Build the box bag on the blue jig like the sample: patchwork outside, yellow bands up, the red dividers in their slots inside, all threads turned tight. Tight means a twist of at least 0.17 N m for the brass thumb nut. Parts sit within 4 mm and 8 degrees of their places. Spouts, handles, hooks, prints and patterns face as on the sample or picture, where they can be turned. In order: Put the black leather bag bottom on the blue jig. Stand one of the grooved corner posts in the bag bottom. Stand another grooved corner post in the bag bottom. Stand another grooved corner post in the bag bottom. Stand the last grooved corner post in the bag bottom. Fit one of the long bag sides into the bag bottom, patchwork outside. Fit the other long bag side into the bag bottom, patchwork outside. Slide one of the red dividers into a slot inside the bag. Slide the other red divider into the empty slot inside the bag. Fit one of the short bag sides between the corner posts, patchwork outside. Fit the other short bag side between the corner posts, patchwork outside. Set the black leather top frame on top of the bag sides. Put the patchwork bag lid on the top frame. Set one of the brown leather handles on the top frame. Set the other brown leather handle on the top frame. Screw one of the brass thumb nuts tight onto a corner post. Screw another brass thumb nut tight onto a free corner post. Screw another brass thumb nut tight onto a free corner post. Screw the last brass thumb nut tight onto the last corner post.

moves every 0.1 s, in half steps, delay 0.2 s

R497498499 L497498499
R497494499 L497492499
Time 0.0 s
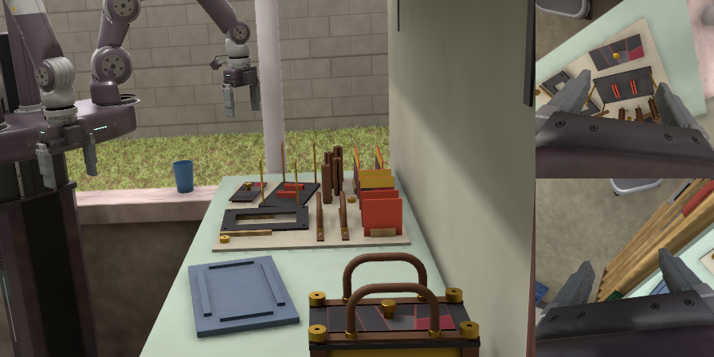C516 R384598594499600500567500574094e357479610 L475591723500600500568500573094e430482710

R497480499e500482500 L497478499e500482500
R497464499e500464500 L497462499e500464500
R497452499e498454501 L497450499e498454501
R496450500e495454502 L496448500e496454500
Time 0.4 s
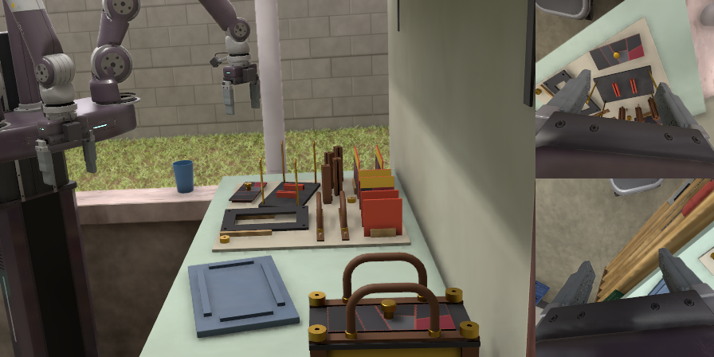C516 R384593594499600500567501574094e356475610 L475587723500600500568500573094e430478710

R496452500e496456502 L496452502e497456499
R498456501e500458500 L497456499e500458500
R498464501e505462498 L497464499e504462500
R497478499e510472493 L497476499e508472503
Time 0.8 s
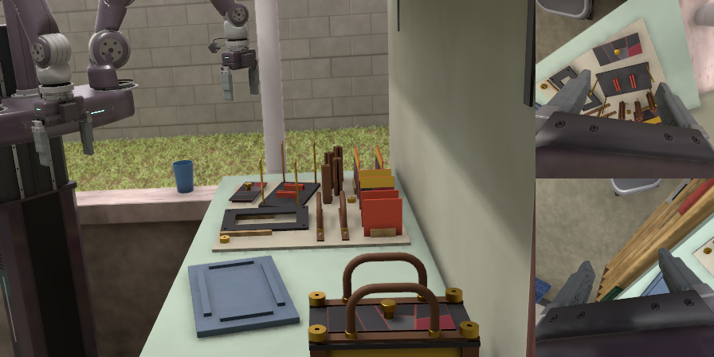C516 R384583594499600500567501574094e355465611 L475577723500600500568500573094e429469709

hold
hold
L497498499
hold
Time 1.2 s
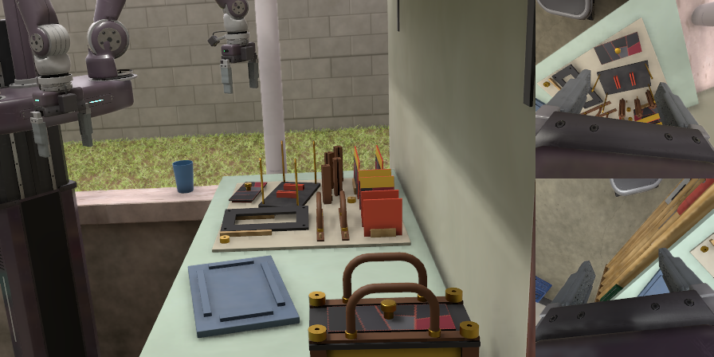C516 R384581594499600500567501574094e357462610 L475574723500600500568501573094e430465710

hold
B501501497
B504502488
B507505475
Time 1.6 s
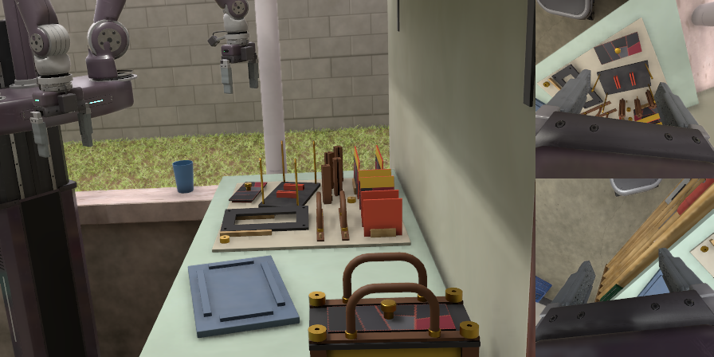C516 R384581594499600500568501574094e357462610 L475574723500600500568500573094e430465710

R501500497 B511507463
B514510452
B517511442
B519512435
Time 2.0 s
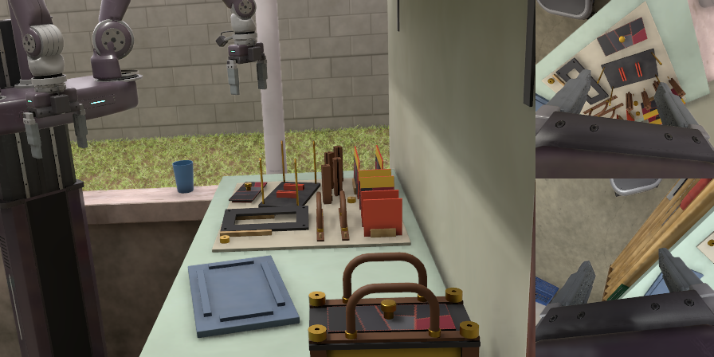C516 R381581591499600500573500568094e356462609 L482574711500600500574500567094e435465704

B522513429
B523515423
B524515421
B524515421
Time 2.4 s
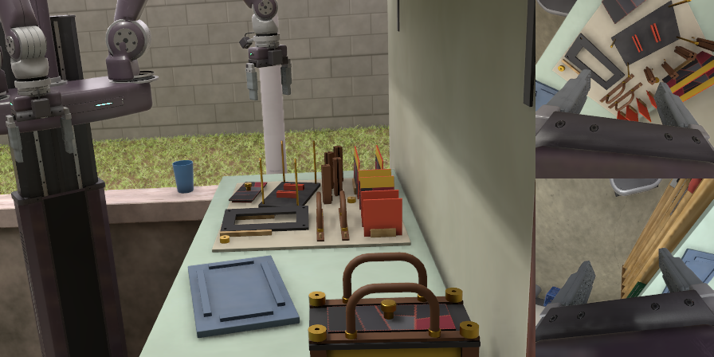C516 R375581583499600500585500552094e353462606 L497574682500600500586500552094e449465684

B523514424
B521513429
B520512435
B518511442
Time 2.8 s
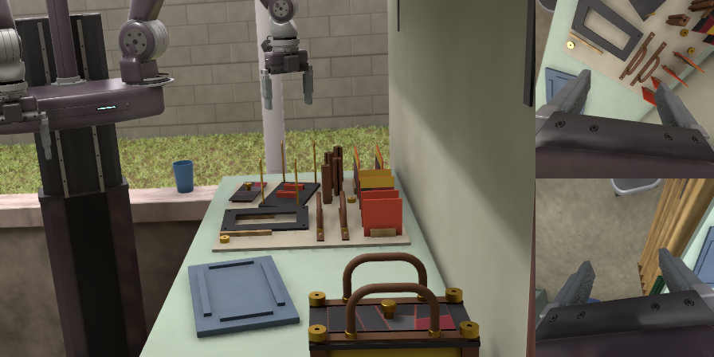C516 R364581575499600501596501529094e348462603 L508574639499600500596501528094e462465651

B514509451
B510507462
B507505474
B504503487
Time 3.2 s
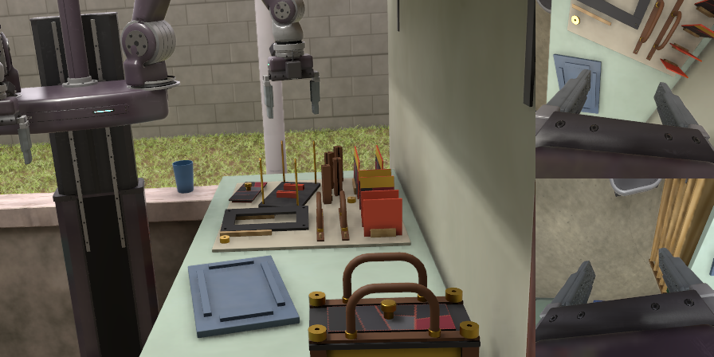C516 R357581572499600501599500514094e345462602 L508574614500600500599500514094e465465633

hold
hold
hold
hold
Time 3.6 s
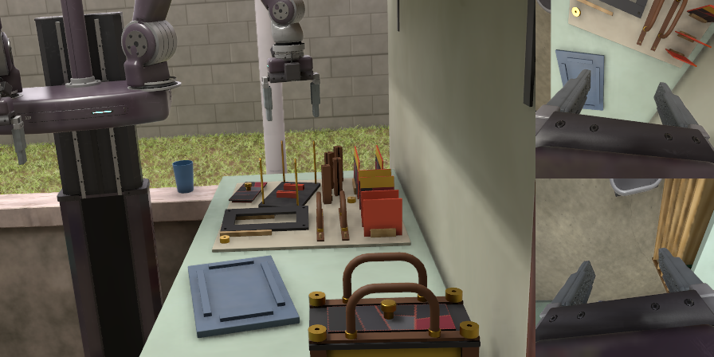C516 R355581572499600501599500512094e345462602 L508574610500600500599500511094e465465630

hold
L497500503500498500460
L495508518500494500460
L495516537500488500460
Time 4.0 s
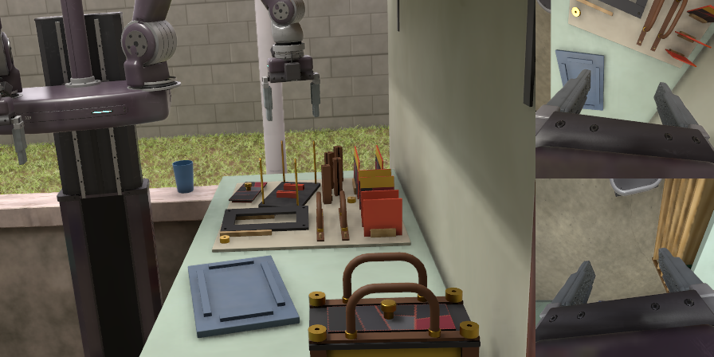C516 R356581572499600501599501512094e345462602 L508574611499600500599501512090e465465630

L494528560499478498474
L490540577499470498500
L489546588500466500500
L489548594502466499500
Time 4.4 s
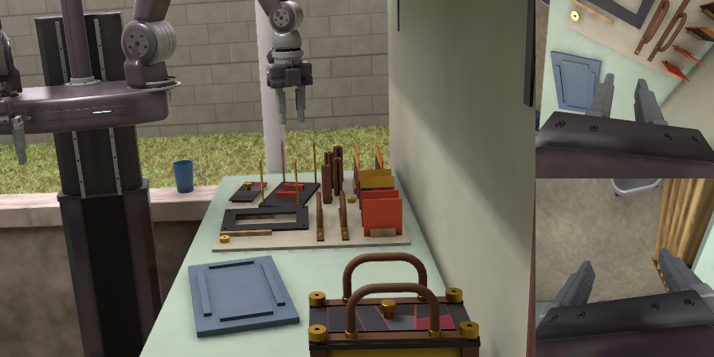C516 R355581572499600501599500512094e345462602 L507579620500600499597500524033e467466633

L488550597502464499500
L486550598502462499500
L487550595502464499500
L487550595502464499500
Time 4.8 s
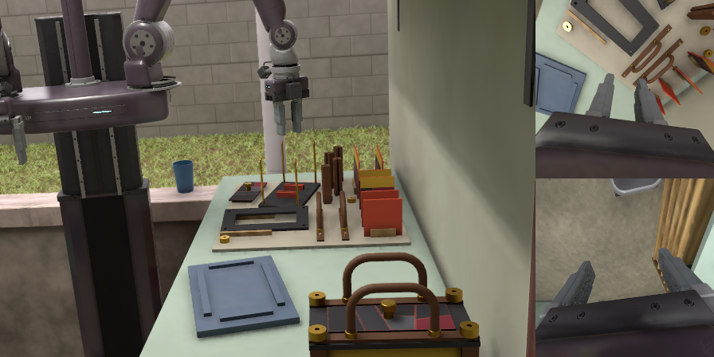C516 R356581572499600501599500512094e345462602 L505591642500600499586501551033e474472644

L488550597502464499500
L488550597502464499500
L488550597502464499500
L486550598502462499500
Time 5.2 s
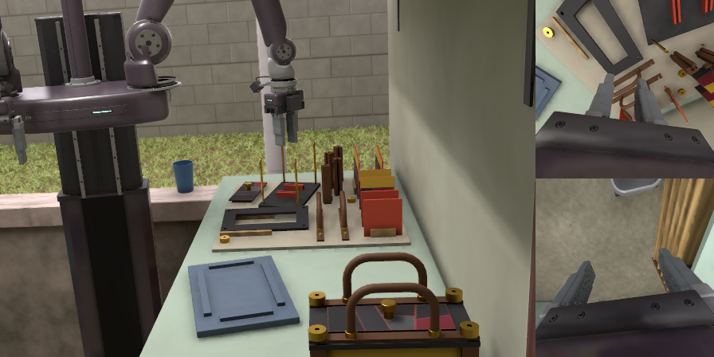C516 R356581572499600501599500512094e345462602 L504602662500600499570501571033e480479658

L487550595502462499500
L487550595502464499500
L489546590502466499500
L490542581502470499500
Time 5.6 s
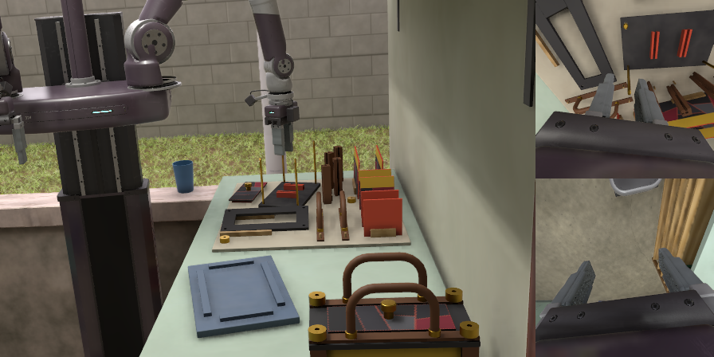C516 R355581572499600501599500512094e345462602 L502614682500600499548501588033e482489674

L493532562504478500500
L494520540504486500500
L497508519502492499500
L498500505
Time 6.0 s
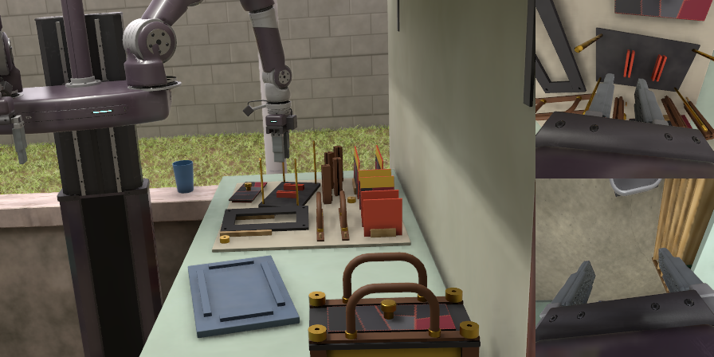C516 R355581573499600501599500512094e345462602 L501621695500600500533500595033e482497684

hold
hold
hold
hold
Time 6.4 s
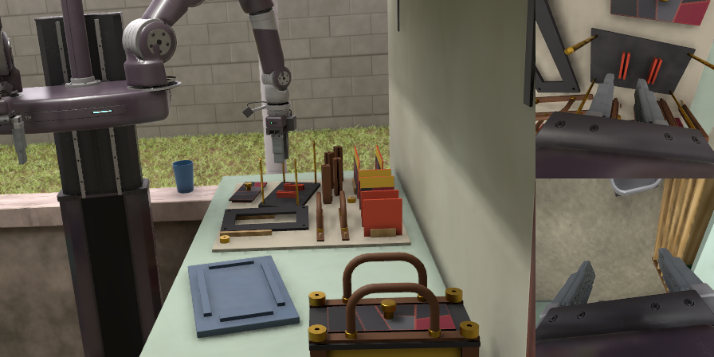C516 R355581572499600501599501512094e345462602 L501621696500600500531500595033e482497684

hold
L497496499
hold
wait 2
L499520498
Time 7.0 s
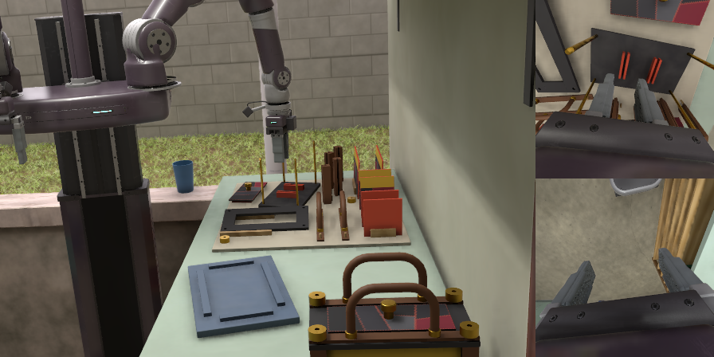C516 R355581572499600501599501512094e345462602 L501621696500600500531500595033e482497684

L499544498500498500500
L497568499
L497580499
L497578499
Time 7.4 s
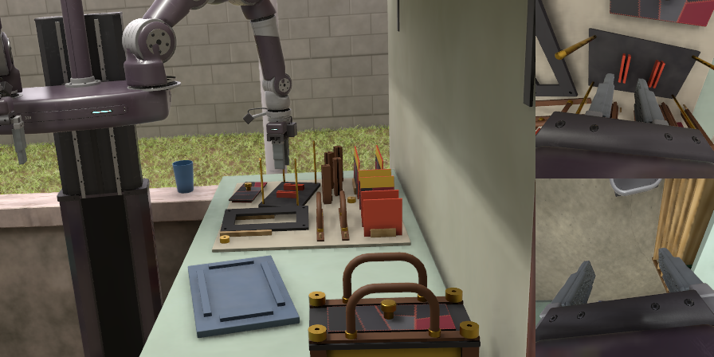C516 R355581572499600501599500512094e345462602 L501630696500600500530500595033e484505686

L497568499
L497550499
L497534499
L499514498
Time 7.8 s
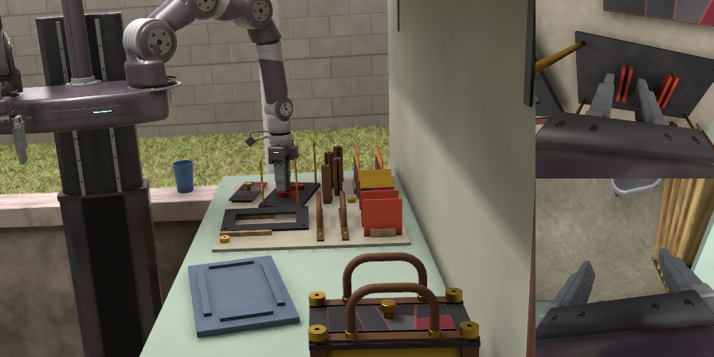C516 R356581573499600501599500512094e345462602 L501645696499600500531501595033e487519688

hold
hold
L498498501500500500468
hold
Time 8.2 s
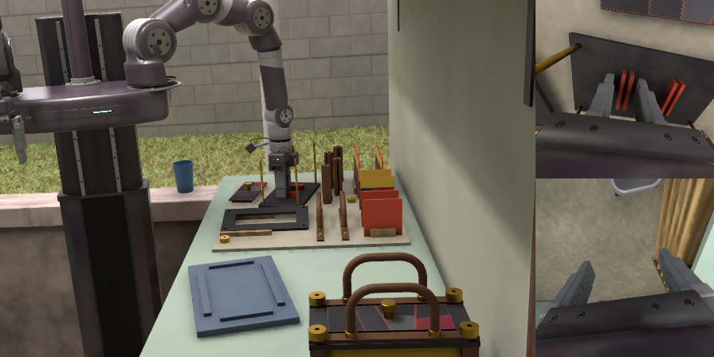C516 R355581572499600501599501512094e345462602 L501647696500600500531500595033e487521688

hold
hold
hold
hold
L497476499
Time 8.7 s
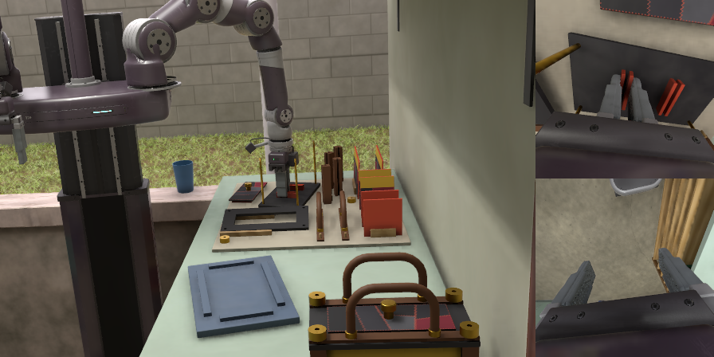C516 R355581572499600501599501512094e345462602 L501647696500600500530500595016e487521688

L498454496
L498442486
L493442470502498499500
L489464441500494500500
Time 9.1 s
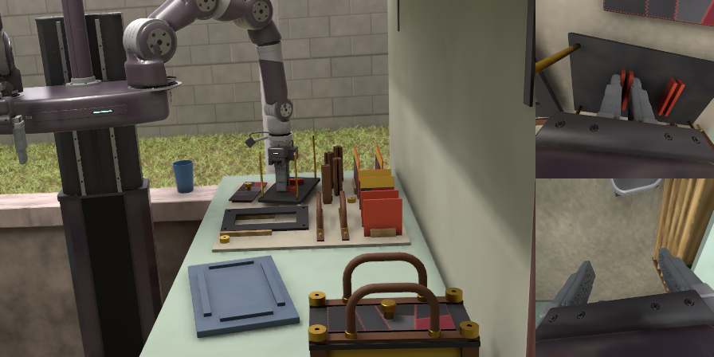C516 R356581573499600501599501512094e345462602 L501639695500600500530500595016e486514686

L486486414500492500500
Re501500502 L483498396500492500500e533492437
L480498386500490500500e536494423
Re502498499 L479498383500490500500e532500409
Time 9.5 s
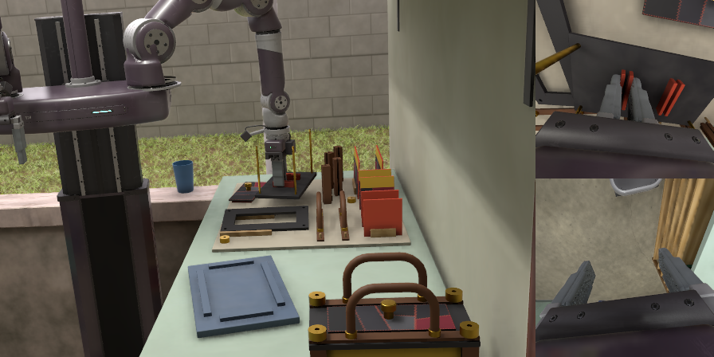C516 R355581572499600501599501512094e345462602 L498635679500600500525500597016e490508676

L481498382500490500500
L479498383497490499500
L479498383497490499500
L478500385499490498500
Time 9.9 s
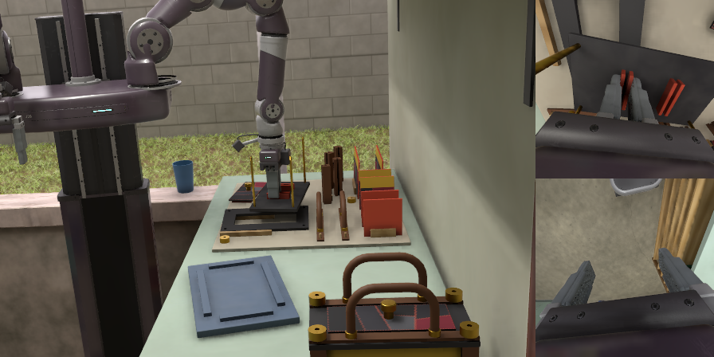C516 R356581572499600501599501512094e345462602 L493635654500600501517499598016e495508654

L480498384500490500500
L477498383498490501500
L479498383497490499500
L478498385499490498500
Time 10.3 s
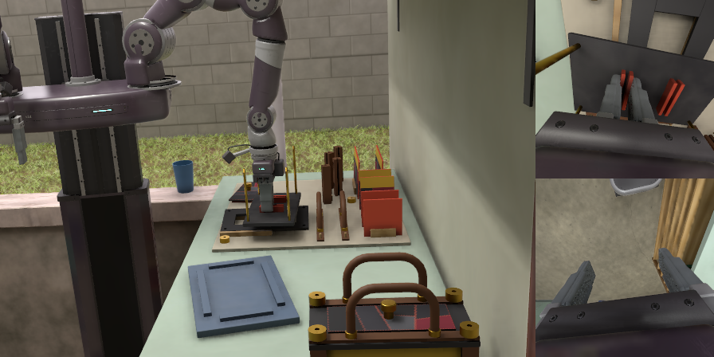C516 R356581572499600501599501512094e345462602 L489636629500600501509499600016e493508628

L480498384500490500500
L478498385498490501500
L480496384497490499500
L480496386497490499500
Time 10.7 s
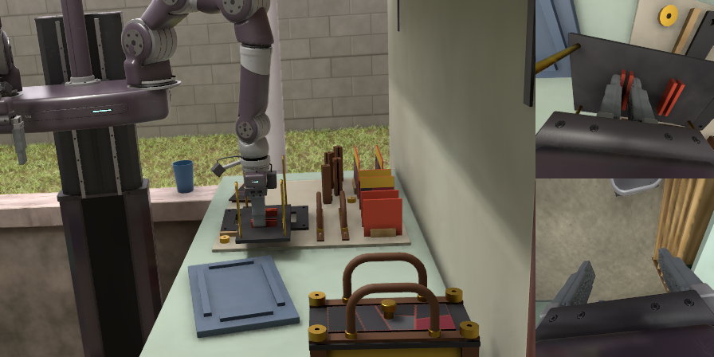C516 R355581572499600501599501512094e345462602 L484636605500600501501499600016e483509606

Re501500502 L480496384500490500500e441510436
L479498387500490500500e445514444
Re498502501 L482496385499492498500e449516448
L480496384499490498500
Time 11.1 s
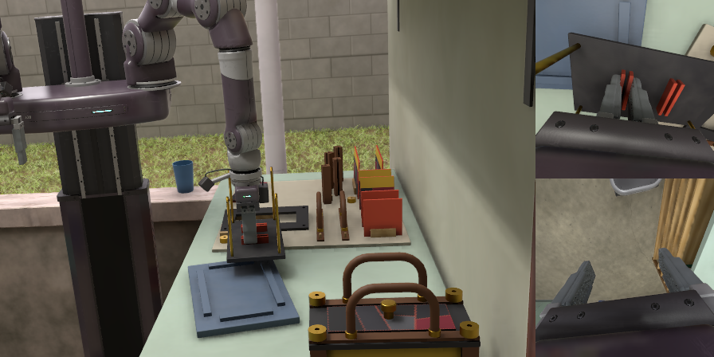C516 R355581572499600501599501512094e345462602 L479636581500600501493499600016e471510592

L480496386497490499500
L482500390497490499500
L482504399498492501500
L486510423500494500500
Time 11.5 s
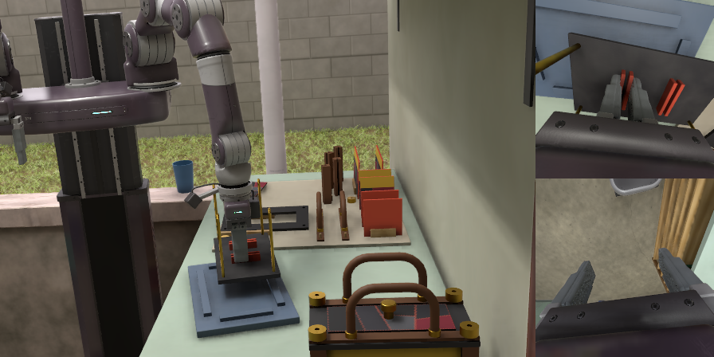C516 R355581572499600501599501512094e345462602 L475636560500600501487499599016e464513584

L491512449499496498500
L496506476
hold
hold
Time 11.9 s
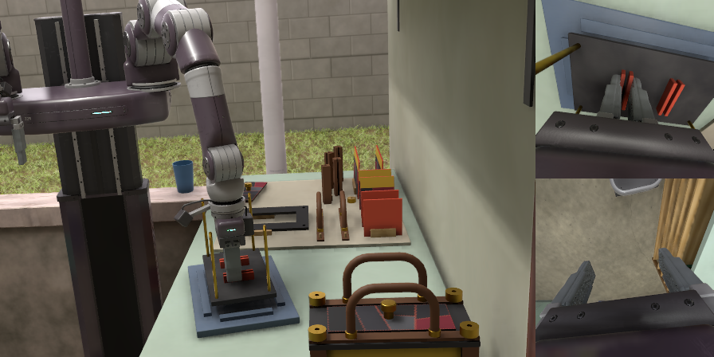C516 R355581572499600501599501512094e345462602 L473639545500600501482499598016e458521578

hold
hold
hold
hold
L497496503
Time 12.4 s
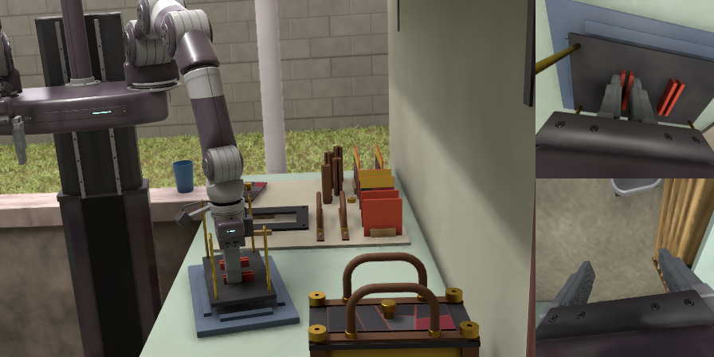C516 R355581572499600501599501512094e345462602 L473639545500600500482500598016e458522578

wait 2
L499494503
hold
L501498502501500497500
L501504497499500492500
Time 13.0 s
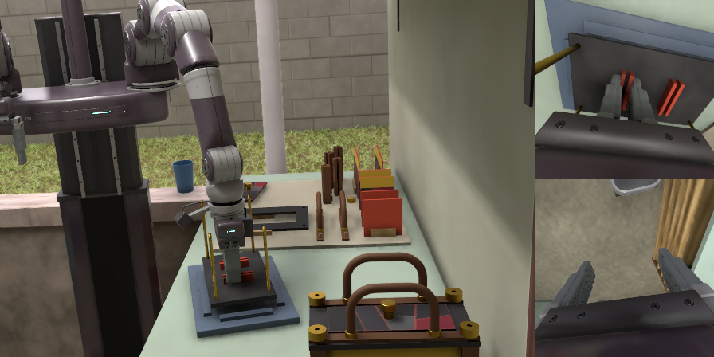C516 R355581572499600501599501512094e345462602 L473639545500600500482500598016e458522578

L500506496496498491500
L497508499
L495506504
L491502509
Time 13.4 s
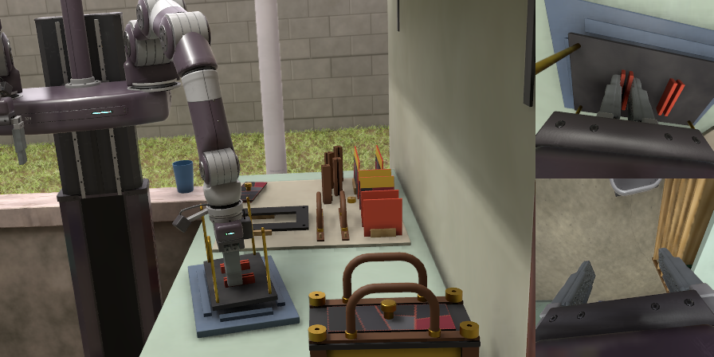C516 R355581572499600501599501512094e345462602 L473641544505600498482503598016e457523577

L491500509501500502500
L493502505503500507500
L495508504504500509500
L496510502503500507500
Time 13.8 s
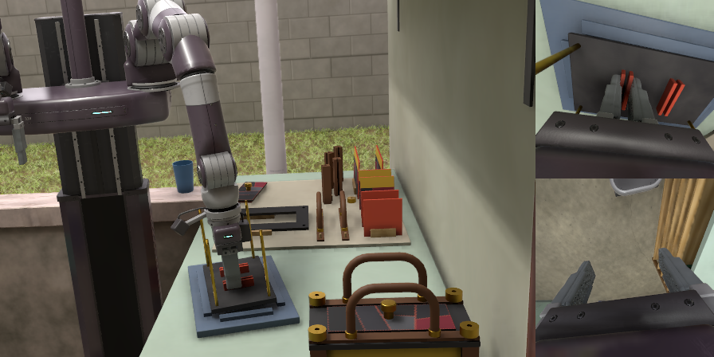C516 R356581572499600501599501512094e345462602 L473643545504600498482503598016e457524577

L496508502
L498502501
L498498501
hold
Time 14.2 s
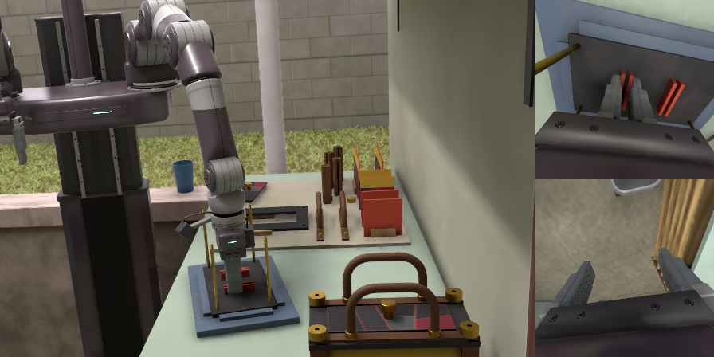C516 R356581572499600501599501512094e344462602 L473645545500600500482500598016e459527577

L498498501
hold
hold
L499500503500500500514
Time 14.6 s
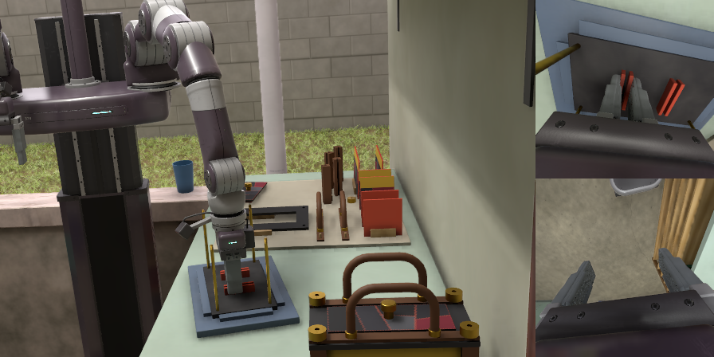C516 R355581572499600501599501512094e345462602 L473645545500600500482500598016e459527577

hold
hold
hold
L498486501
L498464501
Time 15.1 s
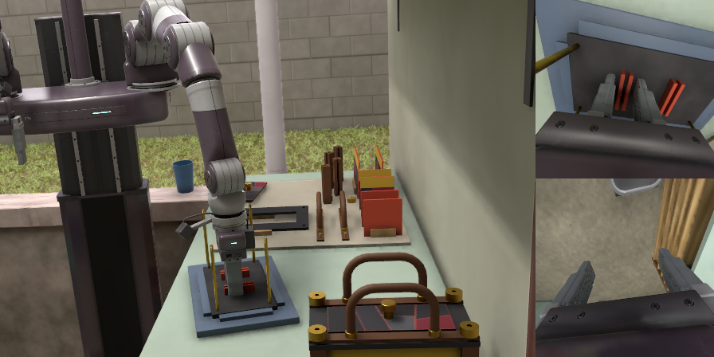C516 R355581572499600501599500512094e345462602 L473645545499600500482500598030e459528577

L499440503
L497424503
L503418516500500500508
L512424536
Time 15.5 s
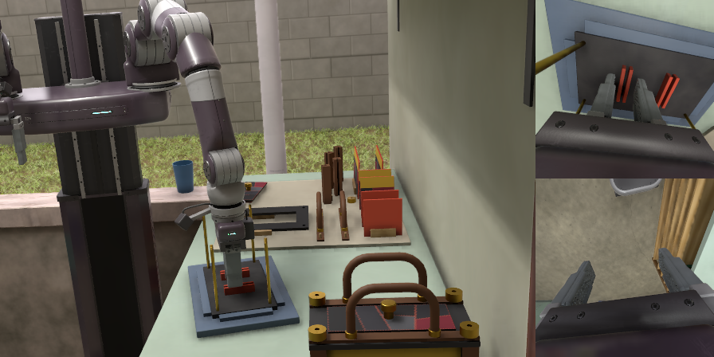C516 R355581572499600501599501512094e345462602 L473637545500600500482500598030e458517578

L521430557
L527428571
L530428583
L533436590
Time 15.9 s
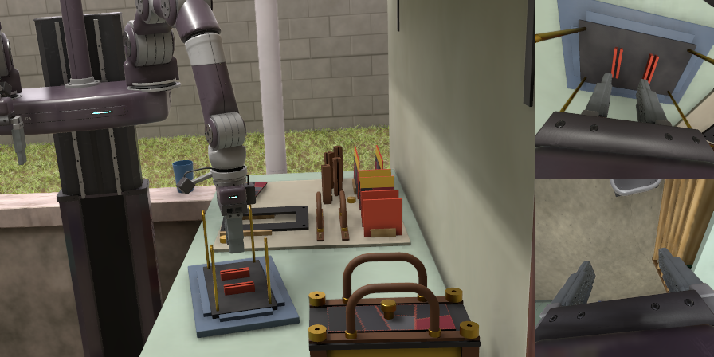C516 R355581572499600501599500512094e345462602 L476621553500600499482501598038e461501586

L536456598
L539478603502502499500
L539494608
L541502609
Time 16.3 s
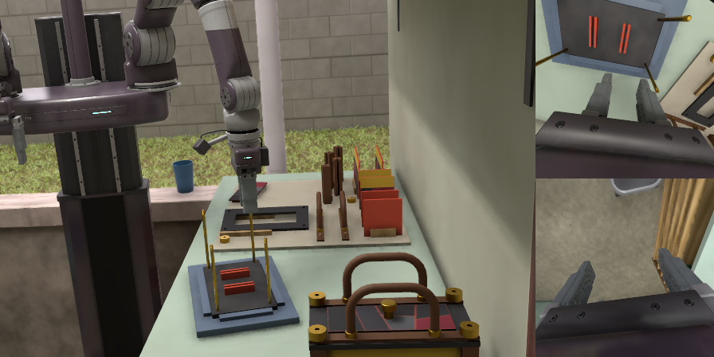C516 R355581572499600501599500512094e345462602 L484610572500600499482501598038e466489599

L540506611
L540506611
L540506611503502501500
L540506611
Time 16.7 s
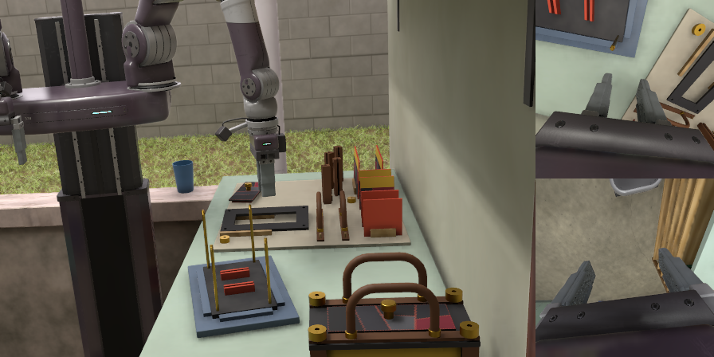C516 R356581572499600501599500512094e345462602 L493610594500600499483501599038e475487612

L540506611
L540506611
L540506611
L540504611503502497500
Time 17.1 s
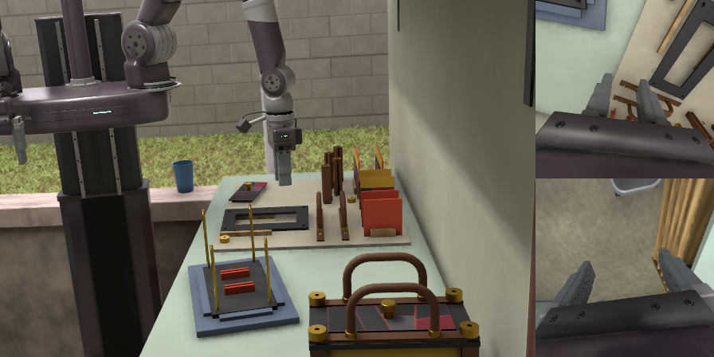C516 R356581572499600501599500512094e345462602 L503612616499600499484501599038e483488627

L540504611
L538506612
L539506614
L541506613
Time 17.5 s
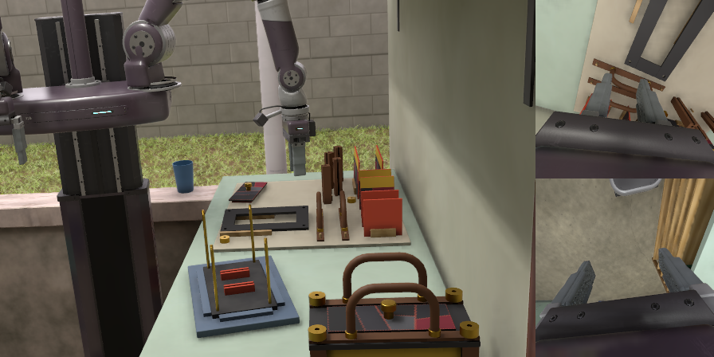C516 R355581572499600501599500512094e344462602 L512613639500600499485501599038e488490644

L540506611
L540506611503502501500
L539504608
L536504602
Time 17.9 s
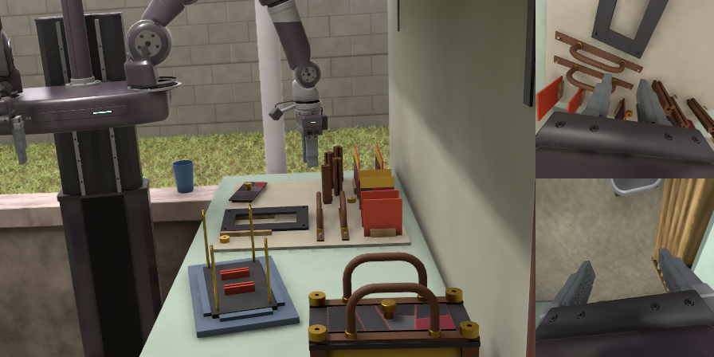C516 R356581572499600501599500512094e344462602 L521615661500600499485501599038e491495659

L529504586
L522504565
L512502538
L503500516
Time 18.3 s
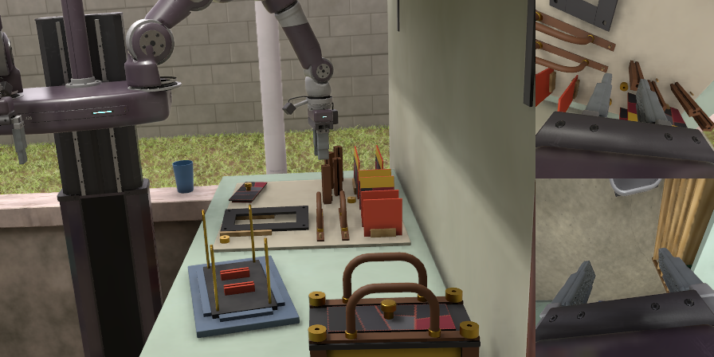C516 R355581572499600501599500512094e344462602 L529616681499600499486500599038e492501670

L500498504
hold
hold
L498516501500504500500
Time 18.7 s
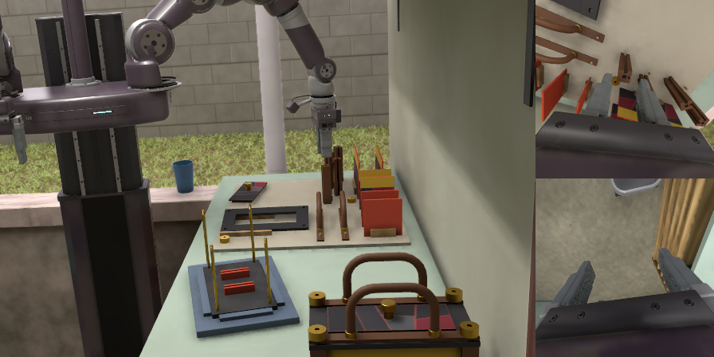C516 R355581572499600501599500512094e344462602 L530616684500600500486500599038e492501671

L498532501500506500500
L498544501
L497546499499502498500
L497538499
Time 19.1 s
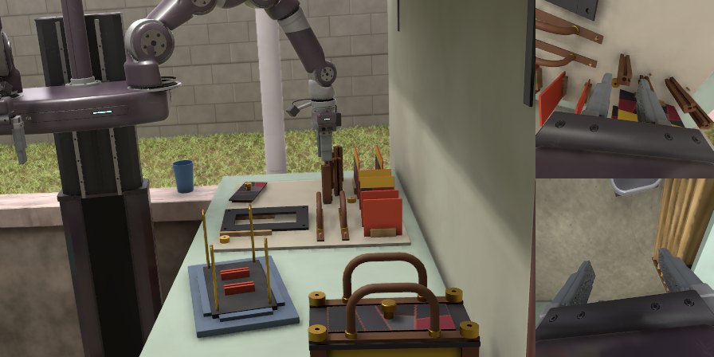C516 R355581572499600501599500512094e344462602 L531621684499600500488500599038e494507672

L497524499
L500512500
hold
hold
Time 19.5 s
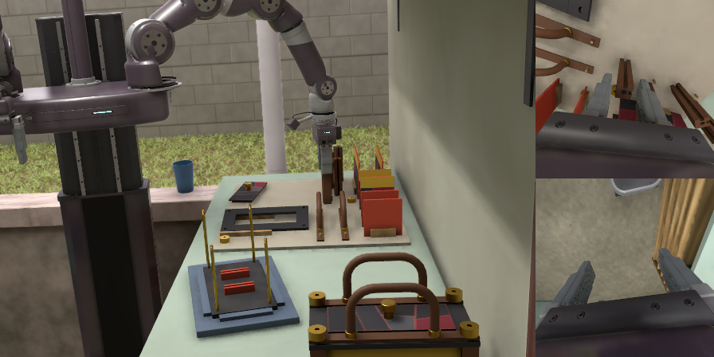C516 R355581572499600501599501512094e344462602 L530628684500600500489500599038e495512672

L497498499500500500462
hold
hold
hold
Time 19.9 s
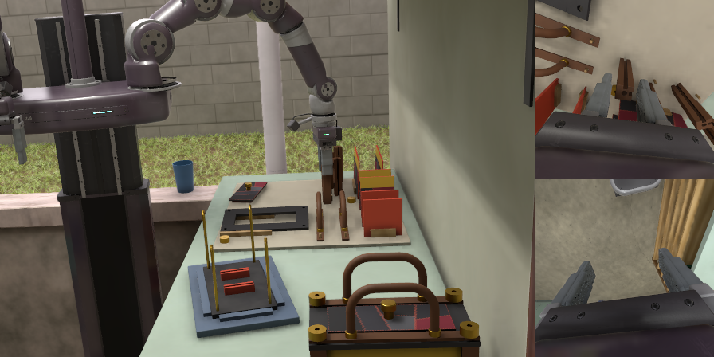C516 R355581572499600501599501512094e344462602 L530629684500600500489500599021e495512672

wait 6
L497476499
L497454497
L496442486
L491444469
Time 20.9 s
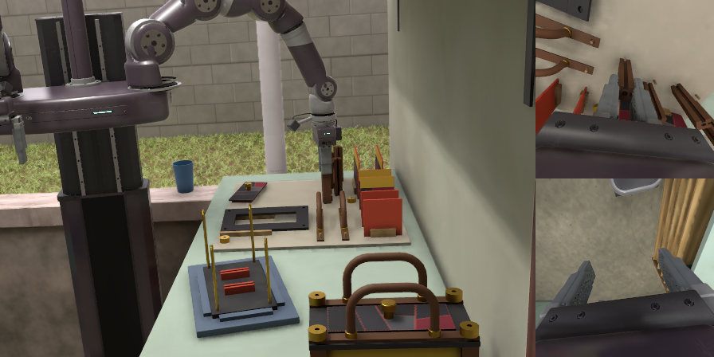C516 R356581572499600501599501512094e344462602 L530627684500600500489500599021e495510672

L485448441
L479454417
L475456404500498500500
L473458398
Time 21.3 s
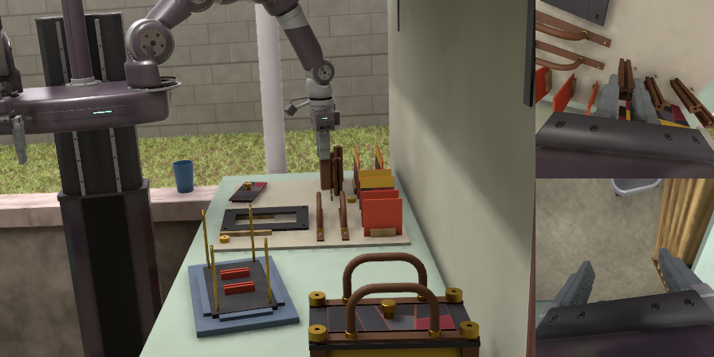C516 R355581573499600501599501512094e344462602 L529616677500600500489500599021e492499667

L473464394
L473470394499498503500
L472474392
L471478390
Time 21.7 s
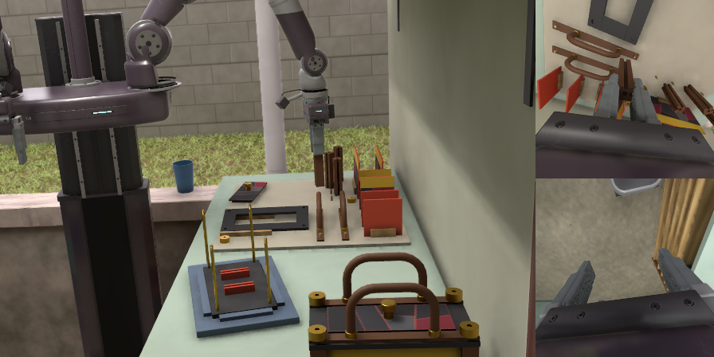C516 R355581572499600501599501512094e345462602 L523607657501600501488499599021e488489653

L472478388
L473478389497498499500
L470478388
L470478388
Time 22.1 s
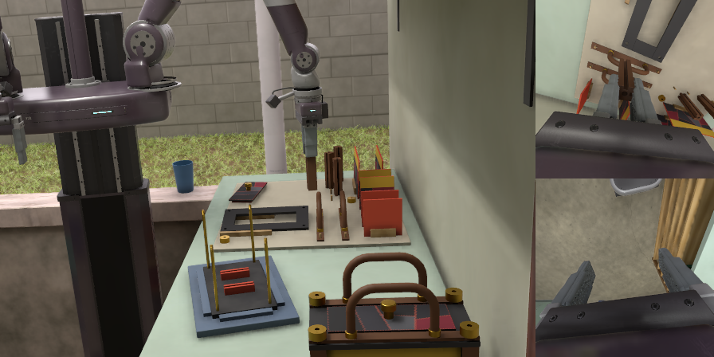C516 R355581572499600501599501512094e345462602 L517602631500600501487499599021e483482635

L472478392498498501500
L471478390
L471478390
L471478390
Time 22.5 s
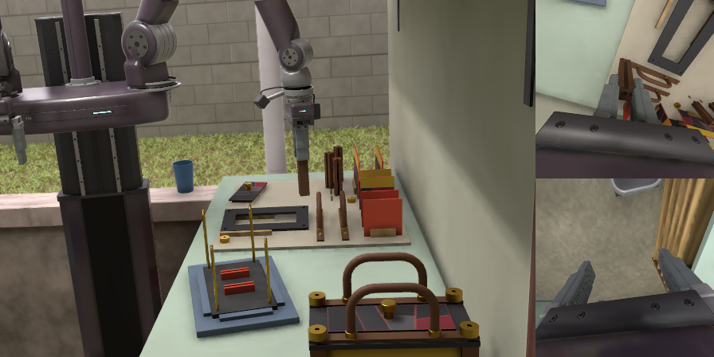C516 R355581572499600501599501512094e345462602 L511598611500600501486499599021e478480625

L471478390498498501500
L471478390
L471478390
L470476388498498501500
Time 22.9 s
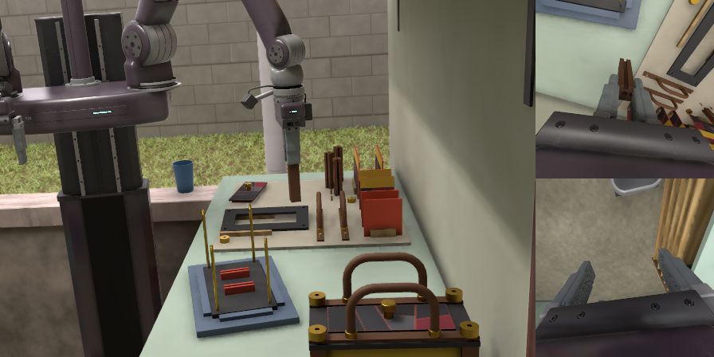C516 R356581572499600501599501512094e345462602 L504593585500600501484499599021e471480610

L470476388
L471478390
L472478392497498499500
L473480394
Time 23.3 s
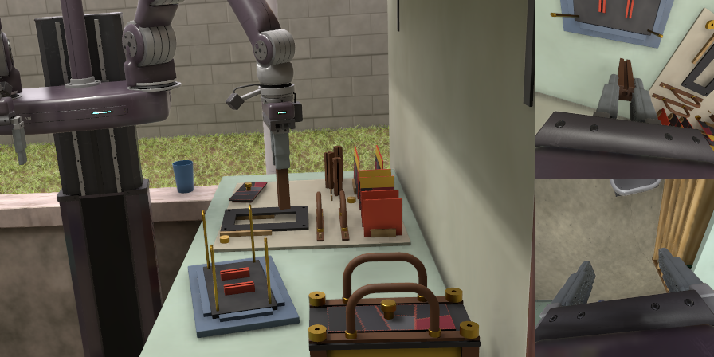C516 R355581572499600501599501512094e345462602 L498589562500600501484499599021e465484599

L473490398
L474502407
L480510430
L486514454498498501500
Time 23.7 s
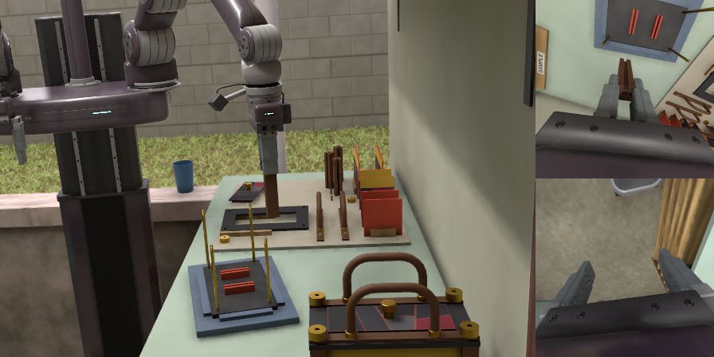C516 R355581572499600501599501512094e345462602 L492586540500600501483499598021e462492588

L492508477
L498502495
hold
hold
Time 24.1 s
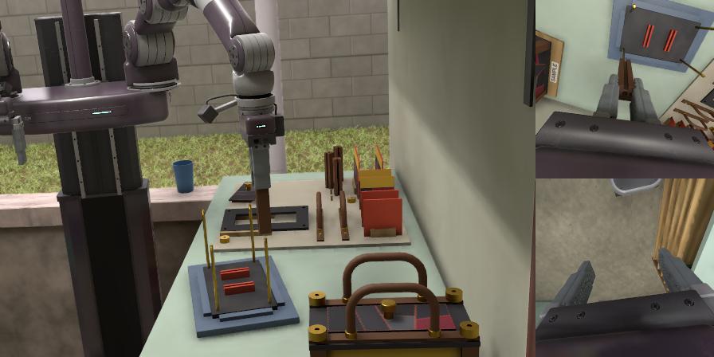C516 R355581572499600501599501512094e345462602 L490588531500600501482499598021e461497584

hold
hold
hold
hold
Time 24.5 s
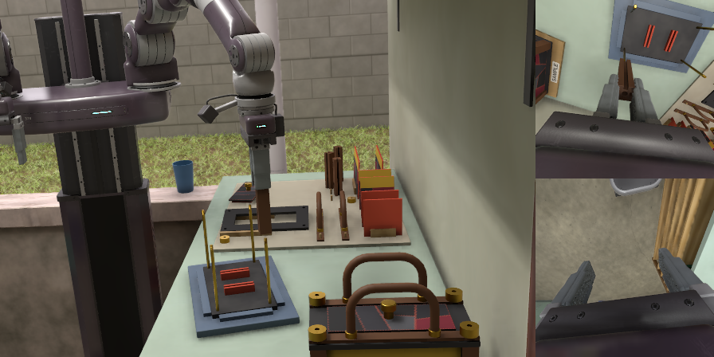C516 R355581572499600501599501512094e345462602 L490588531500600500482500598021e461497584

hold
L497504503
L496512502
L496512500
L497506499
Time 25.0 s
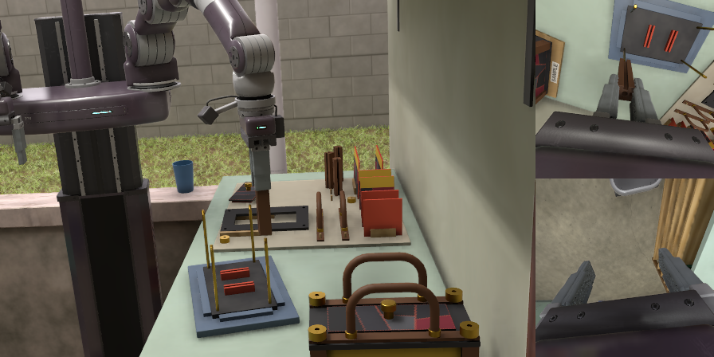C516 R355581572499600501599501512094e345462602 L490590531500600501482499598021e461498584

L498506501
L497508503
L496506506
L494508507
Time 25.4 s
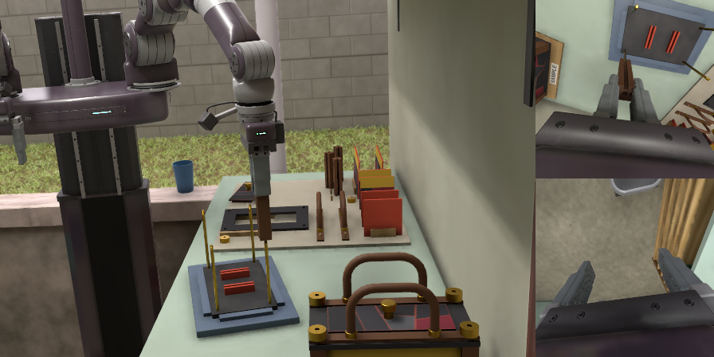C516 R355581572499600501599500512094e345462602 L490591530500600500482500598021e462499583

L493508505
hold
hold
hold
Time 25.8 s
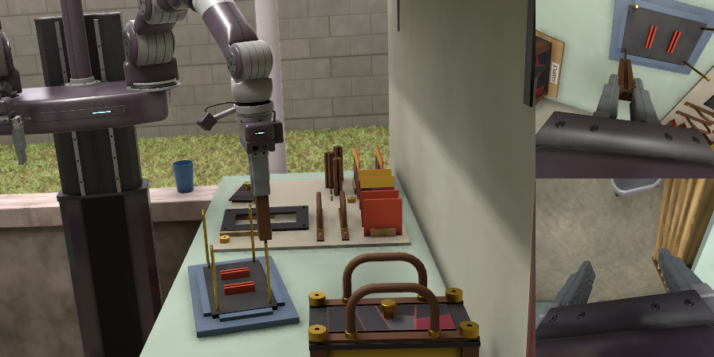C516 R355581572499600501599500512094e345462602 L489592531501600500482500598021e461499584

L498498501
L500500500
L500506500
L498512501
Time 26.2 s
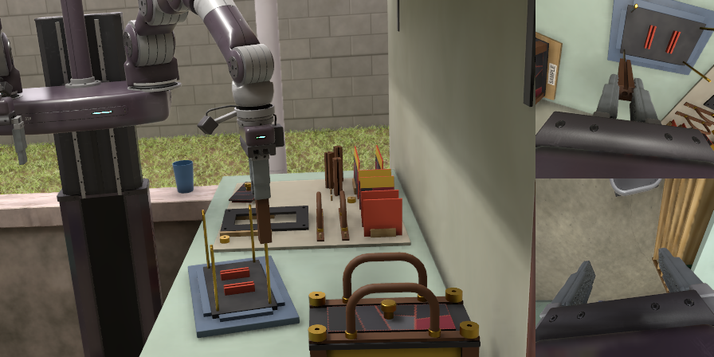C516 R355581572499600501599501512094e345462602 L490593531500600500482500598021e462500583

L498510501
hold
hold
hold
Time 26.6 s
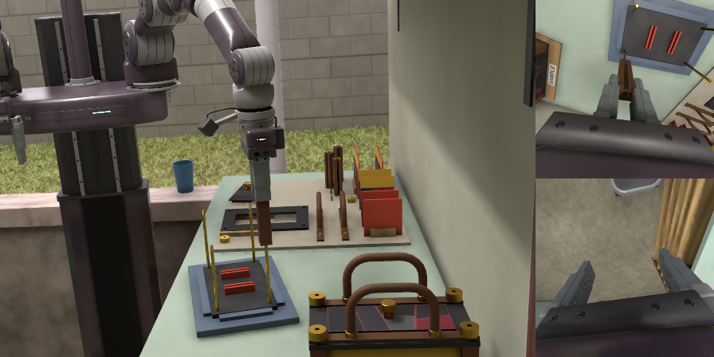C516 R355581572500600501599500512094e345462602 L490594531500600500482500598021e462501583

L499500503
L499492503
hold
L499494503
L497502503
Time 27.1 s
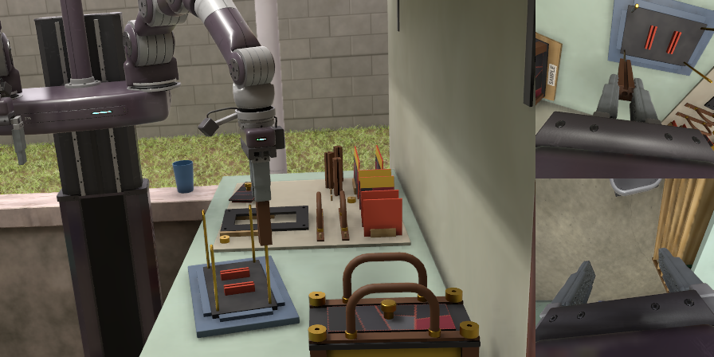C516 R355581572499600501599501512094e345462602 L490593530500600501482499598021e462500583

L497510503
hold
hold
hold
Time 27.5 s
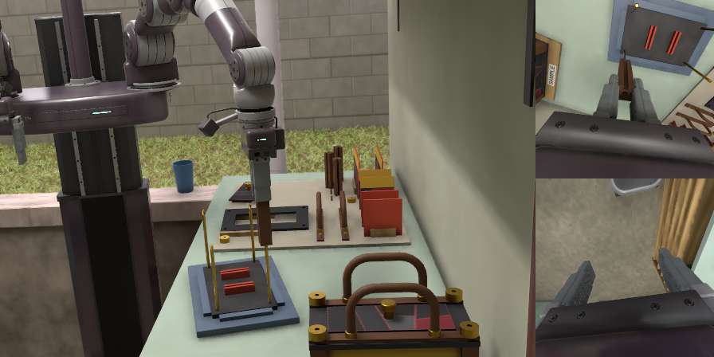C516 R355581572499600501599500512094e345462602 L490595531500600501482499598021e462501583

hold
hold
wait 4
L497516503
L497538503
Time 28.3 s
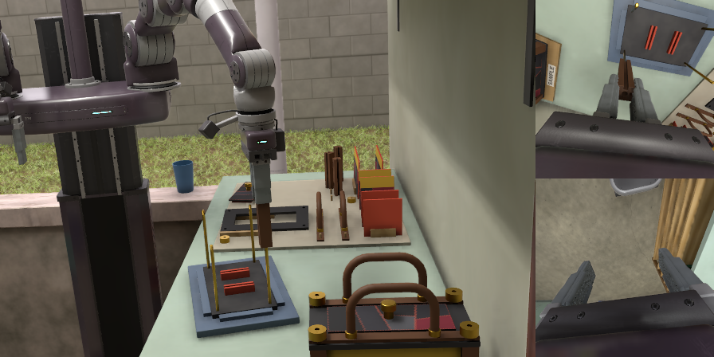C516 R355581572499600501599501512094e345462602 L490595531500600500482500598021e462501583

L499560503
L499574503
L499582503
L499580503
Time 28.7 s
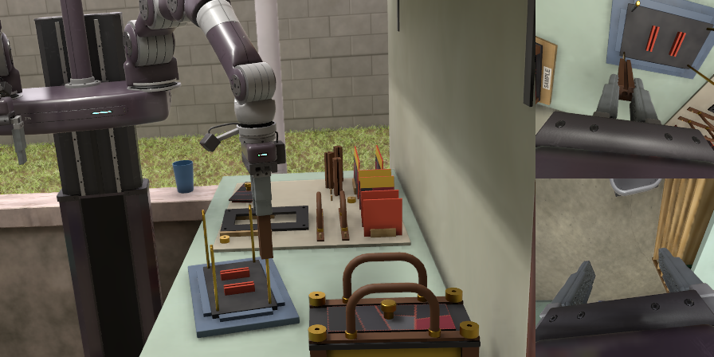C516 R355581572499600501599500512094e345462602 L490605531500600501482499598021e463509581

L497562503
L497544503
L498532501
L498524501
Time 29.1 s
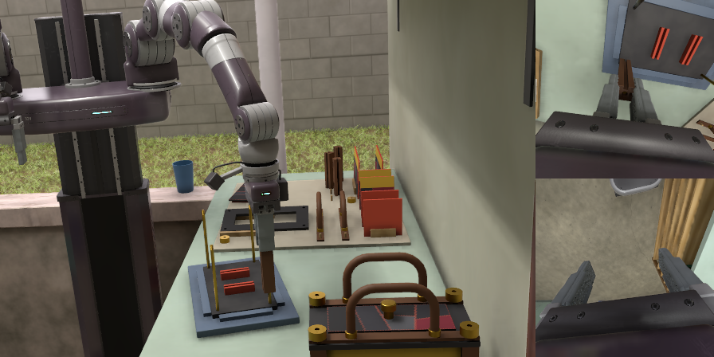C516 R356581572499600501599501512094e345462602 L490620531500600501482499598021e464520579

L498512501
hold
hold
L497500503500500500515
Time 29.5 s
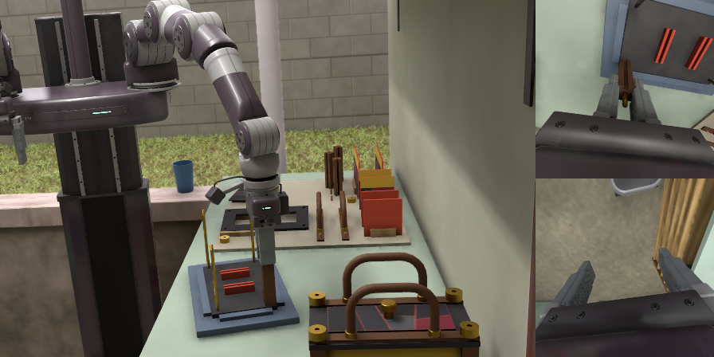C516 R355581572499600501599500512094e345462602 L490625531500600500482500598021e464523579

hold
L499500503
hold
L499484503
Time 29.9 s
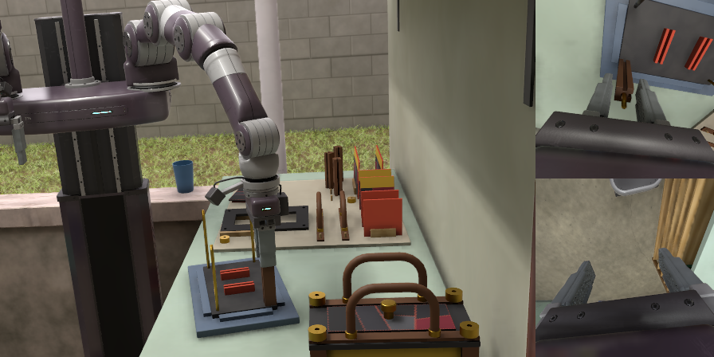C516 R355581572499600501599501512094e345462602 L490625531500600500482499598036e464524579

L498464501
L498442501
L497426503
L501430517500502500503
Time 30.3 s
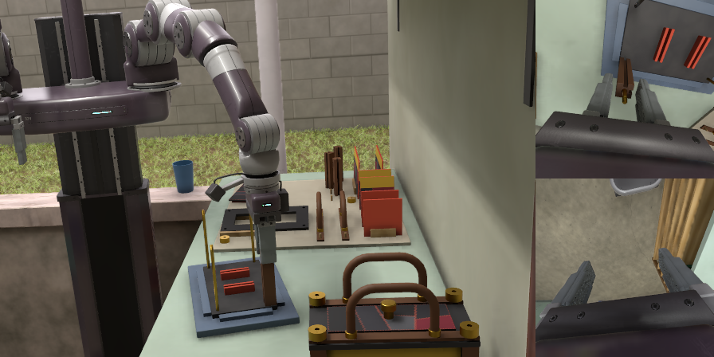C516 R355581572499600501599501512094e345462602 L490621531500600500482500598036e464518579

L506452539
L515474563
L523492586
L527502600
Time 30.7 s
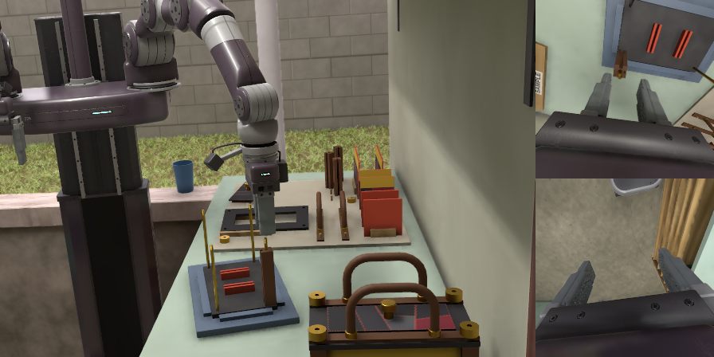C516 R355581572499600501599500512094e345462602 L491608536500600500483500598039e465505584

L528504608
L528504612
L527502611500502500500
L526504609
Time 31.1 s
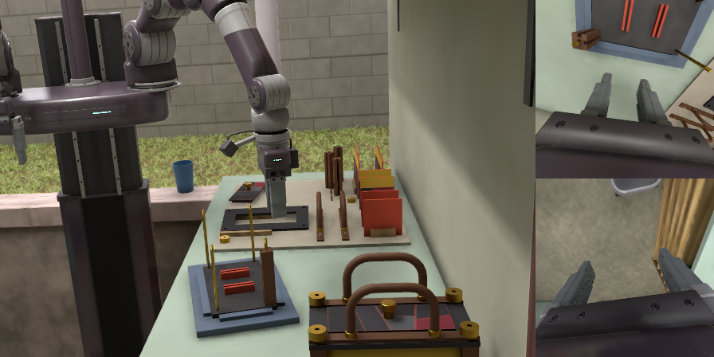C516 R355581572499600501599500512094e345462602 L497609554500600500483500598039e469499592

L528504612
Re501500502 L527504611e536482552
L529504610
L530504612502502499500
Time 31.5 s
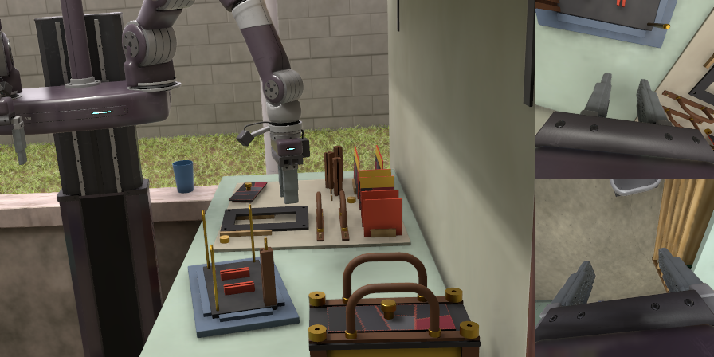C516 R355581572499600501599500512094e344462602 L504610580500600499483501599039e478493606

L530504612
L528504612
L529502610
L529504610
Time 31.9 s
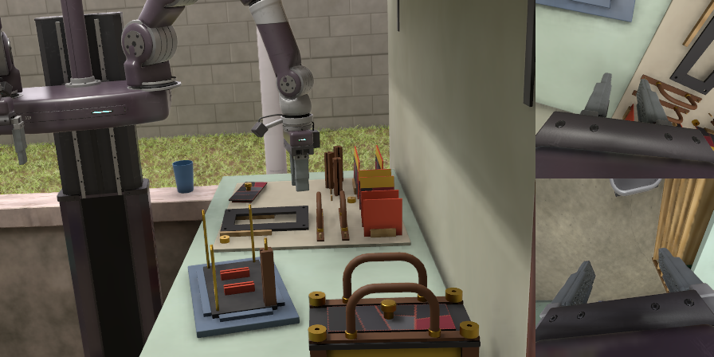C516 R356581572499600501599500512094e344462602 L511611603500600499484501599039e485491620

L528504612
L527504611502502499500
L529504610
L530504612
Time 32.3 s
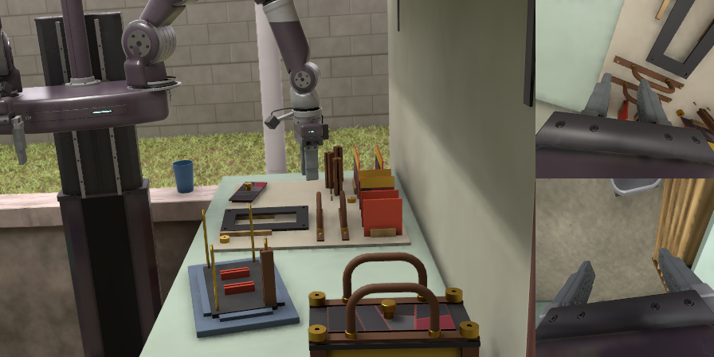C516 R356581572499600501599500512094e344462602 L518612626500600499484501599039e490492635

L530504612
L530504612
L532504613
L530504612502502499500
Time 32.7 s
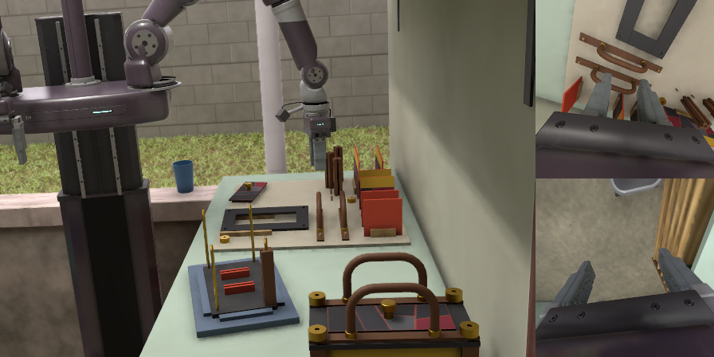C516 R355581572499600501599500512094e344462602 L524614649500600499485501599039e493495651

L530504612
L530502612
L529504610
L528504608
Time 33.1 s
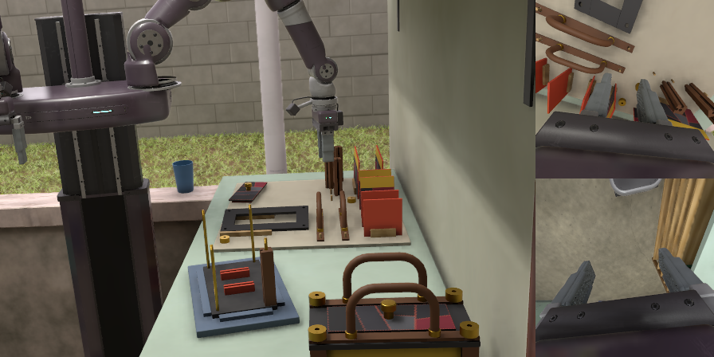C516 R355581572499600501599500512094e344462602 L532615672500600499486501599039e494500666

L528504603
L523502586504502498500
L516502561
L510500537502500499500
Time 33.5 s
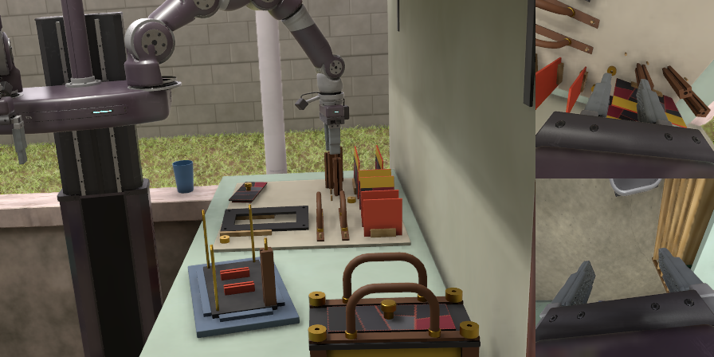C516 R355581572499600501599500512094e344462602 L538616694500600499486501599039e494508677

hold
hold
hold
hold
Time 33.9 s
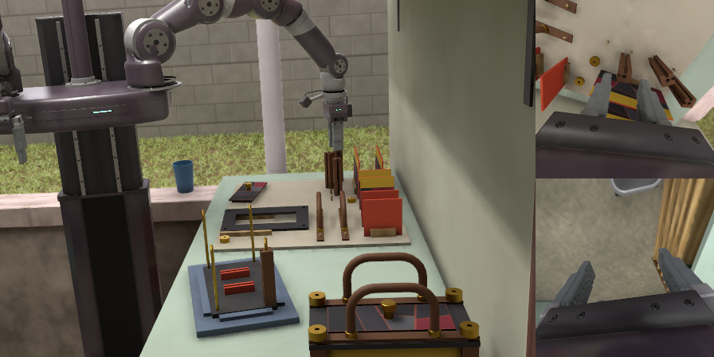C516 R355581572499600501599500512094e344462602 L540616700500600499487501599039e494511680

hold
L501498497
hold
hold
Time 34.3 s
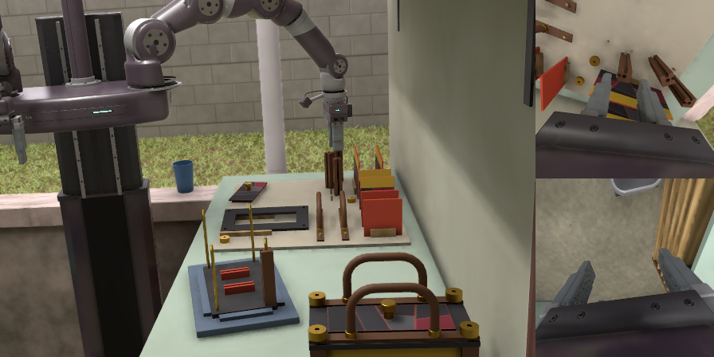C516 R355581572499600501599501512094e344462602 L540616700500600500487500599039e494511679

hold
L497514499500506500500
L496532500500510500500
L496544500500508500500
L497544499
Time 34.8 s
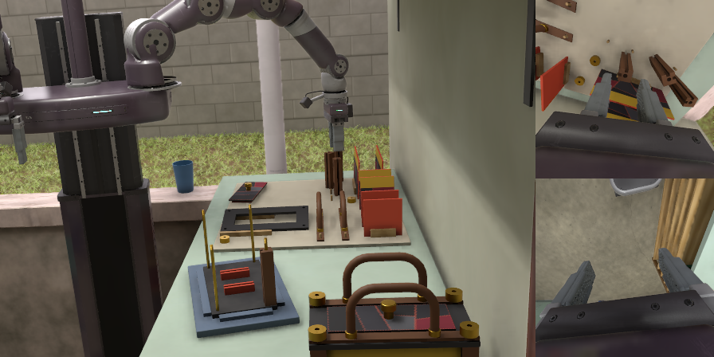C516 R355581572499600501599500512094e344462602 L540618700500600500490500599039e495514680

L497538499
L497528499
L497514499
hold
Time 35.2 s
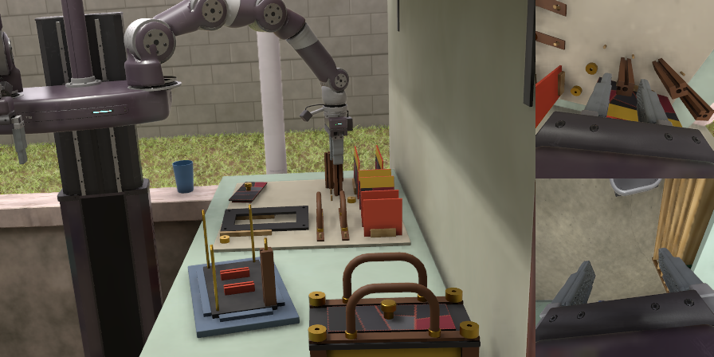C516 R356581572499600501599501512094e344462602 L540628700500600499492501600039e496521680

hold
L497498499500500500461
hold
hold
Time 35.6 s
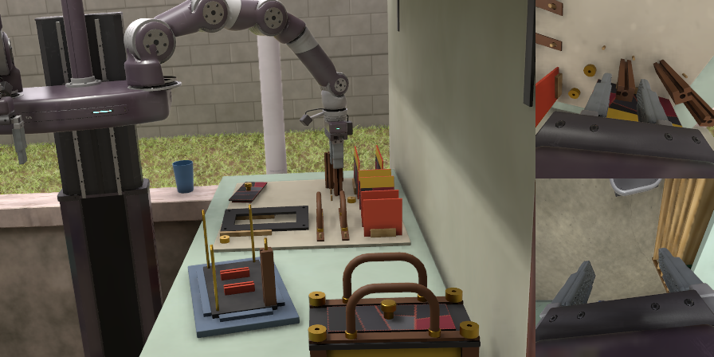C516 R355581572499600501599501512094e344462602 L540629700500600500492500600039e496521680

hold
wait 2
L500474500
L499452498
L493442488
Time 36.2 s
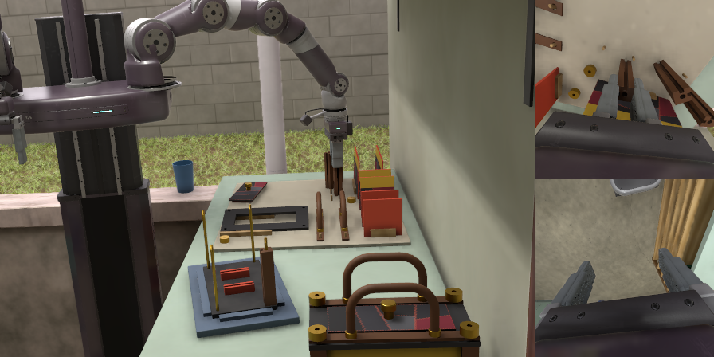C516 R355581572499600501599501512094e344462602 L540629700500600499492501600022e496521680

L484446470
L473456444
L463464420500498500500
L456470406
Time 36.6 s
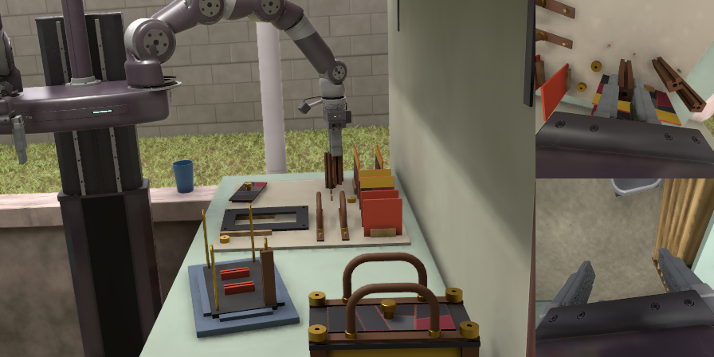C516 R355581573499600501599501512094e344462602 L538618696500600500492500600022e494507676

L453468398499498503500
L450468397499498503500
L451468399498498501500
L450468397498498501500
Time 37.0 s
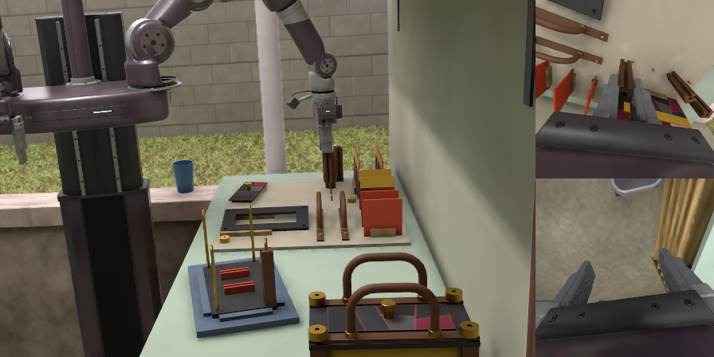C516 R355581572499600501599501512094e344462602 L529611676500600501490499600022e490494664

L450468397498498501500
L453470398498498501500
L453470398498498501500
L450468397498498501500
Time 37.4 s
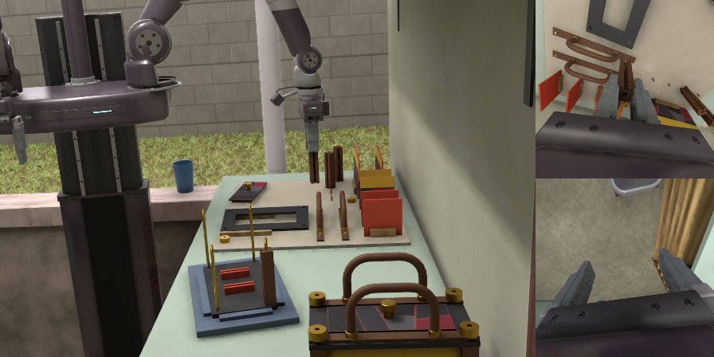C516 R355581572499600501599501512094e344462602 L519605658500600501489499599022e486486654

L450468397498496501500
L450468397
L450468397
L450468397498498501500
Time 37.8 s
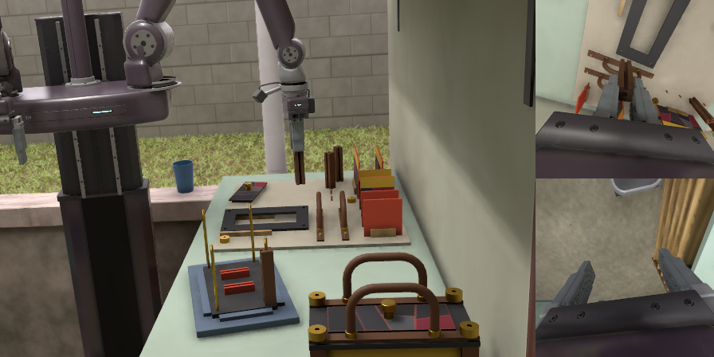C516 R355581572499600501599501512094e344462602 L508598634501600501486499599022e477477637

L451468399
L451468399496498502500
L450468397497498503500
L451468399498498501500
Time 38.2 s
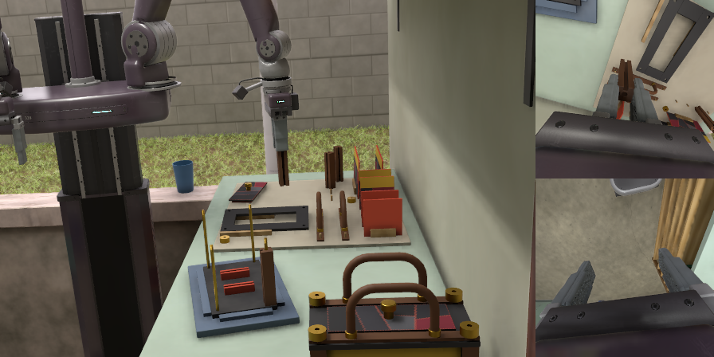C516 R355581572499600501599501512094e345462602 L498592613501600501485499599022e467472625

L452470401498498501500
L454484406498498501500
L460500415498498501500
L469510435498498501500
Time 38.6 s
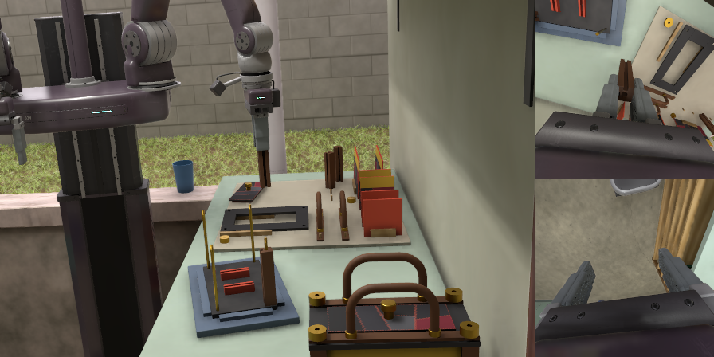C516 R355581572499600501599501512094e345462602 L489586595500600501484499599022e461469618

L479514457
L488510479
L495502493
hold
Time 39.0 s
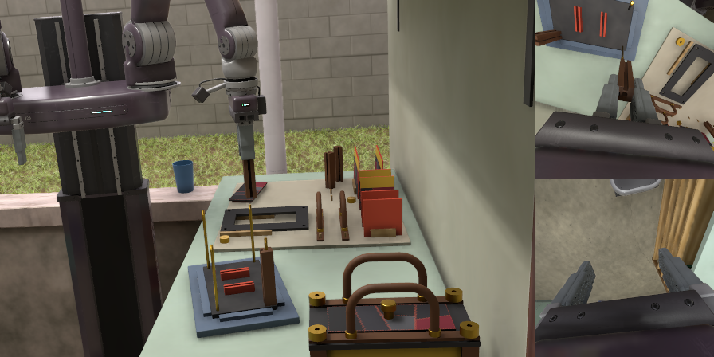C516 R355581572499600501599501512094e344462602 L481588580500600501483499599022e458472609

hold
hold
hold
L499498503
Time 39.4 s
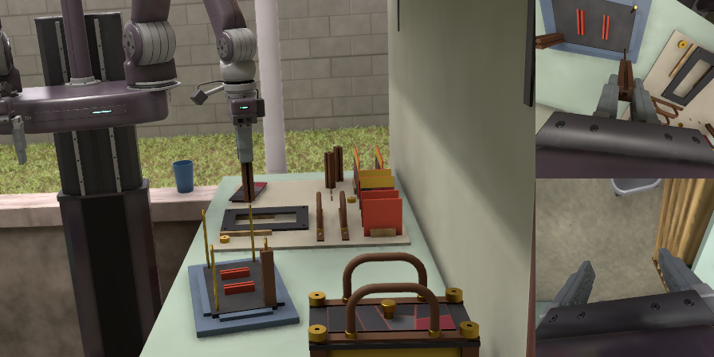C516 R355581572499600501599501512094e344462602 L481589580500600500483500599022e458472609

hold
hold
hold
L497504503498498501500
L497512503
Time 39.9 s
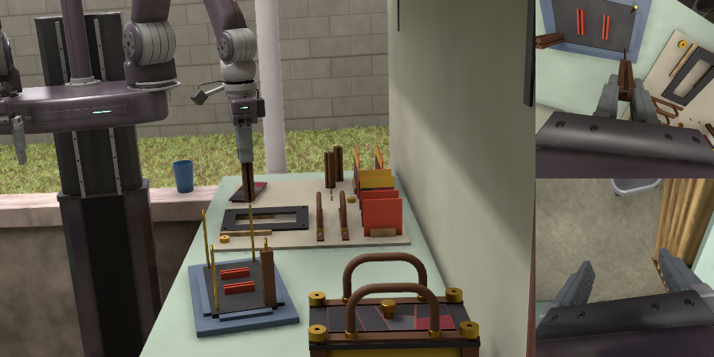C516 R355581572499600501599501512094e344462602 L481589580500600500483500599022e458472609

hold
hold
hold
hold
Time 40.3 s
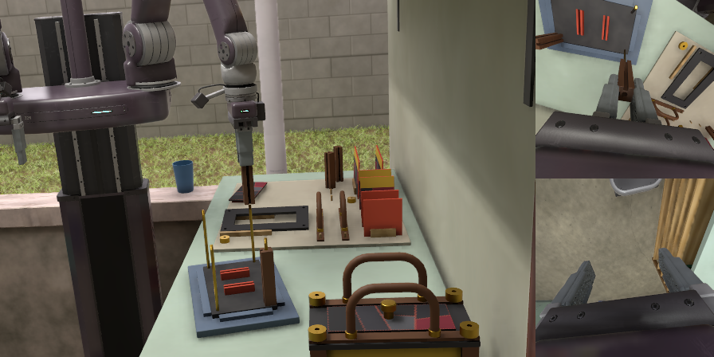C516 R355581572499600501599501512094e344462602 L481590580499600500482500598022e458474609

hold
L498502501
L498504501
L498508501
L498508501
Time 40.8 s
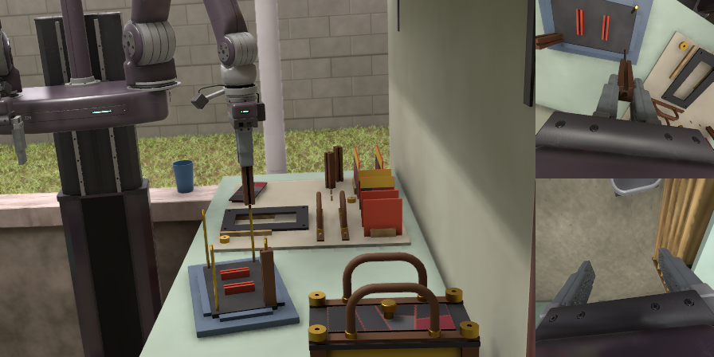C516 R355581572499600501599500512094e344462602 L481591580499600500482500598022e459474608

L497506499
L495502498
hold
hold
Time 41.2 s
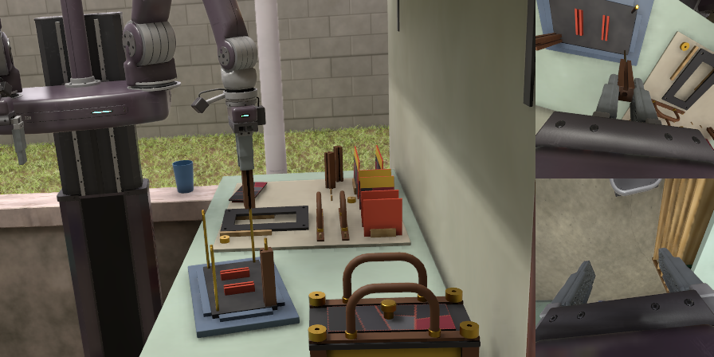C516 R355581572499600501599501512094e345462602 L481593580500600500482500598022e459475607

hold
L498500501
L500502504
L500508504
L499512503
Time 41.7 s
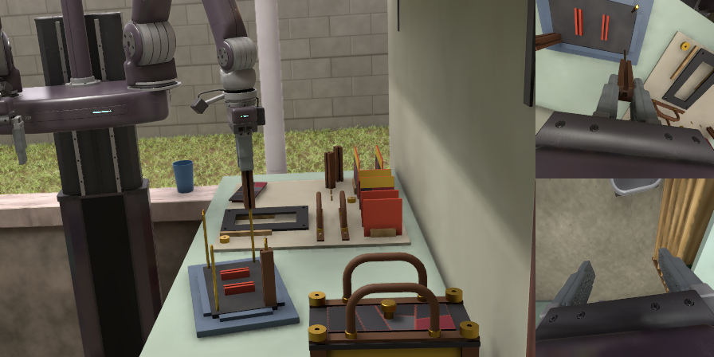C516 R355581572499600501599501512094e345462602 L481593580500600500482500598022e459475607

hold
L499502503
hold
hold
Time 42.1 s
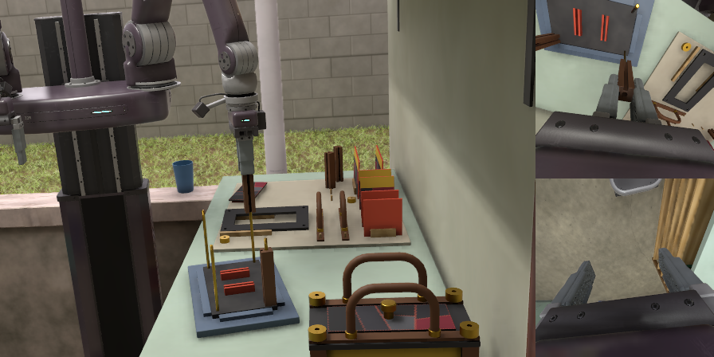C516 R355581572499600501599501512094e344462602 L481595580499600500482500598022e460477606

hold
L498498501
L498508501
L498526501
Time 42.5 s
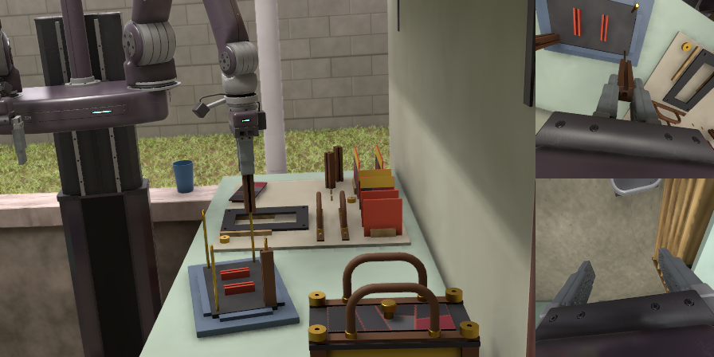C516 R355581572499600501599500512094e344462602 L481595580499600500482500598022e460477606

L499548503
L499568503
L498578501
L496582502
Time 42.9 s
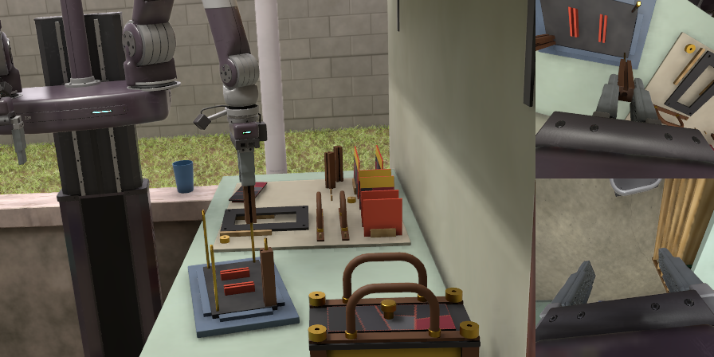C516 R355581572499600501599500512094e344462602 L482605580499600500482500598022e464484602

L499570503
L499554503
L498538501
L498528501
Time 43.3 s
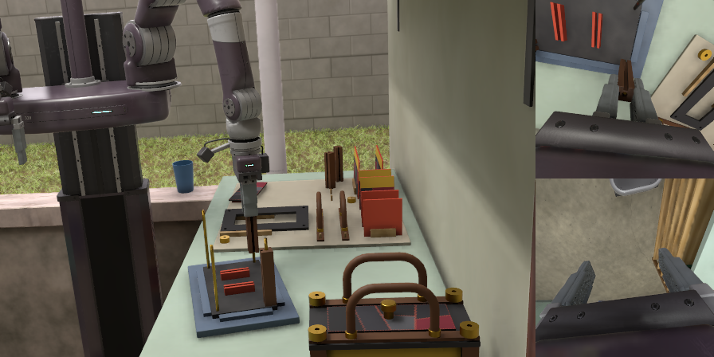C516 R356581572499600501599500512094e344462602 L481621580499600500482500598022e468497597

L498516501
L498506501
hold
hold
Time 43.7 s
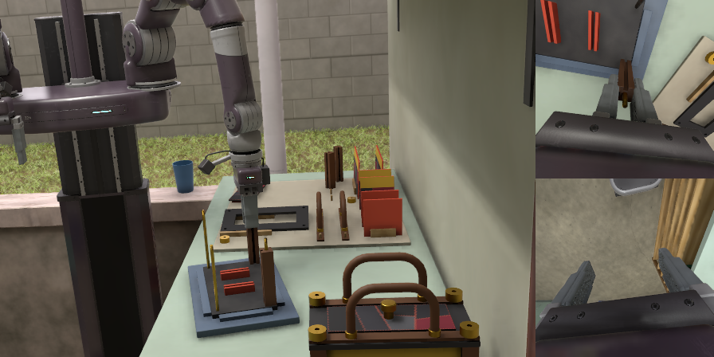C516 R355581572499600501599500512094e344462602 L481624580500600500482500598022e469500596

hold
L498502501500500500514
hold
hold
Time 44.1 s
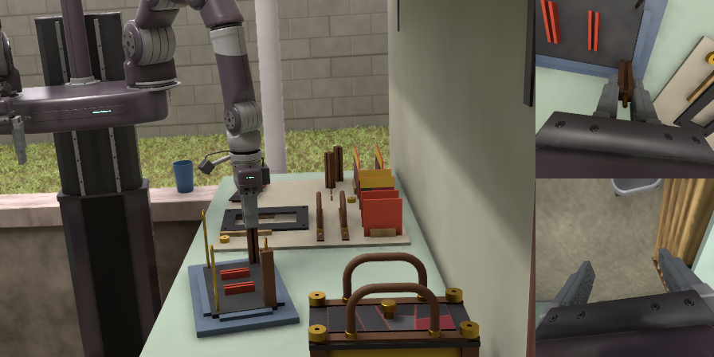C516 R355581572499600501599500512094e345462602 L481625580500600500482500598030e469500596

hold
L497486503
L497466503
L497444503
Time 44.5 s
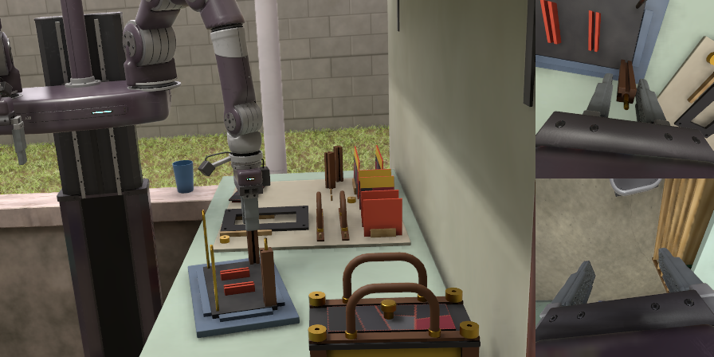C516 R356581572499600501599501512094e344462602 L481625580500600500482500598036e469501596

L500426504
L504430514500494500503
L510452533500486500500
L519476557500478500500
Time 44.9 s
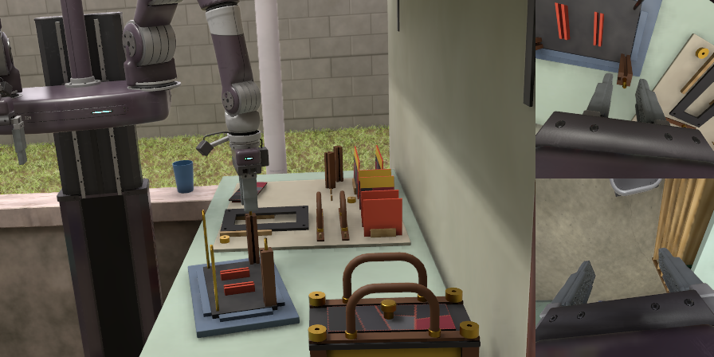C516 R355581572499600501599501512094e345462602 L482611581500600499480501598039e466488601

L528494579502468499500
L534502592502460499500
L534504603503456501500
L537506608500454500500
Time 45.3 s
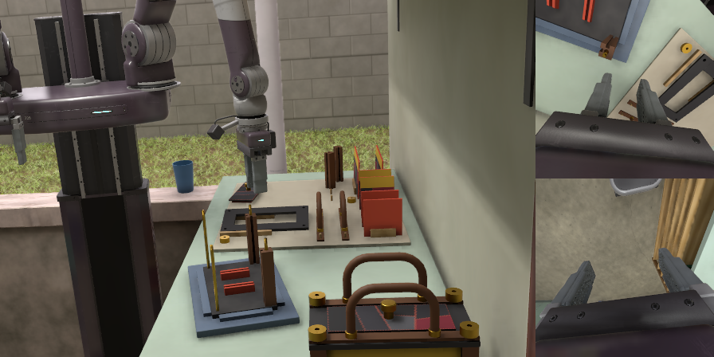C516 R355581572499600501599500512094e344462602 L488609596500600500459500591039e471485611

L537506608500454500500
L537504608502454499500
L537504608502454499500
L536506607502454499500
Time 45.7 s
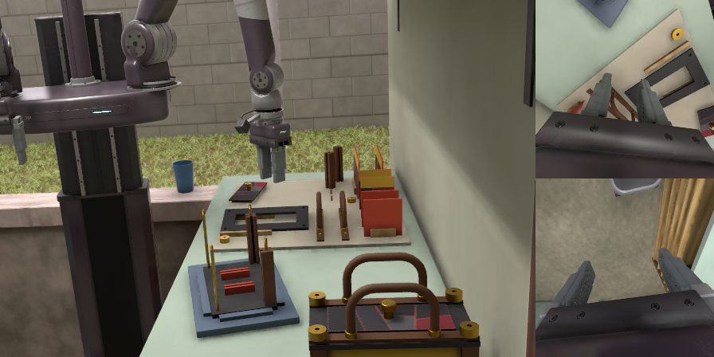C516 R355581572499600501599500512094e344462602 L496610618499600499432500573039e479485626

L536506607502454499500
L537506608502454499500
L537504608502454499500
L537504608502454499500
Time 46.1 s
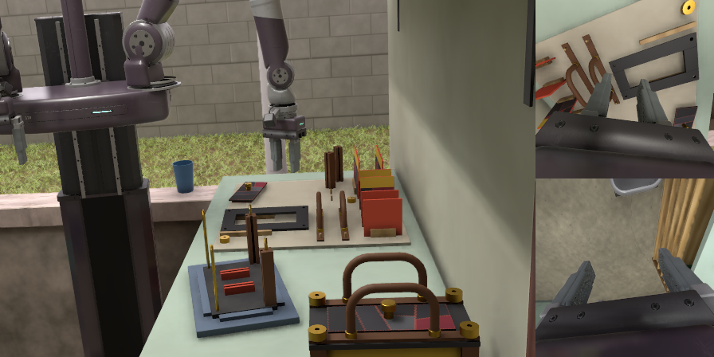C516 R356581572499600501599500512094e344462602 L505611640500600499411500546039e485487642

L539504608504456498500
L536506607504456500500
L539506608502454499500
L539504608502454499500
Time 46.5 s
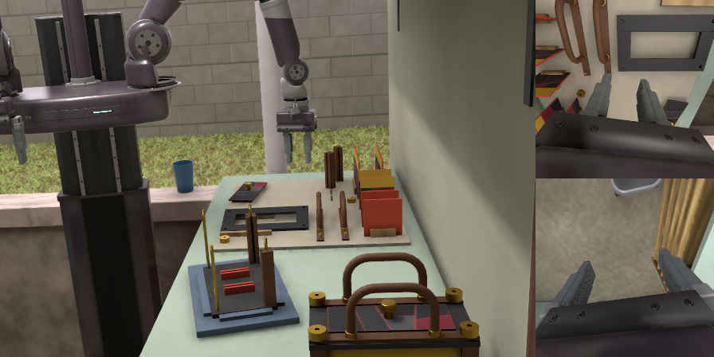C516 R355581572499600501599500512094e344462602 L514613662500600499401500515039e488491658

L536504607502454499500
L539504608502454499500
L539506608502454499500
L538506606502454499500
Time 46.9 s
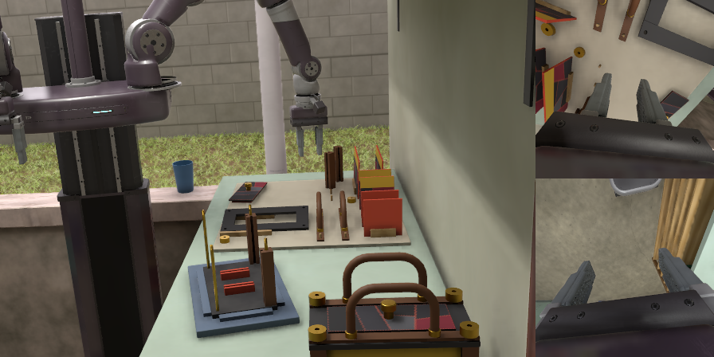C516 R355581572499600501599500512094e344462602 L522614684500600499402499482039e489497672

L537504604502454499500
L536504602504456498500
L533504595504460498500
L528504577502466499500
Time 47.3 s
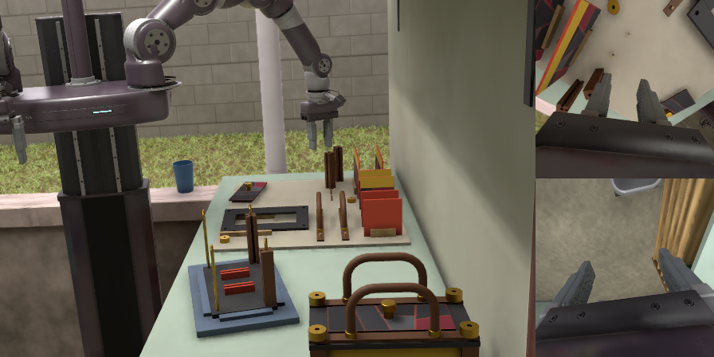C516 R355581572499600501599500512094e344462602 L530615703500600499411499454039e490504681

L520502555502476499500
L512500532502486499500
L504498514502494499500
hold
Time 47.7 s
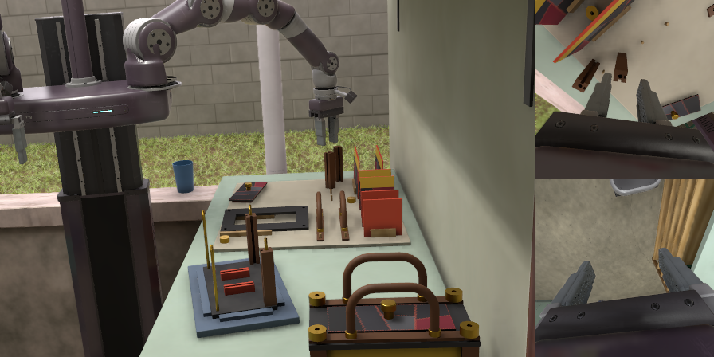C516 R356580573499600501599500512094e344462602 L536616718500600499424499435039e490515689

L499498498
hold
hold
hold
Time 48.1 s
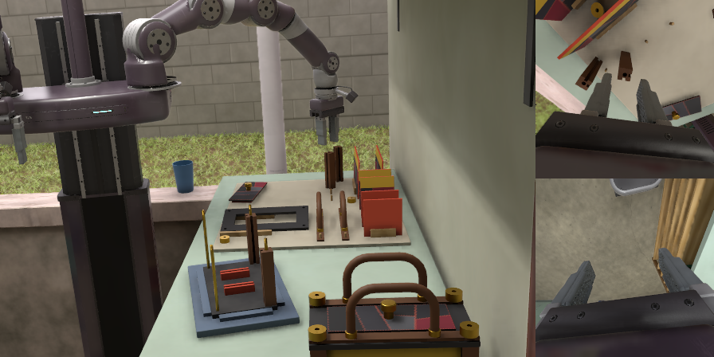C516 R355581573499600501599501512094e344462602 L536616718500600500424500435039e490515689

L498498496
hold
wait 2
L499514498
L499532498
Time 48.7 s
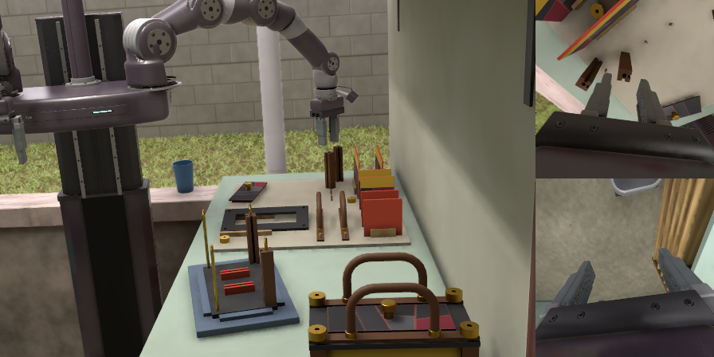C516 R355581572499600501599501512094e344462602 L536616718500600500424500435039e490515689

L499544498
L499546498
L497538499
L497526499
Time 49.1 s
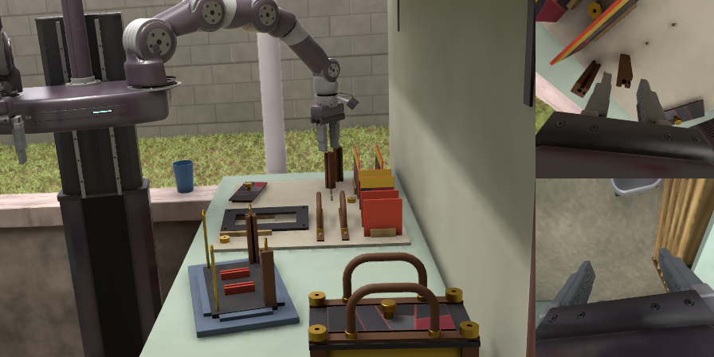C516 R355581573499600501599501512094e344462602 L536624718500600500424499435039e491523690

L497512499
hold
hold
L497498499500500500461
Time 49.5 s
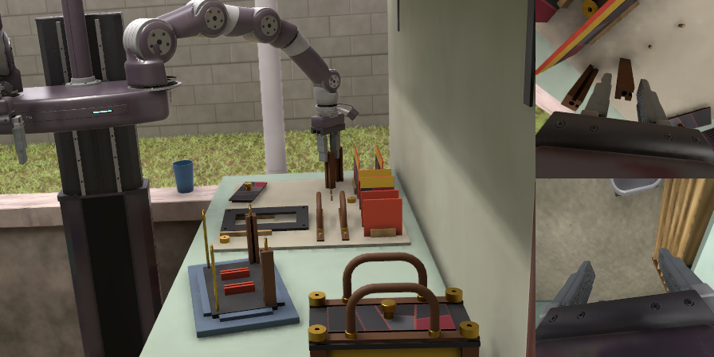C516 R355581573499600501599501512094e344462602 L536629718500600500424500435039e491526690

hold
hold
hold
hold
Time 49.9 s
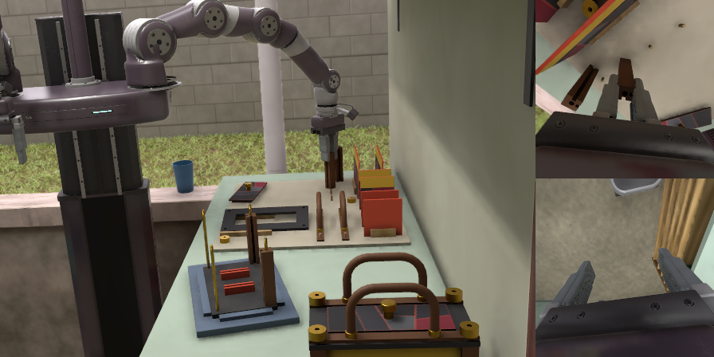C516 R355581573499600501599501512094e344462602 L536629718500600500424500435022e491526690

hold
L499476498
L498454496
L494442487500504500500
L488446473500510500500
L480458445500516500500
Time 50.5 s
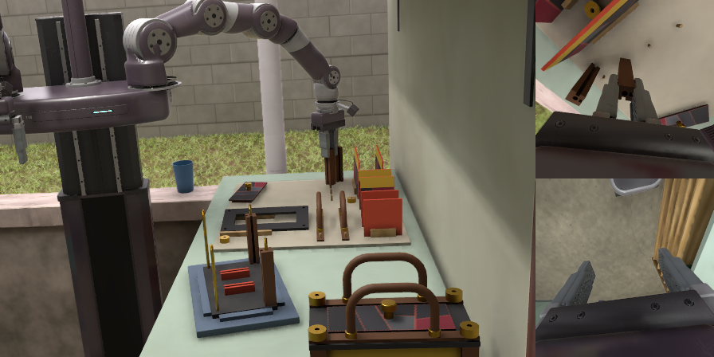C516 R356581573499600501599501512094e344462602 L536623718500600500424500435022e491519689

L472470423500524500500
L467476405499530503500
L463476396499532503500
L461476392498532501500
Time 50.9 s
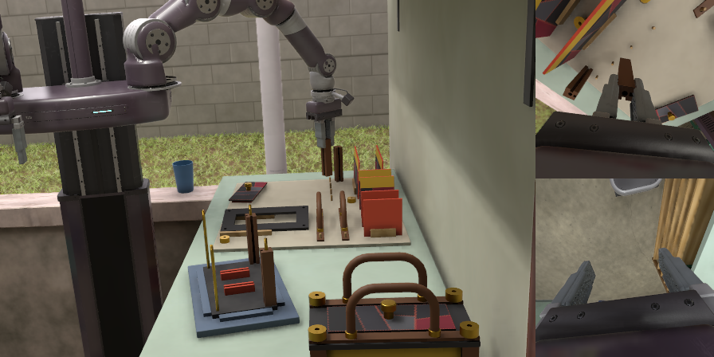C516 R355581573499600501599501512094e344462602 L532615706501600501416501446022e490505681

L461474392498532501500
L461474392498534501500
L461476392498534501500
L462476394498532501500
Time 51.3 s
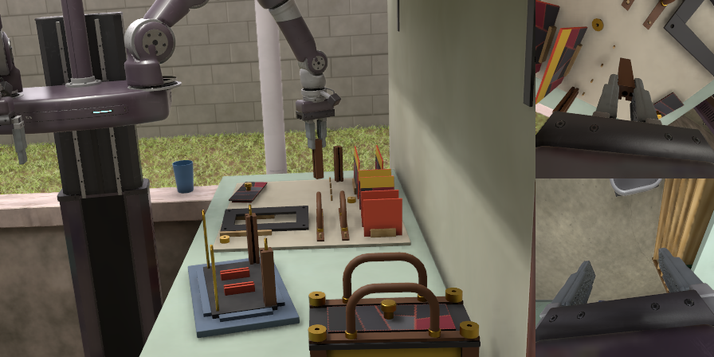C516 R355581572499600501599501512094e344462602 L525611686500600501406501465022e488495672

L462476394499532503500
L462476394499534503500
L462476394498534501500
L462474394498532501500
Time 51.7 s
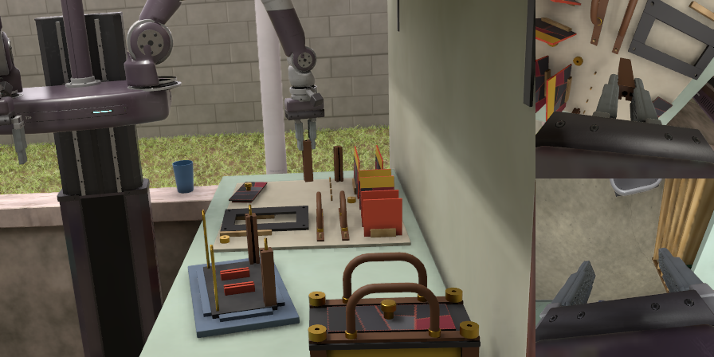C516 R355581572499600501599501512094e344462602 L515605661500600501400500491022e484484655

L460474395498532501500
L460476395498534501500
L462476394498534501500
L462476394496532502500
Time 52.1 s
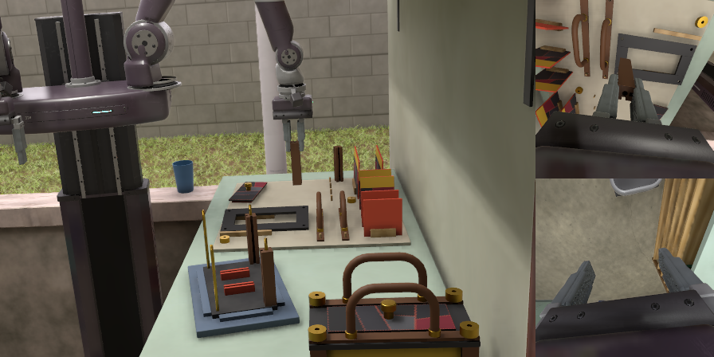C516 R355581572499600501599501512094e344462602 L507600639500600501401500515022e478478640

L462474394496532502500
L462474394498534501500
L461474392498534501500
L461474392498532501500
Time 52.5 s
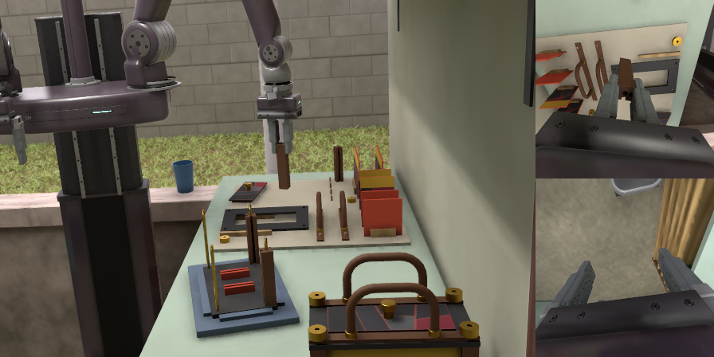C516 R356581572499600501599501512094e345462602 L500596620500600501407500536022e472475630

L462476394498532501500
L463476396498532501500
L462476394498534501500
L463480392498534501500
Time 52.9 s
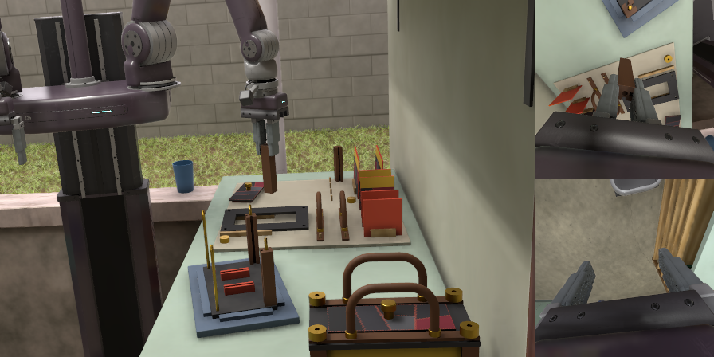C516 R355581572499600501599501512094e345462602 L492591598501600501418500557022e464473618

L461486392498534501500
L461490392496534502500
L461492392498534501500
L461492392498534501500
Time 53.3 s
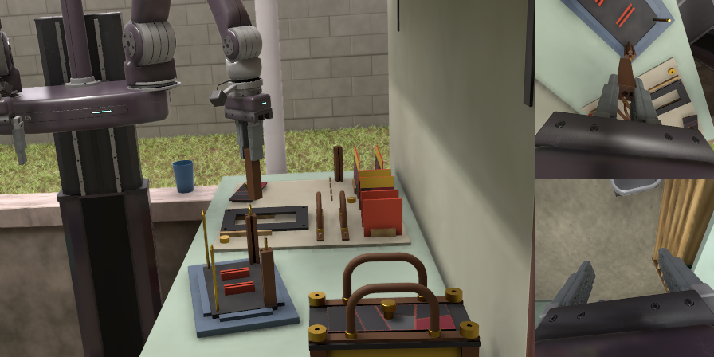C516 R355581572499600501599501512094e345462602 L483587573501600501437500577022e457474605

L461492392498532501500
L461492391498534501500
L461494392498534501500
L465500400498532501500
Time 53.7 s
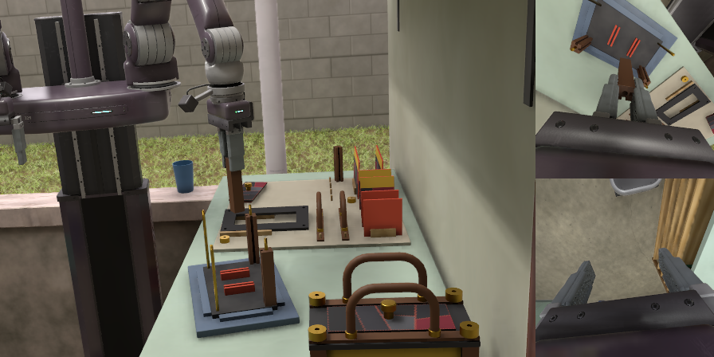C516 R355581572499600501599501512094e345462602 L474586551501600501457499590022e452481593

L467506410498528501500
L475512433498520501500
L483514457498514501500
L490508478
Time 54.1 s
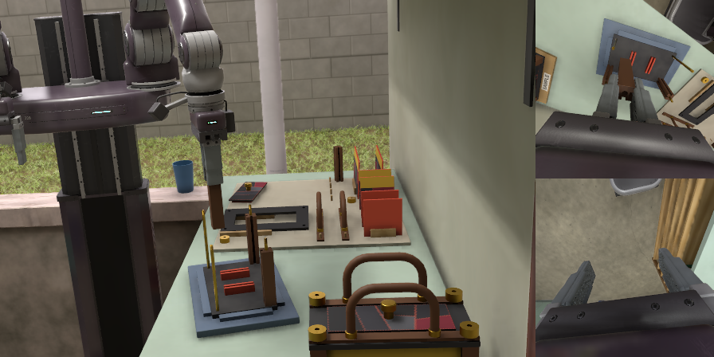C516 R355581572499600501599501512094e344462603 L467587531500600501478499597022e448490583

L498502495497502499500
hold
hold
hold
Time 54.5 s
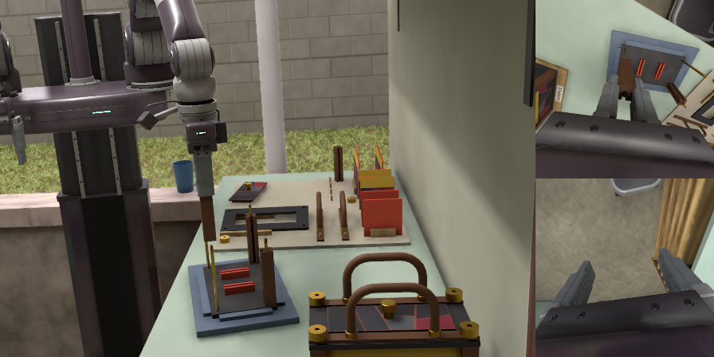C516 R355581572499600501599500512094e344462603 L465589526500600500482500598022e448492582

L498498501
hold
L497498503
hold
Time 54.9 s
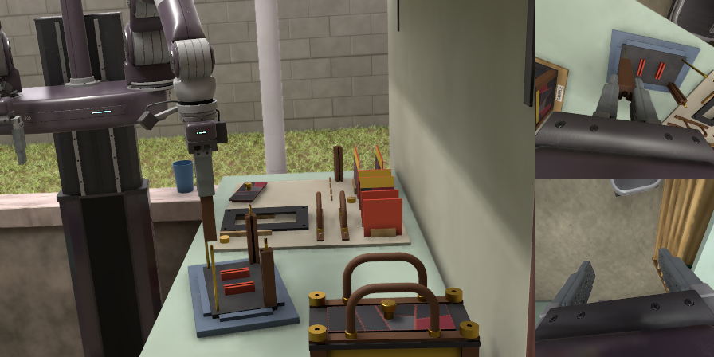C516 R355581572499600501599500512094e344462603 L465589526500600500482500598022e448492582

hold
L499496503
hold
L499502503
L499510503
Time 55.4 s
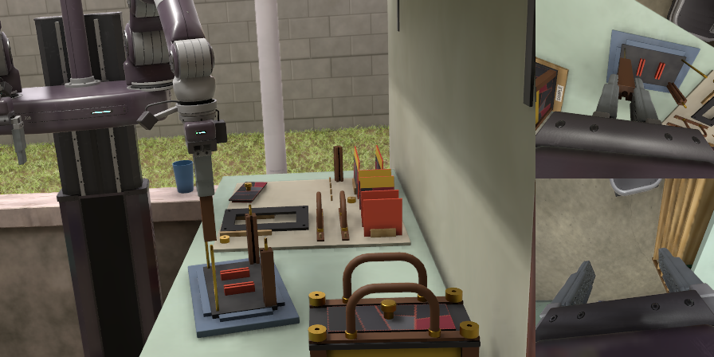C516 R355581572499600501599500512094e344462603 L465588526500600500482500598022e448492582

L498512501
L498508501
L499506503
L497508503
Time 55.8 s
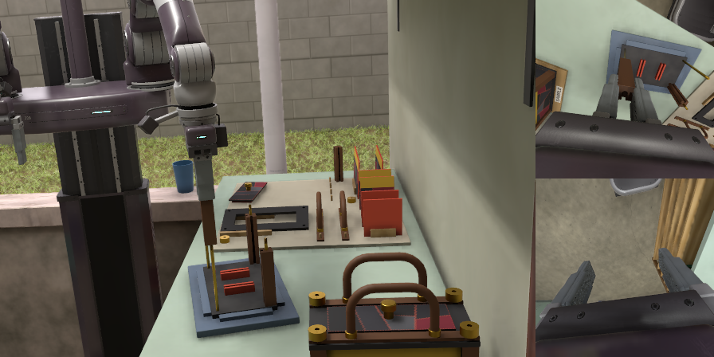C516 R355581572499600501599500512094e344462603 L465591526500600500482500598022e448494581

L500508504
L501506506
hold
hold
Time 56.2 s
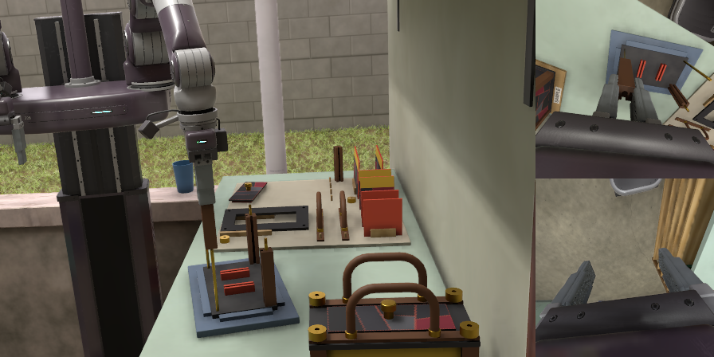C516 R355581572499600501599500512094e344462603 L466593527500600500482500598022e448494581

hold
hold
hold
L500496504
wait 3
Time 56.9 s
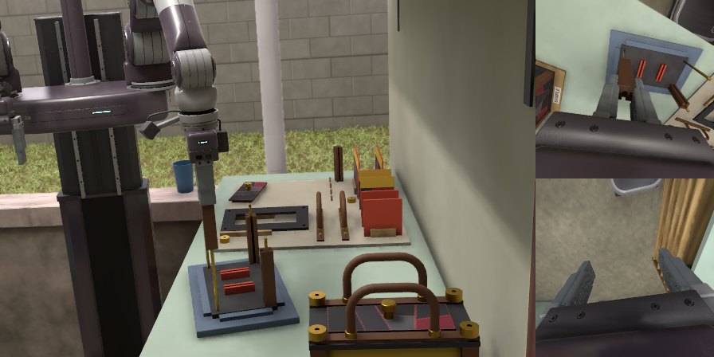C516 R355581572499600501599500512094e344462603 L466593527500600500482500598022e448494581

L498500501
L497502499
L497508499
L498512501
hold
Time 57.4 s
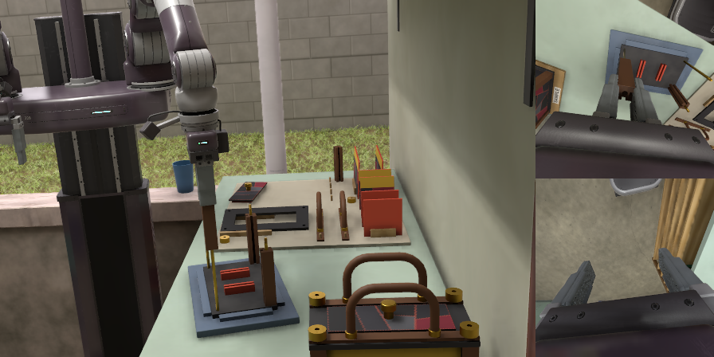C516 R355581572499600501599500512094e344462603 L466593527500600500482500598022e448495580

L497502503
hold
hold
L499516503
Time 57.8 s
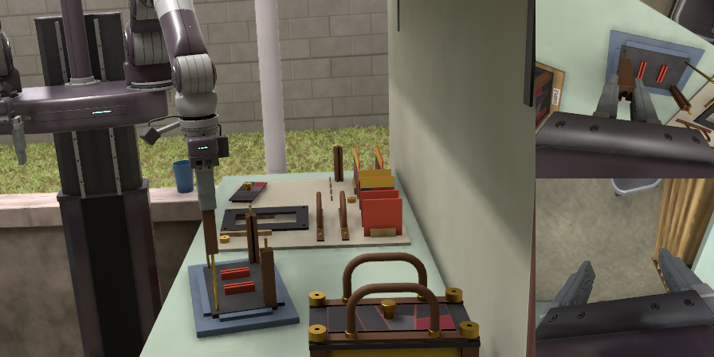C516 R355581572499600501599500512094e344462603 L465595527500600500482500598022e448496580

L499536503
L499560503
L500574500
L499582503
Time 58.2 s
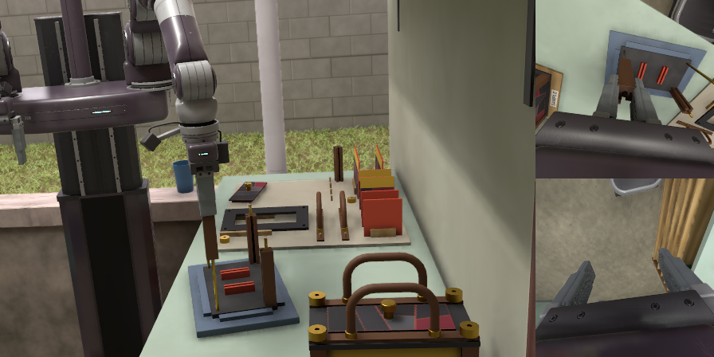C516 R355581572499600501599500512094e344462603 L465599527500600500482500598022e449498579

L499578503
L499564503
L499548503
L498532501
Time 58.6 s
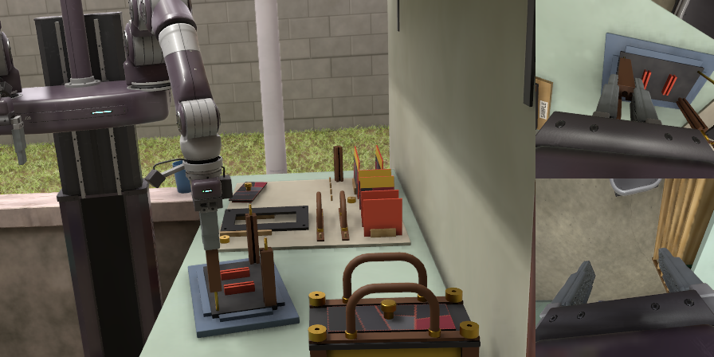C516 R355581572499600501599500512094e344462603 L465618527500600501482499598022e450513575

L498522501
L498512501
hold
hold
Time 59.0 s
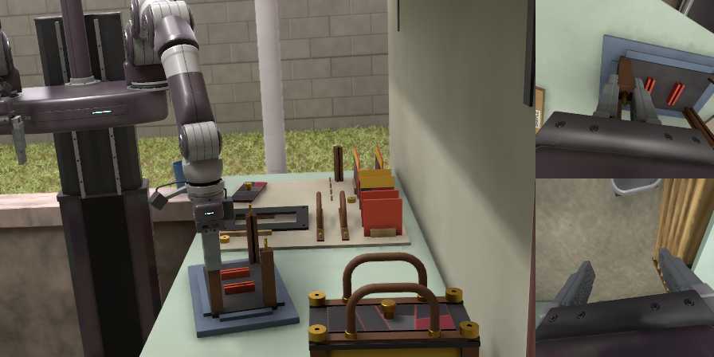C516 R355581572499600501599500512094e344462603 L465625527500600500482500598022e451518574

L499502503500500500514
hold
hold
hold
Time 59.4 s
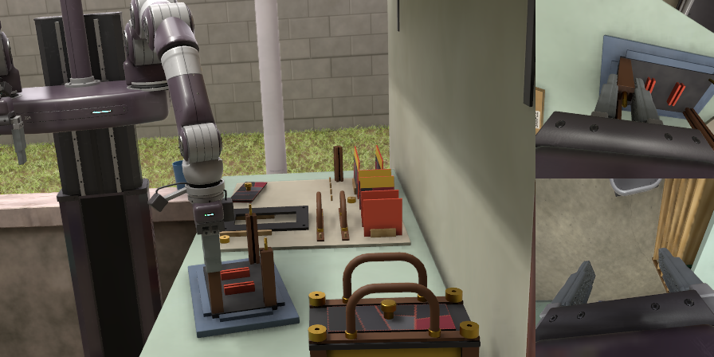C516 R355581572499600501599500512094e344462602 L465625527500600500482500598036e451518574

L499484503
L499464503
L499442503
L499426503
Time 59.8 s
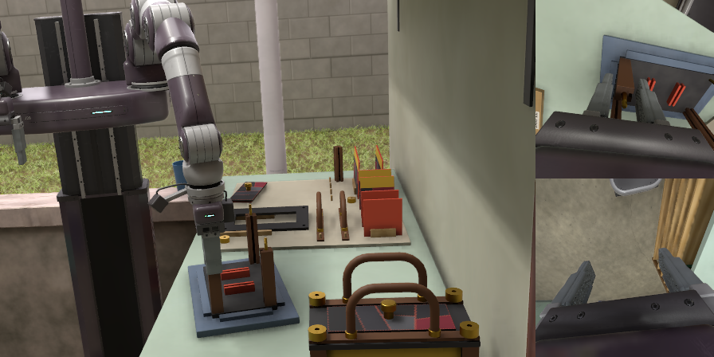C516 R355581572499600501599500512094e344462603 L466624527500600500482500598036e451517574

L505432515500504500503
L513452534500510500500
L521474558501514502500
L531490580501520502500
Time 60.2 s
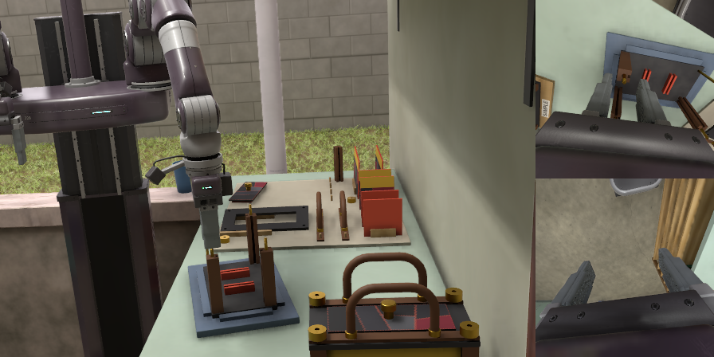C516 R355581572499600501599500512094e344462603 L466610529501600499484501599039e451503578

L538500597501524502500
L542504604502526499500
L542504606502526499500
L540502605502526499500
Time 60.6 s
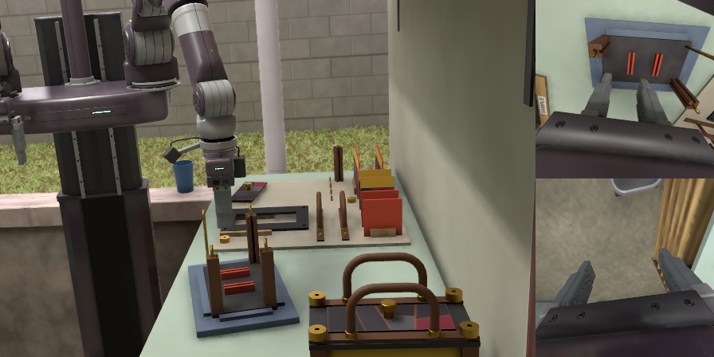C516 R355581572499600501599500512094e344462602 L474608546499600499499501600039e457495587

L540502605502526499500
L541504607502526499500
L542504606502526499500
L542504606502528499500
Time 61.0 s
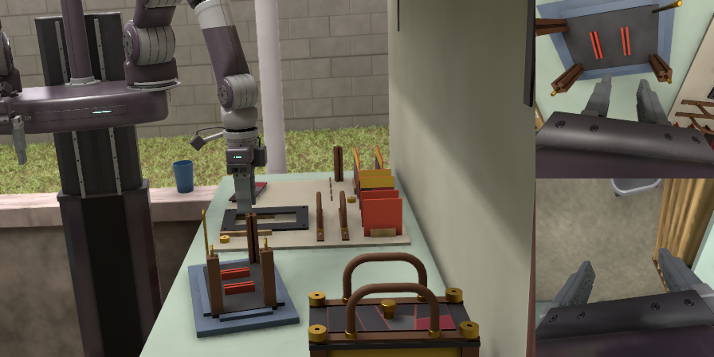C516 R355581572499600501599500512094e344462602 L483609568500600499519501598039e465490597

L542504606502528499500
L540504605502526499500
L540504605502526499500
L542504606502526499500
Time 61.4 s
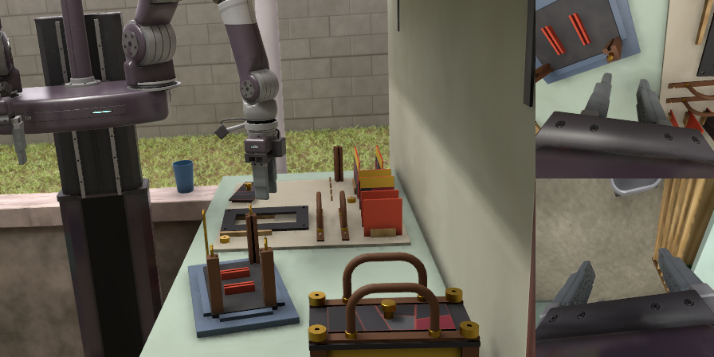C516 R355581572499600501599500512094e344462602 L493610589500600499538501593039e474488610

L542504606502526499500
L542504606502526499500
L542504606502526499500
L542504606502526499500
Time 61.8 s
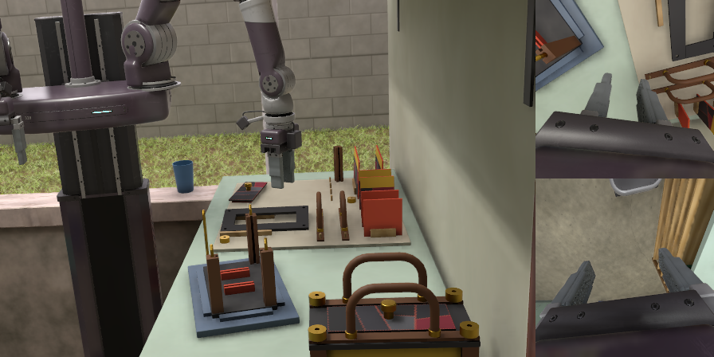C516 R356581572499600501599500512094e344462602 L502611611499600499555501584039e482489624

L542504606502526499500
L542504606501528497500
L542504604501526497500
L541504607502526499500
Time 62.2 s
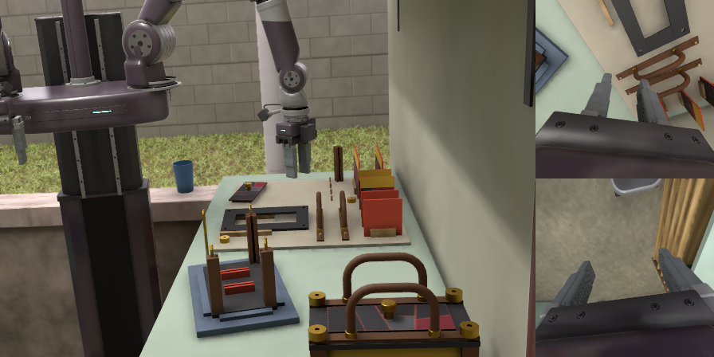C516 R356581572499600501599500512094e344462602 L512613633499600499570501571039e487491640

L542504606502526499500
L545504607502526499500
L542504606502526499500
L542504606502528499500
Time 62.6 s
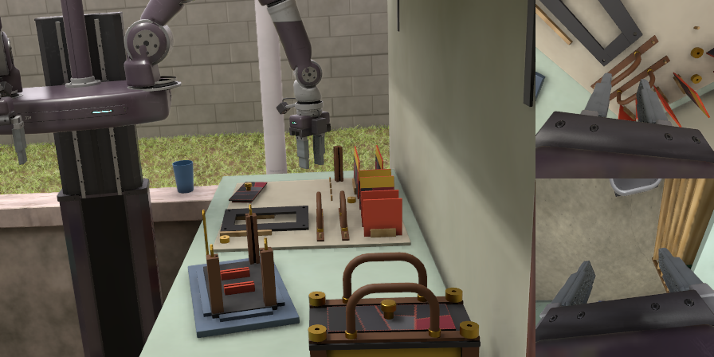C516 R355581572499600501599500512094e344462602 L520614652499600499581501558039e490493651

L542504606502528499500
L542504606502526499500
L541504602501524497500
L541504598503524497500
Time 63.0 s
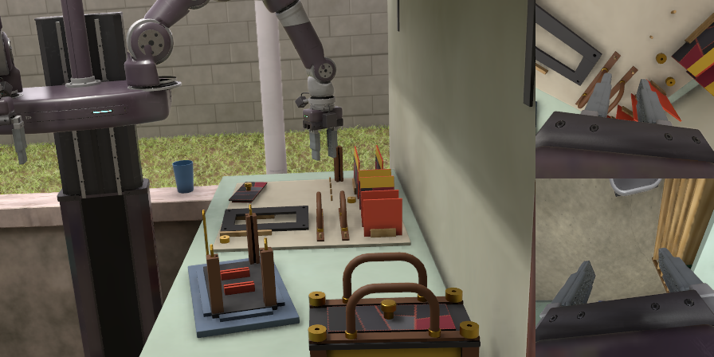C516 R355581572499600501599500512094e344462602 L530615673499600498591502541039e493500665

L534502581504520498500
L522500556502514499500
L513500534502510499500
hold
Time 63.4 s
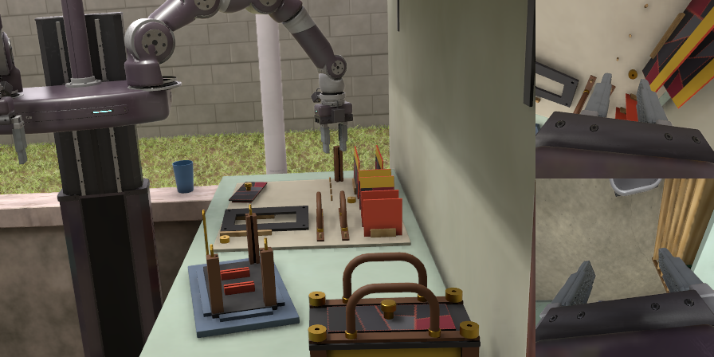C516 R356581573499600501599500512094e344462602 L539616695499600499597501524039e494510677

hold
hold
hold
hold
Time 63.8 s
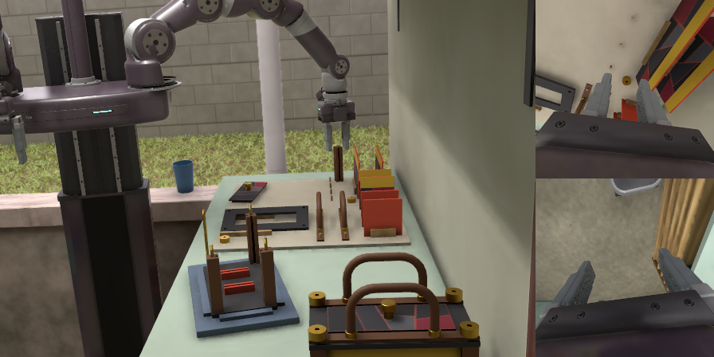C516 R355581572499600501599500512094e344462602 L541616697500600499598500521039e494511678

L499498498
L498498496
hold
hold
hold
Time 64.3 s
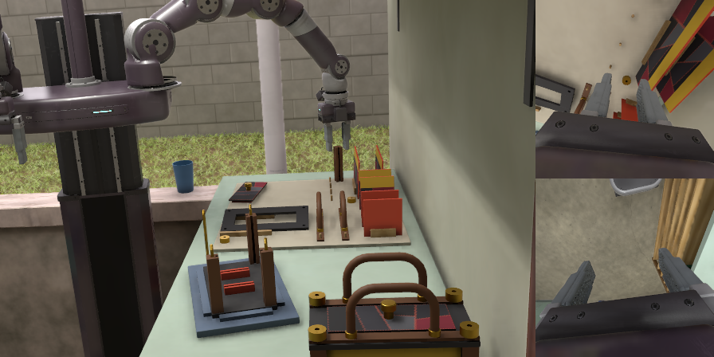C516 R355581572499600501599501512094e344462602 L541616697500600500598500521039e494511677

B496501500
B486503499
B471506499
L500500509 B458508499
B449510499
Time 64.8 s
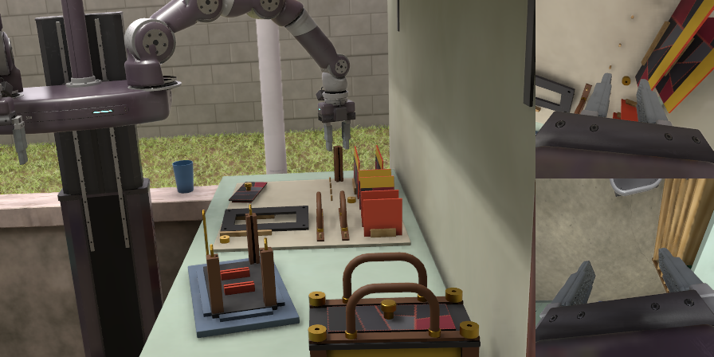C516 R356581575499600501599500512094e345462609 L541616699500600500598500521039e495511683

B445511498
B445511498
B454509498
B465507499
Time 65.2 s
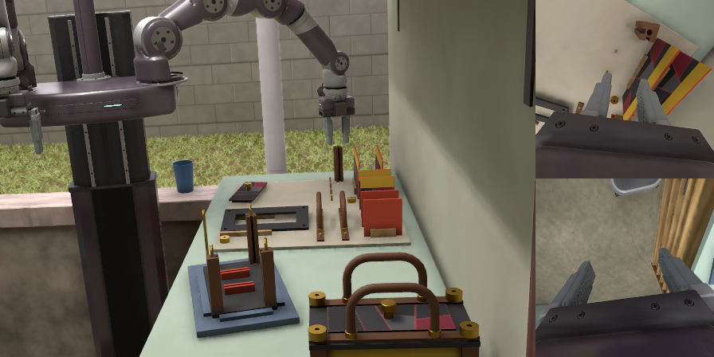C516 R357580600499600500599501511094e347462631 L543617723500600499598500521039e497511705

B481504500
hold
hold
hold
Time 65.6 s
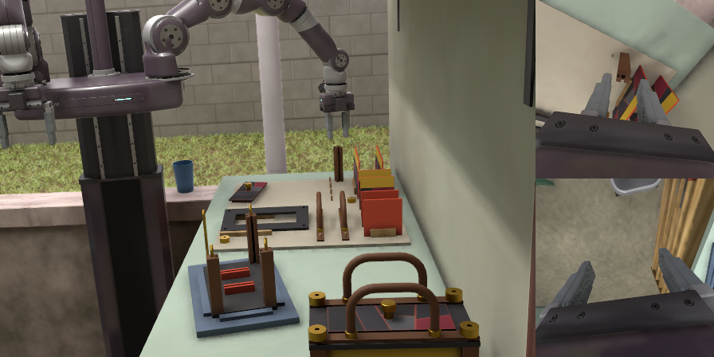C516 R358580613499600500599501511094e347462641 L545616735500600499598500520039e498510715

hold
hold
hold
hold
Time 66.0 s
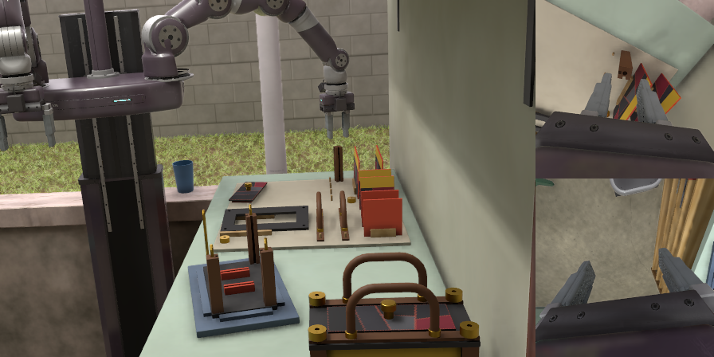C516 R358581611499600501599500511094e347462641 L544616734500600500598500520039e498511715

hold
hold
L497514497500498500500
L495532498500496500500
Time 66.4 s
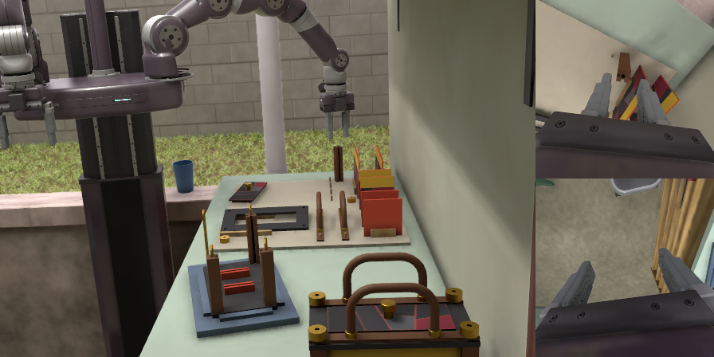C516 R358581611499600501599501511094e347462641 L544616735500600500598500520039e498511715

L495544498500496500500
L497544499
L497538499
L497526499
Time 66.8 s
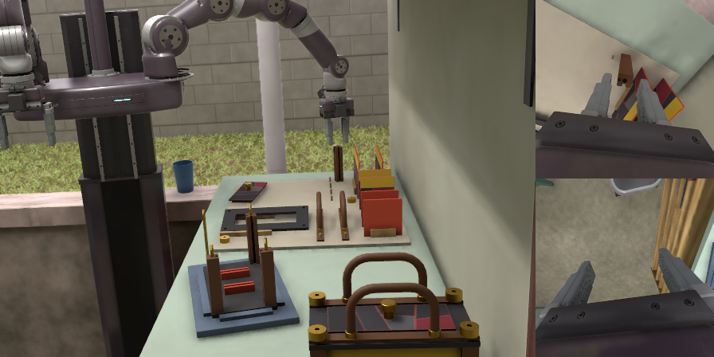C516 R358581611499600501599501511094e347462641 L544624734499600499597501522039e499518716

L497512499
L497502499
hold
L497498499500500500461
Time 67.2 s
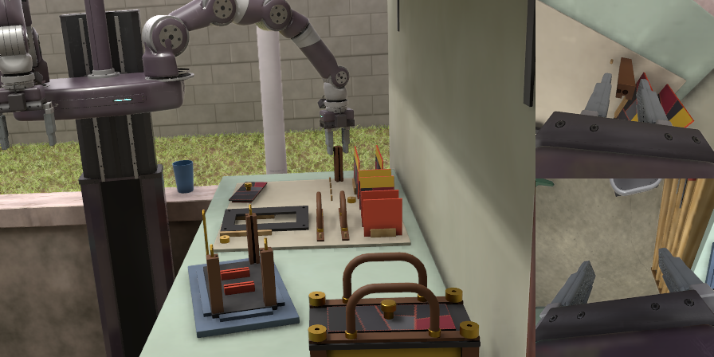C516 R358581611499600501599501511094e347462641 L544629734500600500597500522039e500521716

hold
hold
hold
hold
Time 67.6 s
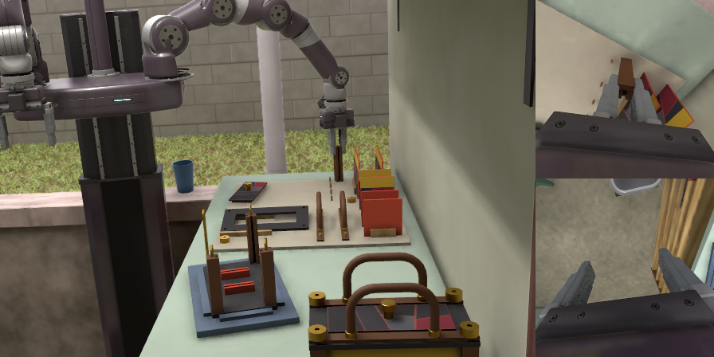C516 R358581611499600501599501511094e347462641 L544629734499600500597501522021e500521716

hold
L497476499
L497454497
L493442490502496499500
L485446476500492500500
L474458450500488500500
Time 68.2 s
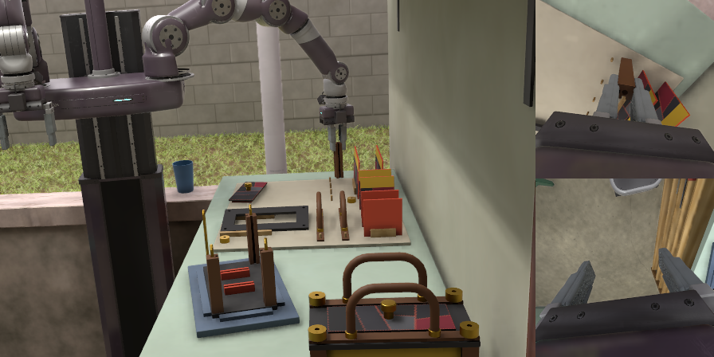C516 R358581611499600501599501511094e347462641 L544623734500600500597500523021e498514715

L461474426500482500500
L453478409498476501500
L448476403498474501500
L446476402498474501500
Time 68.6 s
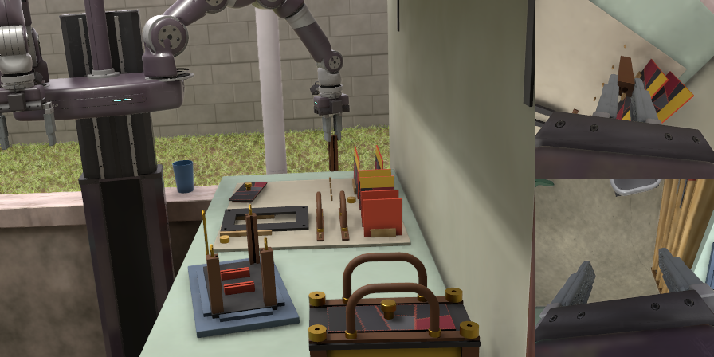C516 R358581612499600501599501511094e347462641 L537615722501600501594499534021e496501707

L445476400498472501500
L447478401499472503500
L447478401499474503500
L447478401498474501500
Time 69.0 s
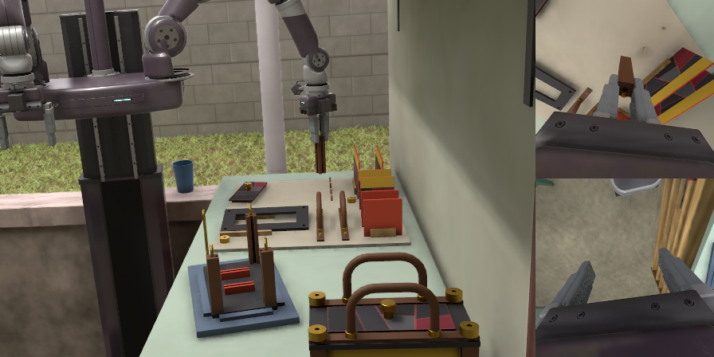C516 R358581611499600501599501511094e347462641 L526610702501600501585499552021e491491694

L447476401498474501500
L447476401498472501500
L445478400498472501500
L447478401498474501500
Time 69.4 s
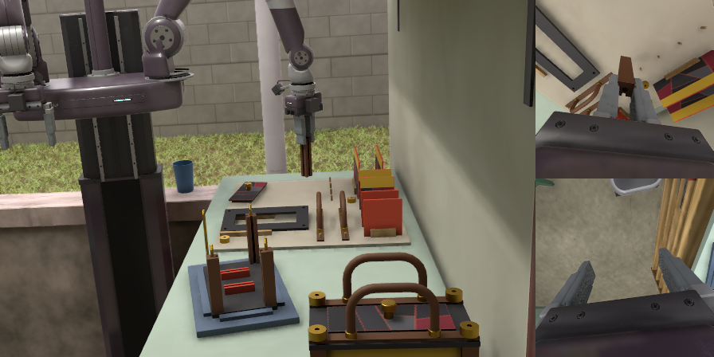C516 R358581611499600501599501511094e347462641 L515606681500600501574499567021e485483681

L448476403498474501500
L448476403498474501500
L447478399498474501500
L446478402498474501500
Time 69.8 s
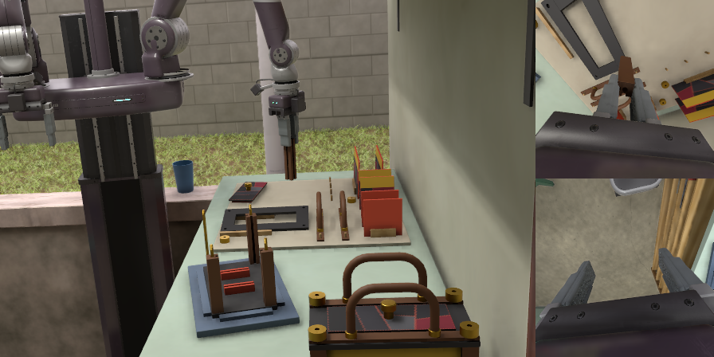C516 R358581611499600501599501511094e347462641 L503601660500600501559499581021e477478667

L446476402496472502500
L446476402496472502500
L447476399498472501500
L447476399498474501500
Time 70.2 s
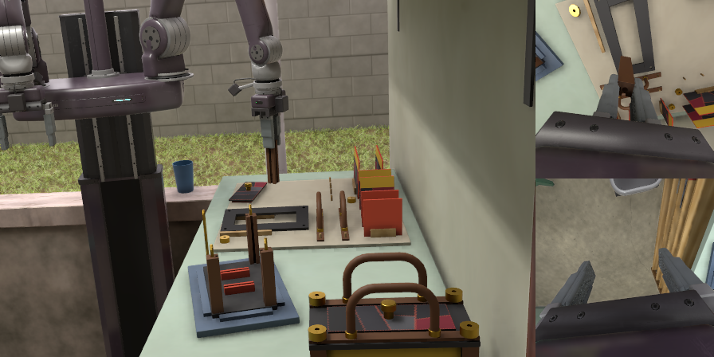C516 R358581611499600501599501511094e347462641 L492597640500600501542499591021e468475655

L447478401498474501500
L447476401498472501500
L447476399498472501500
L446476402496474502500
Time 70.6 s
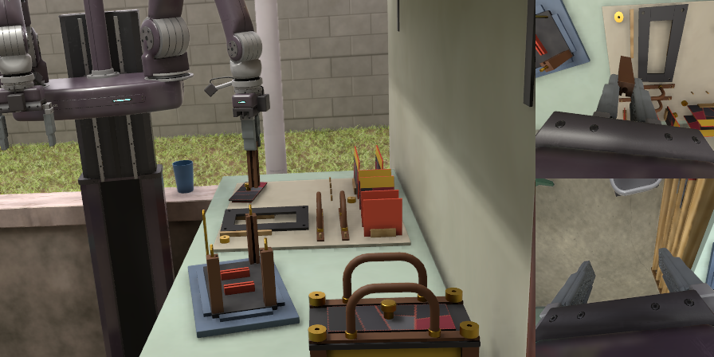C516 R358581611499600501599501511094e347462641 L481592619500600501523499597021e458474645

L445476400496474502500
L447476401498474501500
L448478403498474501500
L450490406498474501500
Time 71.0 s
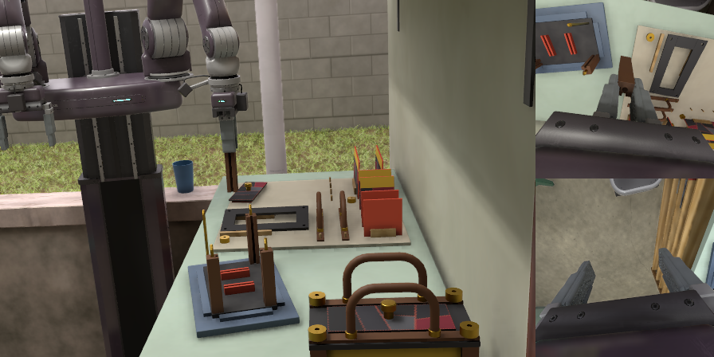C516 R358581611499600501599501511094e347462642 L469587598500600501504499600021e450476637

L453502414498476501500
L465510437498482501500
L478512460498490501500
L489508481498494501500
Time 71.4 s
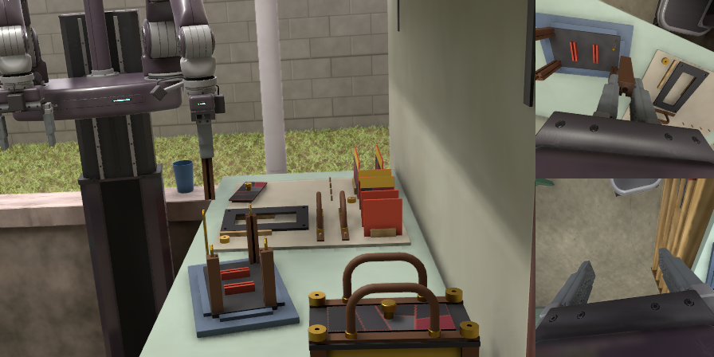C516 R358581611499600501599501511094e347462642 L460586582500600501488499599021e446480629

L495502493
hold
hold
hold
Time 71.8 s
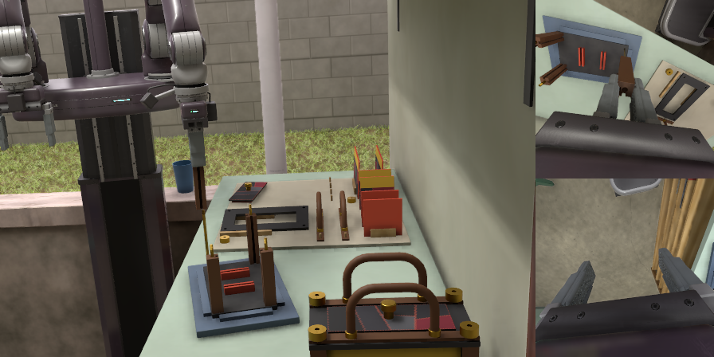C516 R358581611499600501599500511094e347462642 L457588576499600501482499598021e445484626

hold
L499498503
L500498504
hold
hold
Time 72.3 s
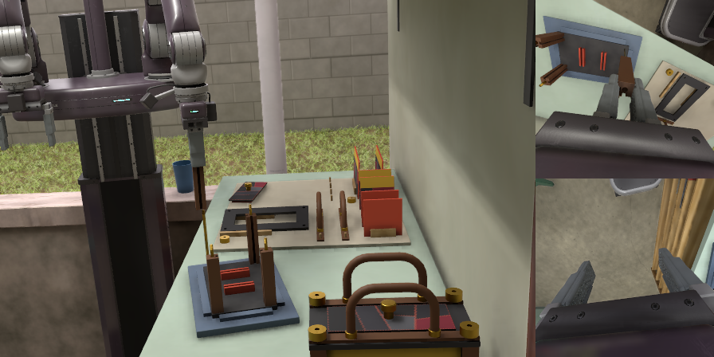C516 R358581611499600501599500511094e347462642 L457588576499600500482499598021e445484626

hold
L501500502499502498500
L501502502
hold
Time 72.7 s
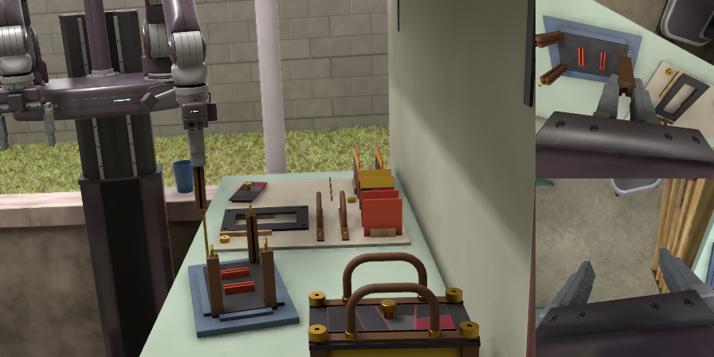C516 R358581611499600501599500511094e347462642 L457588576500600500483500598021e445484626

hold
L499498503
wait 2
L499500503
L501504502
L501508502
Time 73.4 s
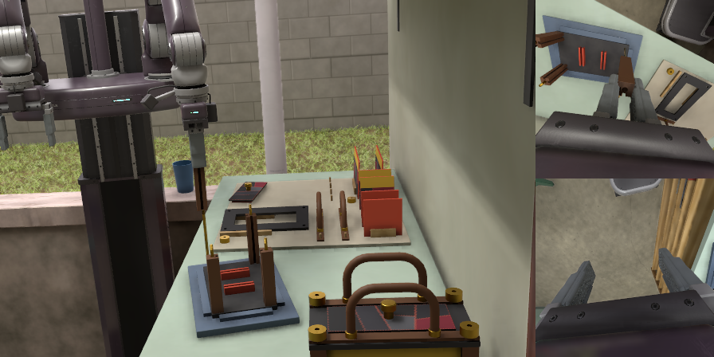C516 R358581611499600501599500511094e347462642 L457589576500600500483500599021e445484626

L501508502
L500506500
L504502498
hold
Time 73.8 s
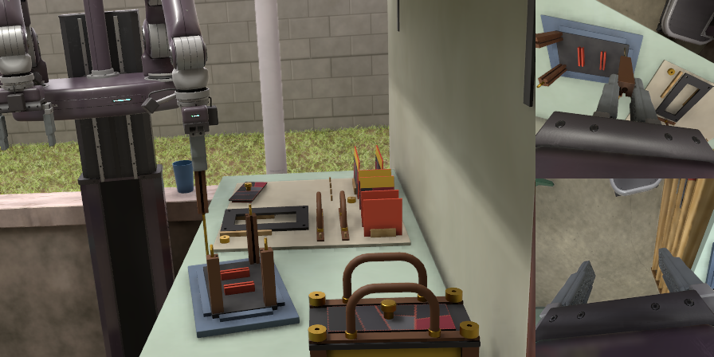C516 R358581611499600501599500511094e347462642 L457591576500600500483500599021e445485625

hold
hold
L497500503
L495504504
L495508504
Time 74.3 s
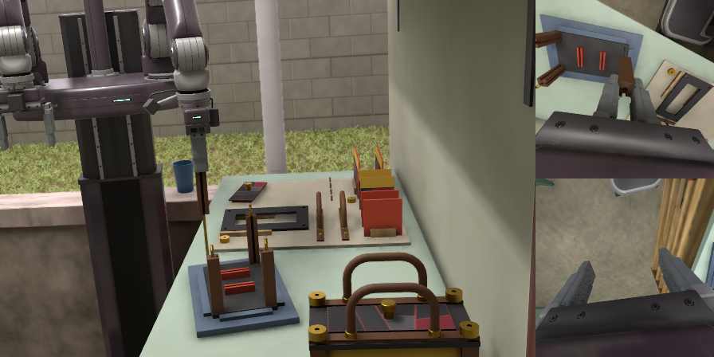C516 R358581611499600501599500511094e347462642 L458591576500600501483499599021e446486625

L497512503
L499508503
hold
hold
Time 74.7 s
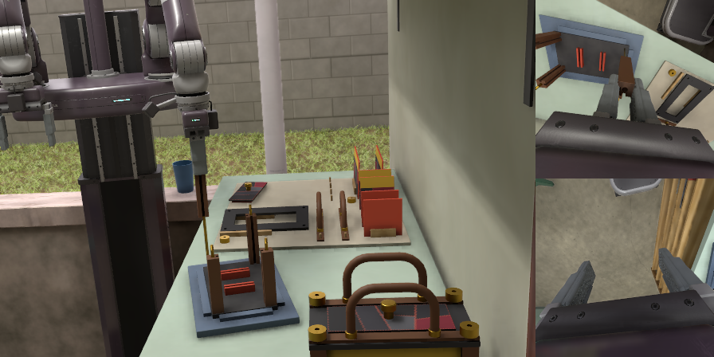C516 R358581611499600501599500511094e347462642 L457593576500600500483500599021e446487624

hold
hold
L499518503
L499538503
L499560503
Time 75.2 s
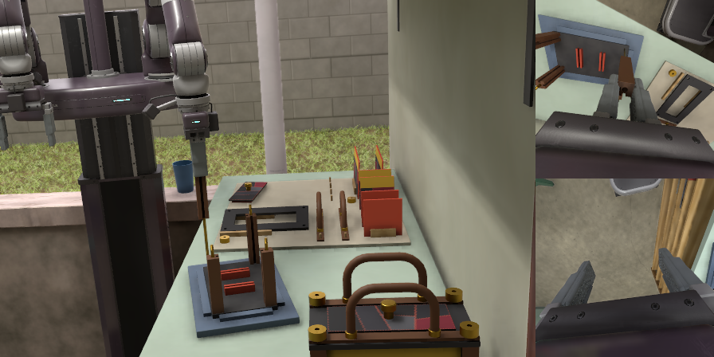C516 R358581611499600501599500511094e347462642 L457594576500600500483500599021e446487624

L499574503
L499582503
L499580503
L499564503
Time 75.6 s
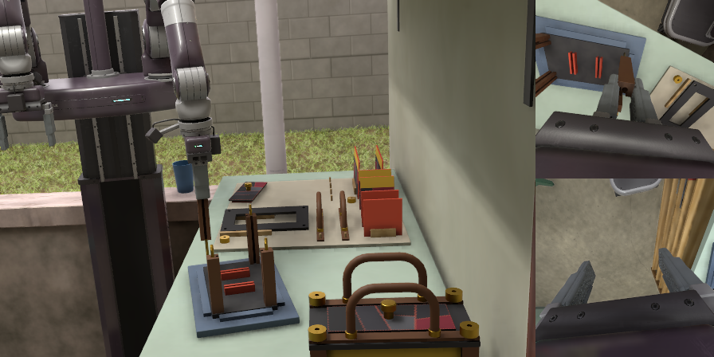C516 R358581611499600501599500511094e347462642 L457610576500600501483499599021e447498618

L499546503
L499532503
L498524501
L498512501
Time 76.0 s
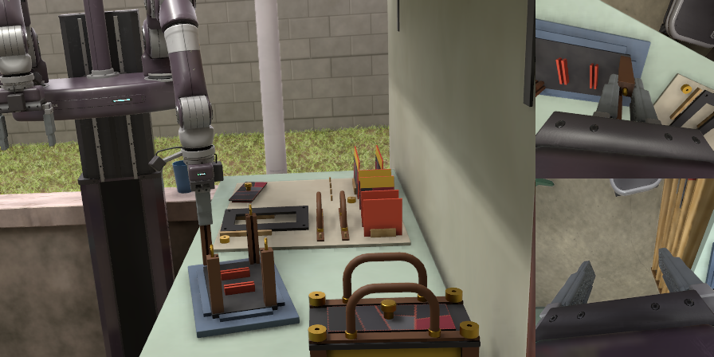C516 R358581611499600501599500511094e347462642 L457621576500600500483500599021e448506616

L499504503
hold
hold
L499504503500502500515
hold
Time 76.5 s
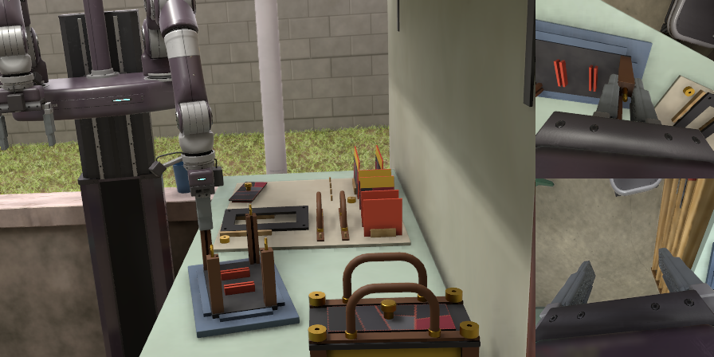C516 R358581611499600501599500511094e347462641 L457623576500600500483500599021e448508615

hold
hold
L499484503
L499464503
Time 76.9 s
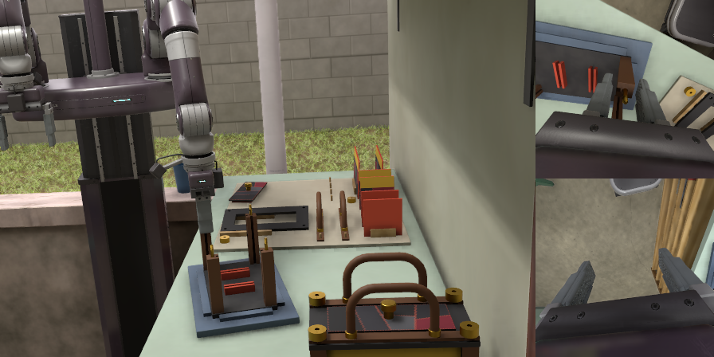C516 R358581611499600501599500511094e347462642 L457624576500600500484500599036e448509615

L499444503
L500428504
L507430512500504500490
L518450531500510500500
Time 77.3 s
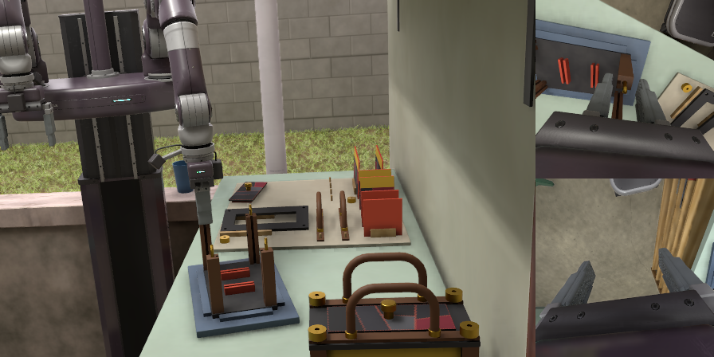C516 R358581611499600501599500511094e347462642 L457615576500600500484500599036e447500618

L532476552501518502500
L545494572501524502500
L554504588501530502500
L557506595502532499500
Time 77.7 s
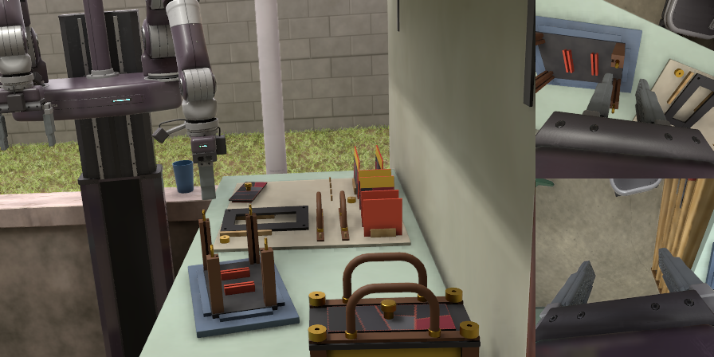C516 R358581611500600501599500511094e347462642 L463607584500600500494500600036e452492624

L559506594501532497500
L560506596502532499500
L561506598502534499500
L560506596502534499500
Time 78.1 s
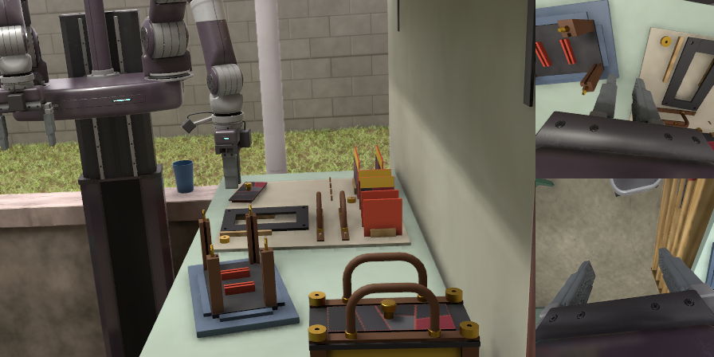C516 R358581611499600501599500511094e347462641 L476608603499600499517501599026e462489633

L559506594501532497500
L558508597502532499500
L560506596502534499500
L561506598501534497500
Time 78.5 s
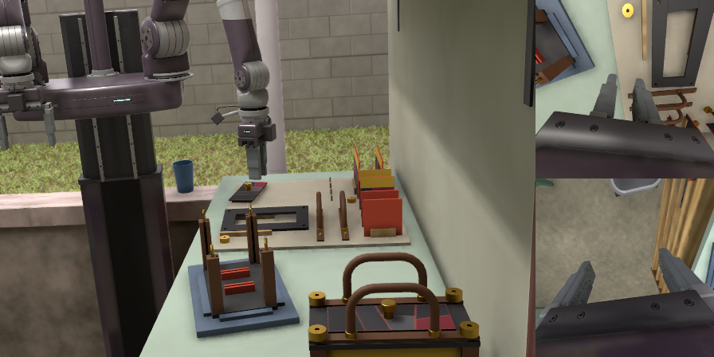C516 R358581611499600501599500511094e347462641 L489610623499600499540501592026e472488644

L558506597501532497500
L558506597502532499500
L561506598502534499500
L561506598501534497500
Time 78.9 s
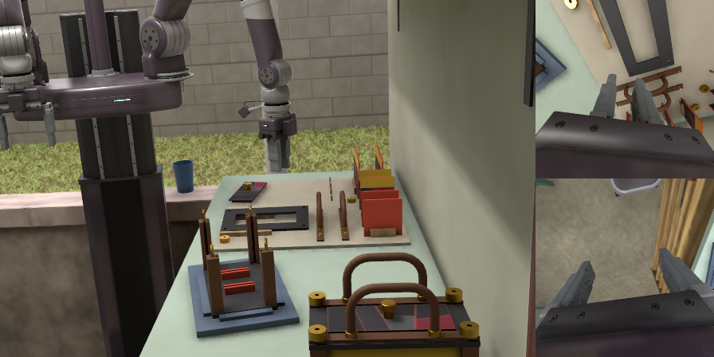C516 R358581611499600501599500511094e347462641 L502611643499600499561501579026e482489658

L560506596501532497500
L560504596502532499500
L560506596502534499500
L560506596501534497500
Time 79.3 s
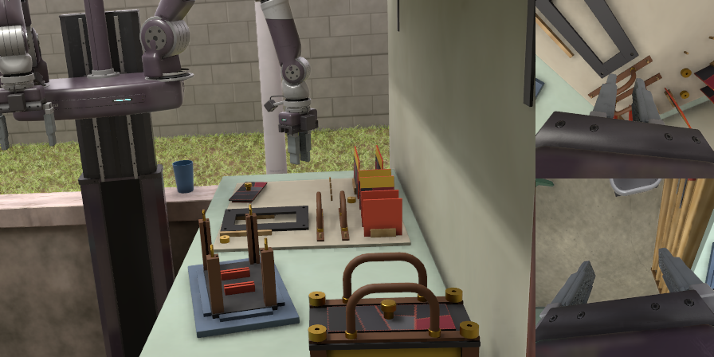C516 R358581611499600501599500511094e347462641 L515613662499600499579501562026e490492672

L560506596501532497500
L561506598502532499500
L560506596502532499500
L562504595503534497500
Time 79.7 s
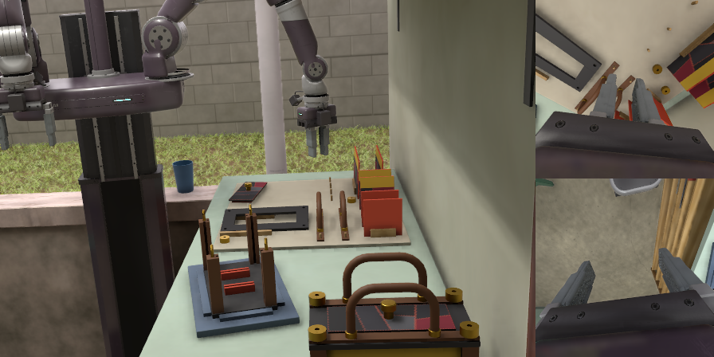C516 R358581611500600501599500511094e347462641 L528615682499600499591501541026e496497686

L562504597503534497500
L560506596502534499500
L558506592502532499500
L556506587501530497500
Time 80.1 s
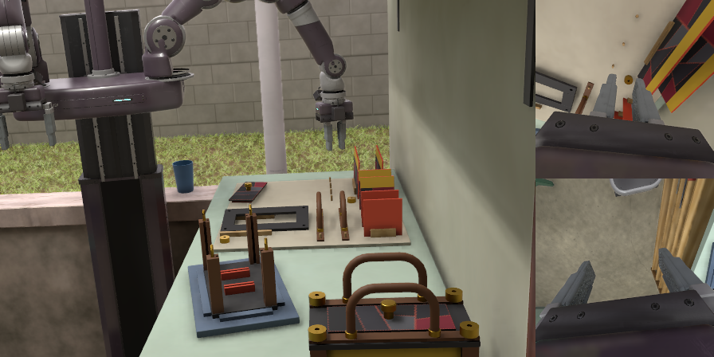C516 R358581611499600501599500511094e347462641 L540616699500600499598501520026e499502695

L544504570501524497500
L532502552502518499500
L517500529502510499500
L507498512
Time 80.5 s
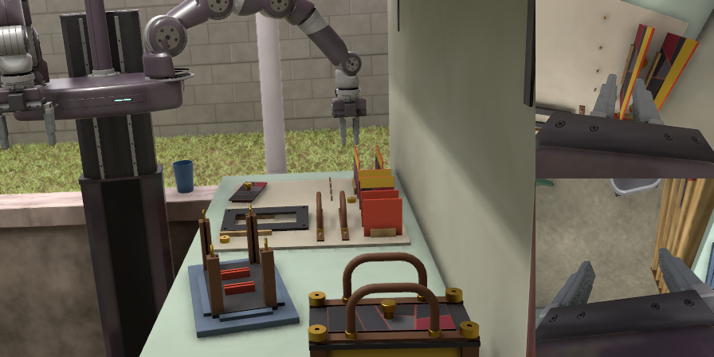C516 R358581611499600501599500511094e347462641 L553618718499600499600501497026e503515706

hold
hold
hold
hold
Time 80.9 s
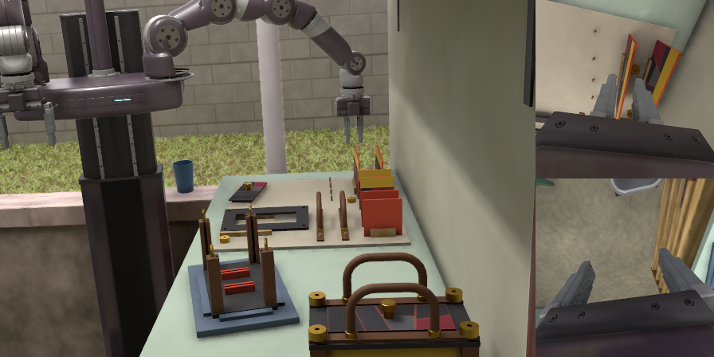C516 R358581611499600501599501511094e347462641 L555618721500600499600500494026e503516707

hold
L497498499
L497498497
hold
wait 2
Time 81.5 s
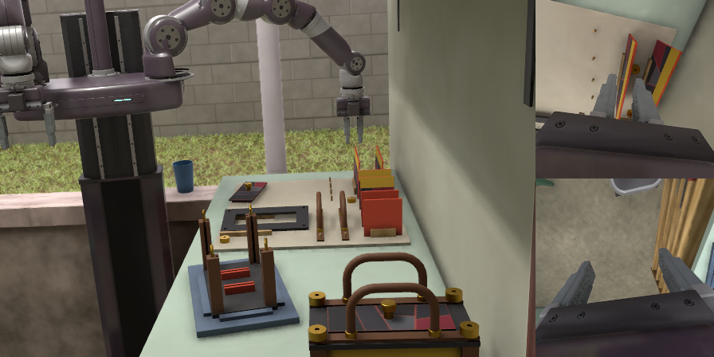C516 R358581611499600501599501511094e347462641 L555618720500600499600500494026e503516707

L498514501
L498530501
L498538501
L498538501
L497534499
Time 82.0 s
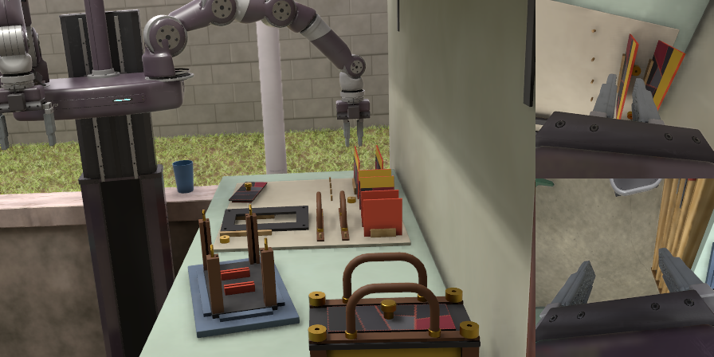C516 R358581611499600501599500511094e347462641 L555622720500600499600500494026e504521707

L497524499
L497512499
hold
hold
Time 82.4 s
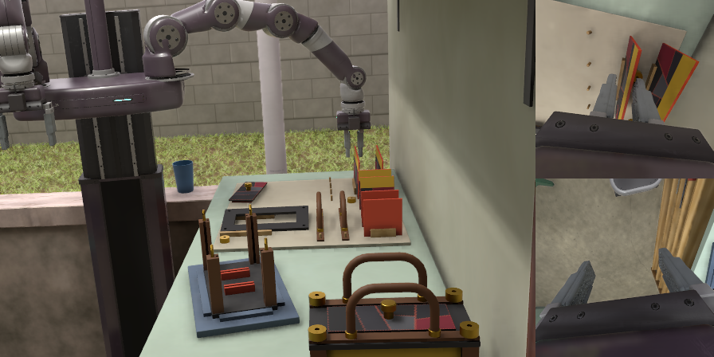C516 R358581611499600501599501511094e347462641 L555629721500600499600500494026e504526707

L497498499500502500474
hold
hold
hold
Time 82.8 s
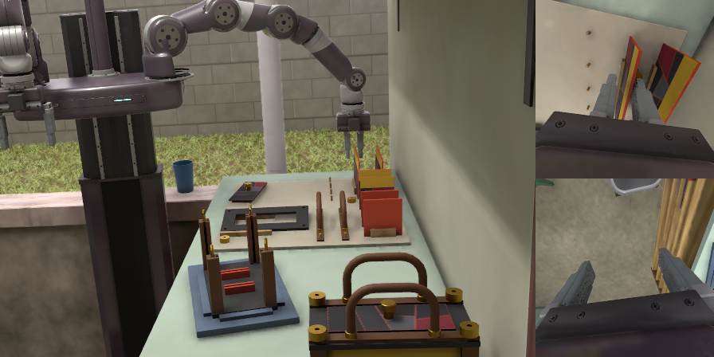C516 R358581611499600501599501511094e347462641 L555629720500600499600500493006e504526707

hold
hold
L498476501
L497454499
L493442490500498500500
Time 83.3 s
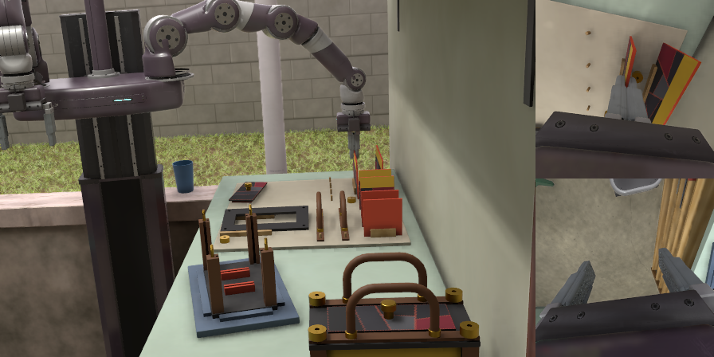C516 R358581611499600501599501511094e347462641 L555628720500600499600500493004e504524707

L484446474
L471456449500498500500
L461468426500498500500
L452472410500496500500
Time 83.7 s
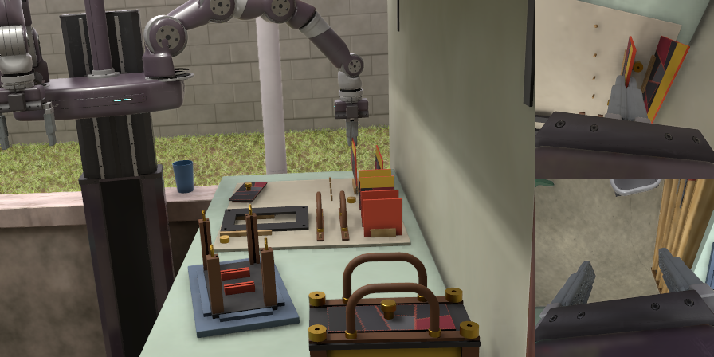C516 R358581611499600501599501511094e347462641 L552617715500600500600500495004e502512704

L449472404
L447472401499496503500
L446472402499496503500
L446474402498496501500
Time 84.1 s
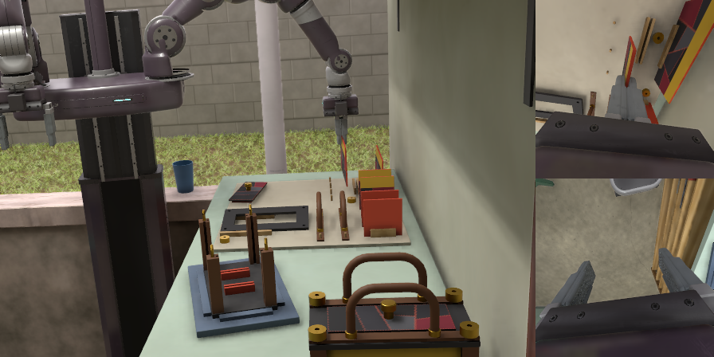C516 R358581611499600501599501511094e347462641 L542612698501600500600499497004e499502695

L446476402498496501500
L448478403498496501500
L447478401498496501500
L447476401498496501500
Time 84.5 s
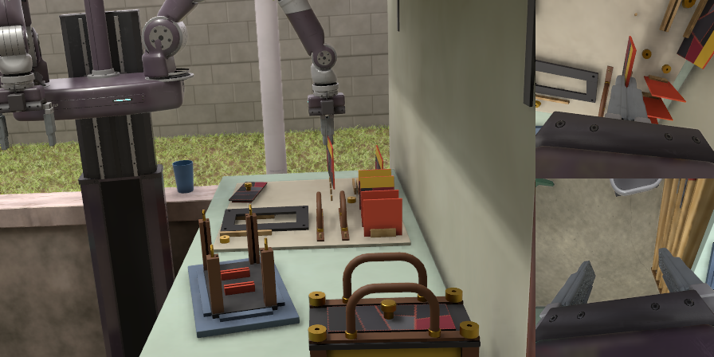C516 R358581611499600501599501511094e347462641 L529607675500600500600500501004e492490679

L446476402
L446478403498496501500
L446478402
L446476402499496503500
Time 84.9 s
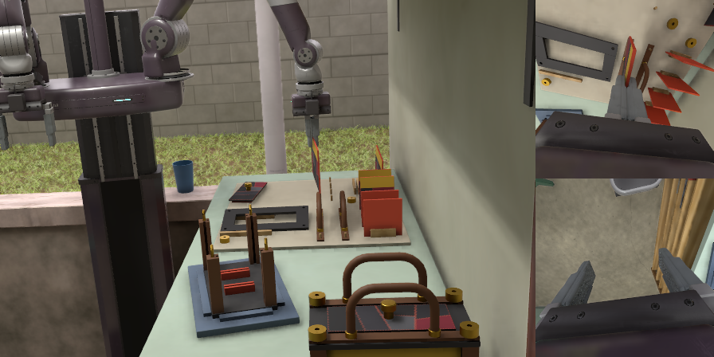C516 R358581611499600501599501511094e347462641 L519602657501600500600499503004e486485670

L447476401499496503500
L447476401498496501500
L448476403498496501500
L446476402498496501500
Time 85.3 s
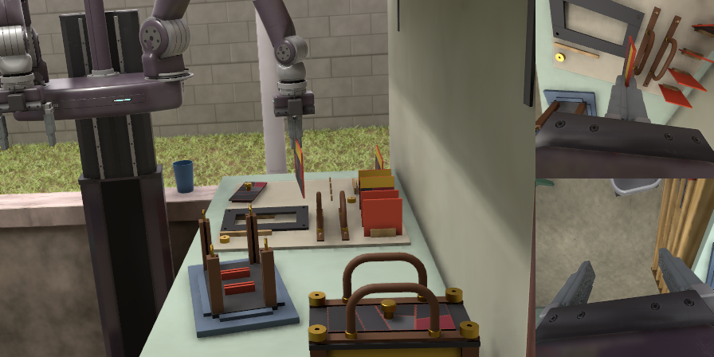C516 R358581611499600501599501511094e347462641 L507597634500600501600500507004e476481655

L446476402498496501500
L447476401498496501500
L447476401498496501500
L446478403498496501500
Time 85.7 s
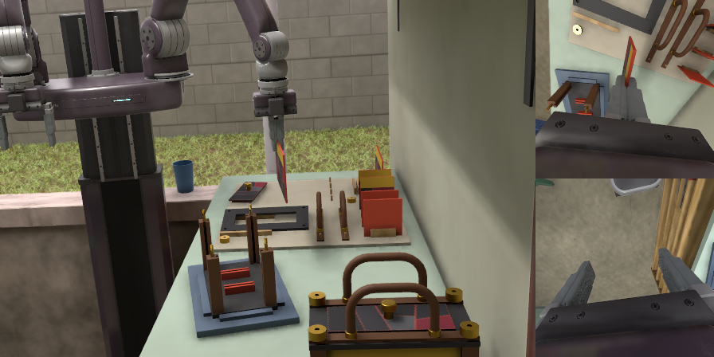C516 R358581611499600501599501511094e347462641 L497593616500600501600500509004e469479647

L446478403498496501500
L445478400498496501500
L446480402498496501500
L447480399498496501500
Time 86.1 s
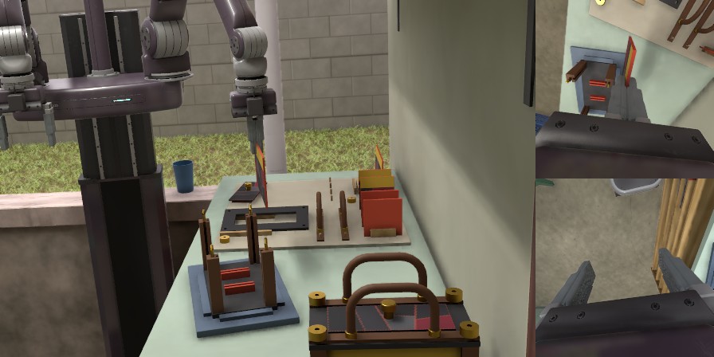C516 R358581611499600501599501511094e347462642 L484588593500600501599500513004e459481635

L447484401498496501500
L447494405498496501500
L453504414
L465510435497498499500
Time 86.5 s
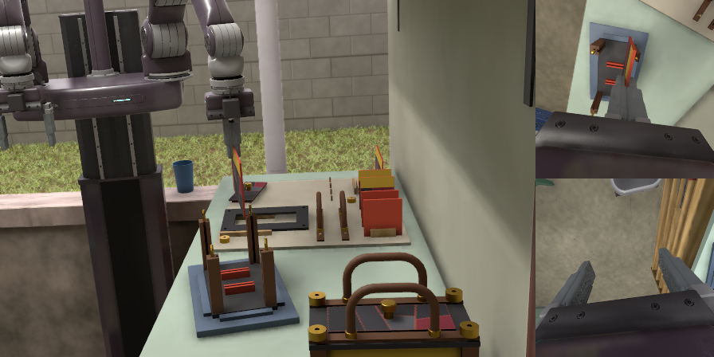C516 R358581611499600501599501511094e347462642 L472586572500600501599500516004e453487625

L477512458
L487508480
hold
hold
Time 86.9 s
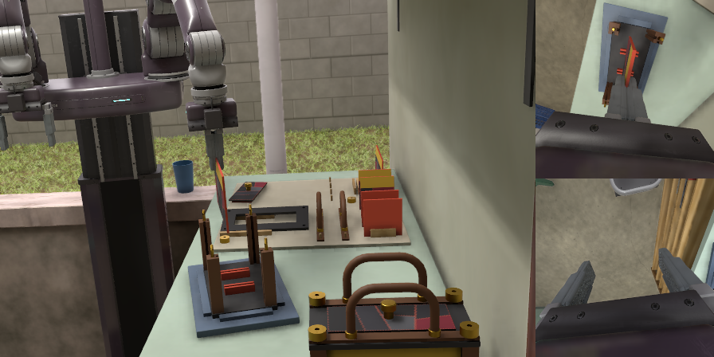C516 R358581611499600501599500511094e347462642 L467588562500600500599500517004e450494619

hold
hold
hold
hold
L500498504
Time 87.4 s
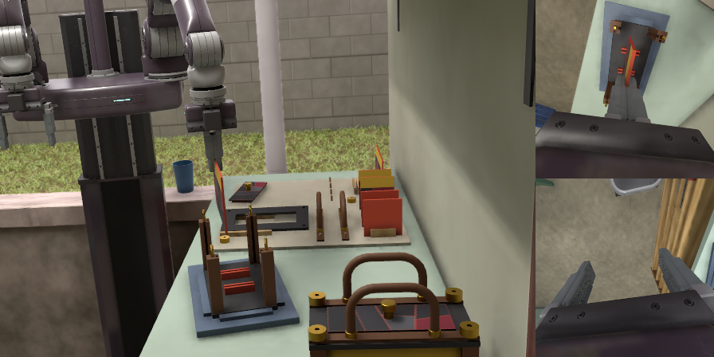C516 R358581611499600501599500511094e347462642 L467588562500600500599500517004e450494619

hold
hold
hold
L481504497
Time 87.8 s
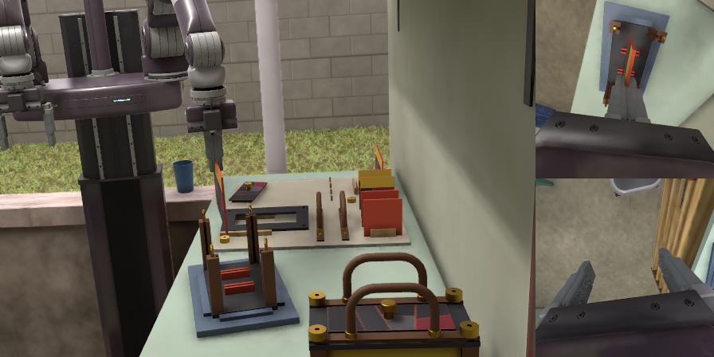C516 R358581611499600501599500511094e347462642 L467588562500600500599500517004e450494619

L465510496
L461518495
L465522496
L479528498
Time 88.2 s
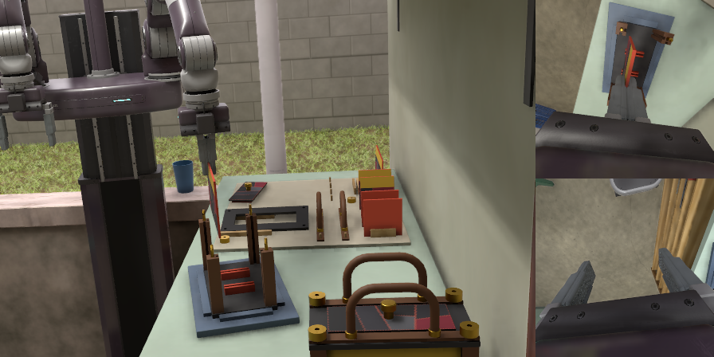C516 R358581611499600501599501511094e347462642 L462591561500600500599500517004e447495618

L494528501
L499520503
L499510503
L499506503
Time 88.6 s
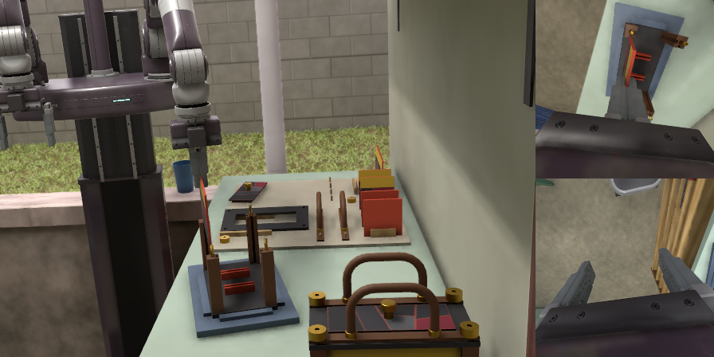C516 R358581611499600501599500511094e347462642 L459597561500600500599500517004e446498616

L499508503
L499506503
hold
hold
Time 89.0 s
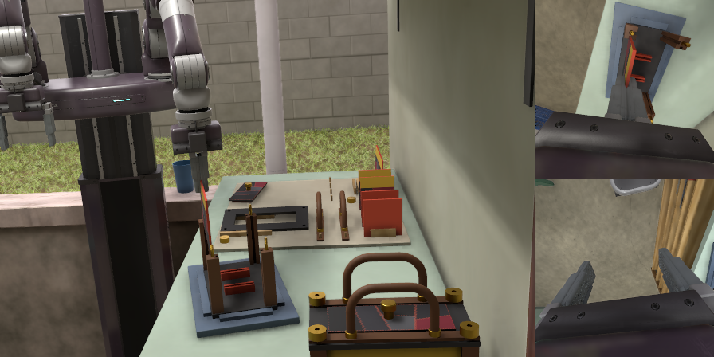C516 R358581611499600501599500511094e347462642 L459598561500600500599500517004e447500616

hold
L499518503
L499542503
L499564503
L499572503
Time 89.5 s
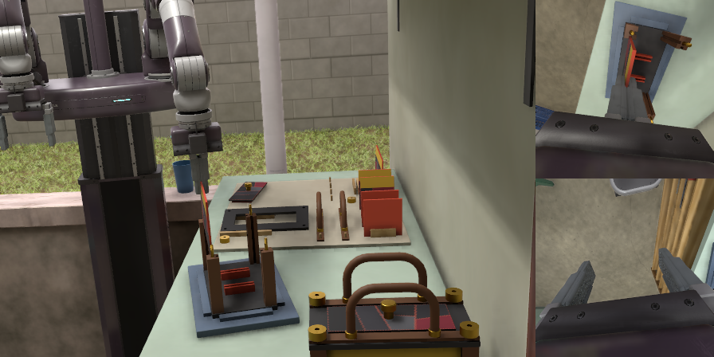C516 R358581611499600501599500511094e347462642 L459602561500600500599500517004e447503615

L499564503
L499544503
L499520503
hold
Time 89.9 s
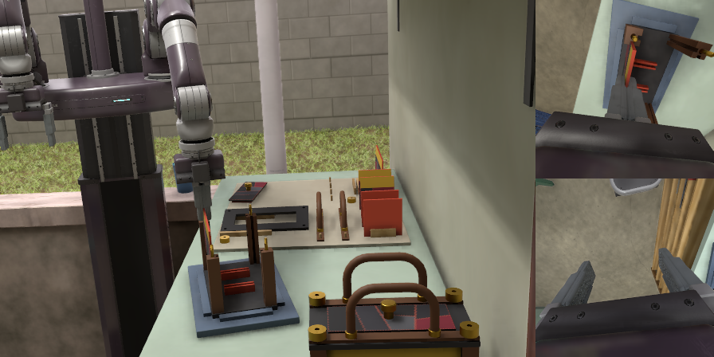C516 R358581611499600501599500511094e347462642 L459615561500600501599500517004e448512612

hold
hold
L498510501
L498524501
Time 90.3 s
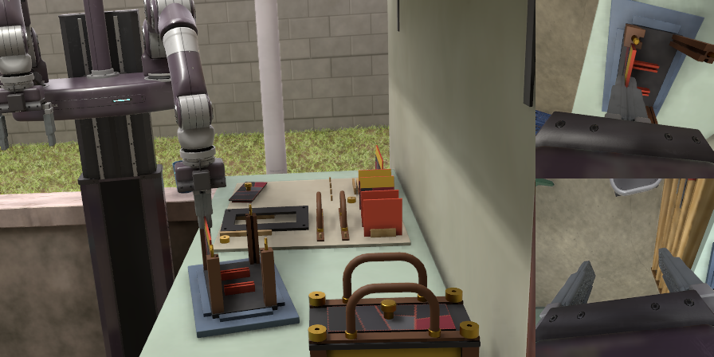C516 R358581611499600501599500511094e347462642 L459617561500600500599500517004e448513612

L499528503
L501524502
L499522503
L499516503
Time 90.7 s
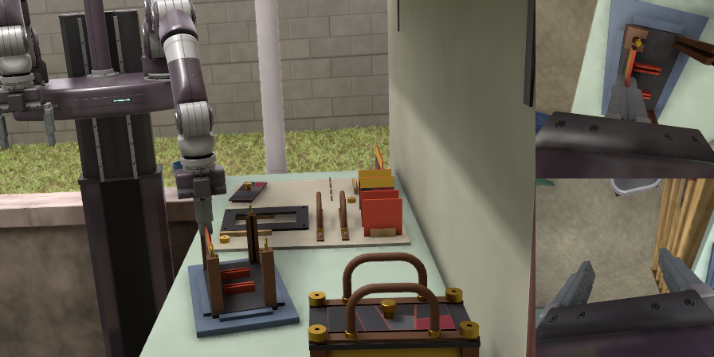C516 R358581611499600501599500511094e347462642 L459622561500600500599500517004e448518611

L499508503
hold
hold
L499500503500500500518
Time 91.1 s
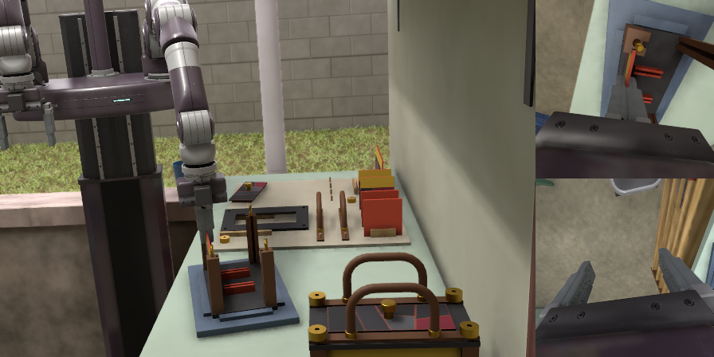C516 R358581611499600501599500511094e347462642 L459625561500600500599500517004e448520611

hold
hold
hold
L499484503
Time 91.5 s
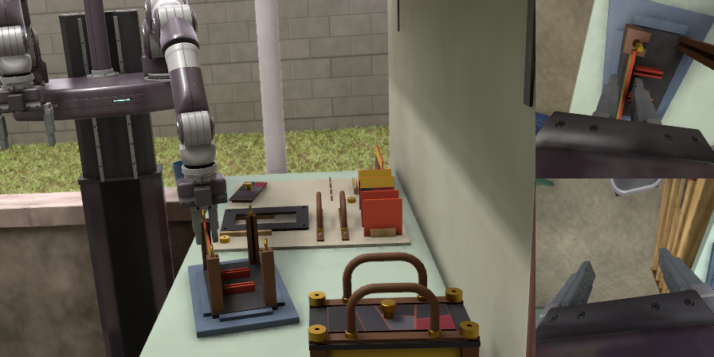C516 R358581611499600501599500511094e347462642 L459625561500600500599500517022e448520611

L499464503
L502448505500496500504
L509442516501490502500
L522450536500480504500
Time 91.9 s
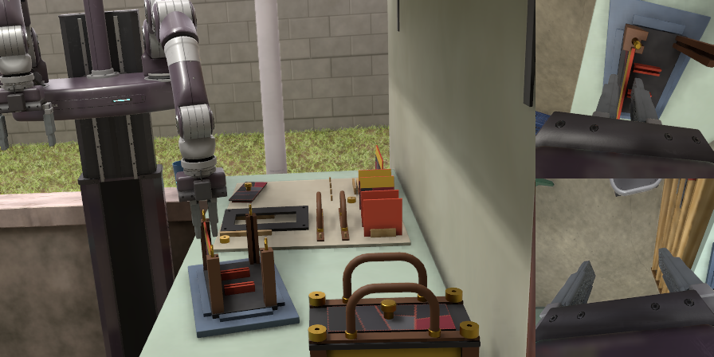C516 R358581611499600501599500511094e347462642 L460619562500600500598500518022e448514612

L540464557498468505500
L555476576498456505500
L562480586500450504500
L567486593501448502500
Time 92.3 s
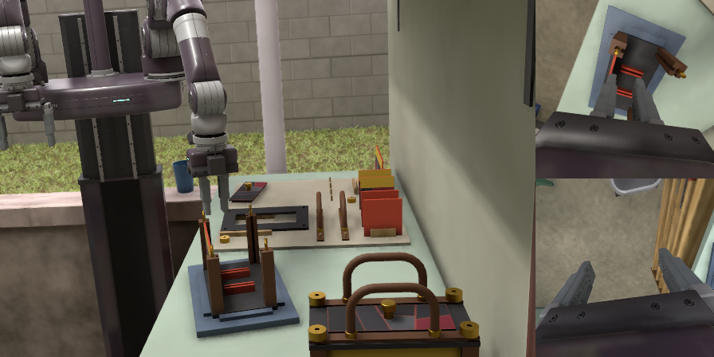C516 R358581611500600501599500511094e347462642 L468611572497600498592504540026e454502618

L569496596502444499500
L568502595502444499500
L570504594502444499500
L571506596502446499500
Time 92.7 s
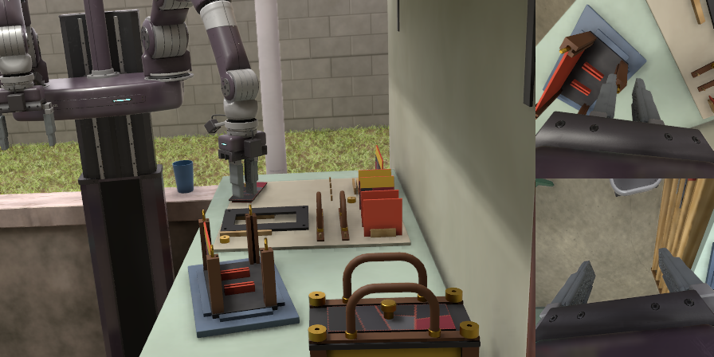C516 R358581611499600501599500511094e347462642 L483610591497600497569504572026e464495628

L571506597502444499500
L569506596500444500500
L569506596500444500500
L569506596502446499500
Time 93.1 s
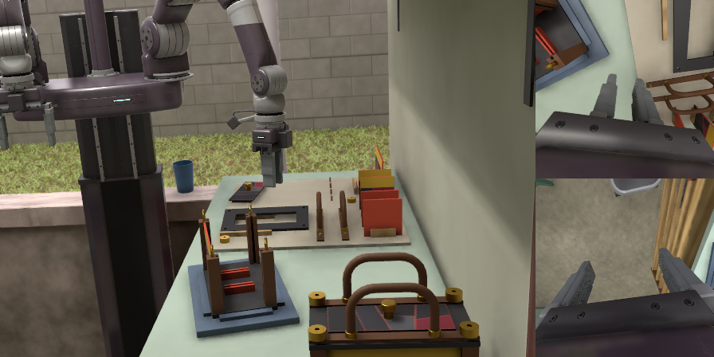C516 R358581611499600501599500511094e347462641 L498611611498600496535505594026e475494639

L571504596502444499500
L570504594502444499500
L571506596501444497500
L571506596503446497500
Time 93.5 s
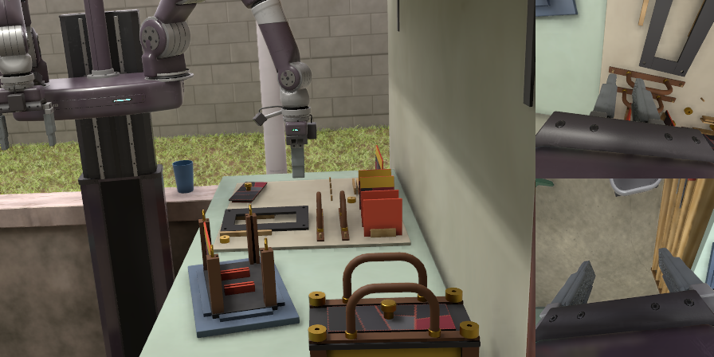C516 R358581611499600501599500511094e347462641 L513613630499600495494505600026e485494652

L570504598502444499500
L569504596502444499500
L571504596502446499500
L571506596502444499500
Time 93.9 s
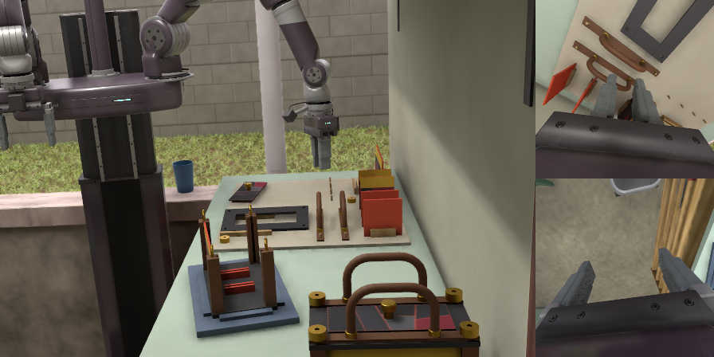C516 R358581611499600501599500511094e347462641 L529614650501600496455504589026e493497665

L569506596501444497500
L569506596501446497500
L571504596502446499500
L571504597502444499500
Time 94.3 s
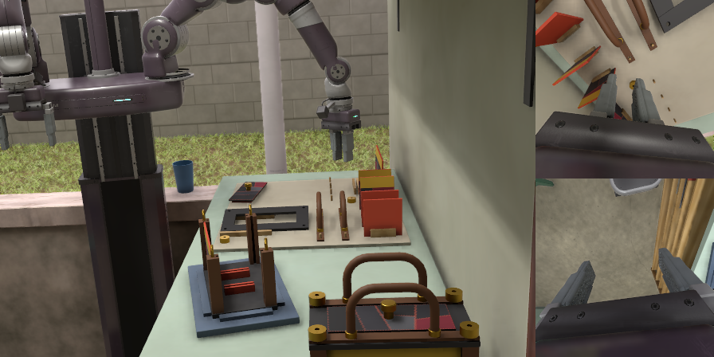C516 R358581611499600501599500511094e347462641 L544616669502600496424504565026e500503677

L569504596502444499500
L567504593502446499500
L562504586503450497500
L551504571503458497500
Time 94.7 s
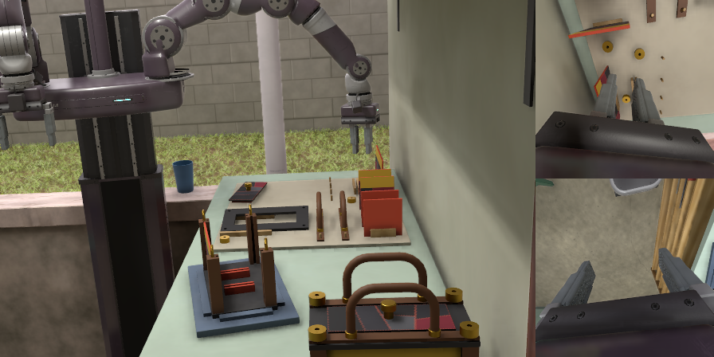C516 R358581611499600501599500511094e347462641 L559617689502600498404503529026e505514689

L536502552502470499500
L520500531502482499500
L507500512
hold
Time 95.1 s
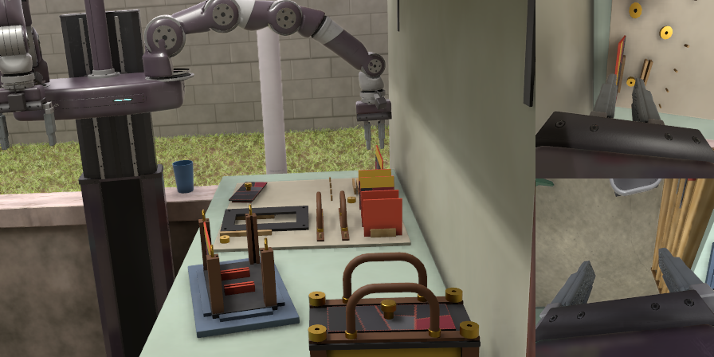C516 R358581611499600501599500511094e347462641 L568618700503600499400503506026e507524695

hold
hold
hold
L501498508500498500500
L505498515
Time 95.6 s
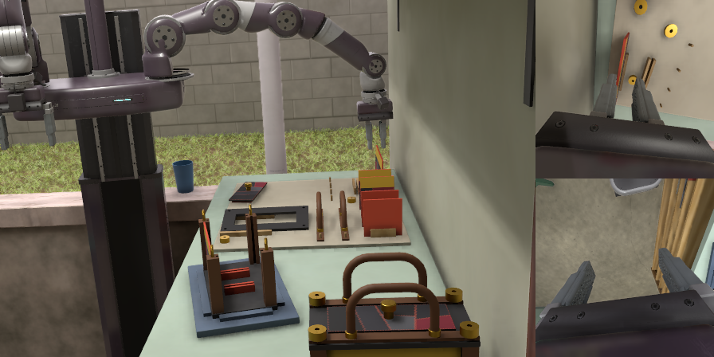C516 R358581611499600501599501511094e347462641 L568618701503600500400503506026e507524695

L501498513499498498500
L498498505
hold
hold
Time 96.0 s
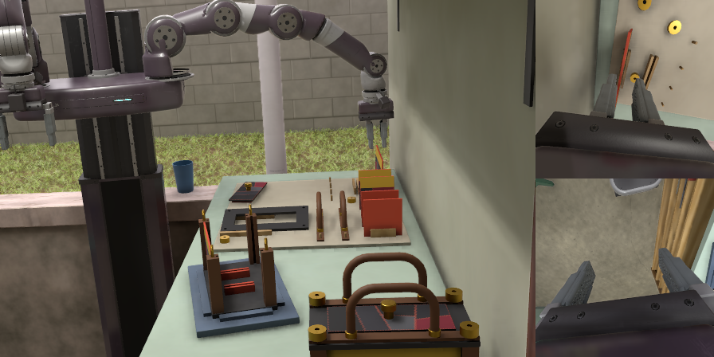C516 R358581611499600501599501511094e347462641 L569618703504600499400504504026e507525696

hold
hold
L497496499
hold
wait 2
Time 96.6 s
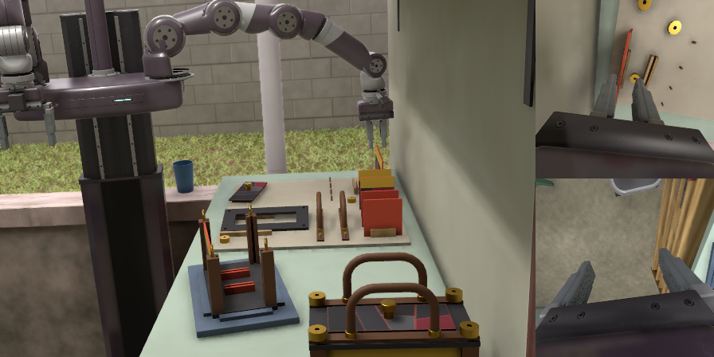C516 R358581611499600501599501511094e347462641 L569618703504600500400504504026e507525696

B498501500
B494502499
B491503499
hold
hold
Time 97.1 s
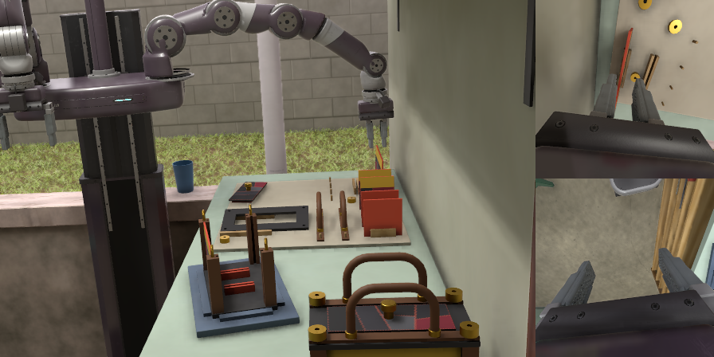C516 R358581613499600501599500511094e348462644 L570618704504600500400504504026e508525698

hold
hold
hold
hold
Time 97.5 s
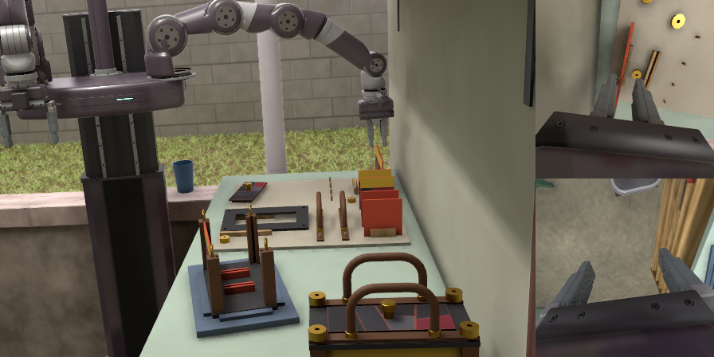C516 R359581614499600501599500511094e348462644 L570618705504600499400504504026e508525698

hold
L496498482
L495498459500502500500
L496498451500504500500
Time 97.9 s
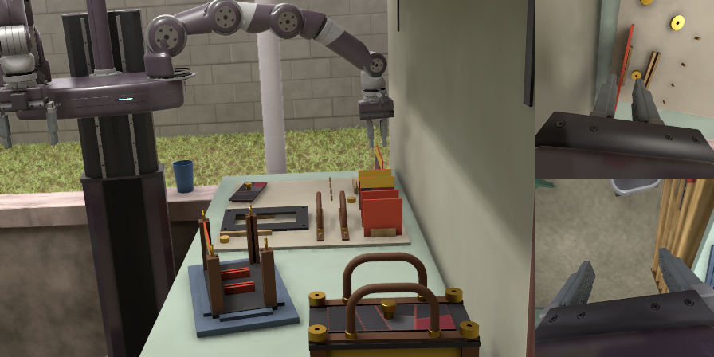C516 R359581614499600501599501511094e348462644 L570618703504600499400504504026e508524697

L496500456
L498498475
hold
hold
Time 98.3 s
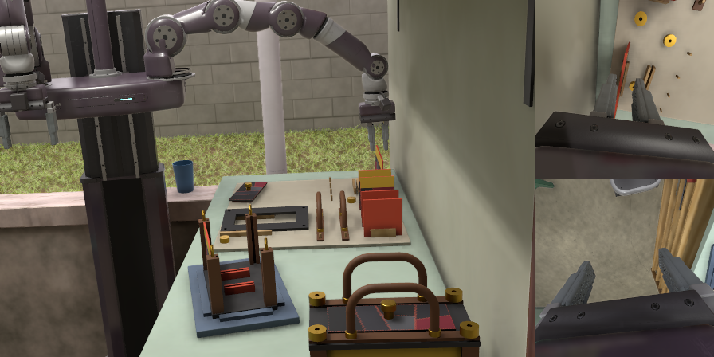C516 R359581614499600501599501511094e348462644 L569618695504600500400504506026e508523693

hold
hold
hold
L495508518500500500508
L492520532
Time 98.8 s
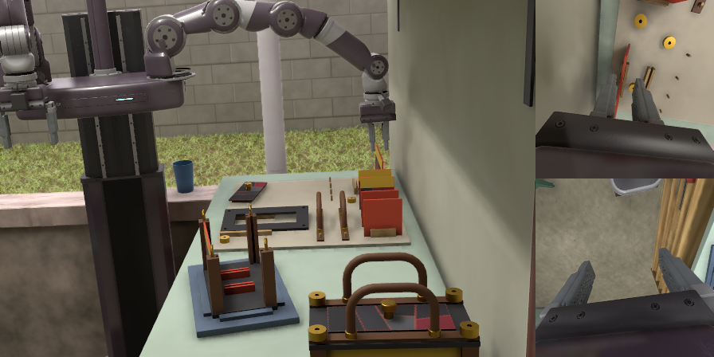C516 R359581614499600501599501511094e348462644 L569618695504600499400504506026e508523693

L493534529
L495542518
L497540508
L498530501
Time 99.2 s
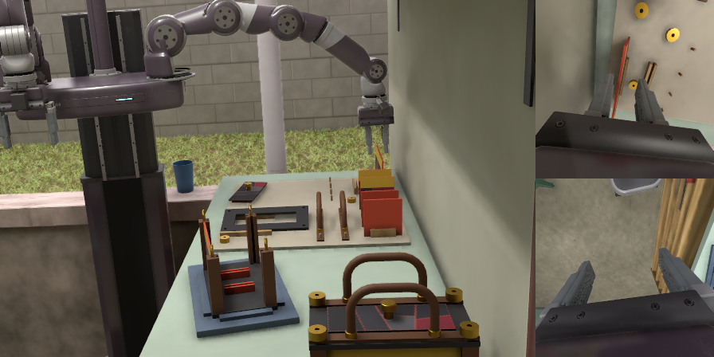C516 R359581614499600501599500511094e348462644 L569624700503600499400503506034e508529696

L497516499
hold
hold
L498496501500500500466
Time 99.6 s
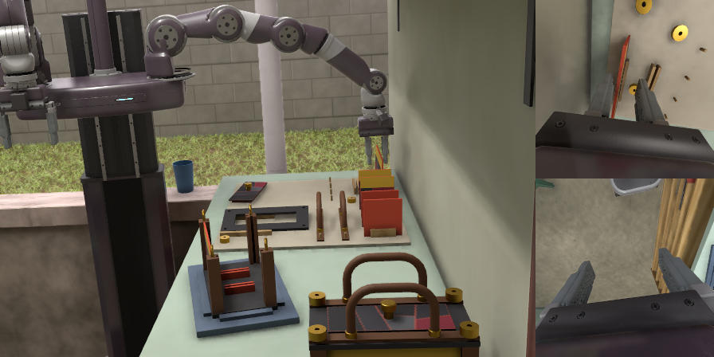C516 R359581614499600501599501511094e348462644 L569629700503600499400503506034e508534696

hold
hold
hold
hold
hold
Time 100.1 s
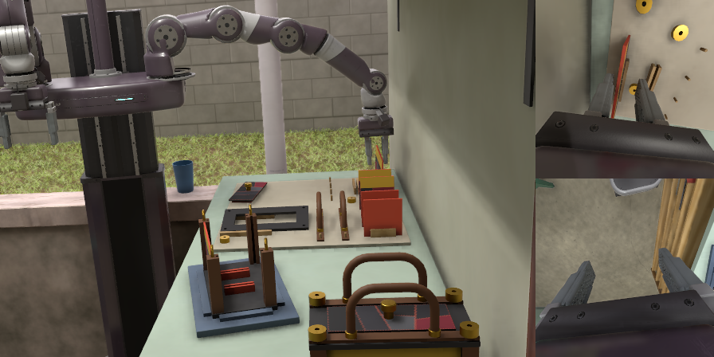C516 R359581614499600501599501511094e348462644 L569629701503600499400503506034e508534696

hold
hold
hold
hold
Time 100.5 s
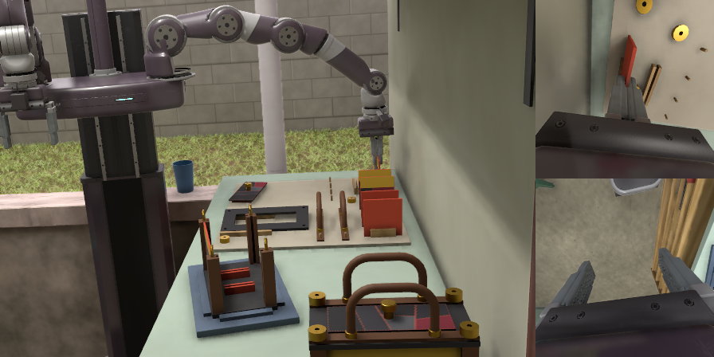C516 R359581614499600501599501511094e348462644 L569629701503600499400503506004e508534696

L498476501
L497454499
L494436496500504500500
L486434489500510500500
L474444472499524503500
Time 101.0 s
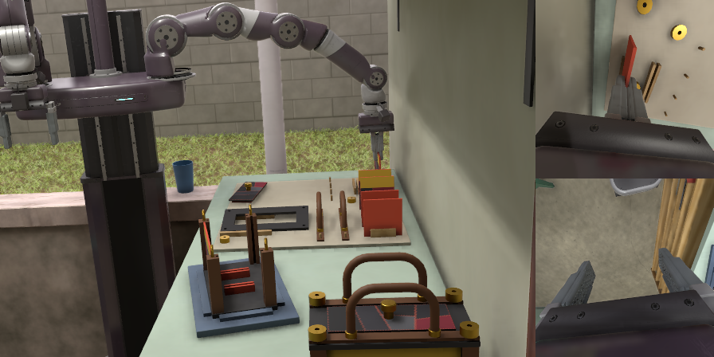C516 R359581614499600501599501511094e348462644 L569623700504600499400504506004e508526696

L462456453501540506500
L448460438501554506500
L441458426502564505500
L436454419502570504500
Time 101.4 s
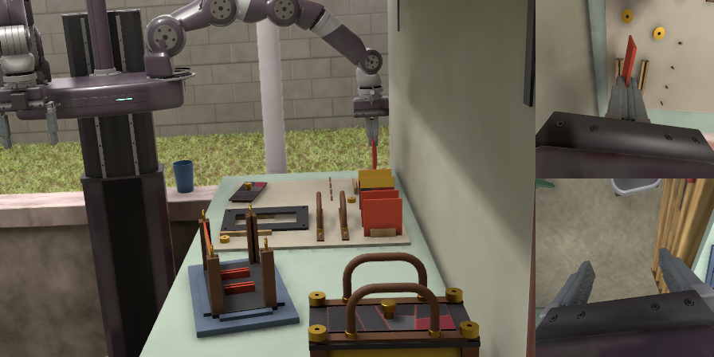C516 R359581614499600501599501511094e348462644 L563613693502600499404502528004e505511691

L435454417499572503500
L436454419499572503500
L436458419499572503500
L435464417499574503500
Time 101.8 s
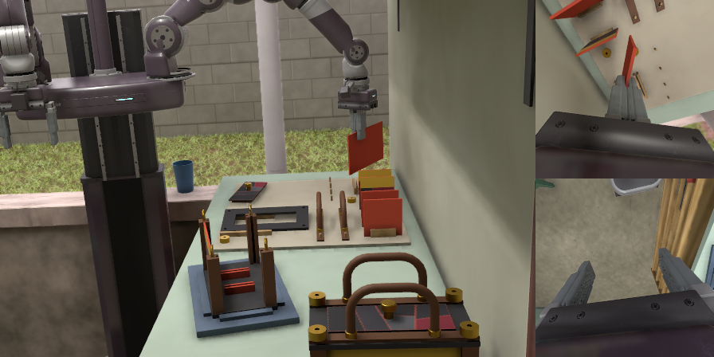C516 R359581614499600501599501511094e348462644 L550603677501600500429501571004e498496681

L433470414499574503500
L433476414501574502500
L432478414500576500500
L432476414498576501500
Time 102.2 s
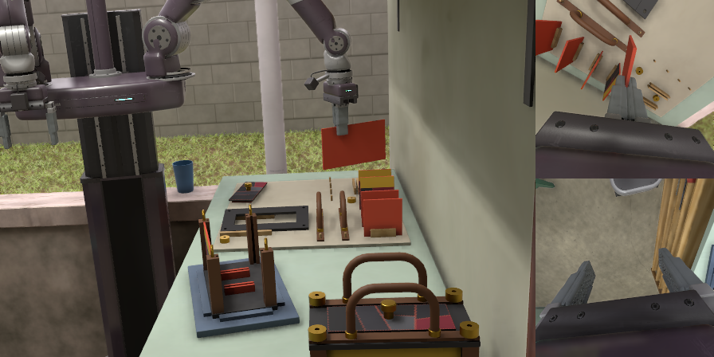C516 R359581614499600501599501511094e348462644 L536596659500600500476500597004e490486671

L432476414499576503500
L432476414499578503500
L434478415498576501500
L433478414498576501500
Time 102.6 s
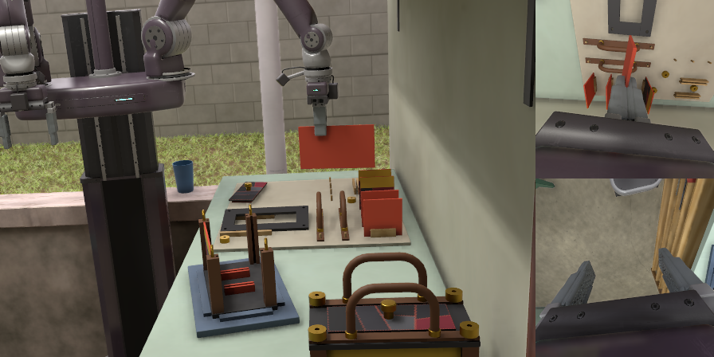C516 R359581614499600501599501511094e348462644 L522592642500600500531500595004e480481661

L433476414500576500500
L432478416501574502500
L435480417499572503500
L441490426498566501500
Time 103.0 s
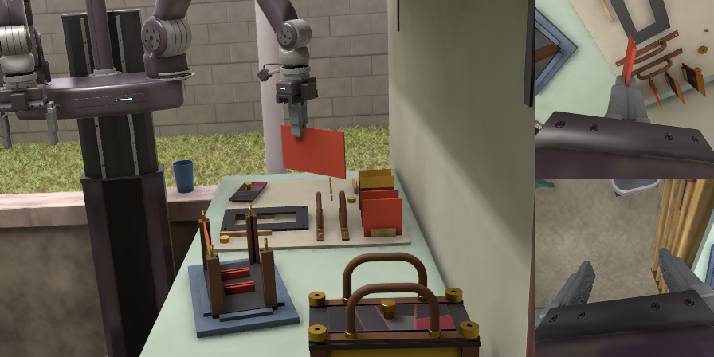C516 R359581614499600501599501511094e348462644 L508587624500600501576500565004e471477652

L450502437498556501500
L463512455498540501500
L476514469498528501500
L487508486
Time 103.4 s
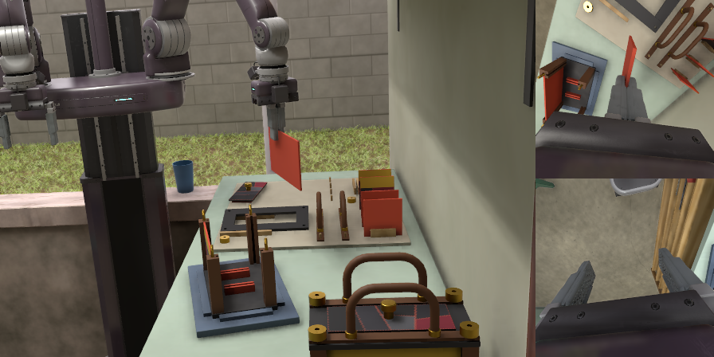C516 R359581614499600501599501511094e348462644 L496587609499600501597500526004e466478645

L495500498500504500500
hold
L498498501
B501500500
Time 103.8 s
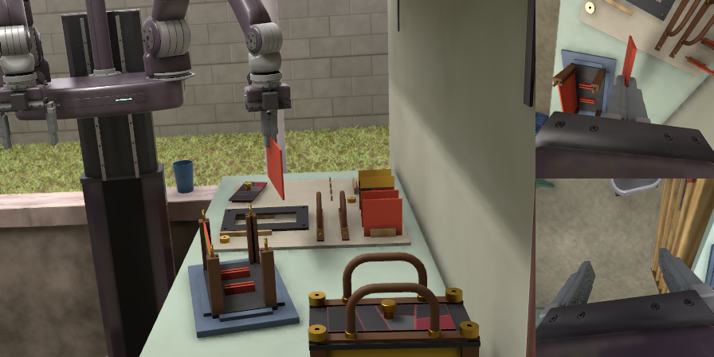C516 R359581614499600501599501511094e348462644 L494588607499600501599501517004e465479644

B508499500
B520496500
B533494500
B544492500
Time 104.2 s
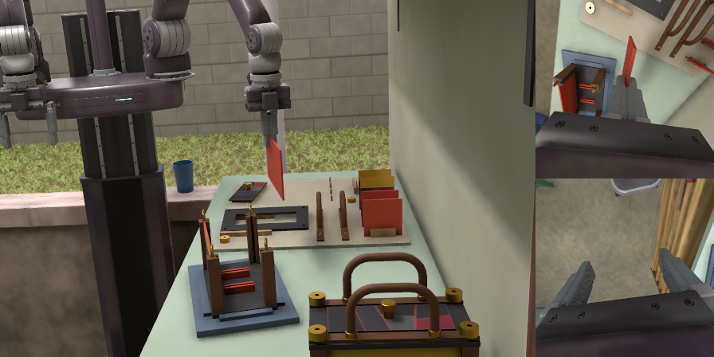C516 R359580613499600500599501511094e348462640 L494588605499600500599501517004e465480640

B552491500
B555491501
B552491501
B545492500
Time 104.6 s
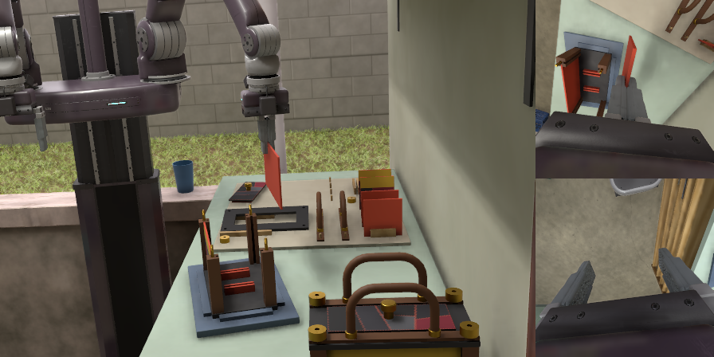C516 R357581592499600501599500511094e346462619 L492588584499600501599501517004e464480619

B535494500
B522497500
hold
hold
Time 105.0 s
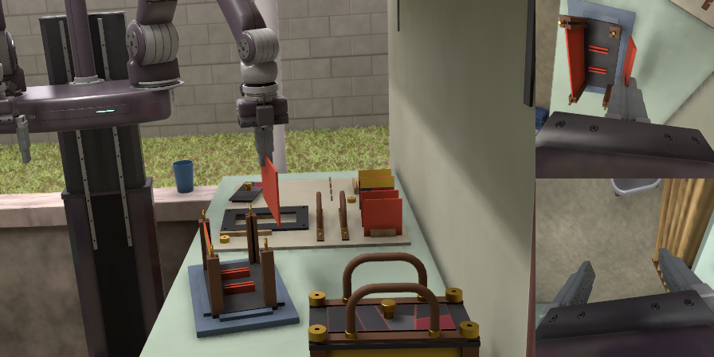C516 R356581573499600501599500511094e345462604 L492589566499600501599500517004e463479604

hold
hold
hold
hold
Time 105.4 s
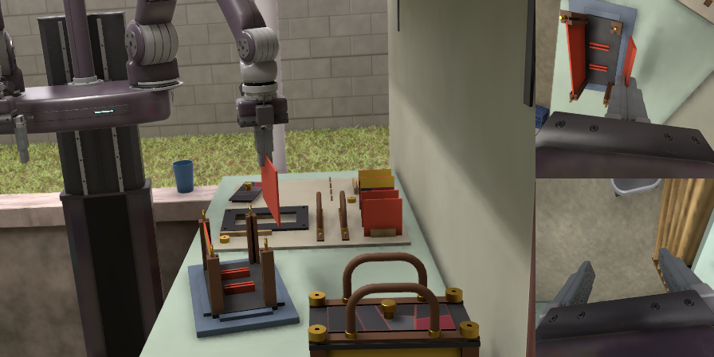C516 R356580575499600500599501511094e345462604 L492588567499600500598501517004e463479603

hold
hold
hold
L483502501
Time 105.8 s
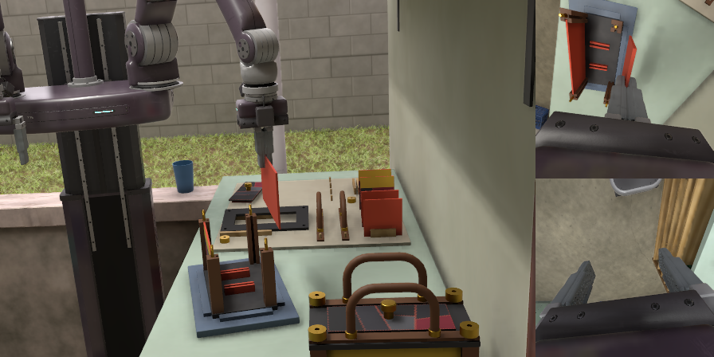C516 R356581573499600501599500511094e345462604 L492589566499600501599501517004e463480603

L468510497
R497500499 L462518497499500498500
L466524497
L480526500
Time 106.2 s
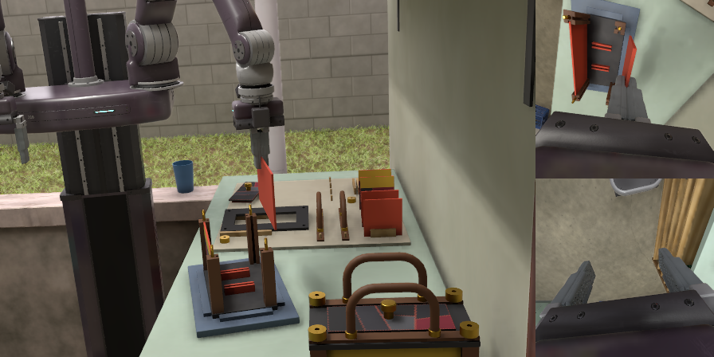C516 R356581573499600501599501511094e345462604 L489590566499600501599500517004e462480602

L493526503
L499514503498500501500
L499504503
hold
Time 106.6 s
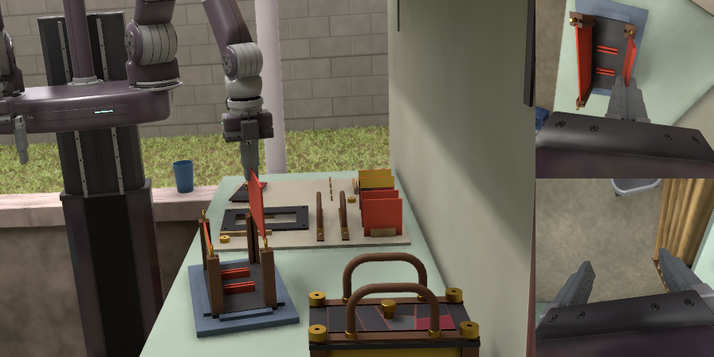C516 R356581573499600501599500511094e345462604 L484596565500600500598500517004e461483600

L496498502
hold
hold
hold
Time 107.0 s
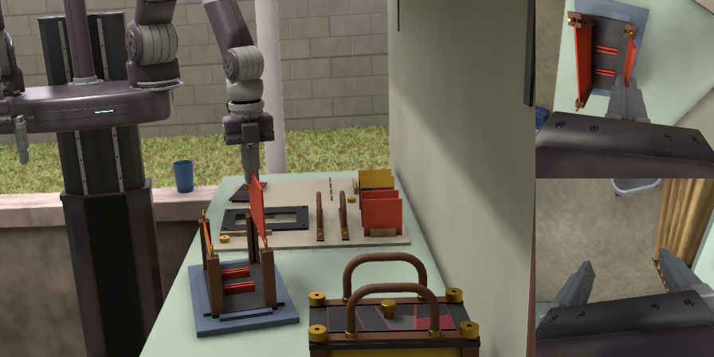C516 R356581573499600501599501511094e345462604 L484596565500600500598500517004e461483600

L497498503
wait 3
L500500500
L499504498
L499508498
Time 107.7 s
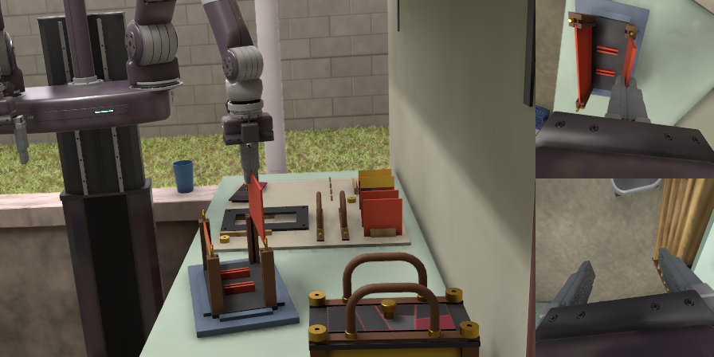C516 R356581573499600501599500511094e345462604 L484596565500600500598500517004e461483600

L500510500
hold
hold
hold
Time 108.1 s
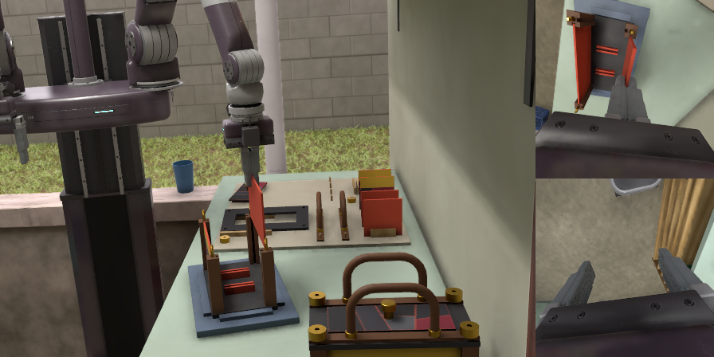C516 R356581573499600501599501511094e345462604 L485598565500600500598500517004e462484599

L497518503
L496542502
L498564501
L498574501
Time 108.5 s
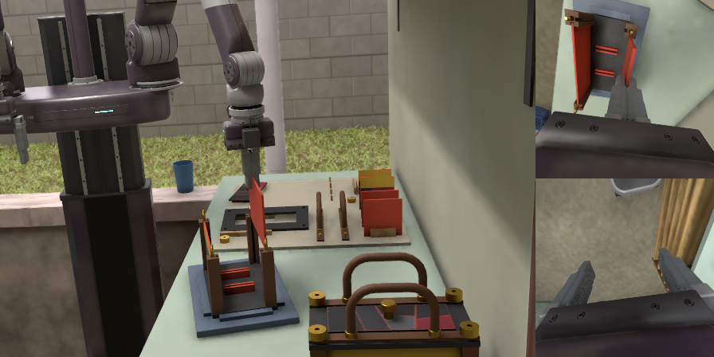C516 R356581573499600501599500511094e345462604 L484601565500600500598500517004e463487597

L499562503
L499542503
L497520503
hold
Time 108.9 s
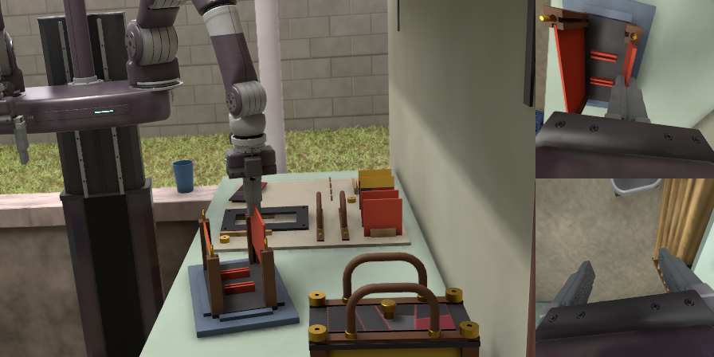C516 R356581573499600501599501511094e345462604 L485615565499600500598500517004e466497593

L497498503
hold
L498500501
L498510501
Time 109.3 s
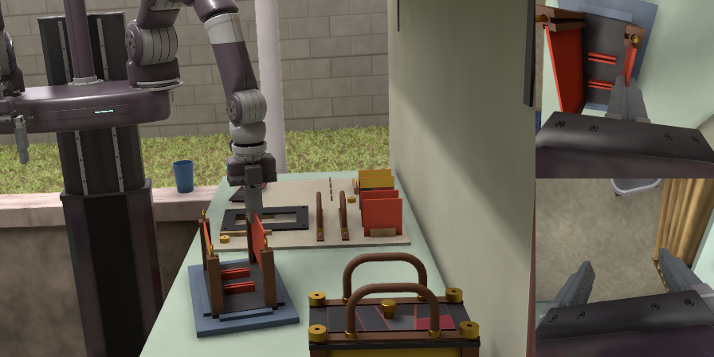C516 R356581573499600501599500511094e345462604 L484617565500600500598500517004e466498593

L498522501
L499526503
L499524503
L498520501
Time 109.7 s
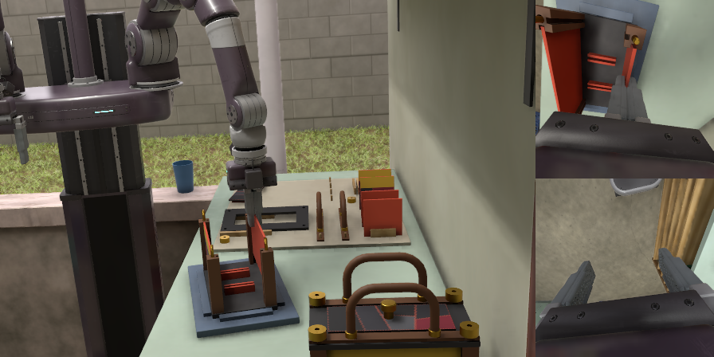C516 R356581573499600501599500511094e345462604 L484621565500600500598500517004e467502592

L498516501
L498508501
hold
hold
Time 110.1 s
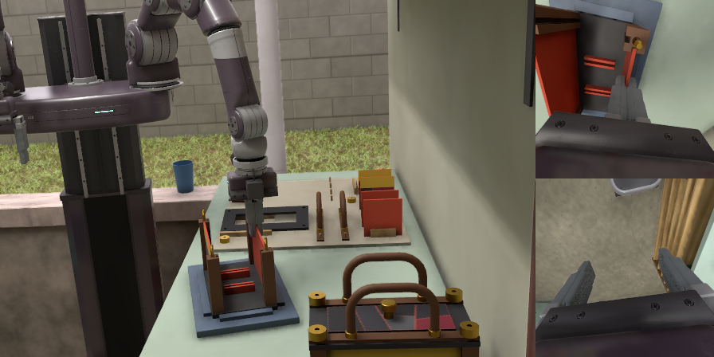C516 R356581573499600501599501511094e345462604 L484625565500600500598500517004e467505591

hold
L497502503500500500518
hold
hold
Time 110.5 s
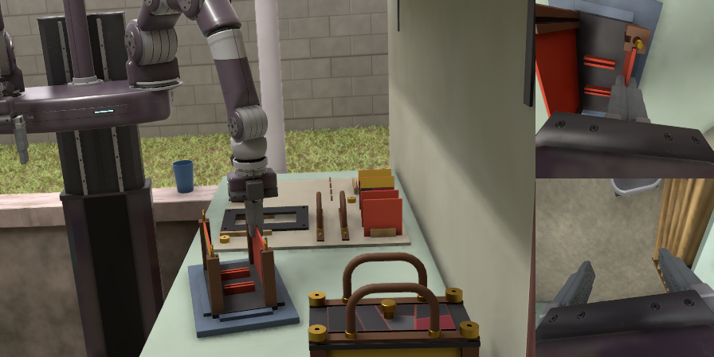C516 R356581573499600501599500511094e345462604 L484625565500600500598500518006e467505591

L499496503
L499486503
L498466501
L502450504500498500504
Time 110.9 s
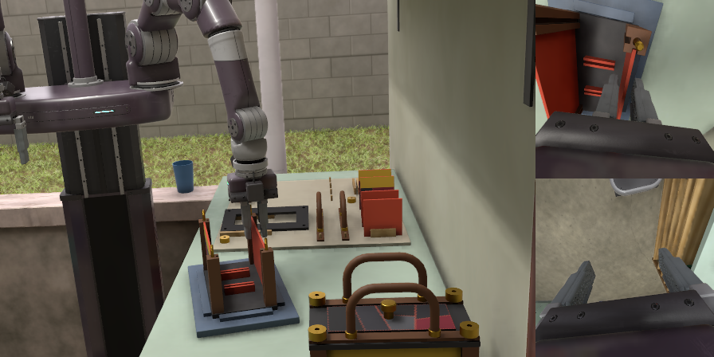C516 R356581573499600501599501511094e345462604 L484625565500600500598500518022e467504591

L508442508500494500500
L521454519500488500500
L539476533500480500500
L559494544500470500500
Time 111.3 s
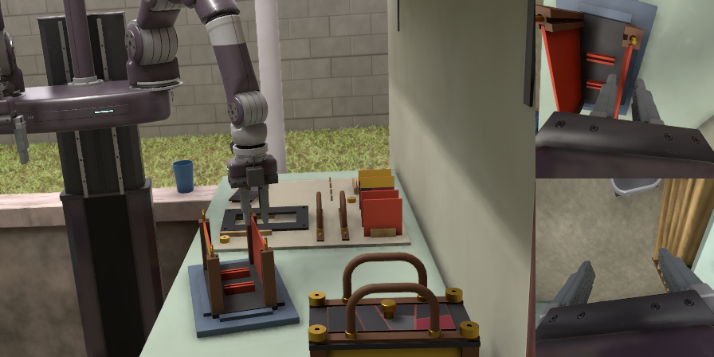C516 R356581573499600501599501511094e345462604 L486615566500600500598500521026e467496595

L573504555500460500500
L582508562502456499500
L584510566502456499500
L584508566500454500500
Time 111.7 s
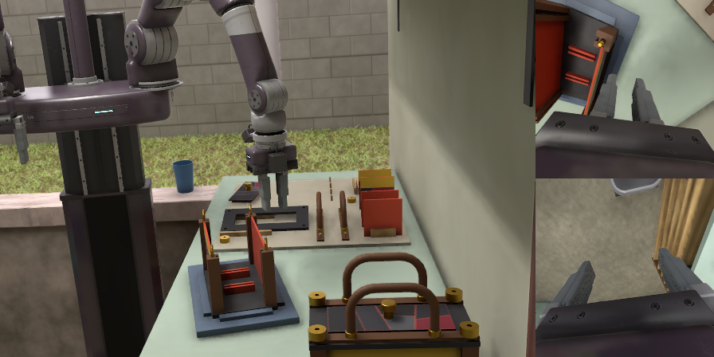C516 R356581573499600501599500511094e345462604 L499614575499600500590501543026e476497602

L584508566499454498500
L584508566501456497500
L586508565501456497500
L585508563501454497500
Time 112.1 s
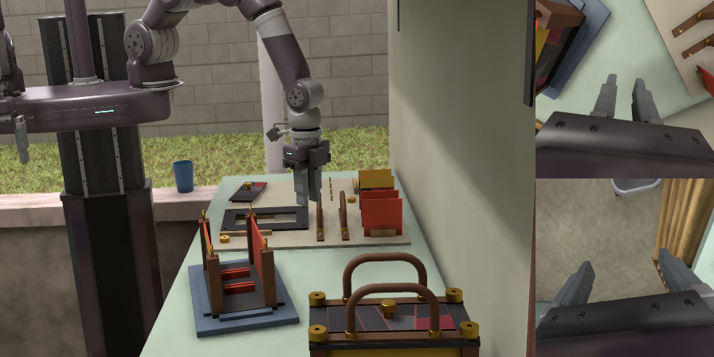C516 R356581573499600501599500511094e345462604 L518617589499600499571501570026e487502612

L583508564502454499500
L584508566502456499500
L586508565501456497500
L580508563501456497500
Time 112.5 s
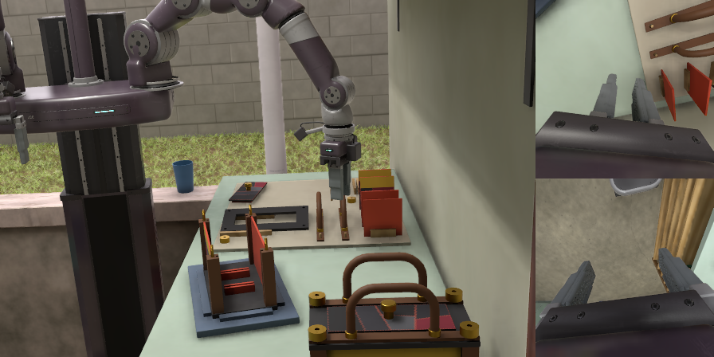C516 R356581573499600501599500511094e345462604 L536619601499600500544501590026e496509621

L573506557501460497500
L560504546501468497500
L542502532499478498500
L524502520499486498500
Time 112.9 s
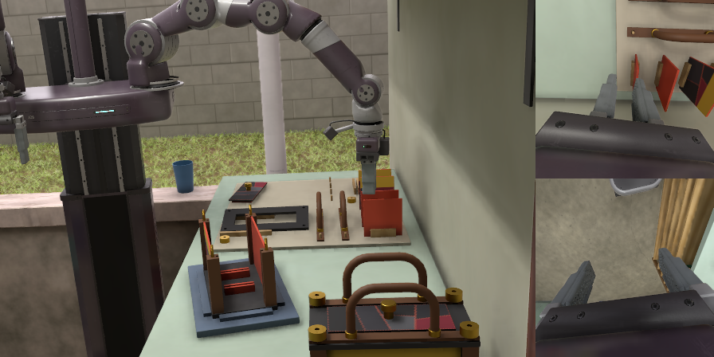C516 R356581573499600501599500511094e345462604 L553621614499600500515500599026e502520629

hold
hold
L498496501
hold
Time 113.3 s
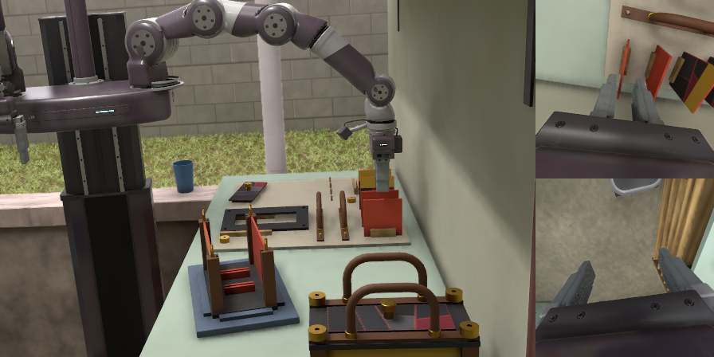C516 R356581573499600501599501511094e345462603 L558621617500600499507501600026e504523630

hold
L498514501
L497530503
L497538503
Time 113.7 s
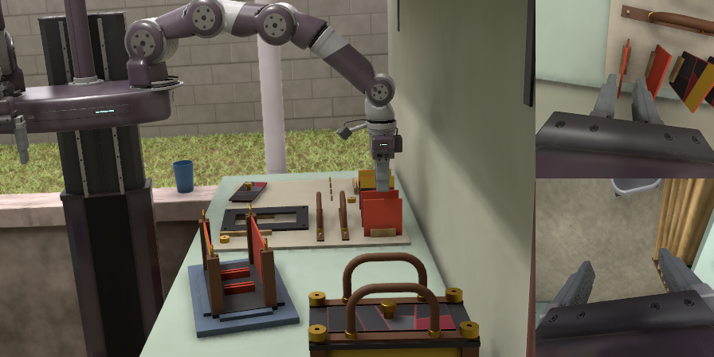C516 R356581573499600501599501511094e345462604 L558622617500600500507500600026e504524630

L499538503
L496534502
L496524502
L498510501
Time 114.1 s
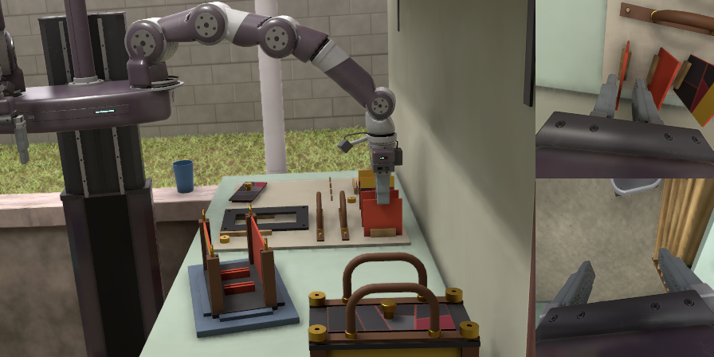C516 R356581573499600501599501511094e345462604 L558630617500600500507500600026e504530630

hold
hold
L496498502500498500474
hold
hold
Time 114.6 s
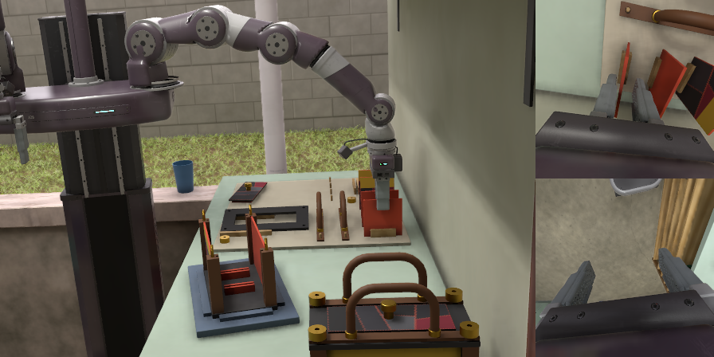C516 R356581573499600501599501511094e345462604 L558633617500600500507500600026e504533630

L498496501
hold
hold
hold
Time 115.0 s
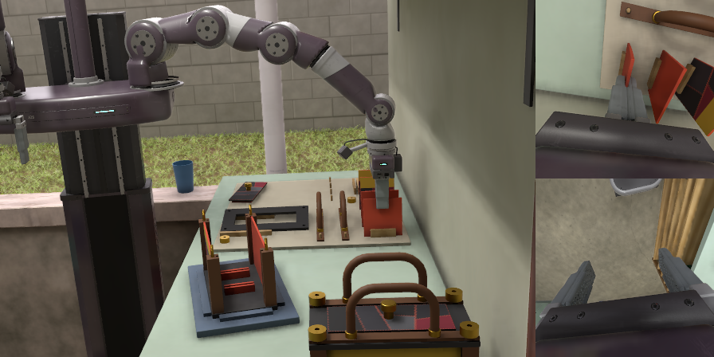C516 R356581573499600501599501511094e345462604 L558633617500600500506500600004e504533630

L498476501
L496452500
L488442492
L474446481
L454454461501496502500
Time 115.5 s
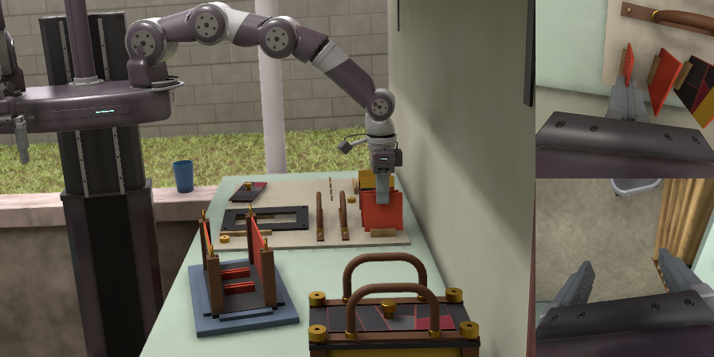C516 R356581573499600501599501511094e345462603 L558627617500600500506500600004e503525630

L434462444501494502500
L423464434500494500500
L418464429500494500500
L417464430499494503500
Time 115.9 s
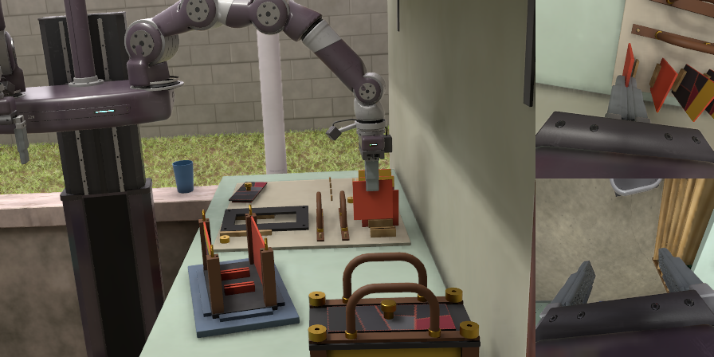C516 R356581573499600501599501511094e345462603 L547618608500600500503500600004e498510623

L416464428499494503500
L418464427499492503500
L418462427499492503500
L417462430501494502500
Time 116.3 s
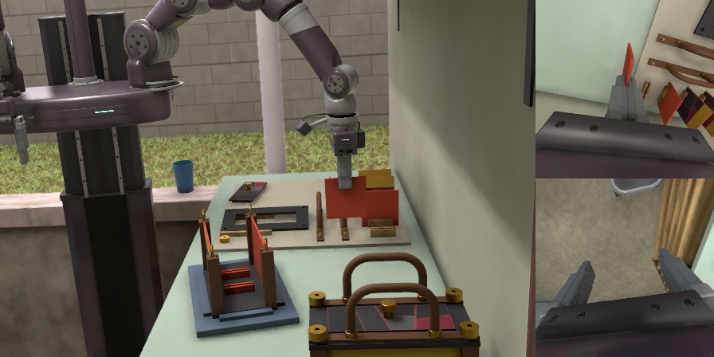C516 R356581573499600501599501511094e345462603 L530610592500600500498500600004e488499613

L416462428500494500500
L416464428498494501500
L416464428499492503500
L415466426499492503500
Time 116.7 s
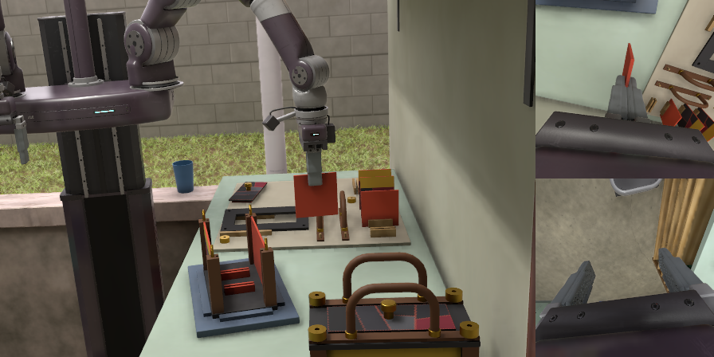C516 R356581573499600501599501511094e345462604 L512603578500600501493499600004e476491605

L416472428498494501500
L414474424498494501500
L415480426500494500500
L418490429500494500500
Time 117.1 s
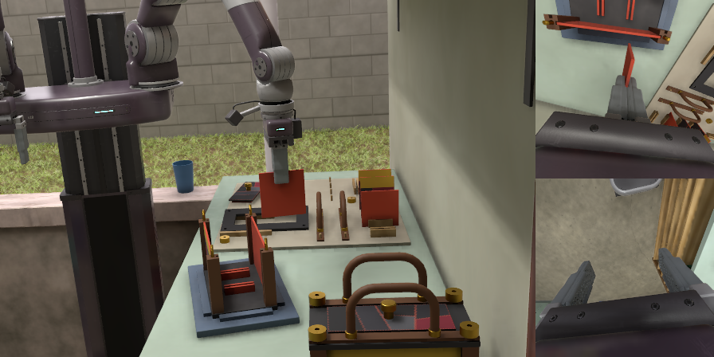C516 R356581573499600501599501511094e345462604 L494597562500600500488500599004e465486598

L423502434499494503500
L442510449499494503500
L461514467498496501500
L482510484
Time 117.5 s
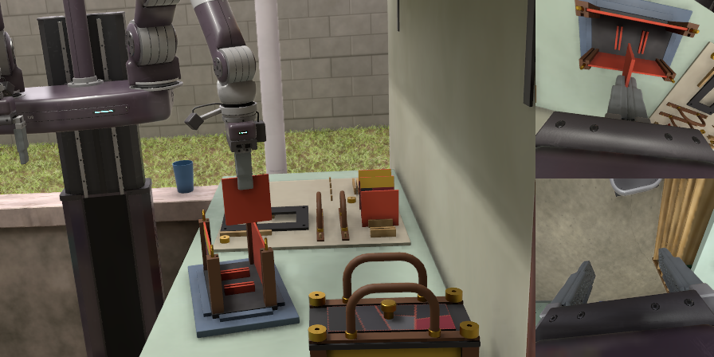C516 R356581573499600501599501511094e345462604 L478595548500600501484499599004e456488590

hold
hold
hold
L498516501
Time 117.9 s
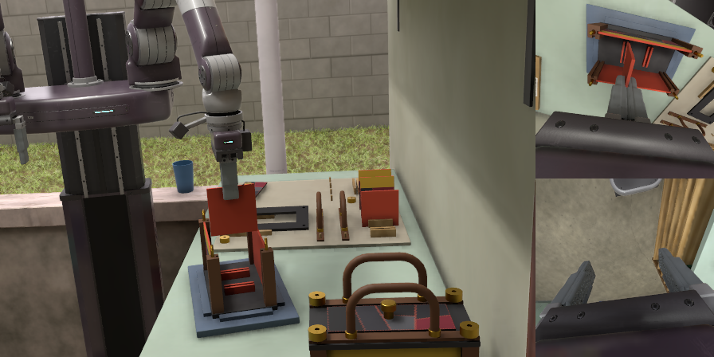C516 R356581573499600501599501511094e345462604 L475597545500600500482500598004e455490589

L498538501
L498562501
L498572501
L499576503
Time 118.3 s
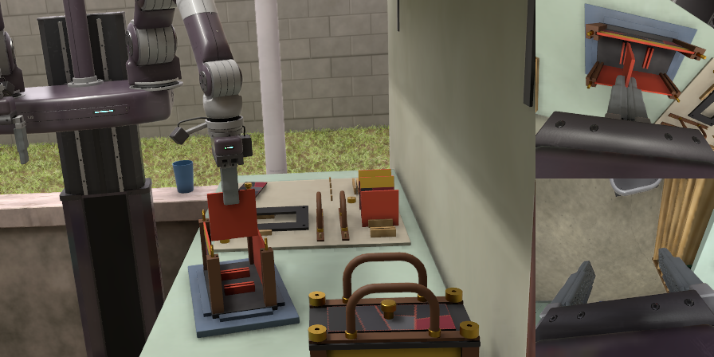C516 R356581573499600501599500511094e345462604 L475603545499600500482499598004e456495586

L499574503
L499558503
L499542503
L497522503
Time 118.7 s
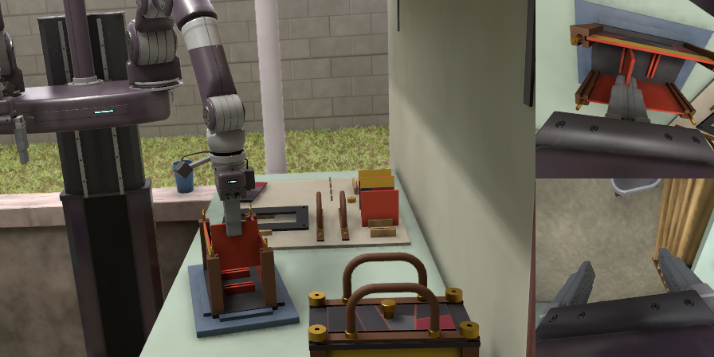C516 R356581573499600501599500511094e345462604 L475619545499600501482499598004e458507583

L498510501
L498508501
L499510503
hold
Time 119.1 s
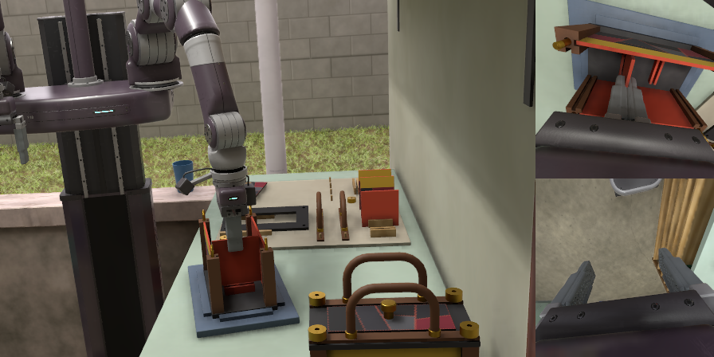C516 R356581573499600501599500511094e345462604 L475624545500600500482500598004e459510582

L498500501
hold
hold
L499508503
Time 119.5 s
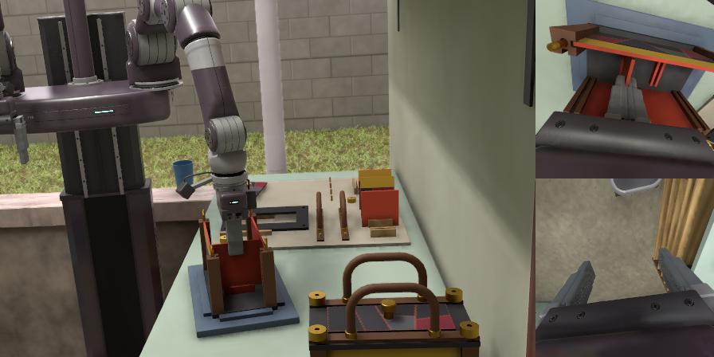C516 R356581573499600501599501511094e345462604 L475626545500600500482500598004e459511581

L499518503
L499516503
hold
hold
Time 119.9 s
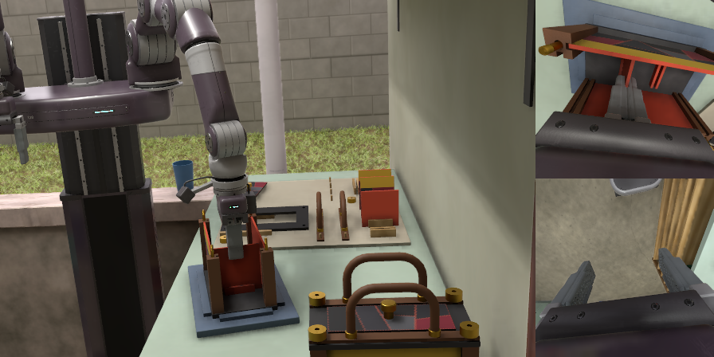C516 R356581573499600501599500511094e345462604 L475628545500600500482500598004e459513581

L499500503500500500518
hold
hold
L498498501
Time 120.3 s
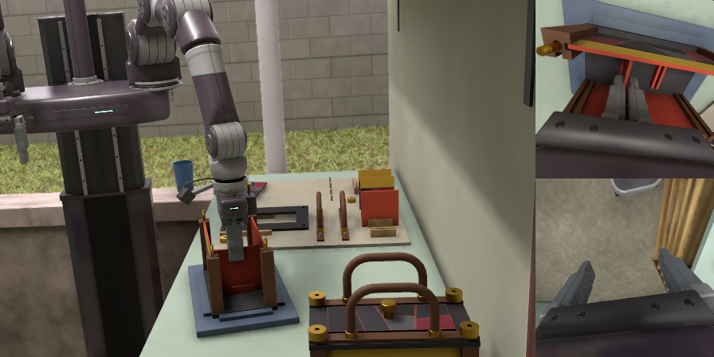C516 R356581573499600501599500511094e345462604 L475629545500600500482500598022e459513581

L498494501
L499474503
L499452503500500500504
L502436505
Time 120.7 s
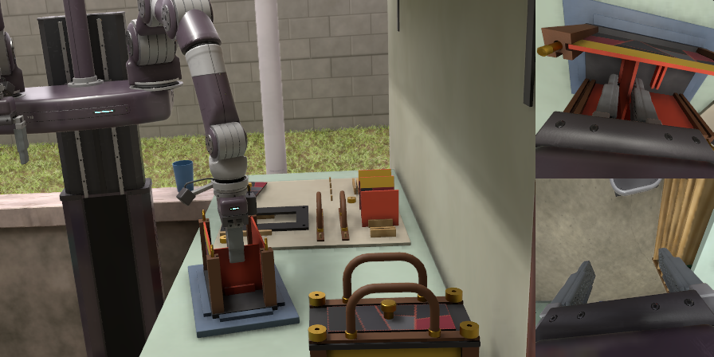C516 R356581573499600501599501511094e345462604 L475627545500600500482500598022e459512581

L507432512
L523450527500502500500
L541476548500504500500
L558494566500506500500
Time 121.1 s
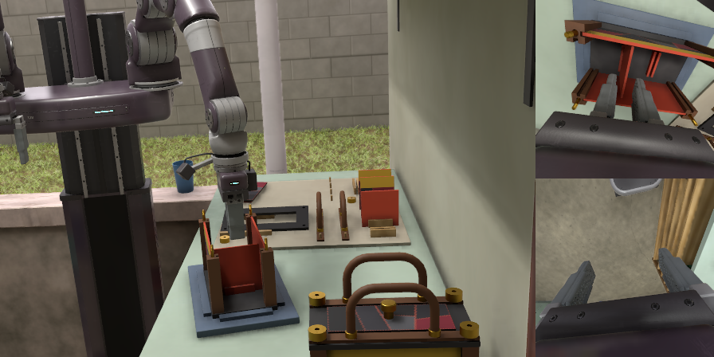C516 R356581573499600501599500511094e345462604 L477615548500600500483500599026e459501585

L570502580500506500500
L575506585502506499500
L575506587502506499500
L576506589502506499500
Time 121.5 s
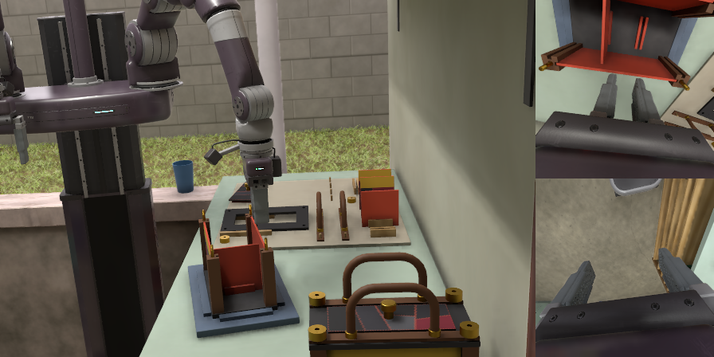C516 R356581573499600501599500511094e345462604 L492615563499600499487500599026e469499594

L575506587502506499500
L578506588501508497500
L578506588499508498500
L578506588499506498500
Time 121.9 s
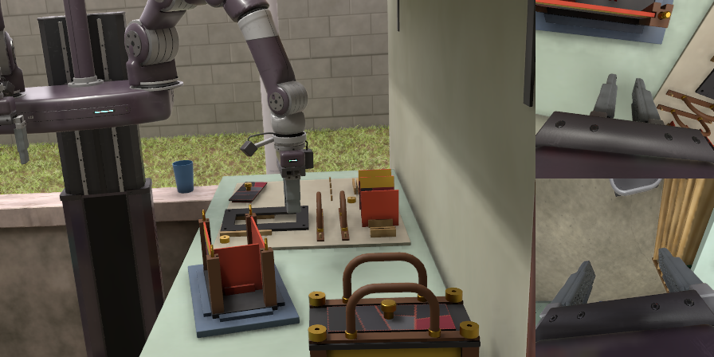C516 R356581573499600501599500511094e345462604 L506616578499600500491500600026e478499602

L578506588502506499500
L575506587502506499500
L575506587501506497500
L577506586501506497500
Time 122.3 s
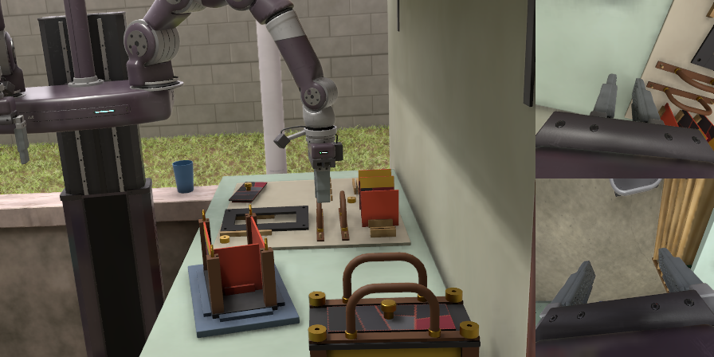C516 R356581573499600501599500511094e345462604 L523618596499600499496501600026e488502614

L578504588501508497500
L578504588502508499500
L577506586502506499500
L573506581501506497500
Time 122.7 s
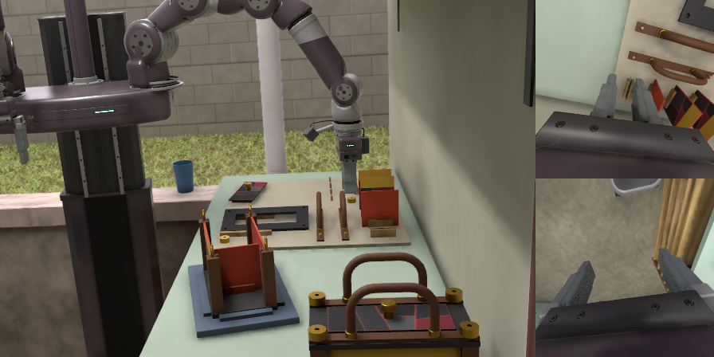C516 R356581573499600501599500511094e345462604 L543620616499600499502501600026e499510629

L567504578501506497500
L553502560
L536502541501502497500
L516500521
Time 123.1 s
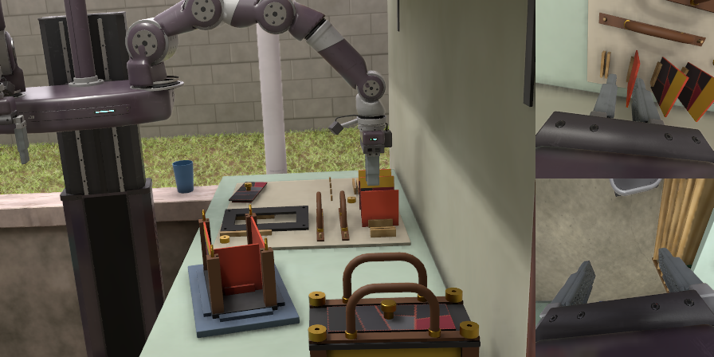C516 R356581573499600501599500511094e345462604 L557621631499600499505501600026e504519638

hold
L498498501
hold
hold
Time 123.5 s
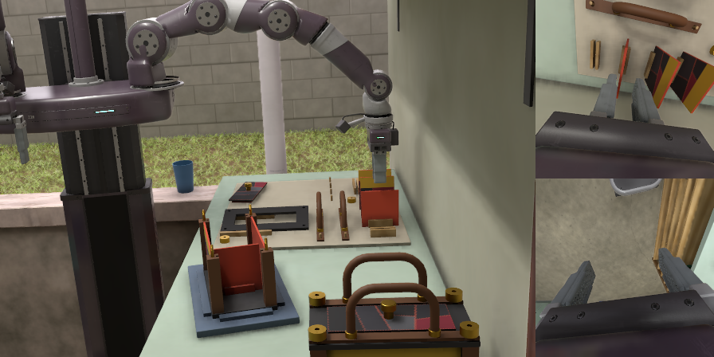C516 R356581573499600501599500511094e345462603 L559621633500600500506500600026e505521640

hold
hold
L500498500
hold
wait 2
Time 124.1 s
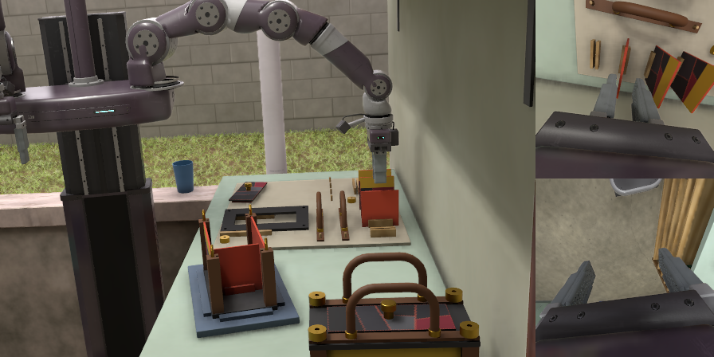C516 R356581573499600501599501511094e345462604 L560621633500600500506500600026e505521640

L496512502
L496530502
L498540501
L498538501
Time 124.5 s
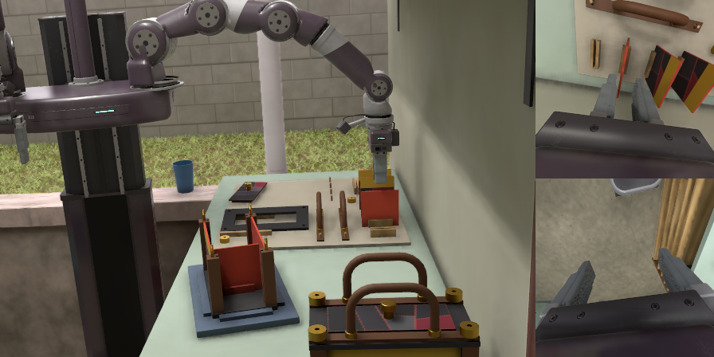C516 R356581573499600501599500511094e345462604 L559623633500600500506500600026e505524640

L498532501
L496524502
L498512501
L498502501
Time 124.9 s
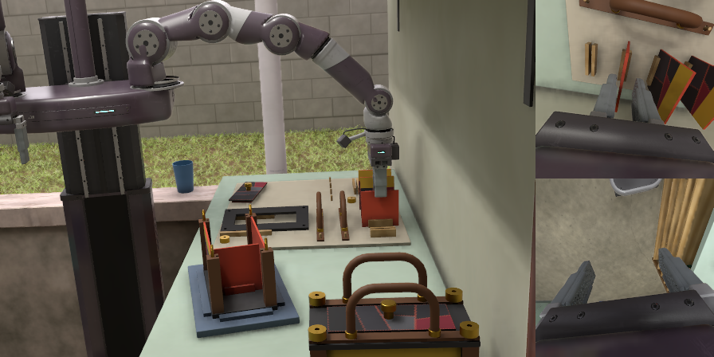C516 R356581573499600501599501511094e345462604 L560632633500600500506500600026e505531640

hold
L498498501500500500474
hold
hold
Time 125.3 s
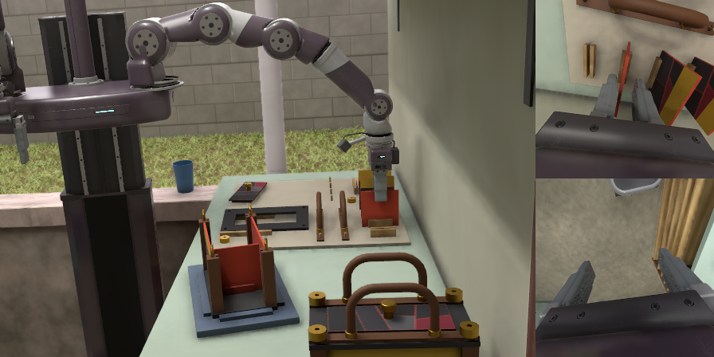C516 R356581573499600501599501511094e345462603 L559633633500600500506500600026e505532640

L498496501
hold
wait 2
L496476502
L496454500
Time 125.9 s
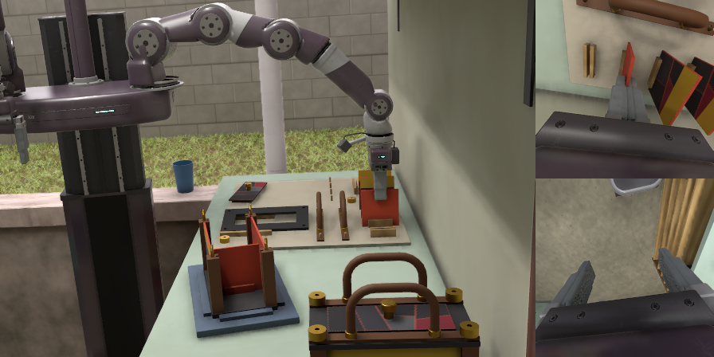C516 R356581573499600501599501511094e345462604 L560633633500600500506500600004e505532640

L492438497
L485434491
L467438475501498502500
L448448457501496502500
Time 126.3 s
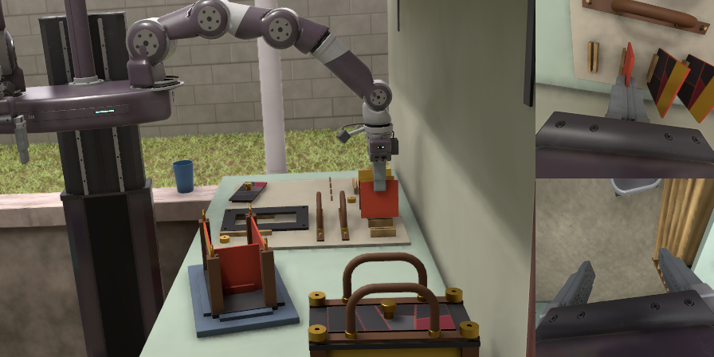C516 R356581573499600501599501511094e345462603 L559623633501600500506500600004e504520639

L431456443501494502500
L422462436499494503500
L418464433498494501500
L417464432498494501500
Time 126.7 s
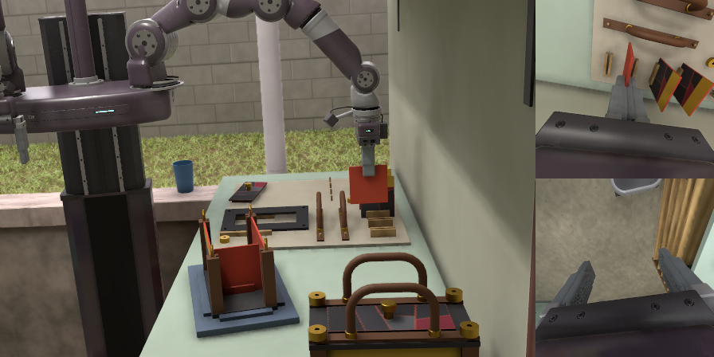C516 R356581573499600501599501511094e345462603 L548613623500600500503500600004e498504632

L417464432499494503500
L417462432501494502500
L418464433501494502500
L419464435499494503500
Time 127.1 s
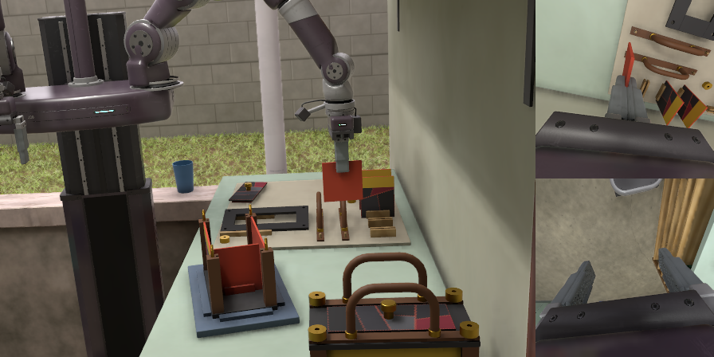C516 R356581573499600501599501511094e345462603 L530606609500600500498500600004e488492624

L418464433499494503500
L416464432498494501500
L416464434498494501500
L417464432499494503500
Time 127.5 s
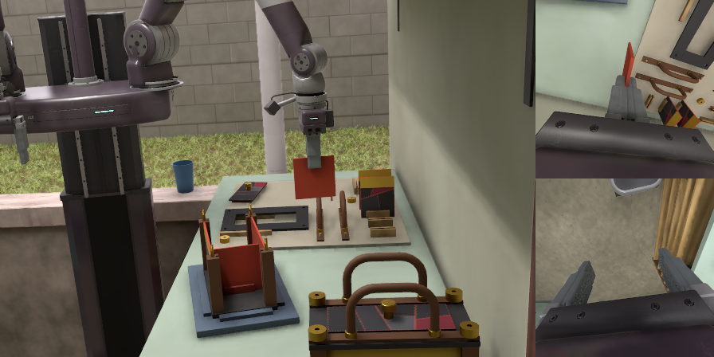C516 R356581573499600501599501511094e345462604 L513598595500600501494499600004e477484616

L418472433499494503500
L416482432498492501500
L415498431498492501500
L416512432501494502500
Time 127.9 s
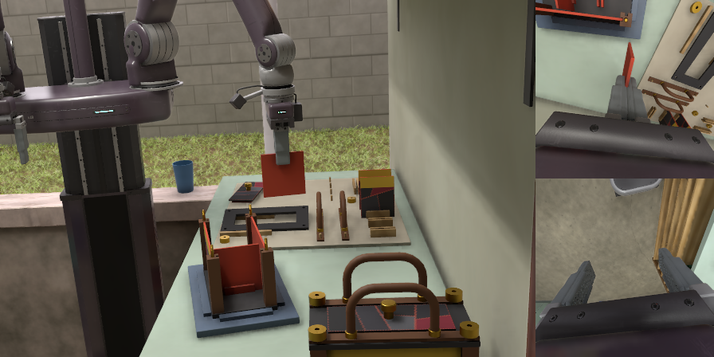C516 R356581573499600501599501511094e346462604 L496592581500600500489500599004e465478609

L421518434499494503500
L428518440498494501500
L446516456498496501500
L462514473
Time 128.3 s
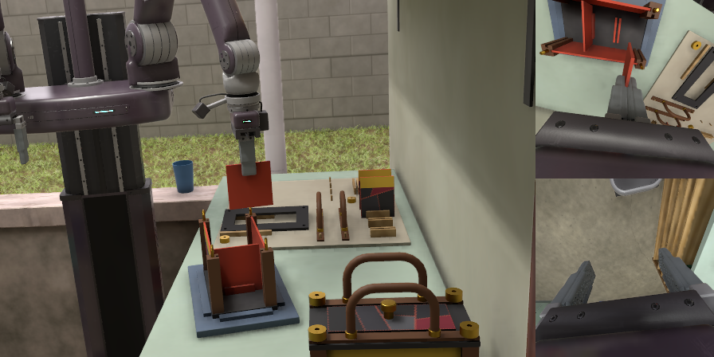C516 R356581573499600501599501511094e345462604 L479595567500600501484499599004e457480600

L481508487
hold
hold
L499498503
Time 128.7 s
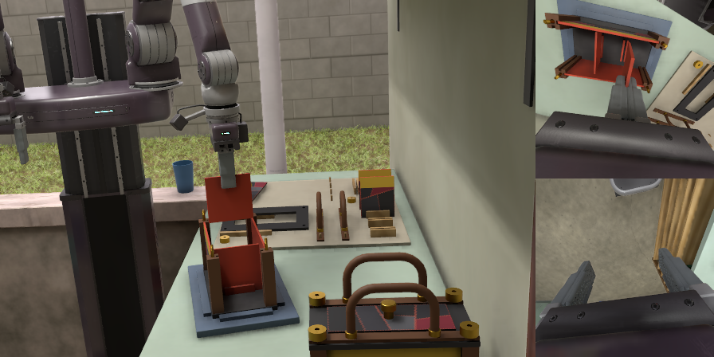C516 R356581573499600501599500511094e345462604 L473597562500600500483500599004e455482597

hold
hold
hold
L497498503
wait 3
L498502501
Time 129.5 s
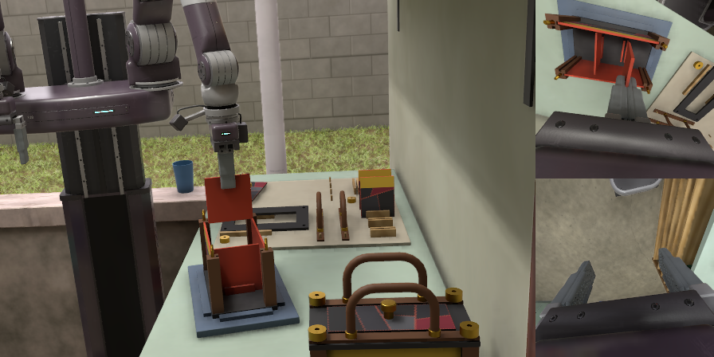C516 R356581573499600501599500511094e345462604 L472597562499600500483500599004e455482597

L496508502
L496522502
L498538501
L500556500
L498570501
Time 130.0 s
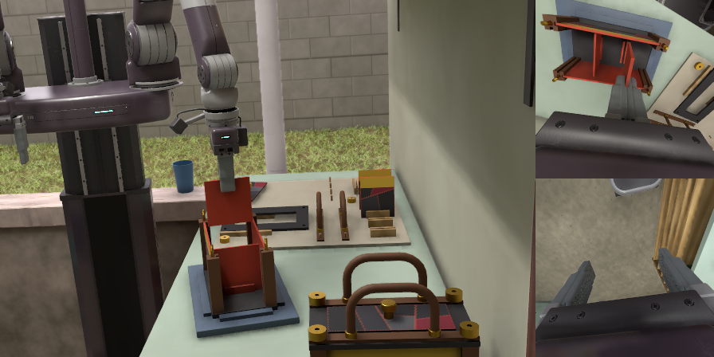C516 R356581573499600501599500511094e345462604 L472601562499600500483499599004e456486595

L499576503
L499570503
L499556503
L497538503
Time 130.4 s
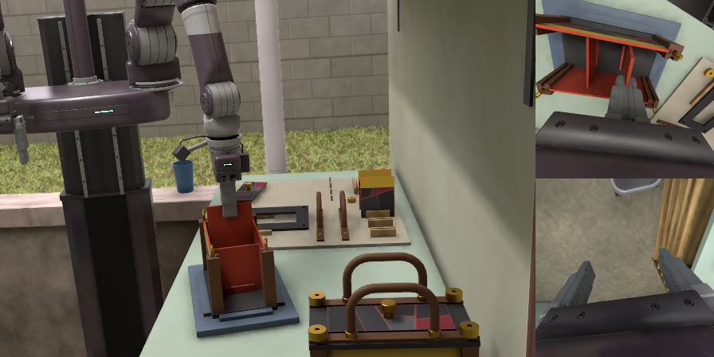C516 R356581573499600501599500511094e345462604 L472616562499600501483499599004e459498590

L497520503
L498510501
L498508501
L498510501
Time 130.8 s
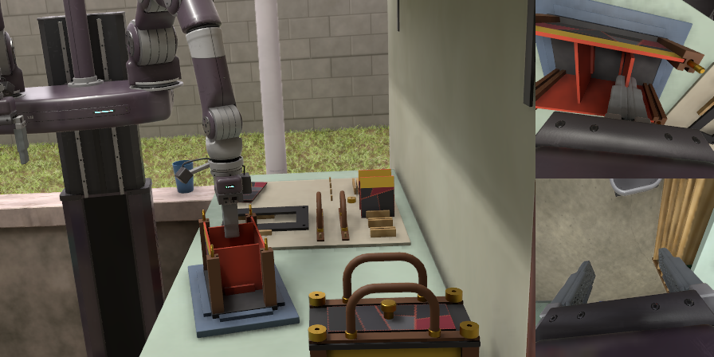C516 R356581573499600501599500511094e345462604 L472623562500600500483500599004e459502588

hold
hold
L499498503
hold
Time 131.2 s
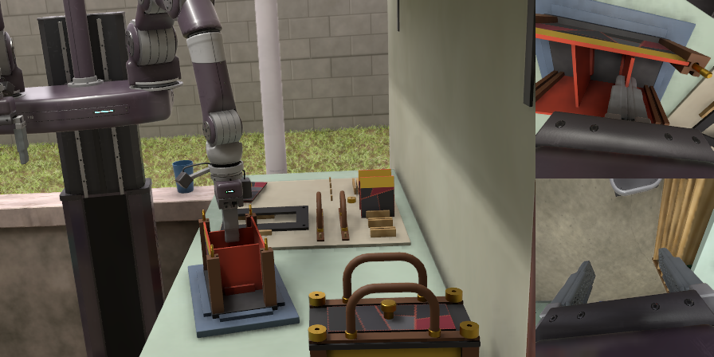C516 R356581573499600501599500511094e345462604 L472626562500600500483500599004e460504587

L499500503
L499510503
L498518501
L498514501
hold
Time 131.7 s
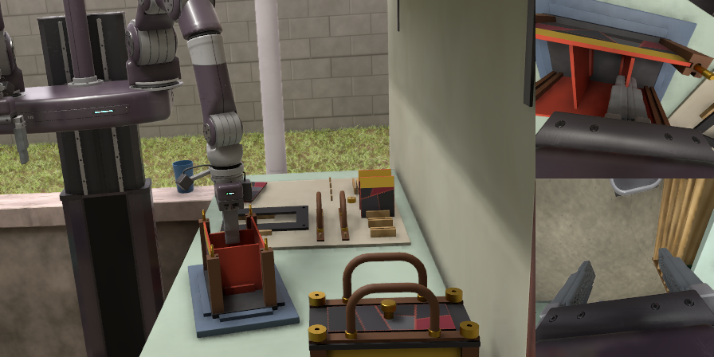C516 R356581573499600501599500511094e345462604 L472628563499600501483499599004e460506587

hold
L499502503
hold
L499504503
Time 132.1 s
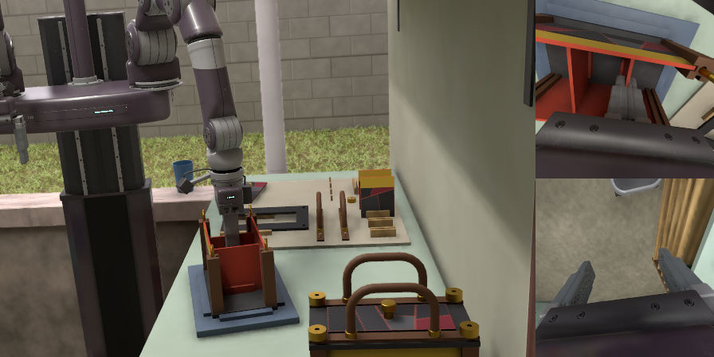C516 R356581573499600501599500511094e345462604 L472628562500600500483500599004e460507587

hold
hold
L499504503500498500519
hold
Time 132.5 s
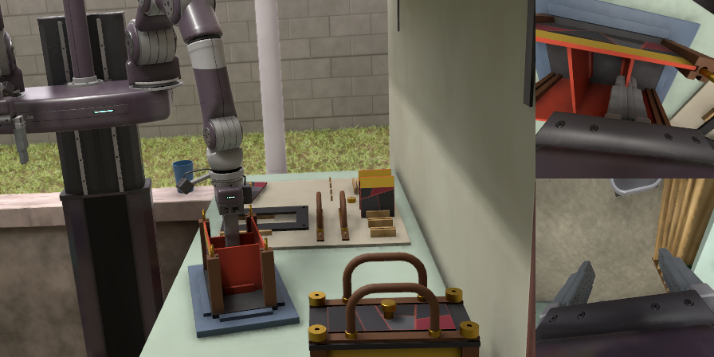C516 R356581573499600501599500511094e345462604 L472629562500600500483500598004e460507587

L499504503500500500500
L499498503
L497484503
L497462503
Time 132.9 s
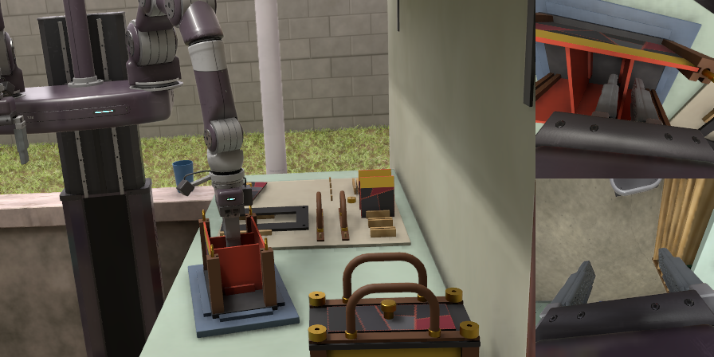C516 R356581573499600501599501511094e345462604 L472629562500600500482500598023e460507586

L500442504500500500504
L505430507
L518432521500502500500
L539440544
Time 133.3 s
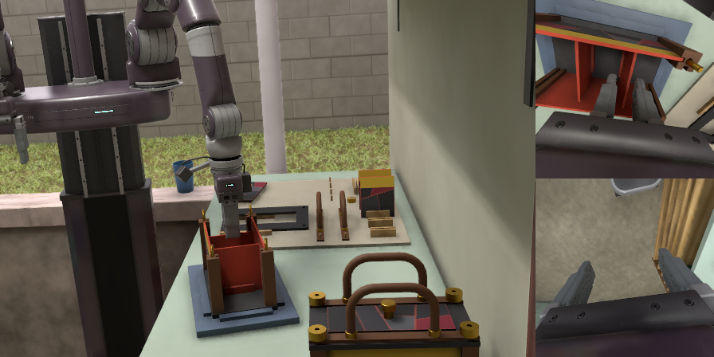C516 R356581573499600501599501511094e345462604 L473619563500600500482500598027e459498590

L560456566500504500500
L572476580502506499500
L577494586502506499500
L579504585502506499500
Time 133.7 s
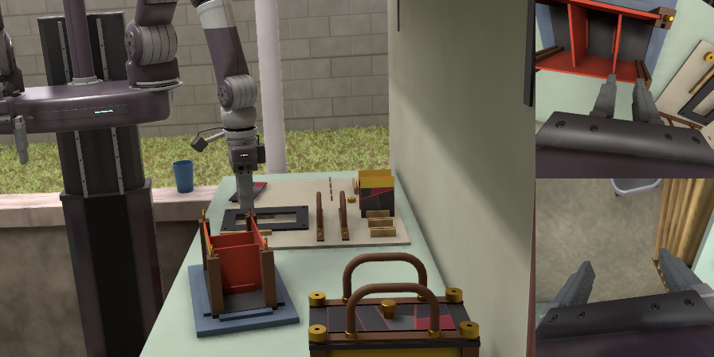C516 R356581573500600501599500511094e345462604 L482610572500600499485501599027e463490597

L580508587502506499500
L577508586502508499500
L579508590502508499500
L578508588502506499500
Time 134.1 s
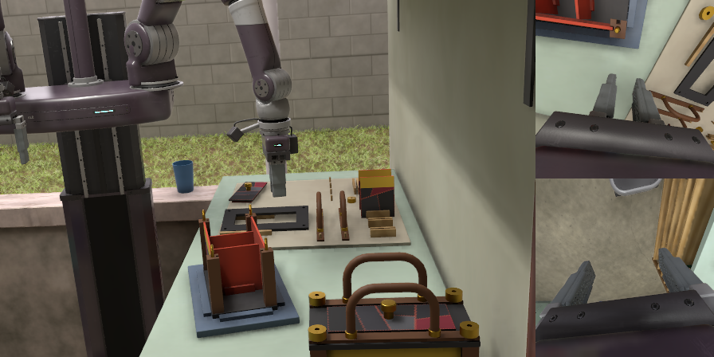C516 R356581573499600501599500511094e345462603 L502611592499600499490500600027e477491611

L581508589501506497500
L578508588501506497500
L578508588501506497500
L577508586502506499500
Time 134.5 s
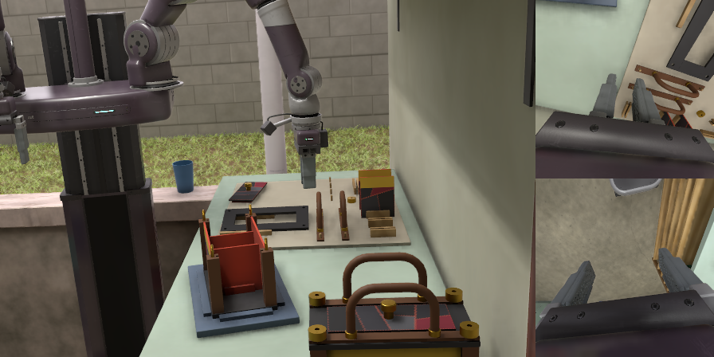C516 R356581573499600501599500511094e345462603 L517613607499600499494501600027e485494620

L578508588502506499500
L578508588501506497500
L578508588501506497500
L581508589501506497500
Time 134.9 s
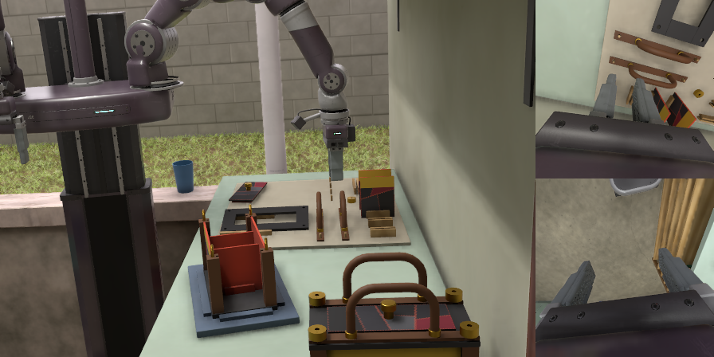C516 R356581573499600501599500511094e345462604 L536615627499600499499501600027e496501635

L577508586502508499500
L573508581
L561506569501504497500
L542504551501504497500
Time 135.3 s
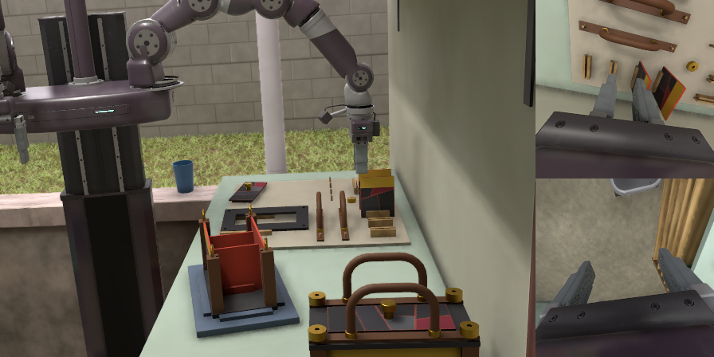C516 R356581573500600501599500511094e345462604 L553617644499600499503501600027e502512646

L524502531
L510500513
hold
hold
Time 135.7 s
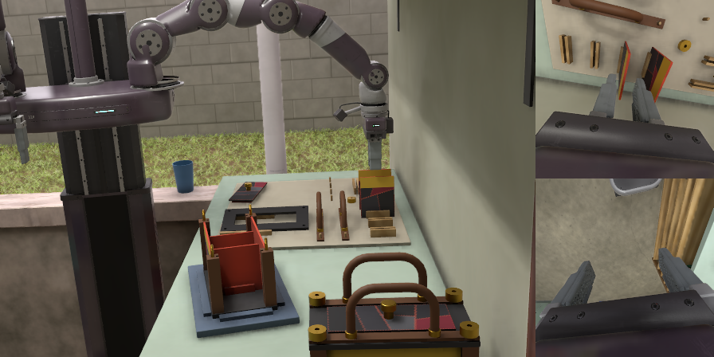C516 R356581573499600501599500511094e345462604 L560618651500600499505501600027e504518650

hold
hold
L498514505
L496530511500502500500
L498540510
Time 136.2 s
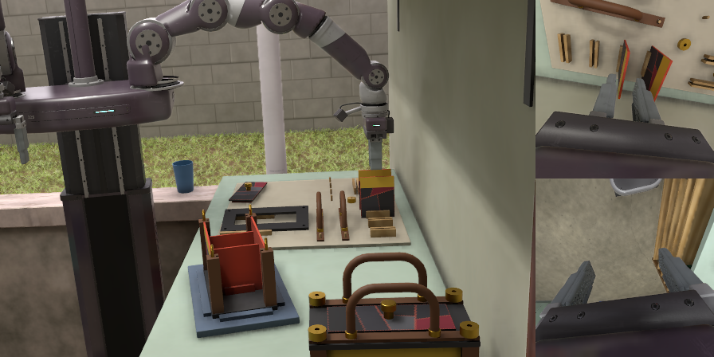C516 R356581573499600501599501511094e345462604 L560618651500600500505500600027e504519650

L498538505
L498534501
L497524499
L497512499
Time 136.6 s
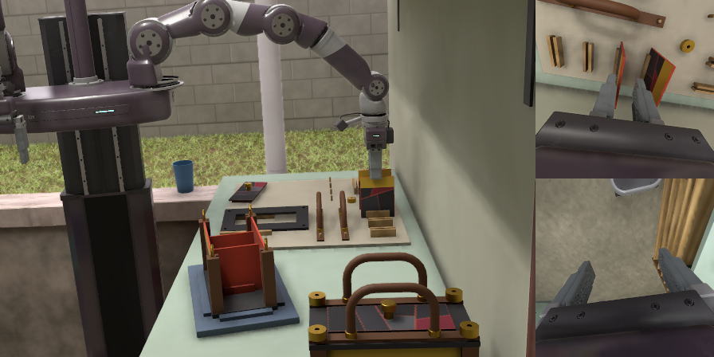C516 R356581573499600501599501511094e345462604 L560626652499600500506500600027e505527651

hold
hold
L498496501500500500474
hold
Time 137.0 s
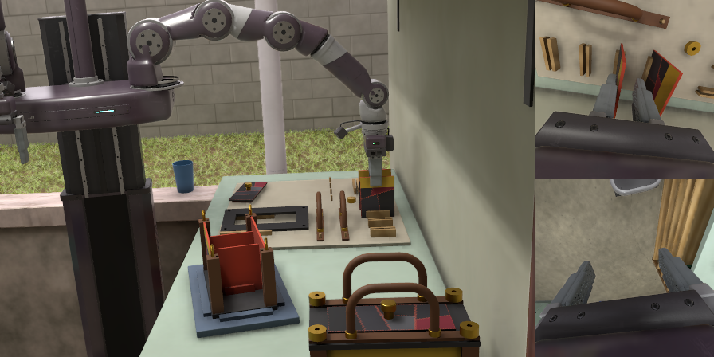C516 R356581573499600501599501511094e345462603 L560629652500600500506500600027e505528651

L498498501
hold
hold
hold
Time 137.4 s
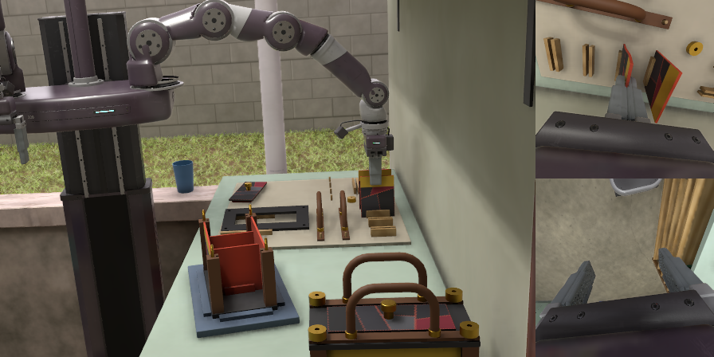C516 R356581573499600501599501511094e345462603 L560629652500600499506501600004e505528651

L497476503
L497450503
L496426500502500499500
L488422488
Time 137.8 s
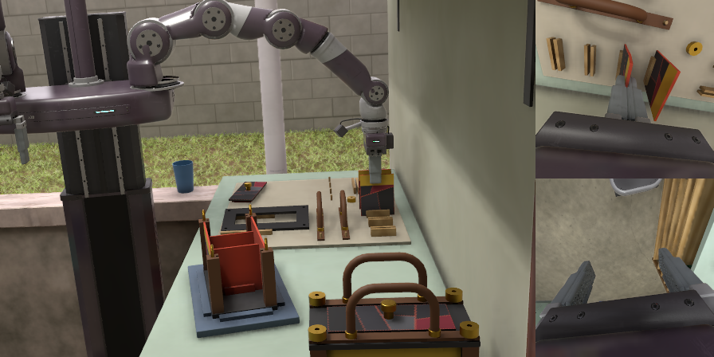C516 R356581573499600501599501511094e345462604 L560624652500600499506501600004e505524651

L476426465500498500500
L462436443
L448452422499496503500
L441464410499494503500
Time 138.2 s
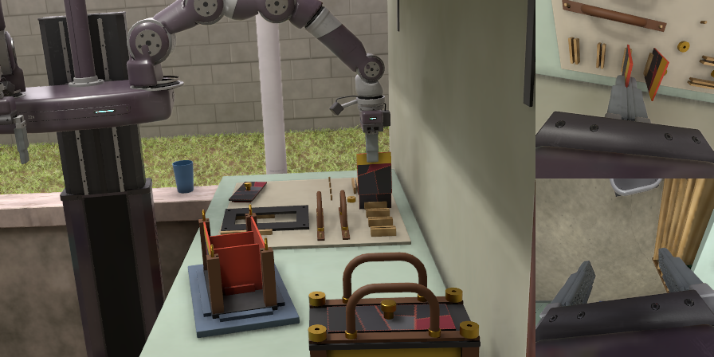C516 R356581574499600501599501511094e345462603 L555610646501600500505500600004e501508647

L437472406499494503500
L435476402499494503500
L434478400
L434476400498496501500
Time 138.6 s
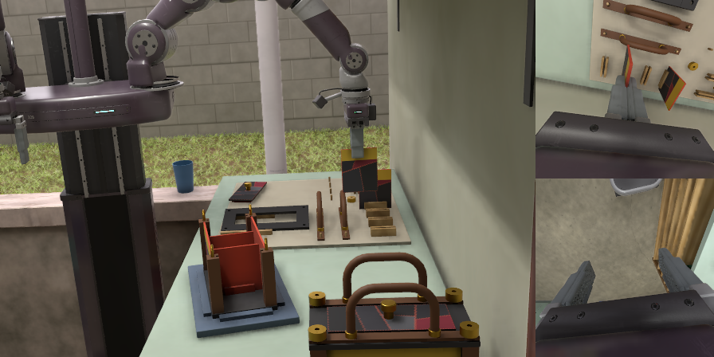C516 R356581573499600501599501511094e345462604 L542604626500600500501500600004e495496635

L435476402498494501500
L435478402498494501500
L435478402499494503500
L436478404499494503500
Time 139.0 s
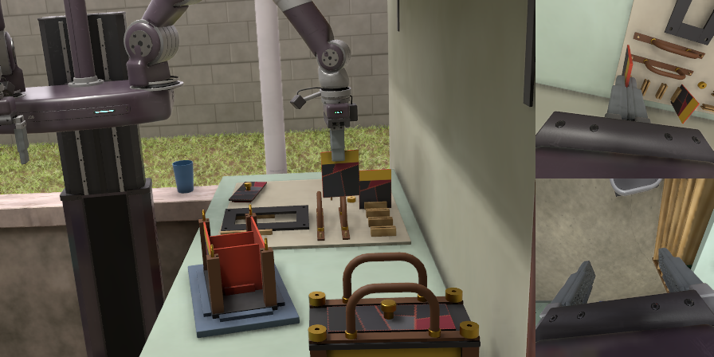C516 R356581573499600501599501511094e345462604 L529599605500600500497500600004e486489623

L435476402500494500500
L434476400
L435476402498496501500
L436476404498494501500
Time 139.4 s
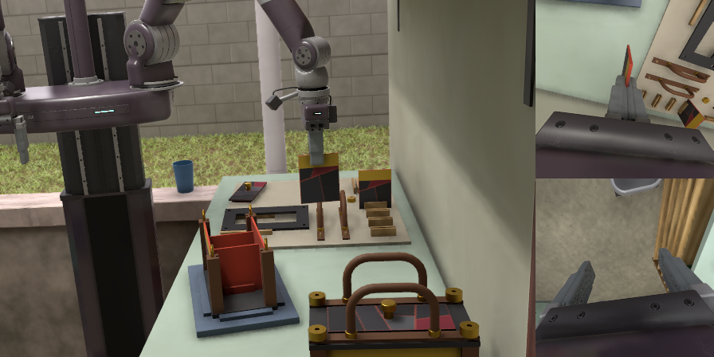C516 R356581573499600501599501511094e345462604 L515595585500600501493499600004e477485612

L435476402498494501500
L435478402498494501500
L435478402498494501500
L435476402498494501500
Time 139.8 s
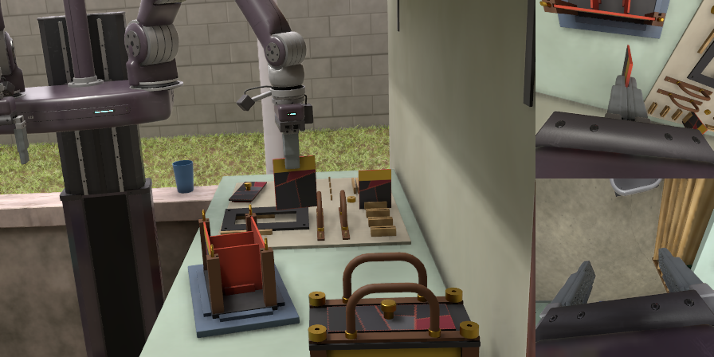C516 R356581573499600501599501511094e345462604 L502590565500600501489499599004e468485602

L436476404498496501500
L436478404498496501500
L437488407498494501500
L443500416498494501500
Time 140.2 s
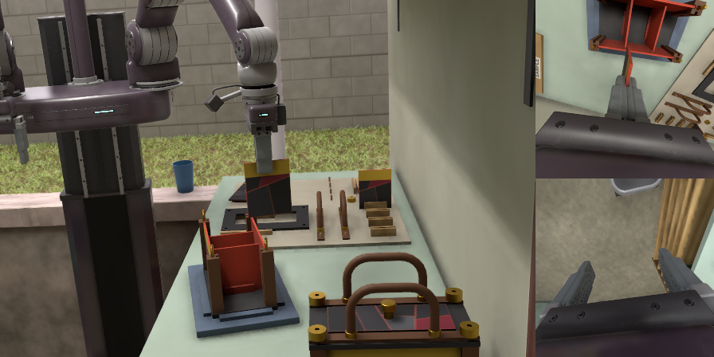C516 R356581573499600501599501511094e345462604 L488586544500600501485499599004e460487592

L456510434
L470514456498498501500
L485508480
L494502496
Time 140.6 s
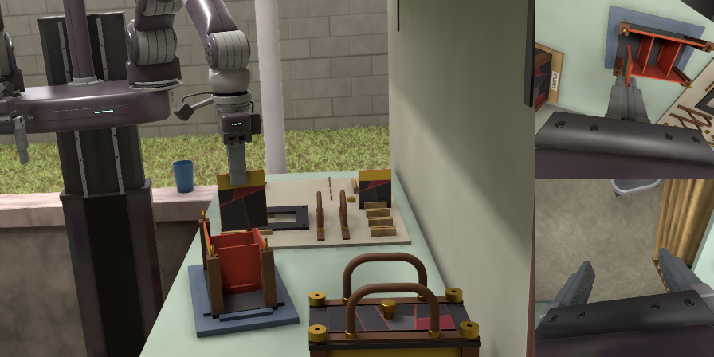C516 R356581573499600501599500511094e345462604 L479588530499600501482499598004e456494584

hold
hold
L493502499
L489508496
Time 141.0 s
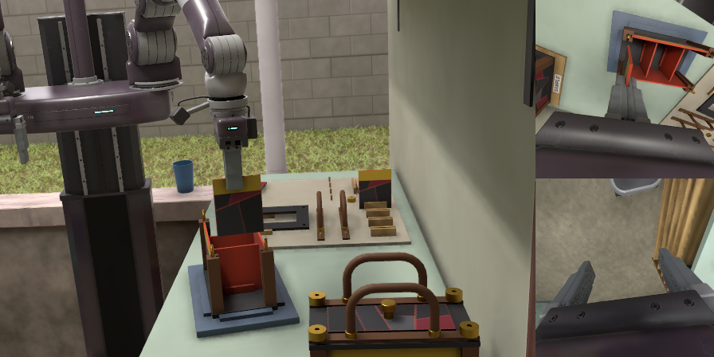C516 R356581573499600501599501511094e345462604 L478588529499600500482500598004e455494584

L492520497
L496530502
L497532503
L499528503
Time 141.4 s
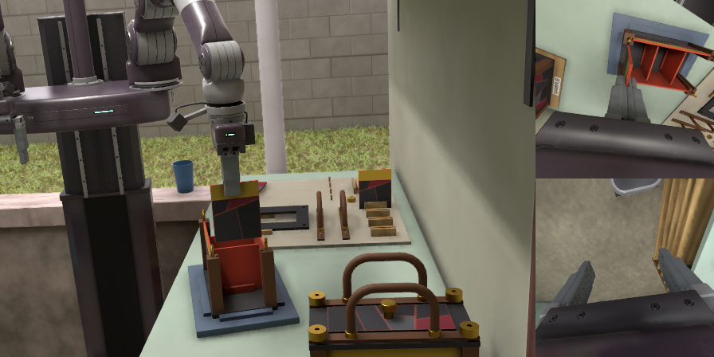C516 R356581573499600501599500511094e345462604 L477592528499600500482499598004e455497582

L499516503
L499508503
L498508501
L498510501
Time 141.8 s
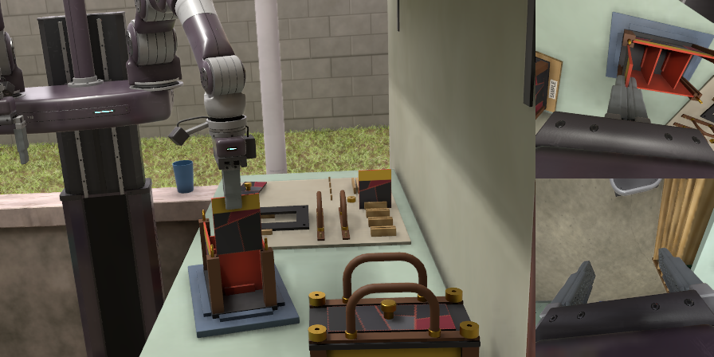C516 R356581573499600501599500511094e345462604 L477597528499600500482500598004e456500581

hold
L499500503
hold
hold
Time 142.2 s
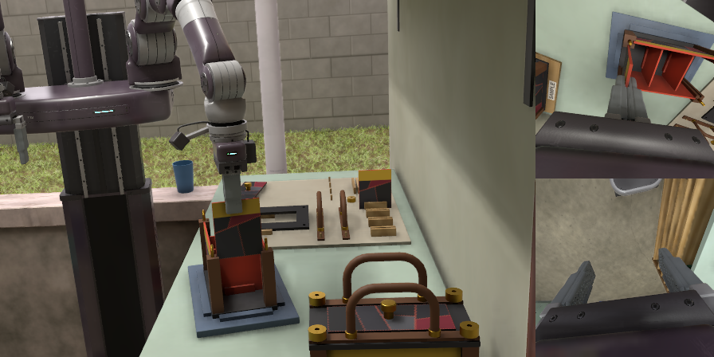C516 R356581573499600501599500511094e345462604 L477599528499600500482500598004e456501581

L497502503
L498508501
L498506501
hold
hold
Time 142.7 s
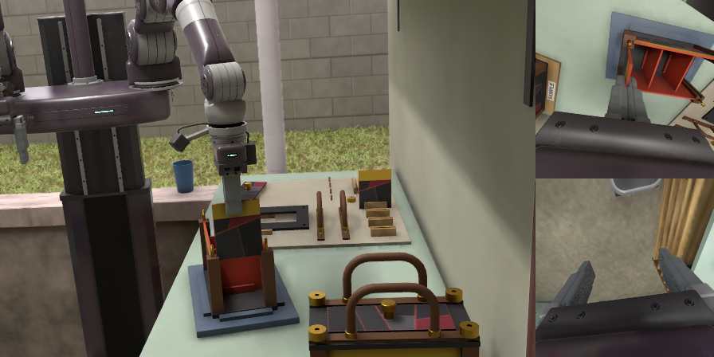C516 R356581573499600501599500511094e345462604 L477600528499600500482500598004e456502581

L497518503
L497538503
L499558503
L501566502
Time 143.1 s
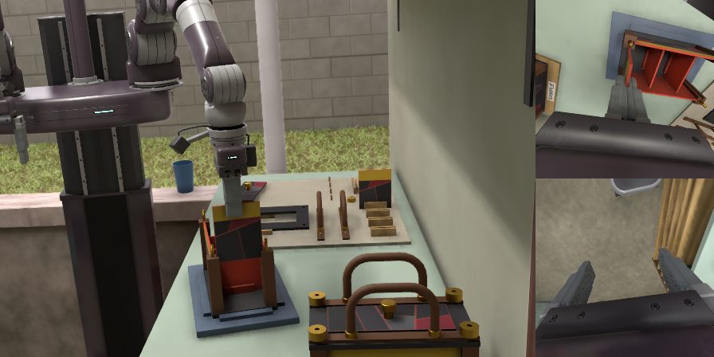C516 R356581573499600501599500511094e345462604 L477603529499600501482499598004e456505580

L499560503
L498540501
L497518503
hold
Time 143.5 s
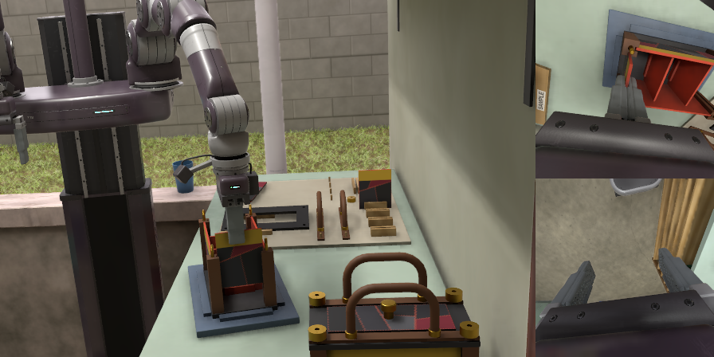C516 R356581573499600501599500511094e345462604 L477616528499600501482499598004e457514578

hold
hold
L498510501
L498524501
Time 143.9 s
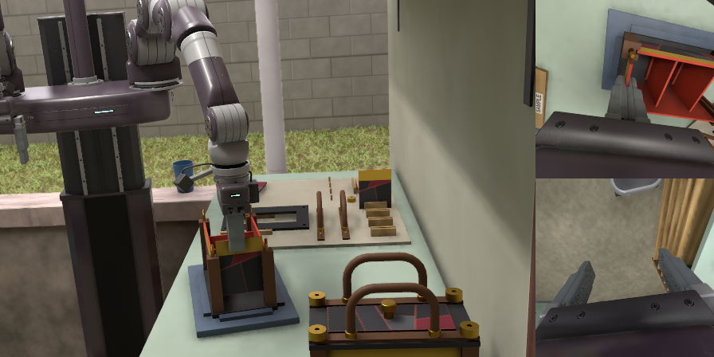C516 R356581573499600501599500511094e345462604 L477617529499600500482500598004e457514578

L499528503
L499524503
L499518503
L499516503
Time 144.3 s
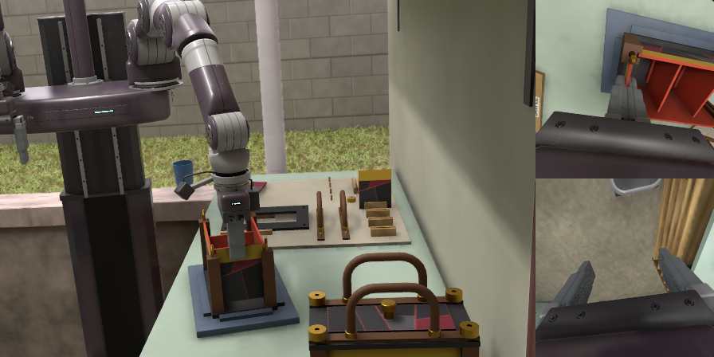C516 R356581573499600501599500511094e345462604 L477622529499600500482499598004e458519577

L498508501
hold
hold
L499504503500500500518
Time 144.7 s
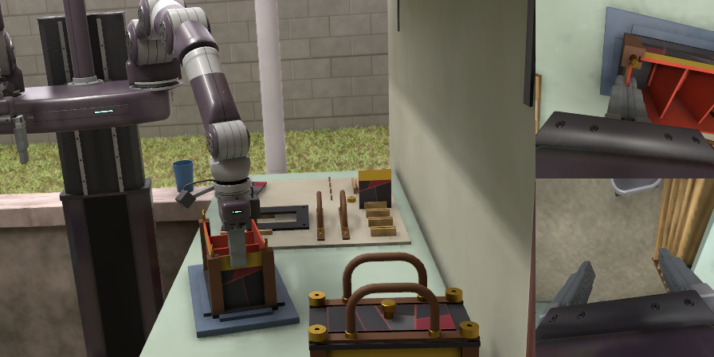C516 R356581573499600501599500511094e345462604 L477625529499600500482500598004e458521577

hold
hold
hold
L497492503
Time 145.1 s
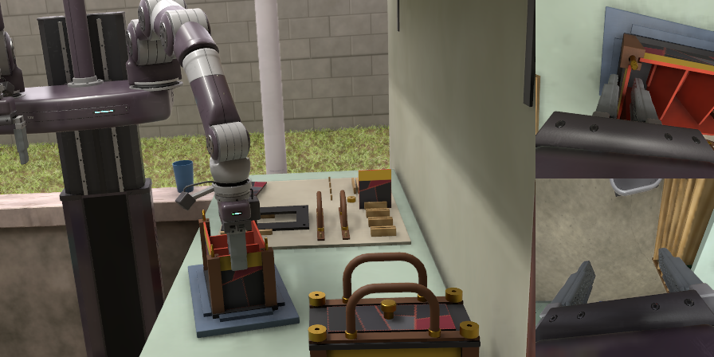C516 R356581573499600501599500511094e345462604 L477626529499600500482500598022e458521577

L496474502
L499454503500500500504
L506438508
L514436522
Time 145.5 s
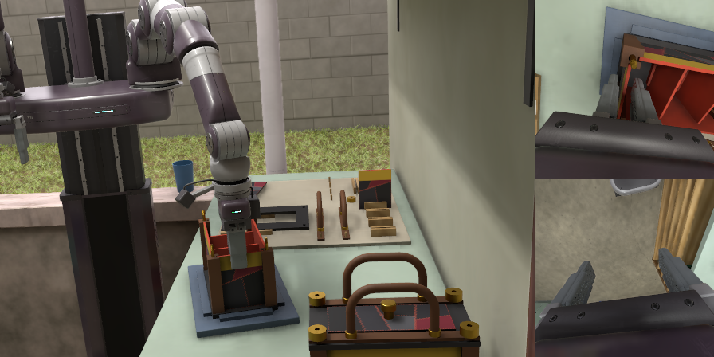C516 R356581573499600501599501511094e345462604 L477622529499600500482500598022e457517577

L533448545500504500500
L552466569500506500500
L566486585502506499500
L572500589502506499500
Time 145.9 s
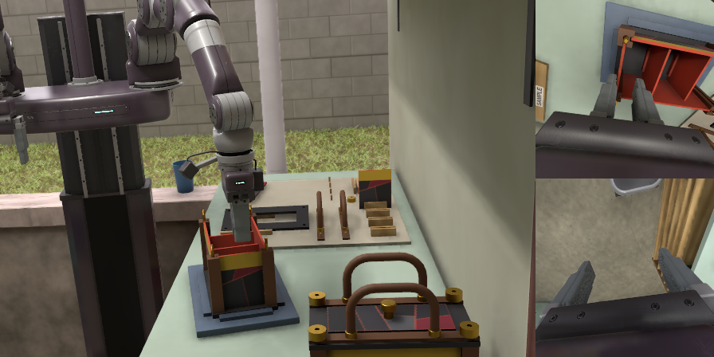C516 R356581573499600501599500511094e345462604 L482611535500600499484500599026e461505583

L573506590502506499500
L572506593502506499500
L571506591500506500500
L572506593500506500500
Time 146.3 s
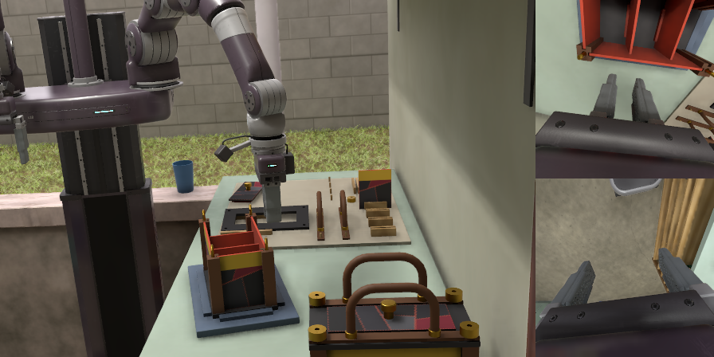C516 R356581573499600501599500511094e345462604 L498611553500600500488500599026e471502592

L571506591502506499500
L571508591502506499500
L571508591502506499500
L571506591501506497500
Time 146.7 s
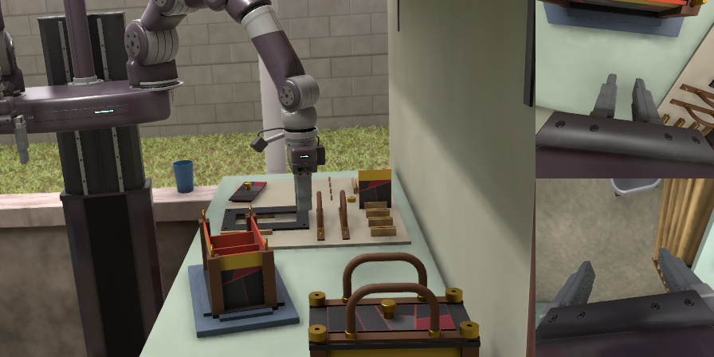C516 R356581573499600501599500511094e345462604 L514613572499600500493500600026e482502603

L571506591501506497500
L573506590502506499500
L573506590502506499500
L573506590501506497500
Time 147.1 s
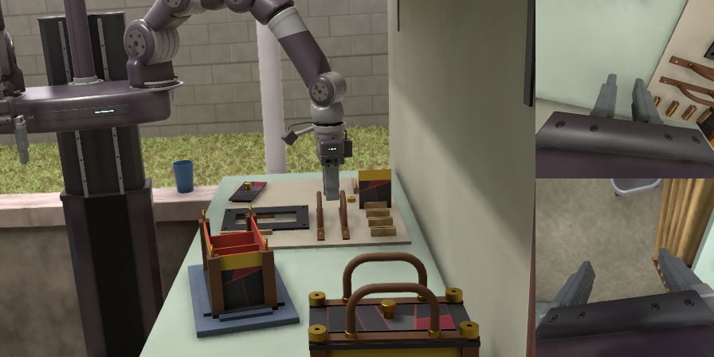C516 R356581573499600501599500511094e345462604 L530614590499600500497500600026e491505615

L571506591501506497500
L570506589500506500500
L569506588500506500500
L563506579501506497500
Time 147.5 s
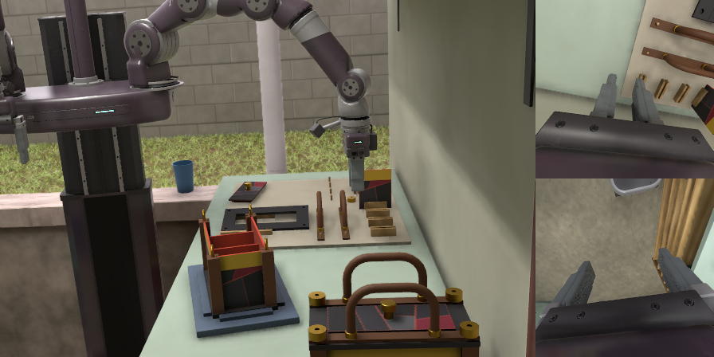C516 R356581573499600501599500511094e345462604 L546616609499600500502500600026e499511627

L550504563501504497500
L533500545
L515498524
L503498507502502499500
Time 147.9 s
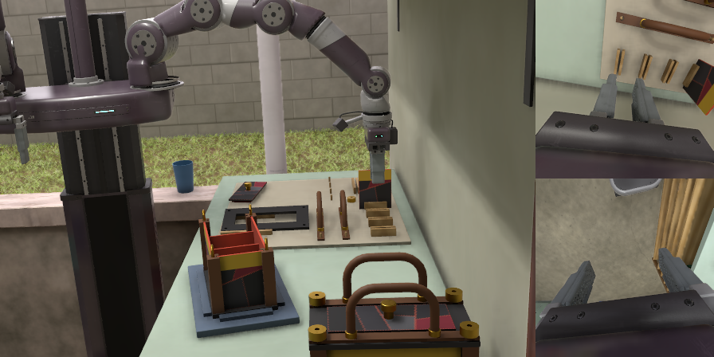C516 R356581573499600501599500511094e345462604 L558618623499600499505501600026e504519635

hold
L497498499
B499500500
B492501500
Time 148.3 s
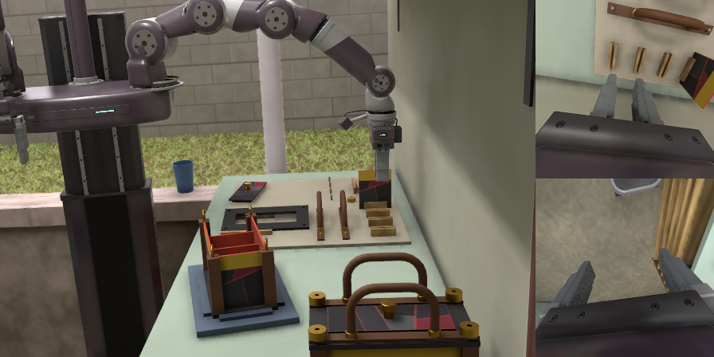C516 R356581573499600501599500511094e345462604 L559618625499600500506500600026e504520635

B478504500
B463506500
B451508500
B444509500
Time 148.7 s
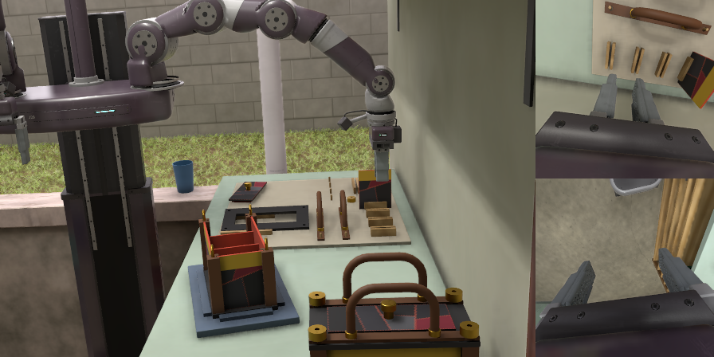C516 R356581577499600501599500511094e346462612 L560618629500600501506499600026e504520644

B443510500
B449509500
B458507500
B470504500
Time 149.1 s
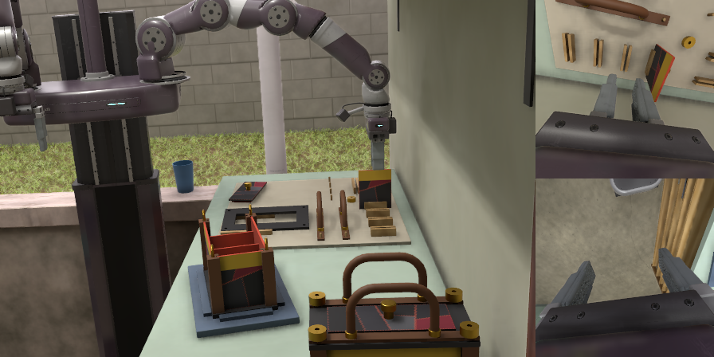C516 R358580604499600500599501511094e347462636 L561618656499600500506500600026e506520667

B486502500
hold
hold
hold
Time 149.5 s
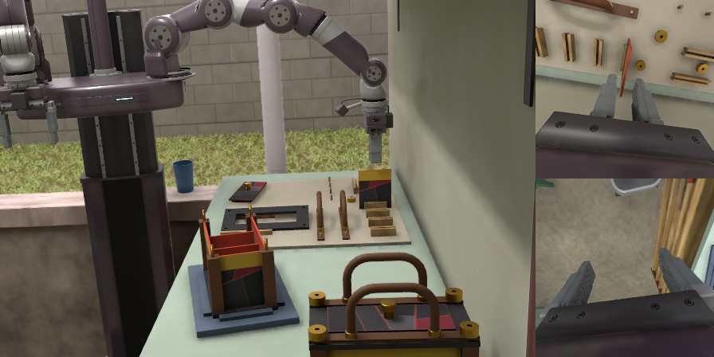C516 R358580615499600500599501511094e348462644 L562618666499600500506500600026e506520675

hold
hold
hold
hold
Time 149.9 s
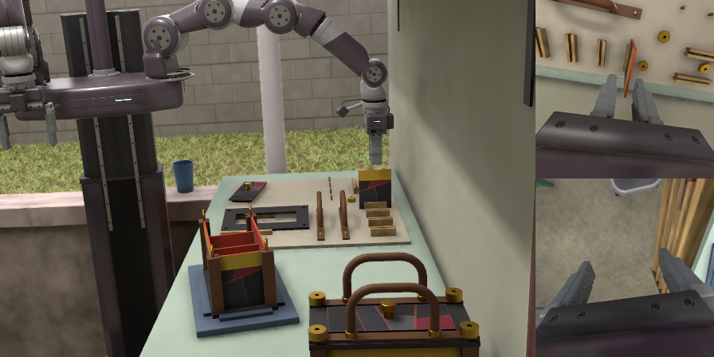C516 R359581613499600501599501511094e348462643 L562618664499600500506500600026e506520675

hold
L495514502
L492528508500498500500
L495538509
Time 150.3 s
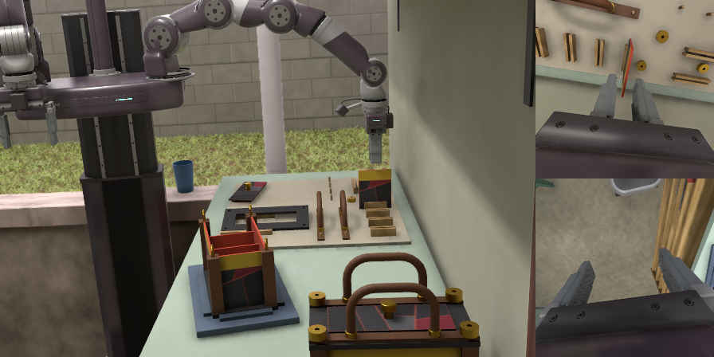C516 R358581613499600501599501511094e348462643 L562618665500600500506500600026e506520675

L498540505
L497536503499500498500
L496524502
L496512502
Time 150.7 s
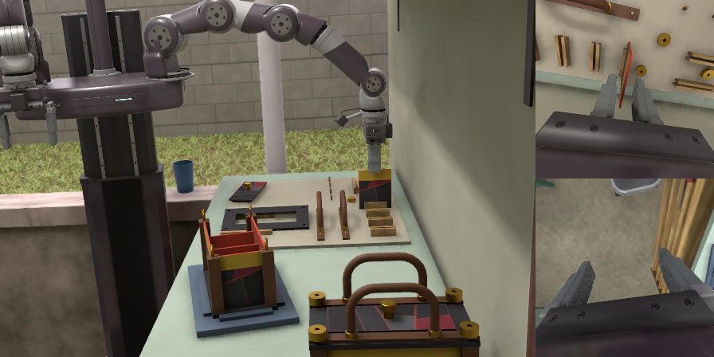C516 R359581613499600501599501511094e348462643 L561627666499600500505500600026e507527676

hold
hold
L498496501500500500474
hold
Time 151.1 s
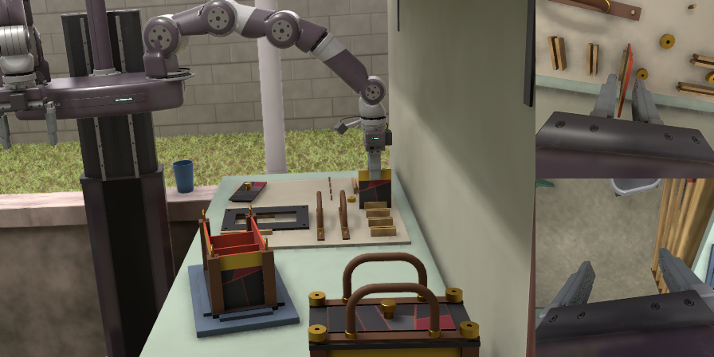C516 R358581613499600501599501511094e348462643 L561629666500600500505500600026e507529676

hold
hold
hold
hold
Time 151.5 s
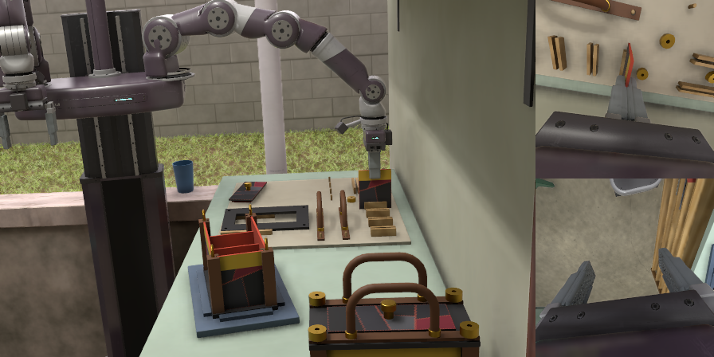C516 R358581613499600501599501511094e348462643 L561629666500600500505500600004e507529676

L498476501
L496454500
L490442491500508500500
L479442481500518500500
L461446465500534500500
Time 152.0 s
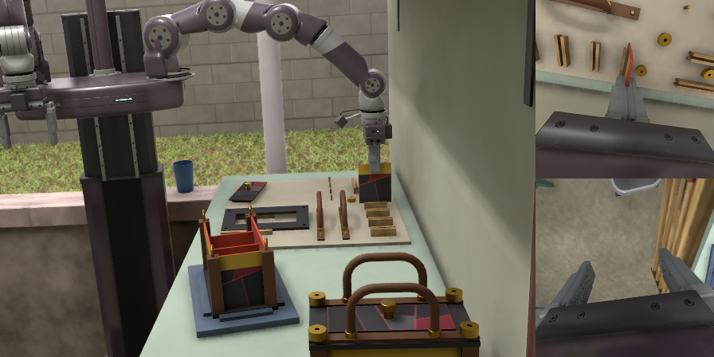C516 R359581613499600501599501511094e348462643 L560622665500600500507500600004e506521675

L444448448499550503500
L433452438499558503500
L427452429501564502500
L424460426501568502500
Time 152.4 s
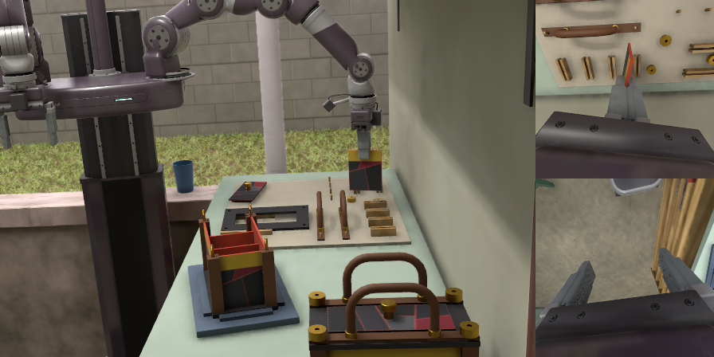C516 R358581613499600501599501511094e348462643 L550611656500600500539500592004e500506669

L420466424499572503500
L418470423499574503500
L419472424501574502500
L420472424500572500500
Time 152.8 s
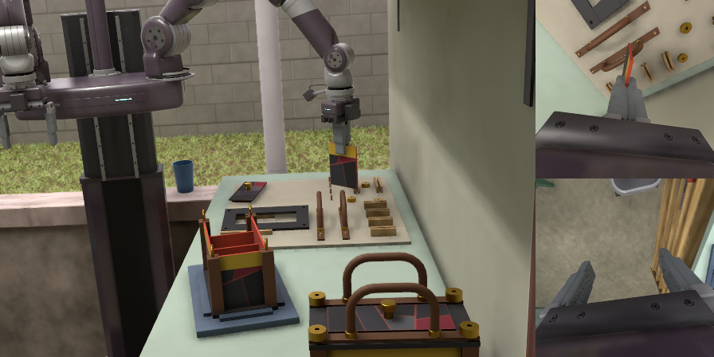C516 R358581613499600501599501511094e348462643 L536604642500600500575500566004e493497662

L418472423498574501500
L418472423499574503500
L418472423499574503500
L420472422499574503500
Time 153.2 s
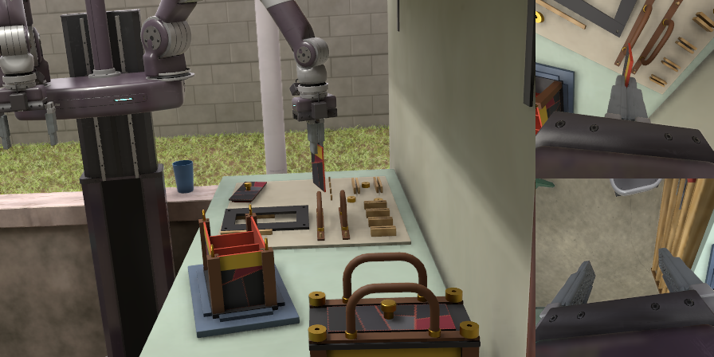C516 R358581613499600501599501511094e348462643 L517598624500600500599500512004e480488651

L420472422501572502500
L418472423500574500500
L419472424498572501500
L418472423499574503500
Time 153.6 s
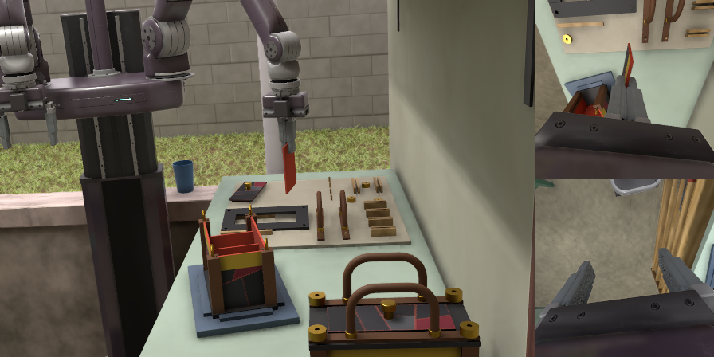C516 R359581613499600501599501511094e348462644 L500593608500600501592500460004e469483643

L420472424499572503500
L423472425498570501500
L425476430498568501500
L432490434498562501500
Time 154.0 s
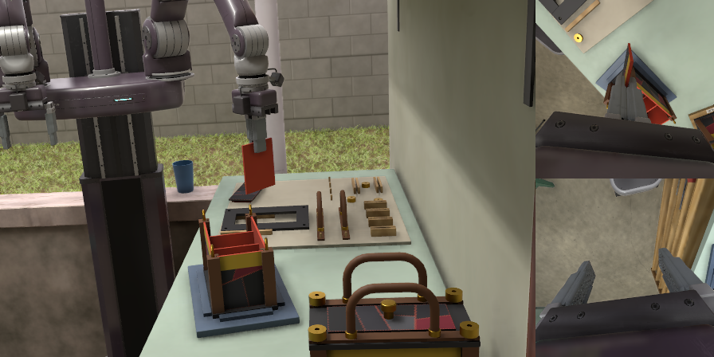C516 R358581613499600501599501511094e348462644 L485588594500600500564500423004e461482638

L440504443501554502500
L455512457500540500500
L471512474498526501500
L486508489498514501500
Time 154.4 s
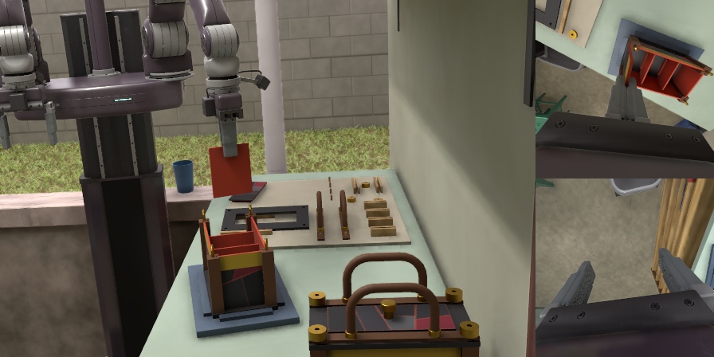C516 R358581613499600501599501511094e348462644 L472587581500600501526501403004e453484631

L495502498
hold
hold
L498516501
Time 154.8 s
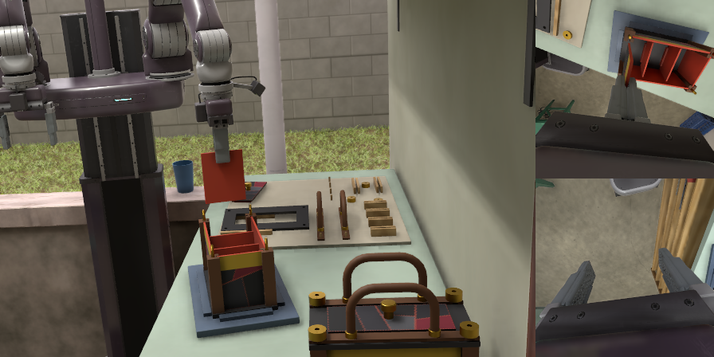C516 R358581613499600501599500511094e348462644 L469588578500600500518500402004e452486629

L500532500
L500536500
L500532500
L499518503
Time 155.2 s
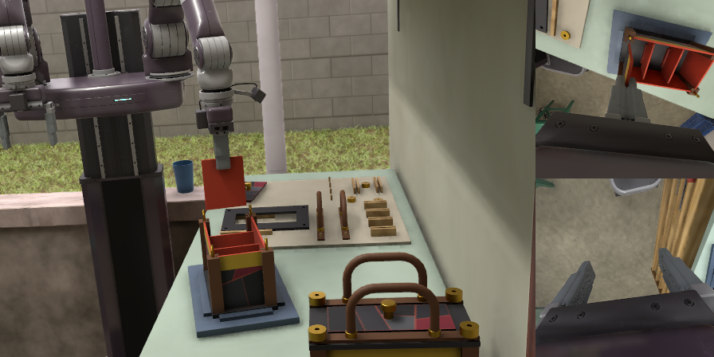C516 R358581613499600501599500511094e348462644 L469594578500600501518501402004e452489627

hold
hold
hold
L498500501
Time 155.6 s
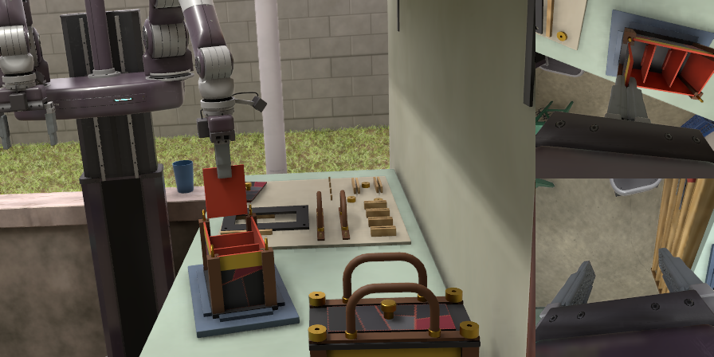C516 R358581613499600501599500511094e348462644 L469596578500600500518500402004e453491626

L498504501
L499508503
L499510503
L499506503
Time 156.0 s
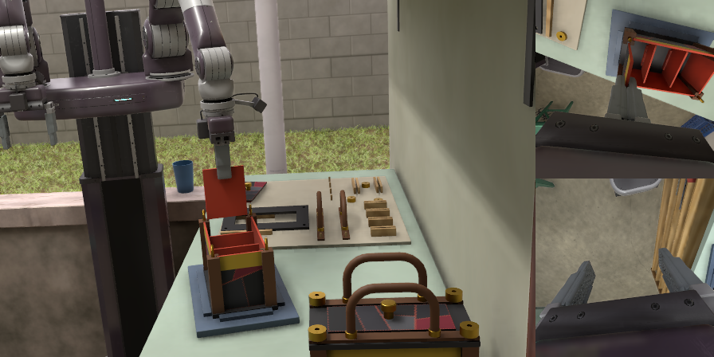C516 R358581613499600501599500511094e348462644 L469597578500600500518500402004e453492626

hold
hold
L499518503
L499542503
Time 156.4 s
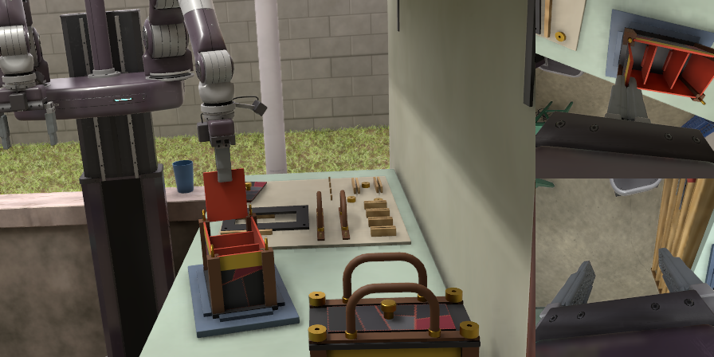C516 R358581613499600501599500511094e348462644 L469598578500600500518500402004e453492625

L499564503
L499572503
L499562503
L499544503
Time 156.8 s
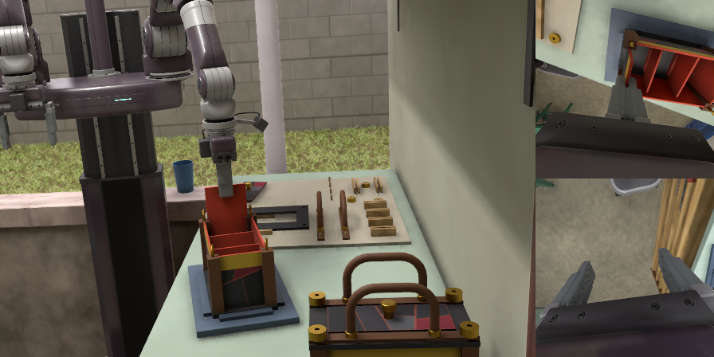C516 R358581613499600501599500511094e348462644 L469611578500600501518501402004e454501622

L498520501
hold
L499498503
L499498503
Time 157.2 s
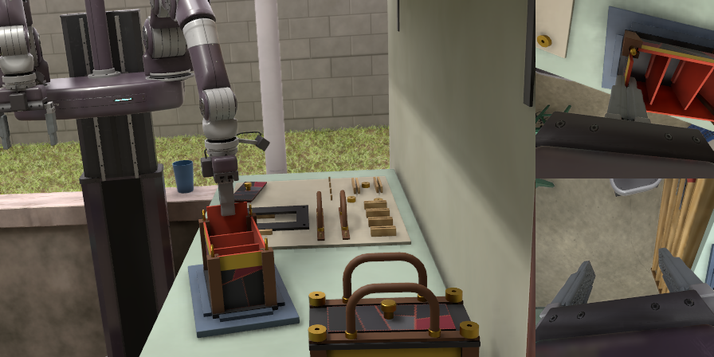C516 R358581613499600501599500511094e348462644 L469617578500600500518500402004e455506620

L499500503
L498510501
L498522501
L499526503
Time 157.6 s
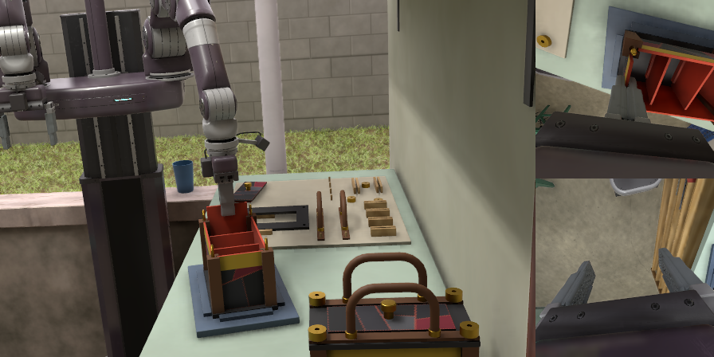C516 R358581613499600501599500511094e348462644 L469618578500600500518500402004e455507620

L499524503
L499522503
L498516501
L499508503
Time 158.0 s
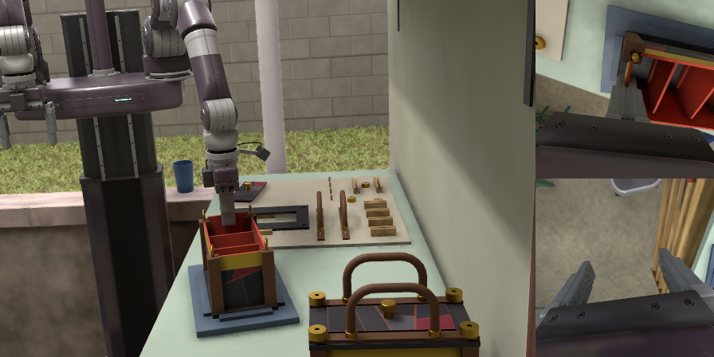C516 R358581613499600501599500511094e348462644 L470624578500600500518500402004e455511619

hold
hold
L499502503500500500518
hold
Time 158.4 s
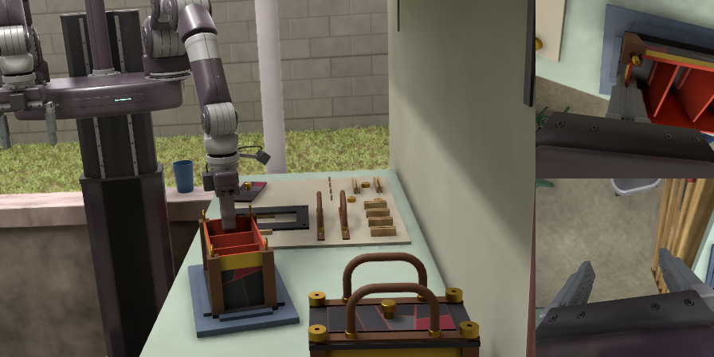C516 R358581613499600501599500511094e348462644 L470625578500600500518500402004e456512619

hold
hold
L499484503
L499464503
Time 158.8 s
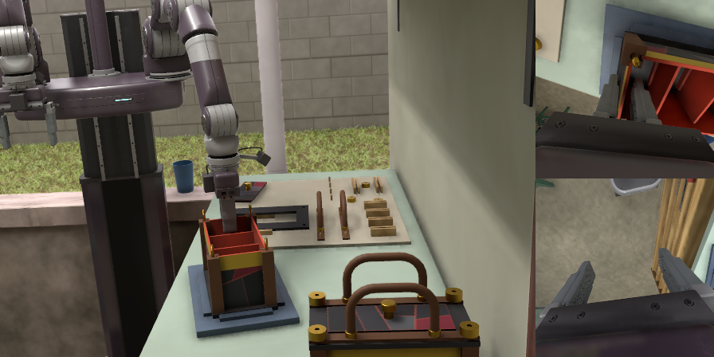C516 R358581613499600501599501511094e348462644 L470625578500600500518500402022e456512619

L499448507500500500530
L504442518503502501500
L510448542510504502500
L518462571514506502500
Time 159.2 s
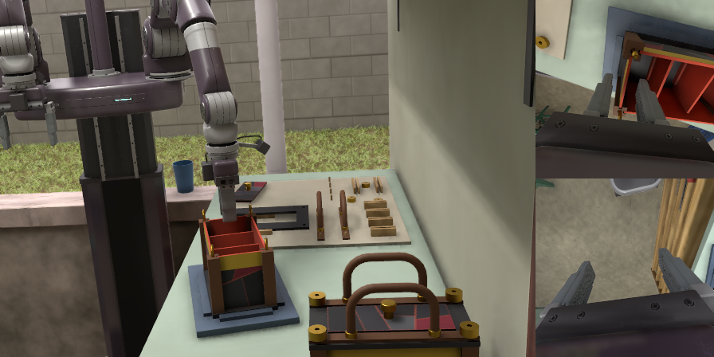C516 R358581613499600501599500511094e348462644 L470616580500600500517500402052e455504621

L525484592517506504500
L531506604514506502500
L532522606509508500500
L532526608504510500500
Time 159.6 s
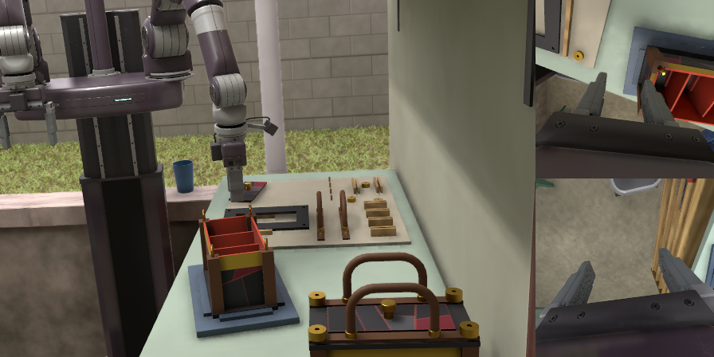C516 R358581613499600501599500511094e348462644 L474612594498600509514510401052e458498625

L532526606502508499500
L531526609502508499500
L530528607502508499500
L532528606502508499500
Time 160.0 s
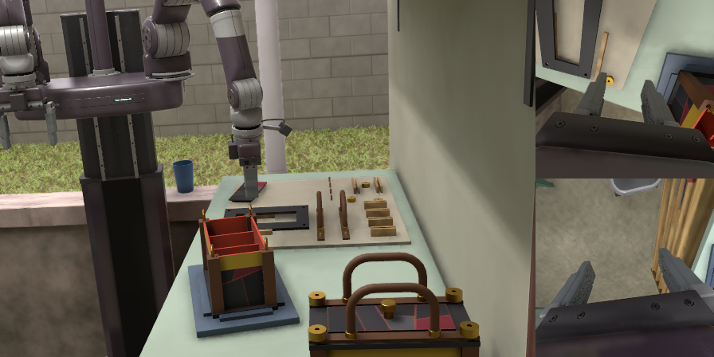C516 R358581613499600501599500511094e348462644 L483618619498599512507512401052e468497635

L533526605500508500500
L532526606499508498500
L531526604501508497500
L529524601502508499500
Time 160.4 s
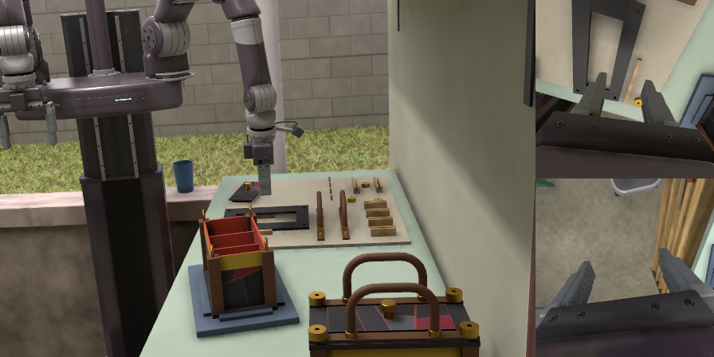C516 R358581613499600501599500511094e348462644 L490624639498599512501512401052e476499643

L524520584502508499500
L518514560
L512508536501502497500
hold
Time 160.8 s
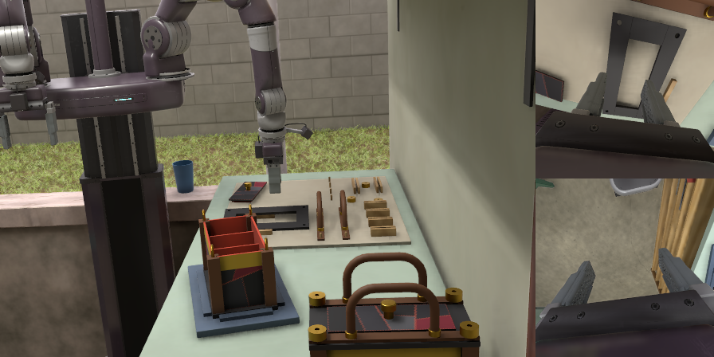C516 R359581613499600501599500511094e348462643 L496629659499599512496512401052e485503658

L500498504
hold
hold
L515498500
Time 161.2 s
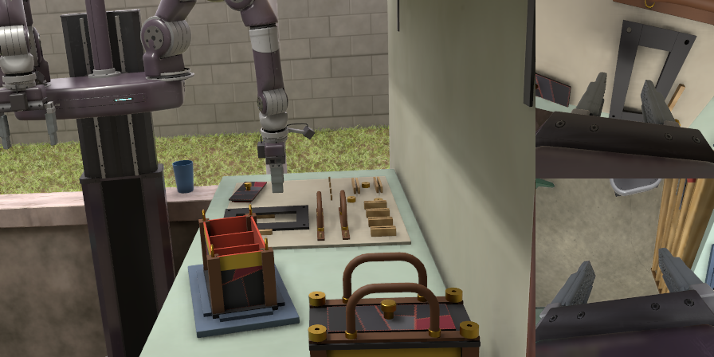C516 R358581613499600501599501511094e348462643 L497629660500599512496512401052e485504660

L532496499502500499500
L538496501
L531496502
L518498501
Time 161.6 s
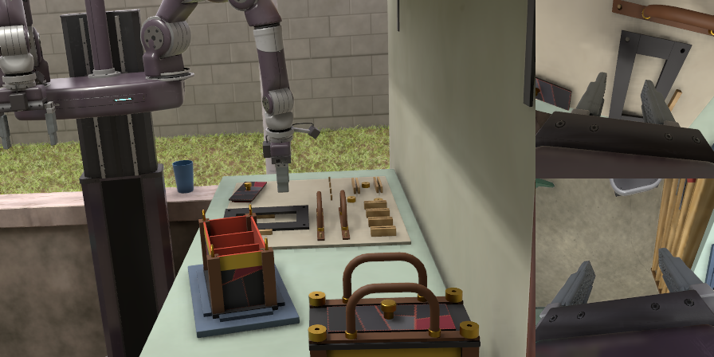C516 R358581613499600501599500511094e348462644 L501629660500599513496513401052e487504660

hold
hold
hold
L481496502
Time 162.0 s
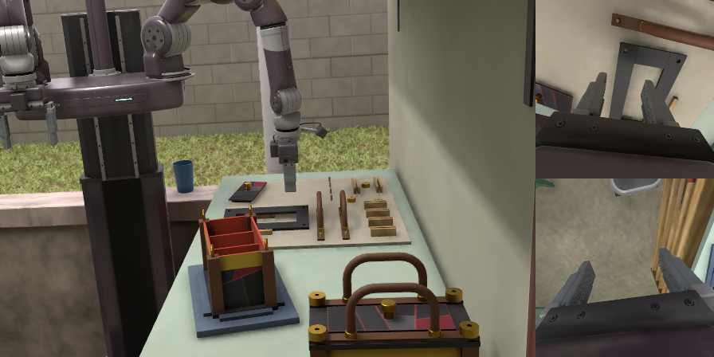C516 R358581613499600501599500511094e348462643 L505629660500599513496513401052e490504660

L466496502502500499500
L461496502
L466498502
L478498501
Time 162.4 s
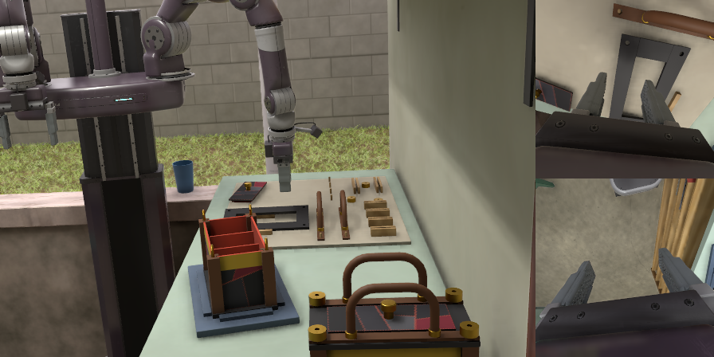C516 R359581613499600501599501511094e348462643 L499629660500599514496514401052e486504659

hold
hold
hold
L514498502
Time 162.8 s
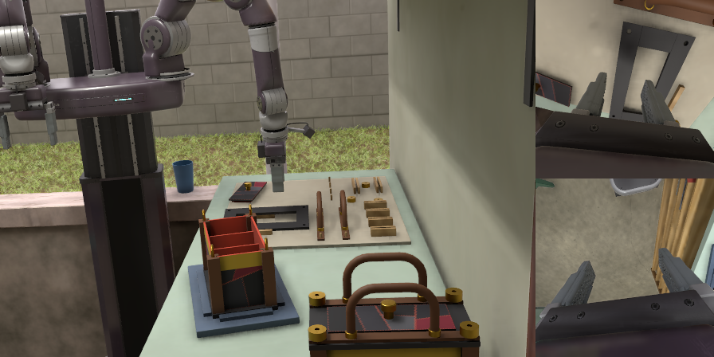C516 R358581613499600501599501511094e348462643 L497629660500599514496514401052e484504659

L529498502
L533500501
L530500500
L518498501
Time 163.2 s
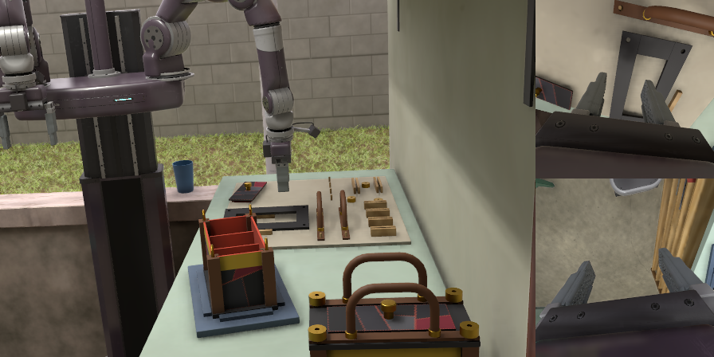C516 R358581613499600501599500511094e348462644 L502629660500599514496514401052e488504659

hold
hold
hold
hold
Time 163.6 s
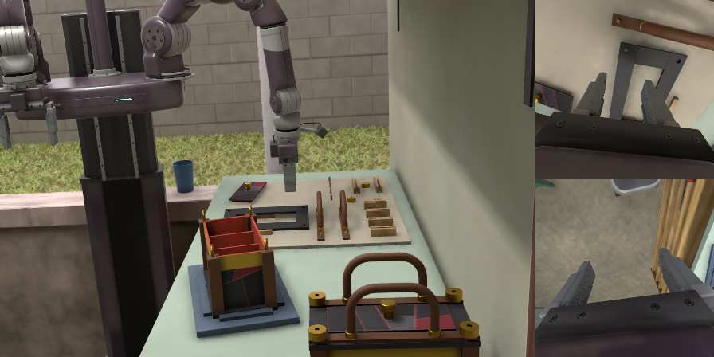C516 R358581613499600501599501511094e348462643 L505629660500599514496514401052e489504660

L481498502
L466498502
L461496502
L463496501
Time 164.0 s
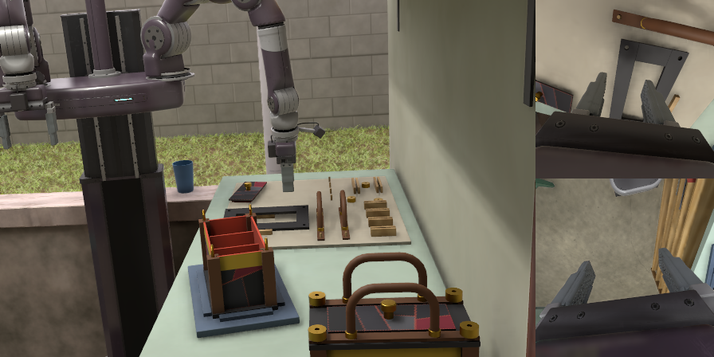C516 R359581613499600501599501511094e348462643 L501629660500599514496514401052e487504659

hold
L492498501
hold
hold
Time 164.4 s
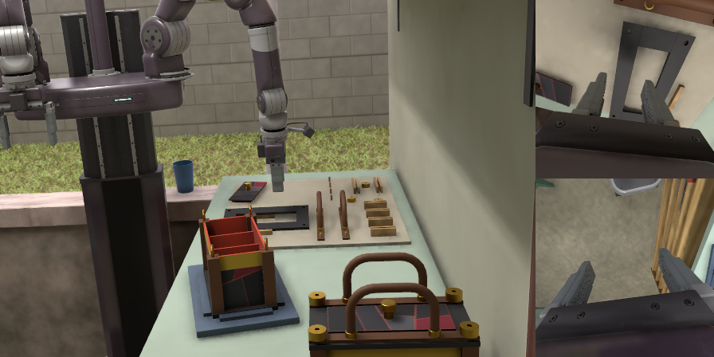C516 R358581613499600501599500511094e348462643 L497629660500599514496514401052e484503659

L498522505
L498546510
L497562512499498498500
L499566512
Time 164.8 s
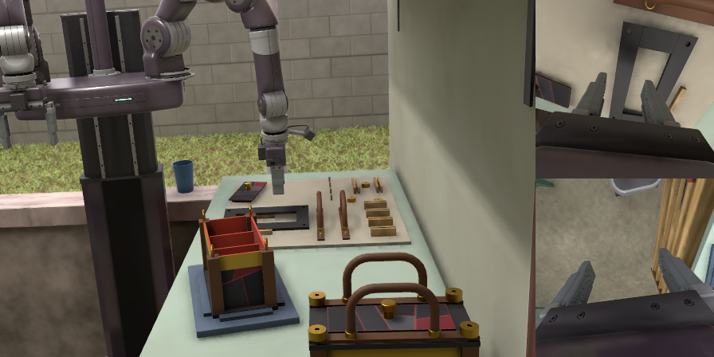C516 R358581613499600501599500511094e348462644 L497634661500599514496514401052e485508659

L500554509
L498536505
L497518503
hold
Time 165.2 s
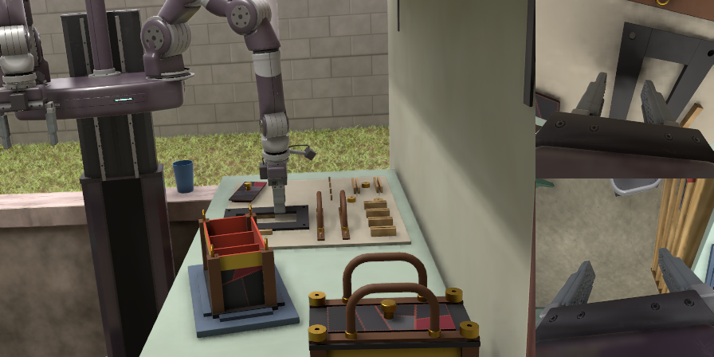C516 R359581613499600501599501511094e348462644 L497646663500599514497514401052e486520661

hold
L500496500500500500460
L500498500500500500460
L498498501500500500463
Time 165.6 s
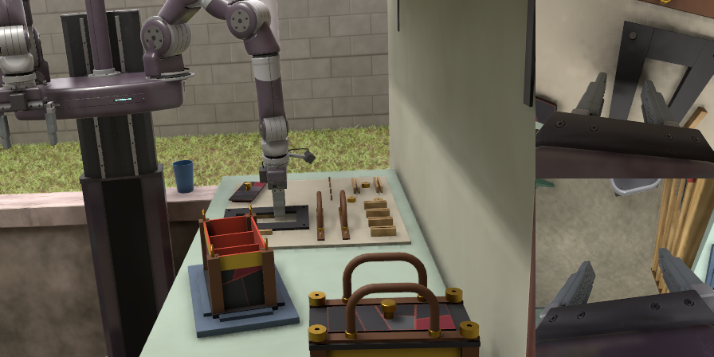C516 R358581613499600501599501511094e348462643 L497646663501599514497514401038e486521661

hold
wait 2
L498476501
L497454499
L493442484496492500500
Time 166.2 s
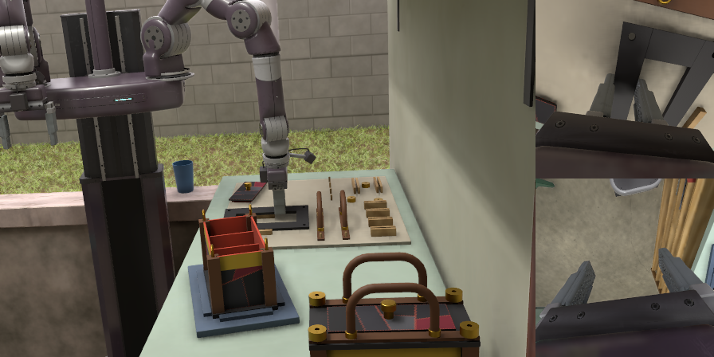C516 R358581613499600501599501511094e348462643 L497646663500599513497513401031e486521661

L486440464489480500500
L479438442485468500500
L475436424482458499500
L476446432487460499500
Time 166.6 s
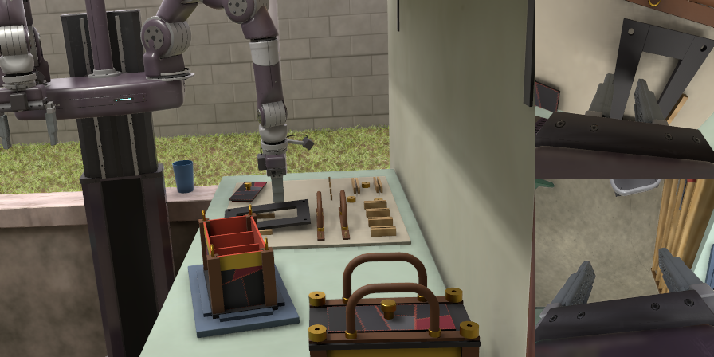C516 R358581613499600501599501511094e348462643 L495634657500600509506509401009e485506657

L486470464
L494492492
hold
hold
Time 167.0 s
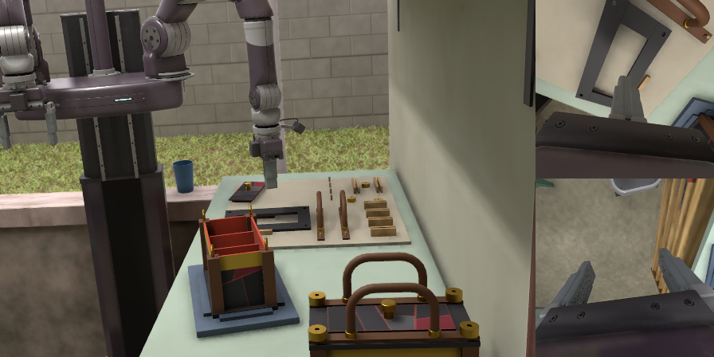C516 R358581613499600501599501511094e348462643 L492625646500600502527502404000e484498651

L503506516503510501540
L508516534507520501540
L517524547512528501540
L520528555513532501500
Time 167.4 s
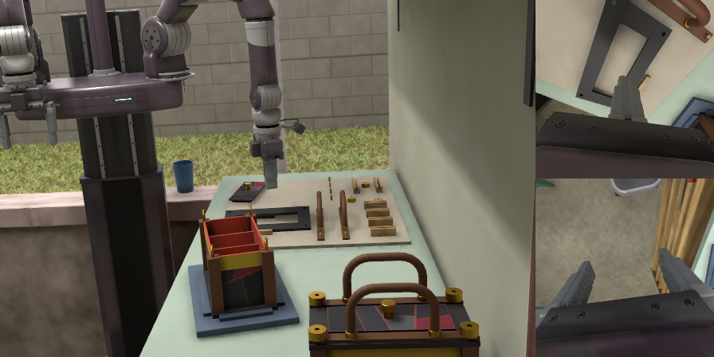C516 R358581613499600501599501511094e348462644 L493626648499600503522503403028e485500653

L517524549511528500500
L511516535508520499500
L505508517504512500500
L501500506
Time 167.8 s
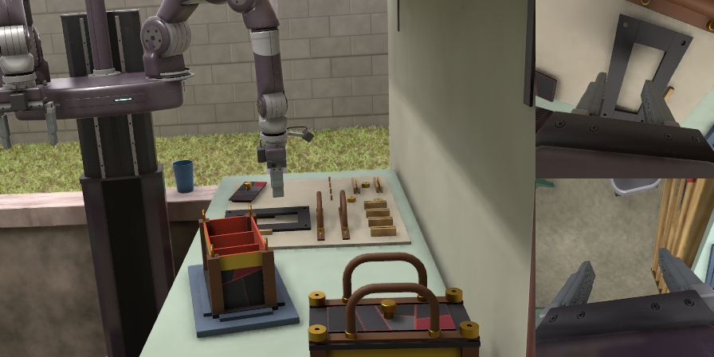C516 R359581613499600501599501511094e348462643 L497632658499599511502511401052e486507658

hold
hold
L499516503
L498536505
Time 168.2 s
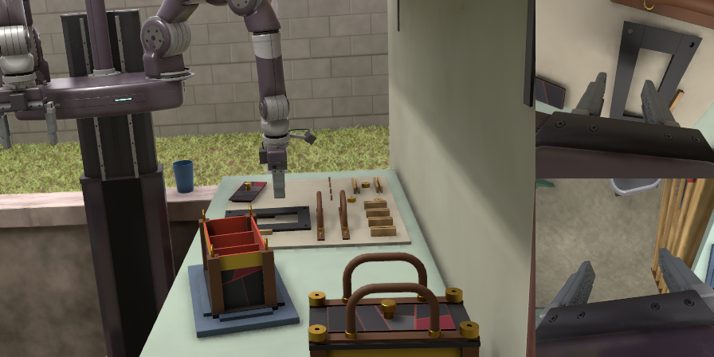C516 R358581613499600501599501511094e348462643 L497633659500599512498512401052e487507658

L497548508
L499548507
L499540507
L498528505
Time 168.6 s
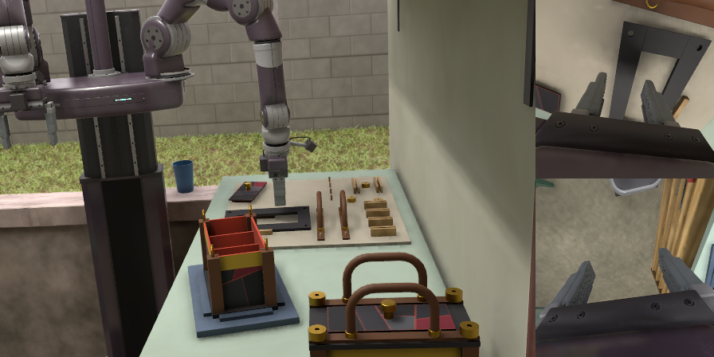C516 R358581613499600501599501511094e348462644 L497641660499599513499513401052e488516659

L497514503
hold
hold
L498498501499500498460
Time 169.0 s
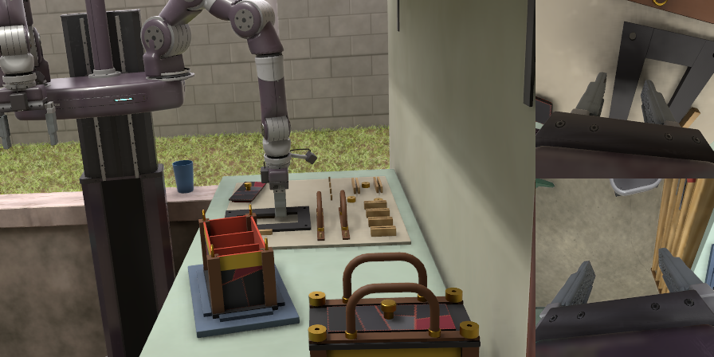C516 R358581613499600501599501511094e348462643 L497647661499599513499513401052e488521659

L498498501499500498460
L498496501500500500460
L498496501500500500490
L498498501500500500490
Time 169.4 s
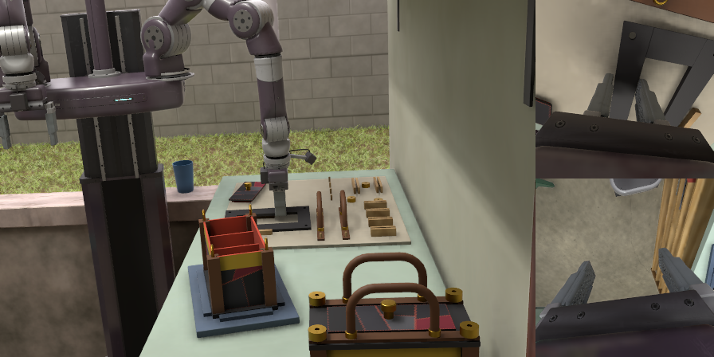C516 R359581613499600501599501511094e348462643 L497647661500599512499512401031e487521660

L498498501500500500490
hold
hold
hold
hold
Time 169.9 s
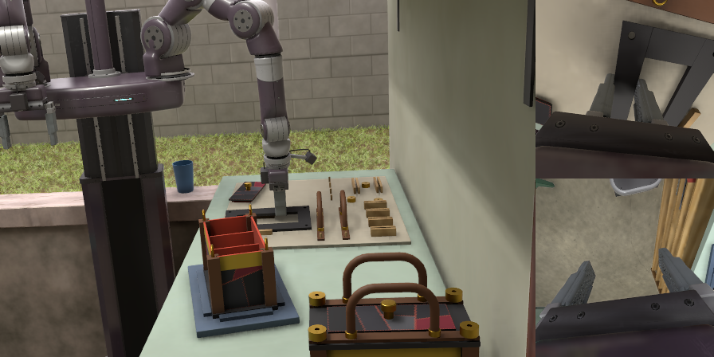C516 R359581613499600501599501511094e348462643 L497647661500599513498513401031e487521659

hold
Re502500499 Le489502505
hold
L498494501e484498507
L498474501e484482507
Re502498499 L495454498500498500500e490458502
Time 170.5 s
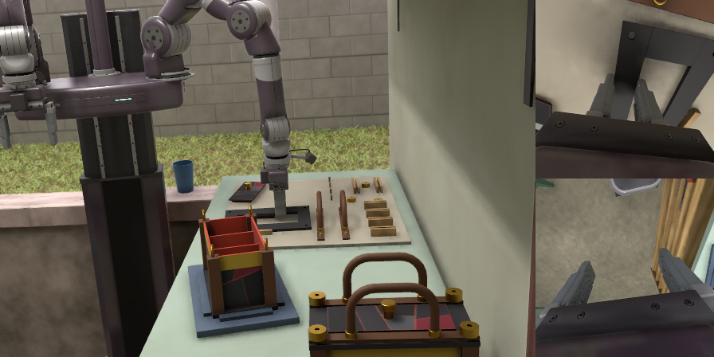C516 R358581613499600501599501511094e348462643 L497647661500599513498513401031e486521660

L491444484496490500500
L487442466491482500500
L482434445487470499500
L476430425482458499500
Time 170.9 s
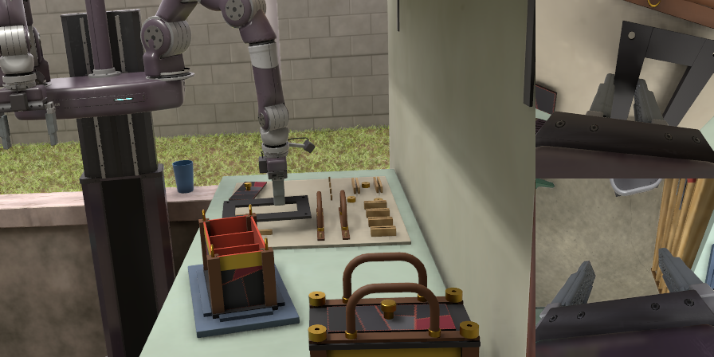C516 R358581613499600501599501511094e348462643 L496636658500600510505510401031e483511659

L473426418487454499500
L470426417491452500500
L468426418494452501500
L470428417498452501500
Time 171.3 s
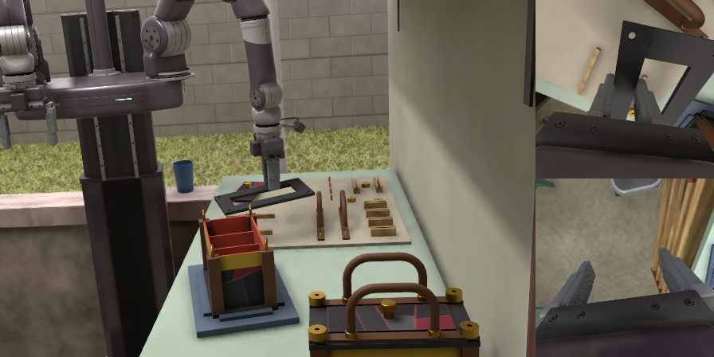C516 R359581613499600501599501511094e348462643 L491621641500600501537501407031e478495651

L470444413499448503500
L470462406498444501500
L468478398498442501500
L466486393498438501500
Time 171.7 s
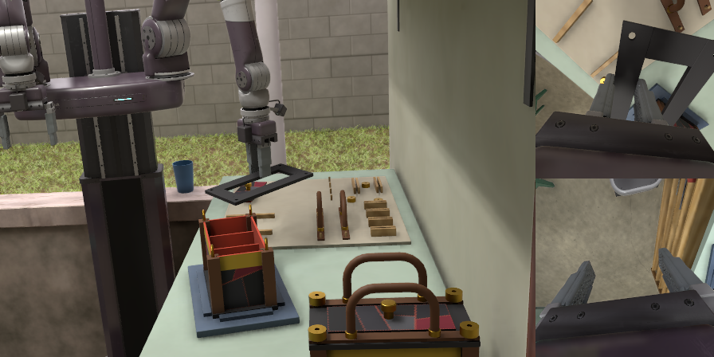C516 R358581613499600501599501511094e348462644 L485609623500600500569500428031e468487643

L464490389498436501500
L462492390498436501500
L463492392498436501500
L466492393498438501500
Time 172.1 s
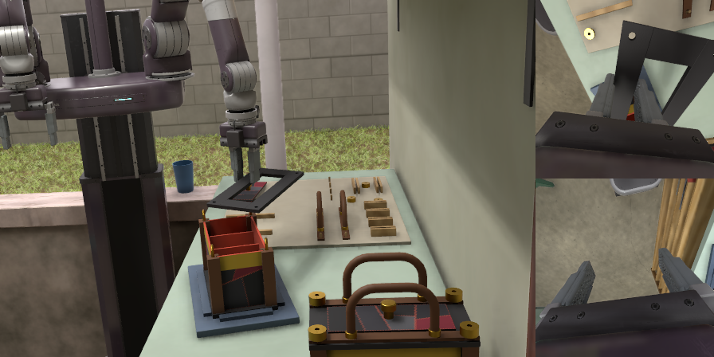C516 R358581613499600501599501511094e348462644 L478607600500600501594500466031e460491632

L468496398497442499500
L471504414497450499500
L479512437498464501500
L487514460498476501500
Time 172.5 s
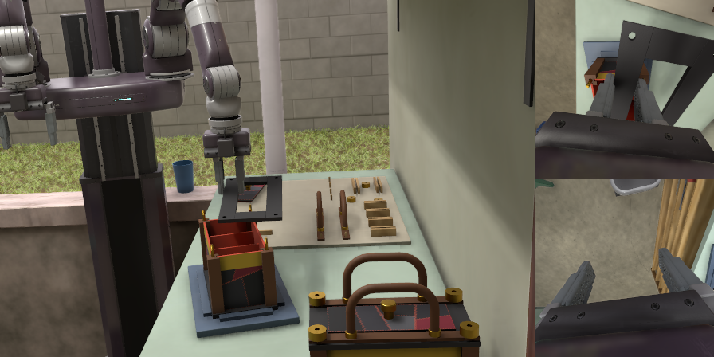C516 R358581613499600501599501511094e348462644 L470607579500600501600500507031e455498623

L494508481497486499500
hold
hold
L499498503
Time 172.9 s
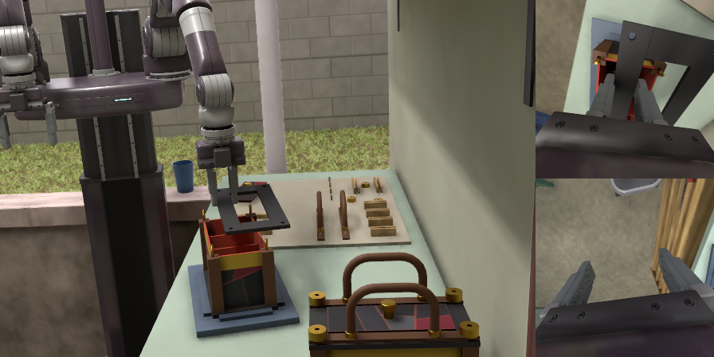C516 R358581613499600501599501511094e348462644 L469609573499600500598500519031e454502620

hold
L498496501492502497500
L498492501487502495500
L496492502490500498500
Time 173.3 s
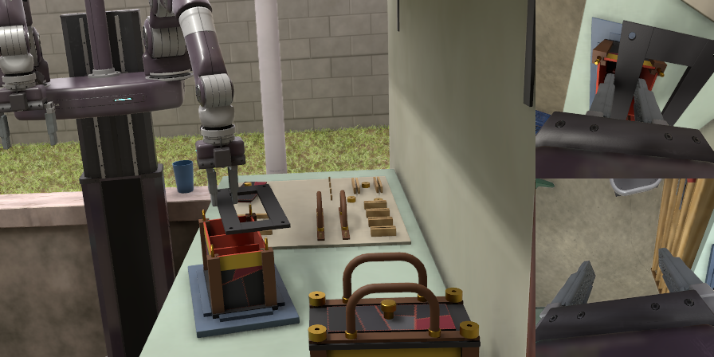C516 R358581613499600501599500511094e348462644 L469609573500600498598500518031e453501620

hold
L499498503
hold
L501498502499500498500
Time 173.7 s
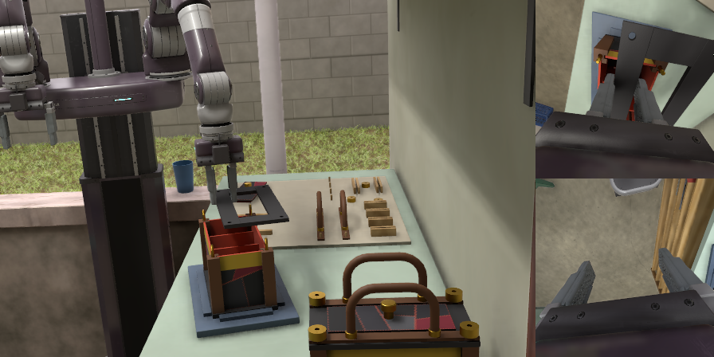C516 R358581613499600501599500511094e348462644 L468609573501600494598500518031e453500621

L499496503
L493496494
L484498479
L475502463
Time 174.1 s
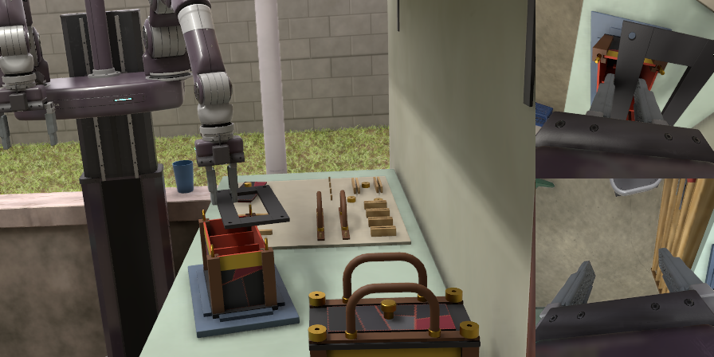C516 R358581613499600501599500511094e348462644 L468609573501600494598500518031e453500621

L468504448
L467506451
L475506463
L487506480
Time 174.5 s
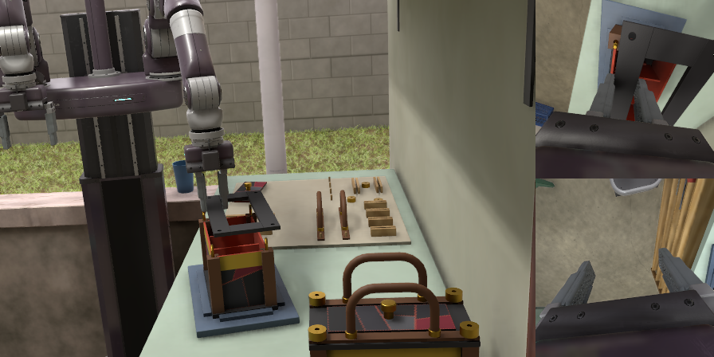C516 R358581613499600501599501511094e348462644 L463610564501600494598500518031e450504618

L495506493
L498504501
L499506503
L497506503
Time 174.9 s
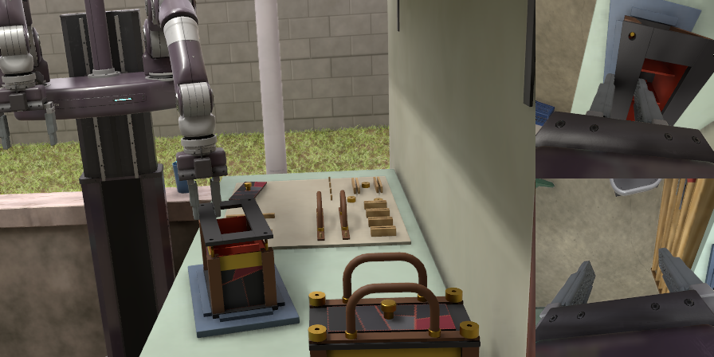C516 R358581613499600501599500511094e348462644 L461612560501600494598500518031e448509615

L495504504
L493500505
hold
hold
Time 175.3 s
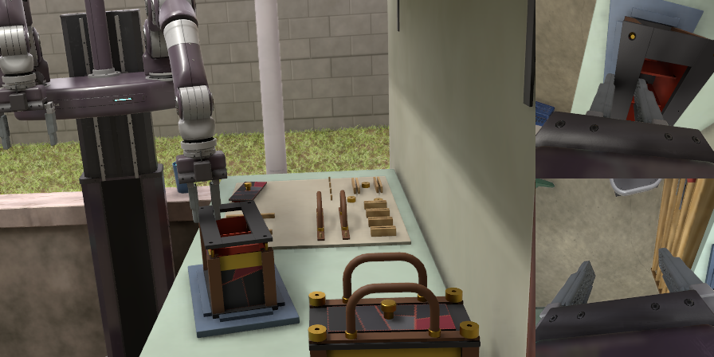C516 R358581613499600501599500511094e348462644 L460613561501600494598500518031e448509615

hold
L498500501
L502502499
L502508499
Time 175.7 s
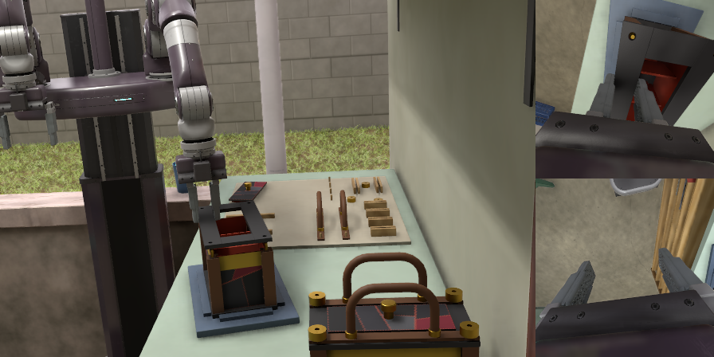C516 R358581613499600501599501511094e348462644 L460614561502600494598500518031e448510615

L500512500
hold
hold
hold
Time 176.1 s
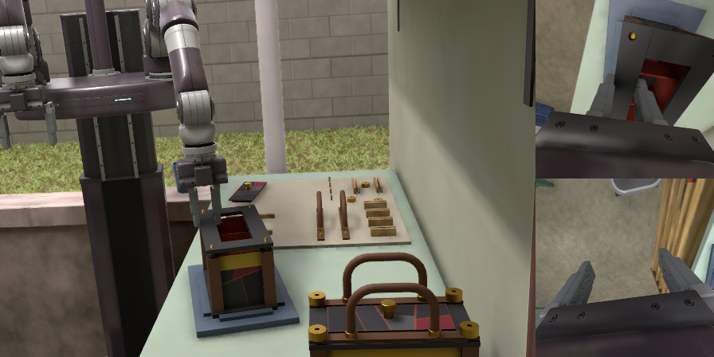C516 R358581613499600501599500511094e348462644 L460616560501600494598500518031e448512614

L499498503
hold
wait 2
L502506504
L502514504
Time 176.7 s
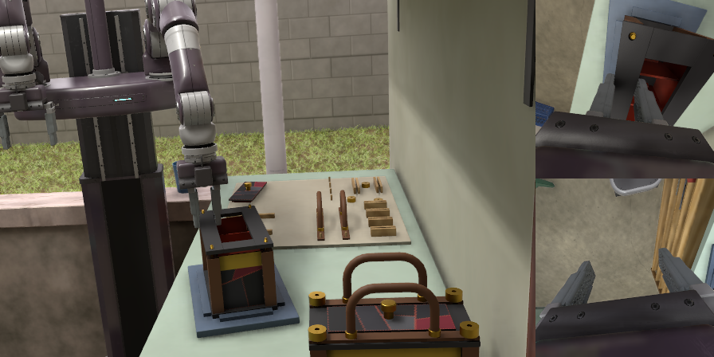C516 R358581613499600501599500511094e348462644 L460616560501600494598500518031e448512614

L499510503
hold
L499498503
hold
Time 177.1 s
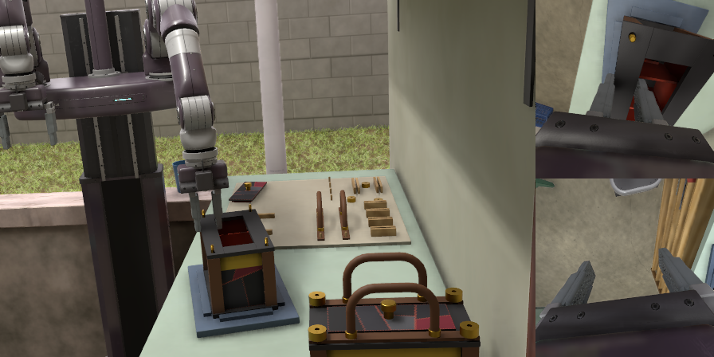C516 R358581613499600501599500511094e348462644 L461618560502600494598499518031e448513614

hold
L499500503
L498502501
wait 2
L499504503
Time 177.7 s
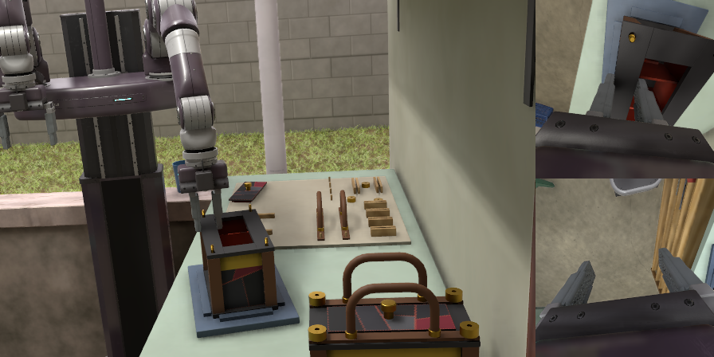C516 R358581613499600501599500511094e348462644 L461618560502600494598499518031e448514614

hold
L499504503501500502516
hold
hold
hold
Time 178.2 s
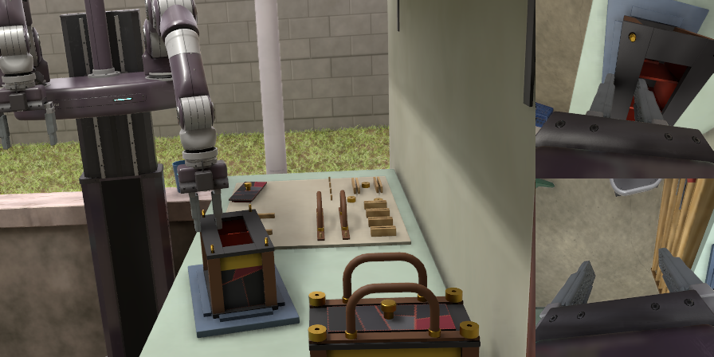C516 R358581613499600501599500511094e348462644 L461618561502600494598499518043e448514614

L499494503
L497476503
L499458507500500500491
L506450524500496500500
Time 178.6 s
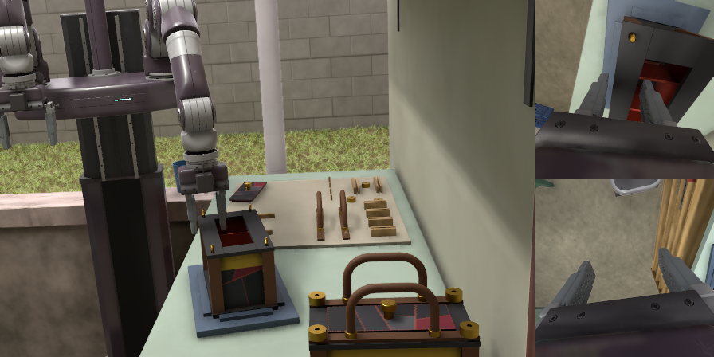C516 R358581613499600501599500511094e348462644 L461618560501600494598500518047e448513614

L516454546504490500500
L524464575508484503500
L531478596511480504500
L533496605508478503500
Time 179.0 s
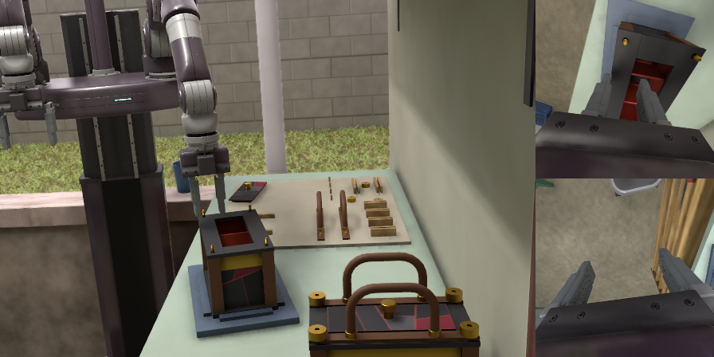C516 R358581613499600501599500511094e348462644 L463609567501600496597500523038e450502619

L532510608504478500500
L528516608502478499500
L526518609502476499500
L522518610503476501500
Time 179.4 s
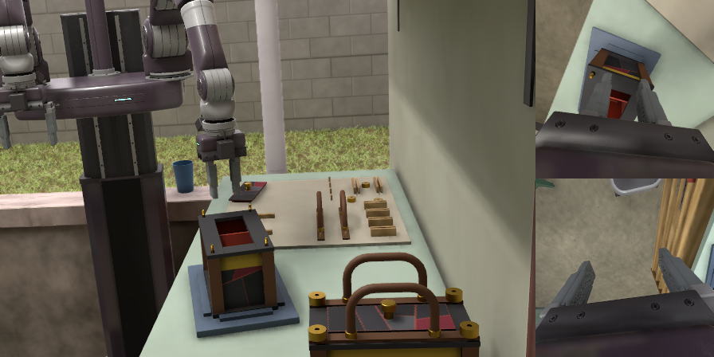C516 R358581613499600501599500511094e348462644 L471609588500600499593500538038e456494627

L520518609501478502500
L519518612500478500500
L518516610502478499500
L513516610502476499500
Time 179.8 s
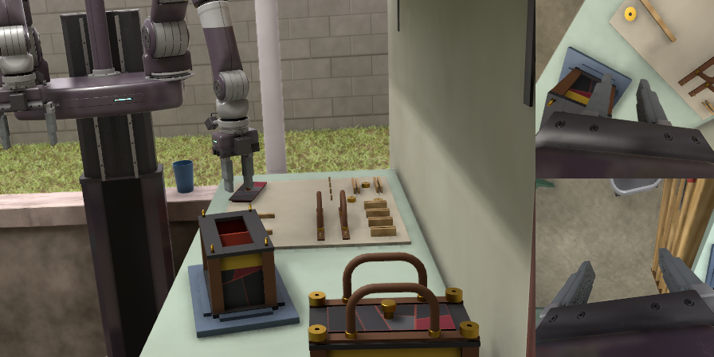C516 R358581613499600501599500511094e348462644 L476613611499600499585501553038e463491636

L509518610502476499500
L509518610502476499500
L507518610502478499500
L504518612500478500500
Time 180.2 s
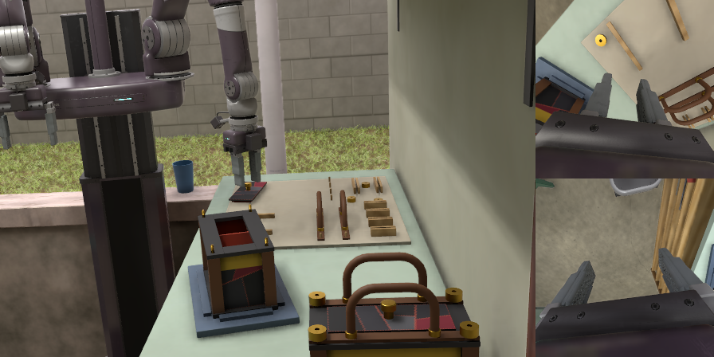C516 R358581613499600501599500511094e348462644 L479616631499600500576501565038e469491644

L498518610500478500500
Re501500502 L497516613500476500500e545516578
L496516611502476499500
L494518610502476499500
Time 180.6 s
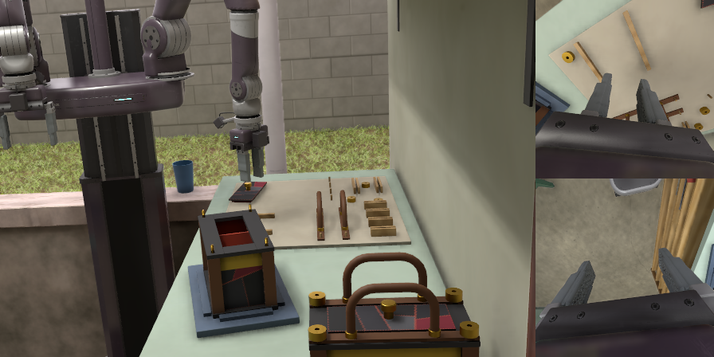C516 R358581613499600501599500511094e348462644 L481621657499600499562501578038e481494661

L489518610502476499500
L487518609501478497500
L485518609502478499500
L483518610502478499500
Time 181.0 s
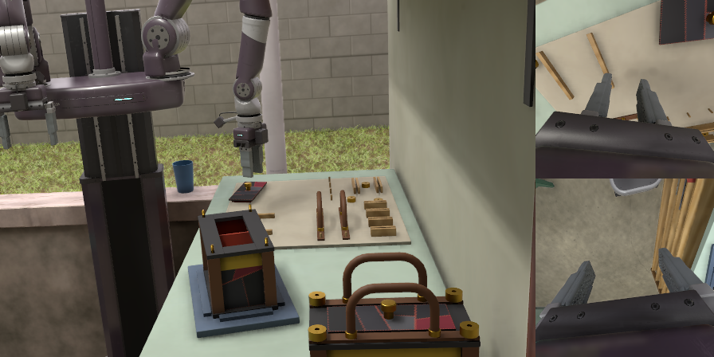C516 R359581613499600501599500511094e348462644 L480624680499600499548501588038e488498684

L480518609504476498500
L480516603504478498500
L480516594503480501500
L483512571503486501500
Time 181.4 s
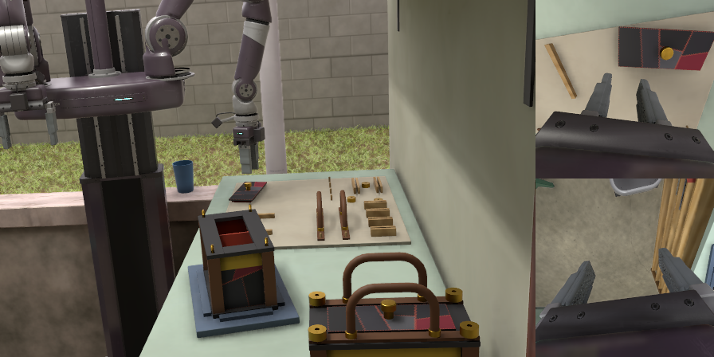C516 R358581613499600501599500511094e348462644 L477628703500600499533501595038e485502710

L488508547502490499500
L495504524
L499500507
L500498500503500501500
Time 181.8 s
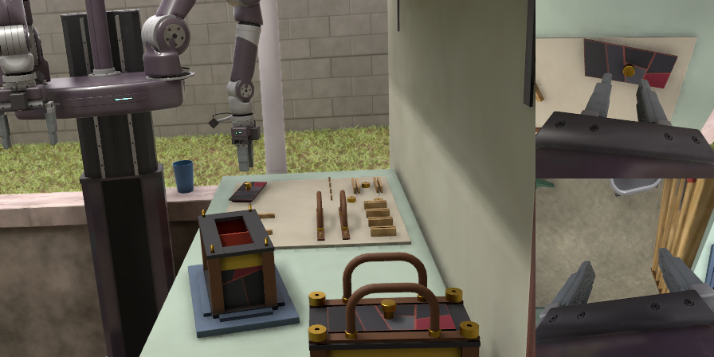C516 R358581614499600501599500511094e348462644 L474631716500600498523502597038e480504722

hold
hold
hold
hold
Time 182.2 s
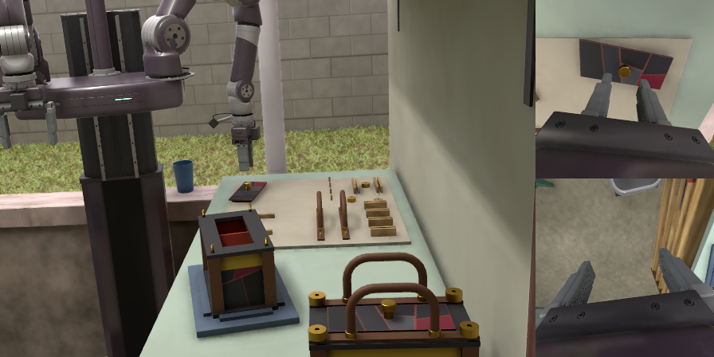C516 R358581613499600501599501511094e348462644 L474631716500600500523500597038e480504721

L497498499
hold
hold
L499498498
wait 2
L497518499
L498538501
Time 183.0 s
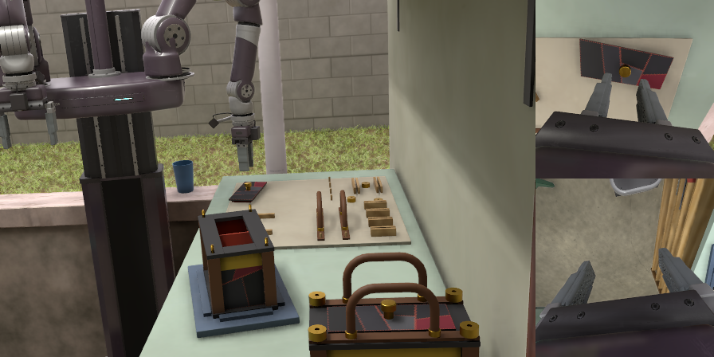C516 R358581613499600501599501511094e348462644 L474631716500600500523500597038e480504721

L498550501
L497550499
L497542499
L497528499
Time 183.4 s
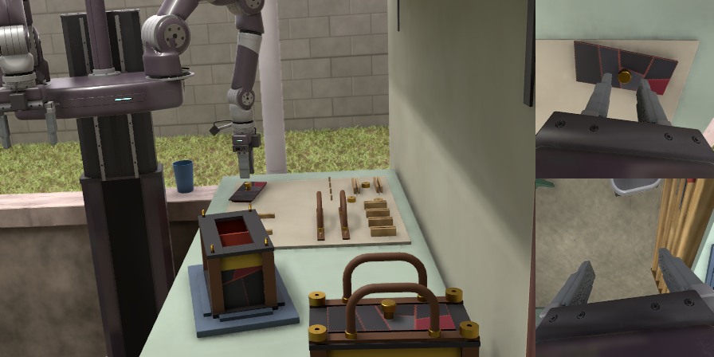C516 R358581613499600501599500511094e348462644 L474639716500600499523501597038e483514723

L497514499
hold
hold
L499498498500500500462
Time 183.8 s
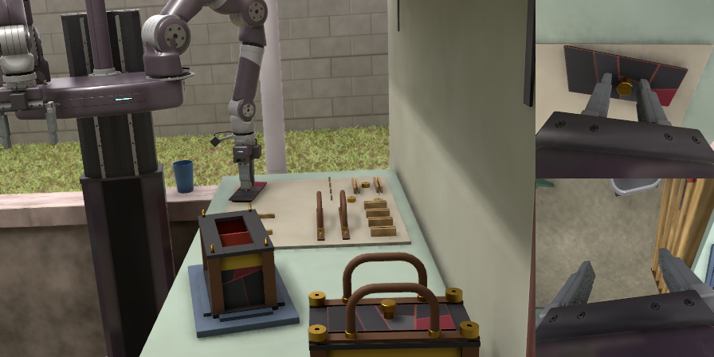C516 R358581613499600501599501511094e348462644 L474645716500600500523500597038e483519723

hold
L498498501
hold
hold
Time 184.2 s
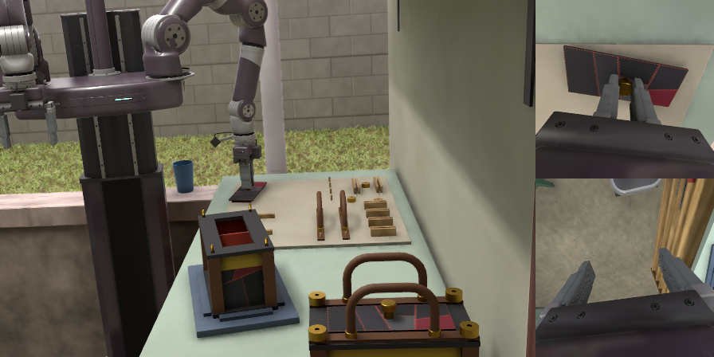C516 R358581613499600501599501511094e348462644 L474645716500600500523500597021e483519723

hold
L499476498
L500454496
L506450478500498500500
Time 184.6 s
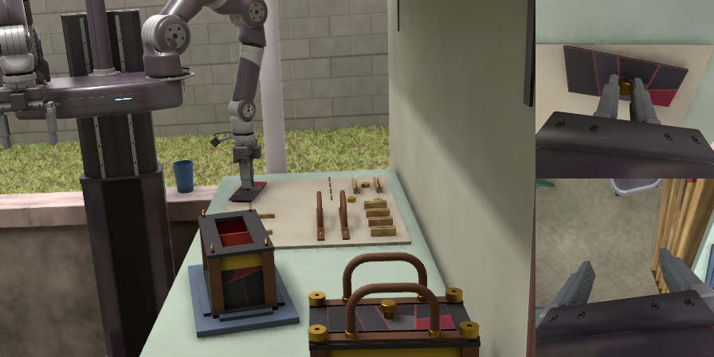C516 R359581614499600501599501511094e348462644 L474643716500600500523500597021e483517723

L513454455500496500500
L522460425500492500500
L528466405500490500500
L528466394499490498500
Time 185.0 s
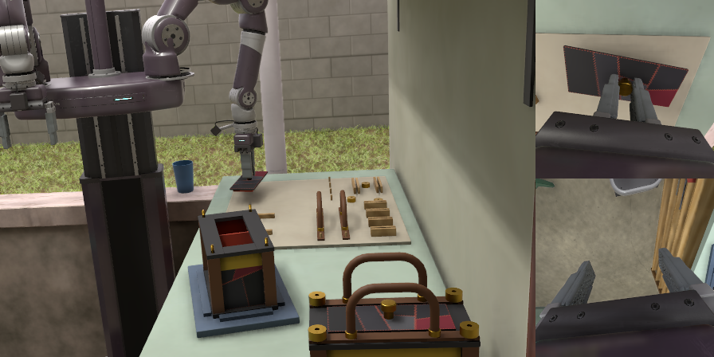C516 R358581614499600500599501511094e348462644 L477633707500600500520500598021e486507711

L524466391497490499500
L521464388497490499500
L518464392497490499500
L517466390497490499500
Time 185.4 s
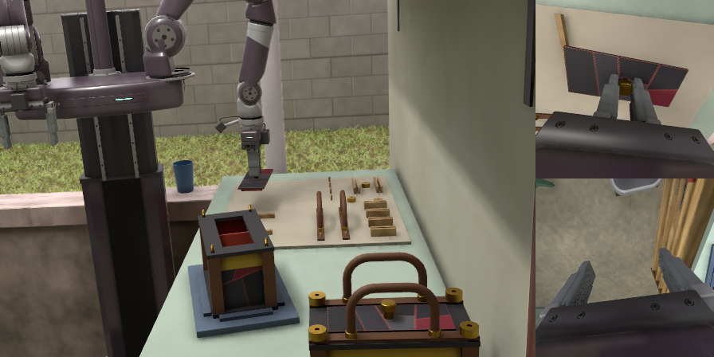C516 R359581613499600501599501511094e348462644 L482626684500600501512499599021e489499684

L513466390496488502500
L510464389496488502500
Re501500502 L508464389498490501500e474470415
L504466391499490498500
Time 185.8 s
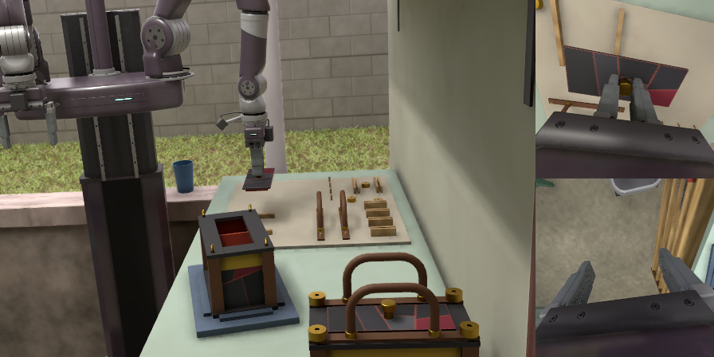C516 R358581613499600501599501511094e348462644 L485619661500600501504499600021e482492663

L498468392500488500500
L495466391500488500500e453482442
L492464388499490498500e450486450
L488462387497490499500e455488457
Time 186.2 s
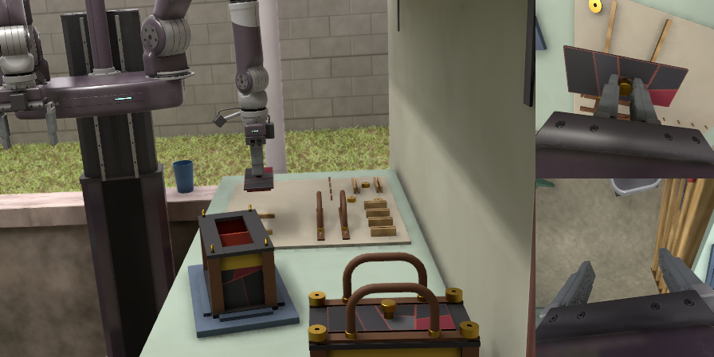C516 R359581613499600501599501511094e348462644 L485612637500600501496499600021e474487648

L484464389498490501500
L483466392498490501500
L482468394498488501500
L481482401498490501500
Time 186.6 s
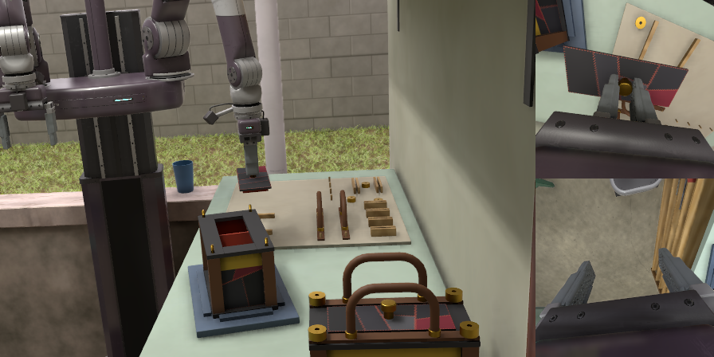C516 R358581613499600501599501511094e347462644 L481605614500600501489499599021e464485638

L479498409498492501500
L482510429498492501500
L485514452
L492508477
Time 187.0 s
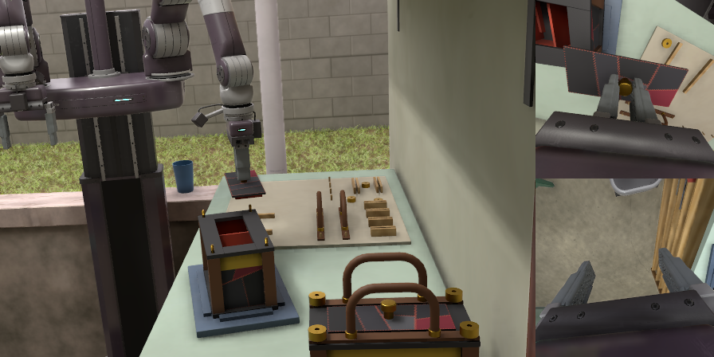C516 R358581613499600501599501511094e347462644 L477604596500600501483499599021e460488632

hold
hold
L499498503
hold
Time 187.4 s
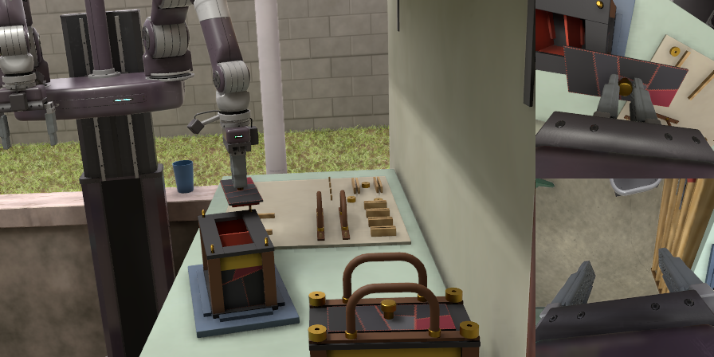C516 R358581613499600501599501511094e347462645 L476606592499600500482499598021e459491628

hold
L498498501 B503499500
B513498500
B527496500
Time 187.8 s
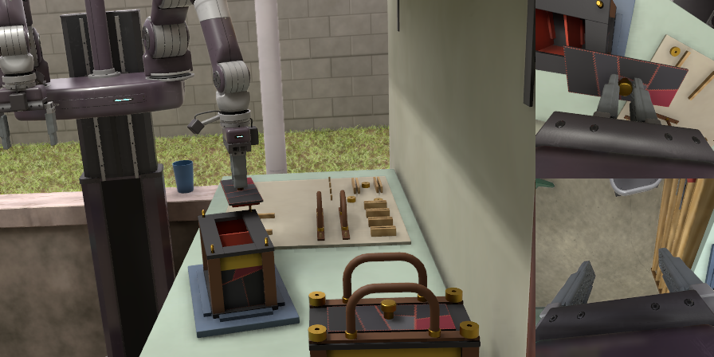C516 R358581613499600501599501511094e347462644 L476606592499600500482500598021e459491628

B540493499
B549491499
B553491499
B551492499
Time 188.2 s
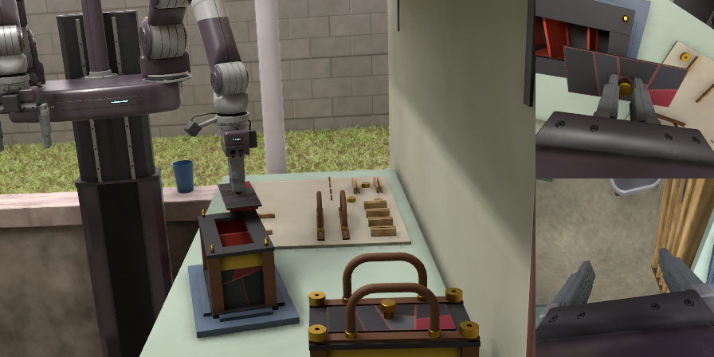C516 R357581598499600500599501511094e346463628 L475606576499600500482500598021e458492612

B545492499
B534494499
B521496499
hold
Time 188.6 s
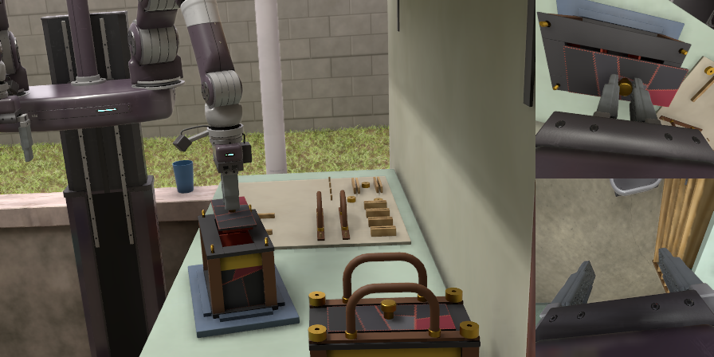C516 R356581577499600501599500510094e345462610 L473606555499600501482499598021e457491593

hold
hold
hold
hold
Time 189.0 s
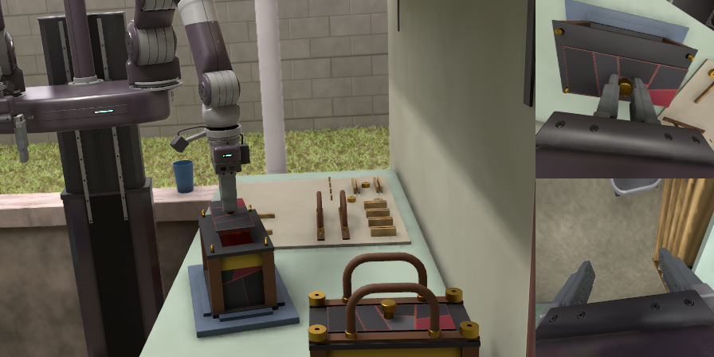C516 R355580577499600500599500510094e344462608 L473605555499600500482500598021e456491591

hold
hold
hold
hold
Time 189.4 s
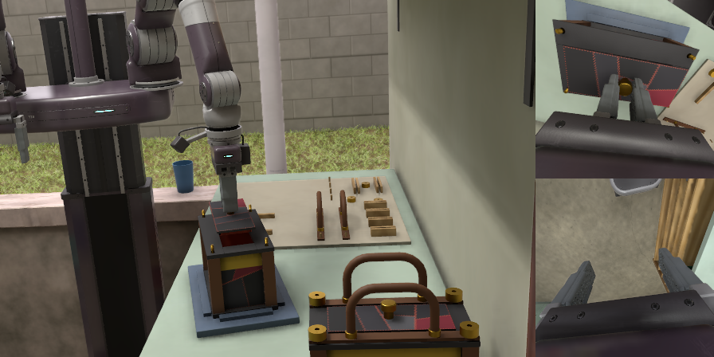C516 R355581575499600501599500510094e345462607 L473606553499600501482499598021e456491591

hold
L502508499497500488500
L503520497495500478500
L500524496496500482500
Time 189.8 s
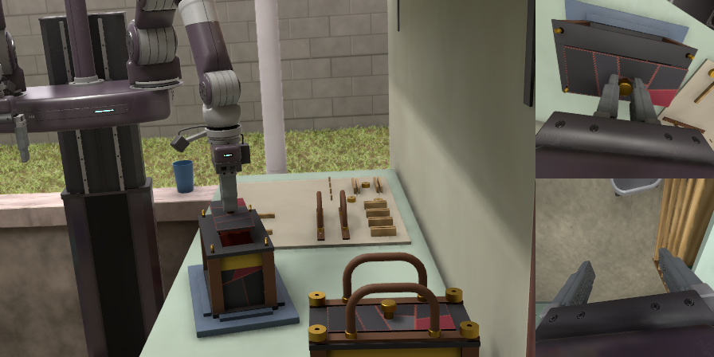C516 R355581576499600501599501510094e345462607 L474606554502600500482501598021e456492590

L497518499498500490500
L493510505
L491504509500500500500
L494504507502500510500
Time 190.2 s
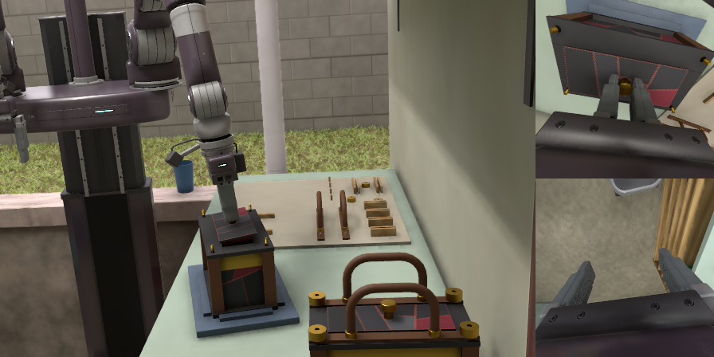C516 R355581576499600501599500510094e345462607 L473611553511599498482504598021e453494589

L500508504504500518500
L503508501501500517500
L502508499500500511500
L502504499
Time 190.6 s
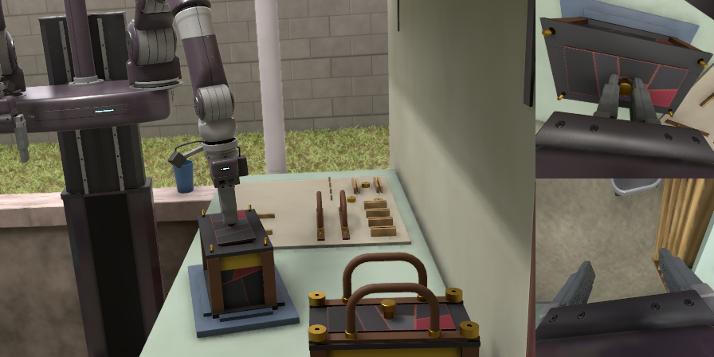C516 R355581576499600501599500510094e345462607 L473613554501600499482501598021e457496588

hold
L501500502
hold
hold
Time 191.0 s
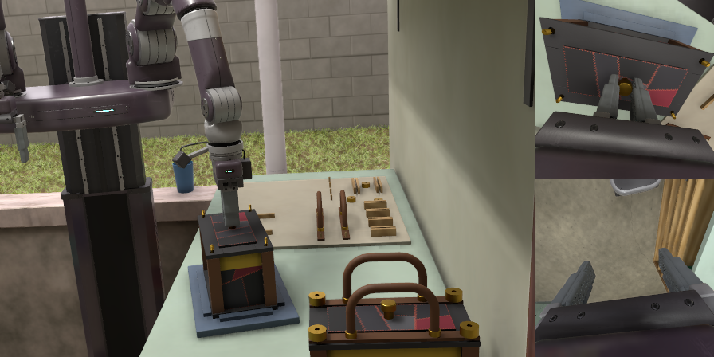C516 R355581576499600501599500510094e345462607 L473613554500600500482500598021e458497588

hold
L499500503500500500515
hold
hold
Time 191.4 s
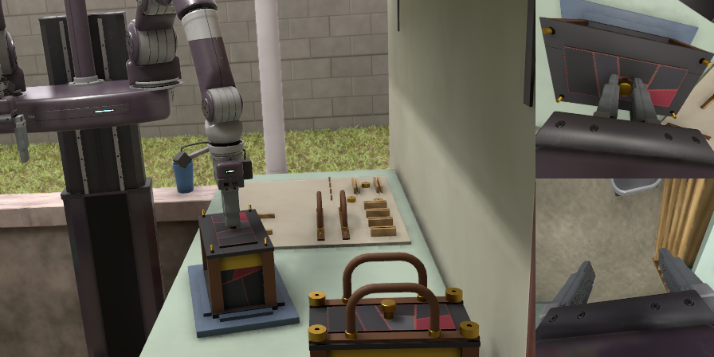C516 R355581576499600501599500510094e345462607 L474613554499600500482500598022e458497588

hold
L498494501
L498476501
L499458503499500498496
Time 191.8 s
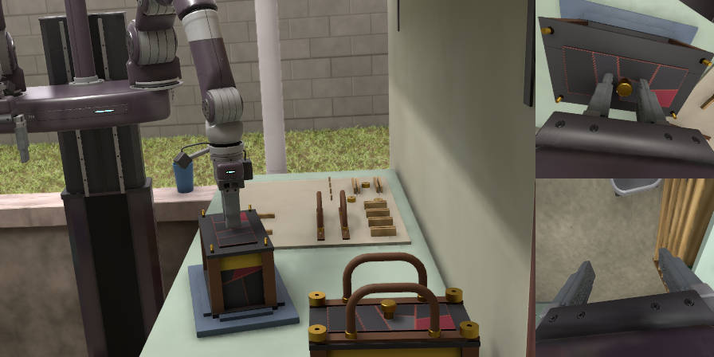C516 R355581576499600501599501510094e345462607 L474613554499600500482500598036e458497588

L505450515500506500500
L510454528500514500500
L521476548500524500500
L532500567500536500500
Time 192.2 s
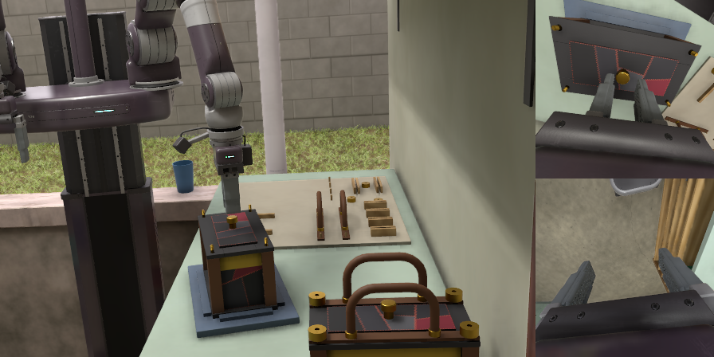C516 R355581576499600501599500510094e345462607 L475604556500600499487501599032e457490592

L540516585500544500500
L545520596502550499500
L546520600502554499500
L546520600502554499500
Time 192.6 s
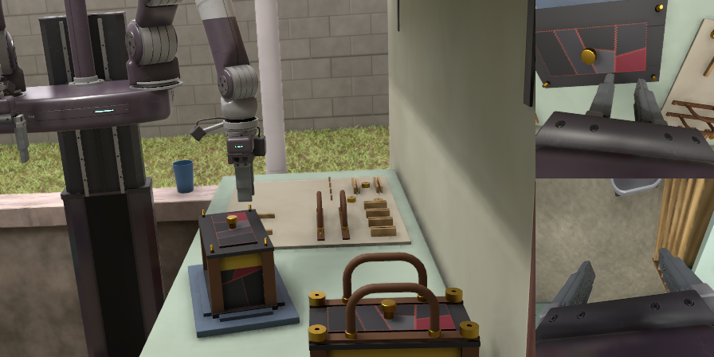C516 R355581576499600501599500510094e345462607 L484607573499600499518501598032e465487600

L546522600502552499500
L547522602502554499500
L546524600499554498500
L546524600499552498500
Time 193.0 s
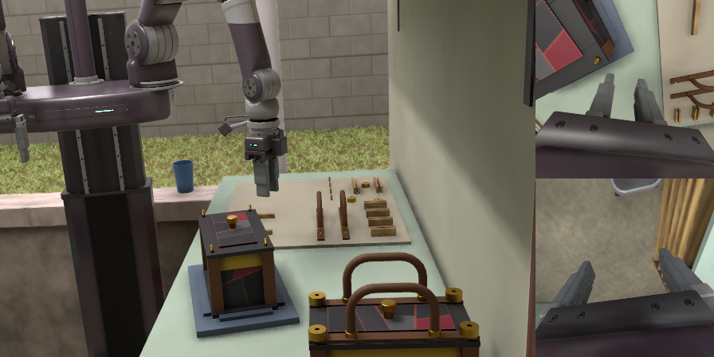C516 R355581576499600501599500510094e345462607 L493611591499600499550501587032e472488608

L546524600502552499500
L546524600502552499500
L547524602501554497500
L547524602501554497500
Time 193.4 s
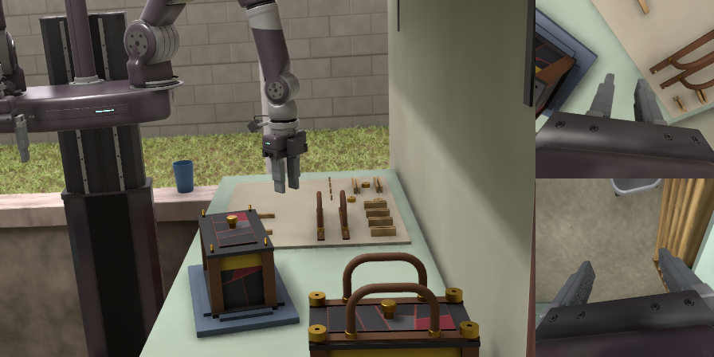C516 R355581576499600501599500510094e345462607 L503616611499600499579502561032e483492620

L547524602501554497500
L545524598501552497500
L543522593502548499500
L538518582504542498500
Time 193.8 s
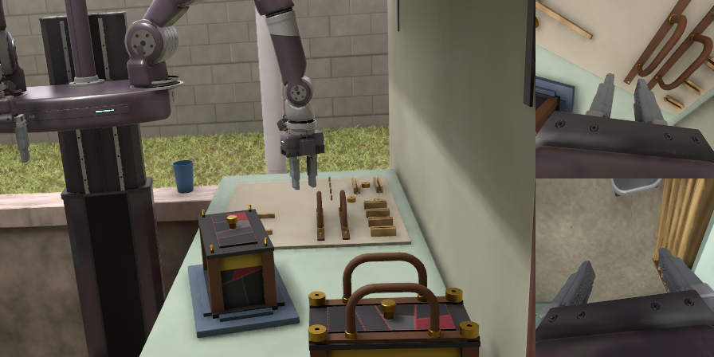C516 R355581576499600501599500510094e345462607 L515622634499600498598501521032e493499639

L529514561503532497500
L520508541501522497500
L510504522502512499500
hold
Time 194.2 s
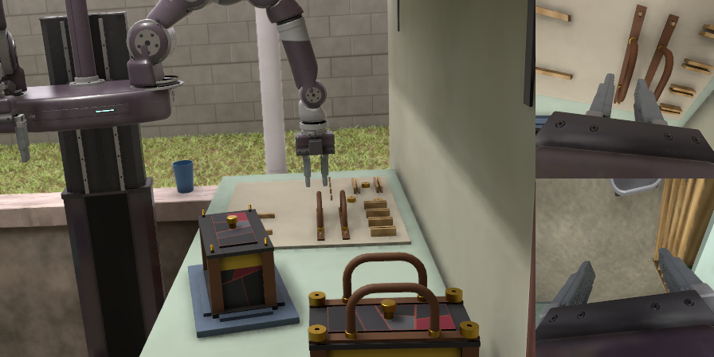C516 R356581576499600501599500510094e345462607 L522625646499600499600501498032e496503647

hold
hold
L496506486
L497514473
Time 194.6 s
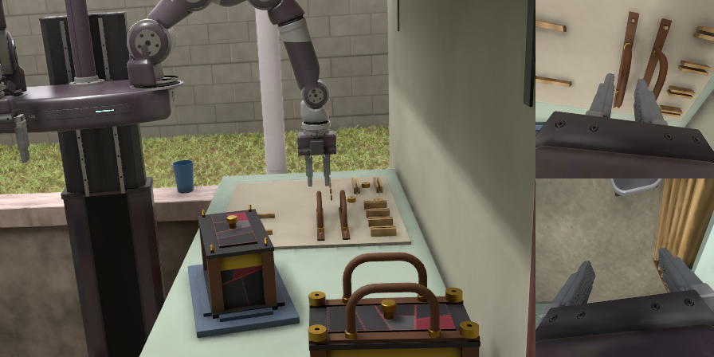C516 R355581576499600501599501510094e345462607 L523626648499600500600501494032e496504649

L497524473
L498530481
L498532490
L497524497
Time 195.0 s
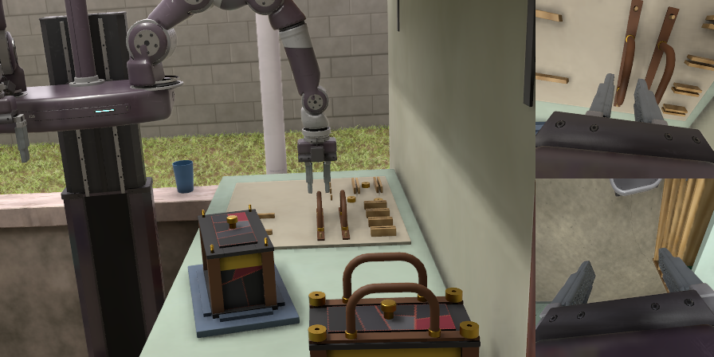C516 R355581576499600501599501510094e345462607 L522631643499600500600501495032e498508645

L498512501
hold
L498498501
L498498501499500498468
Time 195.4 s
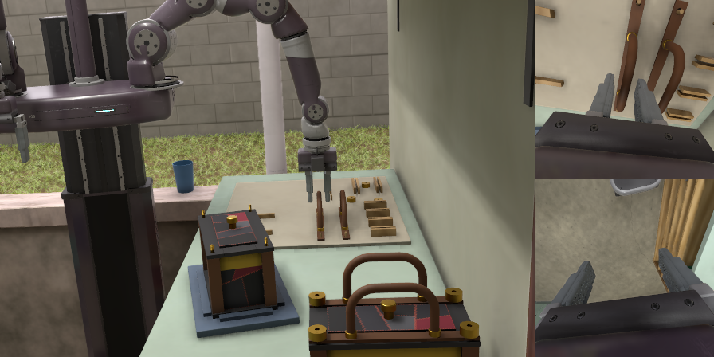C516 R355581576499600501599501510094e345462607 L522635643499600500600501495032e498512645

L498498501
hold
hold
hold
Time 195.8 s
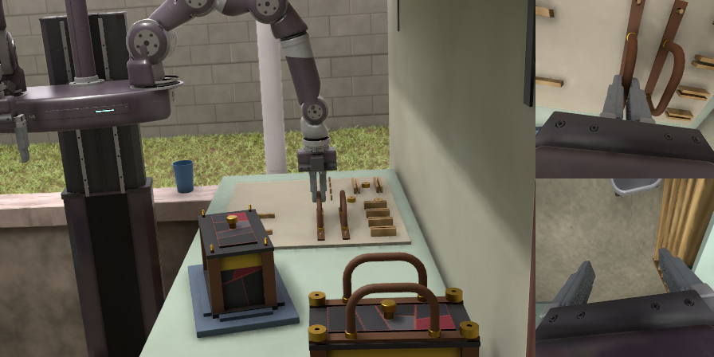C516 R355581576499600501599501510094e345462607 L522635643500600500600500495011e498511645

hold
L498474501
L497450497
L488442488500498500500
L477444473
L462446449499496503500
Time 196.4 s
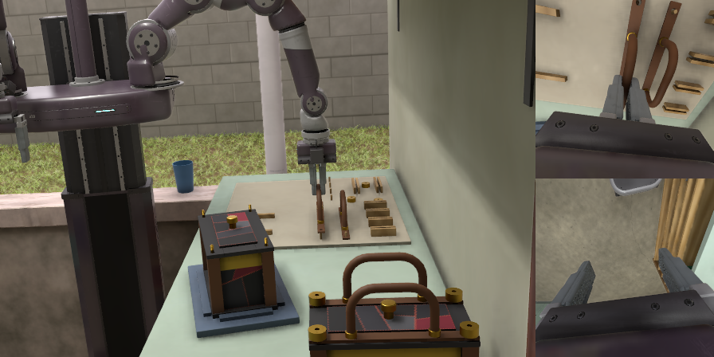C516 R355581576499600501599501510094e345462607 L522627642501600500600499495011e496504644

L448446427499494503500
L441444417501492502500
L438444414500492500500
L436444415498492501500
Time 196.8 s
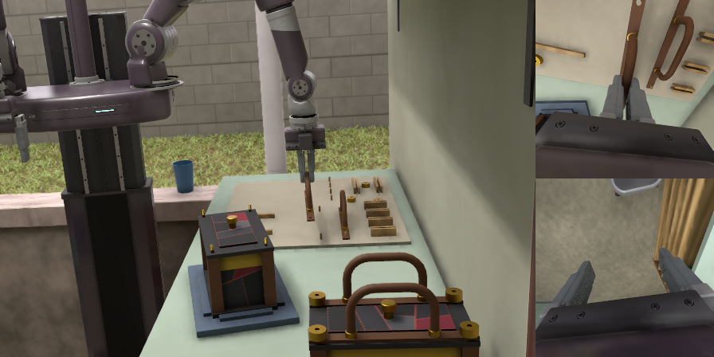C516 R355581576499600501599501510094e345462607 L512615628500600500600500499011e488492635

L437444416499494503500
L439444416499494503500
L439444416499492503500
L438446414498492501500
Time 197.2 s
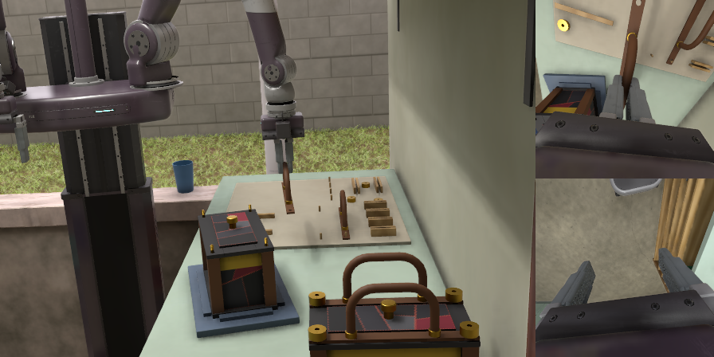C516 R355581576499600501599501510094e345462607 L499604611500600501600500504011e476481623

L435450413498494501500
L432458410499494503500
L433468407499492503500
L432478405498492501500
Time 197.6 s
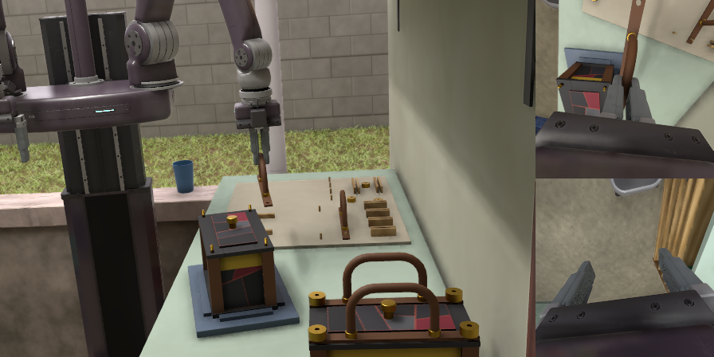C516 R355581576499600501599501510094e345462607 L485593592501600501600499510011e462474615

L432484405496492502500
L434496411497492503500
L440506417499492503500
L455516437
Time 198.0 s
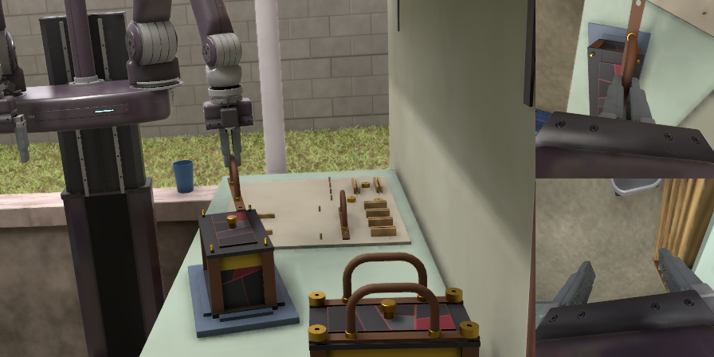C516 R355581576499600501599501510094e345462607 L471590573500600501599500516011e453474606

L471520460498498501500
L486512484
hold
L498498501
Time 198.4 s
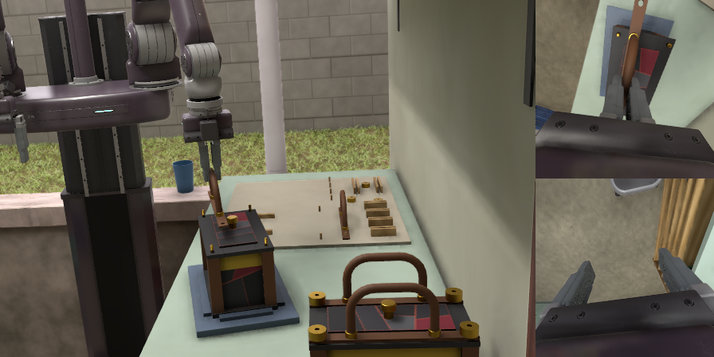C516 R355581576499600501599500510094e345462607 L464594563500600501598500518011e450478599

hold
L499500498
L496500486498500501500
L491502474499500503500
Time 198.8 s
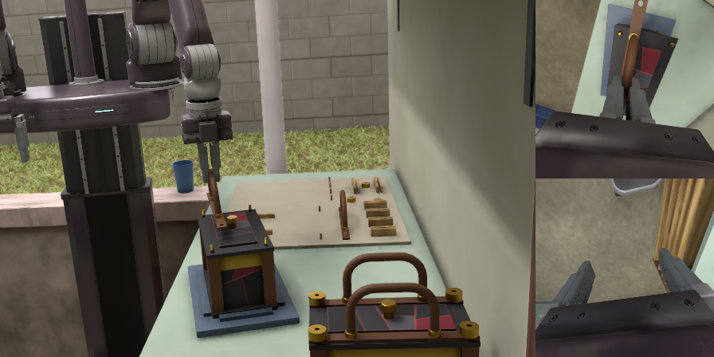C516 R355581576499600501599501510094e345462607 L464594563499600500598501518011e449478599

L487504460499500507500
L485506452497500508500
L489508459498500505500
L493508475497500503500
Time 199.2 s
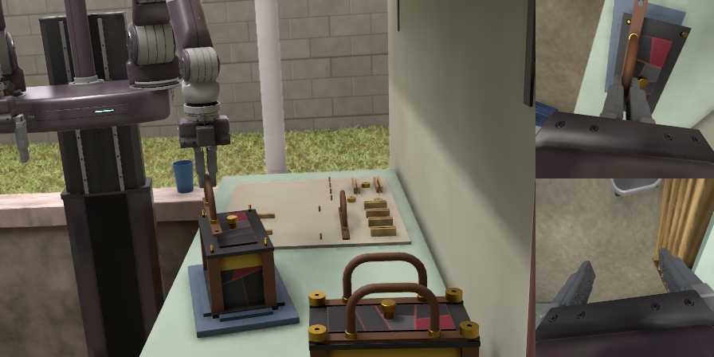C516 R355581576499600501599500510094e345462607 L462595555495600500598505518011e449482595

L496504491
hold
hold
hold
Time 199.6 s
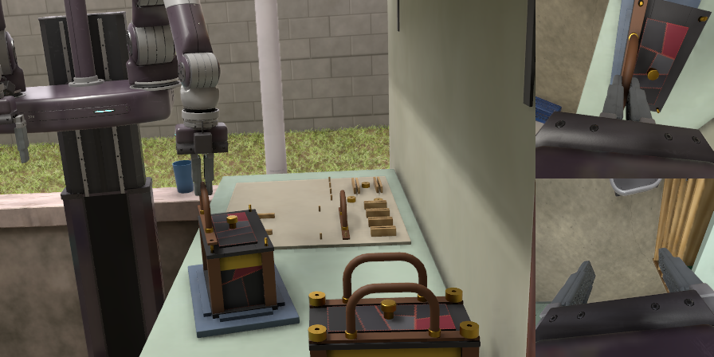C516 R355581576499600501599500510094e345462607 L461596551494600498598506518011e450484593

hold
hold
L499500503
L499504503
L499508503
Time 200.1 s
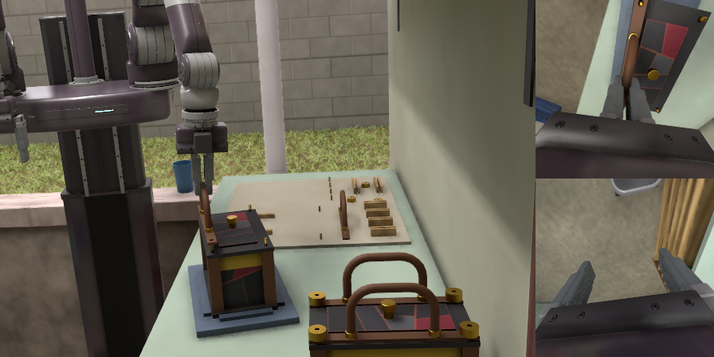C516 R355581576499600501599500510094e345462607 L461596551494600498598506518011e450484593

L499508503
L495506504
L493502505
hold
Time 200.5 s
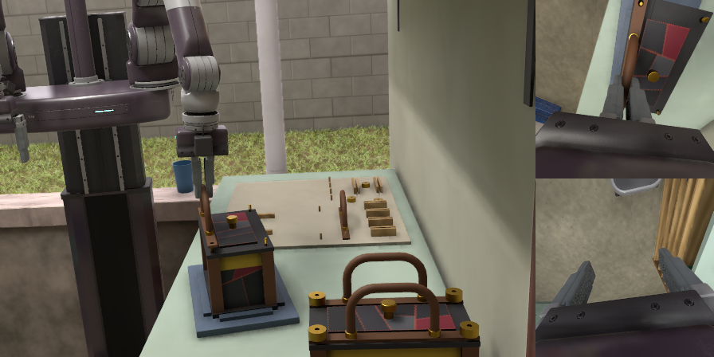C516 R355581576499600501599500510094e345462607 L461598552494600499598506518011e450486592

hold
L497498503
hold
hold
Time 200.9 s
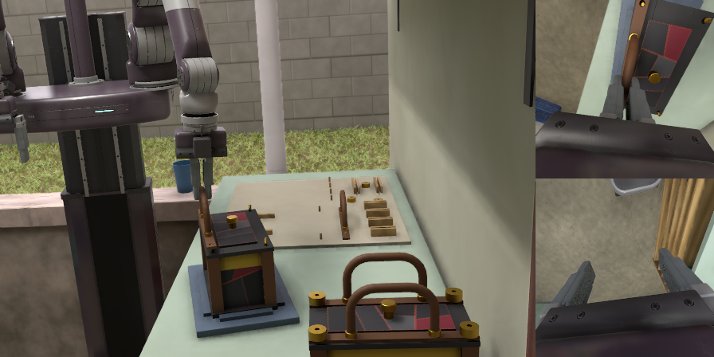C516 R355581576499600501599500510094e345462607 L461599552494600498598506518011e450485592

hold
L498498505
hold
hold
L499500503503500501500
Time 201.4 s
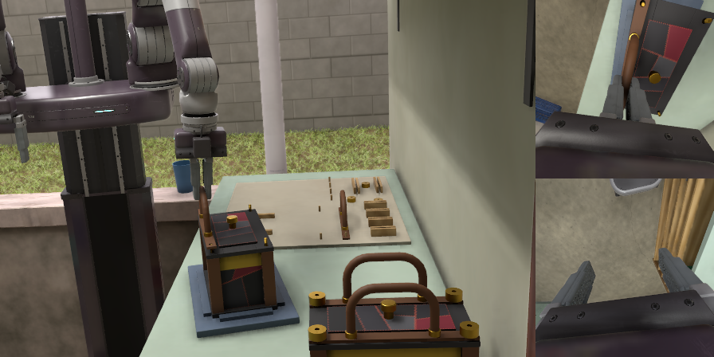C516 R355581576499600501599500510094e345462607 L460599552494600498598506518011e449485593

L501504502
L501510502
L501514502
L499510503
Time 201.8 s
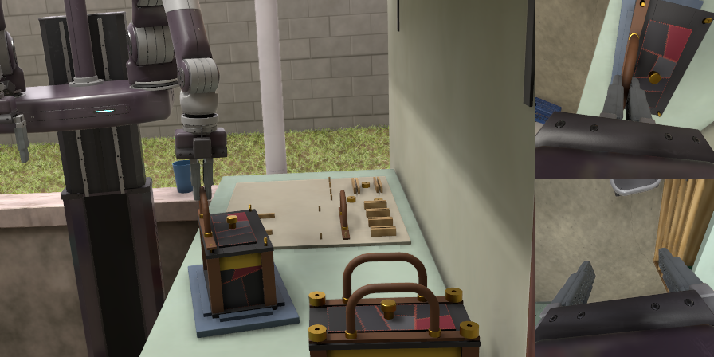C516 R355581576499600501599500510094e345462607 L461599552494600499598507518011e450486592

hold
hold
hold
L500498504
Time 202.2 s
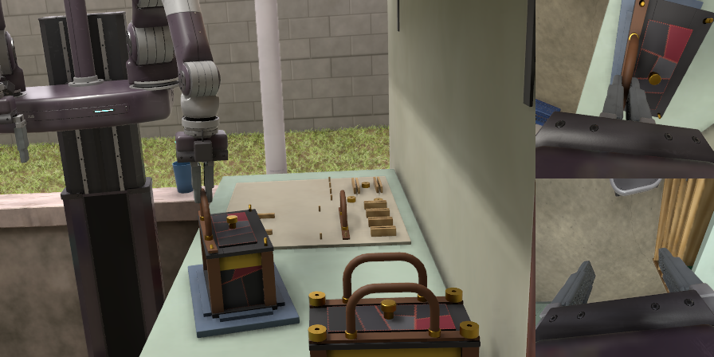C516 R355581576499600501599500510094e345462607 L461600552493600500598506519011e450487591

L500490504
L499488503
L498494501
L498506501
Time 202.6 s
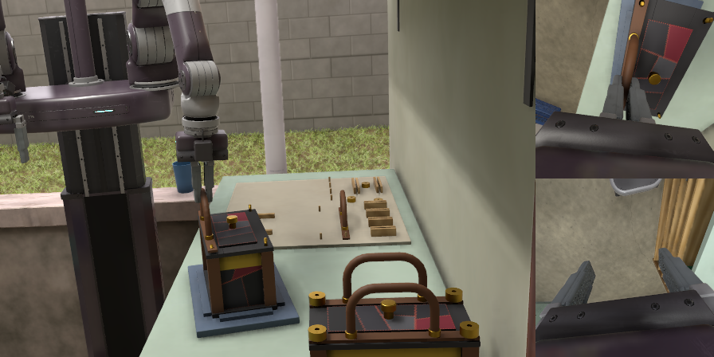C516 R355581576499600501599500510094e345462607 L461599552494600499598507518011e450486592

L500514500
L500510500
L498504501
hold
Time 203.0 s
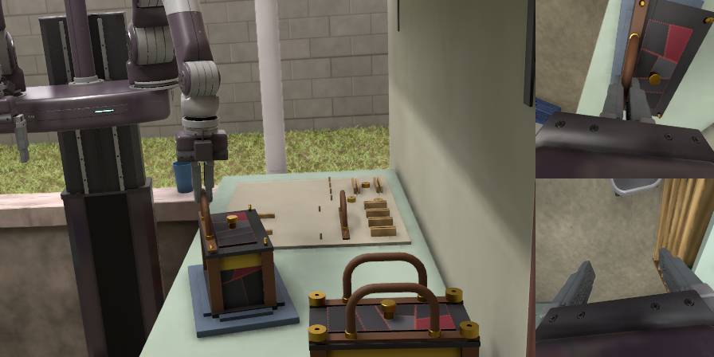C516 R355581576499600501599500510094e345462607 L461601552494600499598507518011e450488591

hold
L499500503500500500519
hold
hold
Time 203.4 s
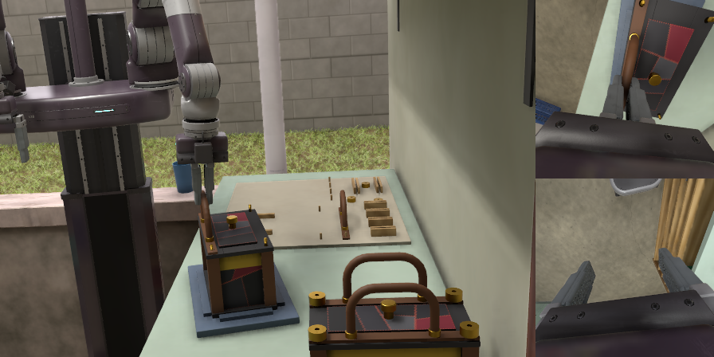C516 R355581576499600501599500510094e345462607 L461601552494600499598506518011e450488591

hold
L499494503
L499476503
L500456504
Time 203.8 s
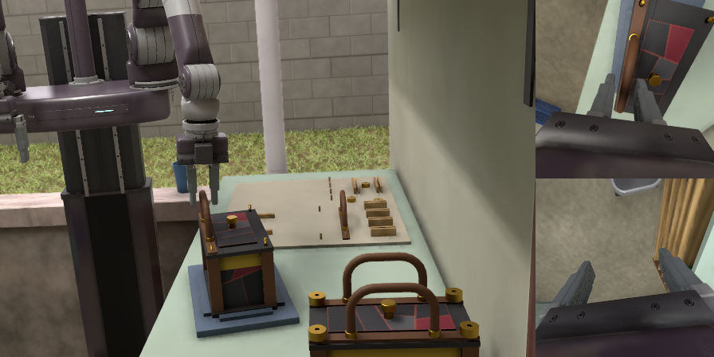C516 R355581576499600501599500510094e345462607 L461601552494600499598506518030e450488591

L508448514499502498503
L519456529500502496500
L537478549502502495500
L551502567503504492500
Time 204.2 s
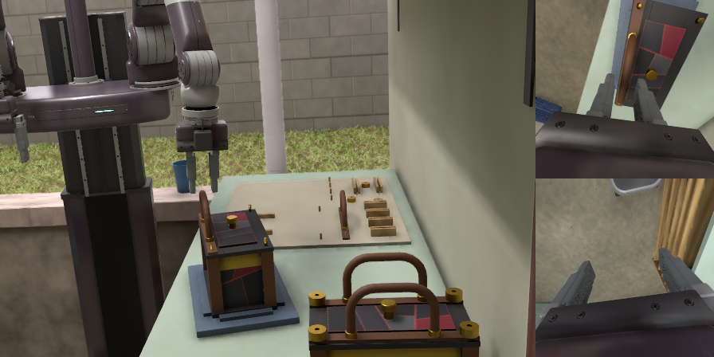C516 R355581576499600501599500510094e345462607 L462593553495600499598506518033e450481596

L562520582501506493500
L564530585500506496500
L566534591501506497500
L566532589502506499500
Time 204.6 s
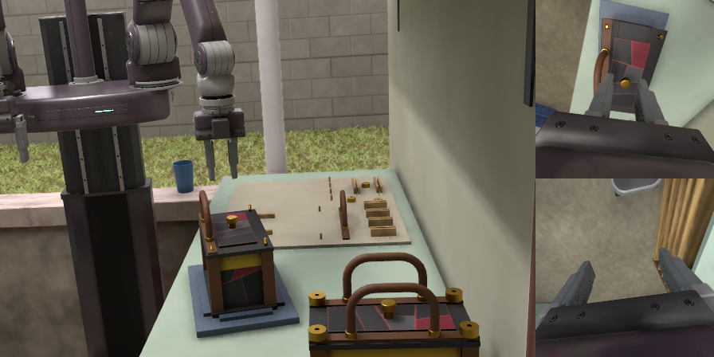C516 R355581576500600501599500510094e345462607 L474594568499600499599501515033e457479603

L566530589502506499500
L564532590501506497500
L564534590501506497500
L564534590501508497500
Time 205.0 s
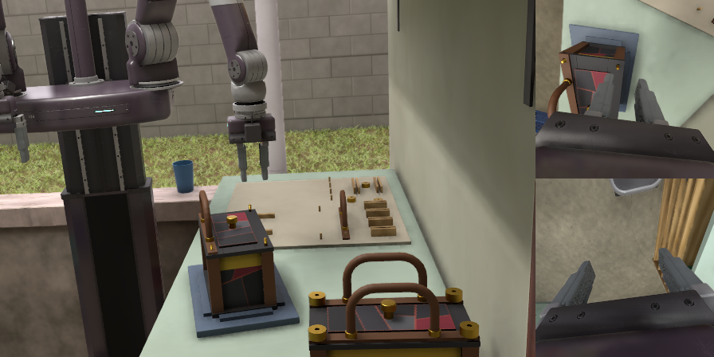C516 R355581576500600501599500510094e345462607 L489601586499600499599501510033e469482611

L566532591501508497500
L566532591502506499500
L566534591502506499500
L566534591501506497500
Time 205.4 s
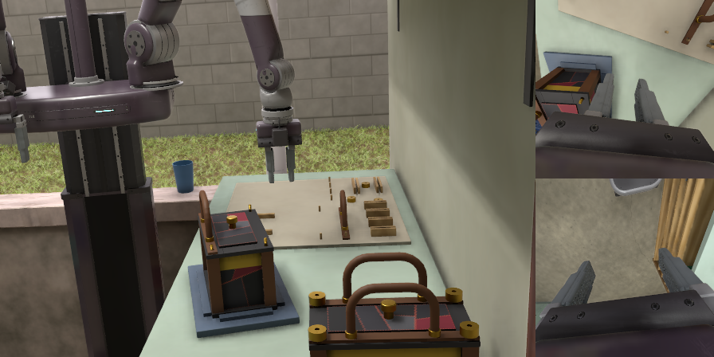C516 R355581576500600501599500510094e345462607 L503609604499600499600501505033e481488621

L566532589501506497500
L566532589501506497500
L566532589501506497500
L566532591501506497500
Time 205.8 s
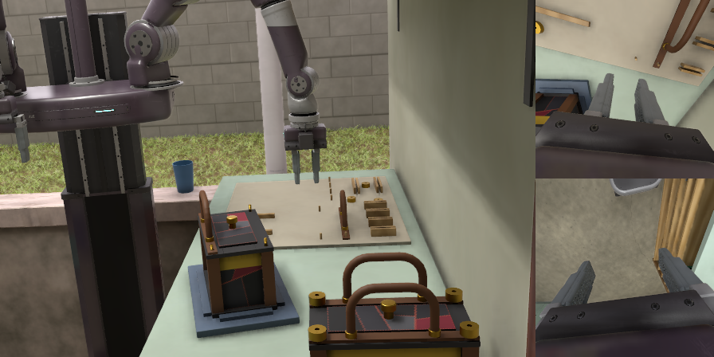C516 R356581576499600501599500510094e345462607 L518616622499600499600501501033e491496633

L564530585502506499500
L556528578502506499500
L544522561501504497500
L529514542
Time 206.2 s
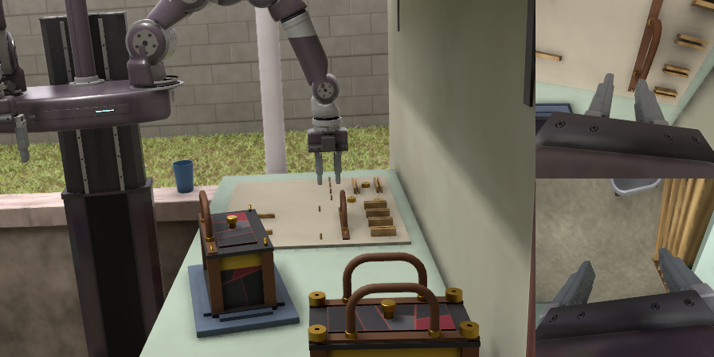C516 R355581576499600501599500510094e345462607 L532623640499600499600501496033e498506645

L513506520
L505500507
hold
hold
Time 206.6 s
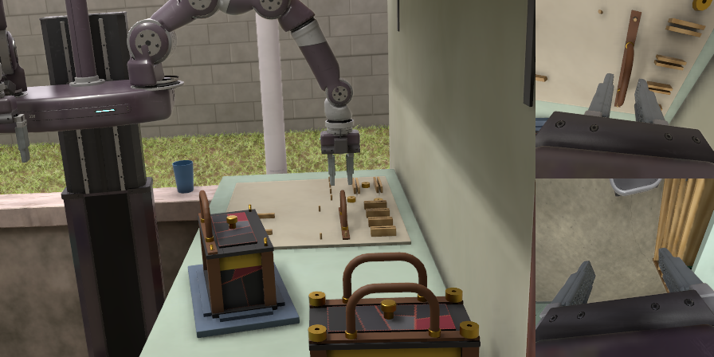C516 R355581576499600501599500510094e344462607 L537626647499600499600500495033e500509649

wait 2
L497498499
hold
L497498499
hold
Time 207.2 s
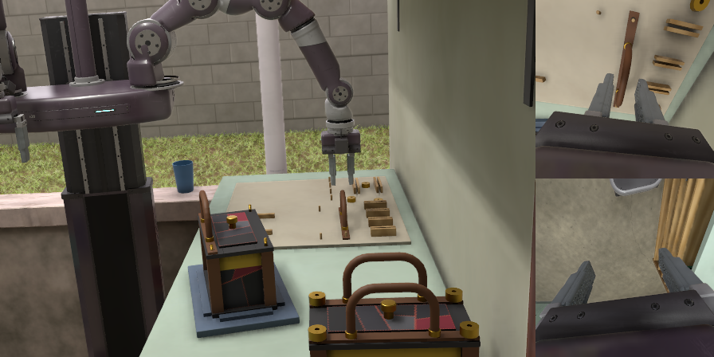C516 R355581576499600501599501510094e345462607 L538626647500600500600500495033e500509649

hold
L499508487
L498516475
L498526475
L498530486
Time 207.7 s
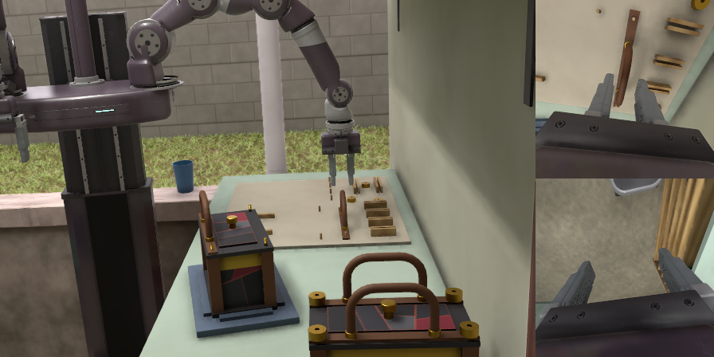C516 R355581576499600501599501510094e345462607 L538627645500600500600500495033e500511647

L497528493
L497522499
L498512501
hold
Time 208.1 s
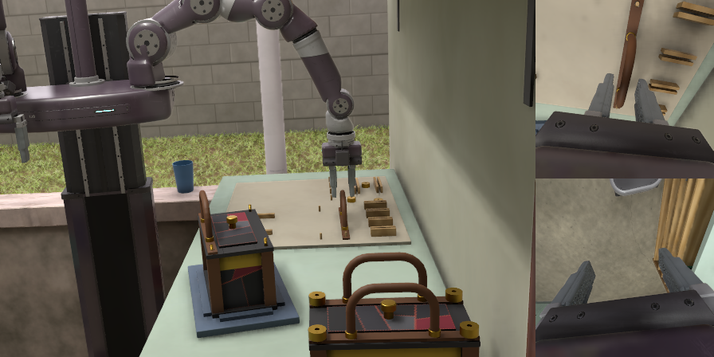C516 R356581576499600501599501510094e345462607 L537633642500600500600500495033e501517645

hold
L496498502500500500467
hold
hold
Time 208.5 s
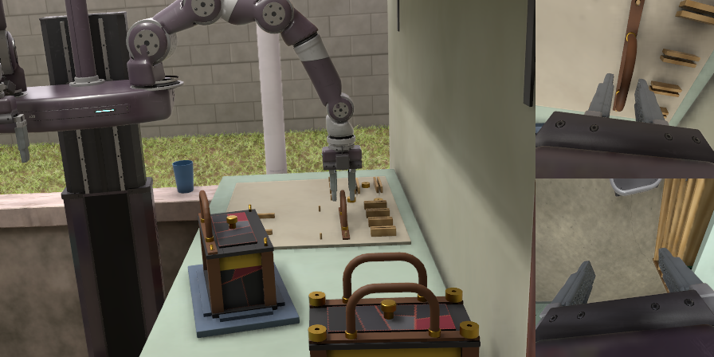C516 R355581576499600501599501510094e345462607 L537635642500600500600500495033e502517645

hold
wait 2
L498478501
L497456499
L493444490
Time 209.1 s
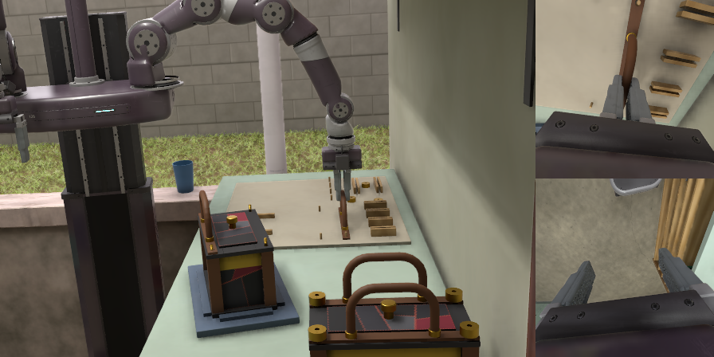C516 R355581576499600501599501510094e345462607 L537634642500600500600500495011e501516645

L483442477500498500500
L468448453500496500500
L455454432501494502500
L449454420499492503500
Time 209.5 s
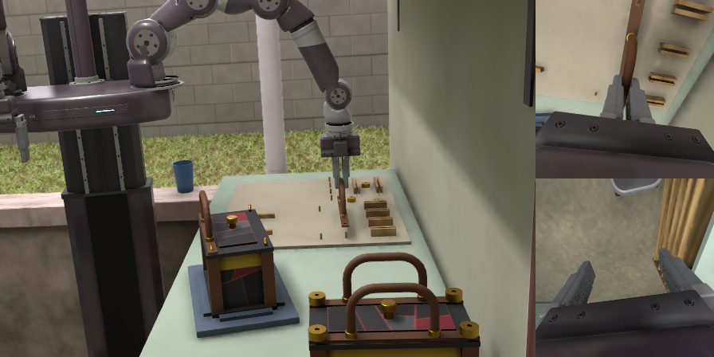C516 R355581576499600501599501510094e345462607 L535623639501600500600499496011e498505642

L447454414498492501500
L442454412498492501500
L442452414498494501500
L445452415499494503500
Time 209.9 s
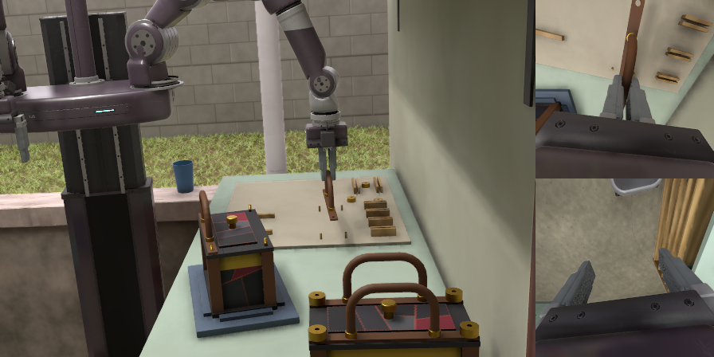C516 R355581576499600501599501510094e345462607 L524614622500600500600500502011e490494630

L444452413499492503500
L444452413498492501500
L444452413500492500500
L443454416501492502500
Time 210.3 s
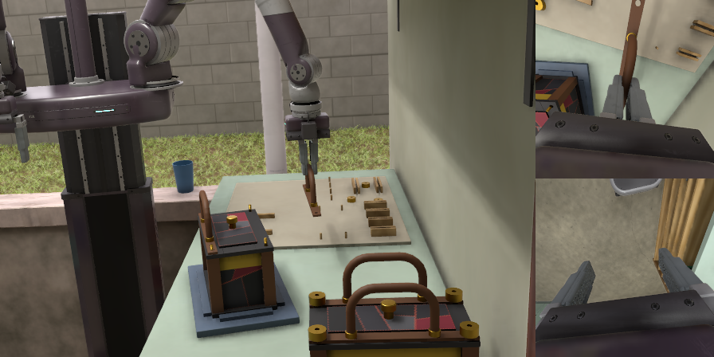C516 R355581576499600501599501510094e345462607 L514605606500600500600500506011e482487622

L445454415499492503500
L447456420498492501500
L451464428498494501500
L452482427498494501500
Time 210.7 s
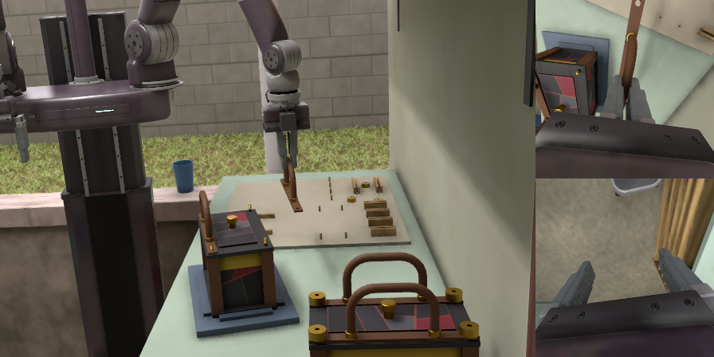C516 R355581576499600501599501510094e345462607 L501594586500600501599500513011e469480612

L456500430498494501500
L464510444498496501500
L475514463498496501500
L487508481
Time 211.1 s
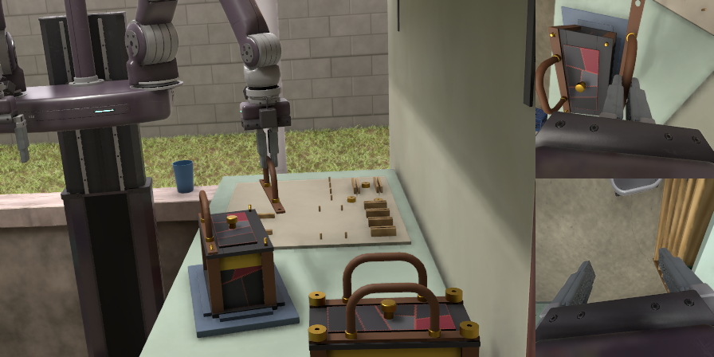C516 R355581576499600501599501510094e345462607 L491592571500600500599500517011e463481605

L494502496
hold
hold
hold
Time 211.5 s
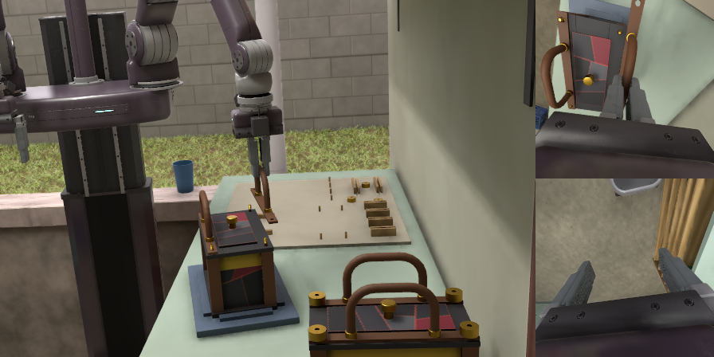C516 R355581576499600501599501510094e345462607 L489594568500600500598500518011e463482603

hold
L494500487
L492502471
L488504457
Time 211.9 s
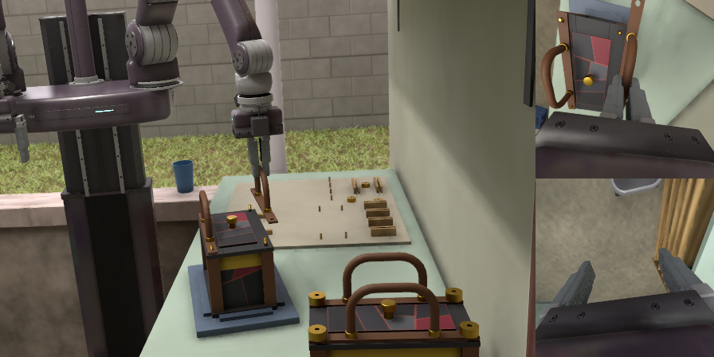C516 R355581576499600501599501510094e345462607 L489594567500600500598500518011e463482602

L485506452498502501500
L487506460
L491508475498500501500
L494506492
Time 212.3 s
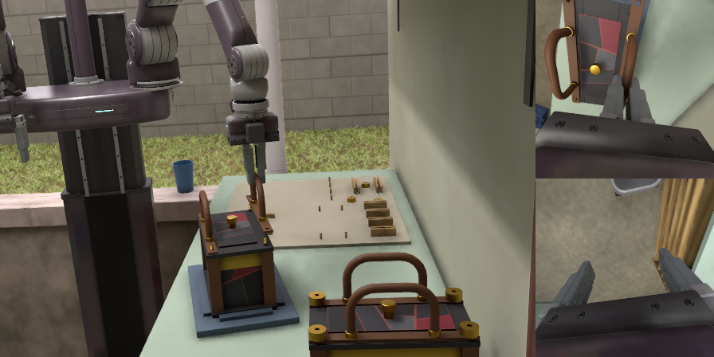C516 R355581576499600501599501510094e345462607 L486595557499600500598501518011e462486597

L497504499
L499506503
L499510503
L495506504
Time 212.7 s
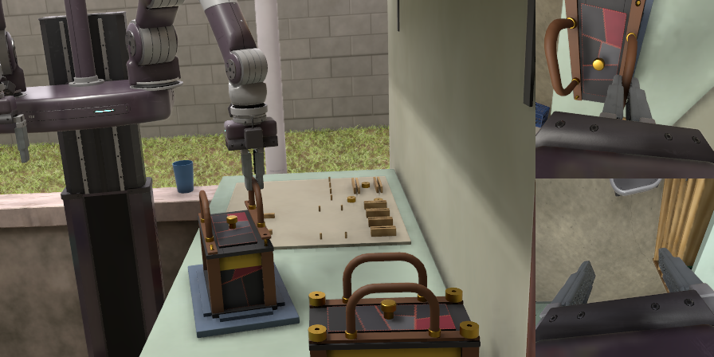C516 R355581576499600501599501510094e345462607 L486597556499600499598501518011e462488596

L493502505
hold
hold
hold
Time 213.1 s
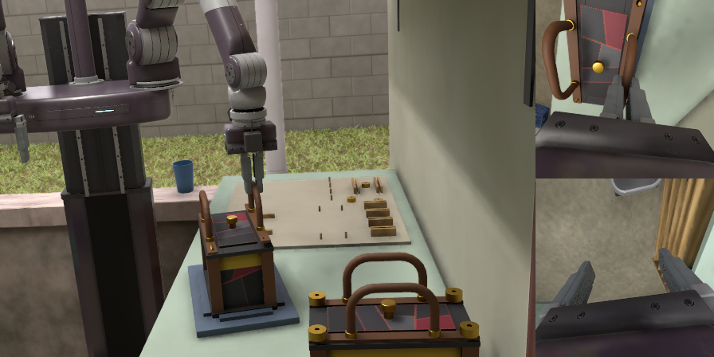C516 R355581576499600501599501510094e345462607 L485599556499600499598501518011e462488596

L496498502
hold
L500500500
L502502499
L502508499
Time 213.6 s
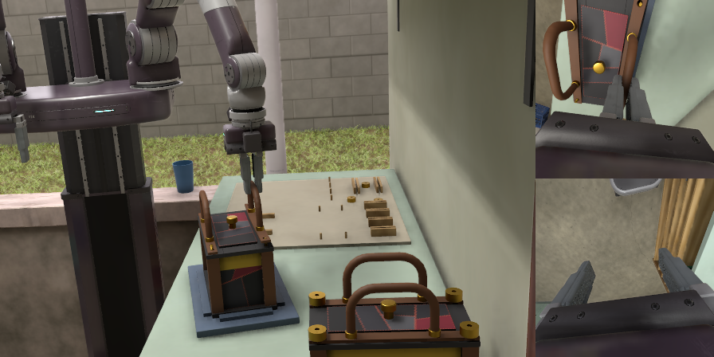C516 R355581576499600501599501510094e345462607 L485599556499600499598501518011e462489596

L500514500
L499510503
L497510503
hold
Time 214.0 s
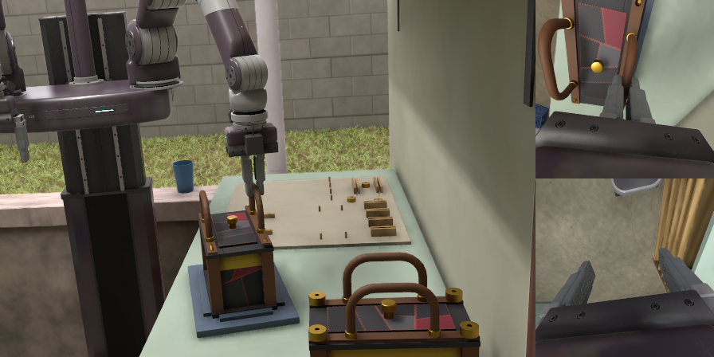C516 R355581576499600501599500510094e345462607 L486600556499600500598501518011e462490595

hold
L497502503
L497494503
L497492503
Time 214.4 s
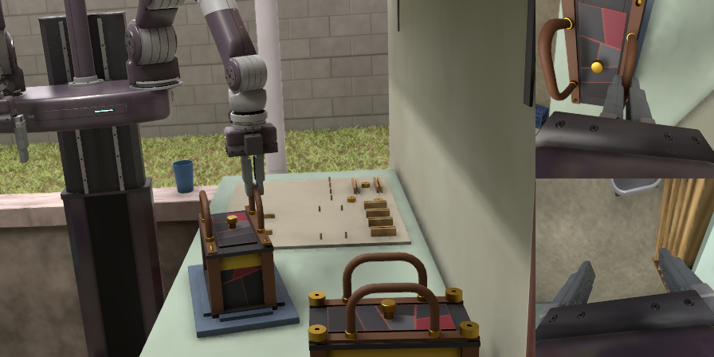C516 R355581576499600501599500510094e345462607 L486600556499600500598501518011e462490595

L498494505
L497506503
L497512503
L498510501
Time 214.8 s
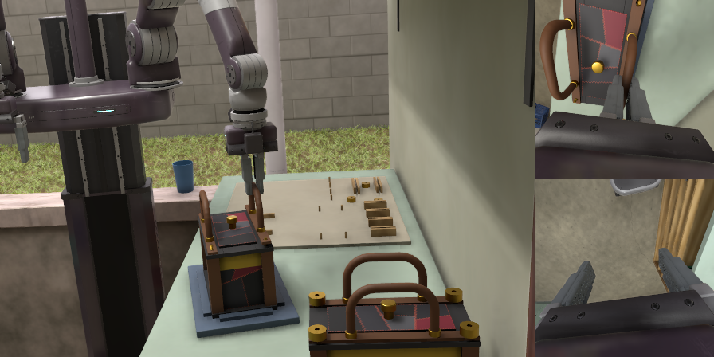C516 R355581576499600501599501510094e345462607 L486600556499600499598501518011e462489595

hold
hold
hold
L497500503500500500519
hold
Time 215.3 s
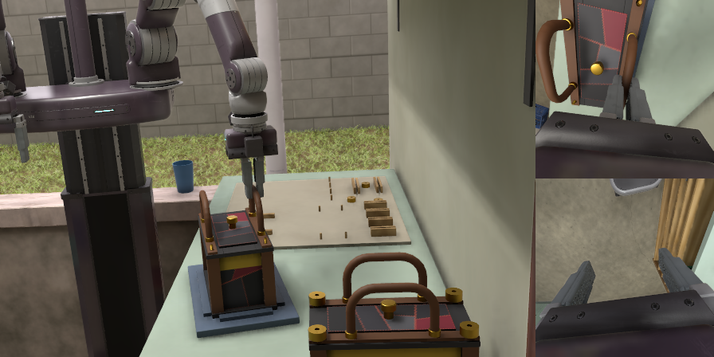C516 R355581576499600501599500510094e345462607 L486601556499600499598501518011e462490595

L498500501
hold
L499484503
L497462503
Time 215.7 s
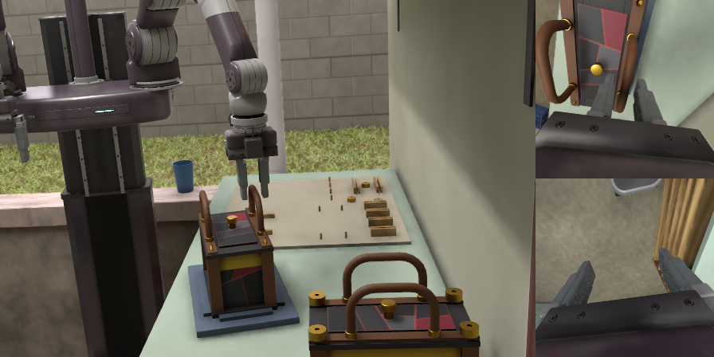C516 R355581576499600501599501510094e345462607 L486601556499600500598501518030e462491595

L495450509500492500508
L491450519500480500500
L486472537502464499500
L481504552502448499500
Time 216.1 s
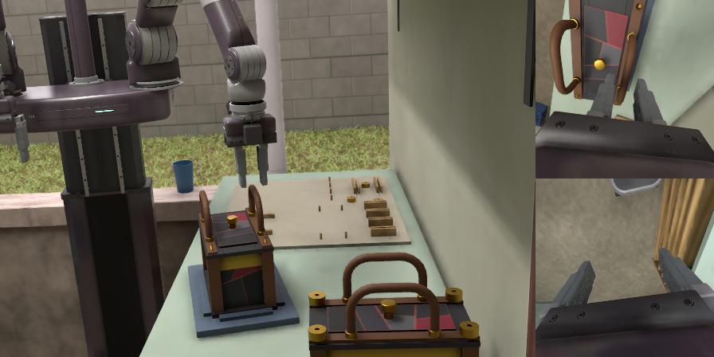C516 R355581576499600501599501510094e345462607 L485593558499600499597501524038e460484598

L477530562500436500500
L472544571500426500500
L472548576500422500500
L471548578501420502500
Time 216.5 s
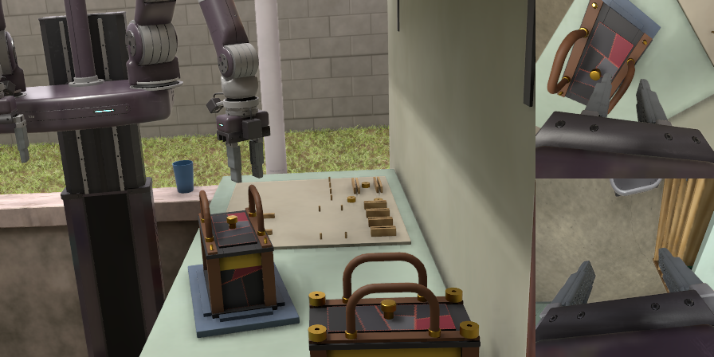C516 R355581576499600501599501510094e345462607 L481598570500600499576500565038e460482602

L471546578501420502500
L471548578502420499500
L470548576502418499500
L470548576500420500500
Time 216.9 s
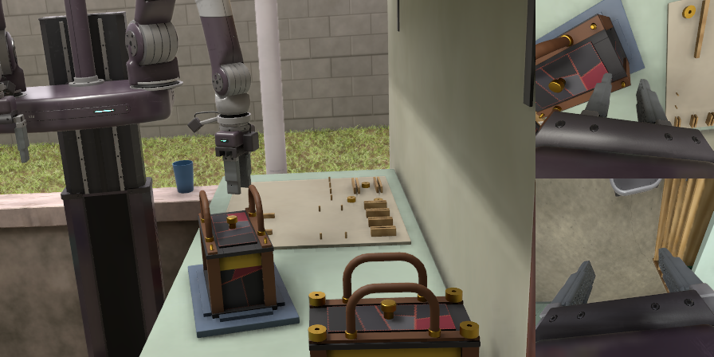C516 R355581576499600501599500510094e345462607 L475608587500600500527500596038e462485605

L473548573500426500500
L475548568500432500500e524540505
L476548561500438500500e529544502
L474558564500434500500
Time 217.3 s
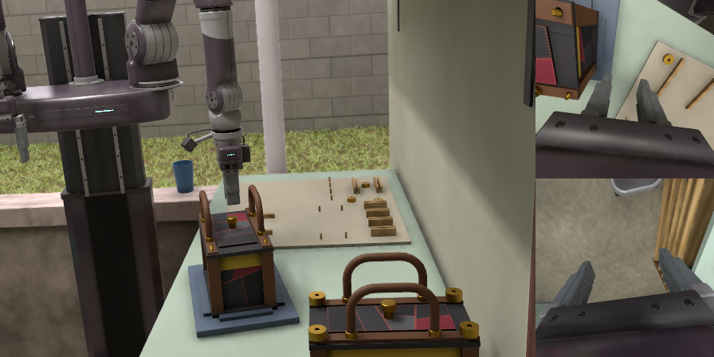C516 R355581576499600501599500510094e345462607 L470619602500600500472500596038e467492607

L472564571500426500500
L474562570500426500500
L474558566500430500500
L480544553499446498500
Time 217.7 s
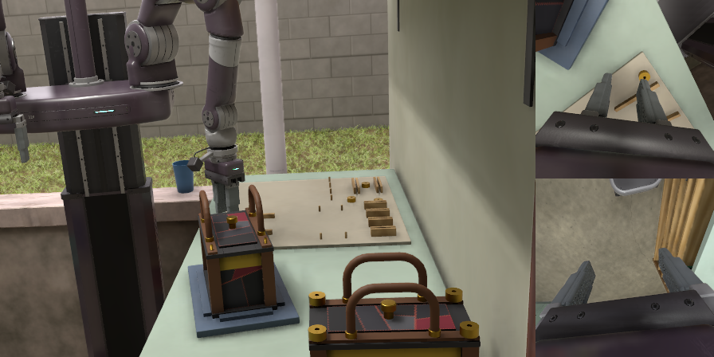C516 R355581576499600501599500510094e345462607 L465632616499600500428499569038e475506609

L485528535499466498500
L491514519502482499500
L496504506502494499500
L498498501
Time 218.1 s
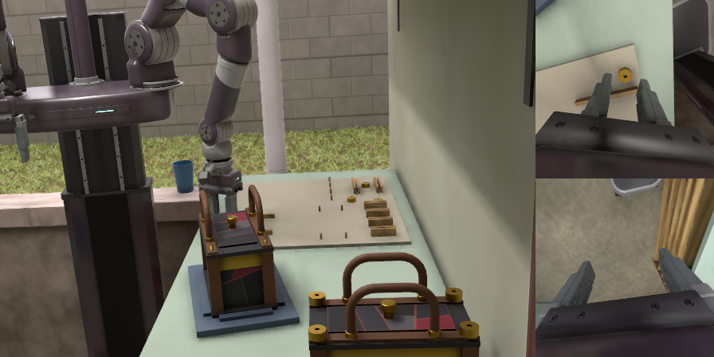C516 R355581576499600501599500510094e345462607 L463639624499600500411500545038e479515613

hold
hold
L499510503
L499524503
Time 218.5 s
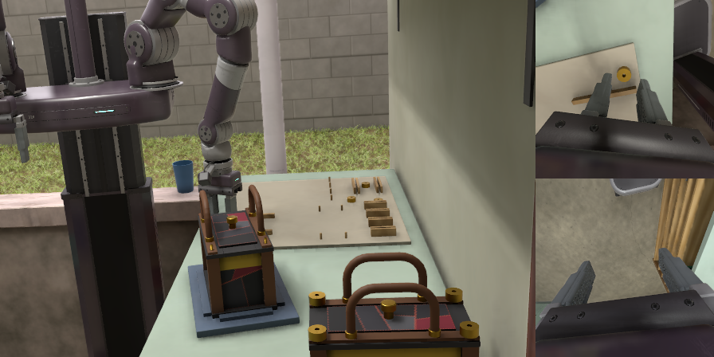C516 R355581576499600501599501510094e345463607 L462639624500600500411500545038e479515613

L500532500
L500534500
L498530501
L499524503
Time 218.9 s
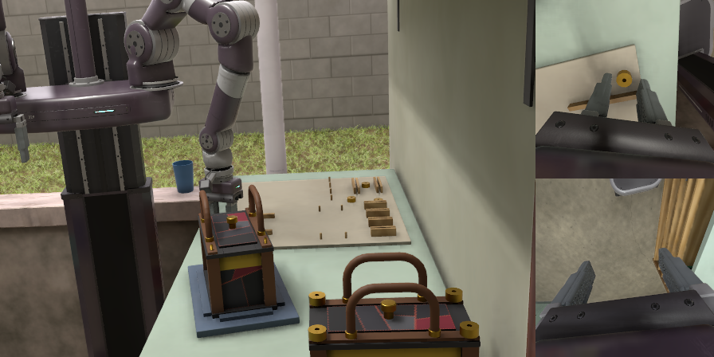C516 R355581576499600501599500510094e345462607 L463645624500600500411499545038e479520613

L499512503
L498504501
hold
L498498501500500500462
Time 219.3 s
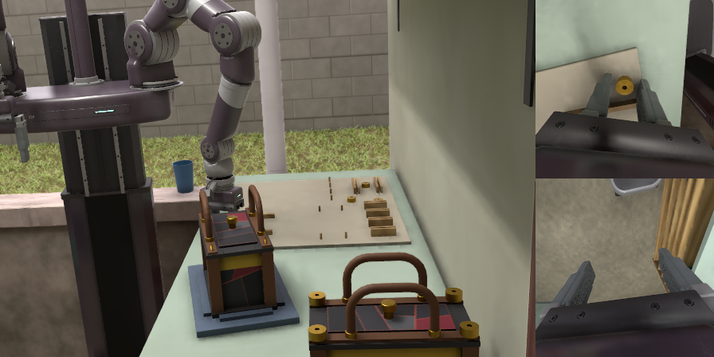C516 R355581576499600501599501510094e345462607 L463650624500600500411500545038e480526613

hold
hold
hold
hold
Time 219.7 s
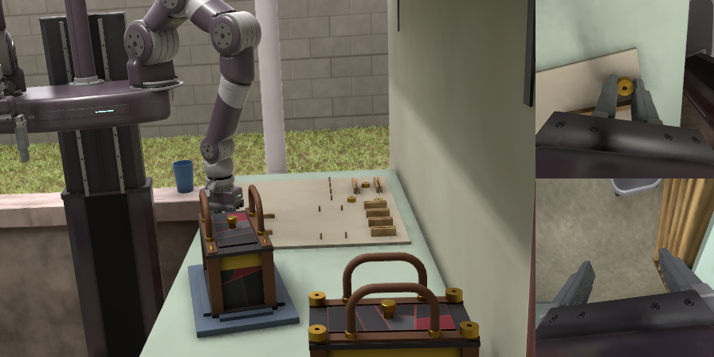C516 R355581576499600501599501510094e345463607 L463650624500600500411499545024e480526613

hold
L498476501
L499452498
L500438485500498500500
L500434470500494500500
L501430447500492500500
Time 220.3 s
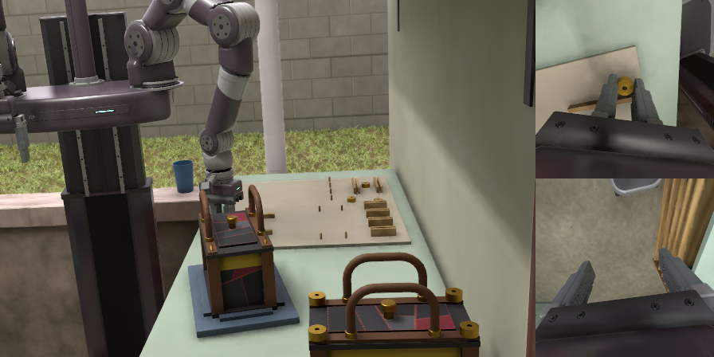C516 R356581576499600501599501510094e345463607 L463642623500600500411500545024e478517612

L503424427500490500500
L501420419501490502500
L501418414501488502500
Re501500502 L501422414500488500500e452424480
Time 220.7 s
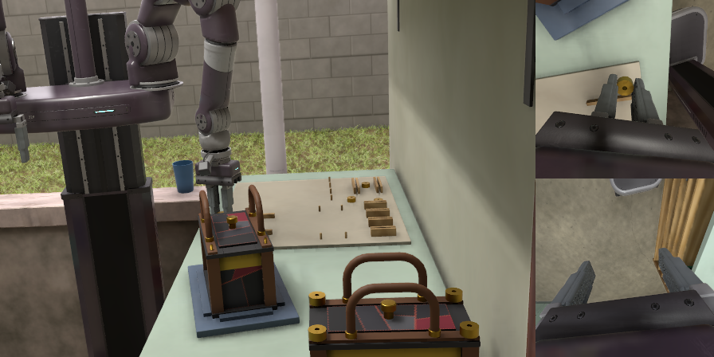C516 R355581576499600501599501510094e345463607 L463626609500600500408500539024e467499604

Re501500502 L503424413500488500500e460432478
L504424411498488501500
L506426410500488500500
L503428407500488500500
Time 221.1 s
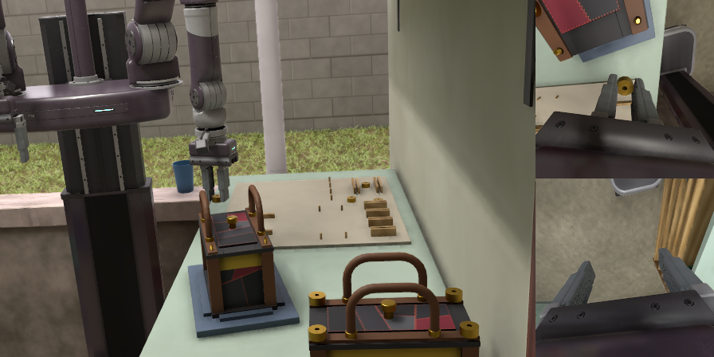C516 R355581576499600501599501510094e345463607 L464610590500600500405500530024e458484601

L503432407500486500500
L504444400500486500500
L504460395500486500500
L504478391498486501500
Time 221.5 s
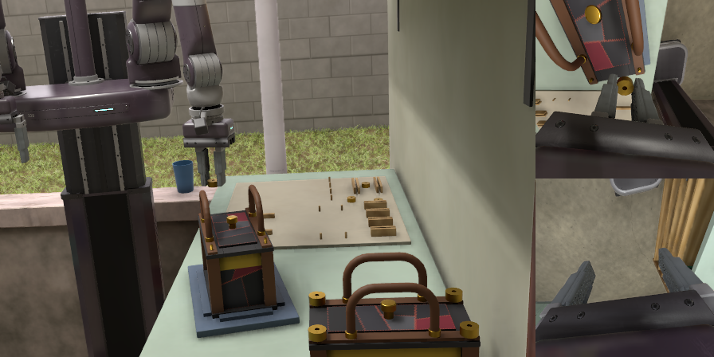C516 R355581576499600501599501510094e345463607 L464596569500600501402500521024e451478599

L505490388498484501500
L505500388497484499500
L504508389497484499500
L503522403497486499500
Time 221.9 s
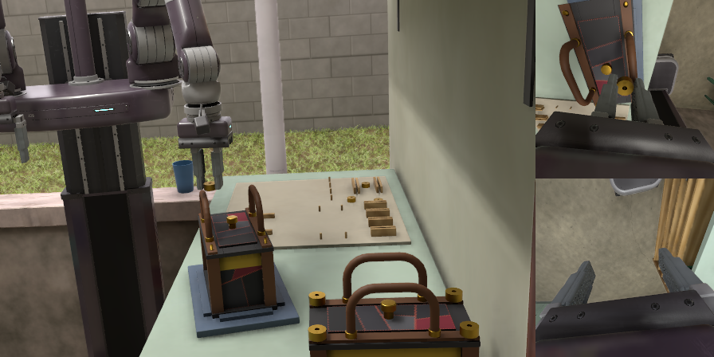C516 R355581576499600501599501510094e345463608 L465594545499600502400499509024e450485589

L504536420497490499500
L502542449497494499500
L500540476
L502522495
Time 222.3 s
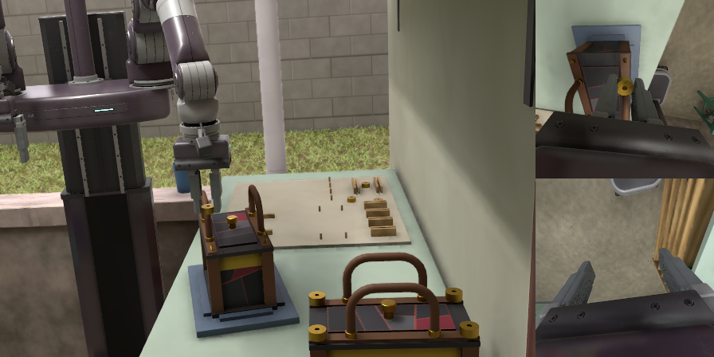C516 R355581576499600501599500510094e344462608 L465601528499600502400499502024e450501580

hold
L500500504
hold
hold
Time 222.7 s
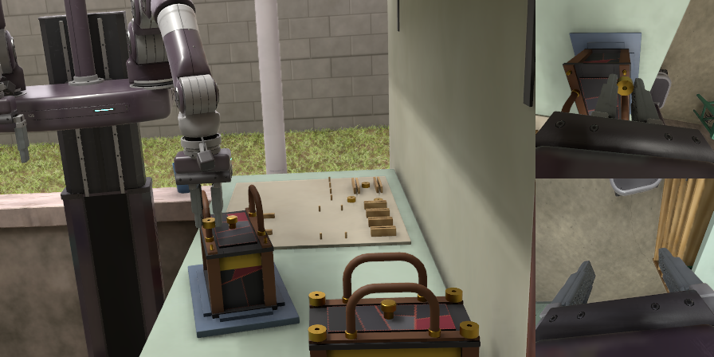C516 R355581576499600501599500510094e344462608 L466604527500600501400500501024e450503579

hold
L499514503
L497530503
L499536503
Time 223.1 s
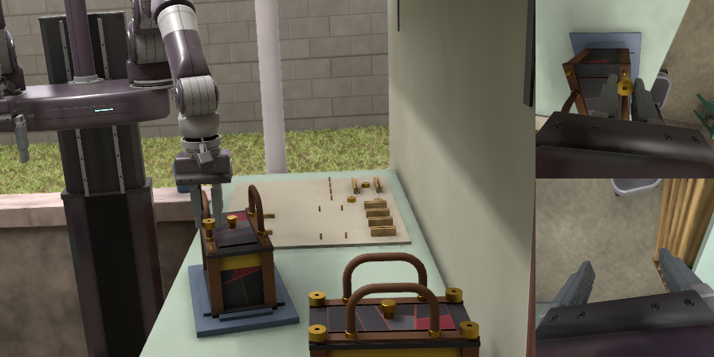C516 R355581576499600501599500510094e345462608 L466605527500600501400500501024e450504578

L499530503
L499518503
L498510501
L498506501
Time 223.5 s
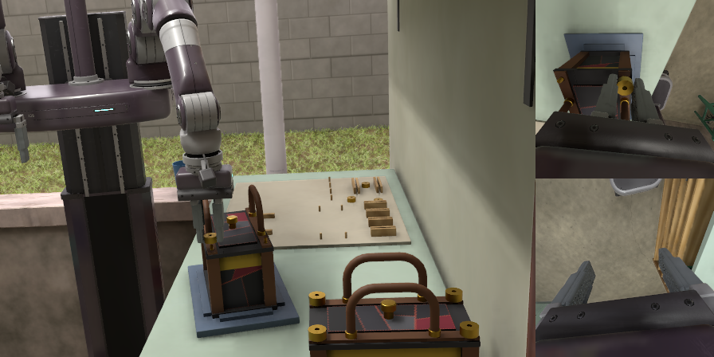C516 R355581576499600501599500510094e345462608 L466612527500600501400500501024e450509577

L499508503
L499506503
hold
hold
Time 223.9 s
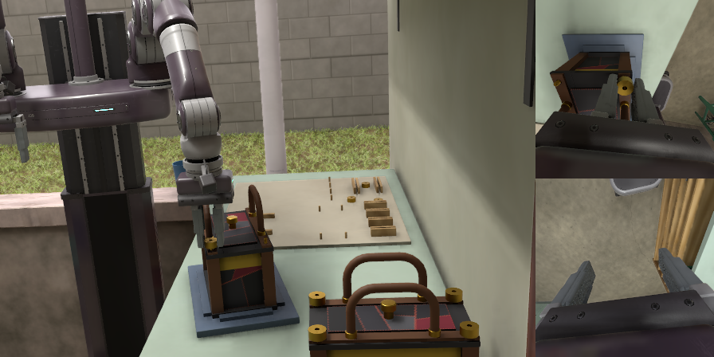C516 R355581576499600501599500510094e345462608 L466614527500600501400500501024e451511577

hold
hold
hold
L499496503
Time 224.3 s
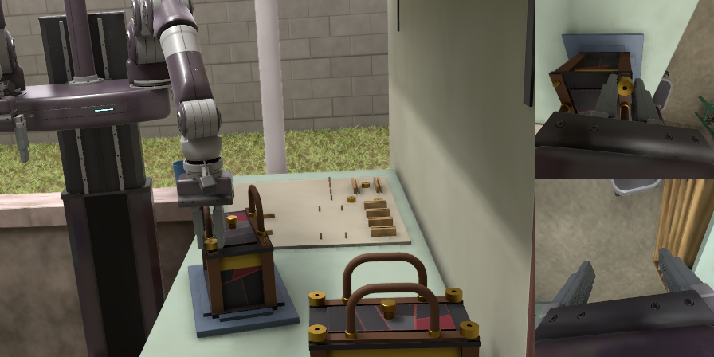C516 R355581576499600501599500510094e345462608 L466614527500600501400500501024e451511577

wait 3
L497500503
L497502503500508500500
L499502503500548500500
L499498503498592501500
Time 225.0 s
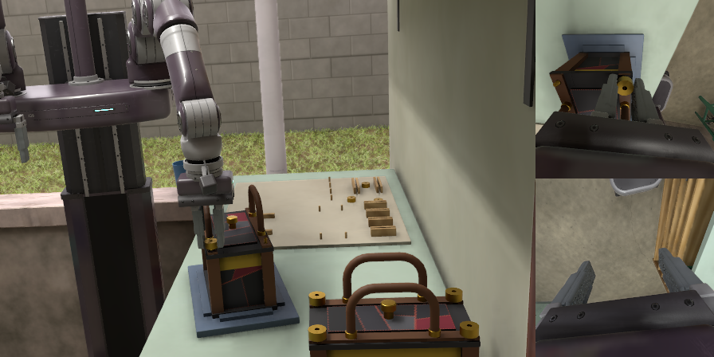C516 R355581576499600501599500510094e345462608 L465614527500600501400500502024e451511577

L499498503498614501500
L499498503500620500500
L499498503500618500500
L499498503500620500500
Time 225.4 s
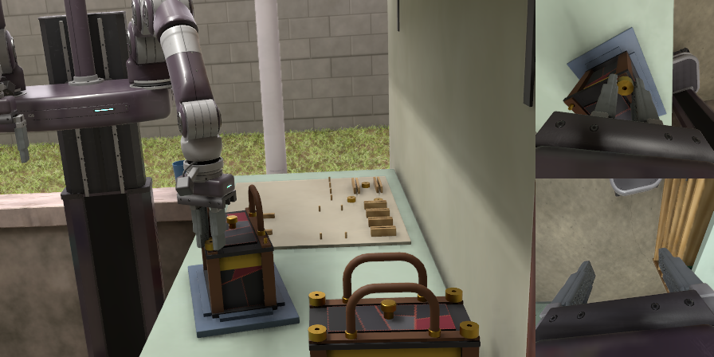C516 R355581576499600501599500510094e345462608 L466614527500600501423499563024e451511577

L499498503501620502500
L499498503501620502500
L499498503501620502500
L499498503501620502500
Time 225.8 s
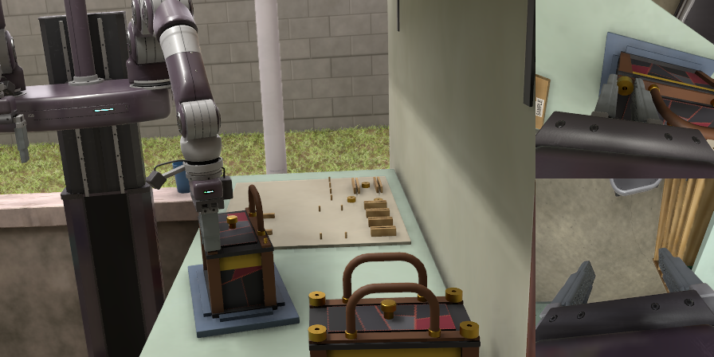C516 R355581576499600501599500510094e345462608 L466614527500600500499500600024e451511577

L499498503501620502500
L499498503501620502500
L499498503501618502500
L499498503501620502500
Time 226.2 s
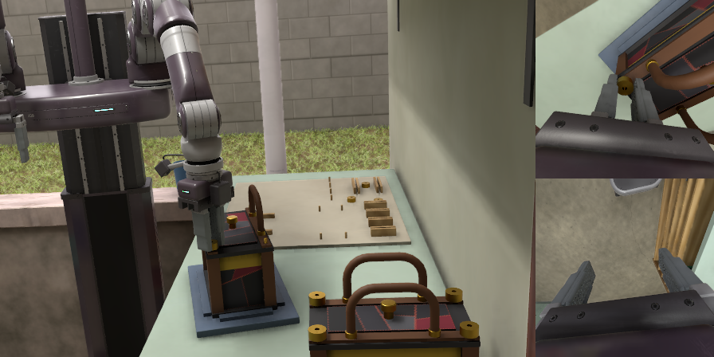C516 R355581576499600501599500510094e345462608 L466614527500600500570500571024e451511577

L498498501501620502500
L498498501501620502500
L498498501499618503500
L499498503499620503500
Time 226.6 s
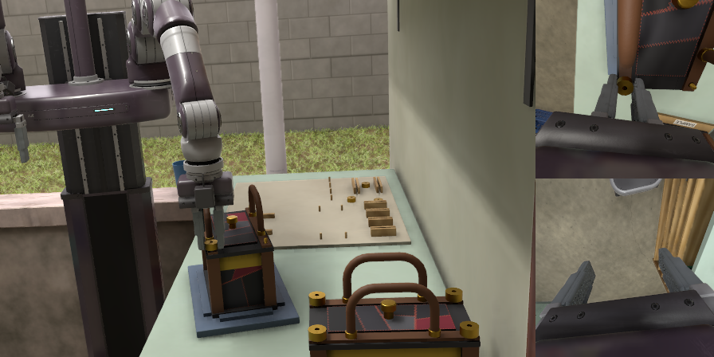C516 R355581576499600501599500510094e345462608 L466614527500600501598500481024e451511577

L499498503499622503500
L499498503499622503500
L499498503501620502500
L499498503501618502500
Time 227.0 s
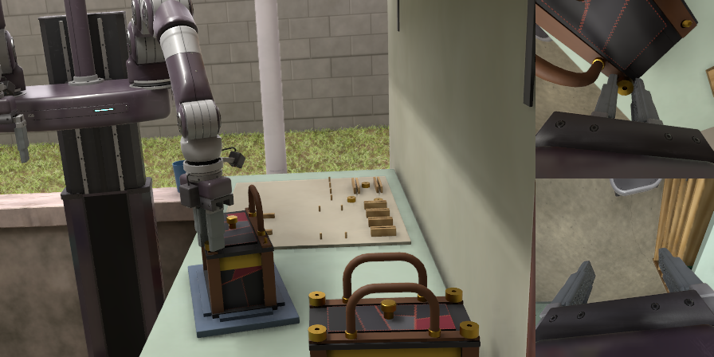C516 R355581576499600501599500510094e345462608 L466614527500600500547500412024e451511577

L499498503501620502500
L499498503501620502500
L497498503501622502500
L497498503501612502500
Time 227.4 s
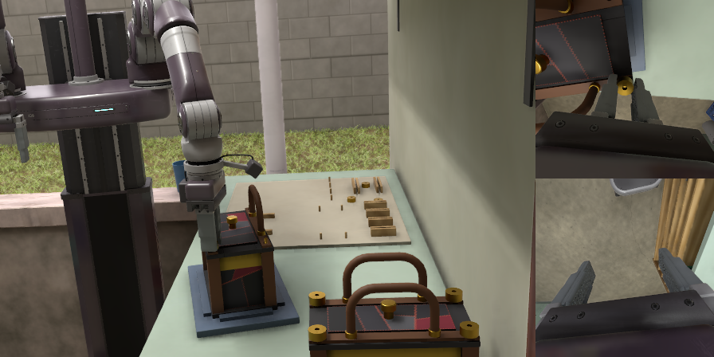C516 R355581576499600501599500510094e345462608 L466614527499600500473500404024e451511577

L497498503500570500500
L499498503500526500500
Le502492495
hold
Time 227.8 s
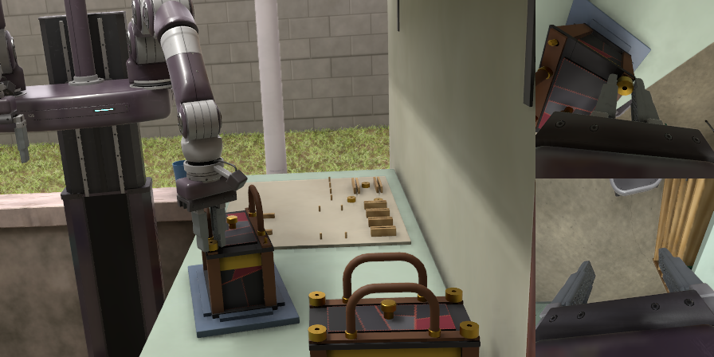C516 R355581576499600501599501510094e345462608 L466615527499600501414500449024e451511577

hold
hold
L499498503499450498510
L499498503499402498500
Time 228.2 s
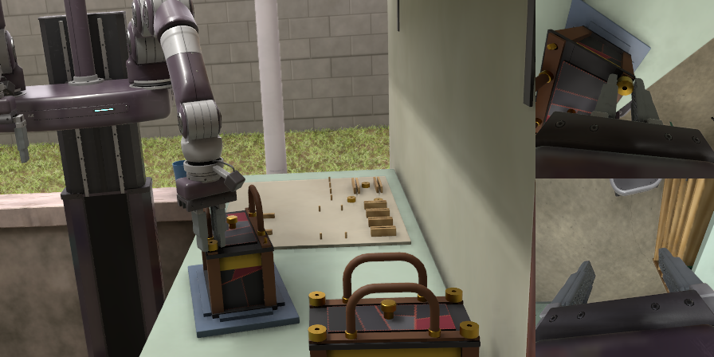C516 R355581576499600501599500510094e345462608 L466615527499600501414500449024e451511577

L499498503500382500500
L499496503500378500500
L499498503500376500500
L498498501500378500500
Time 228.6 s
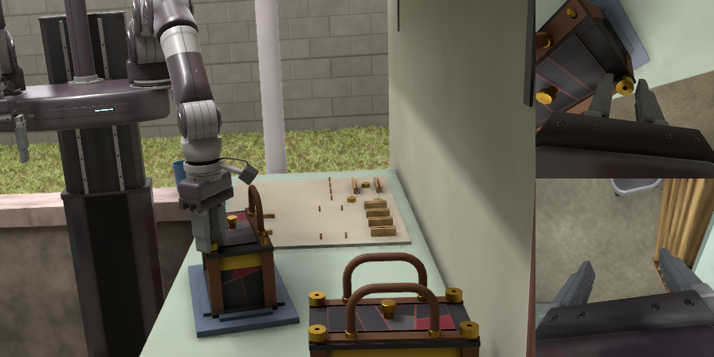C516 R355581576499600501599500510094e345462608 L466615527499600500465500406034e451511577

L498498501502378499500
L498496501501376497500
L499498503499376498500
L499498503500378500500
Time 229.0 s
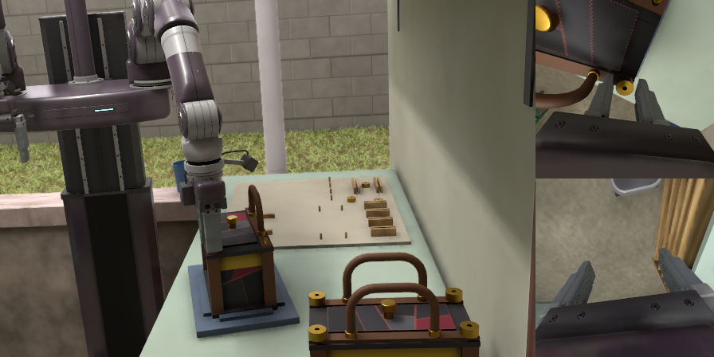C516 R355581576499600501599500510094e345462608 L466614527499600501552501414034e451511577

L499498503500380500500
L499498503500378500500
L499498503500378500500
L498496501500378500500
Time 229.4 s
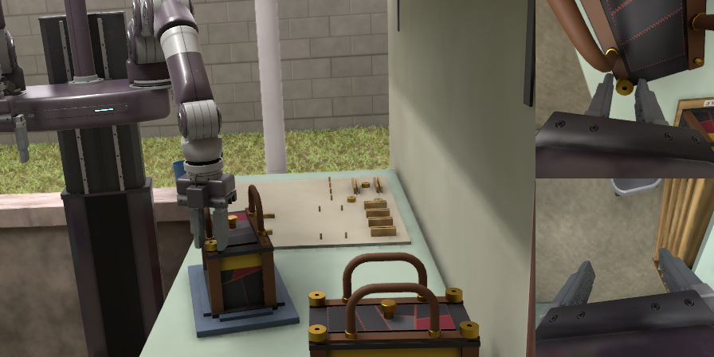C516 R355581576499600501599500510094e345462608 L466615527500600501599500488034e451511577

L498496501500378500500
L499498503500378500500
L499498503500380500500
L499498503501378497500
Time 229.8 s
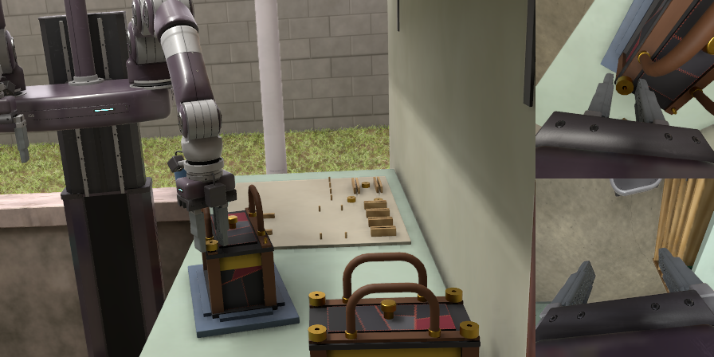C516 R355581576499600501599500510094e345462608 L466614527499600500572500570034e451511577

L497498503501378497500
L497498503500378500500
L498498501498378501500
L499498503500378500500
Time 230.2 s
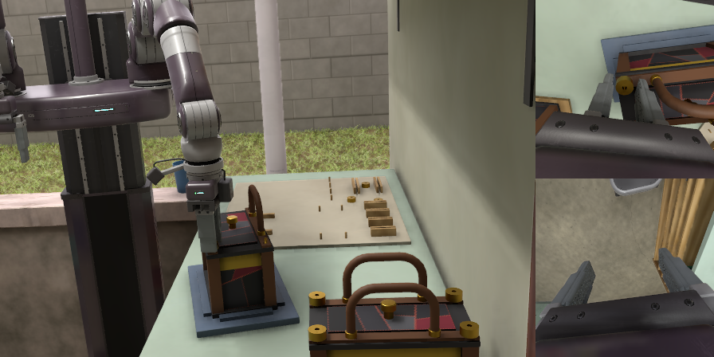C516 R355581576499600501599500510094e345462608 L466614527500600501501499600034e451511577

L499498503500380500500
L499498503499394498466
L499498503499476498500
L498498501500566500500
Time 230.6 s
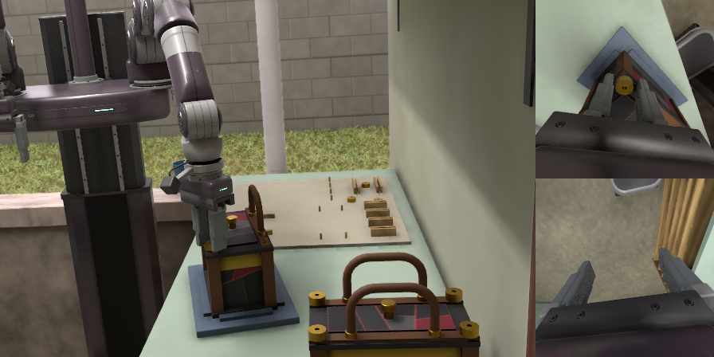C516 R355581576499600501599500510094e345462608 L466614527499600500417499556032e451511577

L498498501500614500500
L498498501500624500500
L499498503500622500500
L499498503500622500500
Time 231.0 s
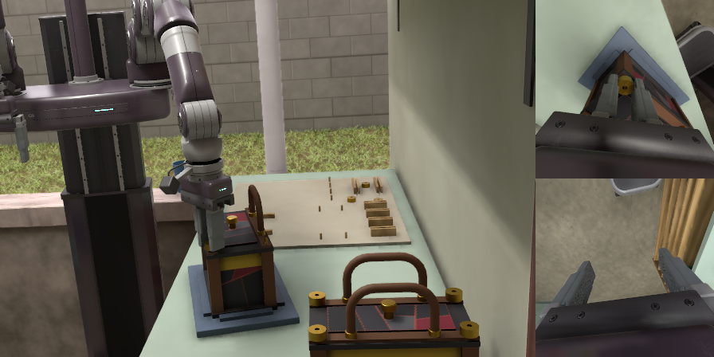C516 R355581576499600501599501510094e345462608 L466614527500600500451499587023e451511577

L497498503501622502500
L497498503501622502500
L497498503500620500500
L499498503500620500500
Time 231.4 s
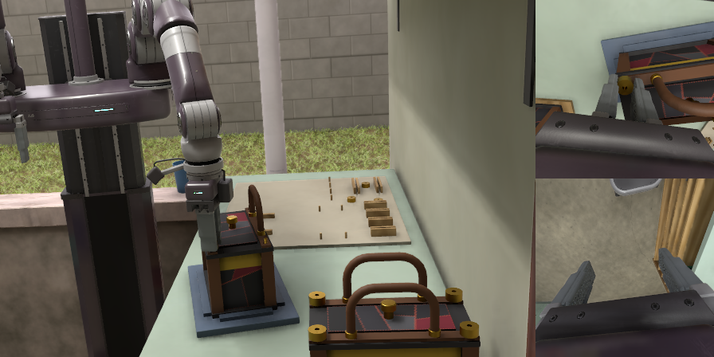C516 R355581576499600501599500510094e345462608 L466614527500600501538500593023e451511577

L499498503501620502500
L499498503501622502500
L499498503501620502500
L499498503501622502500
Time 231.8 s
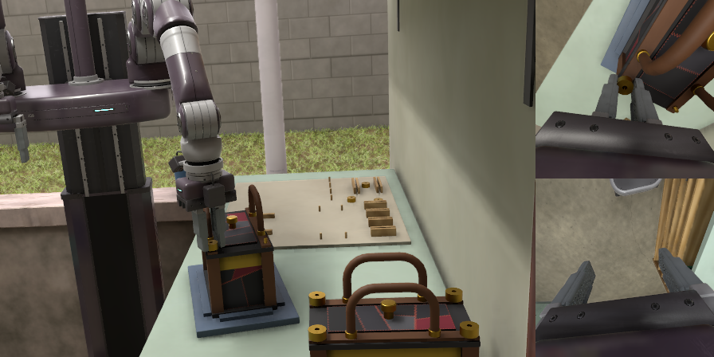C516 R355581576499600501599500510094e344462608 L466615527500600501596500529023e451511577

L499496503501624502500
L499496503501622502500
L499496503501620502500
L499496503501620502500
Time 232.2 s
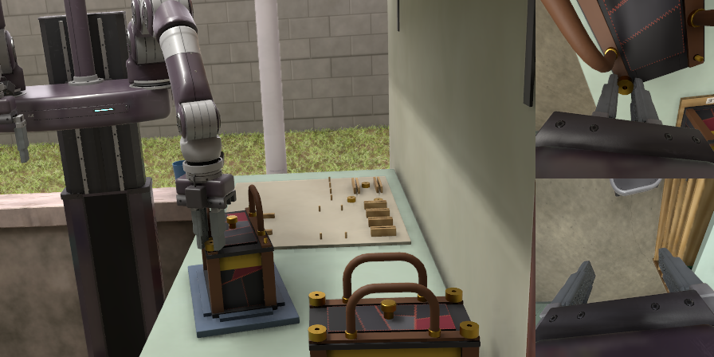C516 R355581576499600501599500510094e344462608 L466615527500600500582500442023e450511577

L499496503501622502500
L499496503500622500500
L499496503500622500500
L499496503500622500500
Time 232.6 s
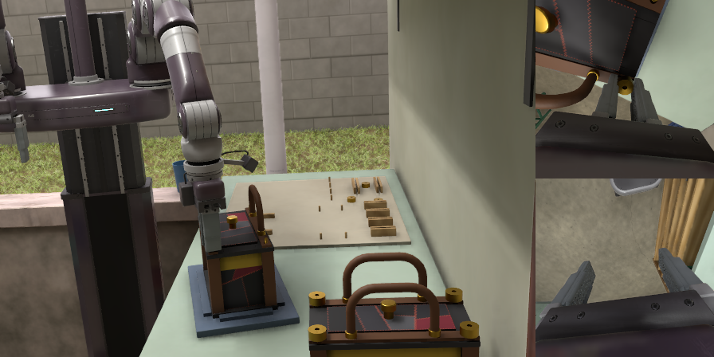C516 R355581576499600501599500510094e344462608 L466615527499600500507500400023e451511577

L498496501500622500500
L498496501500612500500
L499496503500572500500
L499496503500528500500
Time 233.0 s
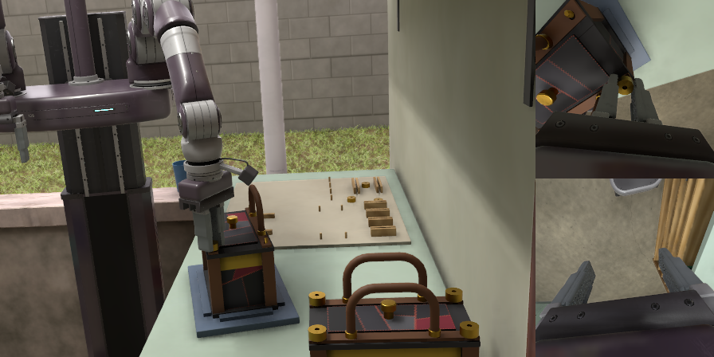C516 R355581576499600501599501510094e345462608 L466615527500600500427500432023e451511577

hold
hold
L497496503500450500511
L497496503500400500500
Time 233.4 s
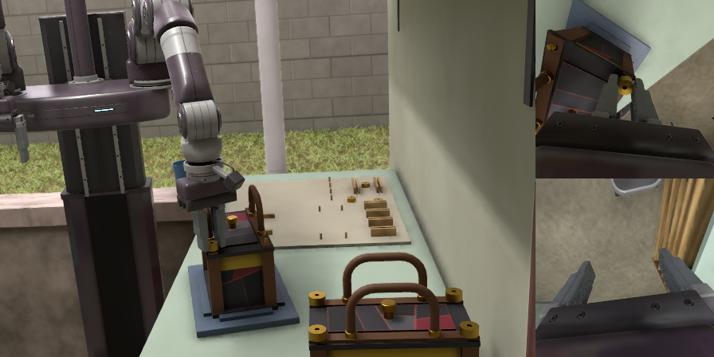C516 R355581576499600501599500510094e344462608 L466615527500600500413500450023e451511577

L499496503500380500500
L499498503500378500500
L499498503500378500500
L498498501500376500500
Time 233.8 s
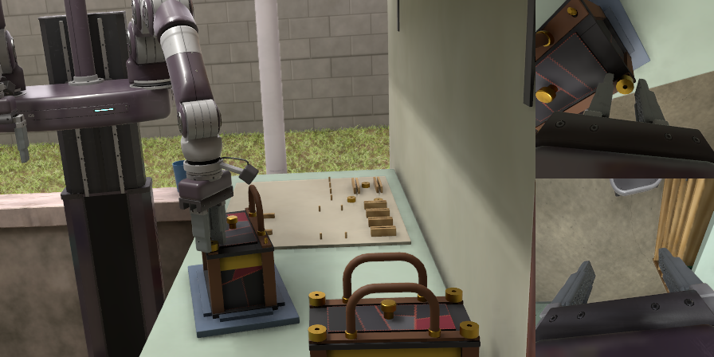C516 R355581576499600501599500510094e345462608 L466614527499600500465500406034e451511577

L498498501502380499500
L499498503502380499500
L499498503499378498500
L499498503499378498500
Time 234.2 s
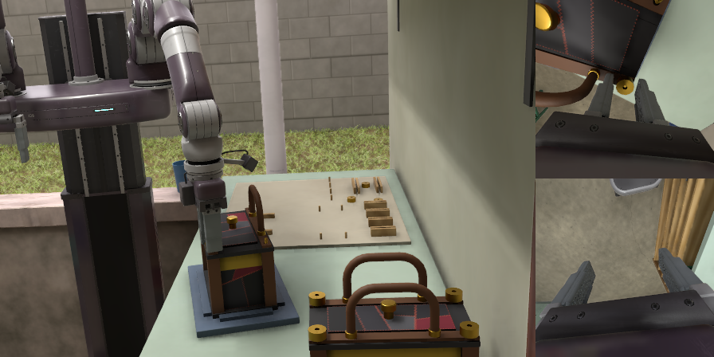C516 R355581576499600501599500510094e345462608 L466614527499600501552501415034e451511577

L497498503500378500500
L499498503500380500500
L499498503500378500500
L498498501500378500500
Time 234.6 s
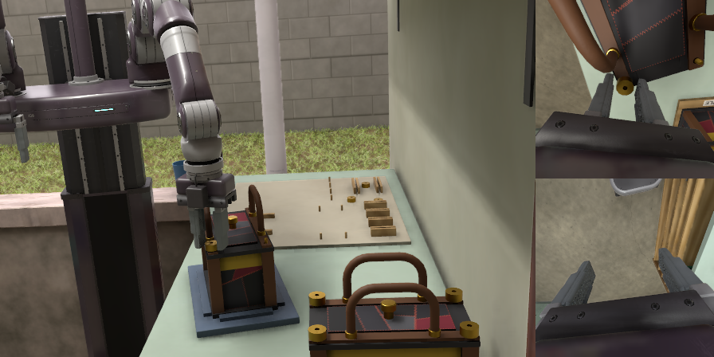C516 R355581576499600501599500510094e345462608 L466614527500600500599500487034e451511577

L498498501500380500500
L499498503500380500500
L499496503500378500500
L499496503500378500500
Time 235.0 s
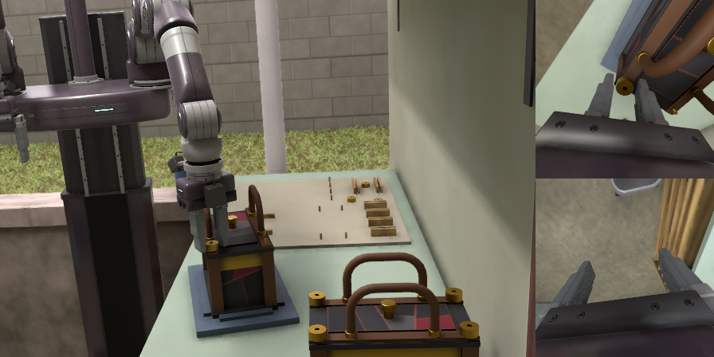C516 R355581576499600501599500510094e345462608 L466615527499600501579500561034e451511577

L498498501499378498500
L498498501499380498500
L499498503500378500500
L499498503500378500500
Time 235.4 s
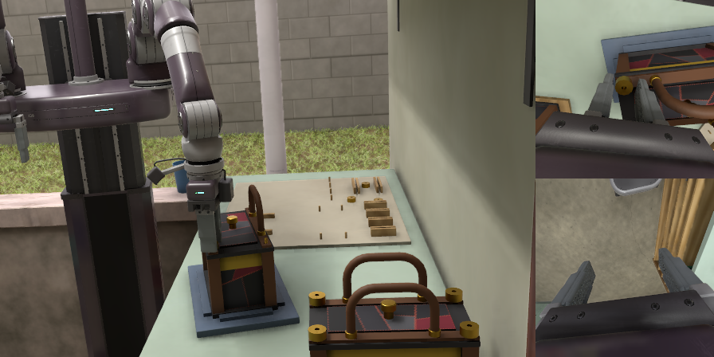C516 R355581576499600501599500510094e345462608 L466615527500600500490500600034e450511577

L499498503500378500500
L498498501500394500467
L499498503500478500500
L499498503500570500500
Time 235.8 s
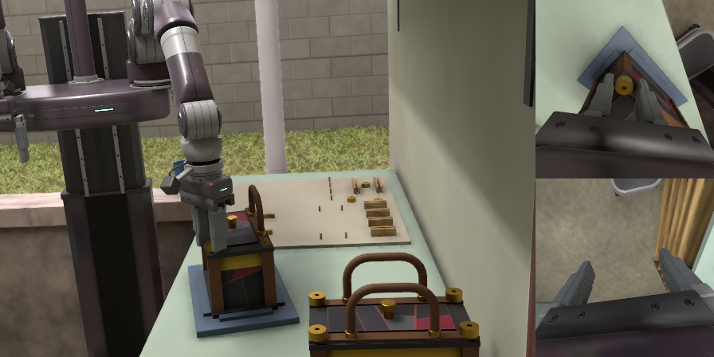C516 R355581576499600501599500510094e345462608 L466614527499600500416499555031e451511577

L499498503500614500500
L499498503500622500500
L499498503500622500500
L499498503500622500500
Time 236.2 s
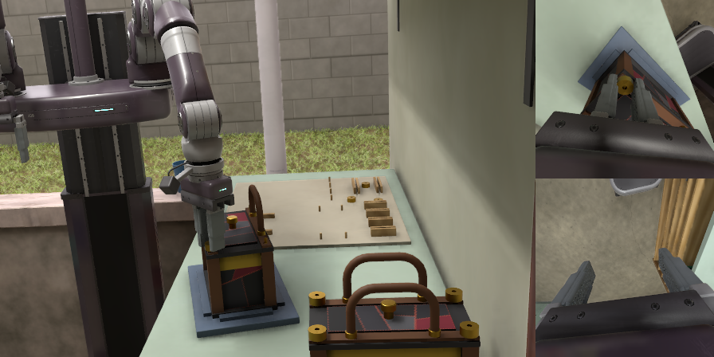C516 R355581576499600501599500510094e345462608 L466615527499600501450499587024e451512577

L497498503500622500500
L497496503501620502500
L499496503501624502500
L499496503501620502500
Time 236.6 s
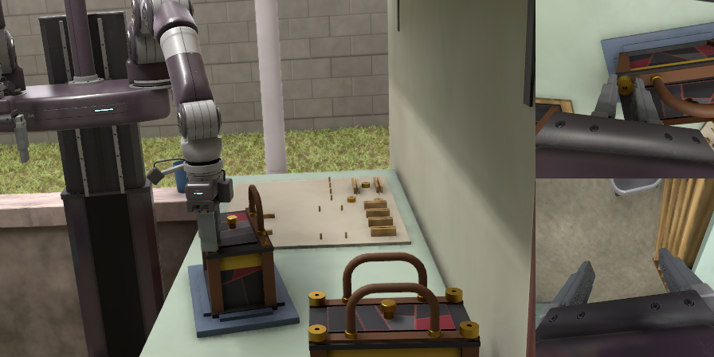C516 R355581576499600501599500510094e345462608 L466615527500600501537499593024e450511577

L499496503500622500500
L499496503500622500500
L499496503501620502500
L499496503501620502500
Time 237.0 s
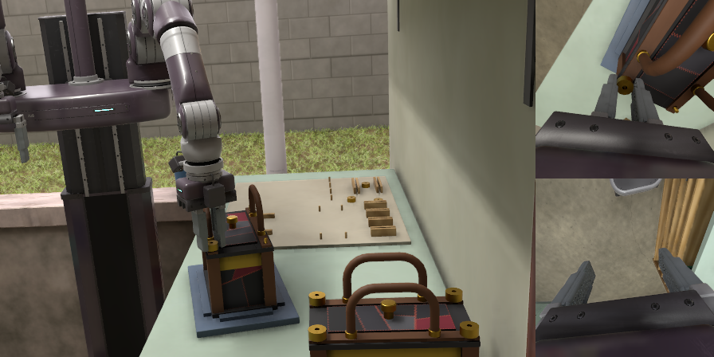C516 R355581576499600501599500510094e344462608 L466615527500600501596500528024e450511577

L499496503501622502500
L497496503501624502500
L497498503501622502500
L496496502501620502500
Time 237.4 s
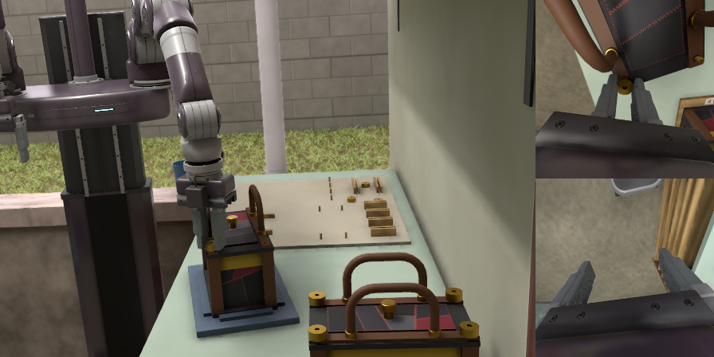C516 R355581576499600501599500510094e344462608 L466615527500600500582500443024e450511577

L499496503501622502500
L499496503501620502500
L499496503501624502500
L499496503503624501500
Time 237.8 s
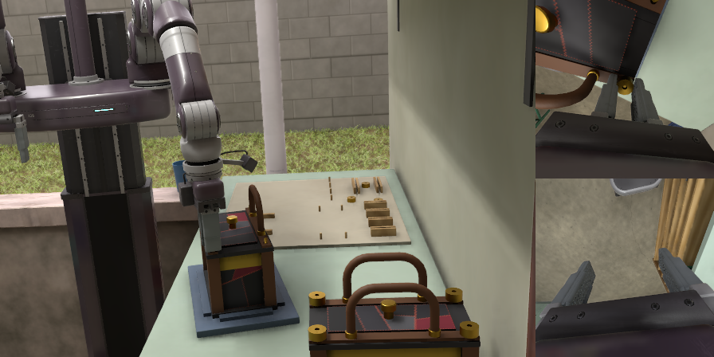C516 R355581576499600501599500510094e345462608 L466615527500600500508500400024e450511578

L499496503502620499500
L497496503500612500500
L497496503500572500500
hold
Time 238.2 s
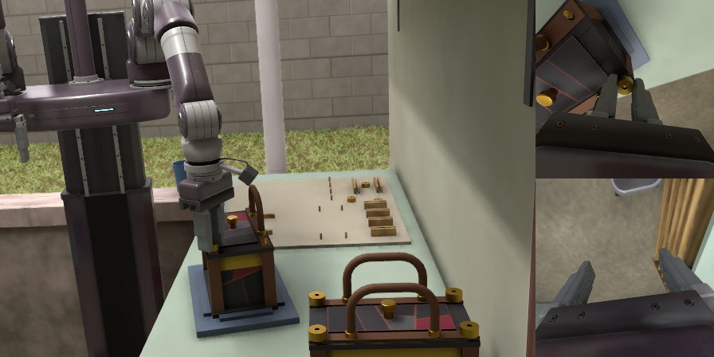C516 R355581576499600501599501510094e345462608 L466615527499600500426500432024e451511578

hold
hold
L499496503500450500510
L499496503502400499509
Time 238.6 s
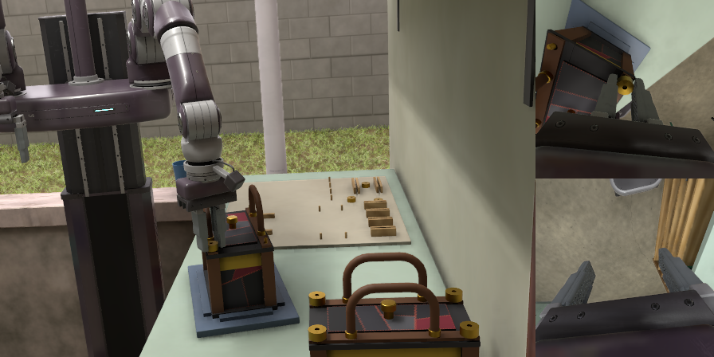C516 R355581576499600501599501510094e344462608 L466615527499600500414500449024e451511578

L499496503502380499500
L499498503500378500500
L498498501499378498500
L498498501500380500500
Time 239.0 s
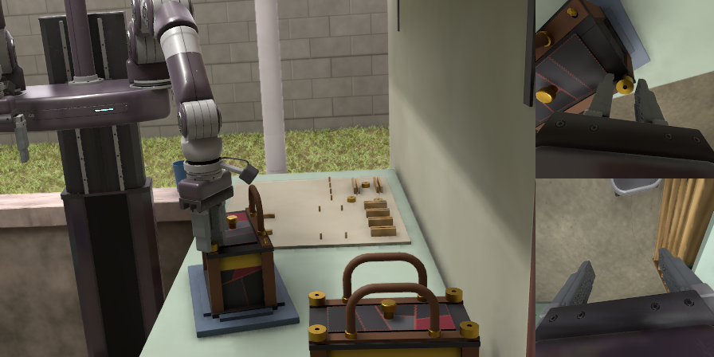C516 R355581576499600501599500510094e345462608 L466614527499600501466500406033e451511577

L499498503500378500500
L499498503500376500500
L499498503502380499500
L499498503502380499500
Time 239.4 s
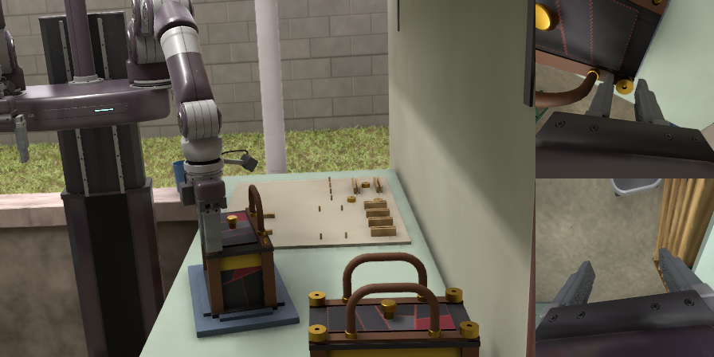C516 R355581576499600501599500510094e345462608 L466614527500600500552500415033e451511578

L499498503500378500500
L496498502499378498500
L499498503499378498500
L499498503500378500500
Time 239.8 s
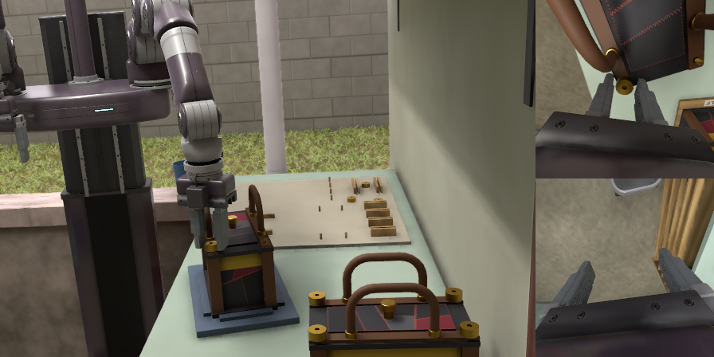C516 R355581576499600501599500510094e345462608 L466614527499600501599501487033e450512577

L499496503500378500500
L498498501500378500500
L498498501500378500500
L499498503500380500500
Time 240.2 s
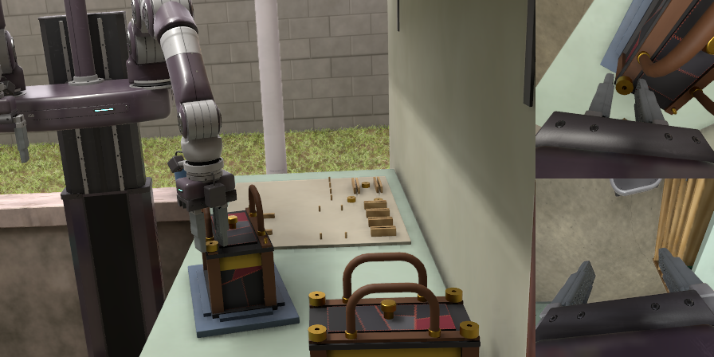C516 R355581576499600501599500510094e345462608 L466614527500600501572500570033e450512577

L499496503499378498500
L499498503499376498500
L499498503500378500500
L499498503500380500500
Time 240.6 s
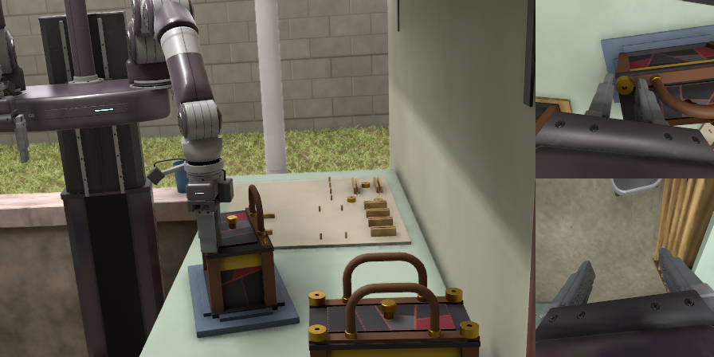C516 R355581576499600501599500510094e345462608 L466614527500600501490499599033e450512578

L498498501499380498500
L498498501499394498467
L499498503500478500500
L499496503500568500500
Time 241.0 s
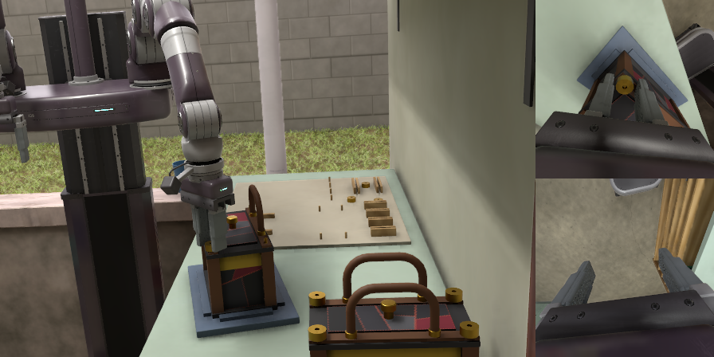C516 R355581576499600501599501510094e345462608 L466615527500600500417499555028e450512578

L499496503500612500500
L499496503501622502500
L499496503501622502500
L497496503501622502500
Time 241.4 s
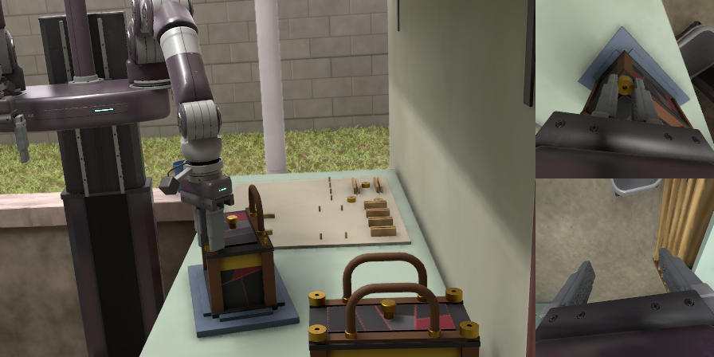C516 R355581576499600501599500510094e345462608 L466615527500600500441500581023e450512578

L497496503500622500500
L499496503500622500500
L499496503500624500500
L499496503501622502500
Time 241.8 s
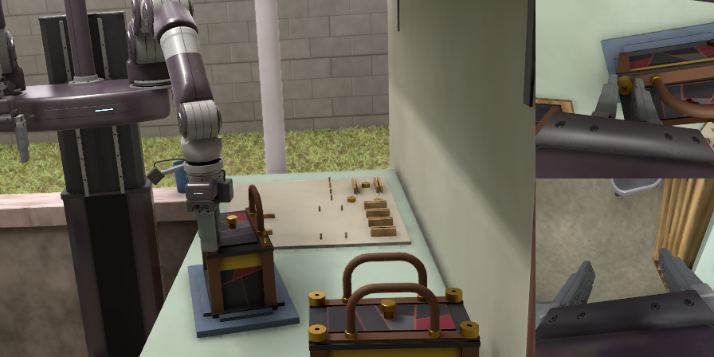C516 R355581576499600501599501510094e344462608 L466615527500600500537500593023e450512578

L499496503501622502500
L499496503500620500500
L498496501500622500500
L498496501501622502500
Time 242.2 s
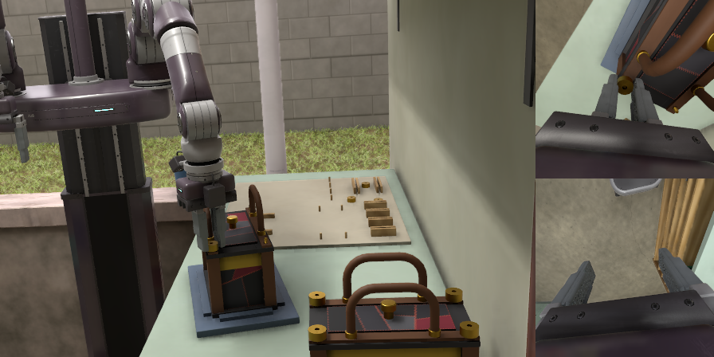C516 R355581576499600501599500510094e344462608 L466615527500600501596500529023e450512578

L499496503501620502500
L497496503501622502500
L497496503501622502500
L497496503501622502500
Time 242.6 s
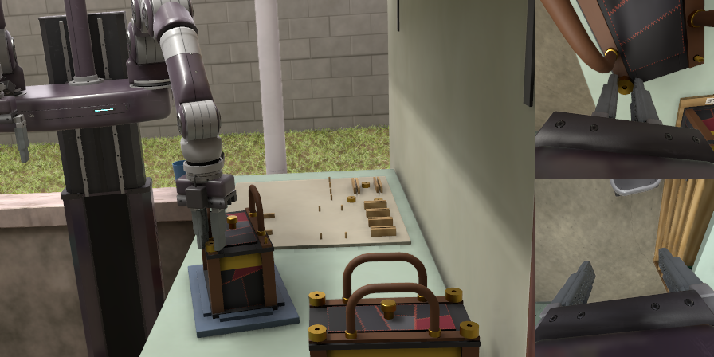C516 R355581576499600501599500510094e345462608 L466615527500600500582500443023e450512578

L497496503501622502500
L497496503501622502500
L499496503500622500500
L499496503500622500500
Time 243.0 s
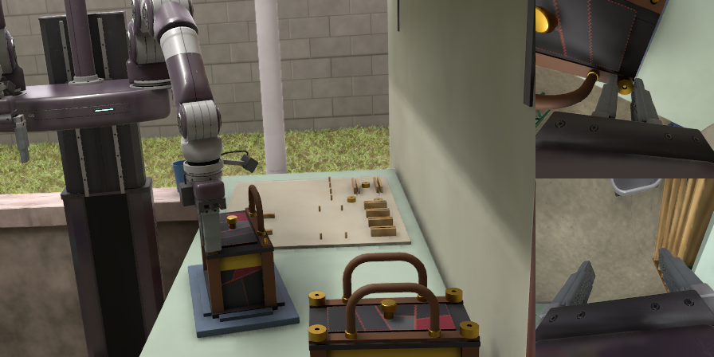C516 R355581576499600501599501510094e344462608 L466615527500600500507500400023e450512578

L499496503500624500500
L499496503500616500500
L499496503500574500500
hold
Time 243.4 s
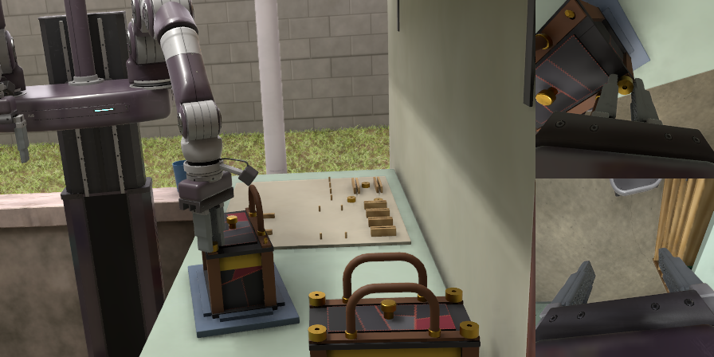C516 R355581576499600501599500510094e344462608 L466615527500600500427500432023e450512578

hold
L499496503500500500500
hold
L499496503500492500510
L499496503500450500500
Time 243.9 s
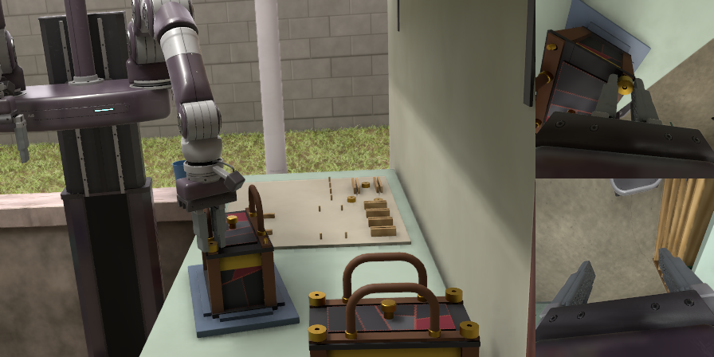C516 R355581576499600501599500510094e344462608 L466615527500600500414500450023e450512578

L497496503500404500500
L497498503500382500500
L499498503500378500500
L499498503502380499500
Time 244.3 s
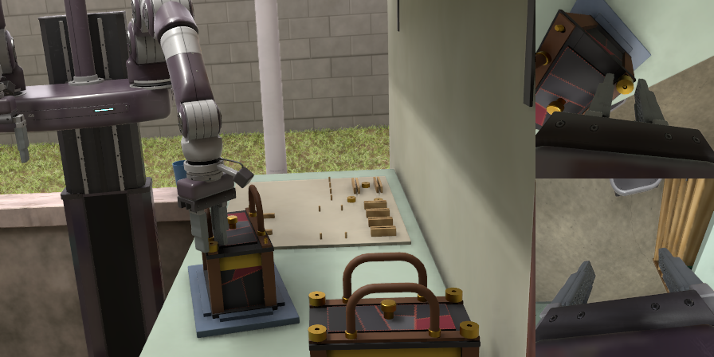C516 R355581576499600501599500510094e345462608 L466614527499600500446500416033e450512578

L499498503502380499500
L498498501499378498500
L498498501499376498500
L499496503500380500500
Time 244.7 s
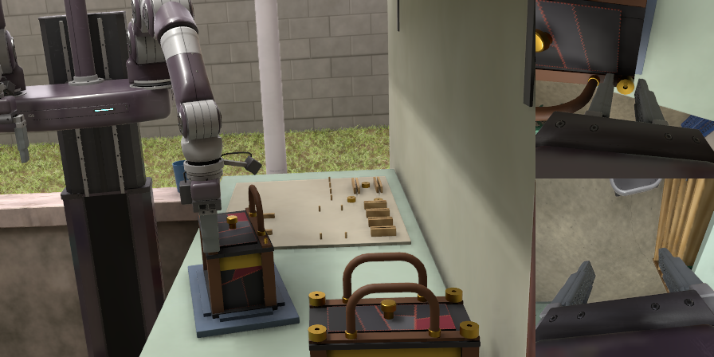C516 R355581576499600501599500510094e345462608 L466615527499600501532501405033e450512578

L499496503500380500500
L499498503500378500500
L499498503500376500500
L499498503500376500500
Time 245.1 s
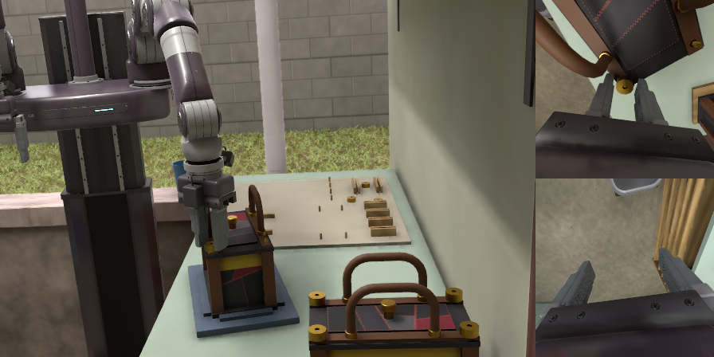C516 R355581576499600501599500510094e345462608 L466614527500600500589500455033e450512578

L498498501500380500500
L498498501500378500500
L499498503500378500500
L499498503500378500500
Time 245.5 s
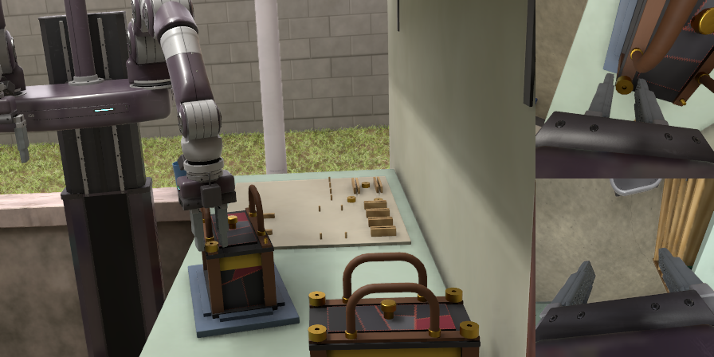C516 R355581576499600501599500510094e345462608 L466614527499600500585500552033e450512578

L499498503500378500500
L498498501500378500500
L498498501500378500500
L499496503501378497500
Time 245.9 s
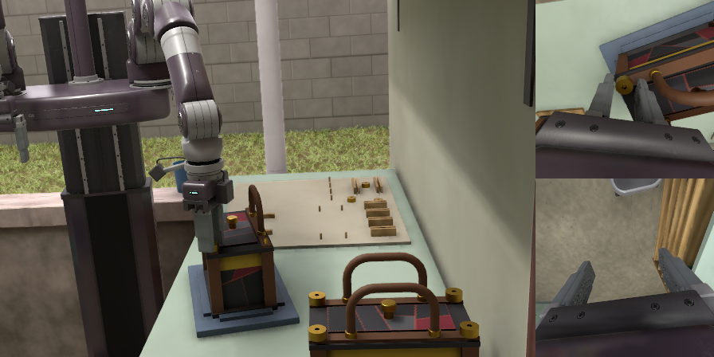C516 R355581576499600501599500510094e345462608 L466615527499600500513500599033e451512578

L499496503501378497500
L498498501499380498500
L498498501500396500467
L499498503500476500500
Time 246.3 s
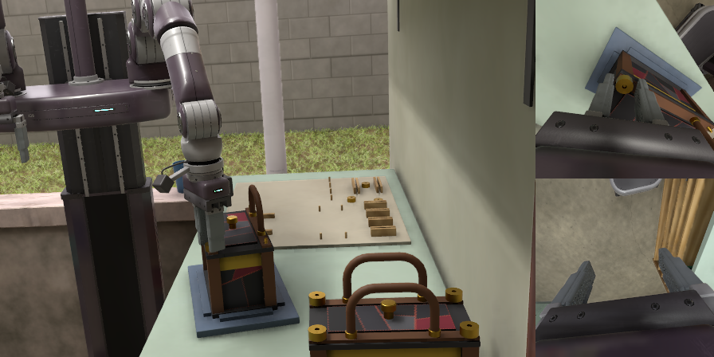C516 R355581576499600501599500510094e345462608 L466614527500600501431499572033e450512578

L499498503498566501500
L497498503498614501500
L499498503500622500500
L499498503500622500500
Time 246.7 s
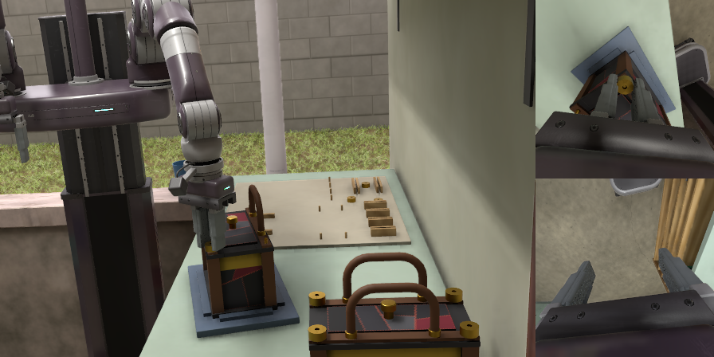C516 R355581576499600501599500510094e345462608 L466614527499600500432499574024e450512578

L499498503500620500500
L499498503500622500500
L499498503500622500500
L499498503501624502500
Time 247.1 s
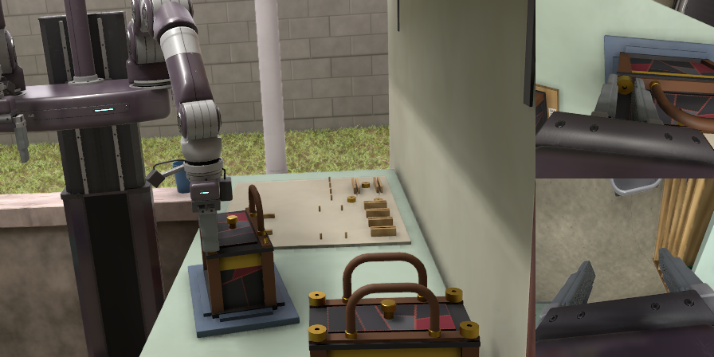C516 R355581576499600501599500510094e345462608 L465615527500600500515500599024e450512578

L499498503501622502500
L499498503500622500500
L499496503500622500500
L499496503500622500500
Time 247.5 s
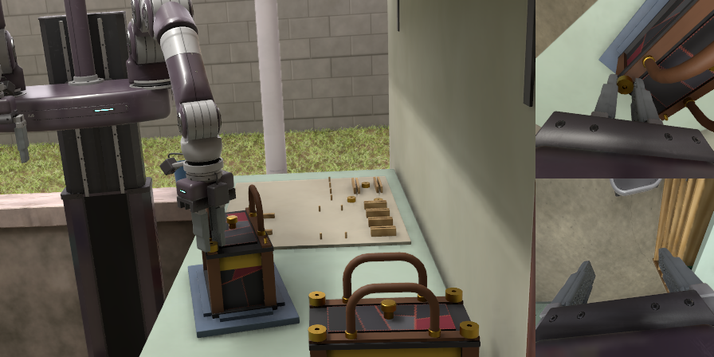C516 R355581576499600501599500510094e345462608 L466615527500600501587500550024e450512578

L499496503501620502500
L498496501501622502500
L498496501501622502500
L499496503501622502500
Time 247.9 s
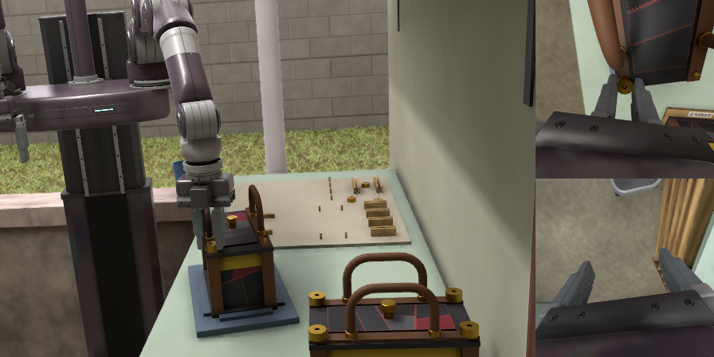C516 R355581576499600501599500510094e345462608 L466615527500600501596500474024e450512578

L499496503501624502500
L499496503501624502500
L499496503501624502500
L499496503501624502500
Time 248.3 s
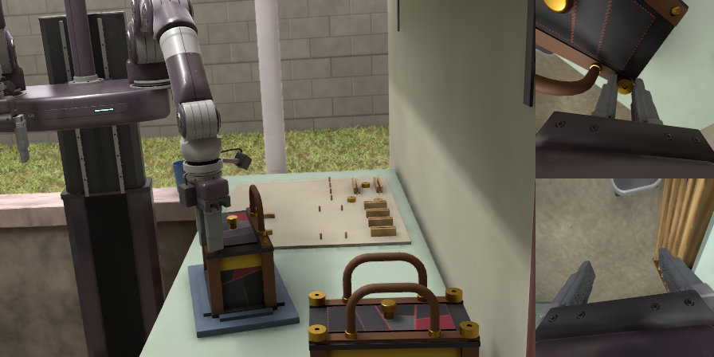C516 R355581576499600501599500510094e345462608 L466615527500600500530500404024e450512578

L499496503500624500500
L499496503500624500500
L499496503500616500500
L499496503500574500500
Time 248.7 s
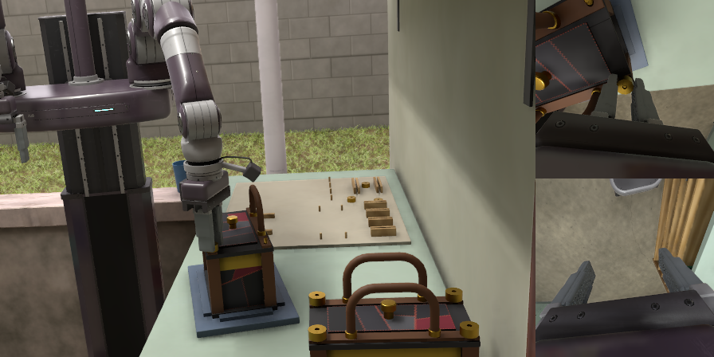C516 R355581576499600501599500510094e344462608 L466615527499600500444500417024e450512578

L499496503500530500500
hold
hold
L499496503500454500510
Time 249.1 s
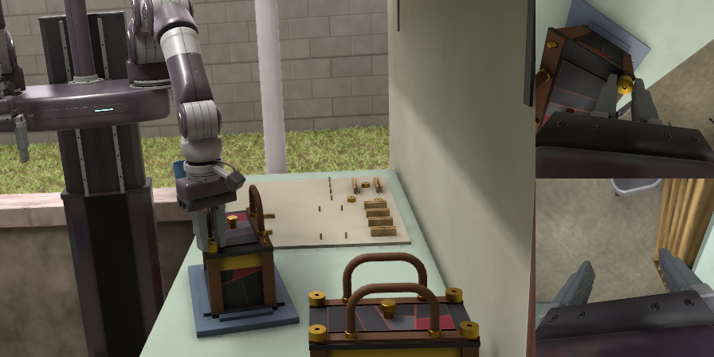C516 R355581576499600501599500510094e344462608 L466615527499600500414500449024e450512578

L499496503500404500509
L499496503500382500500
L497498503502384499500
L498498501502380499500
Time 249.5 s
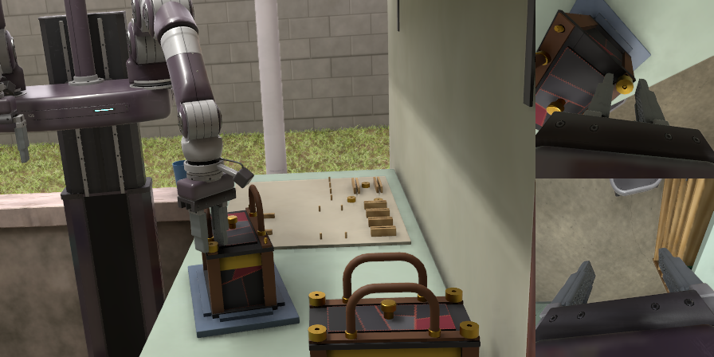C516 R355581576499600501599501510094e345462608 L466614527499600500444500417033e451512578

L498498501499380498500
L499498503499382498500
L497498503500382500500
L499498503500382500500
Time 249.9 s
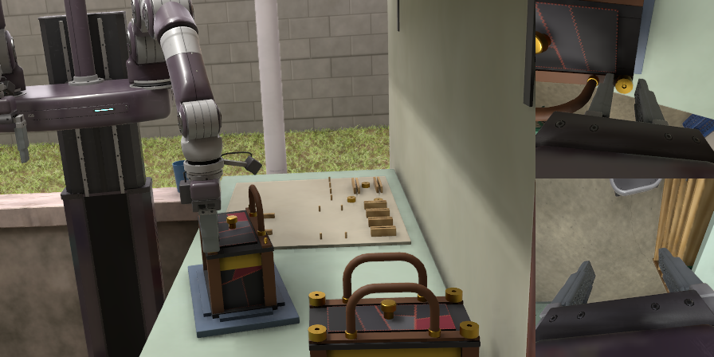C516 R355581576499600501599500510094e345462608 L466614527500600500529500404033e450512578

L499498503500382500500
L499498503500380500500
L499498503500396500467
L499498503500468500500
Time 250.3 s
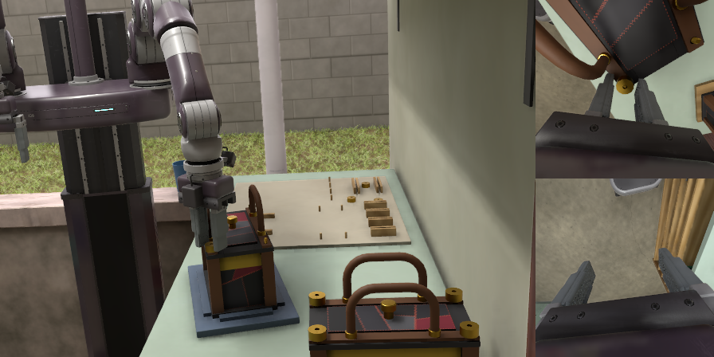C516 R355581576499600501599500510094e345462608 L466614527500600500592501460033e450512578

L498498501500548500500
L498498501500590500500
L499498503500600500500
L499498503500598500500
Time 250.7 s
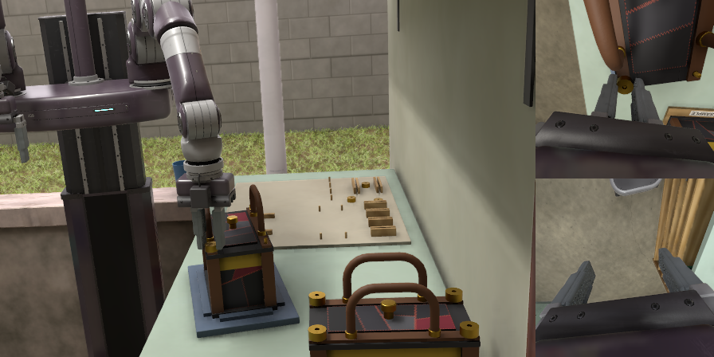C516 R355581576499600501599500510094e345462608 L466615527500600500594500467025e450512578

L499498503500598500500
L498498501500600500500
L499498503500594500500
L499498503500560500500
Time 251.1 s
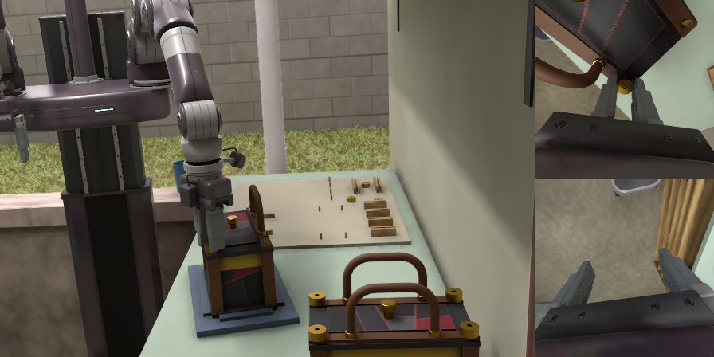C516 R355581576499600501599500510094e345462608 L466615527500600500550500413025e450512578

L499498503500524500500
hold
hold
L499496503500502500511
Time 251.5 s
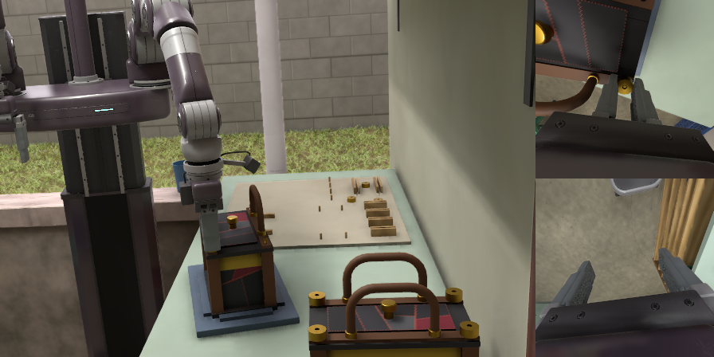C516 R355581576499600501599500510094e345462608 L466615527500600500517500401023e450512578

hold
hold
L498498501
L498494501
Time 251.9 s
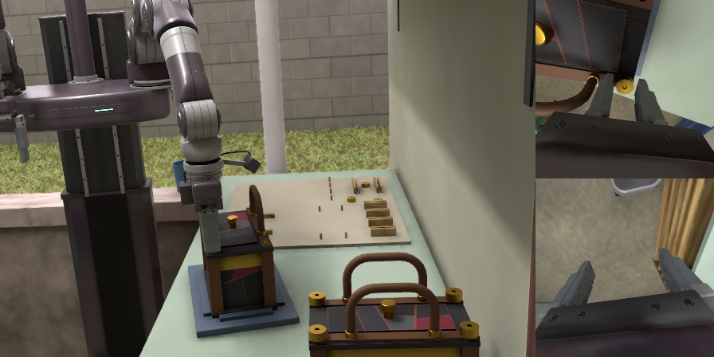C516 R355581576499600501599500510094e345462608 L466614527500600501516501401034e450512578

L499476503
L499452503500500500505
L500434504
L502426510500496500500
L512436532500488500500
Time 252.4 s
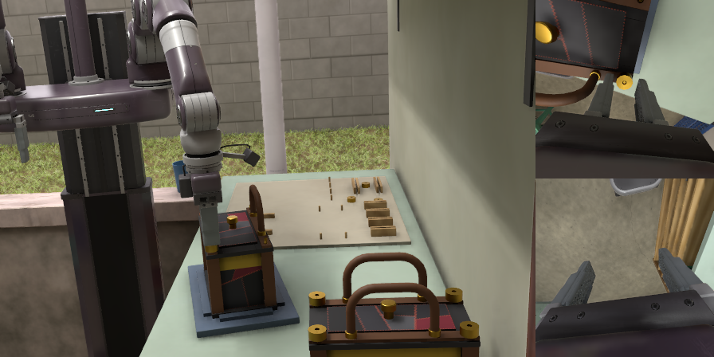C516 R355581576499600501599501510094e345462608 L466608527500600500516500401039e450505579

Re500500500 L525452557500478500500e516436530
L538470582500468500500
L547484597501462502500
L550490605501458502500
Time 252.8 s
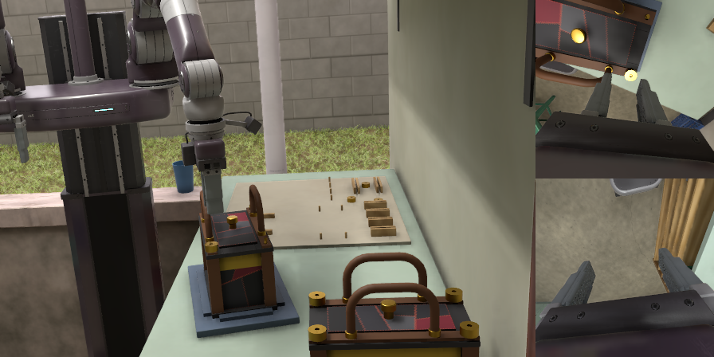C516 R355581576500600501599500510094e344462608 L470596535500600500527500404039e453491586

L551492606502456499500
L550496609502456499500
L549502607502458499500
L549514605502458499500
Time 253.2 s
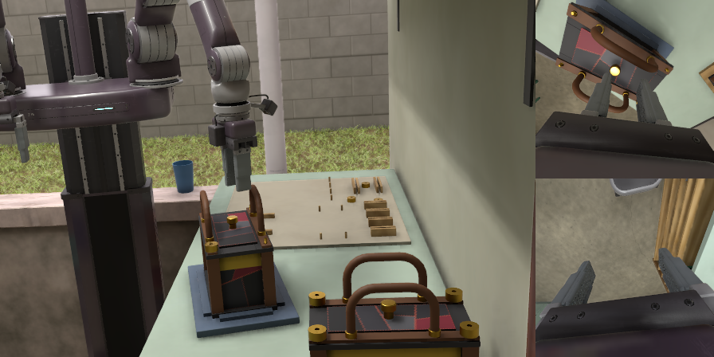C516 R355581576499600501599500510094e344463608 L481594556500600499555500417039e460483598

L549526605502458499500
L550534603502460499500
L549536601502460499500
L548538604502458499500
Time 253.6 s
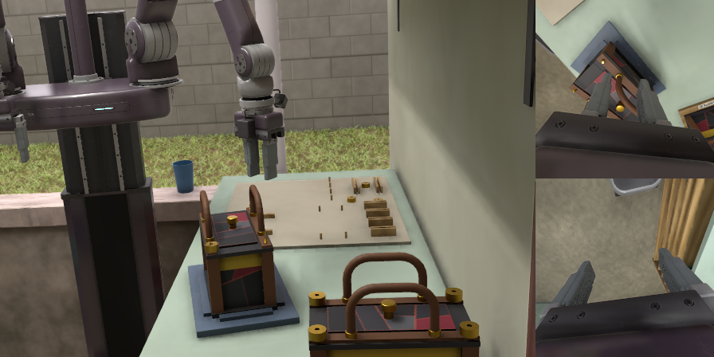C516 R355581576499600501599500510094e344463608 L492598578500600499578500437039e469482608

L548538604502458499500
L545538602502460499500
L548538604502460499500
L548538604502460499500
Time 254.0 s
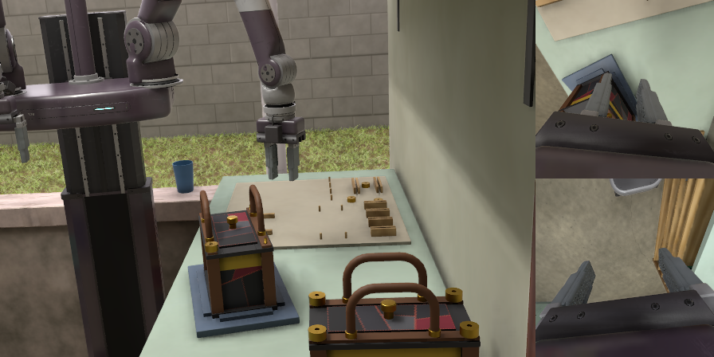C516 R355581576499600501599500510094e344463608 L503606599499600500593501463039e479487618

L547538602501460497500
L546538600501460497500
L548538599502460499500
L547538602502458499500
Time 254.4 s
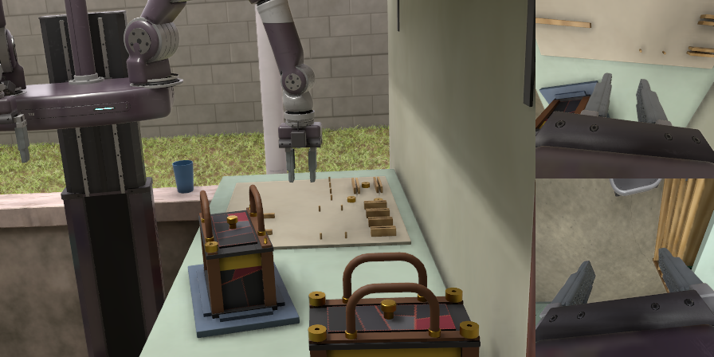C516 R356581576499600501599500510094e344463608 L514614620499600499600501491039e489494631

L548538604502458499500
L547536602501460497500
L549536601501460497500
L549538601502460499500
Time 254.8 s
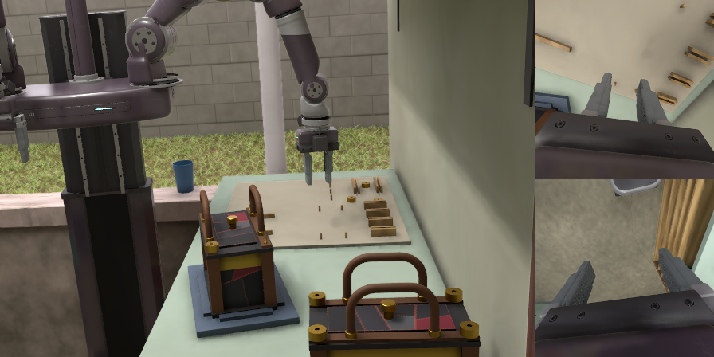C516 R355581576499600501599500510094e344463608 L525623640499600499598501521039e497503646

L547540602502460499500
L547538602502460499500
L547538602502458499500
L545536596502460499500
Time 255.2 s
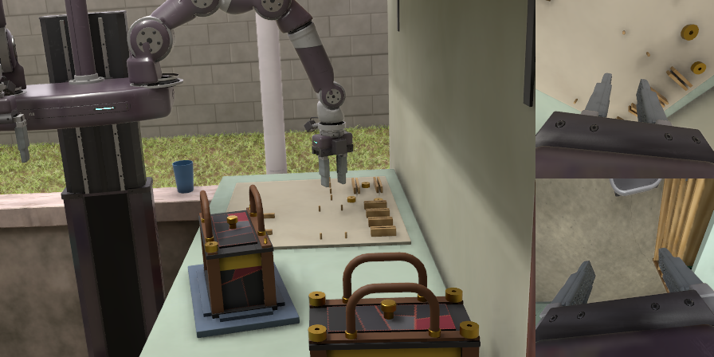C516 R355581576500600501599500510094e344463608 L536631661499600499587501549039e501515660

L540532585501466497500
L532524567503474497500
L519516544504482498500
L510508522502490499500
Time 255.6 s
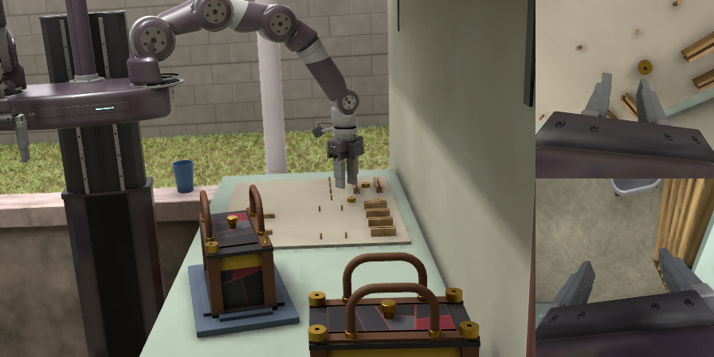C516 R356581576499600501599500510094e344463608 L545638680499600499571502570039e502529670

L503502507
hold
hold
hold
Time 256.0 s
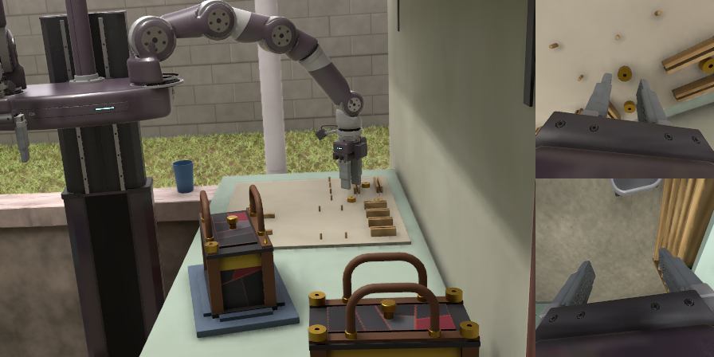C516 R355581576499600501599501510094e344463607 L548640684499600499567501574039e502532672

hold
L498500496
hold
hold
hold
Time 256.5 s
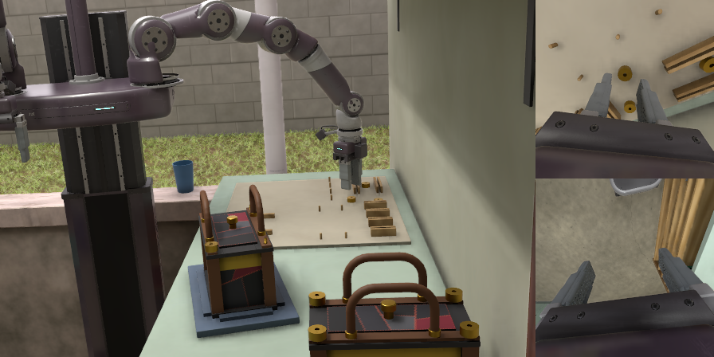C516 R355581576499600501599501510094e344463608 L548640684500600500567501574039e502532671

L496512502
L496526502
L496534502
L498532501
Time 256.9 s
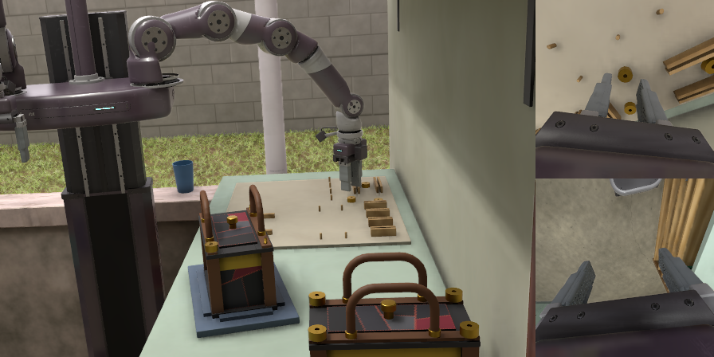C516 R355581576499600501599500510094e344463608 L547643684499600499567501574039e502535672

L498530501
L498522501
L497510499
L499502498
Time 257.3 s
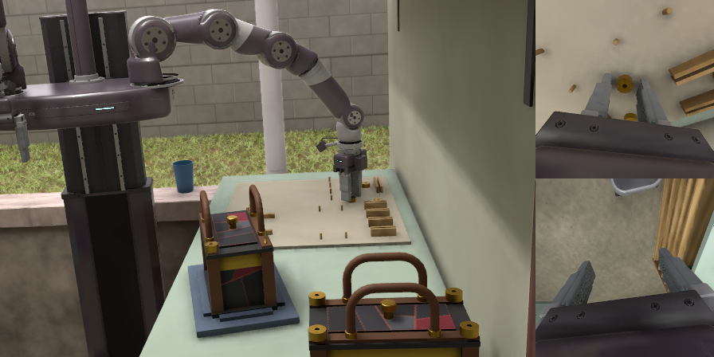C516 R355581576499600501599501510094e344463608 L548650684499600499567501574039e501542672

hold
L498498501500500500462
hold
hold
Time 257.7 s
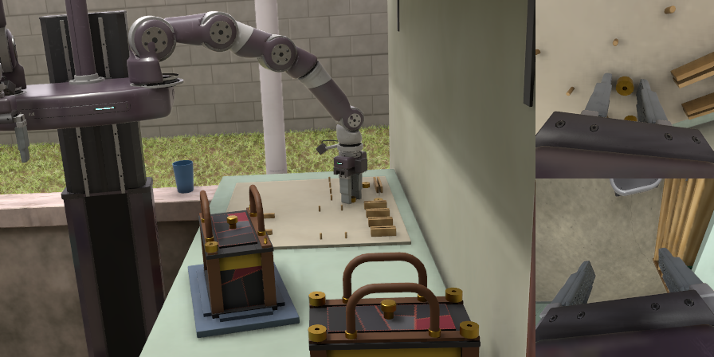C516 R355581576499600501599501510094e344463607 L548650684499600500567501574039e501543671

hold
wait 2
L497474499
L498452496499498498500
L494442485500494500500
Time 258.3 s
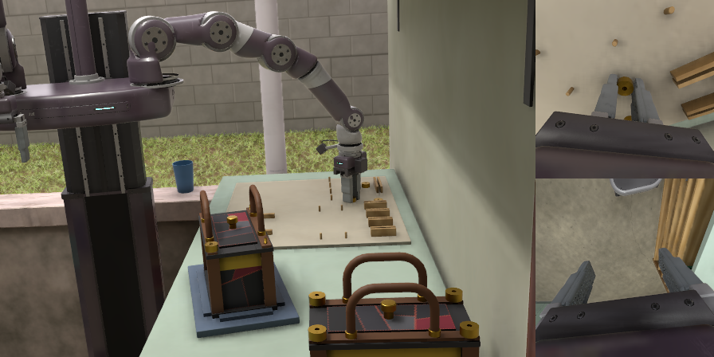C516 R356581576499600501599501510094e344463608 L548649684500600500567501574024e501541672

L487448471500488500500
L478456446501476502500
L472464421501464502500
L466466403500456500500
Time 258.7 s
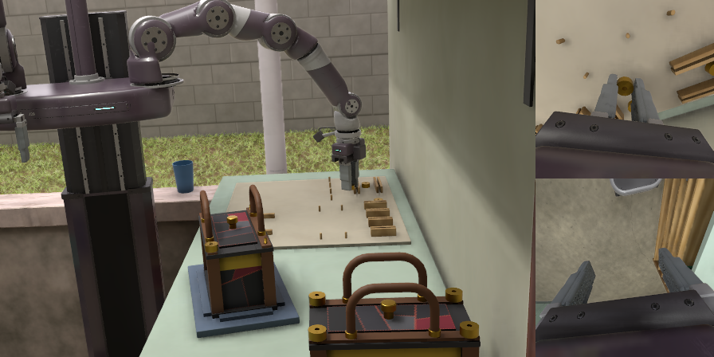C516 R355581576499600501599501510094e344463607 L545638678500600500559500581024e502527668

L462466399498454501500
L460464395498452501500
L460466395498452501500
L460466395499452503500
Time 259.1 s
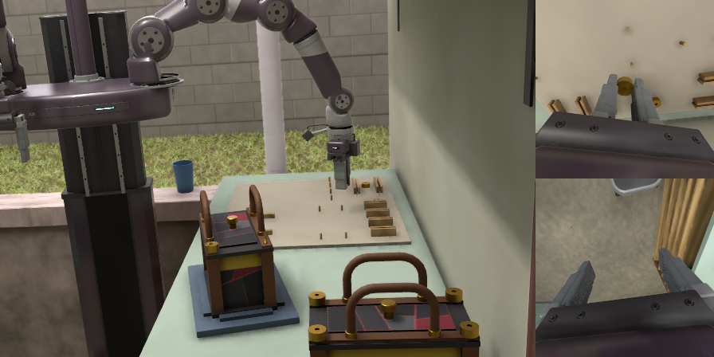C516 R355581576499600501599501510094e344463607 L538631658500600501530499595024e501514655

L460466395499452503500
L463466396498452501500
L462464394498450501500
L460464395498452501500
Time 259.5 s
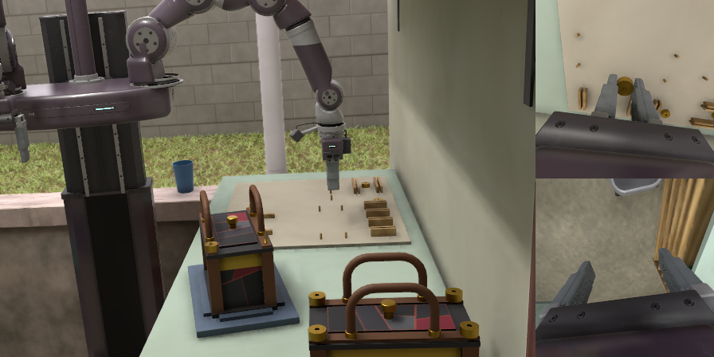C516 R355581576499600501599501510094e344463608 L529624636500600501495499600024e497505640

L461466397498454501500
L461466397498452501500
L463466396498452501500
L460466395498452501500
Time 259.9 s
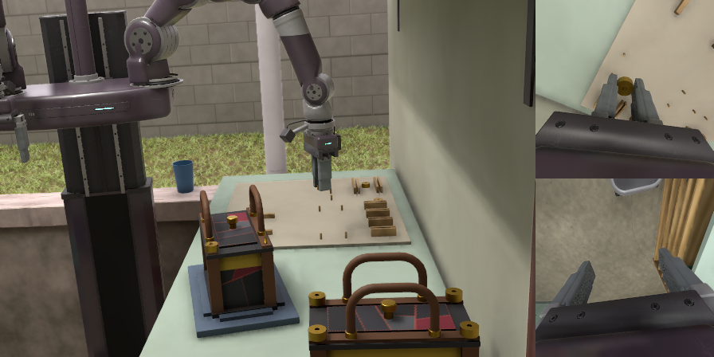C516 R355581576499600501599501510094e344463608 L522618617500600501465499594024e492500629

L461466397498452501500
L463464396498452501500
L462464394498452501500
L461466397498452501500
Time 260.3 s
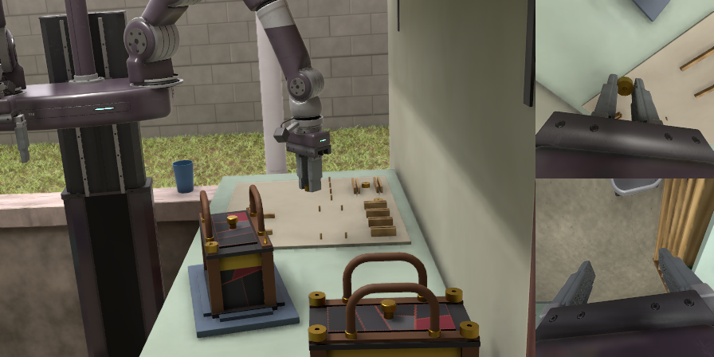C516 R355581576499600501599501510094e344463608 L513610592499600500431499572024e483494613

L461464397498452501500
L463464396498452501500
L463466396500452500500
L460464395500452500500
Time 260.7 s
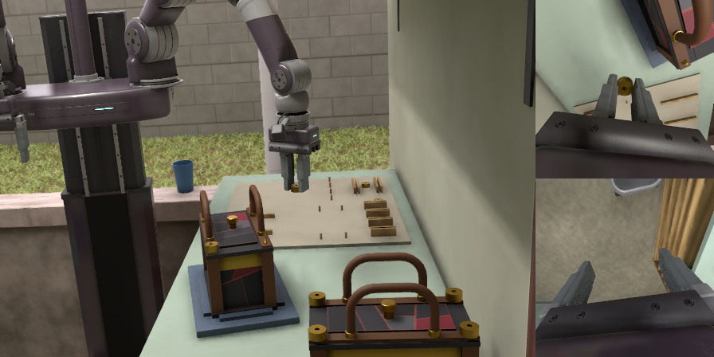C516 R355581576499600501599501510094e345463608 L505604571499600500411499545024e475492602

L461466397498452501500
L462472399497452499500
L463480401497454499500
L467504410498458501500
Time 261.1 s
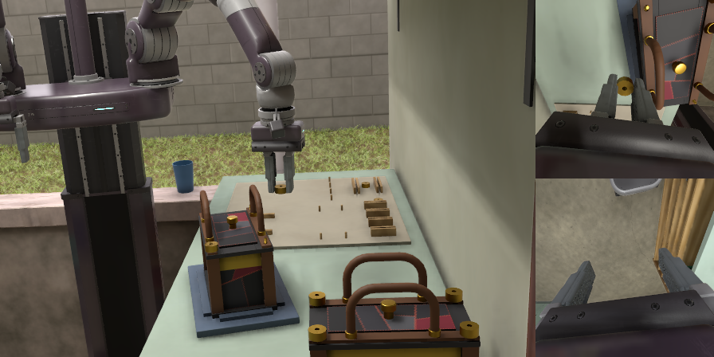C516 R355581576499600501599501510094e344463608 L497597548499600500401499510024e467495592

L471526423498464501500
L479536448499476498500
L488534473499488498500
L496518491
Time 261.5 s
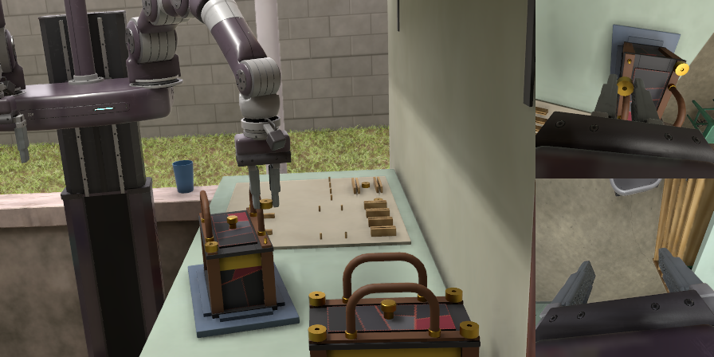C516 R355581576499600501599501510094e344463608 L490601532499600501401499485024e463506584

L498504501498498501500
hold
hold
hold
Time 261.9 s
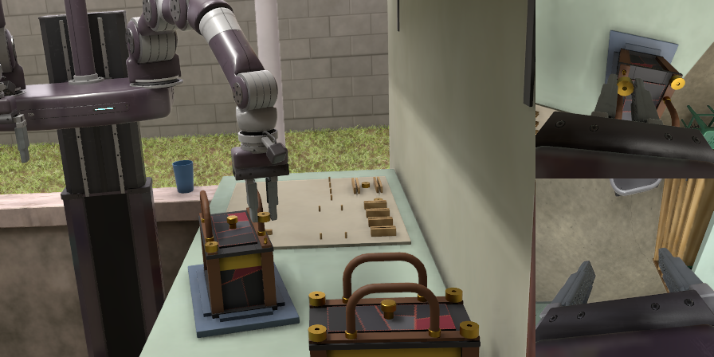C516 R355581576499600501599501510094e344462608 L490604531499600500402499482024e463509583

hold
L499498503
L498496505
L498496505
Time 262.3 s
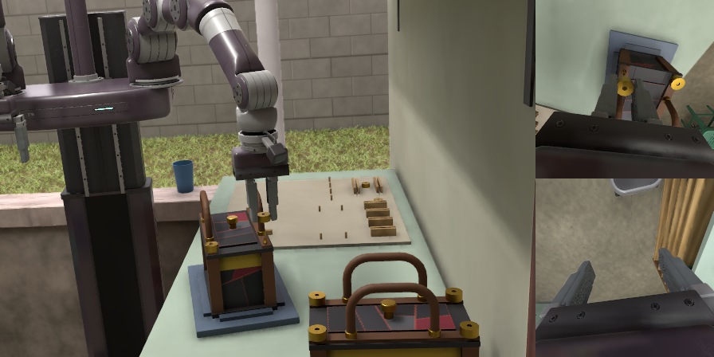C516 R355581576499600501599501510094e344463608 L490604531499600500402499482024e463509583

hold
hold
hold
L498514501
L498532501
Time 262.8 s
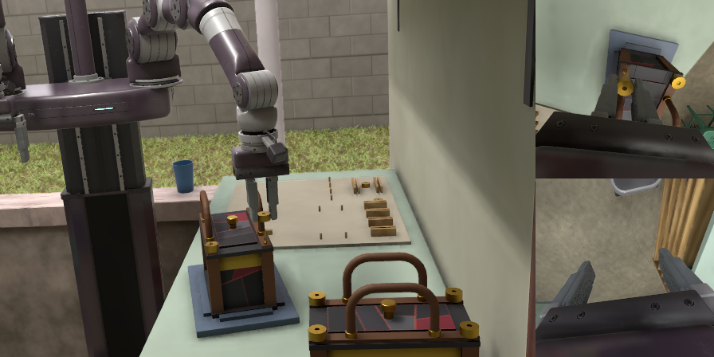C516 R355581576499600501599501510094e344463608 L490604531499600500402499482024e464509583

L500536500
L498530501
L498518501
L496508502
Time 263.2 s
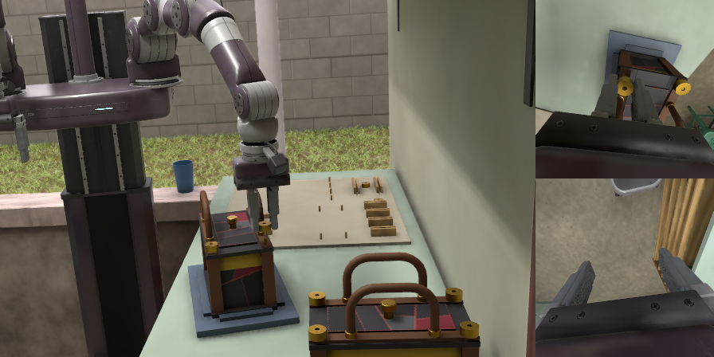C516 R355581576499600501599501510094e344463608 L490610531499600500402499482024e464513582

L497508503
L497510503
hold
hold
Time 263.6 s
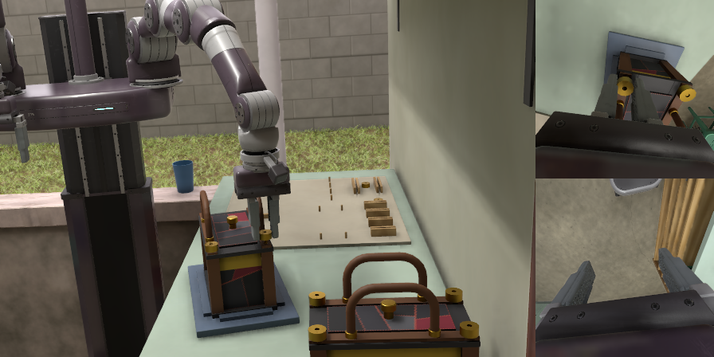C516 R355581576499600501599501510094e344463608 L490614531499600500402499482024e464517582

hold
hold
L498498501
L498500501500508500500
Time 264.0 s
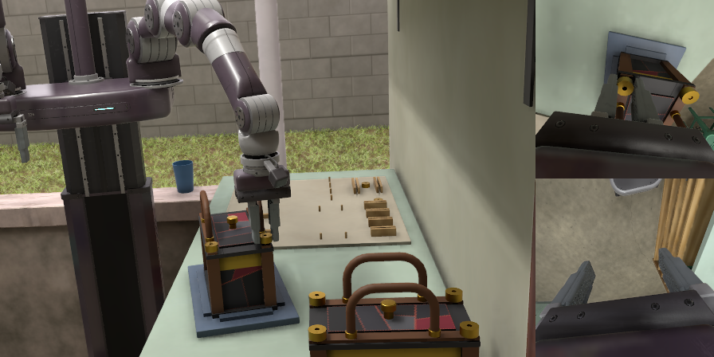C516 R355581576499600501599501510094e344463608 L490614531499600500402499482024e464517581

L498500501499550498500
L498500501498594501500
L498500501498614501500
L499500503499618498500
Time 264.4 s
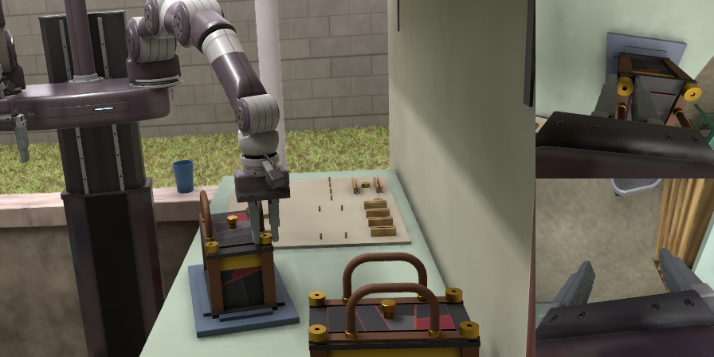C516 R355581576499600501599500510094e344463608 L490614531499600500400499507024e464517581

L499500503500620500500
L498500501498620501500
L498500501498620501500
L498500501500620500500
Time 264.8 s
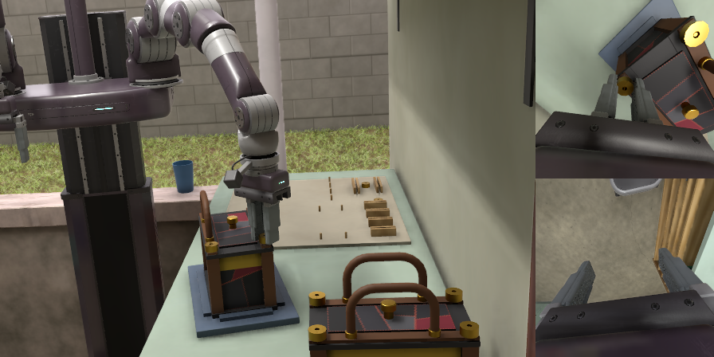C516 R355581576499600501599500510094e344463608 L490614531499600500441499581024e464517581

L498500501498618501500
L498500501498620501500
L498500501500620500500
L498500501498622501500
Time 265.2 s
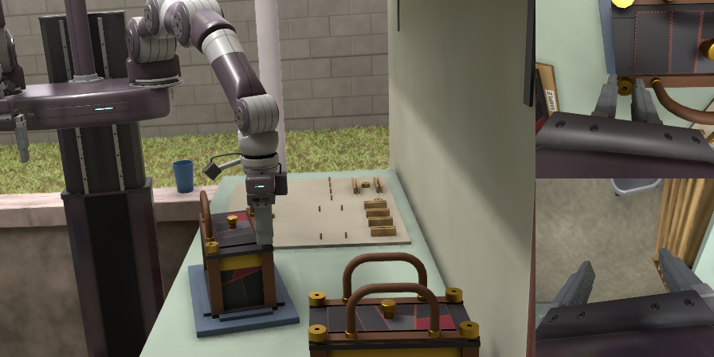C516 R355581576499600501599500510094e345463608 L490615531499600500524500597024e464517581

L498500501498620501500
L498500501498620501500
L498500501498618501500
L498500501498620501500
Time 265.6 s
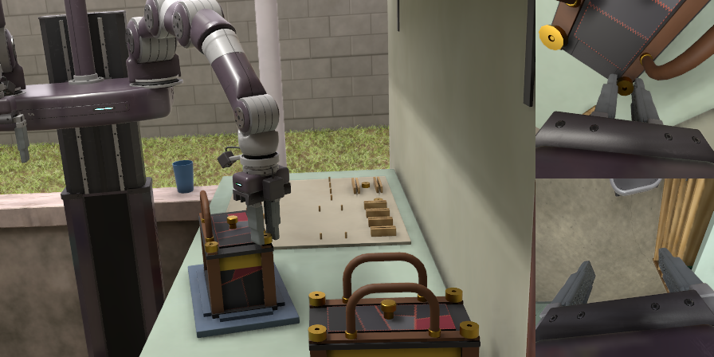C516 R355581576499600501599500510094e345463608 L490615531499600500591500542024e464517581

L498500501498620501500
L498500501498620501500
L498500501498618501500
L498500501500618500500
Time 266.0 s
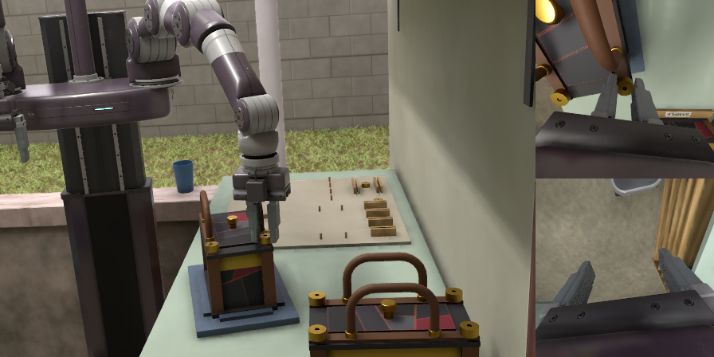C516 R355581576499600501599500510094e345463608 L490615531500600500590500456024e464517581

L498500501500620500500
L498498501498620501500
L498498501500620500500
L498498501500620500500
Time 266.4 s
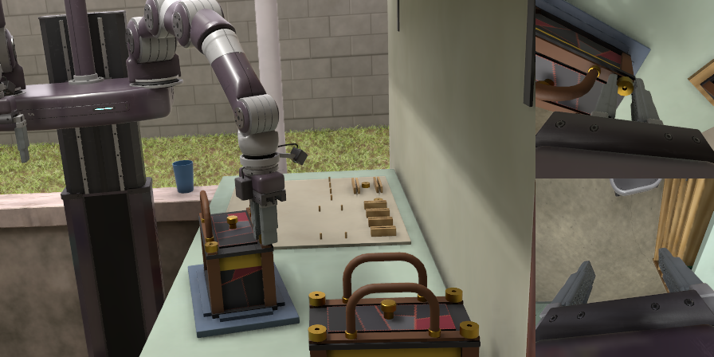C516 R355581576499600501599501510094e344463608 L490615531500600500523500403024e464517581

L496498502500618500500
L498498501500610500500
L498498501500570500500
L498498501500526500500
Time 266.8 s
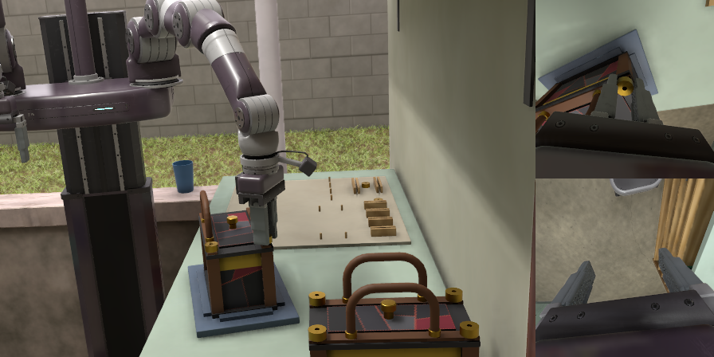C516 R355581576499600501599501510094e344463608 L490615531500600500440500420024e464517581

hold
hold
L498498501500450500510
L498498501500400500509
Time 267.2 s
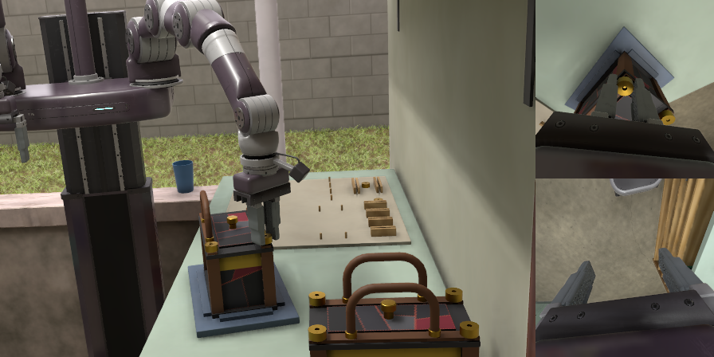C516 R355581576499600501599501510094e344463608 L490615531500600500424500435024e464517581

L497498503500380500500
L497498503500380500500
L497498503500378500500
L499498503500378500500
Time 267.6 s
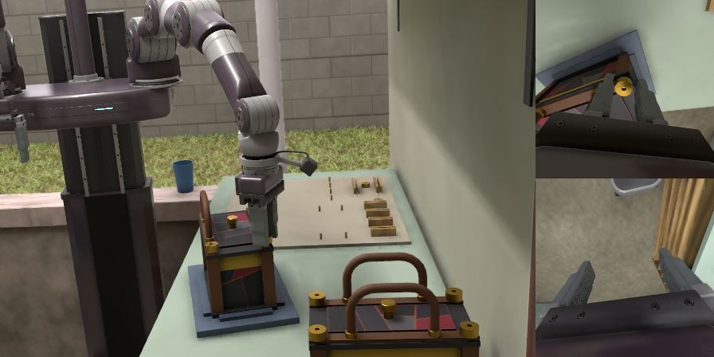C516 R355581576499600501599501510094e344463608 L490615531499600500483500401033e464517581

L499496503500380500500
L498496501500378500500
L498498501500380500500
L496498502500380500500
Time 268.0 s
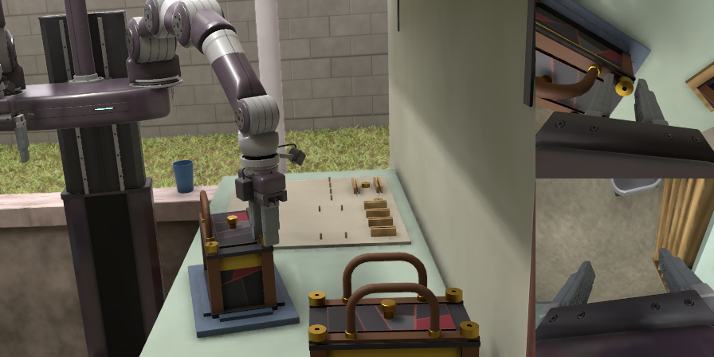C516 R355581576499600501599501510094e344463608 L490615531500600500567500426033e464517581

L497498503500378500500
L499498503500378500500
L499498503500376500500
L498496501500378500500
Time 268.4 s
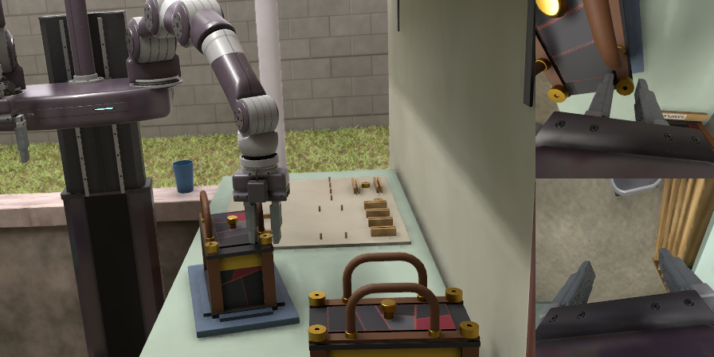C516 R355581576499600501599501510094e344463608 L490615531500600500600500505033e464517581

L496496502500380500500
L497498503498378501500
L497498503498376501500
L499496503500376500500
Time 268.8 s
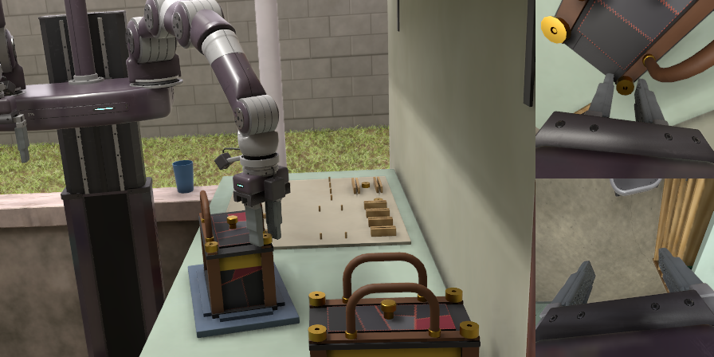C516 R355581576499600501599501510094e344463608 L490615531500600500558500581033e464517581

L498496501500380500500
L498498501500380500500
L498498501500380500500
L499498503500378500500
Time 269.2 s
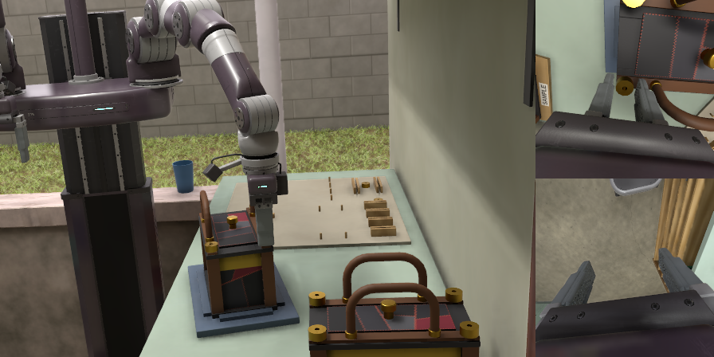C516 R355581576499600501599501510094e344463608 L490615531500600500472500596033e464517581

L499498503500380500500
L497498503500394500467
L496498502500478500500
L498498501497566499500
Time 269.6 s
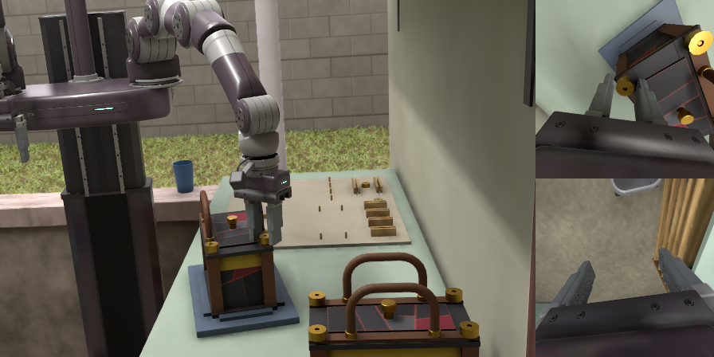C516 R355581576499600501599501510094e344463608 L490615531499600500408499540033e464518581

L498498501497612499500
L498498501500620500500
L498498501500624500500
L498498501500624500500
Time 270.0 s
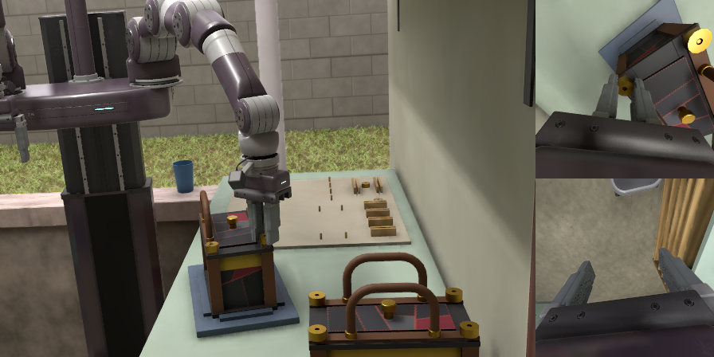C516 R355581576499600501599501510094e344463608 L490615531499600500435500576022e464518581

L498498501500622500500
L498498501497622499500
L498498501498620501500
L498496501500622500500
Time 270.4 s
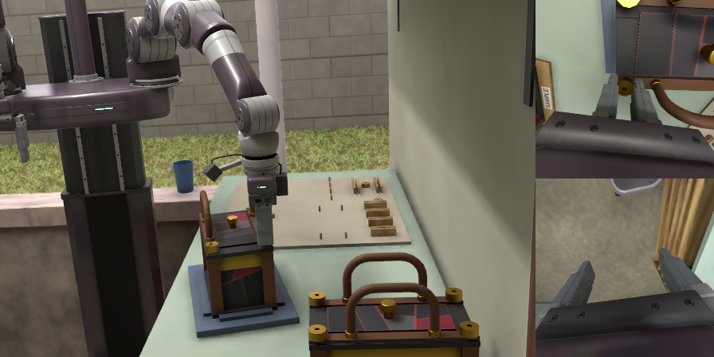C516 R355581576499600501599501510094e344463608 L490615531499600500520500598022e464518581

L498496501498622501500
L498496501498620501500
L498496501498622501500
L498496501498622501500
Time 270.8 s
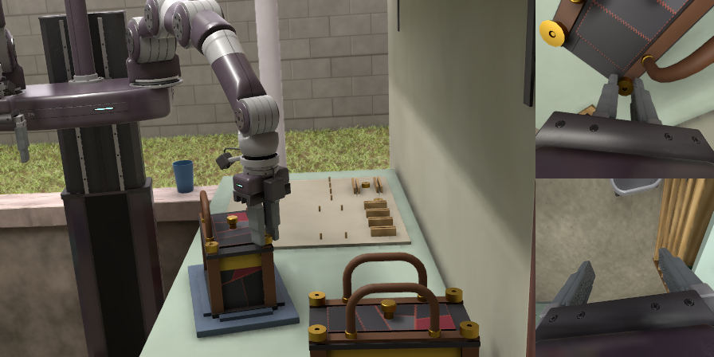C516 R355581576499600501599501510094e344463608 L490615531500600500589500546022e464518581

L498496501498622501500
L498496501498620501500
L498496501498620501500
L498496501498622501500
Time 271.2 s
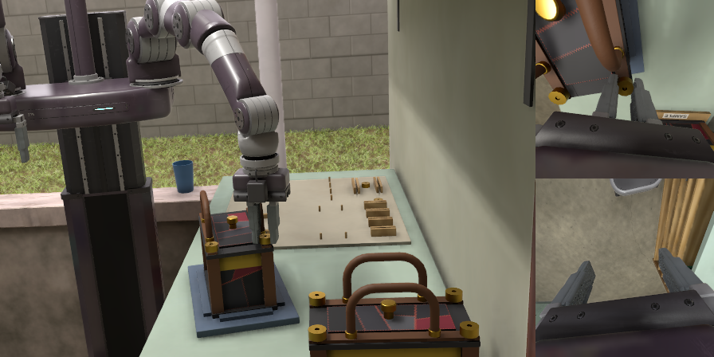C516 R355581576499600501599501510094e344463608 L490615531500600500591500459022e464517581

L498496501498622501500
L498496501500622500500
L498496501500624500500
L498496501500622500500
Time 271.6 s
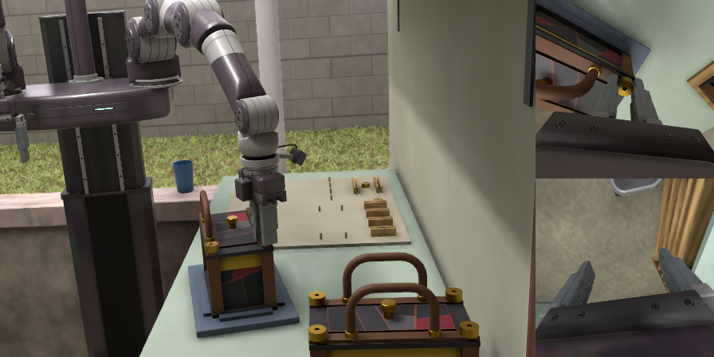C516 R355581576499600501599501510094e344463608 L490615531500600500525500403022e464517582

L498496501500622500500
L498496501500614500500
L498496501500572500500
hold
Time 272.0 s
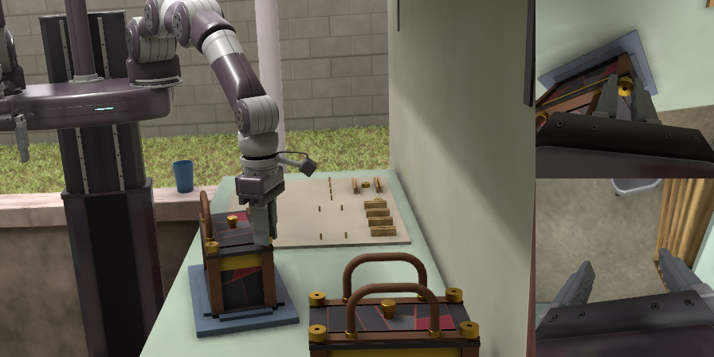C516 R355581576499600501599501510094e344463608 L490615531500600500449500414022e464517582

hold
hold
L498496501500450500511
L498496501500400500500
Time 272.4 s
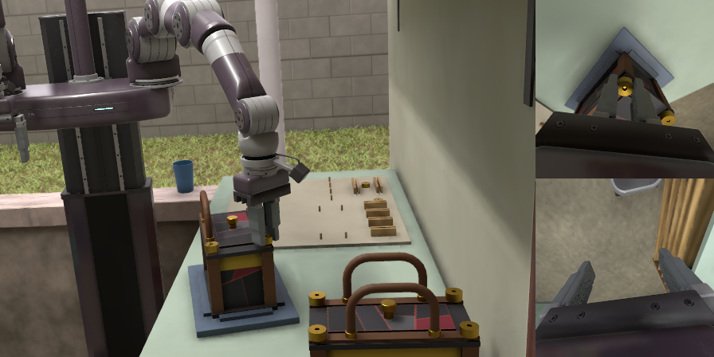C516 R355581576499600501599501510094e344463608 L490615531500600500424499435022e464517582

L497496503501378502500
L497498503501378502500
L497498503500376500500
L497498503500378500500
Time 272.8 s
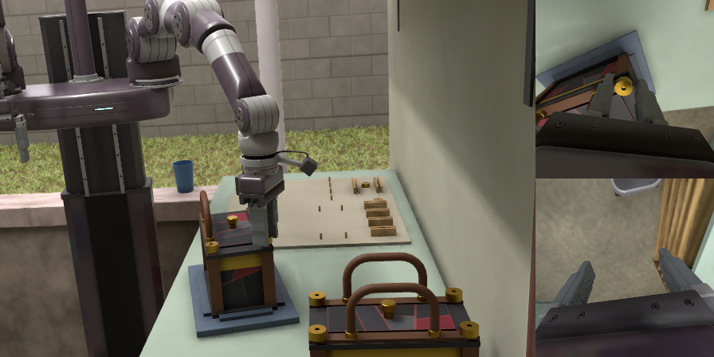C516 R355581576499600501599501510094e344463608 L490615531499600500483500401033e464517582

L497498503500376500500
L499498503500378500500
L498498501500378500500
L496498502501380502500
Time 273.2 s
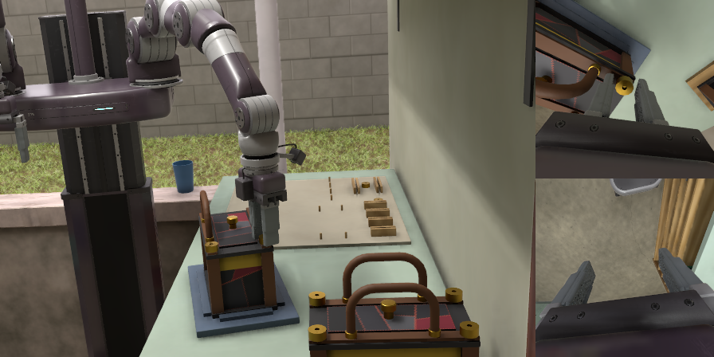C516 R355581576499600501599501510094e344463608 L490615531500600499567500426033e464517582

L497498503501378502500
L499496503500378500500
L499496503500378500500
L496498502500380500500
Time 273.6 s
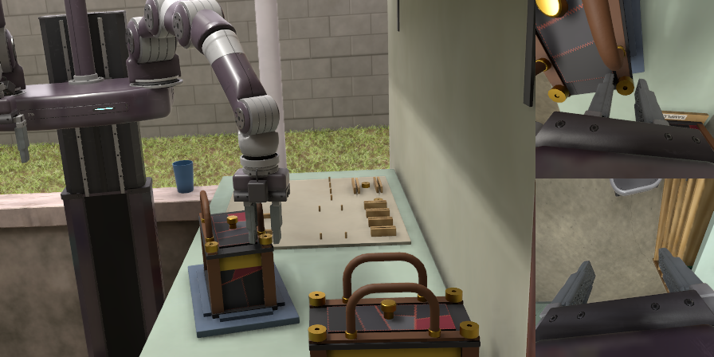C516 R355581576499600501599501510094e344463608 L490615531499600500600501506033e464517582

L496498502500378500500
L498498501500376500500
L499496503500378500500
L499496503500378500500
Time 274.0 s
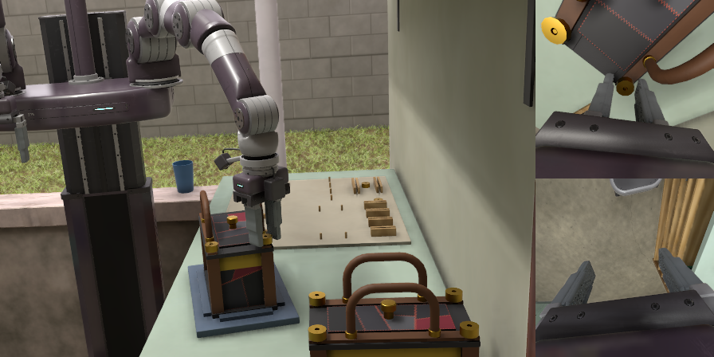C516 R355581576499600501599501510094e344463608 L490615531500600500558500582033e464517581

L499498503500380500500
L498498501500378500500
L498498501498378501500
L496498502498378501500
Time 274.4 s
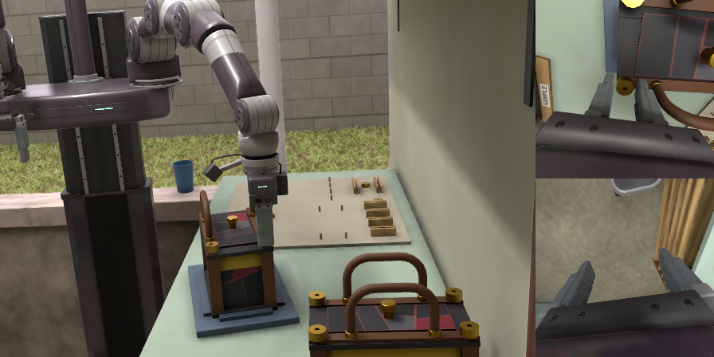C516 R355581576499600501599501510094e344463608 L490615531499600500472500596033e464518581

L497498503500378500500
L499496503500394500467
L499496503500476500500
L498496501500568500500
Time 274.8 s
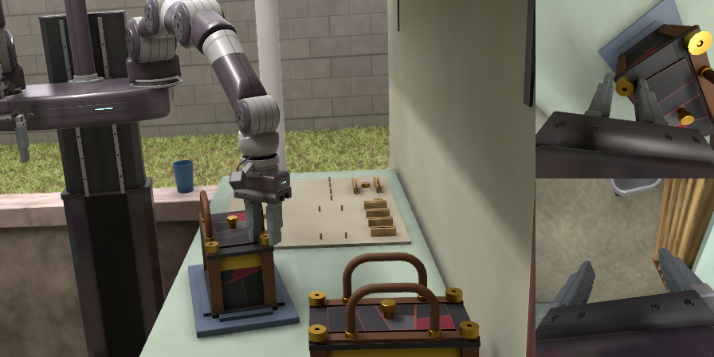C516 R355581576499600501599501510094e344463608 L490615531499600500408499539031e464517582

L498496501500614500500
L498496501499620498500
L498496501499622498500
L498496501499624498500
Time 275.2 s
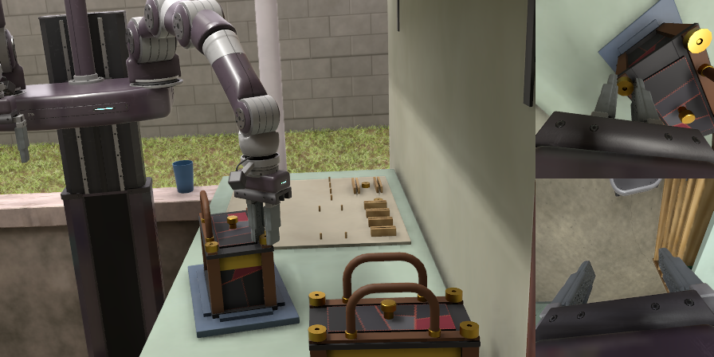C516 R355581576499600501599501510094e344463608 L490615531499600500435499576024e464518582

L498496501499622498500
L498496501498622501500
L498496501498622501500
L498496501497622499500
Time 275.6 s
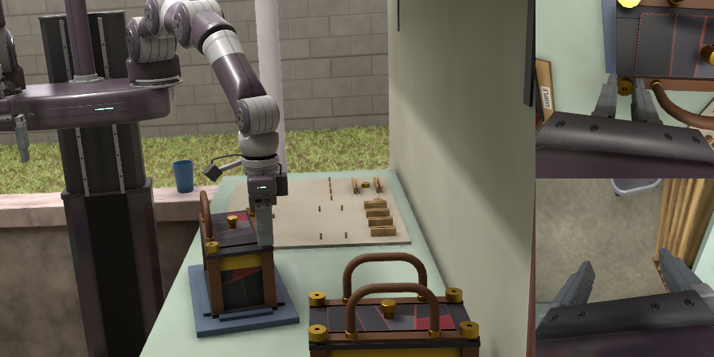C516 R355581576499600501599501510094e344463608 L490615531499600500519500598024e464518581

L498496501498622501500
L498496501498622501500
L498496501498622501500
L498496501498622501500
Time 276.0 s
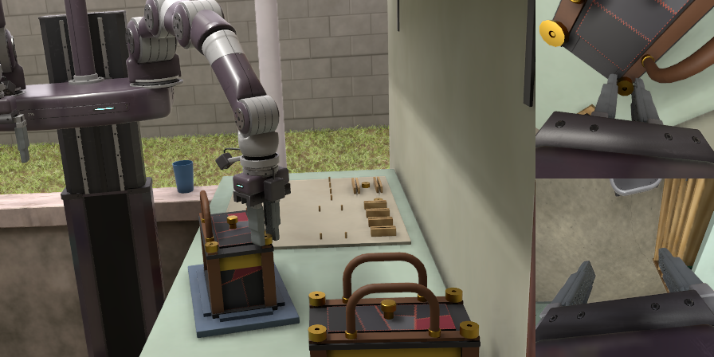C516 R355581576499600501599501510094e344463608 L490615531500600500589500546024e464518581

L498496501498620501500
L498496501498622501500
L498496501498622501500
L498496501500622500500
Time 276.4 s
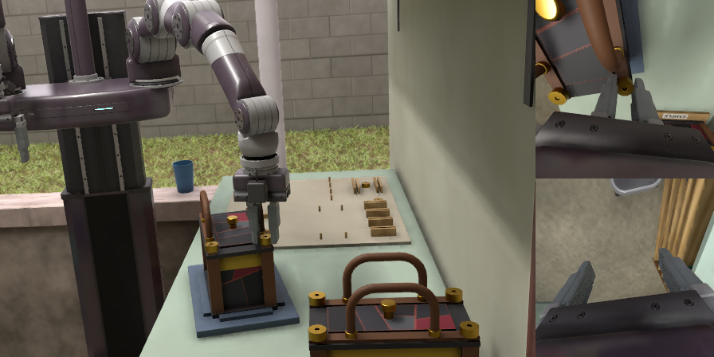C516 R355581576499600501599501510094e344463608 L490615531500600500595500470024e464517581

L498496501500622500500
L496496502500622500500
L496496502500620500500
L496496502500622500500
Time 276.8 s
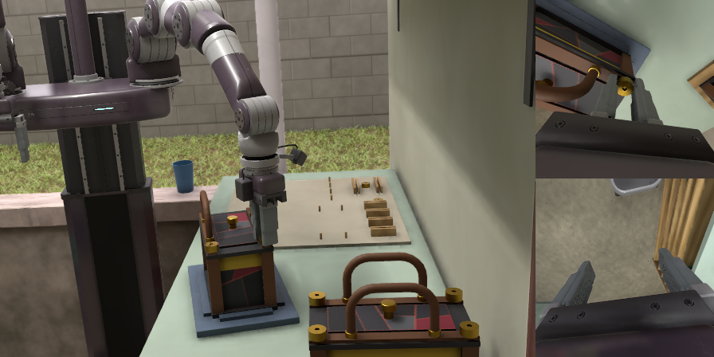C516 R355581576499600501599501510094e344463608 L490615531500600500535500406024e464518582

L496496502500620500500
L496496502500614500500
L498496501500572500500
L498494501500528500500
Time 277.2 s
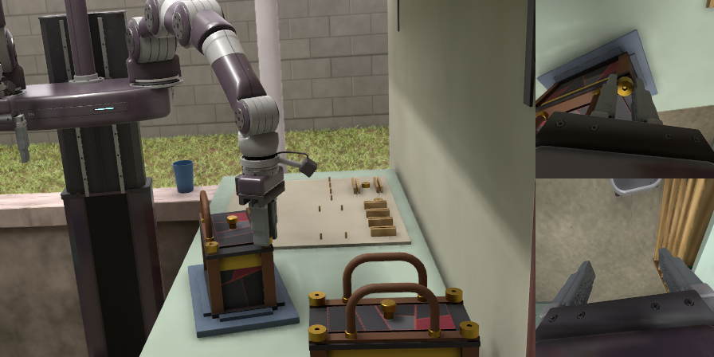C516 R356581576499600501599501510094e344463608 L490615531500600500441500420024e464517582

hold
hold
L498494501500448500510
L498494501500398500509
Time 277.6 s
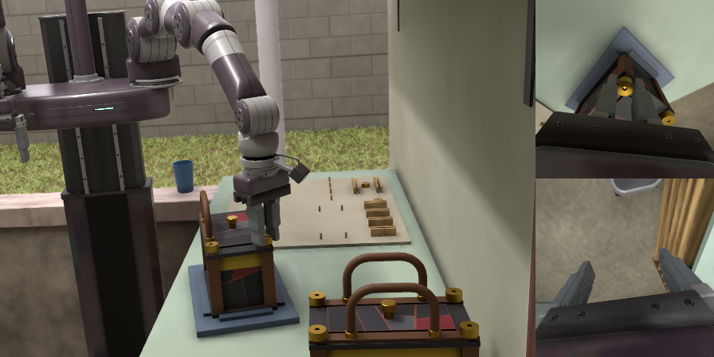C516 R355581576499600501599501510094e344463608 L490615531500600500424500435024e464518582

L497498503500378500500
L497500503500380500500
L497498503501380502500
L497498503501378502500
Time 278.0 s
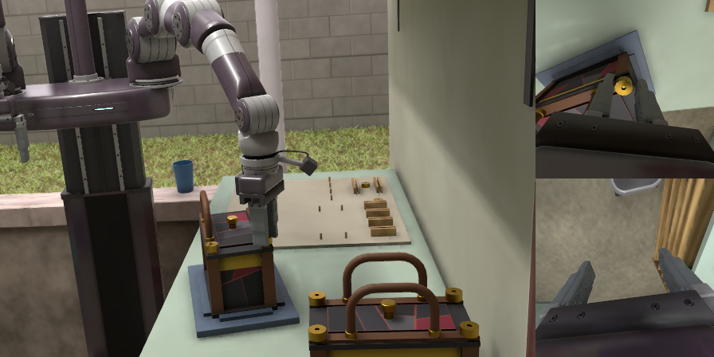C516 R355581576499600501599501510094e344463608 L490615531500600499483499401033e464517582

L499498503500378500500
L499498503500380500500
L497496503500378500500
L497496503500378500500
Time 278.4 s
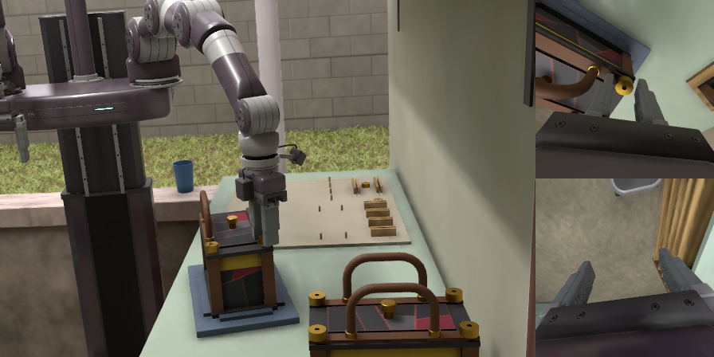C516 R355581576499600501599501510094e344463608 L490615531499600499567500425033e464517582

L496498502500378500500
L498498501501378502500
L498498501501378502500
L499498503500380500500
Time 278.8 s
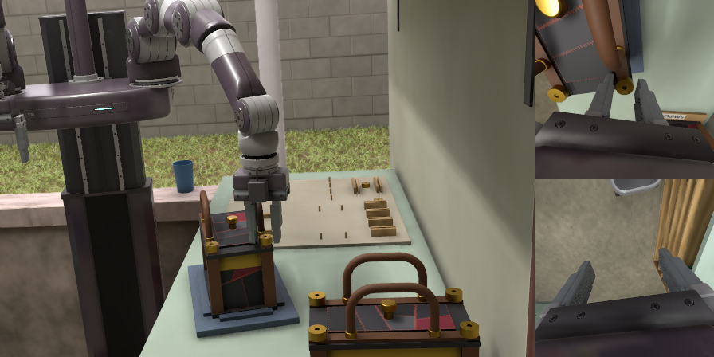C516 R355581576499600501599501510094e344463608 L490615531500600499600500506033e464517582

L499498503500378500500
L497496503500378500500
L496496502500378500500
L498496501500380500500
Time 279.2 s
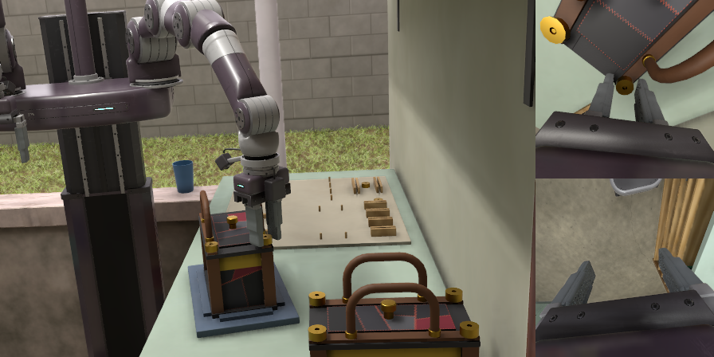C516 R355581576499600501599501510094e344463608 L490615531499600500557501582033e464517582

L498498501500380500500
L499498503500380500500
L499498503500378500500
L499496503500378500500
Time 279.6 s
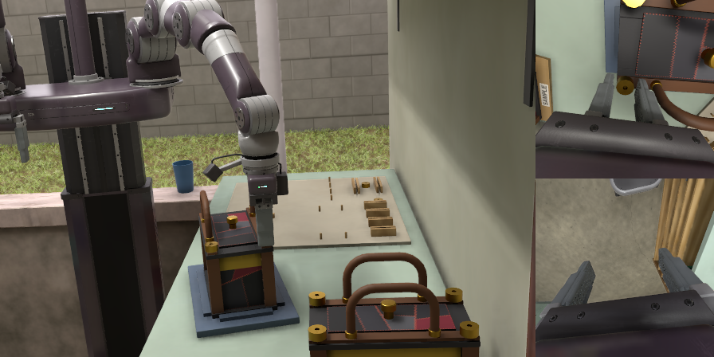C516 R355581576499600501599501510094e344463608 L490615531499600500472500596033e464518581

L496496502500378500500
L496498502500394500467
L498498501500478500500
L499498503499568498500
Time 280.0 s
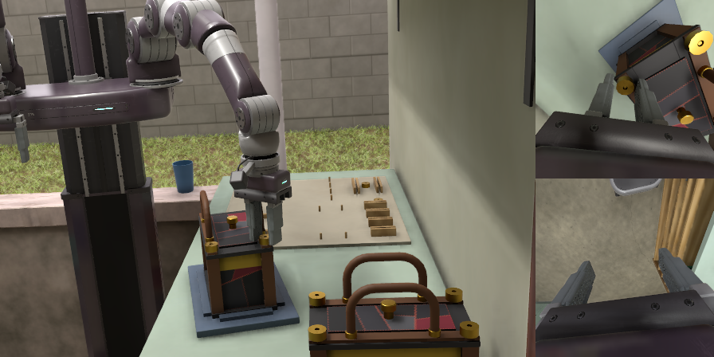C516 R355581576499600501599501510094e344463608 L490615531499600500408499539028e464518581

L499498503497614499500
L499498503500624500500
L499498503500620500500
L498498501500622500500
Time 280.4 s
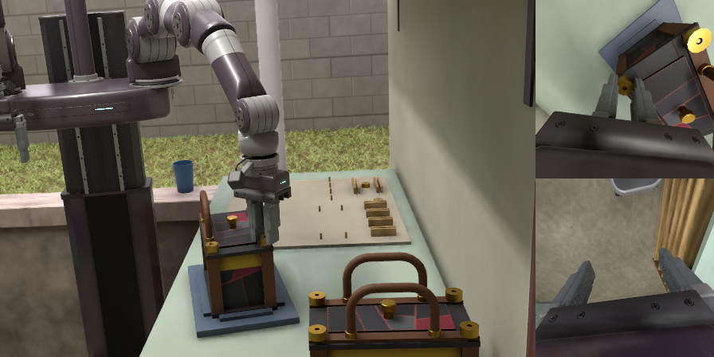C516 R355581576499600501599500510094e344463608 L490615531499600499435500576023e464517582

L498498501500622500500
L498498501499622498500
L498498501499622498500
L498498501500622500500
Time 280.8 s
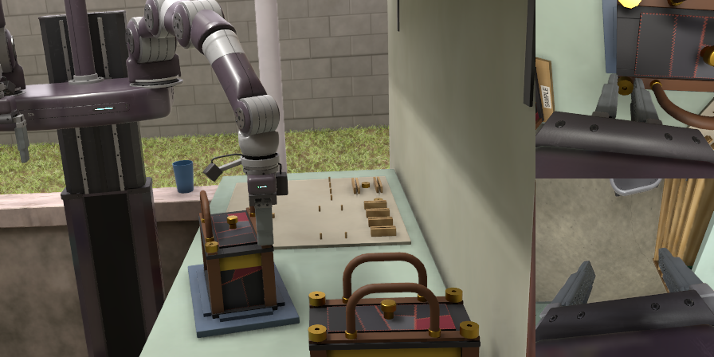C516 R355581576499600501599501510094e344463608 L490615531499600500520500598023e464518581

L498498501500622500500
L498498501498622501500
L498498501498622501500
L498498501498620501500
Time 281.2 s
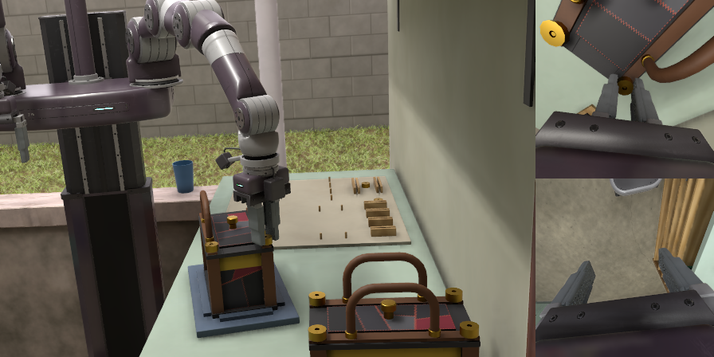C516 R355581576499600501599501510094e344463608 L490615531499600500589500546023e464518581

L498498501498622501500
L498498501498622501500
L498496501498620501500
L498496501500622500500
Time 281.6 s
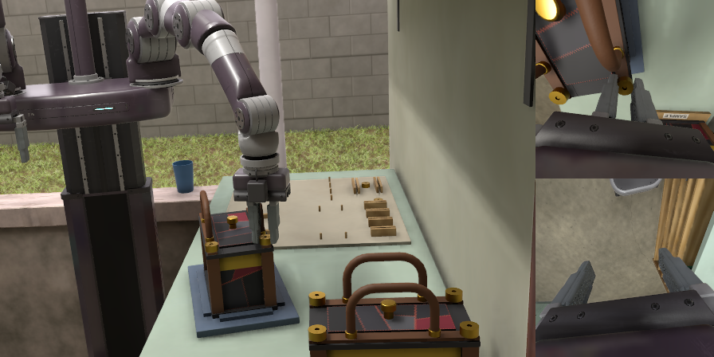C516 R355581576499600501599501510094e344463608 L490615531500600500591500459023e464518582

L498496501500622500500
L498496501500622500500
L496496502500624500500
L496496502498622501500
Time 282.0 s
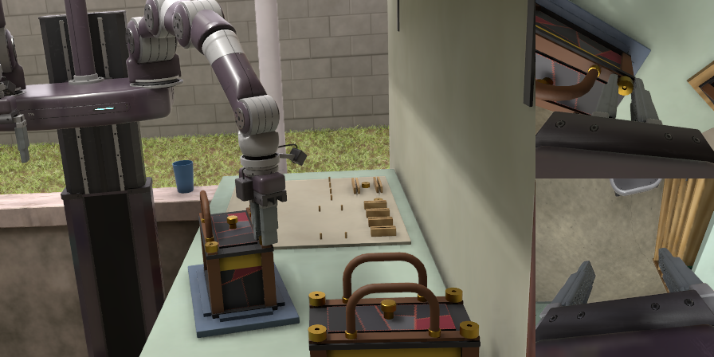C516 R355581576499600501599501510094e344463608 L490615531500600500525500403023e464518582

L496496502498622501500
L498496501500612500500
L498496501500572500500
L498496501500528500500
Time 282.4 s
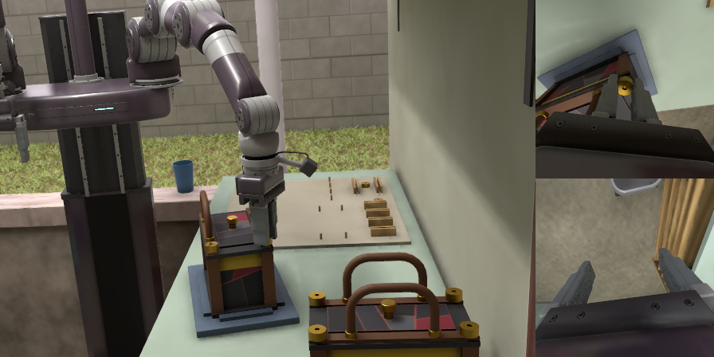C516 R356581576499600501599501510094e344463608 L490615531499600500441500420023e464518582

hold
hold
L498496501500450500511
L498496501500400500500
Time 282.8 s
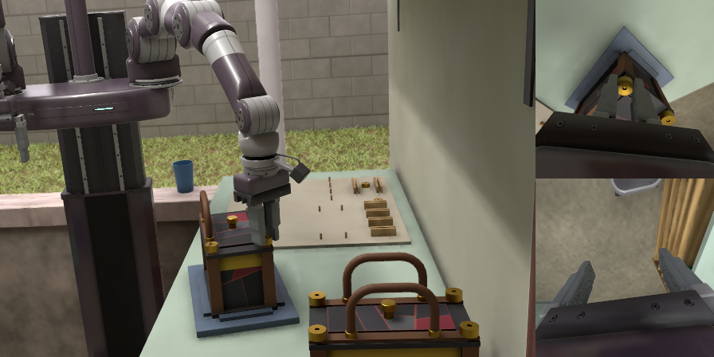C516 R355581576499600501599501510094e344463608 L490615531499600500424500434023e464518581

L497496503500380500500
L497498503500378500500
L497498503500378500500
L497498503500378500500
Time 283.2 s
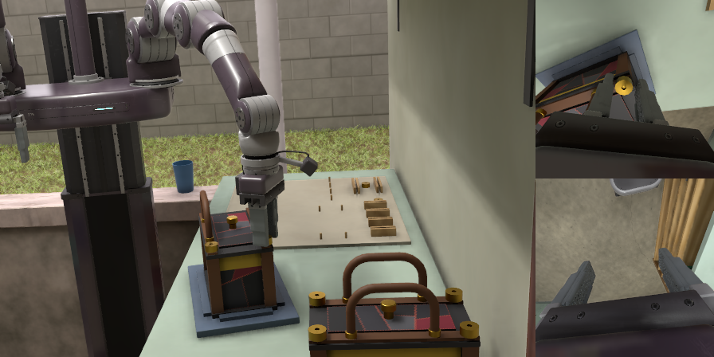C516 R355581576499600501599501510094e344463608 L490615531499600500483499401034e464517582

L497498503500378500500
L499498503500380500500
L498498501501380502500
L498498501501376502500
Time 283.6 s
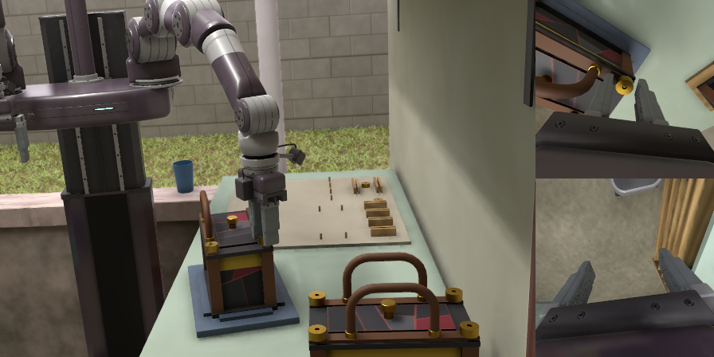C516 R355581576499600501599501510094e344463608 L490615531500600499567500426034e464517582

L497498503502380499500
L497496503502380499500
L497496503500378500500
L498498501498380501500
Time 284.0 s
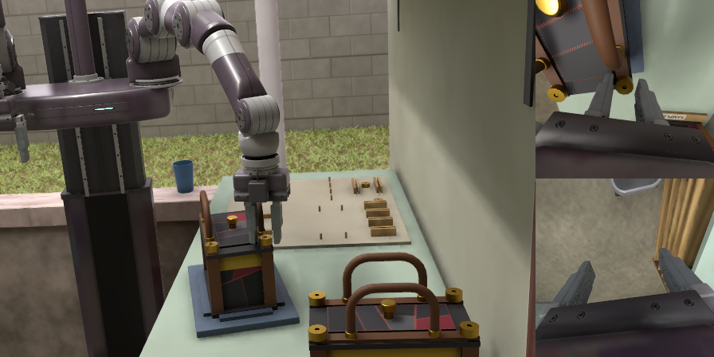C516 R355581576499600501599501510094e344463608 L490615531500600500600500506034e464517581

L498498501500378500500
L499498503500378500500
L499498503500378500500
L499496503500378500500
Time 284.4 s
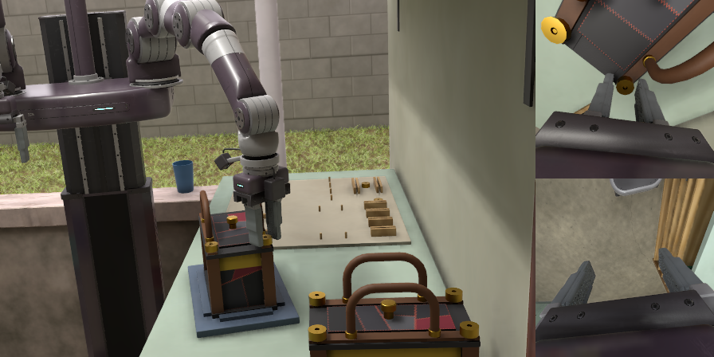C516 R355581576499600501599501510094e344463608 L490615531500600500558500582034e464517581

L496496502500380500500
L496498502500378500500
L498498501500378500500
L499498503500378500500
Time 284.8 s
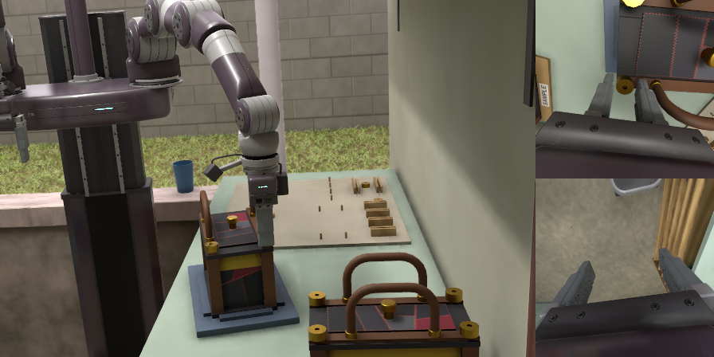C516 R355581576499600501599501510094e344463608 L490615531499600500472500596034e464518581

L499498503500380500500
L498496501499396498467
L498496501499478498500
L496498502500568500500
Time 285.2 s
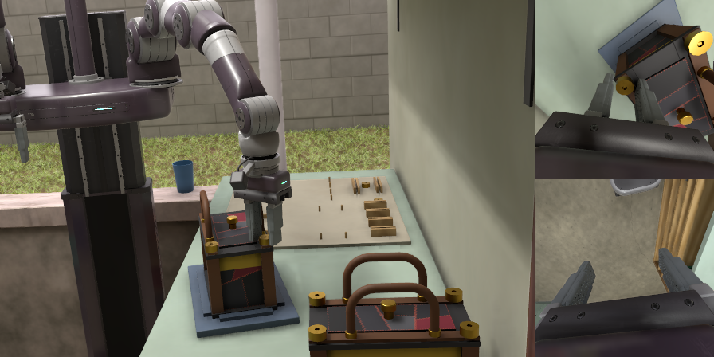C516 R355581576499600501599501510094e344463608 L490615531499600500408499539034e464518581

L499498503500614500500
L499498503498622501500
L499498503498622501500
L498498501500624500500
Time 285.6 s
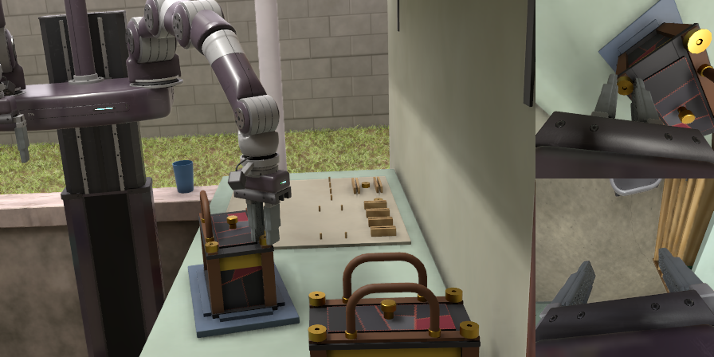C516 R355581576499600501599501510094e344463608 L490615531499600500435500576024e464518582

L498498501500622500500
L498498501498622501500
L498498501498622501500
L498498501498620501500
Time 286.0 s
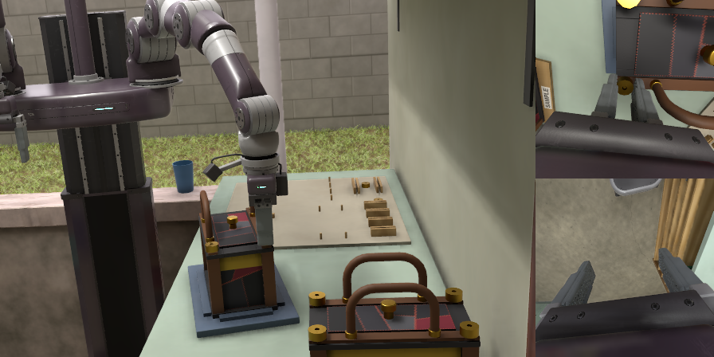C516 R355581576499600501599501510094e344463608 L490615531499600500520500598024e464518581

L498496501498622501500
L498496501498622501500
L498496501498624501500
L497496499498624501500
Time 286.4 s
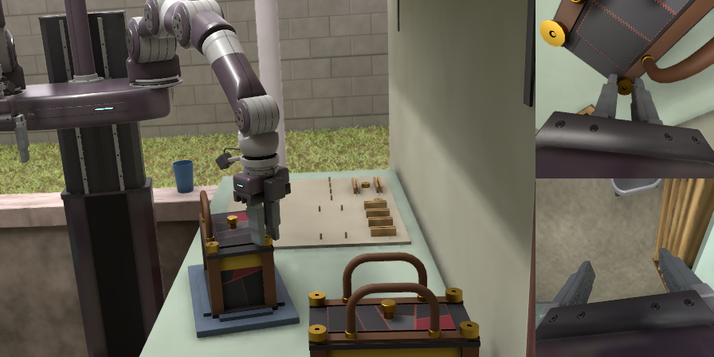C516 R355581576499600501599501510094e344463608 L490615531500600500589500547024e464518582

L497496499498622501500
L497496499498622501500
L497496499498622501500
L497496499498624501500
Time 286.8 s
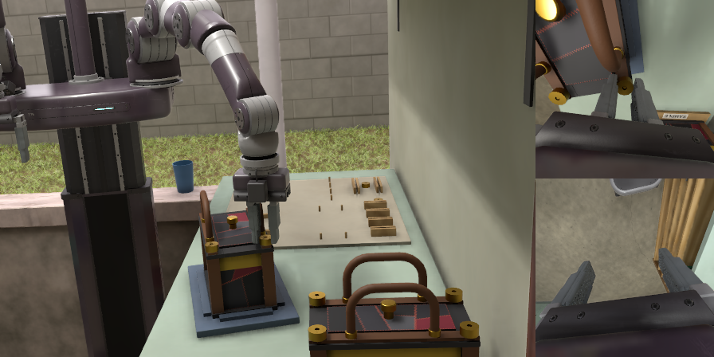C516 R355581576499600501599501510094e344463608 L490615531500600500592500460024e464518582

L498496501500624500500
L498496501500624500500
L496496502500624500500
L496496502500622500500
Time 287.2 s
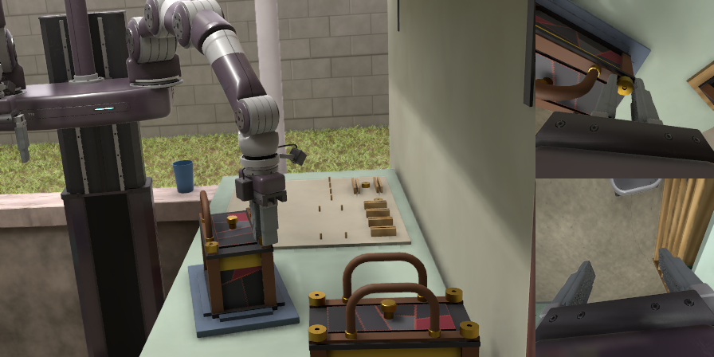C516 R355581576499600501599501510094e344463608 L490615531500600500525500403024e464517582

L496496502500622500500
L496496502500618500500
L496496502500574500500
hold
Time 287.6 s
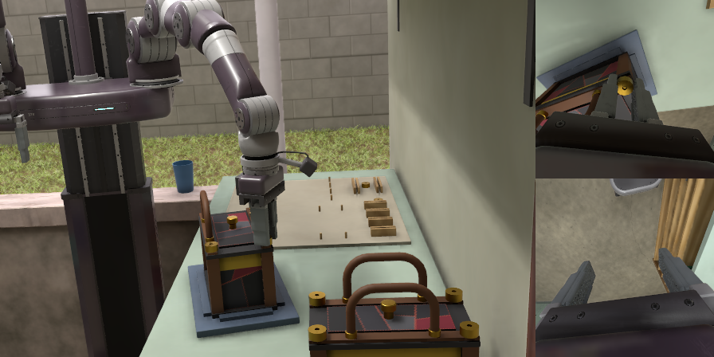C516 R356581576499600501599501510094e344463608 L490615531500600500441500419024e464517582

L498496501500508500500
hold
hold
L498496501497462499510
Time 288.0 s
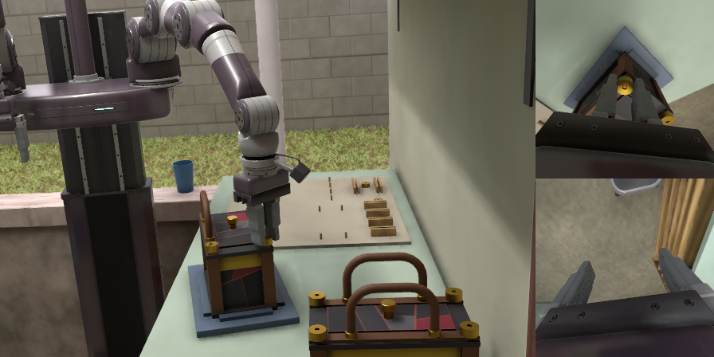C516 R355581576499600501599501510094e344463608 L490615531499600500425500434024e464518581

L498496501497422499509
L497498503500404500500
L497498503501402502500
L497498503501400502500
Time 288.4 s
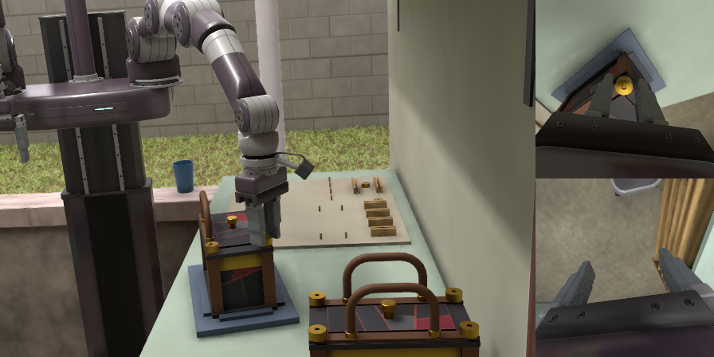C516 R355581576499600501599501510094e344463608 L490615531500600499454499411033e464517582

L499498503500400500500
L499498503500400500500
L497496503500402500500
L497496503502402499500
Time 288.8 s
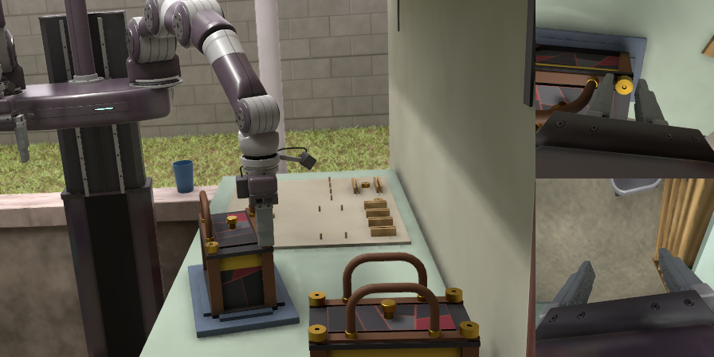C516 R355581576499600501599501510094e344463608 L490615531499600499517500401033e464517582

L498498501502414499467
L498498501500476500500
L498498501498546501500
L498498501498580501500
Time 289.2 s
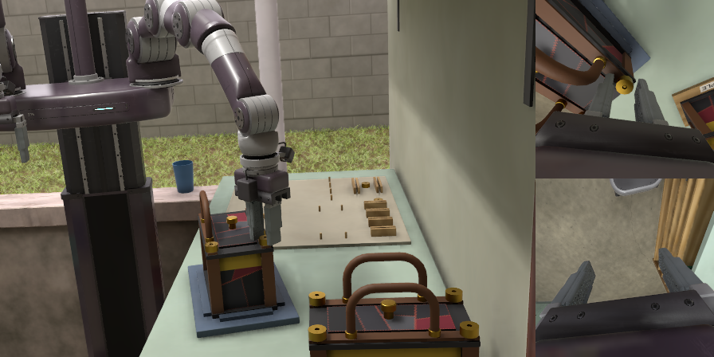C516 R355581576499600501599501510094e344463608 L490615531500600500578500437024e464517582

L499498503500582500500
L499498503499554498500
hold
L498498501500504500500
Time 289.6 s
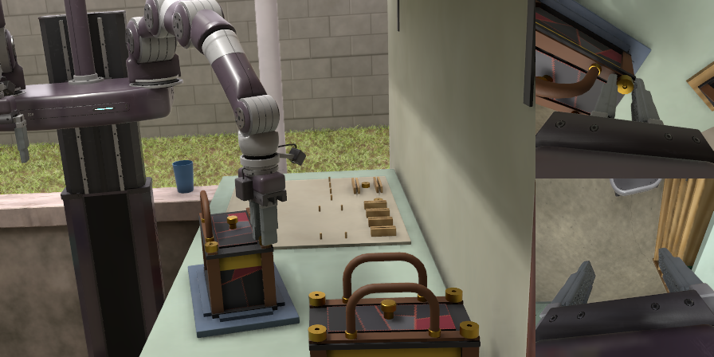C516 R355581576499600501599500510094e344463608 L490615531499600500538500407024e464517582

hold
hold
L498498501500546500500
L498498501500582500500
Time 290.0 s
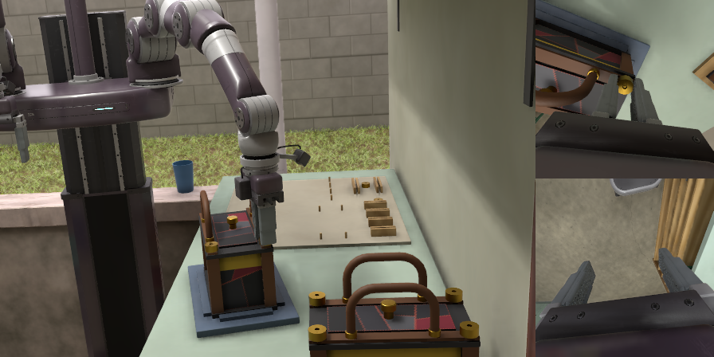C516 R355581576499600501599501510094e344463608 L490615531499600500534500406023e464517582

L499498503500566500500
L501498502499528498500
hold
L498498501
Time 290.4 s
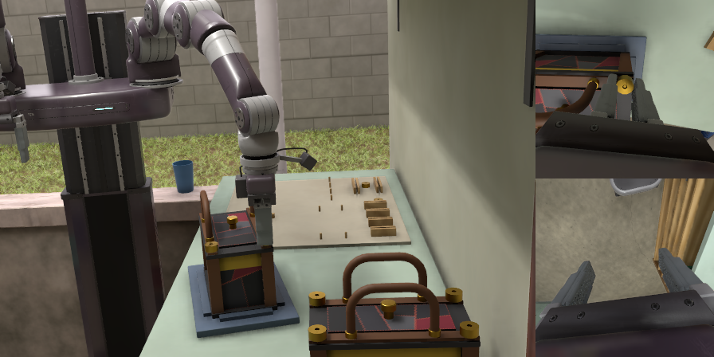C516 R355581576499600501599500510094e344463608 L490615531499600500497500400024e464517582

L498498501500502500510
L498498501500502500509
hold
hold
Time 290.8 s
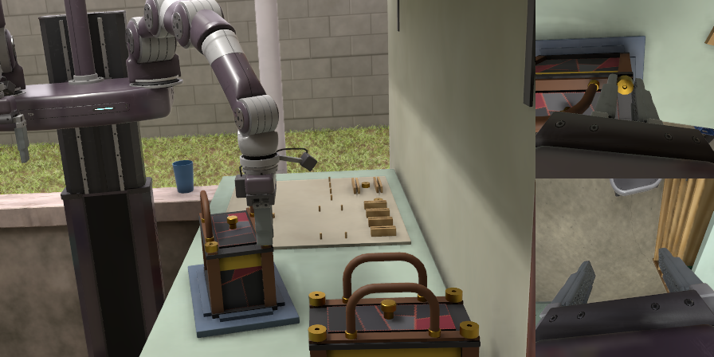C516 R355581576499600501599501510094e344463608 L490615531500600500495500400034e464518581

L497492503
L499474503
L500454504498500501505
L507446510498496501500
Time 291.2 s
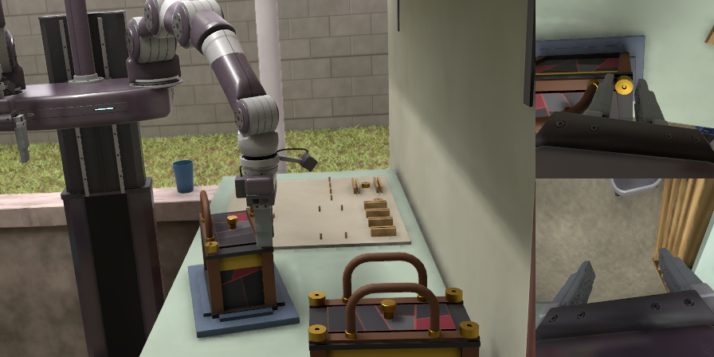C516 R355581576499600501599501510094e344463608 L490614531500600500494500400033e464516582

L519450518498490501500
L539474533496480500500
L556502547494470501500
L571522563494462501500
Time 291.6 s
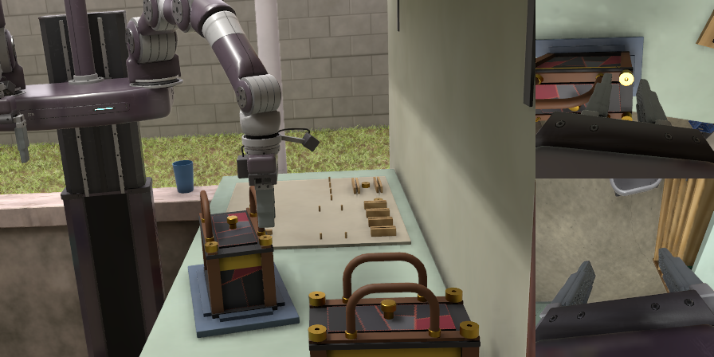C516 R355581576499600501599500510094e344463608 L493604533499600498500498400038e466507585

L580530572493458499500
L579534581497456499500
L575532581499456498500
L572532584499456498500
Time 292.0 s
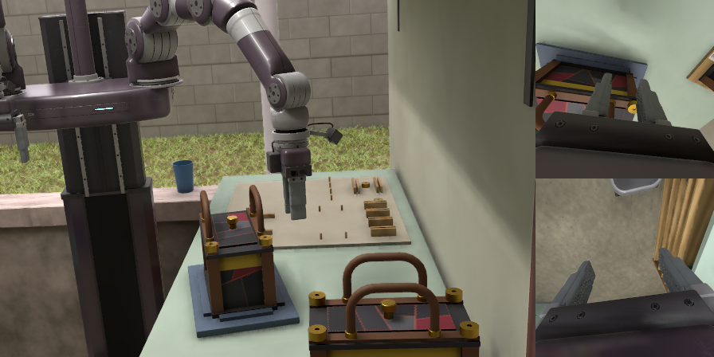C516 R356581576499600501599500510094e344463608 L509609546500600493528493404038e476509593

L571532587502456499500
L567532588502456499500
L567532593501454497500
L563532594499456498500
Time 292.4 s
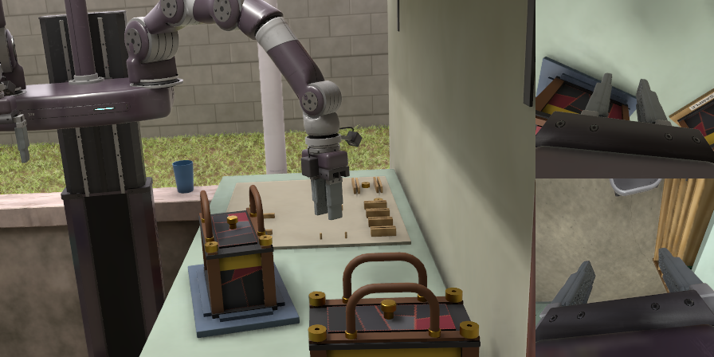C516 R355581576499600501599500510094e344463608 L525617563502600494557494418038e486513602

L560532596500456500500
L555532596502456499500
L554532597501456497500
L553532599501454497500
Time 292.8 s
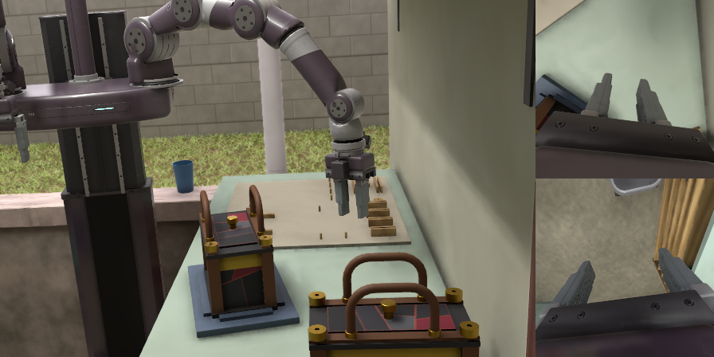C516 R355581576499600501599500510094e344463608 L538623580503600494578494438038e493518611

L548534604502454499500
L546532604502456499500
L542532604501458497500
L537530599501460497500
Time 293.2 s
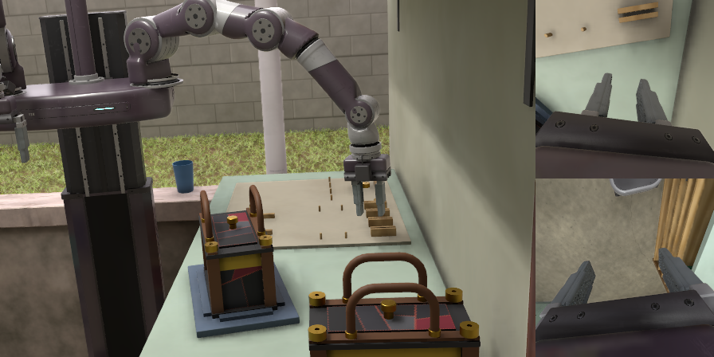C516 R355581576499600501599500510094e344463608 L551632604505600497596494471038e501528625

L531526589500464500500
L522518569500472500500
L512512547501480497500
L505506522
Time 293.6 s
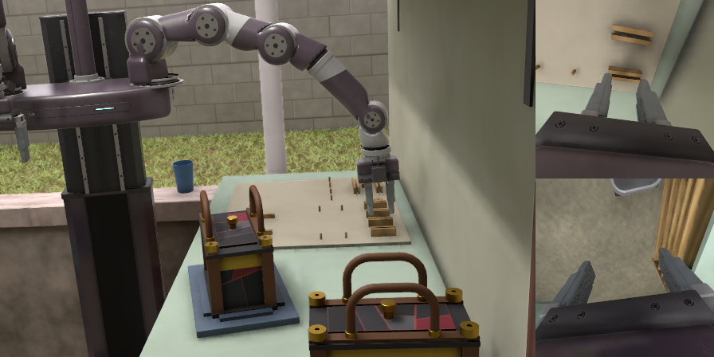C516 R355581576499600501599500510094e344463607 L559638624505600498600495499038e504537636

L499500507
hold
L498496501500500500500
hold
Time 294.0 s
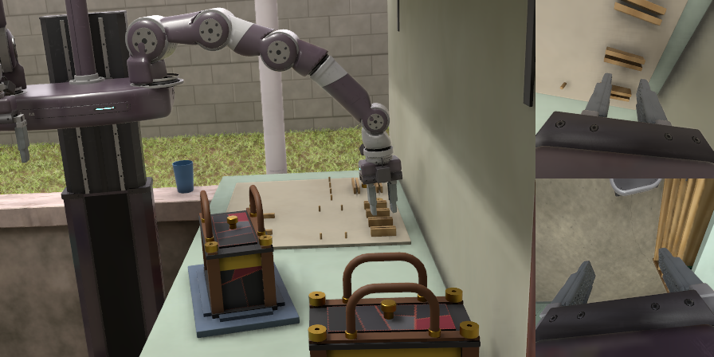C516 R355581576499600501599501510094e344463607 L561640628506600499600494505038e504538638

hold
L498498501 B499500500
B492501500
B480504500
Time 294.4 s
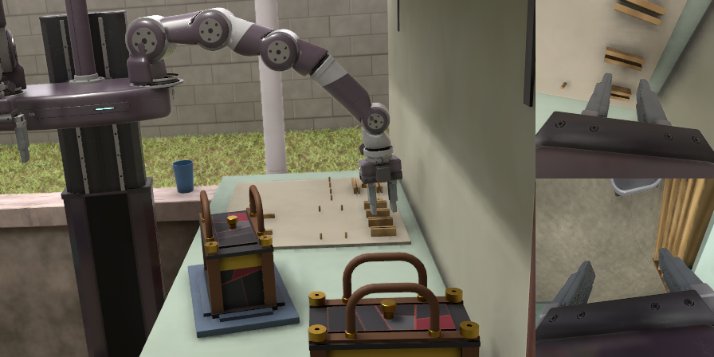C516 R356581576499600501599501510094e344463608 L561640628506600499600494505038e504538638

B466507500
B454508500
B445509500
B440511500
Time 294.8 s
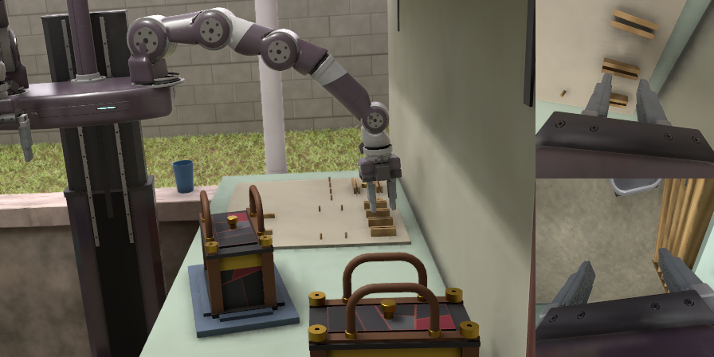C516 R356581585499600501599500510094e345462621 L561640637506600500600494505038e505538651

B442511500
B447510500
B455508501
B466506501
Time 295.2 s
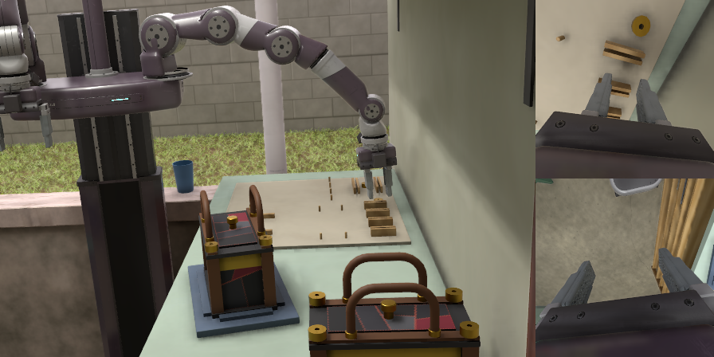C516 R358580613499600500599501510094e347463646 L563640664506600499600494505038e507538676

B480504500
hold
hold
hold
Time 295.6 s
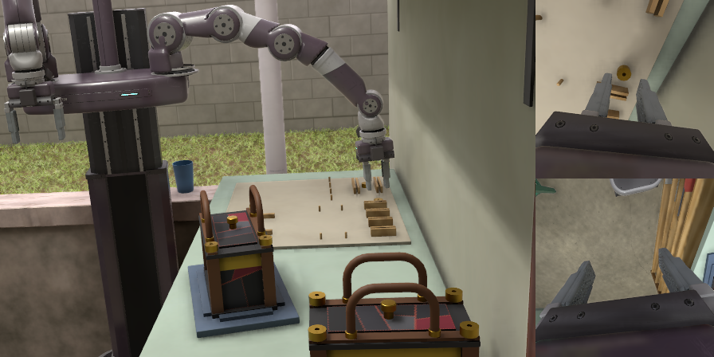C516 R359580626499600500599501510094e348463656 L565640677506600498600494505038e508538686

hold
hold
hold
hold
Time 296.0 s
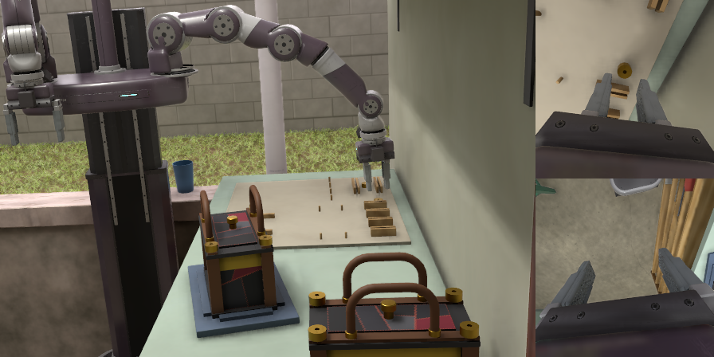C516 R359581623499600501599501510094e348463655 L565640675506600499600494505038e508538686

hold
hold
L496512502
L495526504
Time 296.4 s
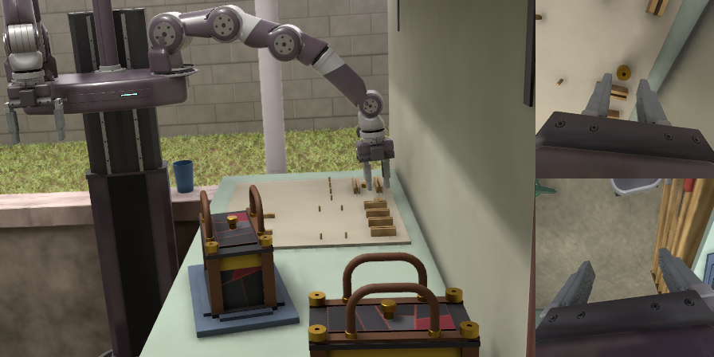C516 R359581624499600501599501510094e348463655 L565640676506600499600494505038e508538686

L497534503
L498532501
L498528501
L498520501
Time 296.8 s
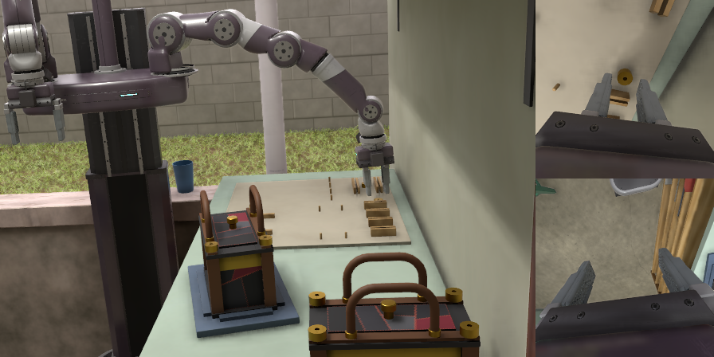C516 R359581624499600501599501510094e348463655 L564646676506600499600494505038e507546686

L498510501
L498502501
hold
L498496501500500500462
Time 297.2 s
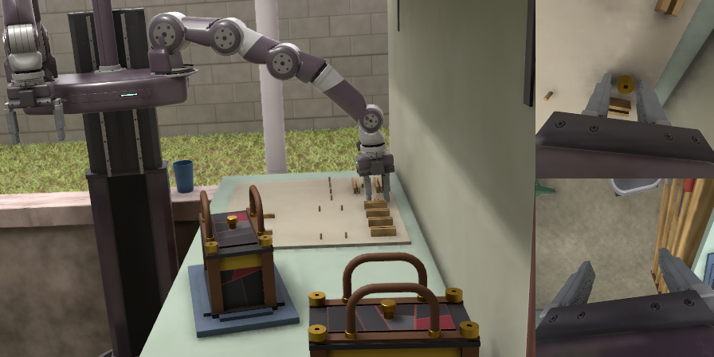C516 R359581624499600501599501510094e348463655 L565650676506600499600494505038e506551686

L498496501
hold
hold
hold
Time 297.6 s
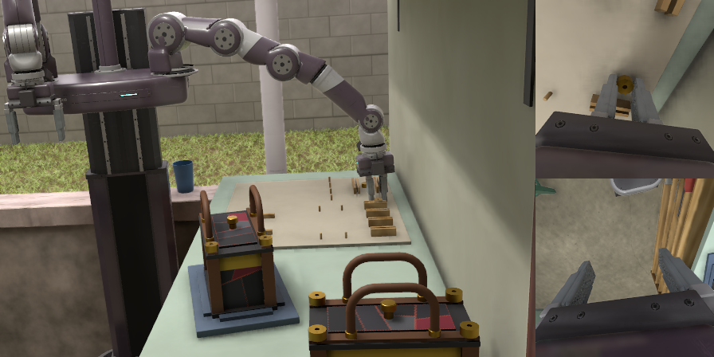C516 R359581624499600501599501510094e348463655 L565650676506600499600494505024e506551686

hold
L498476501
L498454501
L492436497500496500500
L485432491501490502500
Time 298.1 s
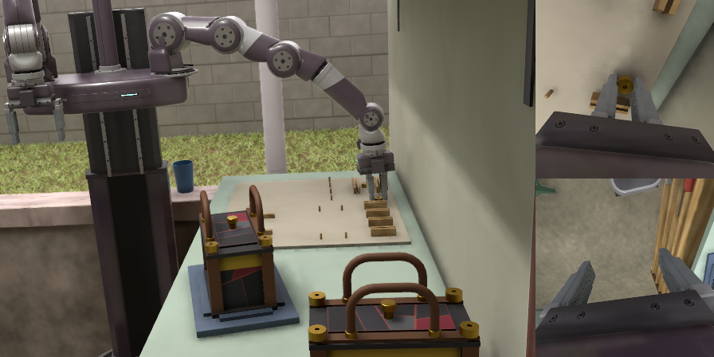C516 R360581624499600501599501510094e348463655 L565645676506600499600494505025e507545686

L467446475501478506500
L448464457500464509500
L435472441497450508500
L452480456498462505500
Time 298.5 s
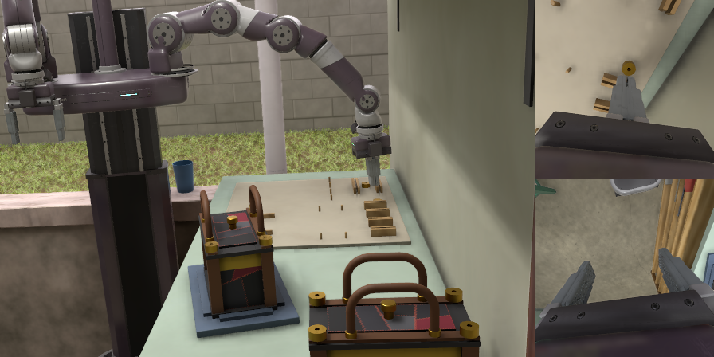C516 R359581624499600501599501510094e348463655 L559635671504600500598496521000e507529682

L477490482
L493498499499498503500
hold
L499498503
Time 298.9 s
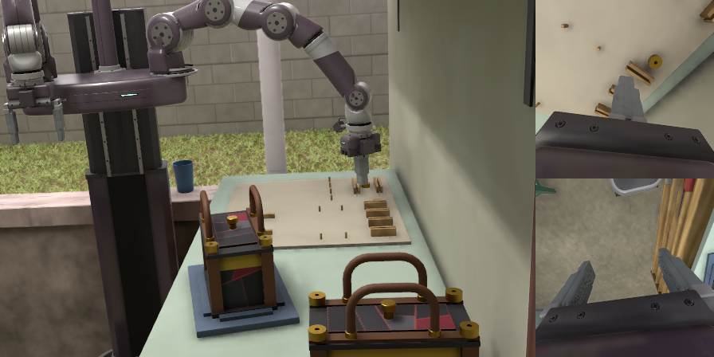C516 R359581624499600501599501510094e348463655 L552632665501600500593499537000e505524678

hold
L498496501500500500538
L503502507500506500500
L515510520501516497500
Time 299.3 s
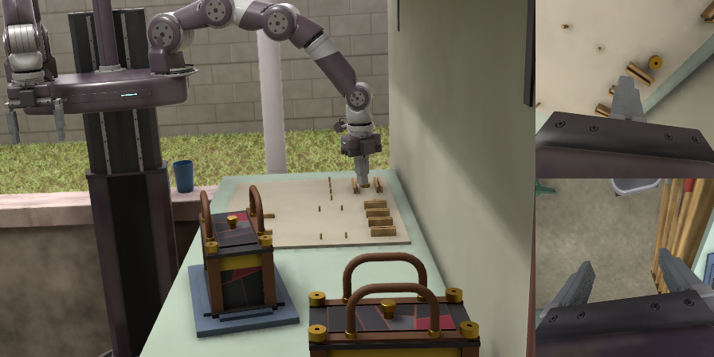C516 R359581624499600501599501510094e348463655 L553632665501600500593499537003e506524679

L530520533500528496500
L540528541500538496500
L537526540502536495500
L528518529501528493500
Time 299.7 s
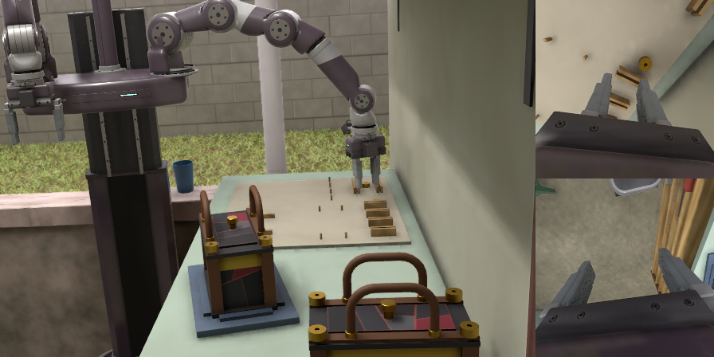C516 R359581624499600501599500510094e348463655 L559637671503600499598497518038e507532683

L516508517500516496500
L503502507
hold
hold
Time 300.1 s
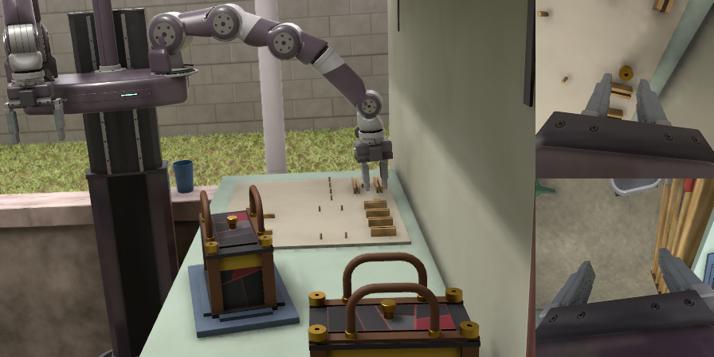C516 R359581624499600501599500510094e348463655 L563640675505600499600495505038e508537685

L499500503
L501512502
L501526502
L498534501
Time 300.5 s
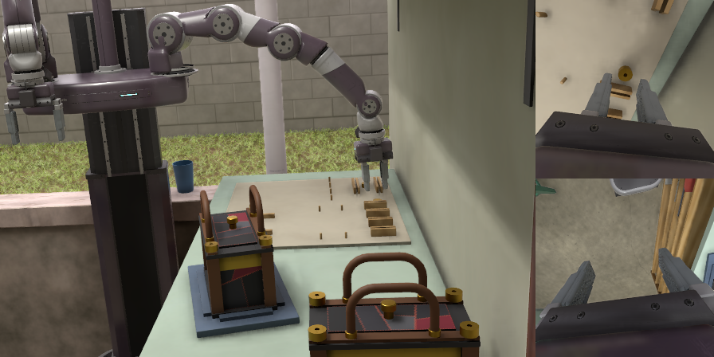C516 R359581624499600501599501510094e348463655 L563641675505600499600495505038e508539685

L498534501499502498500
L498528501
L501520502
L498510501
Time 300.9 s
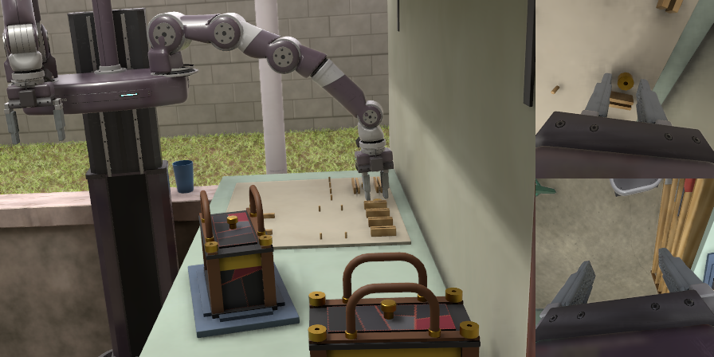C516 R359581624499600501599501510094e348463655 L564648675505600499600495504038e506548685

hold
hold
L496498502500500500462
hold
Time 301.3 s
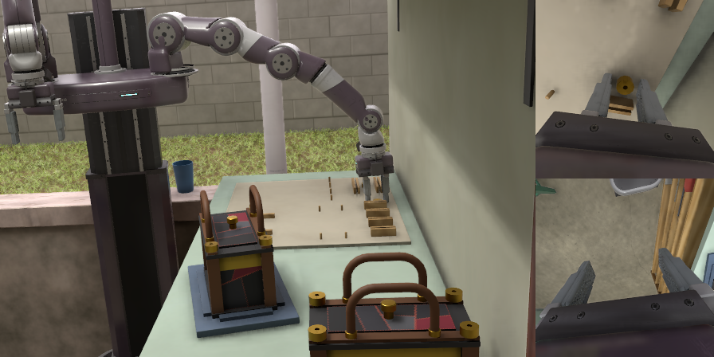C516 R359581624499600501599501510094e348463655 L564650675506600499600494504038e506550686

hold
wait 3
L498476501
L498454501500498500500
L497436497500496500500
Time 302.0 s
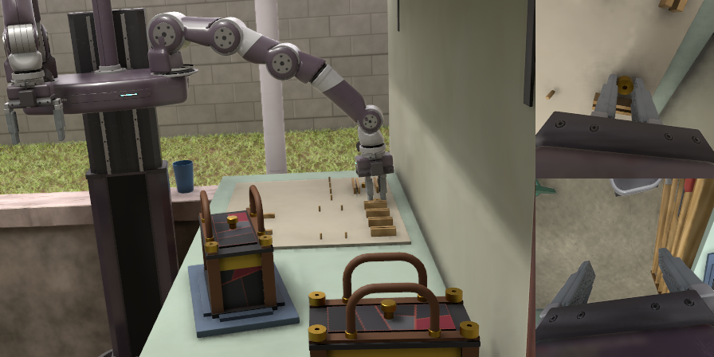C516 R359581624499600501599501510094e348463655 L563650675505600499600495504024e506548685

L487432490499492503500
L469444474500480504500
L453462457499464507500
L437470441499450507500
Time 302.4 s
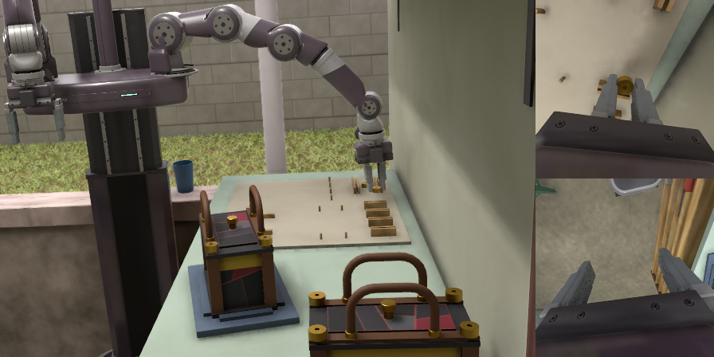C516 R359581624499600501599501510094e348463655 L562637674505600499599495509024e507532683

L425468430497440508500
L419466426498436505500
L419468426499438503500
L420468424498438501500
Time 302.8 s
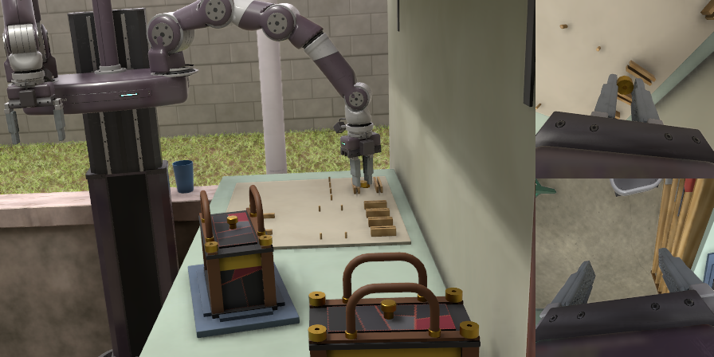C516 R360581624499600501599501510094e348463655 L548631661501600499589499546024e503519674

L420468424498436501500
L421468425499434503500
L419468426499436503500
L419468424498436501500
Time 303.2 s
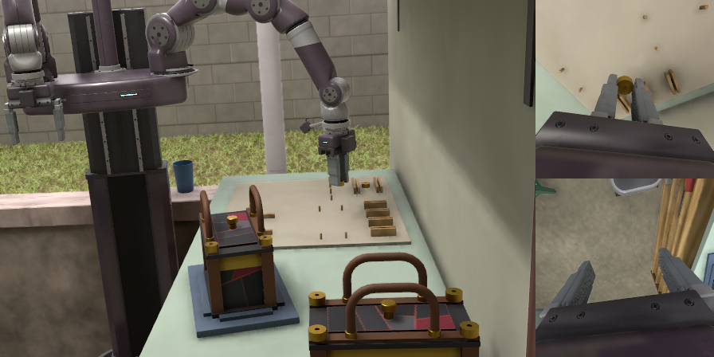C516 R359581624499600501599501510094e348463655 L532625646501600500559499581024e495509663

L421468425498436501500
L421468425498436501500
L419468426499436503500
L419468426499436503500
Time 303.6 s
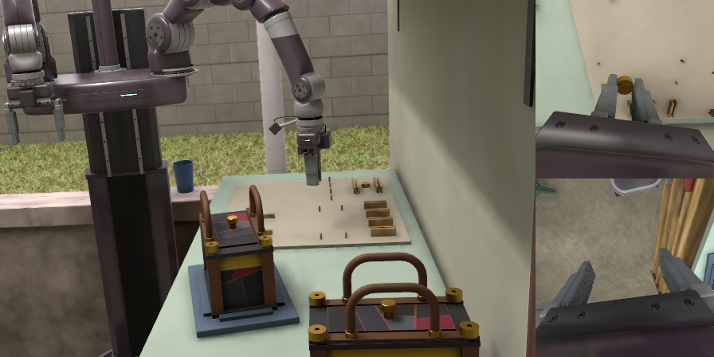C516 R359581624499600501599501510094e348463656 L515618630501600500516500599024e484501653

L420468424500436500500
L420468424500436500500
L421468425498436501500
L420468424498434501500
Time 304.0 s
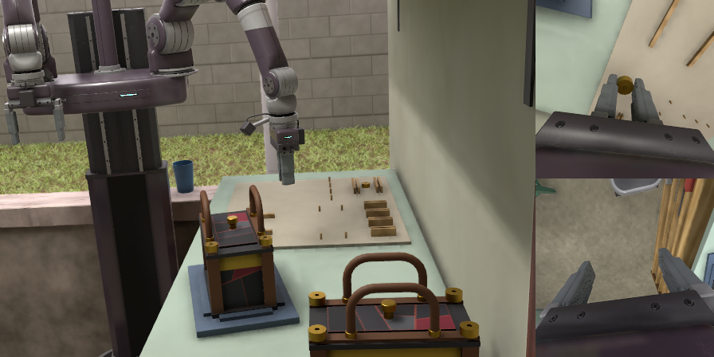C516 R359581624499600501599501510094e348463656 L498612615501600501469499595024e472496644

L419468424498434501500
L419468424498436501500
L420468424498436501500
L424468426498438501500
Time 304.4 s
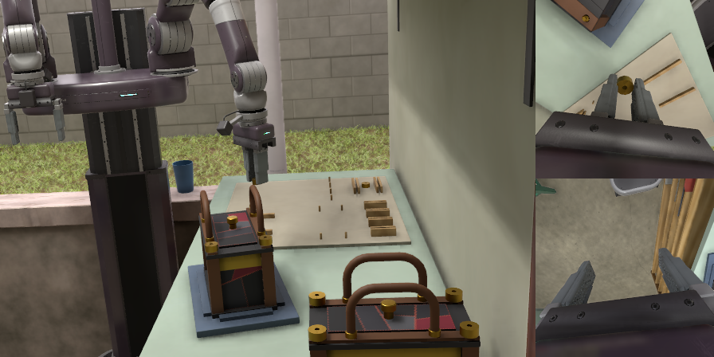C516 R359581624499600501599501510094e348463656 L481606599501600501429500570024e460494637

L426472432498442501500
L433486438498446501500
L440502443500452500500
L455512458500466500500
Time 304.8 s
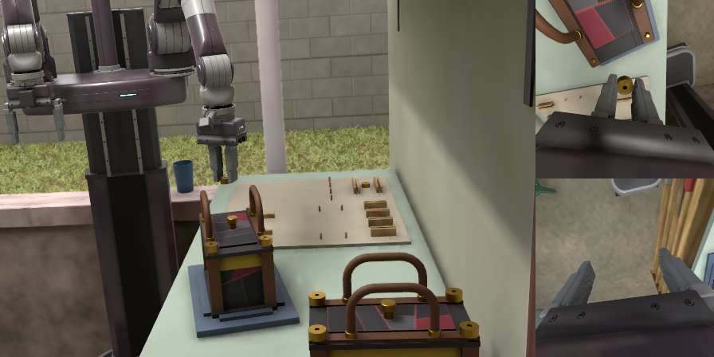C516 R359581624499600501599501510094e348463656 L465601584500600501406500533024e450496631

L471514474498478501500
L486508489498488501500
hold
hold
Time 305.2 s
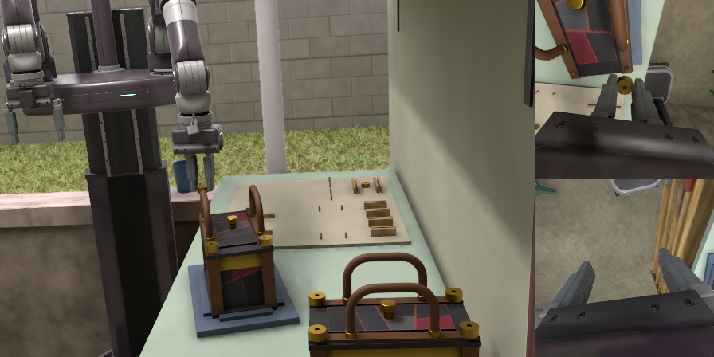C516 R359581624499600501599500510094e348463656 L457603577500600502401500511024e447500628

L499498503
L498500501
L500516500
L502530499
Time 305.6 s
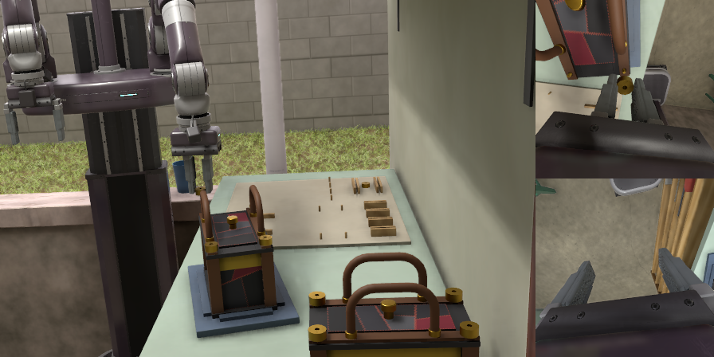C516 R359581624499600501599500510094e348463656 L457603576500600501400499509024e446501628

L501534502
L501530502
L499520503
L499510503
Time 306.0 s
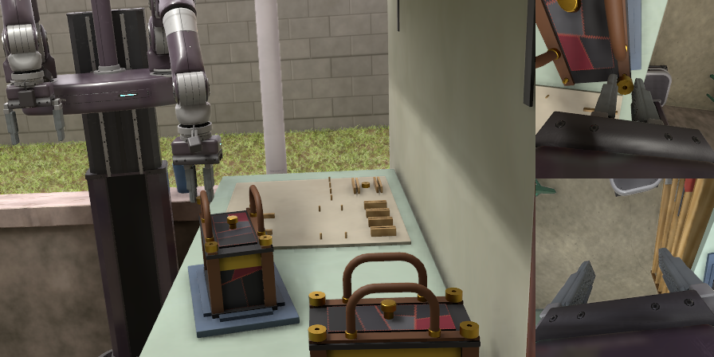C516 R359581624499600501599500510094e348463656 L457609576500600502400499509024e447505626

L499506503
L499508503
hold
hold
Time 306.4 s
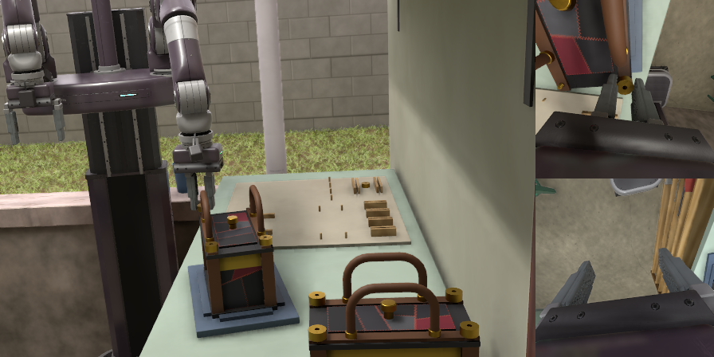C516 R359581624499600501599500510094e348463656 L457613576500600501400499509024e447508625

hold
L498498501
hold
hold
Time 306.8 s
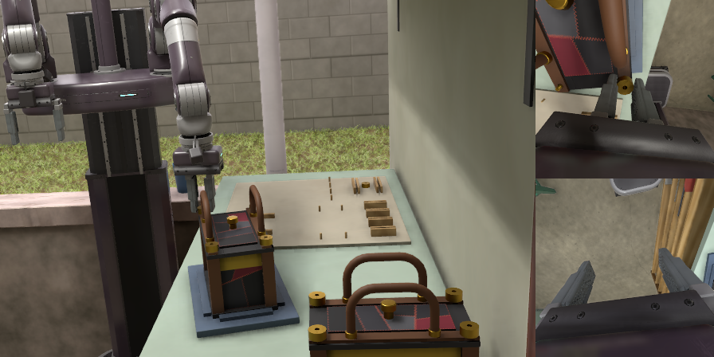C516 R359581624499600501599500510094e348463656 L457613576500600501400500509024e447508625

L501500502
L501502502498514501500
L498502501498558501500
L498500501500600500500
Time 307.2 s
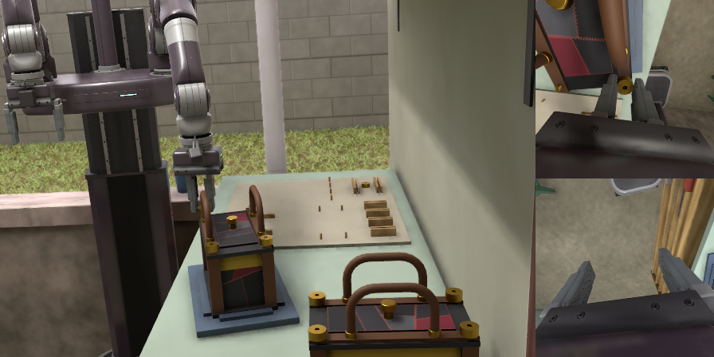C516 R359581624499600501599500510094e348463656 L457614576499600501401499511025e447509625

L500500500498616501500
L500500500498620501500
L500500500500618500500
L500500500501620502500
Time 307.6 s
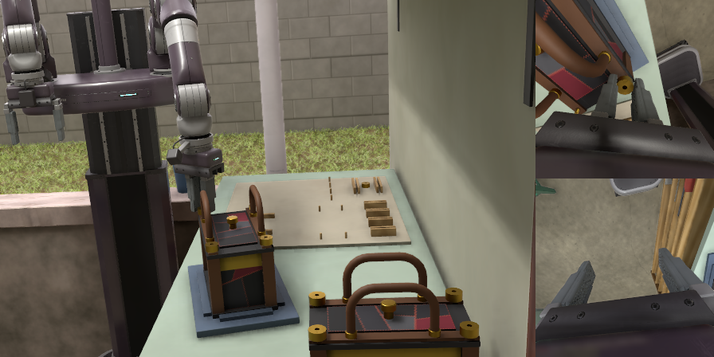C516 R359581624499600501599500510094e348463656 L457614576500600501432499573024e447509625

L500500500499622503500
L500500500501622502500
L500500500501620502500
L500500500501618502500
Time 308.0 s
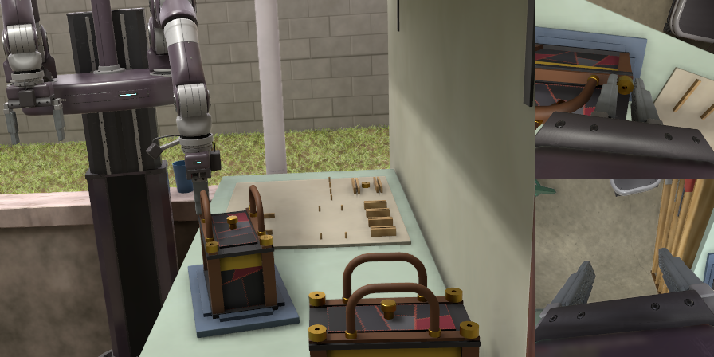C516 R359581624499600501599500510094e348463656 L457614576500600501514499599024e447509625

L500500500500620500500
L500500500498620501500
L500500500499620503500
L500500500499618503500
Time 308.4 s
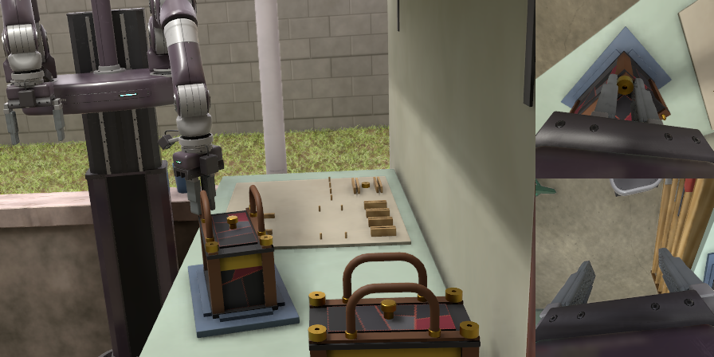C516 R359581624499600501599500510094e348463656 L457614576500600501585499552024e447509625

L500500500499622503500
L500500500499620503500
L498500501499620503500
L498498501501620502500
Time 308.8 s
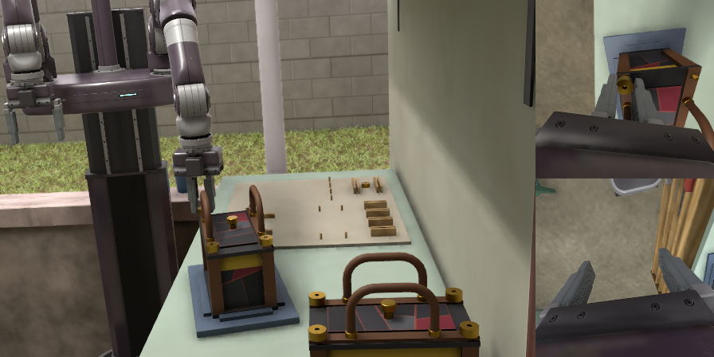C516 R359581624499600501599500510094e348463656 L457614576500600501595500467024e447509625

L498498501501622502500
L500498500501620502500
L500498500501620502500
L500498500501620502500
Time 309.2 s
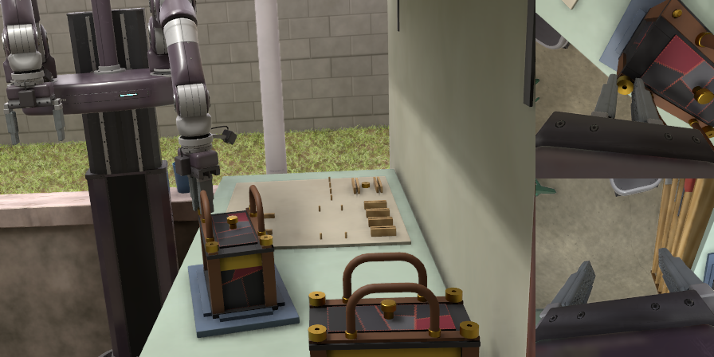C516 R359581624499600501599500510094e348463656 L457614576500600500535500406024e447508625

L498498501501620502500
L498498501501620502500
L500498500500622500500
L500498500500606500500
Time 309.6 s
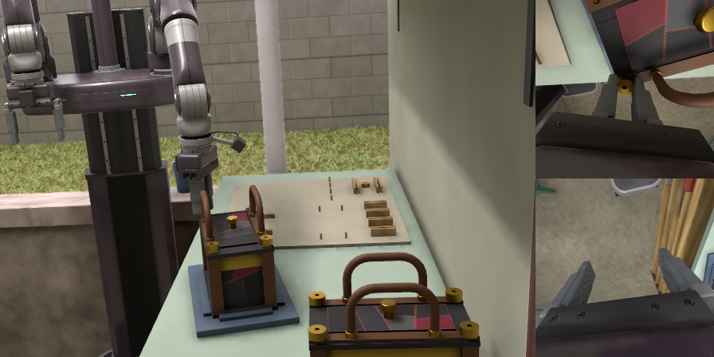C516 R359581624499600501599500510094e348463656 L457614576499600501449500414024e447509625

L500498500500562500500
hold
hold
L500498500500450500510
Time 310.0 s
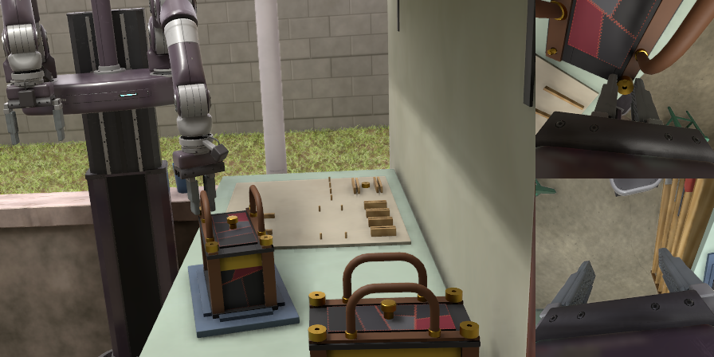C516 R359581624499600501599500510094e348463656 L457614576500600501409500459024e447509625

L500498500500400500509
L499498503500378500500
L499498503501378497500
L499498503501378497500
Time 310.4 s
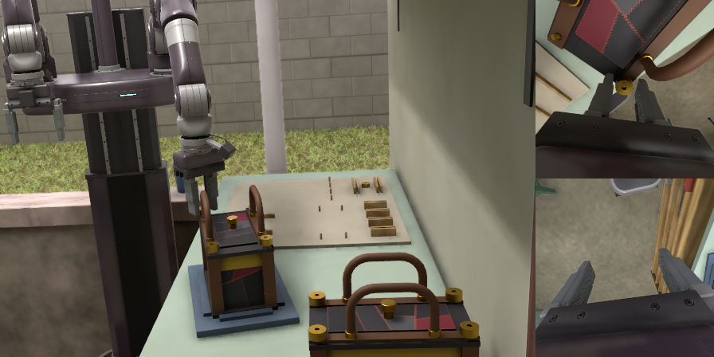C516 R359581624499600501599500510094e348463656 L457614576499600501437500422033e447509625

L497498503499378498500
L499498503500376500500
L499498503500378500500
L499498503500378500500
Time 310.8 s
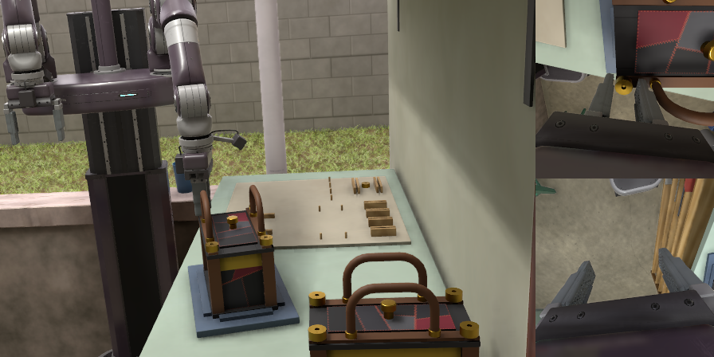C516 R359581624499600501599500510094e348463656 L457614576500600501522501402033e447509625

L499498503499378498500
L499498503501380497500
L499498503502380499500
L498498501500378500500
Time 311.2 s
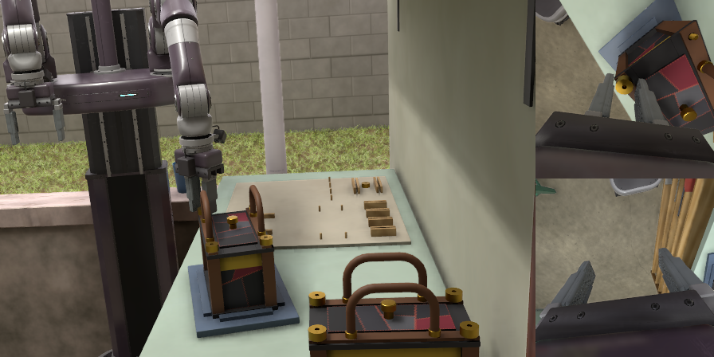C516 R359581624499600501599500510094e348463656 L457614576500600501590500457033e447509625

L501498502499380498500
L499498503499380498500
L499498503500378500500
L499498503500376500500
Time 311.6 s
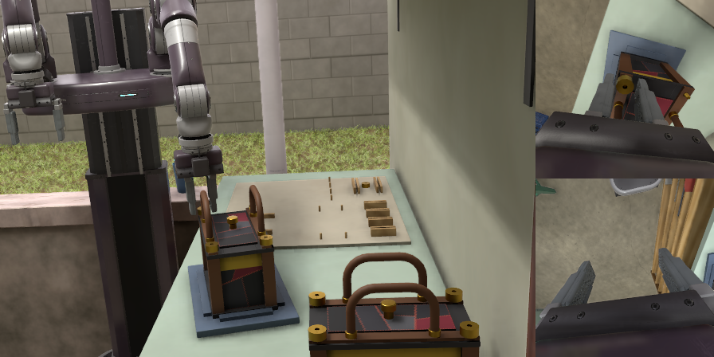C516 R359581624499600501599500510094e348463656 L457614576500600501594500533033e447509625

L499498503499376498500
L499498503499380498500
L498498501500378500500
L498498501500378500500
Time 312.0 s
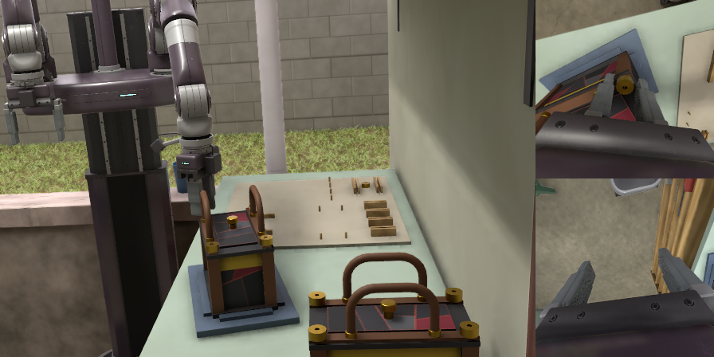C516 R359581624499600501599500510094e348463656 L457614576500600501522499597033e447509625

L499498503499376498500
L499498503499378498500
L499496503500396500467
L499496503500478500500
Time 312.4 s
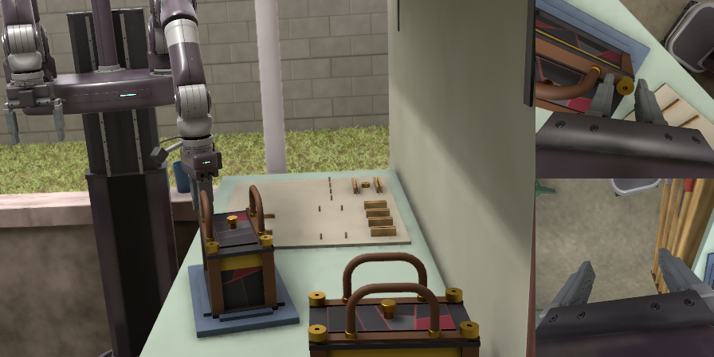C516 R359581624499600501599500510094e348463656 L457614576500600501438499578033e447509625

L499498503500568500500
L498498501500614500500
L500498500500622500500
L500498500498622501500
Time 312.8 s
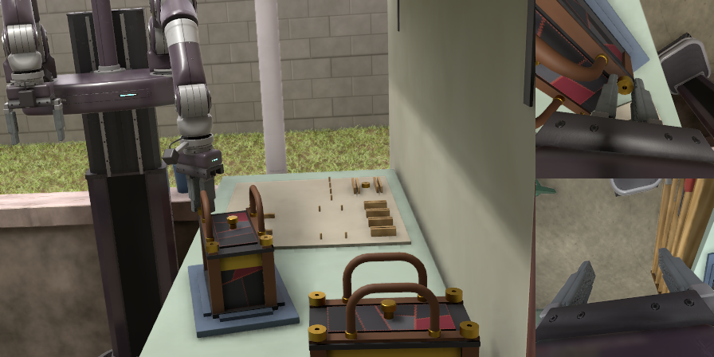C516 R359581624499600501599500510094e348463656 L457614576499600501431499573023e447509625

L500498500499622503500
L500498500501622502500
L500498500500622500500
L500498500500622500500
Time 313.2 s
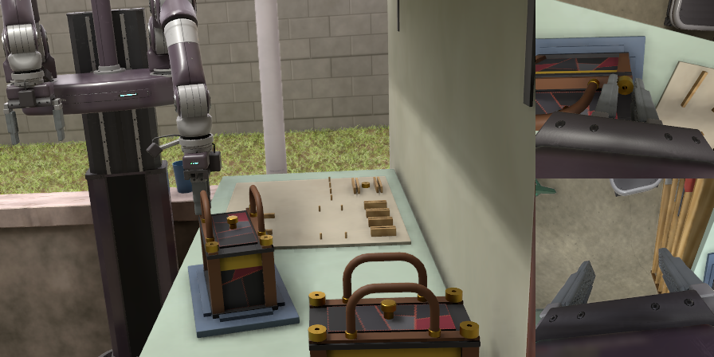C516 R359581624499600501599500510094e348463656 L457614576500600501525499597023e447509625

L500498500501622502500
L500498500501620502500
L500498500499622503500
L500498500498622501500
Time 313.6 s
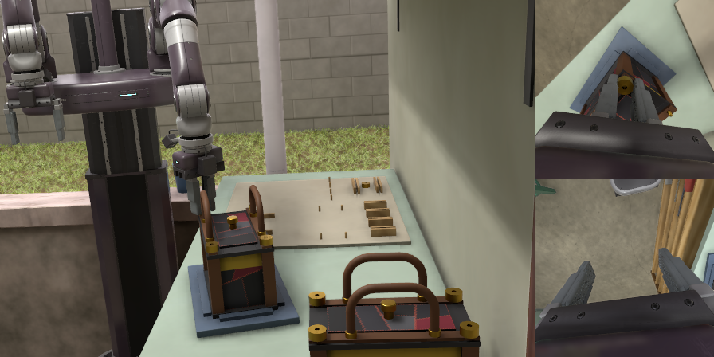C516 R359581624499600501599500510094e348463656 L457614576500600501591500541023e447509625

L500498500498624501500
L500498500499622503500
L498498501499622503500
L498498501499622503500
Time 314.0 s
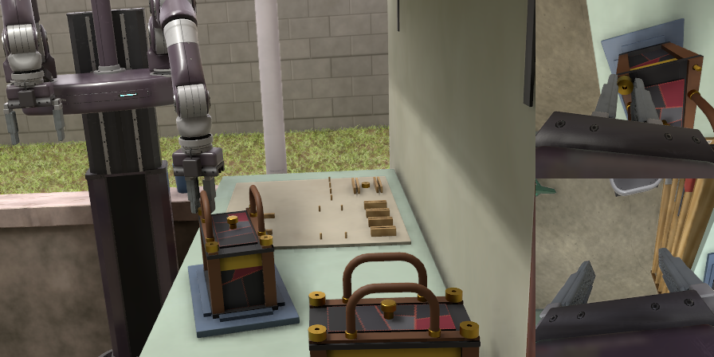C516 R359581624499600501599500510094e348463656 L457614576500600501589500454023e447509625

L498498501499622503500
L498498501501622502500
L500496500501622502500
L500496500501622502500
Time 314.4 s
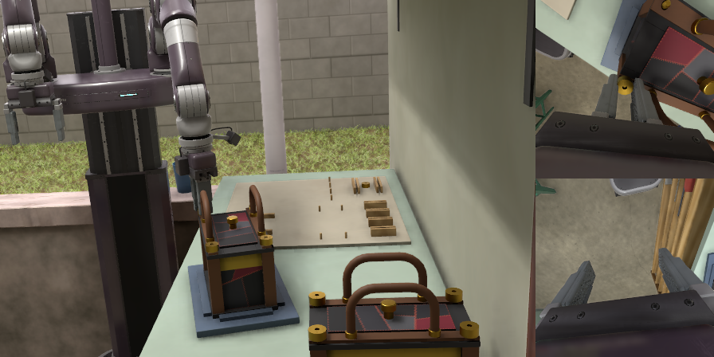C516 R359581624499600501599500510094e348463656 L457614576500600500519500402023e447509625

L498498501501622502500
L498498501501622502500
L500496500501614502500
L501496502500572500500
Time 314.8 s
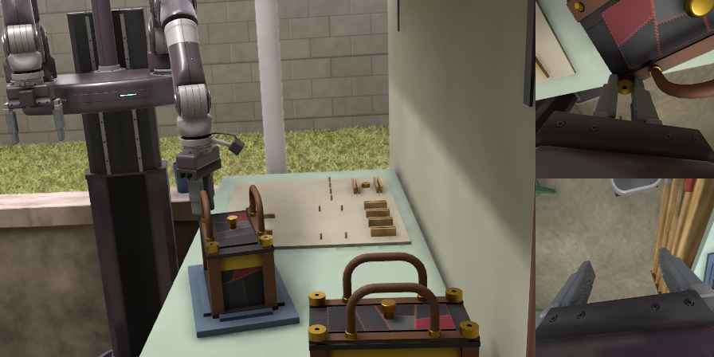C516 R359581624499600501599500510094e348463656 L457614576499600500435500424023e447509625

hold
L498496501500504500500
hold
hold
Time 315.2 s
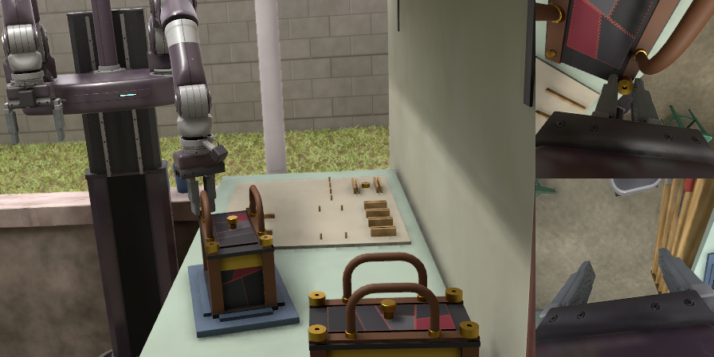C516 R359581624499600501599500510094e348463656 L457614576499600501409500458023e447509625

L500496500499450498510
L500496500499400498500
L499496503499378498500
L498500505502378499500
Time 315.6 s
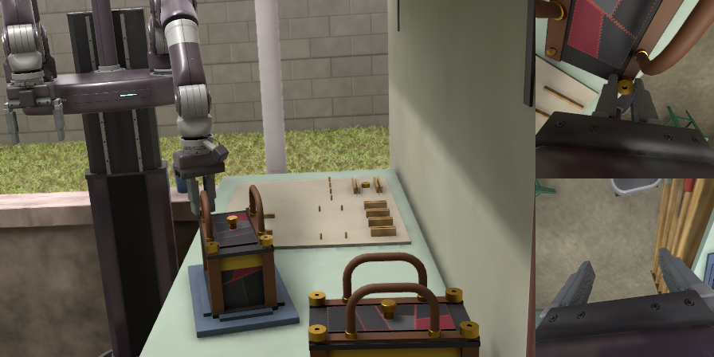C516 R359581624499600501599500510094e348463656 L457614576499600501421500438033e447509625

L499500503502380499500
L499498503499378498500
L499498503499378498500
L499498503500378500500
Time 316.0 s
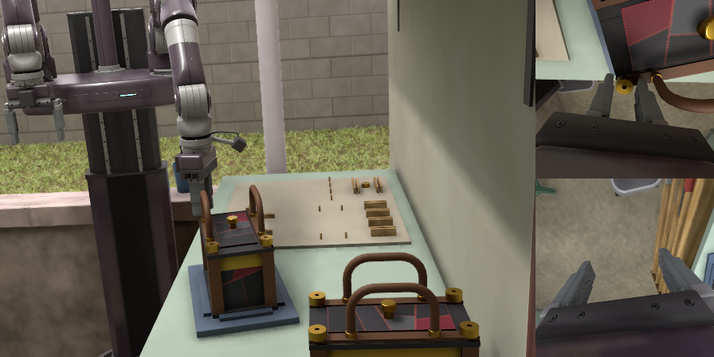C516 R359581624499600501599500510094e348463656 L457614576500600501500501400033e447509625

L499498503500380500500
L499498503502380499500
L498498501502378499500
L498498501499378498500
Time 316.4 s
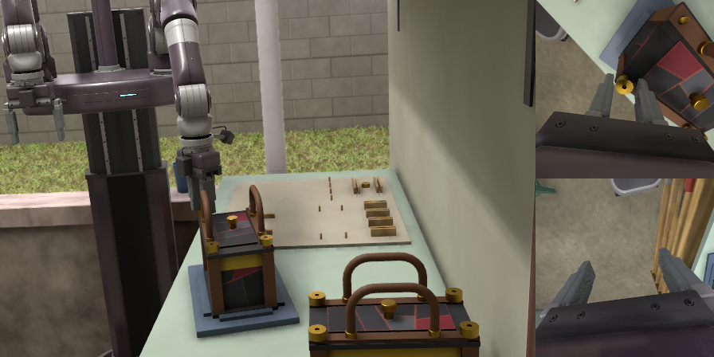C516 R359581624499600501599500510094e348463656 L457614576500600501578501437033e447509625

L499498503499378498500
L499498503500378500500
L501496502500380500500
L499498503499378498500
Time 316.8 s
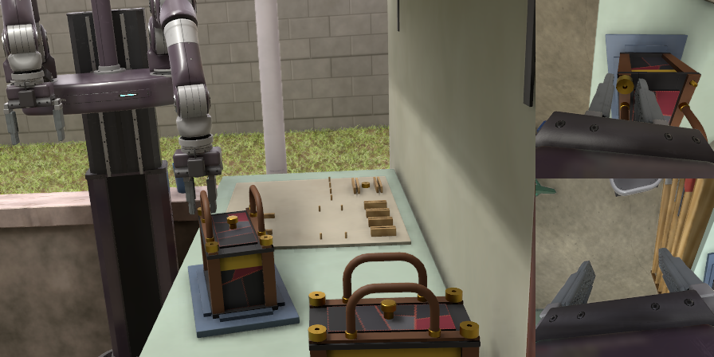C516 R359581624499600501599500510094e348463656 L457614576500600501598500522033e447509625

L499498503501378497500
L499498503500378500500
L499498503500376500500
L499498503500378500500
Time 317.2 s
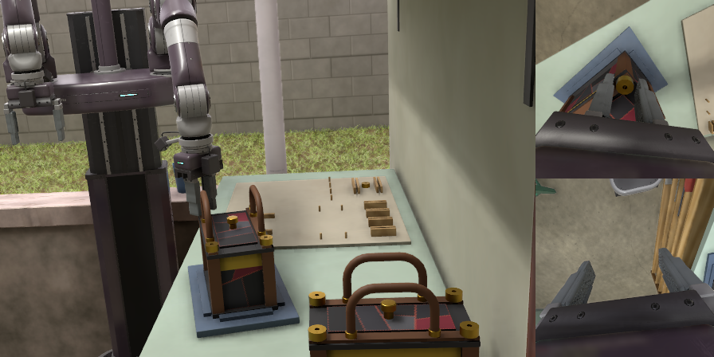C516 R359581624499600501599500510094e348463656 L457614576500600501543499590033e447509625

L498498501499378498500
L499498503499378498500
L499498503499378498500
L499498503500396500467
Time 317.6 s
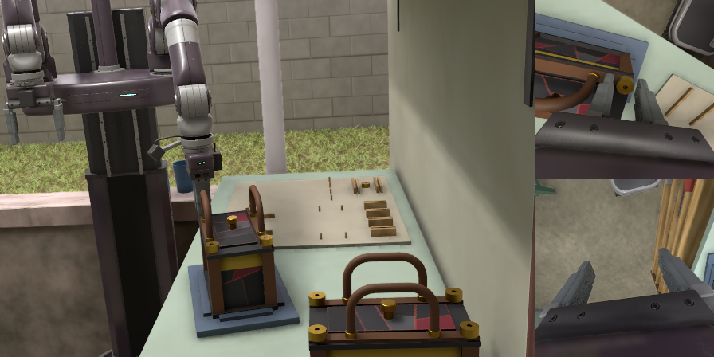C516 R359581624499600501599500510094e348463656 L457614576499600501457499590033e447509625

L498498501500478500500
L500498500500566500500
L500498500500612500500
L500498500500622500500
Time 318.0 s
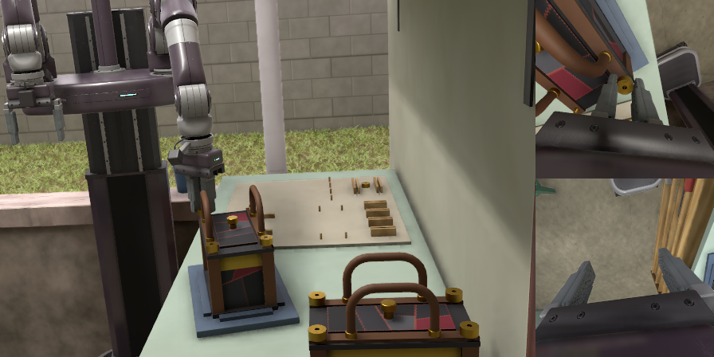C516 R359581624499600501599500510094e348463656 L457614576499600501425499566024e447509625

L498498501501624502500
L500498500501620502500
L500498500501620502500
L500496500501622502500
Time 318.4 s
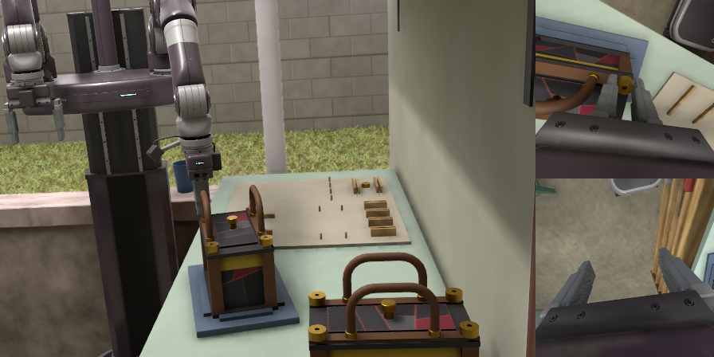C516 R359581624499600501599500510094e348463656 L457614576500600501503499600024e447509625

L500496500501622502500
L500496500501622502500
L500496500498624501500
L500496500498622501500
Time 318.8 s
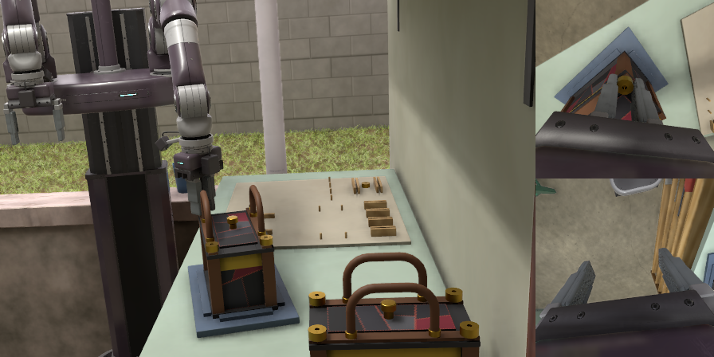C516 R359581624499600501599500510094e348463656 L457614576500600501572499569024e447509625

L500496500499620503500
L498496501499622503500
L498496501499622503500
L498496501501622502500
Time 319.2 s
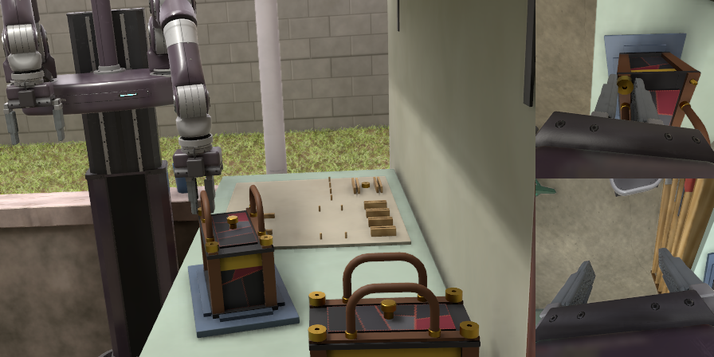C516 R359581624499600501599500510094e348463656 L457614576500600501599500486024e447509625

L498496501501622502500
L498498501502622504500
L498498501502620504500
L501498502501620502500
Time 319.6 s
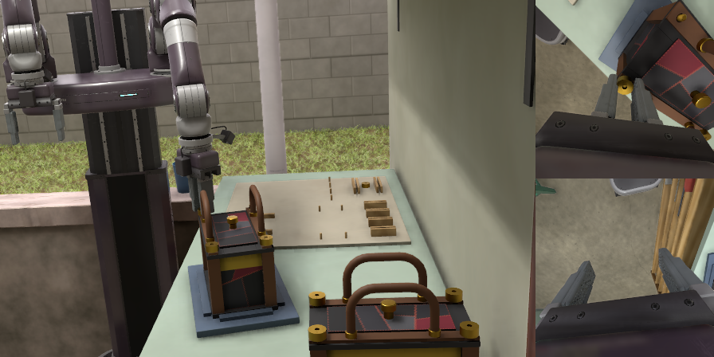C516 R359581624499600501599500510094e348463656 L457614576500600500540500408024e447509625

L501496502500620500500
L498496501500620500500
L498496501501622502500
L498496501501614502500
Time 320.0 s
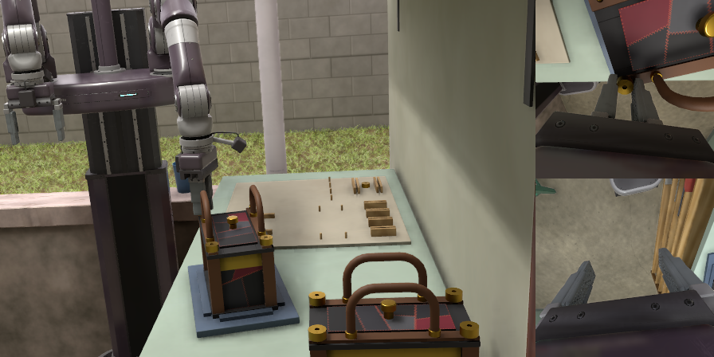C516 R359581624499600501599500510094e348463656 L457614576500600500454500411024e447509625

L501496502500570500500
L499496503500528500500
hold
L498496501
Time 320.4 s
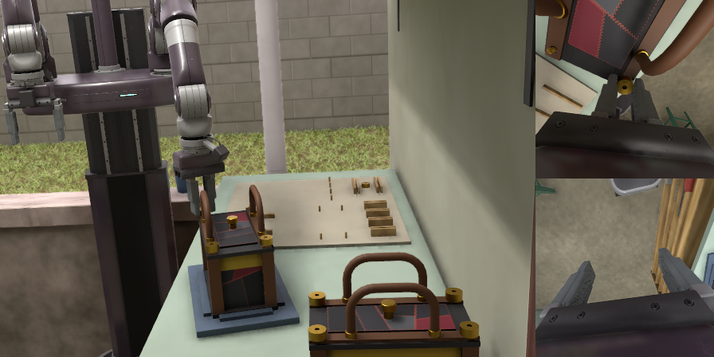C516 R359581624499600501599500510094e348463656 L457614576499600501410500456024e447509625

L498496501500490500510
L498496501500450500500
L499498503500406500500
L500500504499382498500
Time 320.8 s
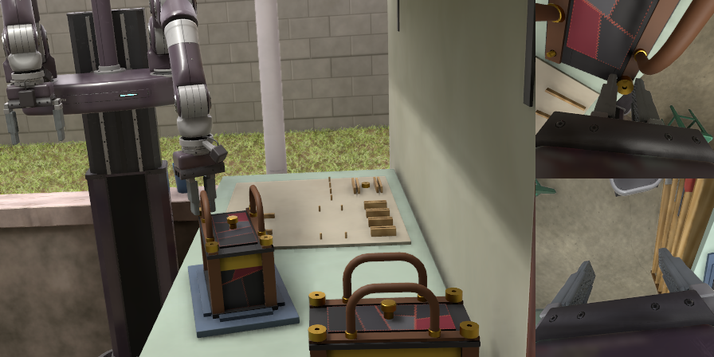C516 R359581624499600501599500510094e348463656 L457614576499600501412500453034e447509625

L500498504499378498500
L499498503500378500500
L499498503502378499500
L498498501502380499500
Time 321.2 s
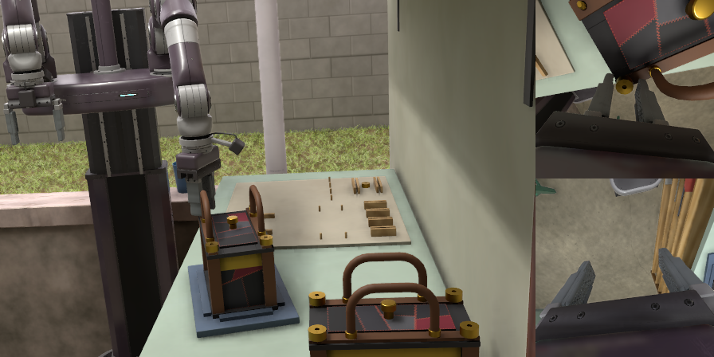C516 R359581624499600501599500510094e348463656 L457614576500600500478500403034e447508625

L498498501499378498500
L499498503499378498500
L499498503500378500500
L499498503500378500500
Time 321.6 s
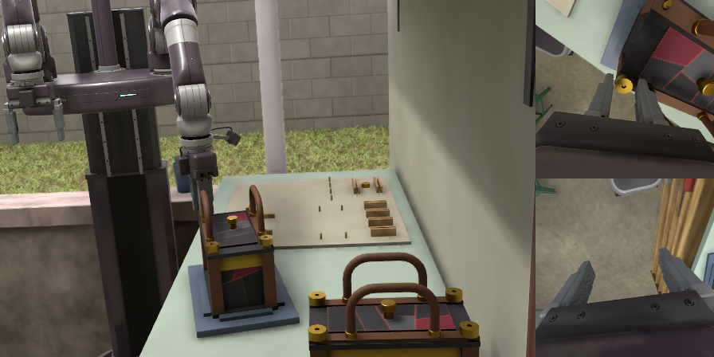C516 R359581624499600501599500510094e348463656 L457614576500600501562501422034e447509625

L499498503502378499500
L499498503502380499500
L499498503499380498500
L499498503499378498500
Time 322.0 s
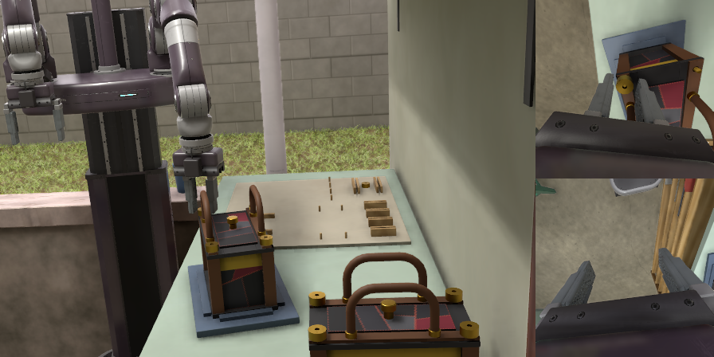C516 R359581624499600501599500510094e348463656 L457614576500600501600500500034e447509625

L499496503499380498500
L500496500500378500500
L498498501500378500500
L499498503500378500500
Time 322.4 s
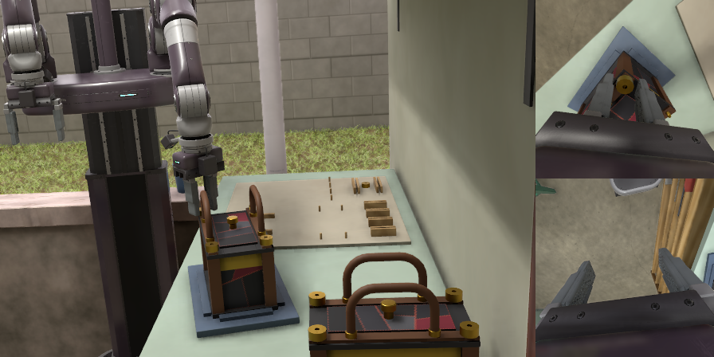C516 R359581624499600501599500510094e348463656 L457614576500600501562499578034e447509625

L499498503499380498500
L499498503499380498500
L499498503499378498500
L499498503500378500500
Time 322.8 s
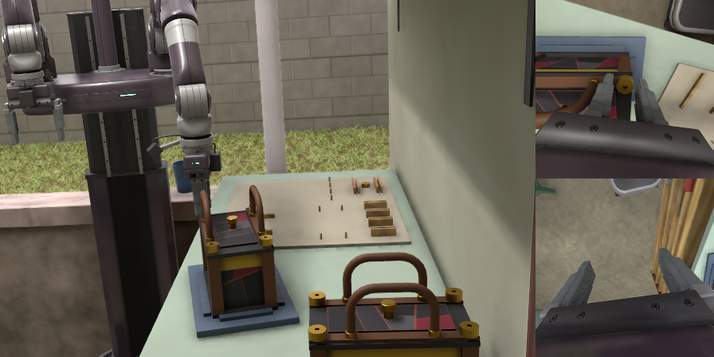C516 R359581624499600501599500510094e348463656 L457614576500600501478499598034e447509625

L498498501500394500466
L500498500500476500500
L501498502500568500500
L499498503500614500500
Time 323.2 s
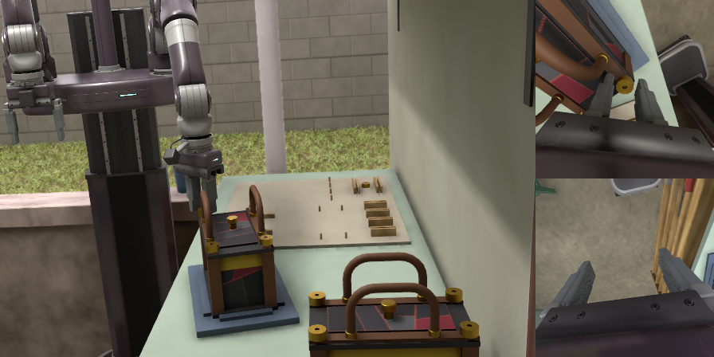C516 R359581624499600501599500510094e348463656 L457614576499600501416499555024e447509625

L498498501500624500500
L498498501501622502500
L500498500499622503500
L500498500501622502500
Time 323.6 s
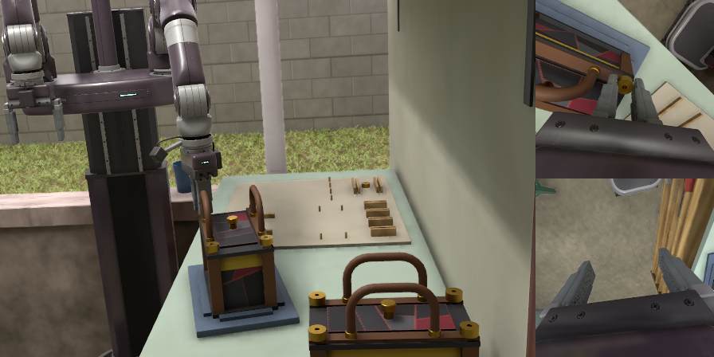C516 R359581624499600501599500510094e348463656 L457614576500600501481499598024e447509625

L500498500501620502500
L500498500500620500500
L500498500500622500500
L500498500501622502500
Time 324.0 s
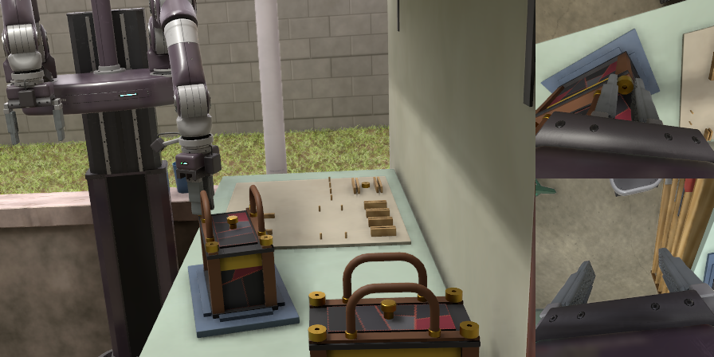C516 R359581624499600501599500510094e348463656 L457614576500600501565499576024e447509625

L500498500499622503500
L500498500499622503500
L500498500499622503500
L498498501499622503500
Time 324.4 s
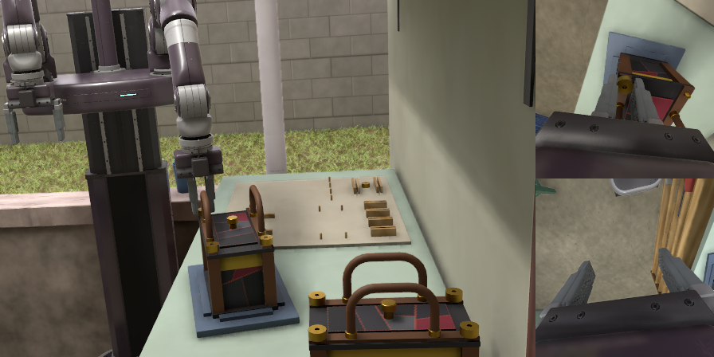C516 R359581624499600501599500510094e348463656 L457614576500600502600500497024e447509625

L498496501499624503500
L498496501499624503500
L498496501499620503500
L498496501501622502500
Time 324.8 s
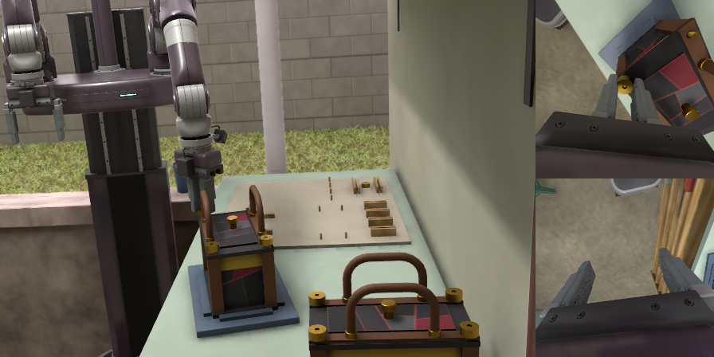C516 R359581624499600501599500510094e348463656 L457614576501600501560500420024e447508625

L498496501501624502500
L498498501501622502500
L499498503501620502500
L501496502501622502500
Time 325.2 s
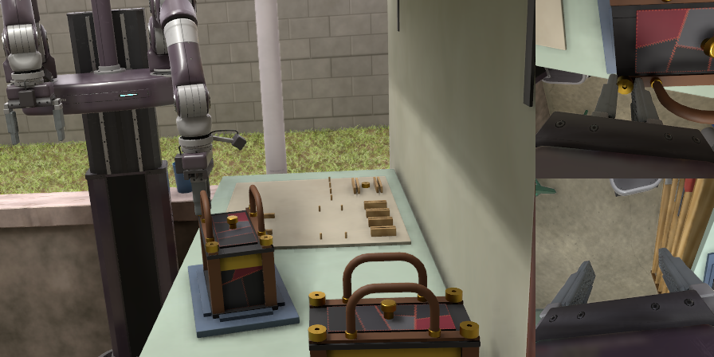C516 R359581624499600501599500510094e348463656 L457614576500600500474500403024e447508625

L501496502501612502500
L498496501500572500500
L498496501
hold
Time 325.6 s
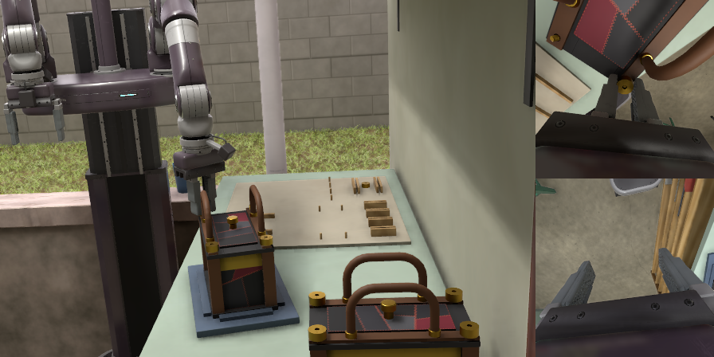C516 R359581624499600501599500510094e348463656 L457614576499600501411500454024e447509625

hold
hold
L499496503499450498510
L499496503499400498500
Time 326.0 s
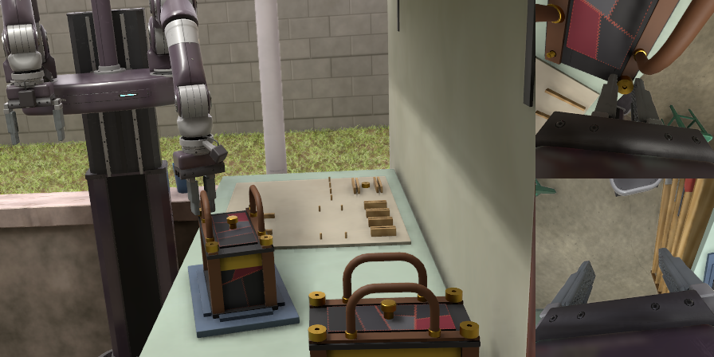C516 R359581624499600501599500510094e348463656 L457614576499600501409500458024e447509625

L499496503502380499500
L499498503502380499500
L499500503499378498500
L499500503499376498500
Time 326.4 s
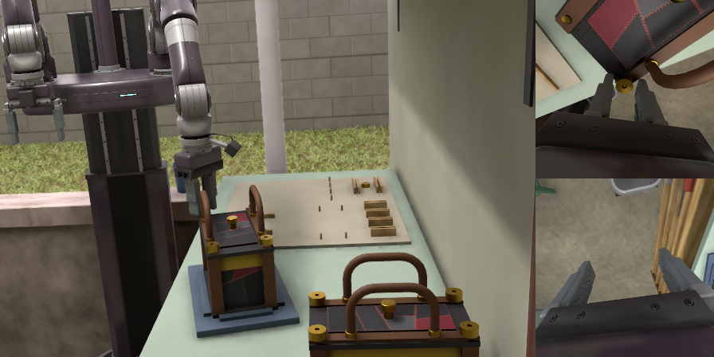C516 R359581624499600501599500510094e348463656 L457614576499600501456501410034e447509625

L499498503500378500500
L499498503502378499500
L499498503502380499500
L498498501499378498500
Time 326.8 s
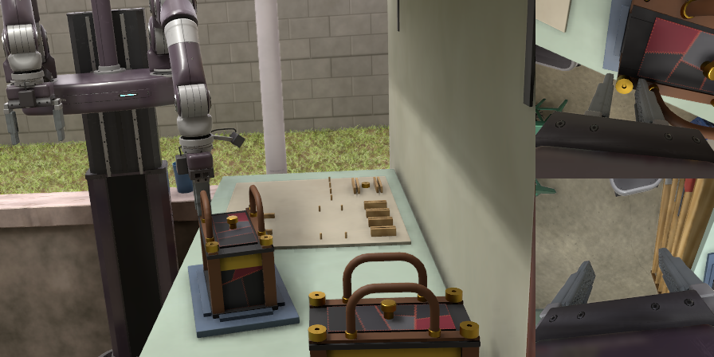C516 R359581624499600501599500510094e348463656 L457614576499600501544501410034e447509625

L499498503499376498500
L499498503500378500500
L501498502500378500500
L501498502502378499500
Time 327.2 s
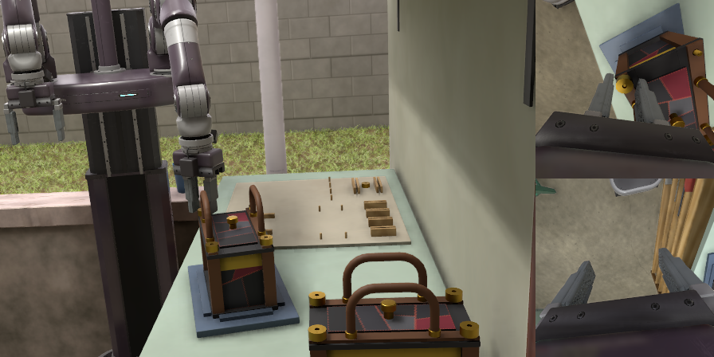C516 R359581624499600501599500510094e348463656 L457614576500600501594500467034e447509625

L499498503501380497500
L499498503499378498500
L497498503499376498500
L499496503500378500500
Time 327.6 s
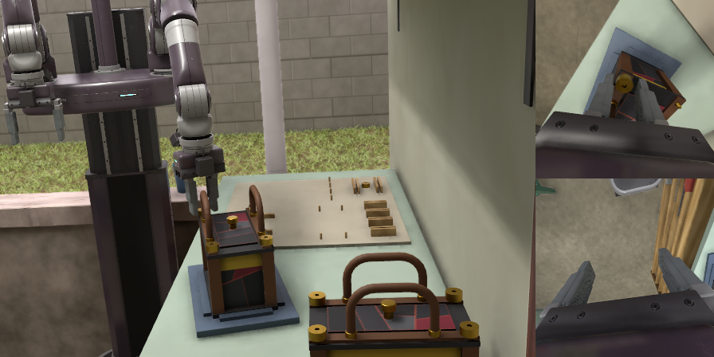C516 R359581624499600501599500510094e348463656 L457614576500600501578499562034e447509625

L498496501500380500500
L498498501499378498500
L499500503499378498500
L499498503499378498500
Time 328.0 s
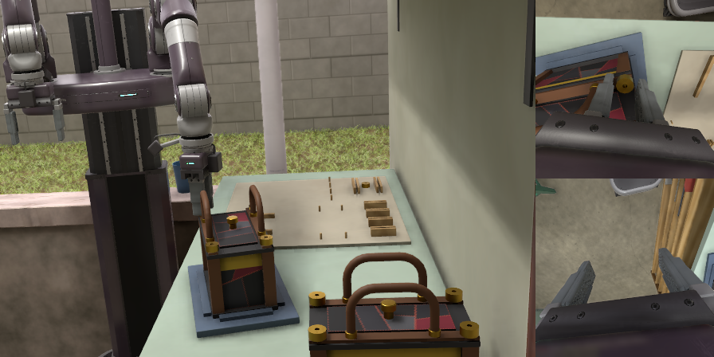C516 R359581624499600501599500510094e348463656 L457614576499600501500499600034e447509625

L499496503500380500500
L498498501500394500467
L501498502500476500500
L501498502500568500500
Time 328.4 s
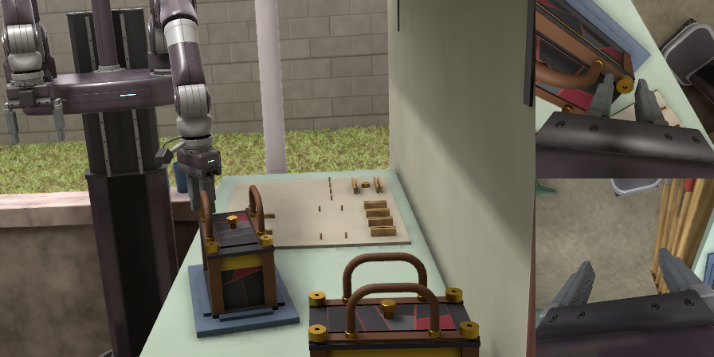C516 R359581624499600501599500510094e348463656 L457614576499600501430499571034e447509625

L498498501498614501500
L498498501498624501500
L500498500498620501500
L500498500498622501500
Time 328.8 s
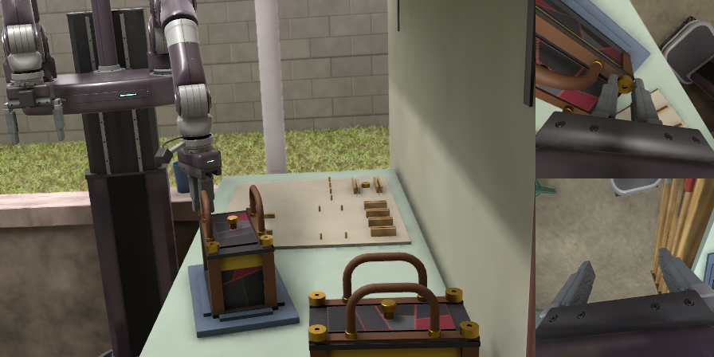C516 R359581624499600501599500510094e348463656 L457614576499600501459498591023e447509625

L500498500498622501500
L500498500499622503500
L500498500499622503500
L500498500499622503500
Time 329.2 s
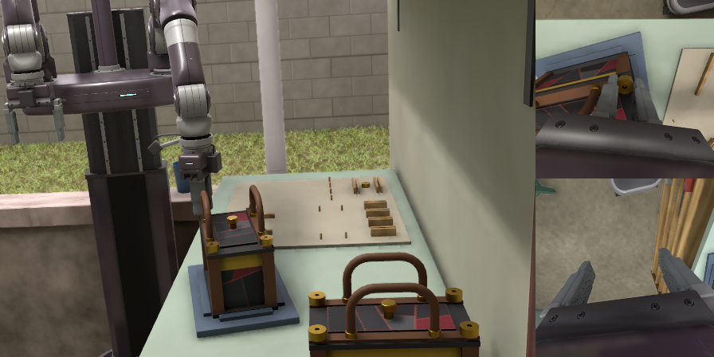C516 R359581624499600501599500510094e348463656 L457614576500600501546499589023e447509625

L500498500499624503500
L500498500499622503500
L498498501499622503500
L498498501499624503500
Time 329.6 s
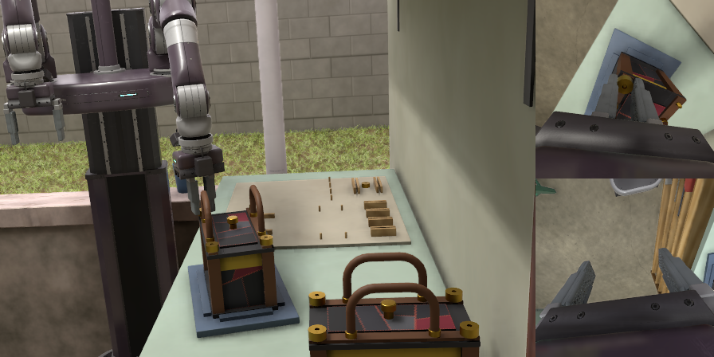C516 R359581624499600501599500510094e348463656 L457614576500600502598499520023e447509625

L498498501500622504500
L498498501502624504500
L498498501501622502500
L498498501501624502500
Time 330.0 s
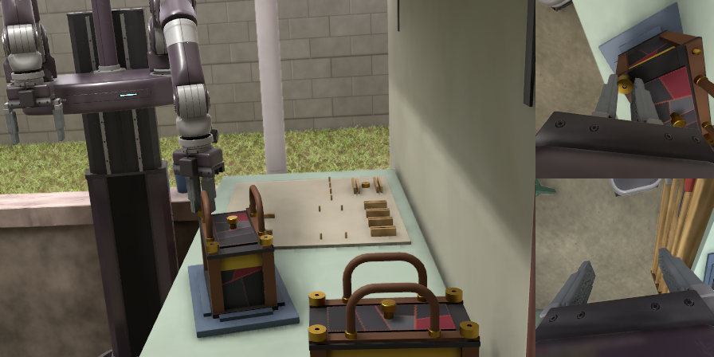C516 R359581624499600501599500510094e348463656 L457614576500600500577500436023e447509625

L498498501501624502500
L498496501501624502500
L498496501501622502500
L498496501500622500500
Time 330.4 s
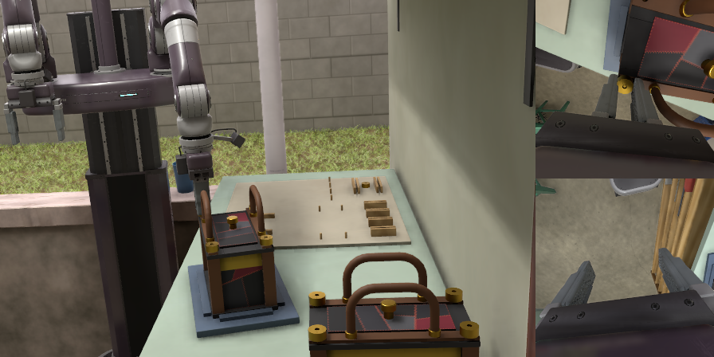C516 R359581624499600501599500510094e348463656 L457614576500600500497500400023e447509625

L498496501500626500500
L498496501500618500500
L498496501498576501500
L498498501498530501500
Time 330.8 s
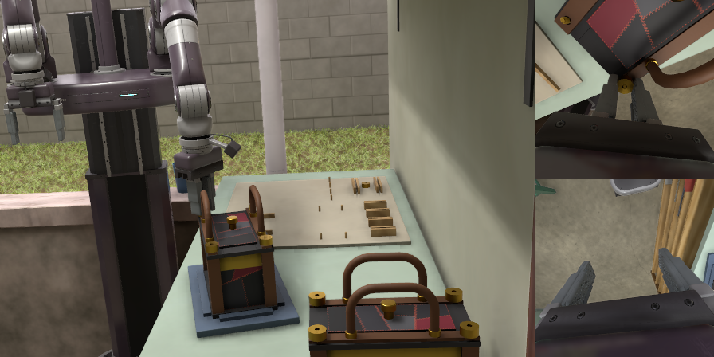C516 R359581624499600501599500510094e348463656 L457614576500600501421500439025e447509625

hold
hold
L498498501500454500510
L498498501500406500500
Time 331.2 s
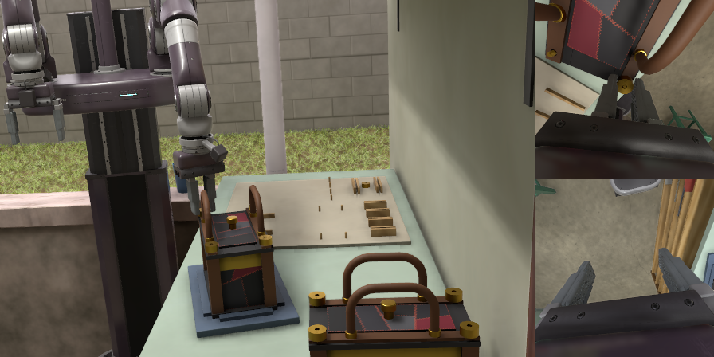C516 R359581624499600501599500510094e348463656 L457614576500600501409500458024e447509625

L499498503500386500500
L500498504501384497500
L499498503501382497500
L499498503500382500500
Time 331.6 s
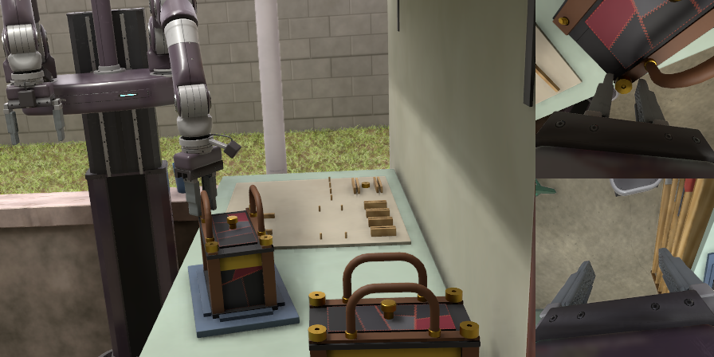C516 R359581624499600501599500510094e348463656 L457614576499600501454500411034e447509625

L499498503500382500500
L499498503499382498500
L498498501499382498500
L499496503500396500467
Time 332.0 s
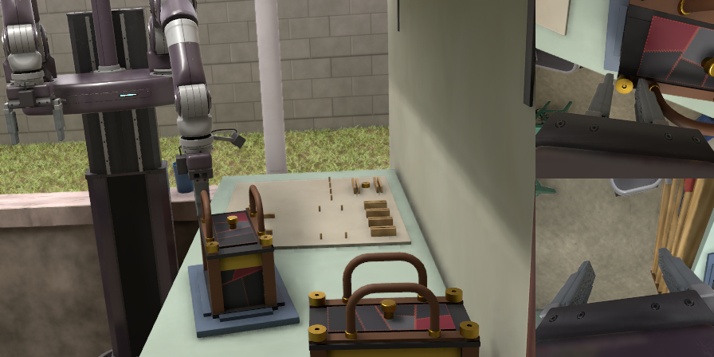C516 R359581624499600501599500510094e348463656 L457614576499600501538501407034e447509625

L501496502500466500500
L501498502500542500500
L500498500500582500500
L500498500500592500500
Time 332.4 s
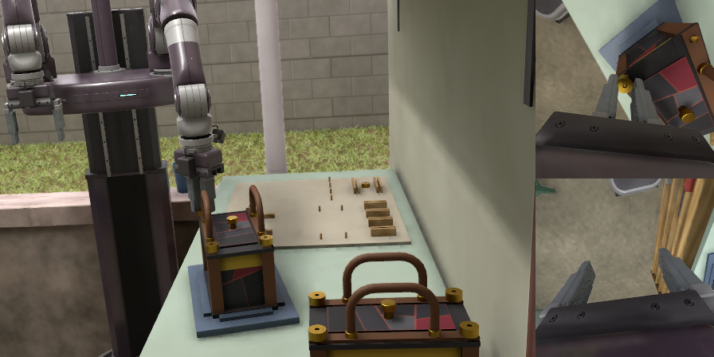C516 R359581624499600501599500510094e348463656 L457614576500600501579501439023e447508625

L500498500500592500500
L503498501500586500500
L503498501498556501500
hold
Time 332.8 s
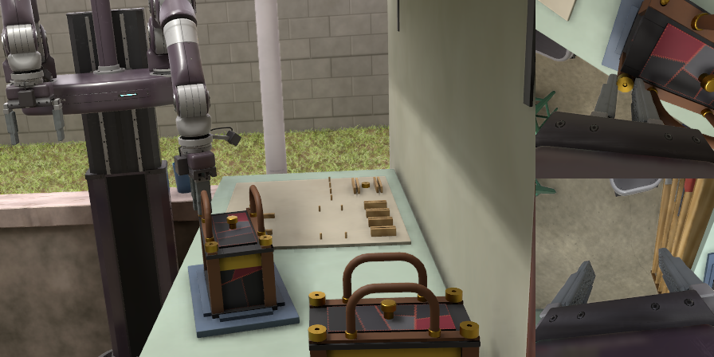C516 R359581624500600501599500510094e348463656 L457614576500600501523501403023e447509625

hold
L502498499500506500500
hold
hold
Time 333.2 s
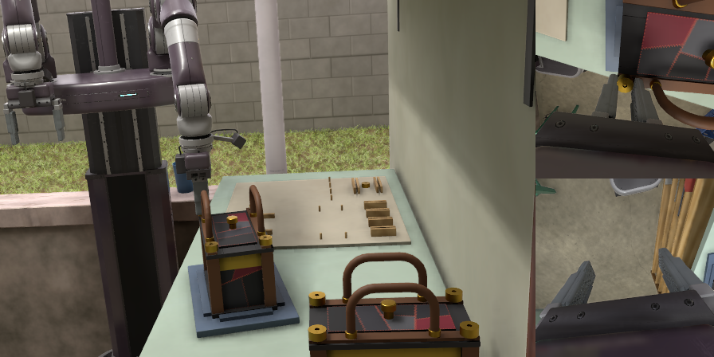C516 R359581624499600501599500510094e348463656 L457614576499600501509501400023e447509625

L502498499499506498510
hold
hold
hold
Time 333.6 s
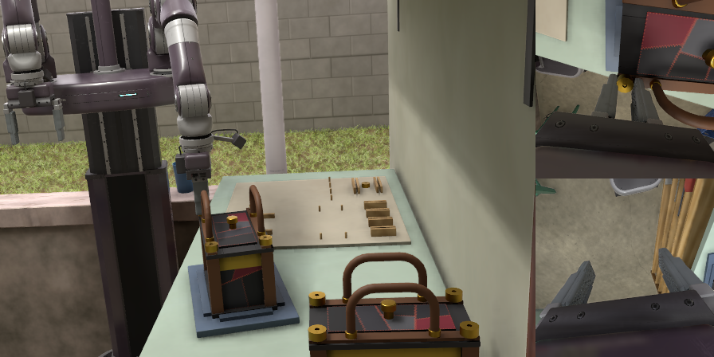C516 R359581624499600501599500510094e348463656 L457614576500600501507501400033e447509625

L497494503
L497474503500500500500
L501456506500498500505
L510454517500490500500
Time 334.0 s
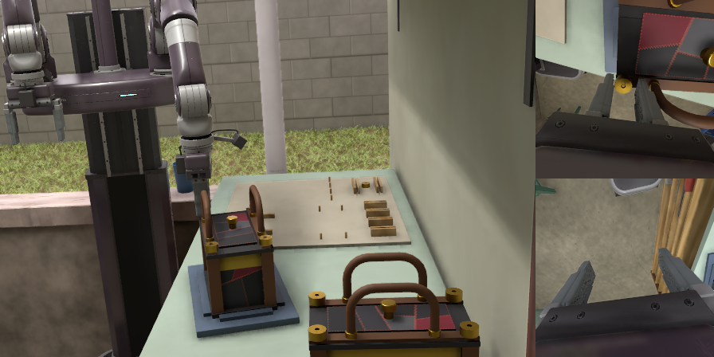C516 R359581624499600501599500510094e348463656 L457613576500600501506501400033e447507626

L522464534500480500500
L537486554500468500500
L549508570500458500500
L559518583500450500500
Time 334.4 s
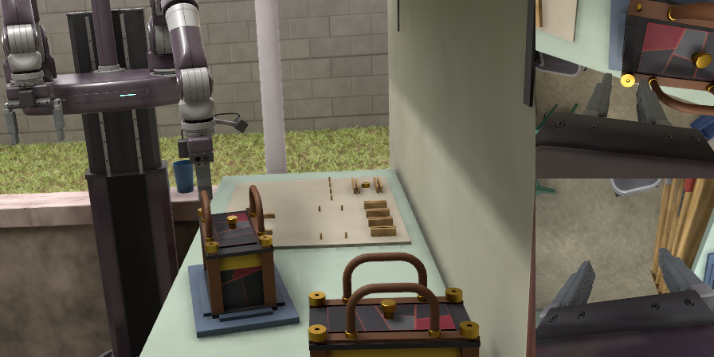C516 R359581624499600501599500510094e348463656 L460605580500600500516500401038e450498630

L564520590500446500500
L566522595500444500500
L564522596500444500500
L563522594502444499500
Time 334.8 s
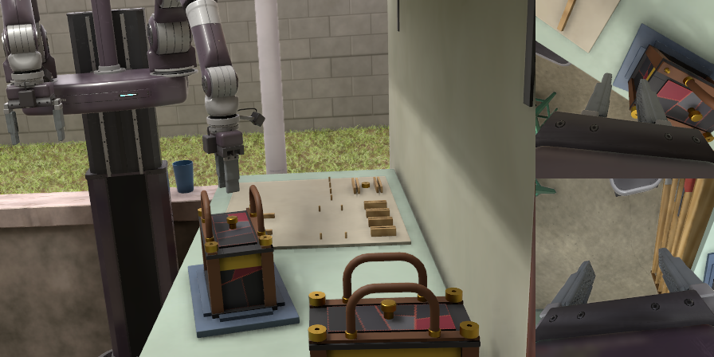C516 R359581624499600501599500510094e348463656 L474609598499600499551500414038e460495637

L565522594502444499500
L565522594502444499500
L566522595502444499500
L566522595501444497500
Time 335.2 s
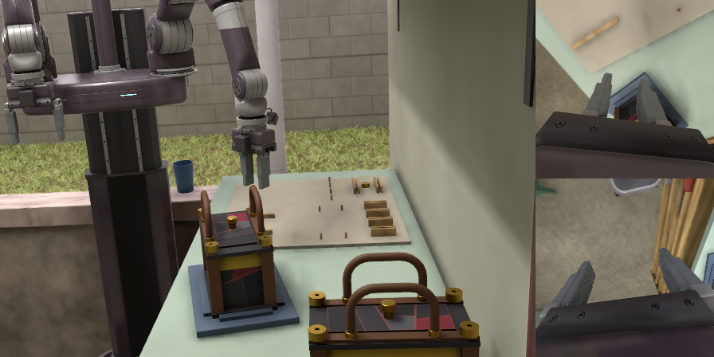C516 R359581624500600501599500510094e348463656 L488614617499600499582501442038e471495646

L566522595501442497500
L565522594502442499500
L565522594502444499500
L566522595501444497500
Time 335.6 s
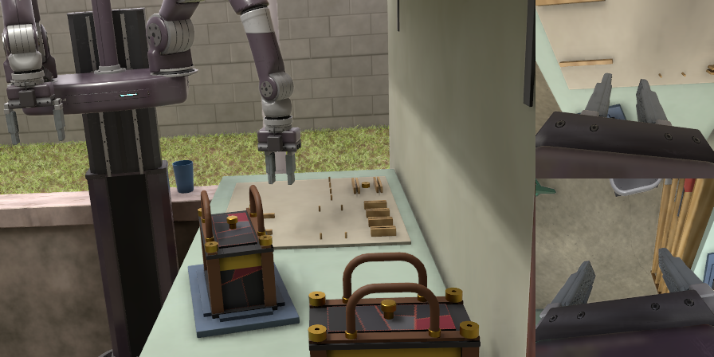C516 R359581624499600501599500510094e348463656 L503619637499600499598501481038e483498657

L565522594501444497500
L566522595502442499500
L565522594502444499500
L566522595502444499500
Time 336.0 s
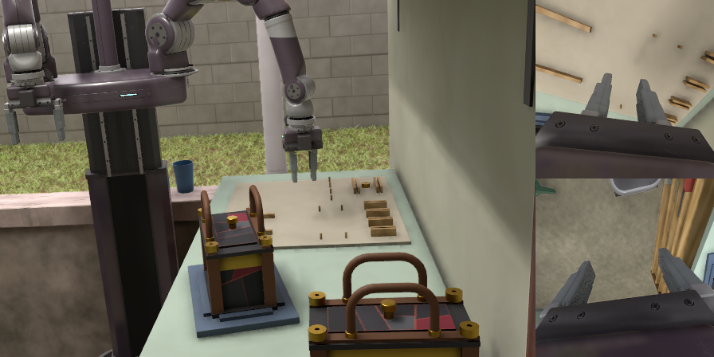C516 R360581624499600501599500510094e348463655 L517624656499600499597501522038e494503671

L566522595502444499500
L568522595501442497500
L566522595501444497500
L566520595502444499500
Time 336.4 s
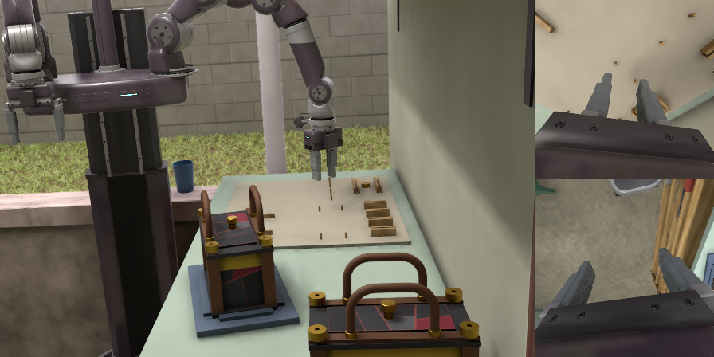C516 R359581624499600501599500510094e348463655 L531630675499600499580501560038e502511685

L565520594502444499500
L567522593502444499500
L565522592501444497500
L561520589501446497500
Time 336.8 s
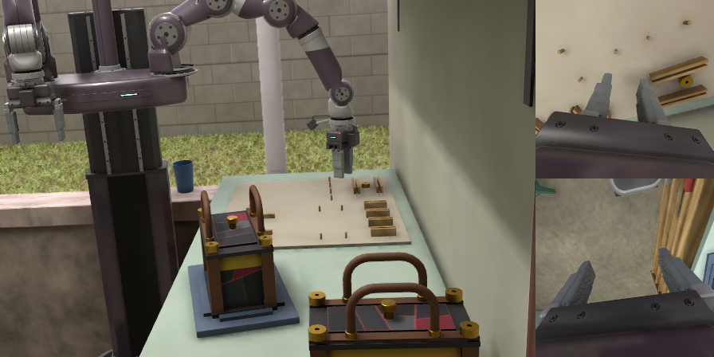C516 R359581624500600501599500510094e348463655 L546634695499600499549501587038e507522698

L554518579502454499500
L541514558502464499500
L528508538503476497500
L514502518503488497500
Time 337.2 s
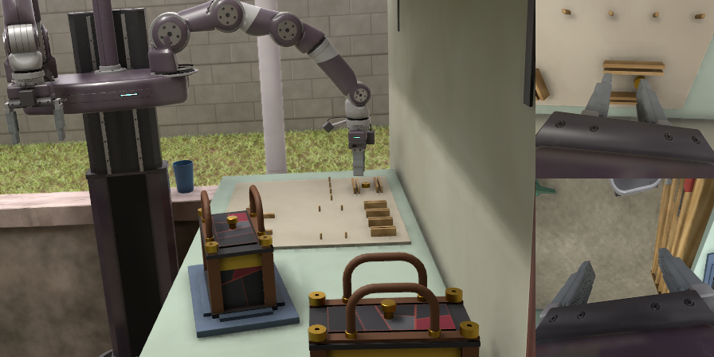C516 R359581624499600501599500510094e348463655 L559639712499600499514501599038e508536708

hold
L500498500500500500500
hold
L498498501
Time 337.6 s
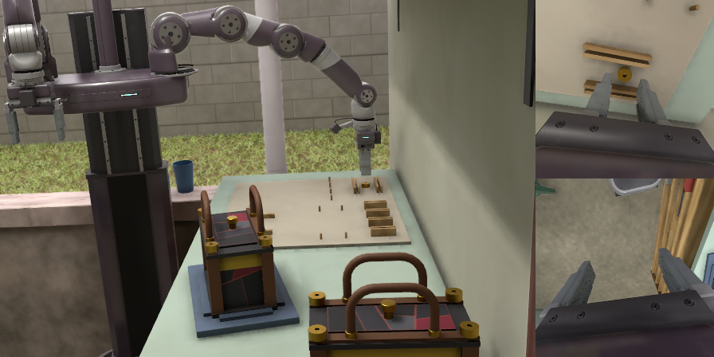C516 R359581624499600501599500510094e348463655 L562640715500600500506500600038e508539709

L498500501
L498512501
L498524501
L497532499
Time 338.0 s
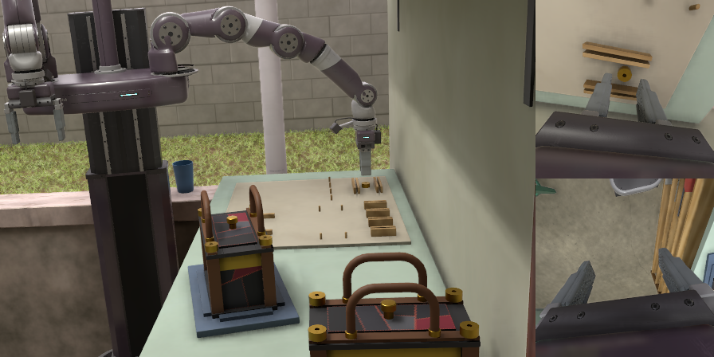C516 R359581624499600501599501510094e348463655 L562641716499600500506500600038e508541709

L497534499
L497530499
L498520501
L498510501
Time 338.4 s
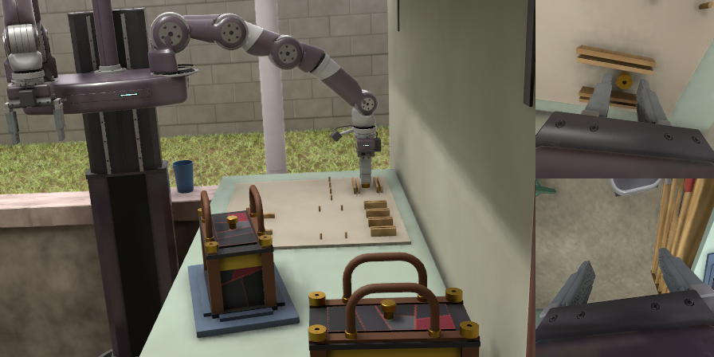C516 R359581624499600501599501510094e348463655 L562648715499600500506500600038e506550709

hold
hold
L498496501499500498462
hold
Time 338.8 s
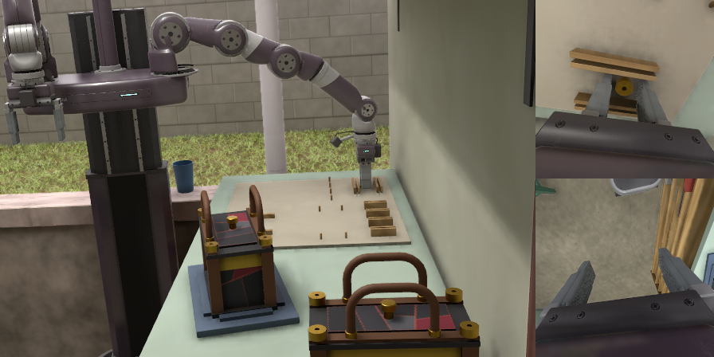C516 R359581624499600501599501510094e348463655 L562650716499600500506500600038e506552709

hold
hold
hold
hold
hold
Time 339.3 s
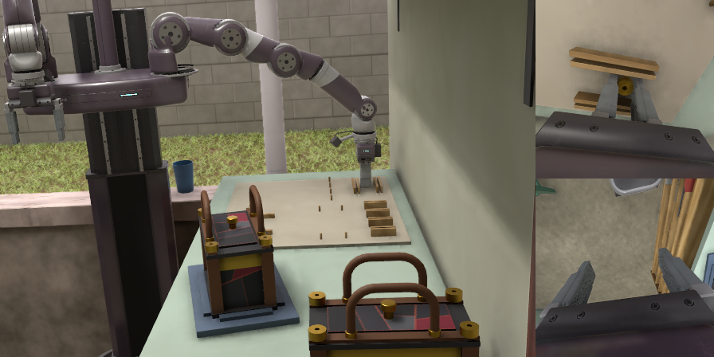C516 R359581624499600501599501510094e348463655 L562650716500600499506501600023e506552709

L497476499
L497452497
L493440488500496500500
L482444473501490502500
L468454448501482502500
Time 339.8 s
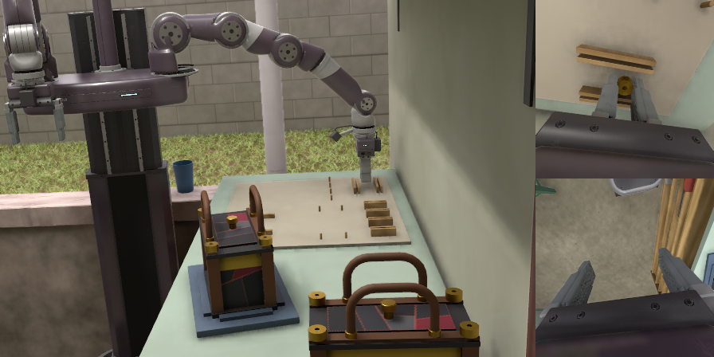C516 R359581624499600501599501510094e348463655 L561643715501600499505501600023e508541709

L456464425500474500500
L449468409500468500500
L444468402498466501500
L442468403499464503500
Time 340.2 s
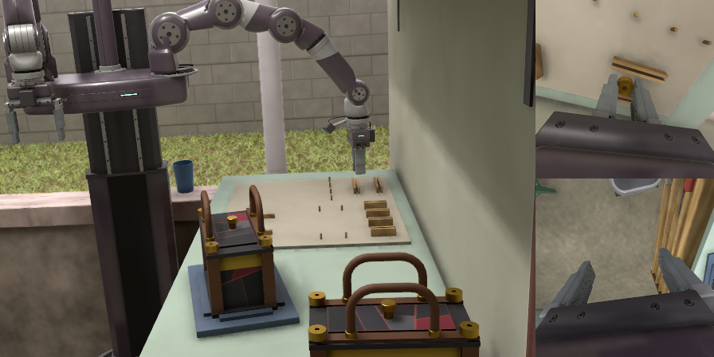C516 R359581624499600501599501510094e348463655 L553635701501600500487500599023e507524700

L443468405499464503500
L444468402498466501500
L443468401498464501500
L444468402498464501500
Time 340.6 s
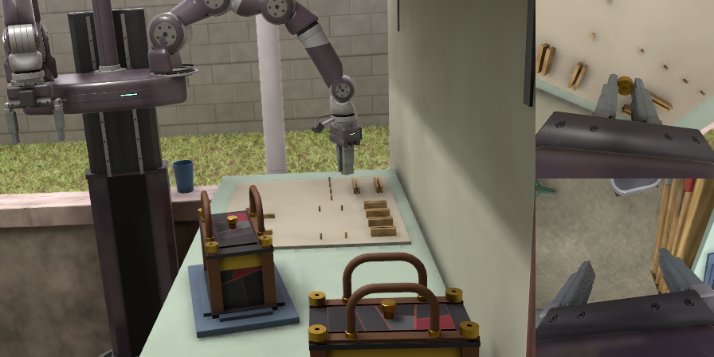C516 R359581624499600501599501510094e348463655 L541628680500600500462500592023e503512687

L442468403498464501500
L445468404498466501500
L444468402499466503500
L444468402499466503500
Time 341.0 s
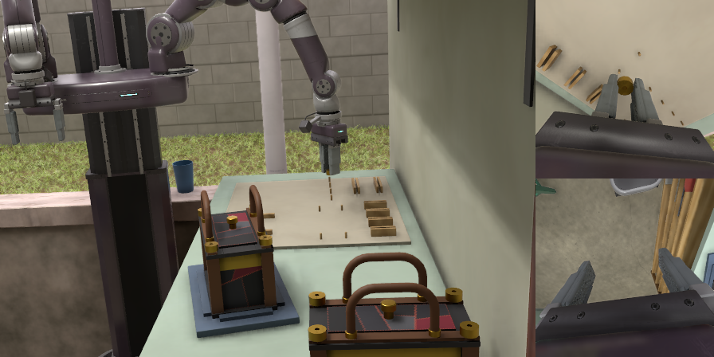C516 R359581624499600501599501510094e348463655 L529622660501600500439500579023e496504673

L442468403498464501500
L442468403500464500500
L444468402500464500500
L444468402498464501500
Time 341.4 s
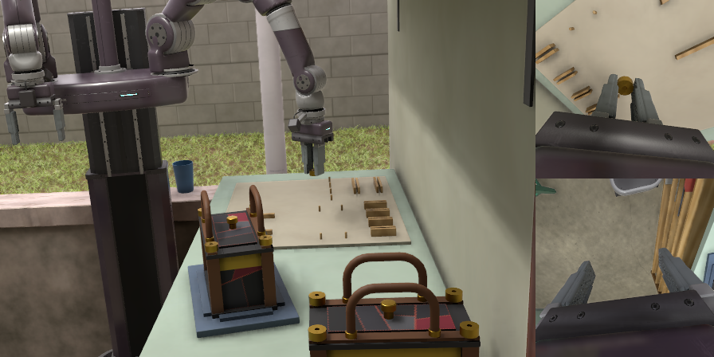C516 R359581624499600501599501510094e348463655 L517616640500600501421500561023e487498660

L443466401498464501500
L442466403498464501500
L444468402498464501500
L444468402498466501500
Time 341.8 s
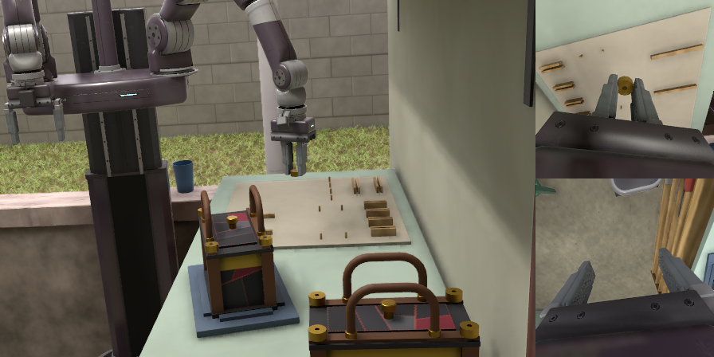C516 R359581624499600501599501510094e348463656 L505609619500600501408500539023e477495649

L444468402498466501500
L445468404498466501500
L444472409500466500500
L448484412500468500500
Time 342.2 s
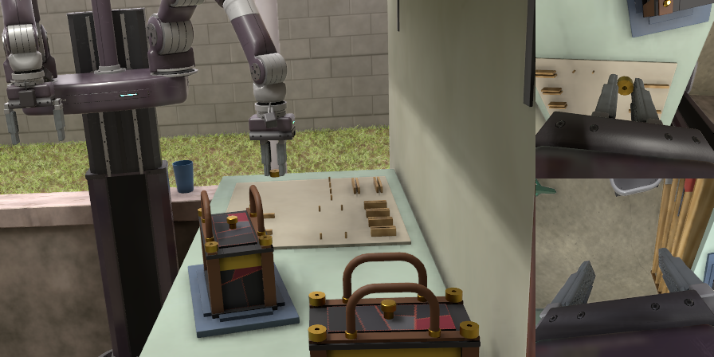C516 R359581624499600501599501510094e348463656 L493603599499600501401499514023e468495640

L455498422498470501500
L464510439498478501500
L476514460497486499500
L487510481497492499500
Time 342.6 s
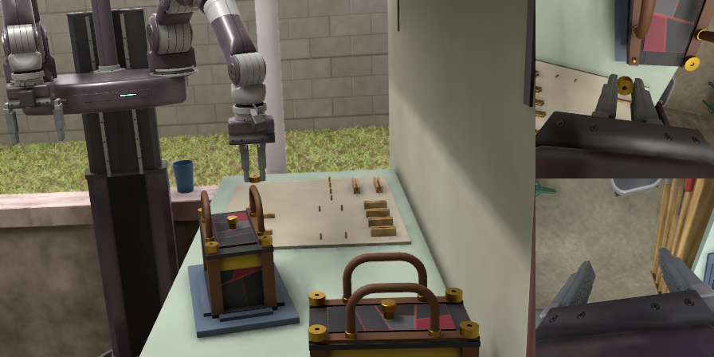C516 R359581624499600501599501510094e348463656 L483602583499600501400499493023e462501632

L494500496
hold
hold
L500516500
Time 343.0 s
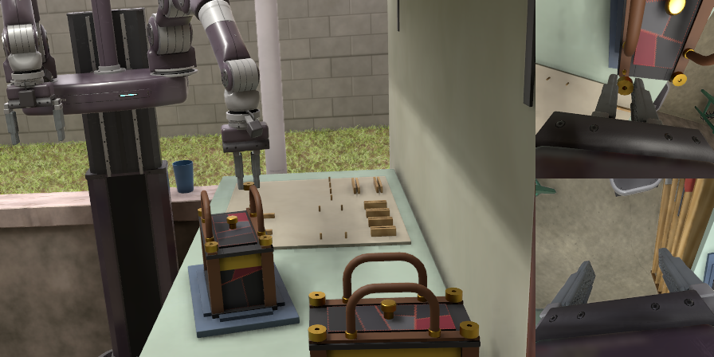C516 R359581624499600501599501510094e348462656 L481604580499600500401499490023e460503631

L500532500
L500536500
L499530503
L499520503
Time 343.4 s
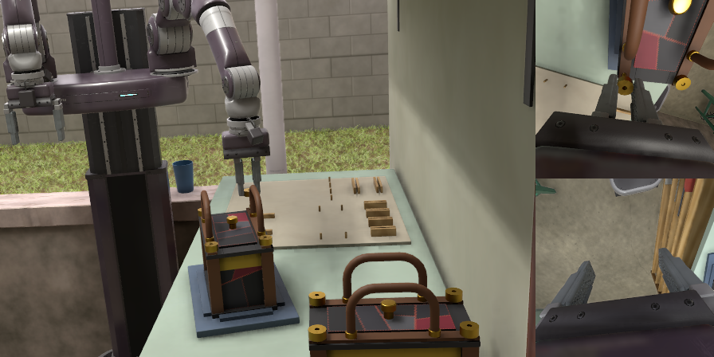C516 R359581624499600501599500510094e348463656 L482609580499600500401499490023e461508630

L497510503
L498506501
L498508501
L498506501
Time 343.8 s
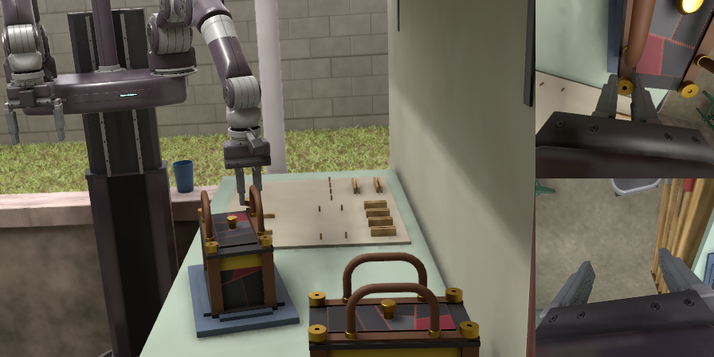C516 R359581624499600501599500510094e348463656 L482613580499600500401499490023e461510629

hold
hold
hold
hold
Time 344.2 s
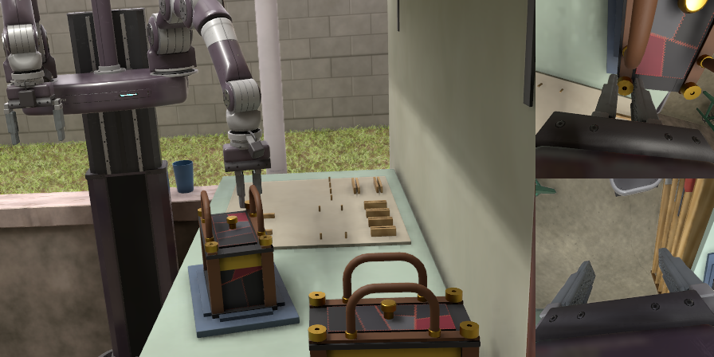C516 R359581624499600501599501510094e348463656 L482614580499600500401499490023e461511629

hold
hold
L500496500
L500498500500508500500
L500500500500550500500
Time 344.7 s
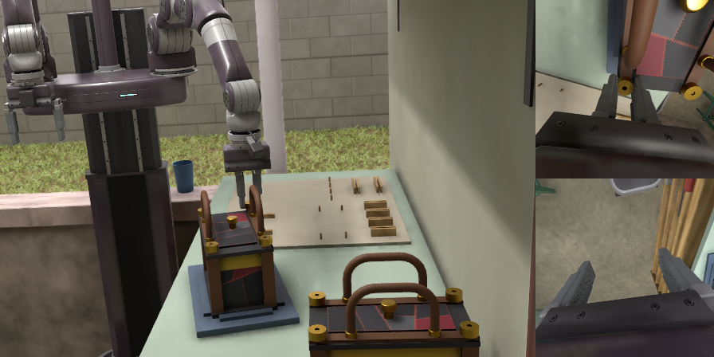C516 R359581624499600501599501510094e348463656 L482614580499600500401500490023e461511629

L497500499500594500500
L498500501500614500500
L500500500500620500500
L500500500500622500500
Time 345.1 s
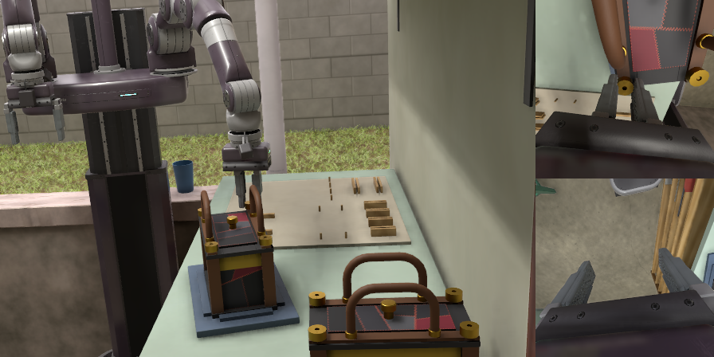C516 R359581624499600501599500510094e348463656 L481614580500600500406500534023e461512629

L500500500500622500500
L500498500500622500500
L500498500500622500500
L500498500500620500500
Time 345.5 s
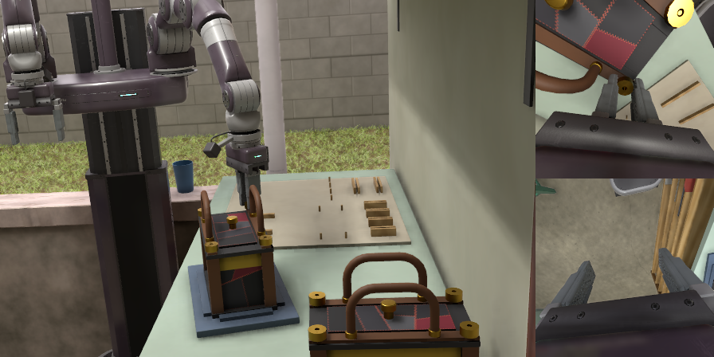C516 R359581624499600501599500510094e348463656 L481614580500600500467500595023e461512629

L500498500500622500500
L499498498500622500500
L499498498500622500500
L499498498500622500500
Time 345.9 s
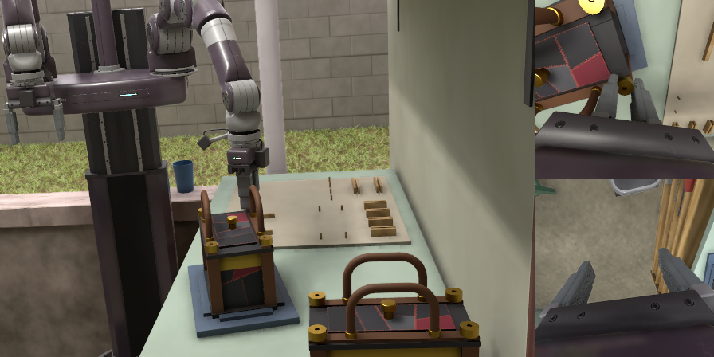C516 R359581624499600501599500510094e348463656 L481614580500600500552500585023e461511629

L499498498500622500500
L499498498500620500500
L499498498500622500500
L499498498500620500500
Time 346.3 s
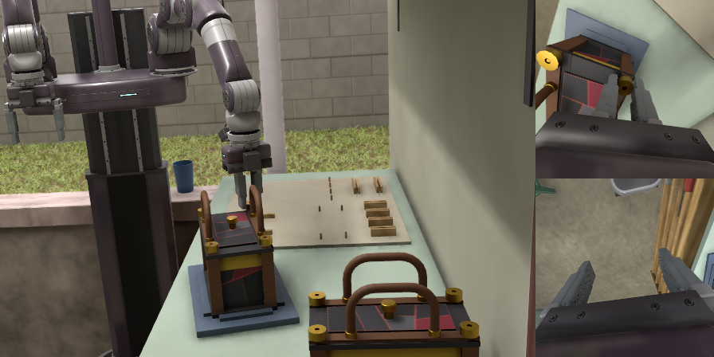C516 R359581624499600501599500510094e348463655 L482614580500600500599500513023e461512629

L499498498498622501500
L499498498498622501500
L499498498500620500500
L499498498500620500500
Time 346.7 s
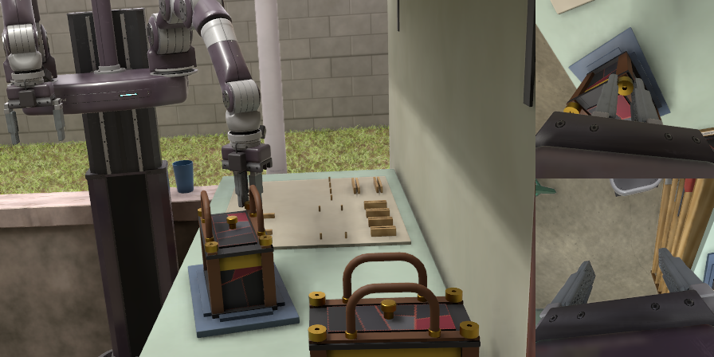C516 R359581624499600501599500510094e348463655 L482614580500600500573500432023e461511629

L499498498500622500500
L499498498500622500500
L499498498500622500500
L499498498500622500500
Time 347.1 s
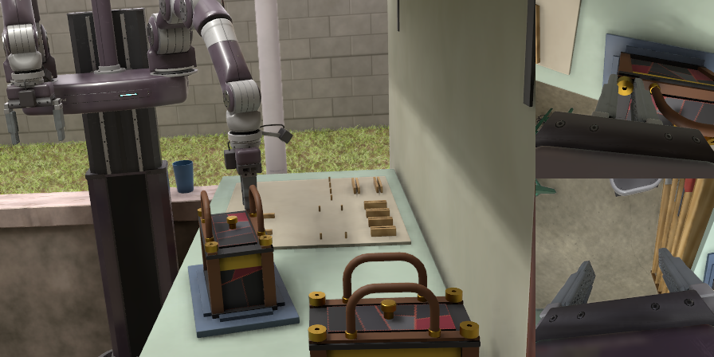C516 R359581624499600501599500510094e348463655 L482614580500600500494500400023e461512629

L500498500498614501500
L500498500498574501500
hold
hold
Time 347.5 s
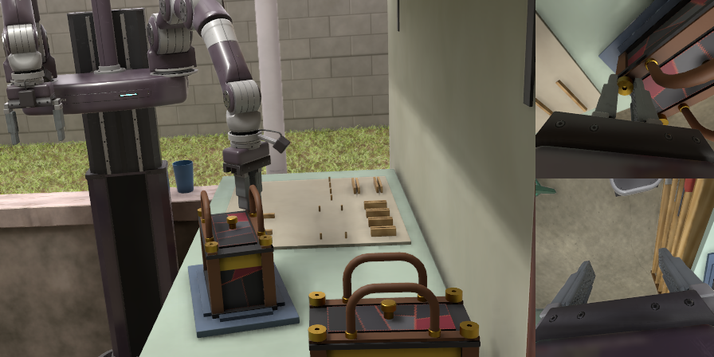C516 R359581624499600501599500510094e348463656 L482614580499600500423500437023e462512629

L497498499500502500500
hold
hold
L500498500498450501510
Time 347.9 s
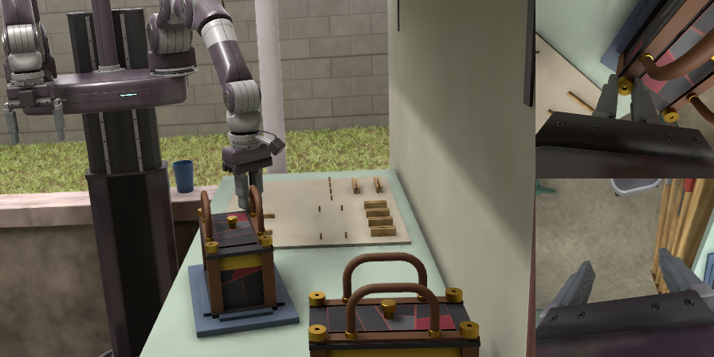C516 R359581624499600501599500510094e348463656 L482614580499600501419500441023e461512629

L500498500498400501500
L499498503500378500500
L497498503502378499500
L497496503502378499500
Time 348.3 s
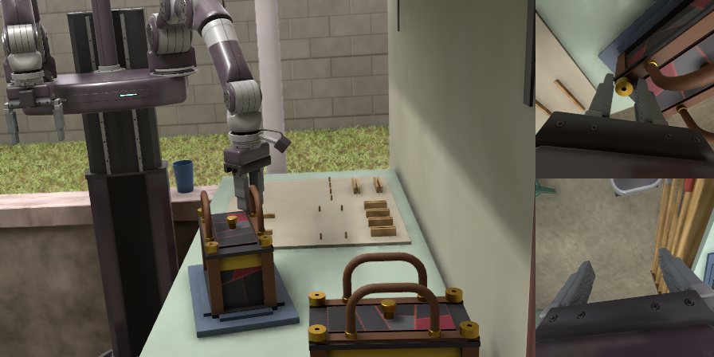C516 R359581624499600501599501510094e348463656 L482615580499600500454499411033e462512629

L499496503500380500500
L498498501499380498500
L498500501500378500500
L497498503500378500500
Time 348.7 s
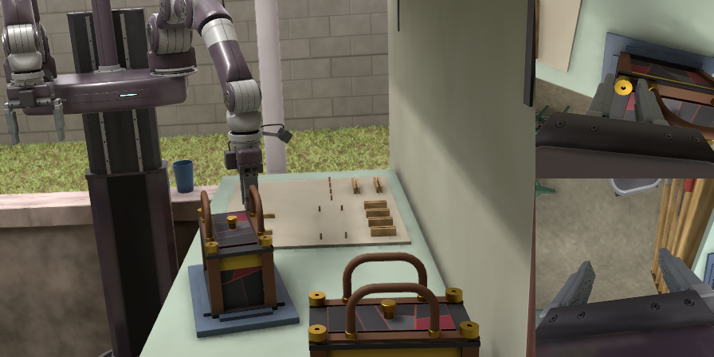C516 R359581624499600501599500510094e348463656 L482614580499600500541500409033e462511629

L499496503500376500500
L499498503500380500500
L499498503500378500500
L499498503500378500500
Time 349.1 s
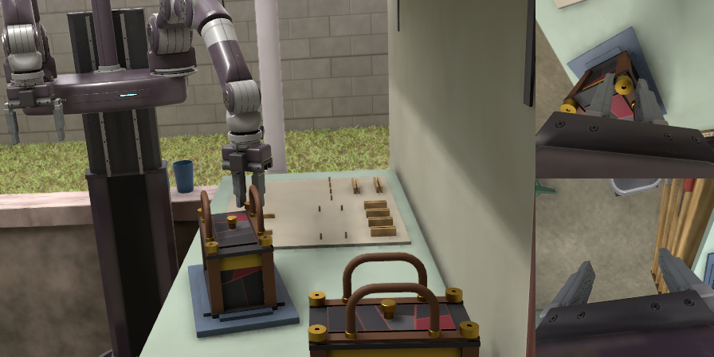C516 R359581624499600501599501510094e348463656 L482614580500600500597500475033e461511629

L498498501500376500500
L498498501500378500500
L496496502500378500500
L497496503500380500500
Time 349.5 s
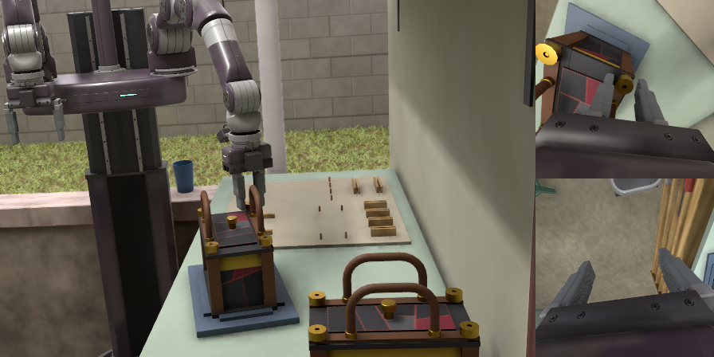C516 R359581624499600501599501510094e348463656 L482615580500600500579500561033e461512629

L499498503500376500500
L499498503500376500500
L499498503500380500500
L498498501500378500500
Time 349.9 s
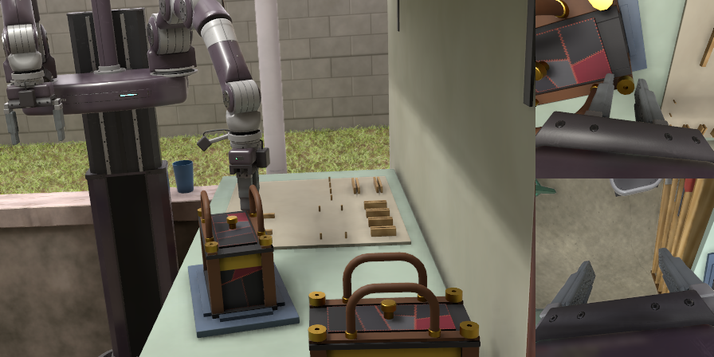C516 R359581624499600501599500510094e348463656 L482614580500600501502499600033e461512629

L498498501500376500500
L498498501499378498500
L499498503499394498467
L497496503500478500500
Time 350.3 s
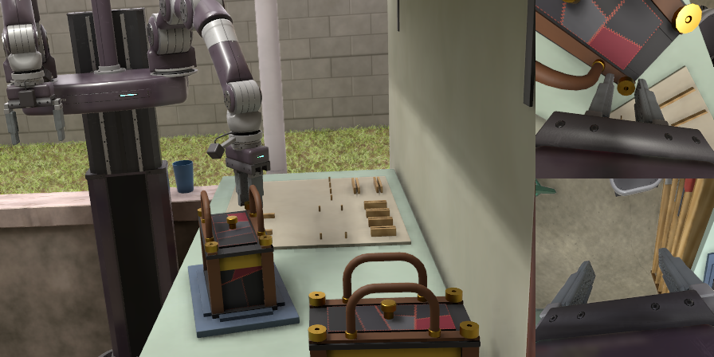C516 R359581624499600501599501510094e348463656 L482614580499600501423499564033e462512629

L499496503500568500500
L500496500500612500500
L500496500500622500500
L500496500500624500500
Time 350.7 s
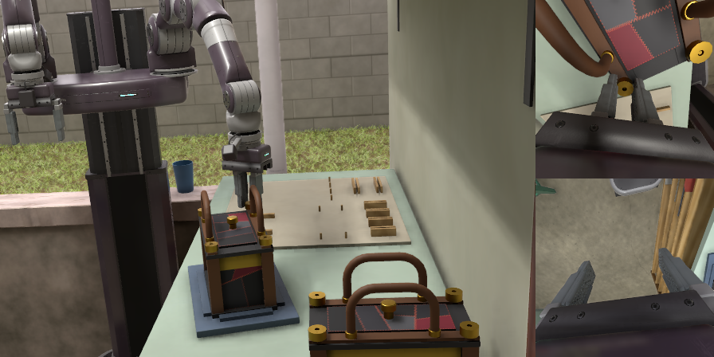C516 R359581624499600501599500510094e348463656 L481615580500600500425499566024e461512629

L500496500500624500500
L502496499500624500500
L502496499500624500500
L502496499500624500500
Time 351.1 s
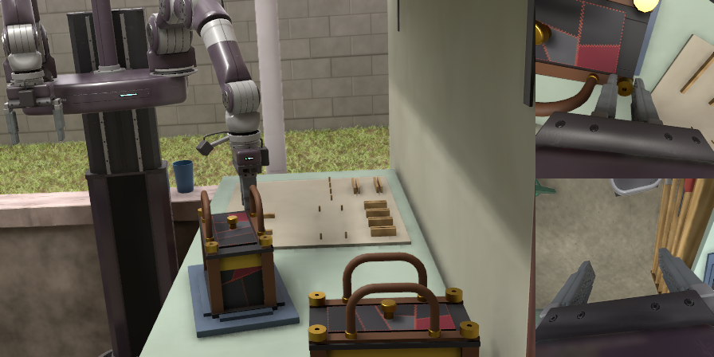C516 R359581624499600501599500510094e348463656 L481615580500600500504500600024e461512629

L501496497500622500500
L501496497500622500500
L501496497500624500500
L501496497500624500500
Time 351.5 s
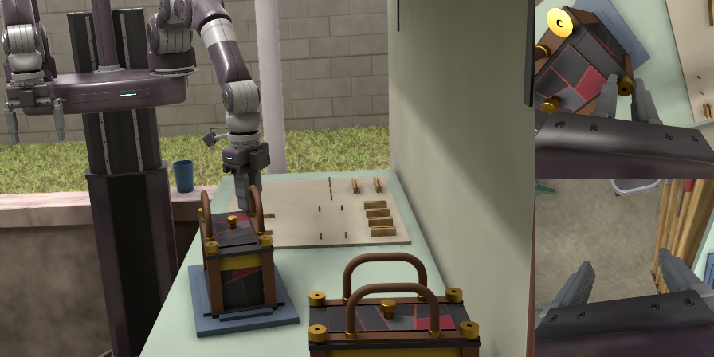C516 R359581624499600501599500510094e348463656 L481615581500600500581500559024e461511629

L500496496500624500500
L498496496498624501500
L498496496498626501500
L498496496498624501500
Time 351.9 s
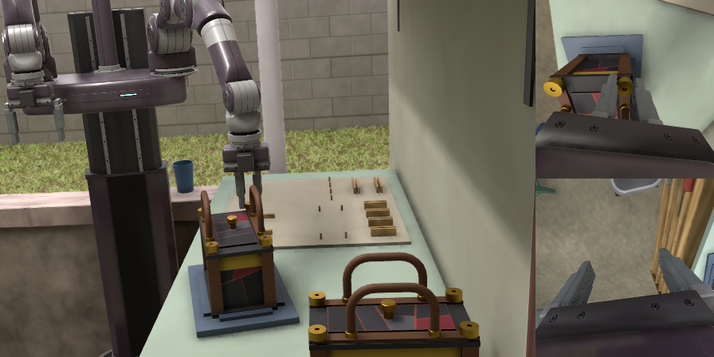C516 R359581624499600501599501510094e348463655 L482615581500600501596500474024e461512629

L498496496501624502500
L499496498501622502500
L499496498499622503500
L497496499498624501500
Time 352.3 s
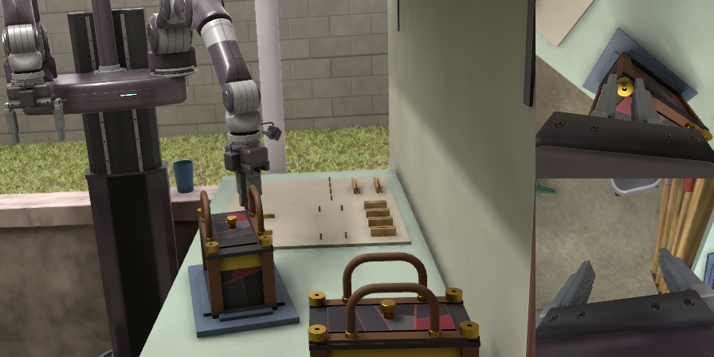C516 R359581624499600501599501510094e348463656 L482615580500600500549500413024e461512629

L497496499500624500500
L497496499500626500500
L498496501500616500500
L498496501500572500500
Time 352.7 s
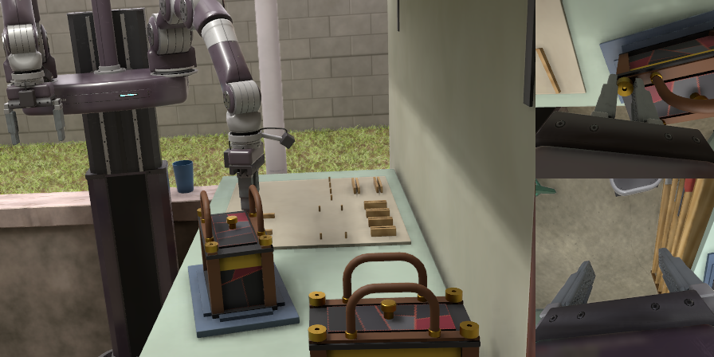C516 R359581624499600501599501510094e348463656 L482615580499600500452500412024e461512629

L498494501500528500500
hold
hold
L499496503500450500510
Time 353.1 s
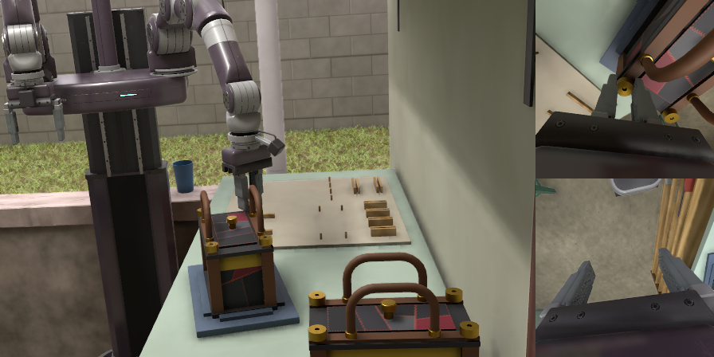C516 R359581624499600501599501510094e348463656 L482615580499600500419500441024e461512629

L499496503500400500509
L498496501500380500500
L499498503500378500500
L499498503500378500500
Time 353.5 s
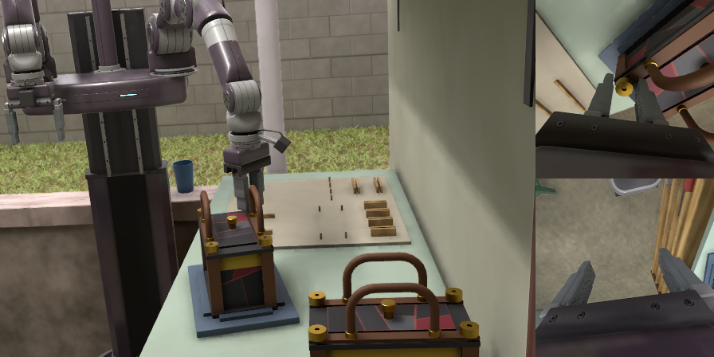C516 R359581624499600501599500510094e348463656 L482614580499600500455500411033e462512629

L497498503500378500500
L497498503500378500500
L498498501500378500500
L498498501502380499500
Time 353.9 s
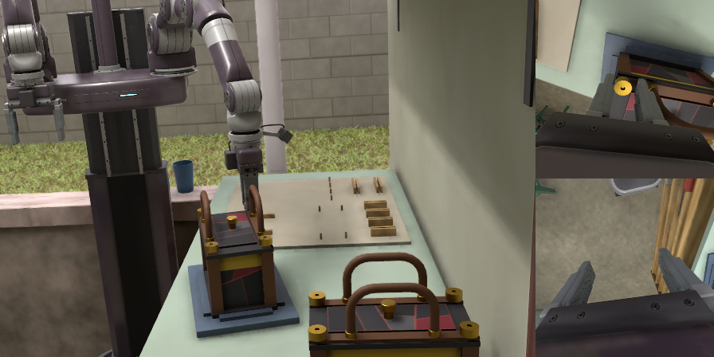C516 R359581624499600501599501510094e348463656 L482614580499600500541500409033e462511629

L499498503502378499500
L499498503500378500500
L499498503500380500500
L497498503500378500500
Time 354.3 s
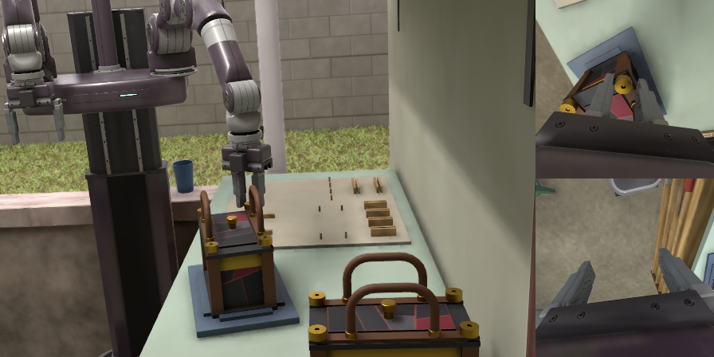C516 R359581624499600501599500510094e348463656 L482614580500600500597500475033e461512629

L496498502500378500500
L498496501500378500500
L499496503500378500500
L499498503499378498500
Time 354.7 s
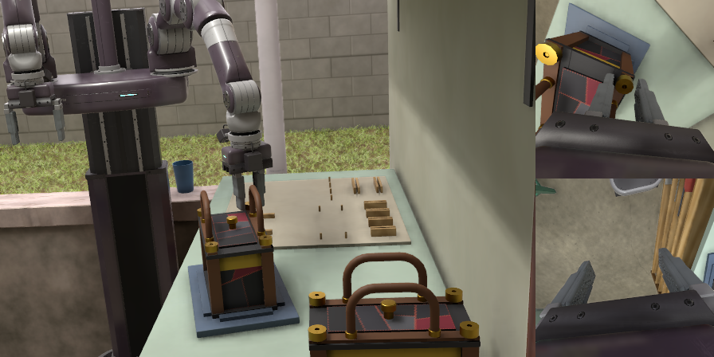C516 R359581624499600501599501510094e348463656 L482615580499600500580500560033e461512629

L499498503499378498500
L498498501500378500500
L498498501500380500500
L499498503500376500500
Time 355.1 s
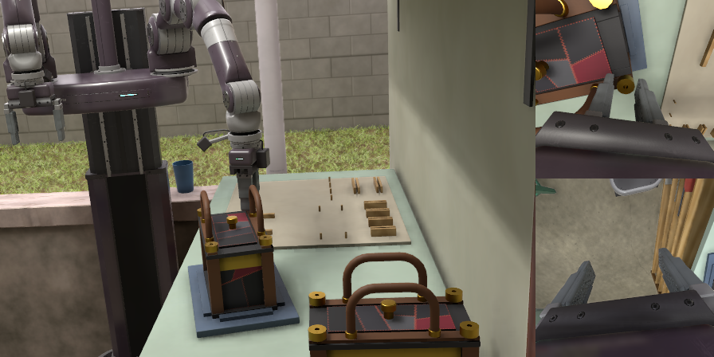C516 R359581624499600501599501510094e348463656 L482614580500600500502500600033e461512629

L499498503500378500500
L499498503500380500500
L496496502499394498467
L496496502499478498500
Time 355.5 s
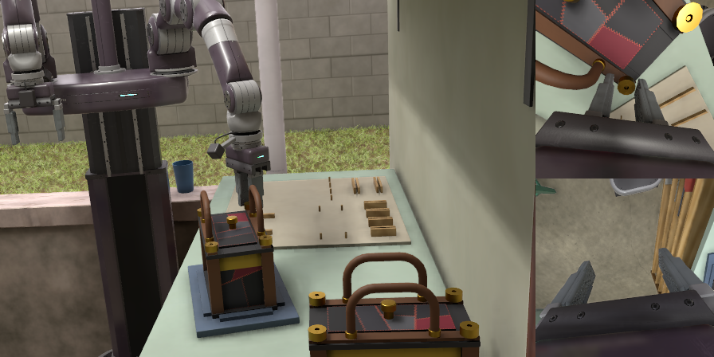C516 R359581624499600501599501510094e348463656 L482615580499600501423499564033e462512629

L500496500498568501500
L500498500498612501500
L500496500499624498500
L500496500499624498500
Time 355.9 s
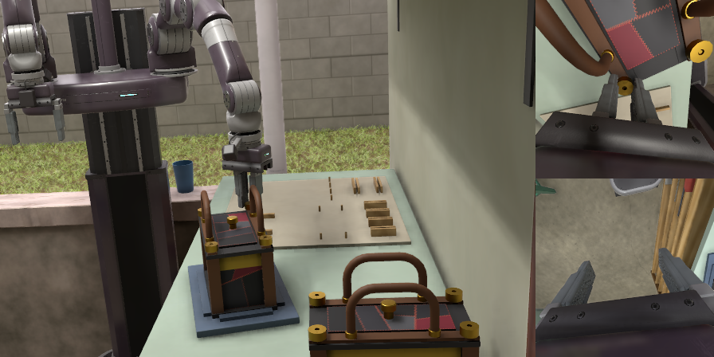C516 R359581624499600501599500510094e348463656 L482615580499600501424499565023e462512629

L500496500498622501500
L499496498498622501500
L499496498498622501500
L499496498498622501500
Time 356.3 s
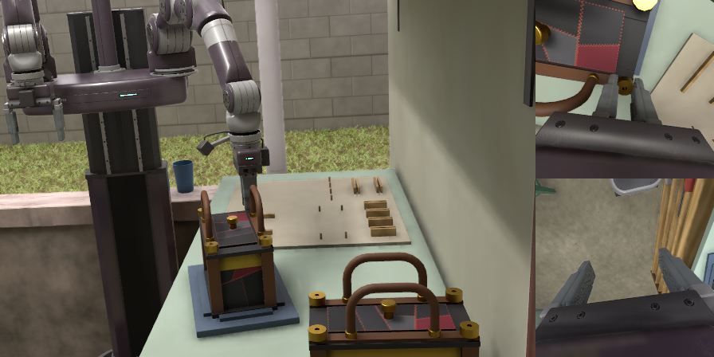C516 R359581624499600501599500510094e348463656 L482615580499600501505499600023e461512629

L499496498498620501500
L499496498498622501500
L499496498498624501500
L499496498499624503500
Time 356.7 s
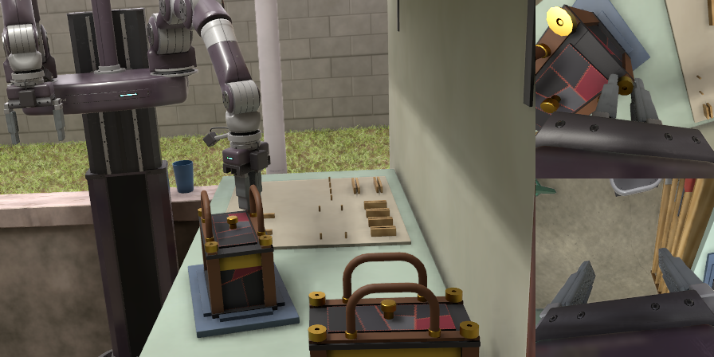C516 R359581624499600501599501510094e348463656 L482615580500600501581499559023e461512629

L499496498499622503500
L499496498499624503500
L499496498499622503500
L499496498499620503500
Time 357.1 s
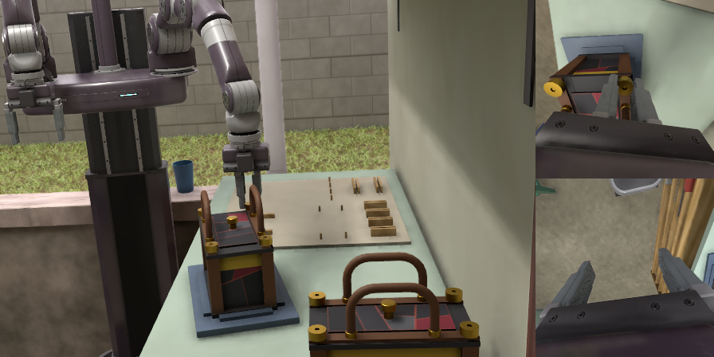C516 R359581624499600501599500510094e348463656 L482615580500600500599500484023e461512629

L499496498500622500500
L497496499500622500500
L497496499500622500500
L497496499500620500500
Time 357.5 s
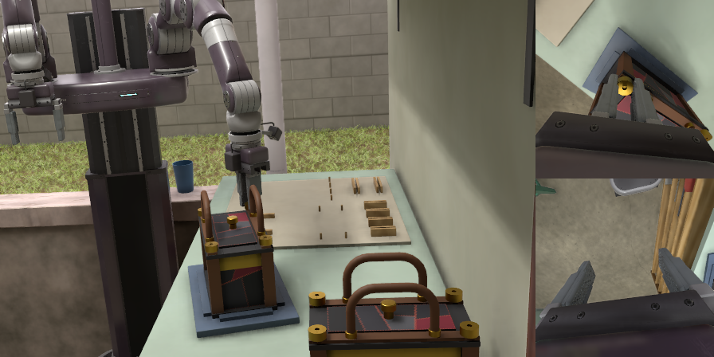C516 R359581624499600501599501510094e348463656 L482615580500600500538500407023e461512629

L499496498500622500500
L500496500500624500500
L500496500500614500500
L498496501500572500500
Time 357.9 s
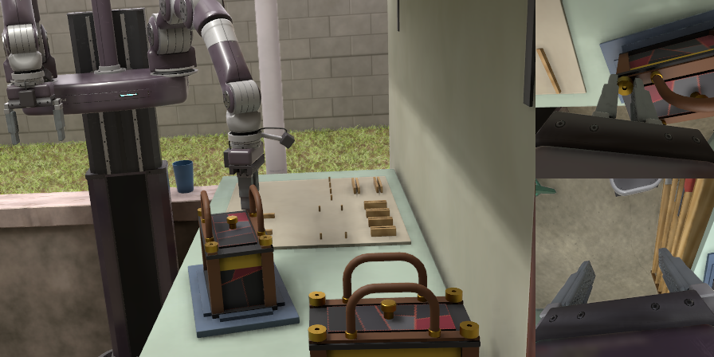C516 R359581624499600501599501510094e348463656 L482615580500600500452500412023e461512629

L498496501500528500500
hold
hold
L497496499500448500511
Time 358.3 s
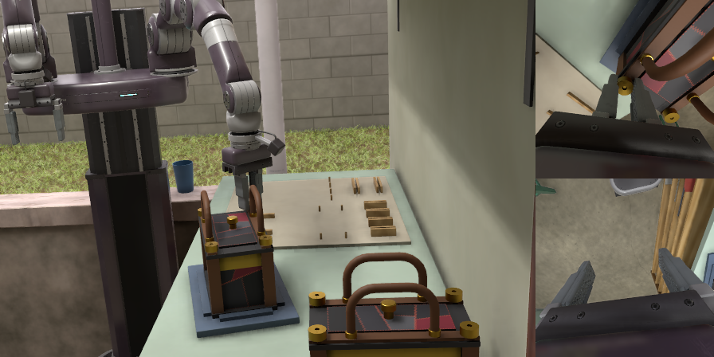C516 R359581624499600501599501510094e348463656 L482615580500600500419500441023e462512629

L497496499500400500500
L499498503500380500500
L500498504500378500500
L497496503500378500500
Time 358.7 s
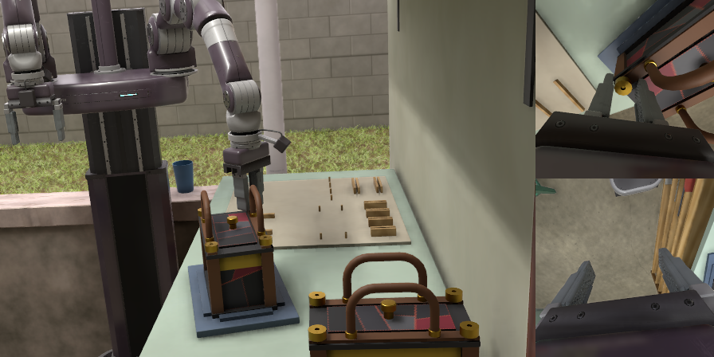C516 R359581624499600501599500510094e348463656 L482614580499600500454500411034e461512629

L497496503500380500500
L499498503500380500500
L499498503500378500500
L498498501500378500500
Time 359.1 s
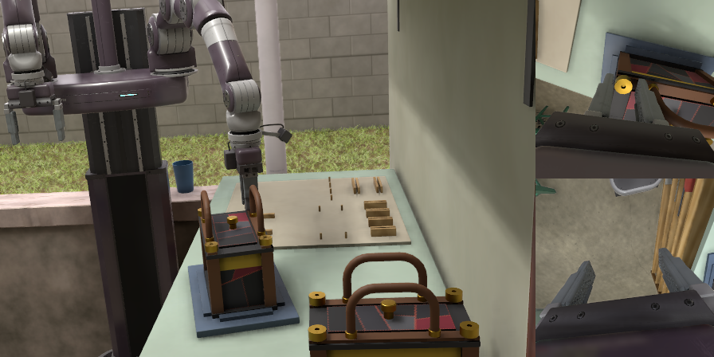C516 R359581624499600501599501510094e348463656 L482614580500600500541500409034e462511629

L498498501500378500500
L498498501500378500500
L499498503500378500500
L497498503500380500500
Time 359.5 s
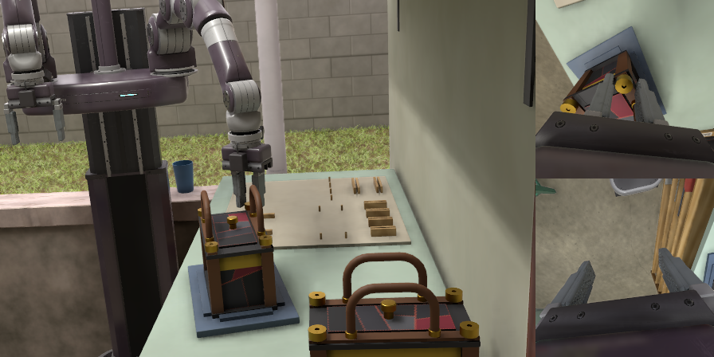C516 R359581624499600501599501510094e348463656 L482614580500600500597500476034e461511629

L497498503500378500500
L498496501500378500500
L499498503500380500500
L499498503500380500500
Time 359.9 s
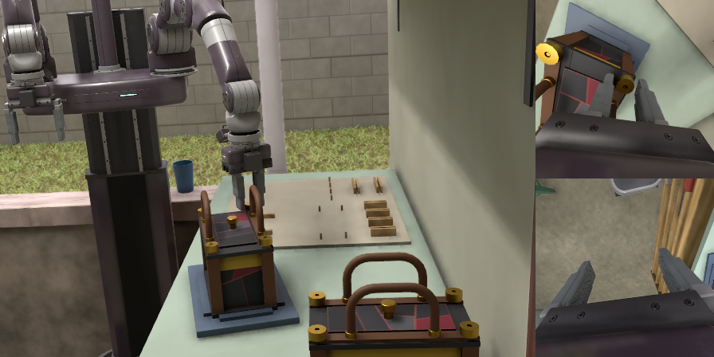C516 R359581624499600501599501510094e348463656 L482614580500600500579500561034e461511629

L499498503500378500500
L498496501500378500500
L498498501500378500500
L499498503499378498500
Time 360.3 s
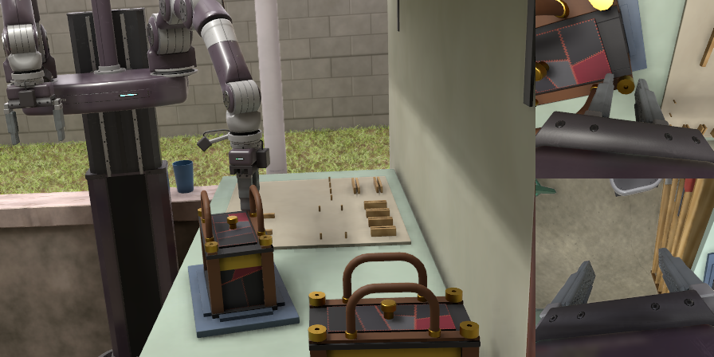C516 R359581624499600501599501510094e348463656 L482614580500600501502499600034e461512629

L499498503499380498500
L498498501500378500500
L498498501500396500467
L499496503500478500500
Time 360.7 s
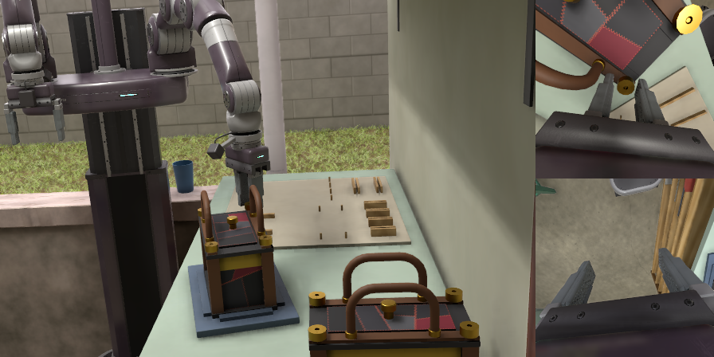C516 R359581624499600501599501510094e348463656 L482614580499600501423499564034e462512629

L499496503497568499500
L499496503497614499500
L501496502500622500500
L501496502500624500500
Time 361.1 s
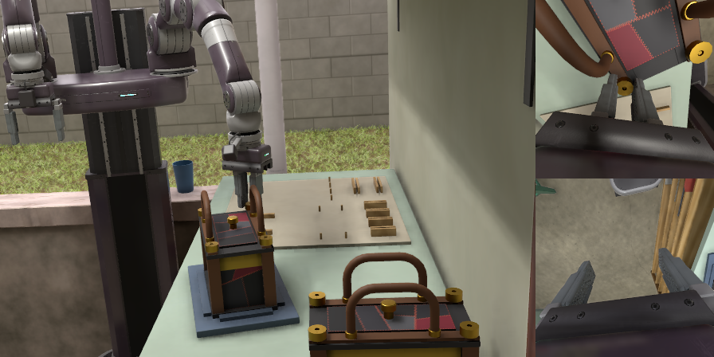C516 R359581624499600501599500510094e348463656 L481615580499600500425499566024e461511629

L500496500500622500500
L502496499500622500500
L502496499498622501500
L502496499498624501500
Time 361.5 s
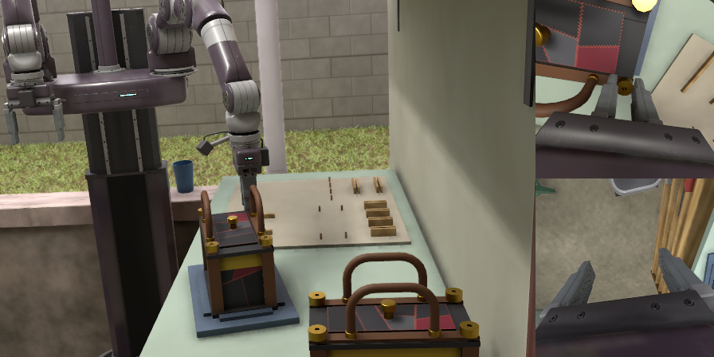C516 R359581624499600501599500510094e348463656 L481615580500600501505499600024e461512629

L501496497500622500500
L501496497498622501500
L501496497498622501500
L500496496498622501500
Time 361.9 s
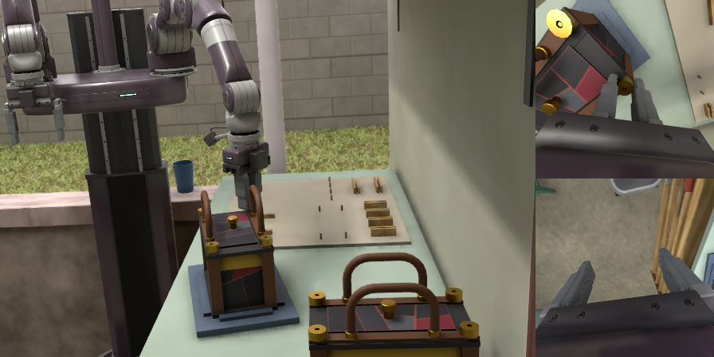C516 R359581624499600501599500510094e348463656 L481615581500600501581500558024e461512629

L500496496498622501500
L498496496498624501500
L498496496498622501500
L498496496499622503500
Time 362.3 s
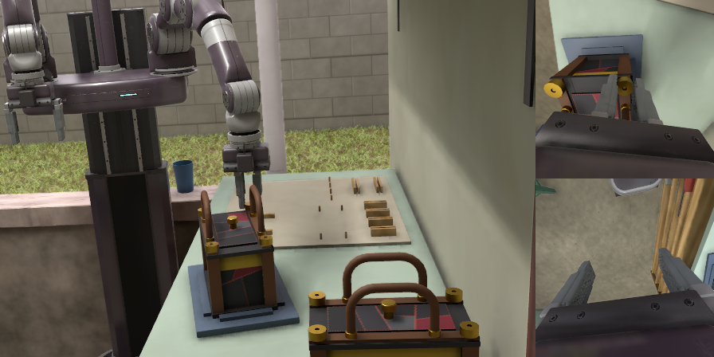C516 R359581624499600501599500510094e348463656 L482615581500600501596500473024e461512629

L498496496499624503500
L499496498499622503500
L497496499499624503500
L497496499500622500500
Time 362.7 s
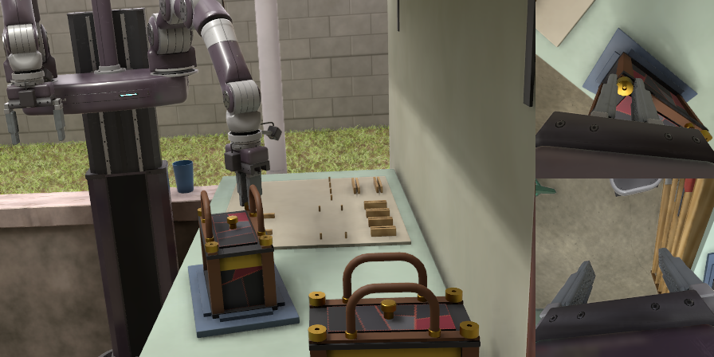C516 R359581624499600501599501510094e348463656 L482615580500600500538500408024e462512629

L497496499500624500500
L497496499500624500500
L498496501500614500500
L498496501500572500500
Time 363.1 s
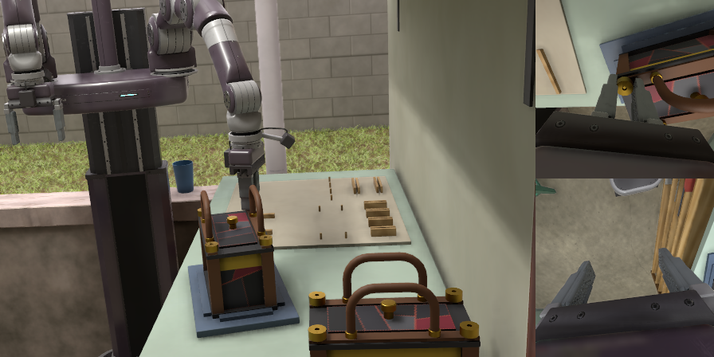C516 R359581624499600501599501510094e348463656 L482615580499600500462500408024e462512629

L498496501500526500500
hold
hold
L498496501500450500510
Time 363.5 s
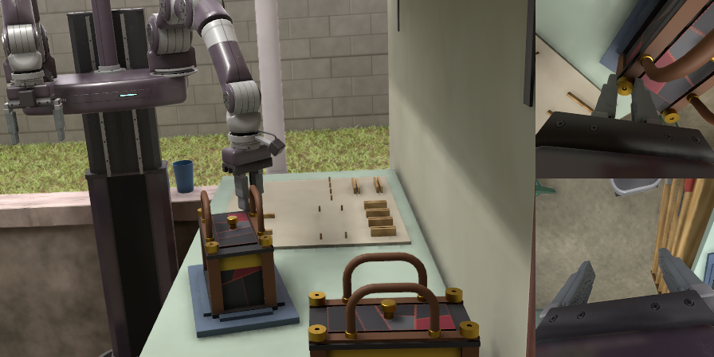C516 R359581624499600501599501510094e348463656 L482615580500600500419500441024e461512629

L498496501500400500509
L497496503500380500500
L497498503500378500500
L499498503500378500500
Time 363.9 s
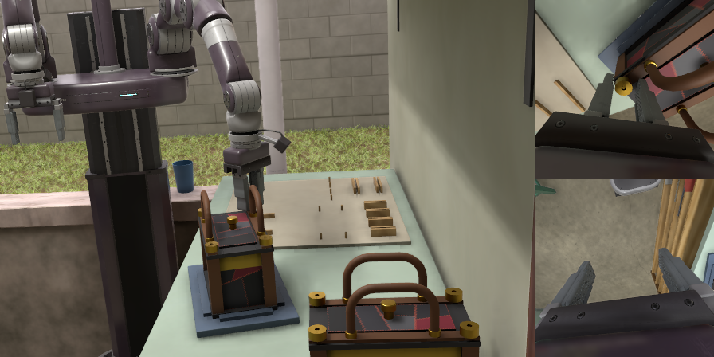C516 R359581624499600501599501510094e348463656 L482614580499600500444500417034e462512629

L499498503500378500500
L499498503500378500500
L497498503500380500500
L497498503500378500500
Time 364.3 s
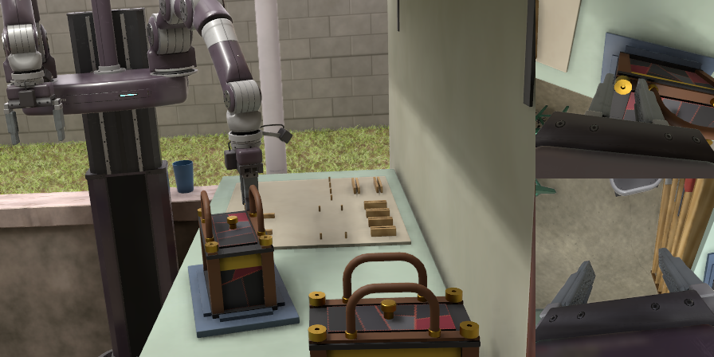C516 R359581624499600501599501510094e348463656 L482614580499600500541500409033e462511629

L498498501500380500500
L498498501500378500500
L499498503500378500500
L499496503500378500500
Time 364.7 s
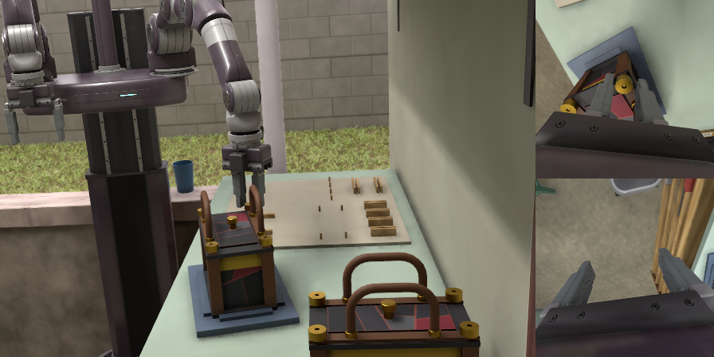C516 R359581624499600501599501510094e348463656 L482615580500600500597500476033e461511629

L499496503500378500500
L498498501500378500500
L498498501500378500500
L499498503500378500500
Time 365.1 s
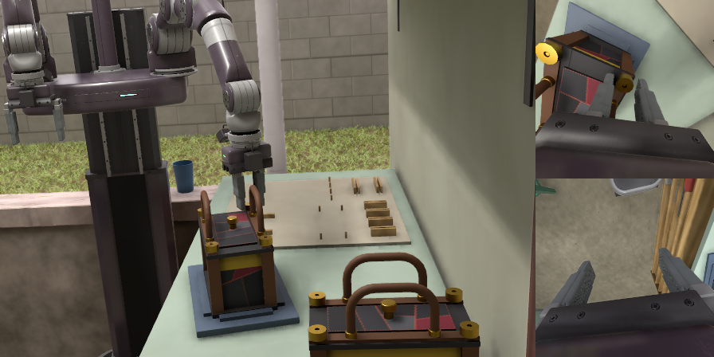C516 R359581624499600501599501510094e348463656 L482614580500600500580500561033e461511629

L499498503500378500500
L497498503500380500500
L496496502500380500500
L498496501500378500500
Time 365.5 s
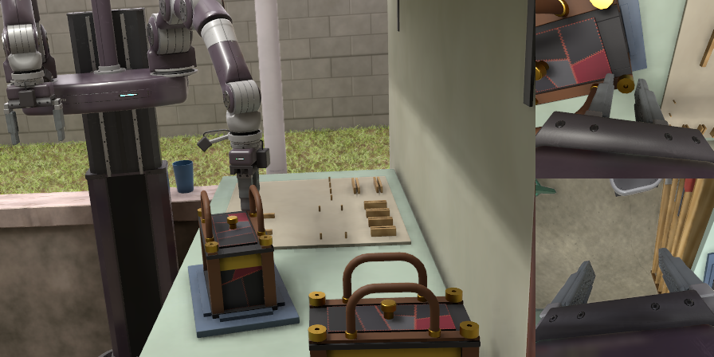C516 R359581624499600501599501510094e348463656 L482615580500600501502499600033e461512629

L499498503499376498500
L499498503499378498500
L498498501500396500467
L498498501500476500500
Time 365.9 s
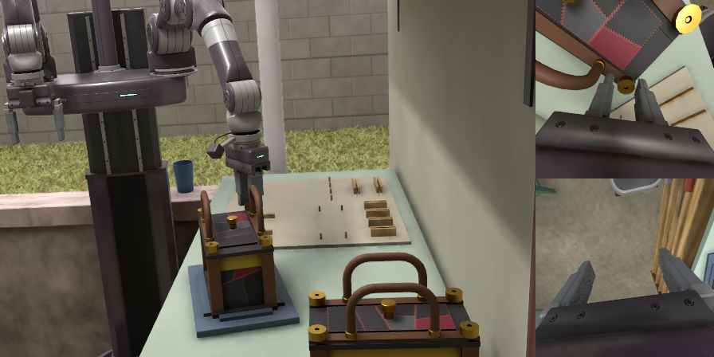C516 R359581624499600501599501510094e348463656 L482614580500600501423499564033e461512629

L499498503498566501500
L501498502498612501500
L501498502500622500500
L501498502500622500500
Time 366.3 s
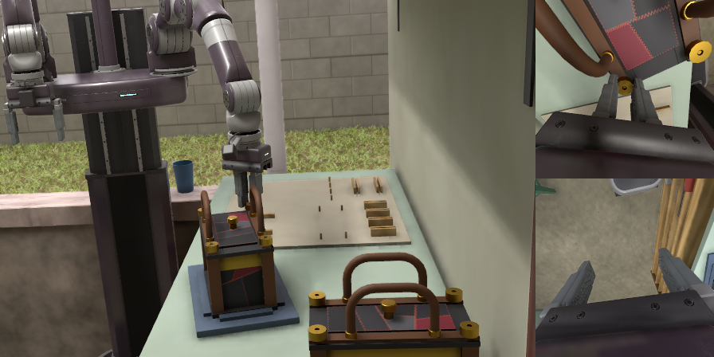C516 R359581624499600501599500510094e348463656 L481614580499600500418499558023e462512629

L500498500500624500500
L502498499500622500500
L502498499500624500500
L502498499498622501500
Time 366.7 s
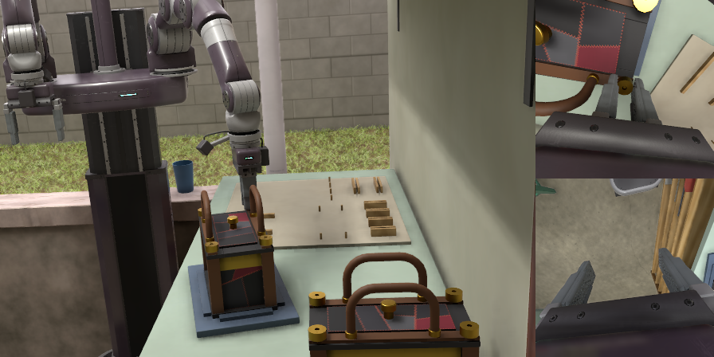C516 R359581624499600501599500510094e348463656 L481614580500600501505499600023e461512629

L501498497498622501500
L501498497500622500500
L501498497497624499500
L500498496497624499500
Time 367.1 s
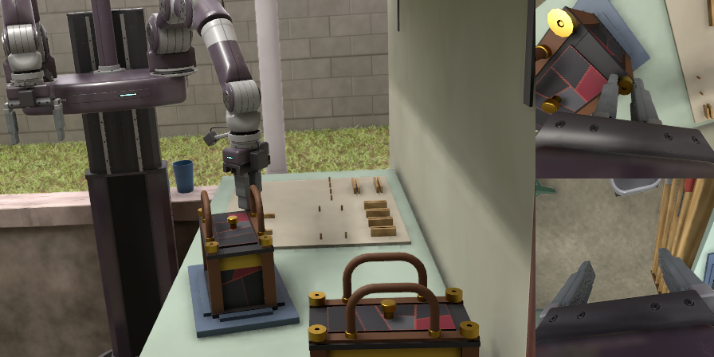C516 R359581624499600501599500510094e348463656 L481614581499600501581500559023e461512629

L500498496498622501500
L500498496498622501500
L498498496498622501500
L498498496498624501500
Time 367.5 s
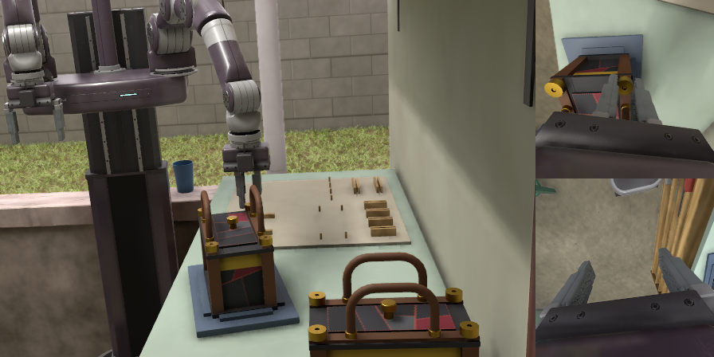C516 R359581624499600501599500510094e348463655 L482614581500600501596501474023e462512629

L498498496498624501500
L498496496498624501500
L498496496498624501500
L497496499498626501500
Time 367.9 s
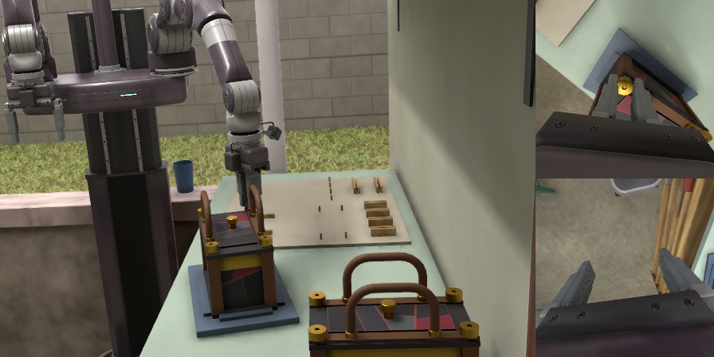C516 R359581624499600501599501510094e348463656 L482615580500600501540501408023e461512629

L497496499498624501500
L497496499499622503500
L498496501499616503500
L498496501498576501500
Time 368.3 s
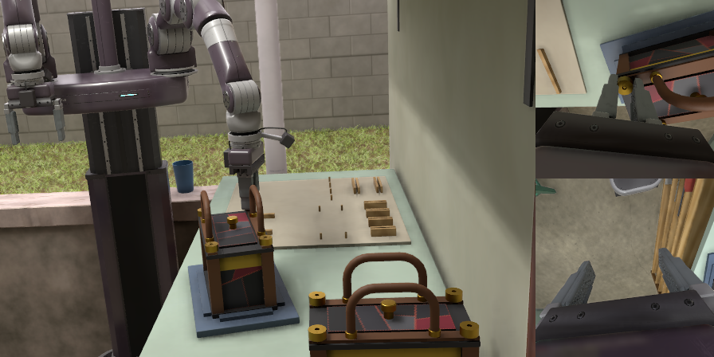C516 R359581624499600501599501510094e348463656 L482615580500600501453500412023e461512629

hold
hold
hold
hold
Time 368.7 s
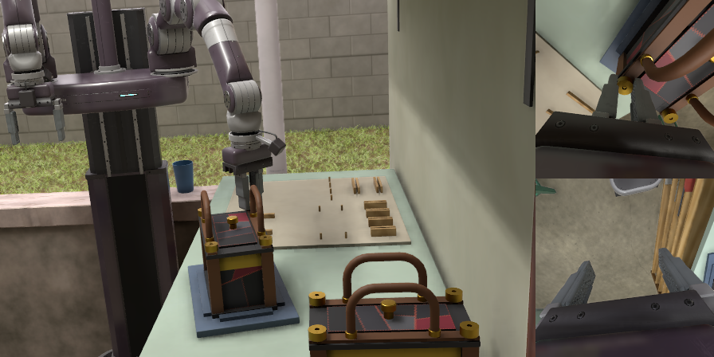C516 R359581624499600501599501510094e348463656 L482615580499600500420500440022e462512629

L496496502500462500511
L496496502500422500500
L498498501500404500500
L499498503500400500500
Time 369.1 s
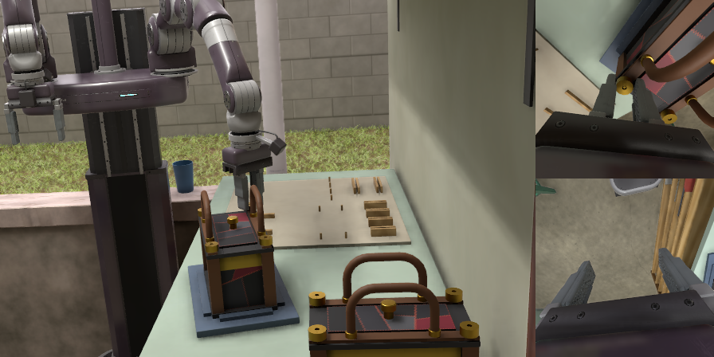C516 R359581624499600501599501510094e348463656 L482614580499600501432500426033e461512629

L499498503499402498500
L499498503499400498500
L498498501500400500500
L499498503500402500500
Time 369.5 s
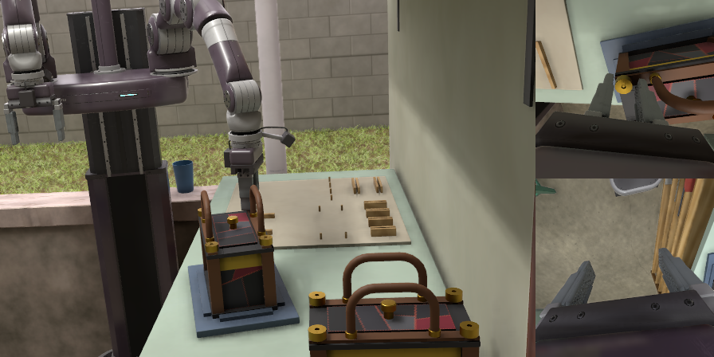C516 R359581624499600501599501510094e348463656 L482614580500600500499500400033e461511629

L499498503500400500500
L497498503500414500467
L496498502500478500500
L498498501500546500500
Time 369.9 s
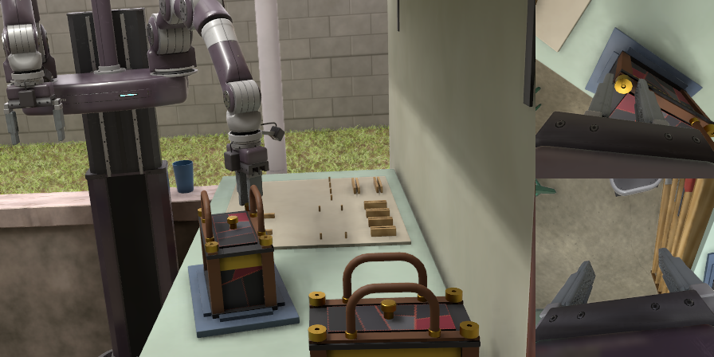C516 R359581624499600501599501510094e348463656 L482614580500600500566500425033e462511629

L500498500500578500500
L501498502500580500500
L500498500500554500500
L502498499500524500500
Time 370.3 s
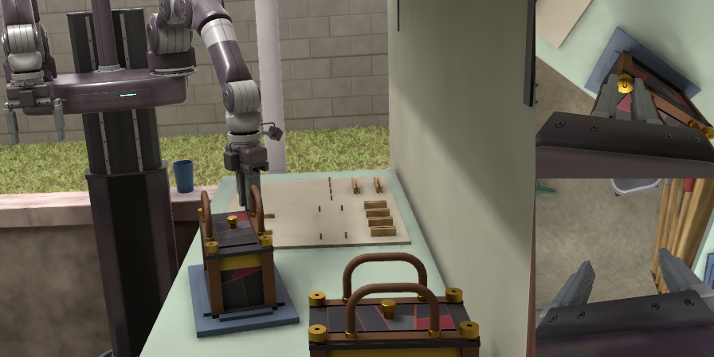C516 R359581624499600501599500510094e348463656 L481614580499600500542501409023e461512629

hold
hold
L502498499497502499511
hold
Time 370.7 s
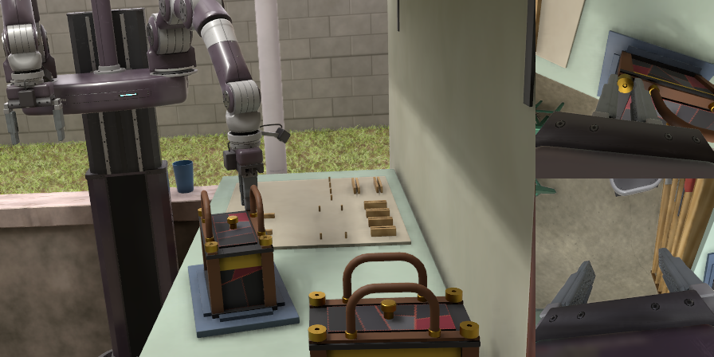C516 R359581624499600501599500510094e348463656 L481614580499600501527501404022e461512629

L499494503500502500500
L497476503
L497458503
L497438503
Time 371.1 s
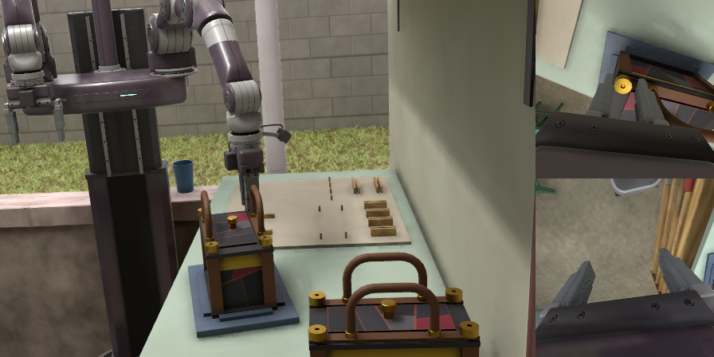C516 R359581624499600501599501510094e348463656 L482614580499600500526500403033e461510629

L497428508500494500527
L494438520500478500500
L488458536500462500500
L482470549500446500500
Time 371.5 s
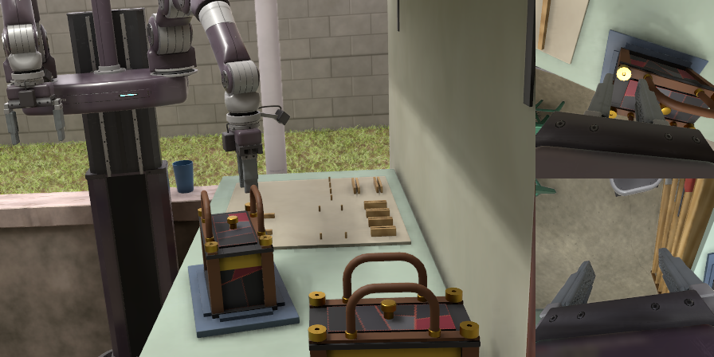C516 R359581624499600501599501510094e348463656 L481601581500600499529499404060e460499632

L479474562503434501500
L479474566503428501500
L479474566501428502500
L479476562500432500500
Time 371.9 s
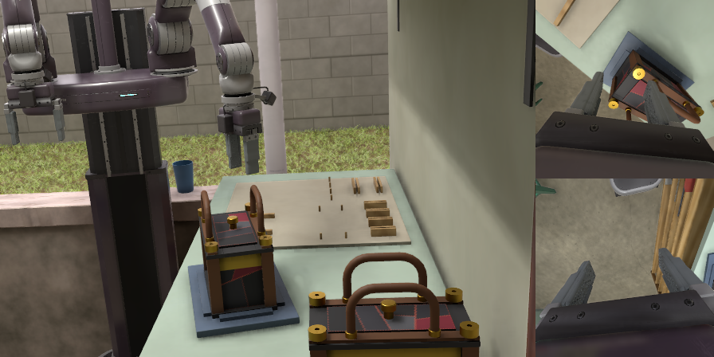C516 R359581624499600501599501510094e348463656 L478595591500600500566500425060e458488639

L481480556502440499500
L486484543503454501500
L491488528501468502500
L494494516501484502500
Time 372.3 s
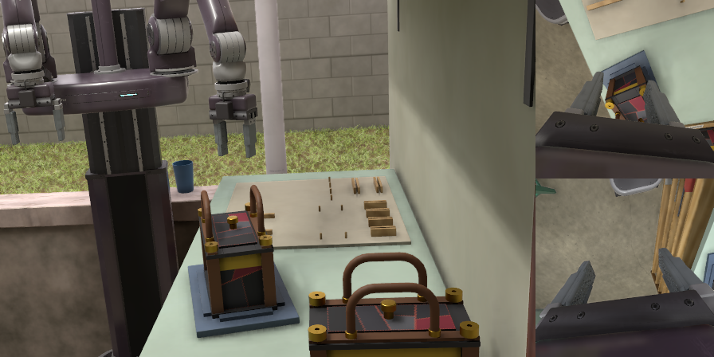C516 R359581624499600501599501510094e348463656 L475590604500600499593500463060e456480646

hold
hold
hold
hold
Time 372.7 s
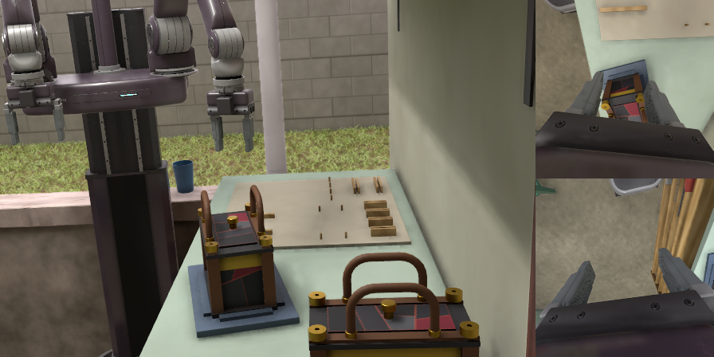C516 R359581624499600501599501510094e348463656 L474590606499600500596501473060e455479647

hold
hold
hold
hold
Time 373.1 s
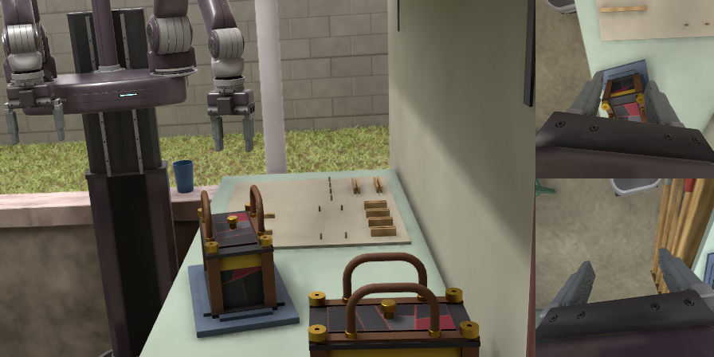C516 R359581624499600501599500510094e348463656 L474590606499600500596501472060e455479647

hold
hold
hold
hold
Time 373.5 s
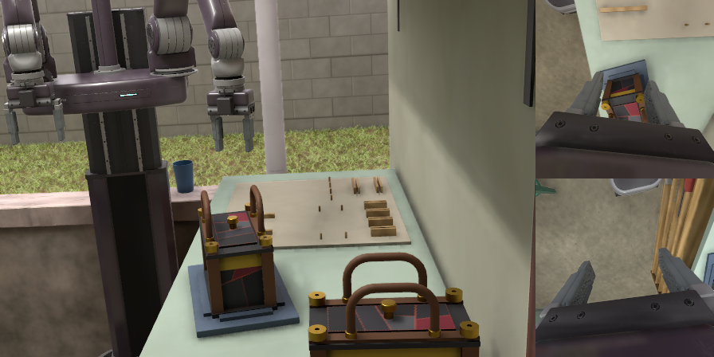C516 R359581624499600501599500510094e348463656 L474590606499600500596501472060e455479647

done
